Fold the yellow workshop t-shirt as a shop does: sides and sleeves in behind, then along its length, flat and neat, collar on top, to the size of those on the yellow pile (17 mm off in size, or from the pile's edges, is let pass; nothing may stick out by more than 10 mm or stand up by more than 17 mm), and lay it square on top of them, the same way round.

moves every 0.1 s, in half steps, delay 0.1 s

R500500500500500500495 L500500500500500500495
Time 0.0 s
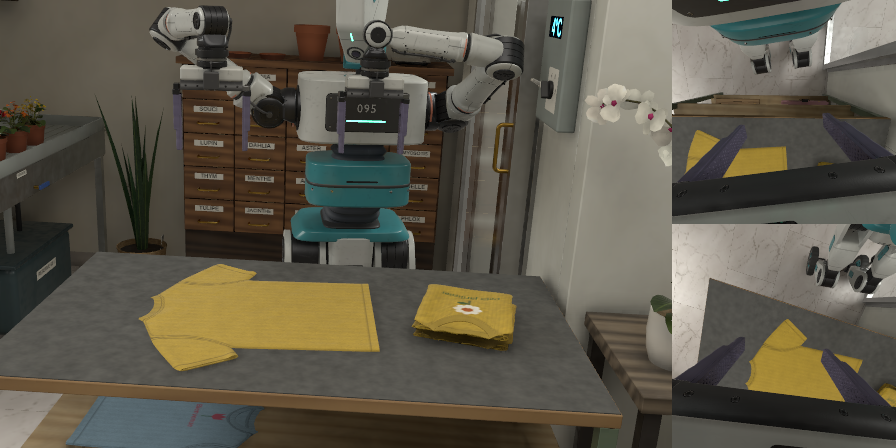C516 R438578659500600500599500511128e403518725 L525582690500600500599500511128e599525697

R500502500500506500500 L500500493500494500500
R502506499500516500489 L498500482500486500489
R502510499500522500500 L496502473500480500500
R502510499500526500494 L497502471500478500494
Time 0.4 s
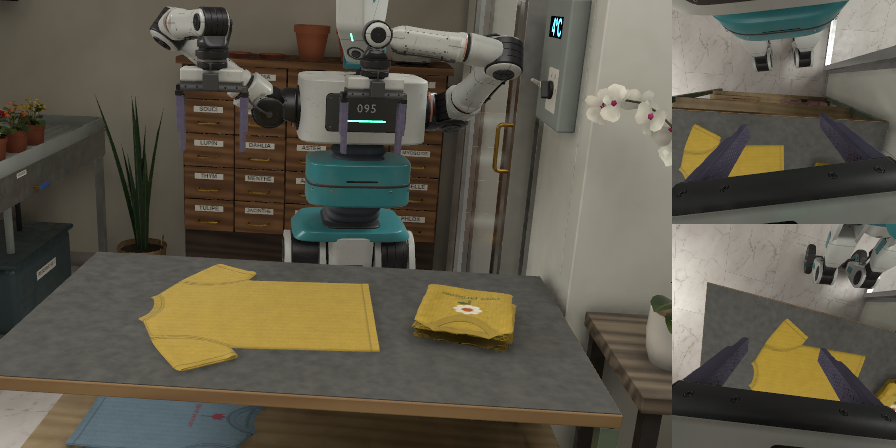C516 R438579659500600500600500501117e403518725 L525582687500600500598500520117e598525696

R502510499500528500500 L498500470500476500500
R503510498500528500493 L497500468500474500493
R503512498500530500500 L496502466500472500500
R502512499500532500493 L495502465498472501493
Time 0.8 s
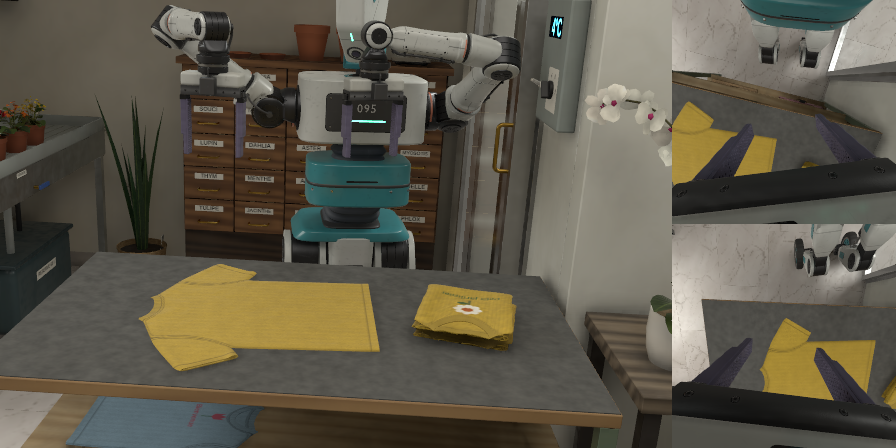C516 R438581658500600500598500479104e404517725 L524582680500600501592500539104e597525696

R502512499500532500500 L497502463498472501500
R503514498500532500493 L497500461500470500493
R503514498500534500500 L497500461500468500500
R502514499500534500492 L496502462500468500492
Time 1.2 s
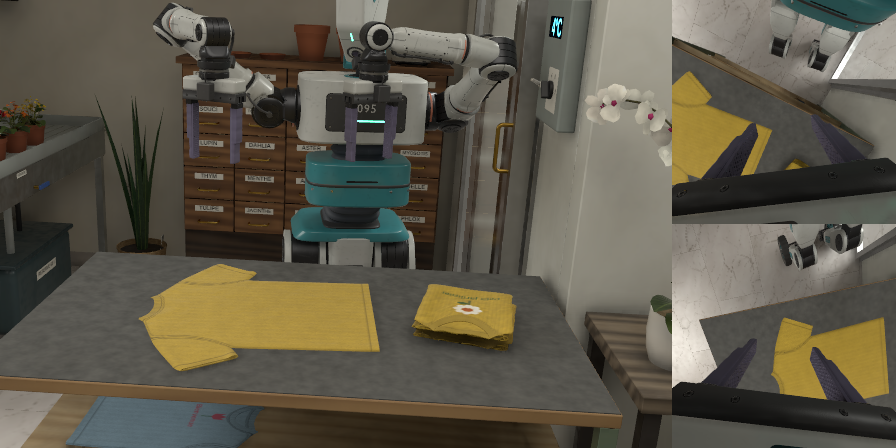C516 R439584658500600500589501455090e406515725 L523583671500600501581500559090e594526695

R503514498499534498500 L496502462498470501500
R503514498500536500492 L496502459497468499492e481494501
R503514498500536500500 L496502459499468498500e478494500
R502514499500536500493 L496500459500468500493
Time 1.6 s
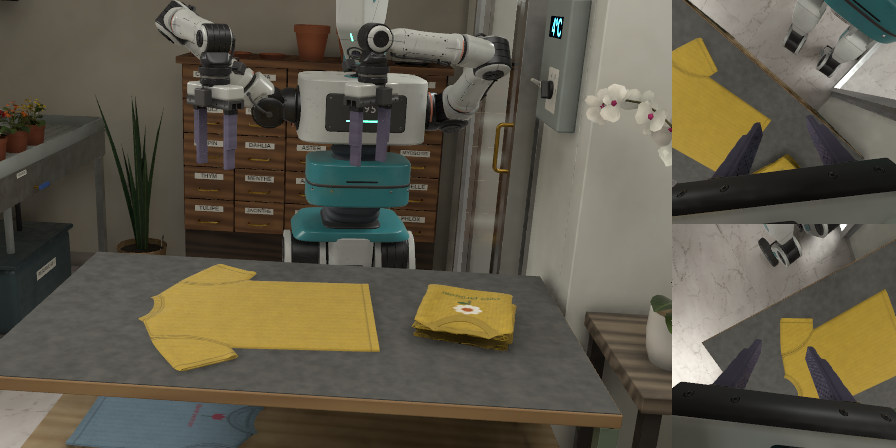C516 R440587658500600500574500433074e407514725 L523583663500600500565500576074e590525695

R502514499500536500500 L496502459500468500500
R503514498500536500493e497506495 L496502459498468501493
R503514498500534500500e493510493 L497502461498470501500
R502514499500534500493 L497500461500470500493
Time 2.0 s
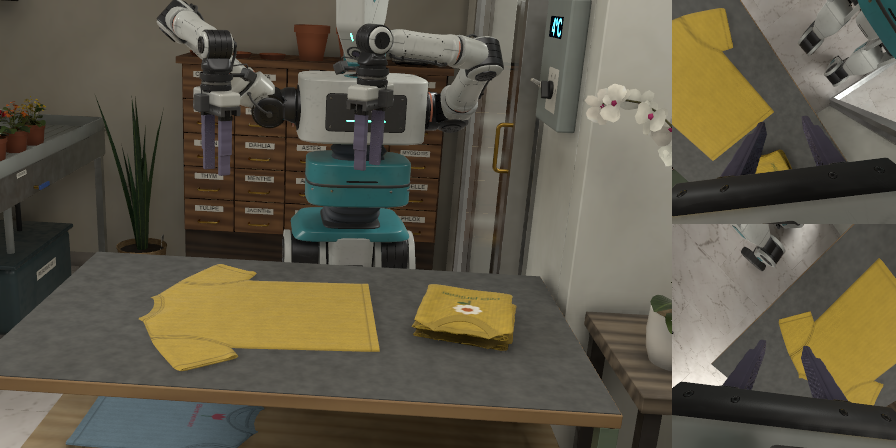C516 R440590657500600500553500415060e407514724 L522583654500600500544500590060e585526693

R503512498500534500500 L496500462500470500500
R503512498500532500494e503500498 L496502462498470501494
R503512498499530498500e498504497 L495502465497472499500
R502512499499530498494e501500497 L496500466499474498494
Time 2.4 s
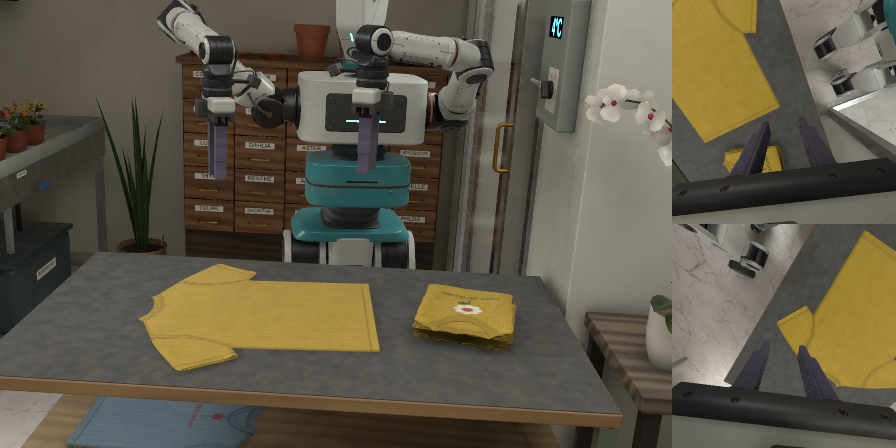C516 R441593657500600500531500405047e408514724 L521584646500600500523500597047e579528692

R502512499500530500500e499502496 L497500468500474500500
R502510499500528500495e493512493 L498502470500476500495
R502510499500524500500e494510495 L497502471498476501500
R501510497500524500500e499502496 L495500472497478499500
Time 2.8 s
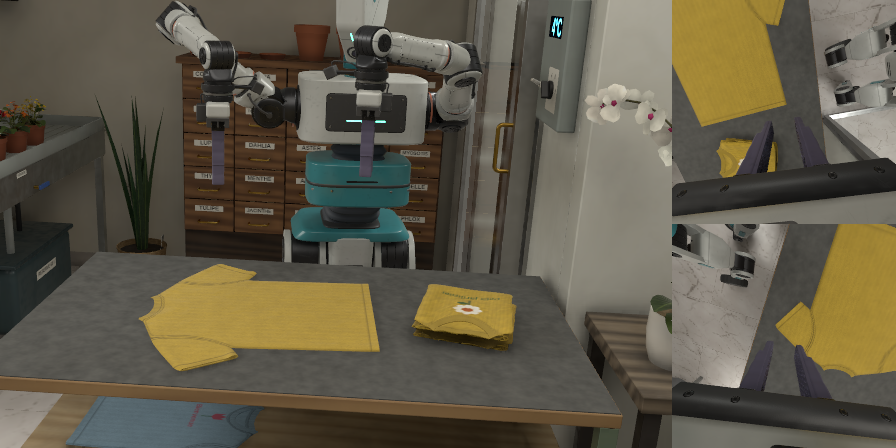C516 R441596657500600500510500401036e407515723 L520584639500600500504500600036e572530692

R502506499500518500500 L498500480499484498500
L499500491500494500500
hold
R500500500
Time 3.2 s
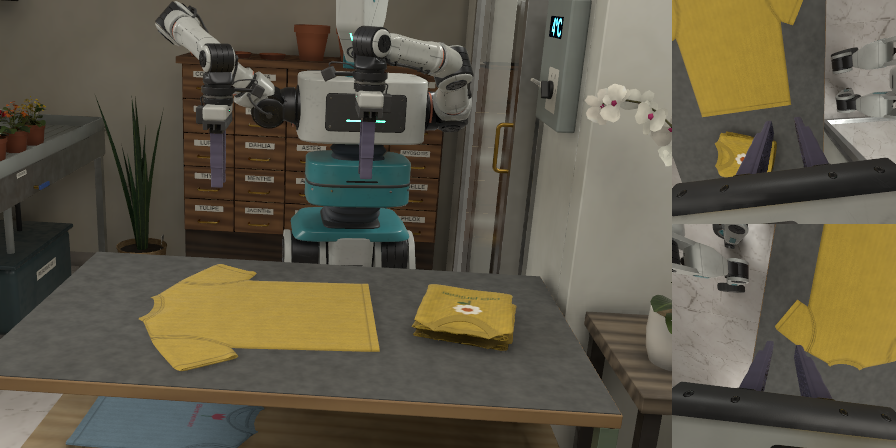C516 R441596656500600500502500400036e407515722 L520584636500600500497500600036e569531691

L500500500
R500510500 L500512500
R500524500 L500530500
R502538499 L502548499
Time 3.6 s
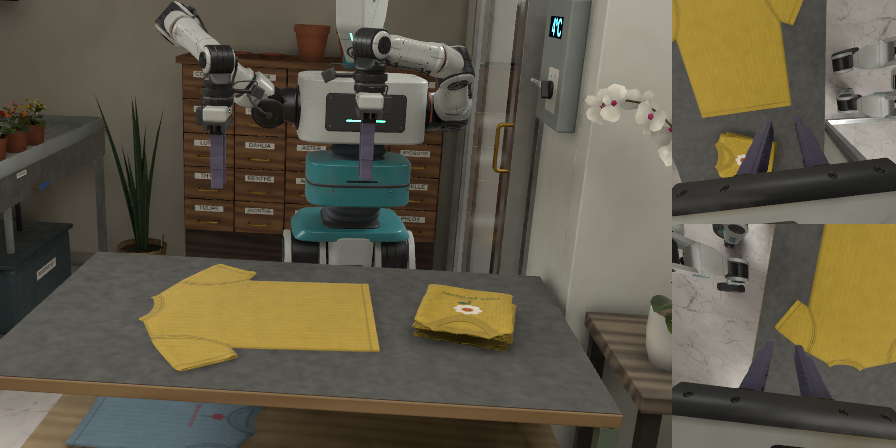C516 R441599657500600500502500400036e407515722 L520587636500600500498500600036e570532691

R502546499 L502558499
R502550499 L500566500
R500556500 L500572500
R500562500 L500578500
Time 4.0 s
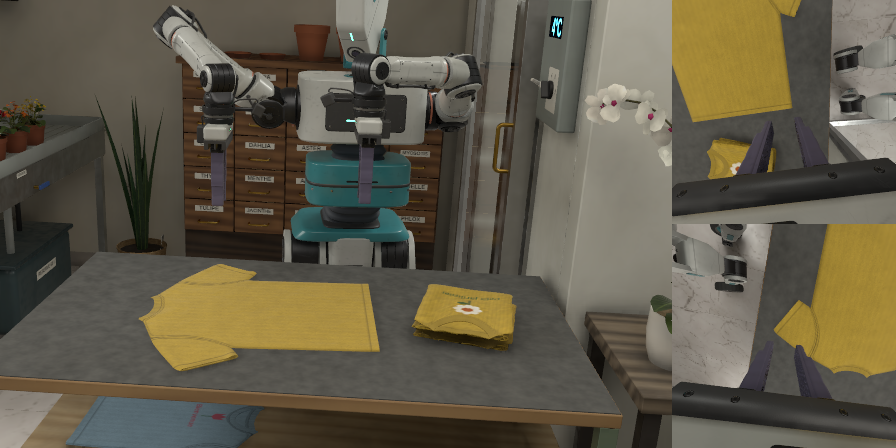C516 R441610656500600500502500400036e406518718 L520601636500600500498500600036e574537688

R502566499 L502584499
R502568499 L502586499
R502566499 L499584498
R500564500 L499582498e499532491
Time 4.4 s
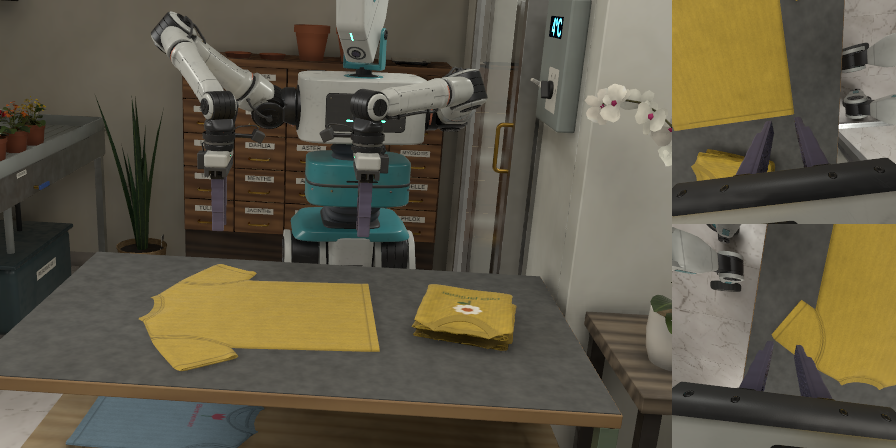C516 R442624656500600500503500400036e407522713 L520619636500600500498500600036e577545685

R500562500 L500580500
R502558499 L500574500
R502552499 L500568500
R502546499 L500558500
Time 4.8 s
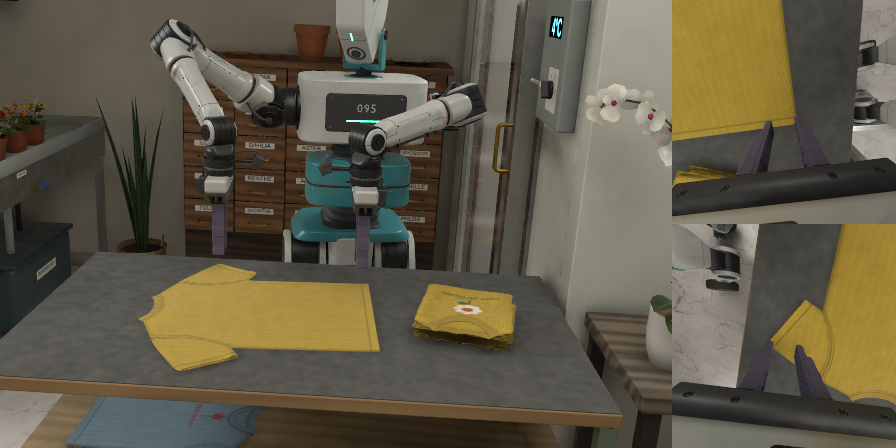C516 R442637656500600500503500400036e408526707 L520636636500600500498500600036e576553684

R502540499 L500548500
R501528497 L499536498
R499518498 L502524499
R500512500 L502512499
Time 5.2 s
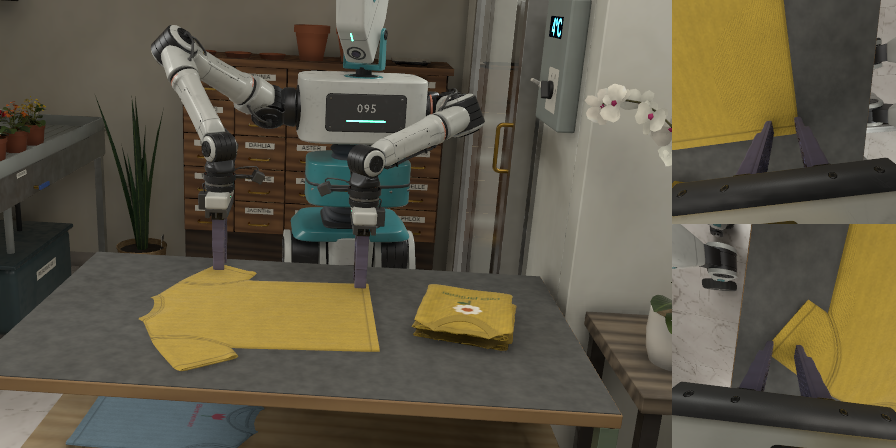C516 R442644656500600500503500400036e409528703 L520644636500600500498500600036e575557683

R500510500 L500508500
R500508500 L500508500
R500506500 L500506500
L500504500
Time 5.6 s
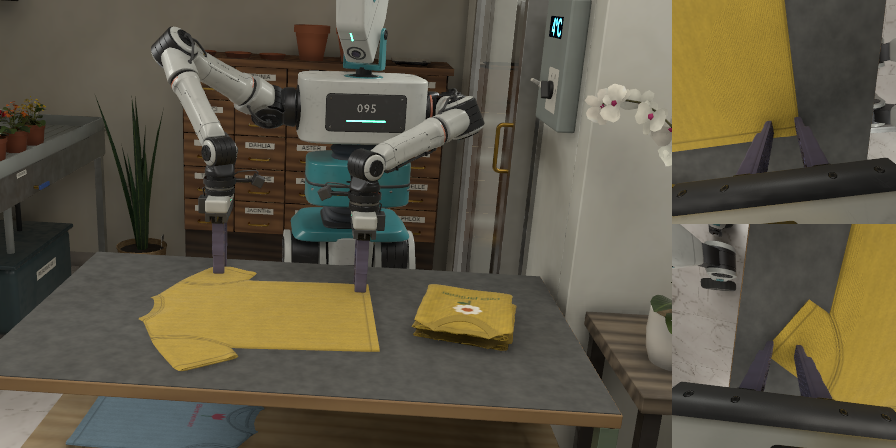C516 R442645656500600500503500400036e409529702 L520646636500600500498500600036e575558683

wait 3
R500504500500500500493 L500504500500500500493
hold
hold
R500504500500500500504
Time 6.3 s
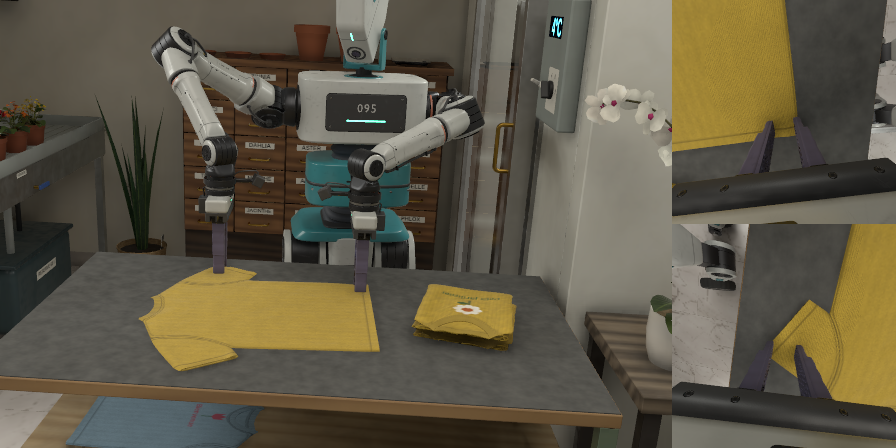C516 R442645656500600500503500400034e409529702 L520646636500600499498501600029e576558683

hold
hold
R498504501500500500496 L498504501502500499496
hold
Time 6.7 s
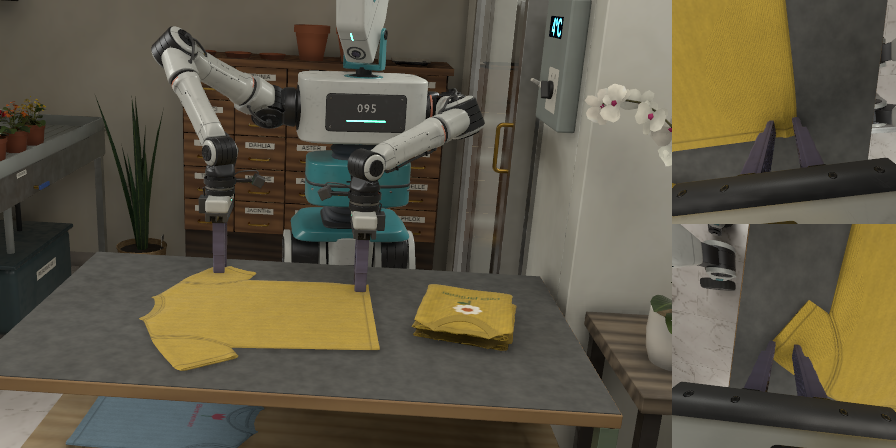C516 R442645656500600500503500400030e409529702 L520646636500600499497501600026e575558683

R500506500500500500495
hold
hold
L499504503
R498504501502500499494 L499504503501500502494
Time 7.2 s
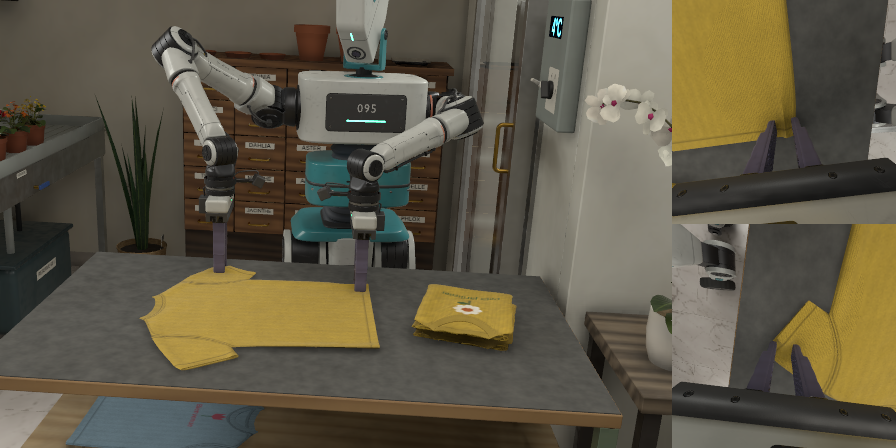C516 R442646656500600500503500400025e409529702 L520646636500600499497501600026e575558683

hold
hold
hold
hold
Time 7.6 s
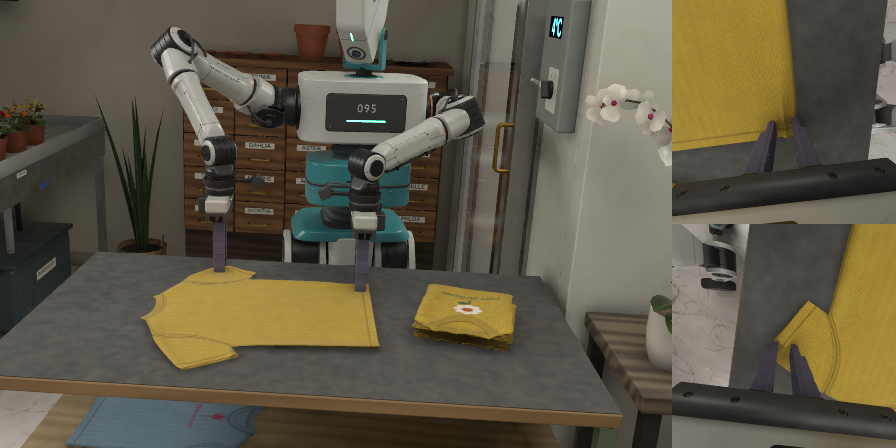C516 R442645656500600500503500400020e409529702 L520646636500600499497501600020e576558683

hold
R498504501500502500495 L500504500502500499495
hold
hold
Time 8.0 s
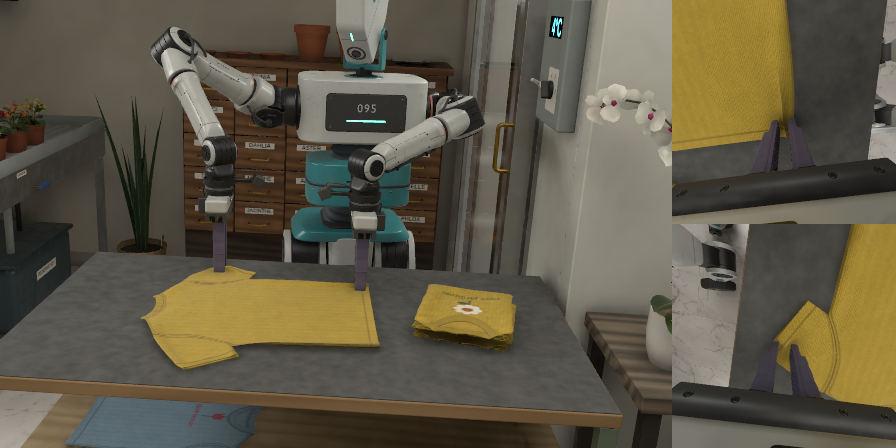C516 R442645656500600500502500400020e409529702 L520646636500600500497500600015e575558683

hold
hold
hold
R500504500501500502496 L499504503500500500496
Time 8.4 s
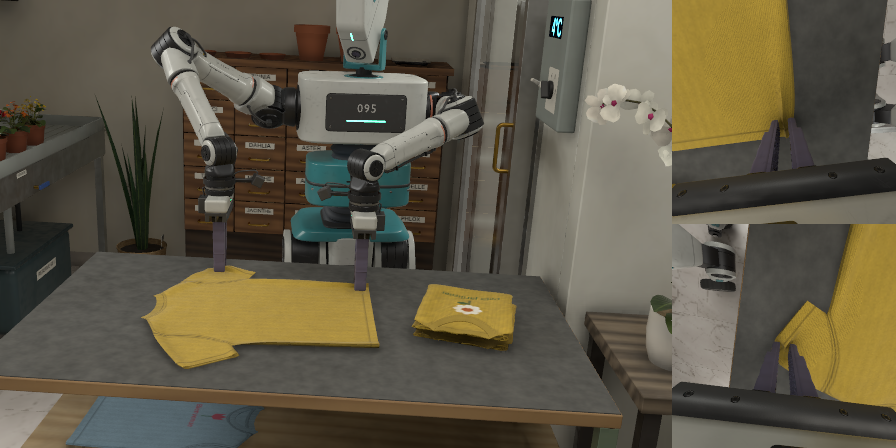C516 R442645656501600500502500400015e409529702 L520646636500600500497500600015e575558683

hold
R500504500500500500500 L500504500
hold
hold
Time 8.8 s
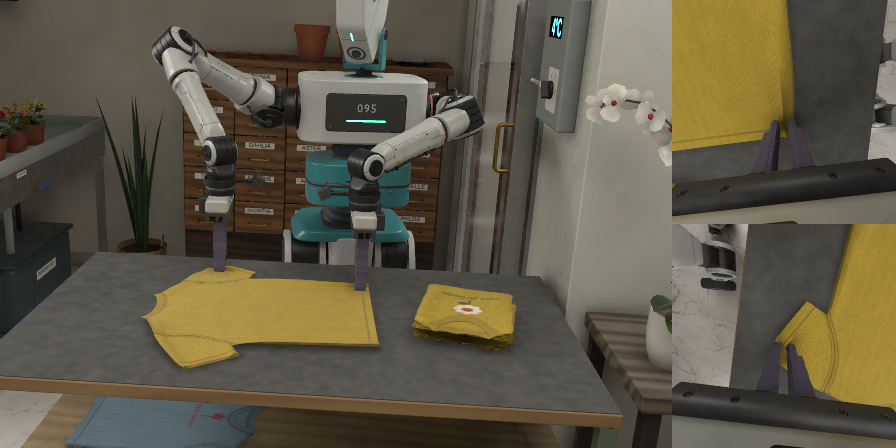C516 R442645656500600500502500400011e409529702 L520646636500600499497501600012e575558683

hold
R498504501500500500494 L498504501503500501494
R500504500500500500494 L500504500502500499494
R500506500500500500494 L500504500500500500500
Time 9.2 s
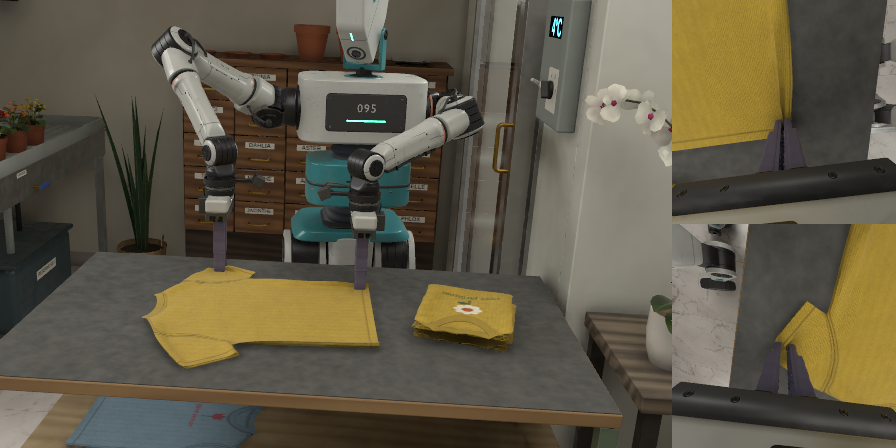C516 R442645656500600500502500400011e409529702 L520646636500600500497500600003e575559683

hold
hold
hold
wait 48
R498498497 L501500497
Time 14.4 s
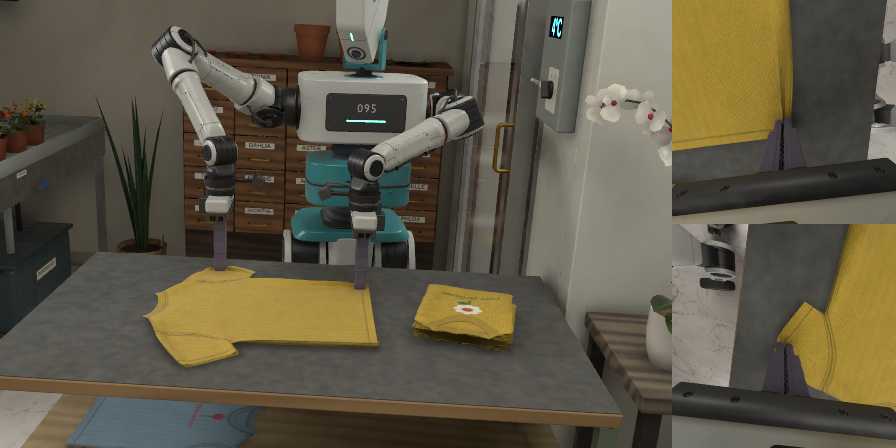C516 R442645656500600500502500400002e409529702 L520646636500600500497500600003e575558683

R499490491 L499494496
R501480487 L499488491
R500472486 L500482490
R500468483 L500480490
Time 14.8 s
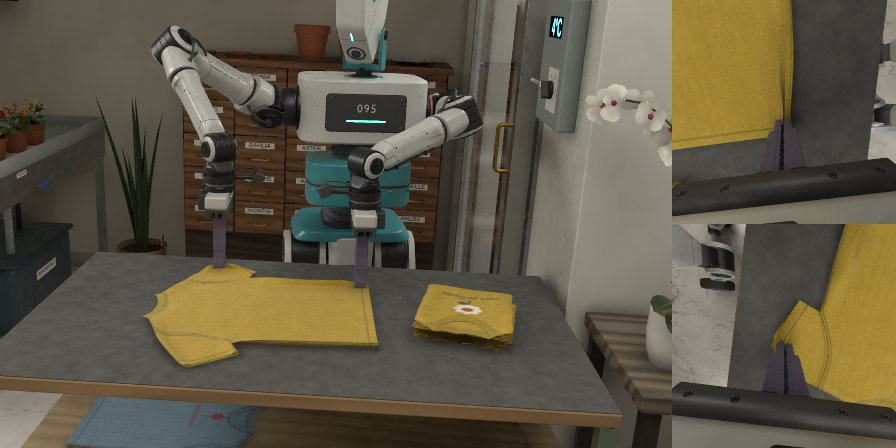C516 R442642653500600500502500400002e409528703 L520643634500600500497500600003e575558683

R500468483 L499480488
R500468483 L499480488
R501472484 L502482489
R501476487 L502486492
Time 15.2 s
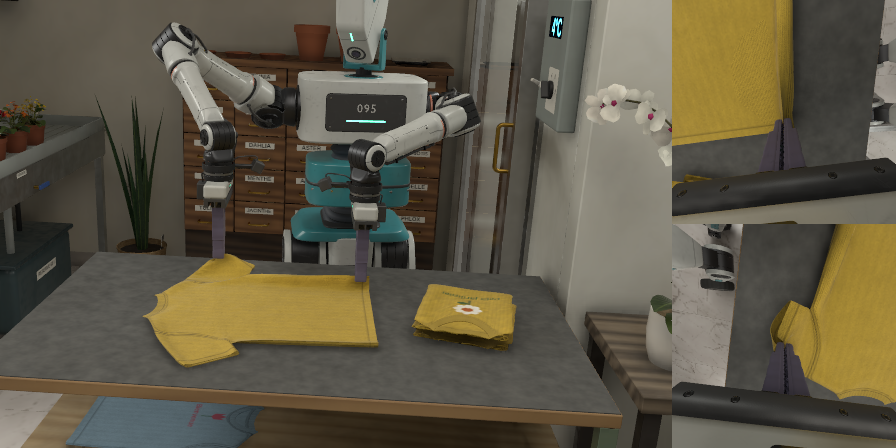C516 R442635650500600500502500400002e410526704 L520639632500600500497500600003e573557683

R500482490 L500488493
R499490496
hold
hold
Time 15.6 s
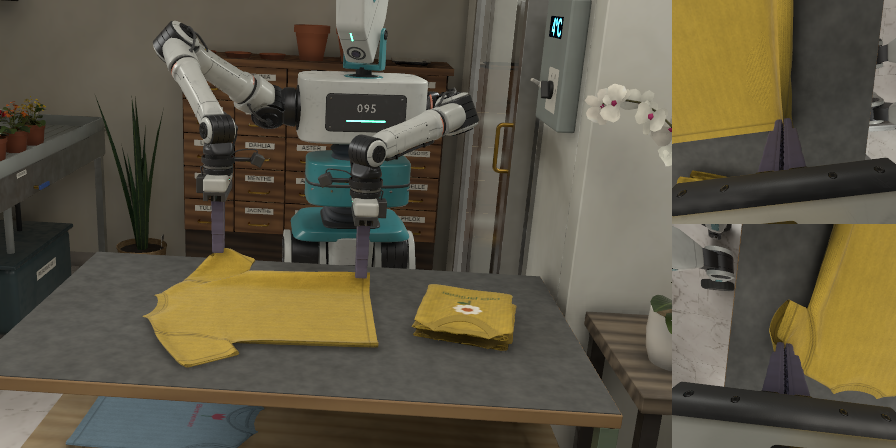C516 R442632649500600500502500400002e410526704 L520637631500600500497500600003e572556684

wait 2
R503502498 L503500501 B500500499
R505500497500498500500 L504500499 B500500497
R505500497 L507500500 B500500494
R505500497500498500500 L510500500500498500500 B501500491
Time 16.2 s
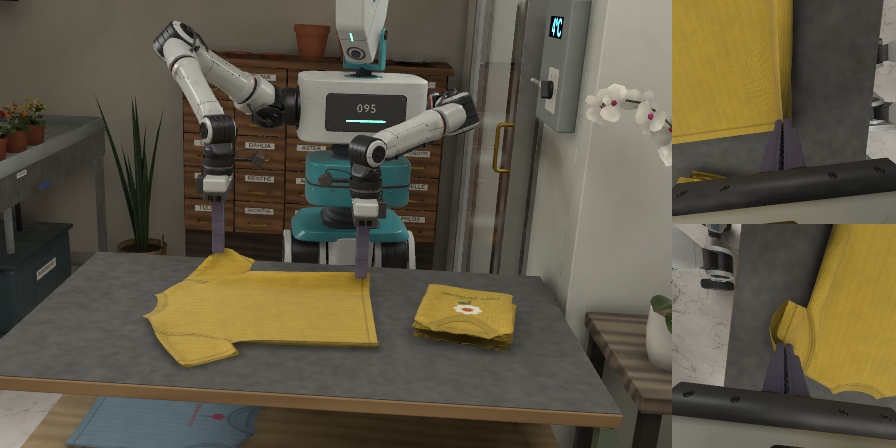C516 R442632649500600500502500400002e410526705 L520637631500600500498500600003e573556683

R508500494500498500500 L513500501500496500500 B501500488
R514500493500496500500 L516500501500496500500 B501500485
R519500492500496500500 L519500504500496500500 B501500483
R521500488500496500500 L524500503500494500500 B501500482
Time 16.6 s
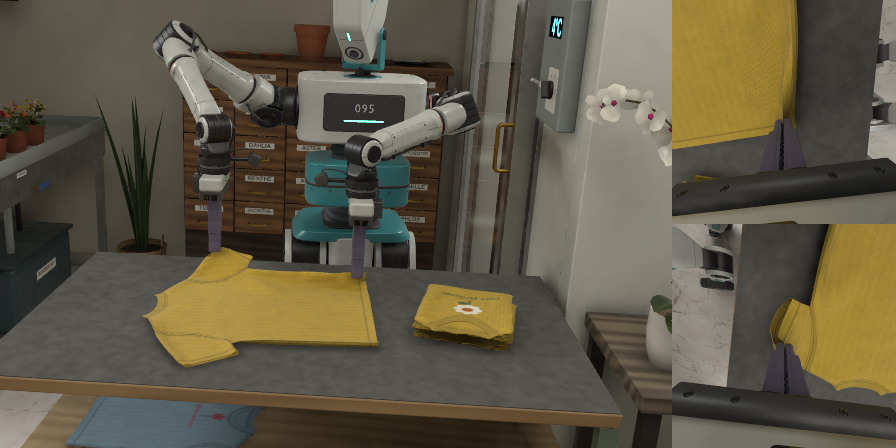C516 R440632650500600500500500400002e409525707 L517637631500600500500500600003e573555680

R526500485500494500500 L530502501500494500500 B501500480
R529500482500492500500 L536500502500494500500 B502500479
R529500482500492500500 L537500504500492500500 B502500478
R532500480500492500500 L538500503502492499500 B501500477
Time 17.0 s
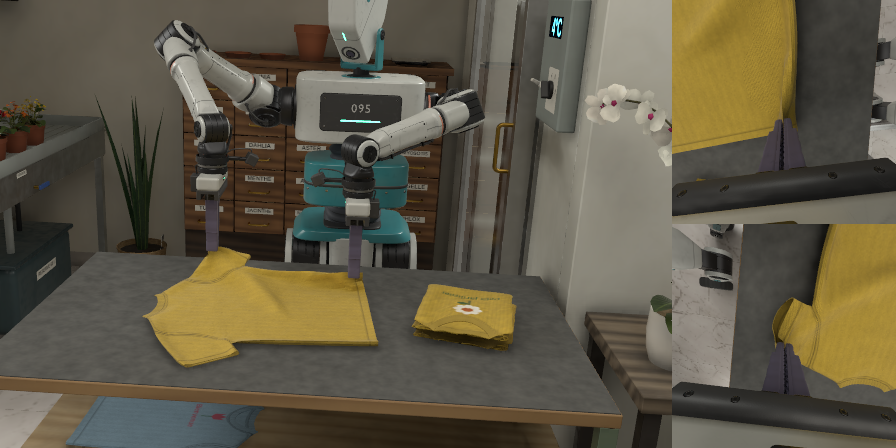C516 R439632651500600500499500400002e410525708 L516637631500600499501501600003e575553675

R535500481499492498500 L538500503502492499500 B501500477
R535500481499492498500 L539498504500492500500 B502500478
R536500478500490500500e517510476 L541500503500490500500 B502500478
R536500478500490500500e510518476 L542502500500490500500e536486502 B501500479
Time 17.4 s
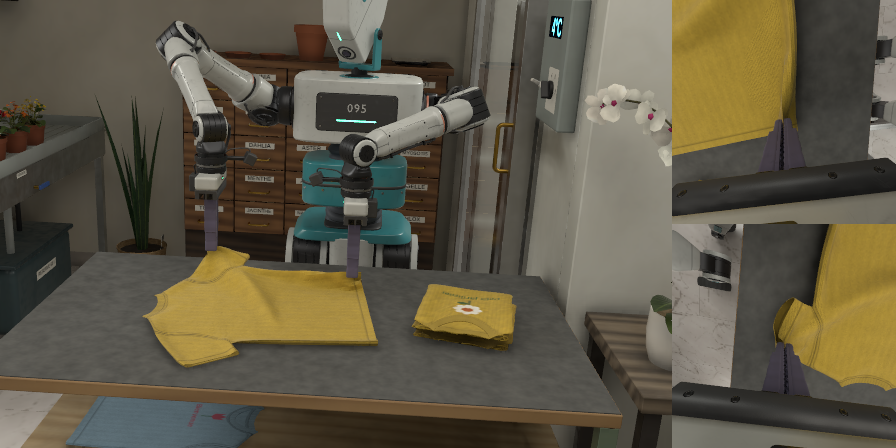C516 R438632651500600500499500400002e410526710 L516637631500600500501500600003e577551671

R532500480500492500500e502524479 L538500503500492500500 B501500481
R531500481500492500500e501524480 L537498504500492500500 B501500483
R528500481500492500500e502524482 L537502501502492499500 B501500485
R526500482500494500500e503520483 L532500500502494499500 B501500487
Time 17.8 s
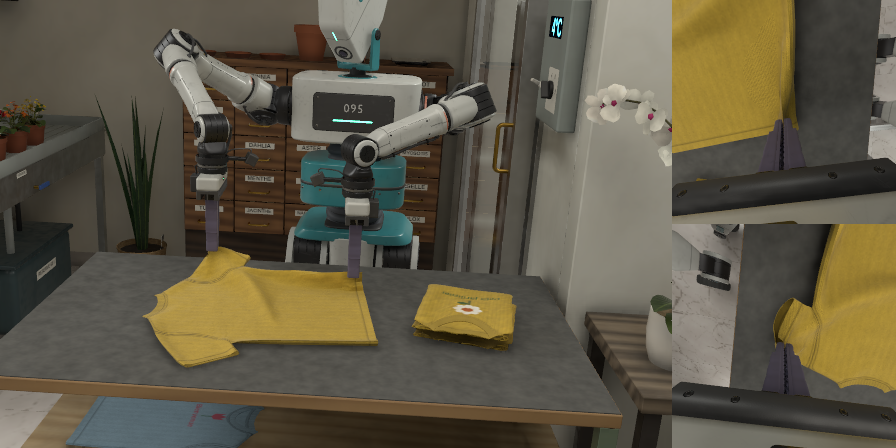C516 R439632651500600500500500400002e408531710 L517637631500600500500500600003e579549668

R523500484499494498500e503516486 L527498501500494500500 B501500489
R521500488e505512487 L523500501 B500500492
R518500490500496500500e506510488 L520502501500496500500 B500500495
R515500490e506508488 L517500500
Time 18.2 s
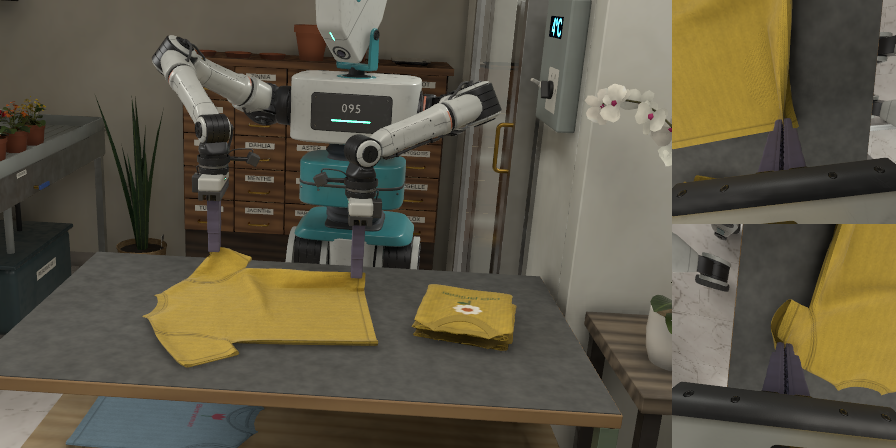C516 R441632650500600500501500400002e408534710 L519637631500600499499501600003e581548667

R510500490500496500500 L514500500502496499500
R508500494 L510500500
R506500498 L506500501
hold
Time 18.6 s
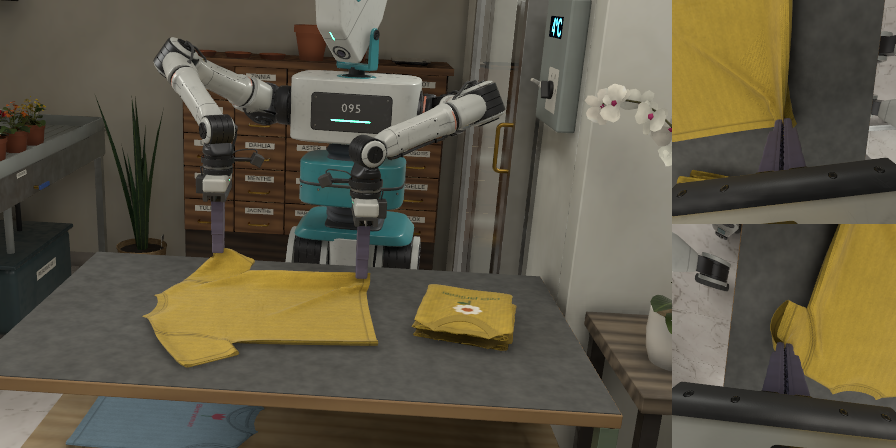C516 R443632648500600500503500400002e409535709 L521637631500600500497500600003e583548667

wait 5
R499500503 L499500503 B501500501
R499500506 L499500506 B502500502
R498500508 L499500506 B504500502
R499500513 L498500508 B505500503
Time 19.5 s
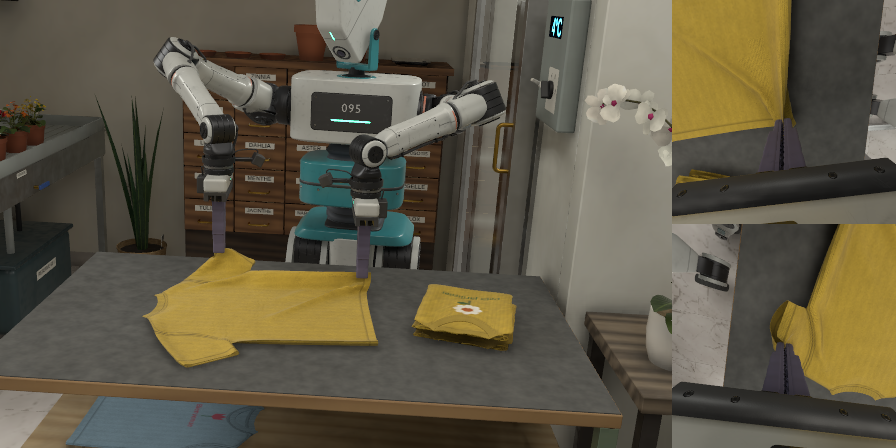C516 R443632648500600500503500400002e409535708 L521637631501600500497500600003e583547666

R497500514500502500500 L498500511500502500500 B506500504
R497500517 L497500514 B506500505
R496500519500502500500 L496500515 B507500506
R495500521 L494500516500502500500 B508500506
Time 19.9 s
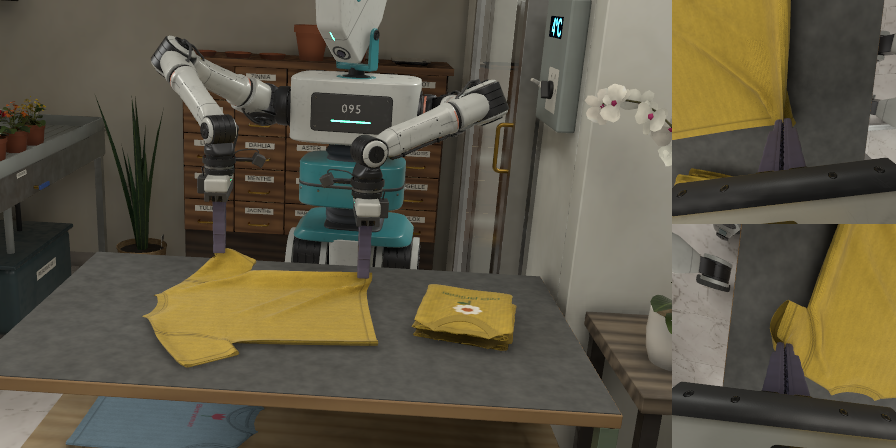C516 R444632648500600500503500400002e407533706 L522637631501600500497500600003e585547665

R494500523500502500500 L493500517 B509500506
R494500526 L491500518500502500500 B510500507
R492500527502502499500 L489500520500504500500 B511500508
R492500527502504499500 L490500521 B511500508
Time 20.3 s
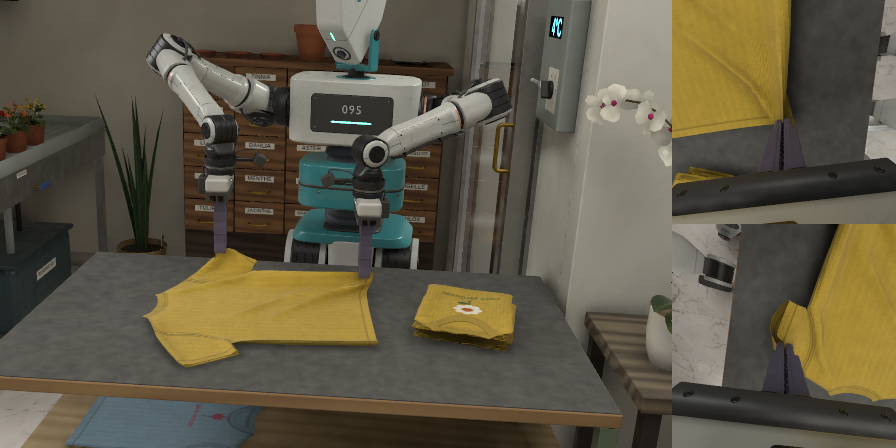C516 R444632648501600500504500400002e405532703 L522637631501600500496500600003e586546662

R490500528501504502500 L490502521 B510500507
R492500530501504502500 L489500520500504500500 B510500507
R492500530 L488500521 B510500507
R492502527500502500500 L489500520 B510500508
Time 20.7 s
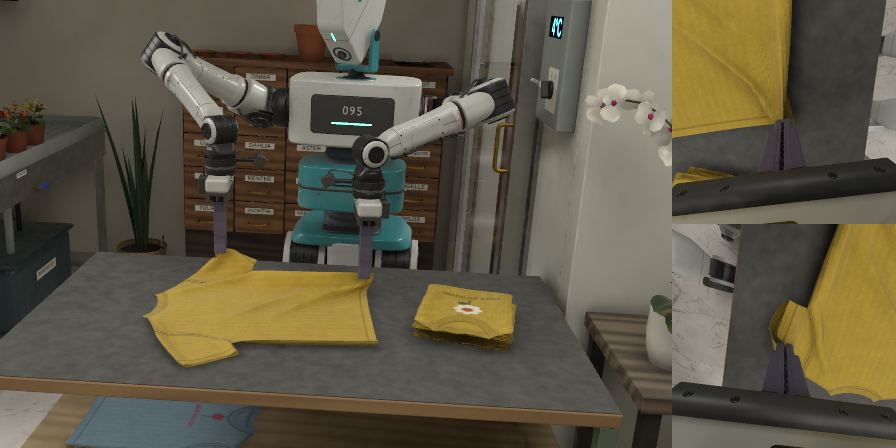C516 R444632648500600500504500400002e402531701 L522637631501600499496501600003e587545659

R491500526500504500500 L489500520502502499500 B510500507
R493498525 L491498518500504500500 B509500507
R491500526 L490500517501504502500 B508500506
R491500523500502500500 L490500514 B508500505
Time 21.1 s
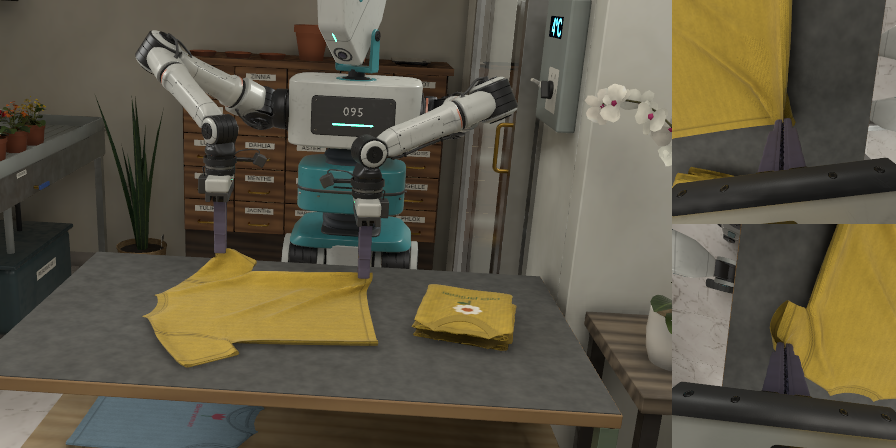C516 R444632648500600500504500400002e400531699 L522637631501600500496500600003e588544657

R492500520500504500500 L492500513500502500500 B507500504
R494500516e487508514 L492500510 B506500504
R495500513e488508511 L492500510500502500500 B504500504
R495500511500502500500 L493500507 B503500503
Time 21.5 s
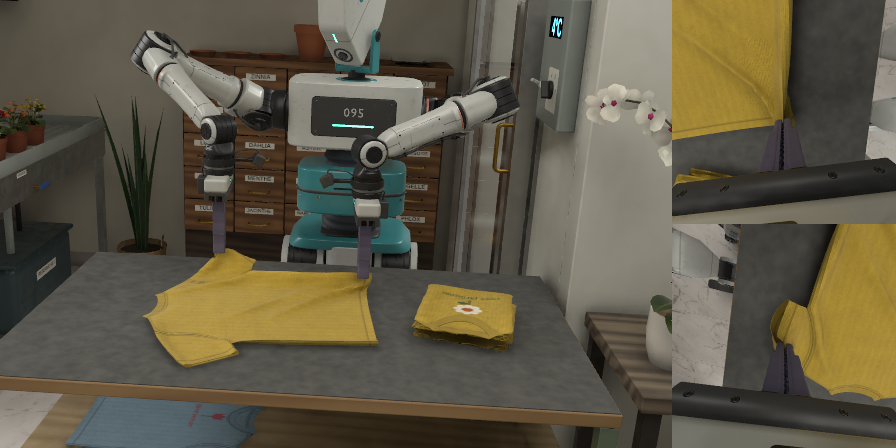C516 R443632648500600500503500400002e397532698 L521637631500600500496500600003e587544655

R496500508 L495500503500502500500 B502500502
R496500505 L496500501
R497500502 L496500501
R497500502 L496500501
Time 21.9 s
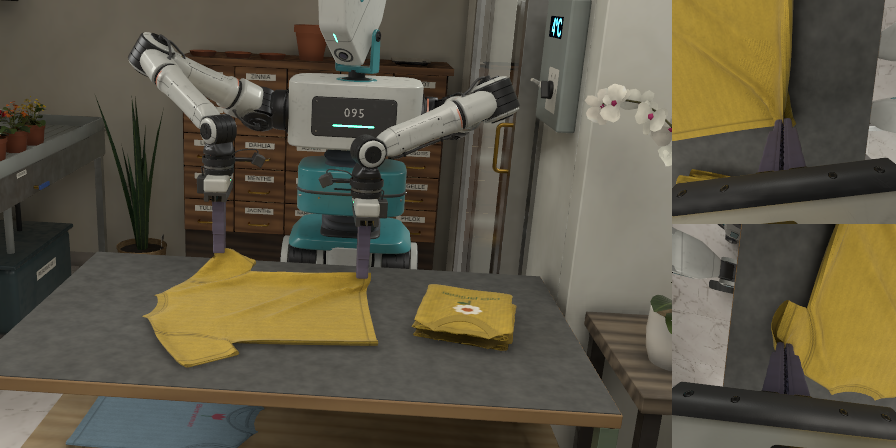C516 R443632648500600500503500400002e397532698 L521637631500600500497500600003e587544655

hold
L500500500
hold
hold
L500500500
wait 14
R499492496 L499498498
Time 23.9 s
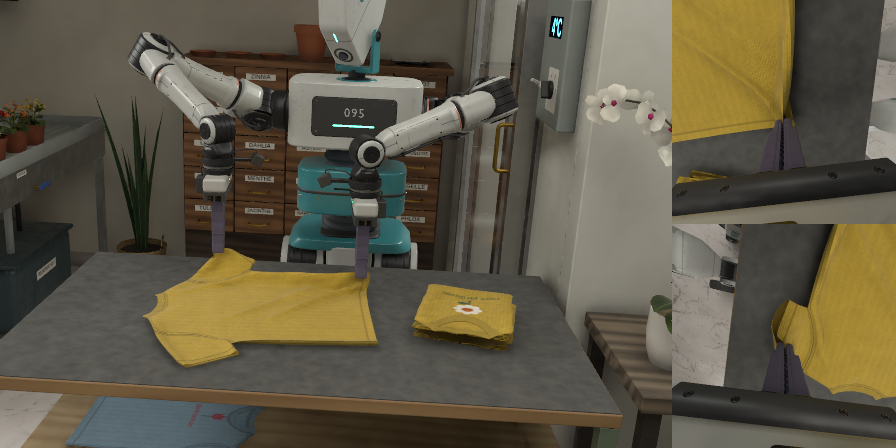C516 R442632648500600500503500400002e396532699 L520637631500600500497500600003e587544654

R500484490497500499500 L501494497
R500480486494500499500 L501492494503500501500
R500478483494500499500 L501492494
R501474480495500496500 L500492493
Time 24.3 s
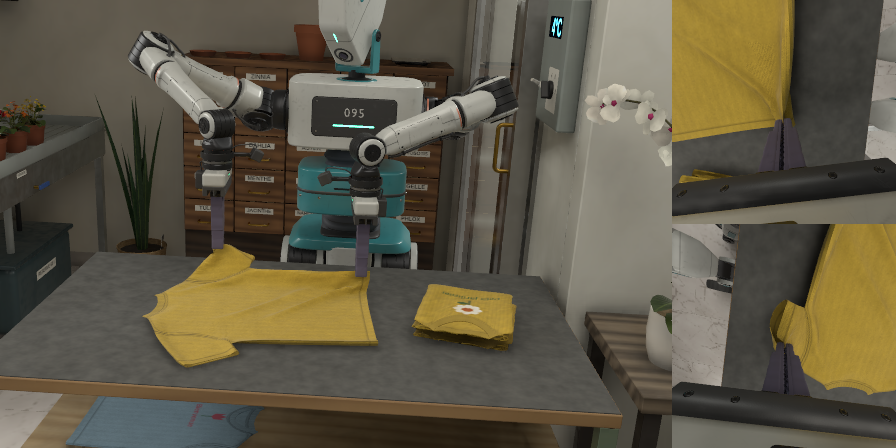C516 R442628646501600497503497400002e396531700 L520636630500600501497499600003e587544654

R500472476495500496500 L500490490502500499500
R500474471493500497500 L500490490503500501500
R502474467492500498500 L501492487503500501500
R501474463492500498500 L501490484503500501500
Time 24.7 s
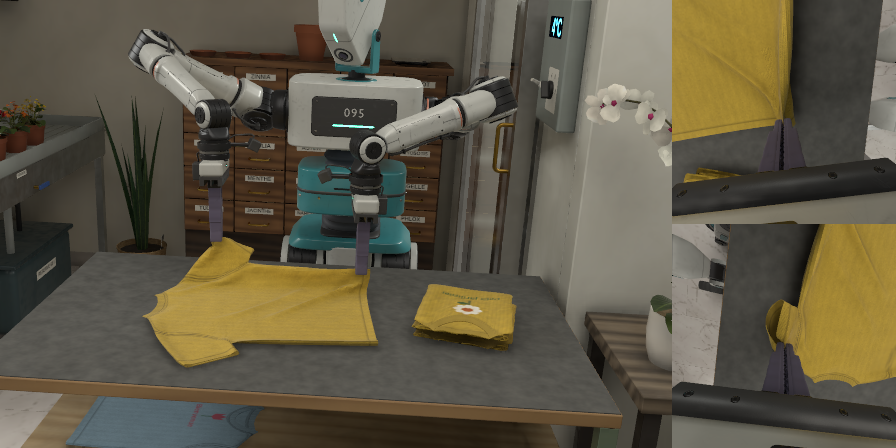C516 R443622640503600492503492400002e396530701 L520634628500600503497497600003e586544654

R500476458493500497500 L500490486504500499500
R500478454492500496500 L500492483
R500482451491500497500 L501494480503500501500
R501486448491500497500 L500494478503500501500
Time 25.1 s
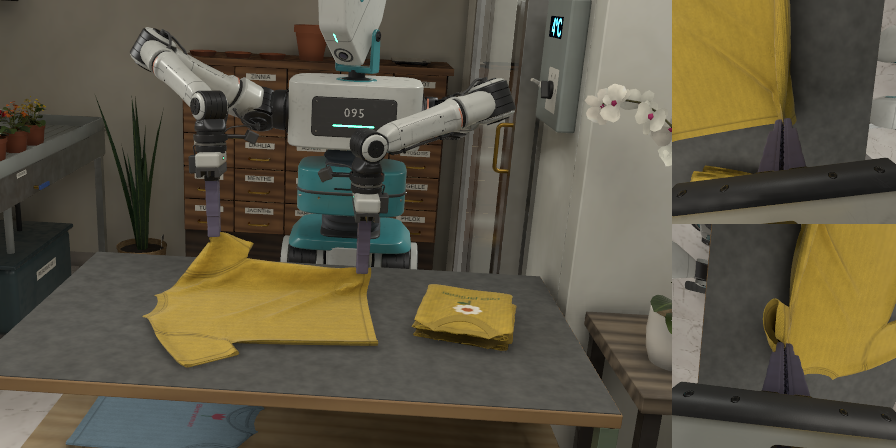C516 R443617630506599486503486401002e398529699 L520632624500600505497495600003e585545654

R503490447491500497500 L501496477504500499500
R501496446491500497500 L501498477
R501502446491500497500 L500500476503500501500
R500506447491500497500 L500500476503500501500
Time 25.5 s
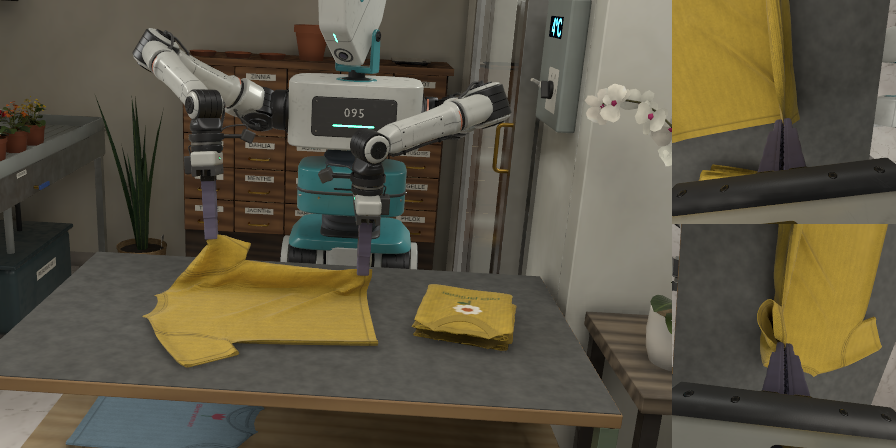C516 R443616618508598480502480402002e401530694 L521631619500600508497492600003e582548653

R501510448491500497500e505518479 L500504476503500501500
R500514451491500497500 L501506477503500501500
R500518454491502497500 L501508477503500501500
R502520457491500497500 L500510478503500501500
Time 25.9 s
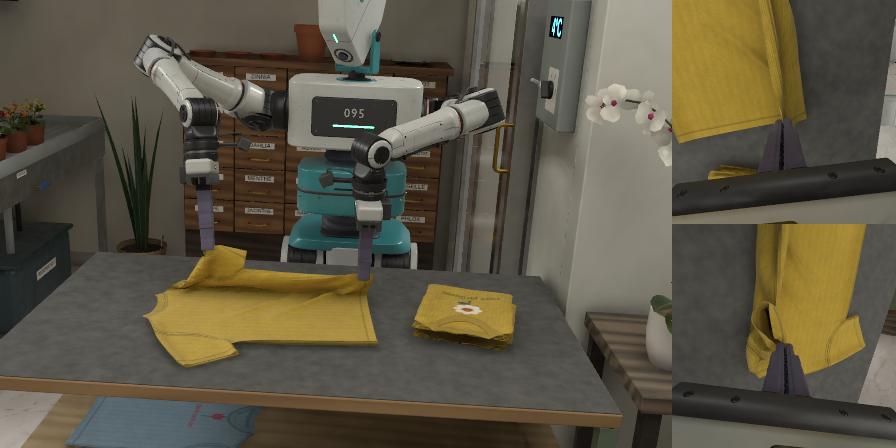C516 R443619607510596474501474404002e403533689 L521632614500599511497489599003e579551652

R500522461491500497500 L499510481
R499524467492500498500 L500510483502500499500
R501524470493500497500 L501510484503502501500
R501524473493500497500 L503510486
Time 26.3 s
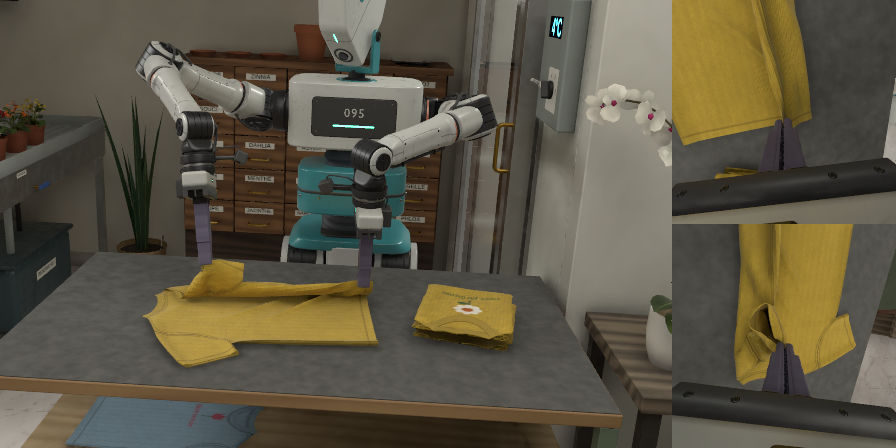C516 R444625600512594469501468405002e404537685 L521635610500599513498487599003e575554652

R500522478494500499500 L501510487502500499500
R499518484494500499500 L499510491
R499516488 L500508493
R500510493 L501504494500500500500
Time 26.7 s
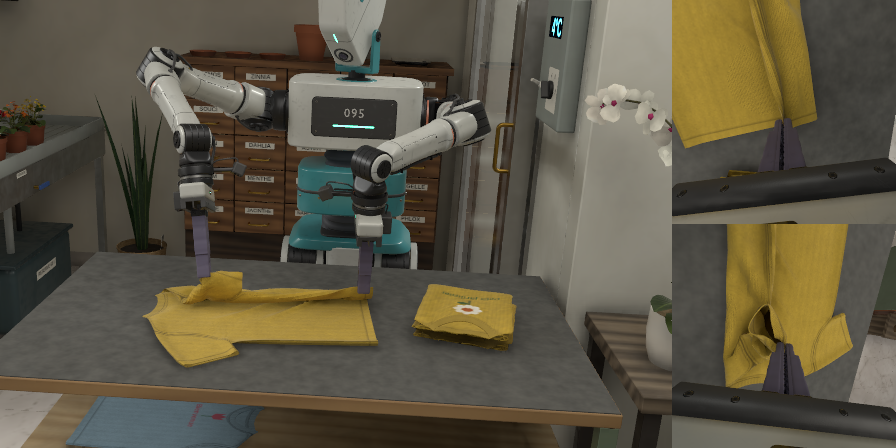C516 R443629596513593466500465406002e405539683 L521637608500599514498486599003e573557651

hold
hold
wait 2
R498504501 L500502500
R498508501 L501504497
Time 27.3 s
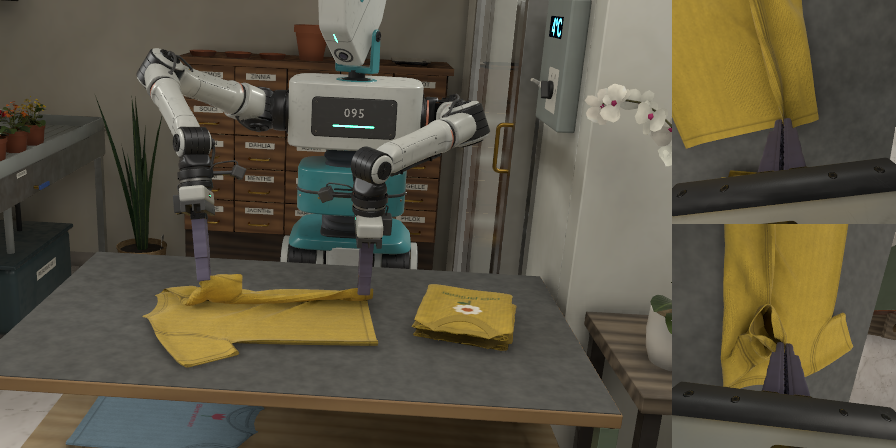C516 R444629596513593465500465406002e405540683 L521637607500599514498486599003e572557651

R497514502 L501508497
R497516502 L501508497
R496518505 L499510498
R496518505 L501510497
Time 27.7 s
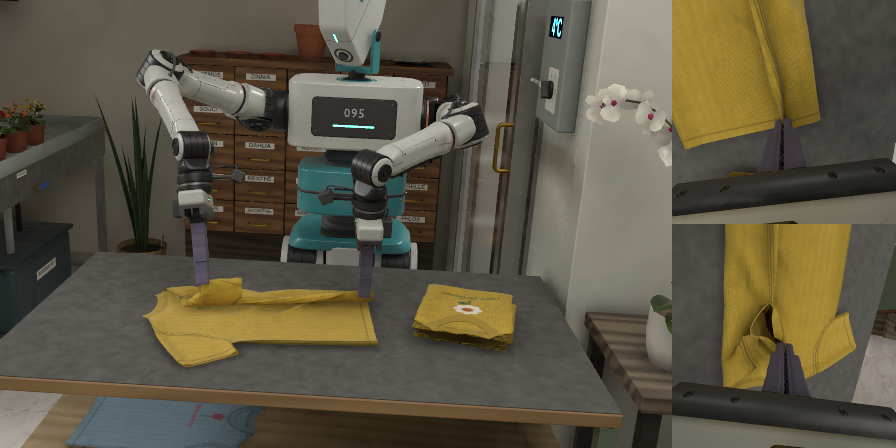C516 R443632596514593465500465406002e405541683 L521638607500599514498486599003e572558651

R495520503 L501510497
R493520505 L499510496
R495518506 L499510496
R496516505 L501508497
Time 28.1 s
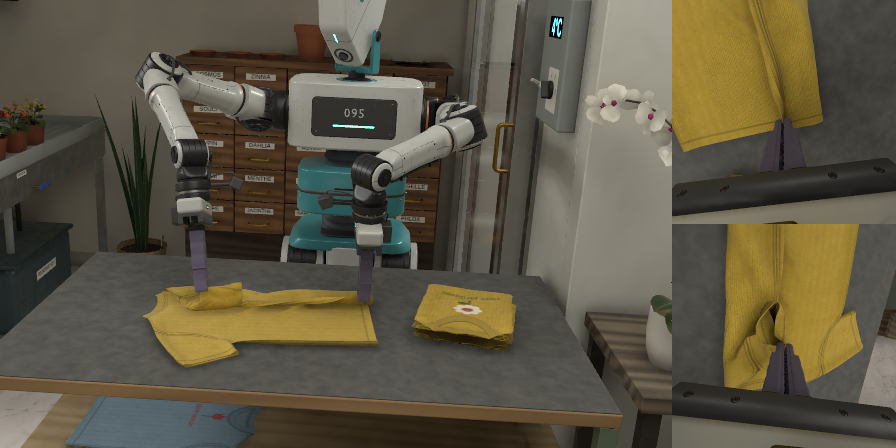C516 R442637597513593466500465406002e404542682 L521641606500599514498486599003e571560651

R497512502 L501506497
R498510501 L501506497
hold
R500502500
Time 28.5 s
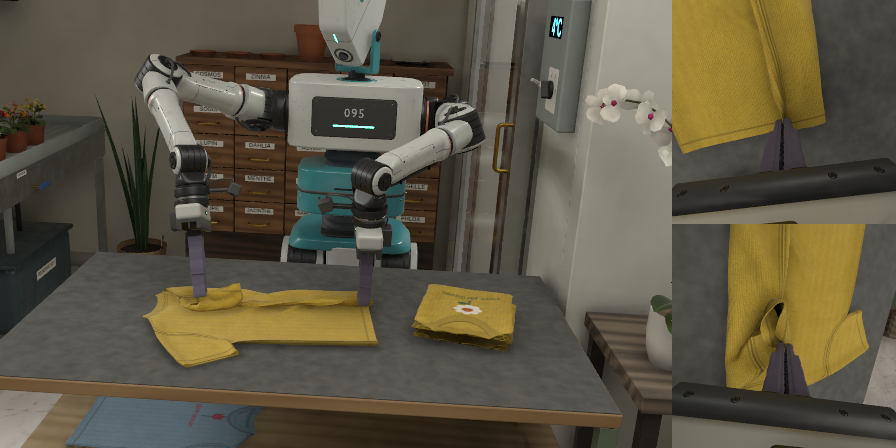C516 R441639598514593465500465406002e404543682 L521642606500599514498486599003e570561651

hold
hold
R500490507503500501500 L499494506
R500478517506500501500 L500488510498500501500
R500470522507500503500 L500484514
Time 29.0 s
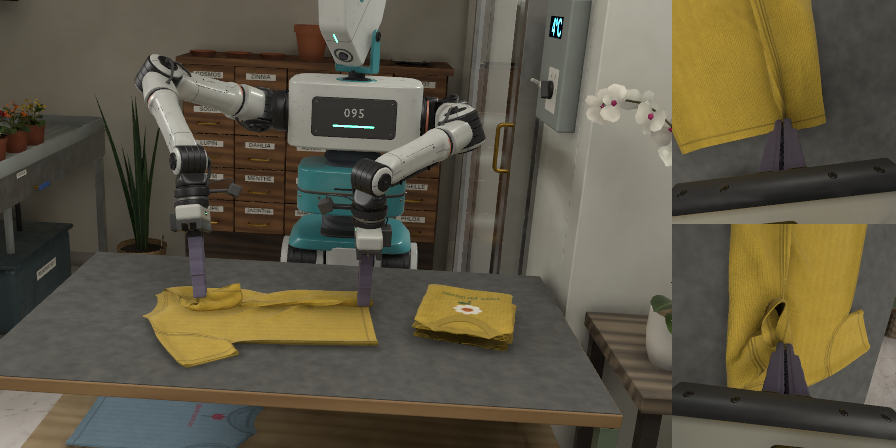C516 R441638599513593467501466406002e404542683 L521641606500599514498486599003e572559651

R501468526511500505500 L501484516497500499500
R500466529512500504500e498484508 L499482516496500501500
R501464533512500504500e498484511 L500482517496500501500
R501466536513500505500e501480512 L500482522496500501500
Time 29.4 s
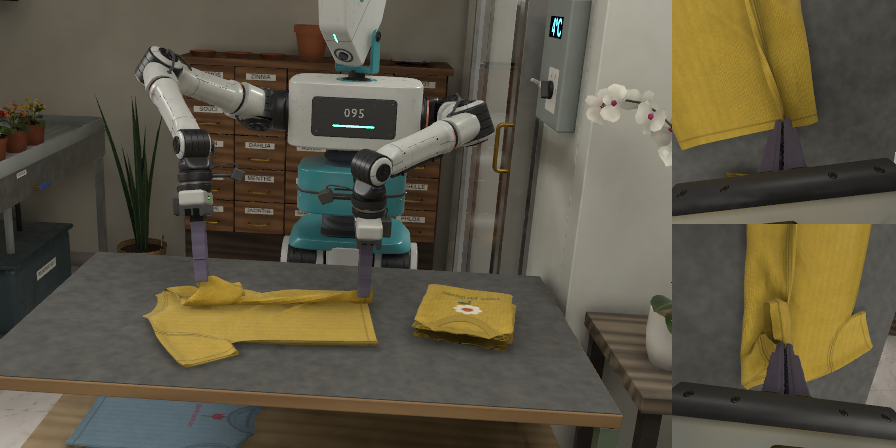C516 R441631605511596474501473404002e403538686 L521638610499599511498489599003e577554652

R501470540515500507500 L500484524497500499500
R501474543513500505500 L499486527497500499500
R500480546513500505500 L499490527494500499500
R501488550513500505500 L499492527494500499500e516476506
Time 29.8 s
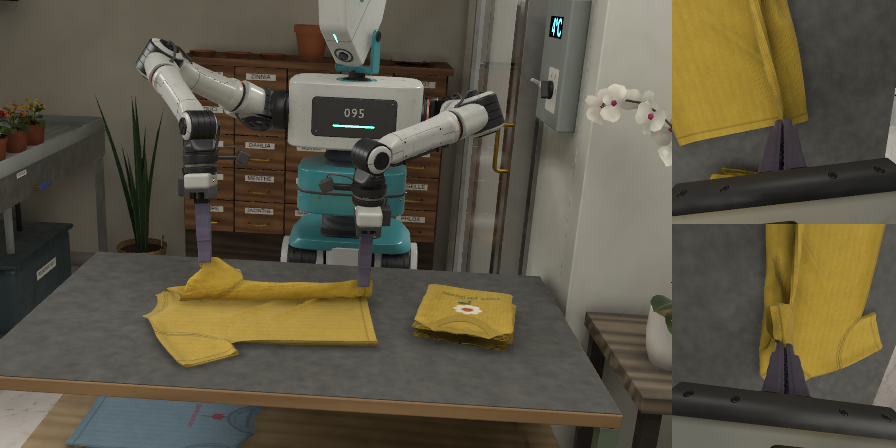C516 R441624614507598483502483401002e404533688 L521634615500600507498493600003e582550653

R501494550513500505500 L500496529496500501500e513476505
R499500552512500504500 L499500527496500501500
R501506550512500504500 L499502527
R500508546512500504500 L498502526497500499500
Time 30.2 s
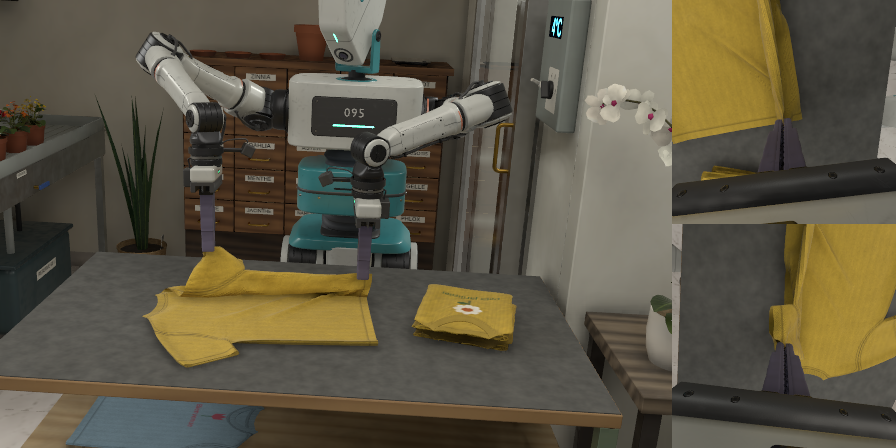C516 R441623625503600492503492400002e403531691 L521634621500600503498497600003e585546654

R500508542509500503500 L500504524496500501500
R499506534507500503500 L501504519
R500506529507500503500 L501502516497500499500
R500504517506500501500 L500502510
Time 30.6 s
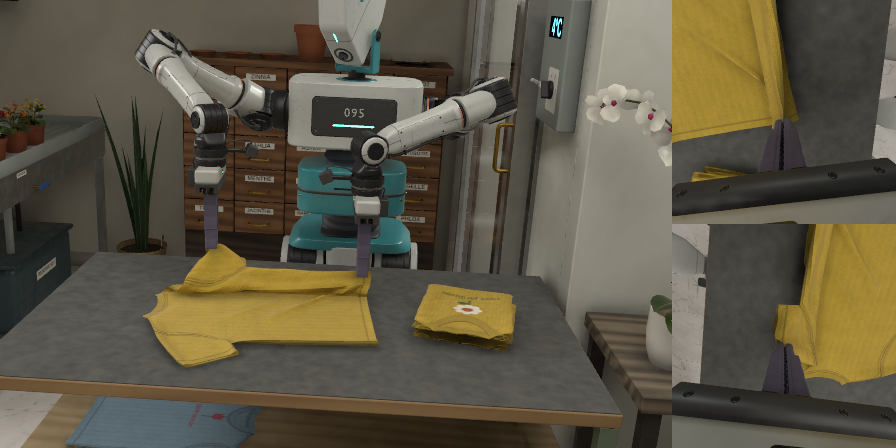C516 R441625633500600498503498400002e402530693 L521634626500600500498500600003e586544654

hold
R500500500
hold
hold
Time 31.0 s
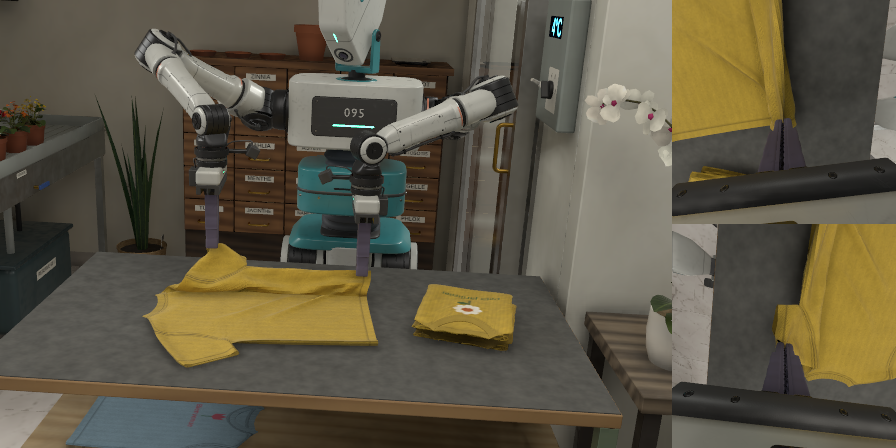C516 R441625635500600500503500400002e402530693 L521635627500600500498500600003e586544655

hold
R501504509 L499502503
R501510519 L500504507
R501512526e486508512 L501508512
R500514529 L500508514
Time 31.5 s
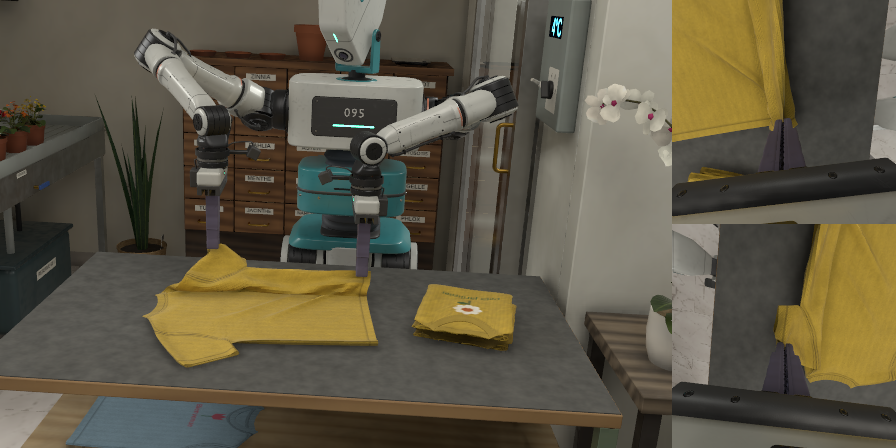C516 R441627637500600500503500400002e400530694 L520635628500600500498500600003e587544655

R500518532 L499510516
R501520533 L499510516
R502522535 L500512517
R502526535 L501514516
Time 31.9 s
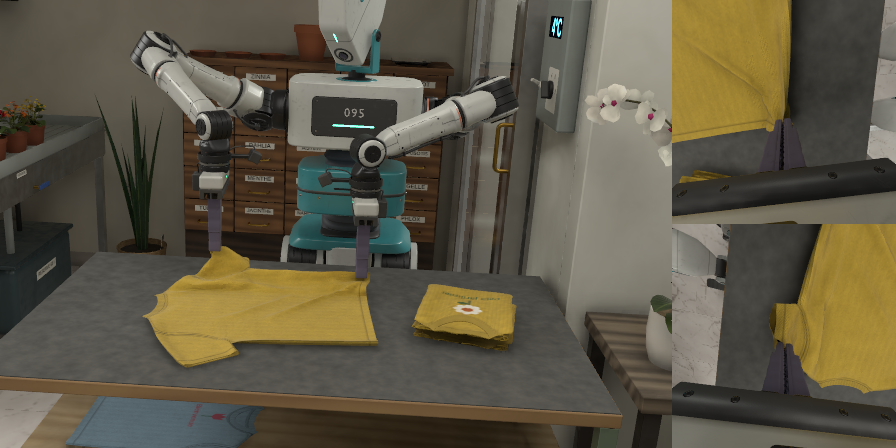C516 R442630644500600500503500400002e398531697 L520637631500600500498500600003e587544655

R501528533 L500516514
R500530529 L499516513
R501532526 L500516510
R501532523 L498518508
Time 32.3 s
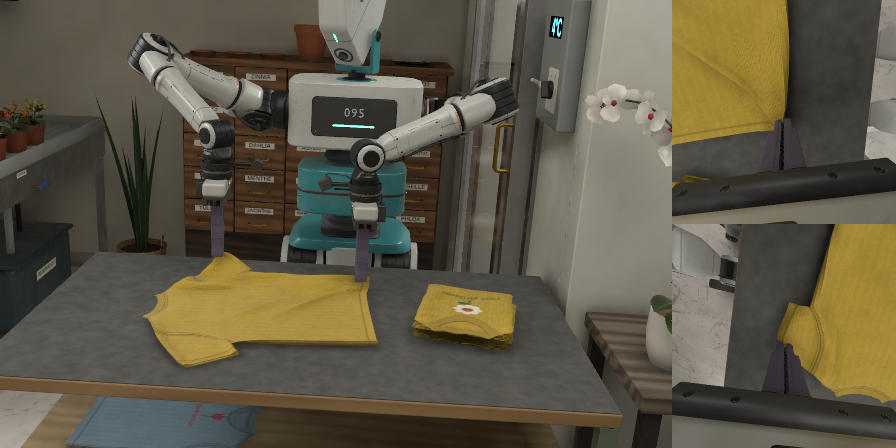C516 R442637651500600500503500400002e396533698 L520641634500600500498500600003e587545654

R501532519 L500518507
R500530517 L500516507
R500526514 L499514506
R501520512 L501512504
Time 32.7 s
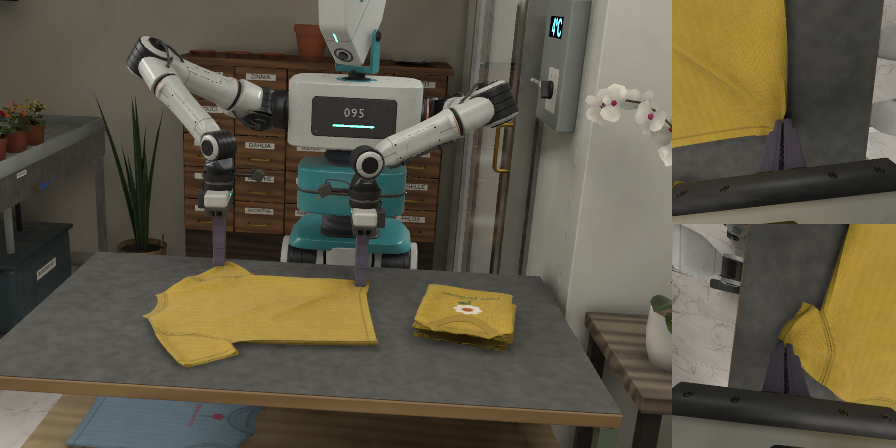C516 R442643655500600500503500400002e395535698 L520644636500600500498500600003e587547654

R502512506
hold
hold
R499494496 L500498500
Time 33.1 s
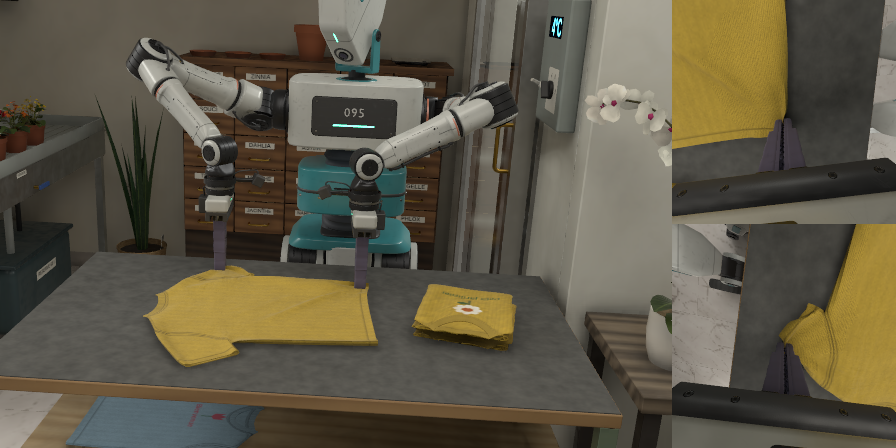C516 R442645656500600500503500400002e396535697 L520645636500600499498501600003e587547654

R499486491 L501492497
R500478486 L500488493
R500474483 L500484493
R501472480 L500482493
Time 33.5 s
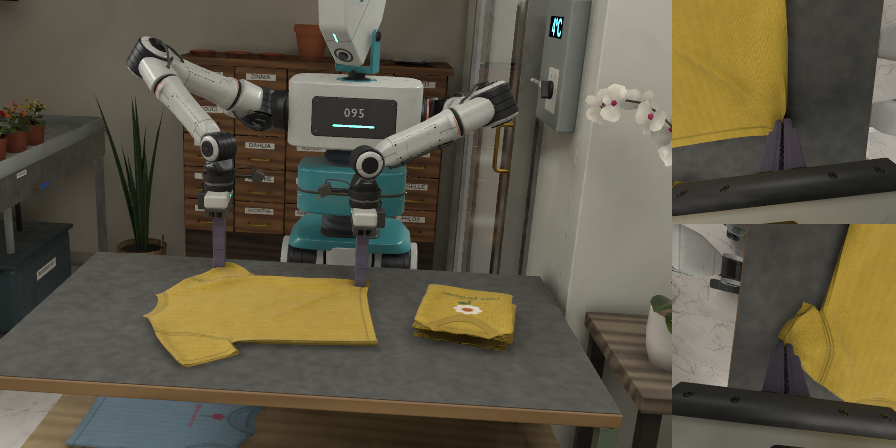C516 R442641653500600500503500400002e396534698 L520643635500600500498500600003e587546654

R499472477 L500480490
R499470474 L501480487
R499468474 L501478487
R498466470 L500478486
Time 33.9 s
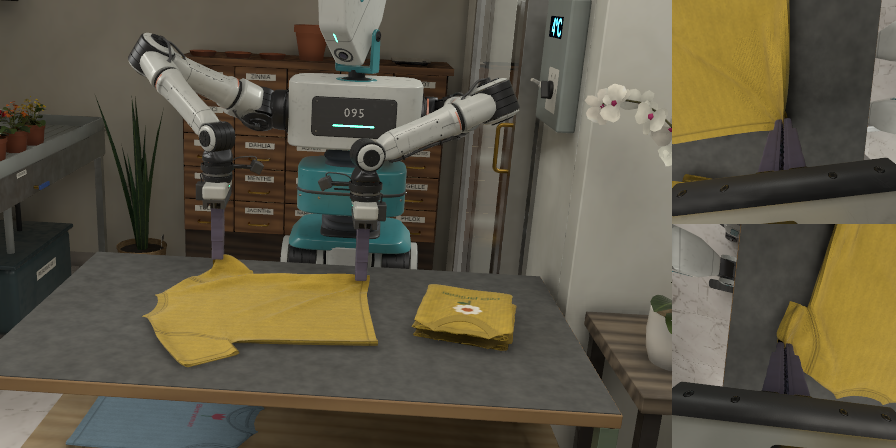C516 R442635648500600500503500400002e397532697 L520638633500600500498500600003e587545654

R498468465 L500480483
R500470461 L500482478
R500472458e513498484 L500482476
R498474455e514502481 L500484476
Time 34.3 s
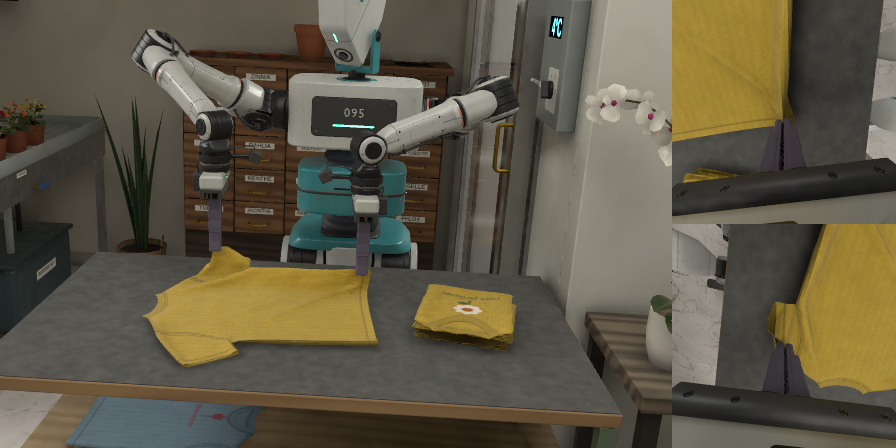C516 R442628640500600500503500400002e400530695 L521634628500600500498500600003e587544655

R497478453 L499488474
R499484452 L501490473
R499490452 L502492472
R497494453497500499500 L502496472503500501500
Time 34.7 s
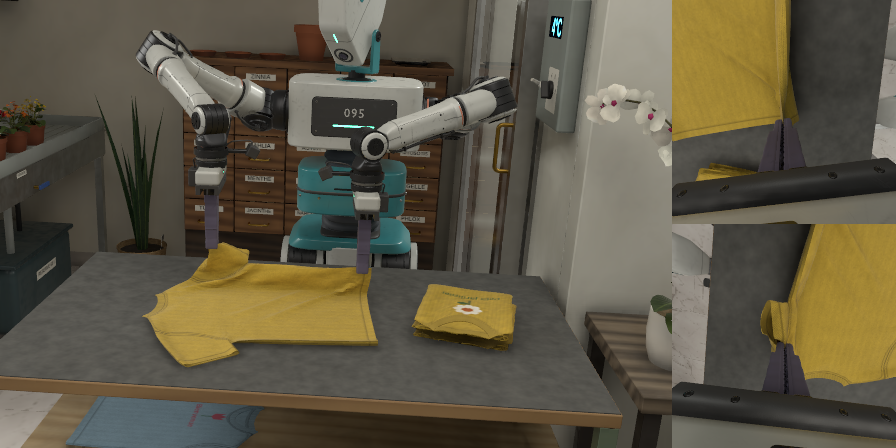C516 R442624629500600500503500400002e404530689 L521632622500600500498500600003e586544654

R498500455 L501500473506500501500
R498506455497500499500 L499502474507500500500
R499510460496500501500 L500504476507500500500
R498512462494500499500 L501504477504500499500
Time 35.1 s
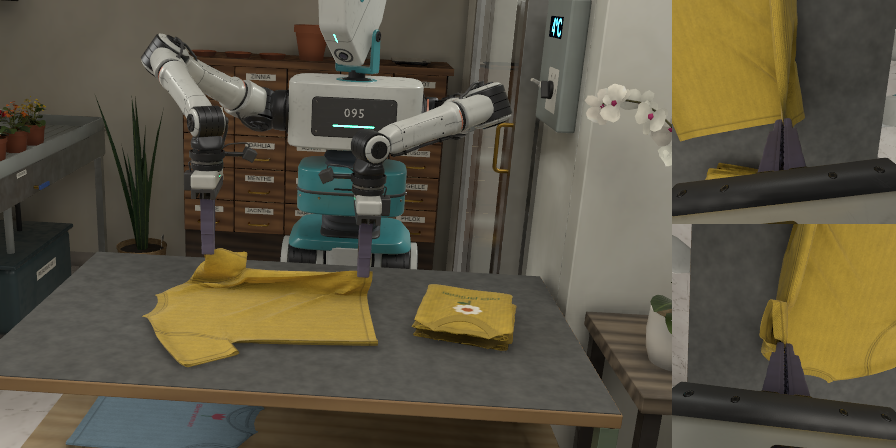C516 R441625620501600499503499400002e408532684 L521632617500600505498495600003e582548653

R499512464 L500506478504500499500
R499514467497500499500 L499506481504500499500
R500514468497500499500 L502506482506500501500
R499512474496500498500 L501504484
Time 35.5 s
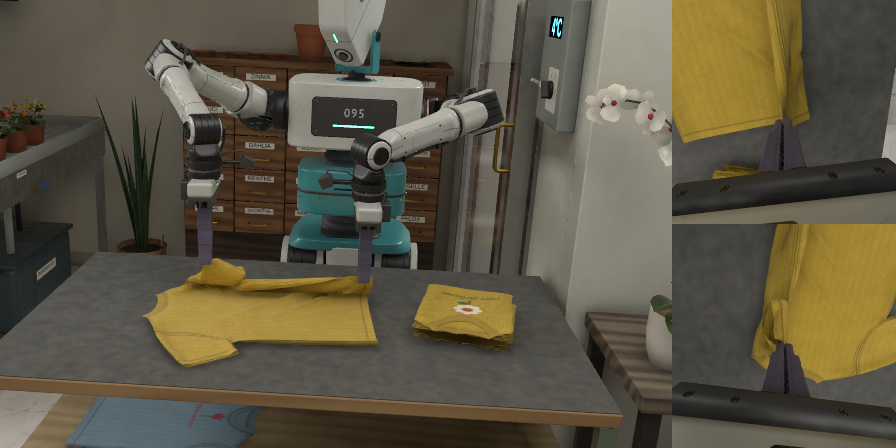C516 R441628613501600497503497400002e411535680 L521633612500600509498491600003e579551652

R500510478 L501504487503500501500
R499506488 L500502493
hold
hold
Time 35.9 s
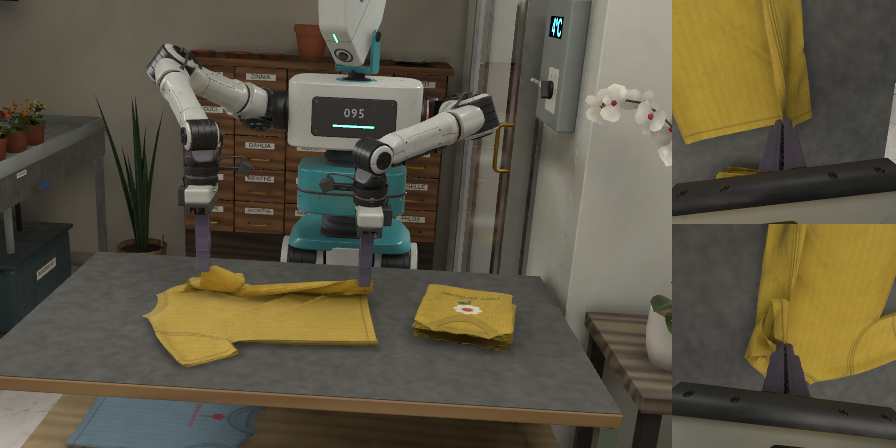C516 R441629610502600495503495400002e412537678 L521634610499599511498489599003e577553652

L500500500
hold
hold
R503500493497500499500 L499502496
R503500486493500497500 L502504492
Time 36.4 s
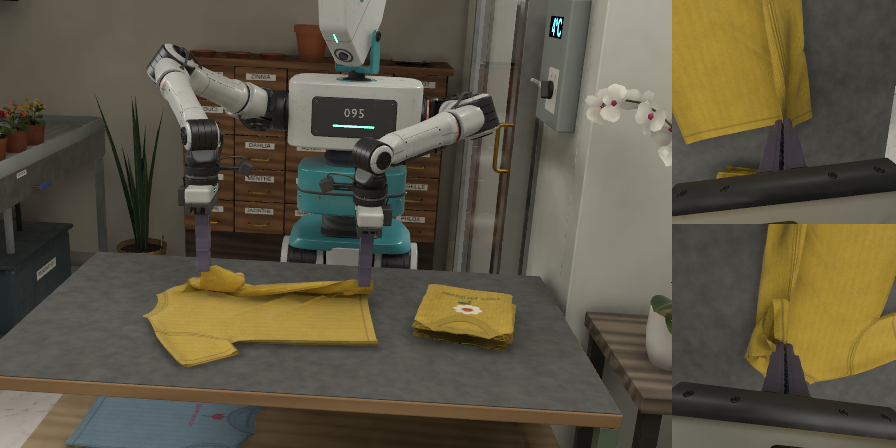C516 R441629609502600495503494400002e412537678 L521634610499599510498490599003e577553652

R504500481489500495500 L500506490502500499500
R504500481488500496500 L501508487
R504502478487500495500 L500508486
R503506476487500495500 L501510487503500501500
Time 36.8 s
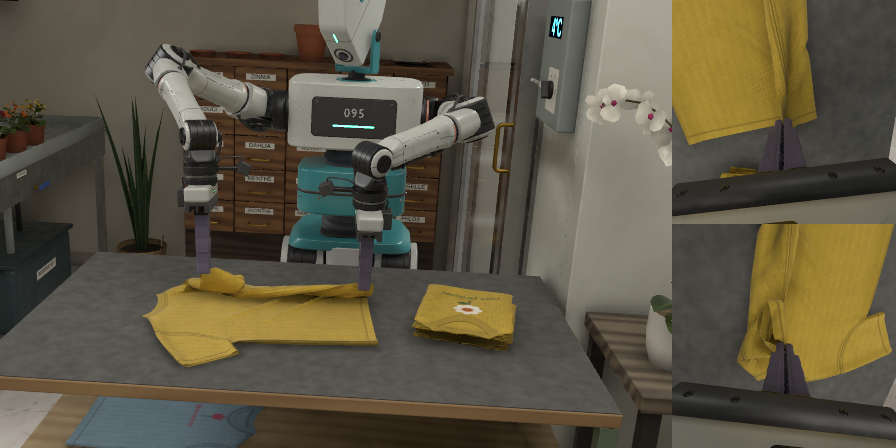C516 R442629605506599486502486401002e410537679 L521635607500599511498489599003e574555651

R504510478487500495500 L499512488
R504514481488500496500 L499514488
R503516483491500497500 L500514490
R503520486492500496500 L500516490
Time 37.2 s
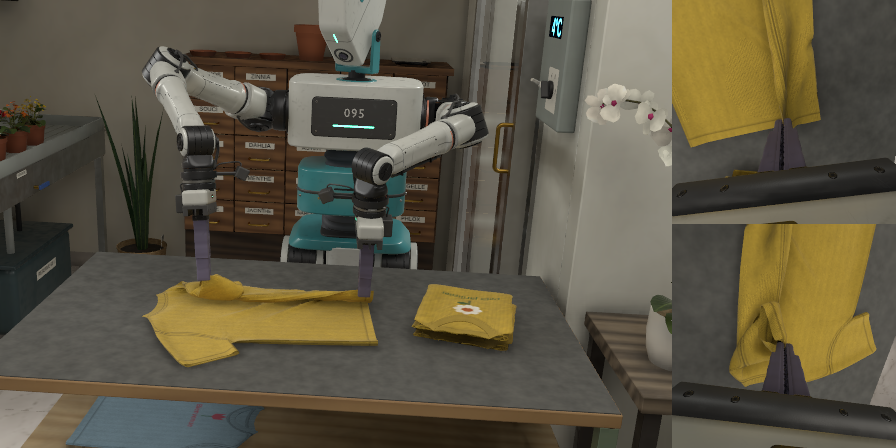C516 R443632601509597478502477403002e409539680 L521638605500599513498487599003e571558651

R499522488492500496500e488518501 L502516492
R499522491493500497500e489516502 L501514494
R500518493493500497500 L499512496
R501514494494500499500 L499510496
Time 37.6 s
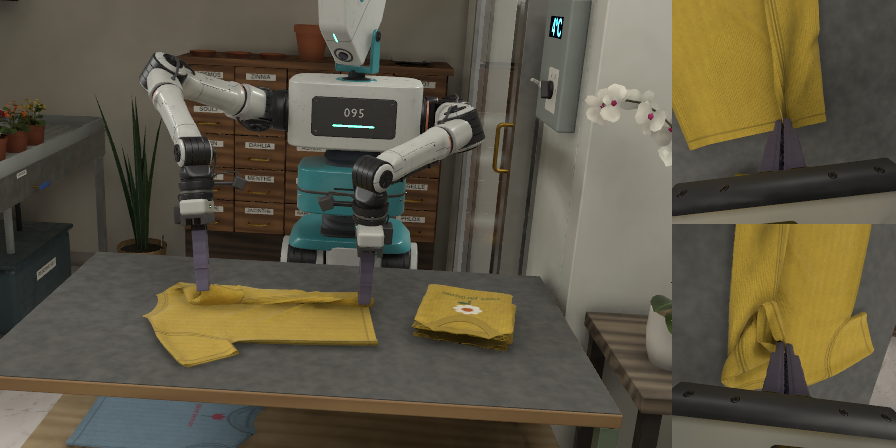C516 R443637598511596473501472404002e407542680 L521641604500599513498487599003e570561651

R501508497
hold
L500500500
hold
R500500500500500500514 L500500500500500500513
R501500497 L501500497
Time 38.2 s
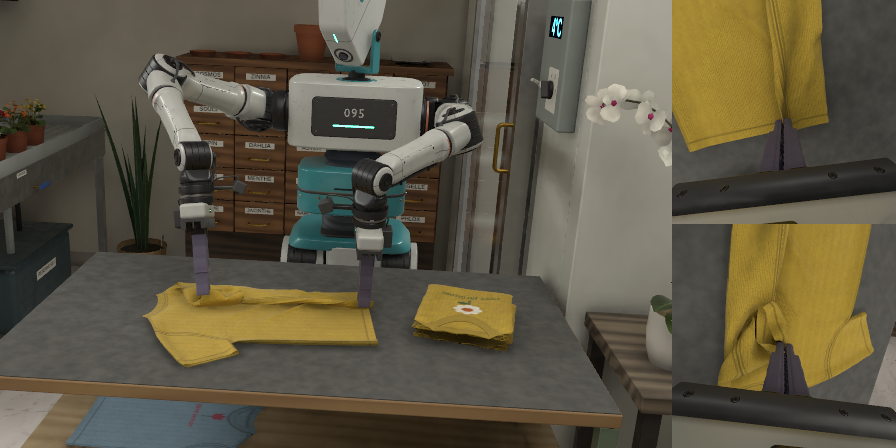C516 R443638598511595471501471404002e407542680 L521642603500599512498488599003e569561651

R499500496499500498526 L499500496499500498525
R499500491493500497500 L500500493494500499500
R499500488487500495534 L502498492490500500519
R500496490 L502494492491500501500
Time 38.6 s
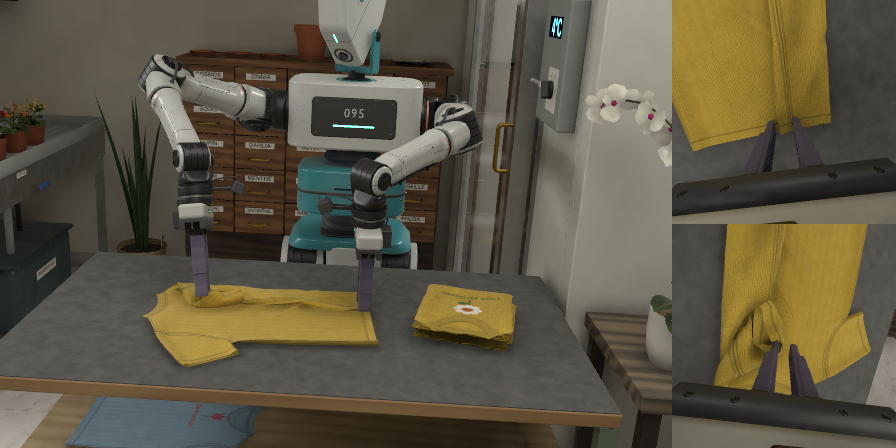C516 R443638596513593467501466406036e406543681 L521642602500600509498492600036e570560651

R500494490 L500494490
R502490489 L499492488
R502486492 L499488491
R500472493 L499474496493500500500
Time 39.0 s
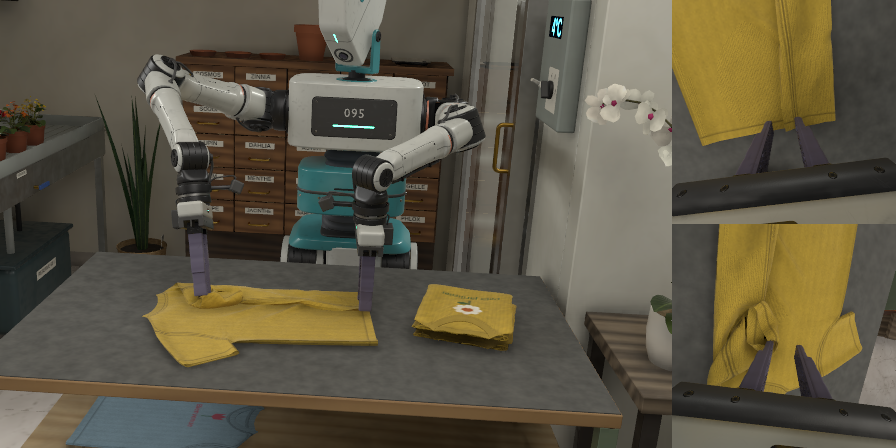C516 R443636594514593466500465406036e406543681 L521640600500600507498493600036e570559651

R499460496 L501460497486500500500e526454502
R500450500 L502450499490500500500
R499444503 L500446500
R499446506 L500448500
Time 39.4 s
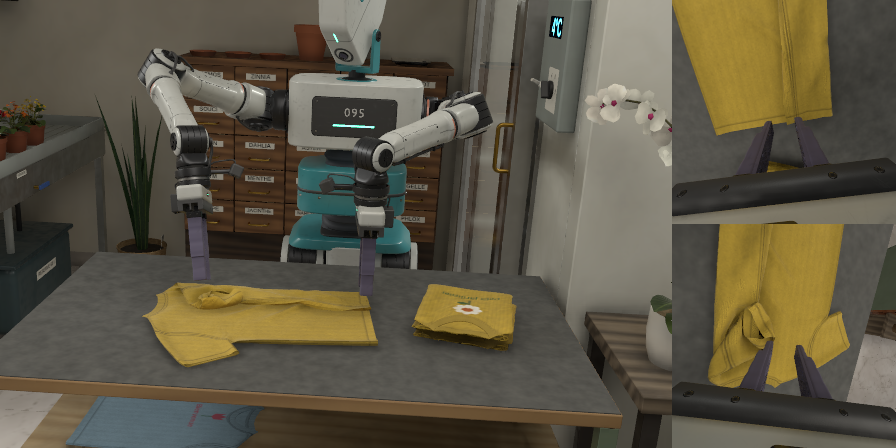C516 R443625594514593466500465406036e406538683 L521630599500600500498500600036e574551652

R500452507 L500456500
R502470506 L500474500
hold
L500500500
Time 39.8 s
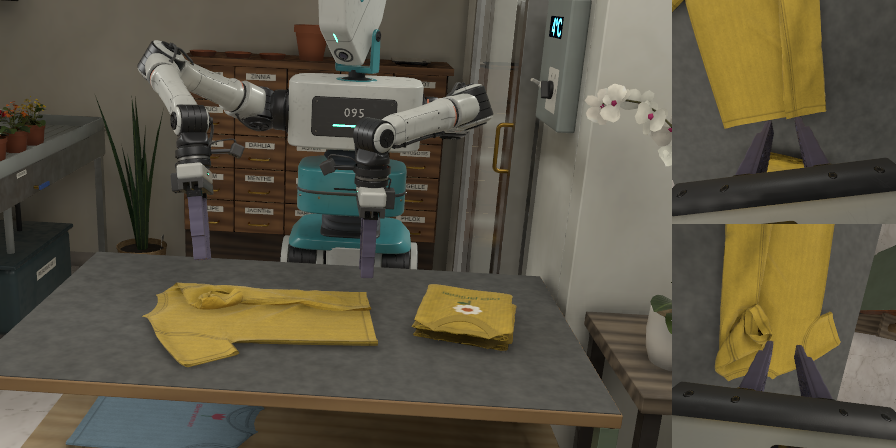C516 R443618595514593466500465406036e405535685 L521624599500600500498500600036e573548653

hold
hold
R497500499499502498500
R491496501499504498500
R482492505499508496500
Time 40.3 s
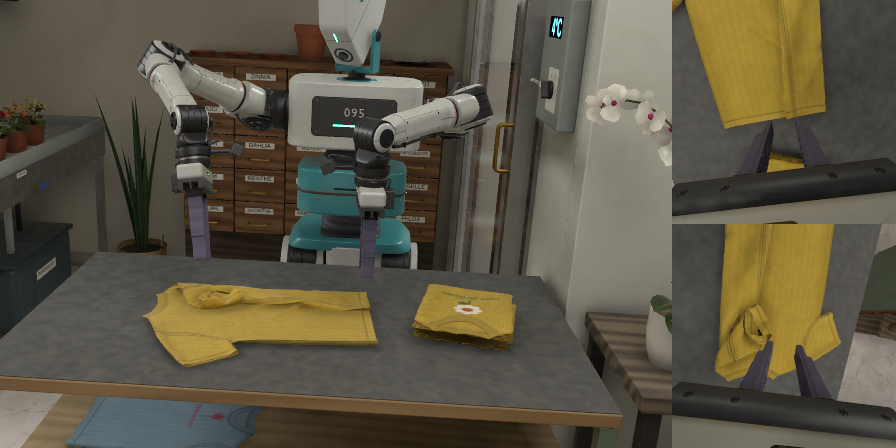C516 R443619595514593465499465406036e405535686 L521624599500600500498500600036e573548653

R474488508501514494500
R467484508502520492500
R459480511501522487500
R453478516501526484500e474494537
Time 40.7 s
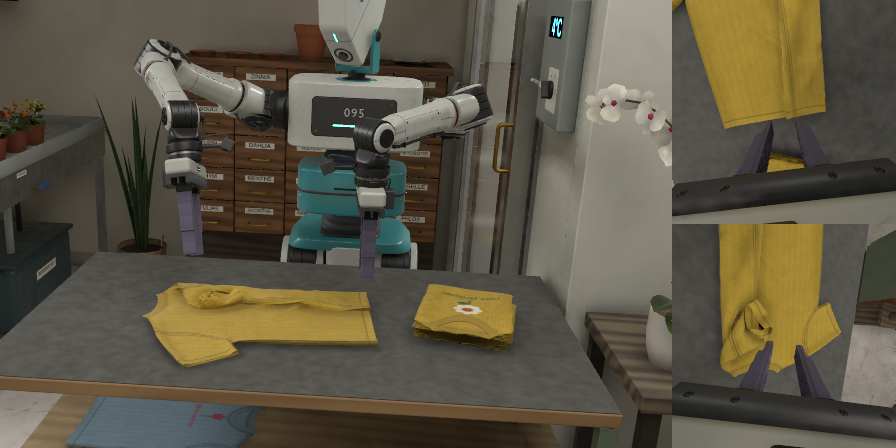C516 R437615597515592464486466407036e400535691 L521624599500600500498500600036e574548653

R449476521504532481500e475492541
R447472522503534476500e471496546
R445472526502536474500e468500552
R443472530502538472500e466504557
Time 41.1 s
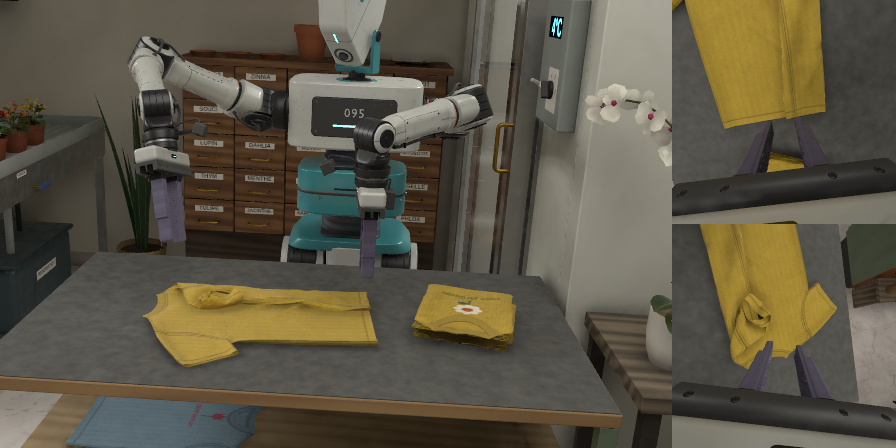C516 R425610601521590461460472413036e394534701 L521624599500600500498500600036e574548653

R445474533504540468500e468508559
R446478535503540466500e469514560
R449480535502540464500e469520565
R453484537504536463500e471528564
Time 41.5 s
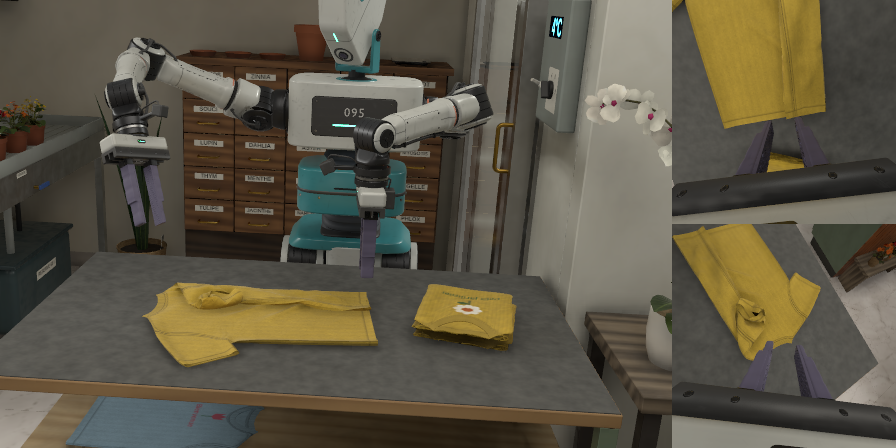C516 R413604608530584455430487429036e387537715 L521624599500600500498500600036e574548653

R455490536502532464500e473534560
R459498536502530464500e476540558
R467504533502526467500e480544552
R474512530501522470500e482552549
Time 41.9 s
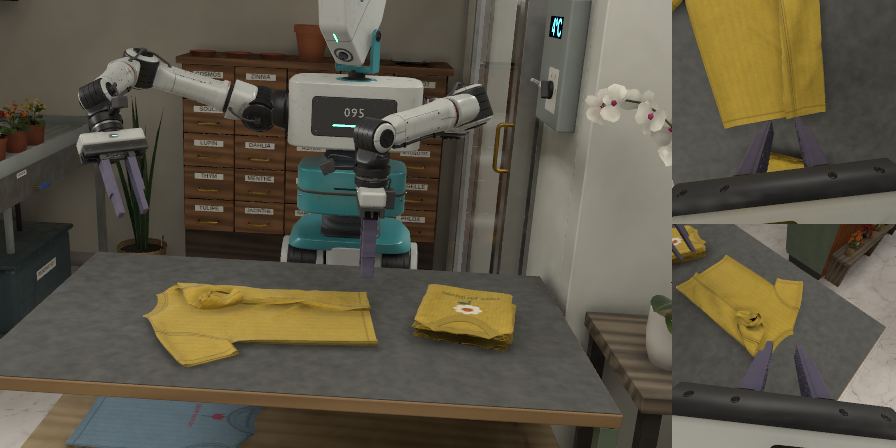C516 R403603616540575448415510449036e381546727 L521624600500600500498500600036e574548653

R484518526501518470500e484560537
R496526522503512469500e489562530
R511530516503508469500e493562522
R528530510501504470500e496568515
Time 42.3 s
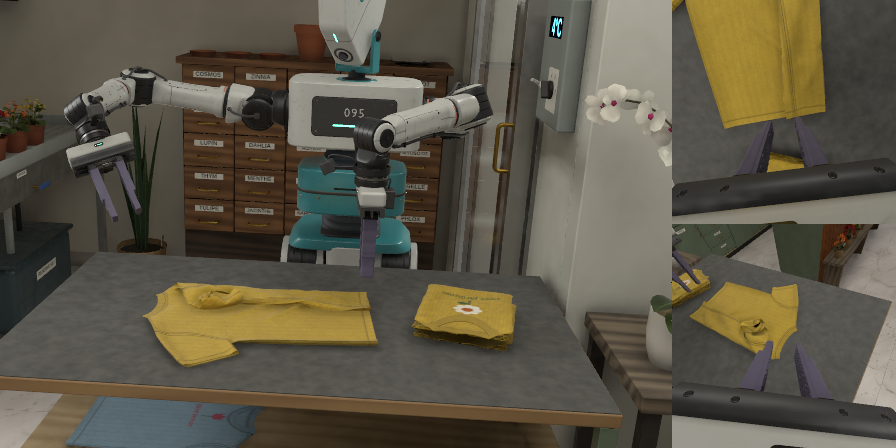C516 R401607622550565443414531459036e379560734 L521624599500600500498500600036e574548653

R546530503501500470500e498572501 Le500500500
R559530498504496471500e503572491
R574528491505492472500e507570478
R584526488507490475500e509560467
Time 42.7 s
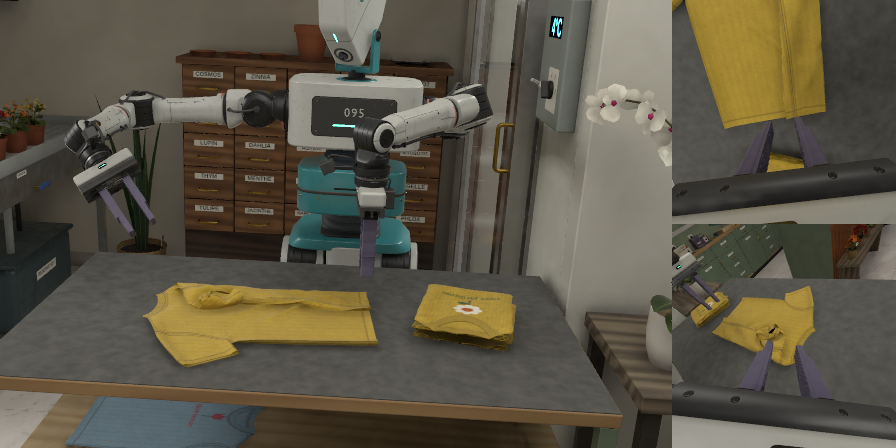C516 R412613622564554445424550460036e379576732 L521624599500600500498500600036e574548653

R590524489508486480500e512552460
R591524491510482486500e513540452
R590524494513480491500e515528444
R589524495515480497500e516520443
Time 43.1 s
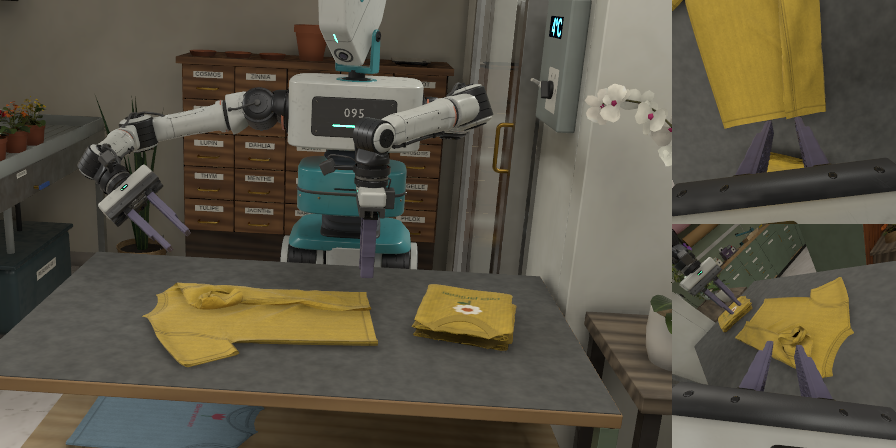C516 R431619620577548457436563456036e382585722 L521624599500600500498500600036e573548653

R587524499516480501500e517512440
R582522502513480505500e517504440
R576518504514478510500e518496439
R568516504515478514500e521490439
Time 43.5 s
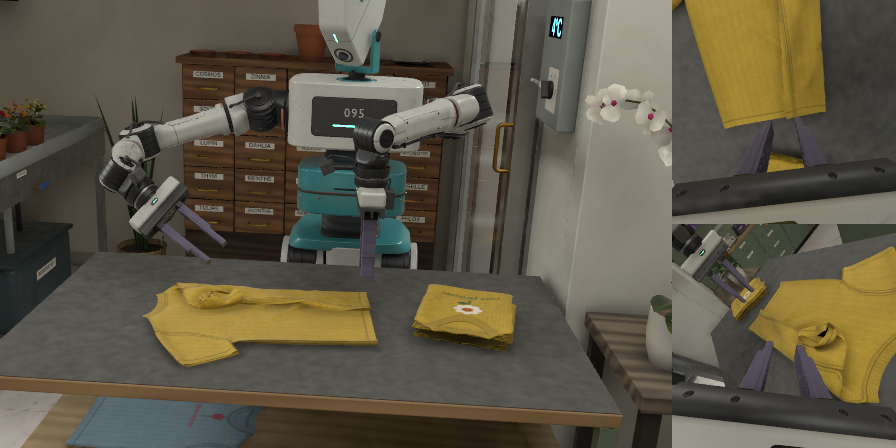C516 R450624620581553475442567454036e386586709 L521624599500600500498500600036e573548653

R559516505512480518500e521480439
R552514505510480522500e522472441
R542512505509482523500e522464444
R529510504508484526500e522460448
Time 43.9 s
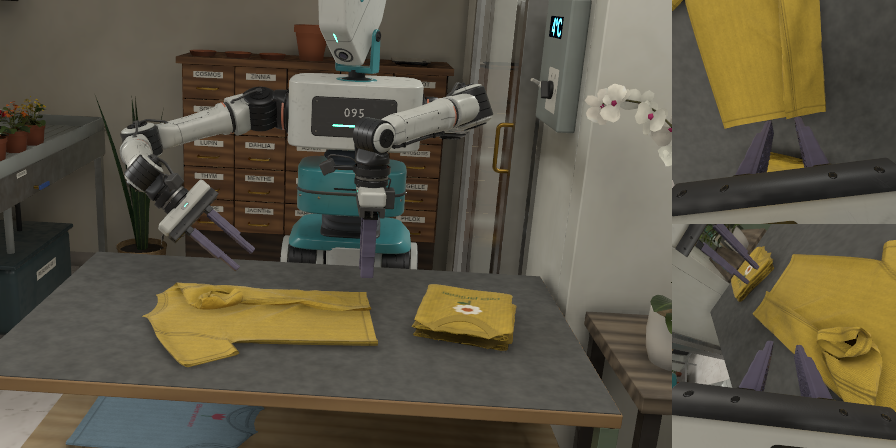C516 R463627621575566493440563450036e391580696 L521624599500600500498500600036e573548653

R517508503508486529500e523456452
R507506500504488531500e524454457
R499502498503490532500e523448462
R489500498503492532500e522448468
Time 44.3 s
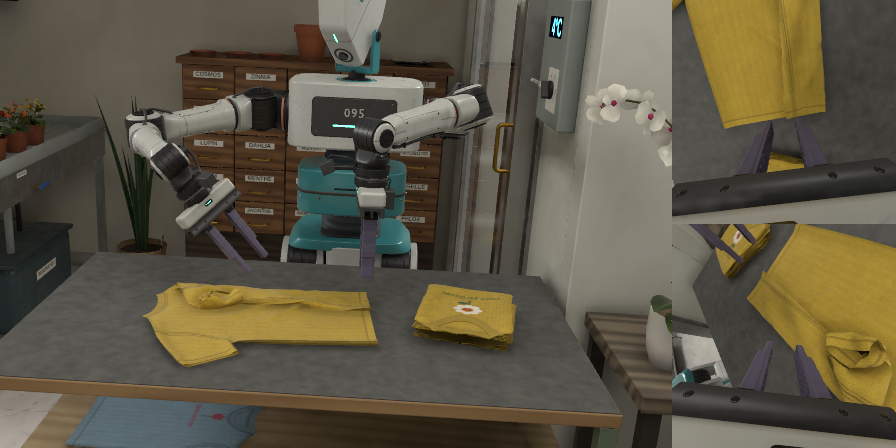C516 R466629621559580503433552447036e396570686 L521623599500600500498500600036e573548653

R481496494503496532500e522450472 Le500500500
R474492491500496532500e521450478
R469490490499498530500e522446480
R465488488499500530500e520450486
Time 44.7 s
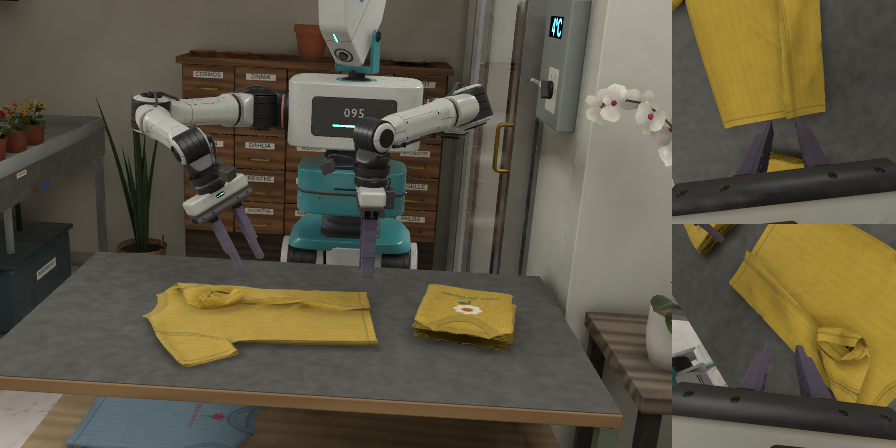C516 R461628619538592506425535444036e401559681 L521623599500600500498500600036e573548653

R462484487498502528500e519454489
R463482489497502527500e517456493
R463482489497502524500e517462493
R466480489498502521500e515464497
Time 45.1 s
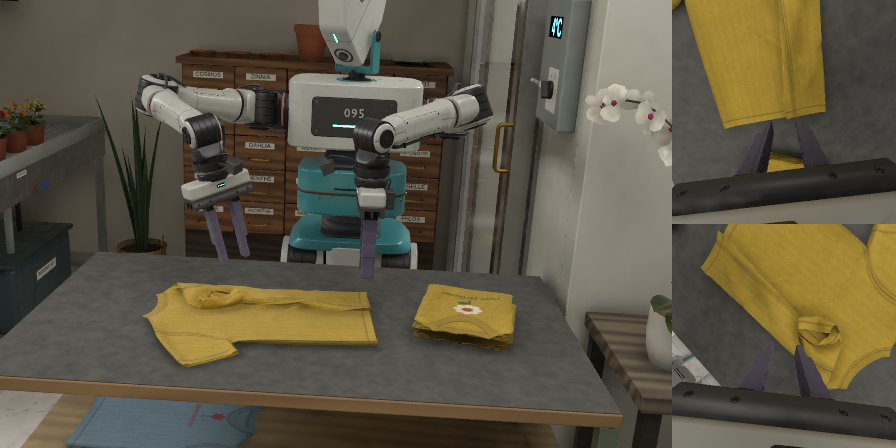C516 R453624617519598503418517445036e405550679 L521624599500600500498500600036e573548653

R467482491496504519500e513468498
R471482493497504517500e512472499
R477484494497502514500e509480499
R481486494498502511500e507482500
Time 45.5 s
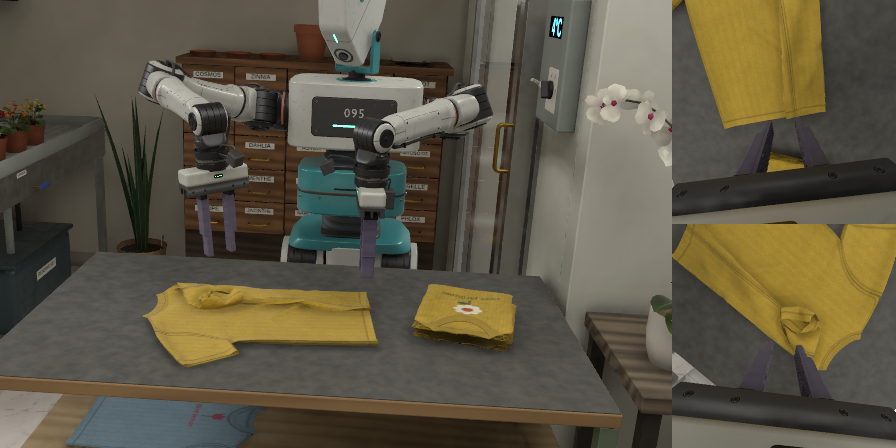C516 R447620615505600501415505447036e407544679 L521624599500600500498500600036e573548653

R485492496498502508500e507486500
R491494497
hold
hold
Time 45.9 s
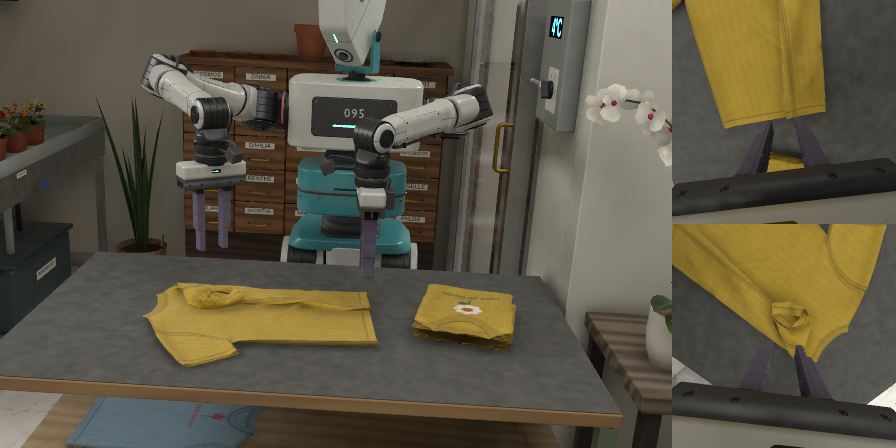C516 R444619614500600500415500448036e408542679 L521624599500600500498500600036e573548653

hold
R500514500
R500528500500500500497
R500540500
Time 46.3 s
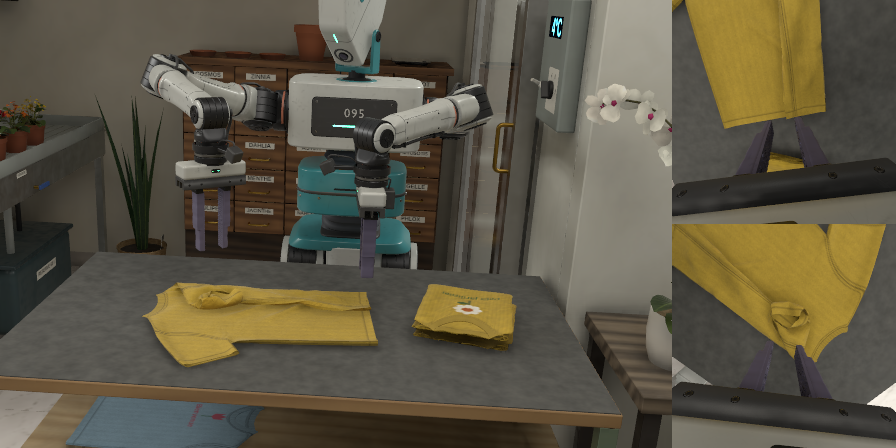C516 R444621614500600500415500448036e408543679 L521624599500600500498500600036e573548653

R500546500
R500550500
R498552501500500500496
R500552500
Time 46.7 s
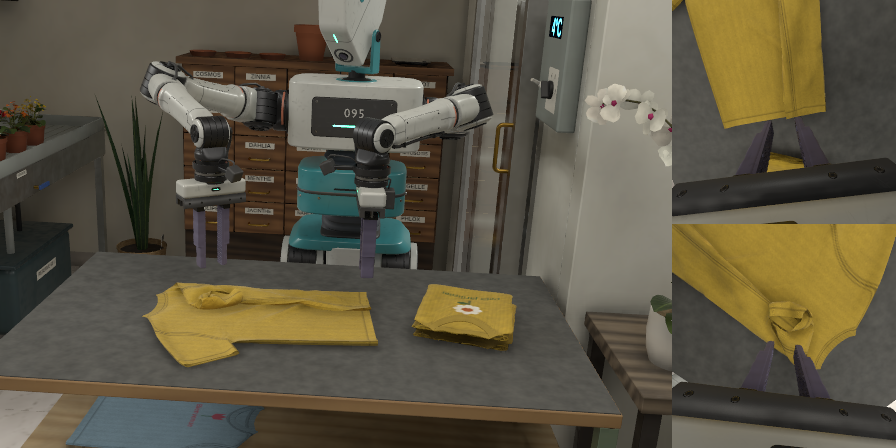C516 R444631614500600500415500448029e407548678 L521624599500600500498500600036e573548653

R500548500
R500540500
R502532499
R508520490
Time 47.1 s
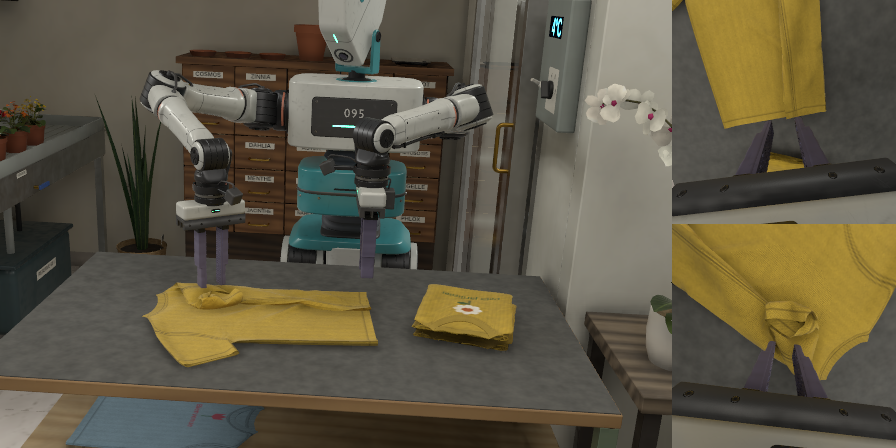C516 R444640614500600500415501448029e408552676 L521624599500600500498500600036e573548653

R514508481498500501497
R516502474
R515500473
R515500473499500498508
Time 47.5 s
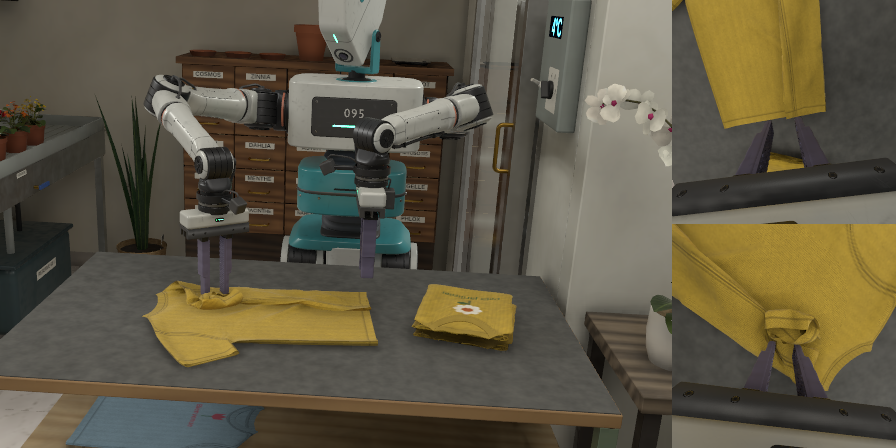C516 R447642610500600500415500448029e413553672 L521624599500600500498500600036e573548653

R518502473496500498500
R518502473494500499500e520500486
R517500471494500499500e521496488
R515500473493500497500
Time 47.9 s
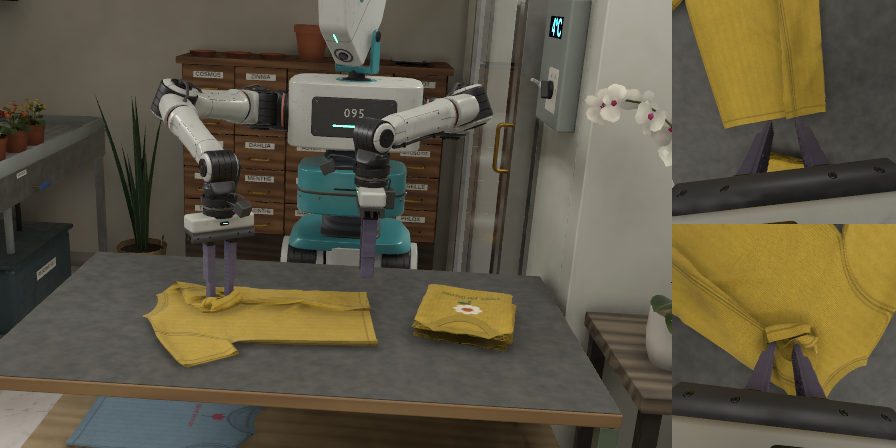C516 R450643604501600498415500448027e417554669 L521623599500600500498500600036e573548653

R517502471492500498500
R515502473492500498500
R518502473491500497500
R518504473491500497500
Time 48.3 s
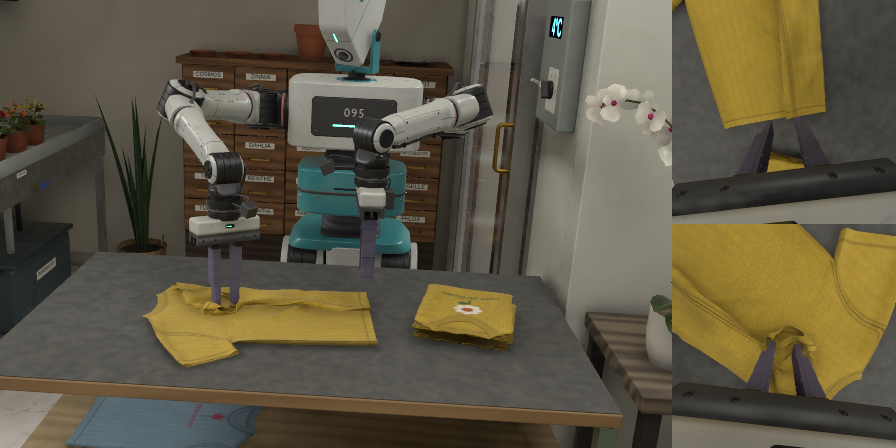C516 R454643598502600492415498448027e420555668 L521624599500600500498500600036e573548653

R517504471491500497500
R517502471491500497500
R517502471489500498500
R516502474489500498500
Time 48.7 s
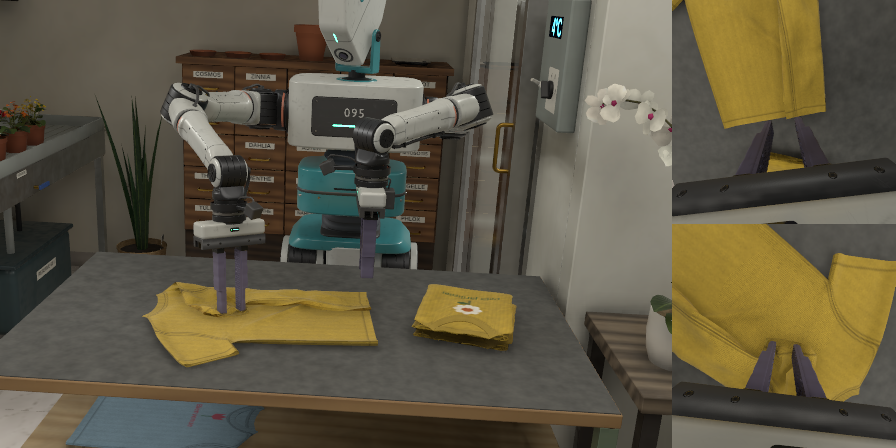C516 R458644592505599485415496448027e422556666 L521624599500600500498500600036e573548653

R516502474492500498500
R515500473493500497500
R517500471493500497500
R516496474
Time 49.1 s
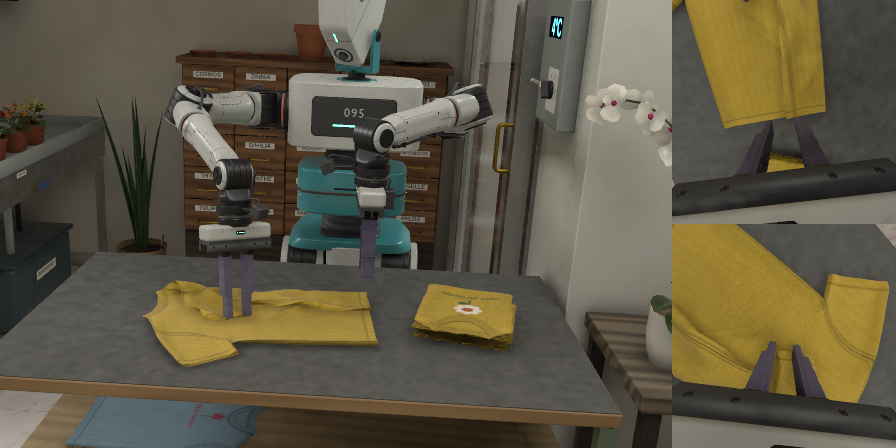C516 R461644586506598479415495448027e425558665 L521624599500600500498500600036e573548653

R516488477496500498500
R512472482494500499500
R505458487494500499500
R504448492494500499500
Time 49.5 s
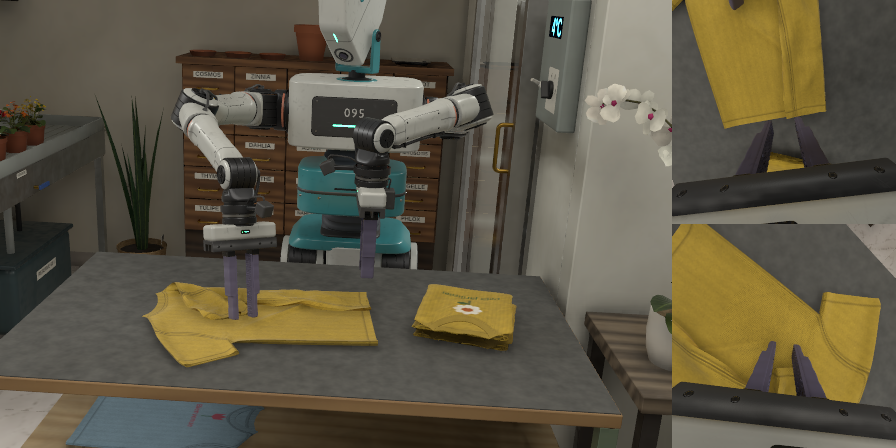C516 R464640582507597476415494449027e427556664 L521624599500600500498500600036e573548653

R504444495
R501448497
R500456500
R500474500
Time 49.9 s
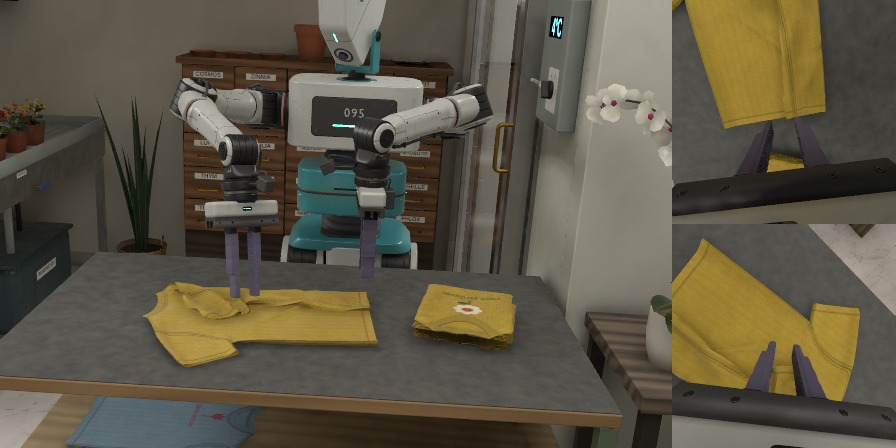C516 R464628581508596474414493449027e427551665 L521624599500600500498500600036e573548653

hold
hold
hold
R497500492496502498500 L500500493497492502500
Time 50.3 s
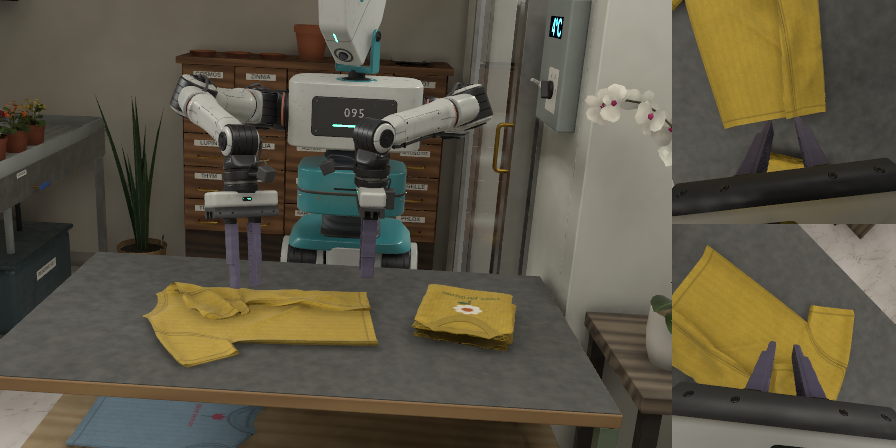C516 R464626581508596474414493449027e427551665 L521624599500600500498500600036e573548653

R494498485493506497503 L500500486495482503500
R491500480493508497500 L500500483495478503500
R490500478492506498505 L500502483495478506500
R490502475491506497500 L501504480495476506500
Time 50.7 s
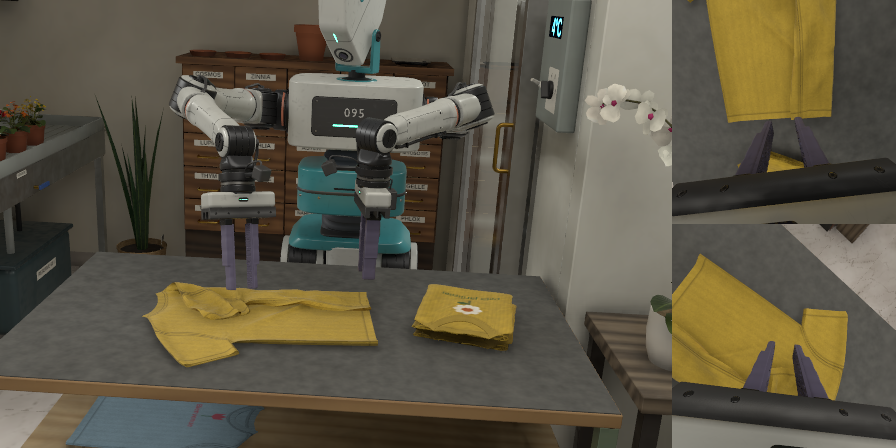C516 R463626576508595469412492453032e426551665 L521624596497600496483503599036e575548653

R490502475489508495500 L500504478495472506500
R489502474489510495500 L499504477493472507500
R488502472489510495503 L501504477492470506500
R487504470489510495500 L502506474492468506500
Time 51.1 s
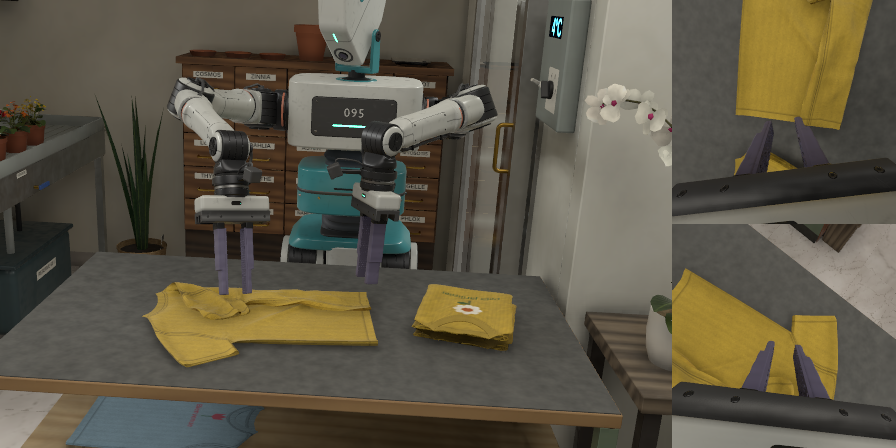C516 R461626571509592461409492460035e425553665 L521625591494599490462506592036e576549653

R487506470489510495500 L501508473493468507500
R486508469488510496500 L501510473491468508500
R487508467488510496505 L502510472491466508500
R487508467487510495500 L501510473491466508500
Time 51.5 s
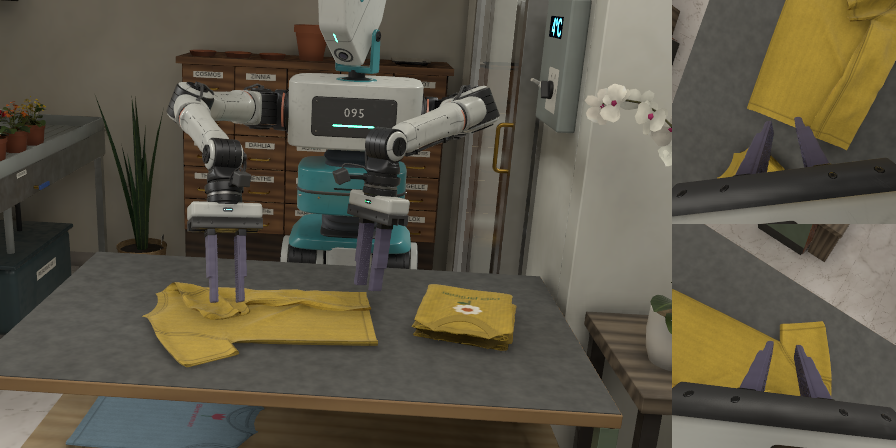C516 R458628564509588453406492468040e425556665 L522627585491598483440509579036e577549652

R487510467487512495500 L501512473491464508500
R485512467487512495500 L503514473491464508500
R486510466487510495504 L502514472491466508500
R486512469488510494500 L502514472492466506500
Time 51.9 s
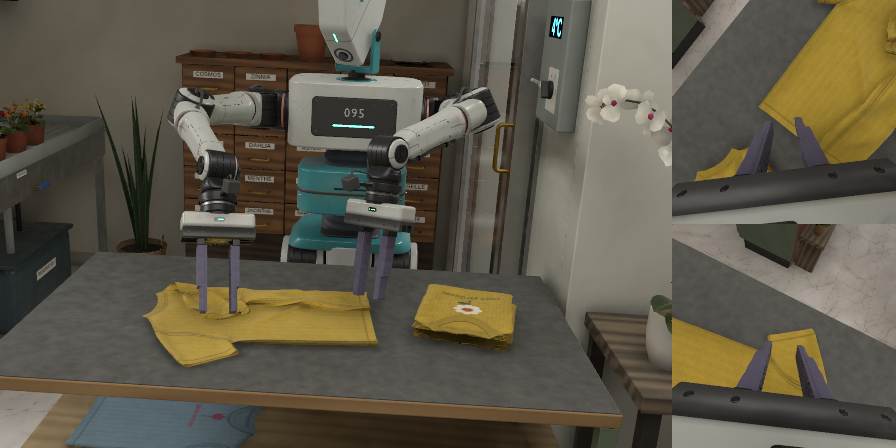C516 R454630557508582444403493476044e425559664 L522629579491596474420509560036e577550652

R486512469489510495500 L502514472492466506500
R486512469488510496500 L503516473491466508500e487500499
R487512470488510496503 L503516473491468508500
R487512470488510496500 L502514474493468507500
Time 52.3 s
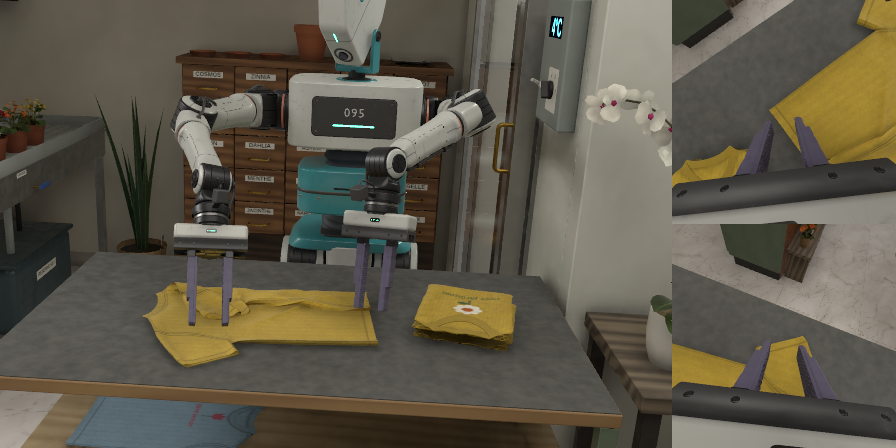C516 R451633550506577437401495484047e427563663 L523633573493594466407507537036e574551652

R488514472489510495500 L503516476493470507500
R489514474489510495500 L503516476492472506500
R487514475489510495503 L505516479492472506497
R489514476491508497500 L504516481493474505500
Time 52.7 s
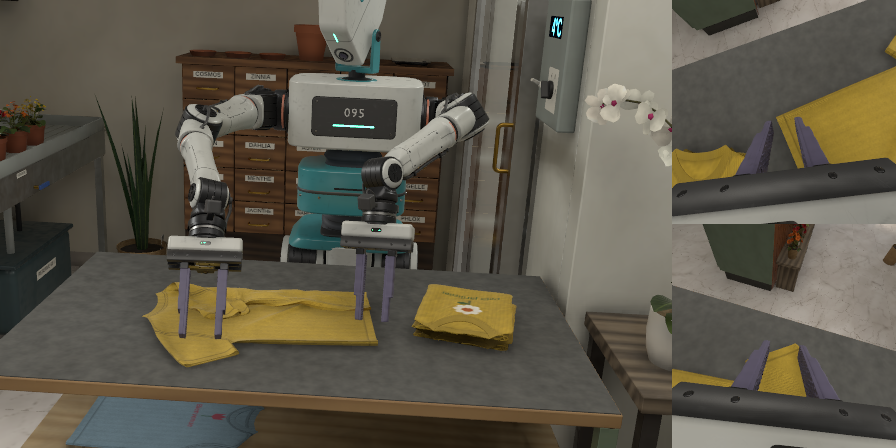C516 R449636544504572430400498492050e431568662 L524636568497592460401504515036e570554652

R490514478491506497500 L502516482495478506500
R491512480491506497500 L503516483495478506500
R493514483493506497500 L503516486495482503500
R495516489 L499518491497490502500
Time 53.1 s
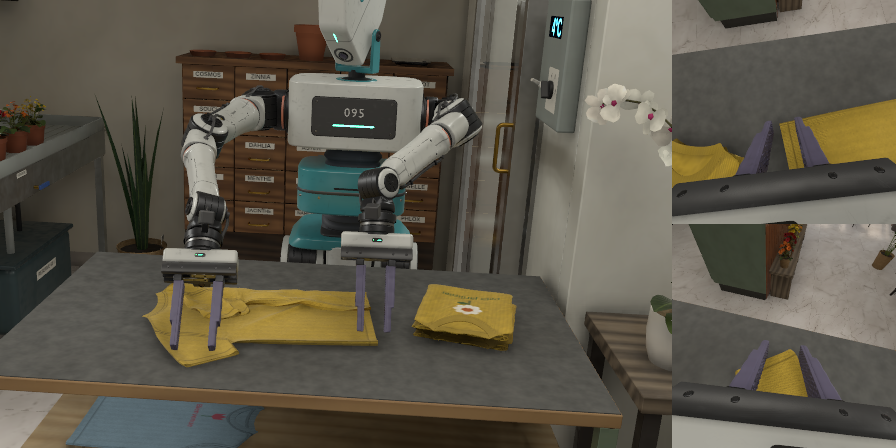C516 R447639540502567426400500497050e434573661 L524640565500590457400500499033e567558652

R496522498 L502520496
R500518500 L500518500
R500516500 L500514500
R499512498 L500512500e501516497
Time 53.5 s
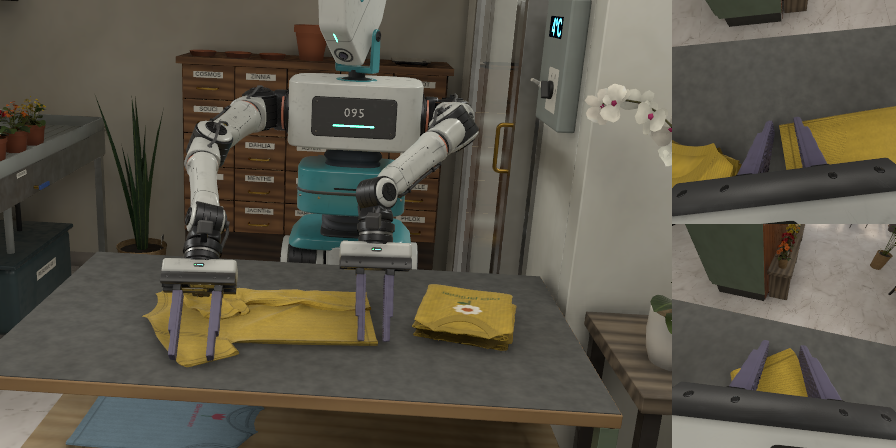C516 R447643540502567426400500497050e436576661 L524644564501590456400500498033e566560652

R500510500e509502499 L500510500e501516502
Re506496498 Le502508499
hold
hold
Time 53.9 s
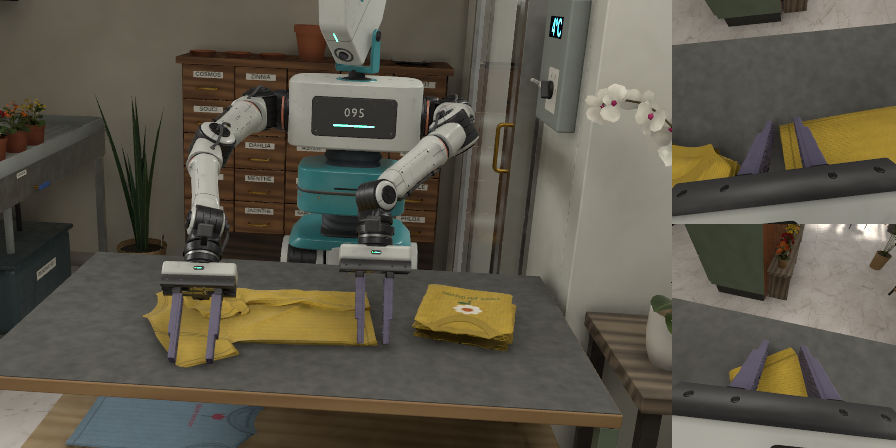C516 R446644540502567425400500497050e437576661 L524644564500590456400499498033e567562651

hold
hold
R500504500502500499493 L498504501502500499497
R500504500502500499490 L497504499502500499494
R497504499 L496506501
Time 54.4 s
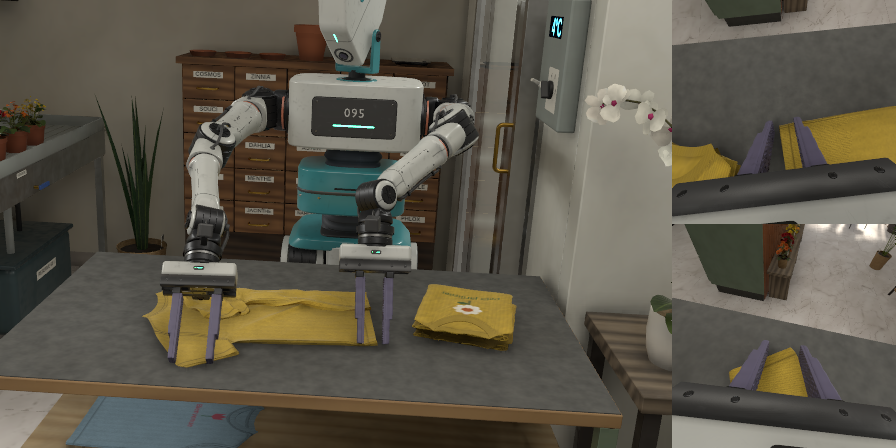C516 R446644540502567426400500497050e437576661 L524644564501590456400500498027e566562652

R497504499500500500490 L496506501500500500496
R500506500500500500490
R500504500500500500490 L496504501502500499496
R500504500502500499494
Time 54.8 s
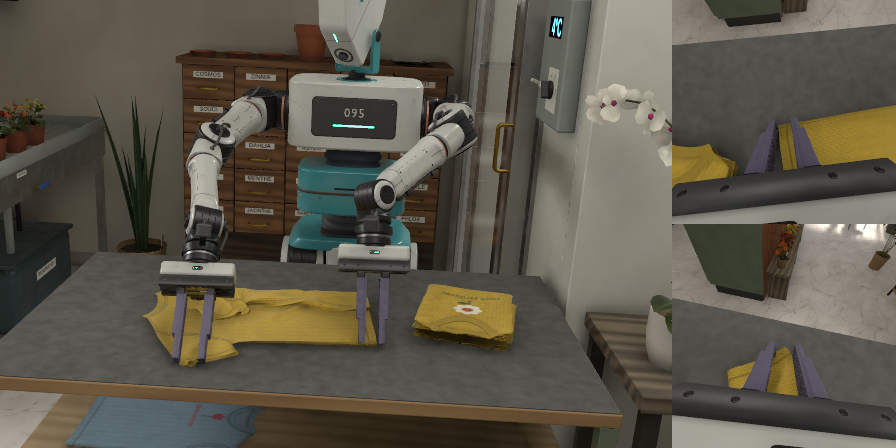C516 R446644539502567425400499497031e437576661 L523644564501590456400500498019e565562652

R500504500502500499490 L496506501500500500496
R500504500500500500493 L493506500500500500500
R500506500500500500490 L494504502502500499497
L493506500
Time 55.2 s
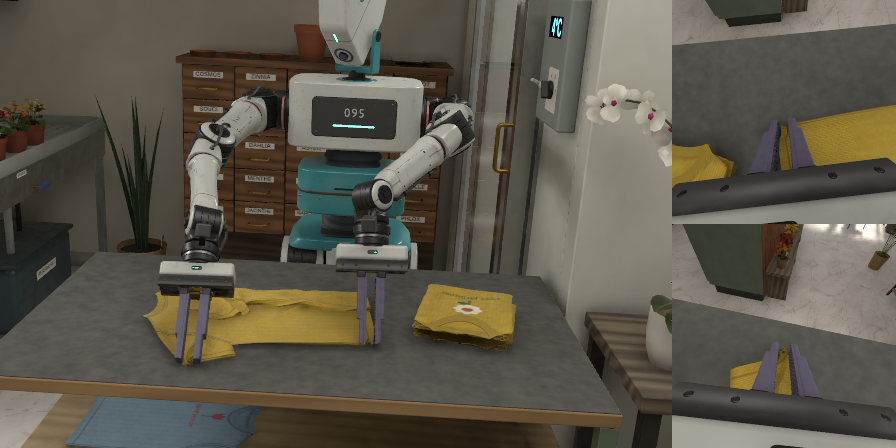C516 R445644539501566425400500498011e437576661 L522644564501590456400500497013e564563652

R501504502502500499495 L493506500500500500494
R498506501502500499495 L490504500500500500494
L489506502
L491506501501502502495
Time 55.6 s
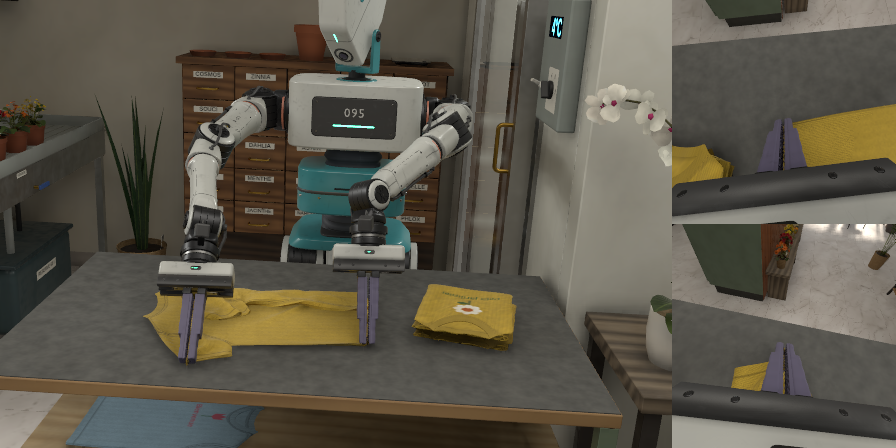C516 R445644539502567425400500498004e437576661 L521644564502590456400500497004e563563652

hold
hold
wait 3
R498496501 L496502501500500500500
R498486501500500500500 L496498501
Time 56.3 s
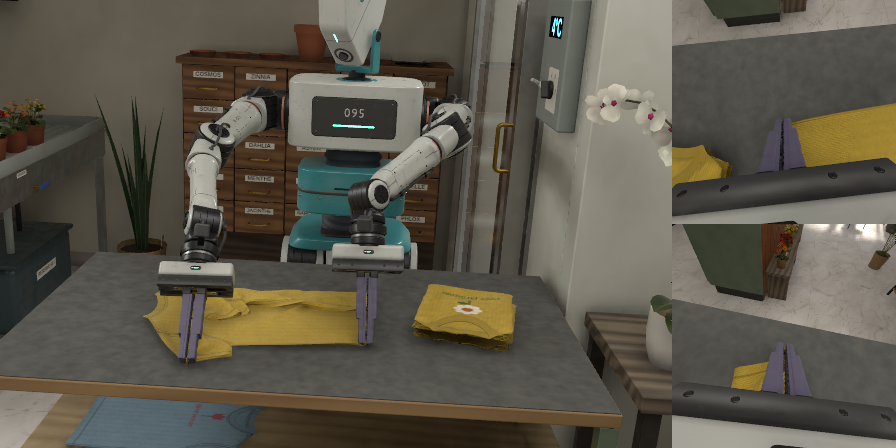C516 R445644539502567425400500498004e436576661 L521644564501590456400500498003e563563652

R498474501 L497494499497500499500
R499468506497500499500 L500490500
R500466507 L502488499497500499500
R498466508 L500486500497500499500
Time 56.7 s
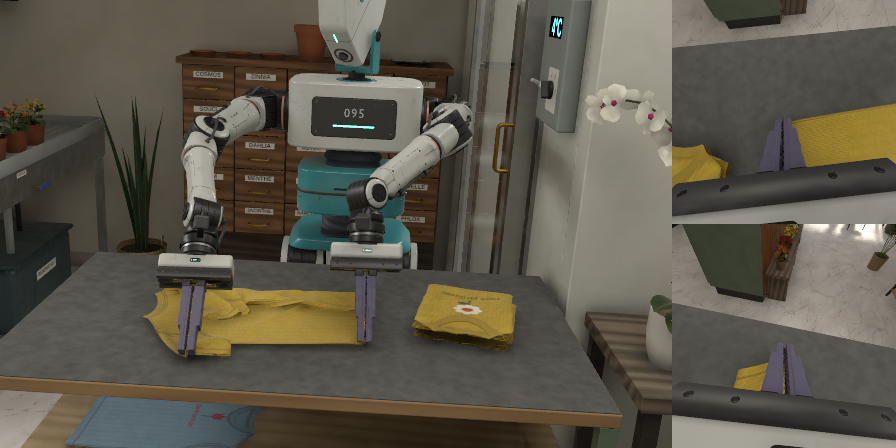C516 R445638540502566425400500498004e432570662 L520643564501589455400500497003e564561652

R501464512498500501500 L499486503496500501500
R499460516497500499500 L501486504496500501500
R499458520e464466515 L502484503494500499500
R499458523497500499500e460470520 L501482504e513484501
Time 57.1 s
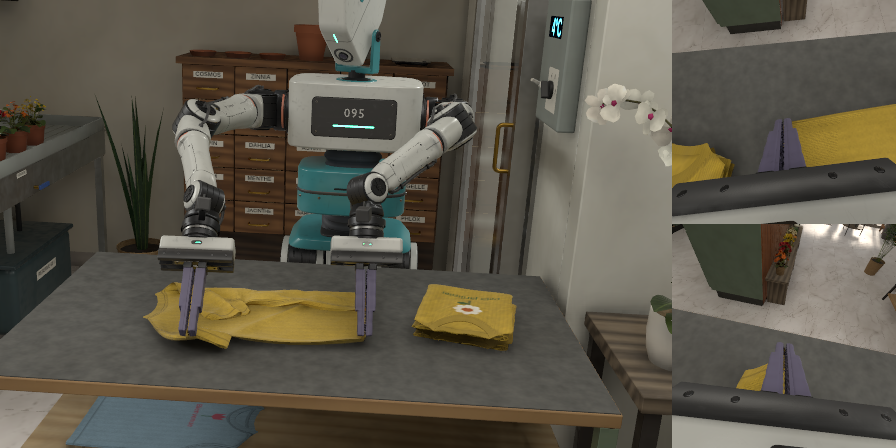C516 R445630543502565424400500498004e425562664 L520640565501588452400500497003e566557652

R499458527 L500482507496500501500e520488498
R500458532497500499500 L500482510496500501500e522486500
R499460537497500499500 L501484512494500499500
R500464542497500499500 L499484513494500499500
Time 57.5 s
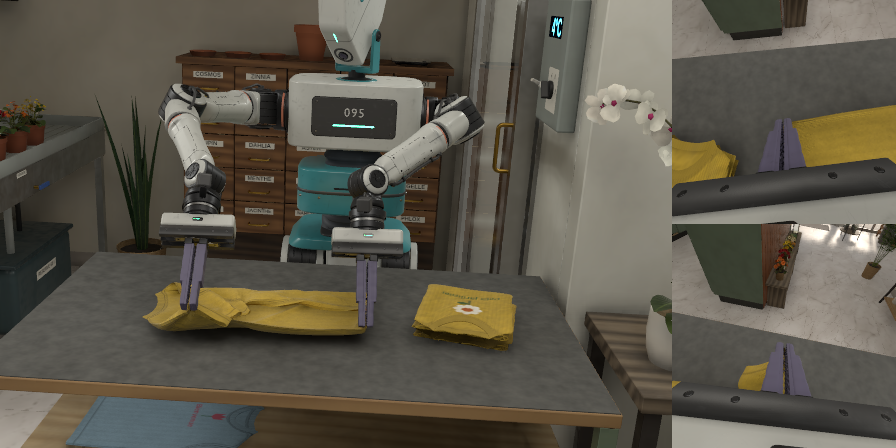C516 R445621549502563422400500498004e417554669 L520636566501586449400500498003e570554652

R499466544497500499500 L500484514494500499500
R500470549497498499500 L501486519496500501500
R499476552497500499500 L501488519496500501500
R499480554496500501500 L499490520494500499500e517486503
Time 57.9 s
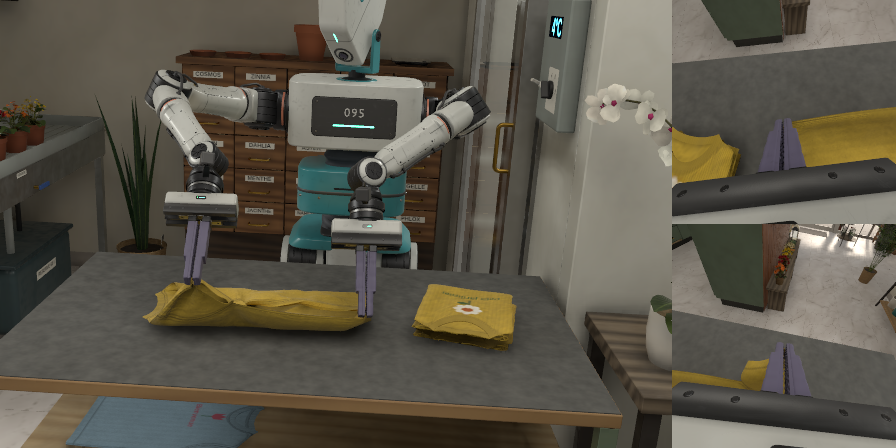C516 R444613560502561420400500497004e408549677 L520633570501583445400500498003e573548653

R499484554 L500492522494500499500e518490502
R499490554497500499500 L500492522494500499500e517490503
R499496554497500499500 L500494522496500501500
R499502554497500499500 L499498523496500501500
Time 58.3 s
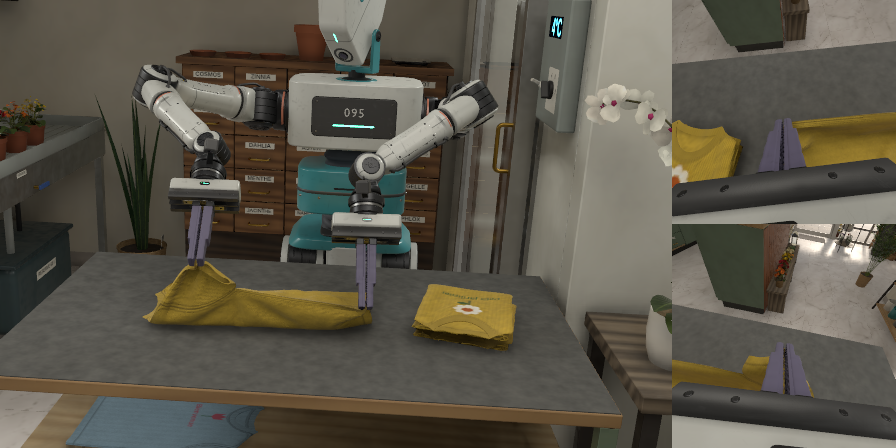C516 R444610572502558419400500498004e399549685 L520631574501581441400500498003e577546653

R497504553497500499500e473506531 L500500522494500499500
R498508550e476508529 L500502522494500499500
R500512546497500499500e478510528 L501504519
R501516543497500499500 L501506519497500499500e511508498
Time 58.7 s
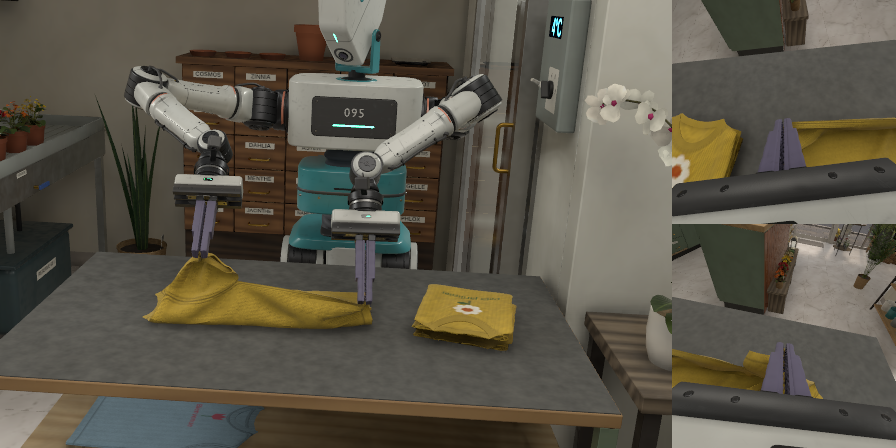C516 R444611583502556417400500498004e393551692 L520631579501578438400500498003e578543654

R498518540 L500506517496500501500e512512496
R499520537498500501500 L499506516496500501500e511510498
R498520533 L499506513494500499500e504504499
R499520530497500499500e485526517 L501508512e502504499
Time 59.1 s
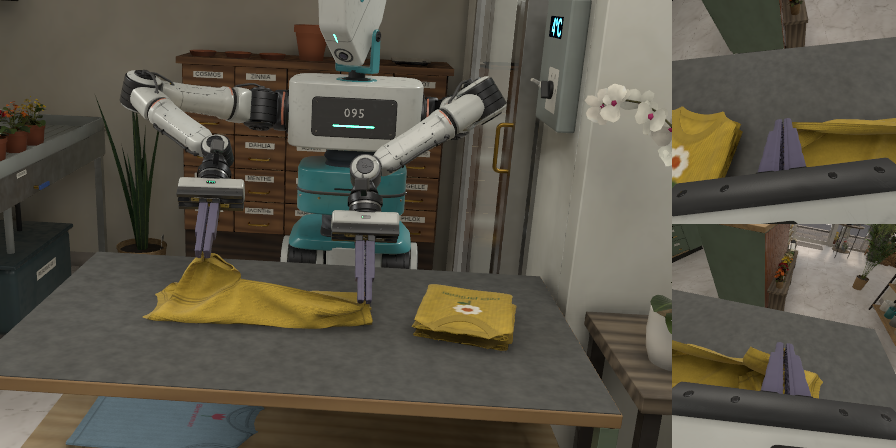C516 R444615592502555416400500498004e390554697 L520632583501577436400500498003e580545654

R500520524e485530517 L501508512497500499500
R500520522e489526515 L500506510
R500516517e494516509 L500506507497500499500
R500512514497500499500 L499504506
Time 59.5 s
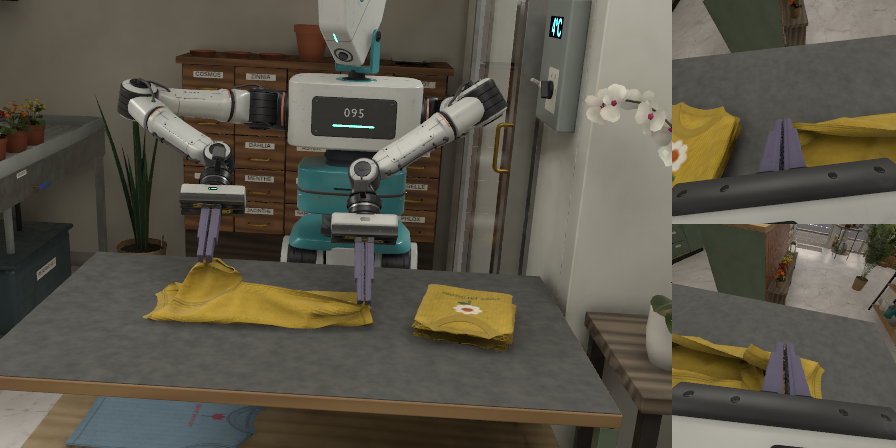C516 R443619597502554416400500498004e387559700 L520634585501575434400500498003e580546653

L499504503
R499504503 L501504502
hold
hold
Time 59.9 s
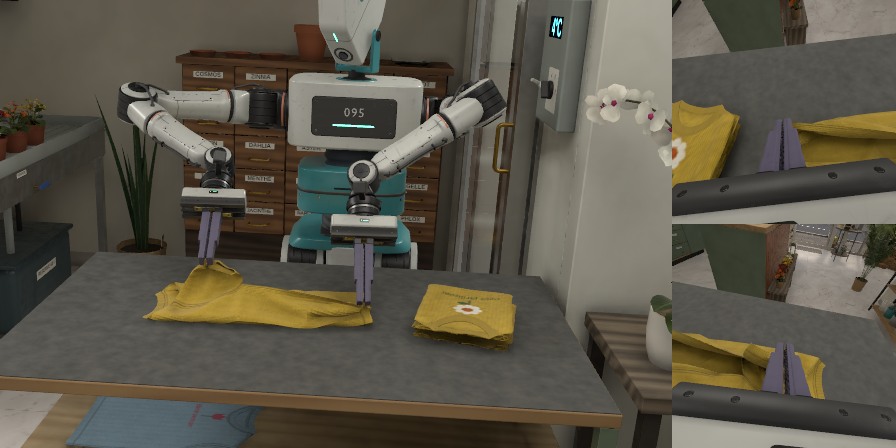C516 R443621598502553415400500498004e387560701 L520634586501575433400500498003e580546653

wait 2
R500492490 L501498497
R501486480503500501500 L500494493
R502482474 L499494488503500501500
R501480470503500501500 L500494486506500501500
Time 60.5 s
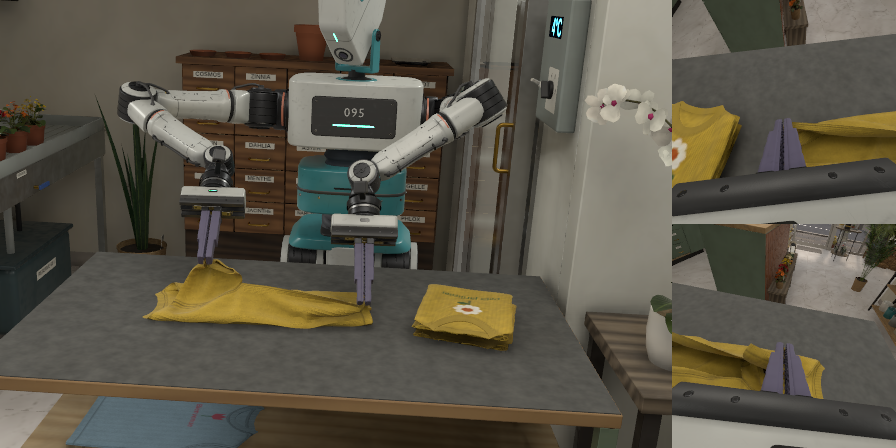C516 R443619596502554416400500498004e388559698 L520633585502575434400500498003e580546653

R502478464 L500494486506500501500
R500480458503500501500e516480477 L500492483504500499500
R501482453504500499500e523476470 L501494480504500499500
R501484448504500499500e524478469 L500496478506500501500
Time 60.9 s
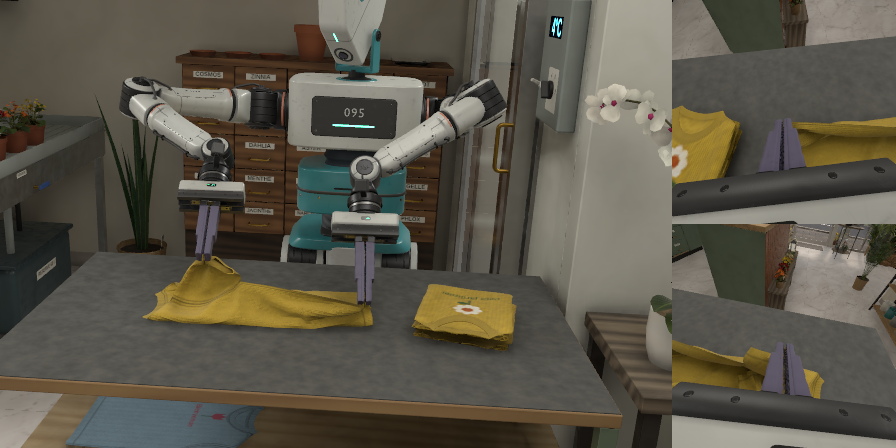C516 R444614587502555417400500498004e392555693 L520632581501577437400500498003e580546653

R502488443503500501500e528480466 L500498478507500500500
R500492440503500501500e533488460 L499500477507500500500
R500498437504500499500e537490458 L500502476506500501500
R502506436504500499500 L502504474506500501500
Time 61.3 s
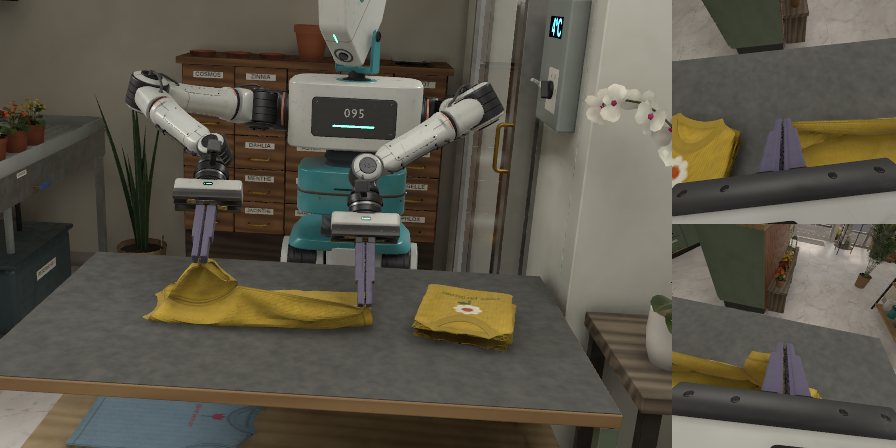C516 R444612574502558419400500498004e399551685 L520632576501581441400500498003e578549653

R502512436506500501500 L500508476507500500500
R502518436 L497510475507500500500
R500526437503500501500 L500512476507500500500
R500532440504500499500 L501512477507500500500
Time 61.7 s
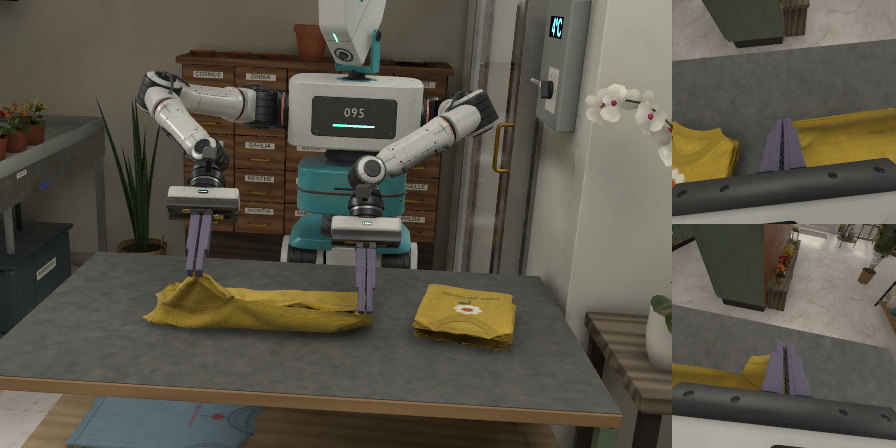C516 R444615560502561421400500498004e409553675 L520633571501584445400500497003e575553652

R501538446504500499500 L499514481507500500500
R502542450503500501500 L500516483504500499500
R499544457503500501500 L500518486504500499500
R501546463503500501500 L501518487506500501500
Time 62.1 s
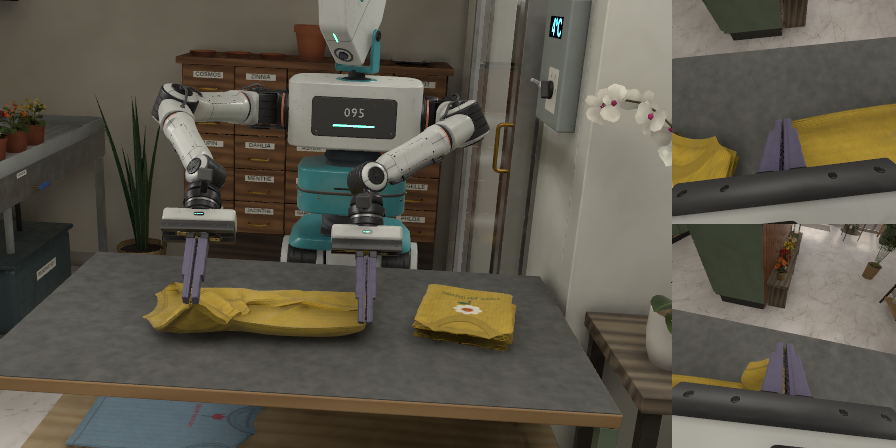C516 R445624548502564423400500497004e419560667 L520637566501586450400500498003e570559651

R500546468503500501500 L499516488506500501500
R501544473503500501500 L500516490504500499500
R500540478503500501500 L500516493504500499500
R500540483 L499514496504500499500
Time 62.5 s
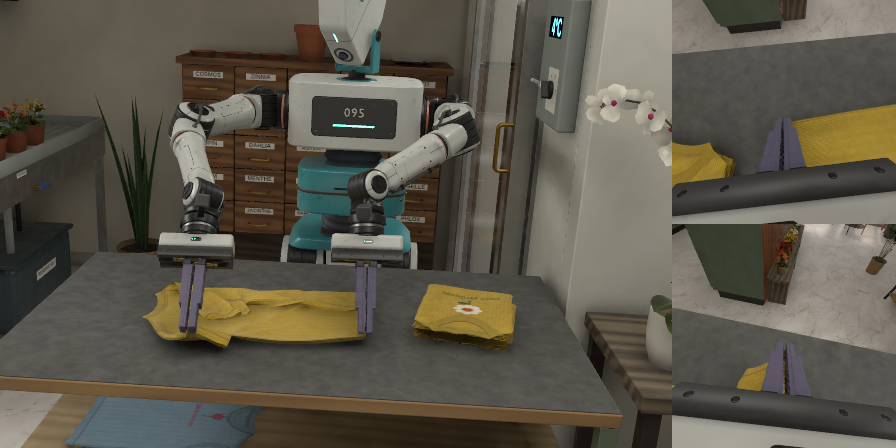C516 R445634542502566425400500497004e429569663 L520640564501589453400500498003e566564651

R501534487 L501512497504500499500
R500528490503500501500 L501510497
R499516496
R500506500500502500500
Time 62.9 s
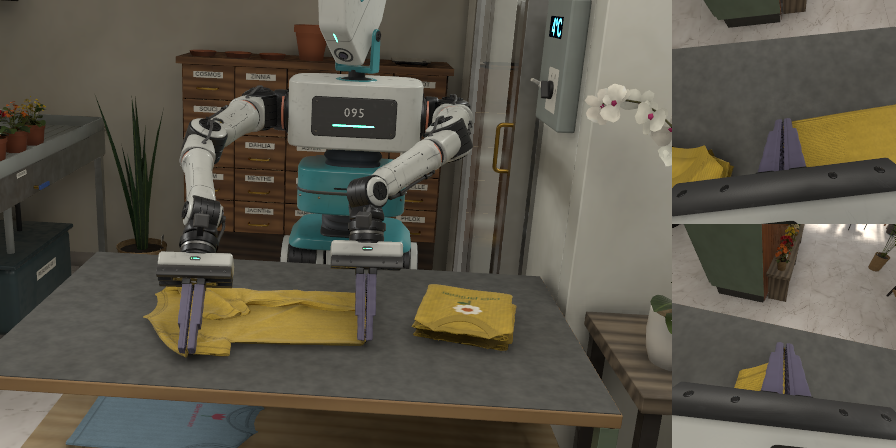C516 R445641539502567426400500497004e435576661 L520643564501590456400500498003e564566652

L500500500
hold
hold
R499490503 L501498502
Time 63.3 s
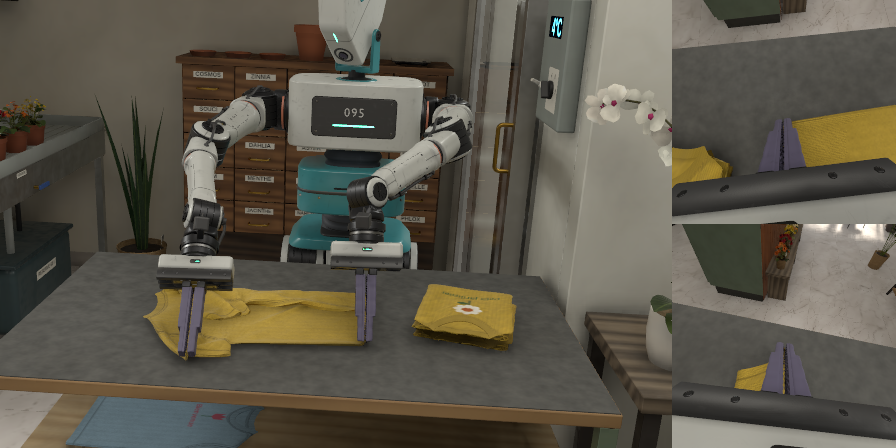C516 R445641539502567426400500498004e434575661 L520643564501590456400500498003e564566652

R500478507 L499494503497500499500
R499470513497500499500 L499492503496500501500
R497470517 L501492504496500501500
R498468521497500499500e464454511 L499492506493500500500
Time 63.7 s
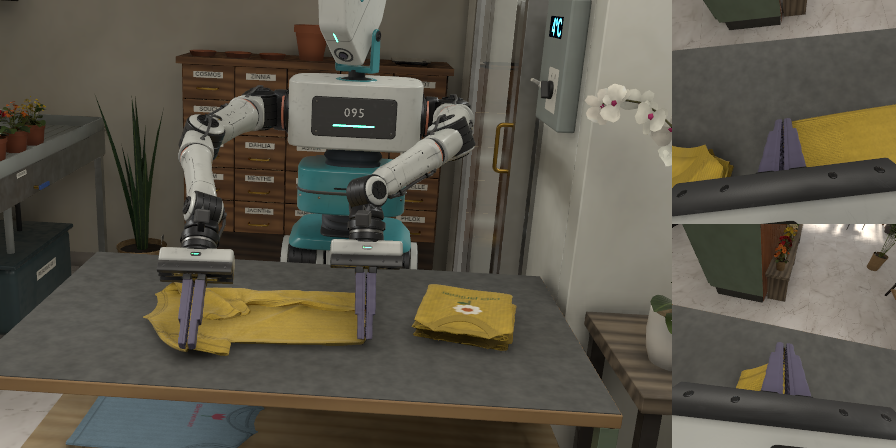C516 R445636541502566425400500498004e428569663 L520642564501589454400500498003e567564651

R500464524 L499490506493500500500
R499462530497500499500 L500488507493500500500
R498464533497498499500 L500490510493500500500
R497464538497498499500 L500490510492500498500
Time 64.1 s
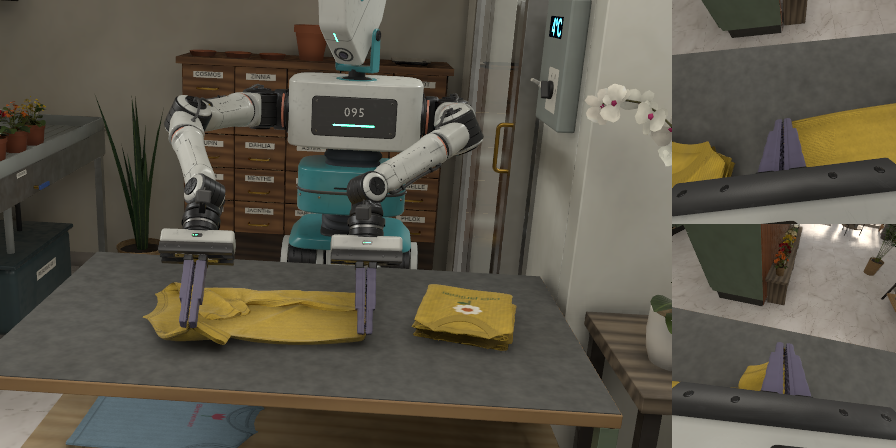C516 R444628547502564423400500498004e420559667 L520640566501586449400500498003e571559651

R497466541497500499500 L500492510492500498500
R497470546497500499500 L500490510490500500500
R499474547497500499500 L499492513490500500500
R498478550496500501500e461482534 L499492513490500500500e504476502
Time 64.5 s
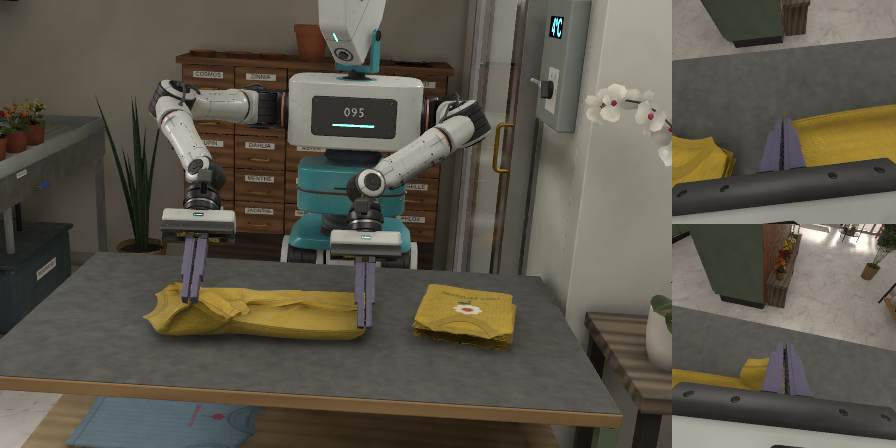C516 R444621556502562422400500497004e410554674 L520638568501582443400500498003e574555651

R497482553496500501500e460484537 L499492513490500500500
R497490553497500499500 L500494514490500500500
R499494552497500499500 L500496514490500500500e513494501
R498498550497500499500 L499496513490500500500e514502500
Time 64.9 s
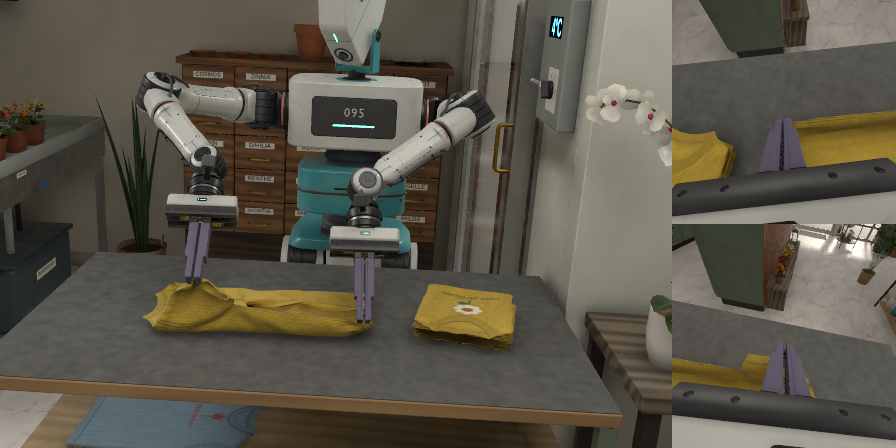C516 R443617568502560420400500498004e401552682 L520636571501577436400500498003e575552652

R497500548494500499500 L499498513490500500500e511508498
R497506546 L498498511490498500500
R499512544497500499500 L500498510490500500500
R498512540497500499500 L500498510492500498500
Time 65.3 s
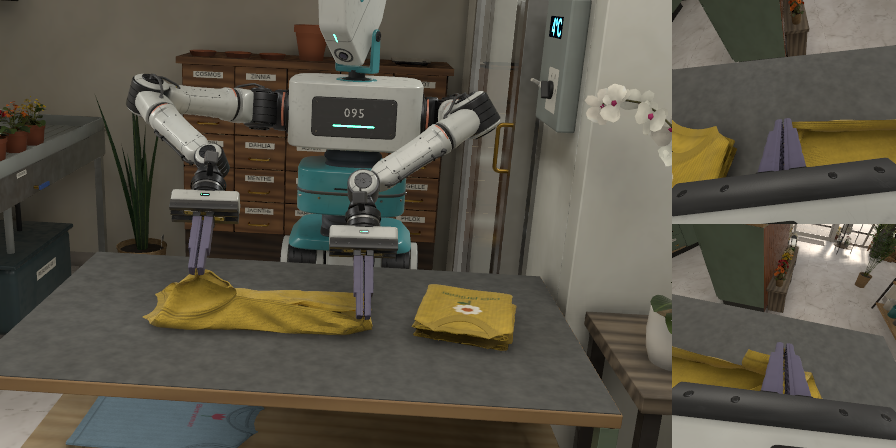C516 R443618578502557418400500498004e395555689 L519636574502572431400500497003e577552652

R496514537497500499500 L500500510493500500500
R498516533497500499500 L498500508493500500500
R499518530497500499500e490510514 L500500507493500500500
R500516524497500499500 L500502507493500500500
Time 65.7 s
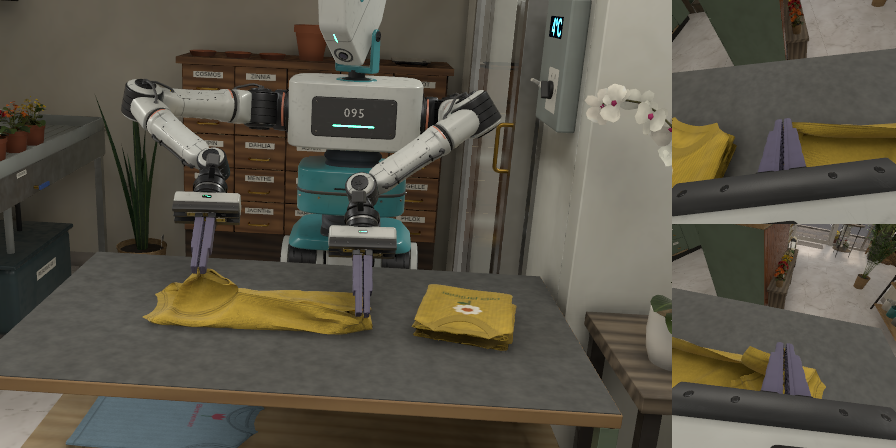C516 R442621586502555416400500498004e391558693 L519635576502568427400500498003e577552652

R499514520 L500502507494500499500
R498514518498500501500 L502502506496500501500
R497512514 L501500504497500499500
R500506507 L499502503497500499500
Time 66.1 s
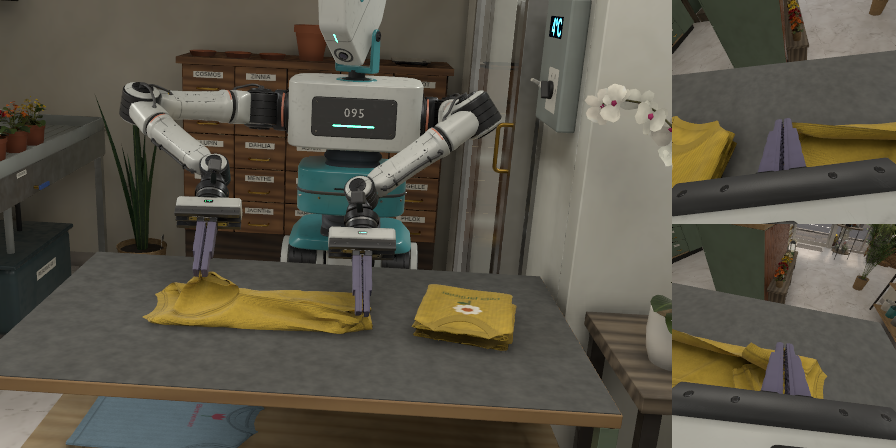C516 R442624591502553415400500498004e390560696 L520636577502565424400500498003e578552652

R501502502 L498500501
hold
hold
hold
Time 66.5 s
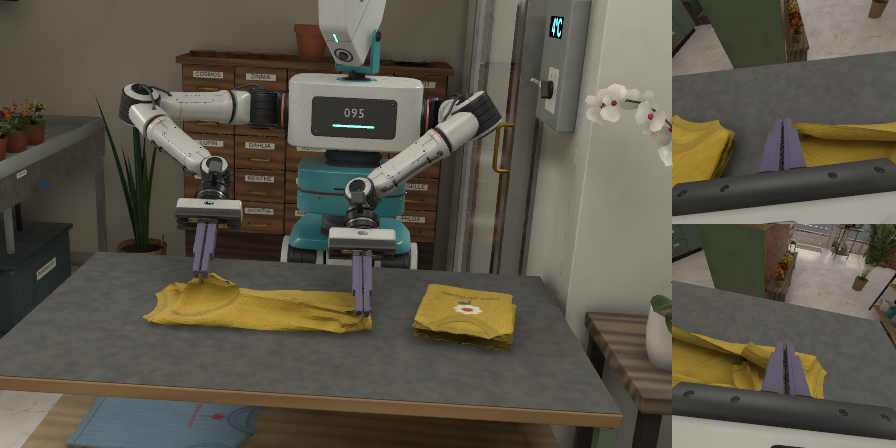C516 R442625591502553415400500498004e390561696 L519636577502564423400500498003e578552652

hold
R499502503 L501500502
R500506507 L499500503
R500510510503500501500 L499502506502500499500
R499512513504500499500 L498502508
R499516513504500499500 L500502510
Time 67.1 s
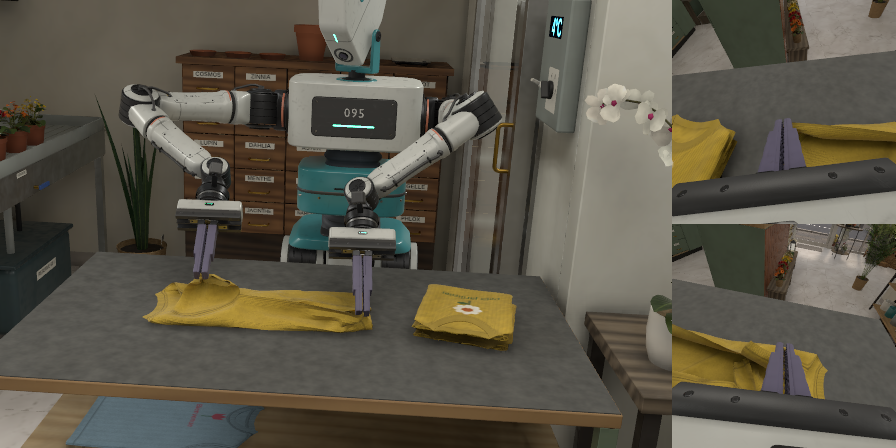C516 R442626593502554416400500498004e389561696 L519636578502565424400500498003e578552652

R500518514504500499500 L501502509503500501500
R500518514506500501500 L500504507
R499520513506500501500 L500504507
R498520511506500501500 L500506510
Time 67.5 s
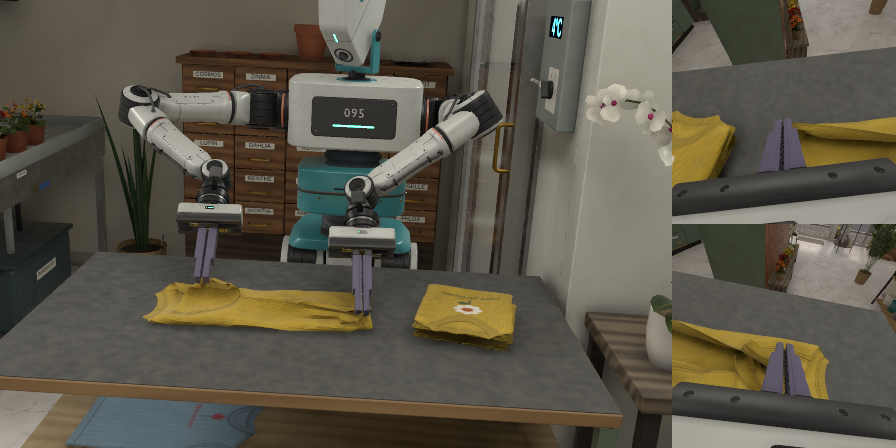C516 R442630596502557418400500498004e389562697 L519637580502566425400500498003e578552652

R500520510504500499500e495512506 L501506509503498501500
R500520510504500499500e496516505 L500506507
R500518507504500499500 L499506506502500499500
R501514504504500499500 L501506504
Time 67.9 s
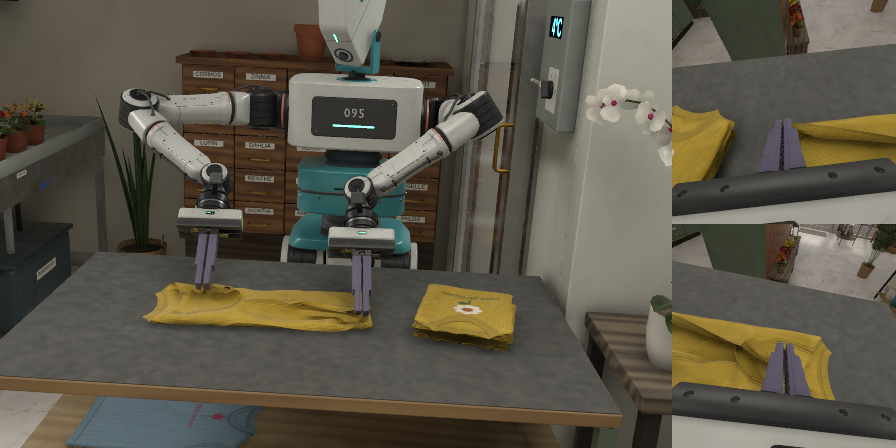C516 R442634598502560420400500498004e388564697 L519638582502567425400500497003e578552652

R499510503 L501504504
R499506503
hold
hold
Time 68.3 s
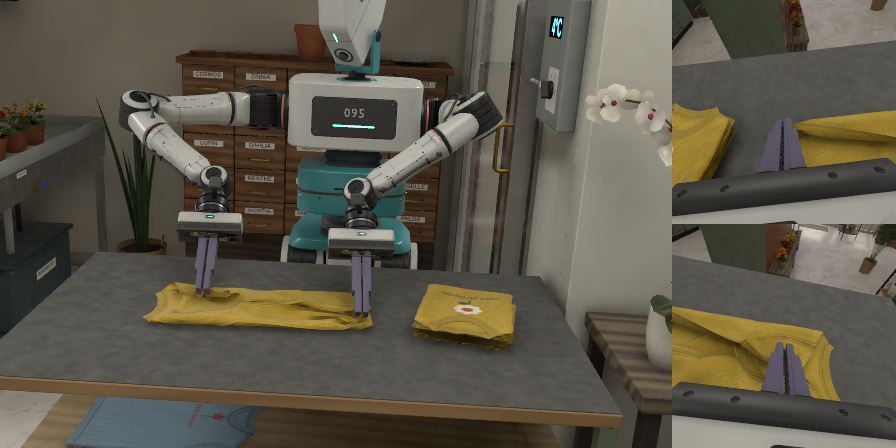C516 R442636599502561421400500498004e388565697 L519638582502567425400500497003e578553652

hold
R500500500500500500515 L502500499500500500516
R500500500500500500519 L504500499500500500521
L507500500
R500500500500500500520 L507500500500500500515
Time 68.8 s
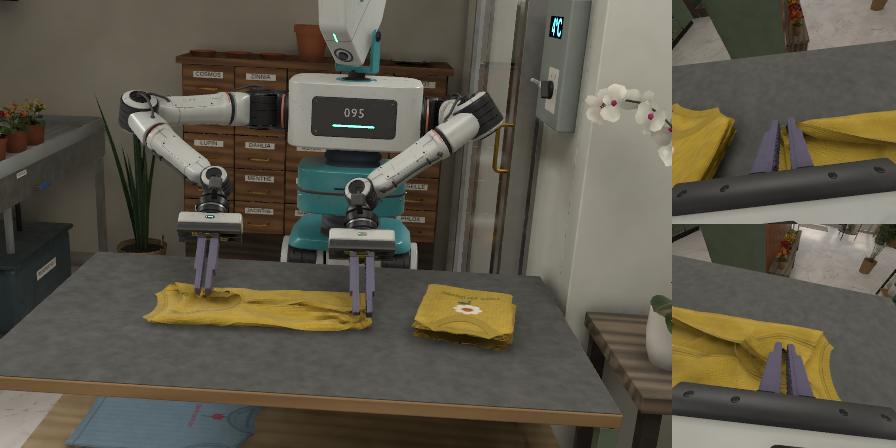C516 R442636599502561421400500498023e388565697 L520638582502567426400500497024e579553652

L507500500
L507500500
R500498500 L504498499
R500494500 L500496500
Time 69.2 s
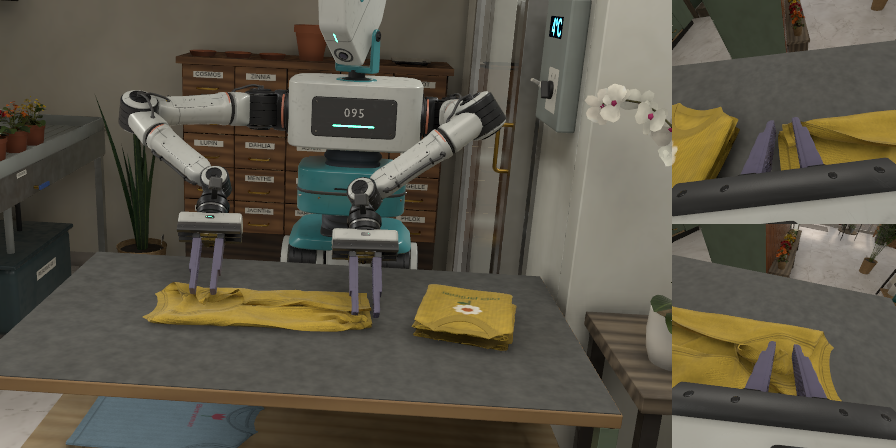C516 R442636599502561421400500498028e388565697 L522638582502567425400500497029e580552652

R501490497 L499490498e497488502
R500486493 L498486494
R500478490 L499478491
R501472487 L501472487
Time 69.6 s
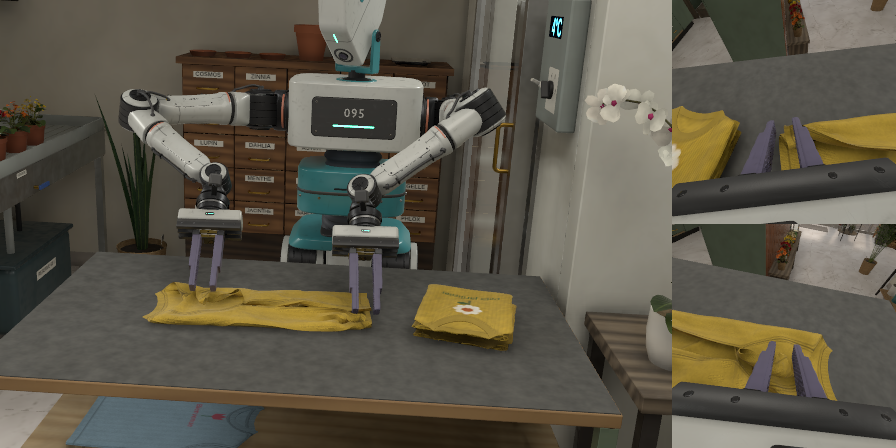C516 R442633597502561421400500498028e388564697 L521635581502567426400500498028e580550652

R501466487 L503464486
R501464487 L501462487
R499476491e502482499 L499476491
L499492496
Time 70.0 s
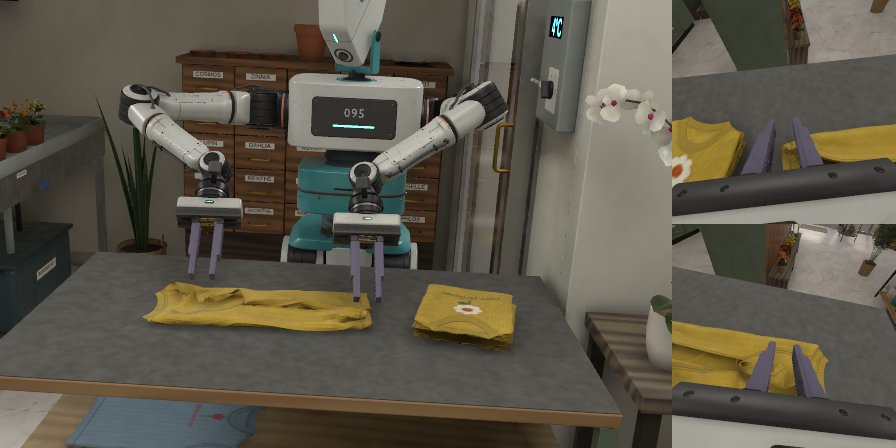C516 R442626595502561421400500498028e389560697 L521628579502567426400500497028e581547653

hold
hold
hold
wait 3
R504502495510502500500 L500504500508500502497
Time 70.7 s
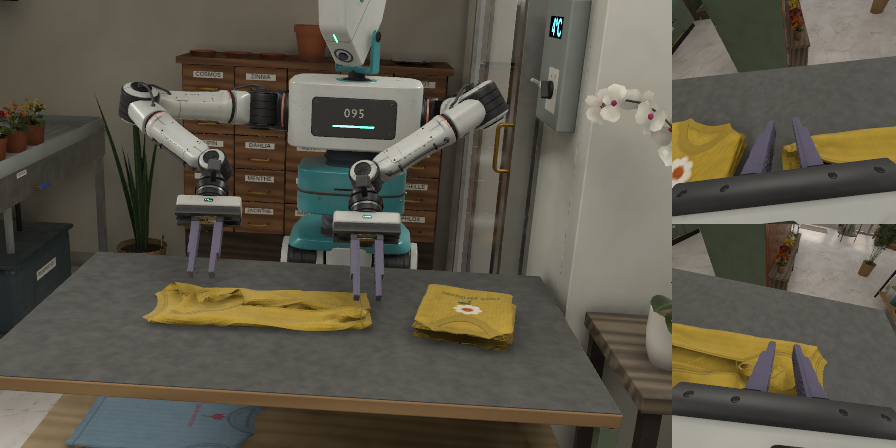C516 R442626595502561421400500498028e389560697 L521628579502567426400500497028e581547653

R508506490519502499503 L500508500516500501494
R511506488523502499500 L499510498520500501500
R509508489523504499504 L499510498522500500490e493498500
R509508489523504499500 L497510499522500500500
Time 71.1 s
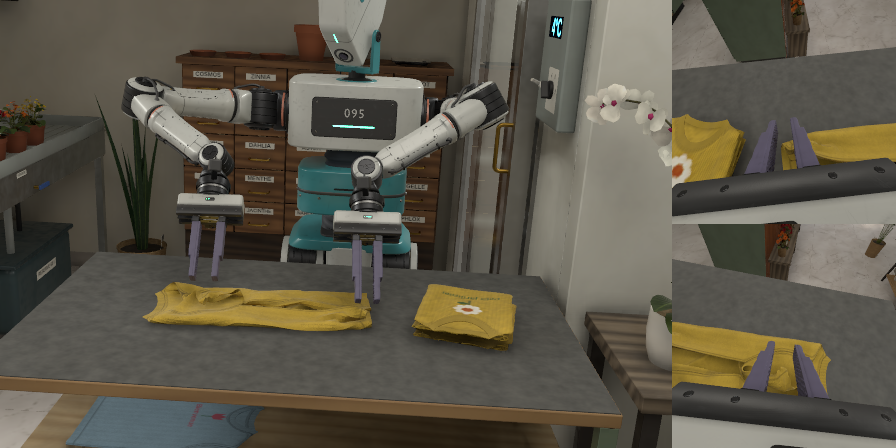C516 R444628592501573432400501500032e394555690 L521630578502576436400500497018e581547653

R511510488525504497500 L497510499520500501497
R511508488527504496500 L500512500523500501500
R509510489528504498504 L500512500523500501497
R509512492528504498500 L500514500522500500500
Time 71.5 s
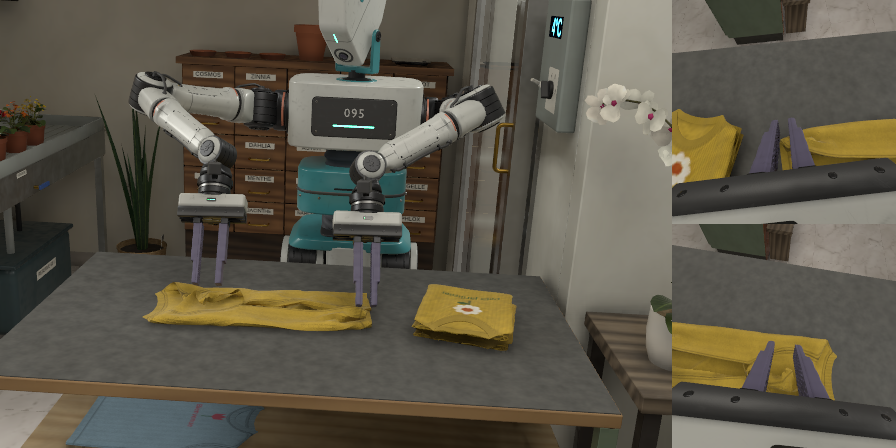C516 R446630590501585447400503503036e401552682 L521633578501586449400500497012e579550652

R509514492528504498500 L499512498522500500500
R507514493525504497500 L497512499517500500500
R507514493522502500500 L498512501511502502500
R504518495522502500500 L501512502508500502500
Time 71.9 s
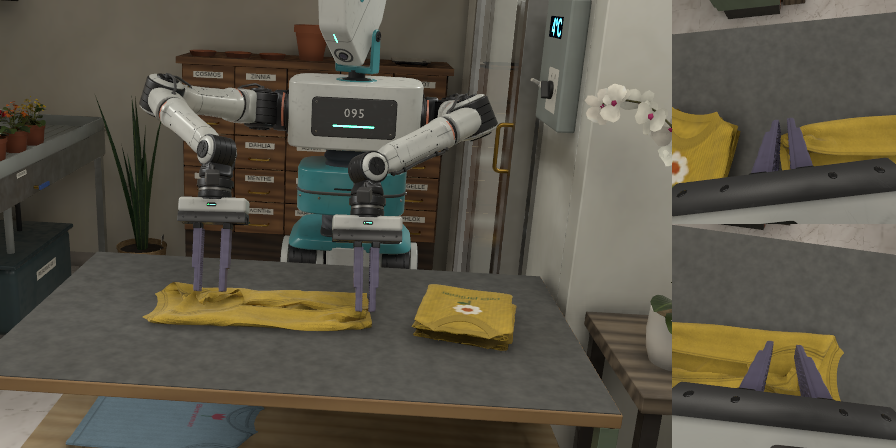C516 R447633588501593464400503506036e409553675 L521636579501592461400500498012e576554652

R504516495519504499500 L502512499507500500500
R502518496519504499500 L497512499509500499500
R501518497520502501500 L498512501509500499500
R501518497520502501500 L500510500507500500500
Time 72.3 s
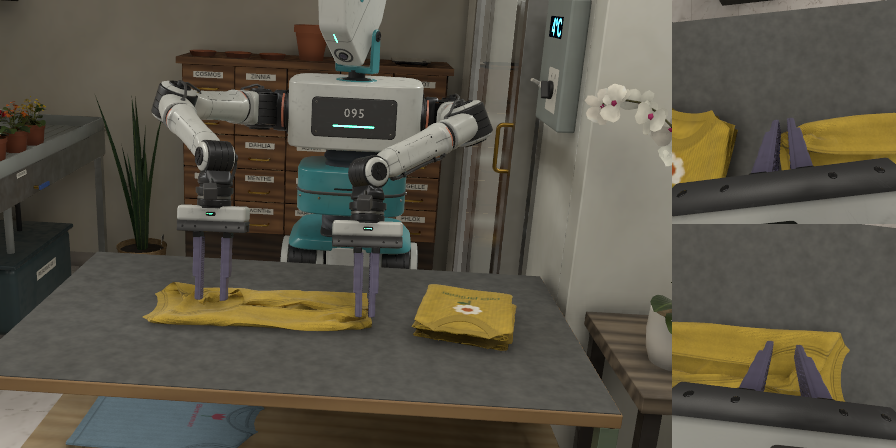C516 R448637587500598479400502509036e418556669 L521638578501594467400500498012e573557651

R502516499517504500500 L500512500507500500500
R500518500516504501500 L500510500507500500500
R501516502514502500500 L500508500506500501500
R501508509 L501506509
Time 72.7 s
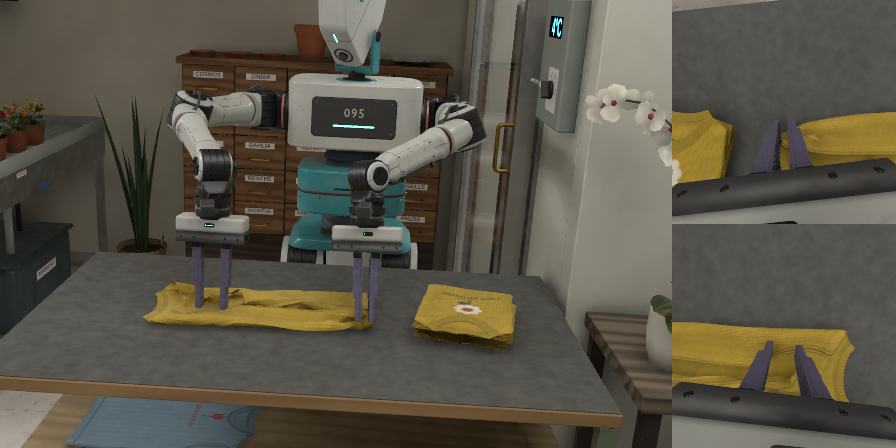C516 R448640587500600492401501511036e427560664 L521640578501596472400500498012e570560651

R502504518503500501500 L501504519
R500500524 L501500523
R504500527e476484511 L501502526
R504500527e474484515 L502504528
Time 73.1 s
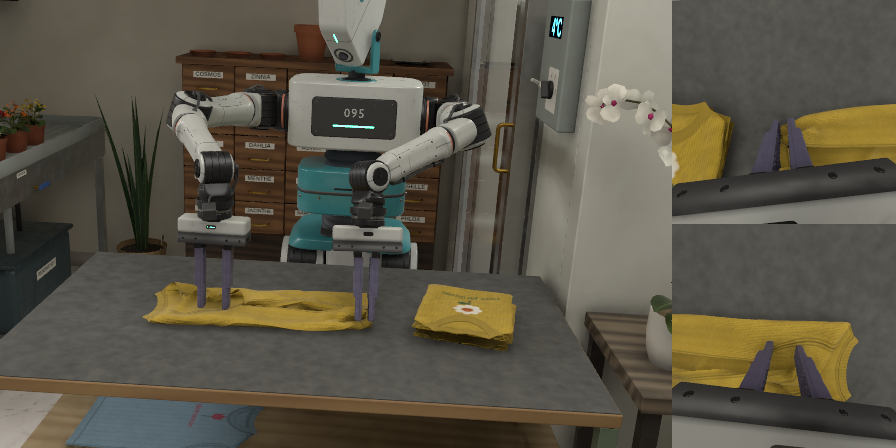C516 R449641592500600493401501511036e423559666 L521641583500596472400500498012e574558651

R504500527e477486513 L502504528
R500502529 L502504528
R503500529 L502504528
R503502529 L502504528
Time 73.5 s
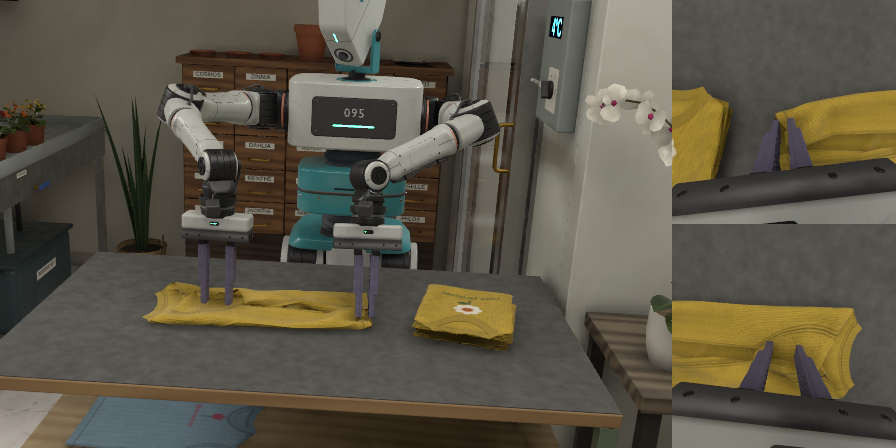C516 R449641598500600493401501511036e418556669 L521642589500596472400500498013e579556651

R503502529 L502504528
R503500529 L502504528
R503500529 L500504529
R504502531 L500502529
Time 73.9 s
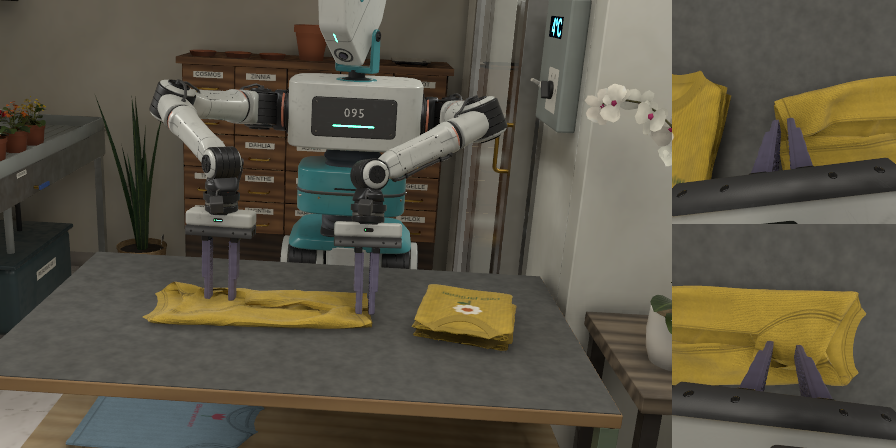C516 R450641605500600493401501511036e413554672 L521643595500596472400500498013e582554652

R503502532 L502500530
R503500532 L503500532
R504500531 L503500532502500499500
R504498531 L502498530e508484504
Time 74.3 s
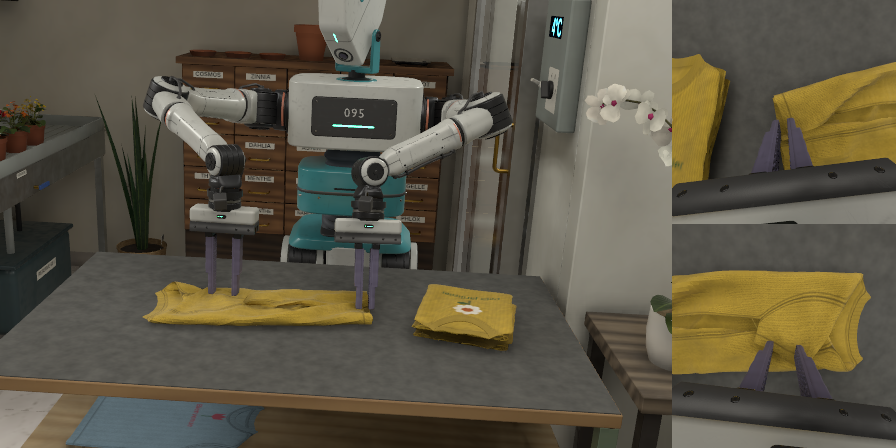C516 R451641611500600493401501511036e409553675 L522643602501596472400500498013e585552652

R502492528 L502492528e505482504
R503478525 L501480523e509478506
R504464519 L502468520
R502452513 L501456516
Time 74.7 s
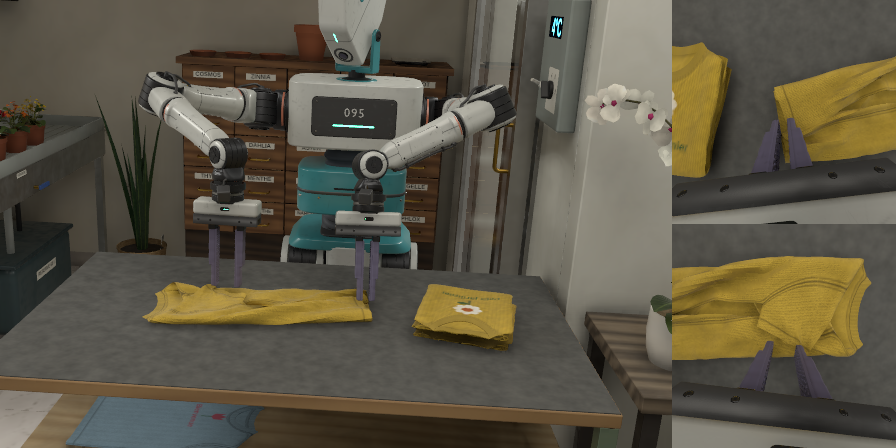C516 R451637617500600493401501511036e406550678 L522639608501596472400500498012e586547654

R501446509 L500448510
R501444504 L499444506
R501448504 L499446503
R501466502 L501468502
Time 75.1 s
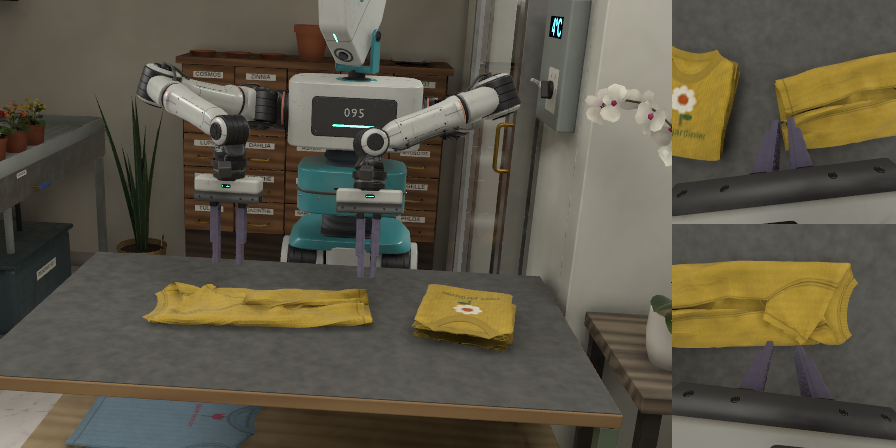C516 R452625618500600493401501511036e405546680 L522627609501596472400500498012e588541656

hold
L500500500
hold
R499502498500500500512 L500498500
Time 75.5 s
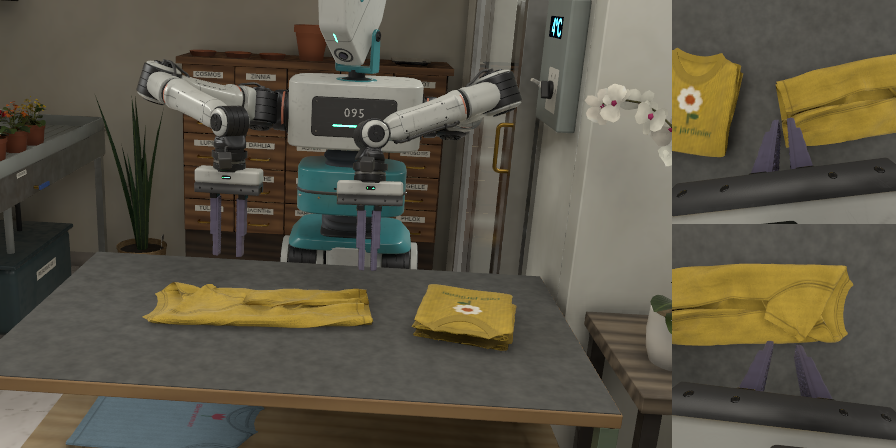C516 R452624618500600493401501511036e405545681 L522626609501596472400500498012e588541656

R495508496502498499500 L503496493
R489516495503494501529 L504490488503500501503
R485522493503492501500 L506486484
R484526491503492501540 L506484484503500501505
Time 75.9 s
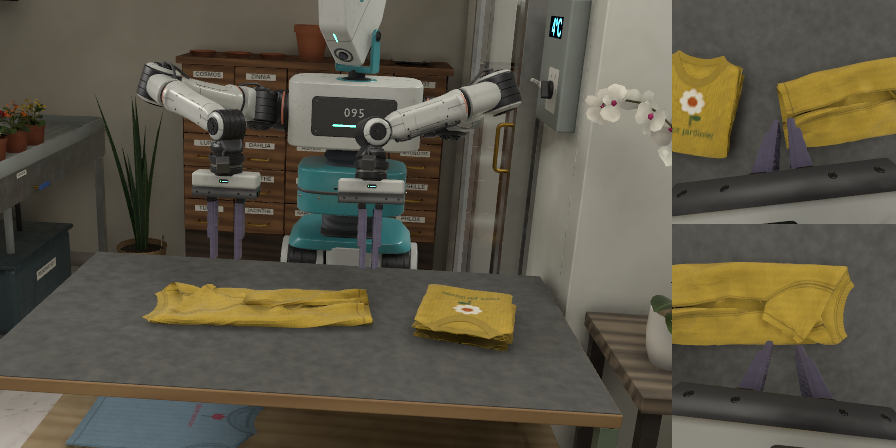C516 R450626617500600495400501508060e405547680 L523624607501596474400500498012e589541656

R483530490506490501527 L507482483504500499500
R485534489506490501529 L508482480504500499500
R487536492506490501500e509512489 L508482480506500501500
R490534492504490499500 L510480479506500501505
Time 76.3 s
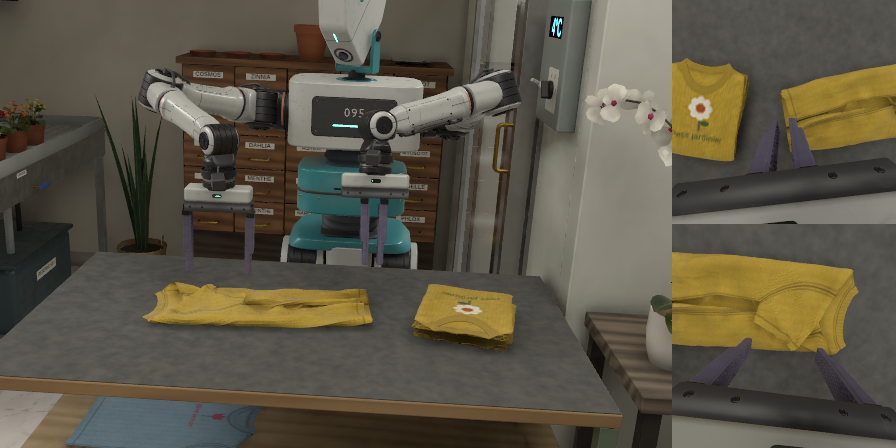C516 R446634615500600499400500500107e407550677 L525620603501597477400500498017e588541656

R495532493 L511478478504500499500
R498532497500498500500 L511478478504500499500
R499528498 L512476475504500499500
R501522497 L515476475504500499505
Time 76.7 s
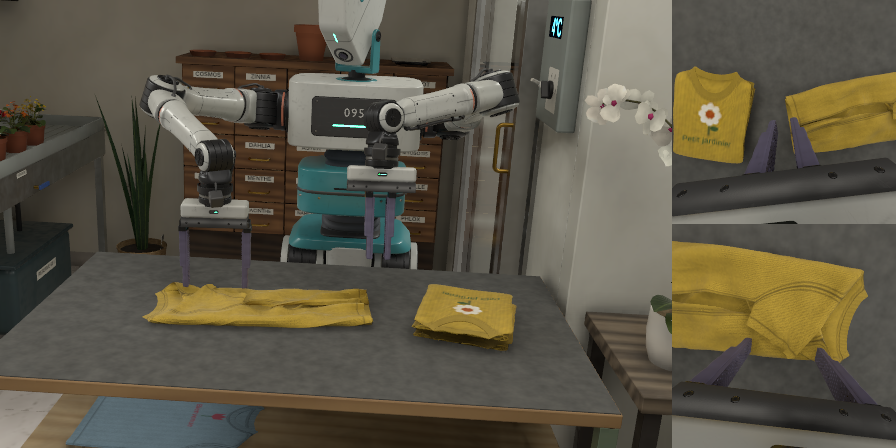C516 R446640614500600500400500497107e408554676 L527615598501598481400500498022e587541655

R502520499 L516478477506500501500
R500518500 L517478476506500501503
R500512500 L520478476504500499500
R500508500 L523478477504500499500
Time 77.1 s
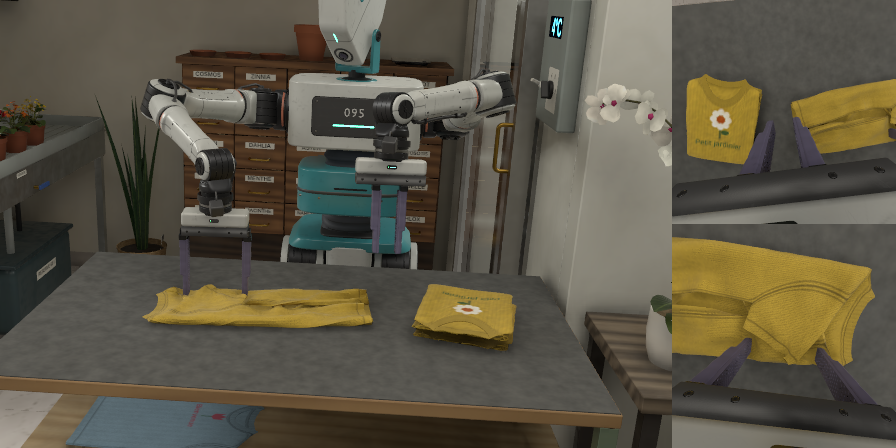C516 R446644614500600500400500498107e408555675 L531610593500599485400500498030e585541655

R501506502 L524478479
R499506503 L527480479503500501500
R499506506 L530480480
R500504510 L531482481502500499503
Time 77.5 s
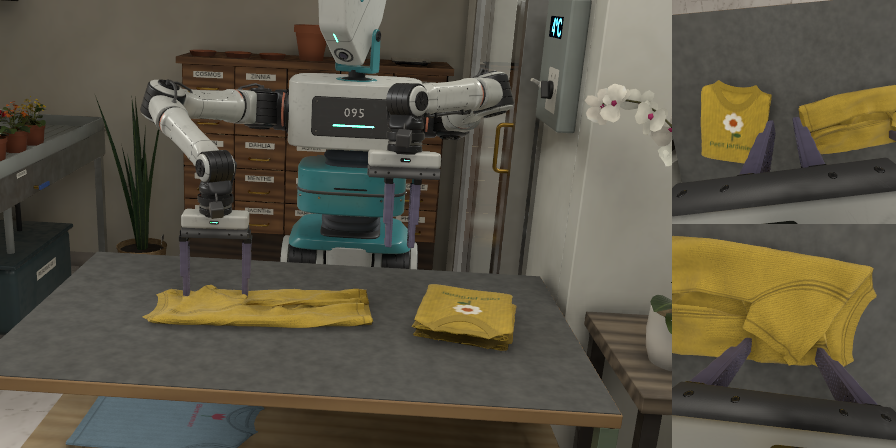C516 R446645614500600500400500498107e408555675 L537605588500599487400500498030e585541655

R499504513 L531484481
R499504513 L530484484502500499500
R499504516 L531486486
R499504516 L531486486
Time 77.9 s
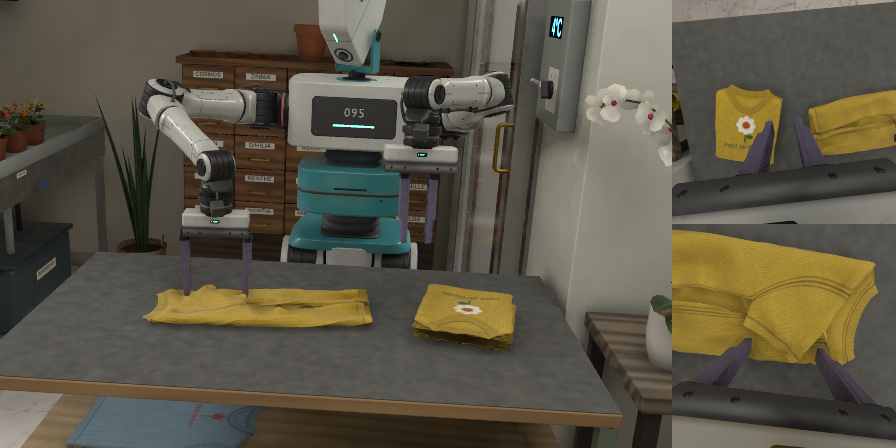C516 R446645616500600499400500497107e406555677 L544602585500599489400500498033e585541655

R500504514 L533488487502498499500
R499504513 L533488487
R498504511 L531490488503500501500
R498502508 L529490490
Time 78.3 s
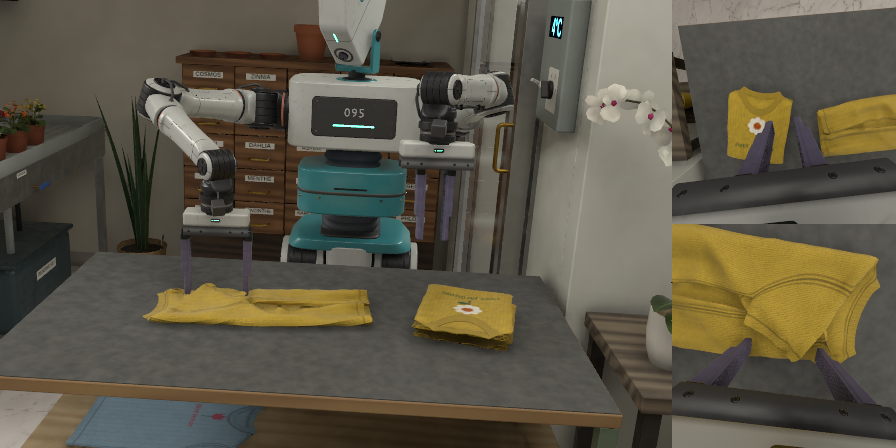C516 R446645619500600499400500497107e405555678 L551599582500600490400500497033e585542655

R499494506 L528492491
R499486503 L528492491500500500503
R502468499 L526492492
R501452494 L522492492502500499500
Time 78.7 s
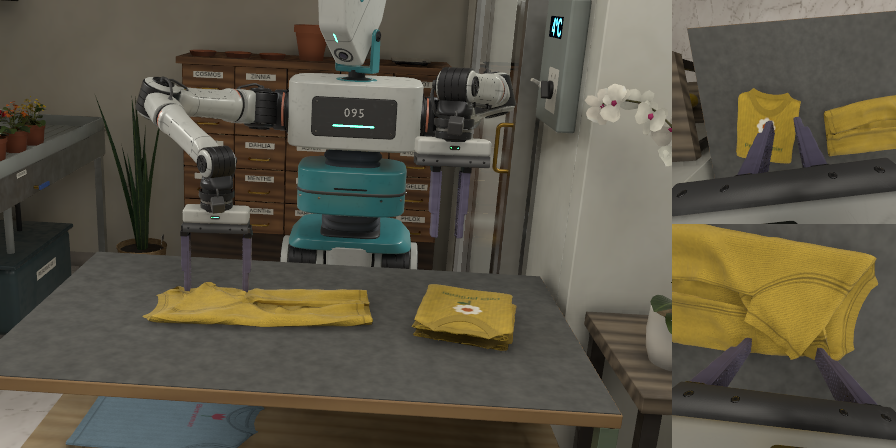C516 R446641619500600500400500497107e404554679 L557597580500600490400499498033e586542655

R499444488 L520494494
R499448484 L517496496
R502468489 L512498496
R502488496
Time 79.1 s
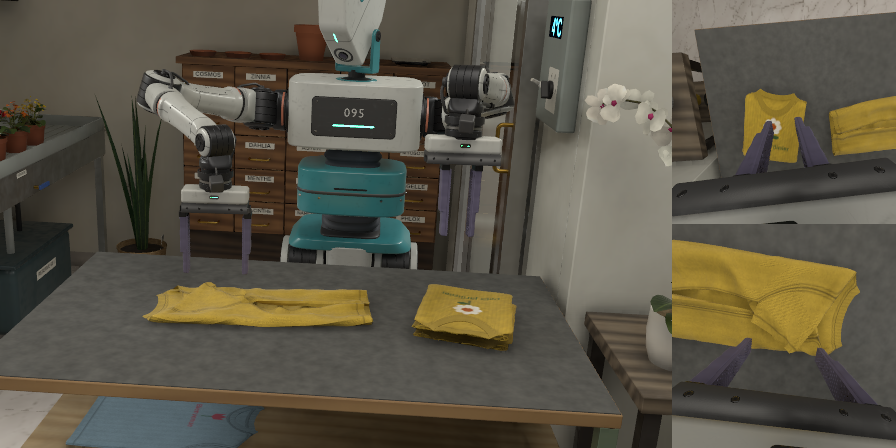C516 R446631617500600500400500497107e405550679 L561596579500600491400500498036e585542655

hold
hold
R499500484498500501500e510494493
R499498467496500501500
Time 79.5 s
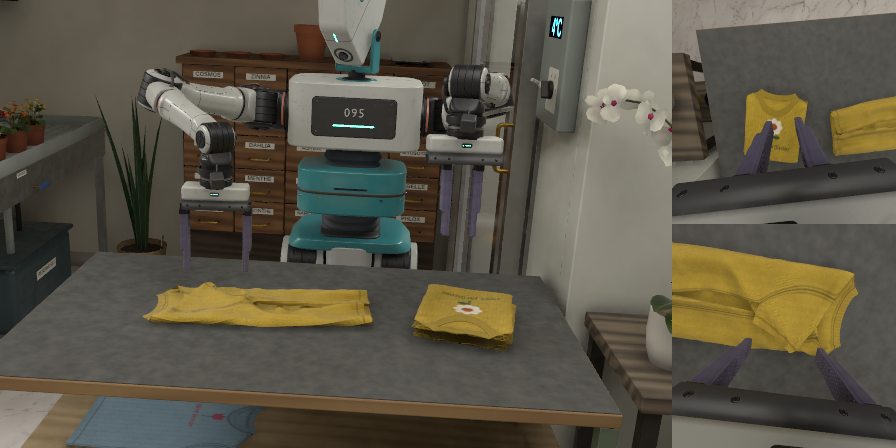C516 R446631615500600499400500497107e406549678 L560596579500600491400500498036e585542655

R500496454493500500500
R501498448490500500500
R500502444490500500500
R501506441490500500500
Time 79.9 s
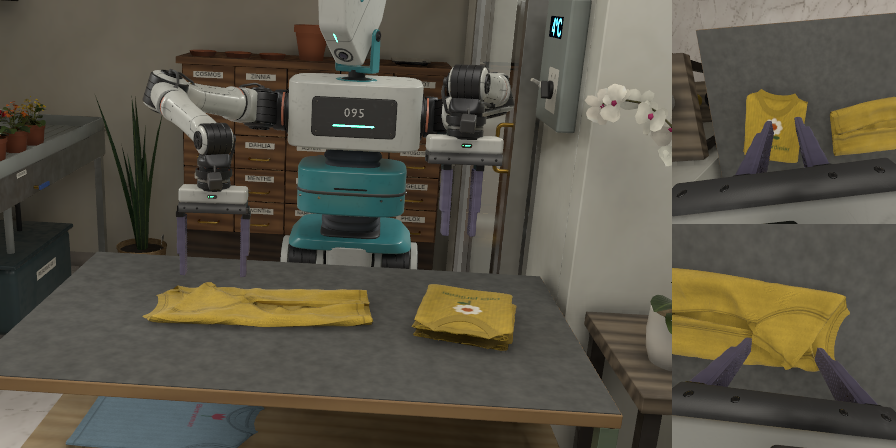C516 R446631604500600494400500498107e411551674 L560596579500600491400500498036e585542655

R501514441490500500500
R499524445490500500500
R500530451490500500500
R502532457491500501500
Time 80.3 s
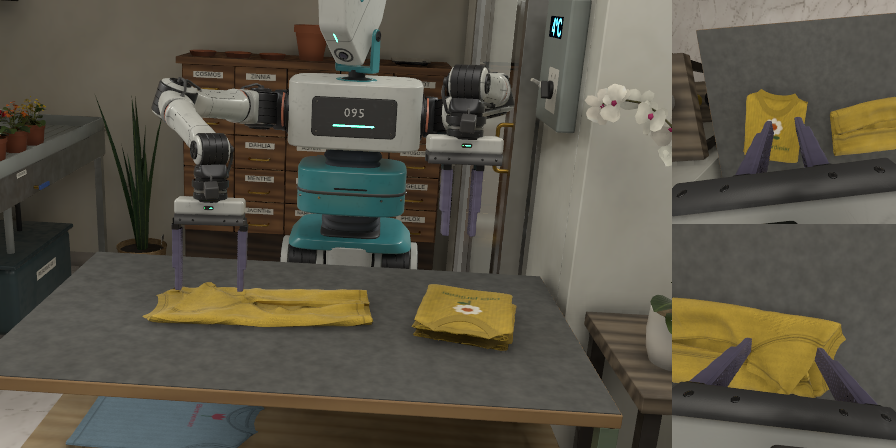C516 R446635593501599487400500497107e417555669 L560596579500600491400500498036e585542655

R502530464491500501500
R500526471493500500500
R499522484
R500520493
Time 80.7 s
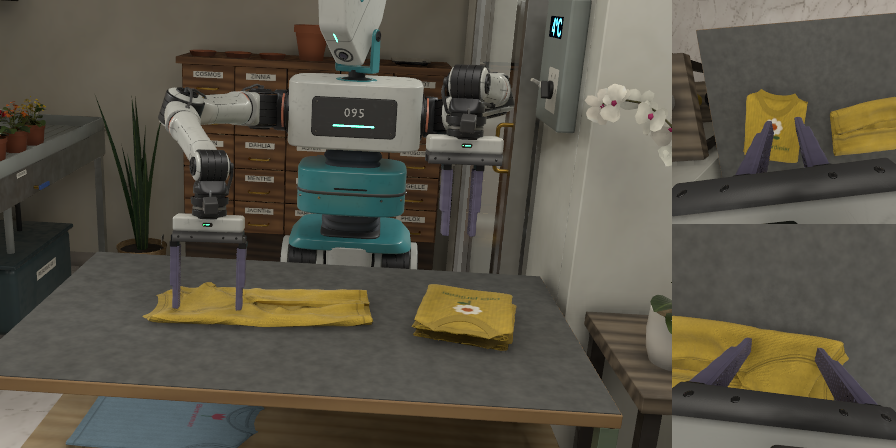C516 R446641587500599483400500498107e420559667 L560596579500600491400500498036e585542655

R501518497
R500514500
R500508500
R501504497
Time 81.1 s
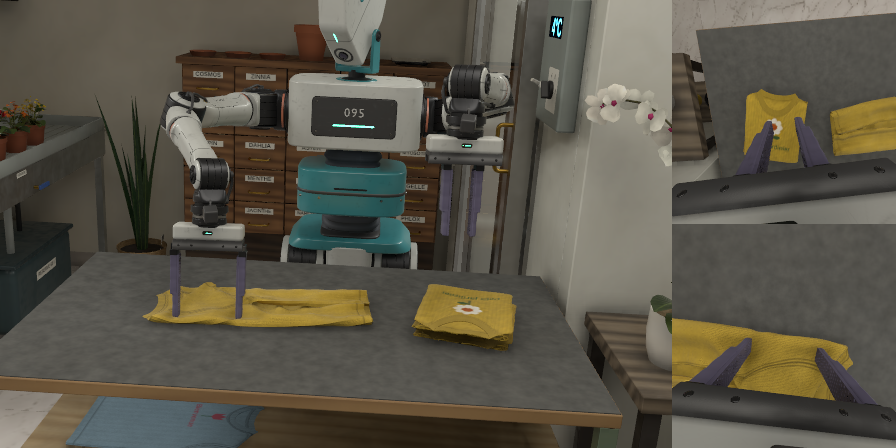C516 R446644586500598483400500498107e420561667 L560596579500600491400500498036e585542655

R501504494
R500502493
R500500490
R501502487
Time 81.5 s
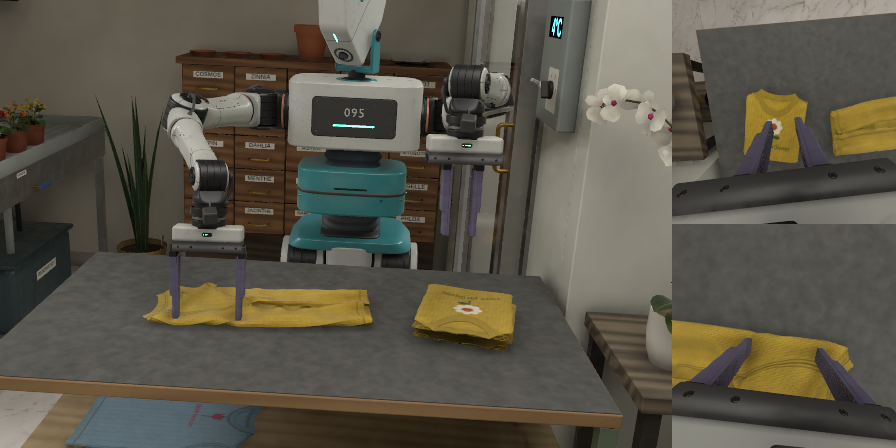C516 R446644585500599483400500497107e422561666 L560596579500600491400500498036e585542655

R501502487
R499500488
R499502488
R500502490
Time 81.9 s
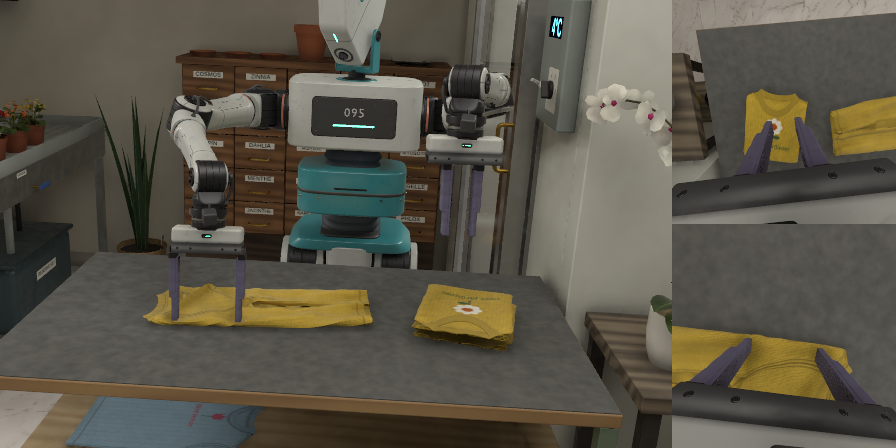C516 R446644582500599483400500498107e425563664 L560596579500600491400500498036e585542655

R500502493
R500500493
R501492494
R501484497
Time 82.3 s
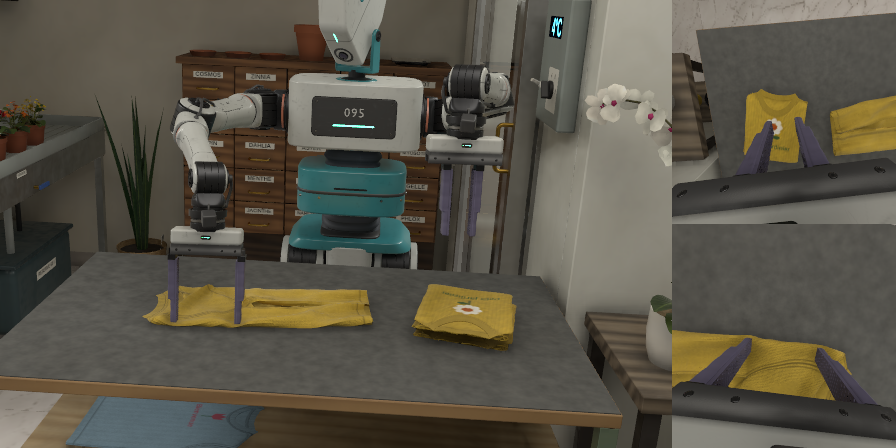C516 R446644581500599483400500498107e427563664 L560596579500600491400500498036e585542655

R499466503
R499452506
R500444510
R501448512
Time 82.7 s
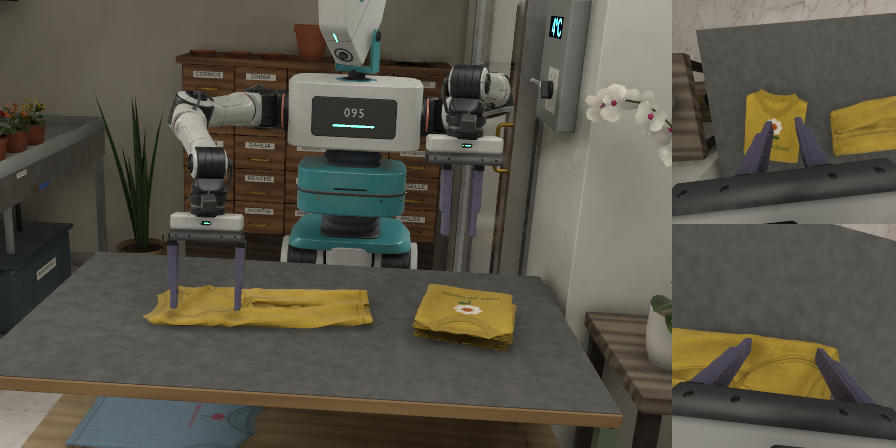C516 R446635582500598482400500498107e424558665 L560596579500600491400500498036e585542655

R498468508
hold
hold
hold
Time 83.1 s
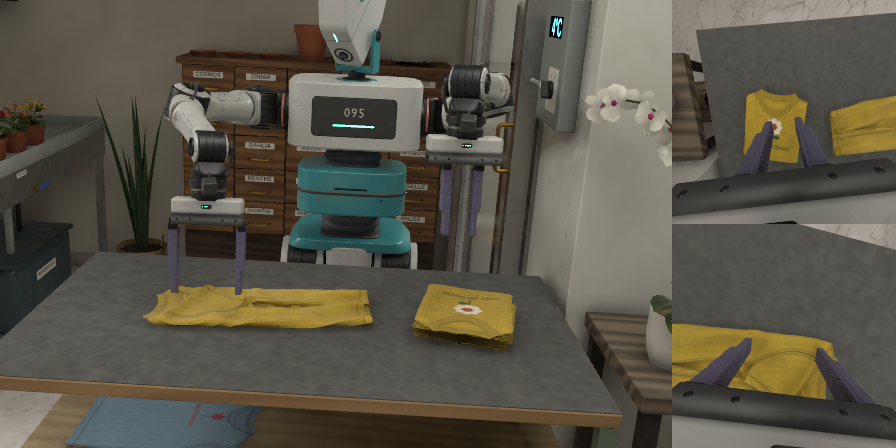C516 R446631583500598483400500498107e423556666 L560596579500600491400500498036e585542655

R516496506500500500495
R534490511498500501488
R546486514e505476504
R552486515497500502479
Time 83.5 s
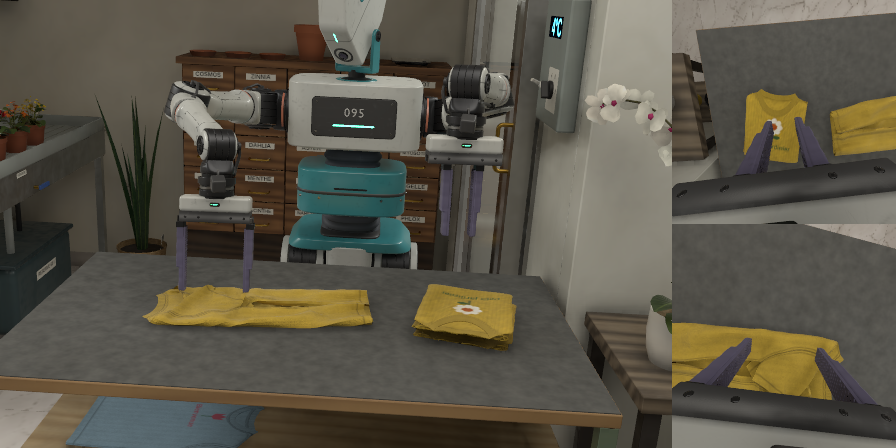C516 R452629585500598482400499498095e423553666 L560596579500600491400500498036e585542655

R559486518
R562486520496500501490
R568488521
R571488522497500502489
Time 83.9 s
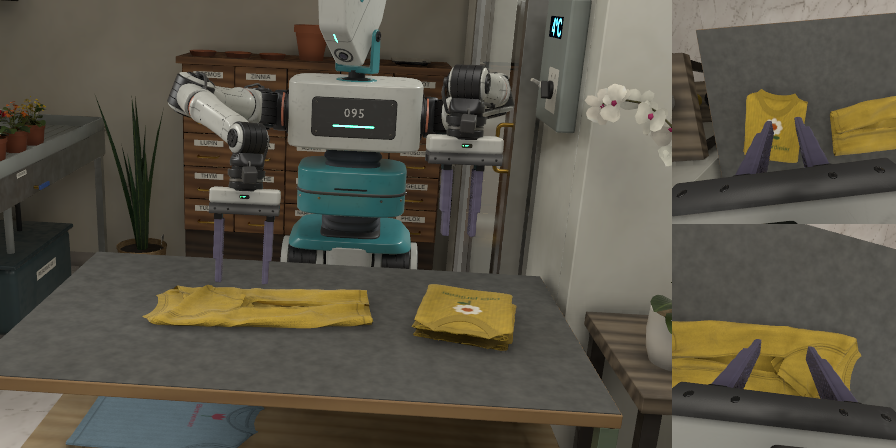C516 R466626589499598479400498498076e426549666 L560596579500600491400500498036e585542655

R576492523497500502500
R578496522496498501493 L500500500
R580502520496498501500
R581506522497500502496
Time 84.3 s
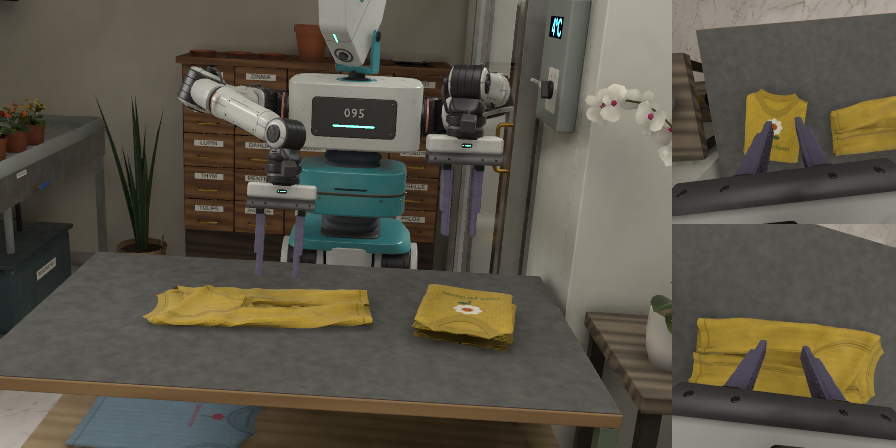C516 R483625594497597476400497497058e433546664 L560596579500600491400500498036e585542655

R580512520496500505500
R577518520495500503496
R574524519497500502500
R570526517497500502496
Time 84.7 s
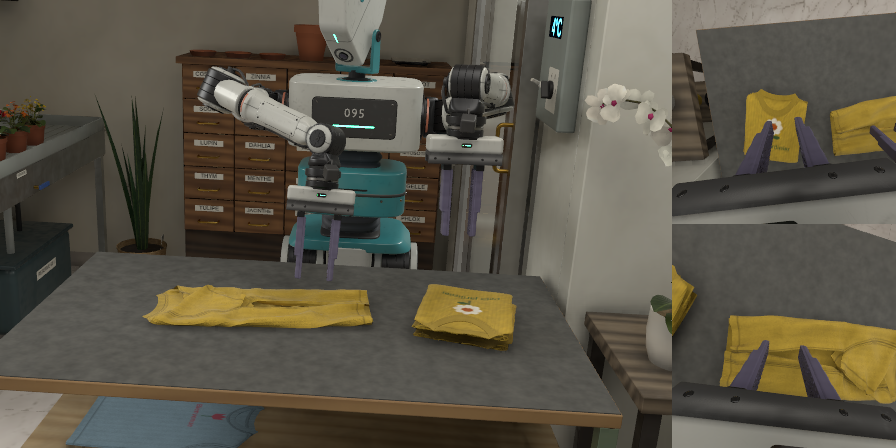C516 R500629599494596473400494498050e445546661 L560596579500600491400500498036e585542655

R567526517495500503500
R563526515495498503500
R557524512497498502500e555508496
R551524511497500502495
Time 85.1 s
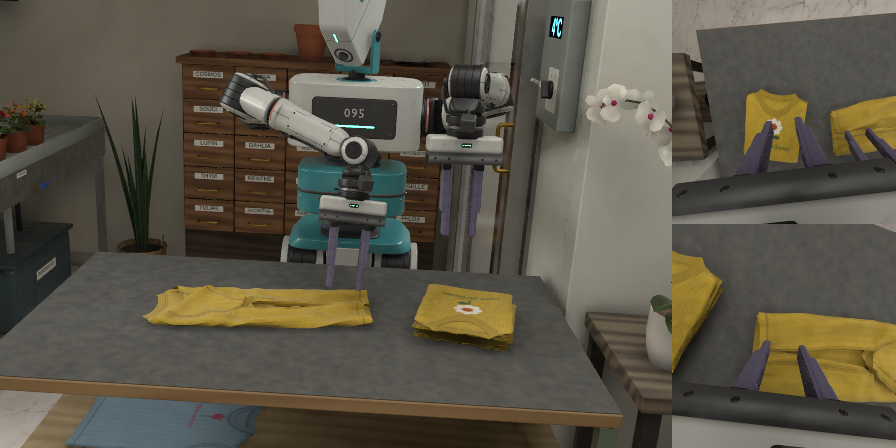C516 R513634602492595470400491497046e457549660 L560596579500600491400500498036e585542655

R546520510
R537520508498500501500
R522520504
R507524503
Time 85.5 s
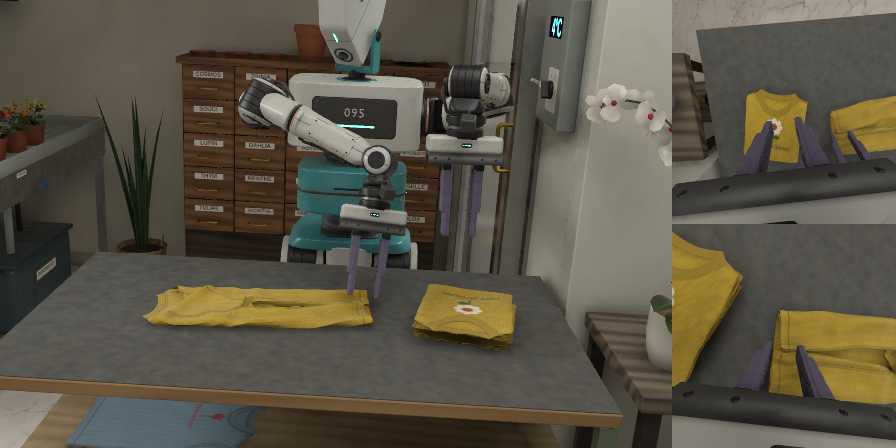C516 R522639604491595469401490498041e465552660 L560596579500600491400500498036e585542655

R499522498
R500520500
R500516500
R500514500
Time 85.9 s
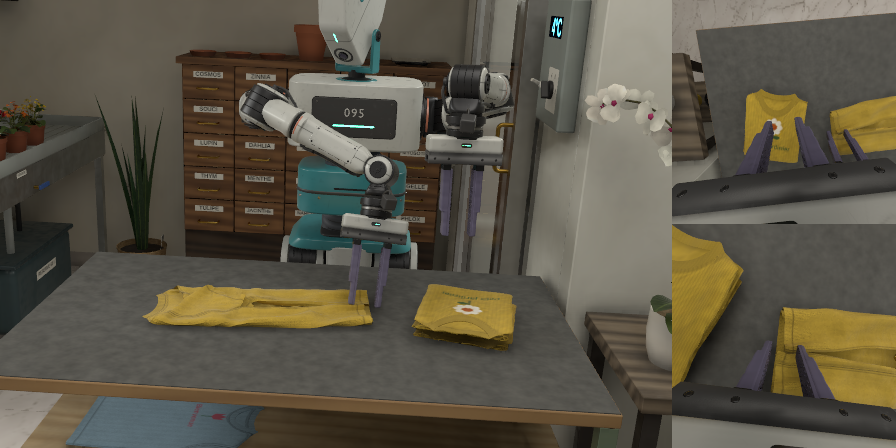C516 R521643604491595469401490498041e466554659 L560596579500600491400500498036e585542655

R500510500
R500508500
hold
hold
hold
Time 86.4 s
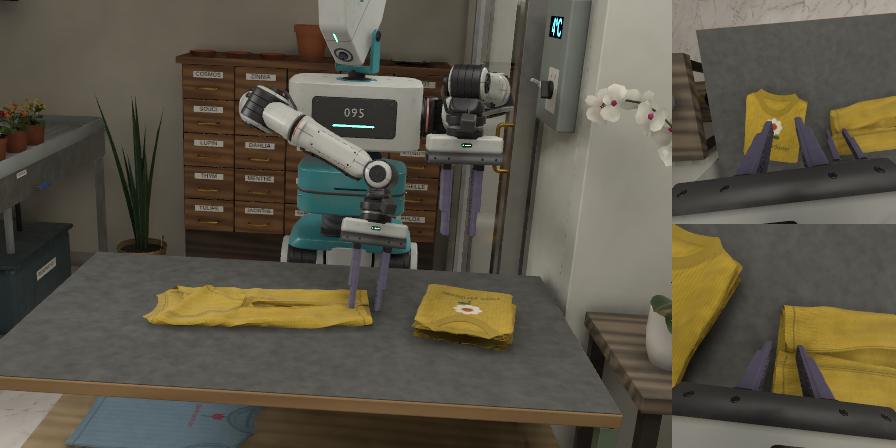C516 R521645604491595469401490498041e466555659 L560596579500600491400500498036e585542655

R498502501501500502496
R496502501501500502492
hold
R494502499500500500496
R494502499
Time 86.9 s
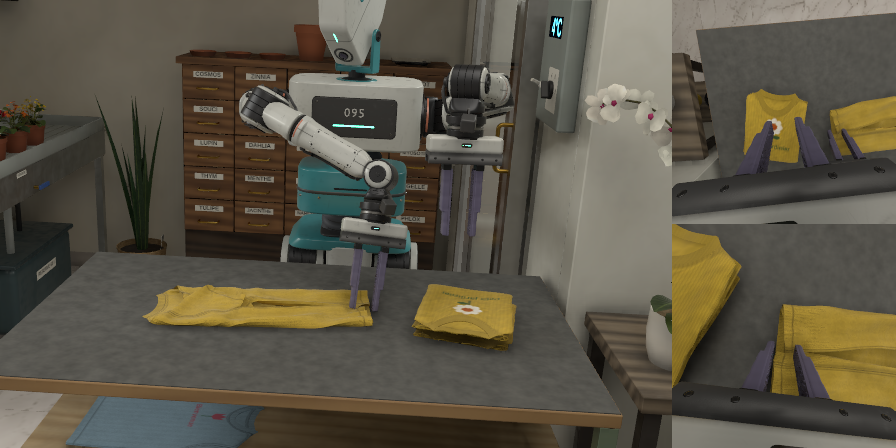C516 R521645604491595469401489498029e466555659 L560596579500600491400500498036e585542655

R494502499500500500495
R493502500
R494502499500500500497
R494502499
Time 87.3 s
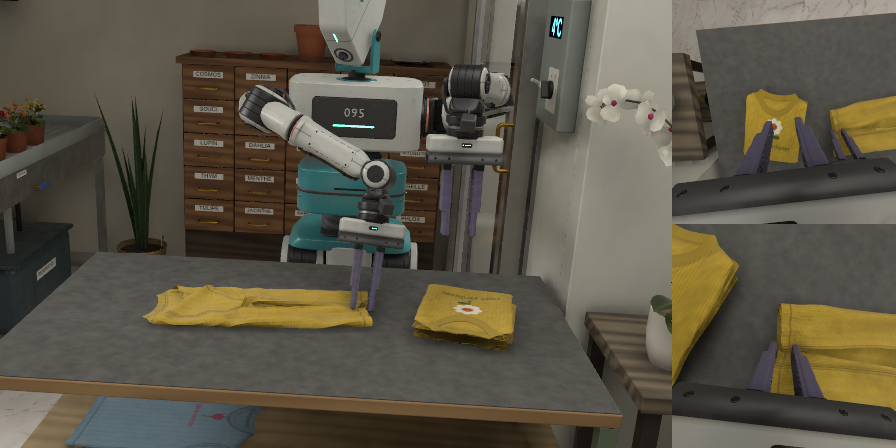C516 R520645604491595469401489497021e465555659 L560596579500600491400500498036e585542655

R493502500500500500495
R492502498
R492502498500500500496
hold
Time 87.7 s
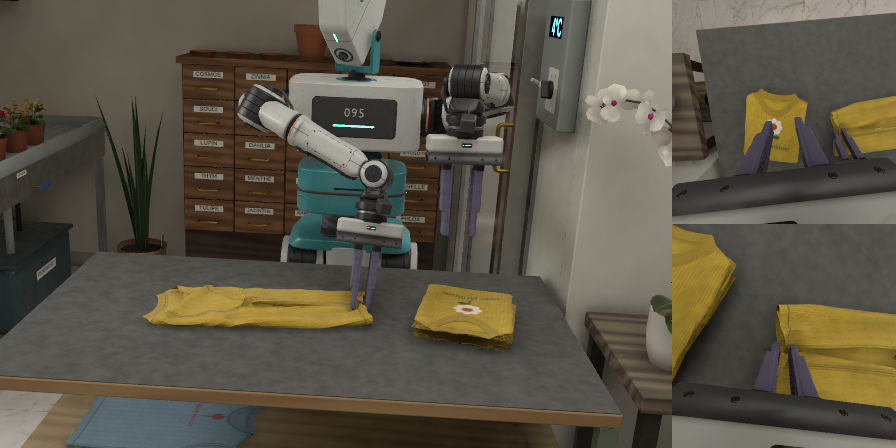C516 R519644604491595469401490497012e464554659 L560596579500600491400500498036e585542655

R494502499500500500494
R490502500500500500494
R490502500
R492502498
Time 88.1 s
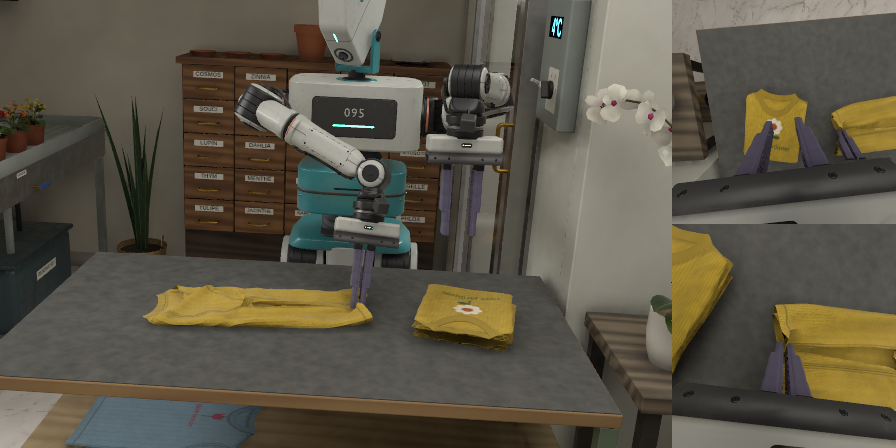C516 R517644604491595469401490497005e462554659 L560596579500600491400500498036e585542655

hold
hold
R494492499
R494482499
R494472499
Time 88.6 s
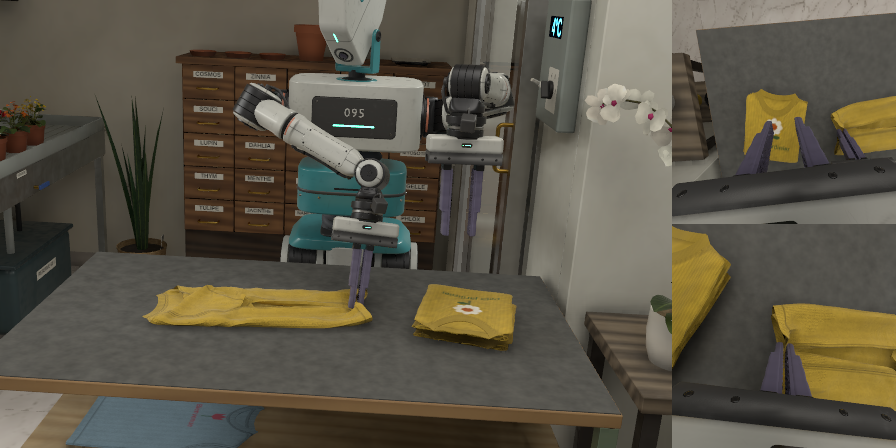C516 R516643603491595469401490497005e461553659 L560596579500600491400500498036e585542655

R494468499
R492466498
R490464500
R487460499
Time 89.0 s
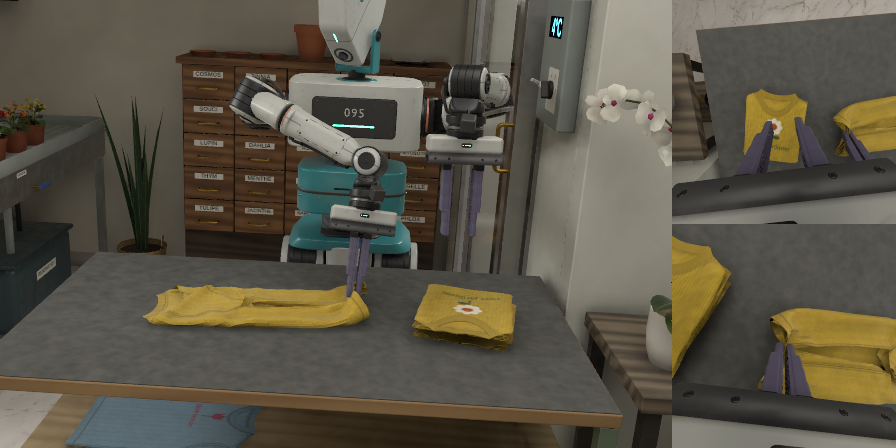C516 R515636603491595469401490497005e458548660 L560596579500600491400500498036e585542655

R484458499501500497500
R480458499
R476458500
R470458499
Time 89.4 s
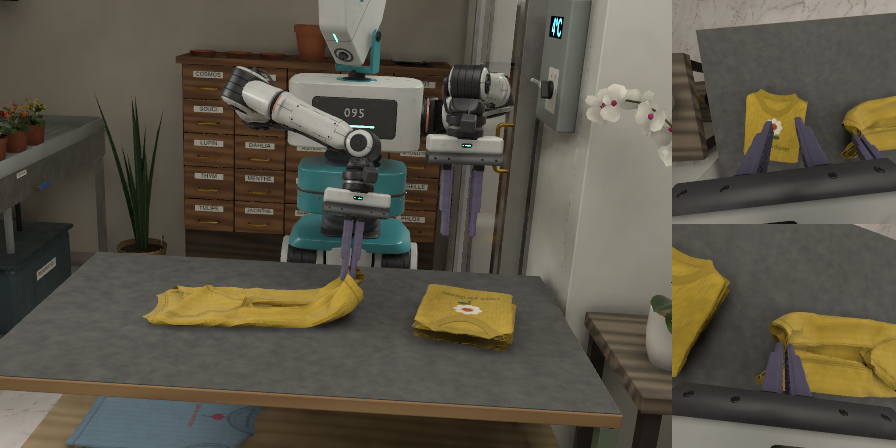C516 R511627603493595469400491497005e453543661 L560596579500600491400500498036e585542655

R467456498
R463458499
R458460500501500497500
R454464497
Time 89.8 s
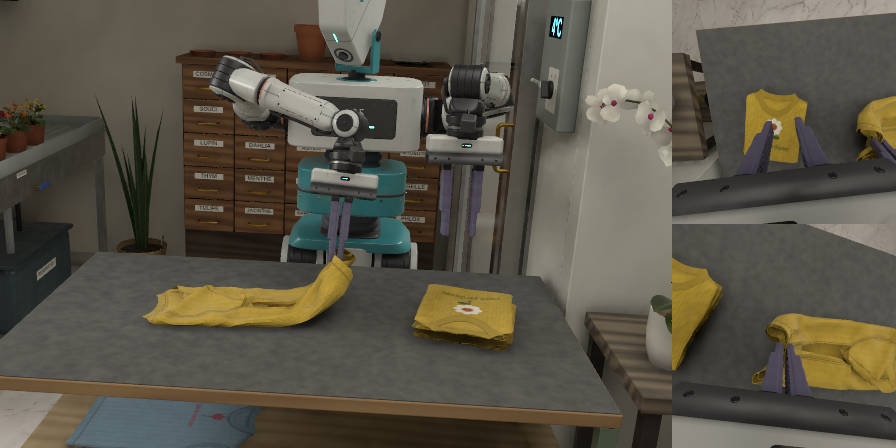C516 R504618603493595469400491497005e445538663 L560596579500600491400500498036e585542655

R452466497
R447470497501500494500
R446474499502502489500e437490524
R441480499500502483500e424498528
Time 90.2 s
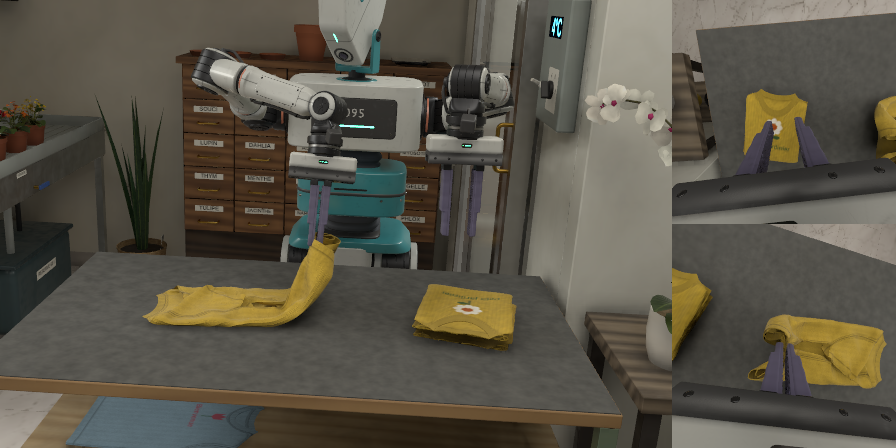C516 R493611602497595469400496497005e433536667 L561596579500600491400500498036e585542655

R440484498500500478500e415510532
R440490498502500474500e416518536
R440496498502500474500e421526537
R440498498501500477500
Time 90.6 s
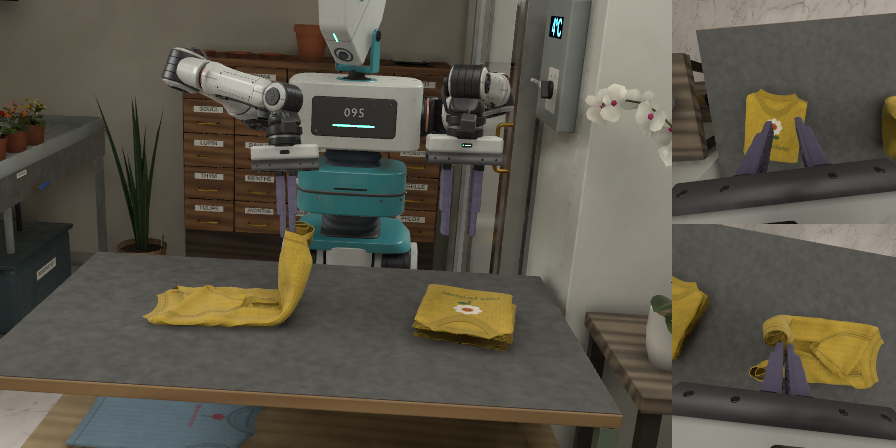C516 R480608602513594469401513498005e415539675 L560596579500600491400500498036e585542655

R442500496501500477500
R443506498500500476500
R444508497500500476500
R446512499501500477500
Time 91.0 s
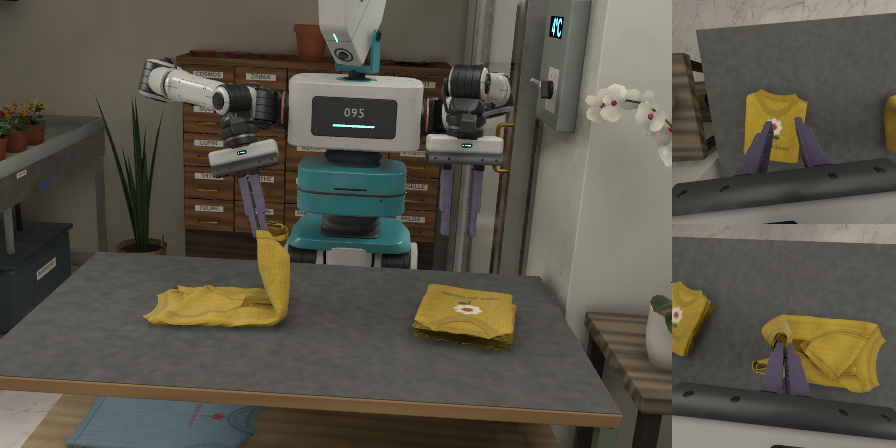C516 R467608601529591470405530498005e401547683 L560596579500600491400500498036e585542655

R450514498500500478500
R453518499500500478500
R454520497501500480500
R457524498501500480500
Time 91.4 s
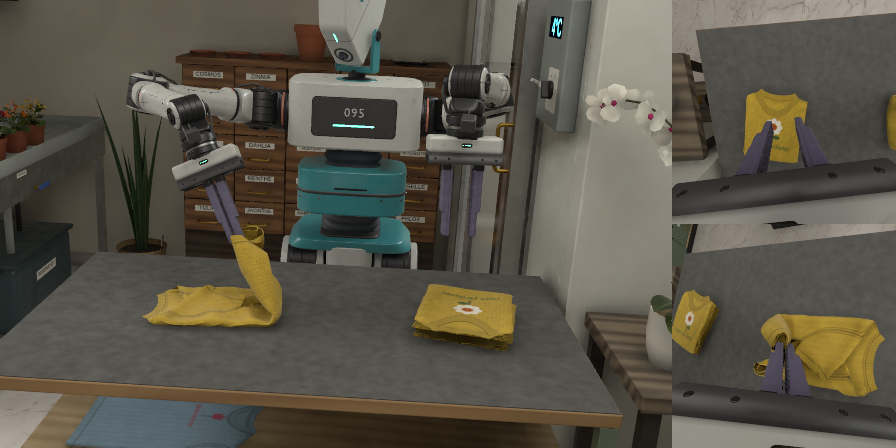C516 R456611601544585470411546498005e394555690 L560596579500600491400500498036e585542655

R462524497501500480500
R466524499500500483500
R470524499501500484500
R473526499500500486500
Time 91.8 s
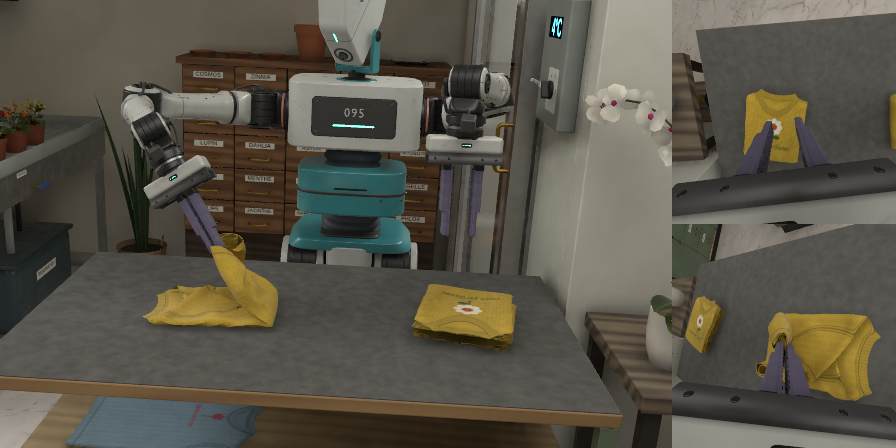C516 R448617601555578471418557498005e391562693 L560596579500600491400500498036e585542655

R476526500500500486500
R480524499501500487500
R483520500501500487500
R486520500500500490500
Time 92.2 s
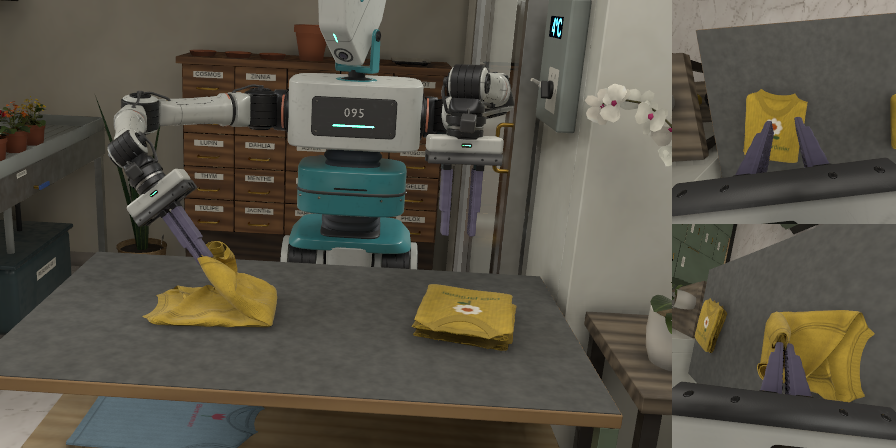C516 R443622600563572471425566498005e390567694 L560596579500600491400500498036e585542655

R487518499499502491500
R493510497
R497502499
hold
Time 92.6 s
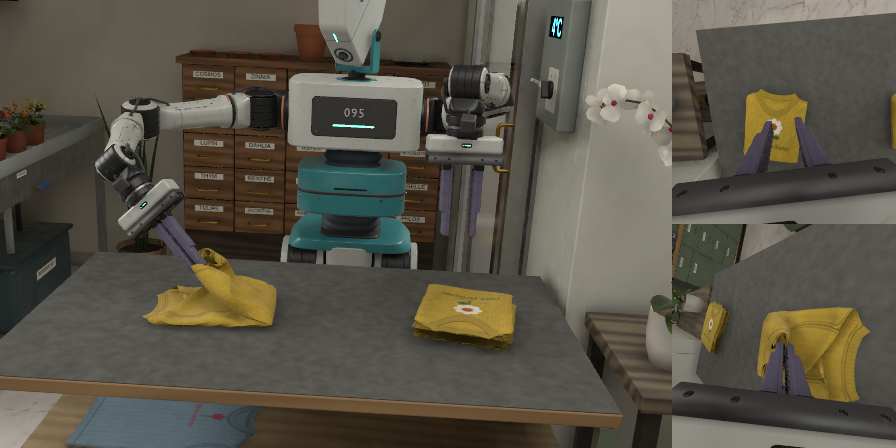C516 R440625600567568470428570498005e390569695 L560596579500600491400500498036e585542655

hold
hold
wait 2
R496502501
R490504500501500497500
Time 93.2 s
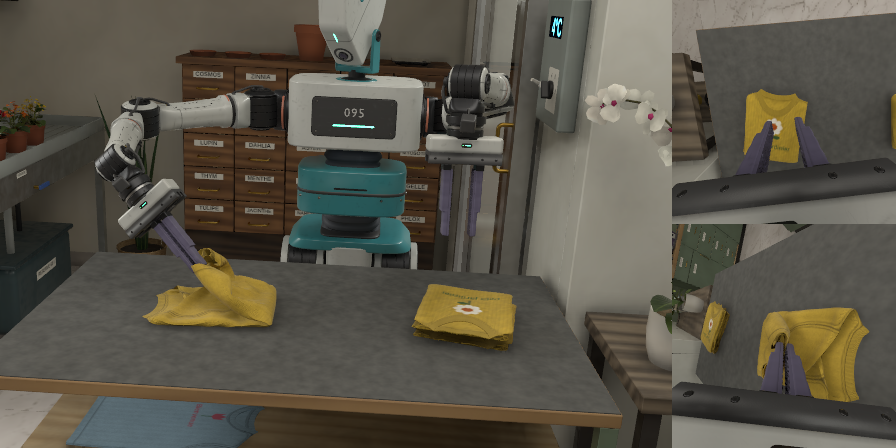C516 R440625600567568470428569498005e390569695 L560596579500600491400500498036e585542655

R487506499
R486508500499500496500
R483512500
R478516500499502496500
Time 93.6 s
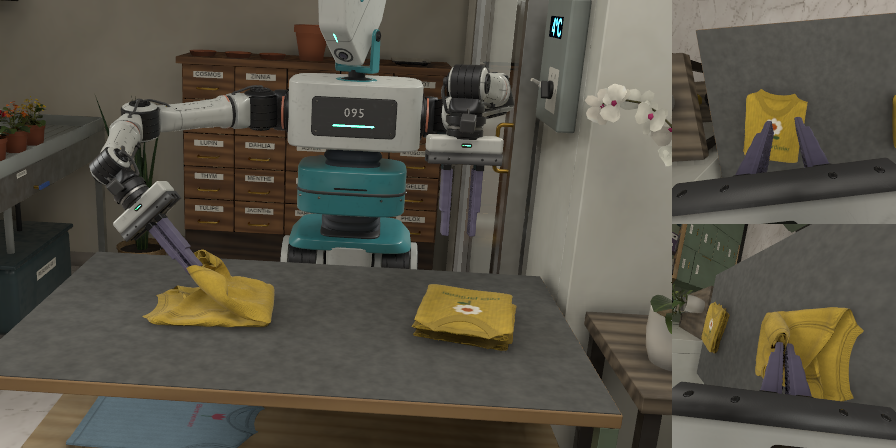C516 R437627600568567470430571498005e390571695 L560596579500600491400500498036e585542655

R477518499499502496500
R477520499498502497500
R480522499498500497500
R478522500499500496500
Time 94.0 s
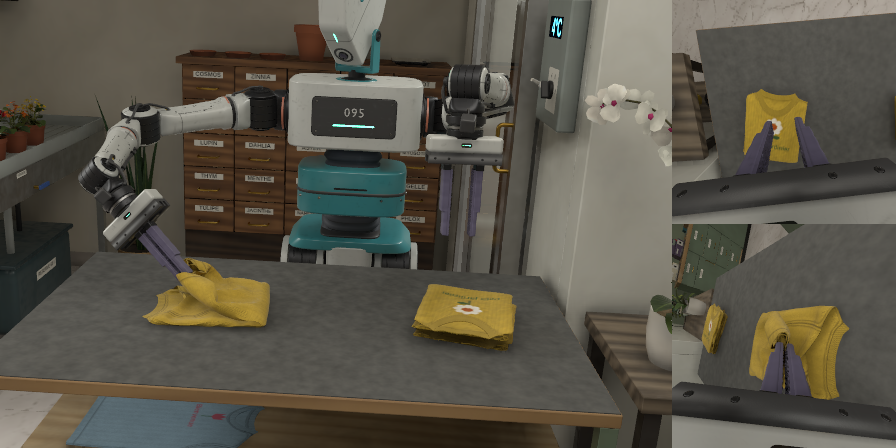C516 R433631600570565469432573498005e390573695 L560596579500600491400500498036e585542655

R480520499499502496500
R483518500499502496500
R487516499
R490514500499500498500
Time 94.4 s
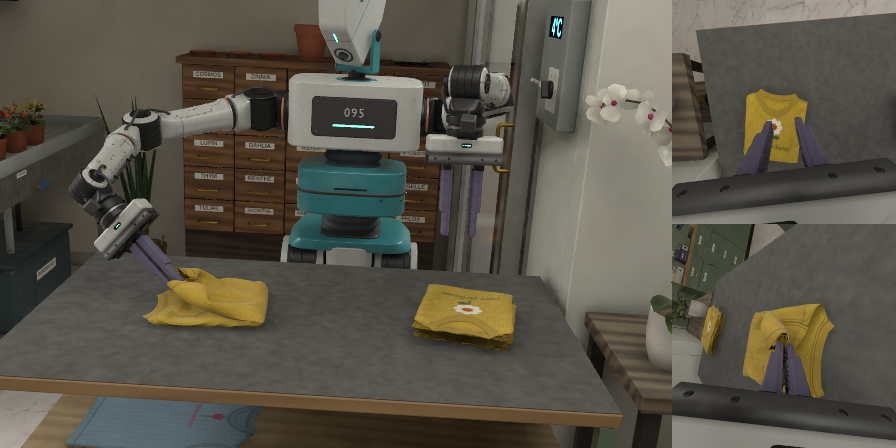C516 R428635600571562468434575499005e391576694 L560596579500600491400500498036e585542655

R494506499
hold
hold
hold
hold
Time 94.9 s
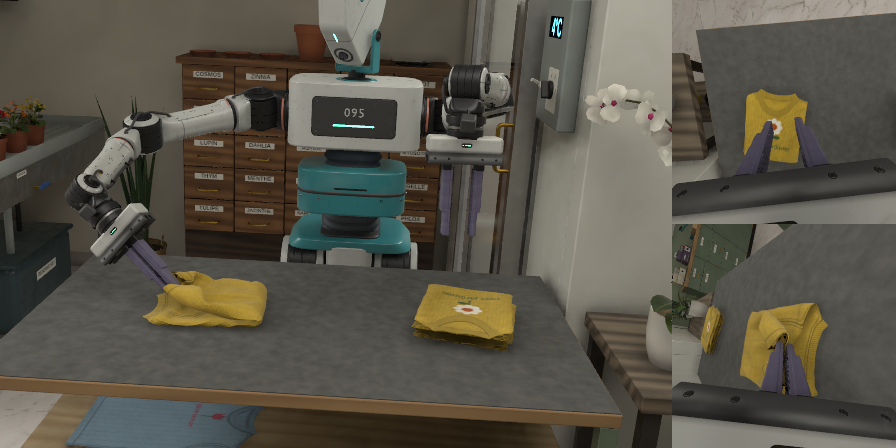C516 R428636600572562468434575498005e392577694 L560596579500600491400500498036e585542655

R493504500
R488506501
R486508500
R486508500
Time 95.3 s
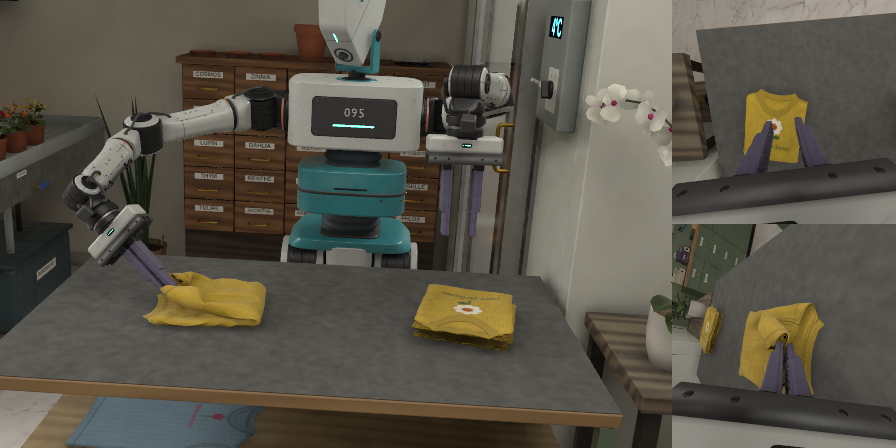C516 R425637600572562468434575498005e392577693 L560596579500600491400500498036e585542655

R487508499
R487506499
R490504500
R494502499500500500509
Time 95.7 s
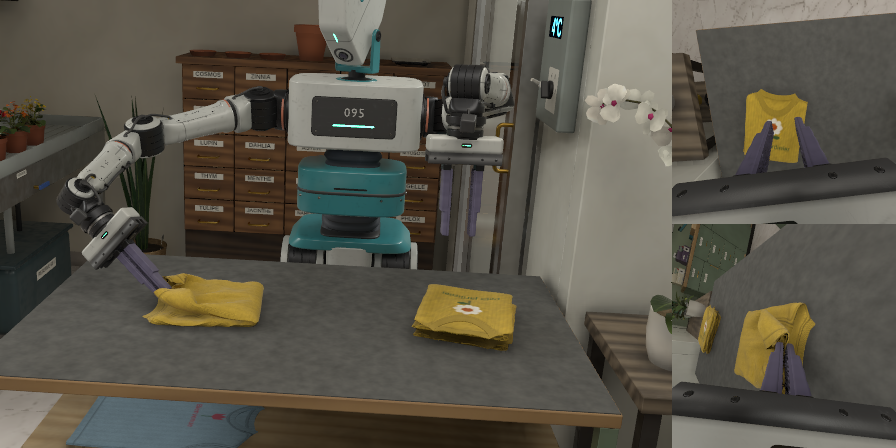C516 R423639600572562468434575498005e393578692 L560596579500600491400500498036e585542655

R500500500
R503496501500500500515
R503494501
R503494501500500500509
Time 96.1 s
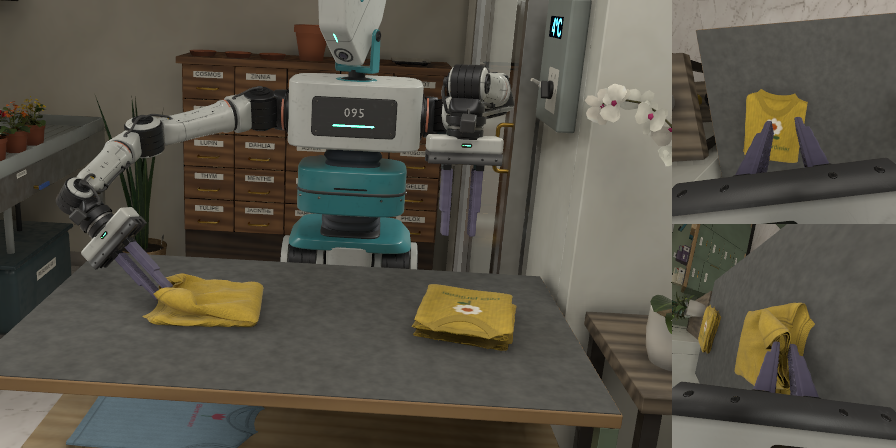C516 R423638600572562468434575498020e393578692 L560596579500600491400500498036e585542655

R503494501
hold
R500496500
R500498500
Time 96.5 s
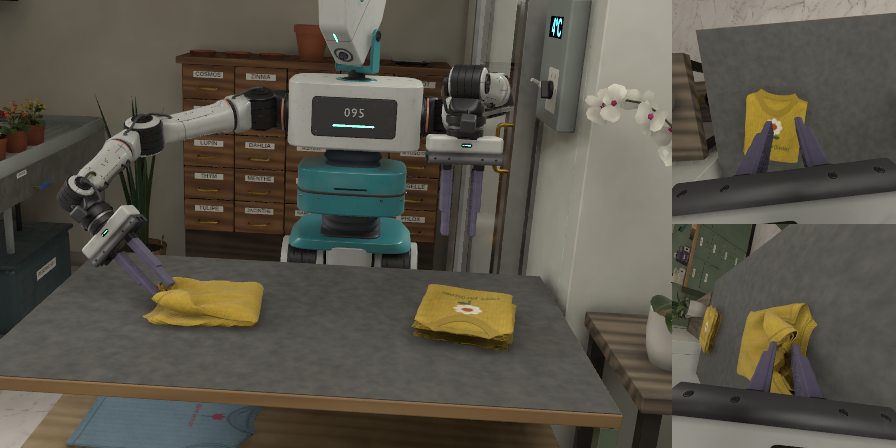C516 R423637600572562468434575498024e392578693 L560596579500600491400500498036e585542655

hold
hold
R495498503
R489494505
R483490507
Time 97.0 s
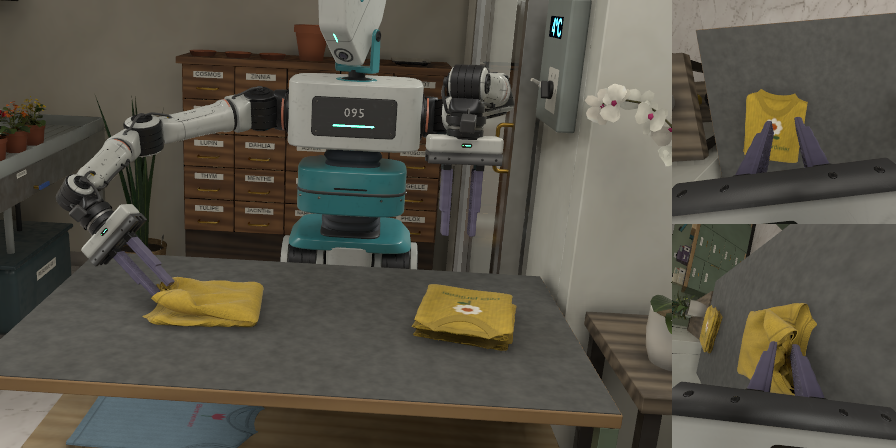C516 R422636601572562468434575498024e392577693 L560596579500600491400500498036e585542655

R481488508
R480486509501500504500
R478482510501500509500
R478474510500500517500e484466519
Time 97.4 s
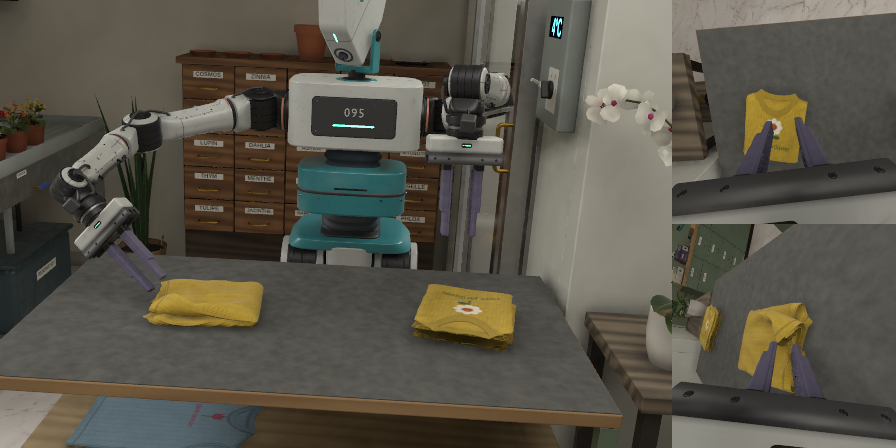C516 R418633603570564468432573498024e390575695 L560596579500600491400500498036e585542655

R477468509500500524500
R480460506500500529500
R483456504500500532500
R487452502498500533500
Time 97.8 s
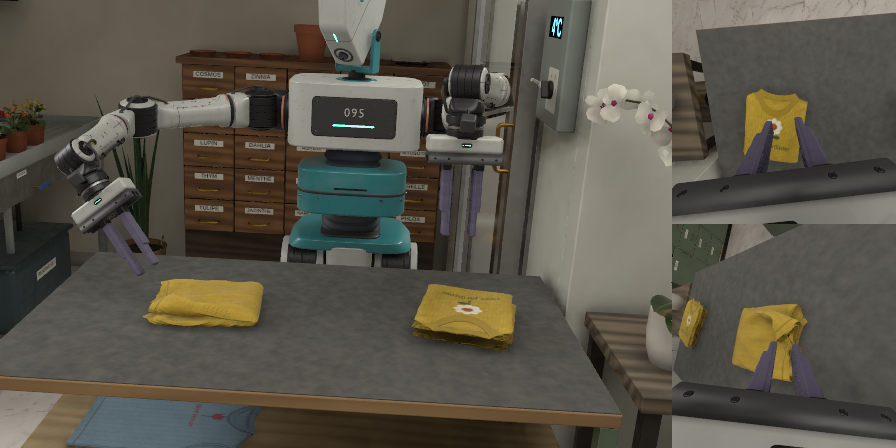C516 R413625604555577467418558498024e387566700 L560596579500600491400500498036e585542655

R491454501498500533500
R494458499500500532500
R498464497500500529500
R501480497500500517500
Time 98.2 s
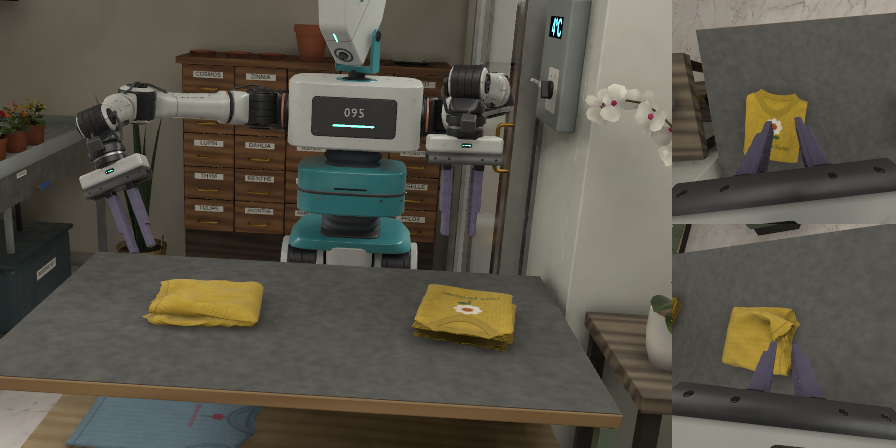C516 R412616604535587467407537498024e387559701 L560596579500600491400500498036e585542655

R500494500
hold
R500500500500500500500
R500500500
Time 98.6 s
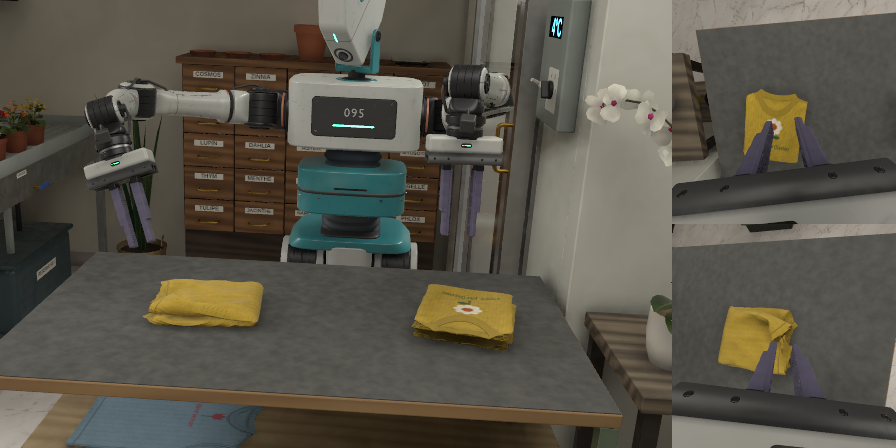C516 R412615604533588466406534498024e387559701 L560596579500600491400500498036e585542655

R503502501501500502497
R511510502505498507497
R522518504506498513500
R529524507509498516500
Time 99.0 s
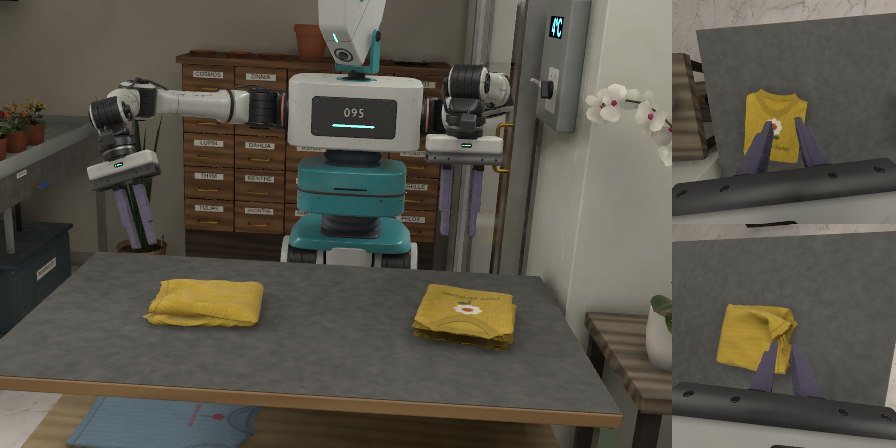C516 R414617604529591469404530498021e388558700 L560596579500600491400500498036e585542655

R531526506508498519497
R531530506509498520500
R532532507512498521497
R532534507512498521500e526486463
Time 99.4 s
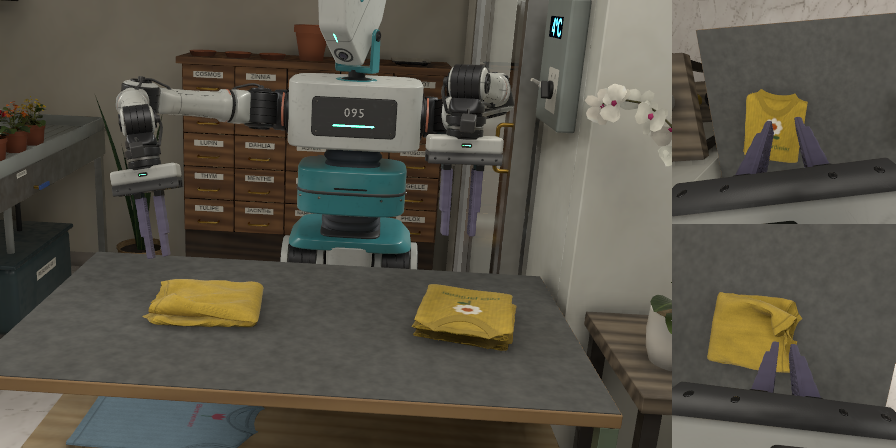C516 R421623606515596477401515498015e391557694 L560596579500600491400500498036e585542655

R528536505510498522500
R524538503511498519500
R521540502510500515500
R517542503508500509500
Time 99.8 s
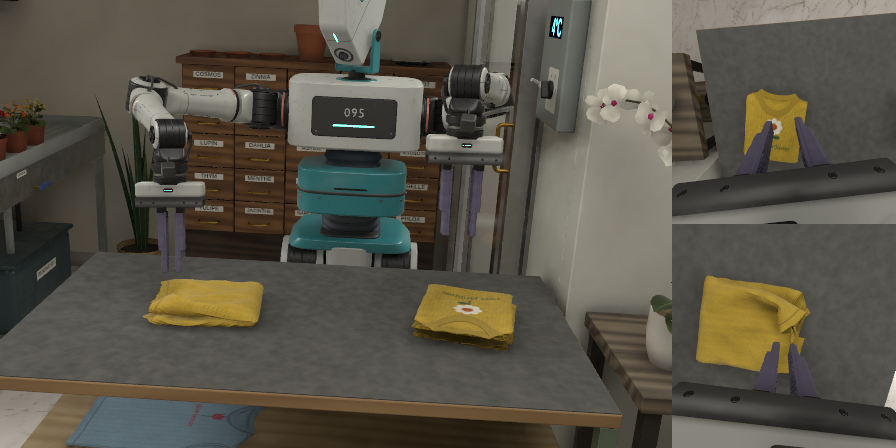C516 R427632606502599484400501498015e397555686 L560596579500600491400500498036e585542655

R511540502507498503500
R509536499506500501500
R508532497504500499500
R505520489
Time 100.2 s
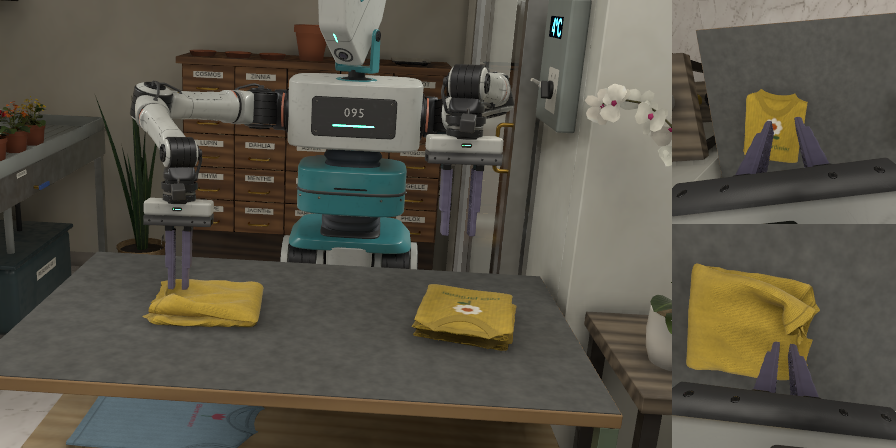C516 R429640606500599489400500497015e400558682 L560596579500600491400500498036e585542655

R500508483
R500500476500500500497
R501498473500500500508
R498500472
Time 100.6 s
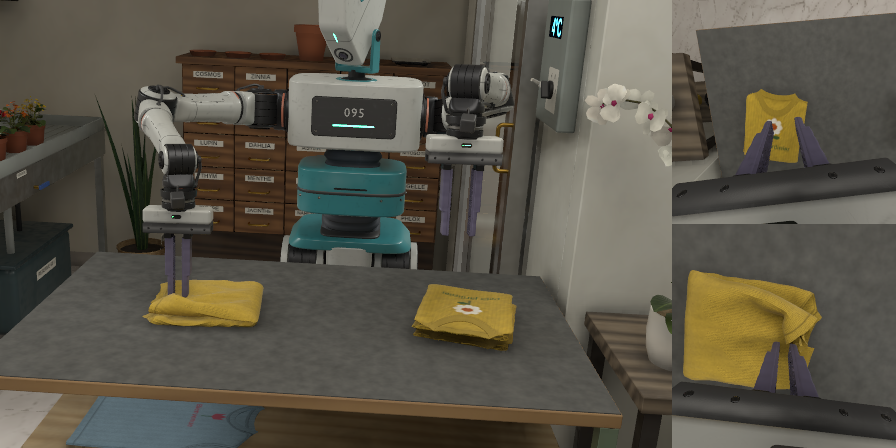C516 R429641602500599490400500497015e404559678 L560596579500600491400500498036e585542655

R498500472496500501500
R498500472493500500500
R498500472
R498500472496500501500
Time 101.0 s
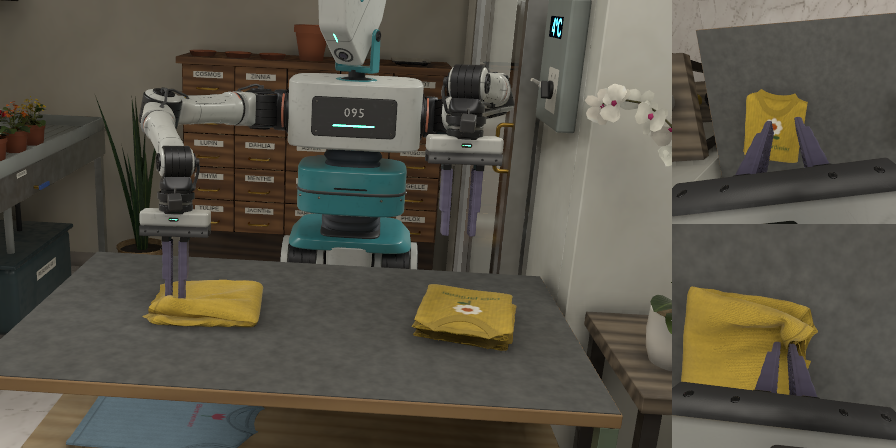C516 R428641596501599487400500497013e407561675 L560596579500600491400500498036e585542655

R501500473496500501500
R501500473494500499500
R500500471494500499500
R498500472494500502500
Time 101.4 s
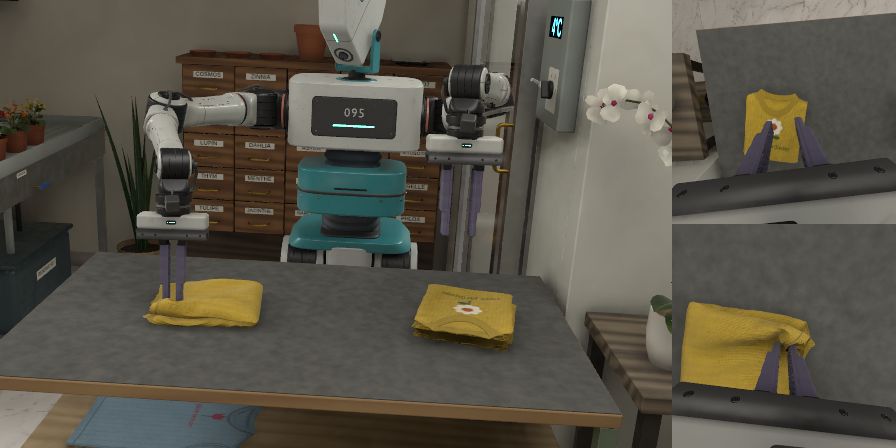C516 R429641590501599483400500497013e410562673 L560596579500600491400500498036e585542655

R498502472494500502500
R500502471493500500500
R498502472492500498500
R499500474493500500500
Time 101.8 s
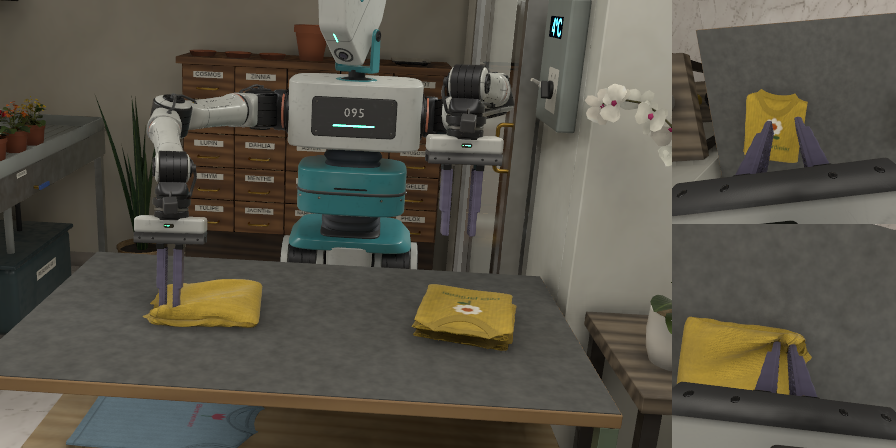C516 R428641584501598478400500497013e413563671 L560596579500600491400500498036e585542655

R501500473493500500500
R500498471493500500500
R498494472493500500500
R500480478493500500500
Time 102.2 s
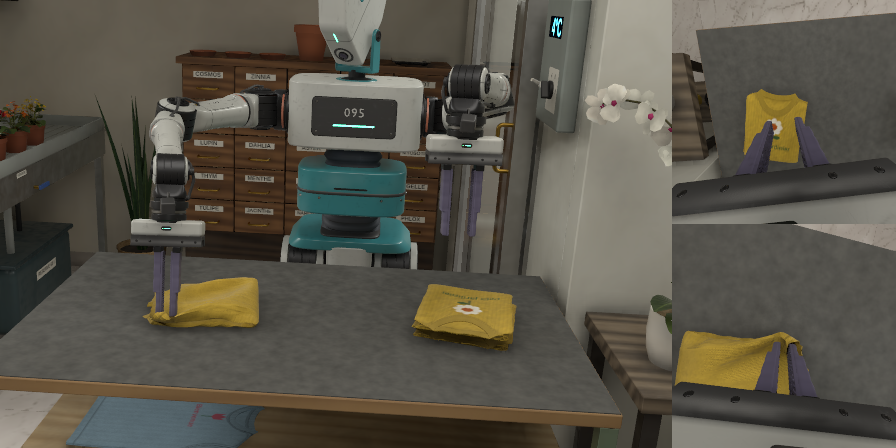C516 R428641578501596474400500497013e416564669 L560596579500600491400500498036e585542655

R500464486493500500500
R498446494494500499500
R498436501496500501500
R500432510
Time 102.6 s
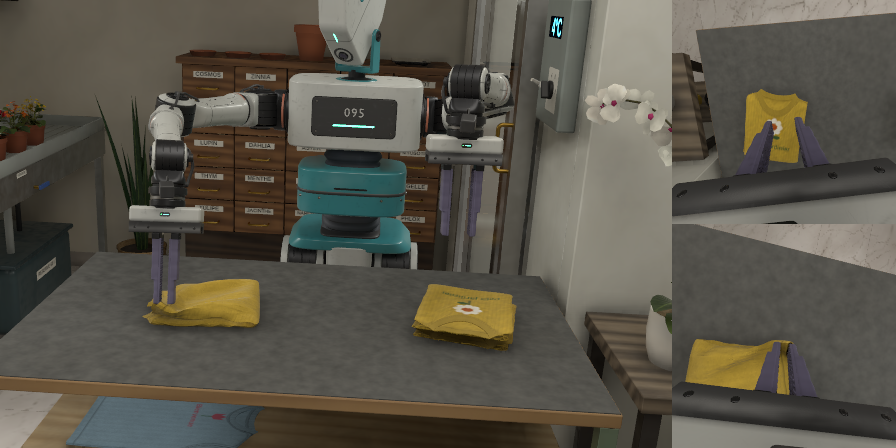C516 R428630576501595470400500497013e414560670 L560596579500600491400500498036e585542655

R501436516e486460515
R501460512
hold
hold
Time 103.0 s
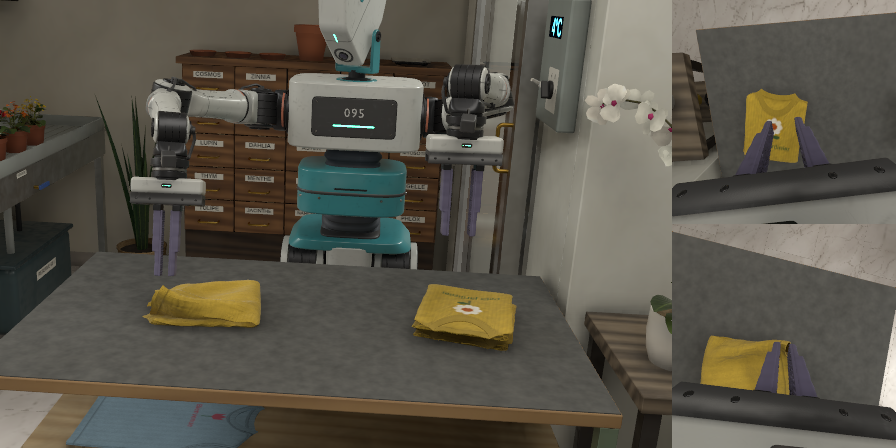C516 R428621578500595469400500497013e412554672 L560596579500600491400500498036e585542655

hold
R500500500
hold
hold
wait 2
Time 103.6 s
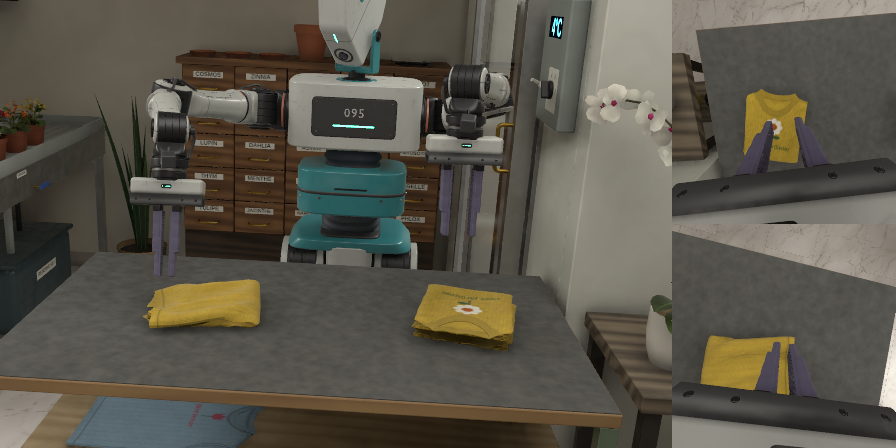C516 R428621578500595469400500497013e412554672 L560596579500600491400500498036e585542655

R497504514504500499500
R497510527509500499500
R494512533510500500500
R495514535513500501500
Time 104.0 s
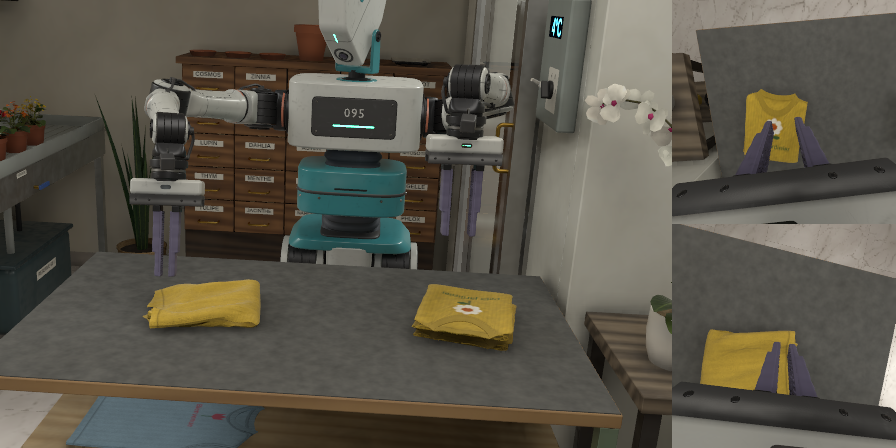C516 R427623583501597474400500497013e411554673 L560596579500600491400500498036e585542655

R494516538514500500500
R494520538514500500500
R494524538514500500500
R496526537514502500500
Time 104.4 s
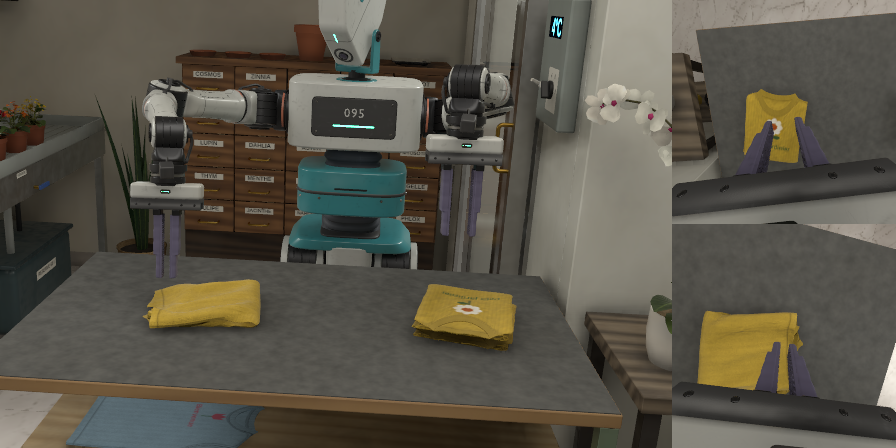C516 R426627591501599484400500497013e409555674 L560596579500600491400500498036e585542655

R496530532514500500500
R496532529513500501500
R498532526513500501500
R497532524510500500500
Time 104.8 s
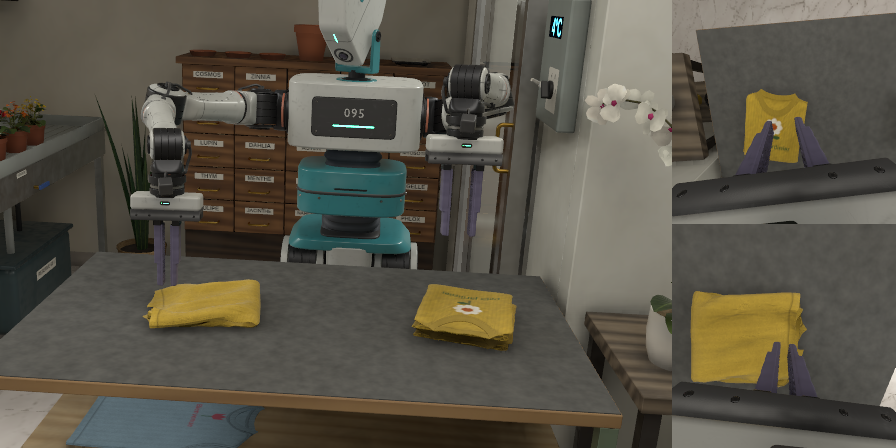C516 R425634598500600494400500498013e409558674 L560596579500600491400500498036e585542655

R499530520510500500500
R497528517507500500500
R500526510504500499500
R498524504
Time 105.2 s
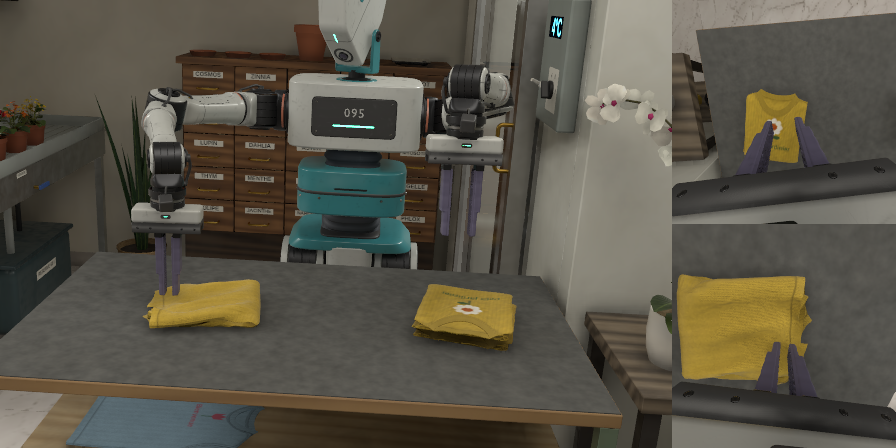C516 R425640601500600500400500498013e409560674 L560596579500600491400500498036e585542655

R500520500
R500516500
R500510500
hold
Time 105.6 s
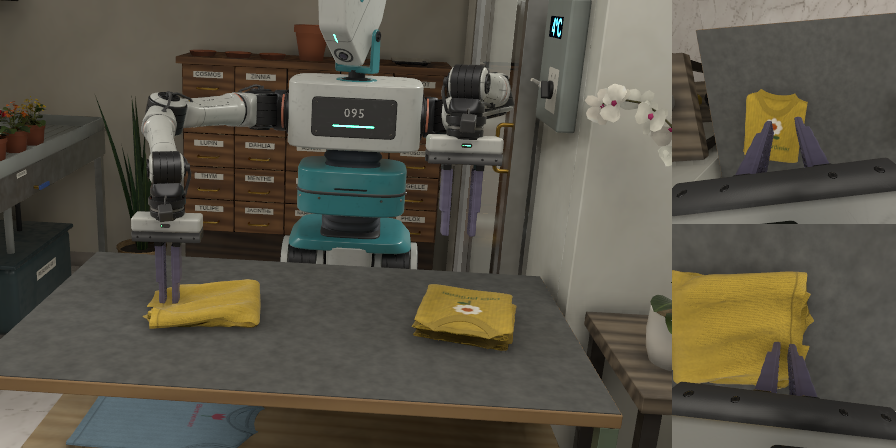C516 R425644601500600500400500498013e409562673 L560596579500600491400500498036e585542655

R500502507
R501500512
R500500514
R501500516
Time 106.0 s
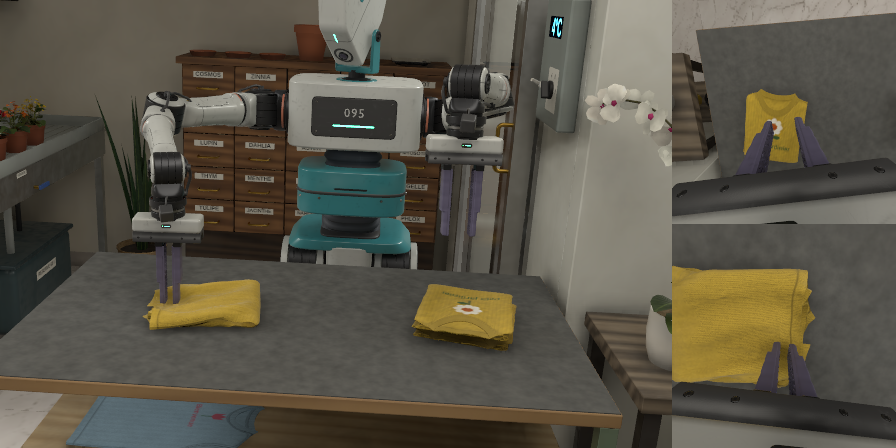C516 R425644603500600500400500498013e407562675 L560596579500600491400500498036e585542655

R500500517
R501500516
R500500514
R501500512
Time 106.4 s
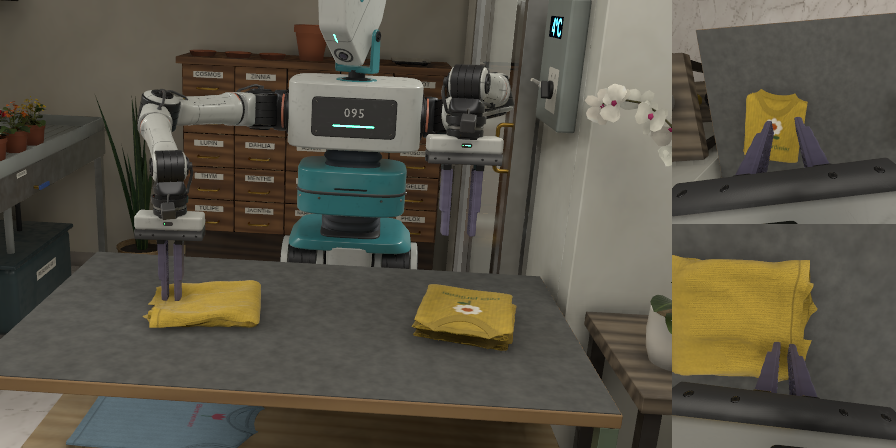C516 R425644607500600499400500498013e404561678 L560596579500600491400500498036e585542655

R500500507
hold
hold
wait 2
R502502506
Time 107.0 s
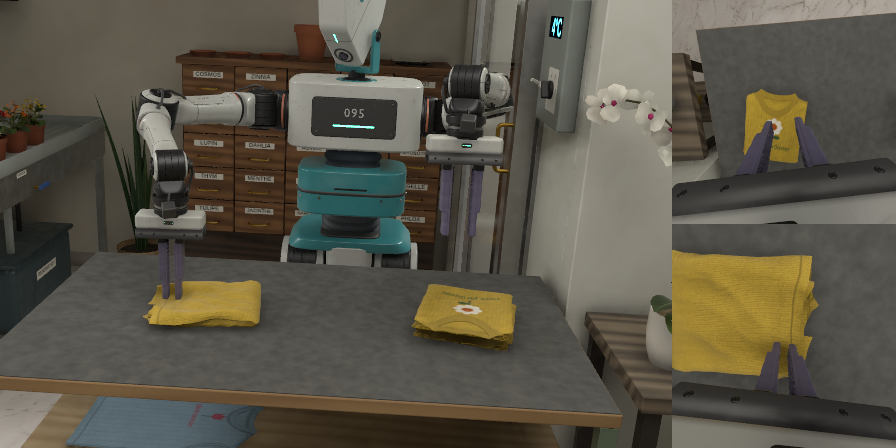C516 R425644607500600500400500498013e404561678 L560596579500600491400500498036e585542655

R502502511
R501500512
R500500514
R500500514
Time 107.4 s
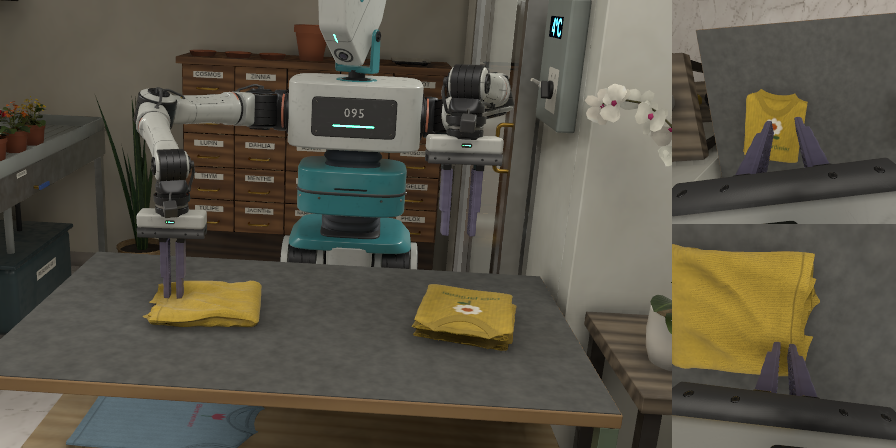C516 R426644610500600500400500498013e402561680 L560596579500600491400500498036e585542655

R501500512
R501500509
hold
R499502503
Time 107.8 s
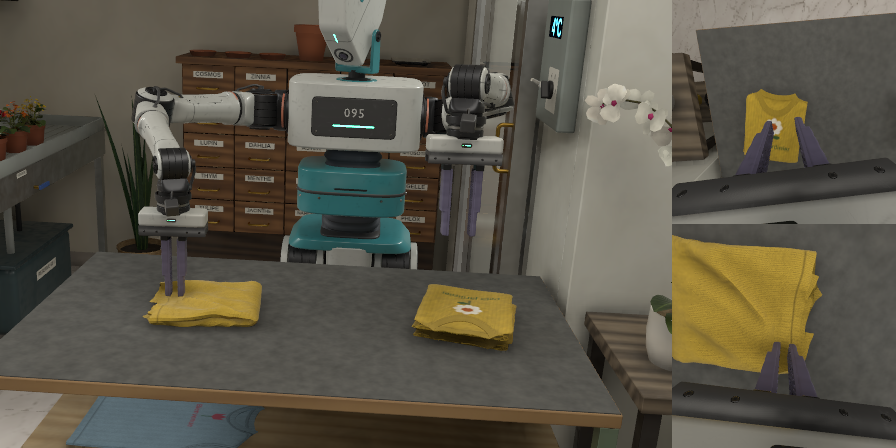C516 R426644612500600500400500498013e401560681 L560596579500600491400500498036e585542655

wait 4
R502500506
R504500509
R504500509
R505500507
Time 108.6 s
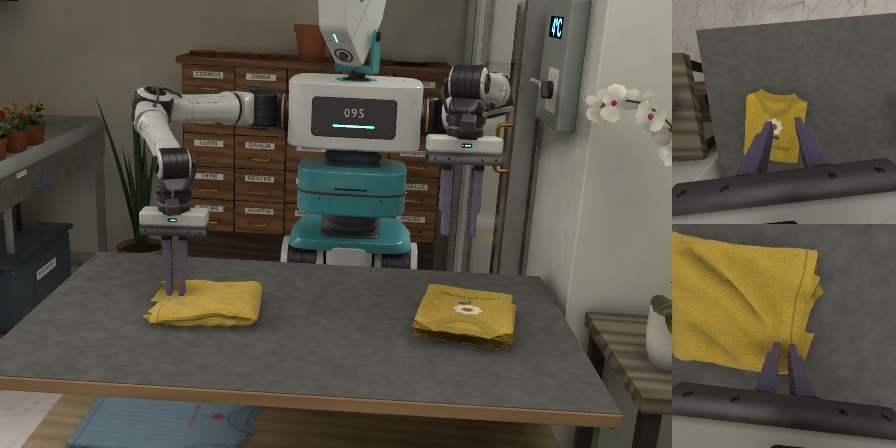C516 R426644613500600500400500498013e400560682 L560596579500600491400500498036e585542655

R502498503
R501494502
R500484500
R500472500
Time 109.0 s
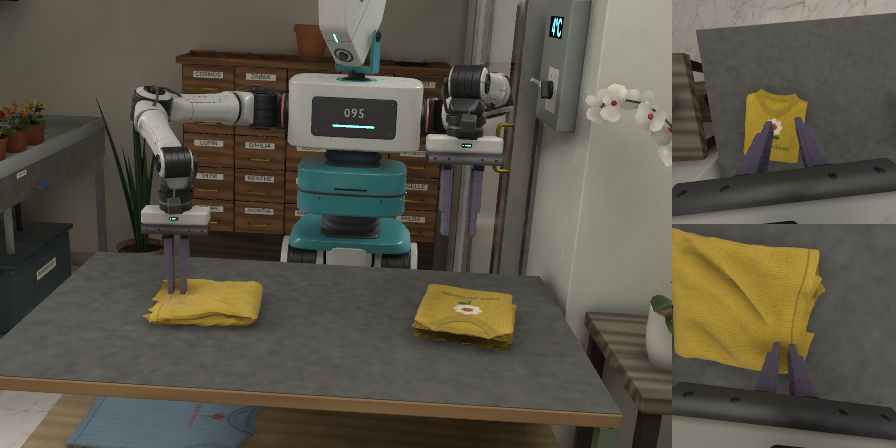C516 R426643614500600500400500498013e399559683 L560596579500600491400500498036e585542655

R501458497e503474501
R500448493e504474499
R497444485e510478493
R498446480
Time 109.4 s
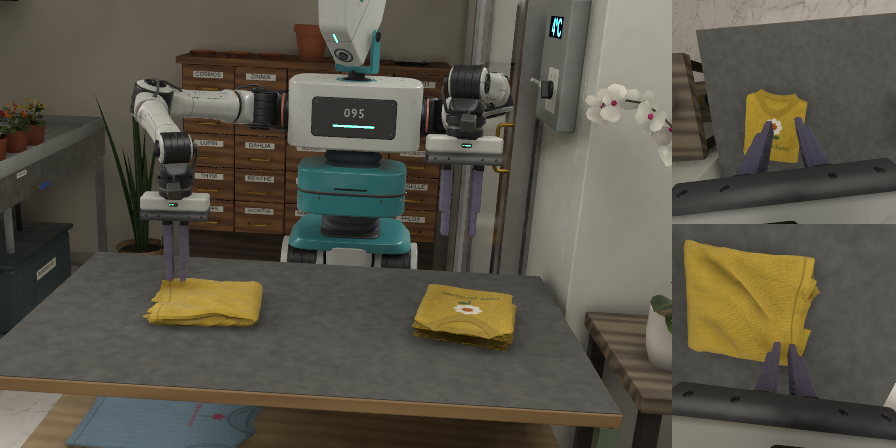C516 R426633613500600500400500498013e400555682 L560596579500600491400500498036e585542655

R497458478
R495472479
R498486487
hold
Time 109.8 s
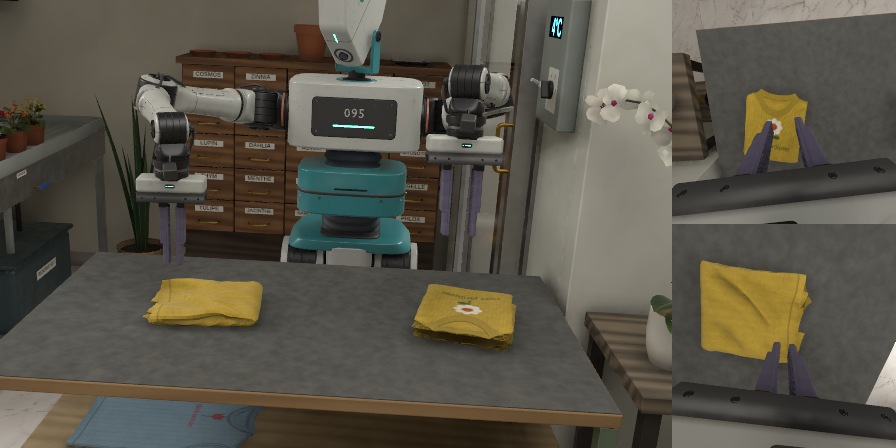C516 R425625608500600500400500498013e403552680 L560596579500600491400500498036e585542655

R499500498
hold
hold
B494500500
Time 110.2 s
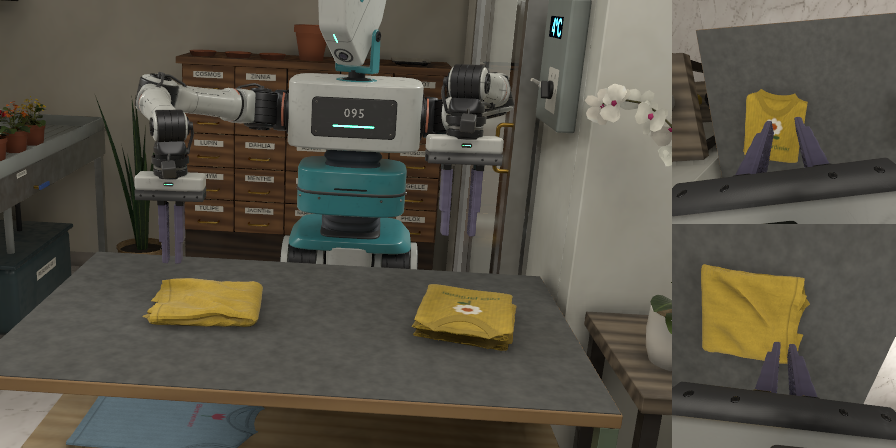C516 R425625608500600500400500498013e403552680 L560596579500600491400500498036e585542655

B483500500
B471500500
B461500500
B452500500
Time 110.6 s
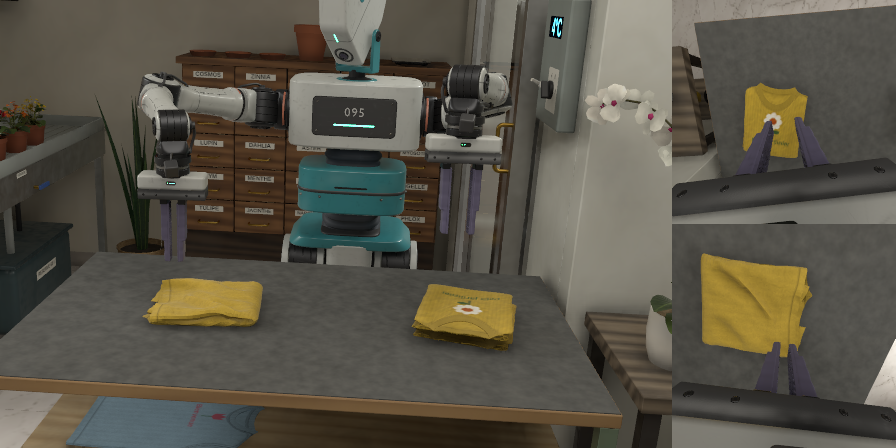C516 R426625617500600500400500498013e404552691 L561596588500600491400500498036e585542666

B444500500
B438500501
B435500501
B435500500
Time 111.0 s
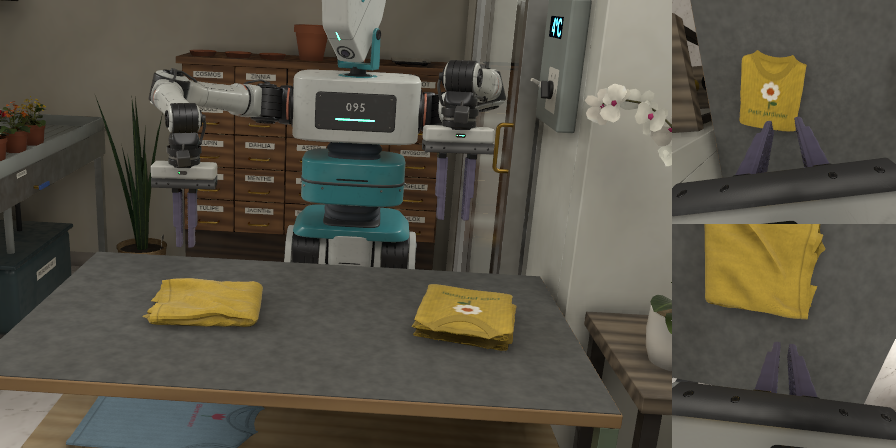C516 R428625642500600500400500497013e406552717 L563596613500600491400500497036e587542692

B436500500
B439500500
B445500500
B453500500
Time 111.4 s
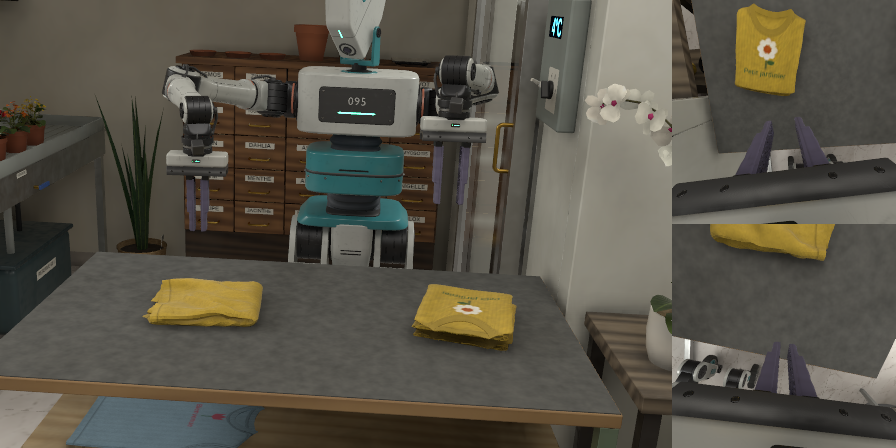C516 R429625669500600500400500498013e407552744 L564596641500600491400500497036e589542719

B462500501
B472500501
B483500500
B494500499
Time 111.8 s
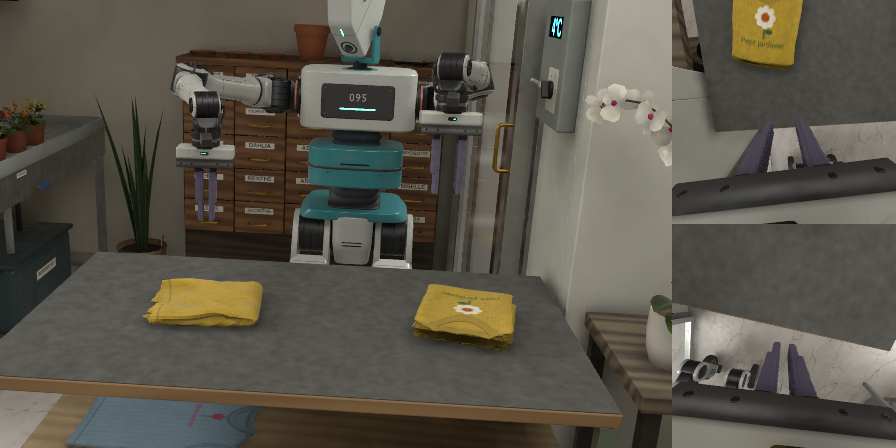C516 R430625685500600499400500497013e408552757 L565596656500600491400500497036e589542732

B500500494
B502500485
B501500476
L496498501 B500500467
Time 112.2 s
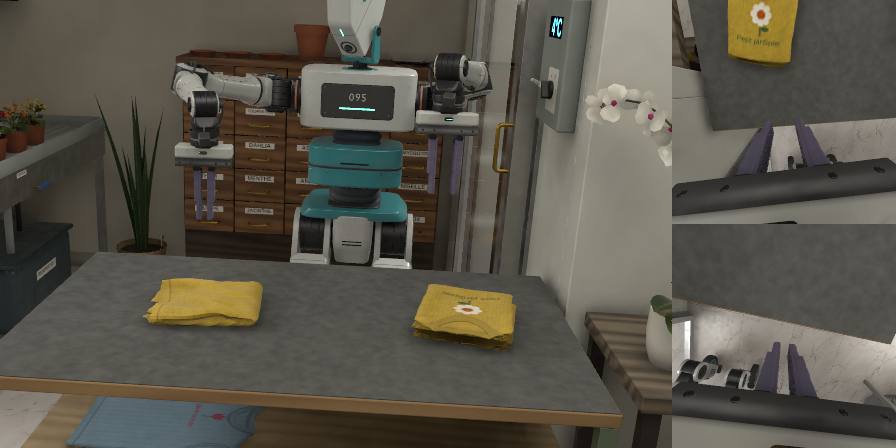C516 R426625687500600500400500500013e405552761 L560596655500600491400500500036e586542729

R498500501 B499500458
B499500450
R498500501 L498500501 B499500444
R499500503 B500500438
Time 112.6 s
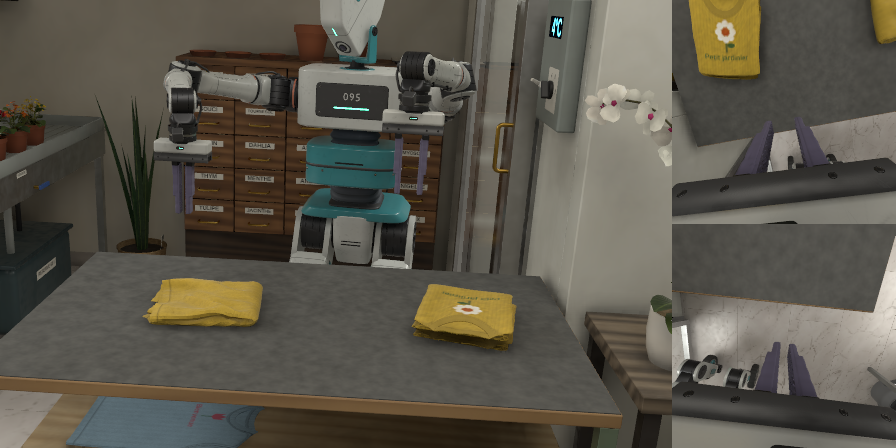C516 R409625702500600500401500514013e398552779 L537596651499600491401500514036e571542721

B500500432
R498500501 L497500499 B500500427
B500500423
B500500420
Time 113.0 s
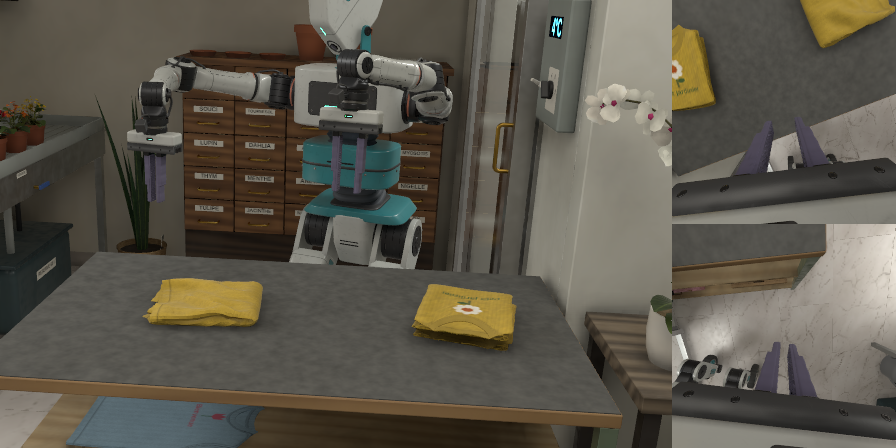C516 R386625728500600500406500534013e391552807 L501596652497600492406500534036e547542713

B500500419
B500500419
B500500420
B500500421
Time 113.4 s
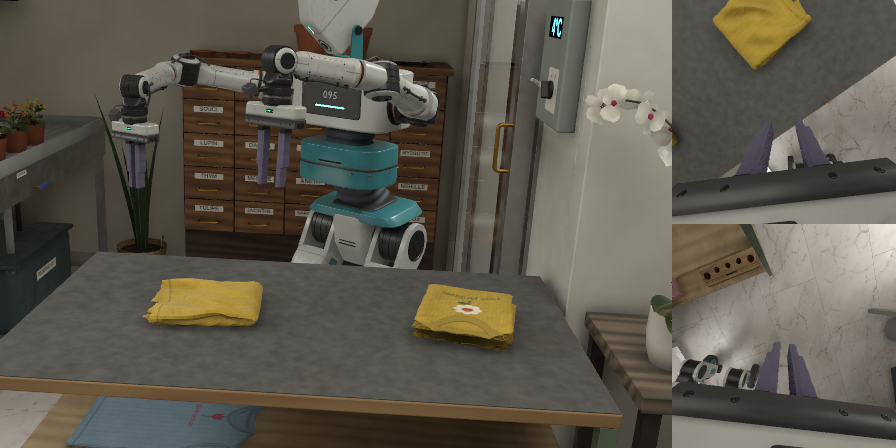C516 R367625764500600499417500556013e392552840 L460596662495600493417500556036e520542710

B500500424
B500500427
B500500432
B500500438
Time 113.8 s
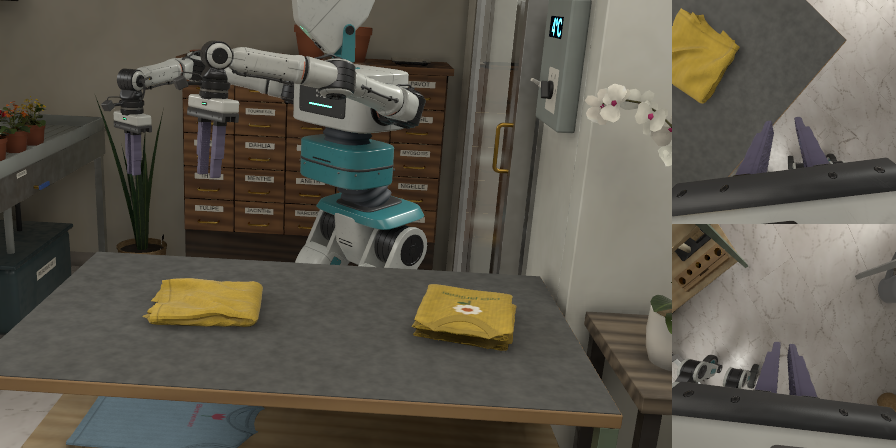C516 R358625801500600499432501574013e399553868 L425596680494600494432500574036e495542713

B500500445
L502500499 B500500452
R501500497 B500500460
L501500497 B500500468
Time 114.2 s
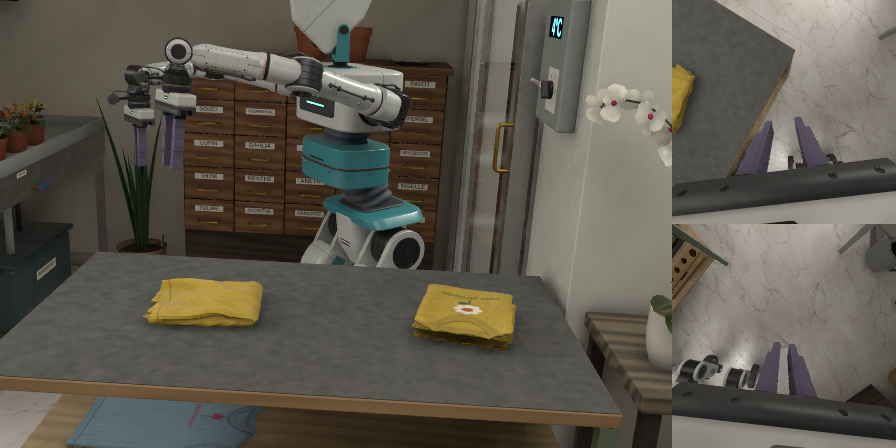C516 R357625827500600499445501584013e407553886 L404596697493600495445500583036e480542718

L501500497 B500500477
B500500486
R501500497 L502500499
hold
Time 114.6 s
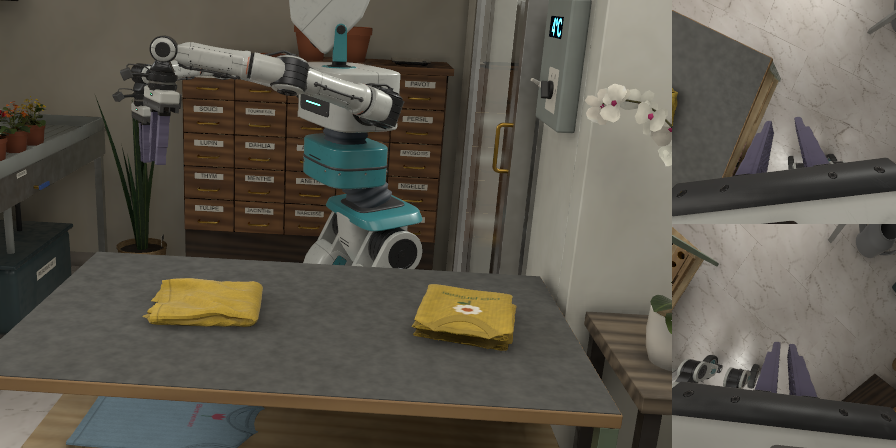C516 R358625837500600499450500587013e411553891 L397596705493600495450500587036e475542719

hold
L500500500
hold
hold
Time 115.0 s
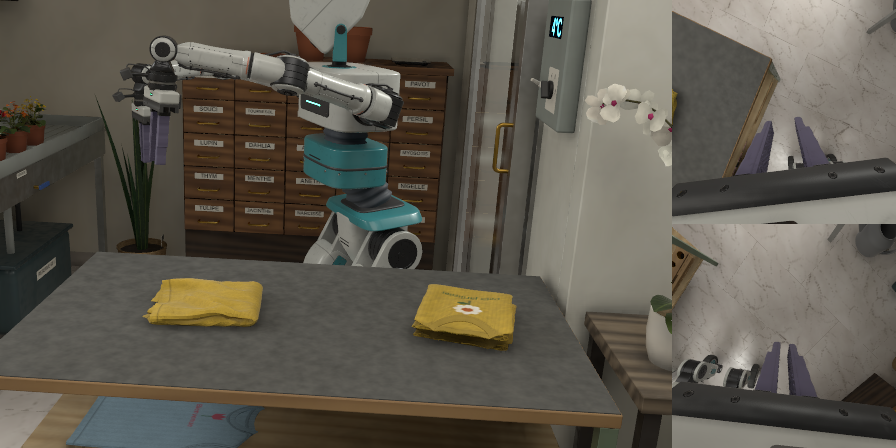C516 R358625837500600500450500587013e410553890 L397596704492600496450500587036e475542719

hold
B505500500
B518500500
B534500500
B544500500
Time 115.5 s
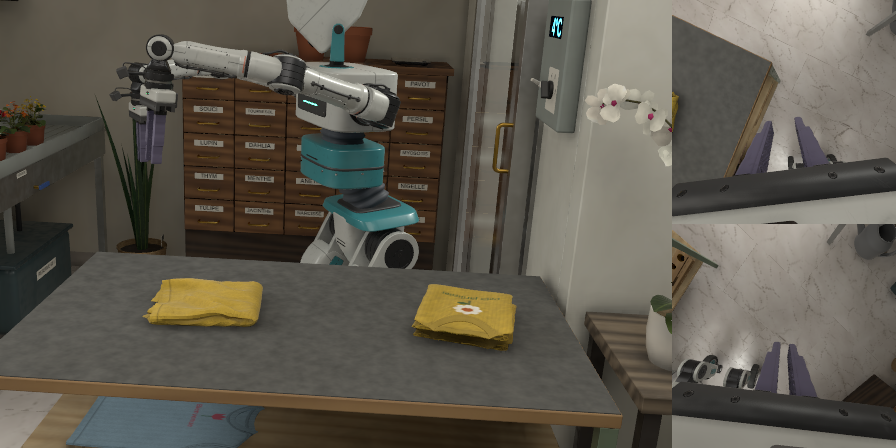C516 R352624834499600499450500587013e404552887 L391596701492600495450500587036e469542716

B545500499
B536500499
B519500500
B506500503
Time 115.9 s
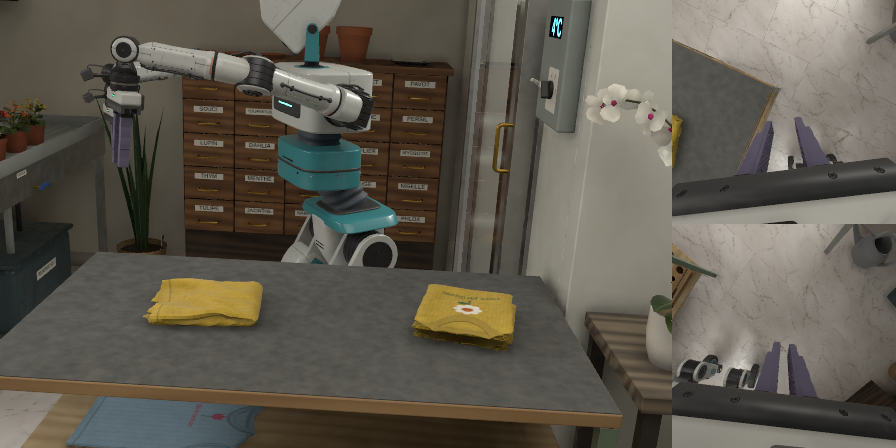C516 R337625827500600500450500587013e390553881 L376597694493600496450500587036e454542710

B503500509
B507500518
B513500527
R498502497 L499502496 B519501536
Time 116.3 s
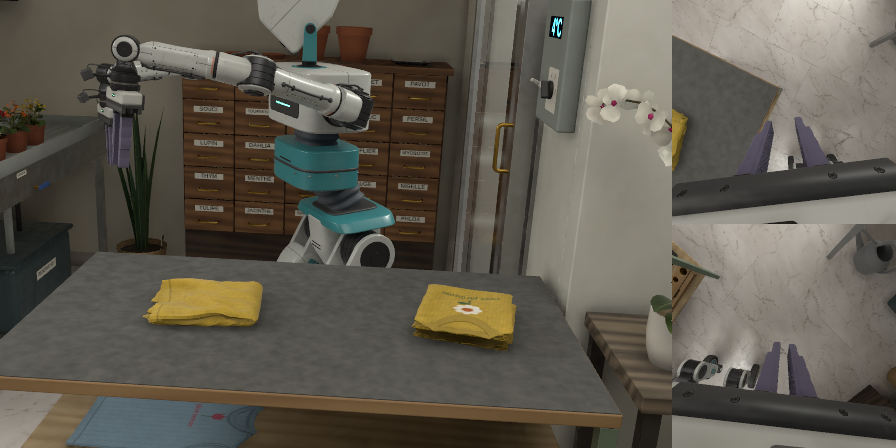C516 R334625818500600499446500584013e384553874 L379596687493600495446500584036e457542706

R501500497 B524501544
L501502497 B527501551
L502502499 B531501558
R499500498 B534502564
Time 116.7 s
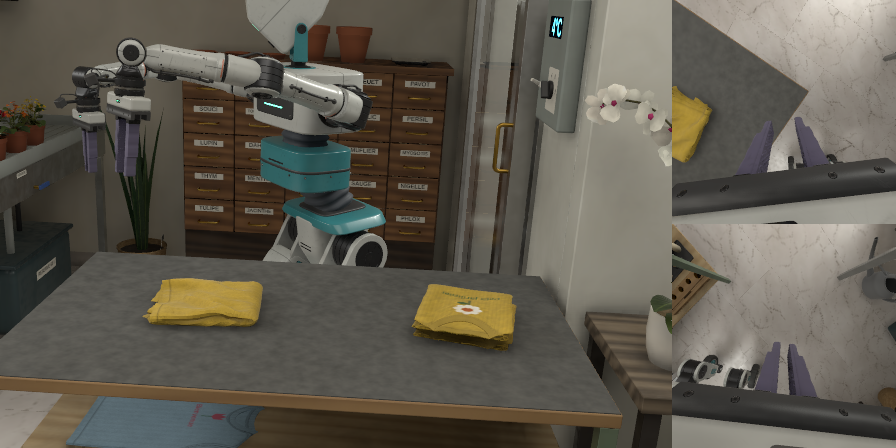C516 R325625786500600500434500575013e366553850 L390596665493600494434500575036e464542694

B536503570
R501500497 B538503574
L502500499 B540503577
B541503579
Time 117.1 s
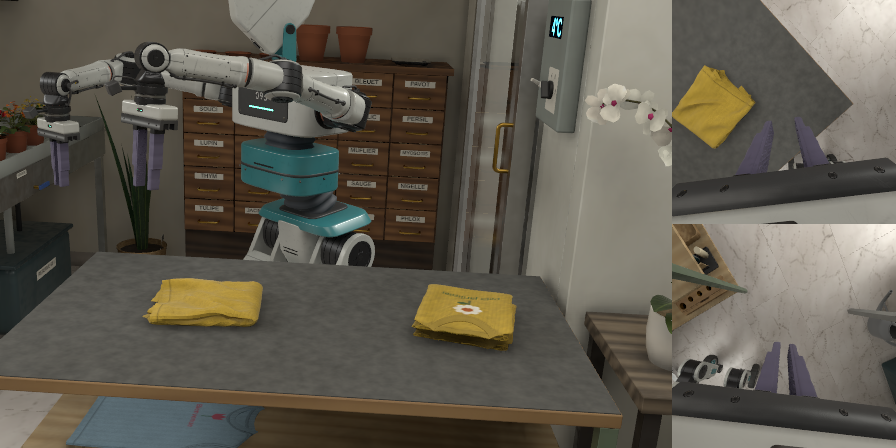C516 R321625739500600500419500559013e347553809 L411596635495600493419500558036e477542680

B542503581
B542503581
B541503581
B540503579
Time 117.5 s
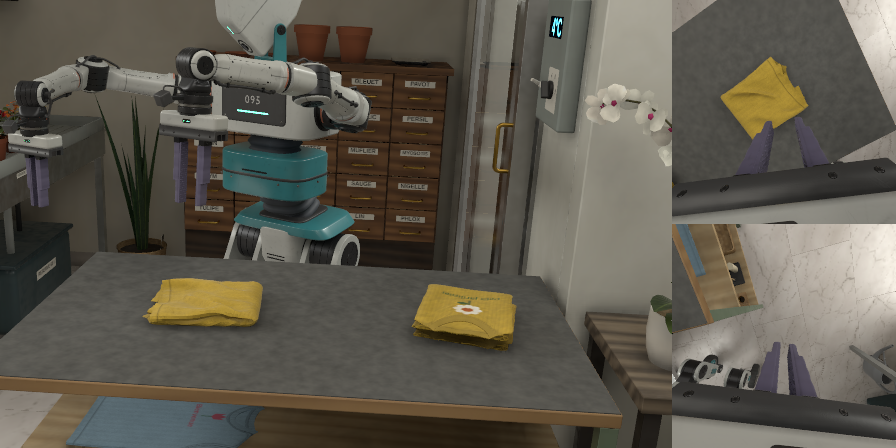C516 R329625687500600500407500537013e337553762 L442596608497600492407500537036e494542668

B539503576
B538503572
B535502567
B532501561
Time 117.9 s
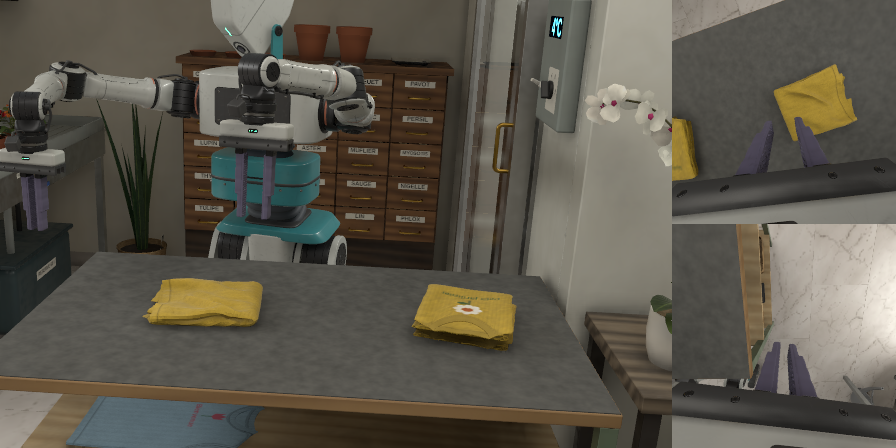C516 R347625644500600500401500516013e338553718 L474596591498600491401500515036e512542662

B528501555
B525501548
B521501541
R498500501 L498500501 B517501533
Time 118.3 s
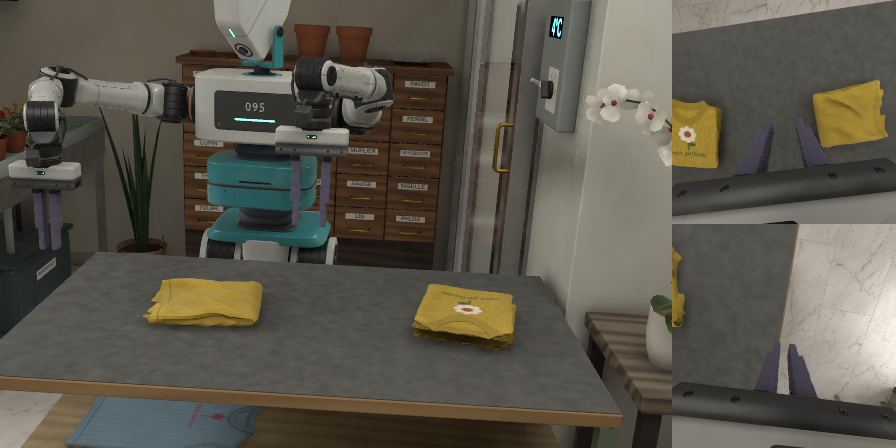C516 R364625617500600500400500500013e344552689 L498596584500600491400500500036e525542660

B512501524
B508500514
R498500504 L496498501
R497500502
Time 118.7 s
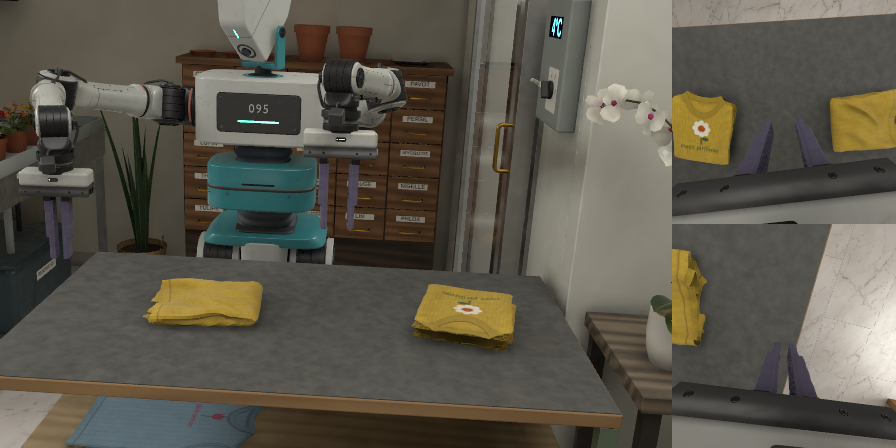C516 R370625609500600500400500495013e346553680 L506596583500600491400500495036e528542659

hold
hold
hold
hold
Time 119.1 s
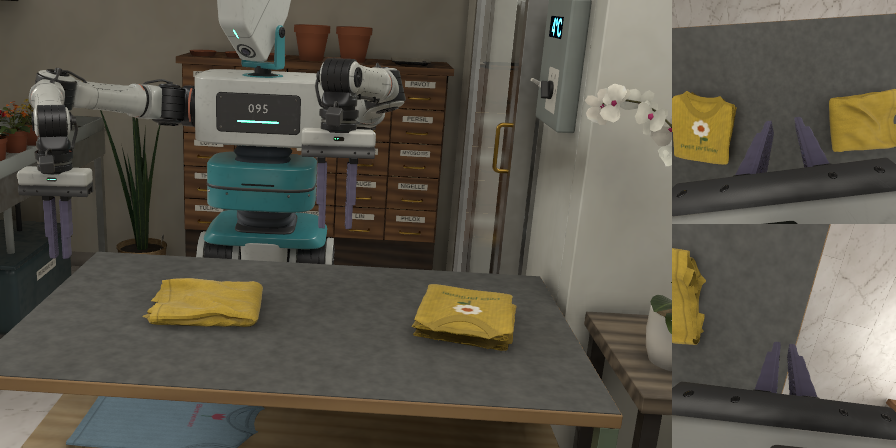C516 R370625609500600500400500496013e346553681 L505596583500600491400500496036e528542659

hold
L484506509501500502500
L466514518502500503500
L454518525503502505500
L449520525503502505500
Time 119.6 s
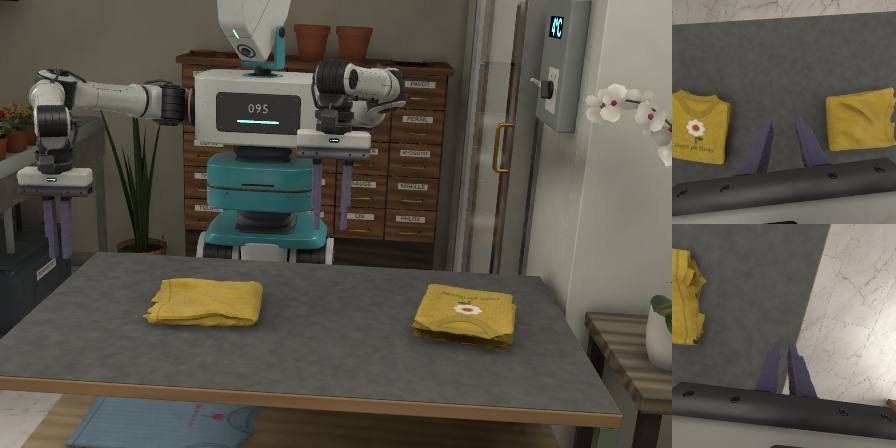C516 R370625609500600500400500496013e346553680 L500598585499600492400499496036e530542659

L448524526505500507500
L444528529503500508500
L443532530503502508500
L444534529506502508503
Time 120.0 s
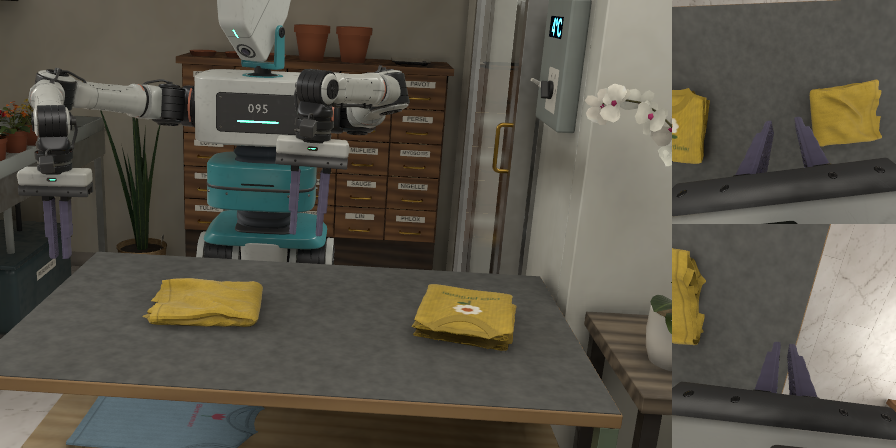C516 R370625609500600500400500496013e346553680 L488604591494600494400494496036e531544659

L446538527506500508500
L449544525505502507500
L456548521505502507500
L462552519503502508500
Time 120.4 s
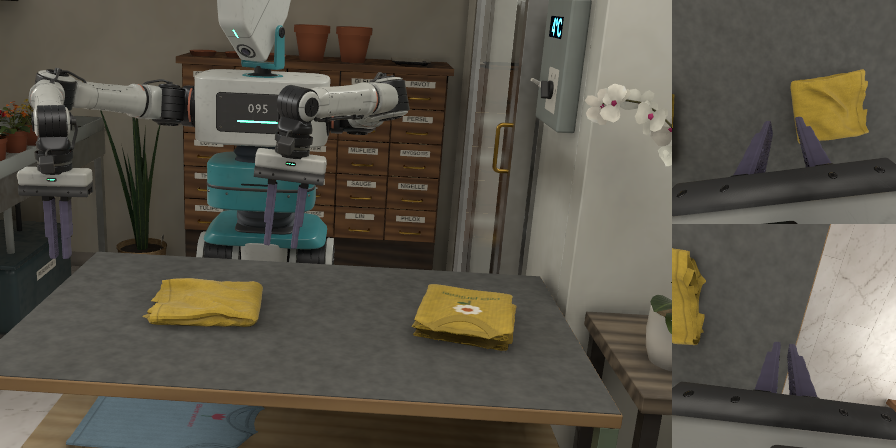C516 R370625609500600500400500496013e346553680 L477612597489599498401489497039e530548658

L469556514503500508500
L476556511500500507500
L481556508499500506500
L487554506501500504500
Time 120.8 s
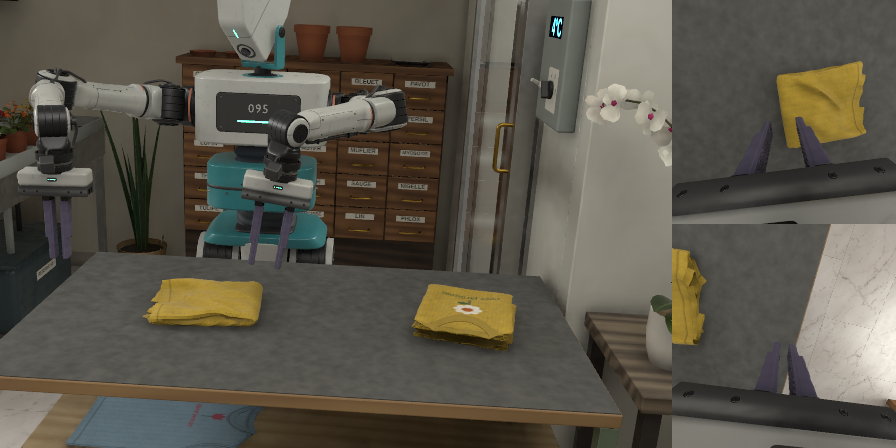C516 R370625609500600500400500496013e346553680 L471625600484599499401484498039e531554657

L489550505501500504500
L491544504501500504500
L497540502499500503500
L500536500
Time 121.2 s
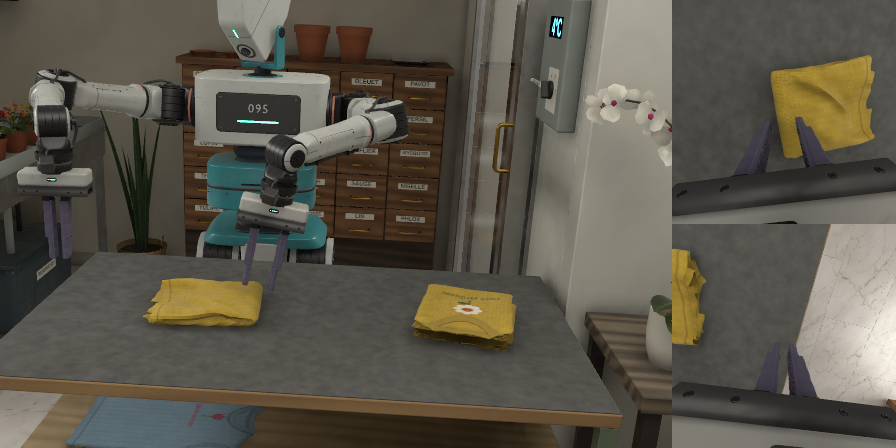C516 R370625609500600500400500496013e346553680 L468635601481598500402481497039e531560656

L500534500
L500528500
L500524500
L502520499
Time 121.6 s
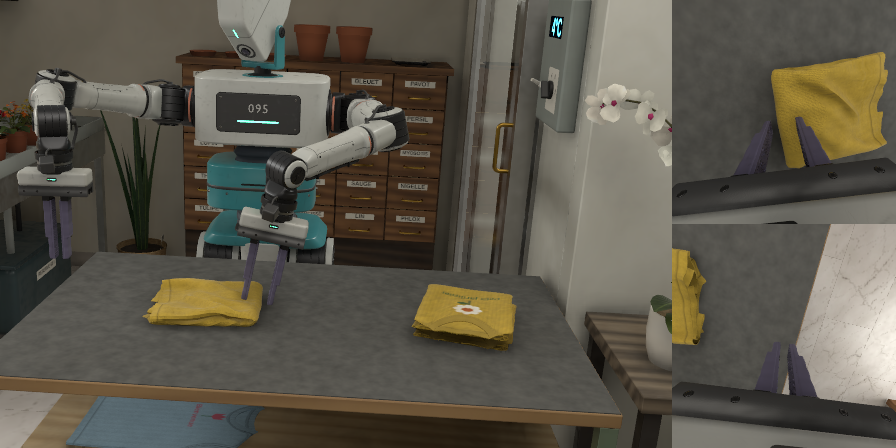C516 R370625609500600500400500496013e346553680 L468642601481598500402481498040e531563656

L502514499
L500510500
hold
hold
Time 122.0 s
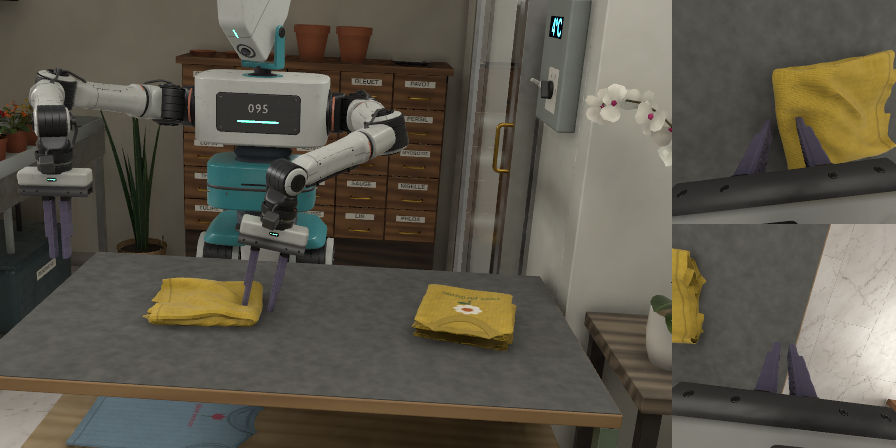C516 R370625609500600500400500496013e346553680 L468645601481598500402481498040e531564656

hold
L500502500500500500496
L497502499
L496500501
L494500499
L497500499500500500496
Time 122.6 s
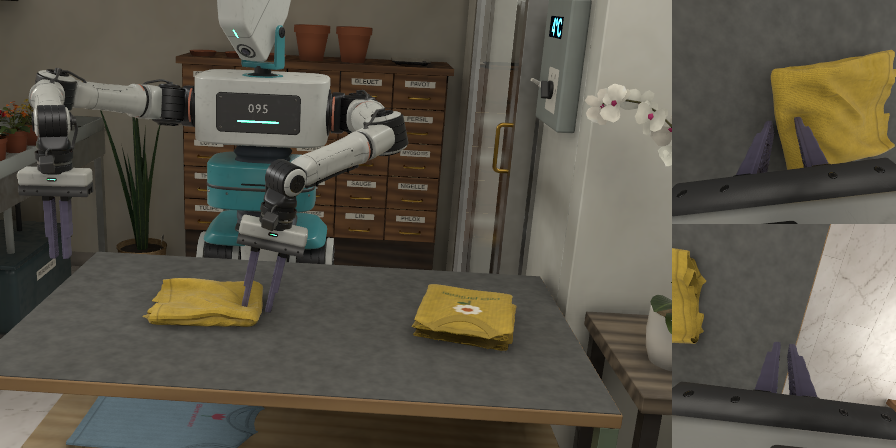C516 R370625609500600500400500496013e346553680 L468645601481598500402481498035e531564656

L496500501
L496502501500500500496
L496500501
L497500499500500500496
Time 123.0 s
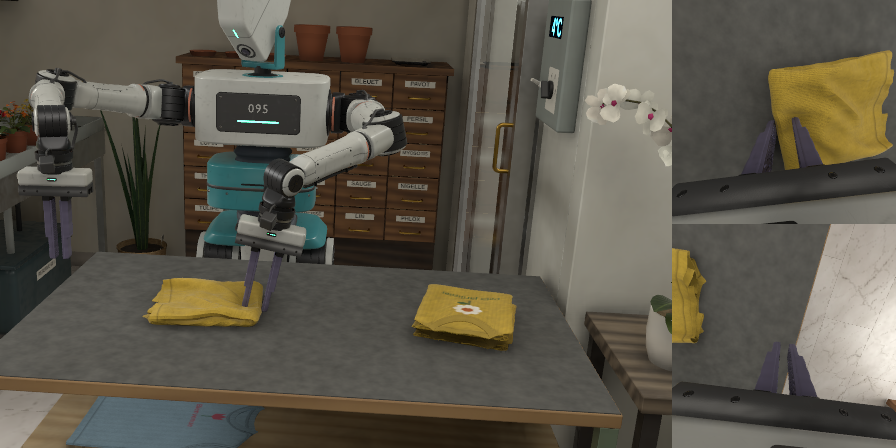C516 R370625609500600500400500496013e346553680 L467644601481598500402481497028e530564656

L496500501
L496502501499500498496
hold
L497500499500500500496
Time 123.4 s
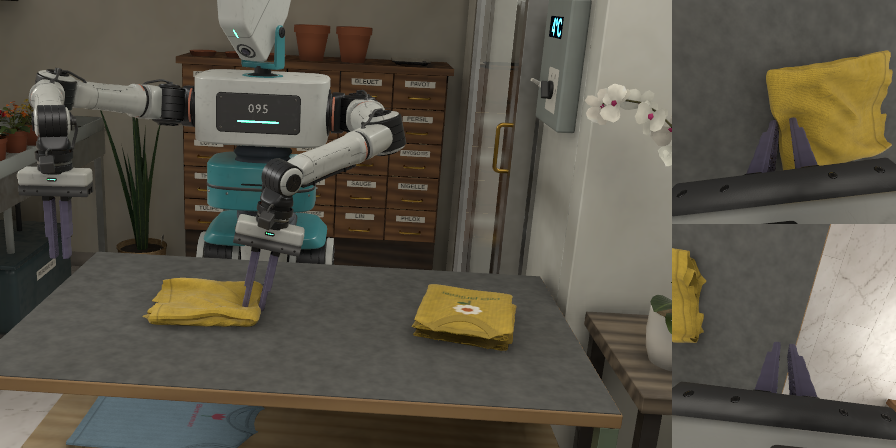C516 R370625609500600500400500496013e346553680 L466644601481598499402481498020e530564656

L494500499
L493500500500500500496
L493500500
L494500499500500500497
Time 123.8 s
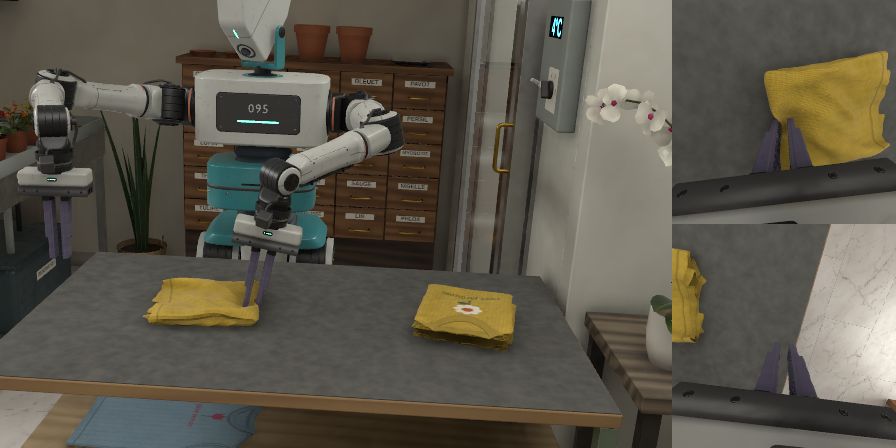C516 R370625609500600500400500496013e346553680 L465644601481598499402481498012e529564655

hold
L498502501500500500497
L498502501
hold
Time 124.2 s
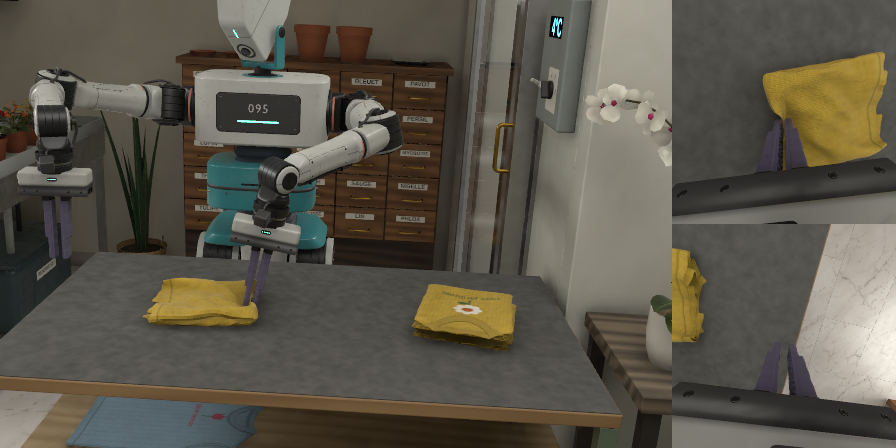C516 R370625609500600500400500496013e346553680 L465644601481598499402481498005e528564655

hold
L500504500503500501497
hold
L501504502500500500500
L501504502
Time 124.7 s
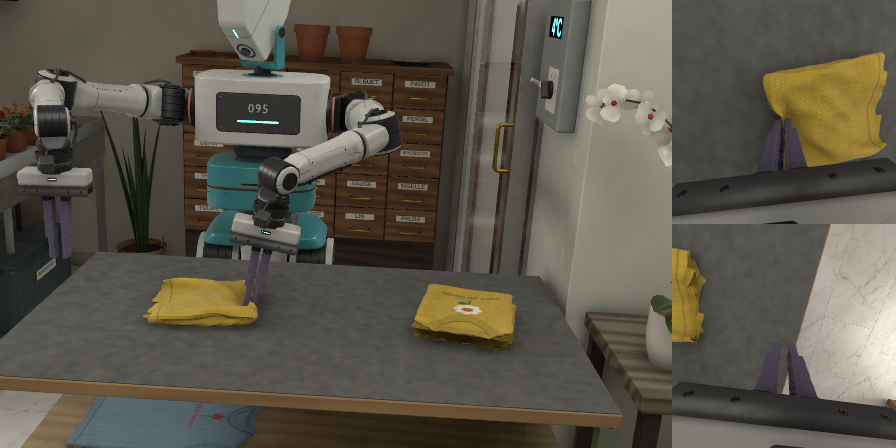C516 R370625609500600500400500496013e346553680 L465644601481598500402481497004e528564655

hold
L501506502502500499506
hold
hold
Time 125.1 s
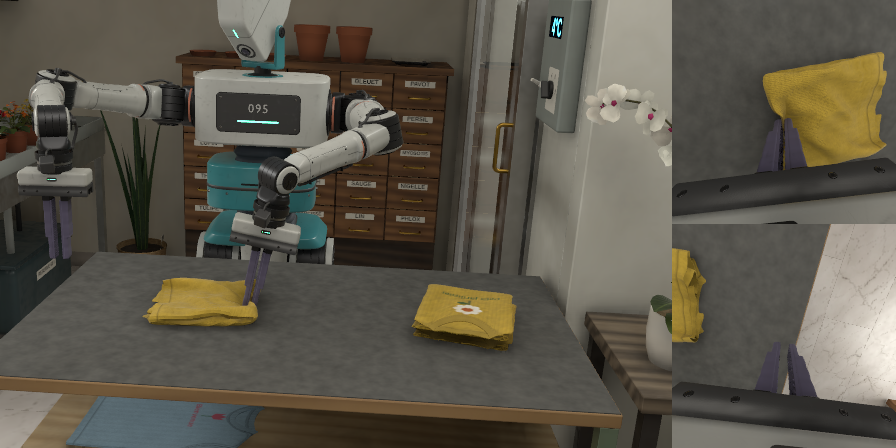C516 R370625609500600500400500496013e346553680 L465644601481598499402481497004e528564655

hold
L501504502
L501504502500500500500
R499500503 L500500500499500503500
R500500507 L500494500501500504500
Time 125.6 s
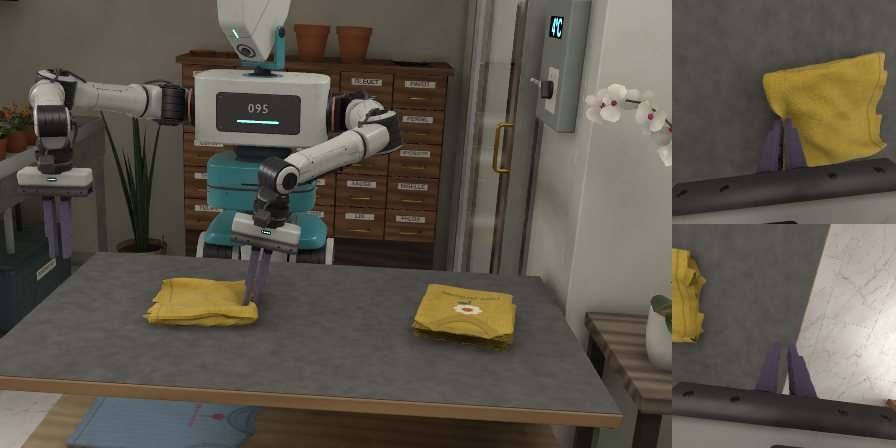C516 R370625609500600500400500496013e346553681 L465644601481598499402481498005e529564655

R501500509 L498488501500500507500
R501500512 L500482500501500509500
R500498514 L499478498501500512500
R501498519 L497476499499500513500
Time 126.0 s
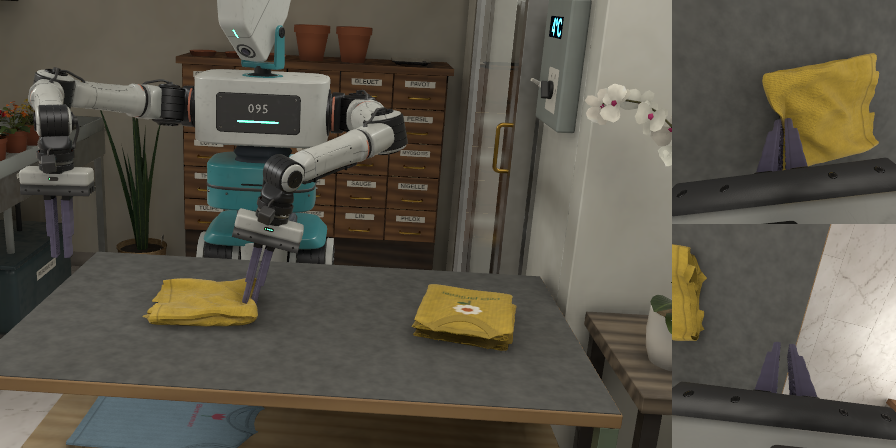C516 R370625611500600500400500496013e344552683 L464641601475597500403475497005e532564656

R502498520 L496474501499500513500
R502498520 L496470501500500514500e523490506
R501500523 L497468499500500517500
R501500526 L497466499499500516500
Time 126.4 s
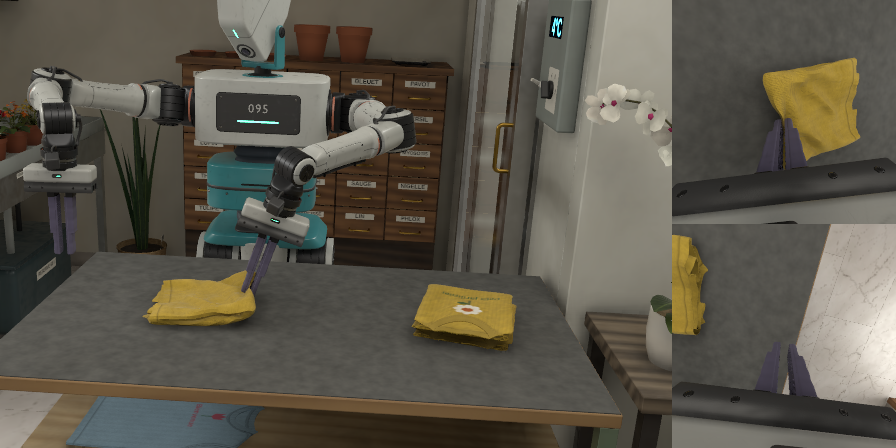C516 R370624616500600499400500496013e341552686 L464635601465594499406465497005e538562657

R502498528 L494464499501500509500
R503498529 L494462499501500502500
R502498530 L496462501501500497500
R503498532 L496460501499500496500
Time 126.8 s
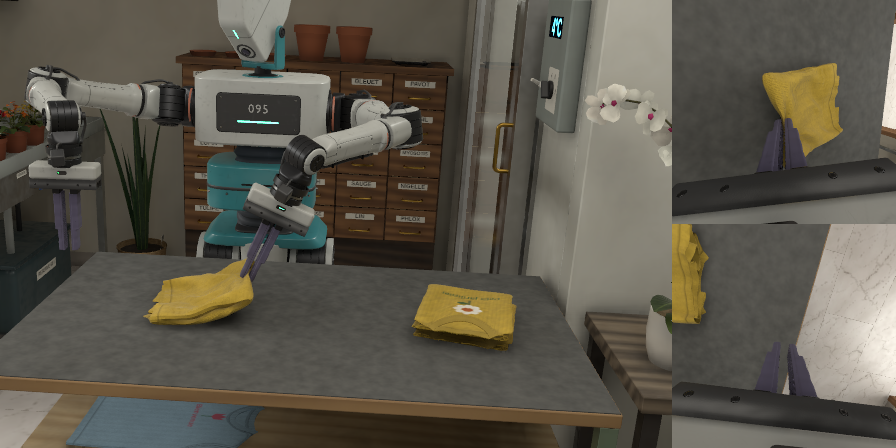C516 R371624622500600499400500496013e337552690 L463627601460592499408460497005e539559658

R503498532 L496458501
R503498532 L497458499501500497500
R504498534 L497458499501500494500
R502498535 L497456499
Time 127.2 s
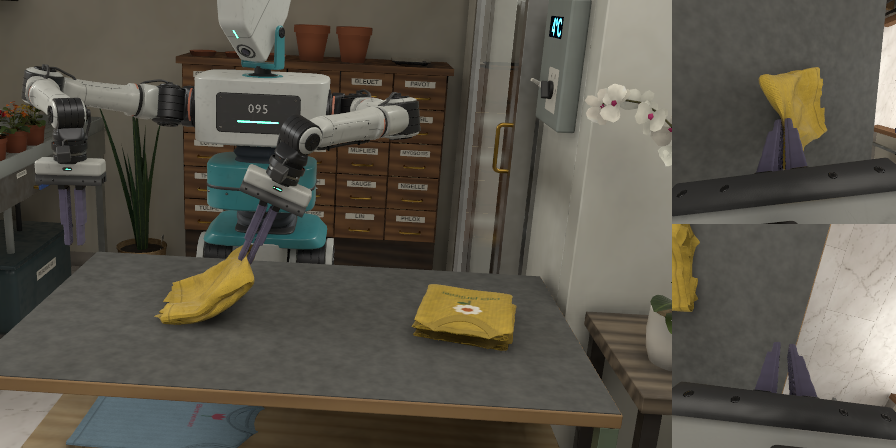C516 R371624629500600499400500496013e334552695 L462618601463593499407463497005e536554658

R501498533 L498456501501500497500
R503496532 L500458500499500496500
R504498534 L500460500500500493500
R503498532 L503460501499500488500
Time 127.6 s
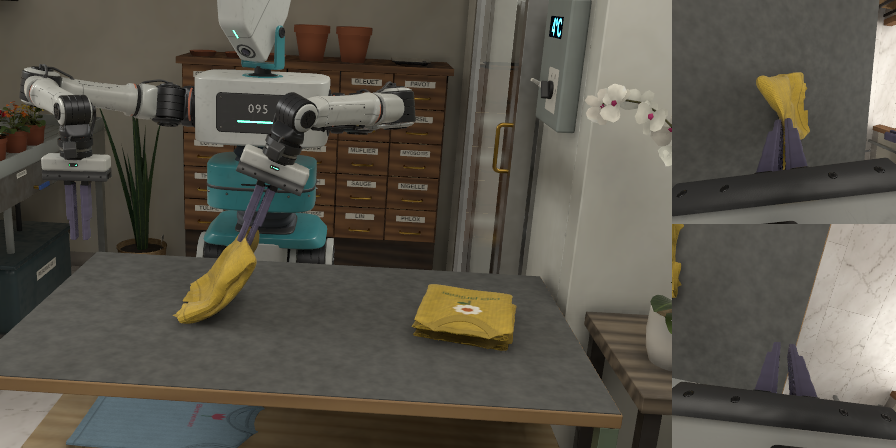C516 R372623636500600499400500496013e330553700 L462608601466594499406466497005e533549658

R502498530e489496522 L506460501501500487500
R502498530 L504462499501500487500
R503498529 L504464499501500487500
R502500528 L507466500499500488500
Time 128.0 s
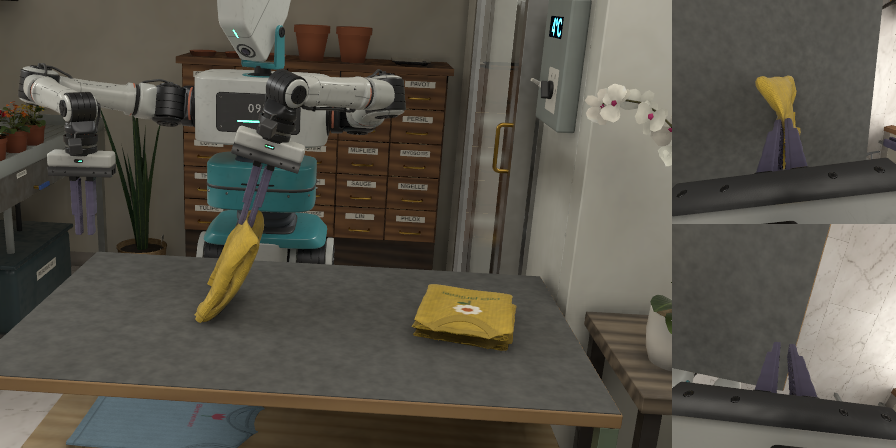C516 R372623643500600499400500496013e328553705 L463600601475597500403475497005e526543658

R501498523 L506468501499500488500
R503498522 L506470501500500490500
R502498520 L504474499500500490500
R500498517 L504476499502500492500
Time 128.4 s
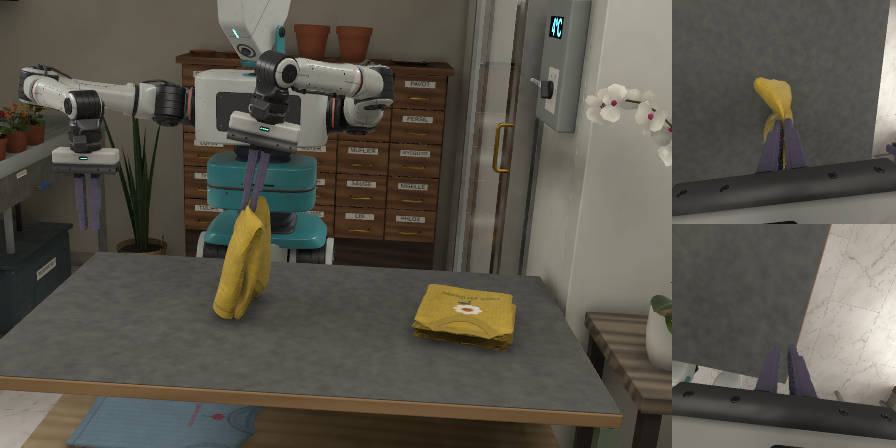C516 R373622648500600500400500496013e326554708 L464593601483599499402483497005e521539659

R500500514 L504478499500500493500
R502500513 L504482499500500493500
R502500511 L503484501
R500500507 L503488501499500496500
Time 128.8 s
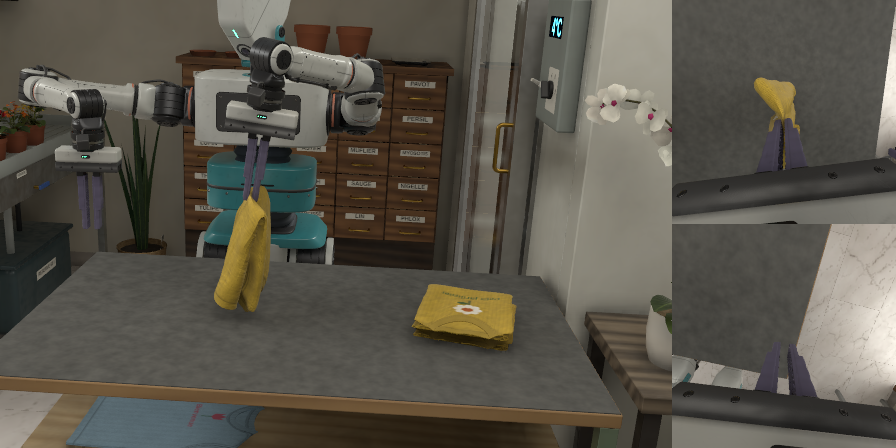C516 R373622652500600499400500496013e326555710 L465589601488599500401488497005e516537660

R501500504
L500498500
R500500500
hold
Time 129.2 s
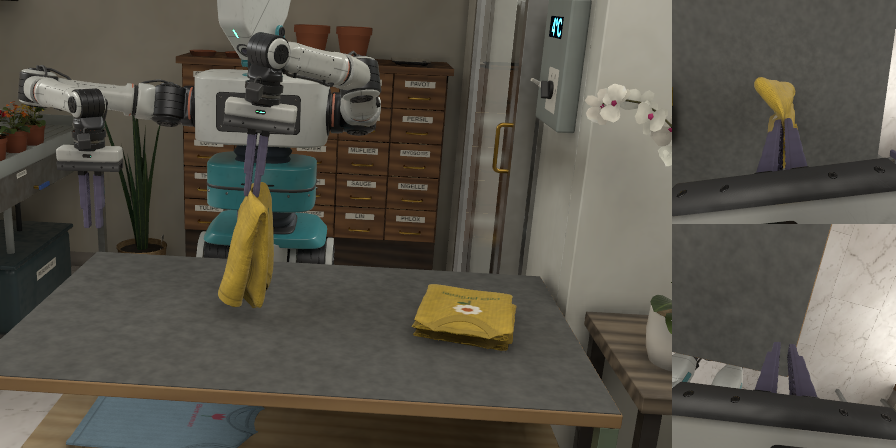C516 R373622652500600500400500496013e325555711 L465587601490599500401490497005e515537660

hold
hold
hold
hold
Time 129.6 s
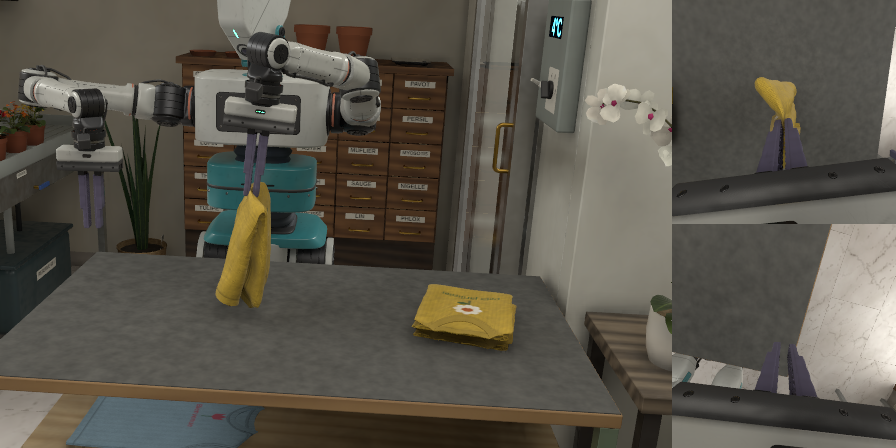C516 R373622652500600500400500496013e325555711 L465587601490599499401490497005e515537660

hold
hold
hold
hold
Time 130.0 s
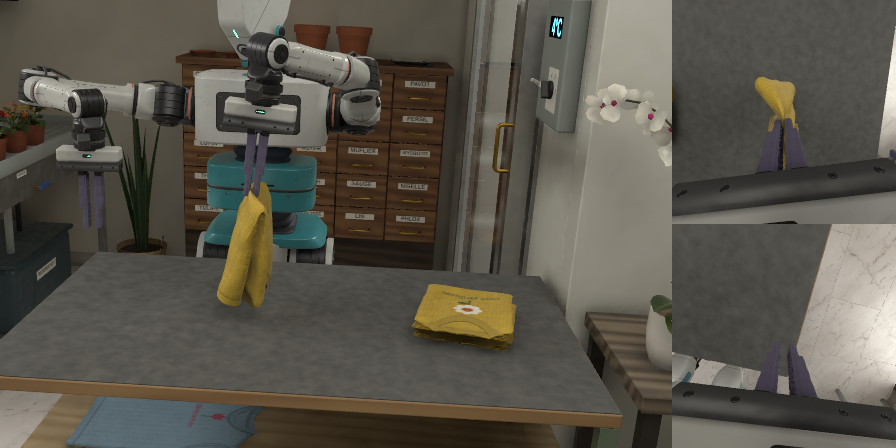C516 R373622652500600500400500496013e325555711 L465587601490599499401490497005e515537660

hold
hold
hold
hold
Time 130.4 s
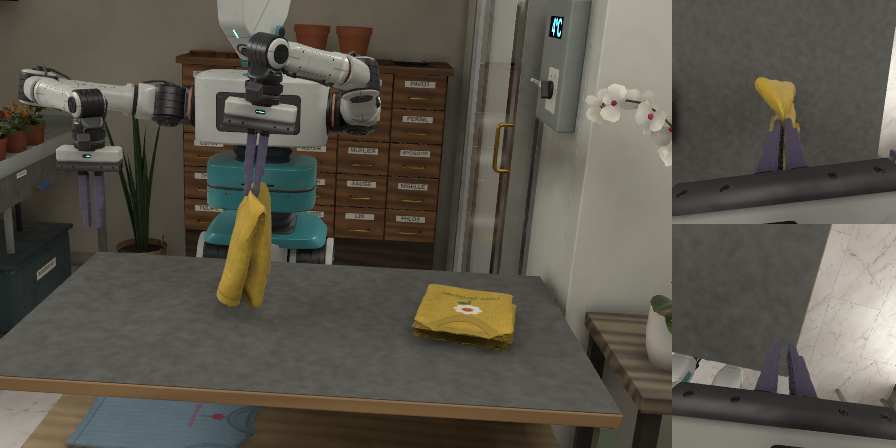C516 R373622652500600500400500496013e325555711 L465587601490599500401490497005e515537660

hold
hold
L504498499499504498500
L511498498497506499500
L515498497497508499500
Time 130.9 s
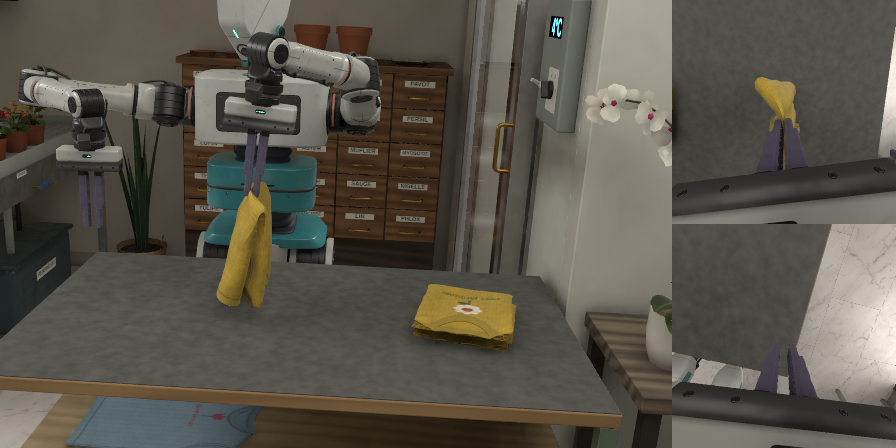C516 R373622652500600500400500496013e325555711 L465587601490600499400490499005e516537660

L517496496496508498500
L518494495496510498500
L520496494494512499500
L523496494493512497500
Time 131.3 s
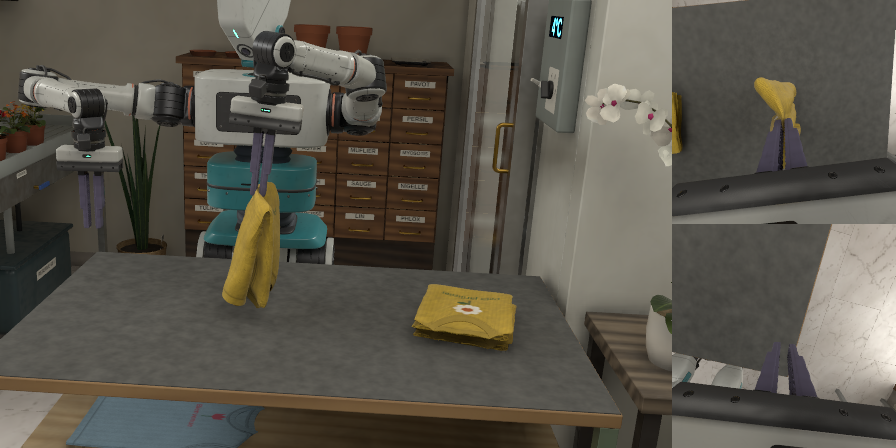C516 R373622652500600500400500496013e325555711 L469586600491600497401491506005e520536661

L526494492493514497500
L528494491493516497500
L530494491492516498500
L532494493491516497500
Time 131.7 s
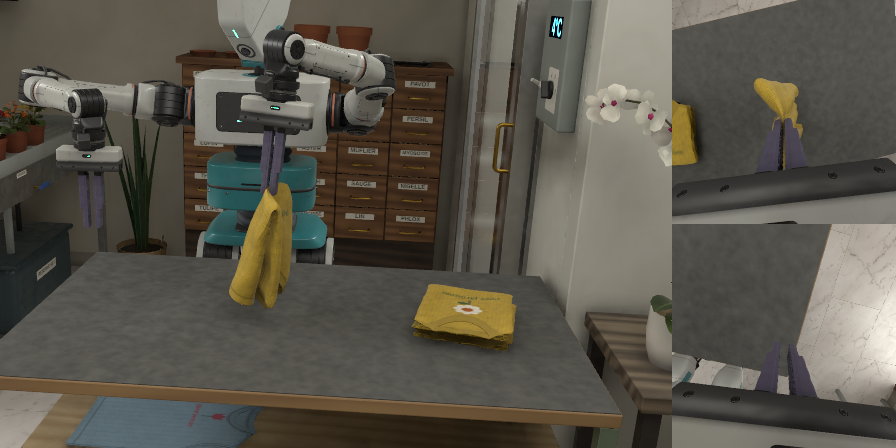C516 R373622652500600500400500496013e325555711 L475585598492599492402493517005e526535661

L533492492491518497500
L535492488491520497500
L538494488491522497500
L538494488489522495500
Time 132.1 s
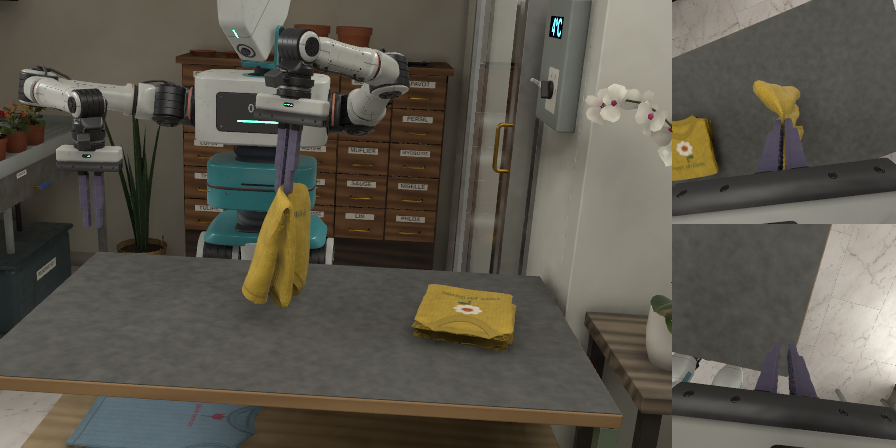C516 R373622652500600500400500496013e325555711 L482584596492599486405497531005e534534663

L540492487489522495500
L541492486489524495500
L544494487488524496500
L544496487489524495500
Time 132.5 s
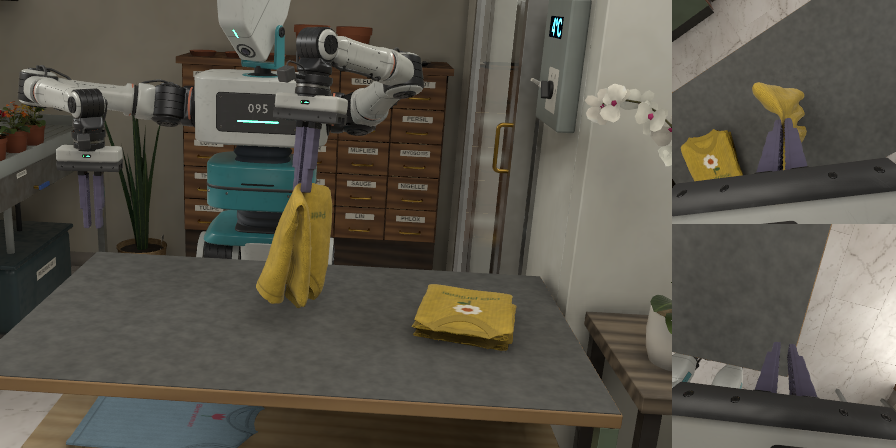C516 R373622652500600500400500496013e325555711 L491583593493598479412504548005e542535665

L546494485491524494500
L546496483491524494500
L548496482490524492500
L548496482492526491500e523498513
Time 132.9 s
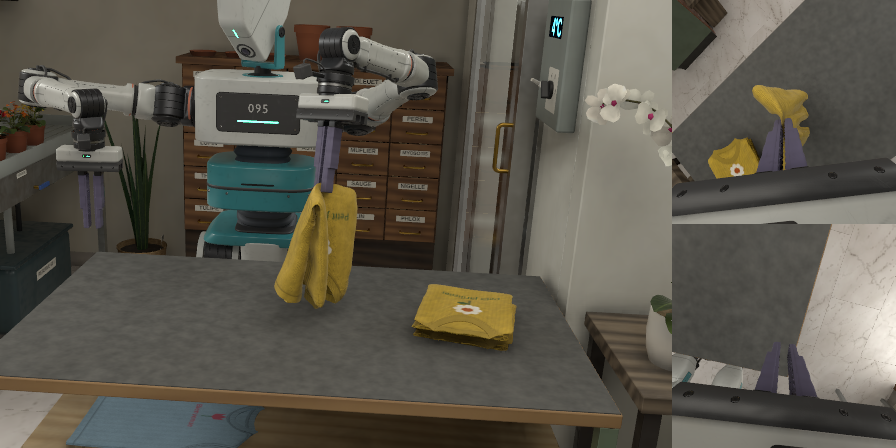C516 R373622652500600500400500496013e325555711 L502582589493596473423511562005e549536668

L549496483492526491500
L549496483490526492500
L548496482490526492500
L550498480492524491500
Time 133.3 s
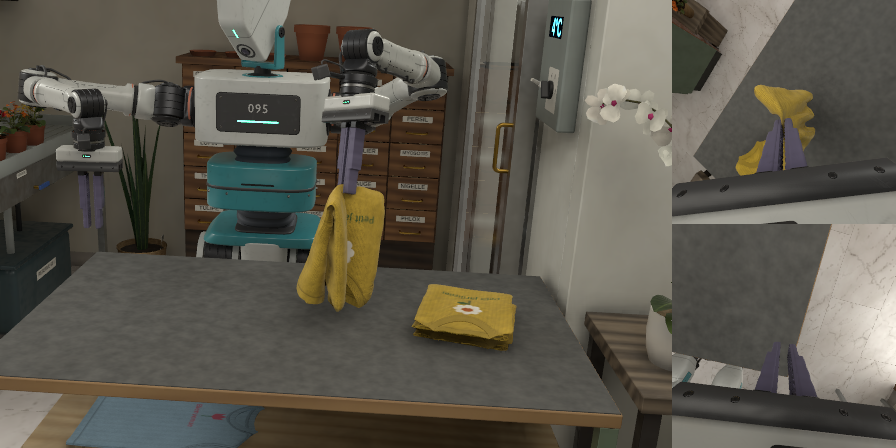C516 R373622652500600500400500496013e325555711 L512581586493594468437520575005e555536670

L548498482492524491500
L548498482490526492500
L551500482490526492500
L549500483490524492500
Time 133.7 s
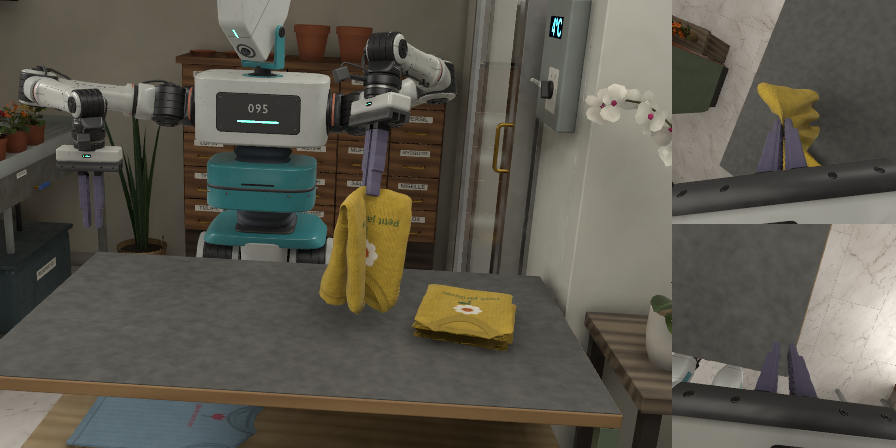C516 R373622652500600500400500496013e325555711 L523580582492593463454529584005e560539672

L546500483492524491500
L546498483492522491500
L546498483492520491500
L545500484492520491500
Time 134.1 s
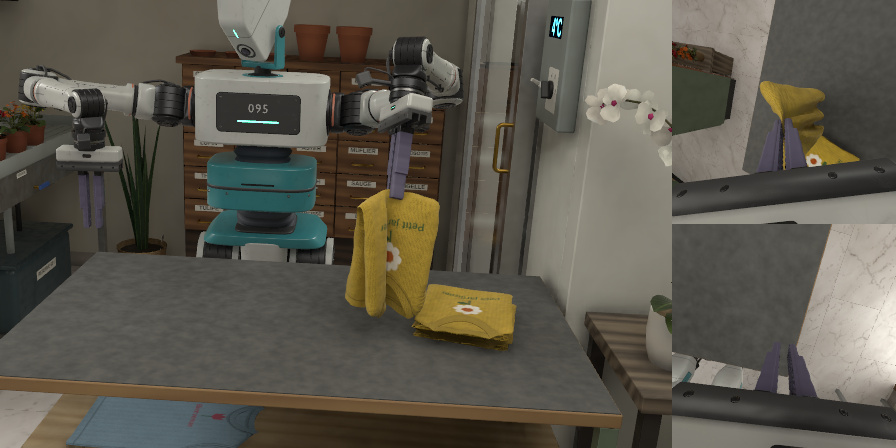C516 R373622652500600500400500496013e325555711 L533580578490591459471537588005e563541674

L546500485493520490500
L543500485494518492500
L541500486493518493500
L540500487493518493500
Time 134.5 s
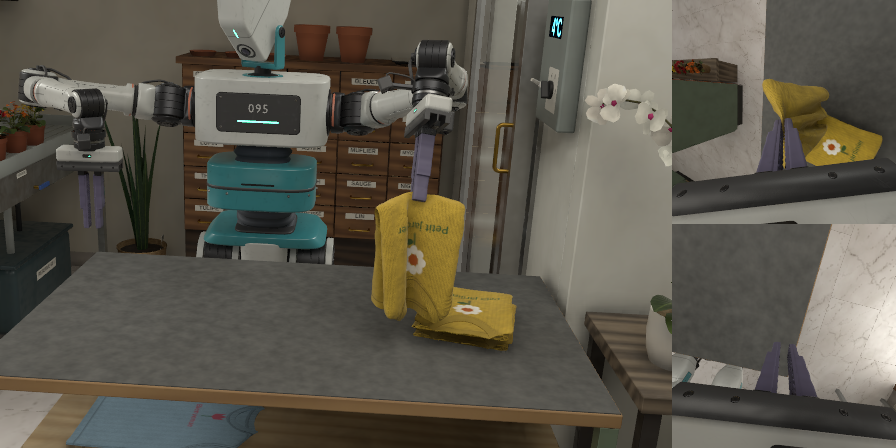C516 R373622652500600500400500496013e325555711 L543581575490589456486543589005e565543675

L538500488494516492500
L535500488494514492500
L533500487493514493500
L531500488493514493500
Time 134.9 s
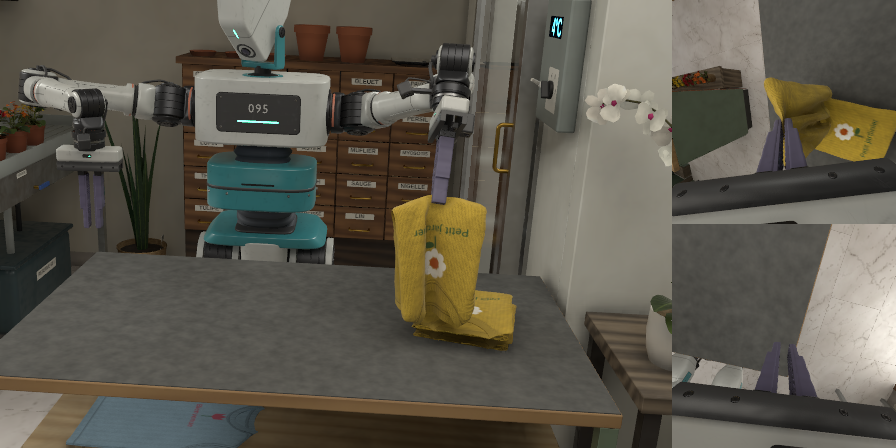C516 R373622652500600500400500496013e325555711 L551581572489588453500547588005e566544675

L532500490495514493500
L530500491495512493500
L526500492497510495500
L523500491497510495500
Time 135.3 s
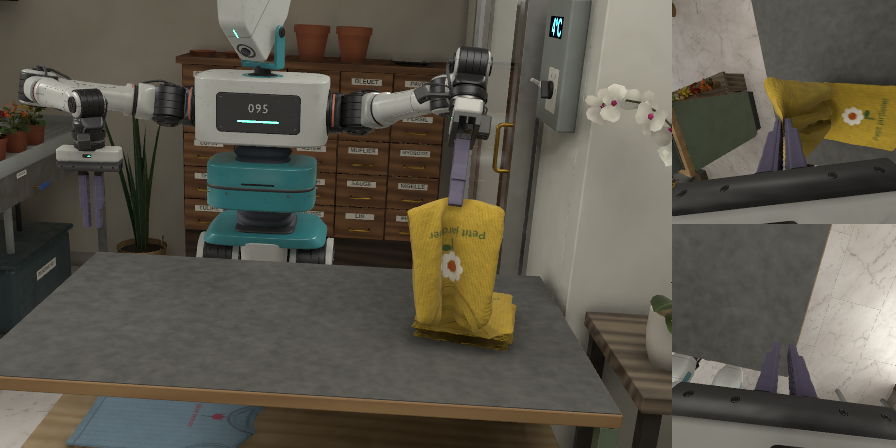C516 R373622652500600500400500496013e325555711 L558581570488586451511550586005e566545675

L520502494495510496500
L518502495495508496500
L518500495498506497500
L513498494498506497500
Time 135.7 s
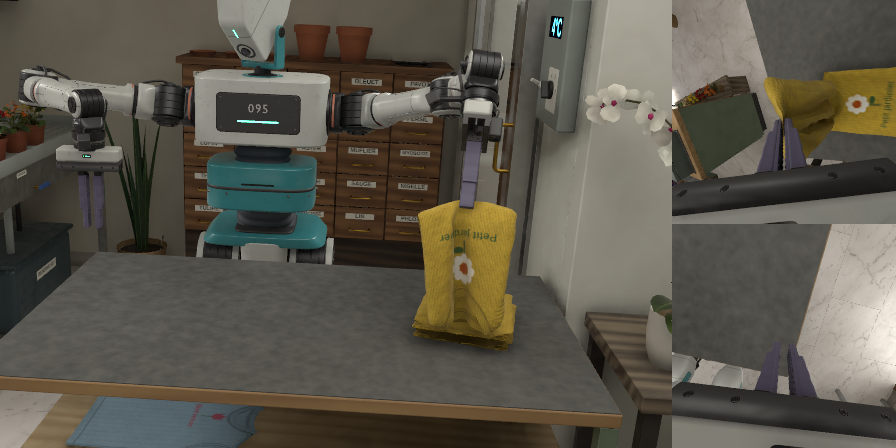C516 R373622652500600500400500496013e325555711 L562581568487585449518552583004e566546674

L508498494498506497500
L506498498
hold
hold
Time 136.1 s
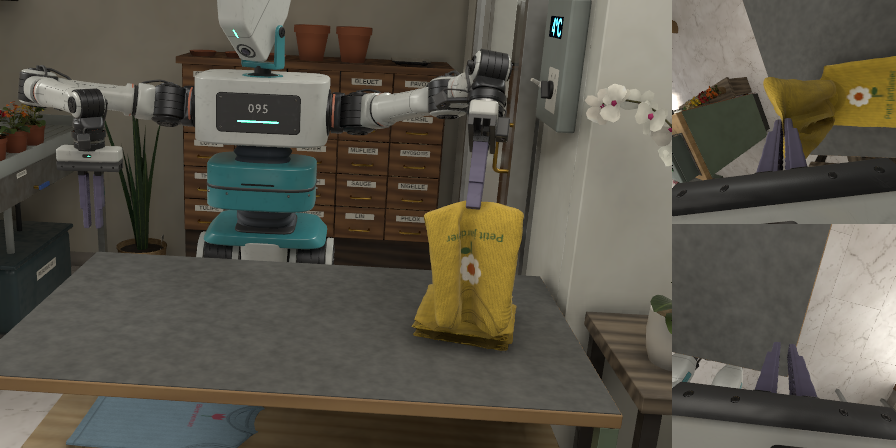C516 R373622652500600500400500496013e325555711 L564581568487585449521553582004e565546674

hold
hold
hold
L500500500
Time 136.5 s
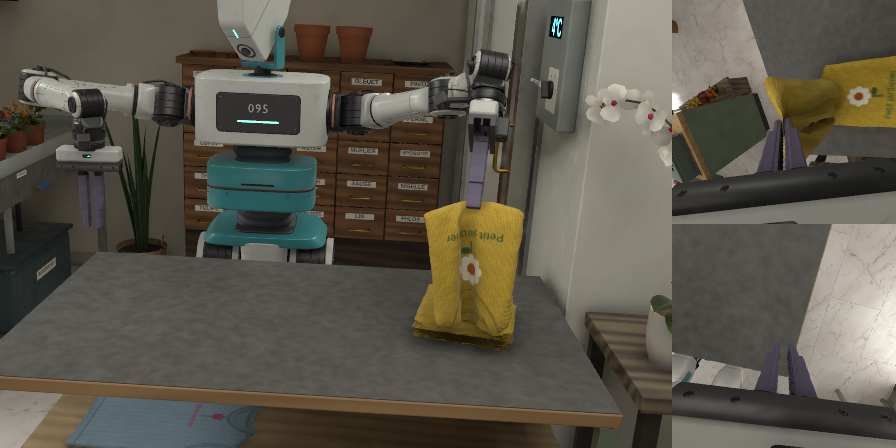C516 R373622652500600500400500496013e325555711 L564581568487585449521553582004e565546674

hold
hold
hold
hold
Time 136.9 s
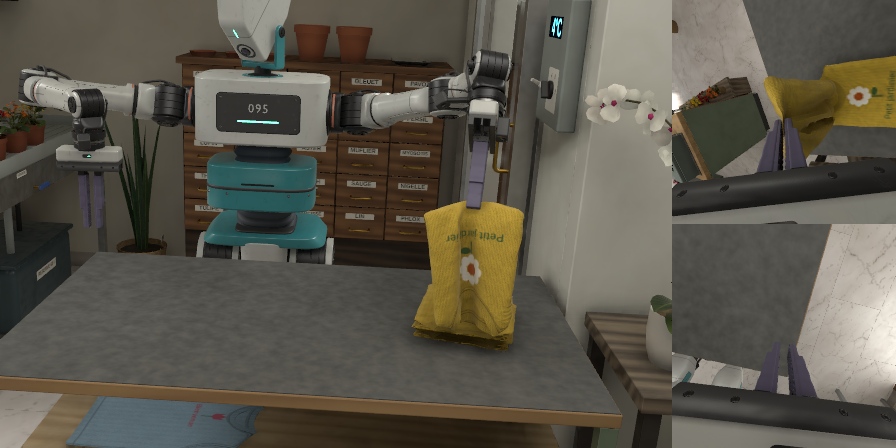C516 R373622652500600500400500496013e325555711 L564581568487585449521553582004e565546674

hold
hold
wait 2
L499498496
L497498492498500501500
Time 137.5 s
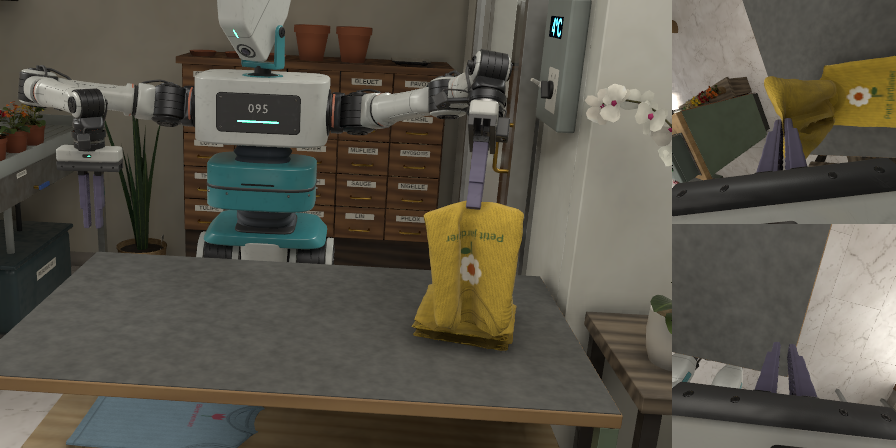C516 R373622652500600500400500496013e325555711 L564581567487585449521553582004e565546673

L496498491
L498496487496500501500
L496496483
L495496482496500501500
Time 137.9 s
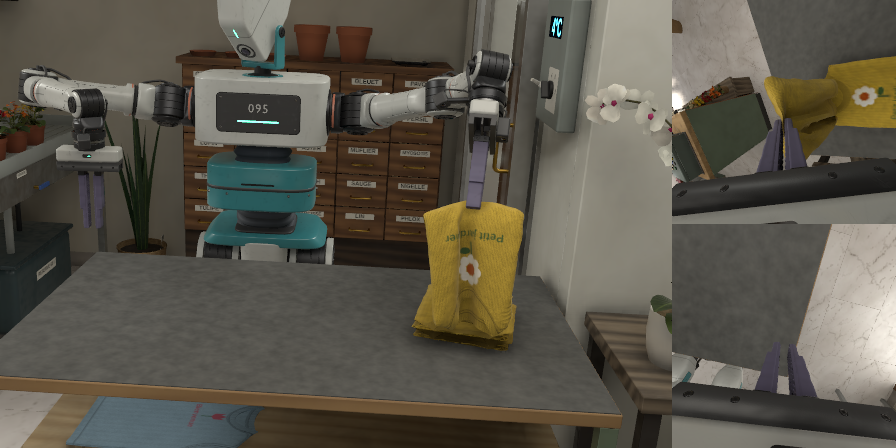C516 R373622652500600500400500496013e325555711 L563580565486584447520555581004e562546672

L495498482496500501500
L495498479496500501500
L495498475494500502500
L493500473493500500500
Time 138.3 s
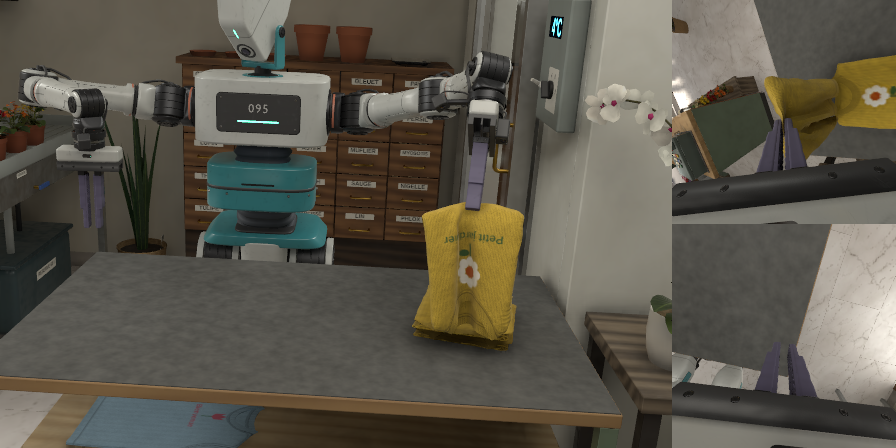C516 R373622652500600500400500496013e325555711 L562580560486582444520558579004e558546668

L495504475493500500500
L493508476494500502500
L495512479494500502500
L496514481494500502500
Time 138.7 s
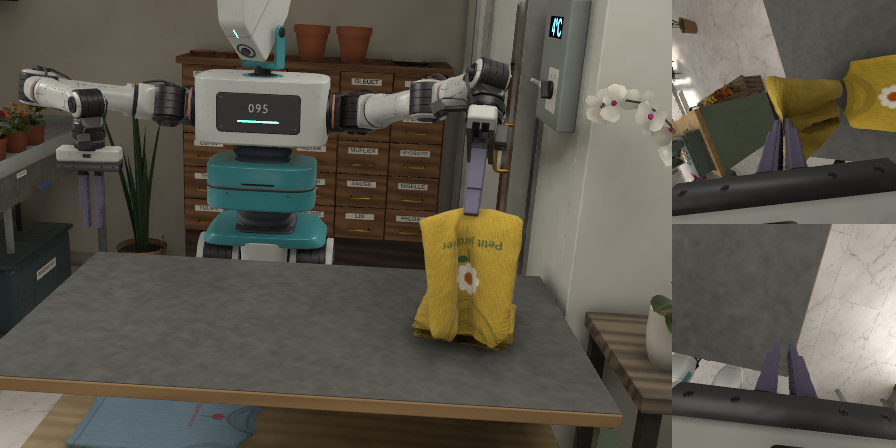C516 R373622652500600500400500496013e325555711 L561582555485579440519561577004e554548666

L499514488496500501500
L497516492
L499516496
L499514498
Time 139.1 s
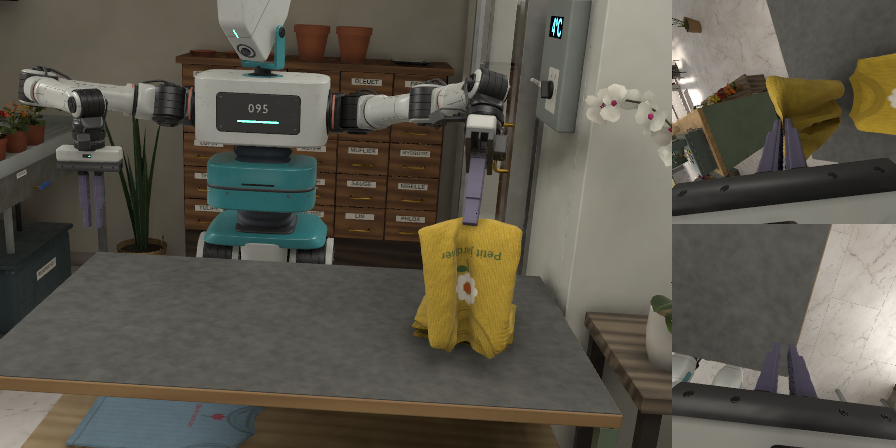C516 R373622652500600500400500496013e325555711 L560585553485578439519563575004e554550665

L500512500
L501510502
hold
hold
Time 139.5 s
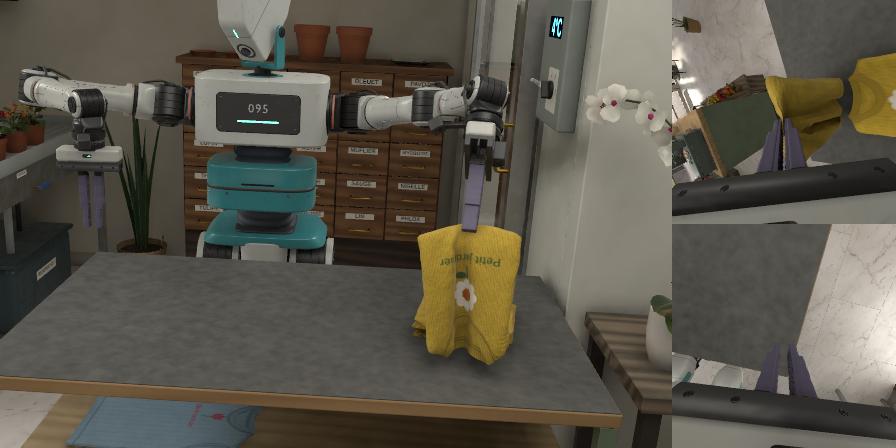C516 R373622652500600500400500496013e325555711 L560587553485578439519563575004e556551666

hold
hold
hold
hold
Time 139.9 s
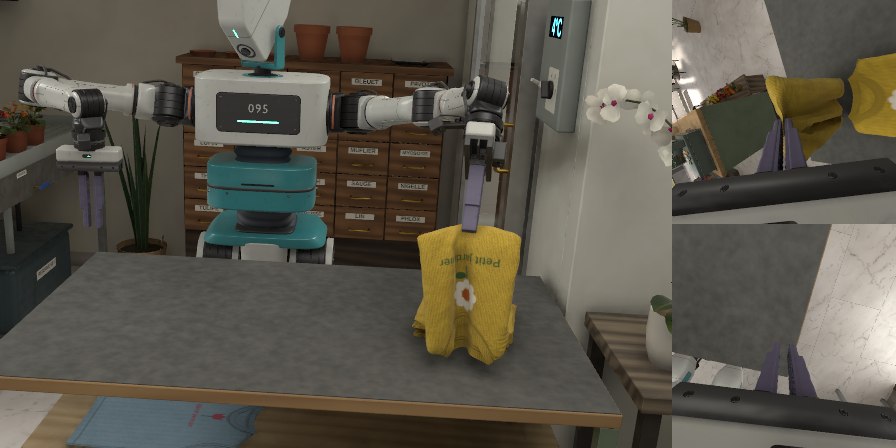C516 R373622652500600500400500496013e325555711 L560587553485578439519563575004e556551666

hold
hold
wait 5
L501504502
L502508506
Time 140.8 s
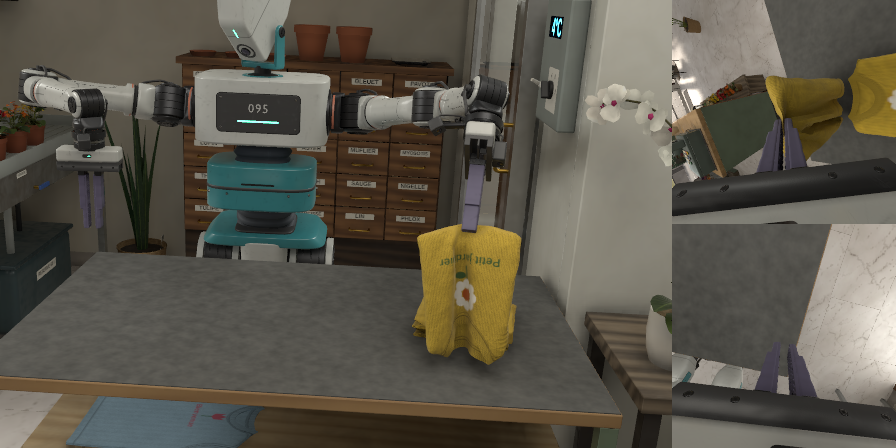C516 R373622652500600500400500496013e325555711 L560587553485578439519563575004e556551666

L504512509
L504512509
L504512512
L503512515
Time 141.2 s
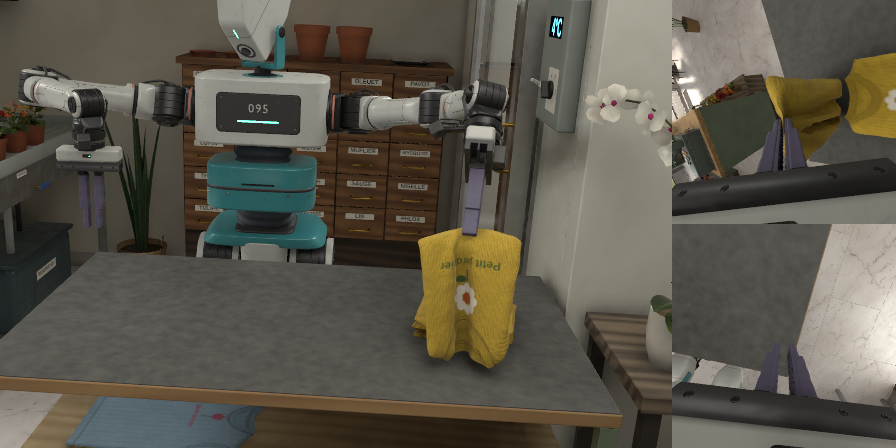C516 R373622652500600500400500496013e325555711 L561590555485578439519563575004e562553669

L505512518
L506510520
L506508523
L505508525
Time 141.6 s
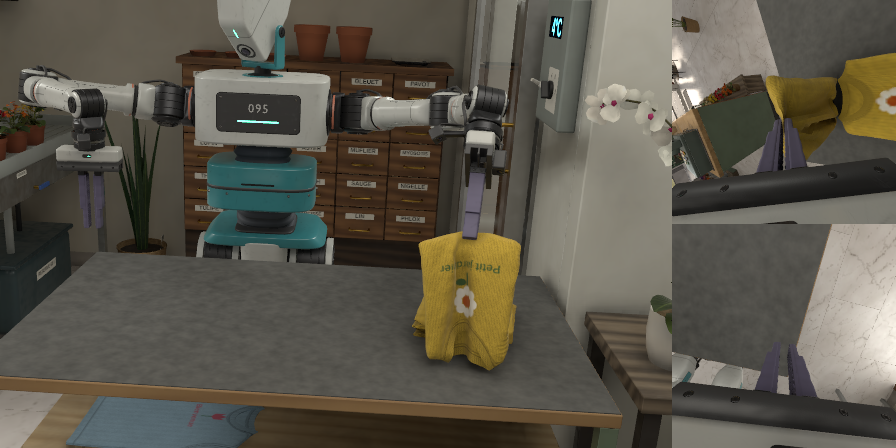C516 R373622652500600500400500496013e325555711 L562592559485578439519563575004e569554674

L505506528
L506506530e530498530
L509506530
L509506530498502501500
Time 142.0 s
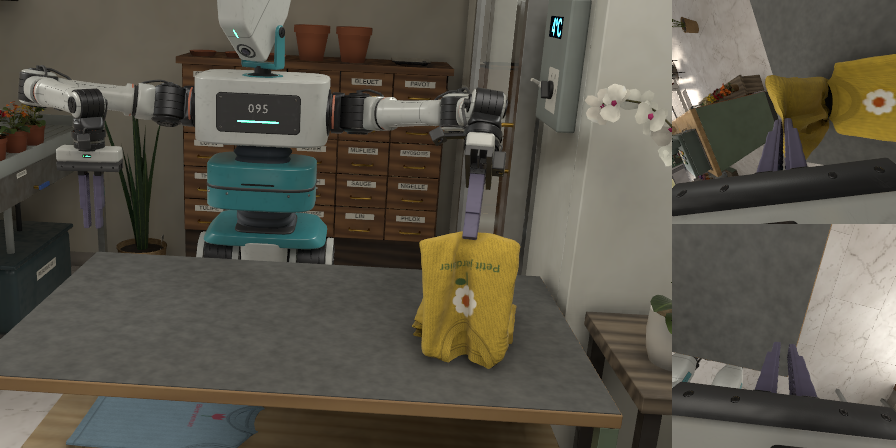C516 R373622652500600500400500496013e325555711 L563594565485578439519563575004e576555681

L507508532
L507508532
L508510529498500501500
L508512529
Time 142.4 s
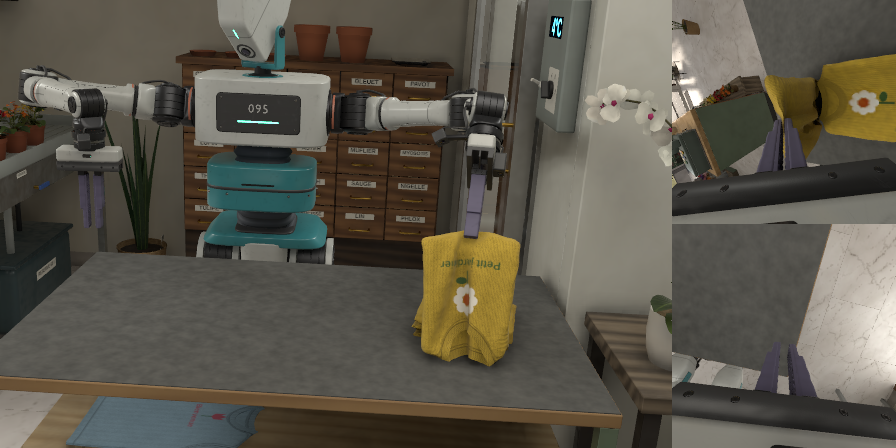C516 R373622652500600500400500496013e325555711 L565596572484577438519564575004e582556688

L508514529498500501500
L507514527
L507514527496500501500
L507514527
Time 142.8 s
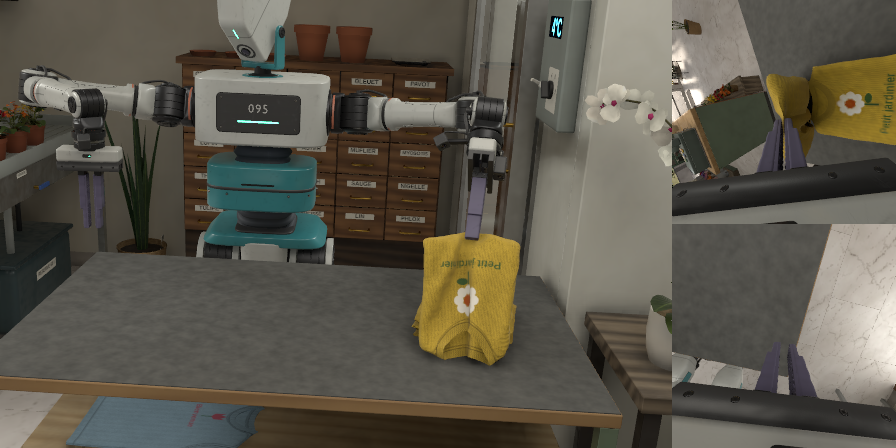C516 R373622652500600500400500496013e325555711 L567599578484576437519565574004e586559695

L507514524497502502500
L506514523497502502500
L505514521496500501500
L505512521496500501500
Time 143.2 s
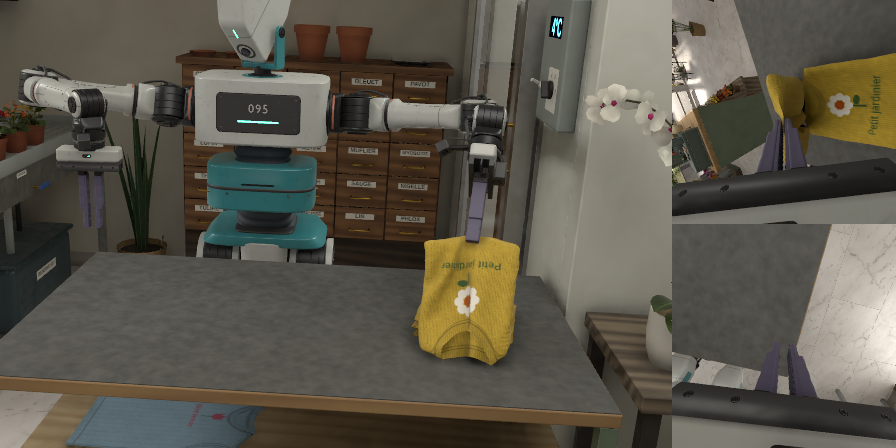C516 R373622652500600500400500496013e325555711 L568602583483574435518568571004e590561702

L504512519
L504510517498500501500
L505510514498500501500
L505510514496500501500
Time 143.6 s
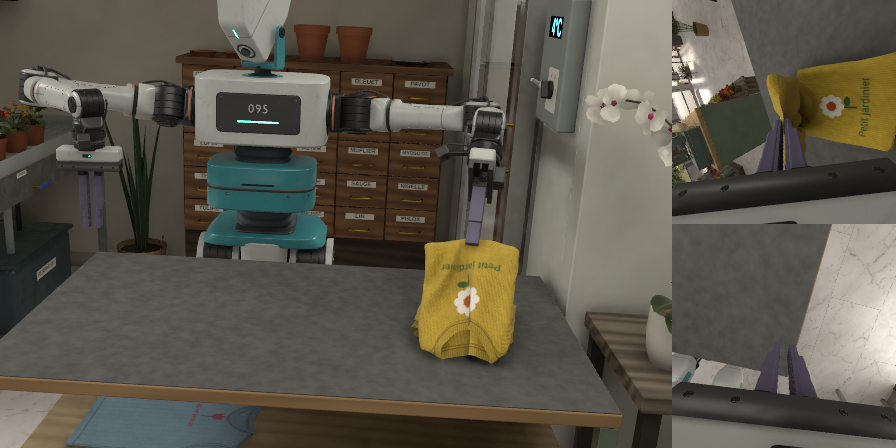C516 R373622652500600500400500496013e325555711 L569604587483572433518569570004e592562707

L504508512
L502506511
hold
L499502503
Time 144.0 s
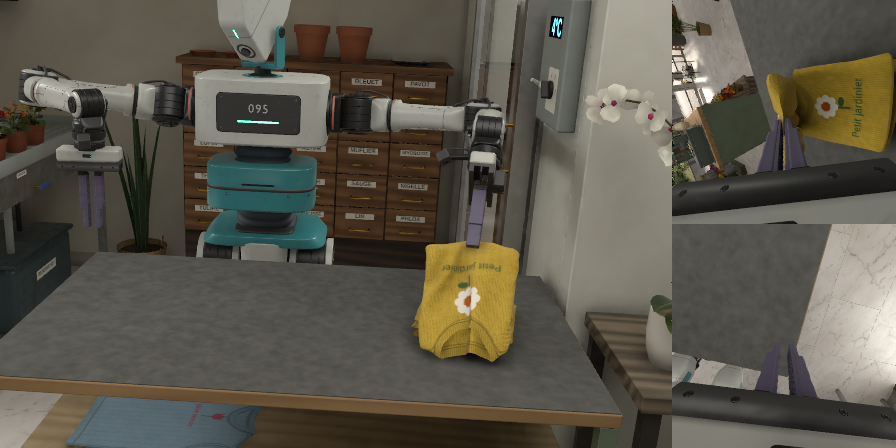C516 R373622652500600500400500496013e325555711 L570606589483571432518570569004e592563710

hold
hold
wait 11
L502502503498500501500
L502506506
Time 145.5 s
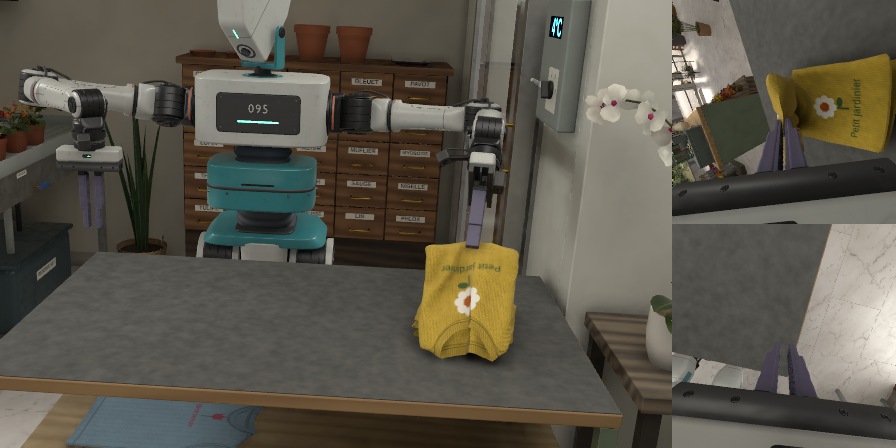C516 R373622652500600500400500496013e325555711 L570606590483571432517571569004e593563710

L502508511
L502510511497500499500
L504512512
L505514514498500501500
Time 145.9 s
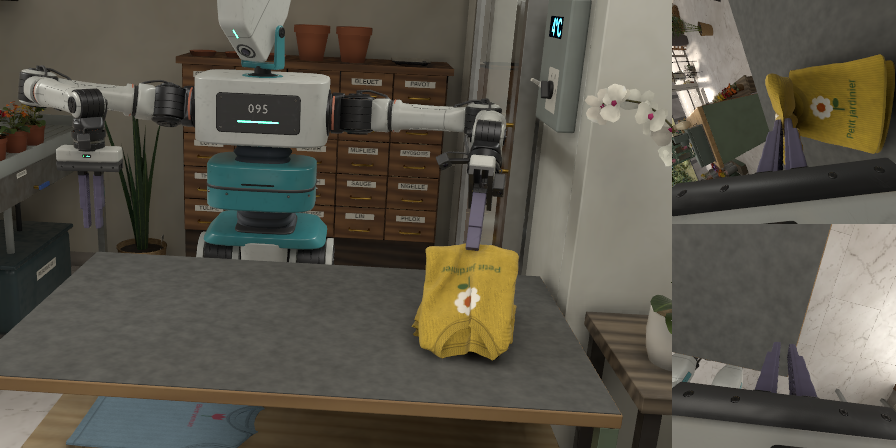C516 R373622652500600500400500496013e325555711 L570608592483570430517572568004e593564713

L504514517498500501500
L504514517496500501500
L505516518
L504518519498500501500
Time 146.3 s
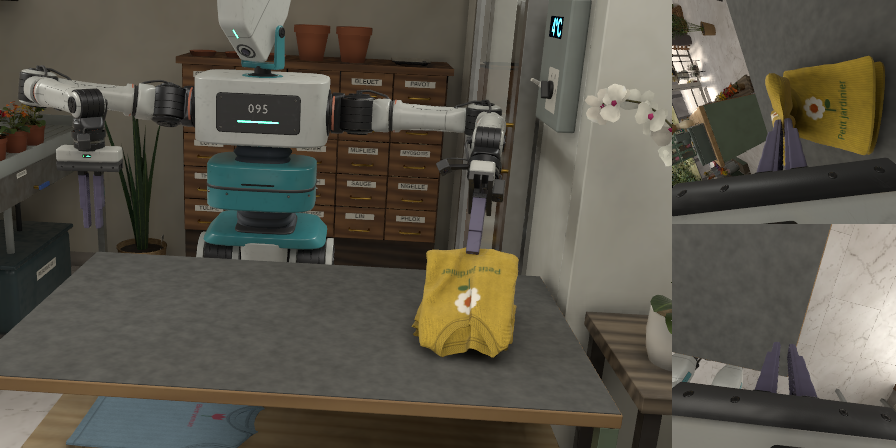C516 R373622652500600500400500496013e325555711 L571612596482568429517573566004e595565718

L504520519498500501500
L505520518496502501500
L506520520
L505520521497500502500
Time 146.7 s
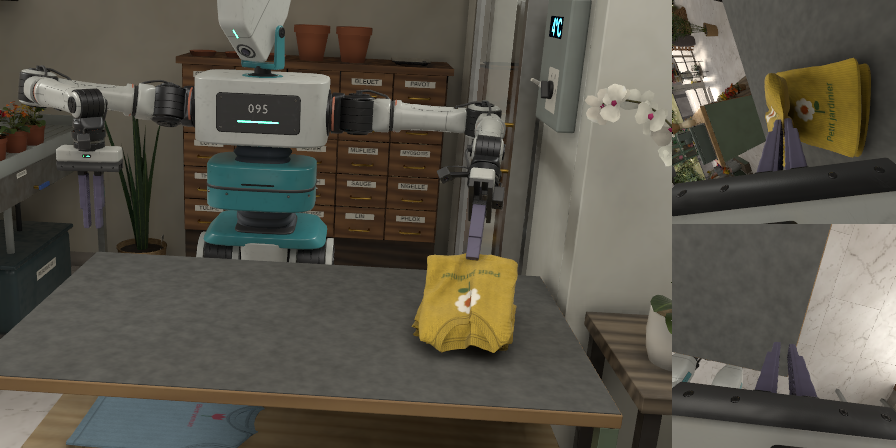C516 R373622652500600500400500496013e325555711 L572616600481567428517575564004e595566723

L504520519
L505522518496500501500
L505522518496500501500
L505522518496500501500
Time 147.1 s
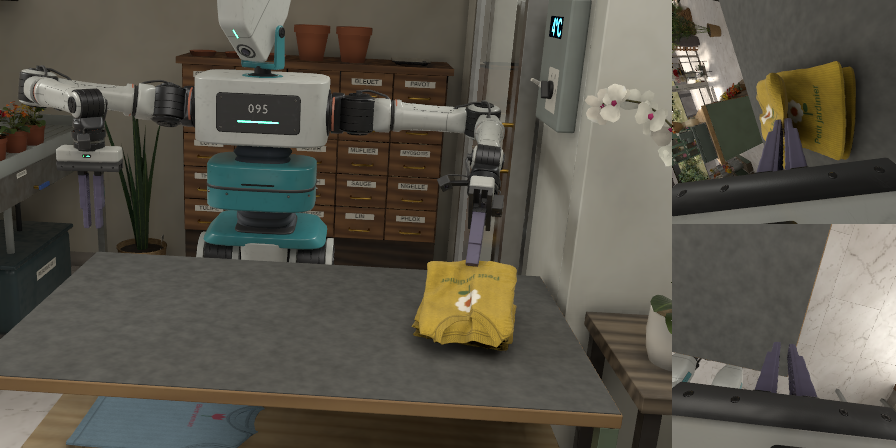C516 R373622652500600500400500496013e325555711 L573621604481564426516577562004e596567728

L505522518
L508522519497500502500
L501500502500500500500
hold
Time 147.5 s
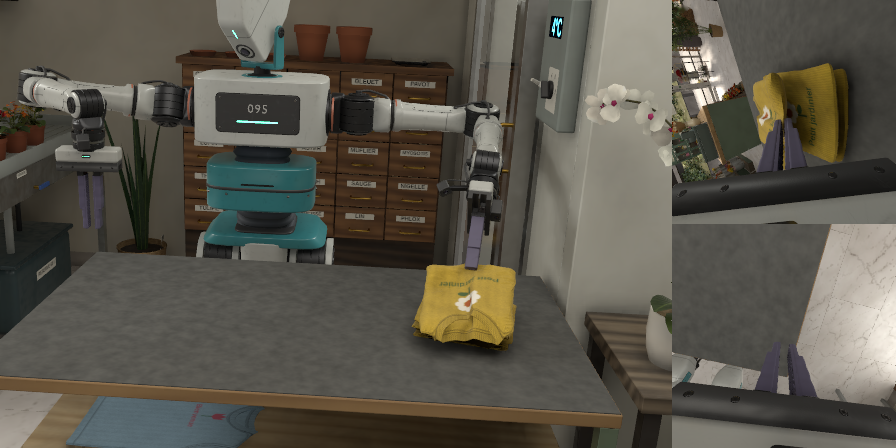C516 R373622652500600500400500496013e325555711 L573622605481564425516577562004e596567729

hold
hold
hold
L501500502
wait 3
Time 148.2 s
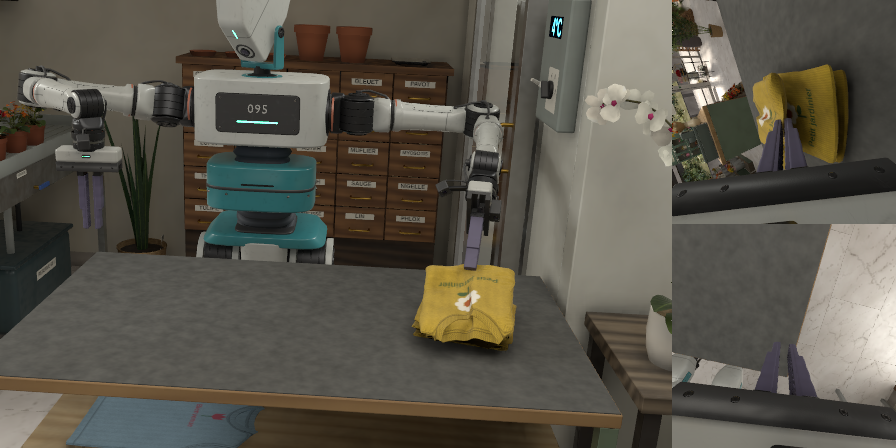C516 R373622652500600500400500496013e325555711 L573622605481564425516577562004e596567729

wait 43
Re501500502 Le500492500
hold
hold
hold
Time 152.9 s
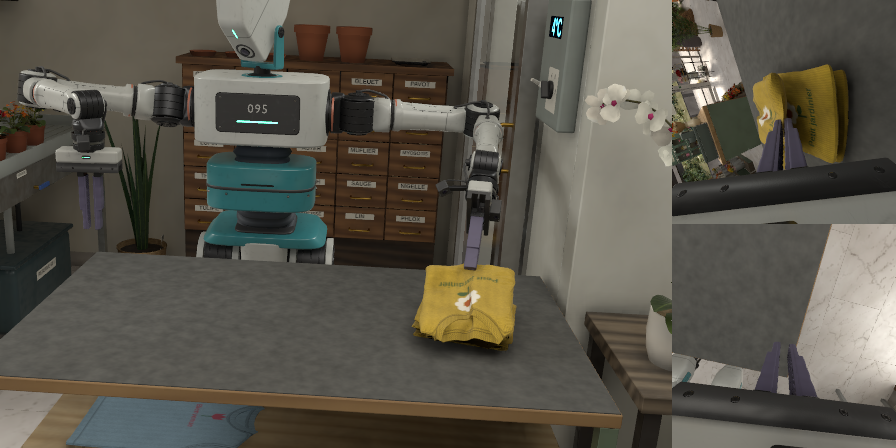C516 R373623652500600500400500496013e325555711 L573622605481564425516577562004e596567729

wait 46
L503500501503500501500
L503500501506500498500
L502500499511500498500
L501500497511500498500
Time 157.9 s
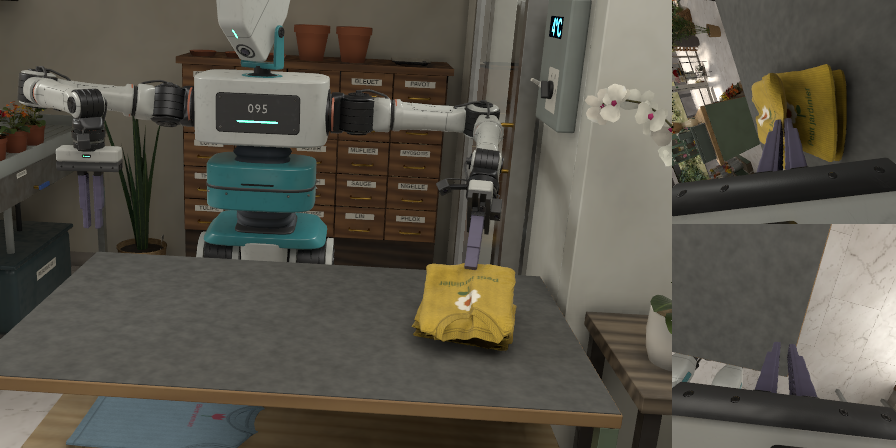C516 R373622652500600500400500496013e325555711 L573622605481566427517575564004e596566727

L501498497512500496500
L500498500512500496500
L502498499512500496500
L501498497512500496500
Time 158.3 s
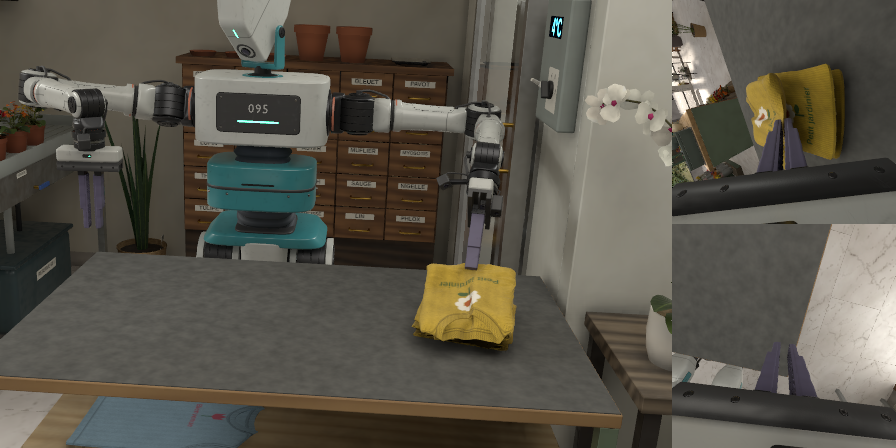C516 R373622652500600500400500496013e325555711 L573622605483573434518568571004e595566723

L501498497512500496500
L500498500512500496500
L500498500511500498500
L500498500508500497500
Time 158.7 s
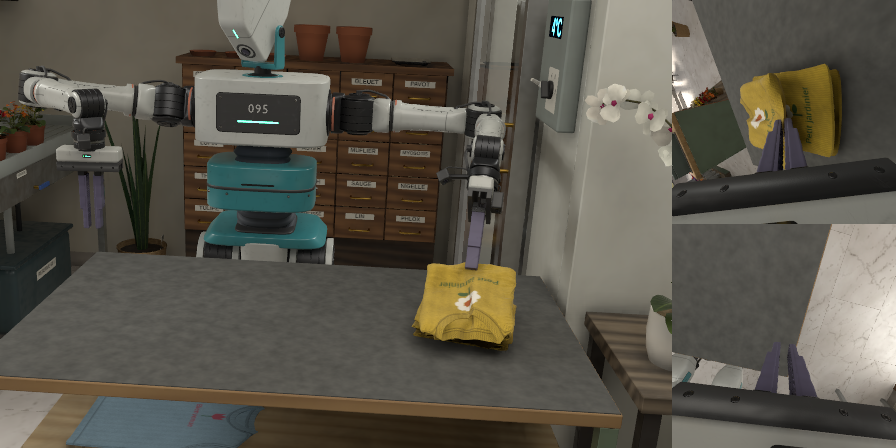C516 R373622652500600500400500496013e325555711 L573622605485579441520561576004e595566718

L500500500
hold
hold
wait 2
L500500500503500501500
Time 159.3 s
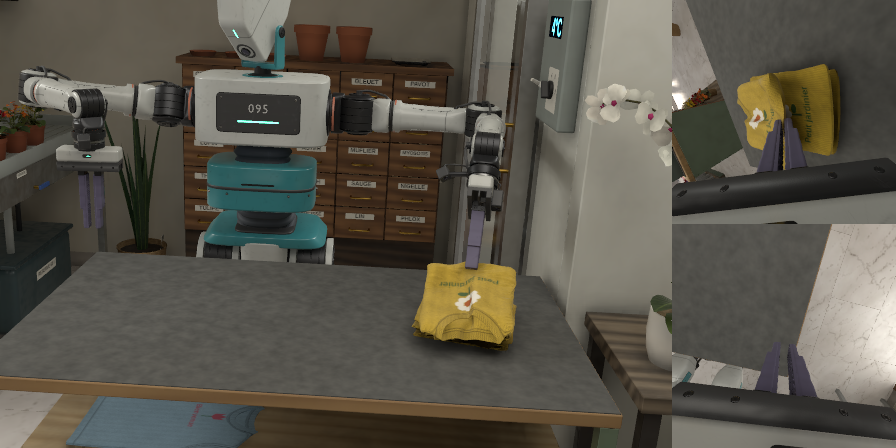C516 R373622652500600500400500496013e325555711 L573622604485581443520559578004e594566717

hold
Re499500498 L500500500500500500500e500508500
L500500500e498512504
Re499502498 Le501512502
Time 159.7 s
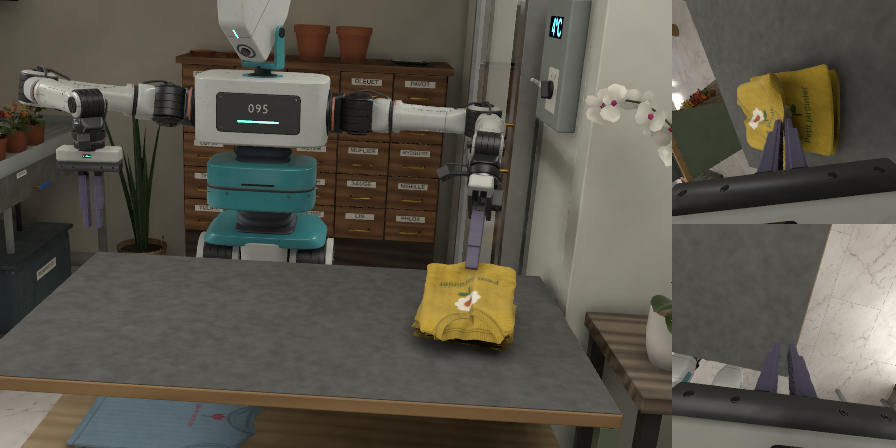C516 R373622652500600500400500496013e325555711 L573622604485581443520559578004e594567717

hold
Le497510499
Re499494503
Re500490500 Le500516500
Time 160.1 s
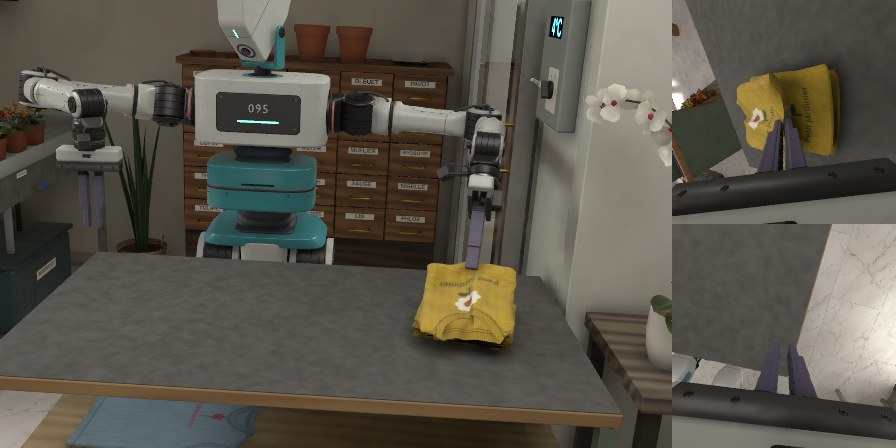C516 R373622652500600500400500496013e325555711 L573622604485581443520559578004e594568717

hold
Re500498500 Le498520501
Le497520499
Le497522499
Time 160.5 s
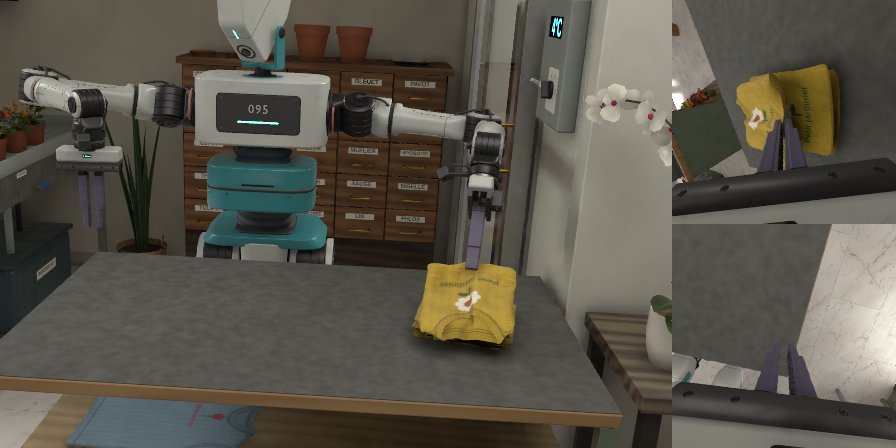C516 R373622652500600500400500496013e326554711 L573622604485581443520559578004e594572717

Le497522499
Le496528498
Le495532496
Le493536497
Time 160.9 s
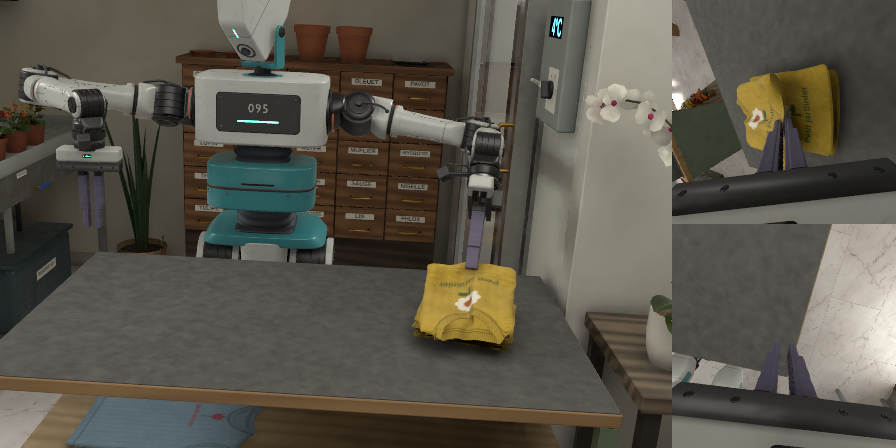C516 R373622652500600500400500496013e326554711 L573622604485581443520559578004e593578716

Le489544491
Le485552489
L500500500e481558486
Le474564484
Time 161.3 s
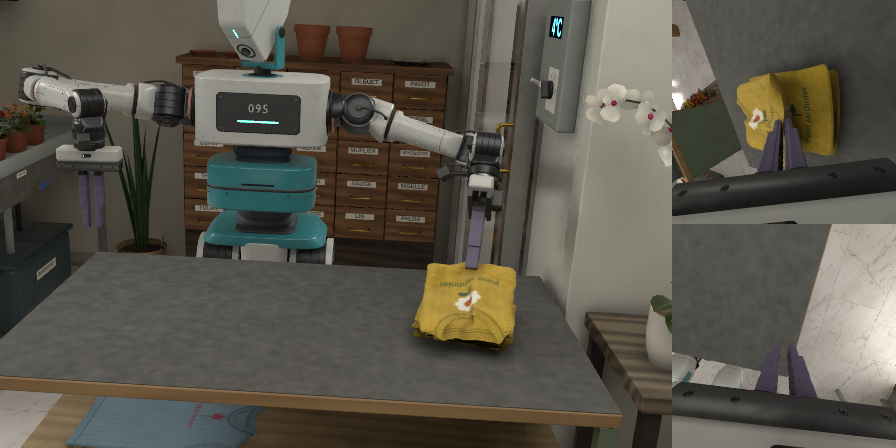C516 R373622652500600500400500496013e326554711 L573622604485581443520559578004e590589714

Le468564478
Le464562476
Le461558471
L500500500e471540479
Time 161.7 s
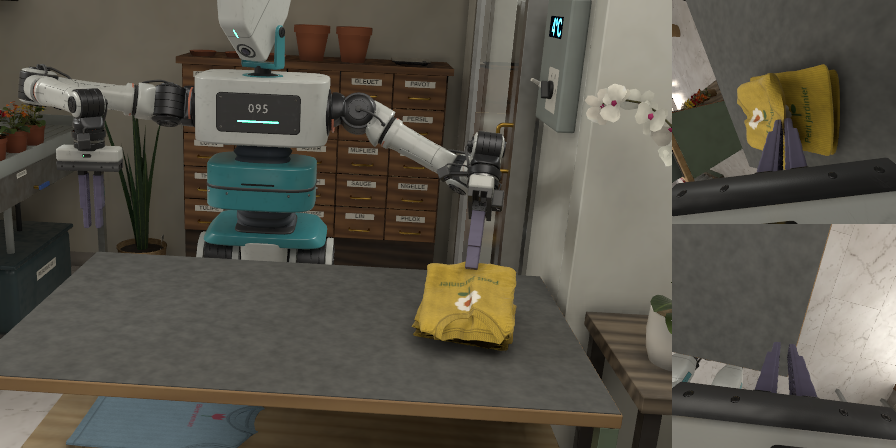C516 R373622652500600500400500496013e326554711 L573622604485581443520559578004e583603709

Le486516490
hold
hold
hold
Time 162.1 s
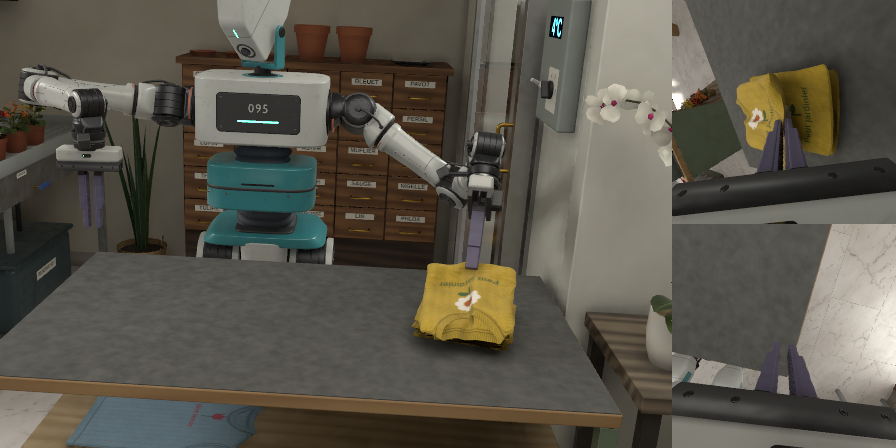C516 R373622652500600500400500496013e326554711 L573622604485581443520559578004e581605708

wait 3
L499500498
R502500499 L498500497 B500500502
R503500498 L494500495 B499500505
R505500494500498500500 L493500493500502500500 B499500508
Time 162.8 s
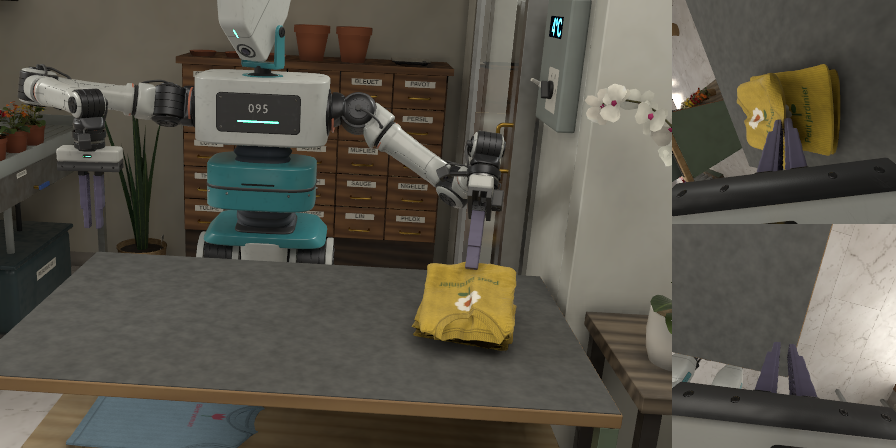C516 R374622652500600500400500495013e326554710 L573622605486581443520559578004e581605708

R507500493 L490500490 B498500510
R508500494500498500500 L487500485500502500500 B498500512
R507500495500498500500 L482500481500504500500 B498500514
R507500495500498500500 L477500477500506500500 B497500516
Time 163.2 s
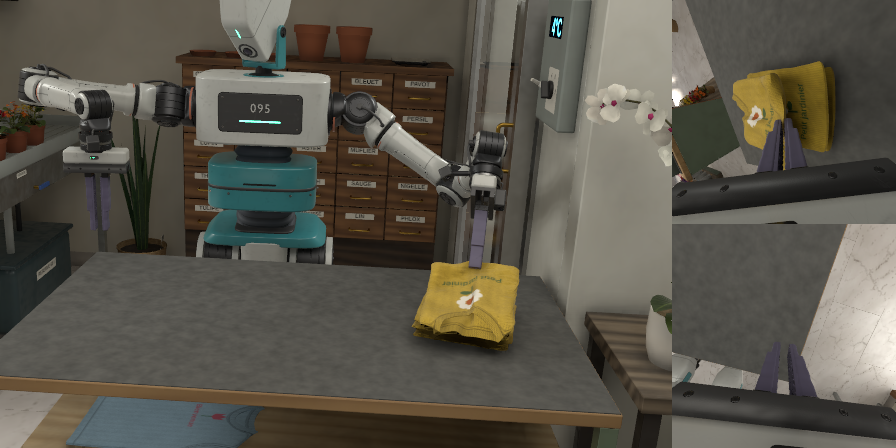C516 R379622648500600500401500490013e328553704 L576622606486581443519559579004e581604710

R507500495500498500500 L473500472500506500500 B497500518
R507500495500498500500 L470500470500506500500 B497500519
R504500495500498500500 L467500467500506500500 B497500520
R505500497 L465500463500506500500 B496500522
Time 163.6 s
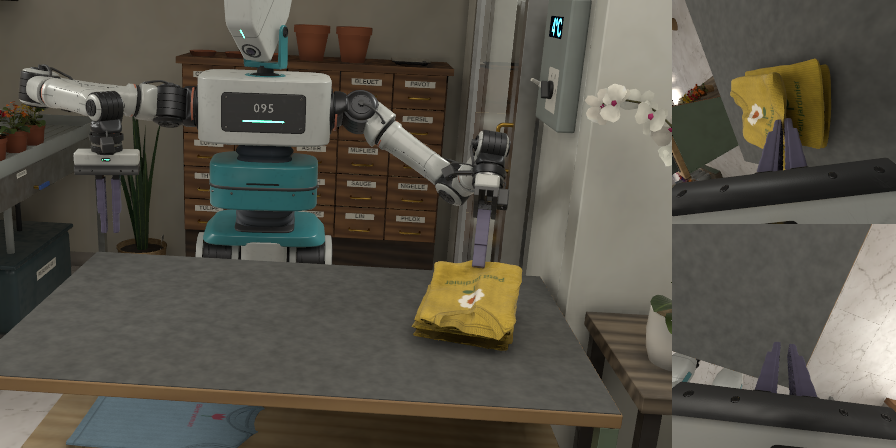C516 R386622644500600500402500483013e332553696 L577622608487581443518558579004e581604712

R505500497 L462498463498508501500e477504460 B496500523
R503500498500498500500 L461498461498508501500 B496500523
R502500499 L458500456500508500500 B496500523
L455500456499508498500 B496500523
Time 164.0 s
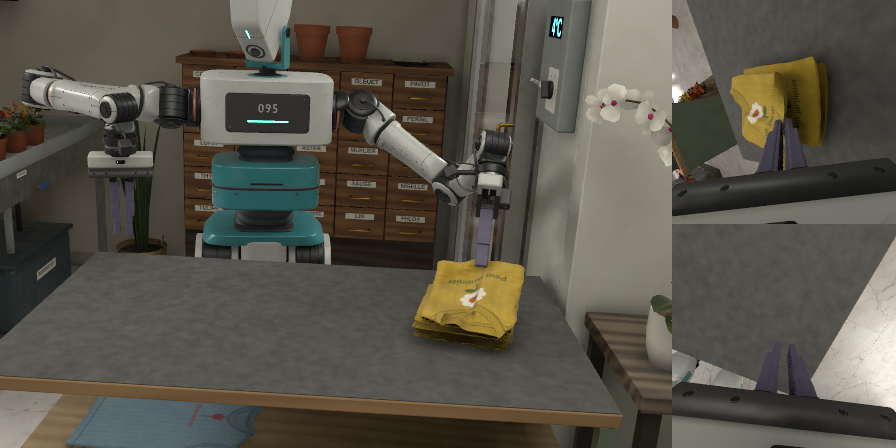C516 R395622641500600500403500475013e337553688 L579622609487581443517559579004e578604713

L456500457499508498500 B496500523
L456500457500510500500 B496500522
R498500501 L459500458500510500500 B497500521
R496500501 L457500459500508500500 B497500520
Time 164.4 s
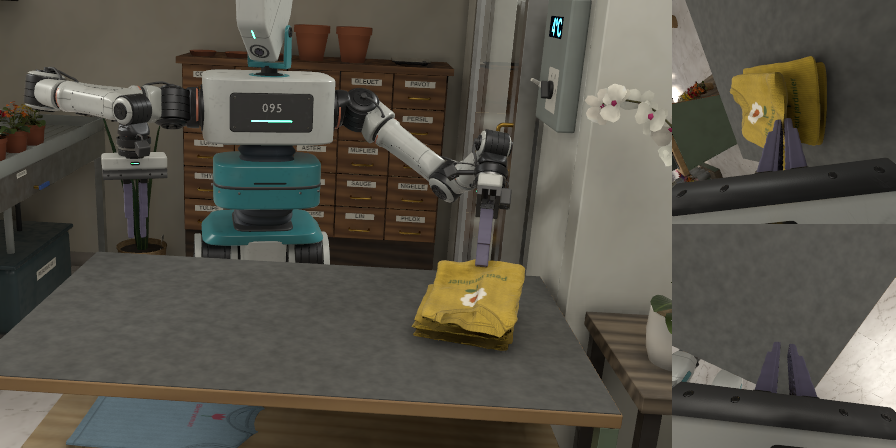C516 R402622638500600500405500468013e341553682 L579622609487581443517559579004e576602713

R496500501500502500500 L458500461500506500500 B497500518
R495500503 L462498463500508500500 B497500517
R495500503 L465498466500508500500e477494467 B497499515
R494500502500502500500 L467500469500506500500e478496471 B498499513
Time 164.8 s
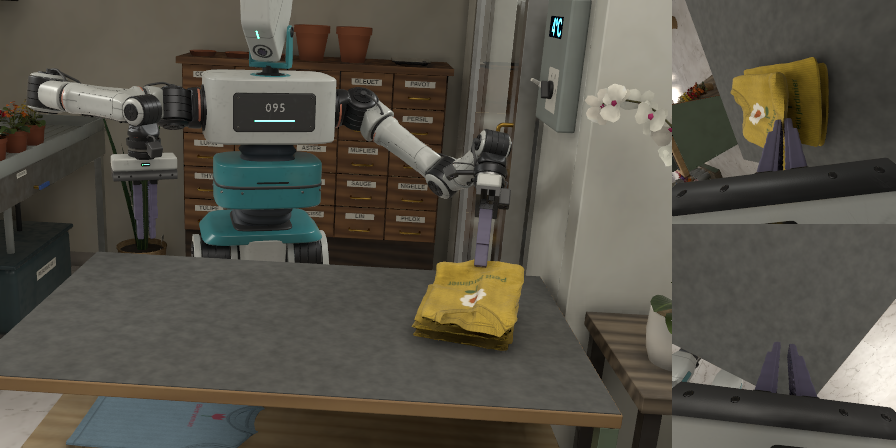C516 R407622637500600500407500464013e343553678 L578622608487581443518559579004e573600713

R492500503 L469500473499504498500e481496476 B498500510
R492500503500502500500 L477500477499506498500e486494480 B499501508
R493500505 L481500484 B499500505
R492500506500502500500 L483500485501504502500
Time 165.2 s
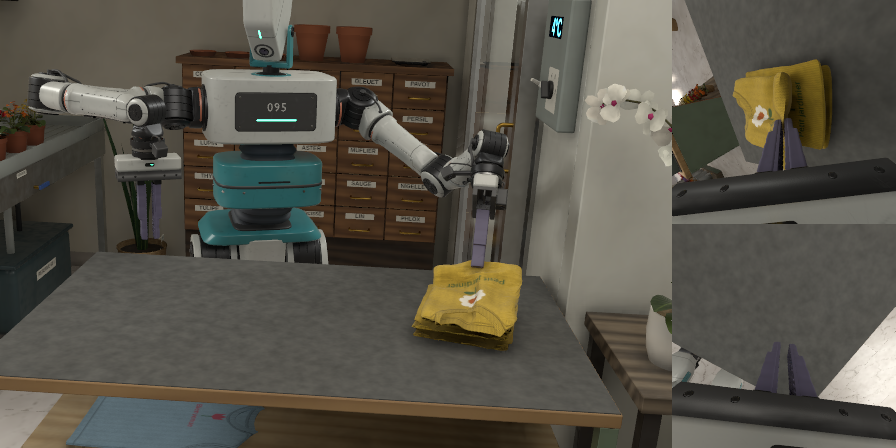C516 R408622637500600500407500463013e344554677 L576622607487581443519559579004e571599712

R489500505 L484498487
R492500503499502498500 L490500492500502500500
hold
hold
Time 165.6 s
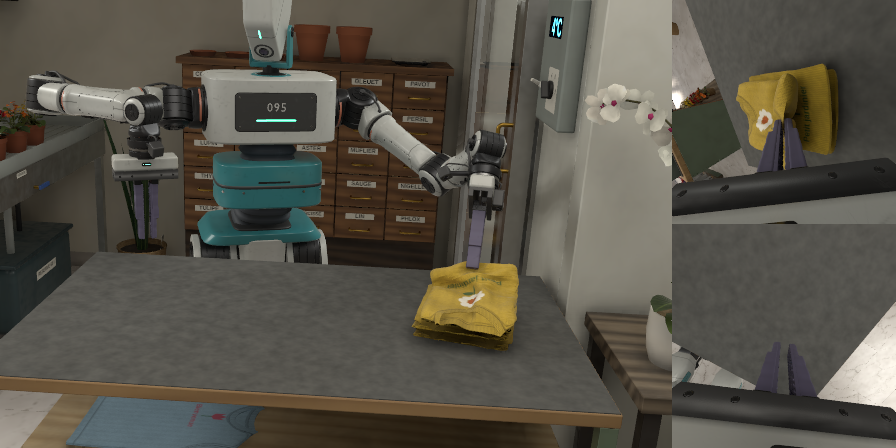C516 R406622638501600499407500465013e342555679 L574622605485581443520559579004e570598710

R500500500
L500500500
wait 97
R509498499501502497500
R518494495502506496503 L500498500498500501500
R524492493504508495500
R529492492504510492500 L501496502496500501500
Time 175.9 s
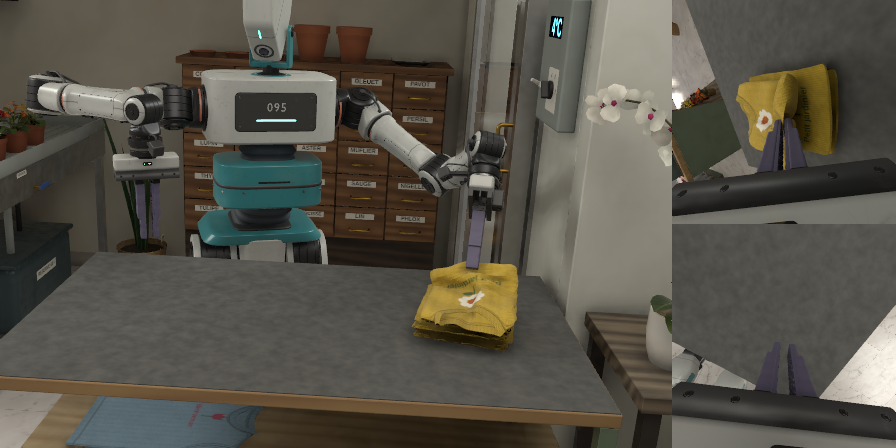C516 R409621637503600501406503467013e344554677 L574622605485580443520559578004e570598711

R533490492505512489500 L501494502496500501500
R535490491505512489500 L501494502496500501500
R539488490505512489500 L500494500496500501500
R544486489506514488503 L499494503494500502500
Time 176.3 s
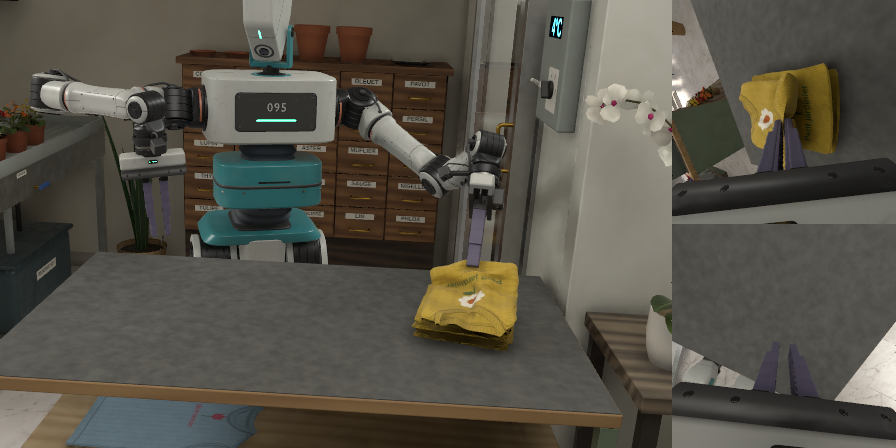C516 R416619635510599504404511476016e347553674 L574620605485579440519562576004e571600712

R548486489506516488500 L499494503494500502500
R553486488508518487500 L501494502494500502500
R556484486507518485500 L501494502494500502500
R557484485506520484503 L501494502494502502500
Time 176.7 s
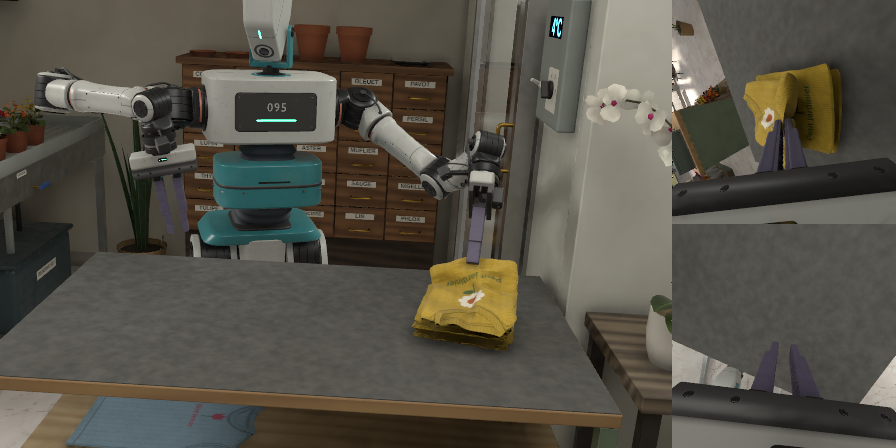C516 R427616633520598508403521489019e352552669 L574619606484576436518566573004e572602715

R560484485507520483500e520494484 L500492500494502502500
R565484485509520482500e524494481 L500492500494500502500
R566484483509522482500e524498481 L501494502494500502500
R567484485509524482504e521498485 L501496502494500502500
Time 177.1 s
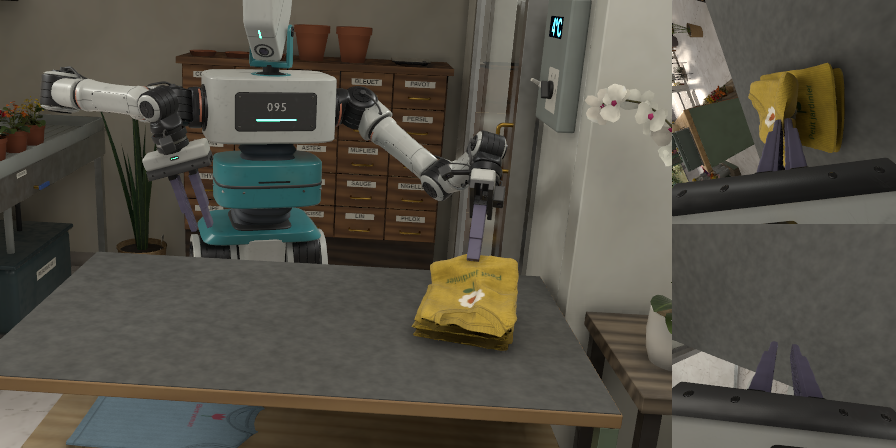C516 R440613629533594510406533505022e357551665 L574618606483572433518569570004e572603717

R572484484509524482500 L501496502496500501500
R574486483509524482500 L498496501496500501500
R574488483510524479500 L500496500
R575488485510524479504 L500498500
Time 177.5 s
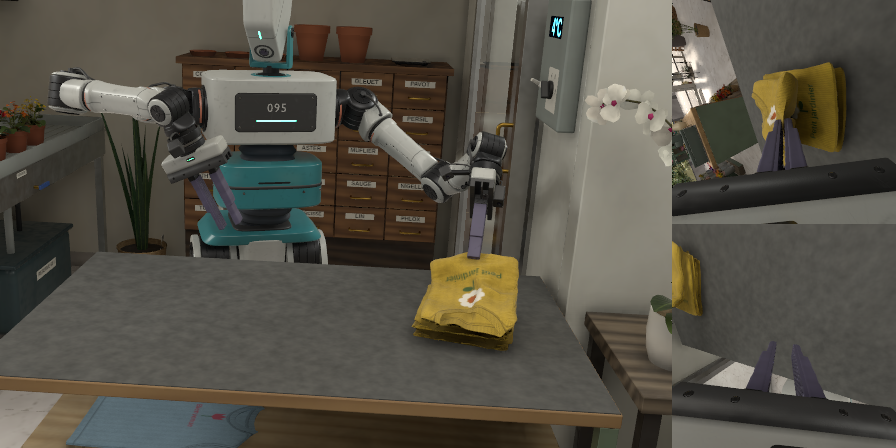C516 R456609626547588509414544525026e362551662 L574617606482570431518572568004e572604718

R576490484511524480500
R577492485511524480500
R577494485507522483500
R577496485506520484504
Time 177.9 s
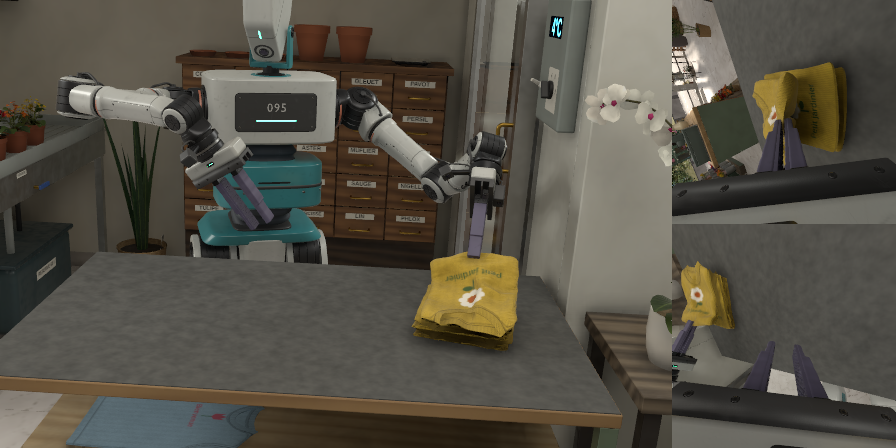C516 R473607623561579506427553543030e369553658 L574617606482570431517572568004e573604718

R577498485505518487500
R576500487505516487500
R577500488505516487500
R574502488505516487503
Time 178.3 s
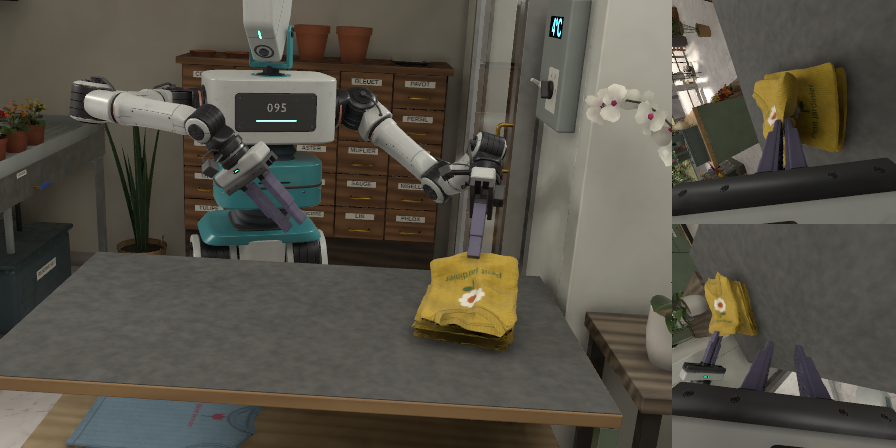C516 R490607620569572501439557555034e378554653 L574617606482570431517572568004e573604718

R573504489506516488500
R571506490506514488500e547502487
R571506490506514488500 L500500500498500501500
R568506490504514488503
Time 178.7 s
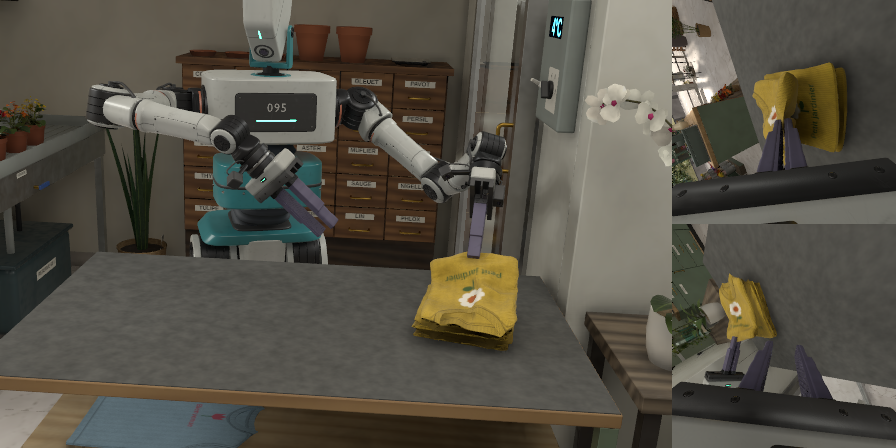C516 R506608618575566497451559564037e389555650 L574617606482570431517572568004e572604718

R564506490505514489500
R560506492505514489500
R559506494505514489500
R556506493503512491500
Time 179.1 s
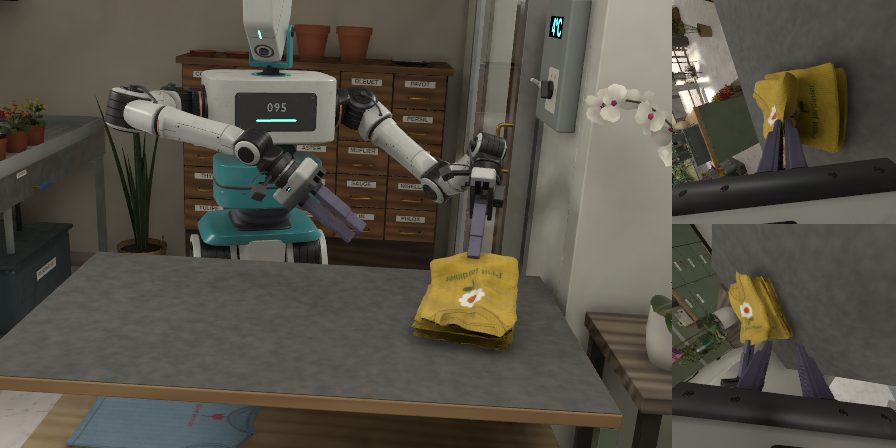C516 R520609616580560492462560571040e399557649 L574617606482569430517572567004e572604718

R551506494504510492500
R547506494504510492503
R543506495503510493500
R540506494503508493504
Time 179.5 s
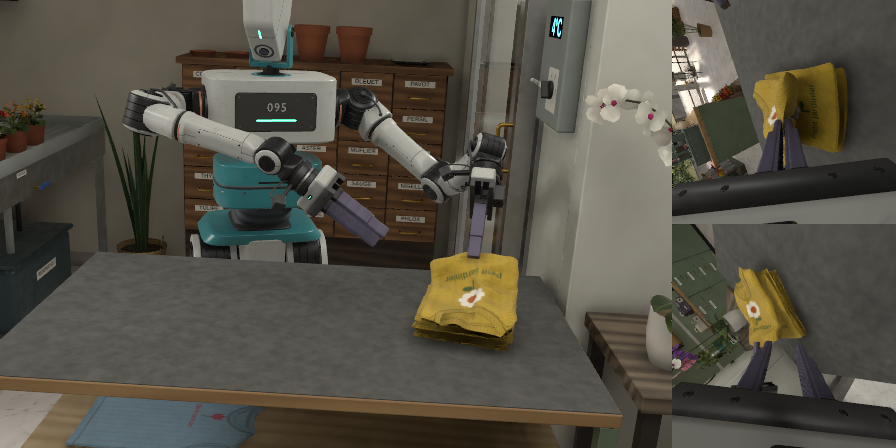C516 R531611614582555487472559575040e408558649 L574617606482569430517572567004e572604718

R535504495503508493500
R531506496501508494500
R527502496501506494500
R520502498502504496500
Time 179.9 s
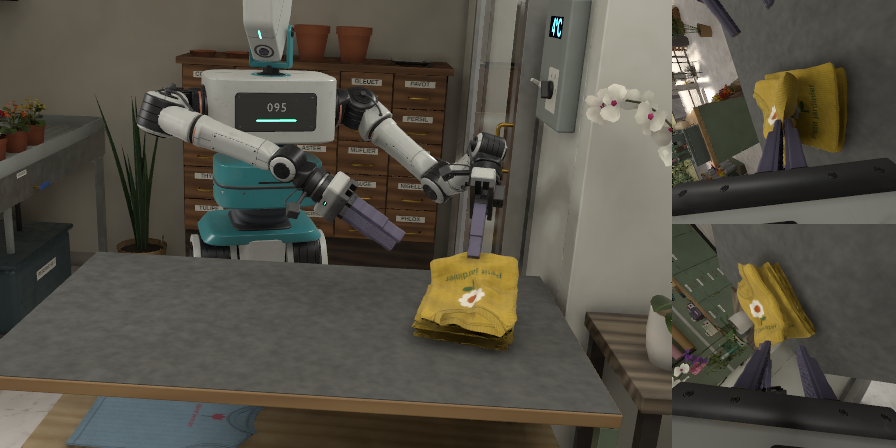C516 R539612614584552483479559578044e414558650 L574617606482569430517572567004e572604718

R511502498
R504500499
hold
hold
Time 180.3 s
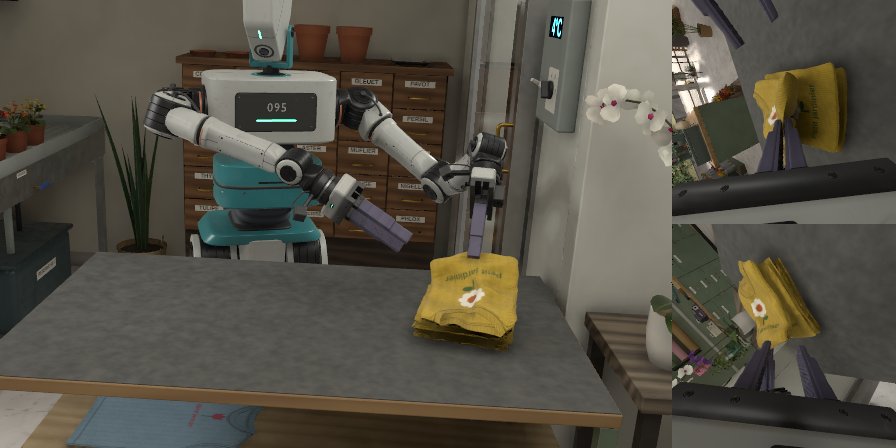C516 R541612613584551483481559579044e416559650 L574617606482569430517572567004e572604718

hold
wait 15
R503506501
R507512500501502497500
R510516500
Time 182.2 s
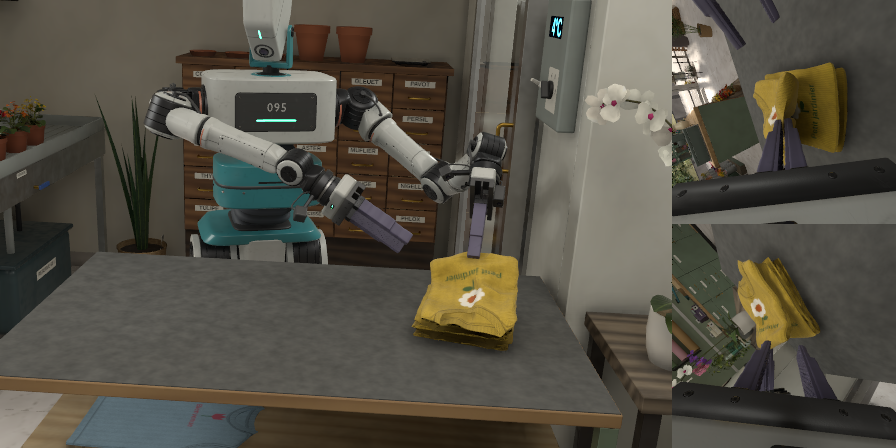C516 R541613613584551482481559579044e416559650 L574617606482569430517572567004e572604718

R510518500501502497503
R513520501501504497500
R516522499502504496500
R519522496502504496500
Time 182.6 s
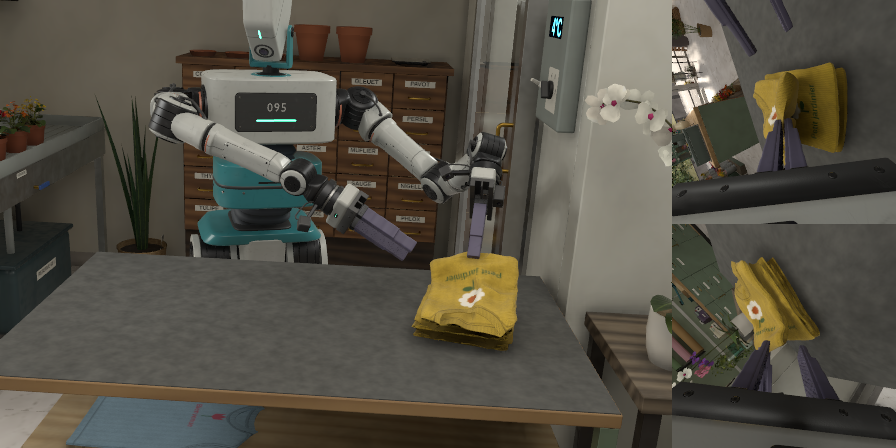C516 R544618613585549481484558580047e419562650 L574617606482569430517572567004e572604718

R521522495502504496500
R523520494501502497500
R524518493
R528514491
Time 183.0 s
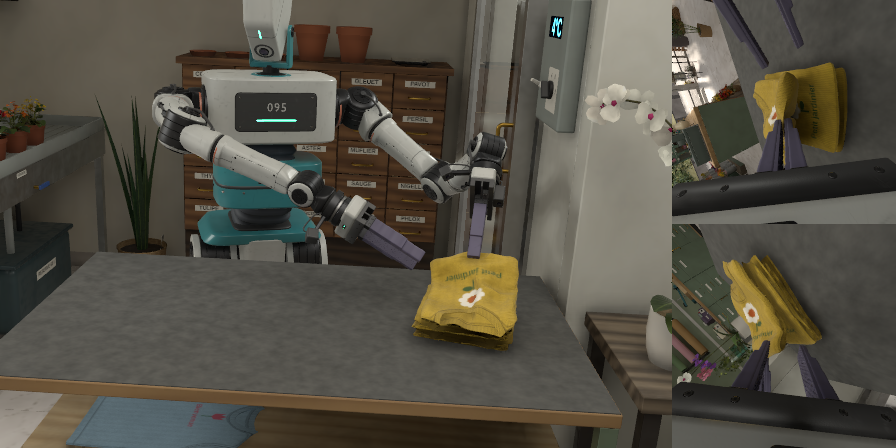C516 R549622612586547480487558580047e424569651 L574617606482569430517572567004e572604718

R529510490
R528508491
R525504490
R524502489499502498500
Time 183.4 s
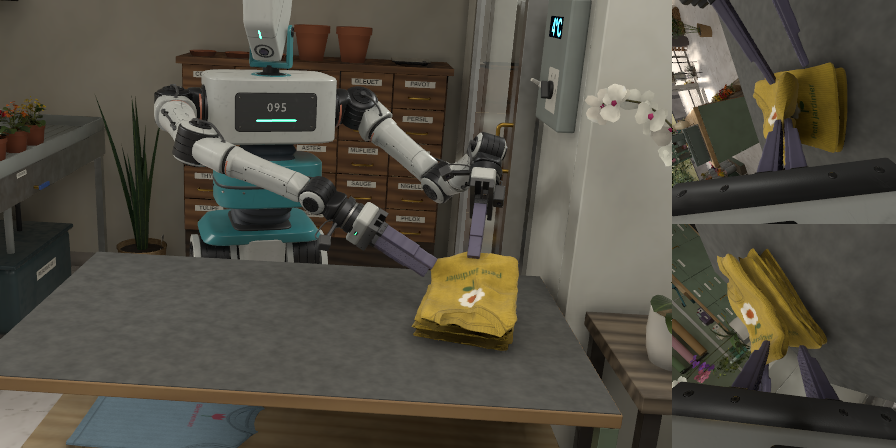C516 R555624610586547480487558580047e431575654 L574617606482569430517572567004e572604718

R520502491
R517502493
R514500495
hold
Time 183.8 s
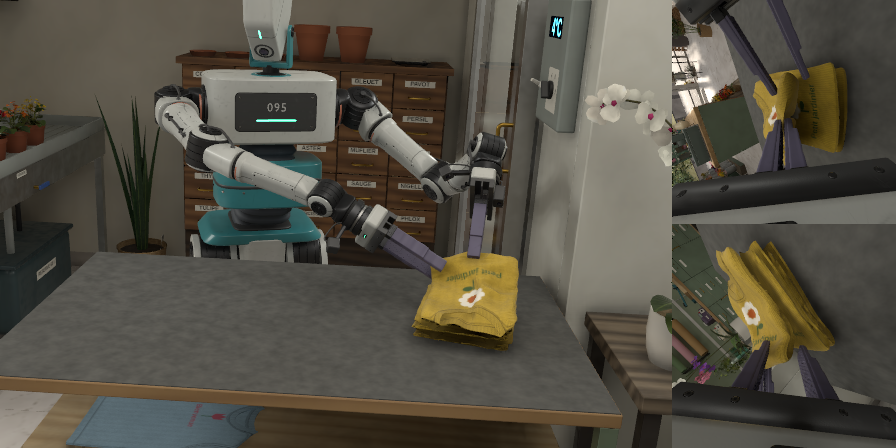C516 R559624608586547479488558580047e436578657 L574617606482569430517572567004e572604718

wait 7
R500500500500500500496
hold
hold
hold
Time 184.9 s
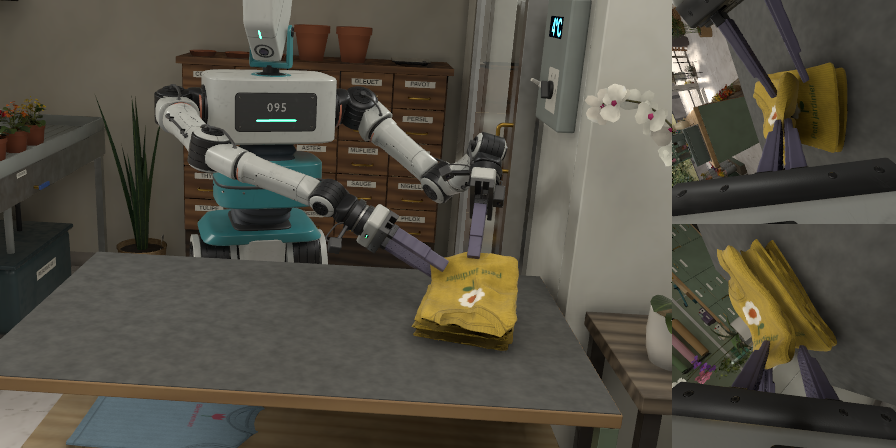C516 R559624608586547479488558580047e436578657 L574617606482569430517572567004e572604718

hold
R500500500500500500496
hold
R500500500500500500497
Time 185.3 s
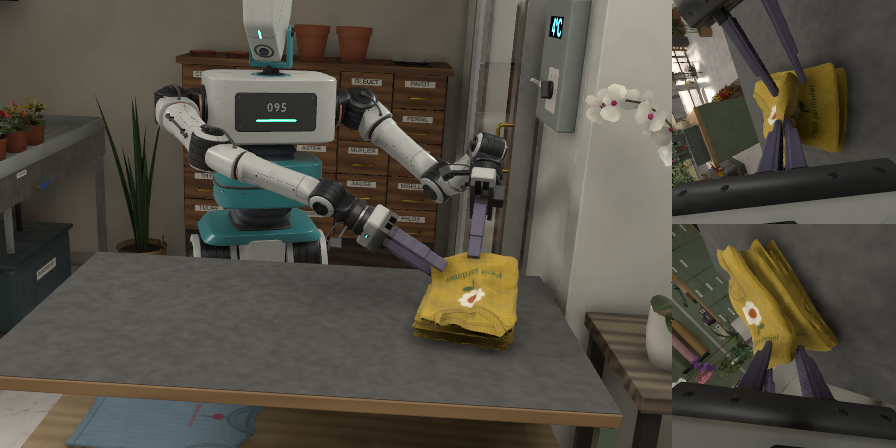C516 R559624608586547479488558580039e436578657 L574617606482569430517572567004e572604718

hold
R500500500500500500496
hold
R500500500500500500496
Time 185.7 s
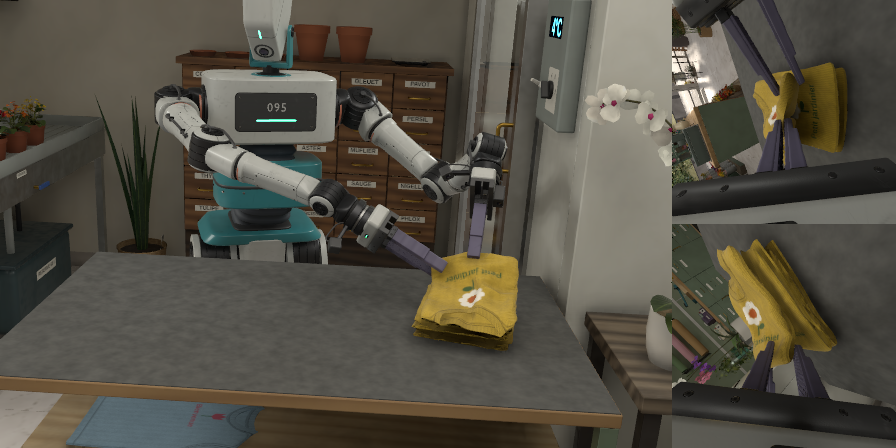C516 R559624608586547479488558580032e436578657 L574617606482569430517572567004e572604718

hold
R500500500500500500496
hold
hold
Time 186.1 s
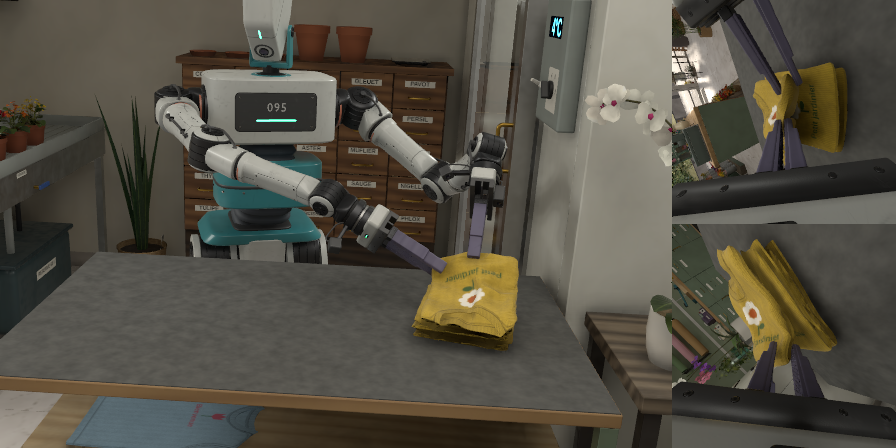C516 R559624608586547479488558580024e436578657 L574617606482569430517572567004e572604718

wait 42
R500500500500500500496
hold
hold
hold
R500500500500500500496
hold
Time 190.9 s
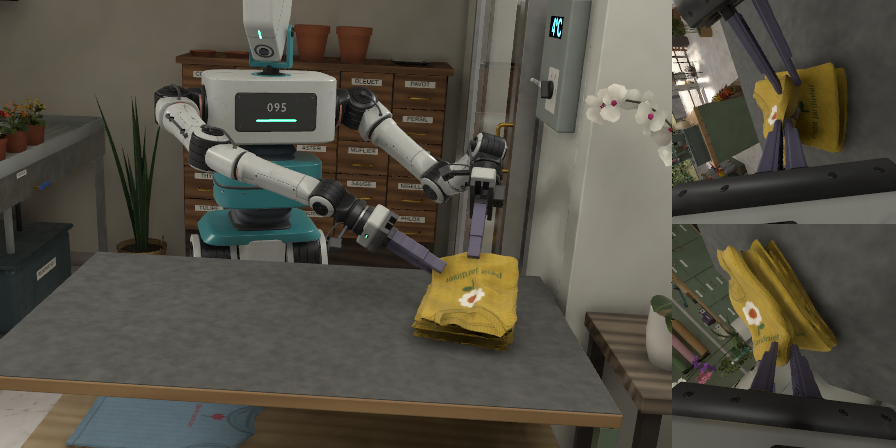C516 R559624608586547479488558580016e436578657 L574617606482569430517572567004e572604718

R500500500500500500496
hold
R501500502500500500497
hold
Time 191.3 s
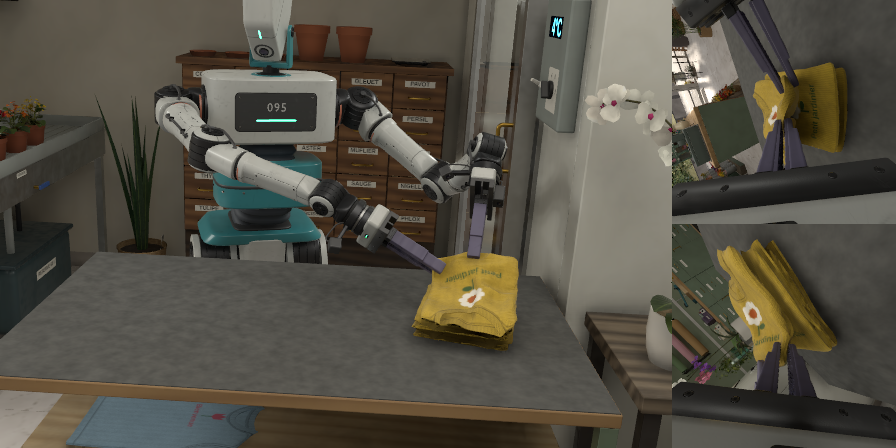C516 R559624608586547479488558580010e436578657 L574617606482569430517572567004e572604718

R500500500500500500497
hold
hold
hold
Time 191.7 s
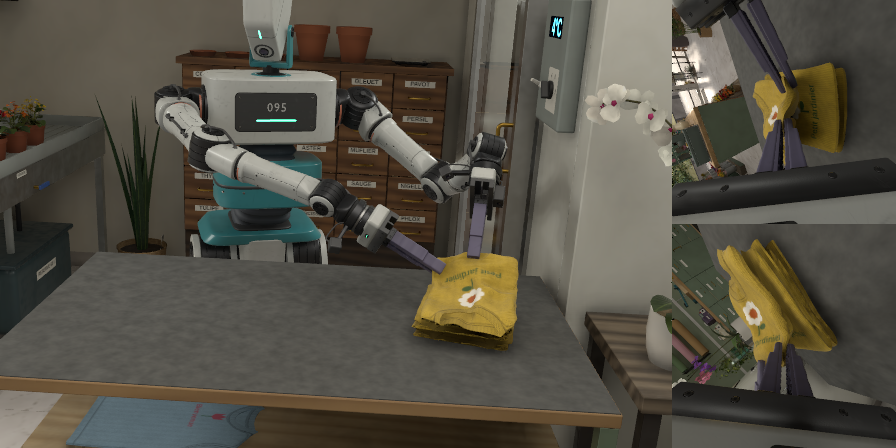C516 R559624608586547479488558580008e436578657 L574617606482569430517572567004e572604718

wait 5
R500502500 L501500502
R501502502498498501500 L501502502497500499500
R499502503494498502500 L501504502496500501500
R499504503494500502500 L501506502494500502500
R499504503492500503500 L499508503494500502500
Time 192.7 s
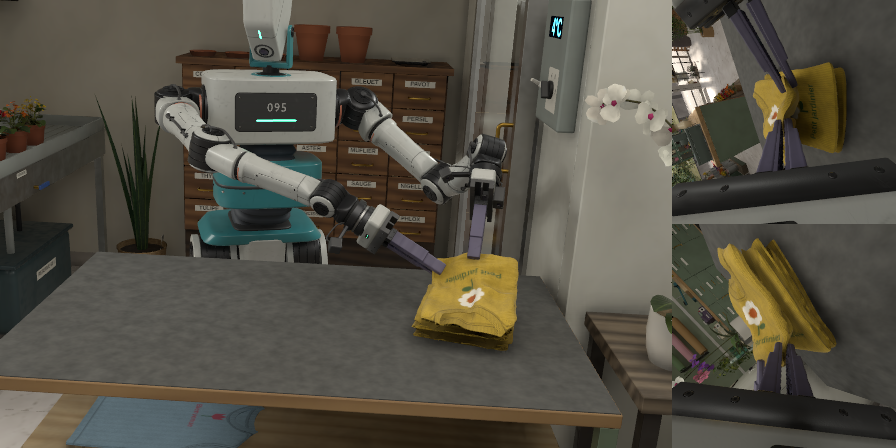C516 R559625608586547478487561578008e436577657 L574618606482567429517574565004e573606720

R501504504489500502500 L499510503491500501500
R499504503489500502500 L502512503491500501500
R499506503489500502500 L502512503491500504500
R502506503488500504500 L502512503491500504500
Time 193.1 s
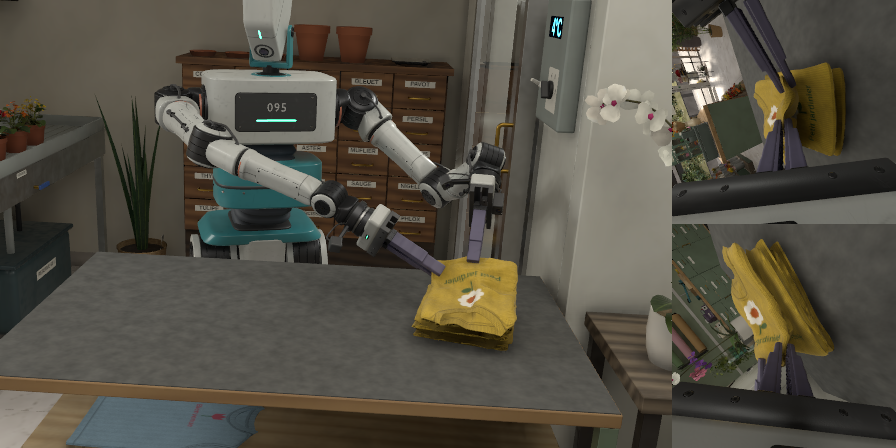C516 R559626609585547475486566573008e436574657 L574620607480563425516578561004e572610724

R503506505488500504500 L501514504489500502500
R501504504488500504500 L501512504491498501500
R501506504489500502500 L501510504491500501500
R501504504491500501500 L501508502492500503500
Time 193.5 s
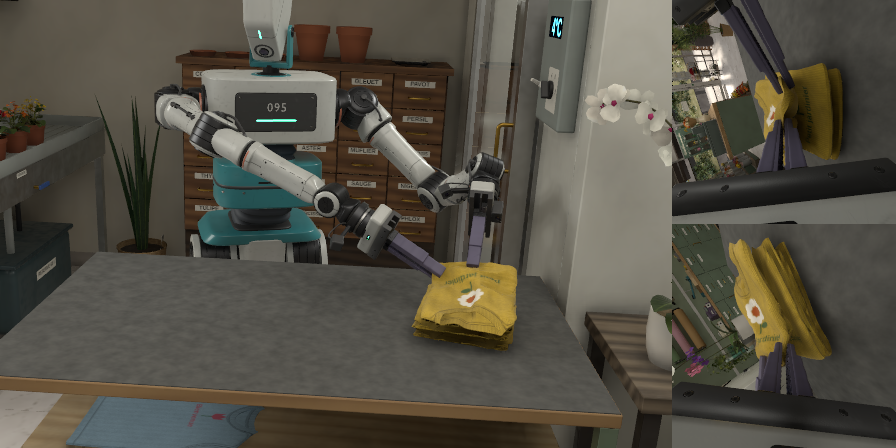C516 R560627610584546470484572567008e439567658 L574622608480557420514582555004e572614729

R501504504492500503500 L501508502492500503500
R500502500492500503500 L499506503
R500502500 L499506503496500501500
R499502498498500501500
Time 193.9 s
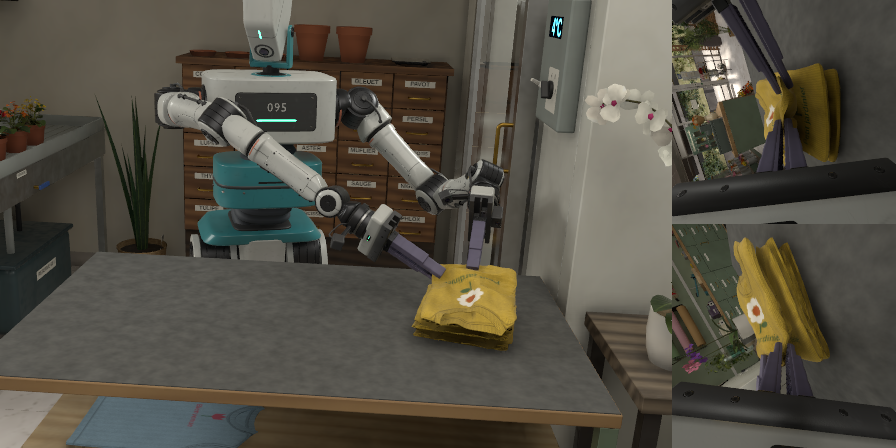C516 R560628610583546468483575564007e443562660 L575624609479553418513585552004e571616731

R500500500498500501500
hold
hold
L499496496500500500510
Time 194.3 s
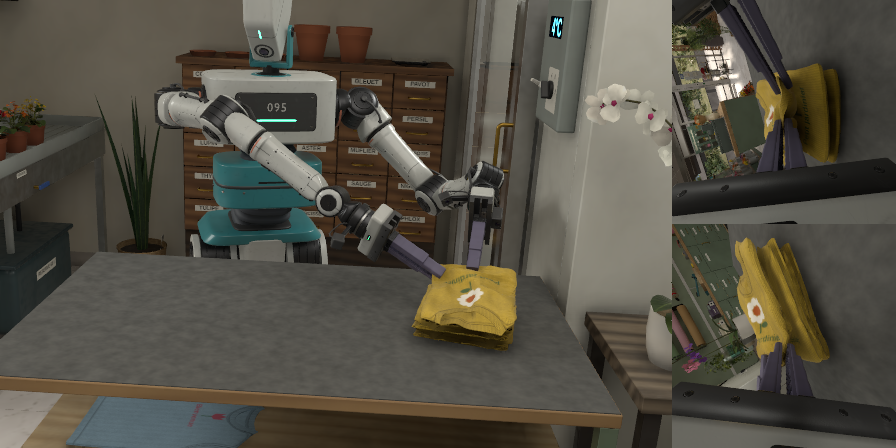C516 R560628610583546468483575563007e444561660 L575624609479553418513585551004e571616732

L498492494500500500520
L498492494
L498494494500500500530
L498494494
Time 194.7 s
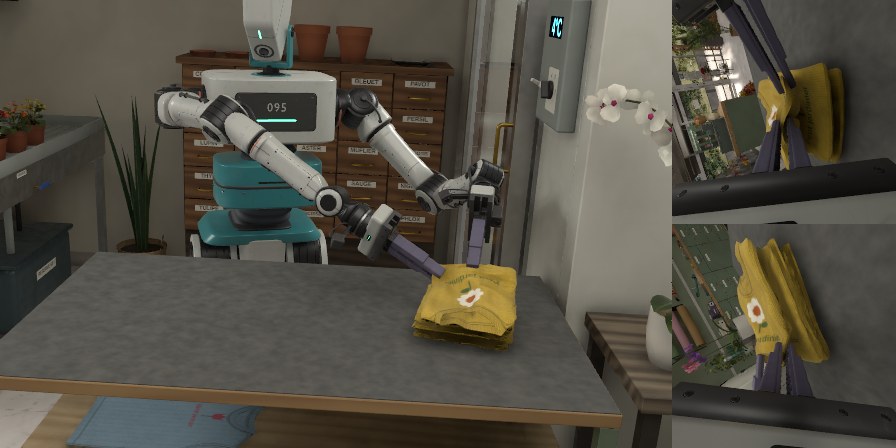C516 R560628610583546468483575563007e444561660 L574623607479553418513585551032e571615730

L498496494500500500508
hold
L501502497
L502502496499498498500
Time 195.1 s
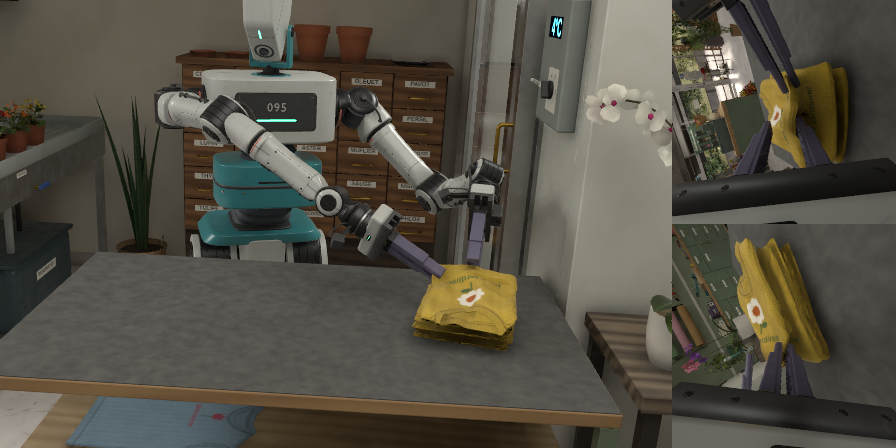C516 R560628610583546468483575563007e444561660 L574622606479553418513585551040e571615729

L504502495499496498500
L505504494501496497500e491506494
L509506492499494496500e491506494
L510506490499494496500
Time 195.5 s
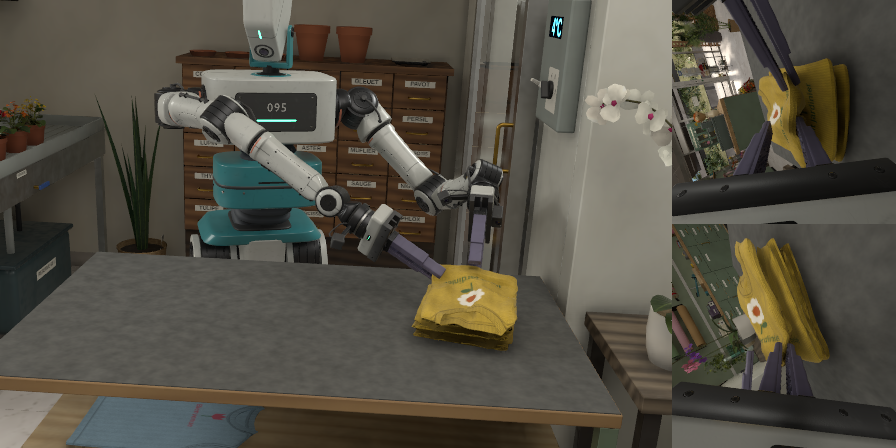C516 R560628610583546468483575563007e444561660 L575623605483553417513585551040e570616728

L512506489499492496500
L514508488499492496500
L516508489498492494500
L520506486497490495500
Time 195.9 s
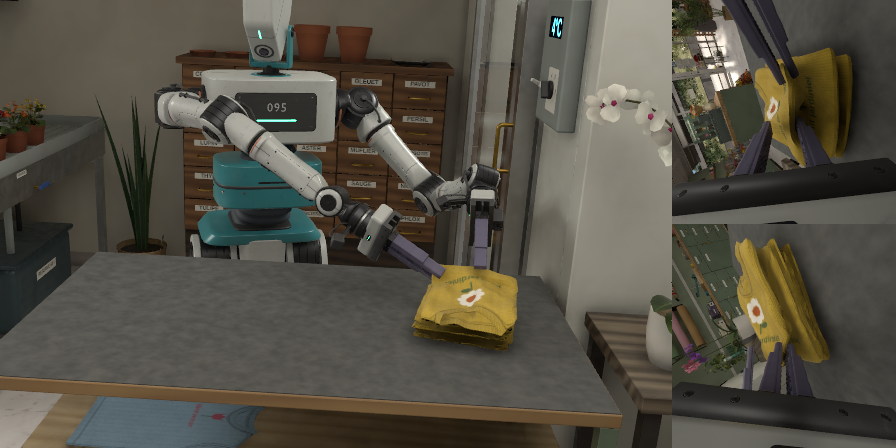C516 R560628610583546468483575563007e444561660 L578625603489553416514585552040e569616727

L521506488497490495500
L523506487498490494500
L523506487498490494500
L523502487498492494500
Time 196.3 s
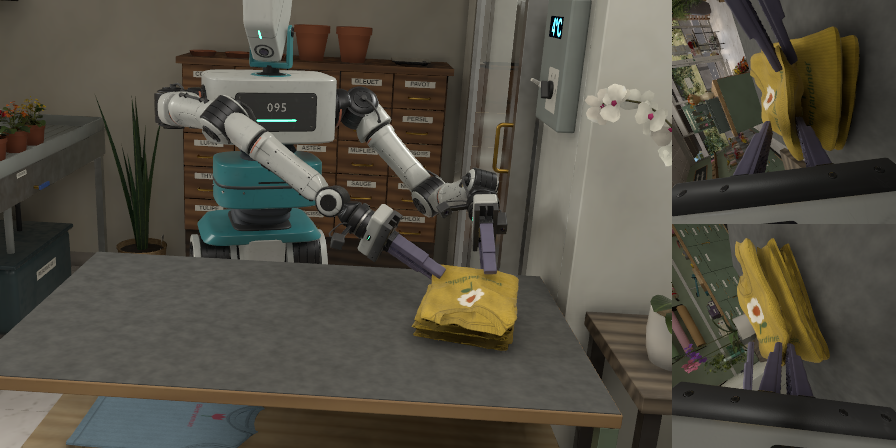C516 R560628610583546468483575563007e444561660 L583626600498552414513585551040e568616726

L522502492499492496500
L522502492499492496500
L520502494499492496500
L517500493499492496500
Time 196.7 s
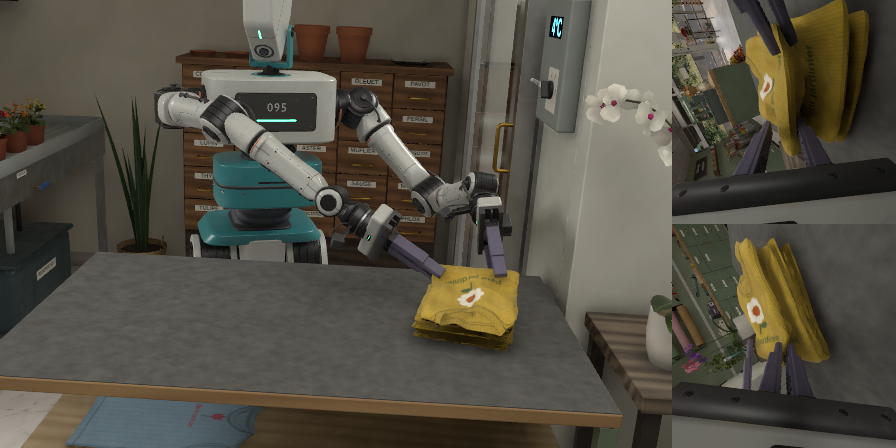C516 R560628610583546468483575563007e444561660 L588626598504551414513585552040e568616725

L515500494499494496500
L512500496498494497500
L511500498498496497500
hold
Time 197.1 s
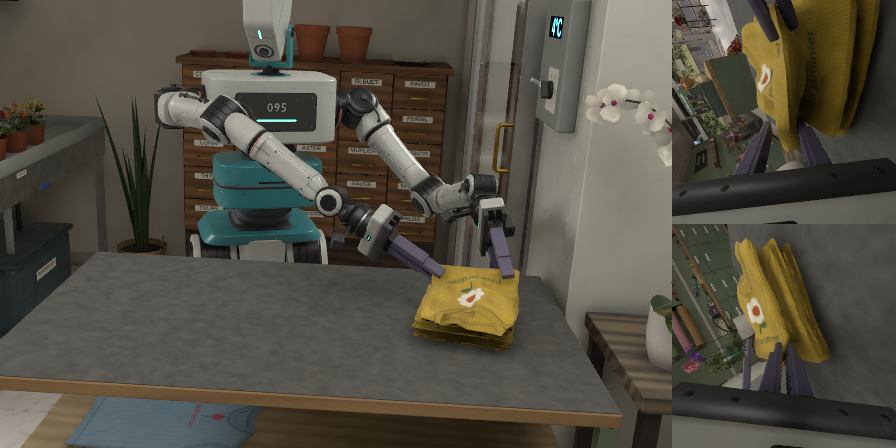C516 R560628610583546468483575563007e444561660 L590626597509550414513585551040e567616724

hold
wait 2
L501498504500500500496
L501494509
L502494511
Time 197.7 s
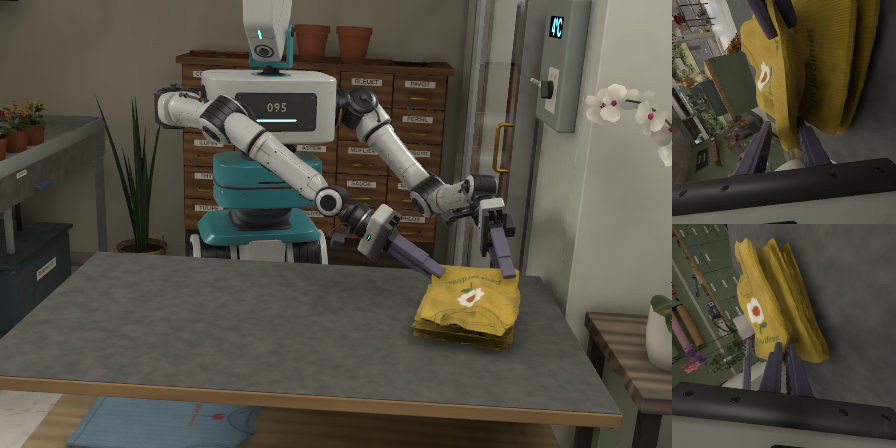C516 R560628610583546468483575563007e444561660 L591626598510550414514585551040e568616725

L504494509
hold
hold
hold
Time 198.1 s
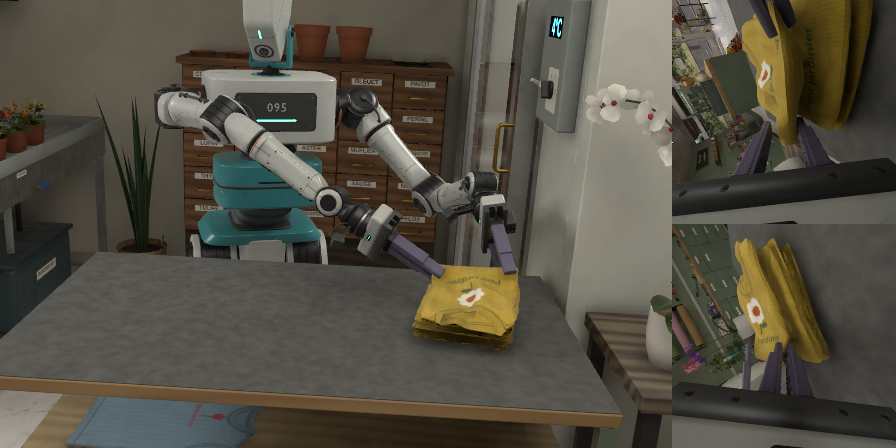C516 R560628610583546468483575563007e444561660 L591625599510550414514585551040e568616726

hold
L498500501500500500496
hold
L500500500500498500496
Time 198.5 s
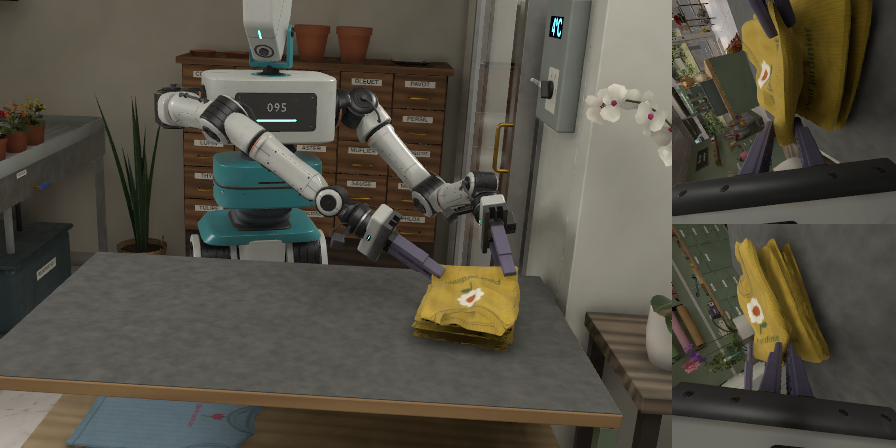C516 R560628610583546468483575563007e444561660 L591625599510550414513585551032e568616726

hold
L500500500500500500496
hold
L500500500500500500496
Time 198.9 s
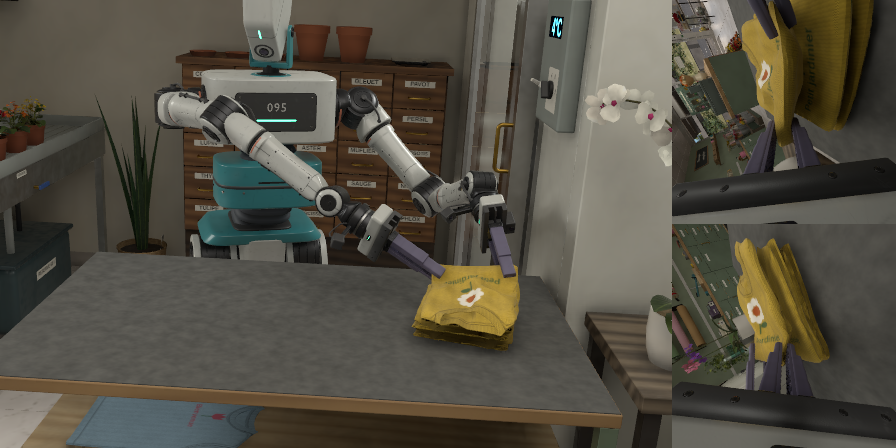C516 R560628610583546468483575563007e444561660 L591625599510550414513585551024e568616726

hold
L500500500500500500496
hold
L500500500500500500496
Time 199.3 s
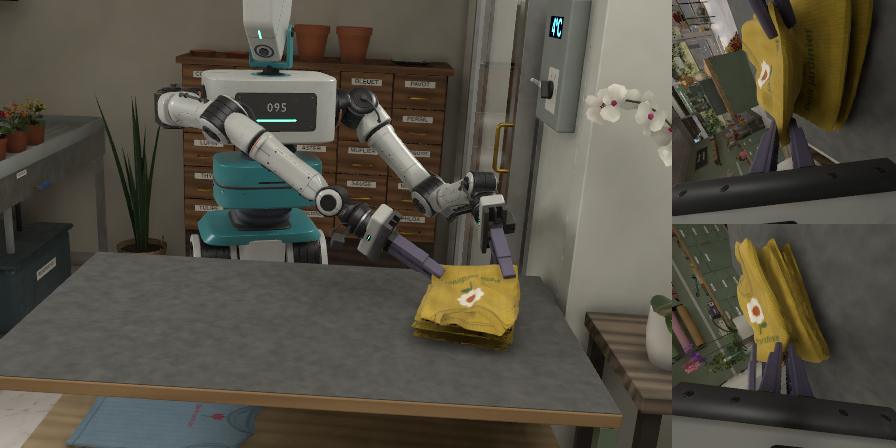C516 R560628610583546468483575563007e444561660 L591625599510550414513585551017e568616726

hold
hold
L500498500500500500497
L500498500500500500497
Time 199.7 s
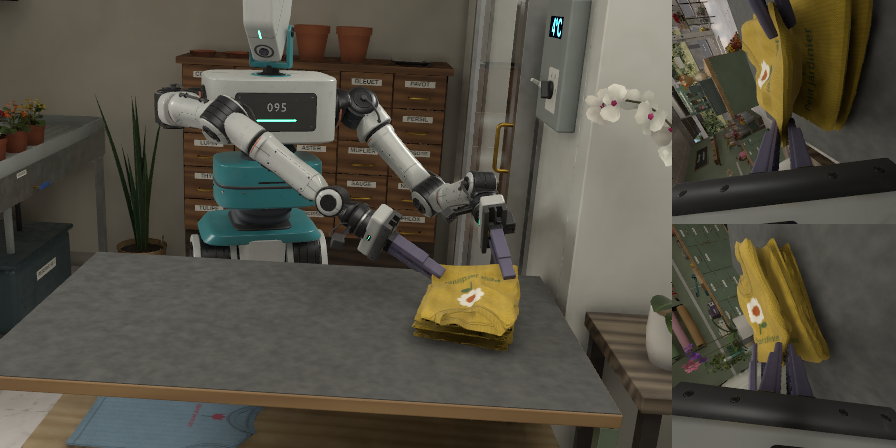C516 R560628610583546468483575563007e444561660 L591625599510550414513585551010e568616726

L500500500500500500497
hold
hold
hold
hold
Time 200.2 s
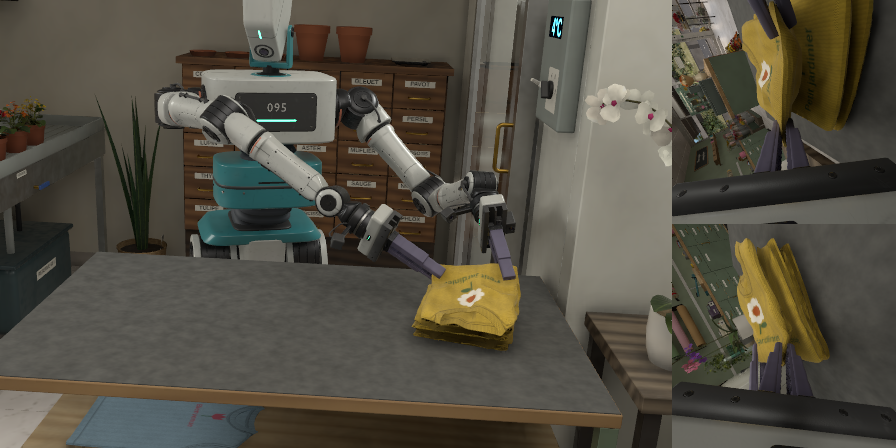C516 R560628610583546468483575563007e444561660 L591625599510550414513585551008e568616726

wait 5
R498500501502500499500 L500498500502500499500
R498496501503500498500 L501496497504500499500e496496491
R500492500505500497500 L499494496506500498500e497492485
R500490500509500496500 L499494496508500497500e499488484
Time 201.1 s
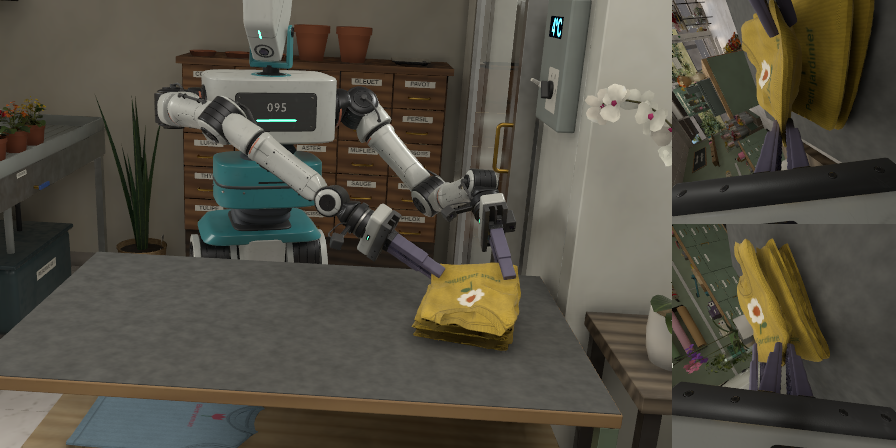C516 R560627611584545469484574565007e442562659 L591624599510553416514583554008e568615724

R499488498511500495500 L499494496511500498500
R499484498511498495500 L498492494511500498500
R499482498513498494500 L497490492512500496500
R497480495514500493500 L497490492515500497500
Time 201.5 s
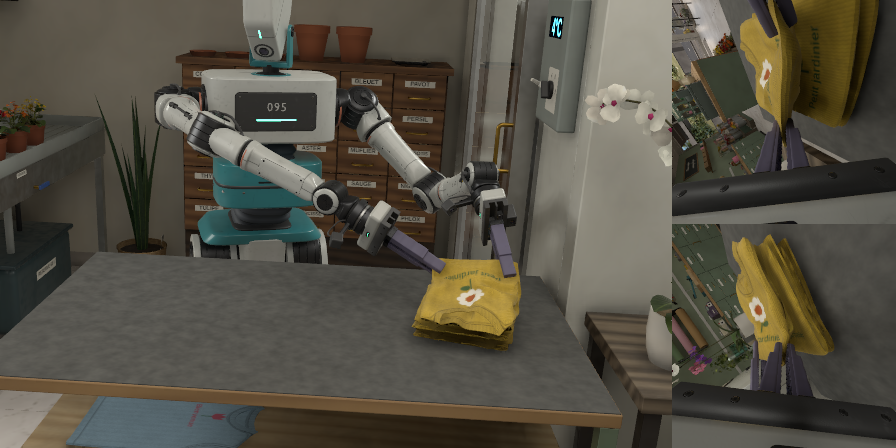C516 R559624610585545473486569571007e436571656 L591623598512559420515578560008e568611720

R495478496516500491500 L499488491517500496500
R495478496518498490500 L499490491517500496497
R495478493515500490500 L498488489514500495500
R497480492512500492500 L498486489512500496500
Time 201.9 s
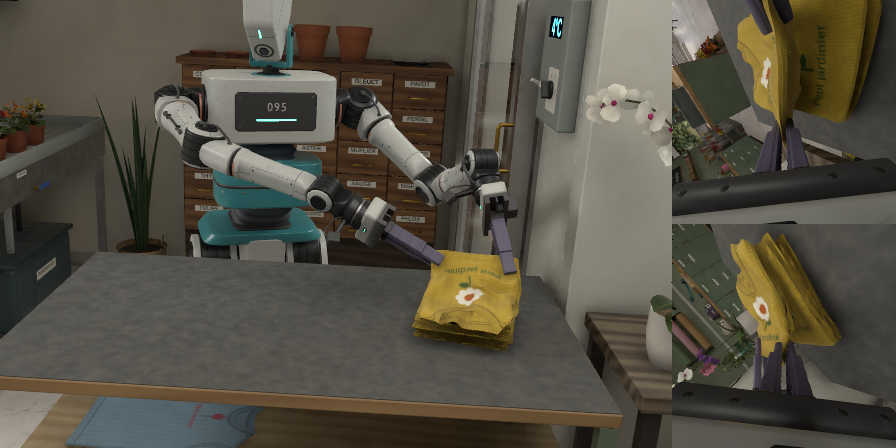C516 R558619609588542479490560579007e432577655 L590620595513567427517571569008e568604712

R499480491510500493500 L498486489512500496500
R496482488510500493500 L498486487512500496500
R496482488508502494500 L497488485512500496500e496460473
R495482486508502494500 L496488488511500498500e499462477
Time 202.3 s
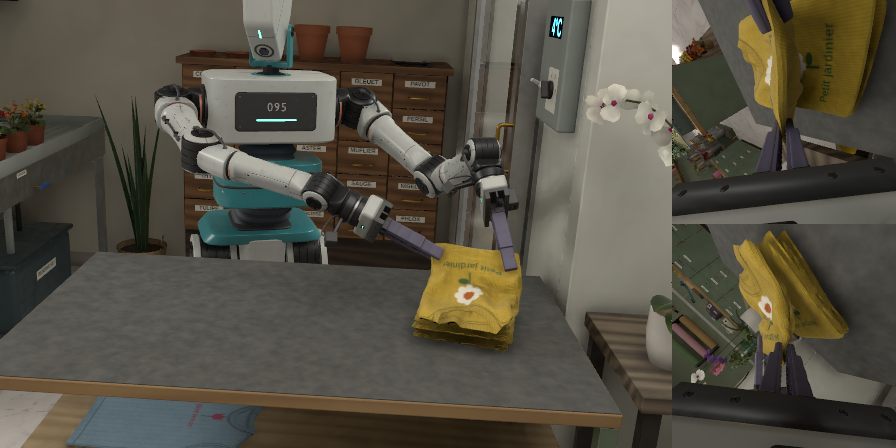C516 R558615606590540481493555583007e432578655 L590617592515573434519564575007e566596706

R496482488508500494500 L498488489509500496500e497464478
R496486488509500496500 L496488488509500496500e492464478
R496486488509500496500 L498490489509500499500e492462478
R498488489507500495500 L499490491509500499500e492464481
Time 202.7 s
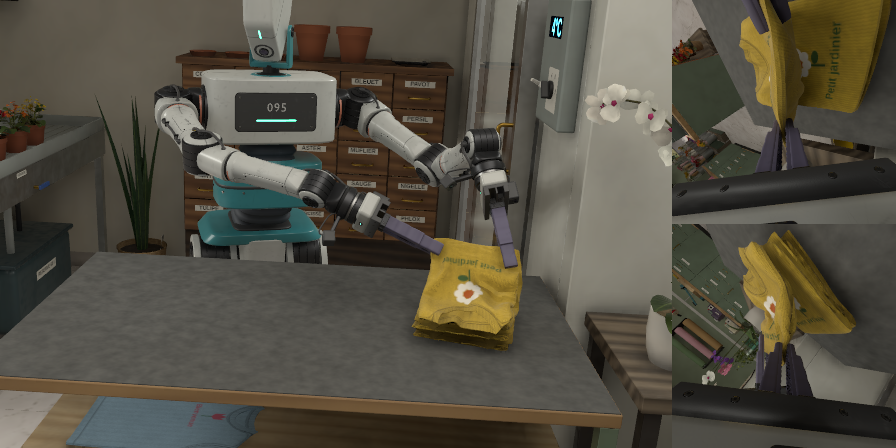C516 R557612603591538484495549587007e433579656 L589615590516577439520558579007e565588701

R498490489505502497500 L497492492508500497500e490470482
R499490491505502497500 L497492492506500498500
R499490491505500497500 L498494494506500498500
R498496494505500497500 L499496496
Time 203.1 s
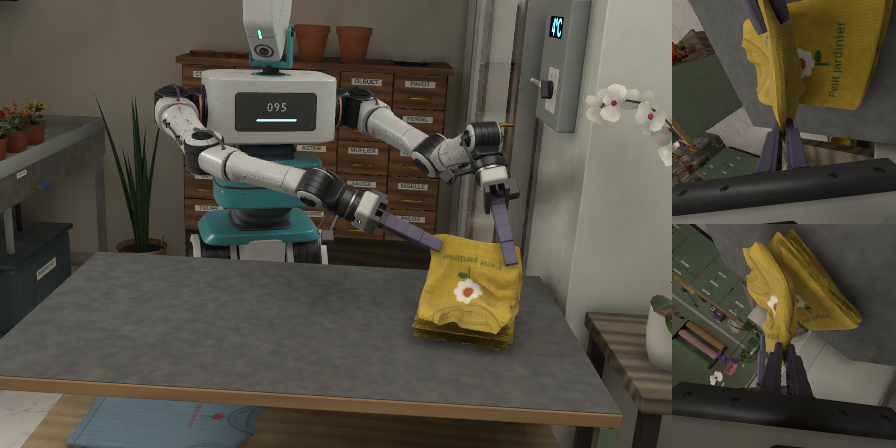C516 R557610601592537485496546589007e435579657 L589613589517580443521554582007e563582697

R498496494 L501496497503500498500
hold
hold
hold
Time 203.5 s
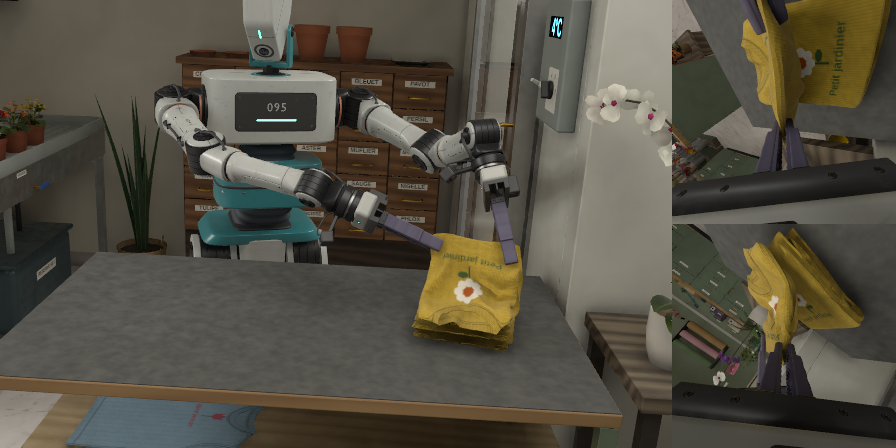C516 R556609601592536485497545589007e435580657 L589613588518581444521553582007e562581696

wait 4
Re501512502
Re503520505
Re505522507
Re506522508 L500500500
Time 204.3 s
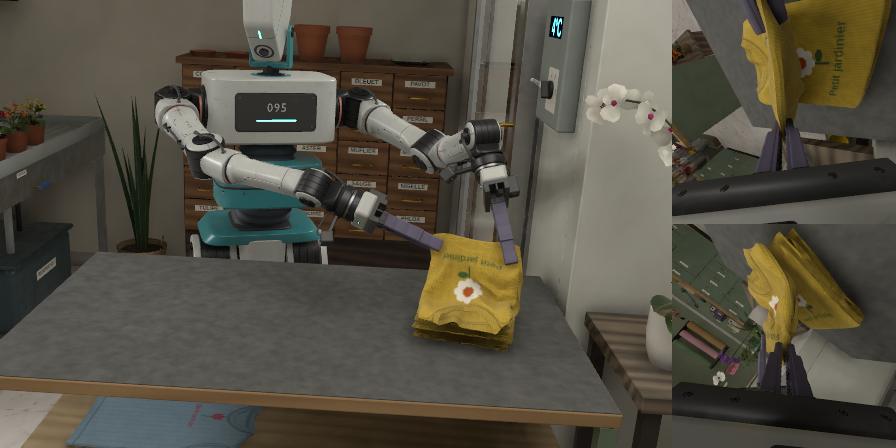C516 R556609601592536485497545589007e436583658 L589613588518581444521553582007e562581696

Re506520508
R500500500e506518508
Re508518509
R501502504498500501500 L500502500498500501500
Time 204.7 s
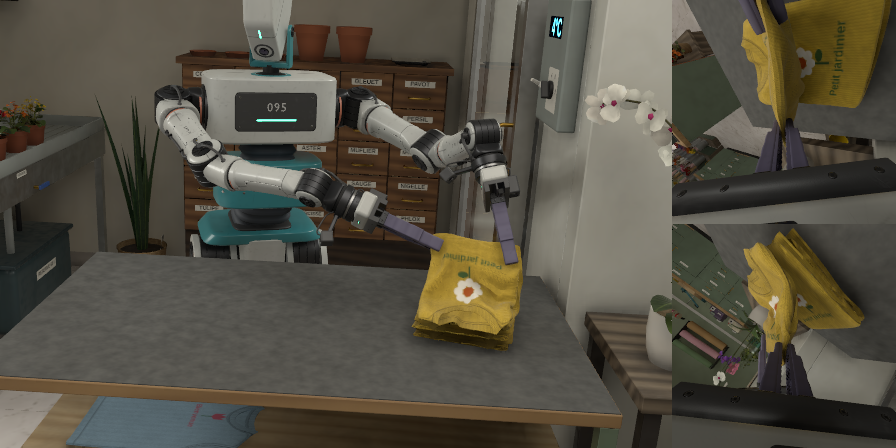C516 R556609601592536485497545589007e437587660 L589613588518581444521553582007e562581696

R501504504 L499502503
R499504506496500501500 L502506506497500502500
R501506509494498502500 L503506508496500501500
R502508511495498503500 L501508509496500501500
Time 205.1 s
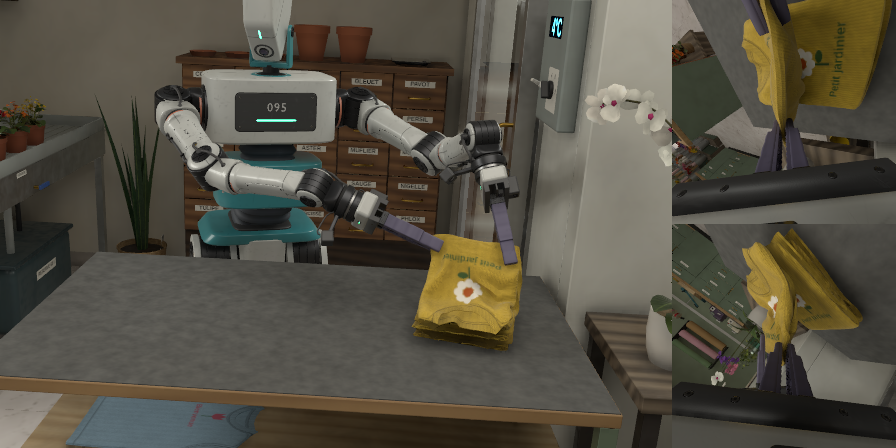C516 R556610602592537484497548588007e436588660 L589613589517580442520555581007e564584699

R502508513495498503500 L500508507494502502500
R502510513492498503500 L501510509492502503500
R503512515492498503500 L502510511492500503500
R500512514491498504500 L504510512492500503500
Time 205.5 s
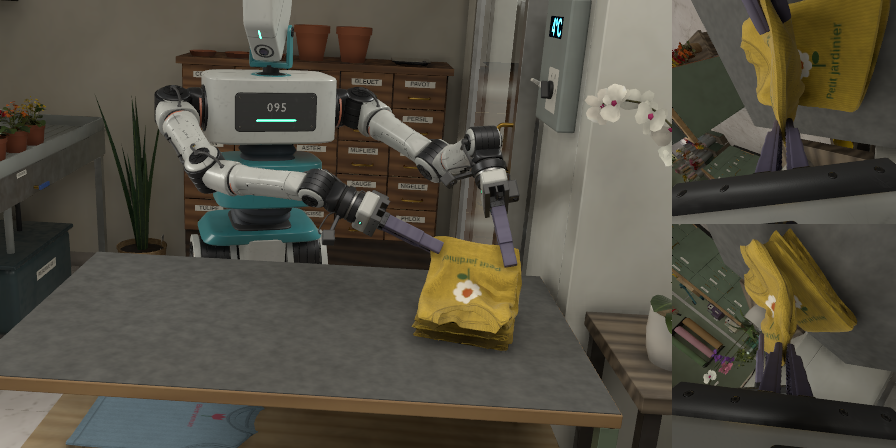C516 R557612604591538483494552585007e435590659 L589615591515577437520560578007e567590703

R500514514491498504500 L501510512491502504500
R501514516491496504500 L501512512491502504500
R502514518489496505500 L501514512491500504500
R502514518489498505500e494512502 L502514513491500504500
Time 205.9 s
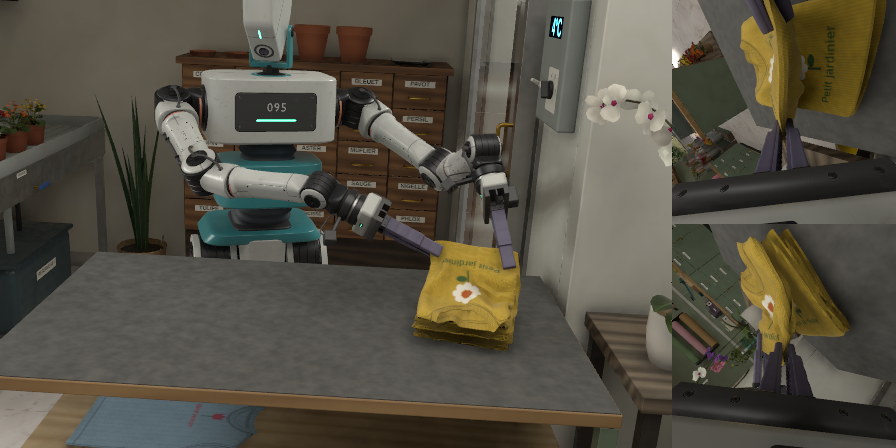C516 R557615608590540482490558581007e433591659 L589617593513572432519565573007e570596710

R501516519489498505500 L502514513488502504500
R502516520489496505500 L502514513488502504500
R501518519489496505500 L499514513489502505500
R502518518487496506500 L501514512489500505500
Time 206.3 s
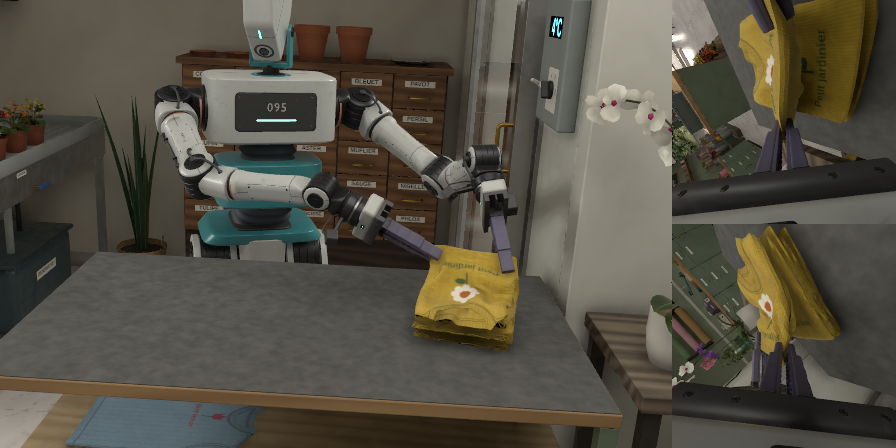C516 R558619612589542480486564576007e431593659 L589621596510567426518572567007e573602717

R501518516486498507500 L501516512488502504500
R501518516486498507500 L501516512488502504500
R500518514485498506500 L498516511489502505500
R500518514485498506500 L500516510491502504500
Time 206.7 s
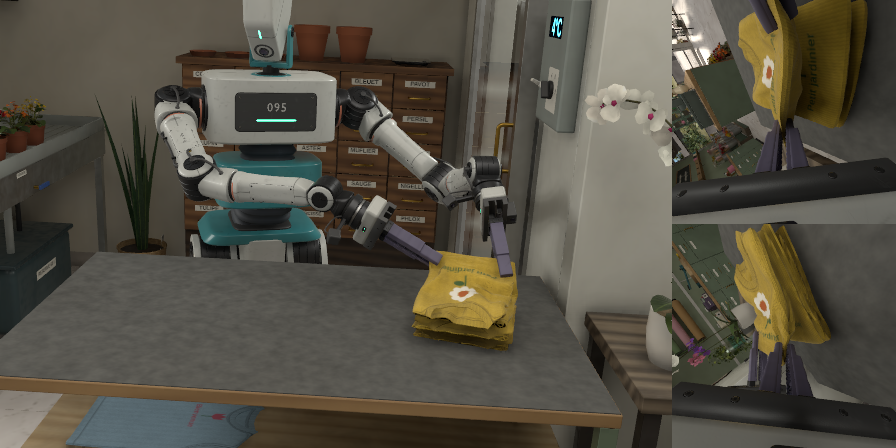C516 R558623615587544477482571568007e430594659 L589624599507560421516578561007e574608724

R497518514486498507500 L500516510489502502500
R500518514486498507500 L498516508491502504500
R499518513487498506500 L498514508491502504500
R501514512489498505497 L500512507491502504500
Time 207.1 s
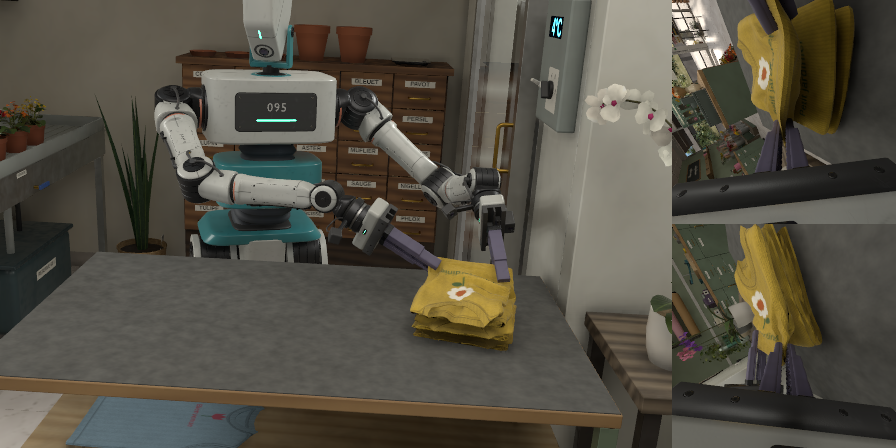C516 R558627618585546473477577560007e430595660 L589627601504555417514582555007e574611730

R500514510489498505500 L500514507491500504500
R501512512489496505500 L500512507492500503500
R500512510490498507500 L500510507494502502500
R498510508492498506500 L501508504494502502500
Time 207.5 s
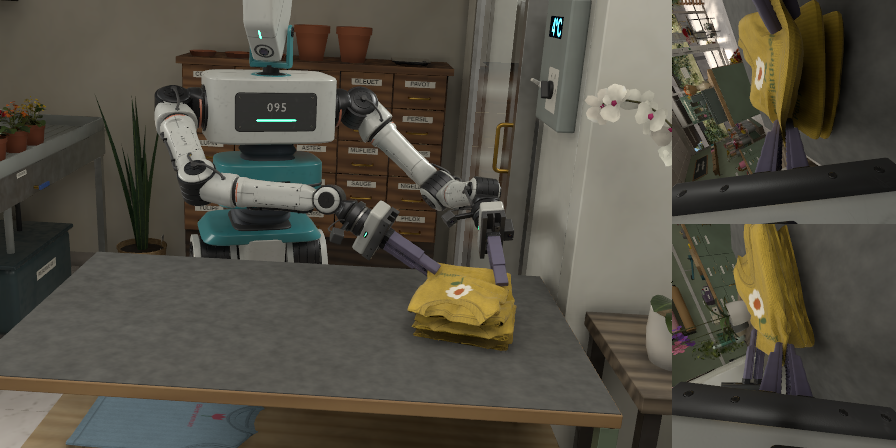C516 R558630620583547470473581553006e430597660 L589630603502550413513586550007e574614734

R498510508492498503500 L499508503494500502500
R499510506494498502500e499500498 L499508503494500502500
R499508506495498503500 L499506503
hold
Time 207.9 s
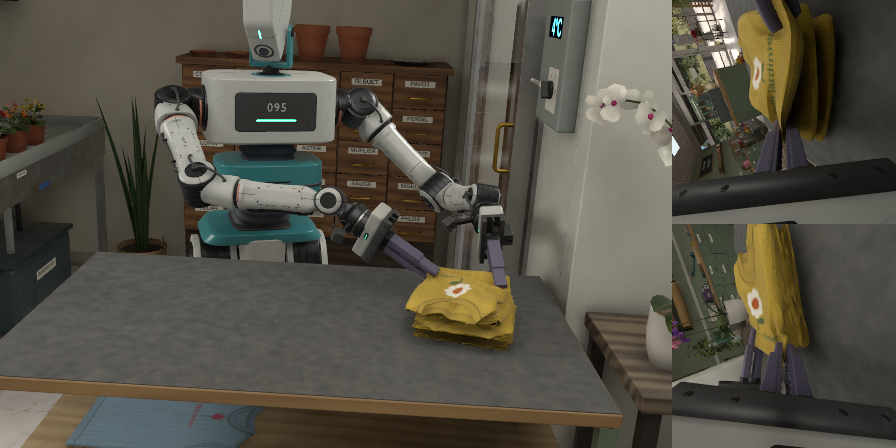C516 R558632621582547468471583549006e430597660 L589632604501546411512588546007e574616736

hold
hold
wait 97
R501502502500500500500
L503502501497498499500
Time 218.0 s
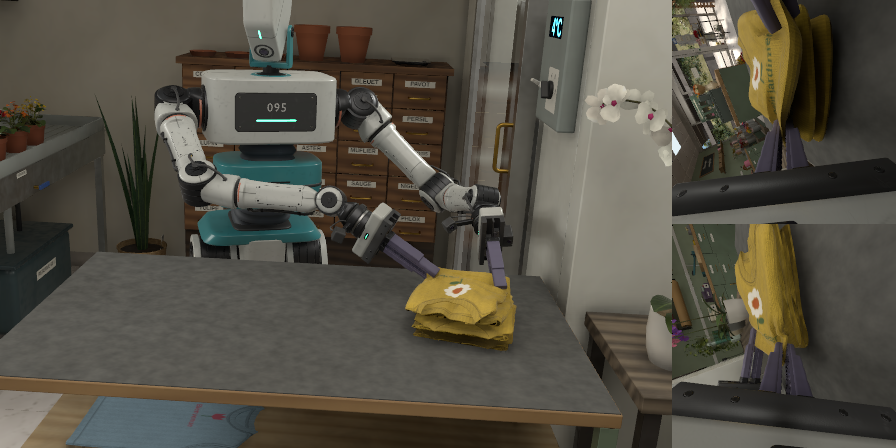C516 R558632621582547468471583548006e430597661 L589632604501547412512588546007e574616736

R503502501 L507502503
R504502499498500501500 L508502504499496498500
R506504498 L511502505499496498500
R504504499498498501500 L509504503498496497500
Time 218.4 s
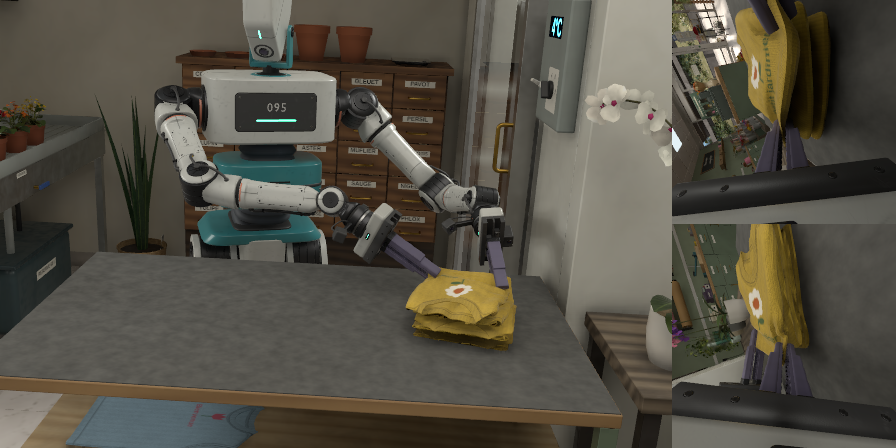C516 R559632621582547467471583547006e431597661 L590632605503545411512588546007e574616737

R506504498498498501500 L511504505498494497500
R508504497 L511506505e492512506
R507504500498500501500 L511506505499496498500e491510504
R504504499497500502500 L509506503499496498500
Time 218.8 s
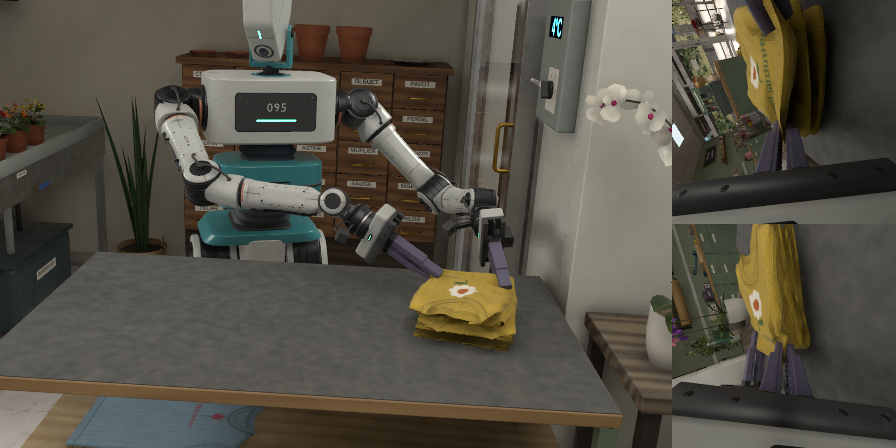C516 R560633621582547467470584546006e433597662 L592633606507544410512589544007e573618739

R503502498 L509504503499496498500
R503502498 L509504503499496498508
L506500501
L503498498500498500517
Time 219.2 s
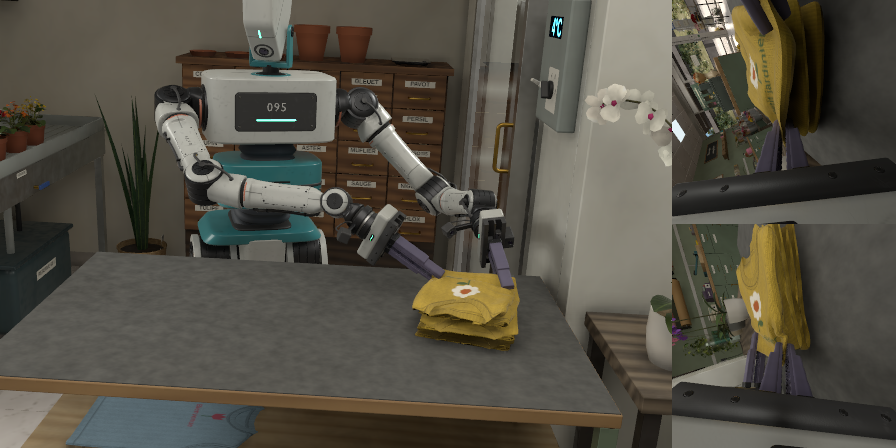C516 R561633621581547467470584545006e433597662 L593633607509543410512589544007e572619739

L501494494
L501492494500500500522
L499498496
L499502498503500501503
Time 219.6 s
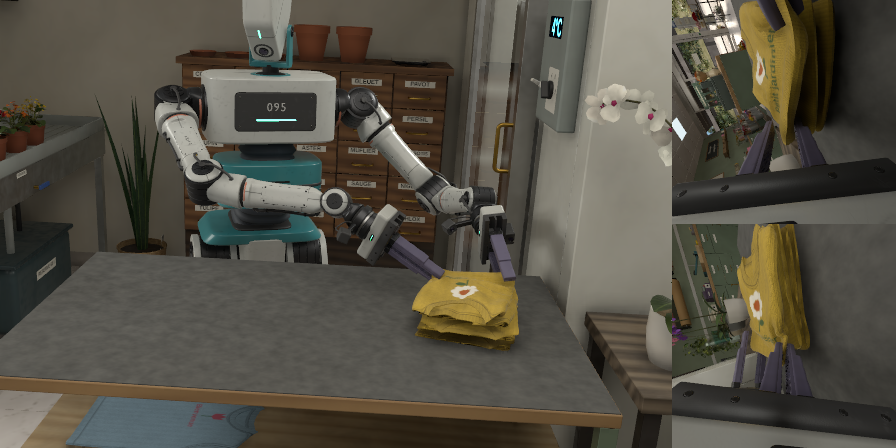C516 R561633621581548467470584545006e434597662 L593630606509543410511589543033e572618738

L501500497
L499502498
L499502503
L498502511
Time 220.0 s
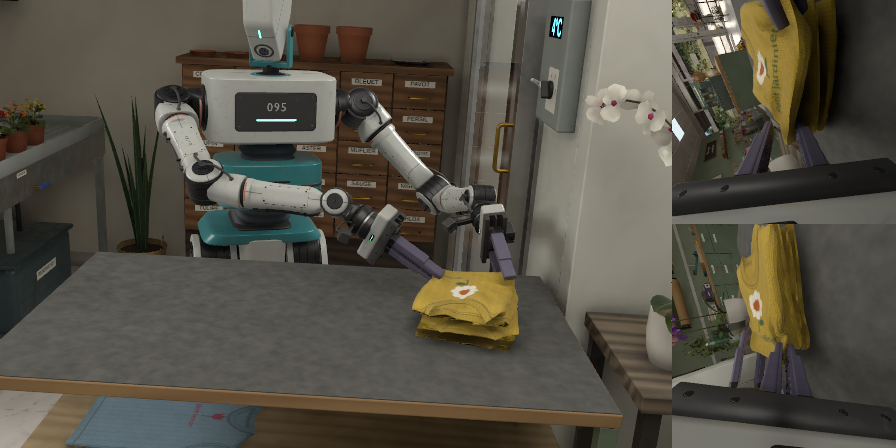C516 R561633621581548467470584545006e433597662 L593630605509543410511589544036e572618738

L498502518
L497502524
L495502525
L497502527
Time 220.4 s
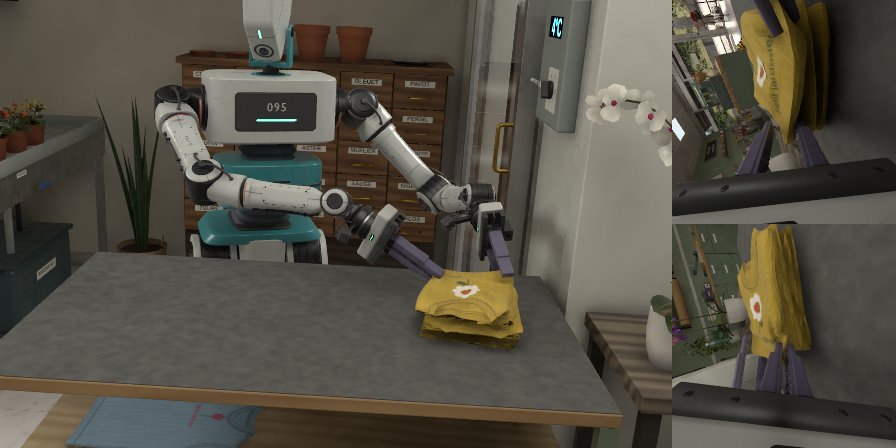C516 R561633621581548467470584545006e433597662 L592630610509543410511589544036e573618742

L498500528
L499496527
L497486524
L498480518
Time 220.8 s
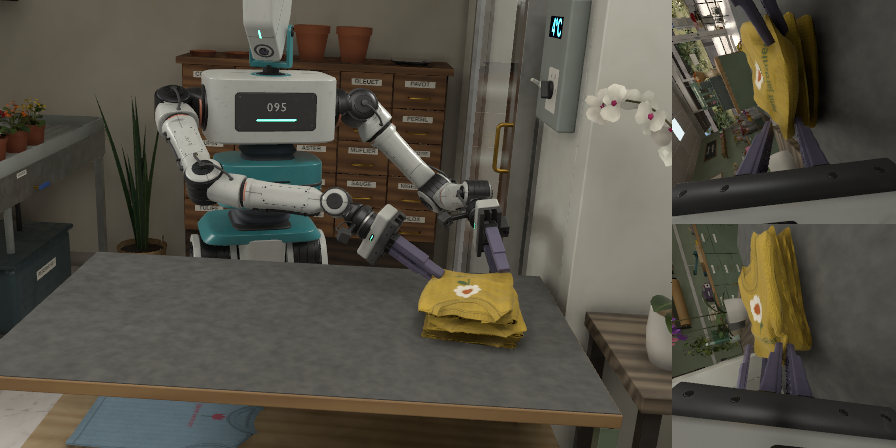C516 R561633621581548467470584545006e433597662 L592628616509543410511589544036e575618748

L498486508
hold
hold
hold
L501500504
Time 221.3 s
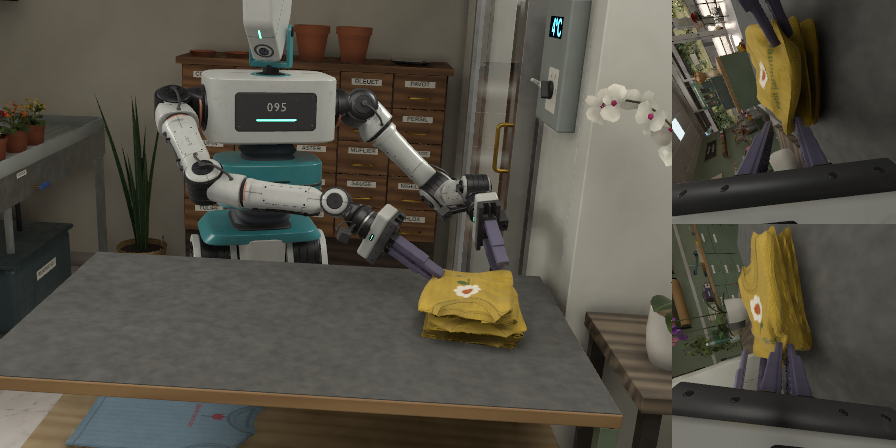C516 R561633621581547467470584545006e433597662 L592627617509543410511589544036e576618749

L500498510
L499496513
L499496513
L499496513
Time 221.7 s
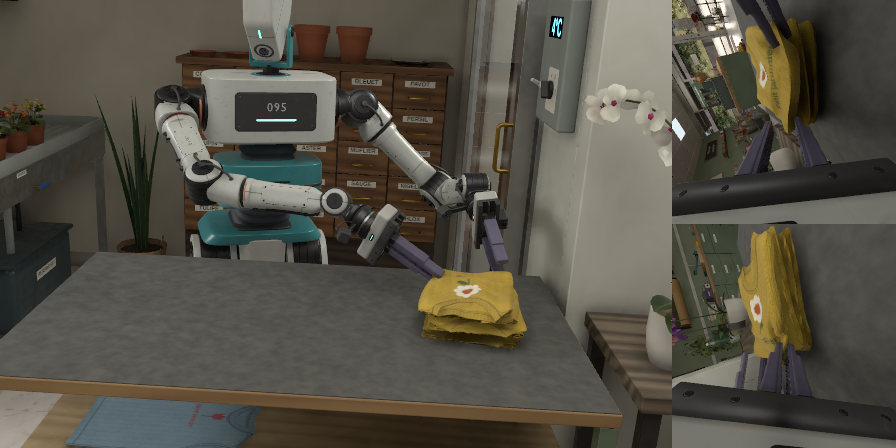C516 R561633621581547467470584545006e433597662 L592626619509543410511589544036e576618752

L498494511
L500492510501498504500
L500490510502496511500
L500486507504496512500
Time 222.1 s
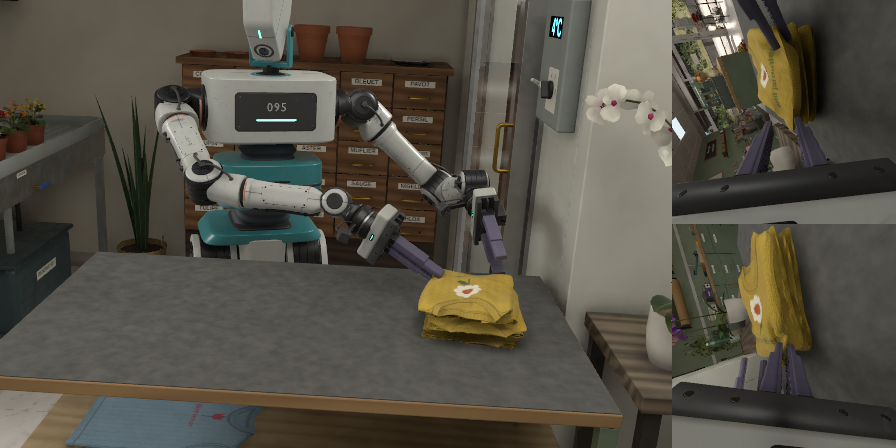C516 R561633621581547467470584545006e433597662 L591624622509544411508589545036e577617753

L502484506504494512503
L501482504502494513500
L498480501503494515500e500500486
L501478497503494515500e500498478
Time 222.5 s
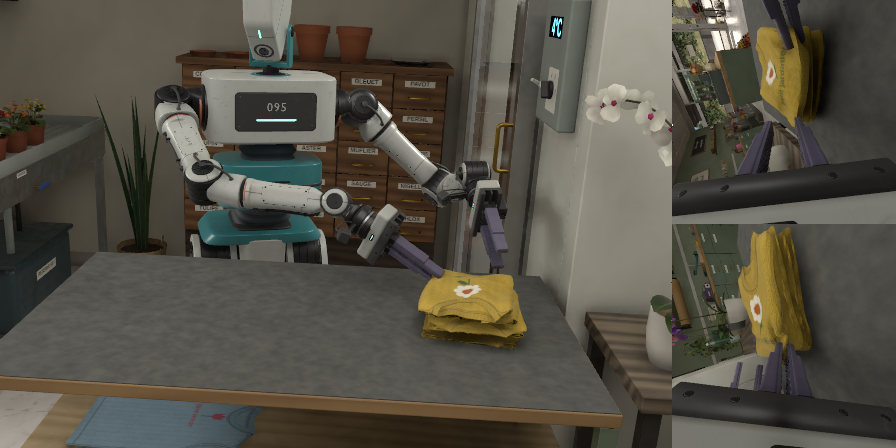C516 R561633621581547467470584545006e433597662 L591621623508547412498588547039e577616751

L499476496503494515500e501494477
L501476494506494515500e502492474
L502476492504492517500e502490472
L499478488503488522500e498494470
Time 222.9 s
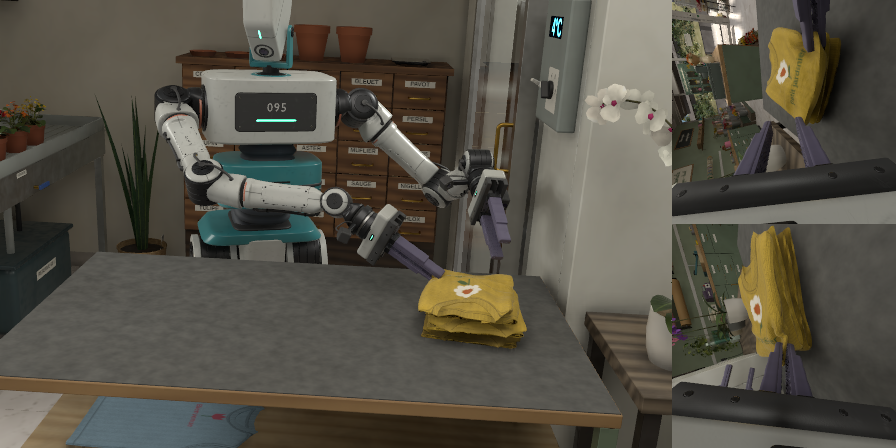C516 R561633621581547467470584545006e433597662 L591615622507550414485586549039e578615746

L498480487504484527500e493496466
L497478485503482529500e491496462
L496480483503482529500e490496461
L496484481504482531500
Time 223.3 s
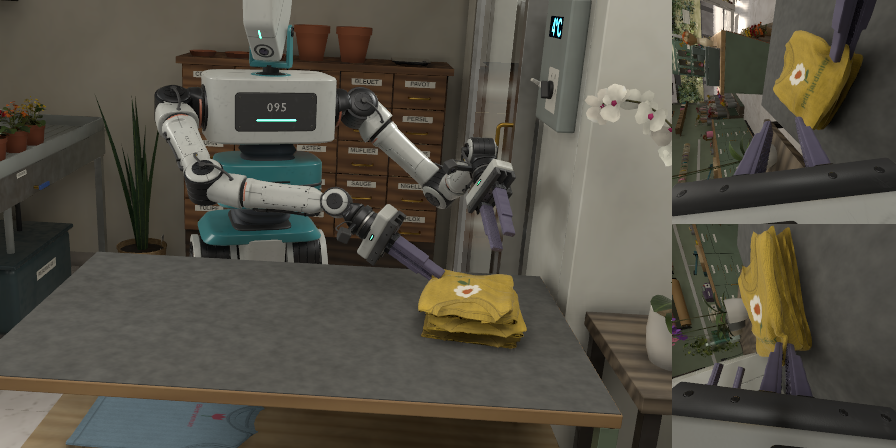C516 R561633621581547467470584545006e433597662 L591610619506554416462579548039e576614738

L495486479503482532500
L497486478503480532500
L496488476503480532500
L493490476503482532500
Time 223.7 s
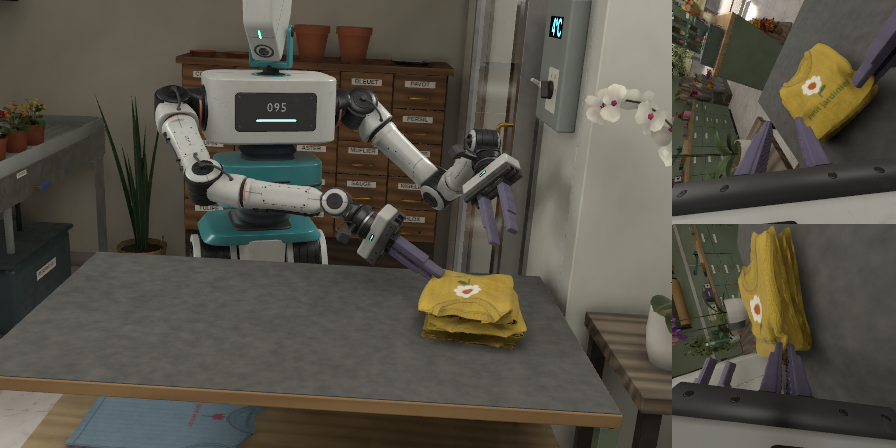C516 R561633621581547467470584545006e433597662 L590607615505557418438566542039e573612729

L495492475504482531500
L495492475504480531500
L493496473503480532500
L493498473503480532500e477492463
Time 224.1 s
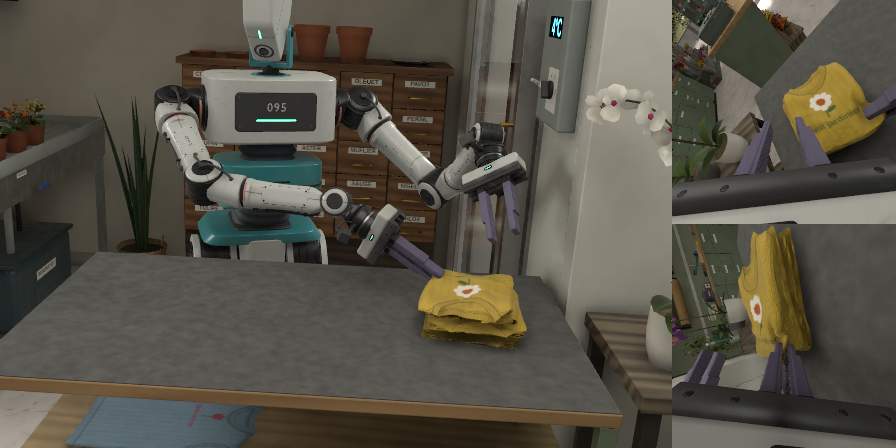C516 R561633621581547467470584545006e433597662 L588605609502560420418547534039e570609720

L495498475503482529500
L495496475501486523500
L496498473501490516500
L496500473504492512500
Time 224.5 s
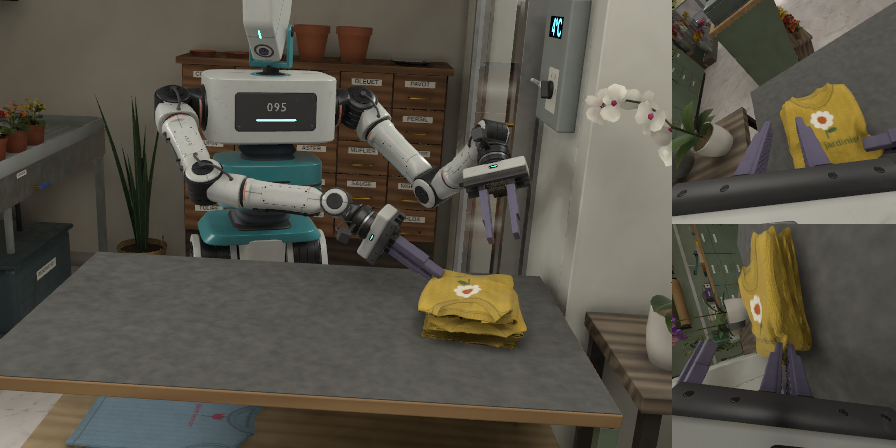C516 R561633621581547467470584545006e433597662 L587605603499562421407529524039e567606713

L495500475504494509500
L496502476501494509500
L499502477501494509500
L497502475503494508500
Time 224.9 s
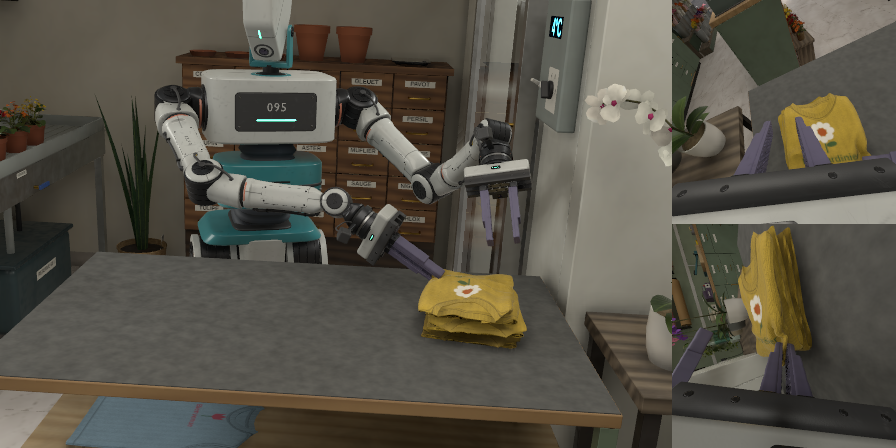C516 R561633621581547467470584545006e433597662 L586605598498563423404521520039e565602708

L496502476503494508500
L495502479502496506500
L498502480502496506500
L498504480501494509500
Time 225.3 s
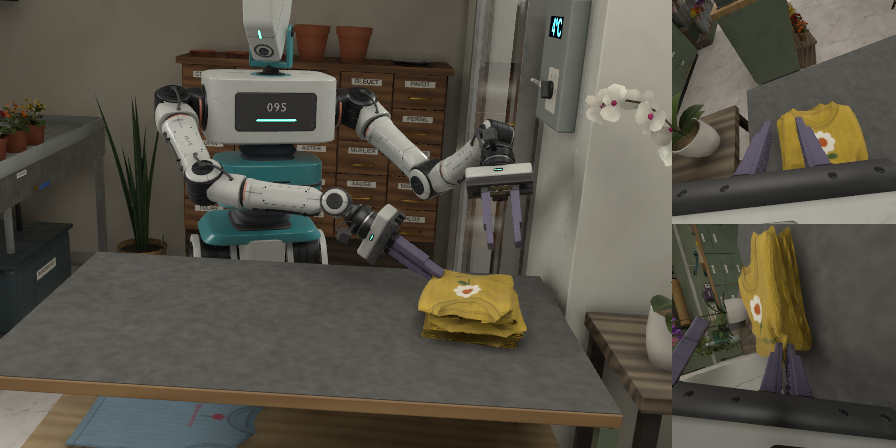C516 R561633621581547467470584545006e433597662 L585605593497565424403515517039e563599704

L498504480501494509500
L498504482502496506500
L498502482502496506500
L498504482502496506500
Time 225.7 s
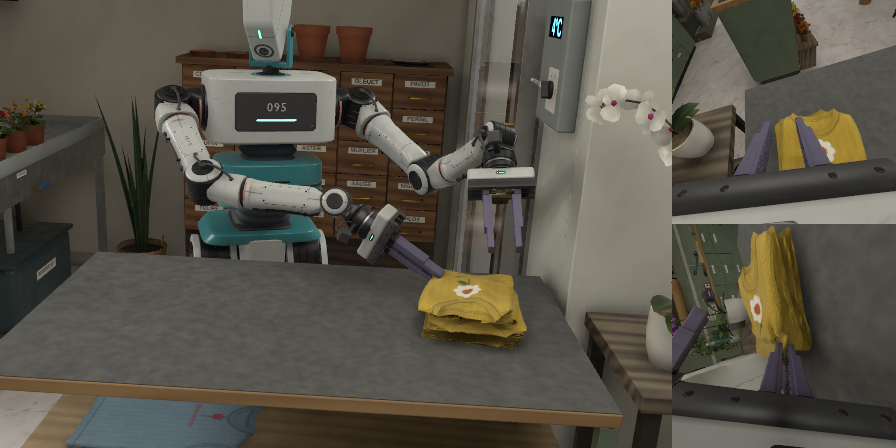C516 R561633621581547467470584545006e433597662 L585606589496566425401509513039e561595701

L499504484502496506500e503480491
L500504486502496506500
L501502484502496506500
L497502485501498504500
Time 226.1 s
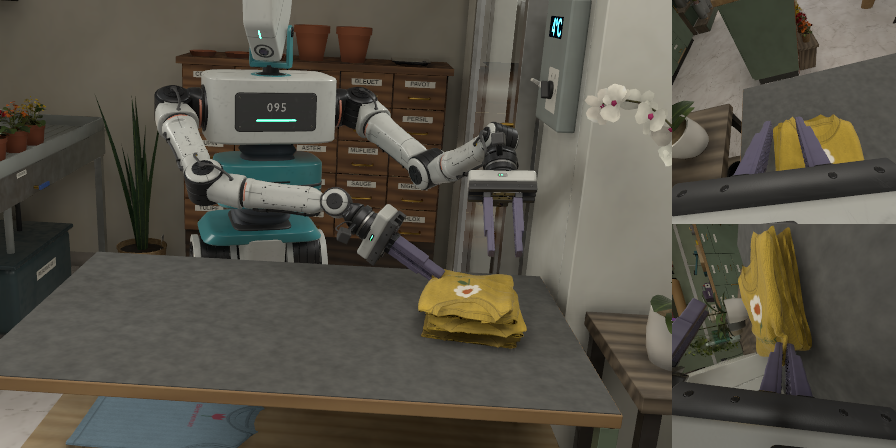C516 R561633621581547467470584545006e433597662 L585607585495566425401504510039e561591699

L498502487501498504500
L499504488501496504500
L499502488
L500502493501498502500
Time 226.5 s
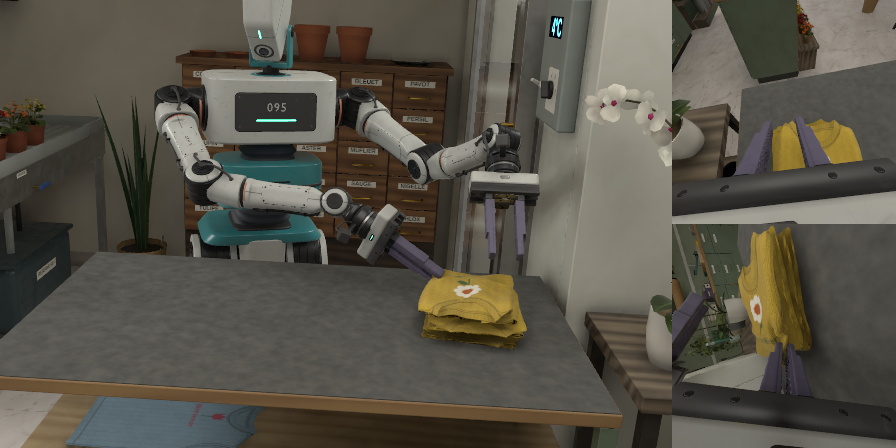C516 R561633621581547467470584545006e433597662 L584607582495567426400501508039e560588697

hold
hold
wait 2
L503502501
hold
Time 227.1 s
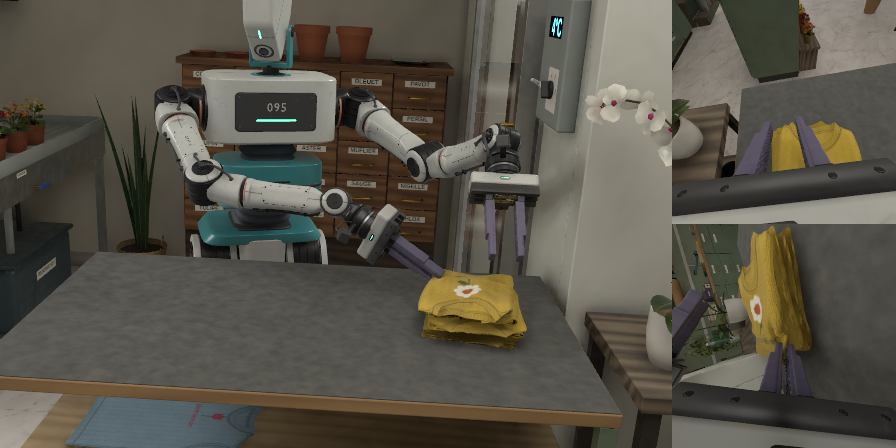C516 R561633621581547467470584545006e433597662 L584607582495567426400500507039e560587697

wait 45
R502500499
R503498498
R505496497
R506494498
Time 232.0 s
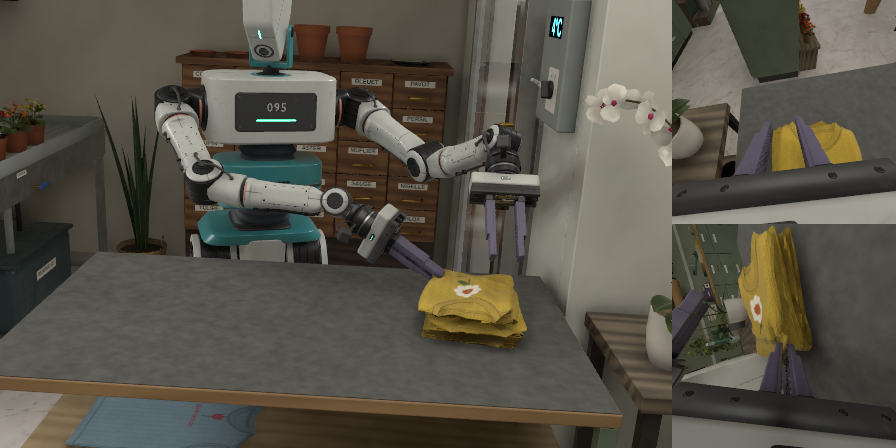C516 R561632620581548467470584546006e434596662 L584607582495567426400500507039e560587697

R504494499
R504494499499500498509
R503492498
R502492496500500500518
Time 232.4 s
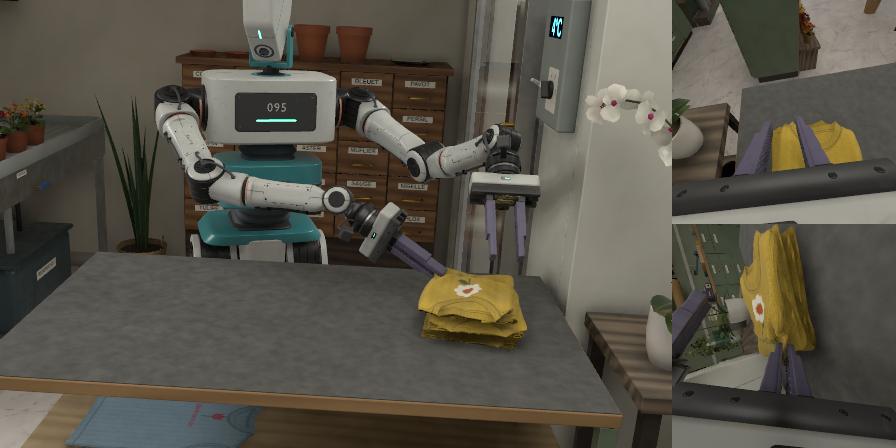C516 R562631620582547466470584545006e435596662 L584607582495567426400500507039e560587697

R504490495
R504492495498500501515
R504494495
R501494494500500500503
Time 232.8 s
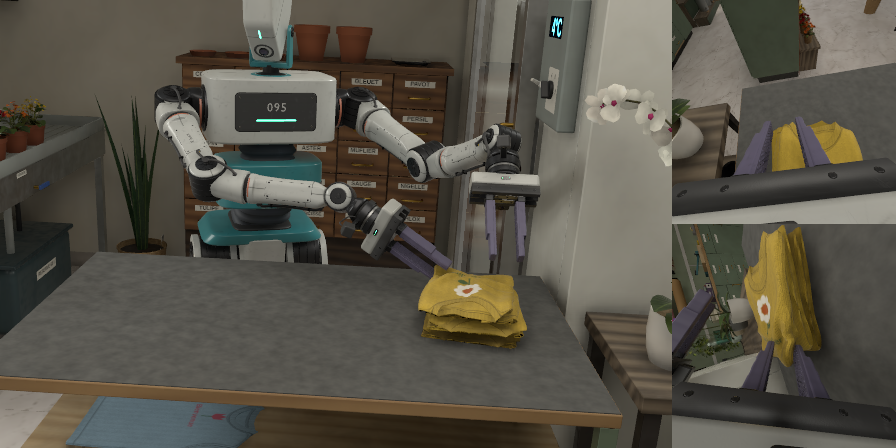C516 R563629619581548466469584545033e436594662 L584607582495567426400500507039e560587697

R502492496
hold
R498498501
R492498503
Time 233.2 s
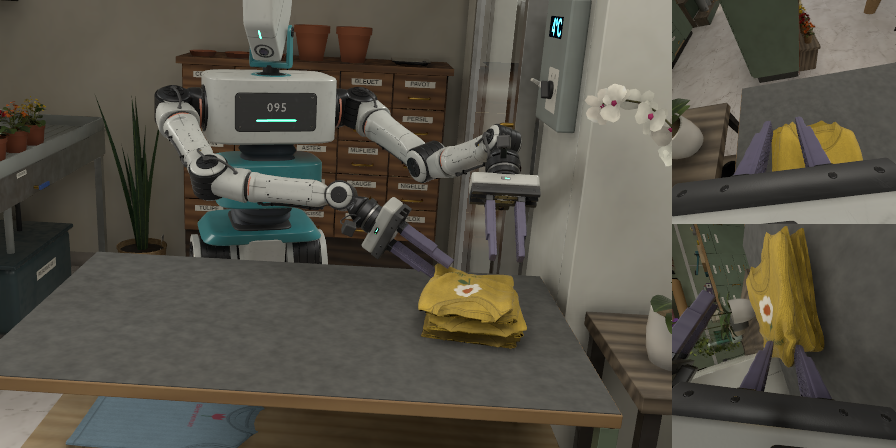C516 R563628619581547466470584545036e436594661 L584607582495567426400500507039e560587697

R485500506
R480500506
R477500509
R475502510
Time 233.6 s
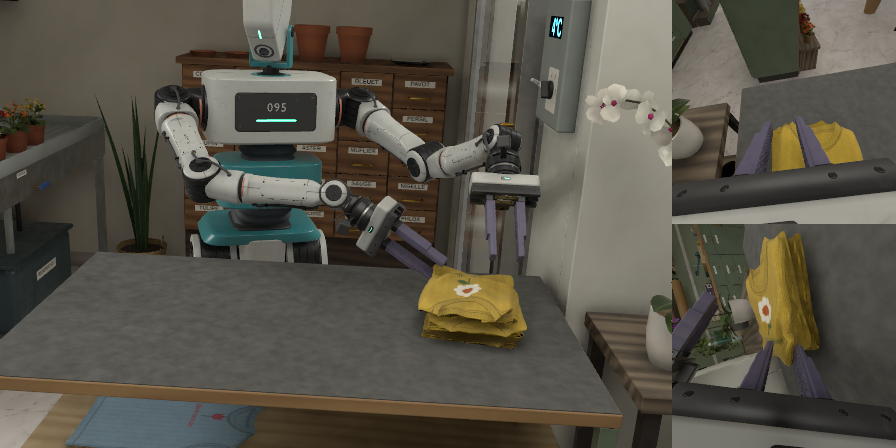C516 R559628620581547466470584545036e431596660 L584607582495567426400500507039e560587697

R475502513
R472500512e467506491
R467498513e464504491
R470498513e465506492
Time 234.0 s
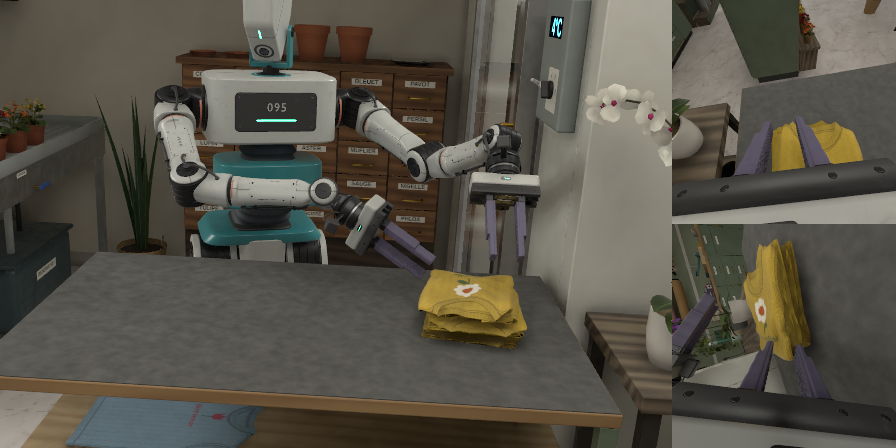C516 R552628623581547466470584545036e424598658 L584607582495567426400500507039e560587697

R482498510
hold
hold
hold
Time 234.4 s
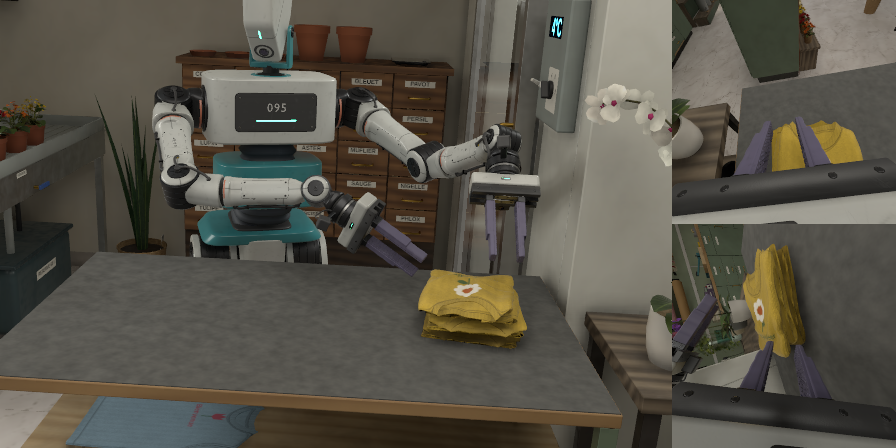C516 R550628624581547466470584545036e421598658 L584607582495567426400500507039e560587697

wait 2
R487498506501498502500
R476494514501498504500
R470492516502498506500
R468492520503498508500
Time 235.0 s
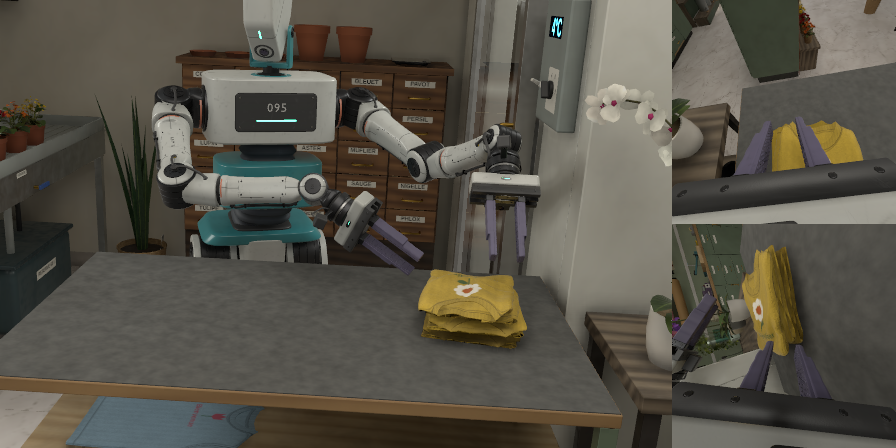C516 R547627626581549467468583545036e417598657 L584607582495567426400500507039e560587697

R464490522503498508500
R462488522503498508500
R459488521503498508500
R454488522504498509500e463480489
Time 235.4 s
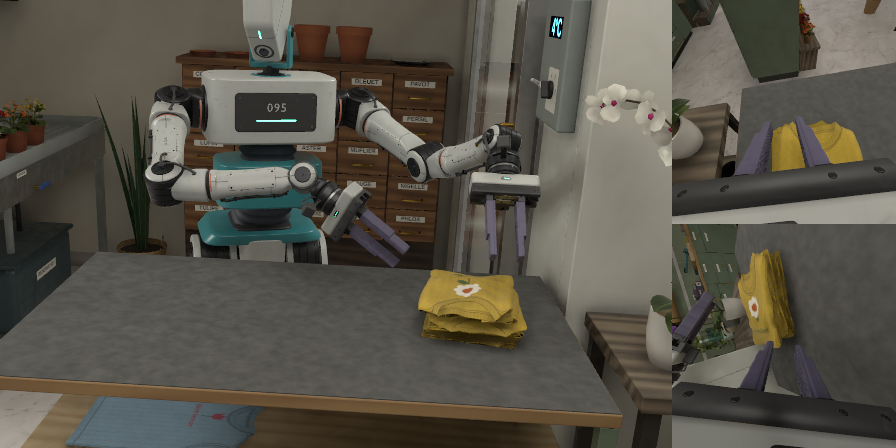C516 R539624631578554469462580546036e411596655 L584607582495567426400500507039e560587697

R452488521504498509500e460476488
R449488521504496509500
R445488519504494512500
R441486514500492514500
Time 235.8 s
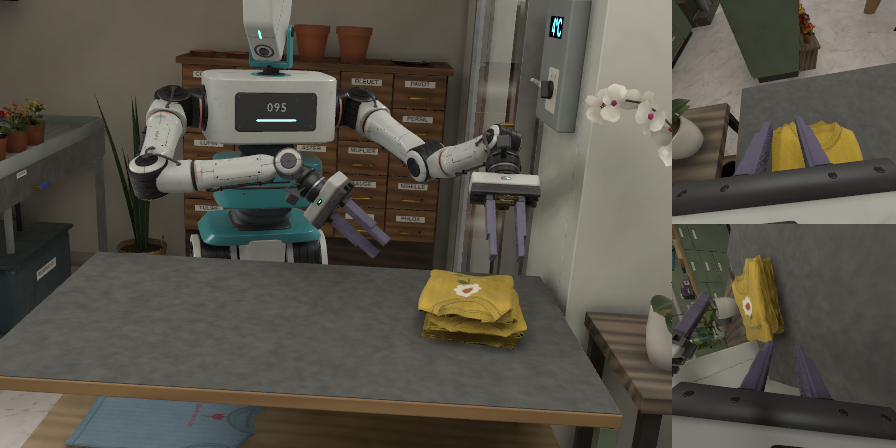C516 R528622635575560473456576547036e402591653 L584607582495567426400500507039e560587697

R438486509495488518500
R436488505492484520500
R433488502490480521500e457454493
R430488500490480521500e452454497
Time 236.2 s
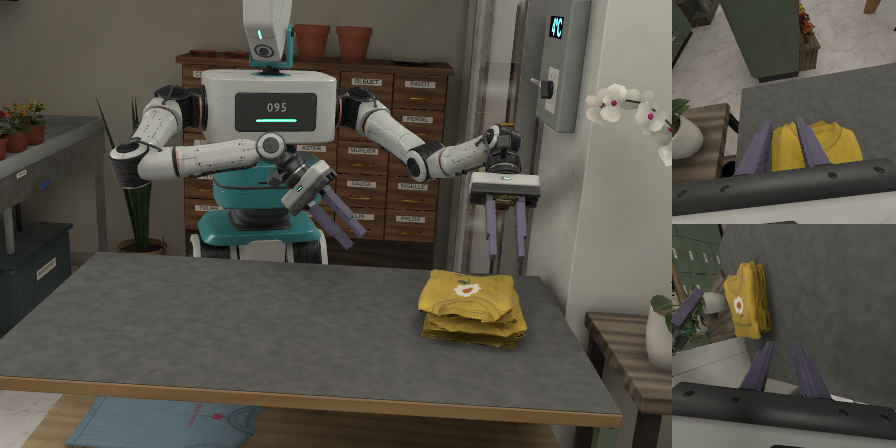C516 R514619637569569477442571539036e392583651 L584608582495567426400500507039e560587697

R426486495490480521500
R426488491490480524500
R423490487490480524500
R422490486489480522500
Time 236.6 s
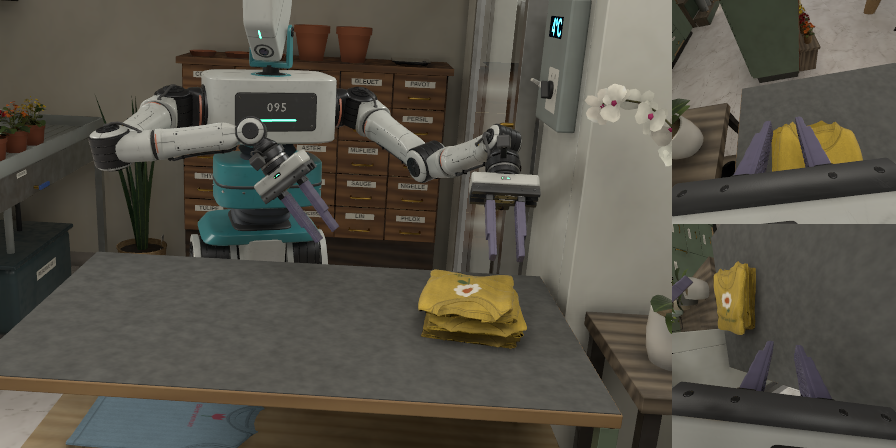C516 R498616636560578480426563523036e382575652 L584607582495567426400500507039e560587697

R421490484489480522500
R421492484490480524500
R419494485490480524500
R419496485490480524500
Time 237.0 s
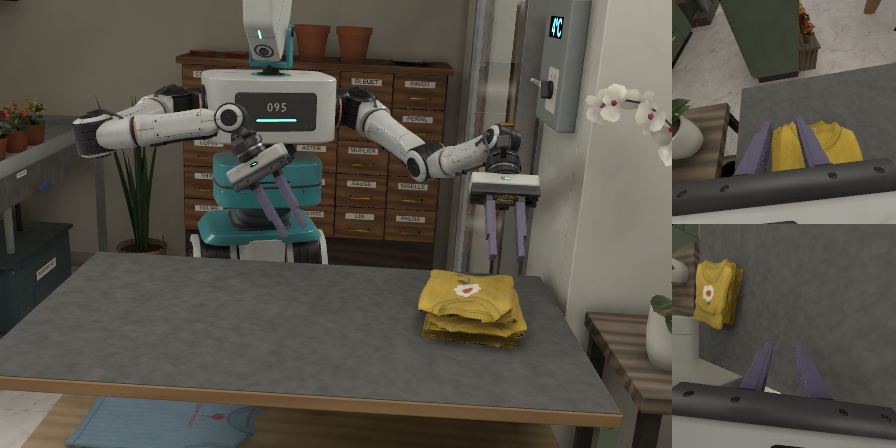C516 R480614632549586482414550506036e373570655 L584608582495567426400500507039e560587697

R419498488491482523500
R420500490492484520500e459478518
R422500493493486517500
R422500496494490516500
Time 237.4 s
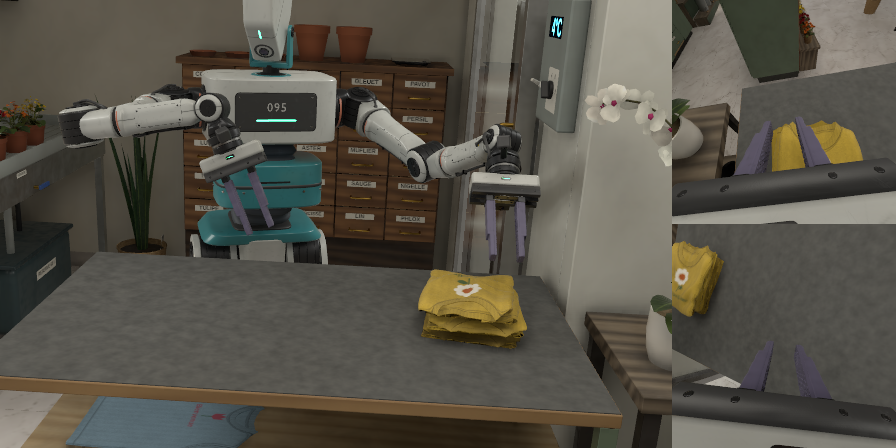C516 R463614630537591481407536491036e364566659 L584608582495567426400500507039e560587697

R424504499496492515500
R426504502497492514500
R429504506497490514500
R431506506495490513500
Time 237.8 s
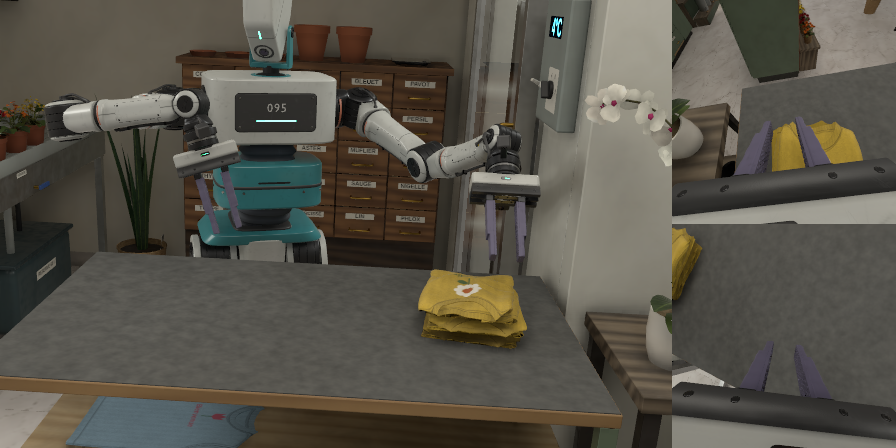C516 R446614630529594480405526484036e355565665 L584607582495567426400500507039e560587697

R434508507496492512500
R435508508496494512500
R438506509496494512500
R442506511496492512500
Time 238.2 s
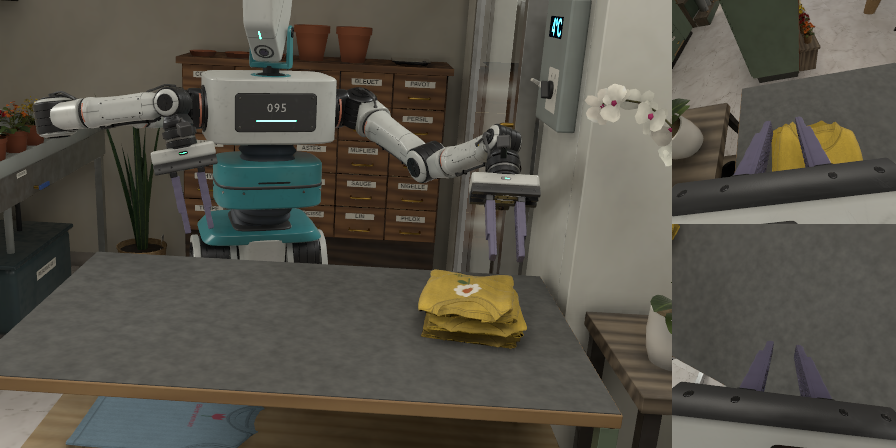C516 R432616631521595478404516477036e347565672 L584608582495567426400500507039e560587697

R445506511498492511500
R446506510498494511500
R451506510497494509500
R455506509498494508500
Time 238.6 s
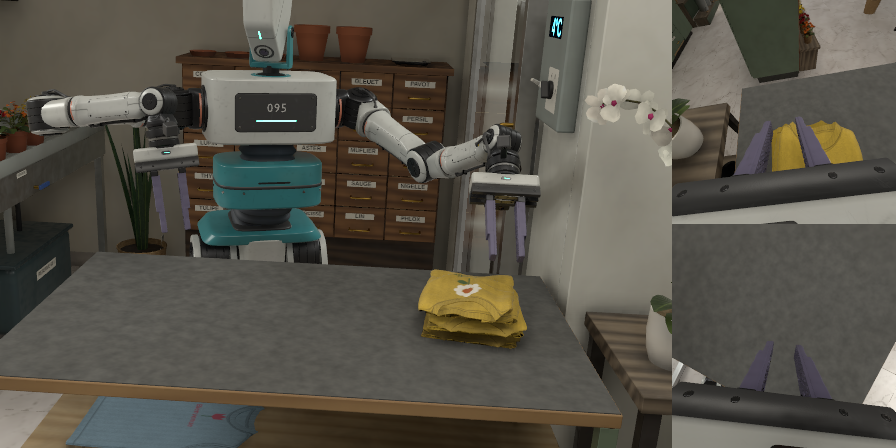C516 R420617634515596477404508472036e341565679 L584607582495567426400500507039e560587697

R458506507498496508500
R461506507497496507500
R464506508497496507500
R468504507499496506500
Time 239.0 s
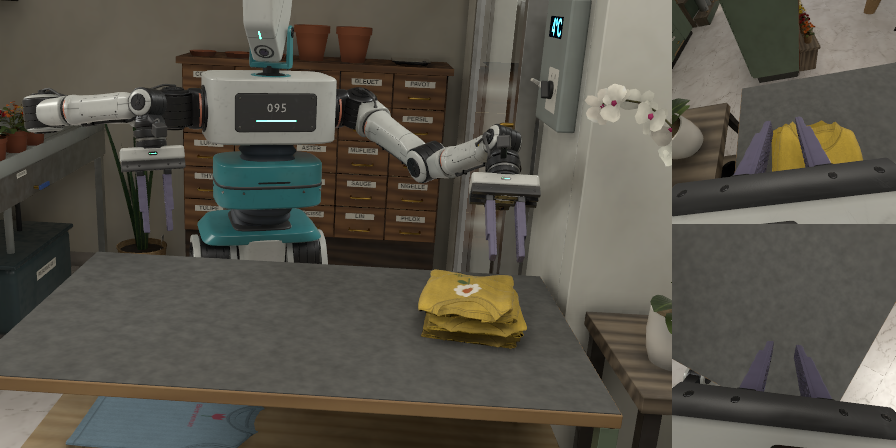C516 R411618635511596476405502468036e337566685 L584608582495567426400500507039e560587697

R483502504
hold
R500500500
hold
B500500499
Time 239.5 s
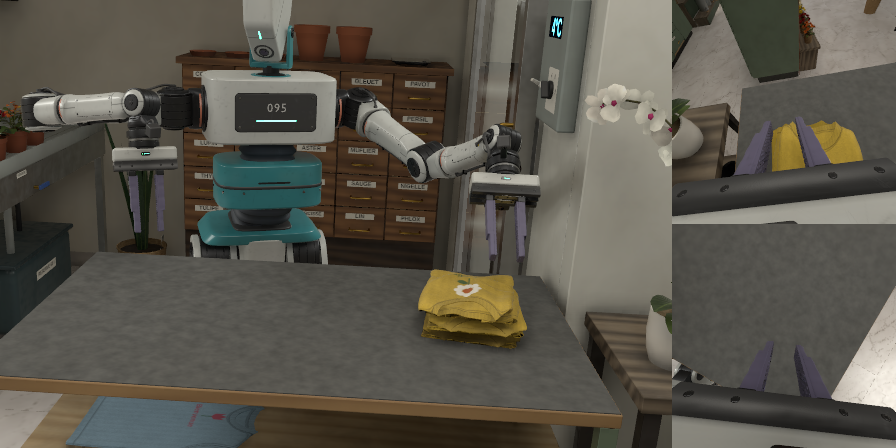C516 R407618636509597476406500467036e336566687 L584608582495567426400500507039e560587697

B502500490
B504500475
L496500498 B507500458
R497502499 L495500496 B509499445
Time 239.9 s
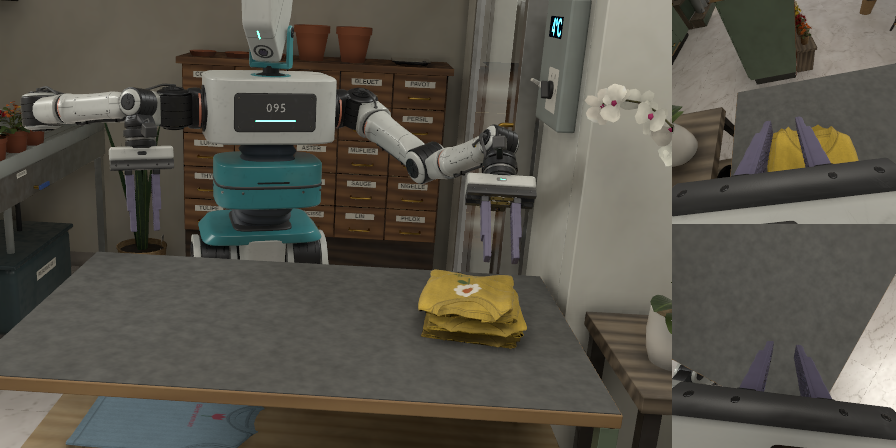C516 R402618638508597475404500471036e332566694 L576608575491567426401500512039e556587688

B510499437
R498500501 B510499435
L500498500 B510500439
B508500449
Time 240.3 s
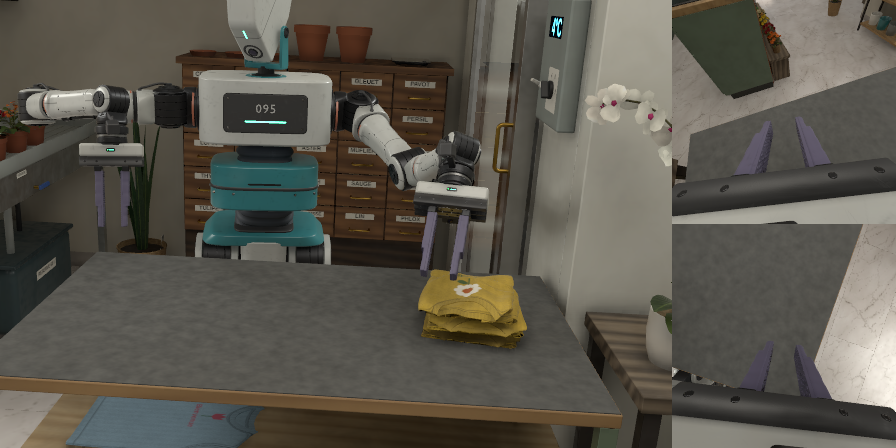C516 R381619646503597474401501490036e323566715 L540608551477567430405500531039e542587666

B506500463
L504500502 B503500481
R502500499
R503500498 L507500503
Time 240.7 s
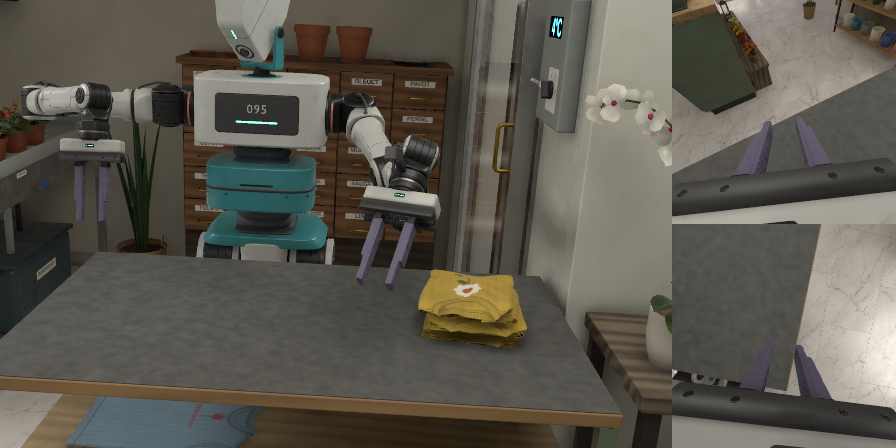C516 R372619651501597474400501499036e321566723 L521608542471567432408500540039e536587659

hold
hold
L500500500
L503498508502498499500
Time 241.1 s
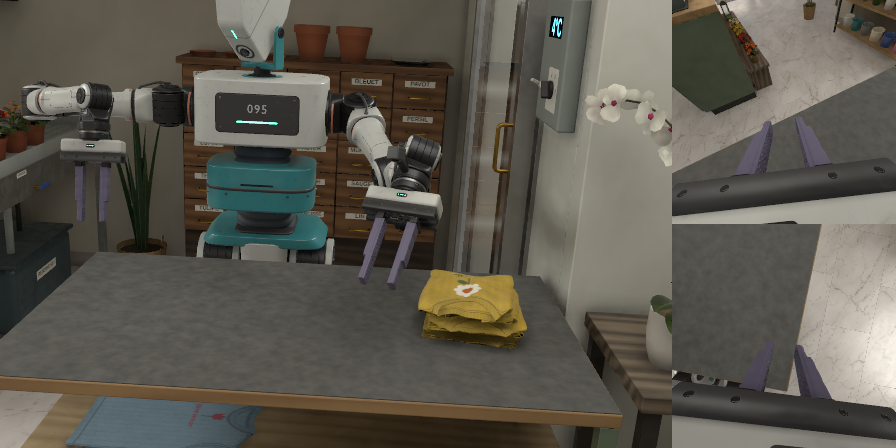C516 R372619651501597474400500499036e321566723 L522607543471567432408500539039e537587659

L506494515506494498503
L506492520509494499500
L506490523509494499500e512500504
L507490527511492498500e519498506
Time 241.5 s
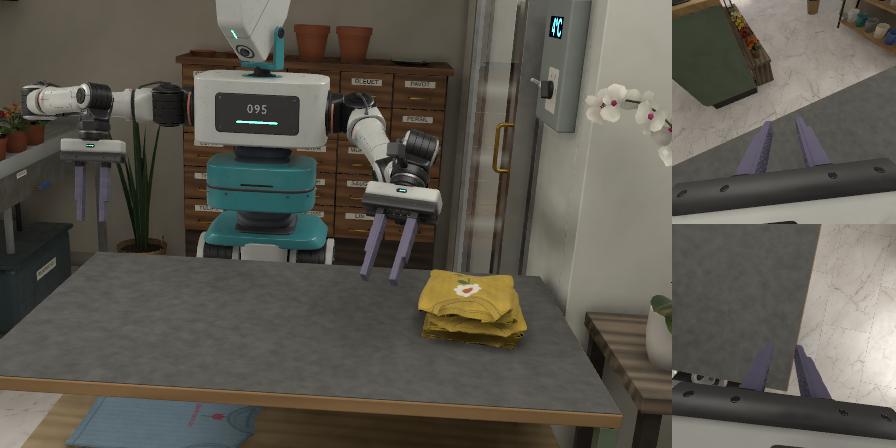C516 R372619651501597474400500499036e321566723 L524606546474570434407499536039e538588660

L509490530512490496500e521494505
L511488534512490496500e517494503
L511490536515490497500e513490501
L512488538517488496500e514486503
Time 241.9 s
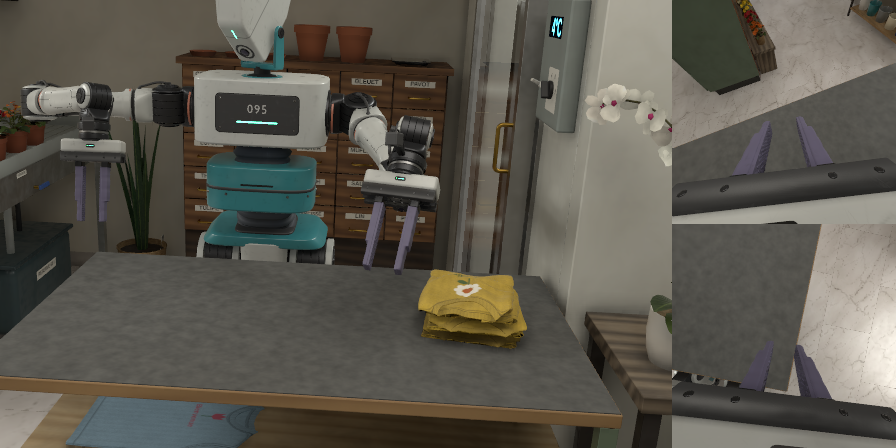C516 R373619651501597474400500499036e321566723 L526604553481576438404499529042e542587661

L511488541517488496503e516484501
L513488544517488496500e513486501
L513490544517486496500e514482500
L513492544517486496500e521478502
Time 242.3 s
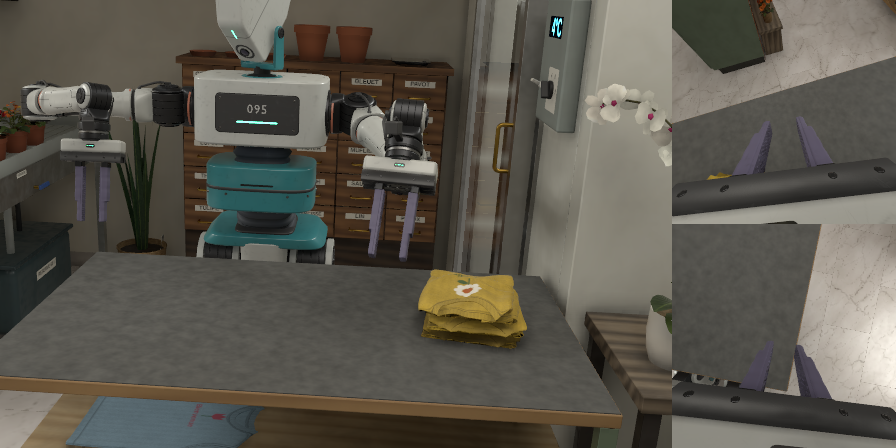C516 R373619651501597474400500499036e321566723 L528601562489584447402499519042e546584661

L515492546518486498506e521476502
L515496546519482499500e518476502
L513498544519480499504e516476501
L513500544520478501500e514476503
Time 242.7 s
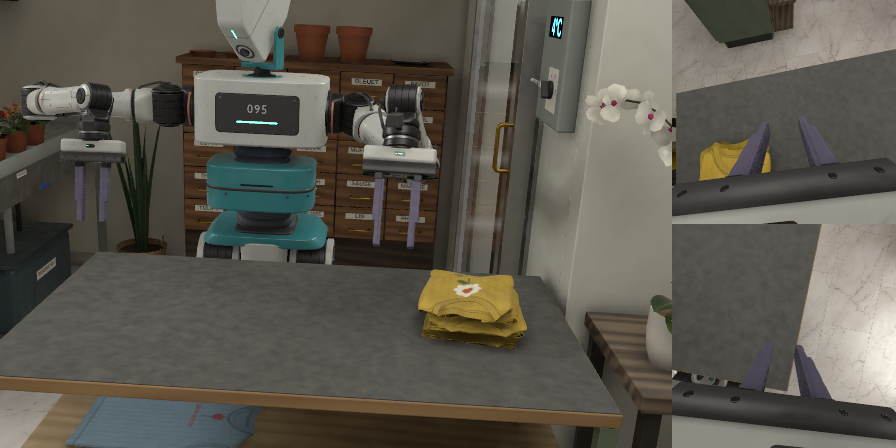C516 R372619651501597474400500499036e321566723 L531600572497590457400499506052e550579662

L513500544518476502500e515478504
L514502541517476503500e515480504
L512502538516480501505e512482504
L512504535516482501500e512482504
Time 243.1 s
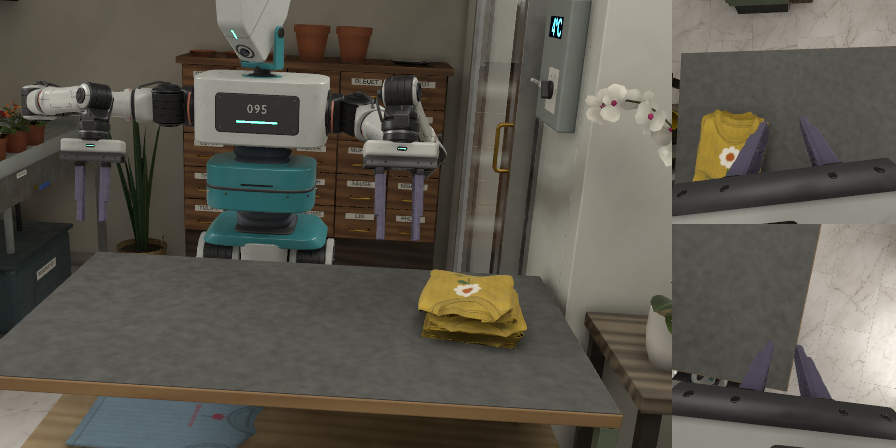C516 R373618651501597474400500499036e321565723 L534600581502595469401498489057e553575663

L510504532514482503500e512482504
L509504530513484501500e509486503
L509502528510486500503e508488502
L506502523508488502500e506492501
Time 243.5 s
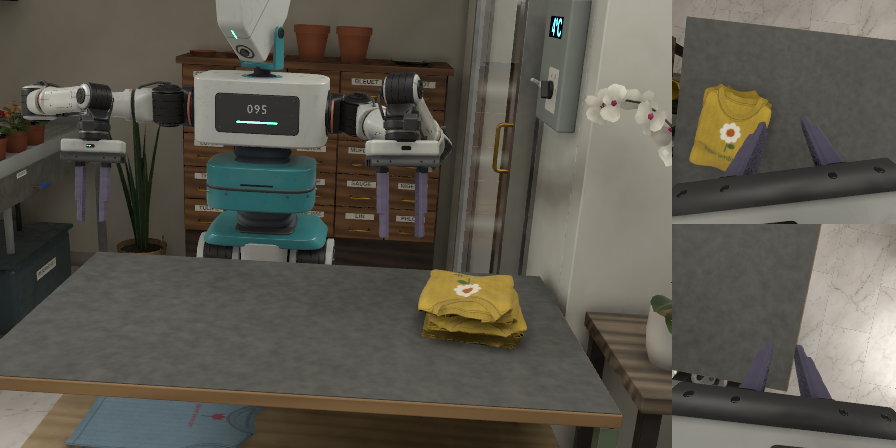C516 R373619651501597474400500499036e321566723 L537601588505598479403499476060e556572664

L505502518508490502500e503492501
L504502509e502492499
hold
L500500500500500500500
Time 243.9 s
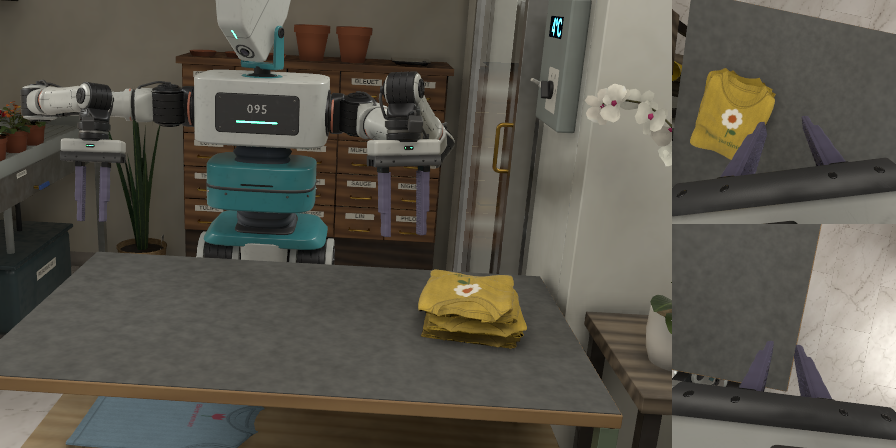C516 R373619651501597474400500499036e321566723 L538601591505598483405500470060e556571664

hold
L500502500500498500503
L501504504501494502500
L504508509501488502505e511498505
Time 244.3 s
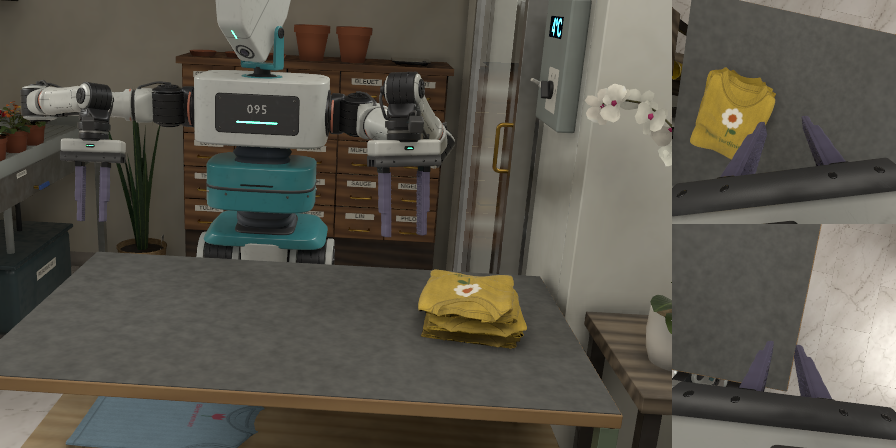C516 R372619651501597474400500499036e321566723 L538601591505599484405500468060e557571664

L506510513504484502500e514496510
L506510515504480502504e517490510
L504514517505478504500e518492512
L507516517505476504504e518494512
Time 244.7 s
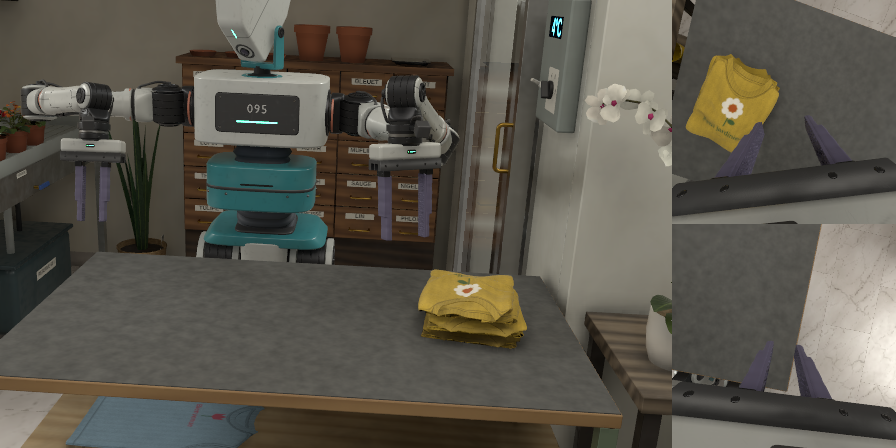C516 R373619651501597474400500499036e321566723 L539604595505599487411499455069e560570666

L507516517505474504500e515498511
L506516520505474504505e515498511
L506520520506472505500e519492514
L508522519506468505505e519492514
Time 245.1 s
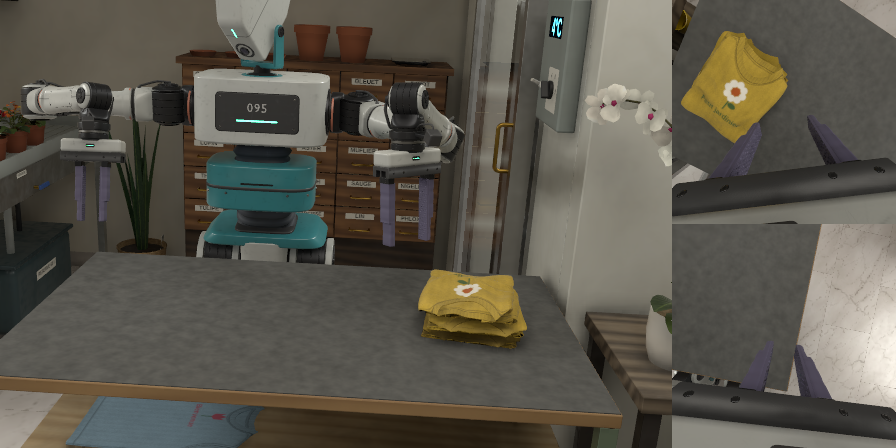C516 R373619651501597474400501499036e321565723 L540608599504600492422498438078e564568669

L508522519506466505500e515498511
L507522517506468505505e514494510
L507526514506466505500e514492510
L506528513506466505504e511498509
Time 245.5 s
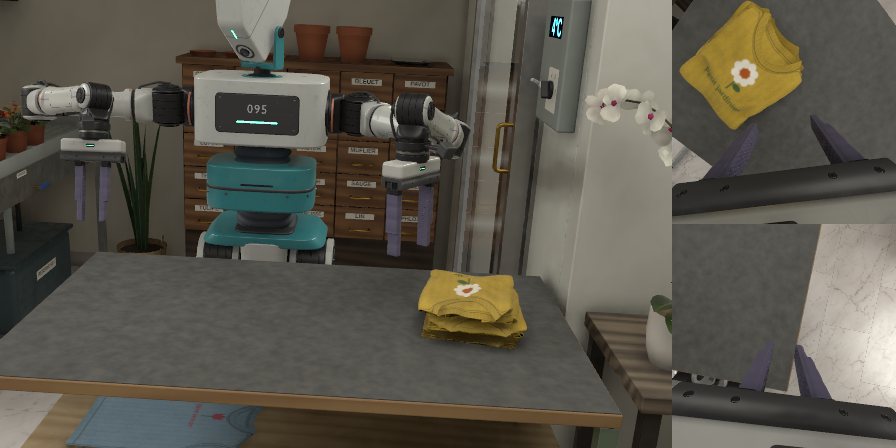C516 R373619651501597474400500499036e321566723 L542613602502600497441499420088e567567671

L505528511505470504500e510502508
L506530508504474502500e506508505
L505530504501478502500e505514504
L503530501500482500505
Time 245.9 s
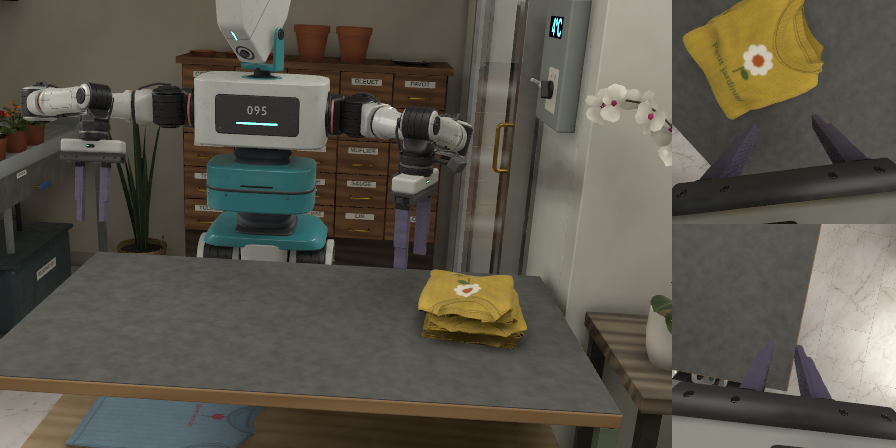C516 R372618651501597474400500499036e321566723 L543620604500600500458500409092e569569673

L502532499500484500500
L502534499500486500500
L503532498500486500500
L502530496500486500503
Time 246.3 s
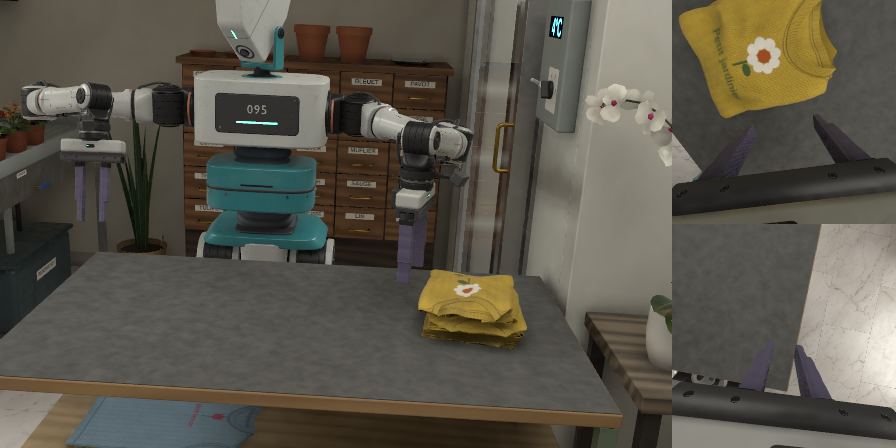C516 R373619651501597474400500499036e321566723 L543627604500600500469500405097e569572673

L501528497500488500500
L499526498500492500500
L500524500
L500522500
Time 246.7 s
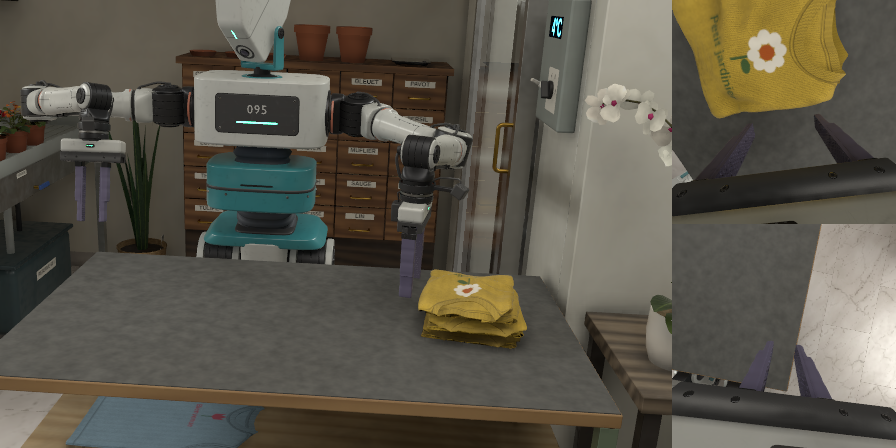C516 R373619651501597474400500499036e321566723 L543632603500600500475500403100e569574673

L500520500
L500520500
L500516500
L500514500
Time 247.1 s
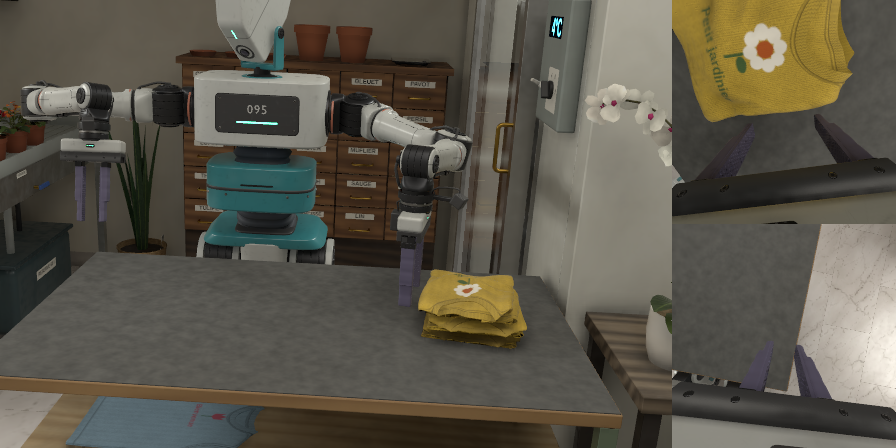C516 R373619651501597474400500499036e321566723 L544637603500600500475500403100e569576674

hold
hold
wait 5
L503498501
L507498500
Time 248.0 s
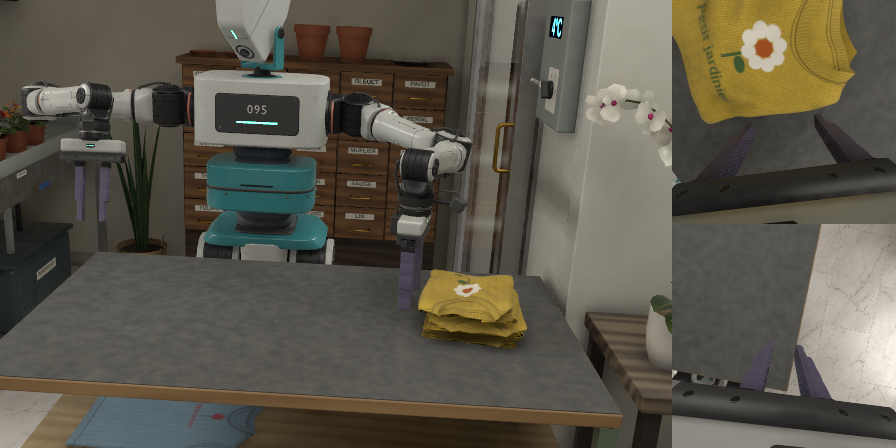C516 R373619651501597474400500499036e321566723 L544638603500600500475500403100e569576674

L510500500
L510500500
L510500500
L509498499
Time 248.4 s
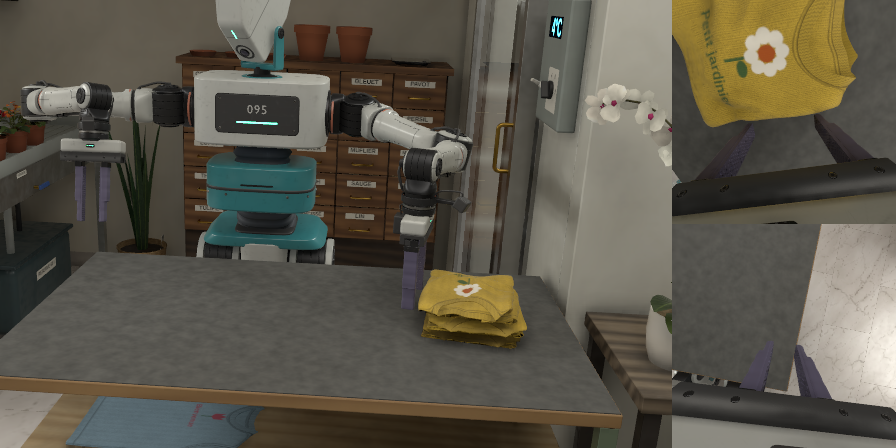C516 R373619651501597474400500499036e321566723 L546637604500600500475500403100e570576674

L505498497
L502500496500498500500
L502500496
L504500495500496500500
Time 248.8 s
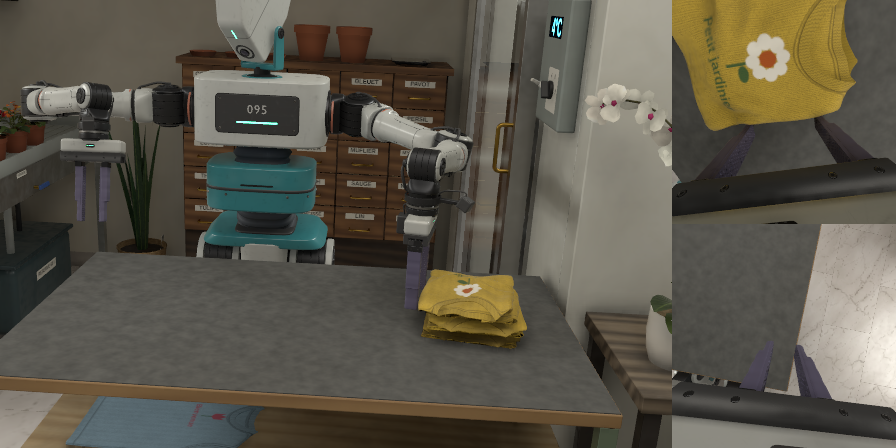C516 R373619651501597474400500499036e321566723 L547637603500600500476500403100e569576674

L504500495
L503500493500496500500
L503500493
L503500493499496498500
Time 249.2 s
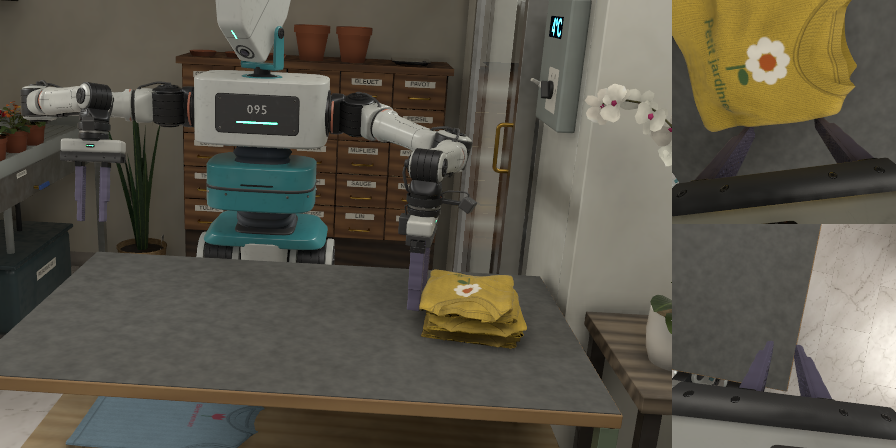C516 R373619651501597474400500499036e321566723 L547637602500600501479501402100e568576673

L503500493497496499500
L503500493500496500500
L505500494500496500500
L504500495500496500500
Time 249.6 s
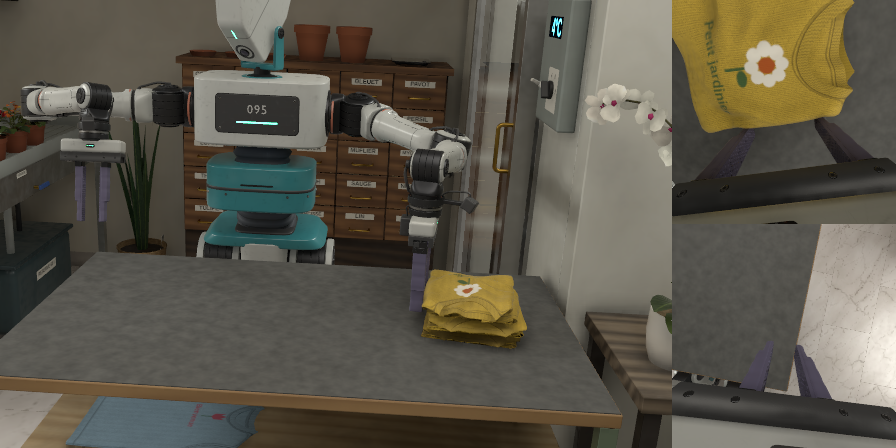C516 R373619651501597474400500499036e321566723 L548637600500600500481500402100e568576672

L504500495
L504500495500498500500
L504500495500498500500
L502500496500498500500
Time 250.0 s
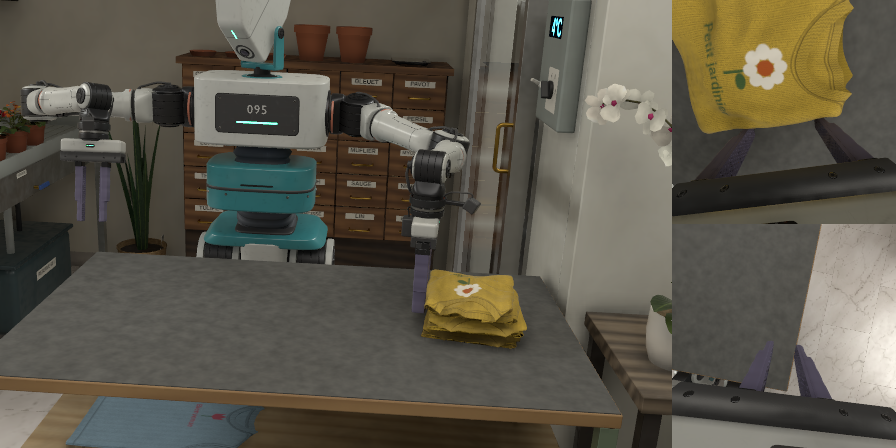C516 R372619651501597474400500499036e321566723 L549637599500600500484500401100e567576672

L501500497
hold
hold
hold
L494496502
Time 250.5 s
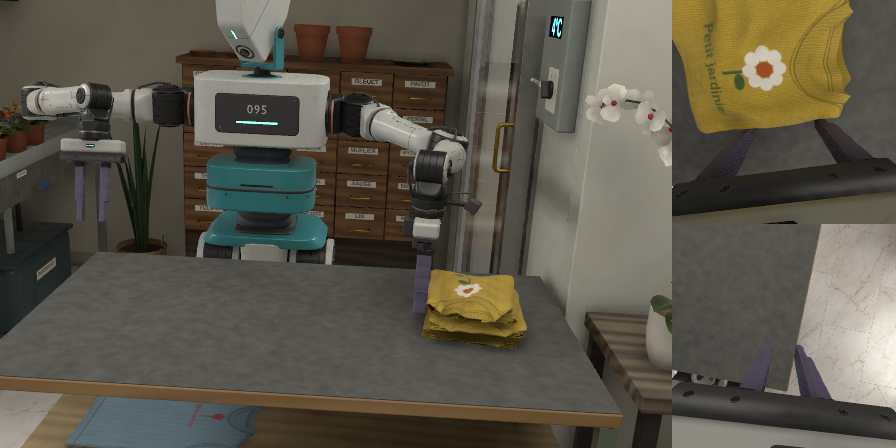C516 R373619651501597474400500499036e321566723 L549637599500600500484500401100e566576672

L486492505
L483488504
L483486504
L485484503500504500500
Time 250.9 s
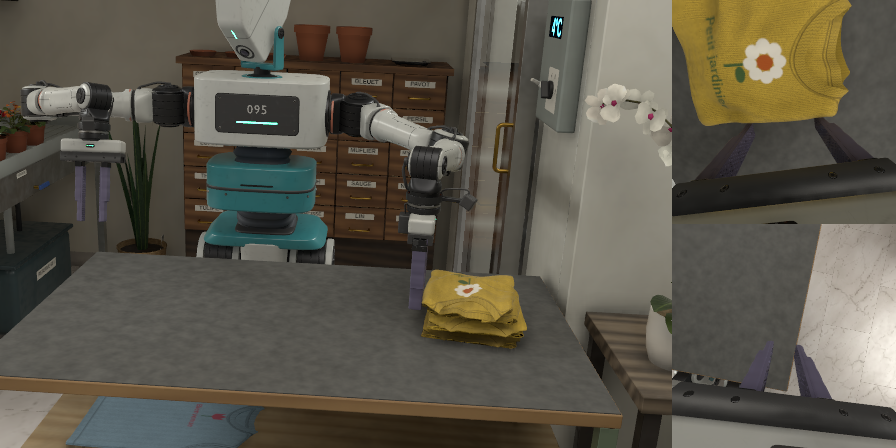C516 R373619651501597474400500499036e321566723 L546635600500600500484500401100e567575672

L488480504500510500497
L492476503500514500500
L497472502500514500500
L500470500500516500500
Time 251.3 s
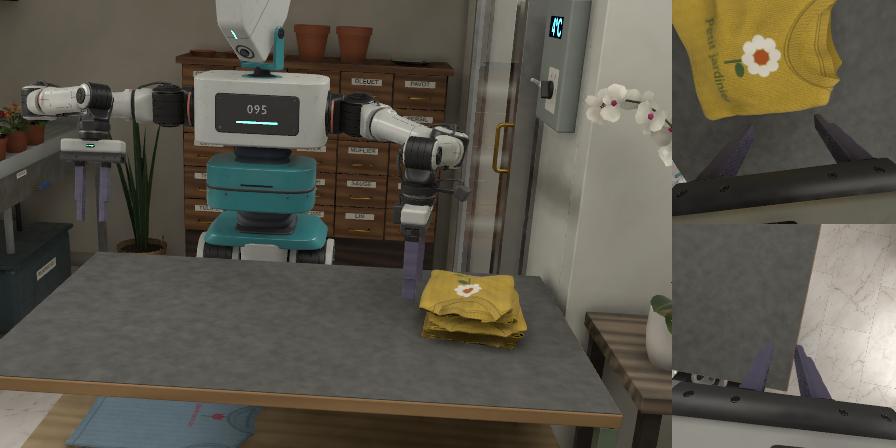C516 R373619651501597474400500499036e321566723 L544630600500600500475500403097e567573671

L504468499500516500500
L509468496500518500500
L514468495500518500496
L517470493498518497500
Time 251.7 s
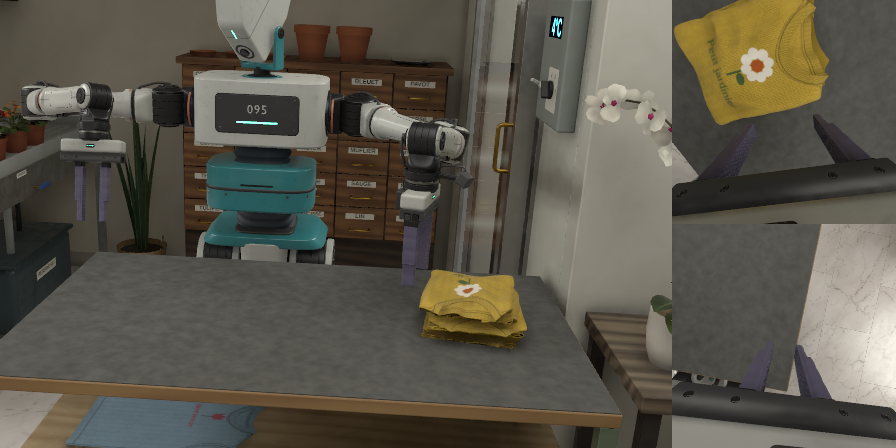C516 R373619651501597474400500499036e321566723 L546623600500600500463500407093e566570671

L519470492495518493496
L522474490494520492500
L525476487493520490496
L530480487493520490500
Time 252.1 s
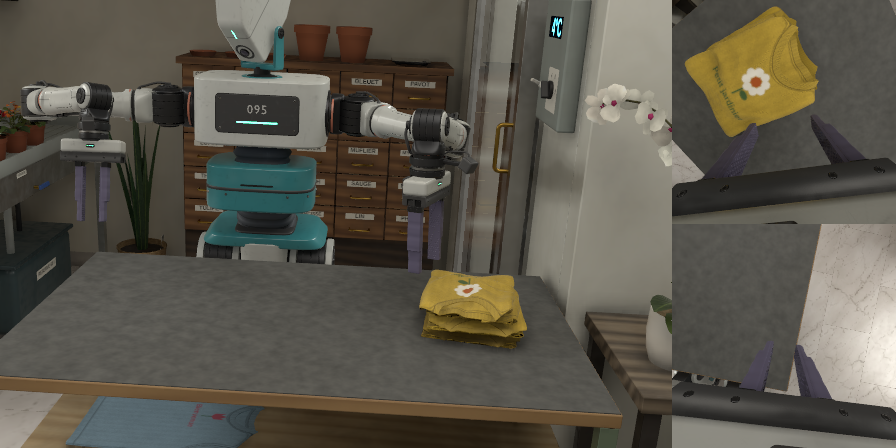C516 R373619651501597474400500499036e321566723 L551617597506600495449499414085e567567671

L530482484493520490496
L532486483492520491500
L534490482492520491496
L537490479493522490500
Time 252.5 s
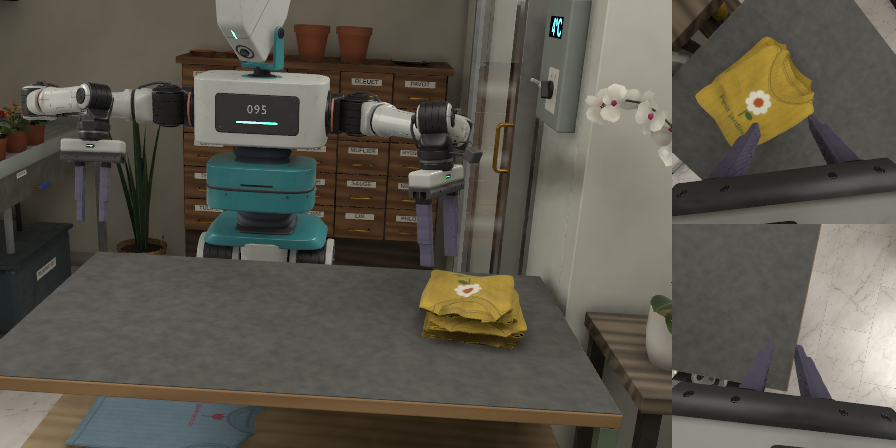C516 R373619651501597474400500499036e321566723 L558614594511599488437498423077e568565672

L536492478493522490496
L537496477493522490500
L537498477492522491496
L537498477492520491500
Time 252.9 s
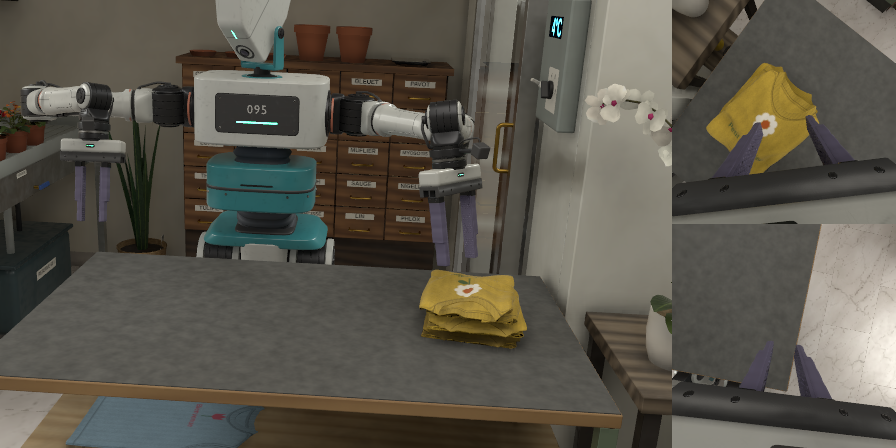C516 R373619651501597474400500499036e321566723 L566612589515597481424499435069e569564673

L537498477492520491496
L535500476490522492500
L536500478487522492496
L536500478487520492500
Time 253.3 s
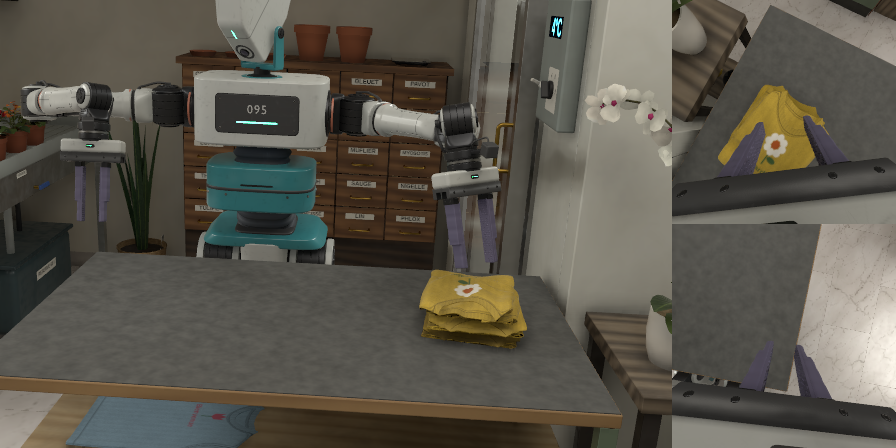C516 R372619651501597474400500499036e321566723 L574612584518594471415500448061e572565676

L533500477488520494496
L533504477489520495500
L532506480489520495496
L531506481488520494500
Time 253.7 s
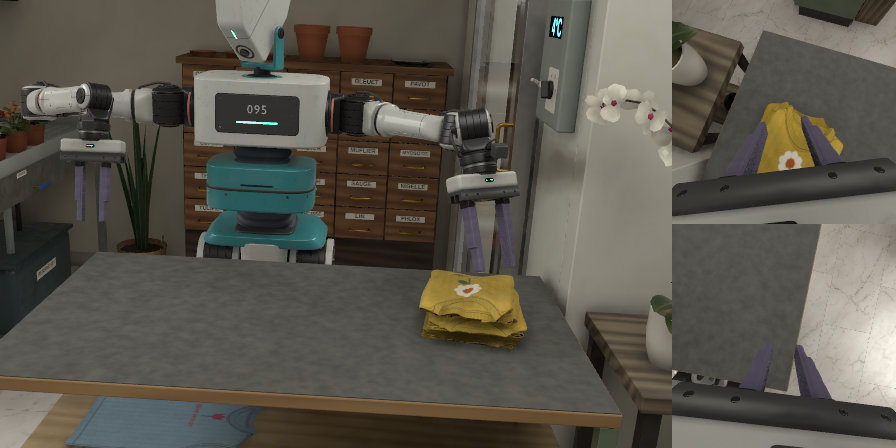C516 R373619651501597474400500499036e321566723 L581613579516591461408500461053e575567679

L531506481488520494496
L529506482488520494500
L529508485489518495496
L527510486489518495500
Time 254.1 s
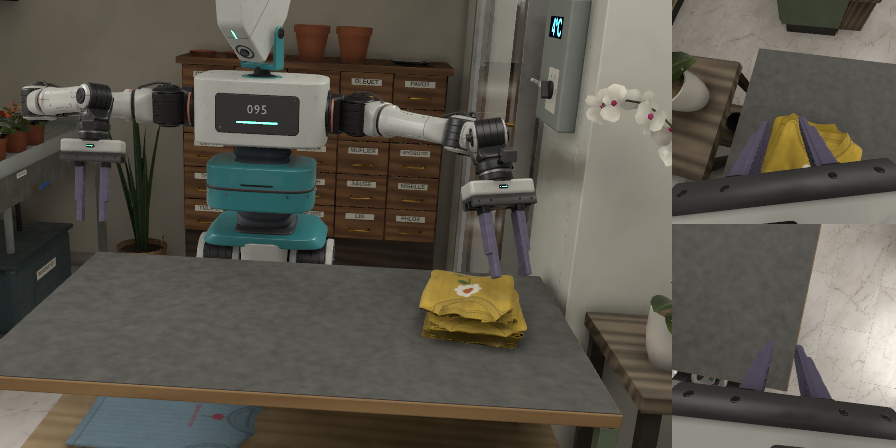C516 R373619651501597474400500499036e321566723 L587614575514586452403502476045e578569682

L525510487491516494496
L516506491495510496500
L505502497497504499496
hold
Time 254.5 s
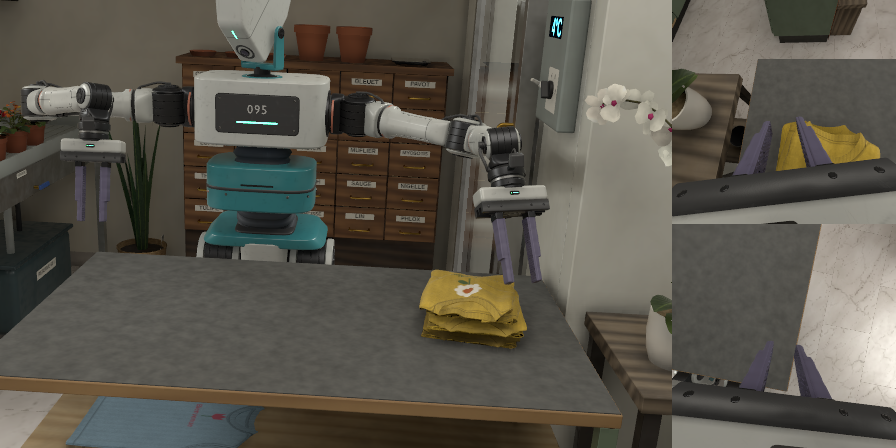C516 R372619651501597474400500499036e321566723 L591616574512584447401503484037e579570684

L500500500500500500496
L500500500
L500500500500500500496
hold
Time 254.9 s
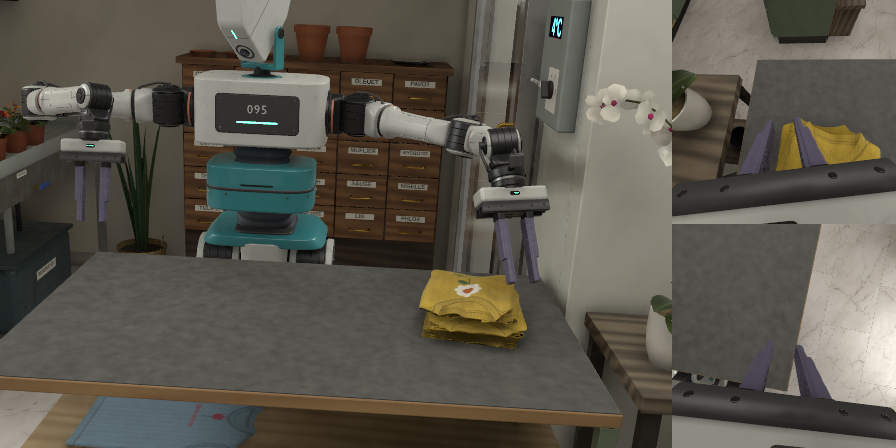C516 R372619651501597474400500499036e321566723 L591616574512584447401503484029e579570684

L500500500500498500496
hold
L498500501500500500496
hold
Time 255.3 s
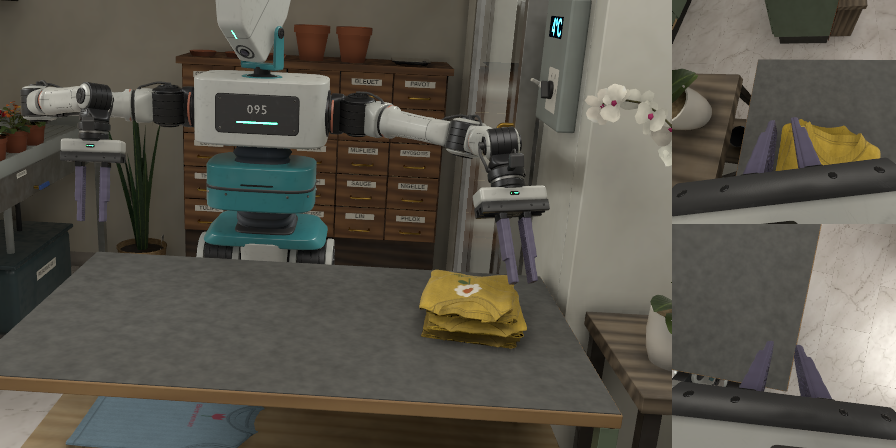C516 R373619651501597474400500499036e321566723 L591616574512584447402503483021e579570684

L500500500500500500496
hold
L502502499500500500496
L511506495500502500500
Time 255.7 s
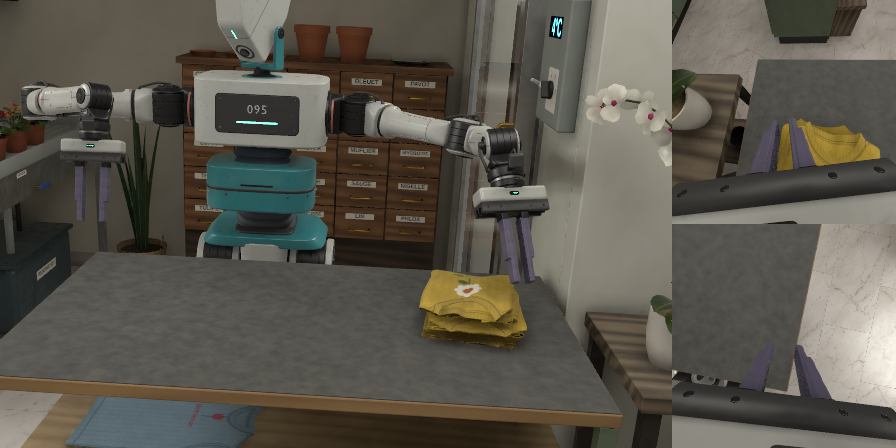C516 R373619651501597474400500499036e321566723 L591616574512584447402503483013e579570684

L520512491497504499497
L525514490497506499500
L524514493497504499497
L520512491496504501500
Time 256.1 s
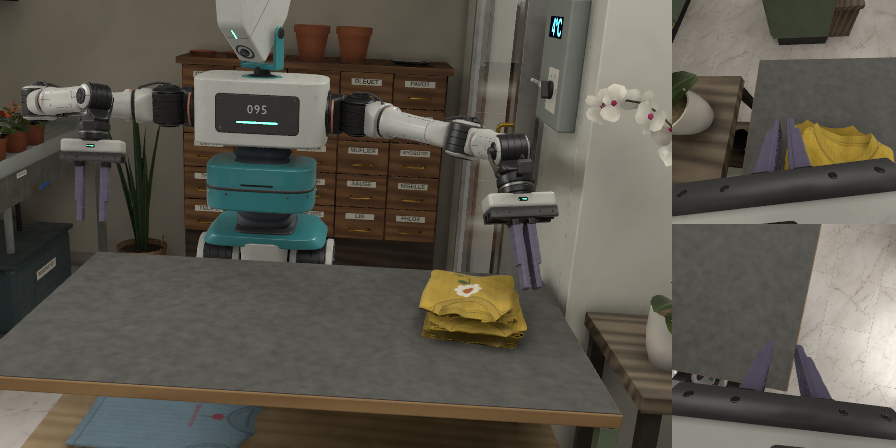C516 R373619651501597474400500499036e321566723 L596619572510583445401503486003e578571683

L520512491496504498497
L519512492496504498500
L517512493497504499500
L518512495
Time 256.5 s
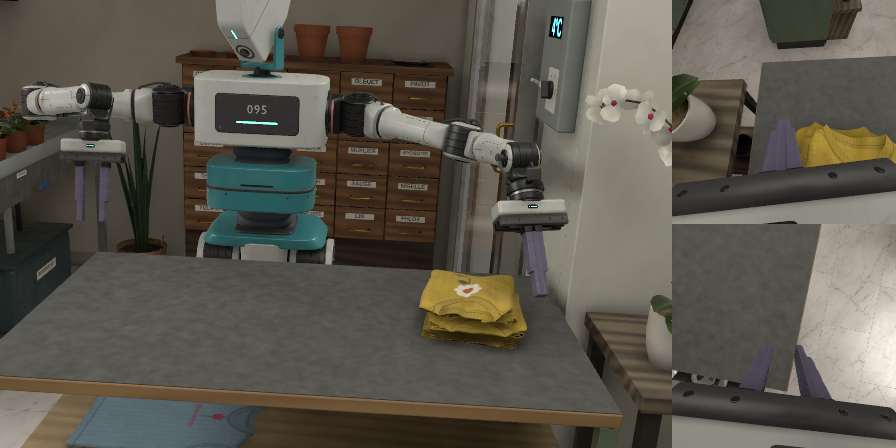C516 R373619651501597474400500499036e321566723 L600622570509581443401504489000e578572682

L514512495497502499500
L506514498
L503520501
L500526500
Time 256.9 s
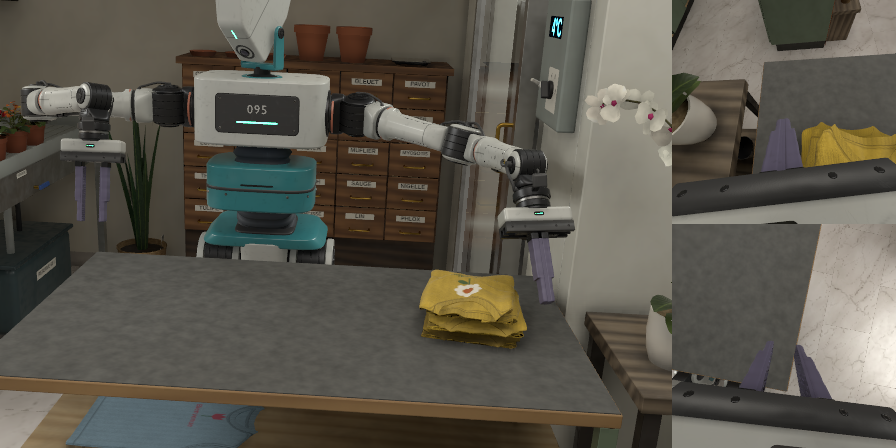C516 R373619651501597474400500499036e321566723 L602625570509581442401504490000e577574682

L500530500
L498532501
L499534503
L498536501
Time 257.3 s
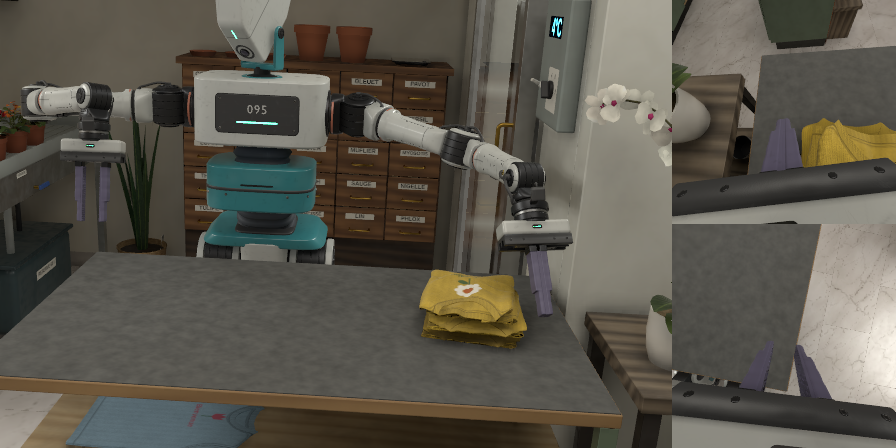C516 R373619651501597474400500499036e321566723 L602632570509581441401504490000e577576682

L498536501
L498534501
L501530502
L501524502
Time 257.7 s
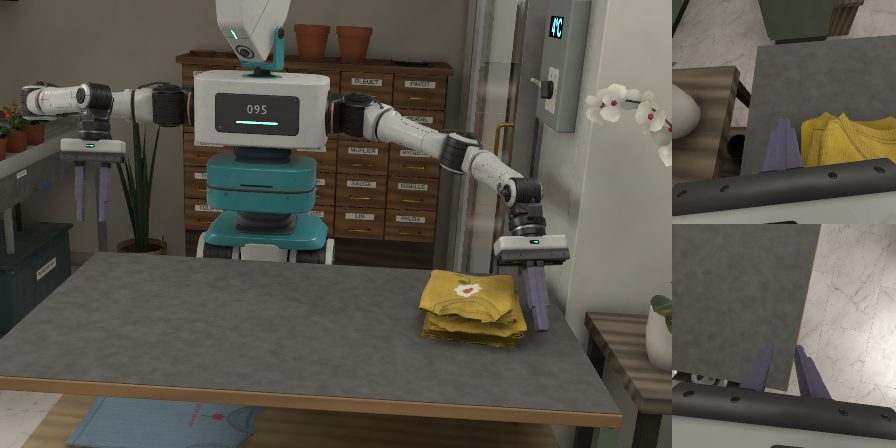C516 R373619651501597474400500499036e321566723 L602639570509581441401504490000e576579682

L499520503
L498510501
L497504499501502502500
L494500499
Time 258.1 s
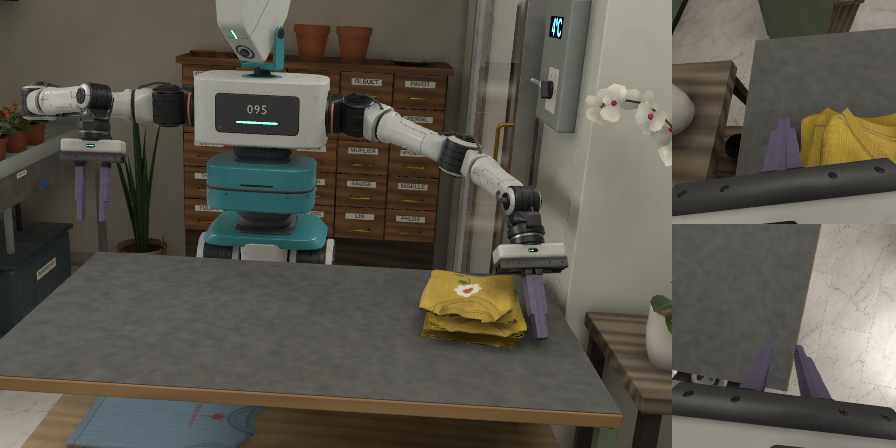C516 R373619651501597474400500499036e321566723 L601642570508581442400503491000e576580682

L493500500
L493500500
L493500500500502500500
L492500498
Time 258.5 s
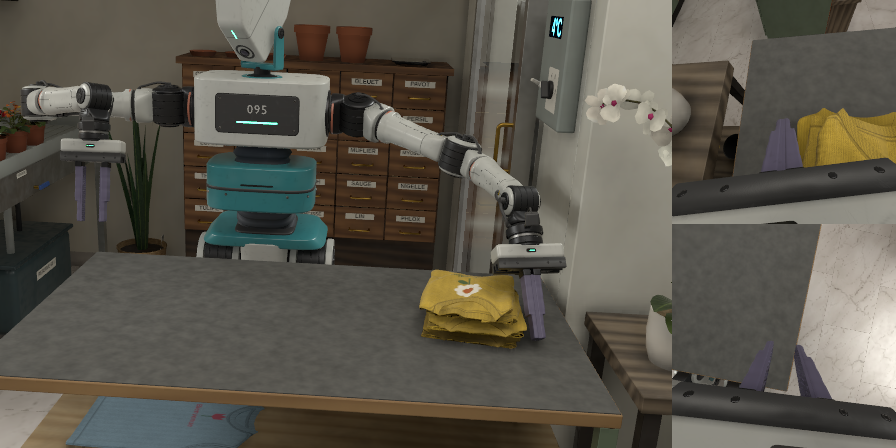C516 R373619651501597474400500499036e321566723 L600642570507581442400503492000e576580682

L491500501499502503500
L490500500
L490500500500502500500
L487500499500504500500
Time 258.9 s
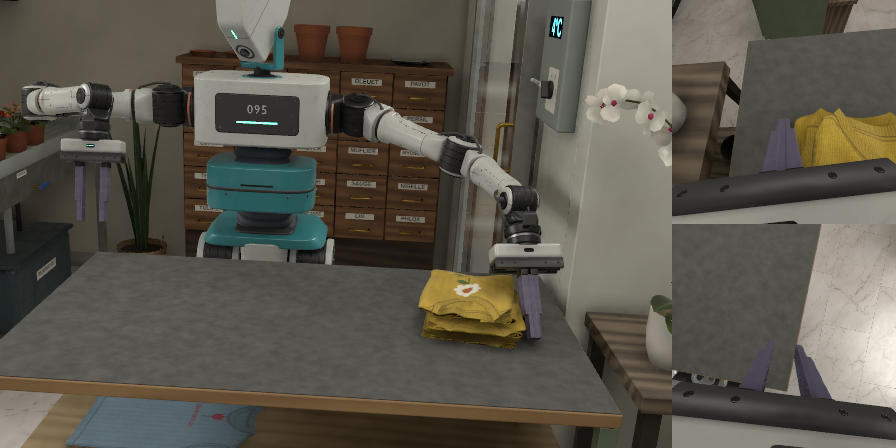C516 R373619651501597474400500499036e321566723 L597642570506581441400502493000e576581682

L491500501
L491500501499502503500
L490502500
L489502498500502500500
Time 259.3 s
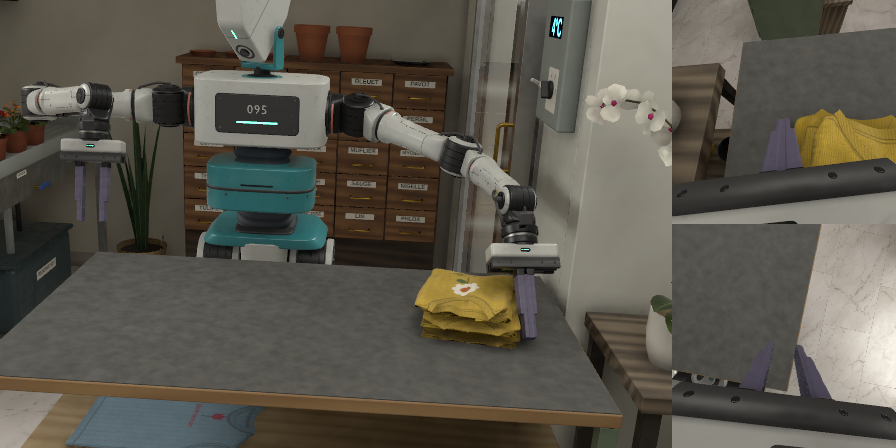C516 R373619651501597474400500499036e321566723 L596642570504581441400501495000e577581683

L489502498500502500500
L490502500501502502500
L491500501501502502500
L490500500
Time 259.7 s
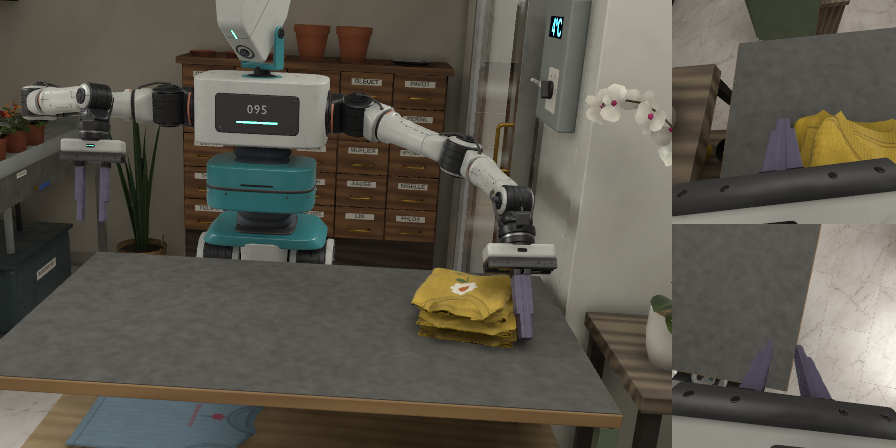C516 R373619651501597474400500499036e321566723 L594642570503581441400501496000e577581683

L493500500500502500500
L494500499
L496500501
hold
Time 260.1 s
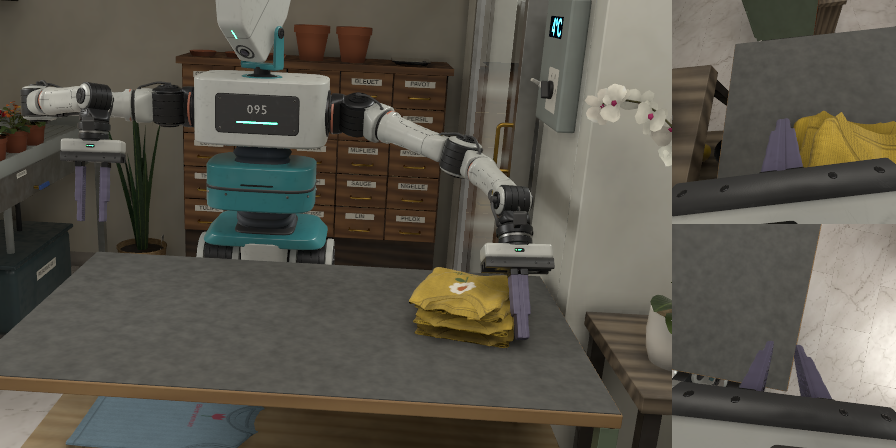C516 R373619651501597474400500499036e321566723 L592642570502581441400501497000e577581683

hold
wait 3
L502494499
L504488499
L506484498
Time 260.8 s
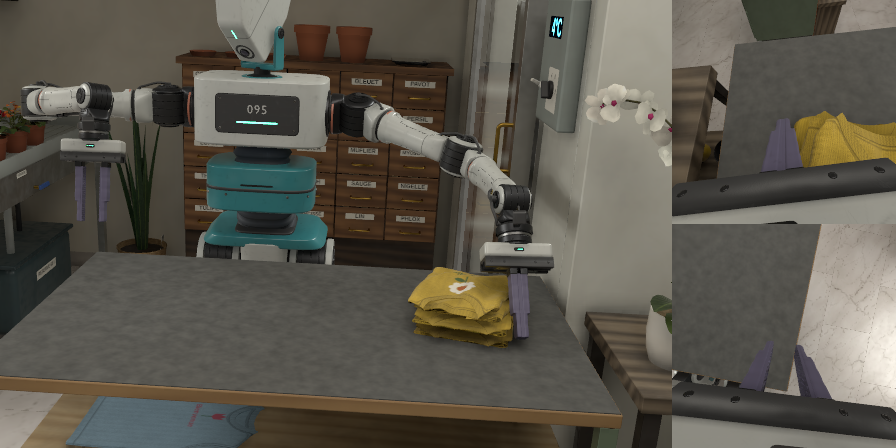C516 R373619651501597474400500499036e321566723 L592641570502581441400501497000e577580683

L508484497
L506484498
L506482498
L506480498499502503500
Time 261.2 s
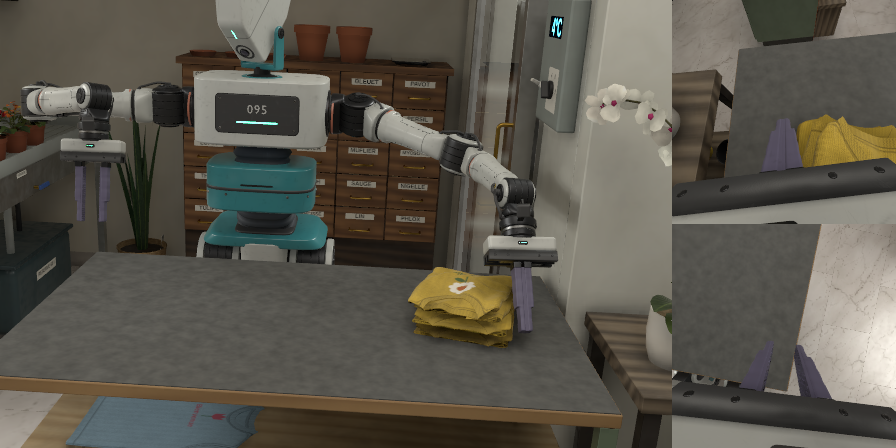C516 R373619651501597474400500499036e321566723 L594637570502581441400501497000e577579683

L503478498
L503478498
L502476499501500502500
L499474498499500503500
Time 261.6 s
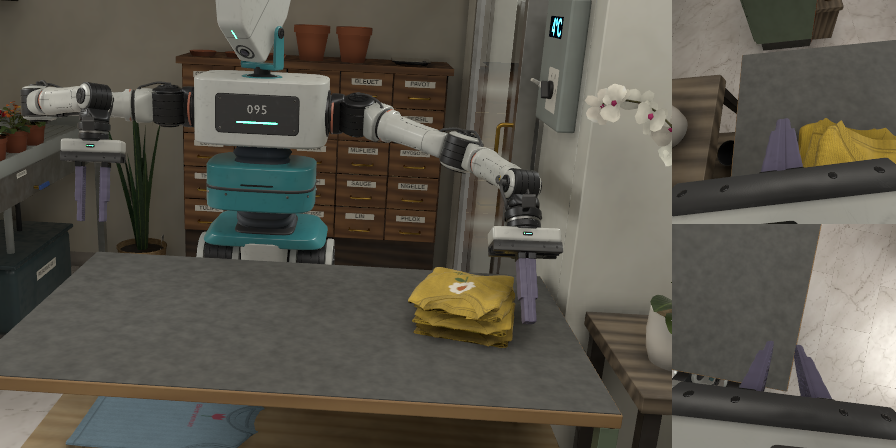C516 R373619651501597474400500499036e321566723 L595632569500581441400499498000e577577682

L497474499499502503500
L497474502
L492474503499500503520
L487476506501502504500
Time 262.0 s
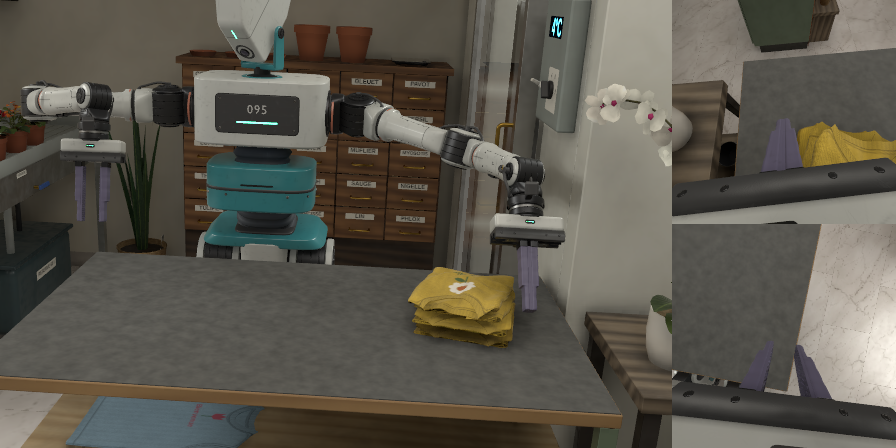C516 R373619651501597474400500499036e321566723 L594626569498581441400497499000e577575682

L486476507500502507527
L484478511500502510500
L482480512500502510519
L481486511501504509500
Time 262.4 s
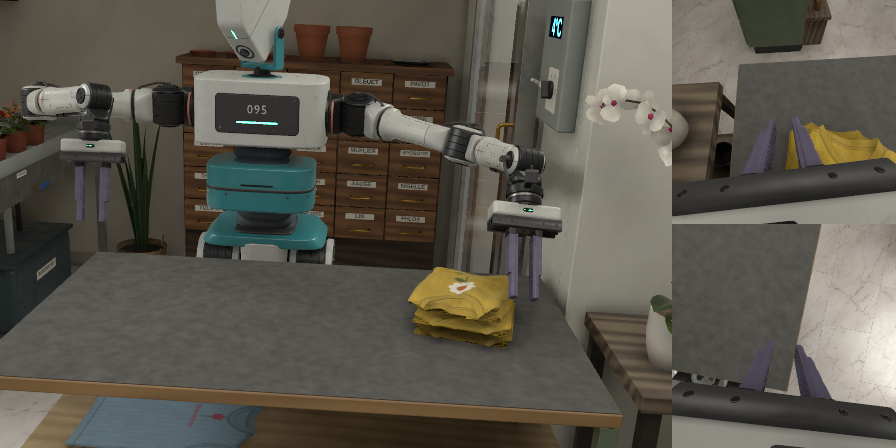C516 R373619651501597474400500499036e321566723 L590622572492580441400491500034e579574685

L481490511501504509505
L482496510500502510500
L484502509498502508500
L485508506500502507500
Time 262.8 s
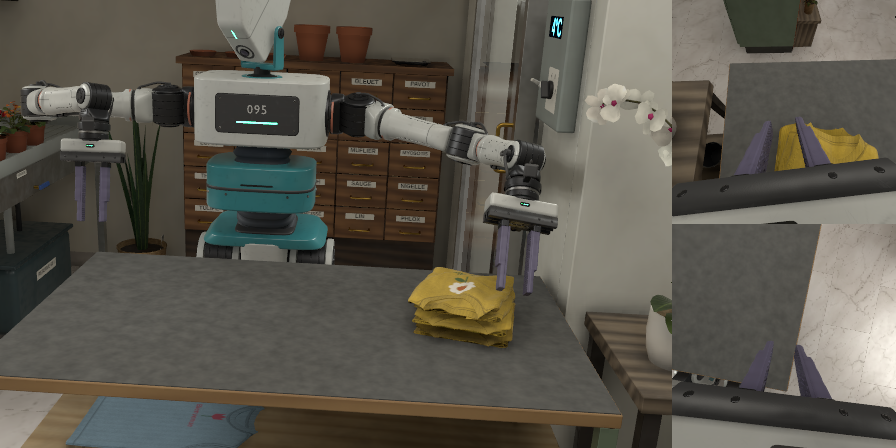C516 R373619651501597474400500499036e321566723 L586620574486580441401484502039e581574687

L486512505502502506500
L487514502502502506500
L489514502499502506500
L491514501499502506500
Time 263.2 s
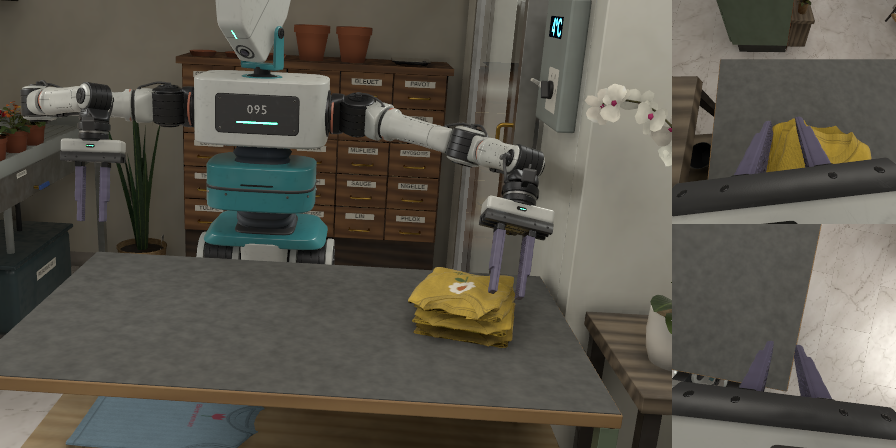C516 R372619651501597474400500499036e321566723 L583623574481579442402480504039e581576687

L494516502501500504500
L493518500
L498522501
L500522500
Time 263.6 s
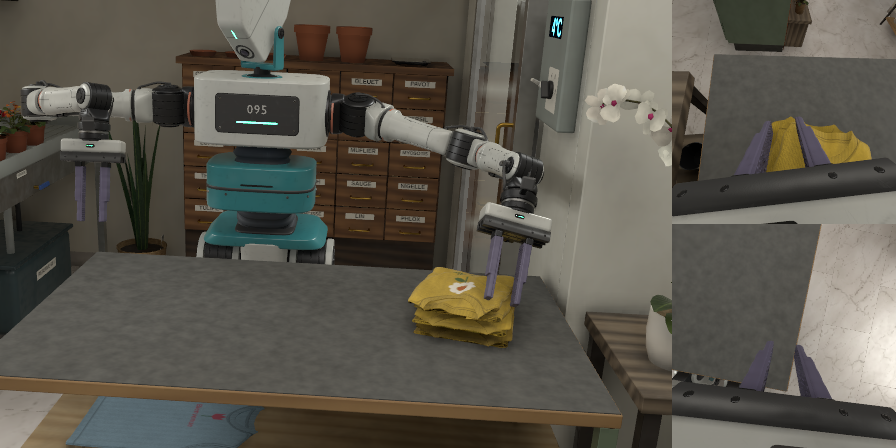C516 R372619651501597474400500499036e321566723 L582627575480579442403478504039e581577687

L500518500
L500514500
L501512502
L500510500
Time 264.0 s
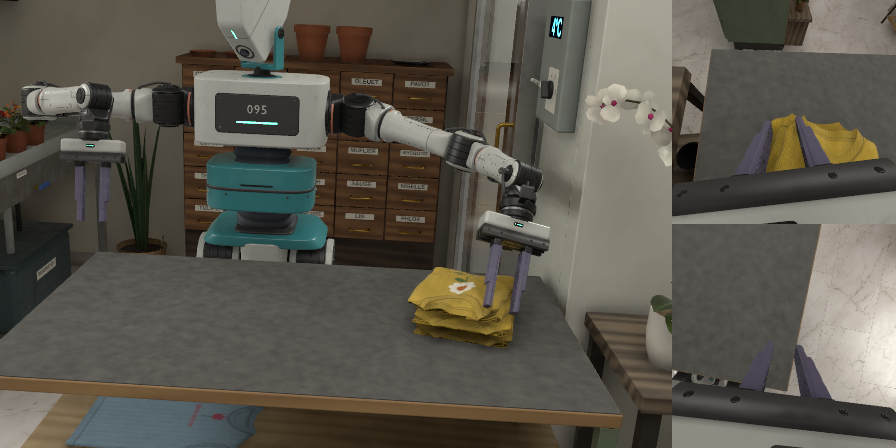C516 R373619651501597474400500499036e321566723 L582631575480579442403478504039e581579687

L500508500
hold
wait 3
L499500498500500500497
L497500499
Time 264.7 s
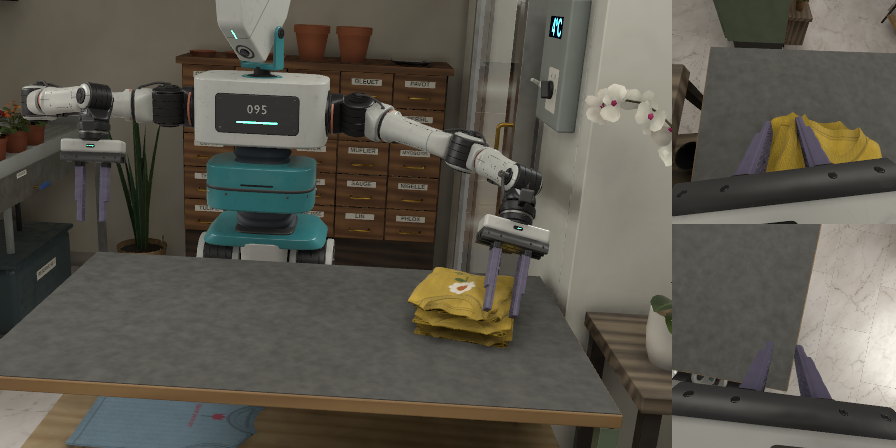C516 R373619651501597474400500499036e321566723 L582632575480579442403478504039e581579687

L496500501
L496500501500500500497
hold
L496500501500502500497
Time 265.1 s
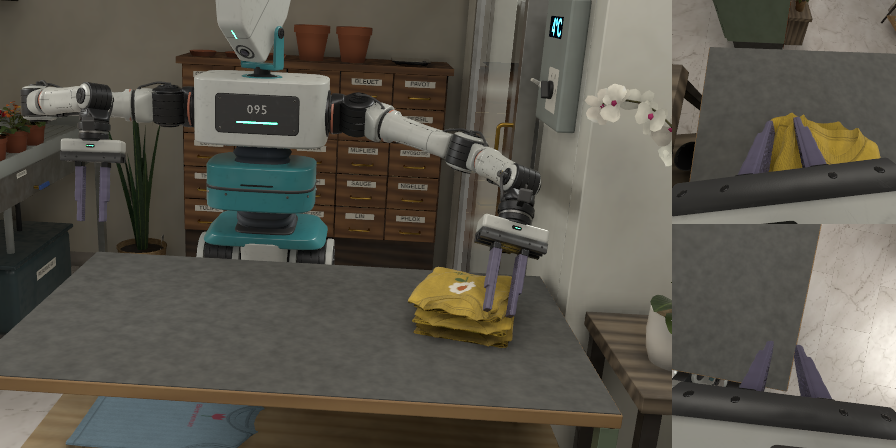C516 R373619651501597474400500499036e321566723 L581632575480579442403478504033e581579688

L496500501
L496500501500500500497
L496500501
L496500501500500500497
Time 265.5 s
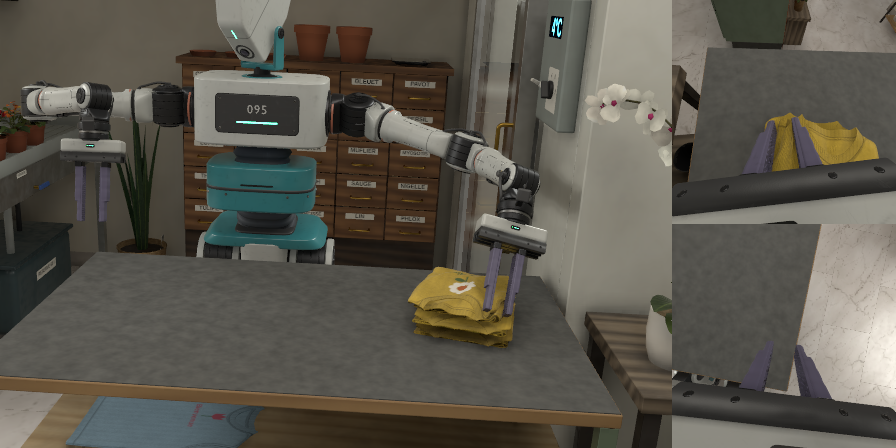C516 R373619651501597474400500499036e321566723 L580632575479579442403478504027e581579688

L497500499
L497500499500500500497
L493500500
L493500500500500500497
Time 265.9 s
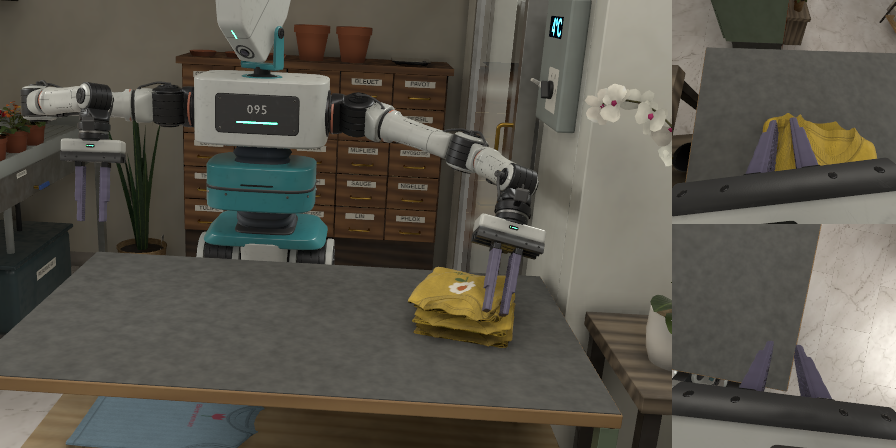C516 R373619651501597474400500499036e321566723 L580632575479579442403478504021e581579688

L496500501
L497500499500500500497
hold
L500500500500500500497
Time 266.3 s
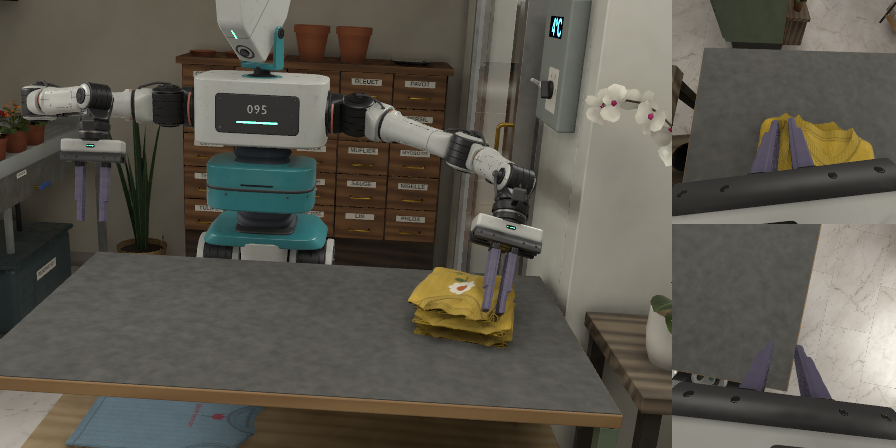C516 R373619651501597474400500499036e321566723 L579632575480579442403478504015e581579688

hold
L500500500500500500497
hold
L500500500500500500497
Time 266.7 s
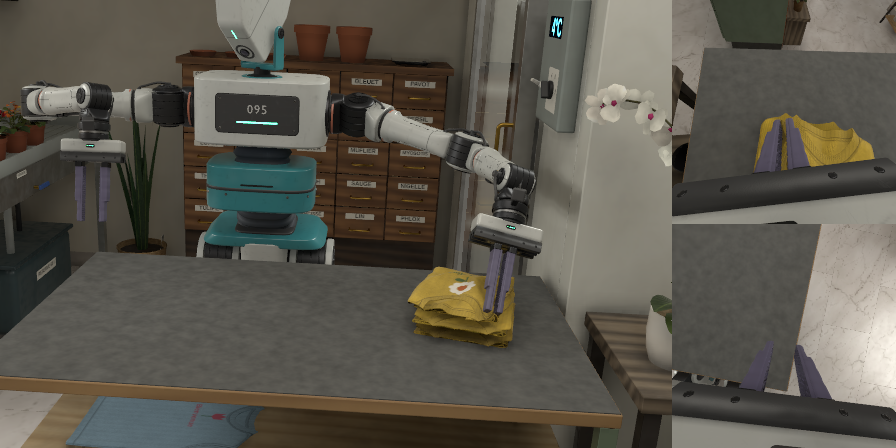C516 R373619651501597474400500499036e321566723 L579631575480579442403478504008e581579688

hold
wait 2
L500498500
L502494499500500500508
L502492499
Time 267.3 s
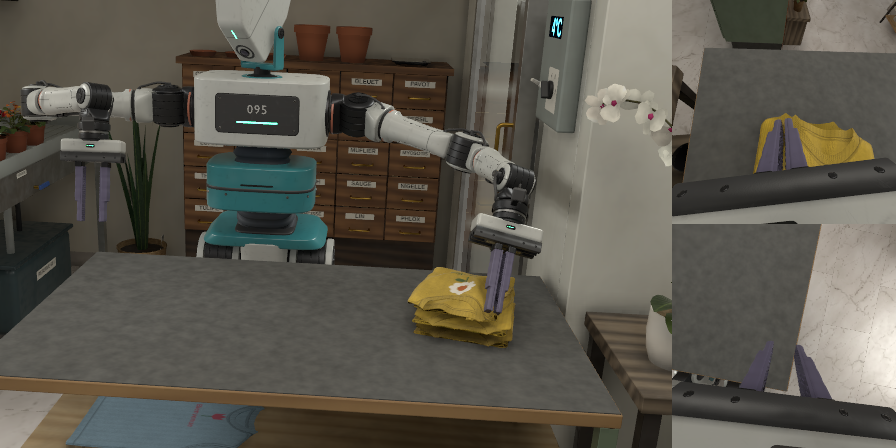C516 R373619651501597474400500499036e321566723 L579631575480579442403478504005e581579688

L502494499
L502496499
L503498498500498500500
L503498498
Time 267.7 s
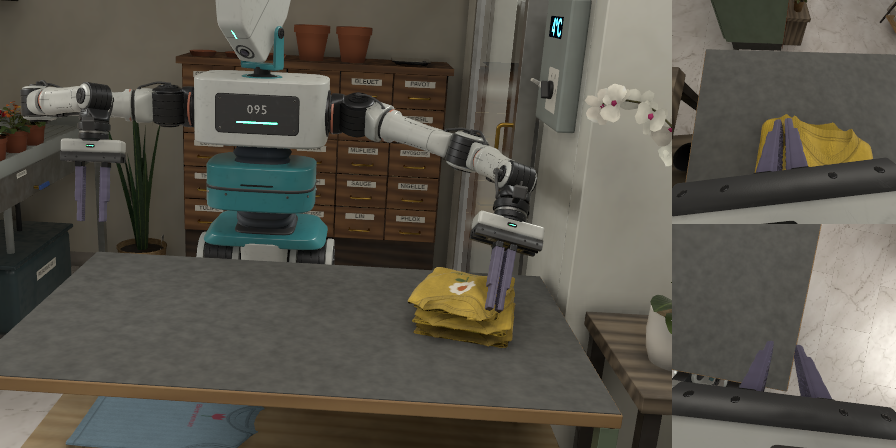C516 R373619651501597474400500499036e321566723 L579630575480579442403478504005e581579688

L505500497500496500500
L505500497
L505500497500496500500
L507500495500496500500
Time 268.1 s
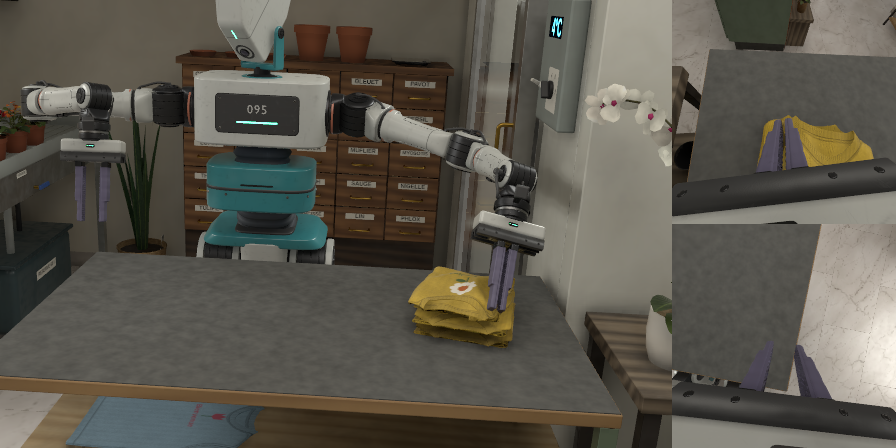C516 R373619651501597474400500499036e321566723 L580630574481579442403478502005e581578687

L507500495500496500500
L507500495500494500500
L507500495500494500500
L507500495500496500500
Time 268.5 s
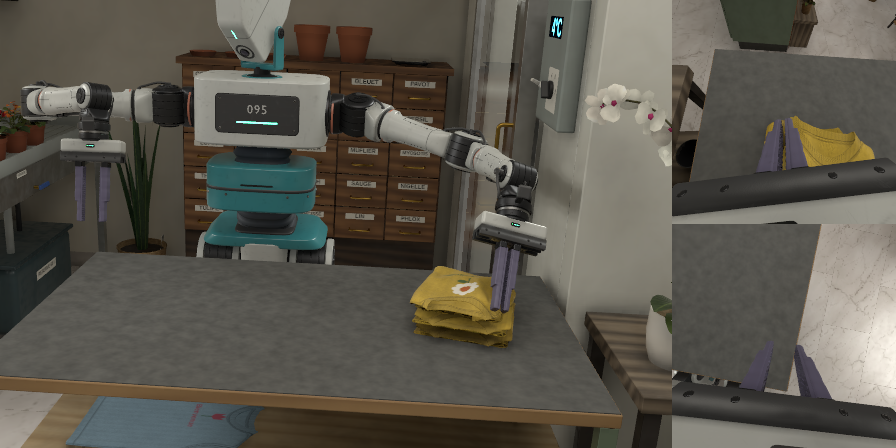C516 R373619651501597474400500499036e321566723 L582630573483579441403478498005e580578687

L507500495500496500500
L507500495500496500500
L507500495500496500500
L505500497500496500500
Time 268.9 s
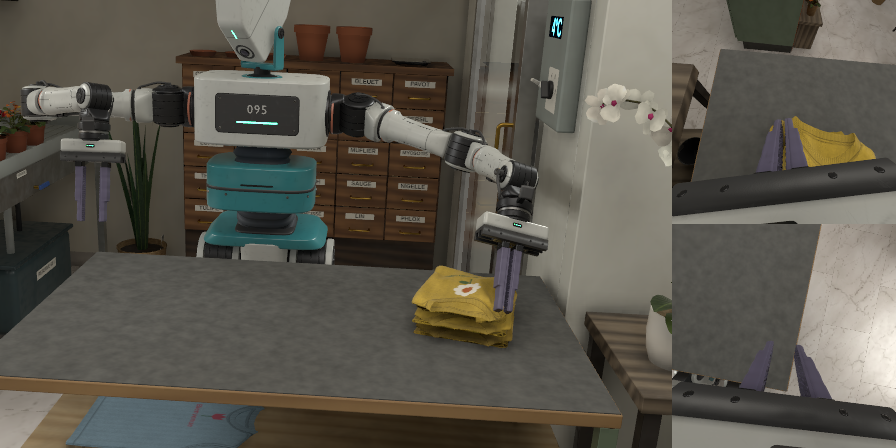C516 R373619651501597474400500499036e321566723 L583630572485579441403478495005e580578686

L505500497500496500500
L505498497
L503500498500498500500
L502500499
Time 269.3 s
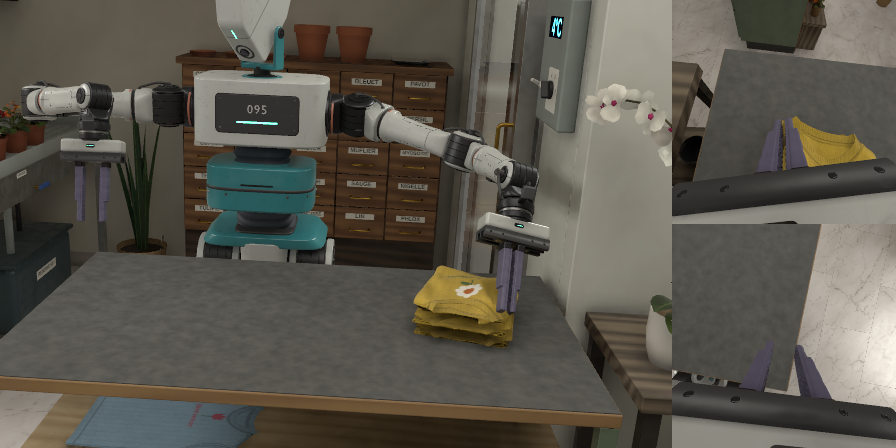C516 R373619651501597474400500499036e321566723 L584630571486579440403478493005e579578685

hold
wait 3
L499502498
L501506497500500500510
L503506498
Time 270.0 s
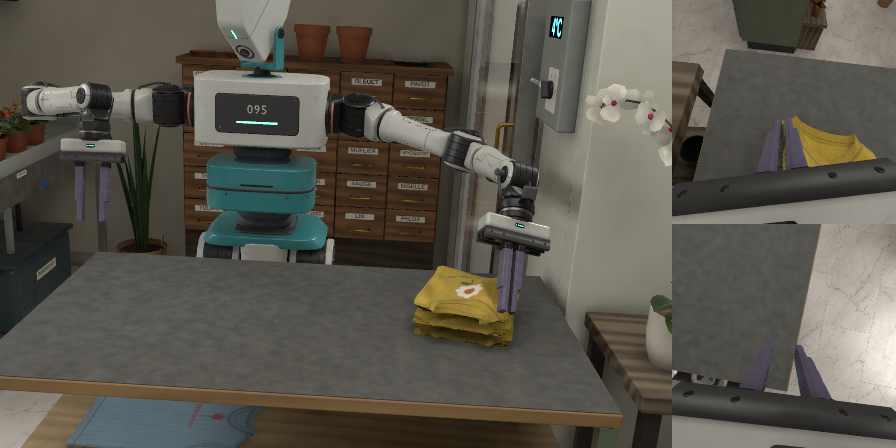C516 R373619651501597474400500499036e321566723 L584630571486579440403478492005e579578685

L507502500499500498519
L510500500500500490500
L512498499502498482518
L512494499501498477500
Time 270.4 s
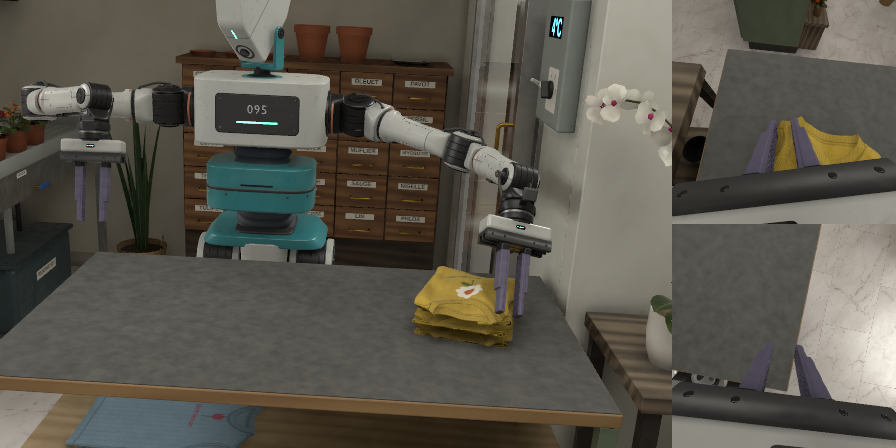C516 R373619651501597474400500499036e321566723 L586631571490580441402482492032e579578685

L514492500500500478504
L514492500501500487500
L513494498
L512494496
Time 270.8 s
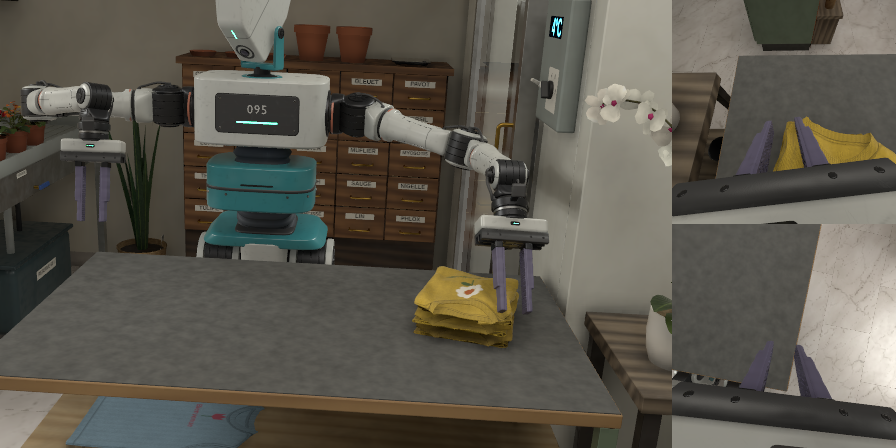C516 R373619651501597474400500499036e321566723 L589629571501581441400495492036e579576685

L511492498
L511488498
L508486497
L504480499
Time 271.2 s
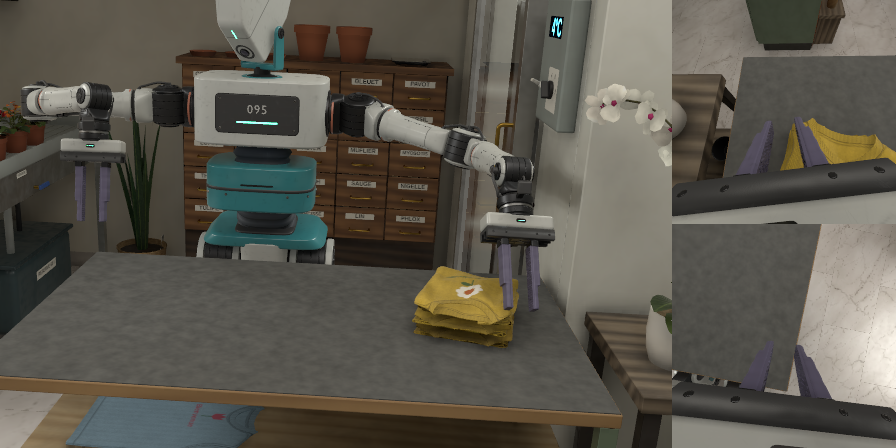C516 R373619651501597474400500499036e321566723 L591627570500581441400494492036e579576684

L500474500
L496466501
L491462501
L488462504
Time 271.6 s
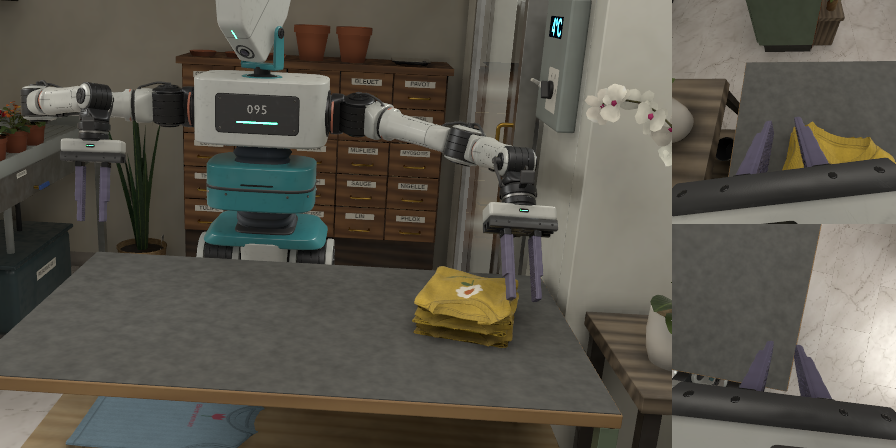C516 R373619651501597474400500499036e321566723 L591621570500581441400494492036e579573684

L486466505
L492478503
Le502490503
L500500500
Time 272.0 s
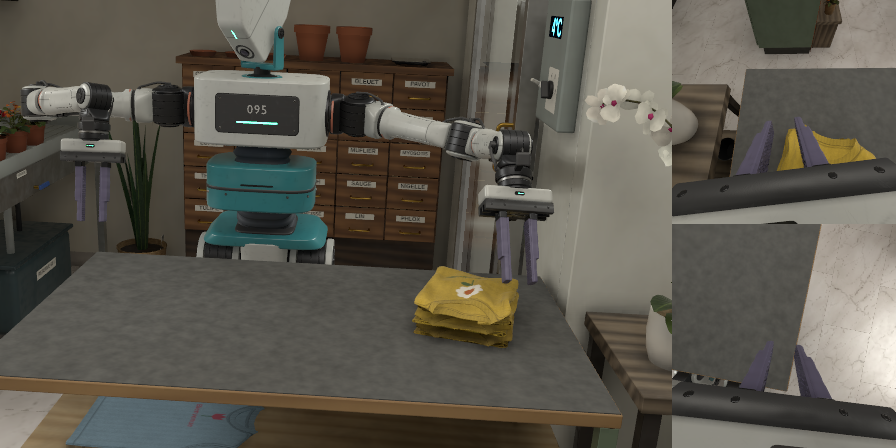C516 R372619651501597474400500499036e321566723 L589615571501581441400495492036e580571685

hold
L498502501500500500497
L496510505501500497500
L494518512499498496500
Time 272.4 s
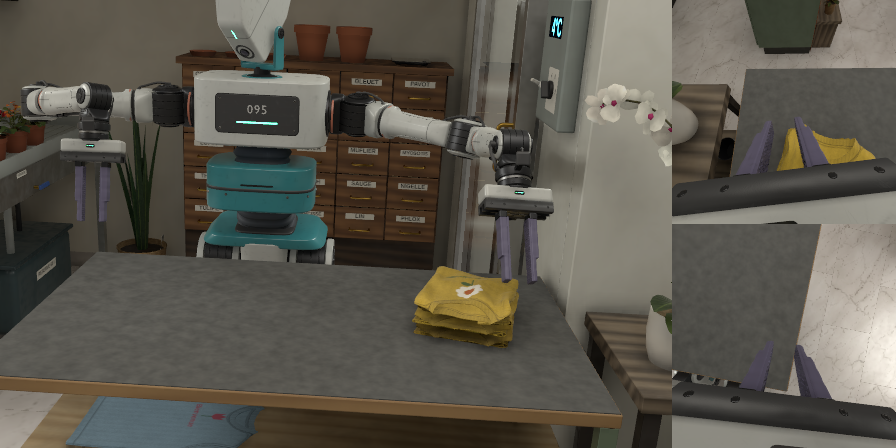C516 R373619651501597474400500499036e321566723 L588615571501581441400495492036e580571685

L490524517499498496500
L489526520501496494497
L488524518
L490520514501498497497
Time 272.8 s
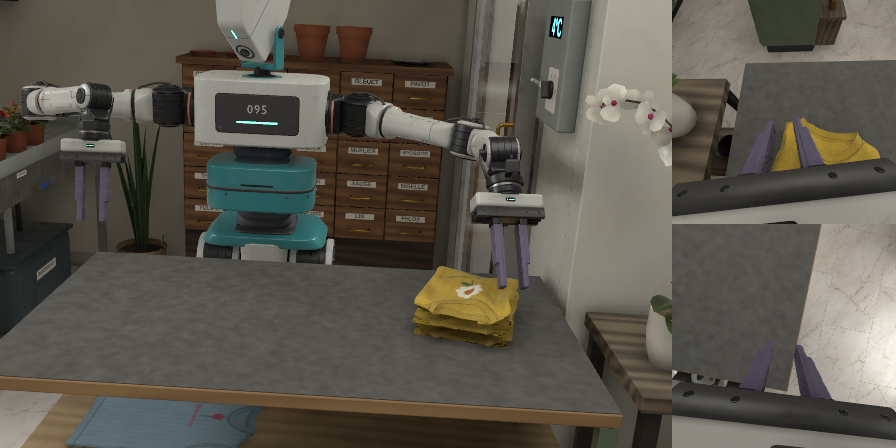C516 R373619651501597474400500499036e321566723 L586620575505581441401499489030e583572690

L496518508
L499518503502500499497
L501520502
L498522501500500500497
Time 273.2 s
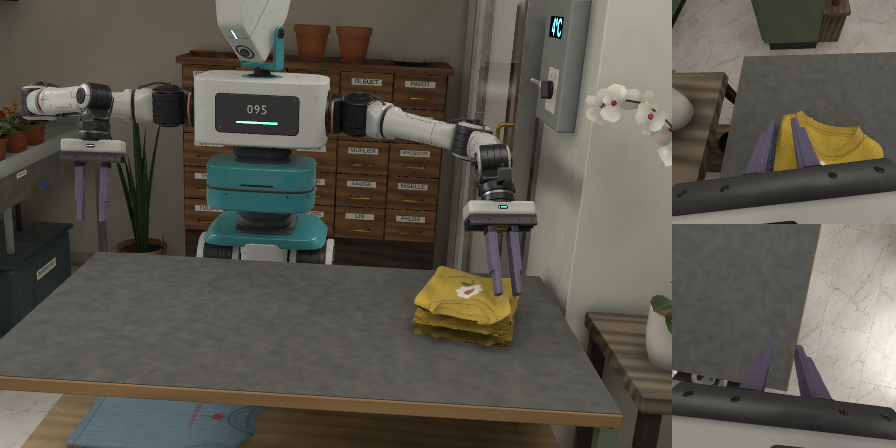C516 R373619651501597474400500499036e321566723 L585624576507581442401500489024e584573691

L500524500
L500524500500500500497
L500522500
L500516500500500500497
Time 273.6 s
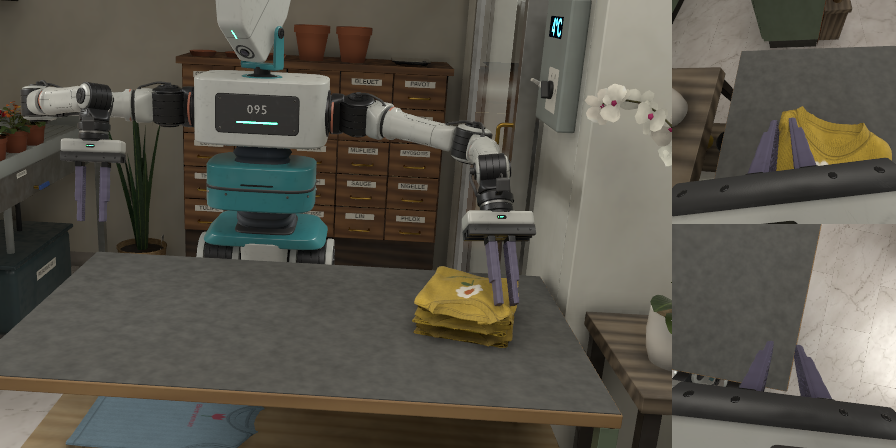C516 R373619651501597474400500499036e321566723 L585629576507581442401500489018e584575691

L500510500
L500502500500500500497
L500490500
L500478500
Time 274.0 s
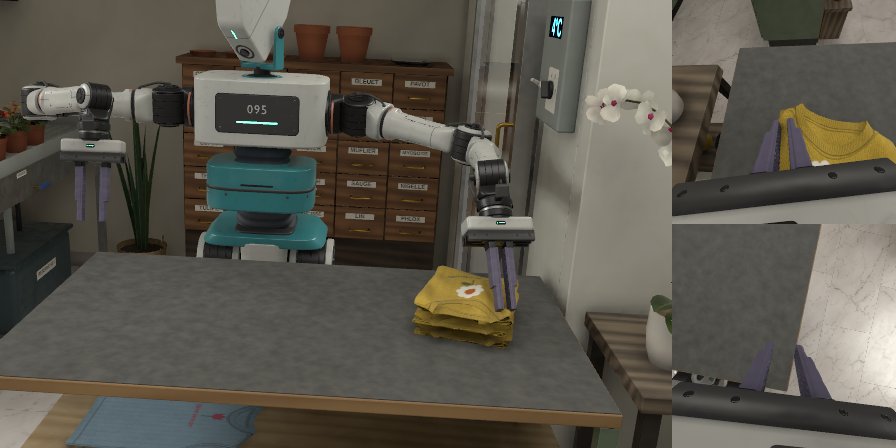C516 R372619651501597474400500499036e321566723 L585631576507581442401500489012e584575691

L500470500
L500468500
L500470500
L501474502
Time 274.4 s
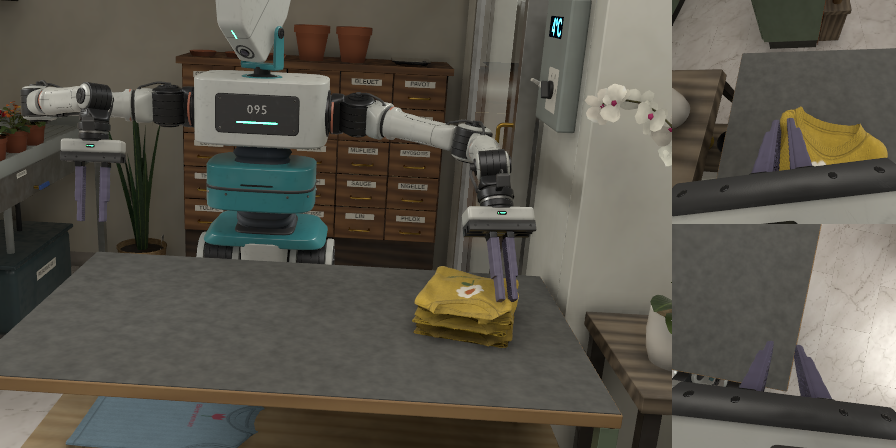C516 R372619651501597474400500499036e321566723 L585624576507581442401500489012e584573691

L504476517
L505480533
L508482540
L507486539
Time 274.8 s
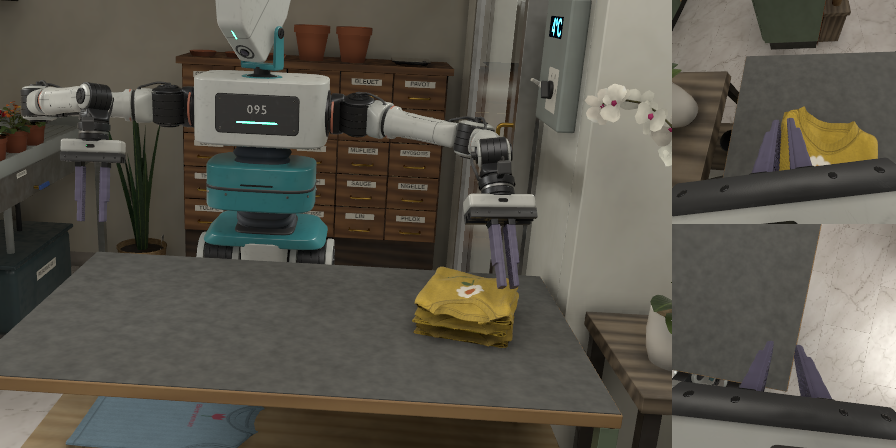C516 R373619651501597474400500499036e321566723 L586619581507581442401500489012e587572696

L504492524
hold
hold
hold
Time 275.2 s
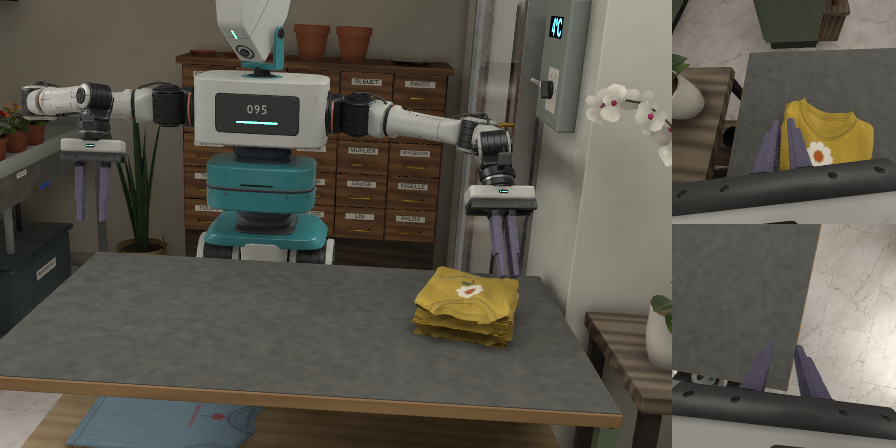C516 R373619651501597474400500499036e321566723 L587618585507581442401500489012e588571699

L501510502500496500500
L502520503500492500500
L503524505500490500500
L503524505500492500500
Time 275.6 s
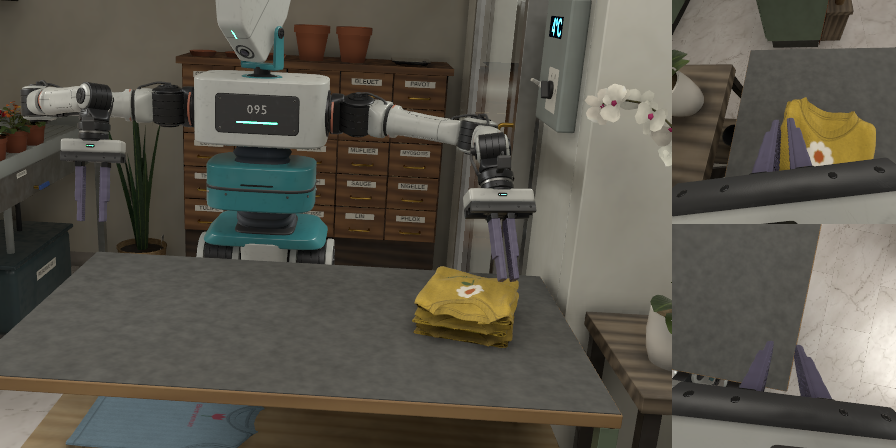C516 R373619651501597474400500499036e321566723 L587621586509581442401500485012e589572700

L502524503500494500500
L501522502
L500524500
L501528497
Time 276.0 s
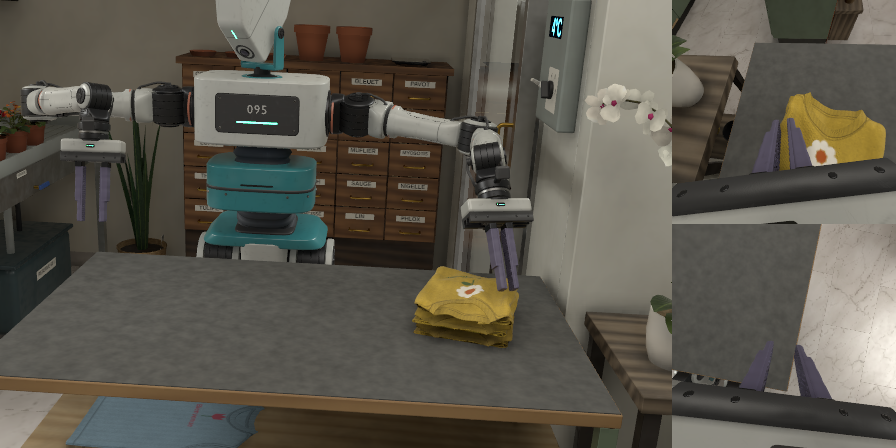C516 R373619651501597474400500499036e321566723 L588626586511581442402500481012e589573700

L501526497
L500522500
hold
hold
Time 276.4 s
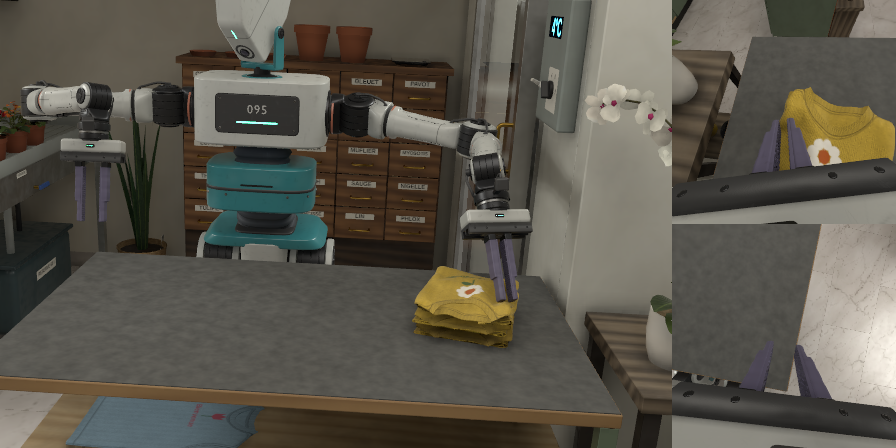C516 R373619651501597474400500499036e321566723 L588631586511581442402500481012e588574700

L500488500
L500476500
L501466502
L502464506
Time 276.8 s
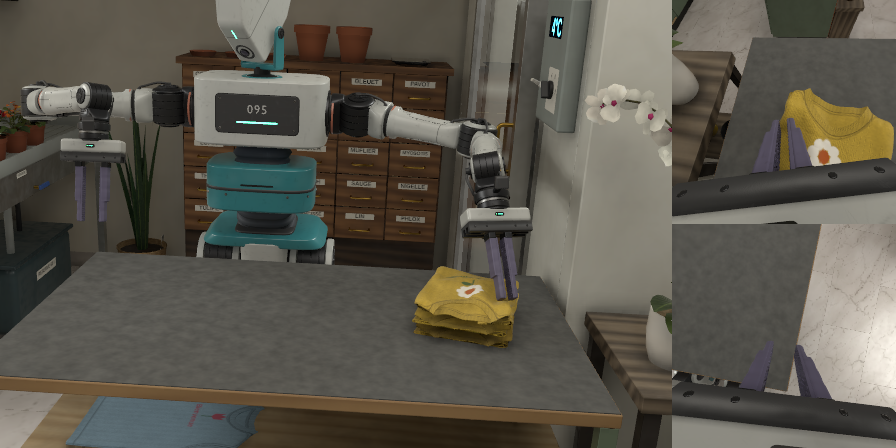C516 R373619651501597474400500499036e321566723 L588627586511581442402500481012e589573700

L505472521
L508482533
L511496541
L511508536
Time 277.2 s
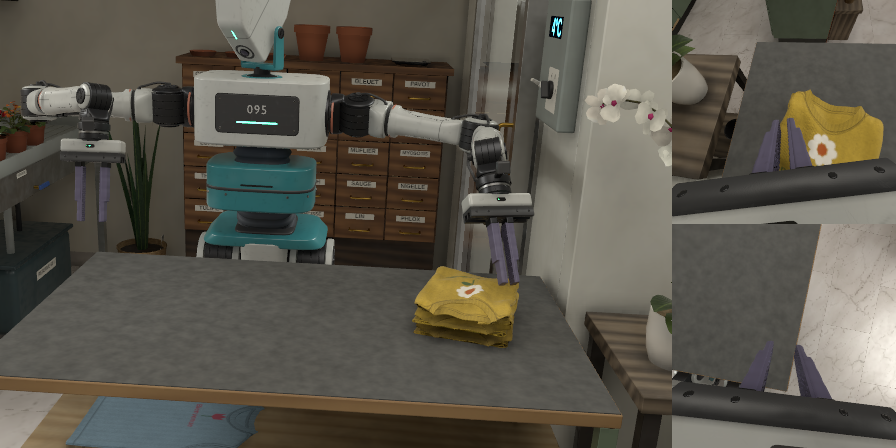C516 R373619651501597474400500499036e321566723 L589622591511581442402500481012e591571706

L506516520
L502520506
L500526500
L502528499
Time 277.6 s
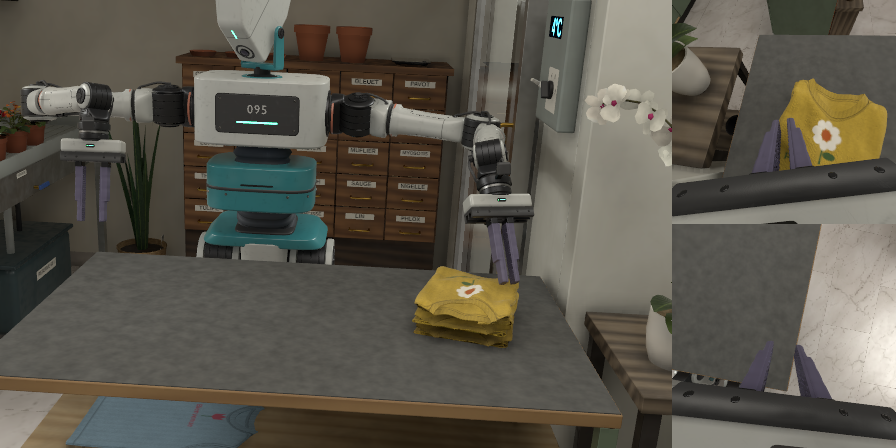C516 R373619651501597474400500499036e321566723 L590626595511581442402500481012e592571709

L502526499
L500520500
L500512500
L500504500
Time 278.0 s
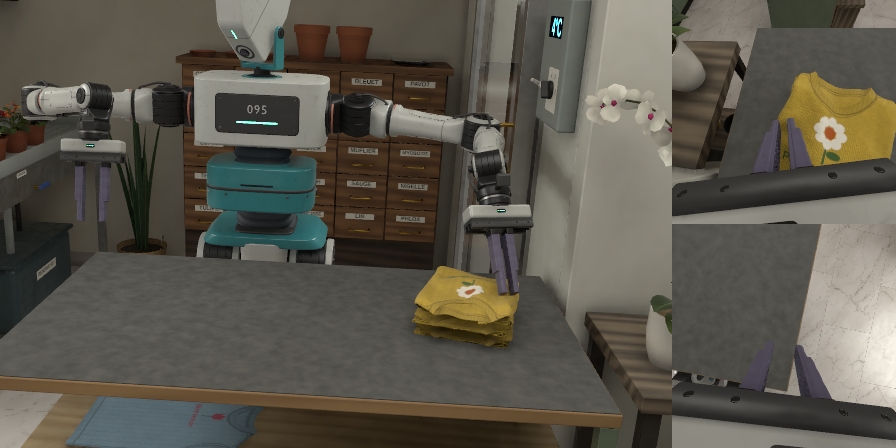C516 R373619651501597474400500499036e321566723 L591631595511581442402500481012e592572709

L500492500
L500478500
L500468500
L500460500
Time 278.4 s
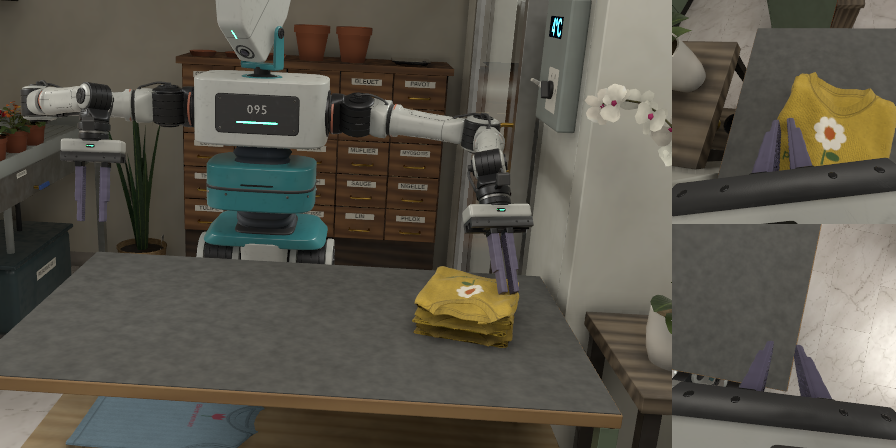C516 R373619651501597474400500499036e321566723 L591628595511581442402500481012e592571709

L496458498
L493462497
L495476496
L499492498
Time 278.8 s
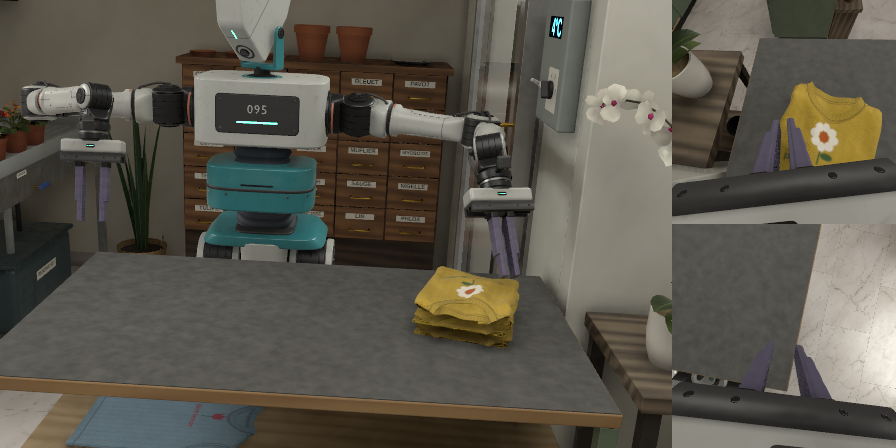C516 R372619651501597474400500499036e321566723 L590619595511581442402500481012e592570708

hold
hold
L488488501503500501512
L476476500506498501528e496490483
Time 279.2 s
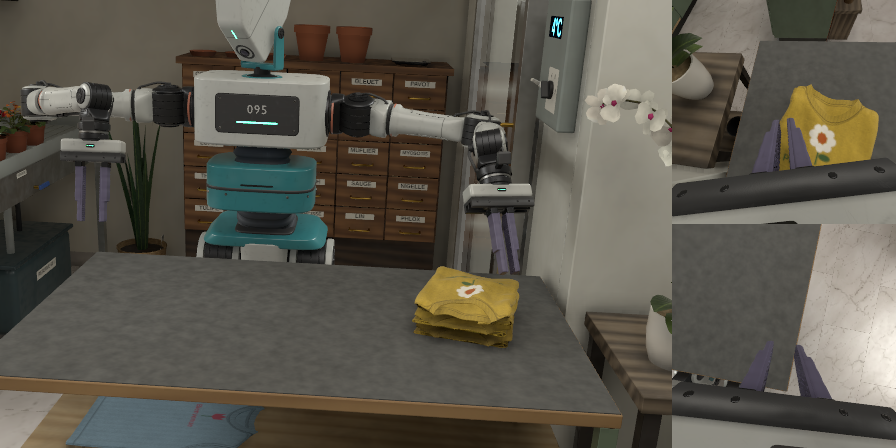C516 R373619651501597474400500499036e321566723 L589618595511581443402500481012e592570707

L467468498508498502500
L463466499511498502540
L458464500514496503526
L451464500514496503522
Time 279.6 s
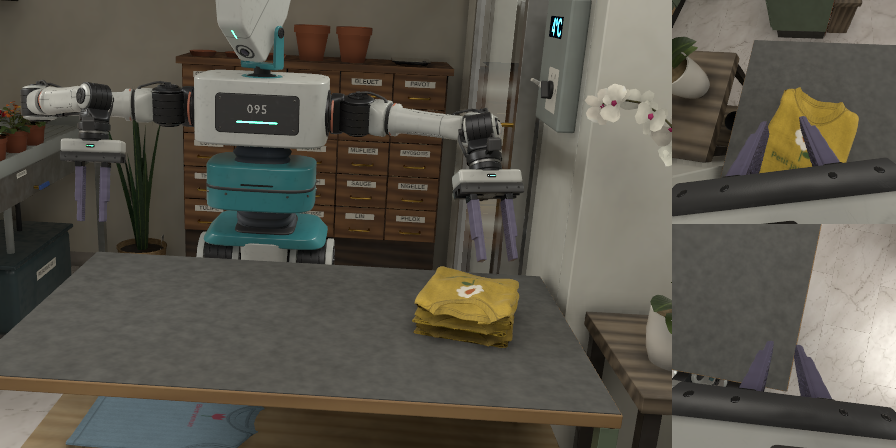C516 R373619651501597474400500499036e321566723 L581611595511586450402500479059e589568700

L443466498515496504500
L440468498515496504514
L436472495517496503500
L432478496518496505513
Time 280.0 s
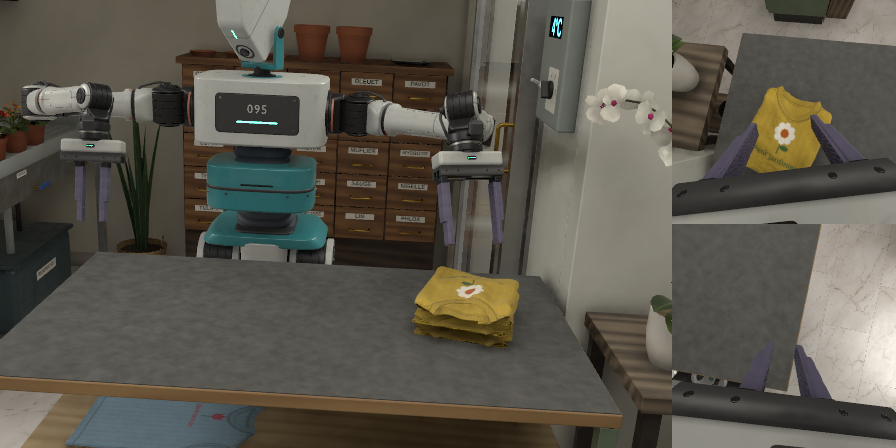C516 R373619651501597474400500499036e321566723 L568604594510591460403500476088e583566689

L428486494518496505500
L429490493515494504511
L431494494515496504500
L433496495515496504509
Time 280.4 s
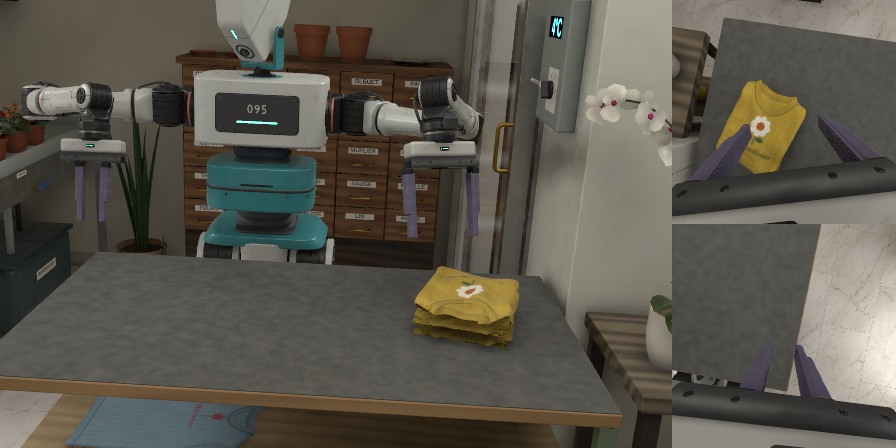C516 R372619651501597474400500499036e321566723 L553601593507596472404500473112e573563677

L438498494514496503500
L445498494511496502507
L453500496509498503500
L462500497507498503500
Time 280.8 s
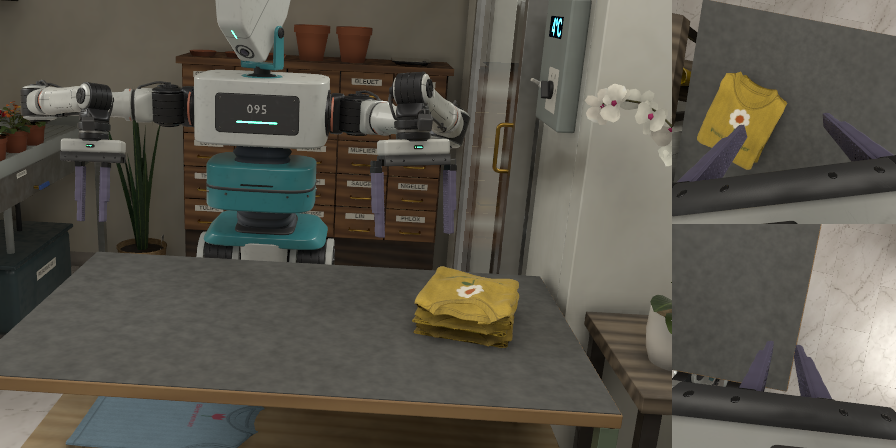C516 R372619651501597474400500499036e321566723 L540601592506598481405500470128e564561669

L477500499504498502500
hold
hold
hold
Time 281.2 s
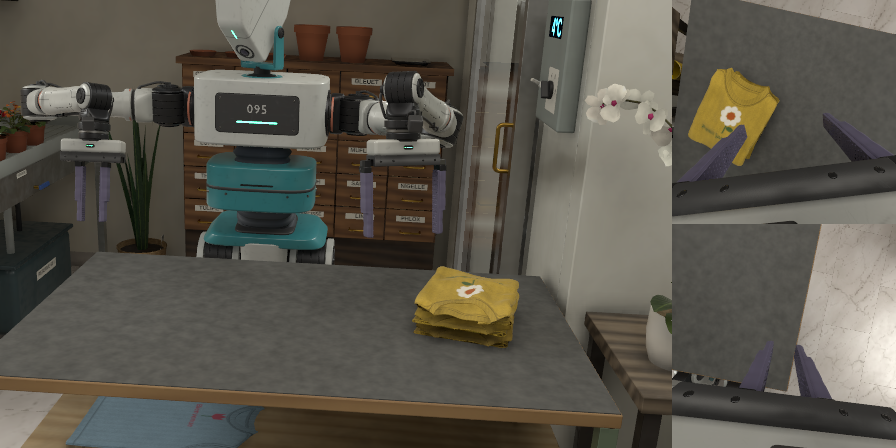C516 R373619651501597474400500499036e321566723 L537601591505598483405500469128e562561667

hold
L507514495502506499497
L514526493503510501500
L519536492503512501500
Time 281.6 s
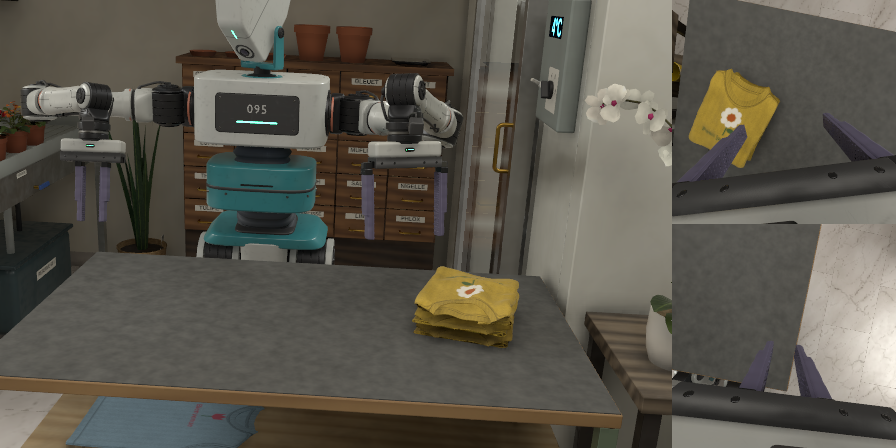C516 R372619651501597474400500499036e321566723 L539604591505599484404500473128e562562667

L522538492503512501500
L523542491503514501497
L524544489503514501500
L524546489503516501497
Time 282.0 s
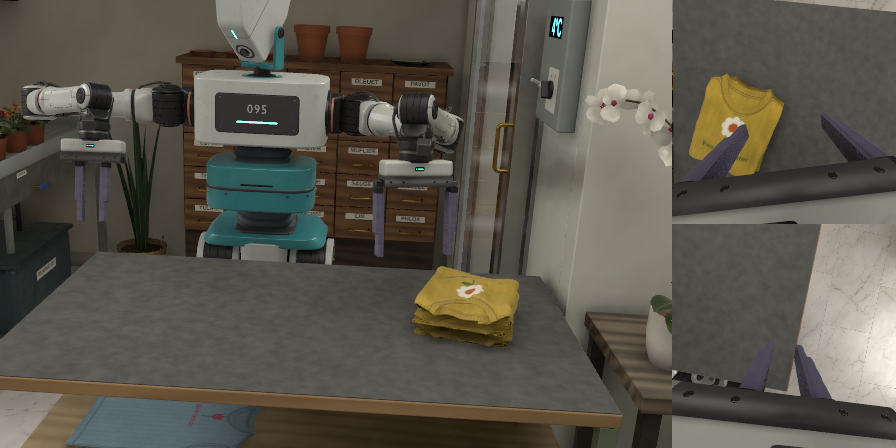C516 R373619651501597474400500499036e321566723 L544613589502599486401500483122e562565668

L522546490503516501500
L523544491503514501497
L520540491503514501500
L519534492502512499497
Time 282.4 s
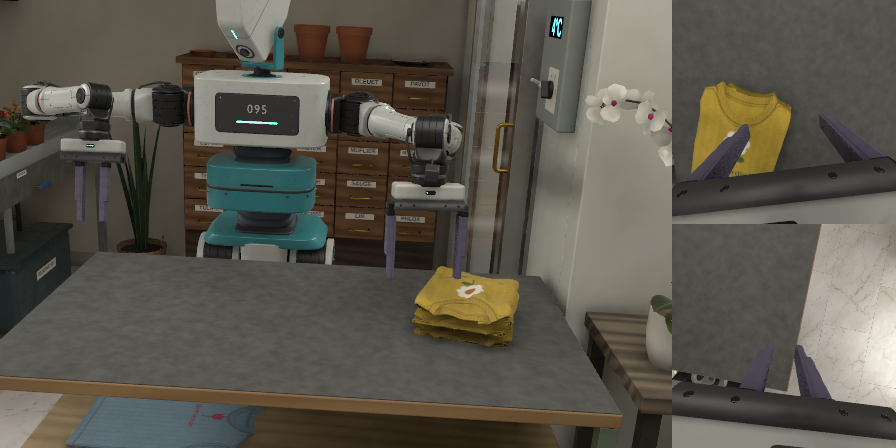C516 R373619651501597474400500499036e321566723 L549622587500599489400500495116e561568667

L515530494502508499500
L509522496502506499497
L503518498500502500500
L500518500500500500497
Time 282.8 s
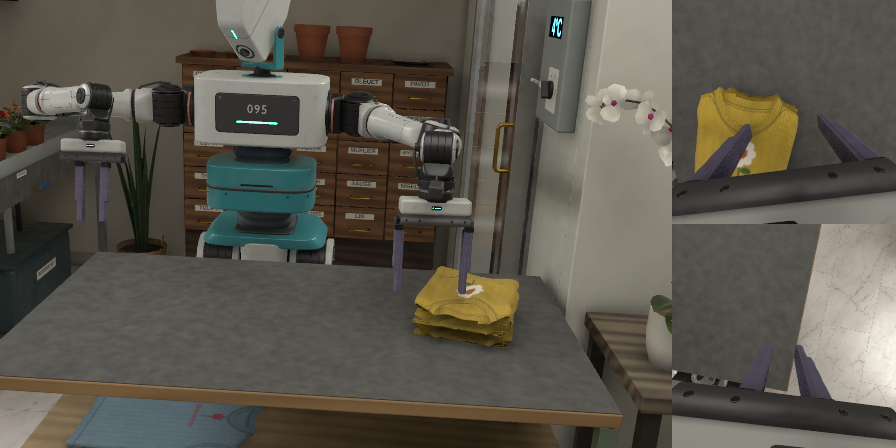C516 R372619651501597474400500499036e321566723 L551628586500599490400500499110e560570666

L500520500
L500520500500500500497
L500520500
L500518500500500500497
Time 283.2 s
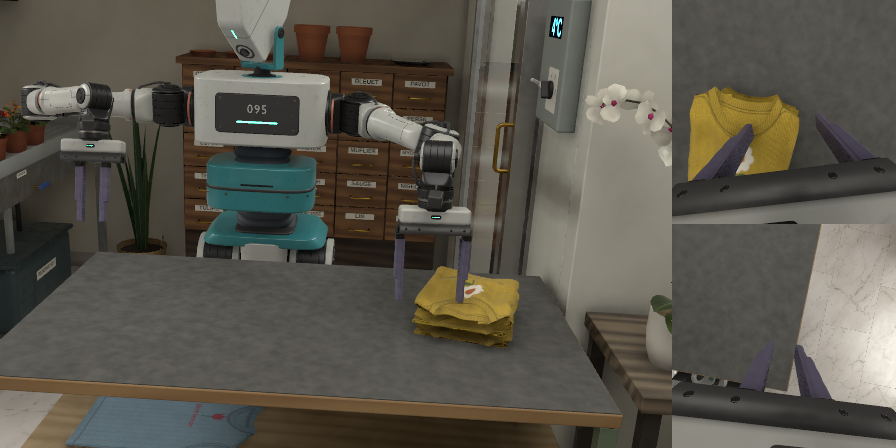C516 R373619651501597474400500499036e321566723 L551632586500599490400500499104e560572667

L500514500
L499508498500500500497
hold
L497502499498500501497
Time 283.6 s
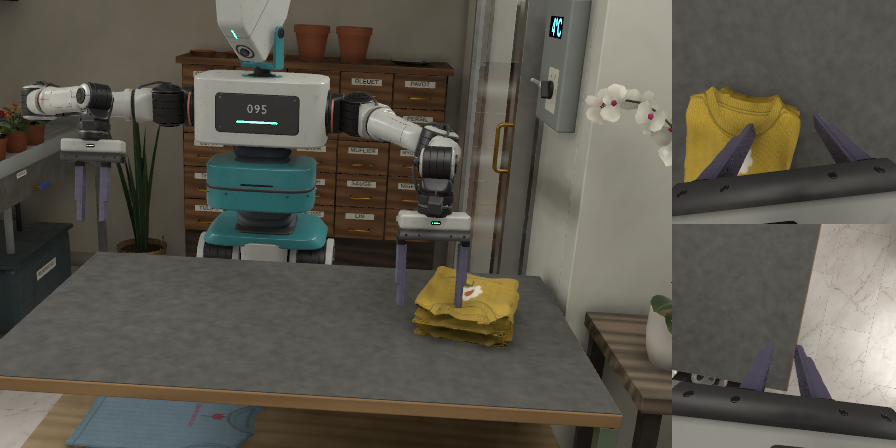C516 R373618651501597474400500499036e321566723 L551634586501599490400501499098e560573667

hold
L498502501501500502497
L498502501501500502500
L497502499501500502497
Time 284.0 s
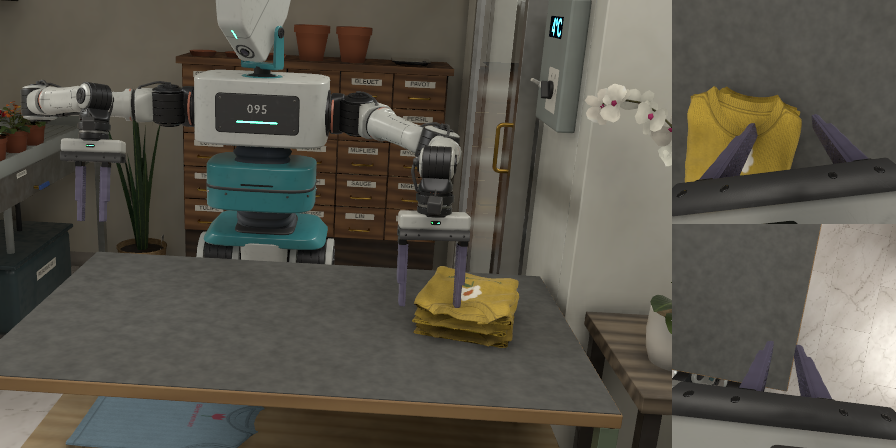C516 R372619651501597474400500499036e321566723 L551634586501599490400501499092e561573667

hold
L497502499499500503497
hold
L497502499498500501497
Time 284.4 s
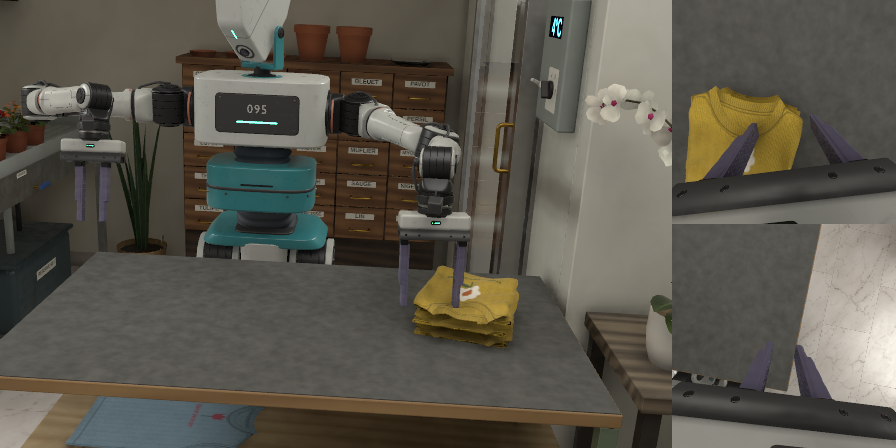C516 R373619651501597474400500499036e321566723 L551634586501599489400500499087e561573667

hold
L497504499501500502497
hold
L496502501501500502497
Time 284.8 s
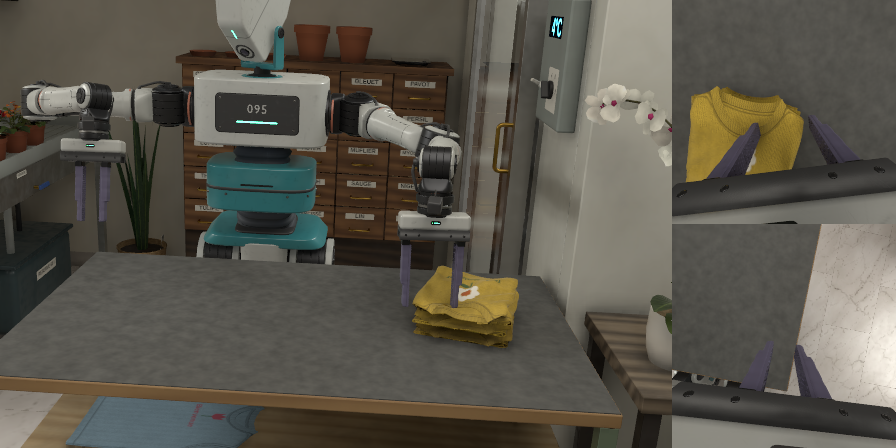C516 R372619651501597474400500499036e321566723 L551634586501599490400501499081e560573667

hold
L496502501499500503497
L497502499499500503515
hold
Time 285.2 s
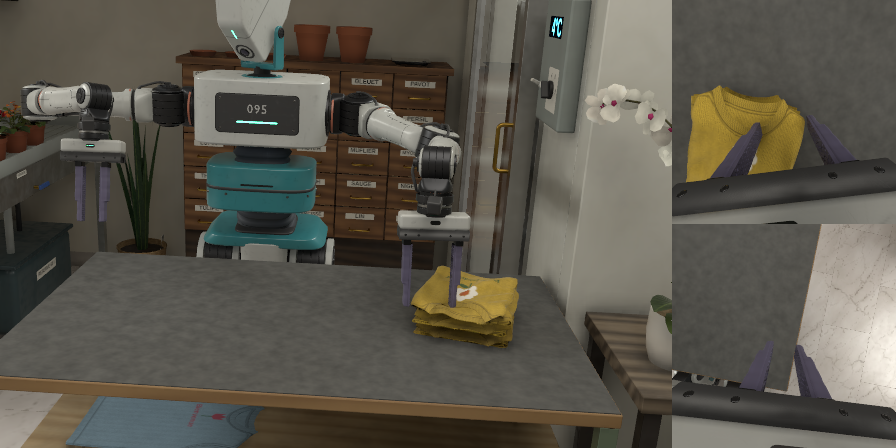C516 R373619651501597474400500499036e321566723 L551634586501599489400501499076e561573667

hold
hold
hold
hold
hold
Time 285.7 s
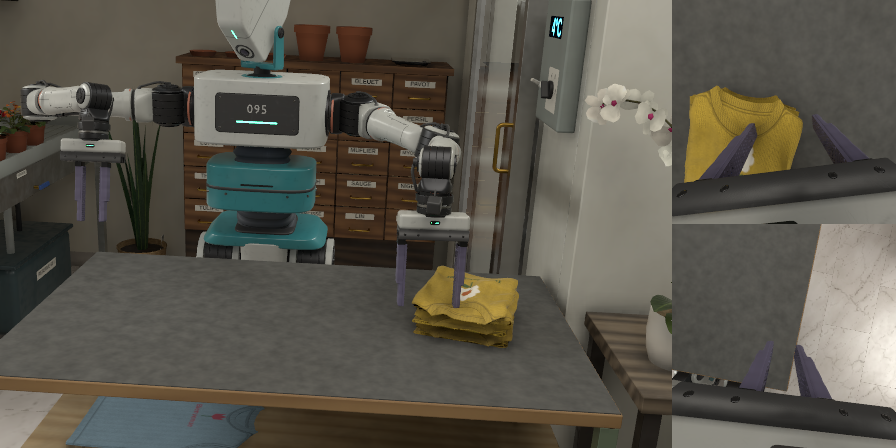C516 R372619651501597474400500499036e321566723 L551634586500599489400500499093e560573667

hold
L501498502
L501490502
L502478499
L500468500
L498468501
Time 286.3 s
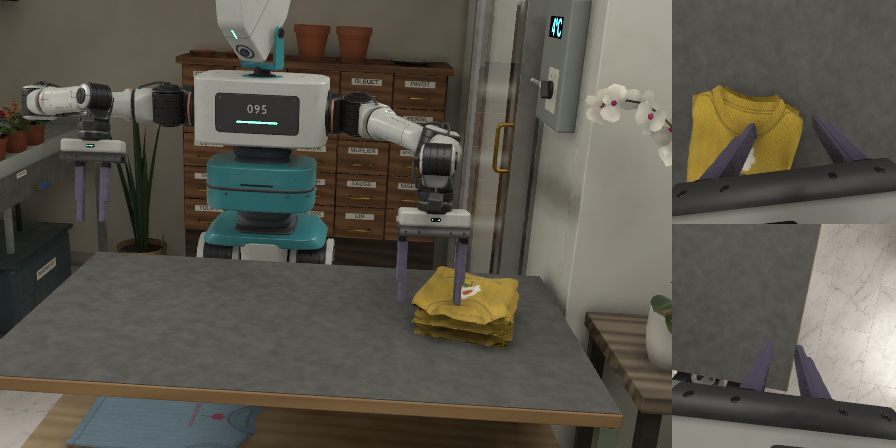C516 R373619651501597474400500499036e321566723 L551630586500599490400500499093e561571667

L500474500
L502484499
hold
hold
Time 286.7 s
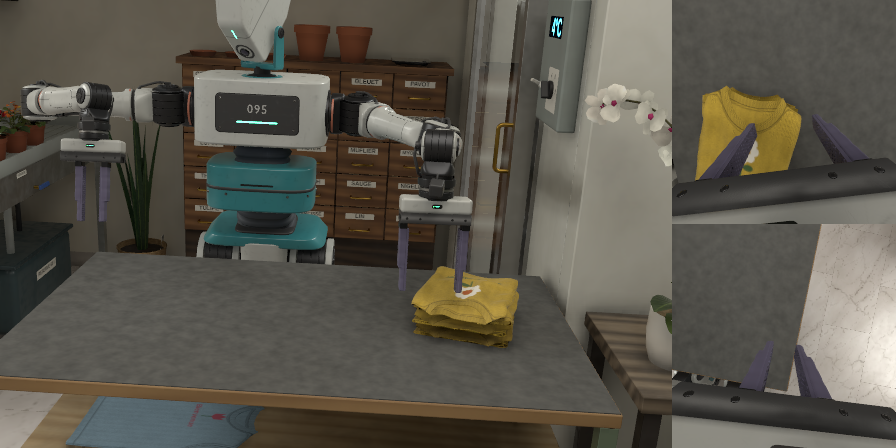C516 R373619651501597474400500499036e321566723 L551626586500599489400500499093e560569667

L500500500500500500460
L500500500500500500460
L500500500500500500460
hold
L500500500500500500460
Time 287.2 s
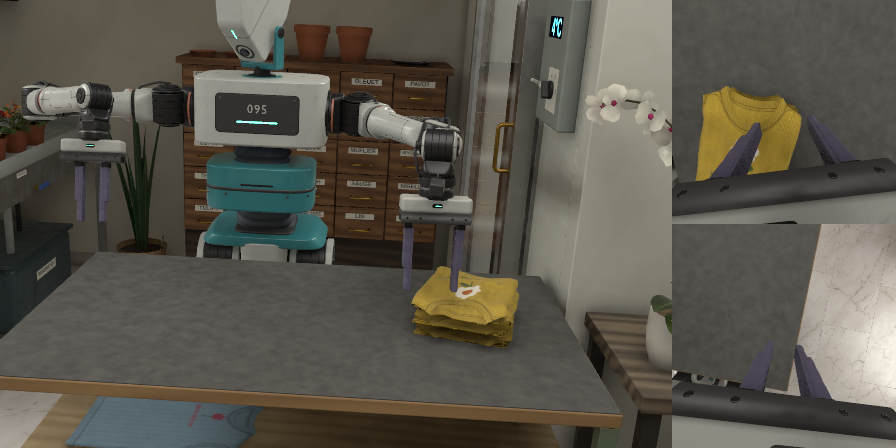C516 R373619651501597474400500499036e321566723 L551626586500599489400500499055e560569667

L500500500500500500460
L500500500500500500460
L500500500500500500460
L500500500500500500480
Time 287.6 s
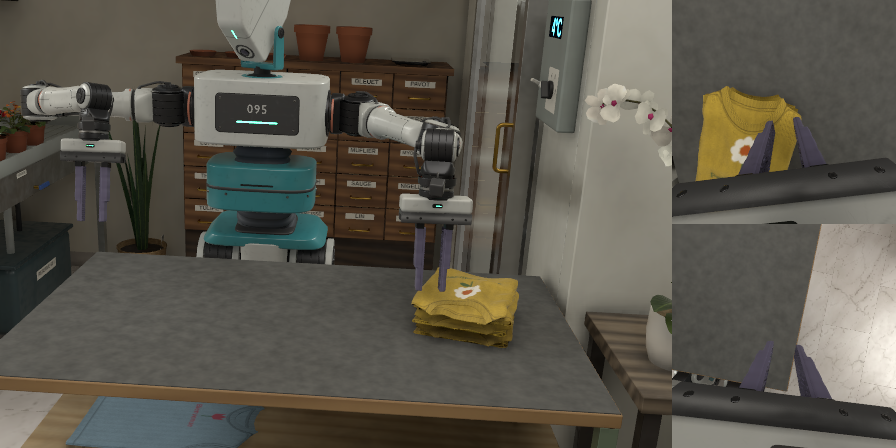C516 R373619651501597474400500499036e321566723 L551626586500599489400500499013e560569667

hold
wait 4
L498506501
L498514501
L498520501
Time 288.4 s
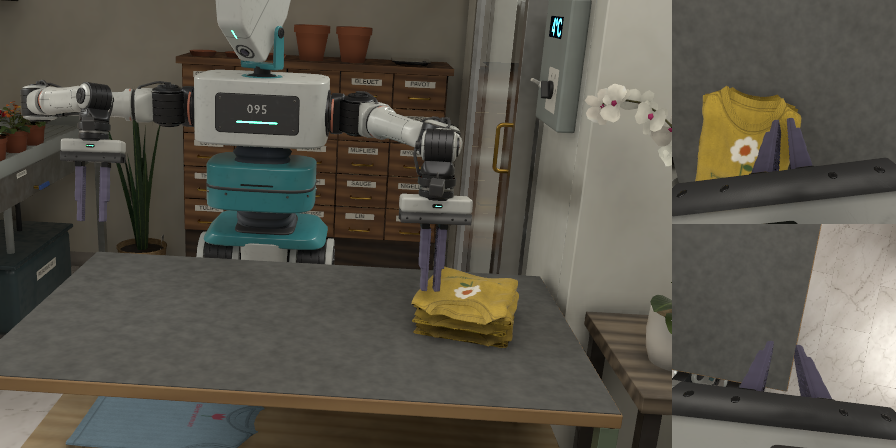C516 R373619651501597474400500499036e321566723 L551626586500599489400500499012e561570667

L499522503
L498522504
L498522504
L498520501
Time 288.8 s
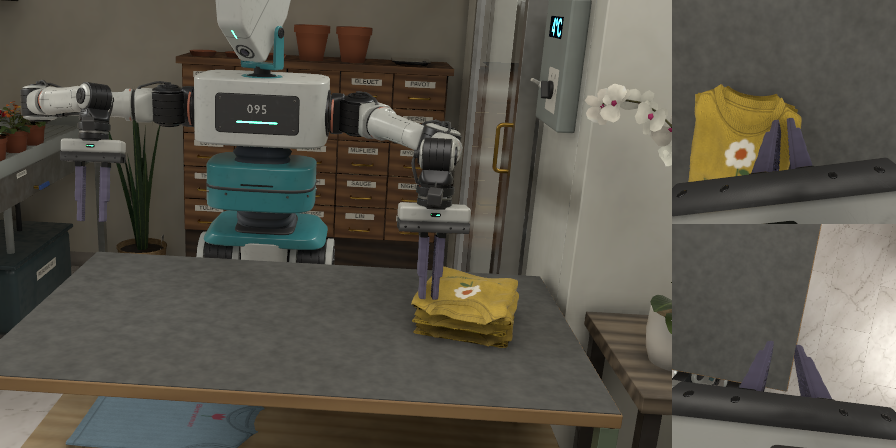C516 R373619651501597474400500499036e321566723 L550631586500599490400500499012e561572667

L498516501
L500510500
L502506499
L501506497
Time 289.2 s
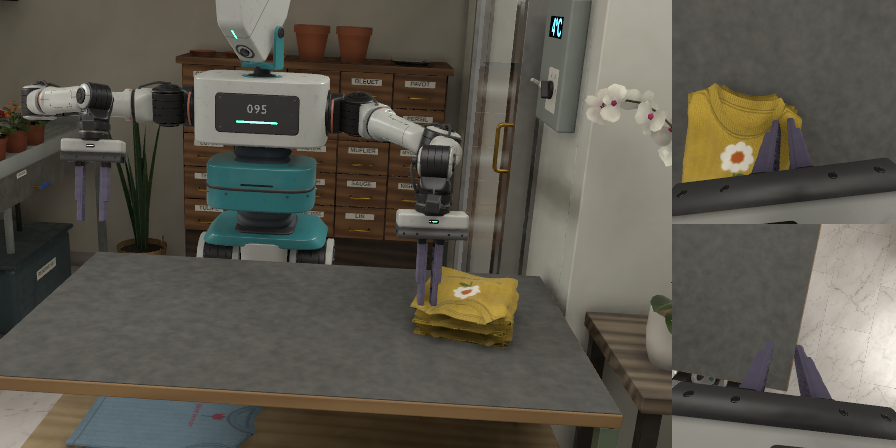C516 R372618651501597474400500499036e321566723 L550633586500599489400500499012e561573667

L501504494
L502504492
L503504491
L503504491
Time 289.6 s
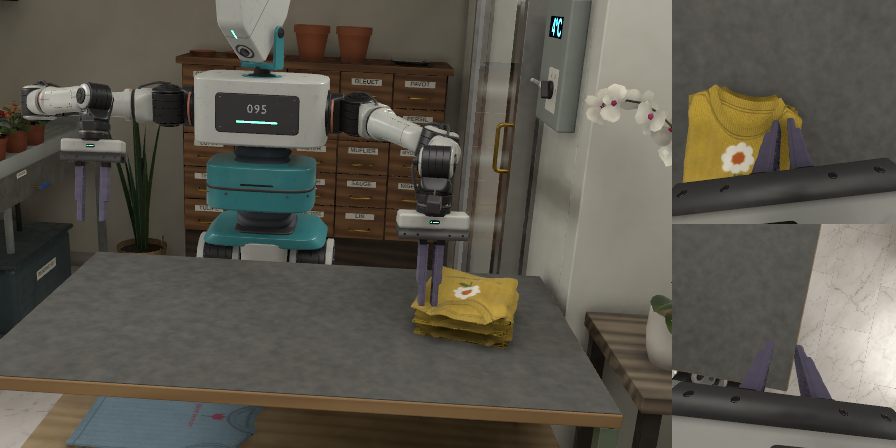C516 R372619651501597474400500499036e321566723 L550633585500599490400500499012e560573666

L502504492
L503504493
L503506493
hold
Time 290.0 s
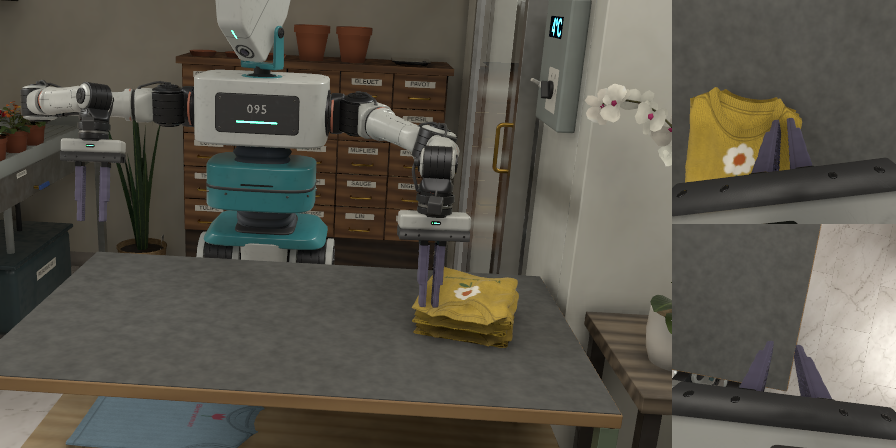C516 R372619651501597474400500499036e321566723 L551633584500599490400500499012e558572665

L501504497
hold
hold
L501492497
L502478499
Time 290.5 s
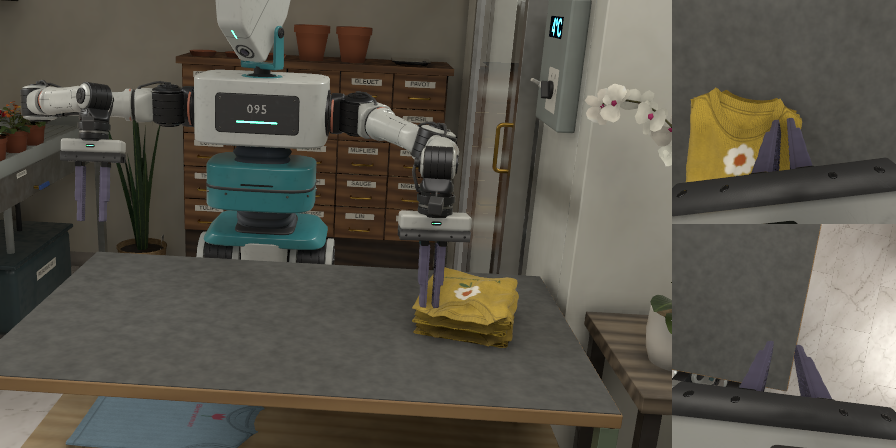C516 R372619651501597474400500499036e321566723 L551633584500599490400500499012e558572665

L500470500
L502466499497500499500
L519472492490498500500
L537480487483496500500
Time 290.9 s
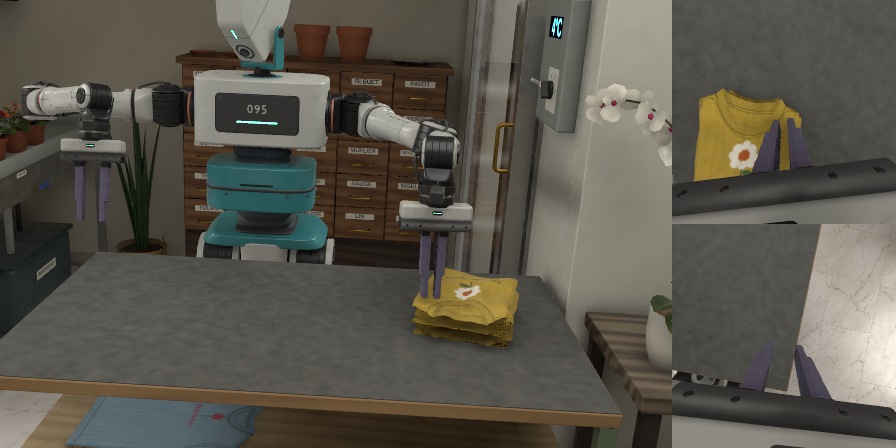C516 R372619651501597474400500499036e321566723 L551627584500599488400500499012e560570666

L546484483477496499500
L546484483477496499500
L545482481477496499500
L545482481476496500500
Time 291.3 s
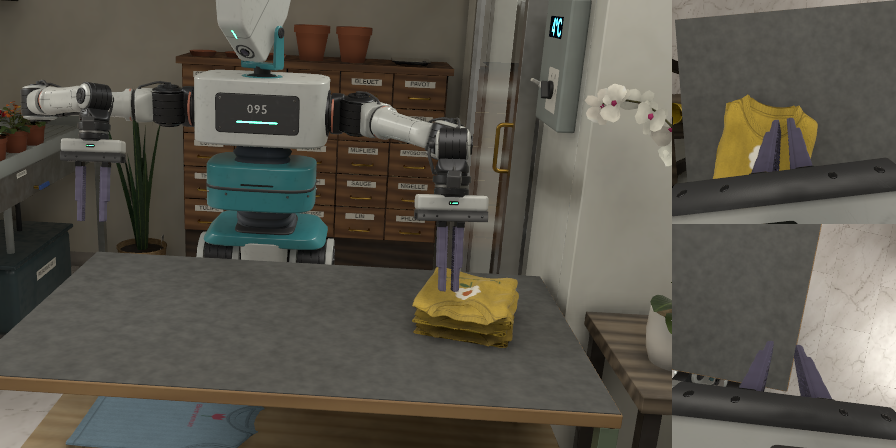C516 R373619651501597474400501499036e321566723 L561623580502596472400500495012e569570673

L545492481476496500500
L548504482477494499500
L548508482477494499500
L546508483477496499500
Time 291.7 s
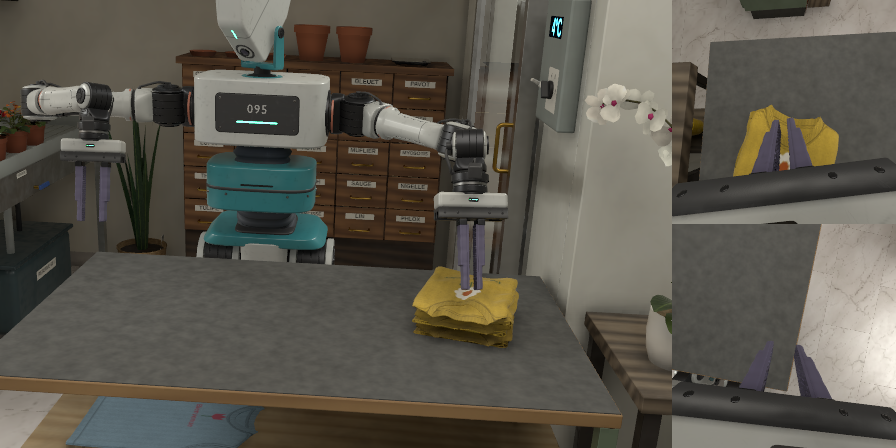C516 R373619651501597474400501499036e321566723 L571622576504590456400500492012e576573681

L546508483476496497500
L542508483479496498500
L526510489487498499500
L509514496
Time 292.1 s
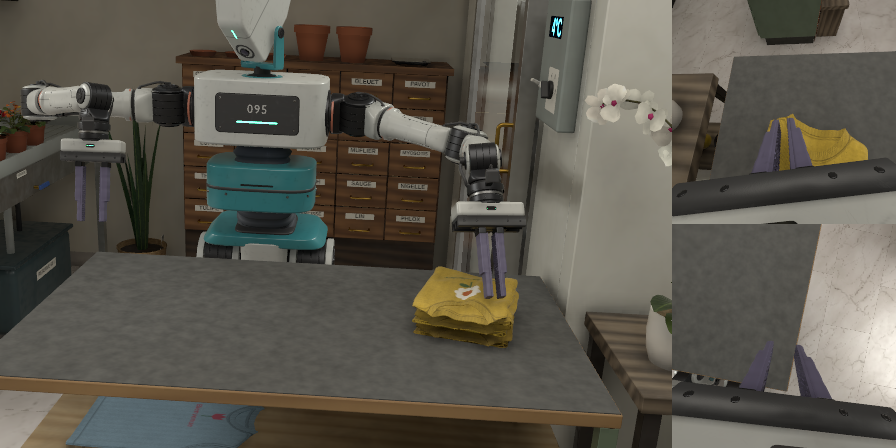C516 R373619651501597474400501499036e321566723 L581624573507582443401500489012e580575686

L502516499
L500520500
L500522500
L500520500
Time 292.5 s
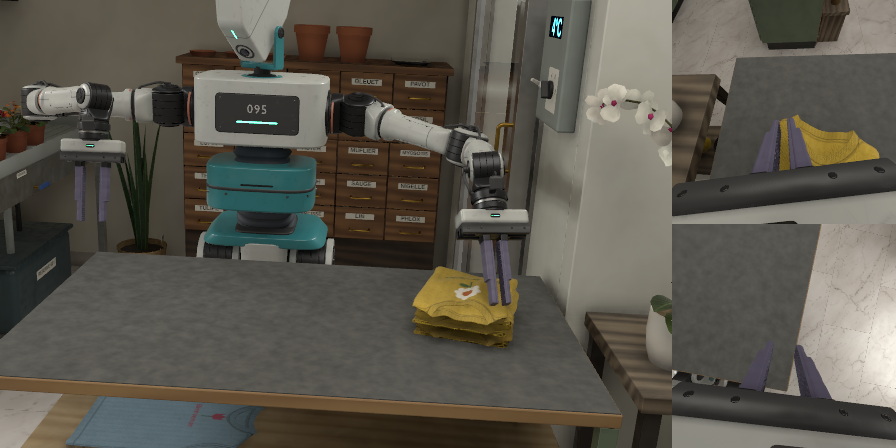C516 R372619651501597474400500499036e321566723 L581628572507581442401500489012e580577686

L500516500
L500514500
L502510499
hold
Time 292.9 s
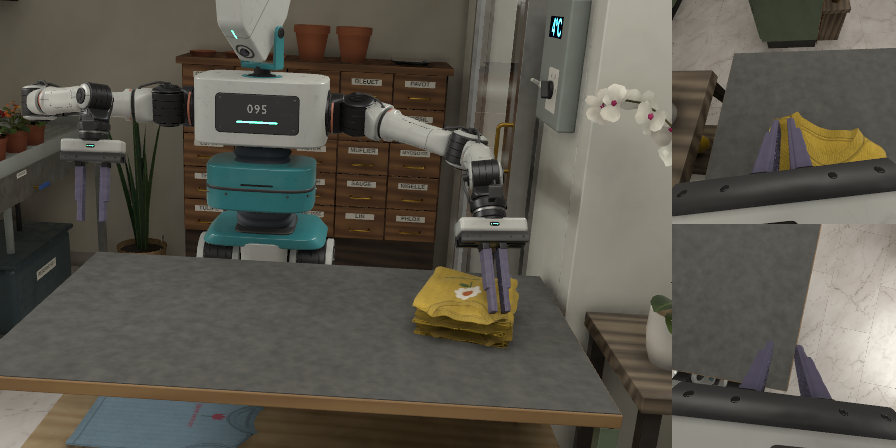C516 R373619651501597474400500499036e321566723 L581631572507581442401500489012e580578686

L504500499
L506500498
L506500498
L506500498
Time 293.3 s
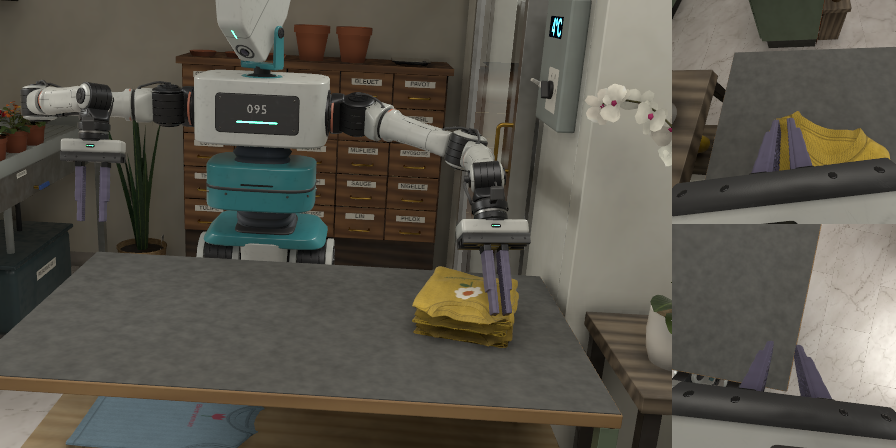C516 R373619651501597474400500499036e321566723 L582631572507581442401500489012e580578686

L506500498
L506500498
L506500498
hold
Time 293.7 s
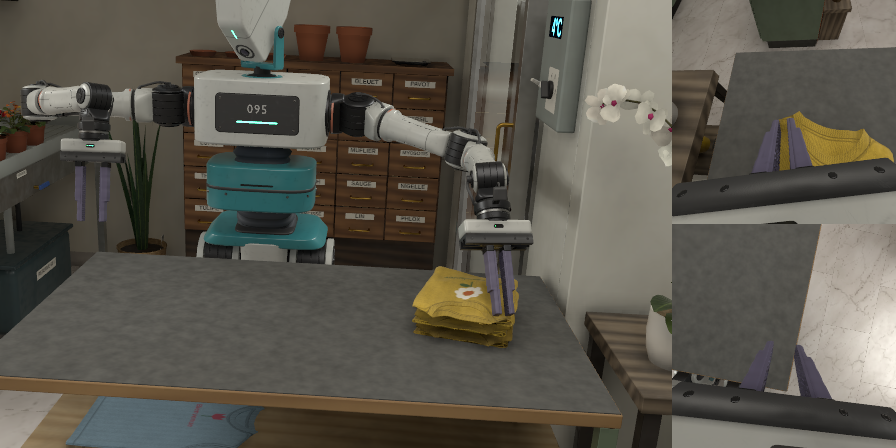C516 R373619651501597474400500499036e321566723 L584631572507581442401500489012e580578686

hold
hold
L504500499
L506502498
L505502497
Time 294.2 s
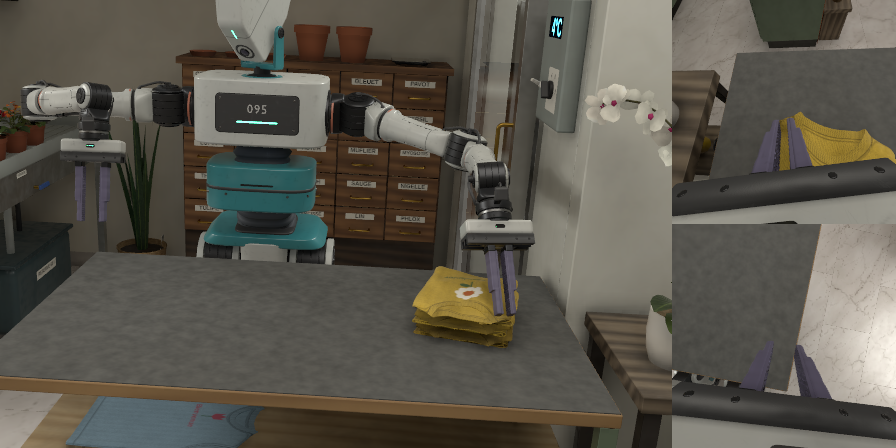C516 R372619651501597474400500499036e321566723 L585631571507581442401500489012e580578686

L505500497
L506500498
L504500499
hold
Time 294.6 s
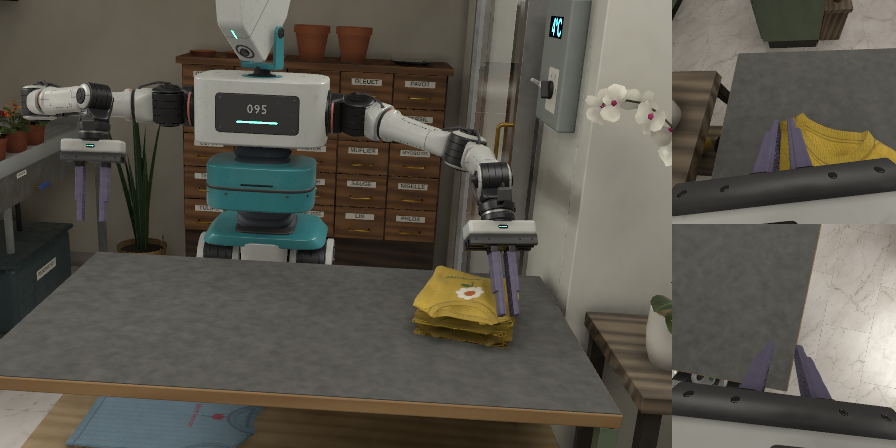C516 R373619651501597474400500499036e321566723 L586631571507581442401500489012e579578685

L502500499
L502496499
L500490500
L500480500
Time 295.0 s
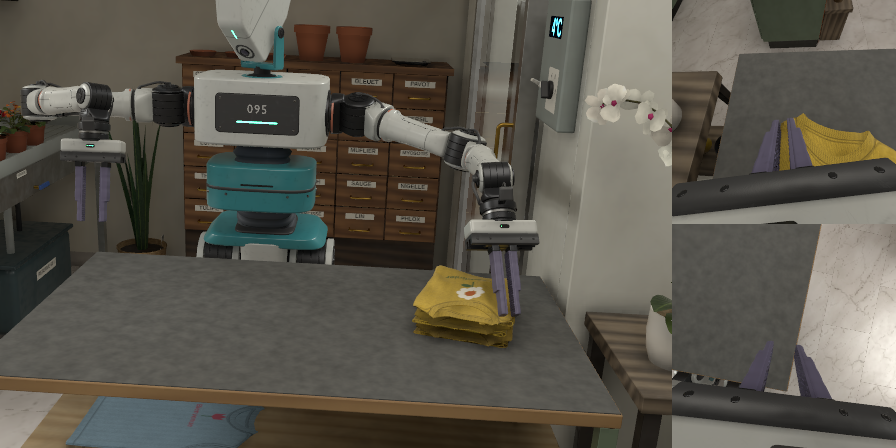C516 R373619651501597474400500499036e321566723 L586630571507581442401500489012e579577685

L500472500
L499466503
L499460506
L499460516
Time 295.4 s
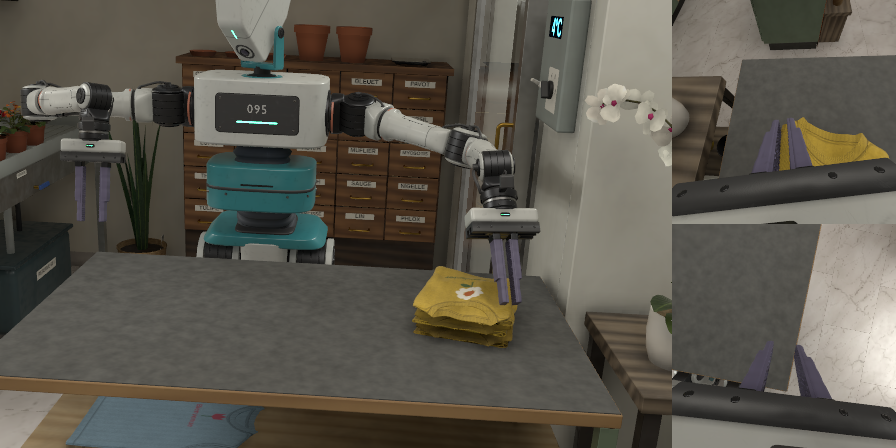C516 R373619651501597474400500499036e321566723 L586623571507581442401500489012e580575686

L495462525
L497468531
L496476529
L497488517
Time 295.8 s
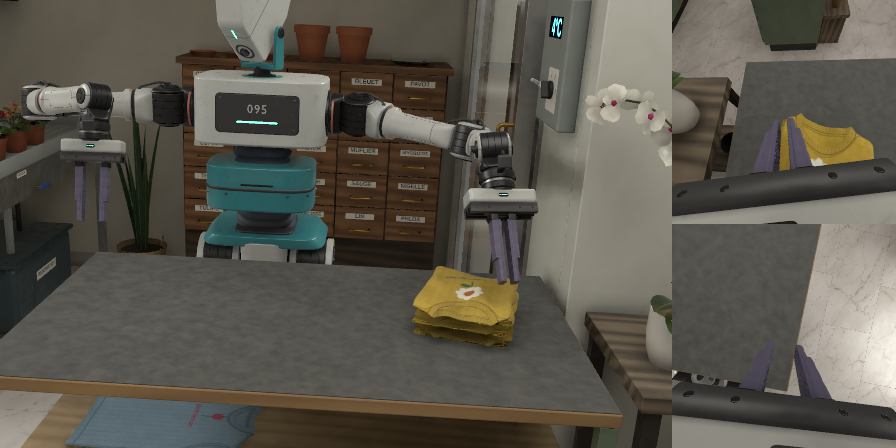C516 R373619651501597474400500499036e321566723 L585616577507581442401500489012e584573691

L499496506
L500500500500500500500
L500500500
hold
L498502501500500500538
L493508505500504500500
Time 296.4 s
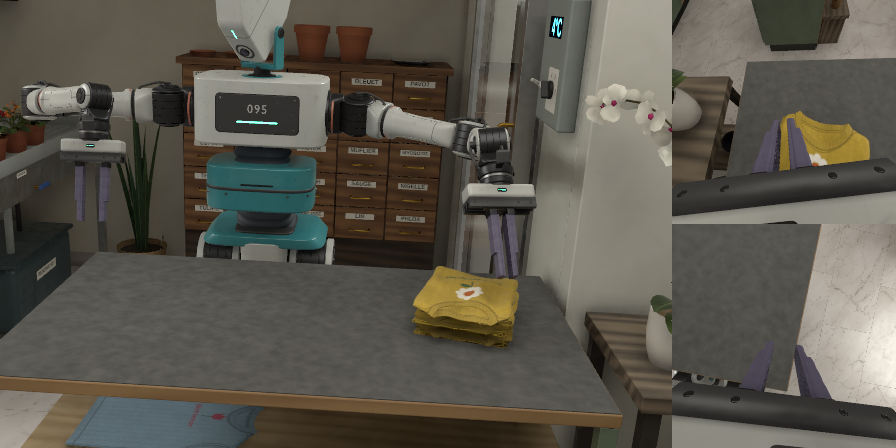C516 R373619651501597474400500499036e321566723 L585615578507581442401500488012e584573692

L487514509499506498500
L484518511501508497500
L481520511501508497500
L479522512501508497500
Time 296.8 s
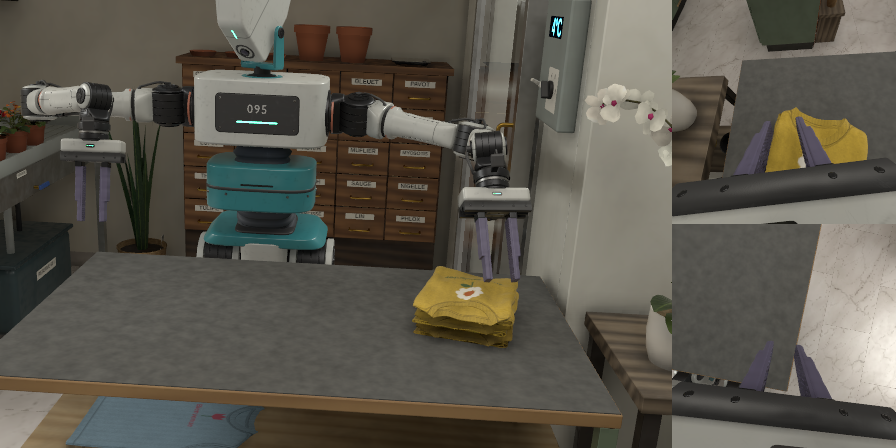C516 R373619651501597474400500499036e321566723 L582618580505581441400502493050e586573694

L480522514501510497500
L482518512500510500500
L485518510500506500500
L491516504502504499500e503496508
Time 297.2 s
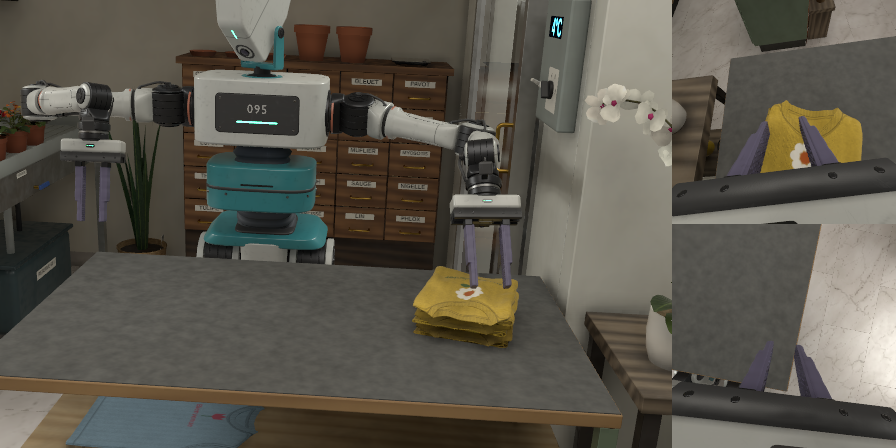C516 R373619651501597474400500499036e321566723 L578623583503581441400503500050e587574697

L497516502
L500516500500500500500
L500520500
L500522500
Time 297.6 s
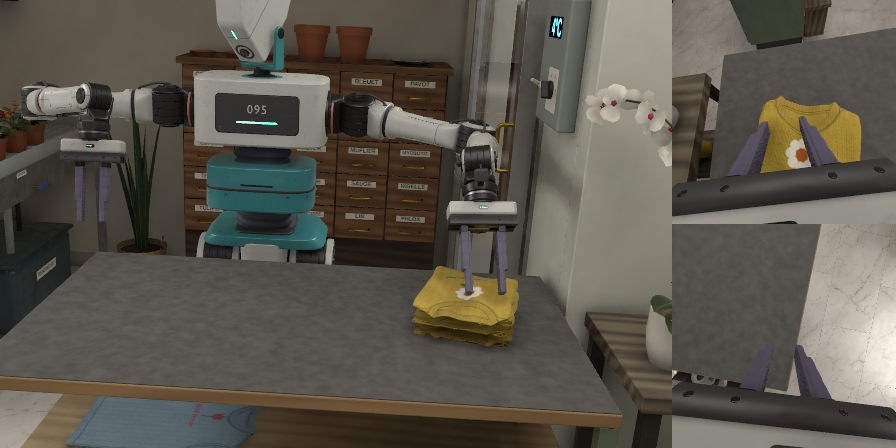C516 R372619651501597474400500499036e321566723 L577627583502581441400503501050e587574697

L500524500
L500520500
L500514500
L502508499
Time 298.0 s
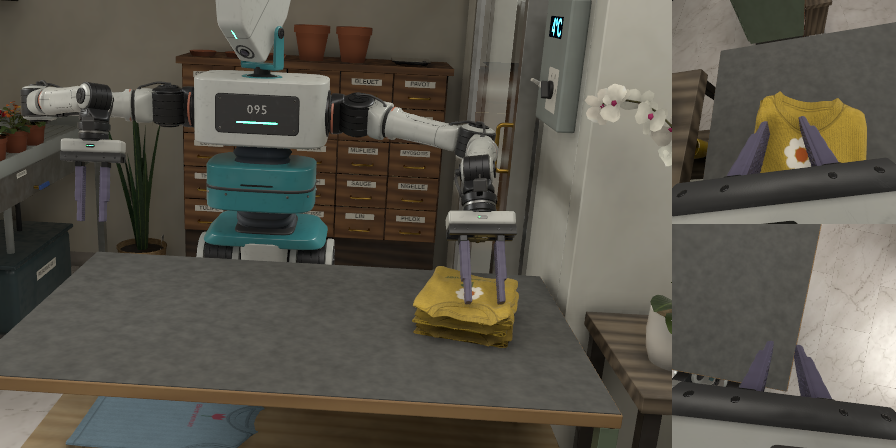C516 R373619651501597474400500499036e321566723 L577631583502581441400503501050e587575697

L503504501
L504502499
L506502498
L506502498
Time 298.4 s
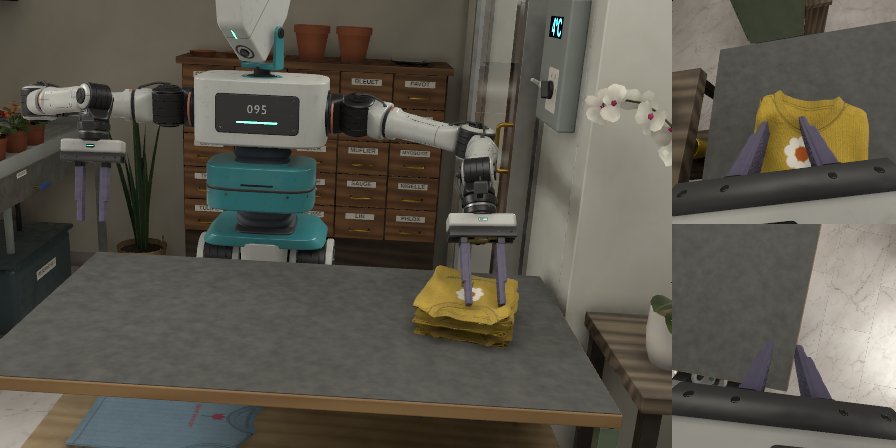C516 R372619651501597474400500499036e321566723 L577631583502581441400503501050e587576697

L506502498
L506502498
hold
hold
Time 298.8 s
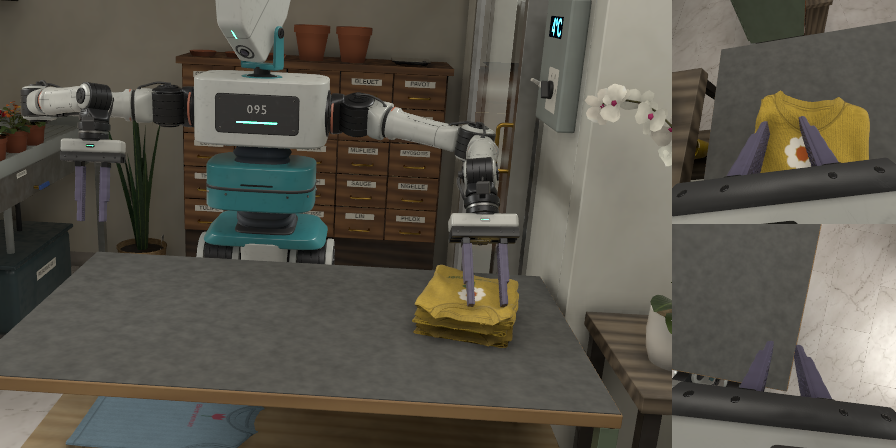C516 R372619651501597474400500499036e321566723 L578631583502581441400503501050e587576697

L502502499
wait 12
L502496499
L502490499
L500480500
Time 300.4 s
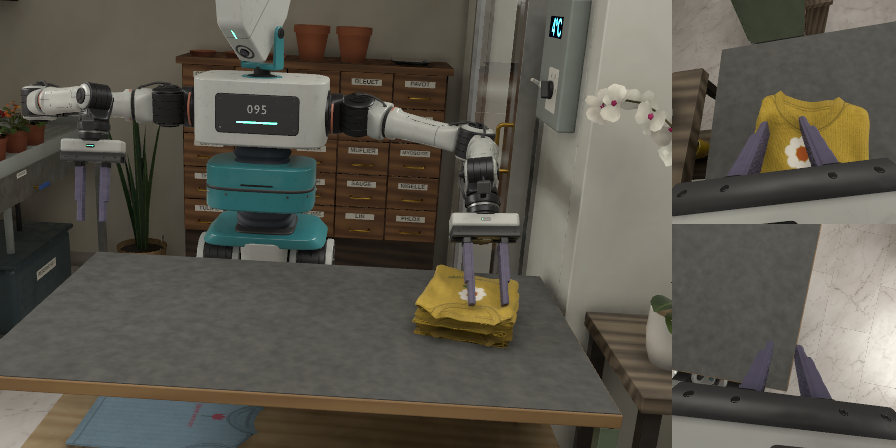C516 R373619651501597474400500499036e321566723 L579630583502581441400503501050e587575697

L500470500
L498460501
L496456501
L489458505504496502500
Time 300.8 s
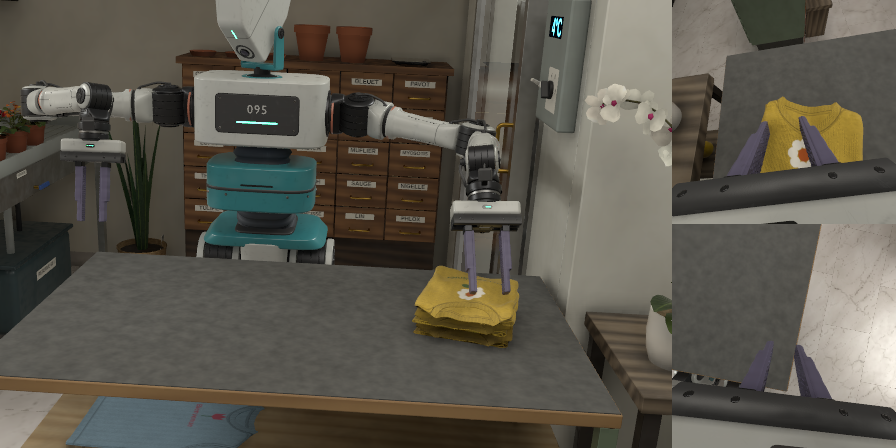C516 R373619651501597474400500499036e321566723 L578623583502581441400504501050e587573697

L478460510509490503500
L469460512512488504500
L465458512514488503500
L463458516515488504500
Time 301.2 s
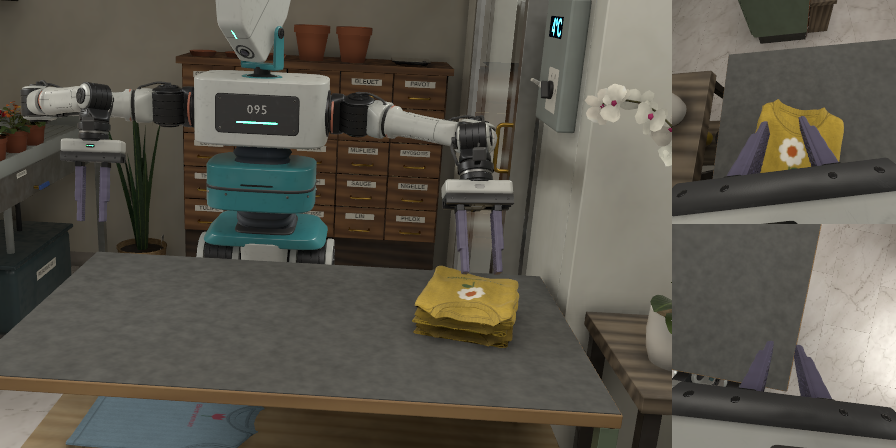C516 R372619651501597474400500499036e321566723 L572614585505585448400501493050e585571692

L458460517516488506500
L453466516518488505500
L445470516517488503500
L440476515517490503500
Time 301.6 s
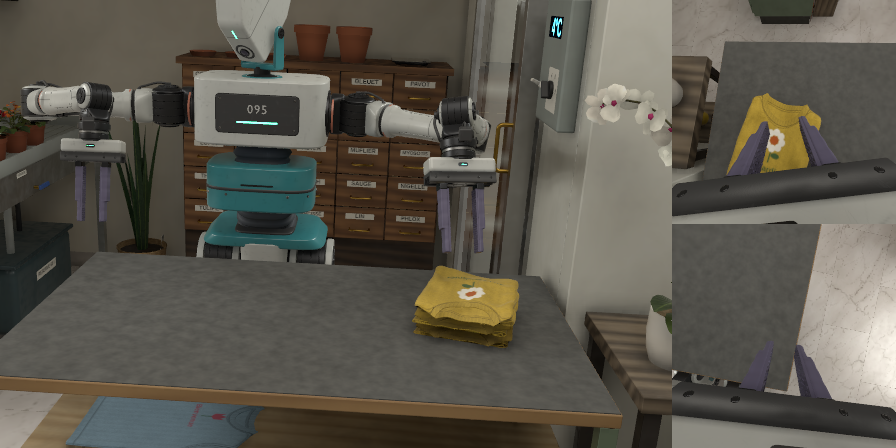C516 R373619651501597474400500499036e321566723 L562606589506591460401499484050e580567684

L440480515519490504500
L439486513519490504500
L436488513517490503500
L439492513514490503500
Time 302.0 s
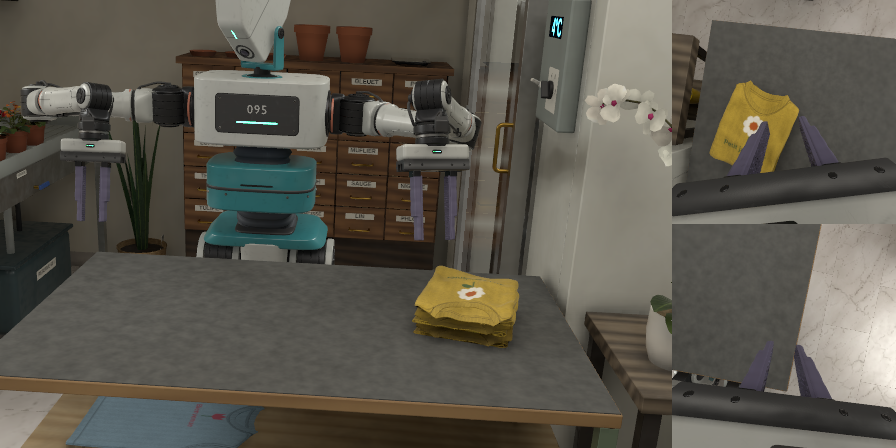C516 R373619651501597474400500499036e321566723 L548602592506596473403499476050e571564675

L442494511514492503500
L446496510514492503500
L452496509512494504500
L472498505507496503500
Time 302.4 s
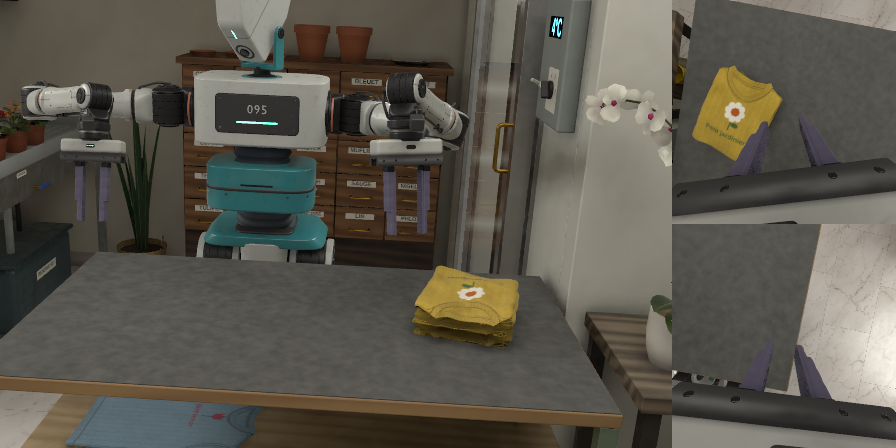C516 R372619651501597474400500499036e321566723 L537601594506598483404500470050e564562669

hold
hold
hold
hold
hold
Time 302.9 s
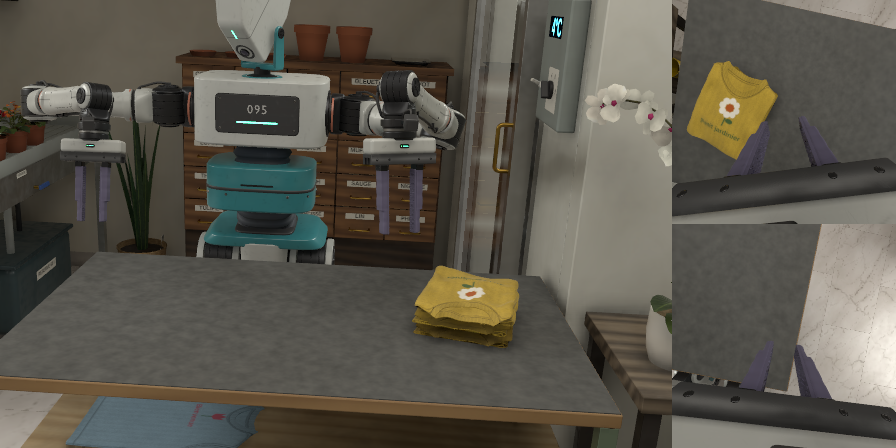C516 R373619651501597474400500499036e321566723 L536601594505598484405500470050e563562668

L499502498
hold
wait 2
R500500500500500500540 L490496510500504500540
R500500500500500500540 L476492519500506500540
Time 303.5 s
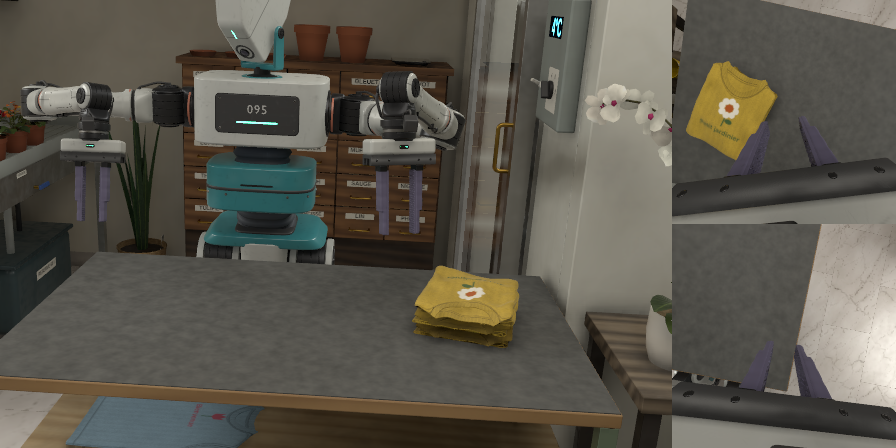C516 R373619651501597474400500499036e321566723 L535601594505599484405500470050e563562668

R500500500500500500540 L467490525500508500540e505494504
R500500500500500500540 L462490529500508500540e506484505
R500500500500500500540 L458490531500510500540e507480507
R500500500500500500540 L453488535500512500540e502482503
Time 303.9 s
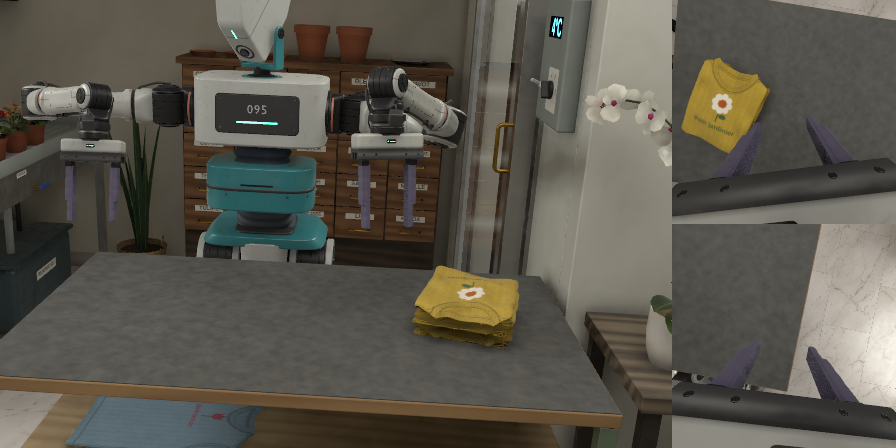C516 R372619651501597474400500499099e321566723 L528599600504598483403500476090e564560670

R500500500 L452486536500512500538e503482505
L452486536501510502500e498480501
L455488533501510502500e498484501
L458490531501510502500e494482499
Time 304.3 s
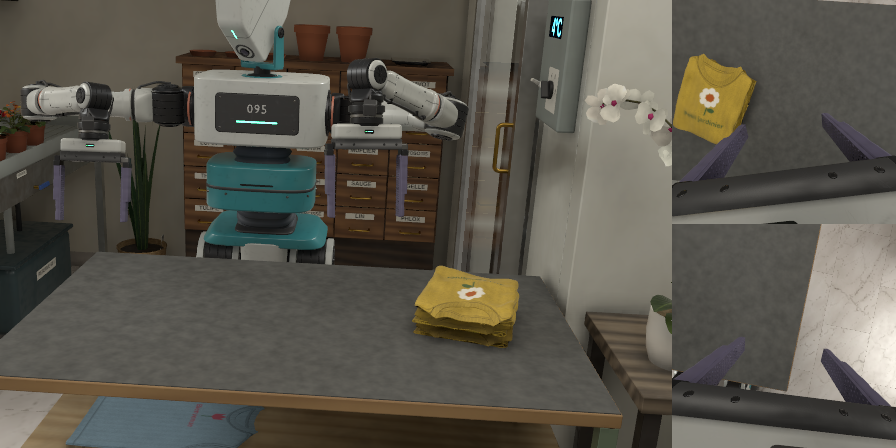C516 R372619651501597474400500499128e321566722 L517596608503598482401500484128e564556670

L465490527500510500500e496478501
L473492521500508500500e494482499
L484496511
L495500503
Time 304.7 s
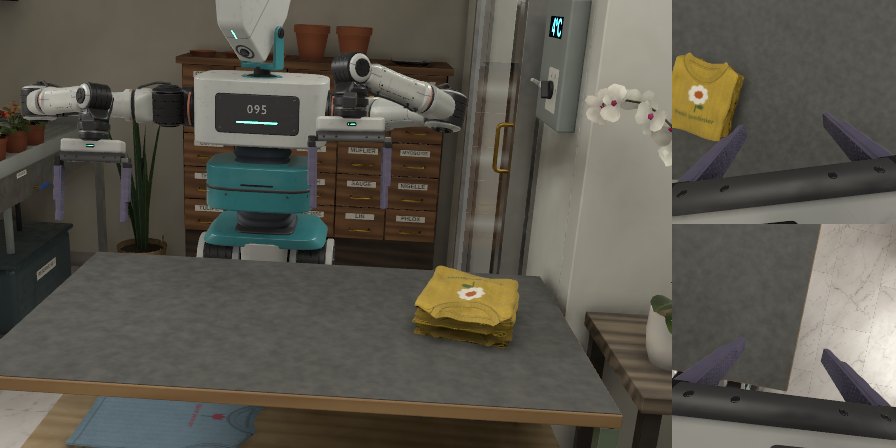C516 R372618651501597474400500499128e321566722 L510594613502598482400500490128e564553670

hold
hold
hold
hold
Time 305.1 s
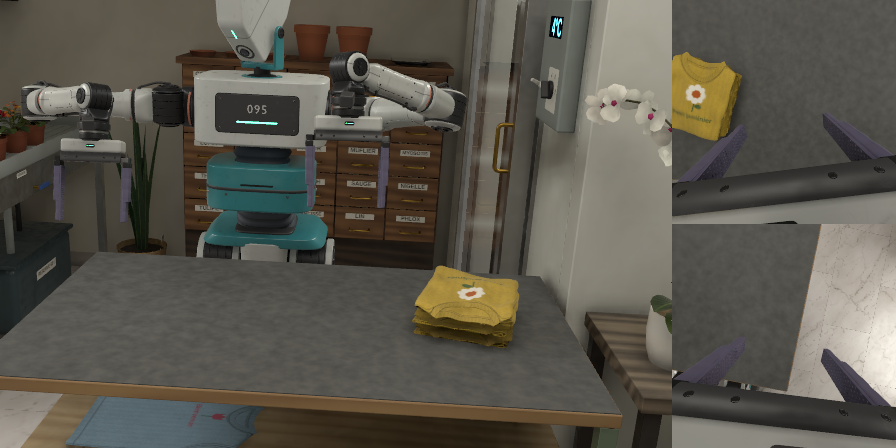C516 R373619651501597474400500499128e321566723 L510595613502598482400500490128e564553670

hold
hold
hold
hold
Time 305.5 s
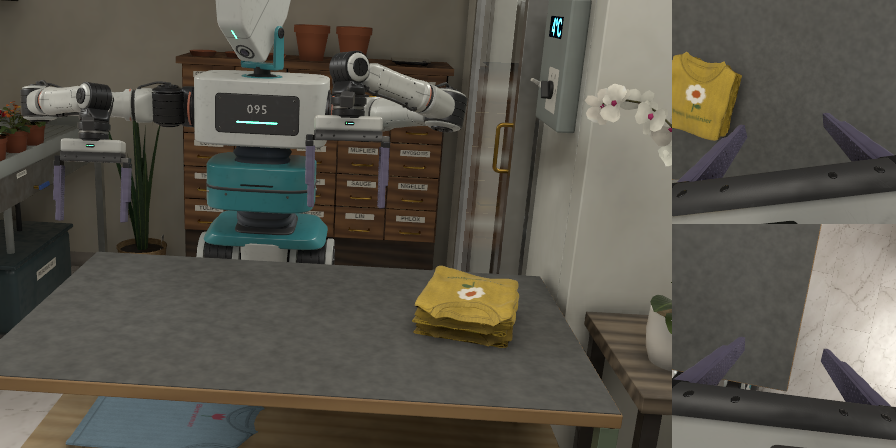C516 R372619651501597474400500499128e321566723 L510595613502598482400500490128e564553670

hold
hold
hold
hold
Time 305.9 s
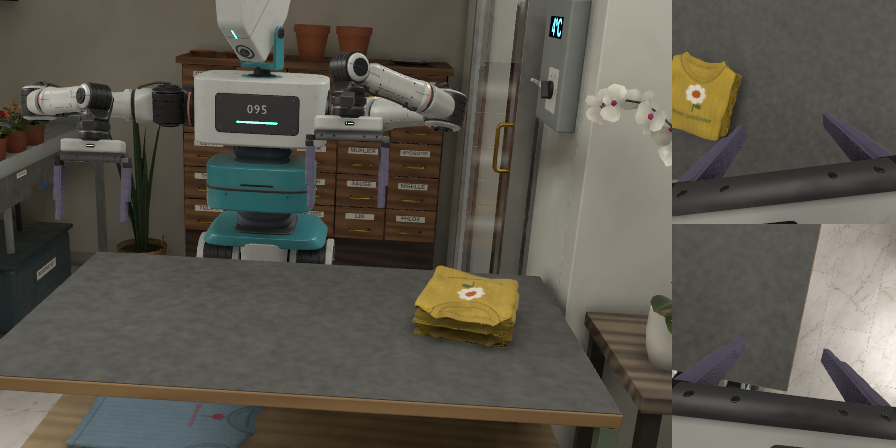C516 R372619651501597474400500499128e321566723 L510595613502598482400500490128e564553670

done
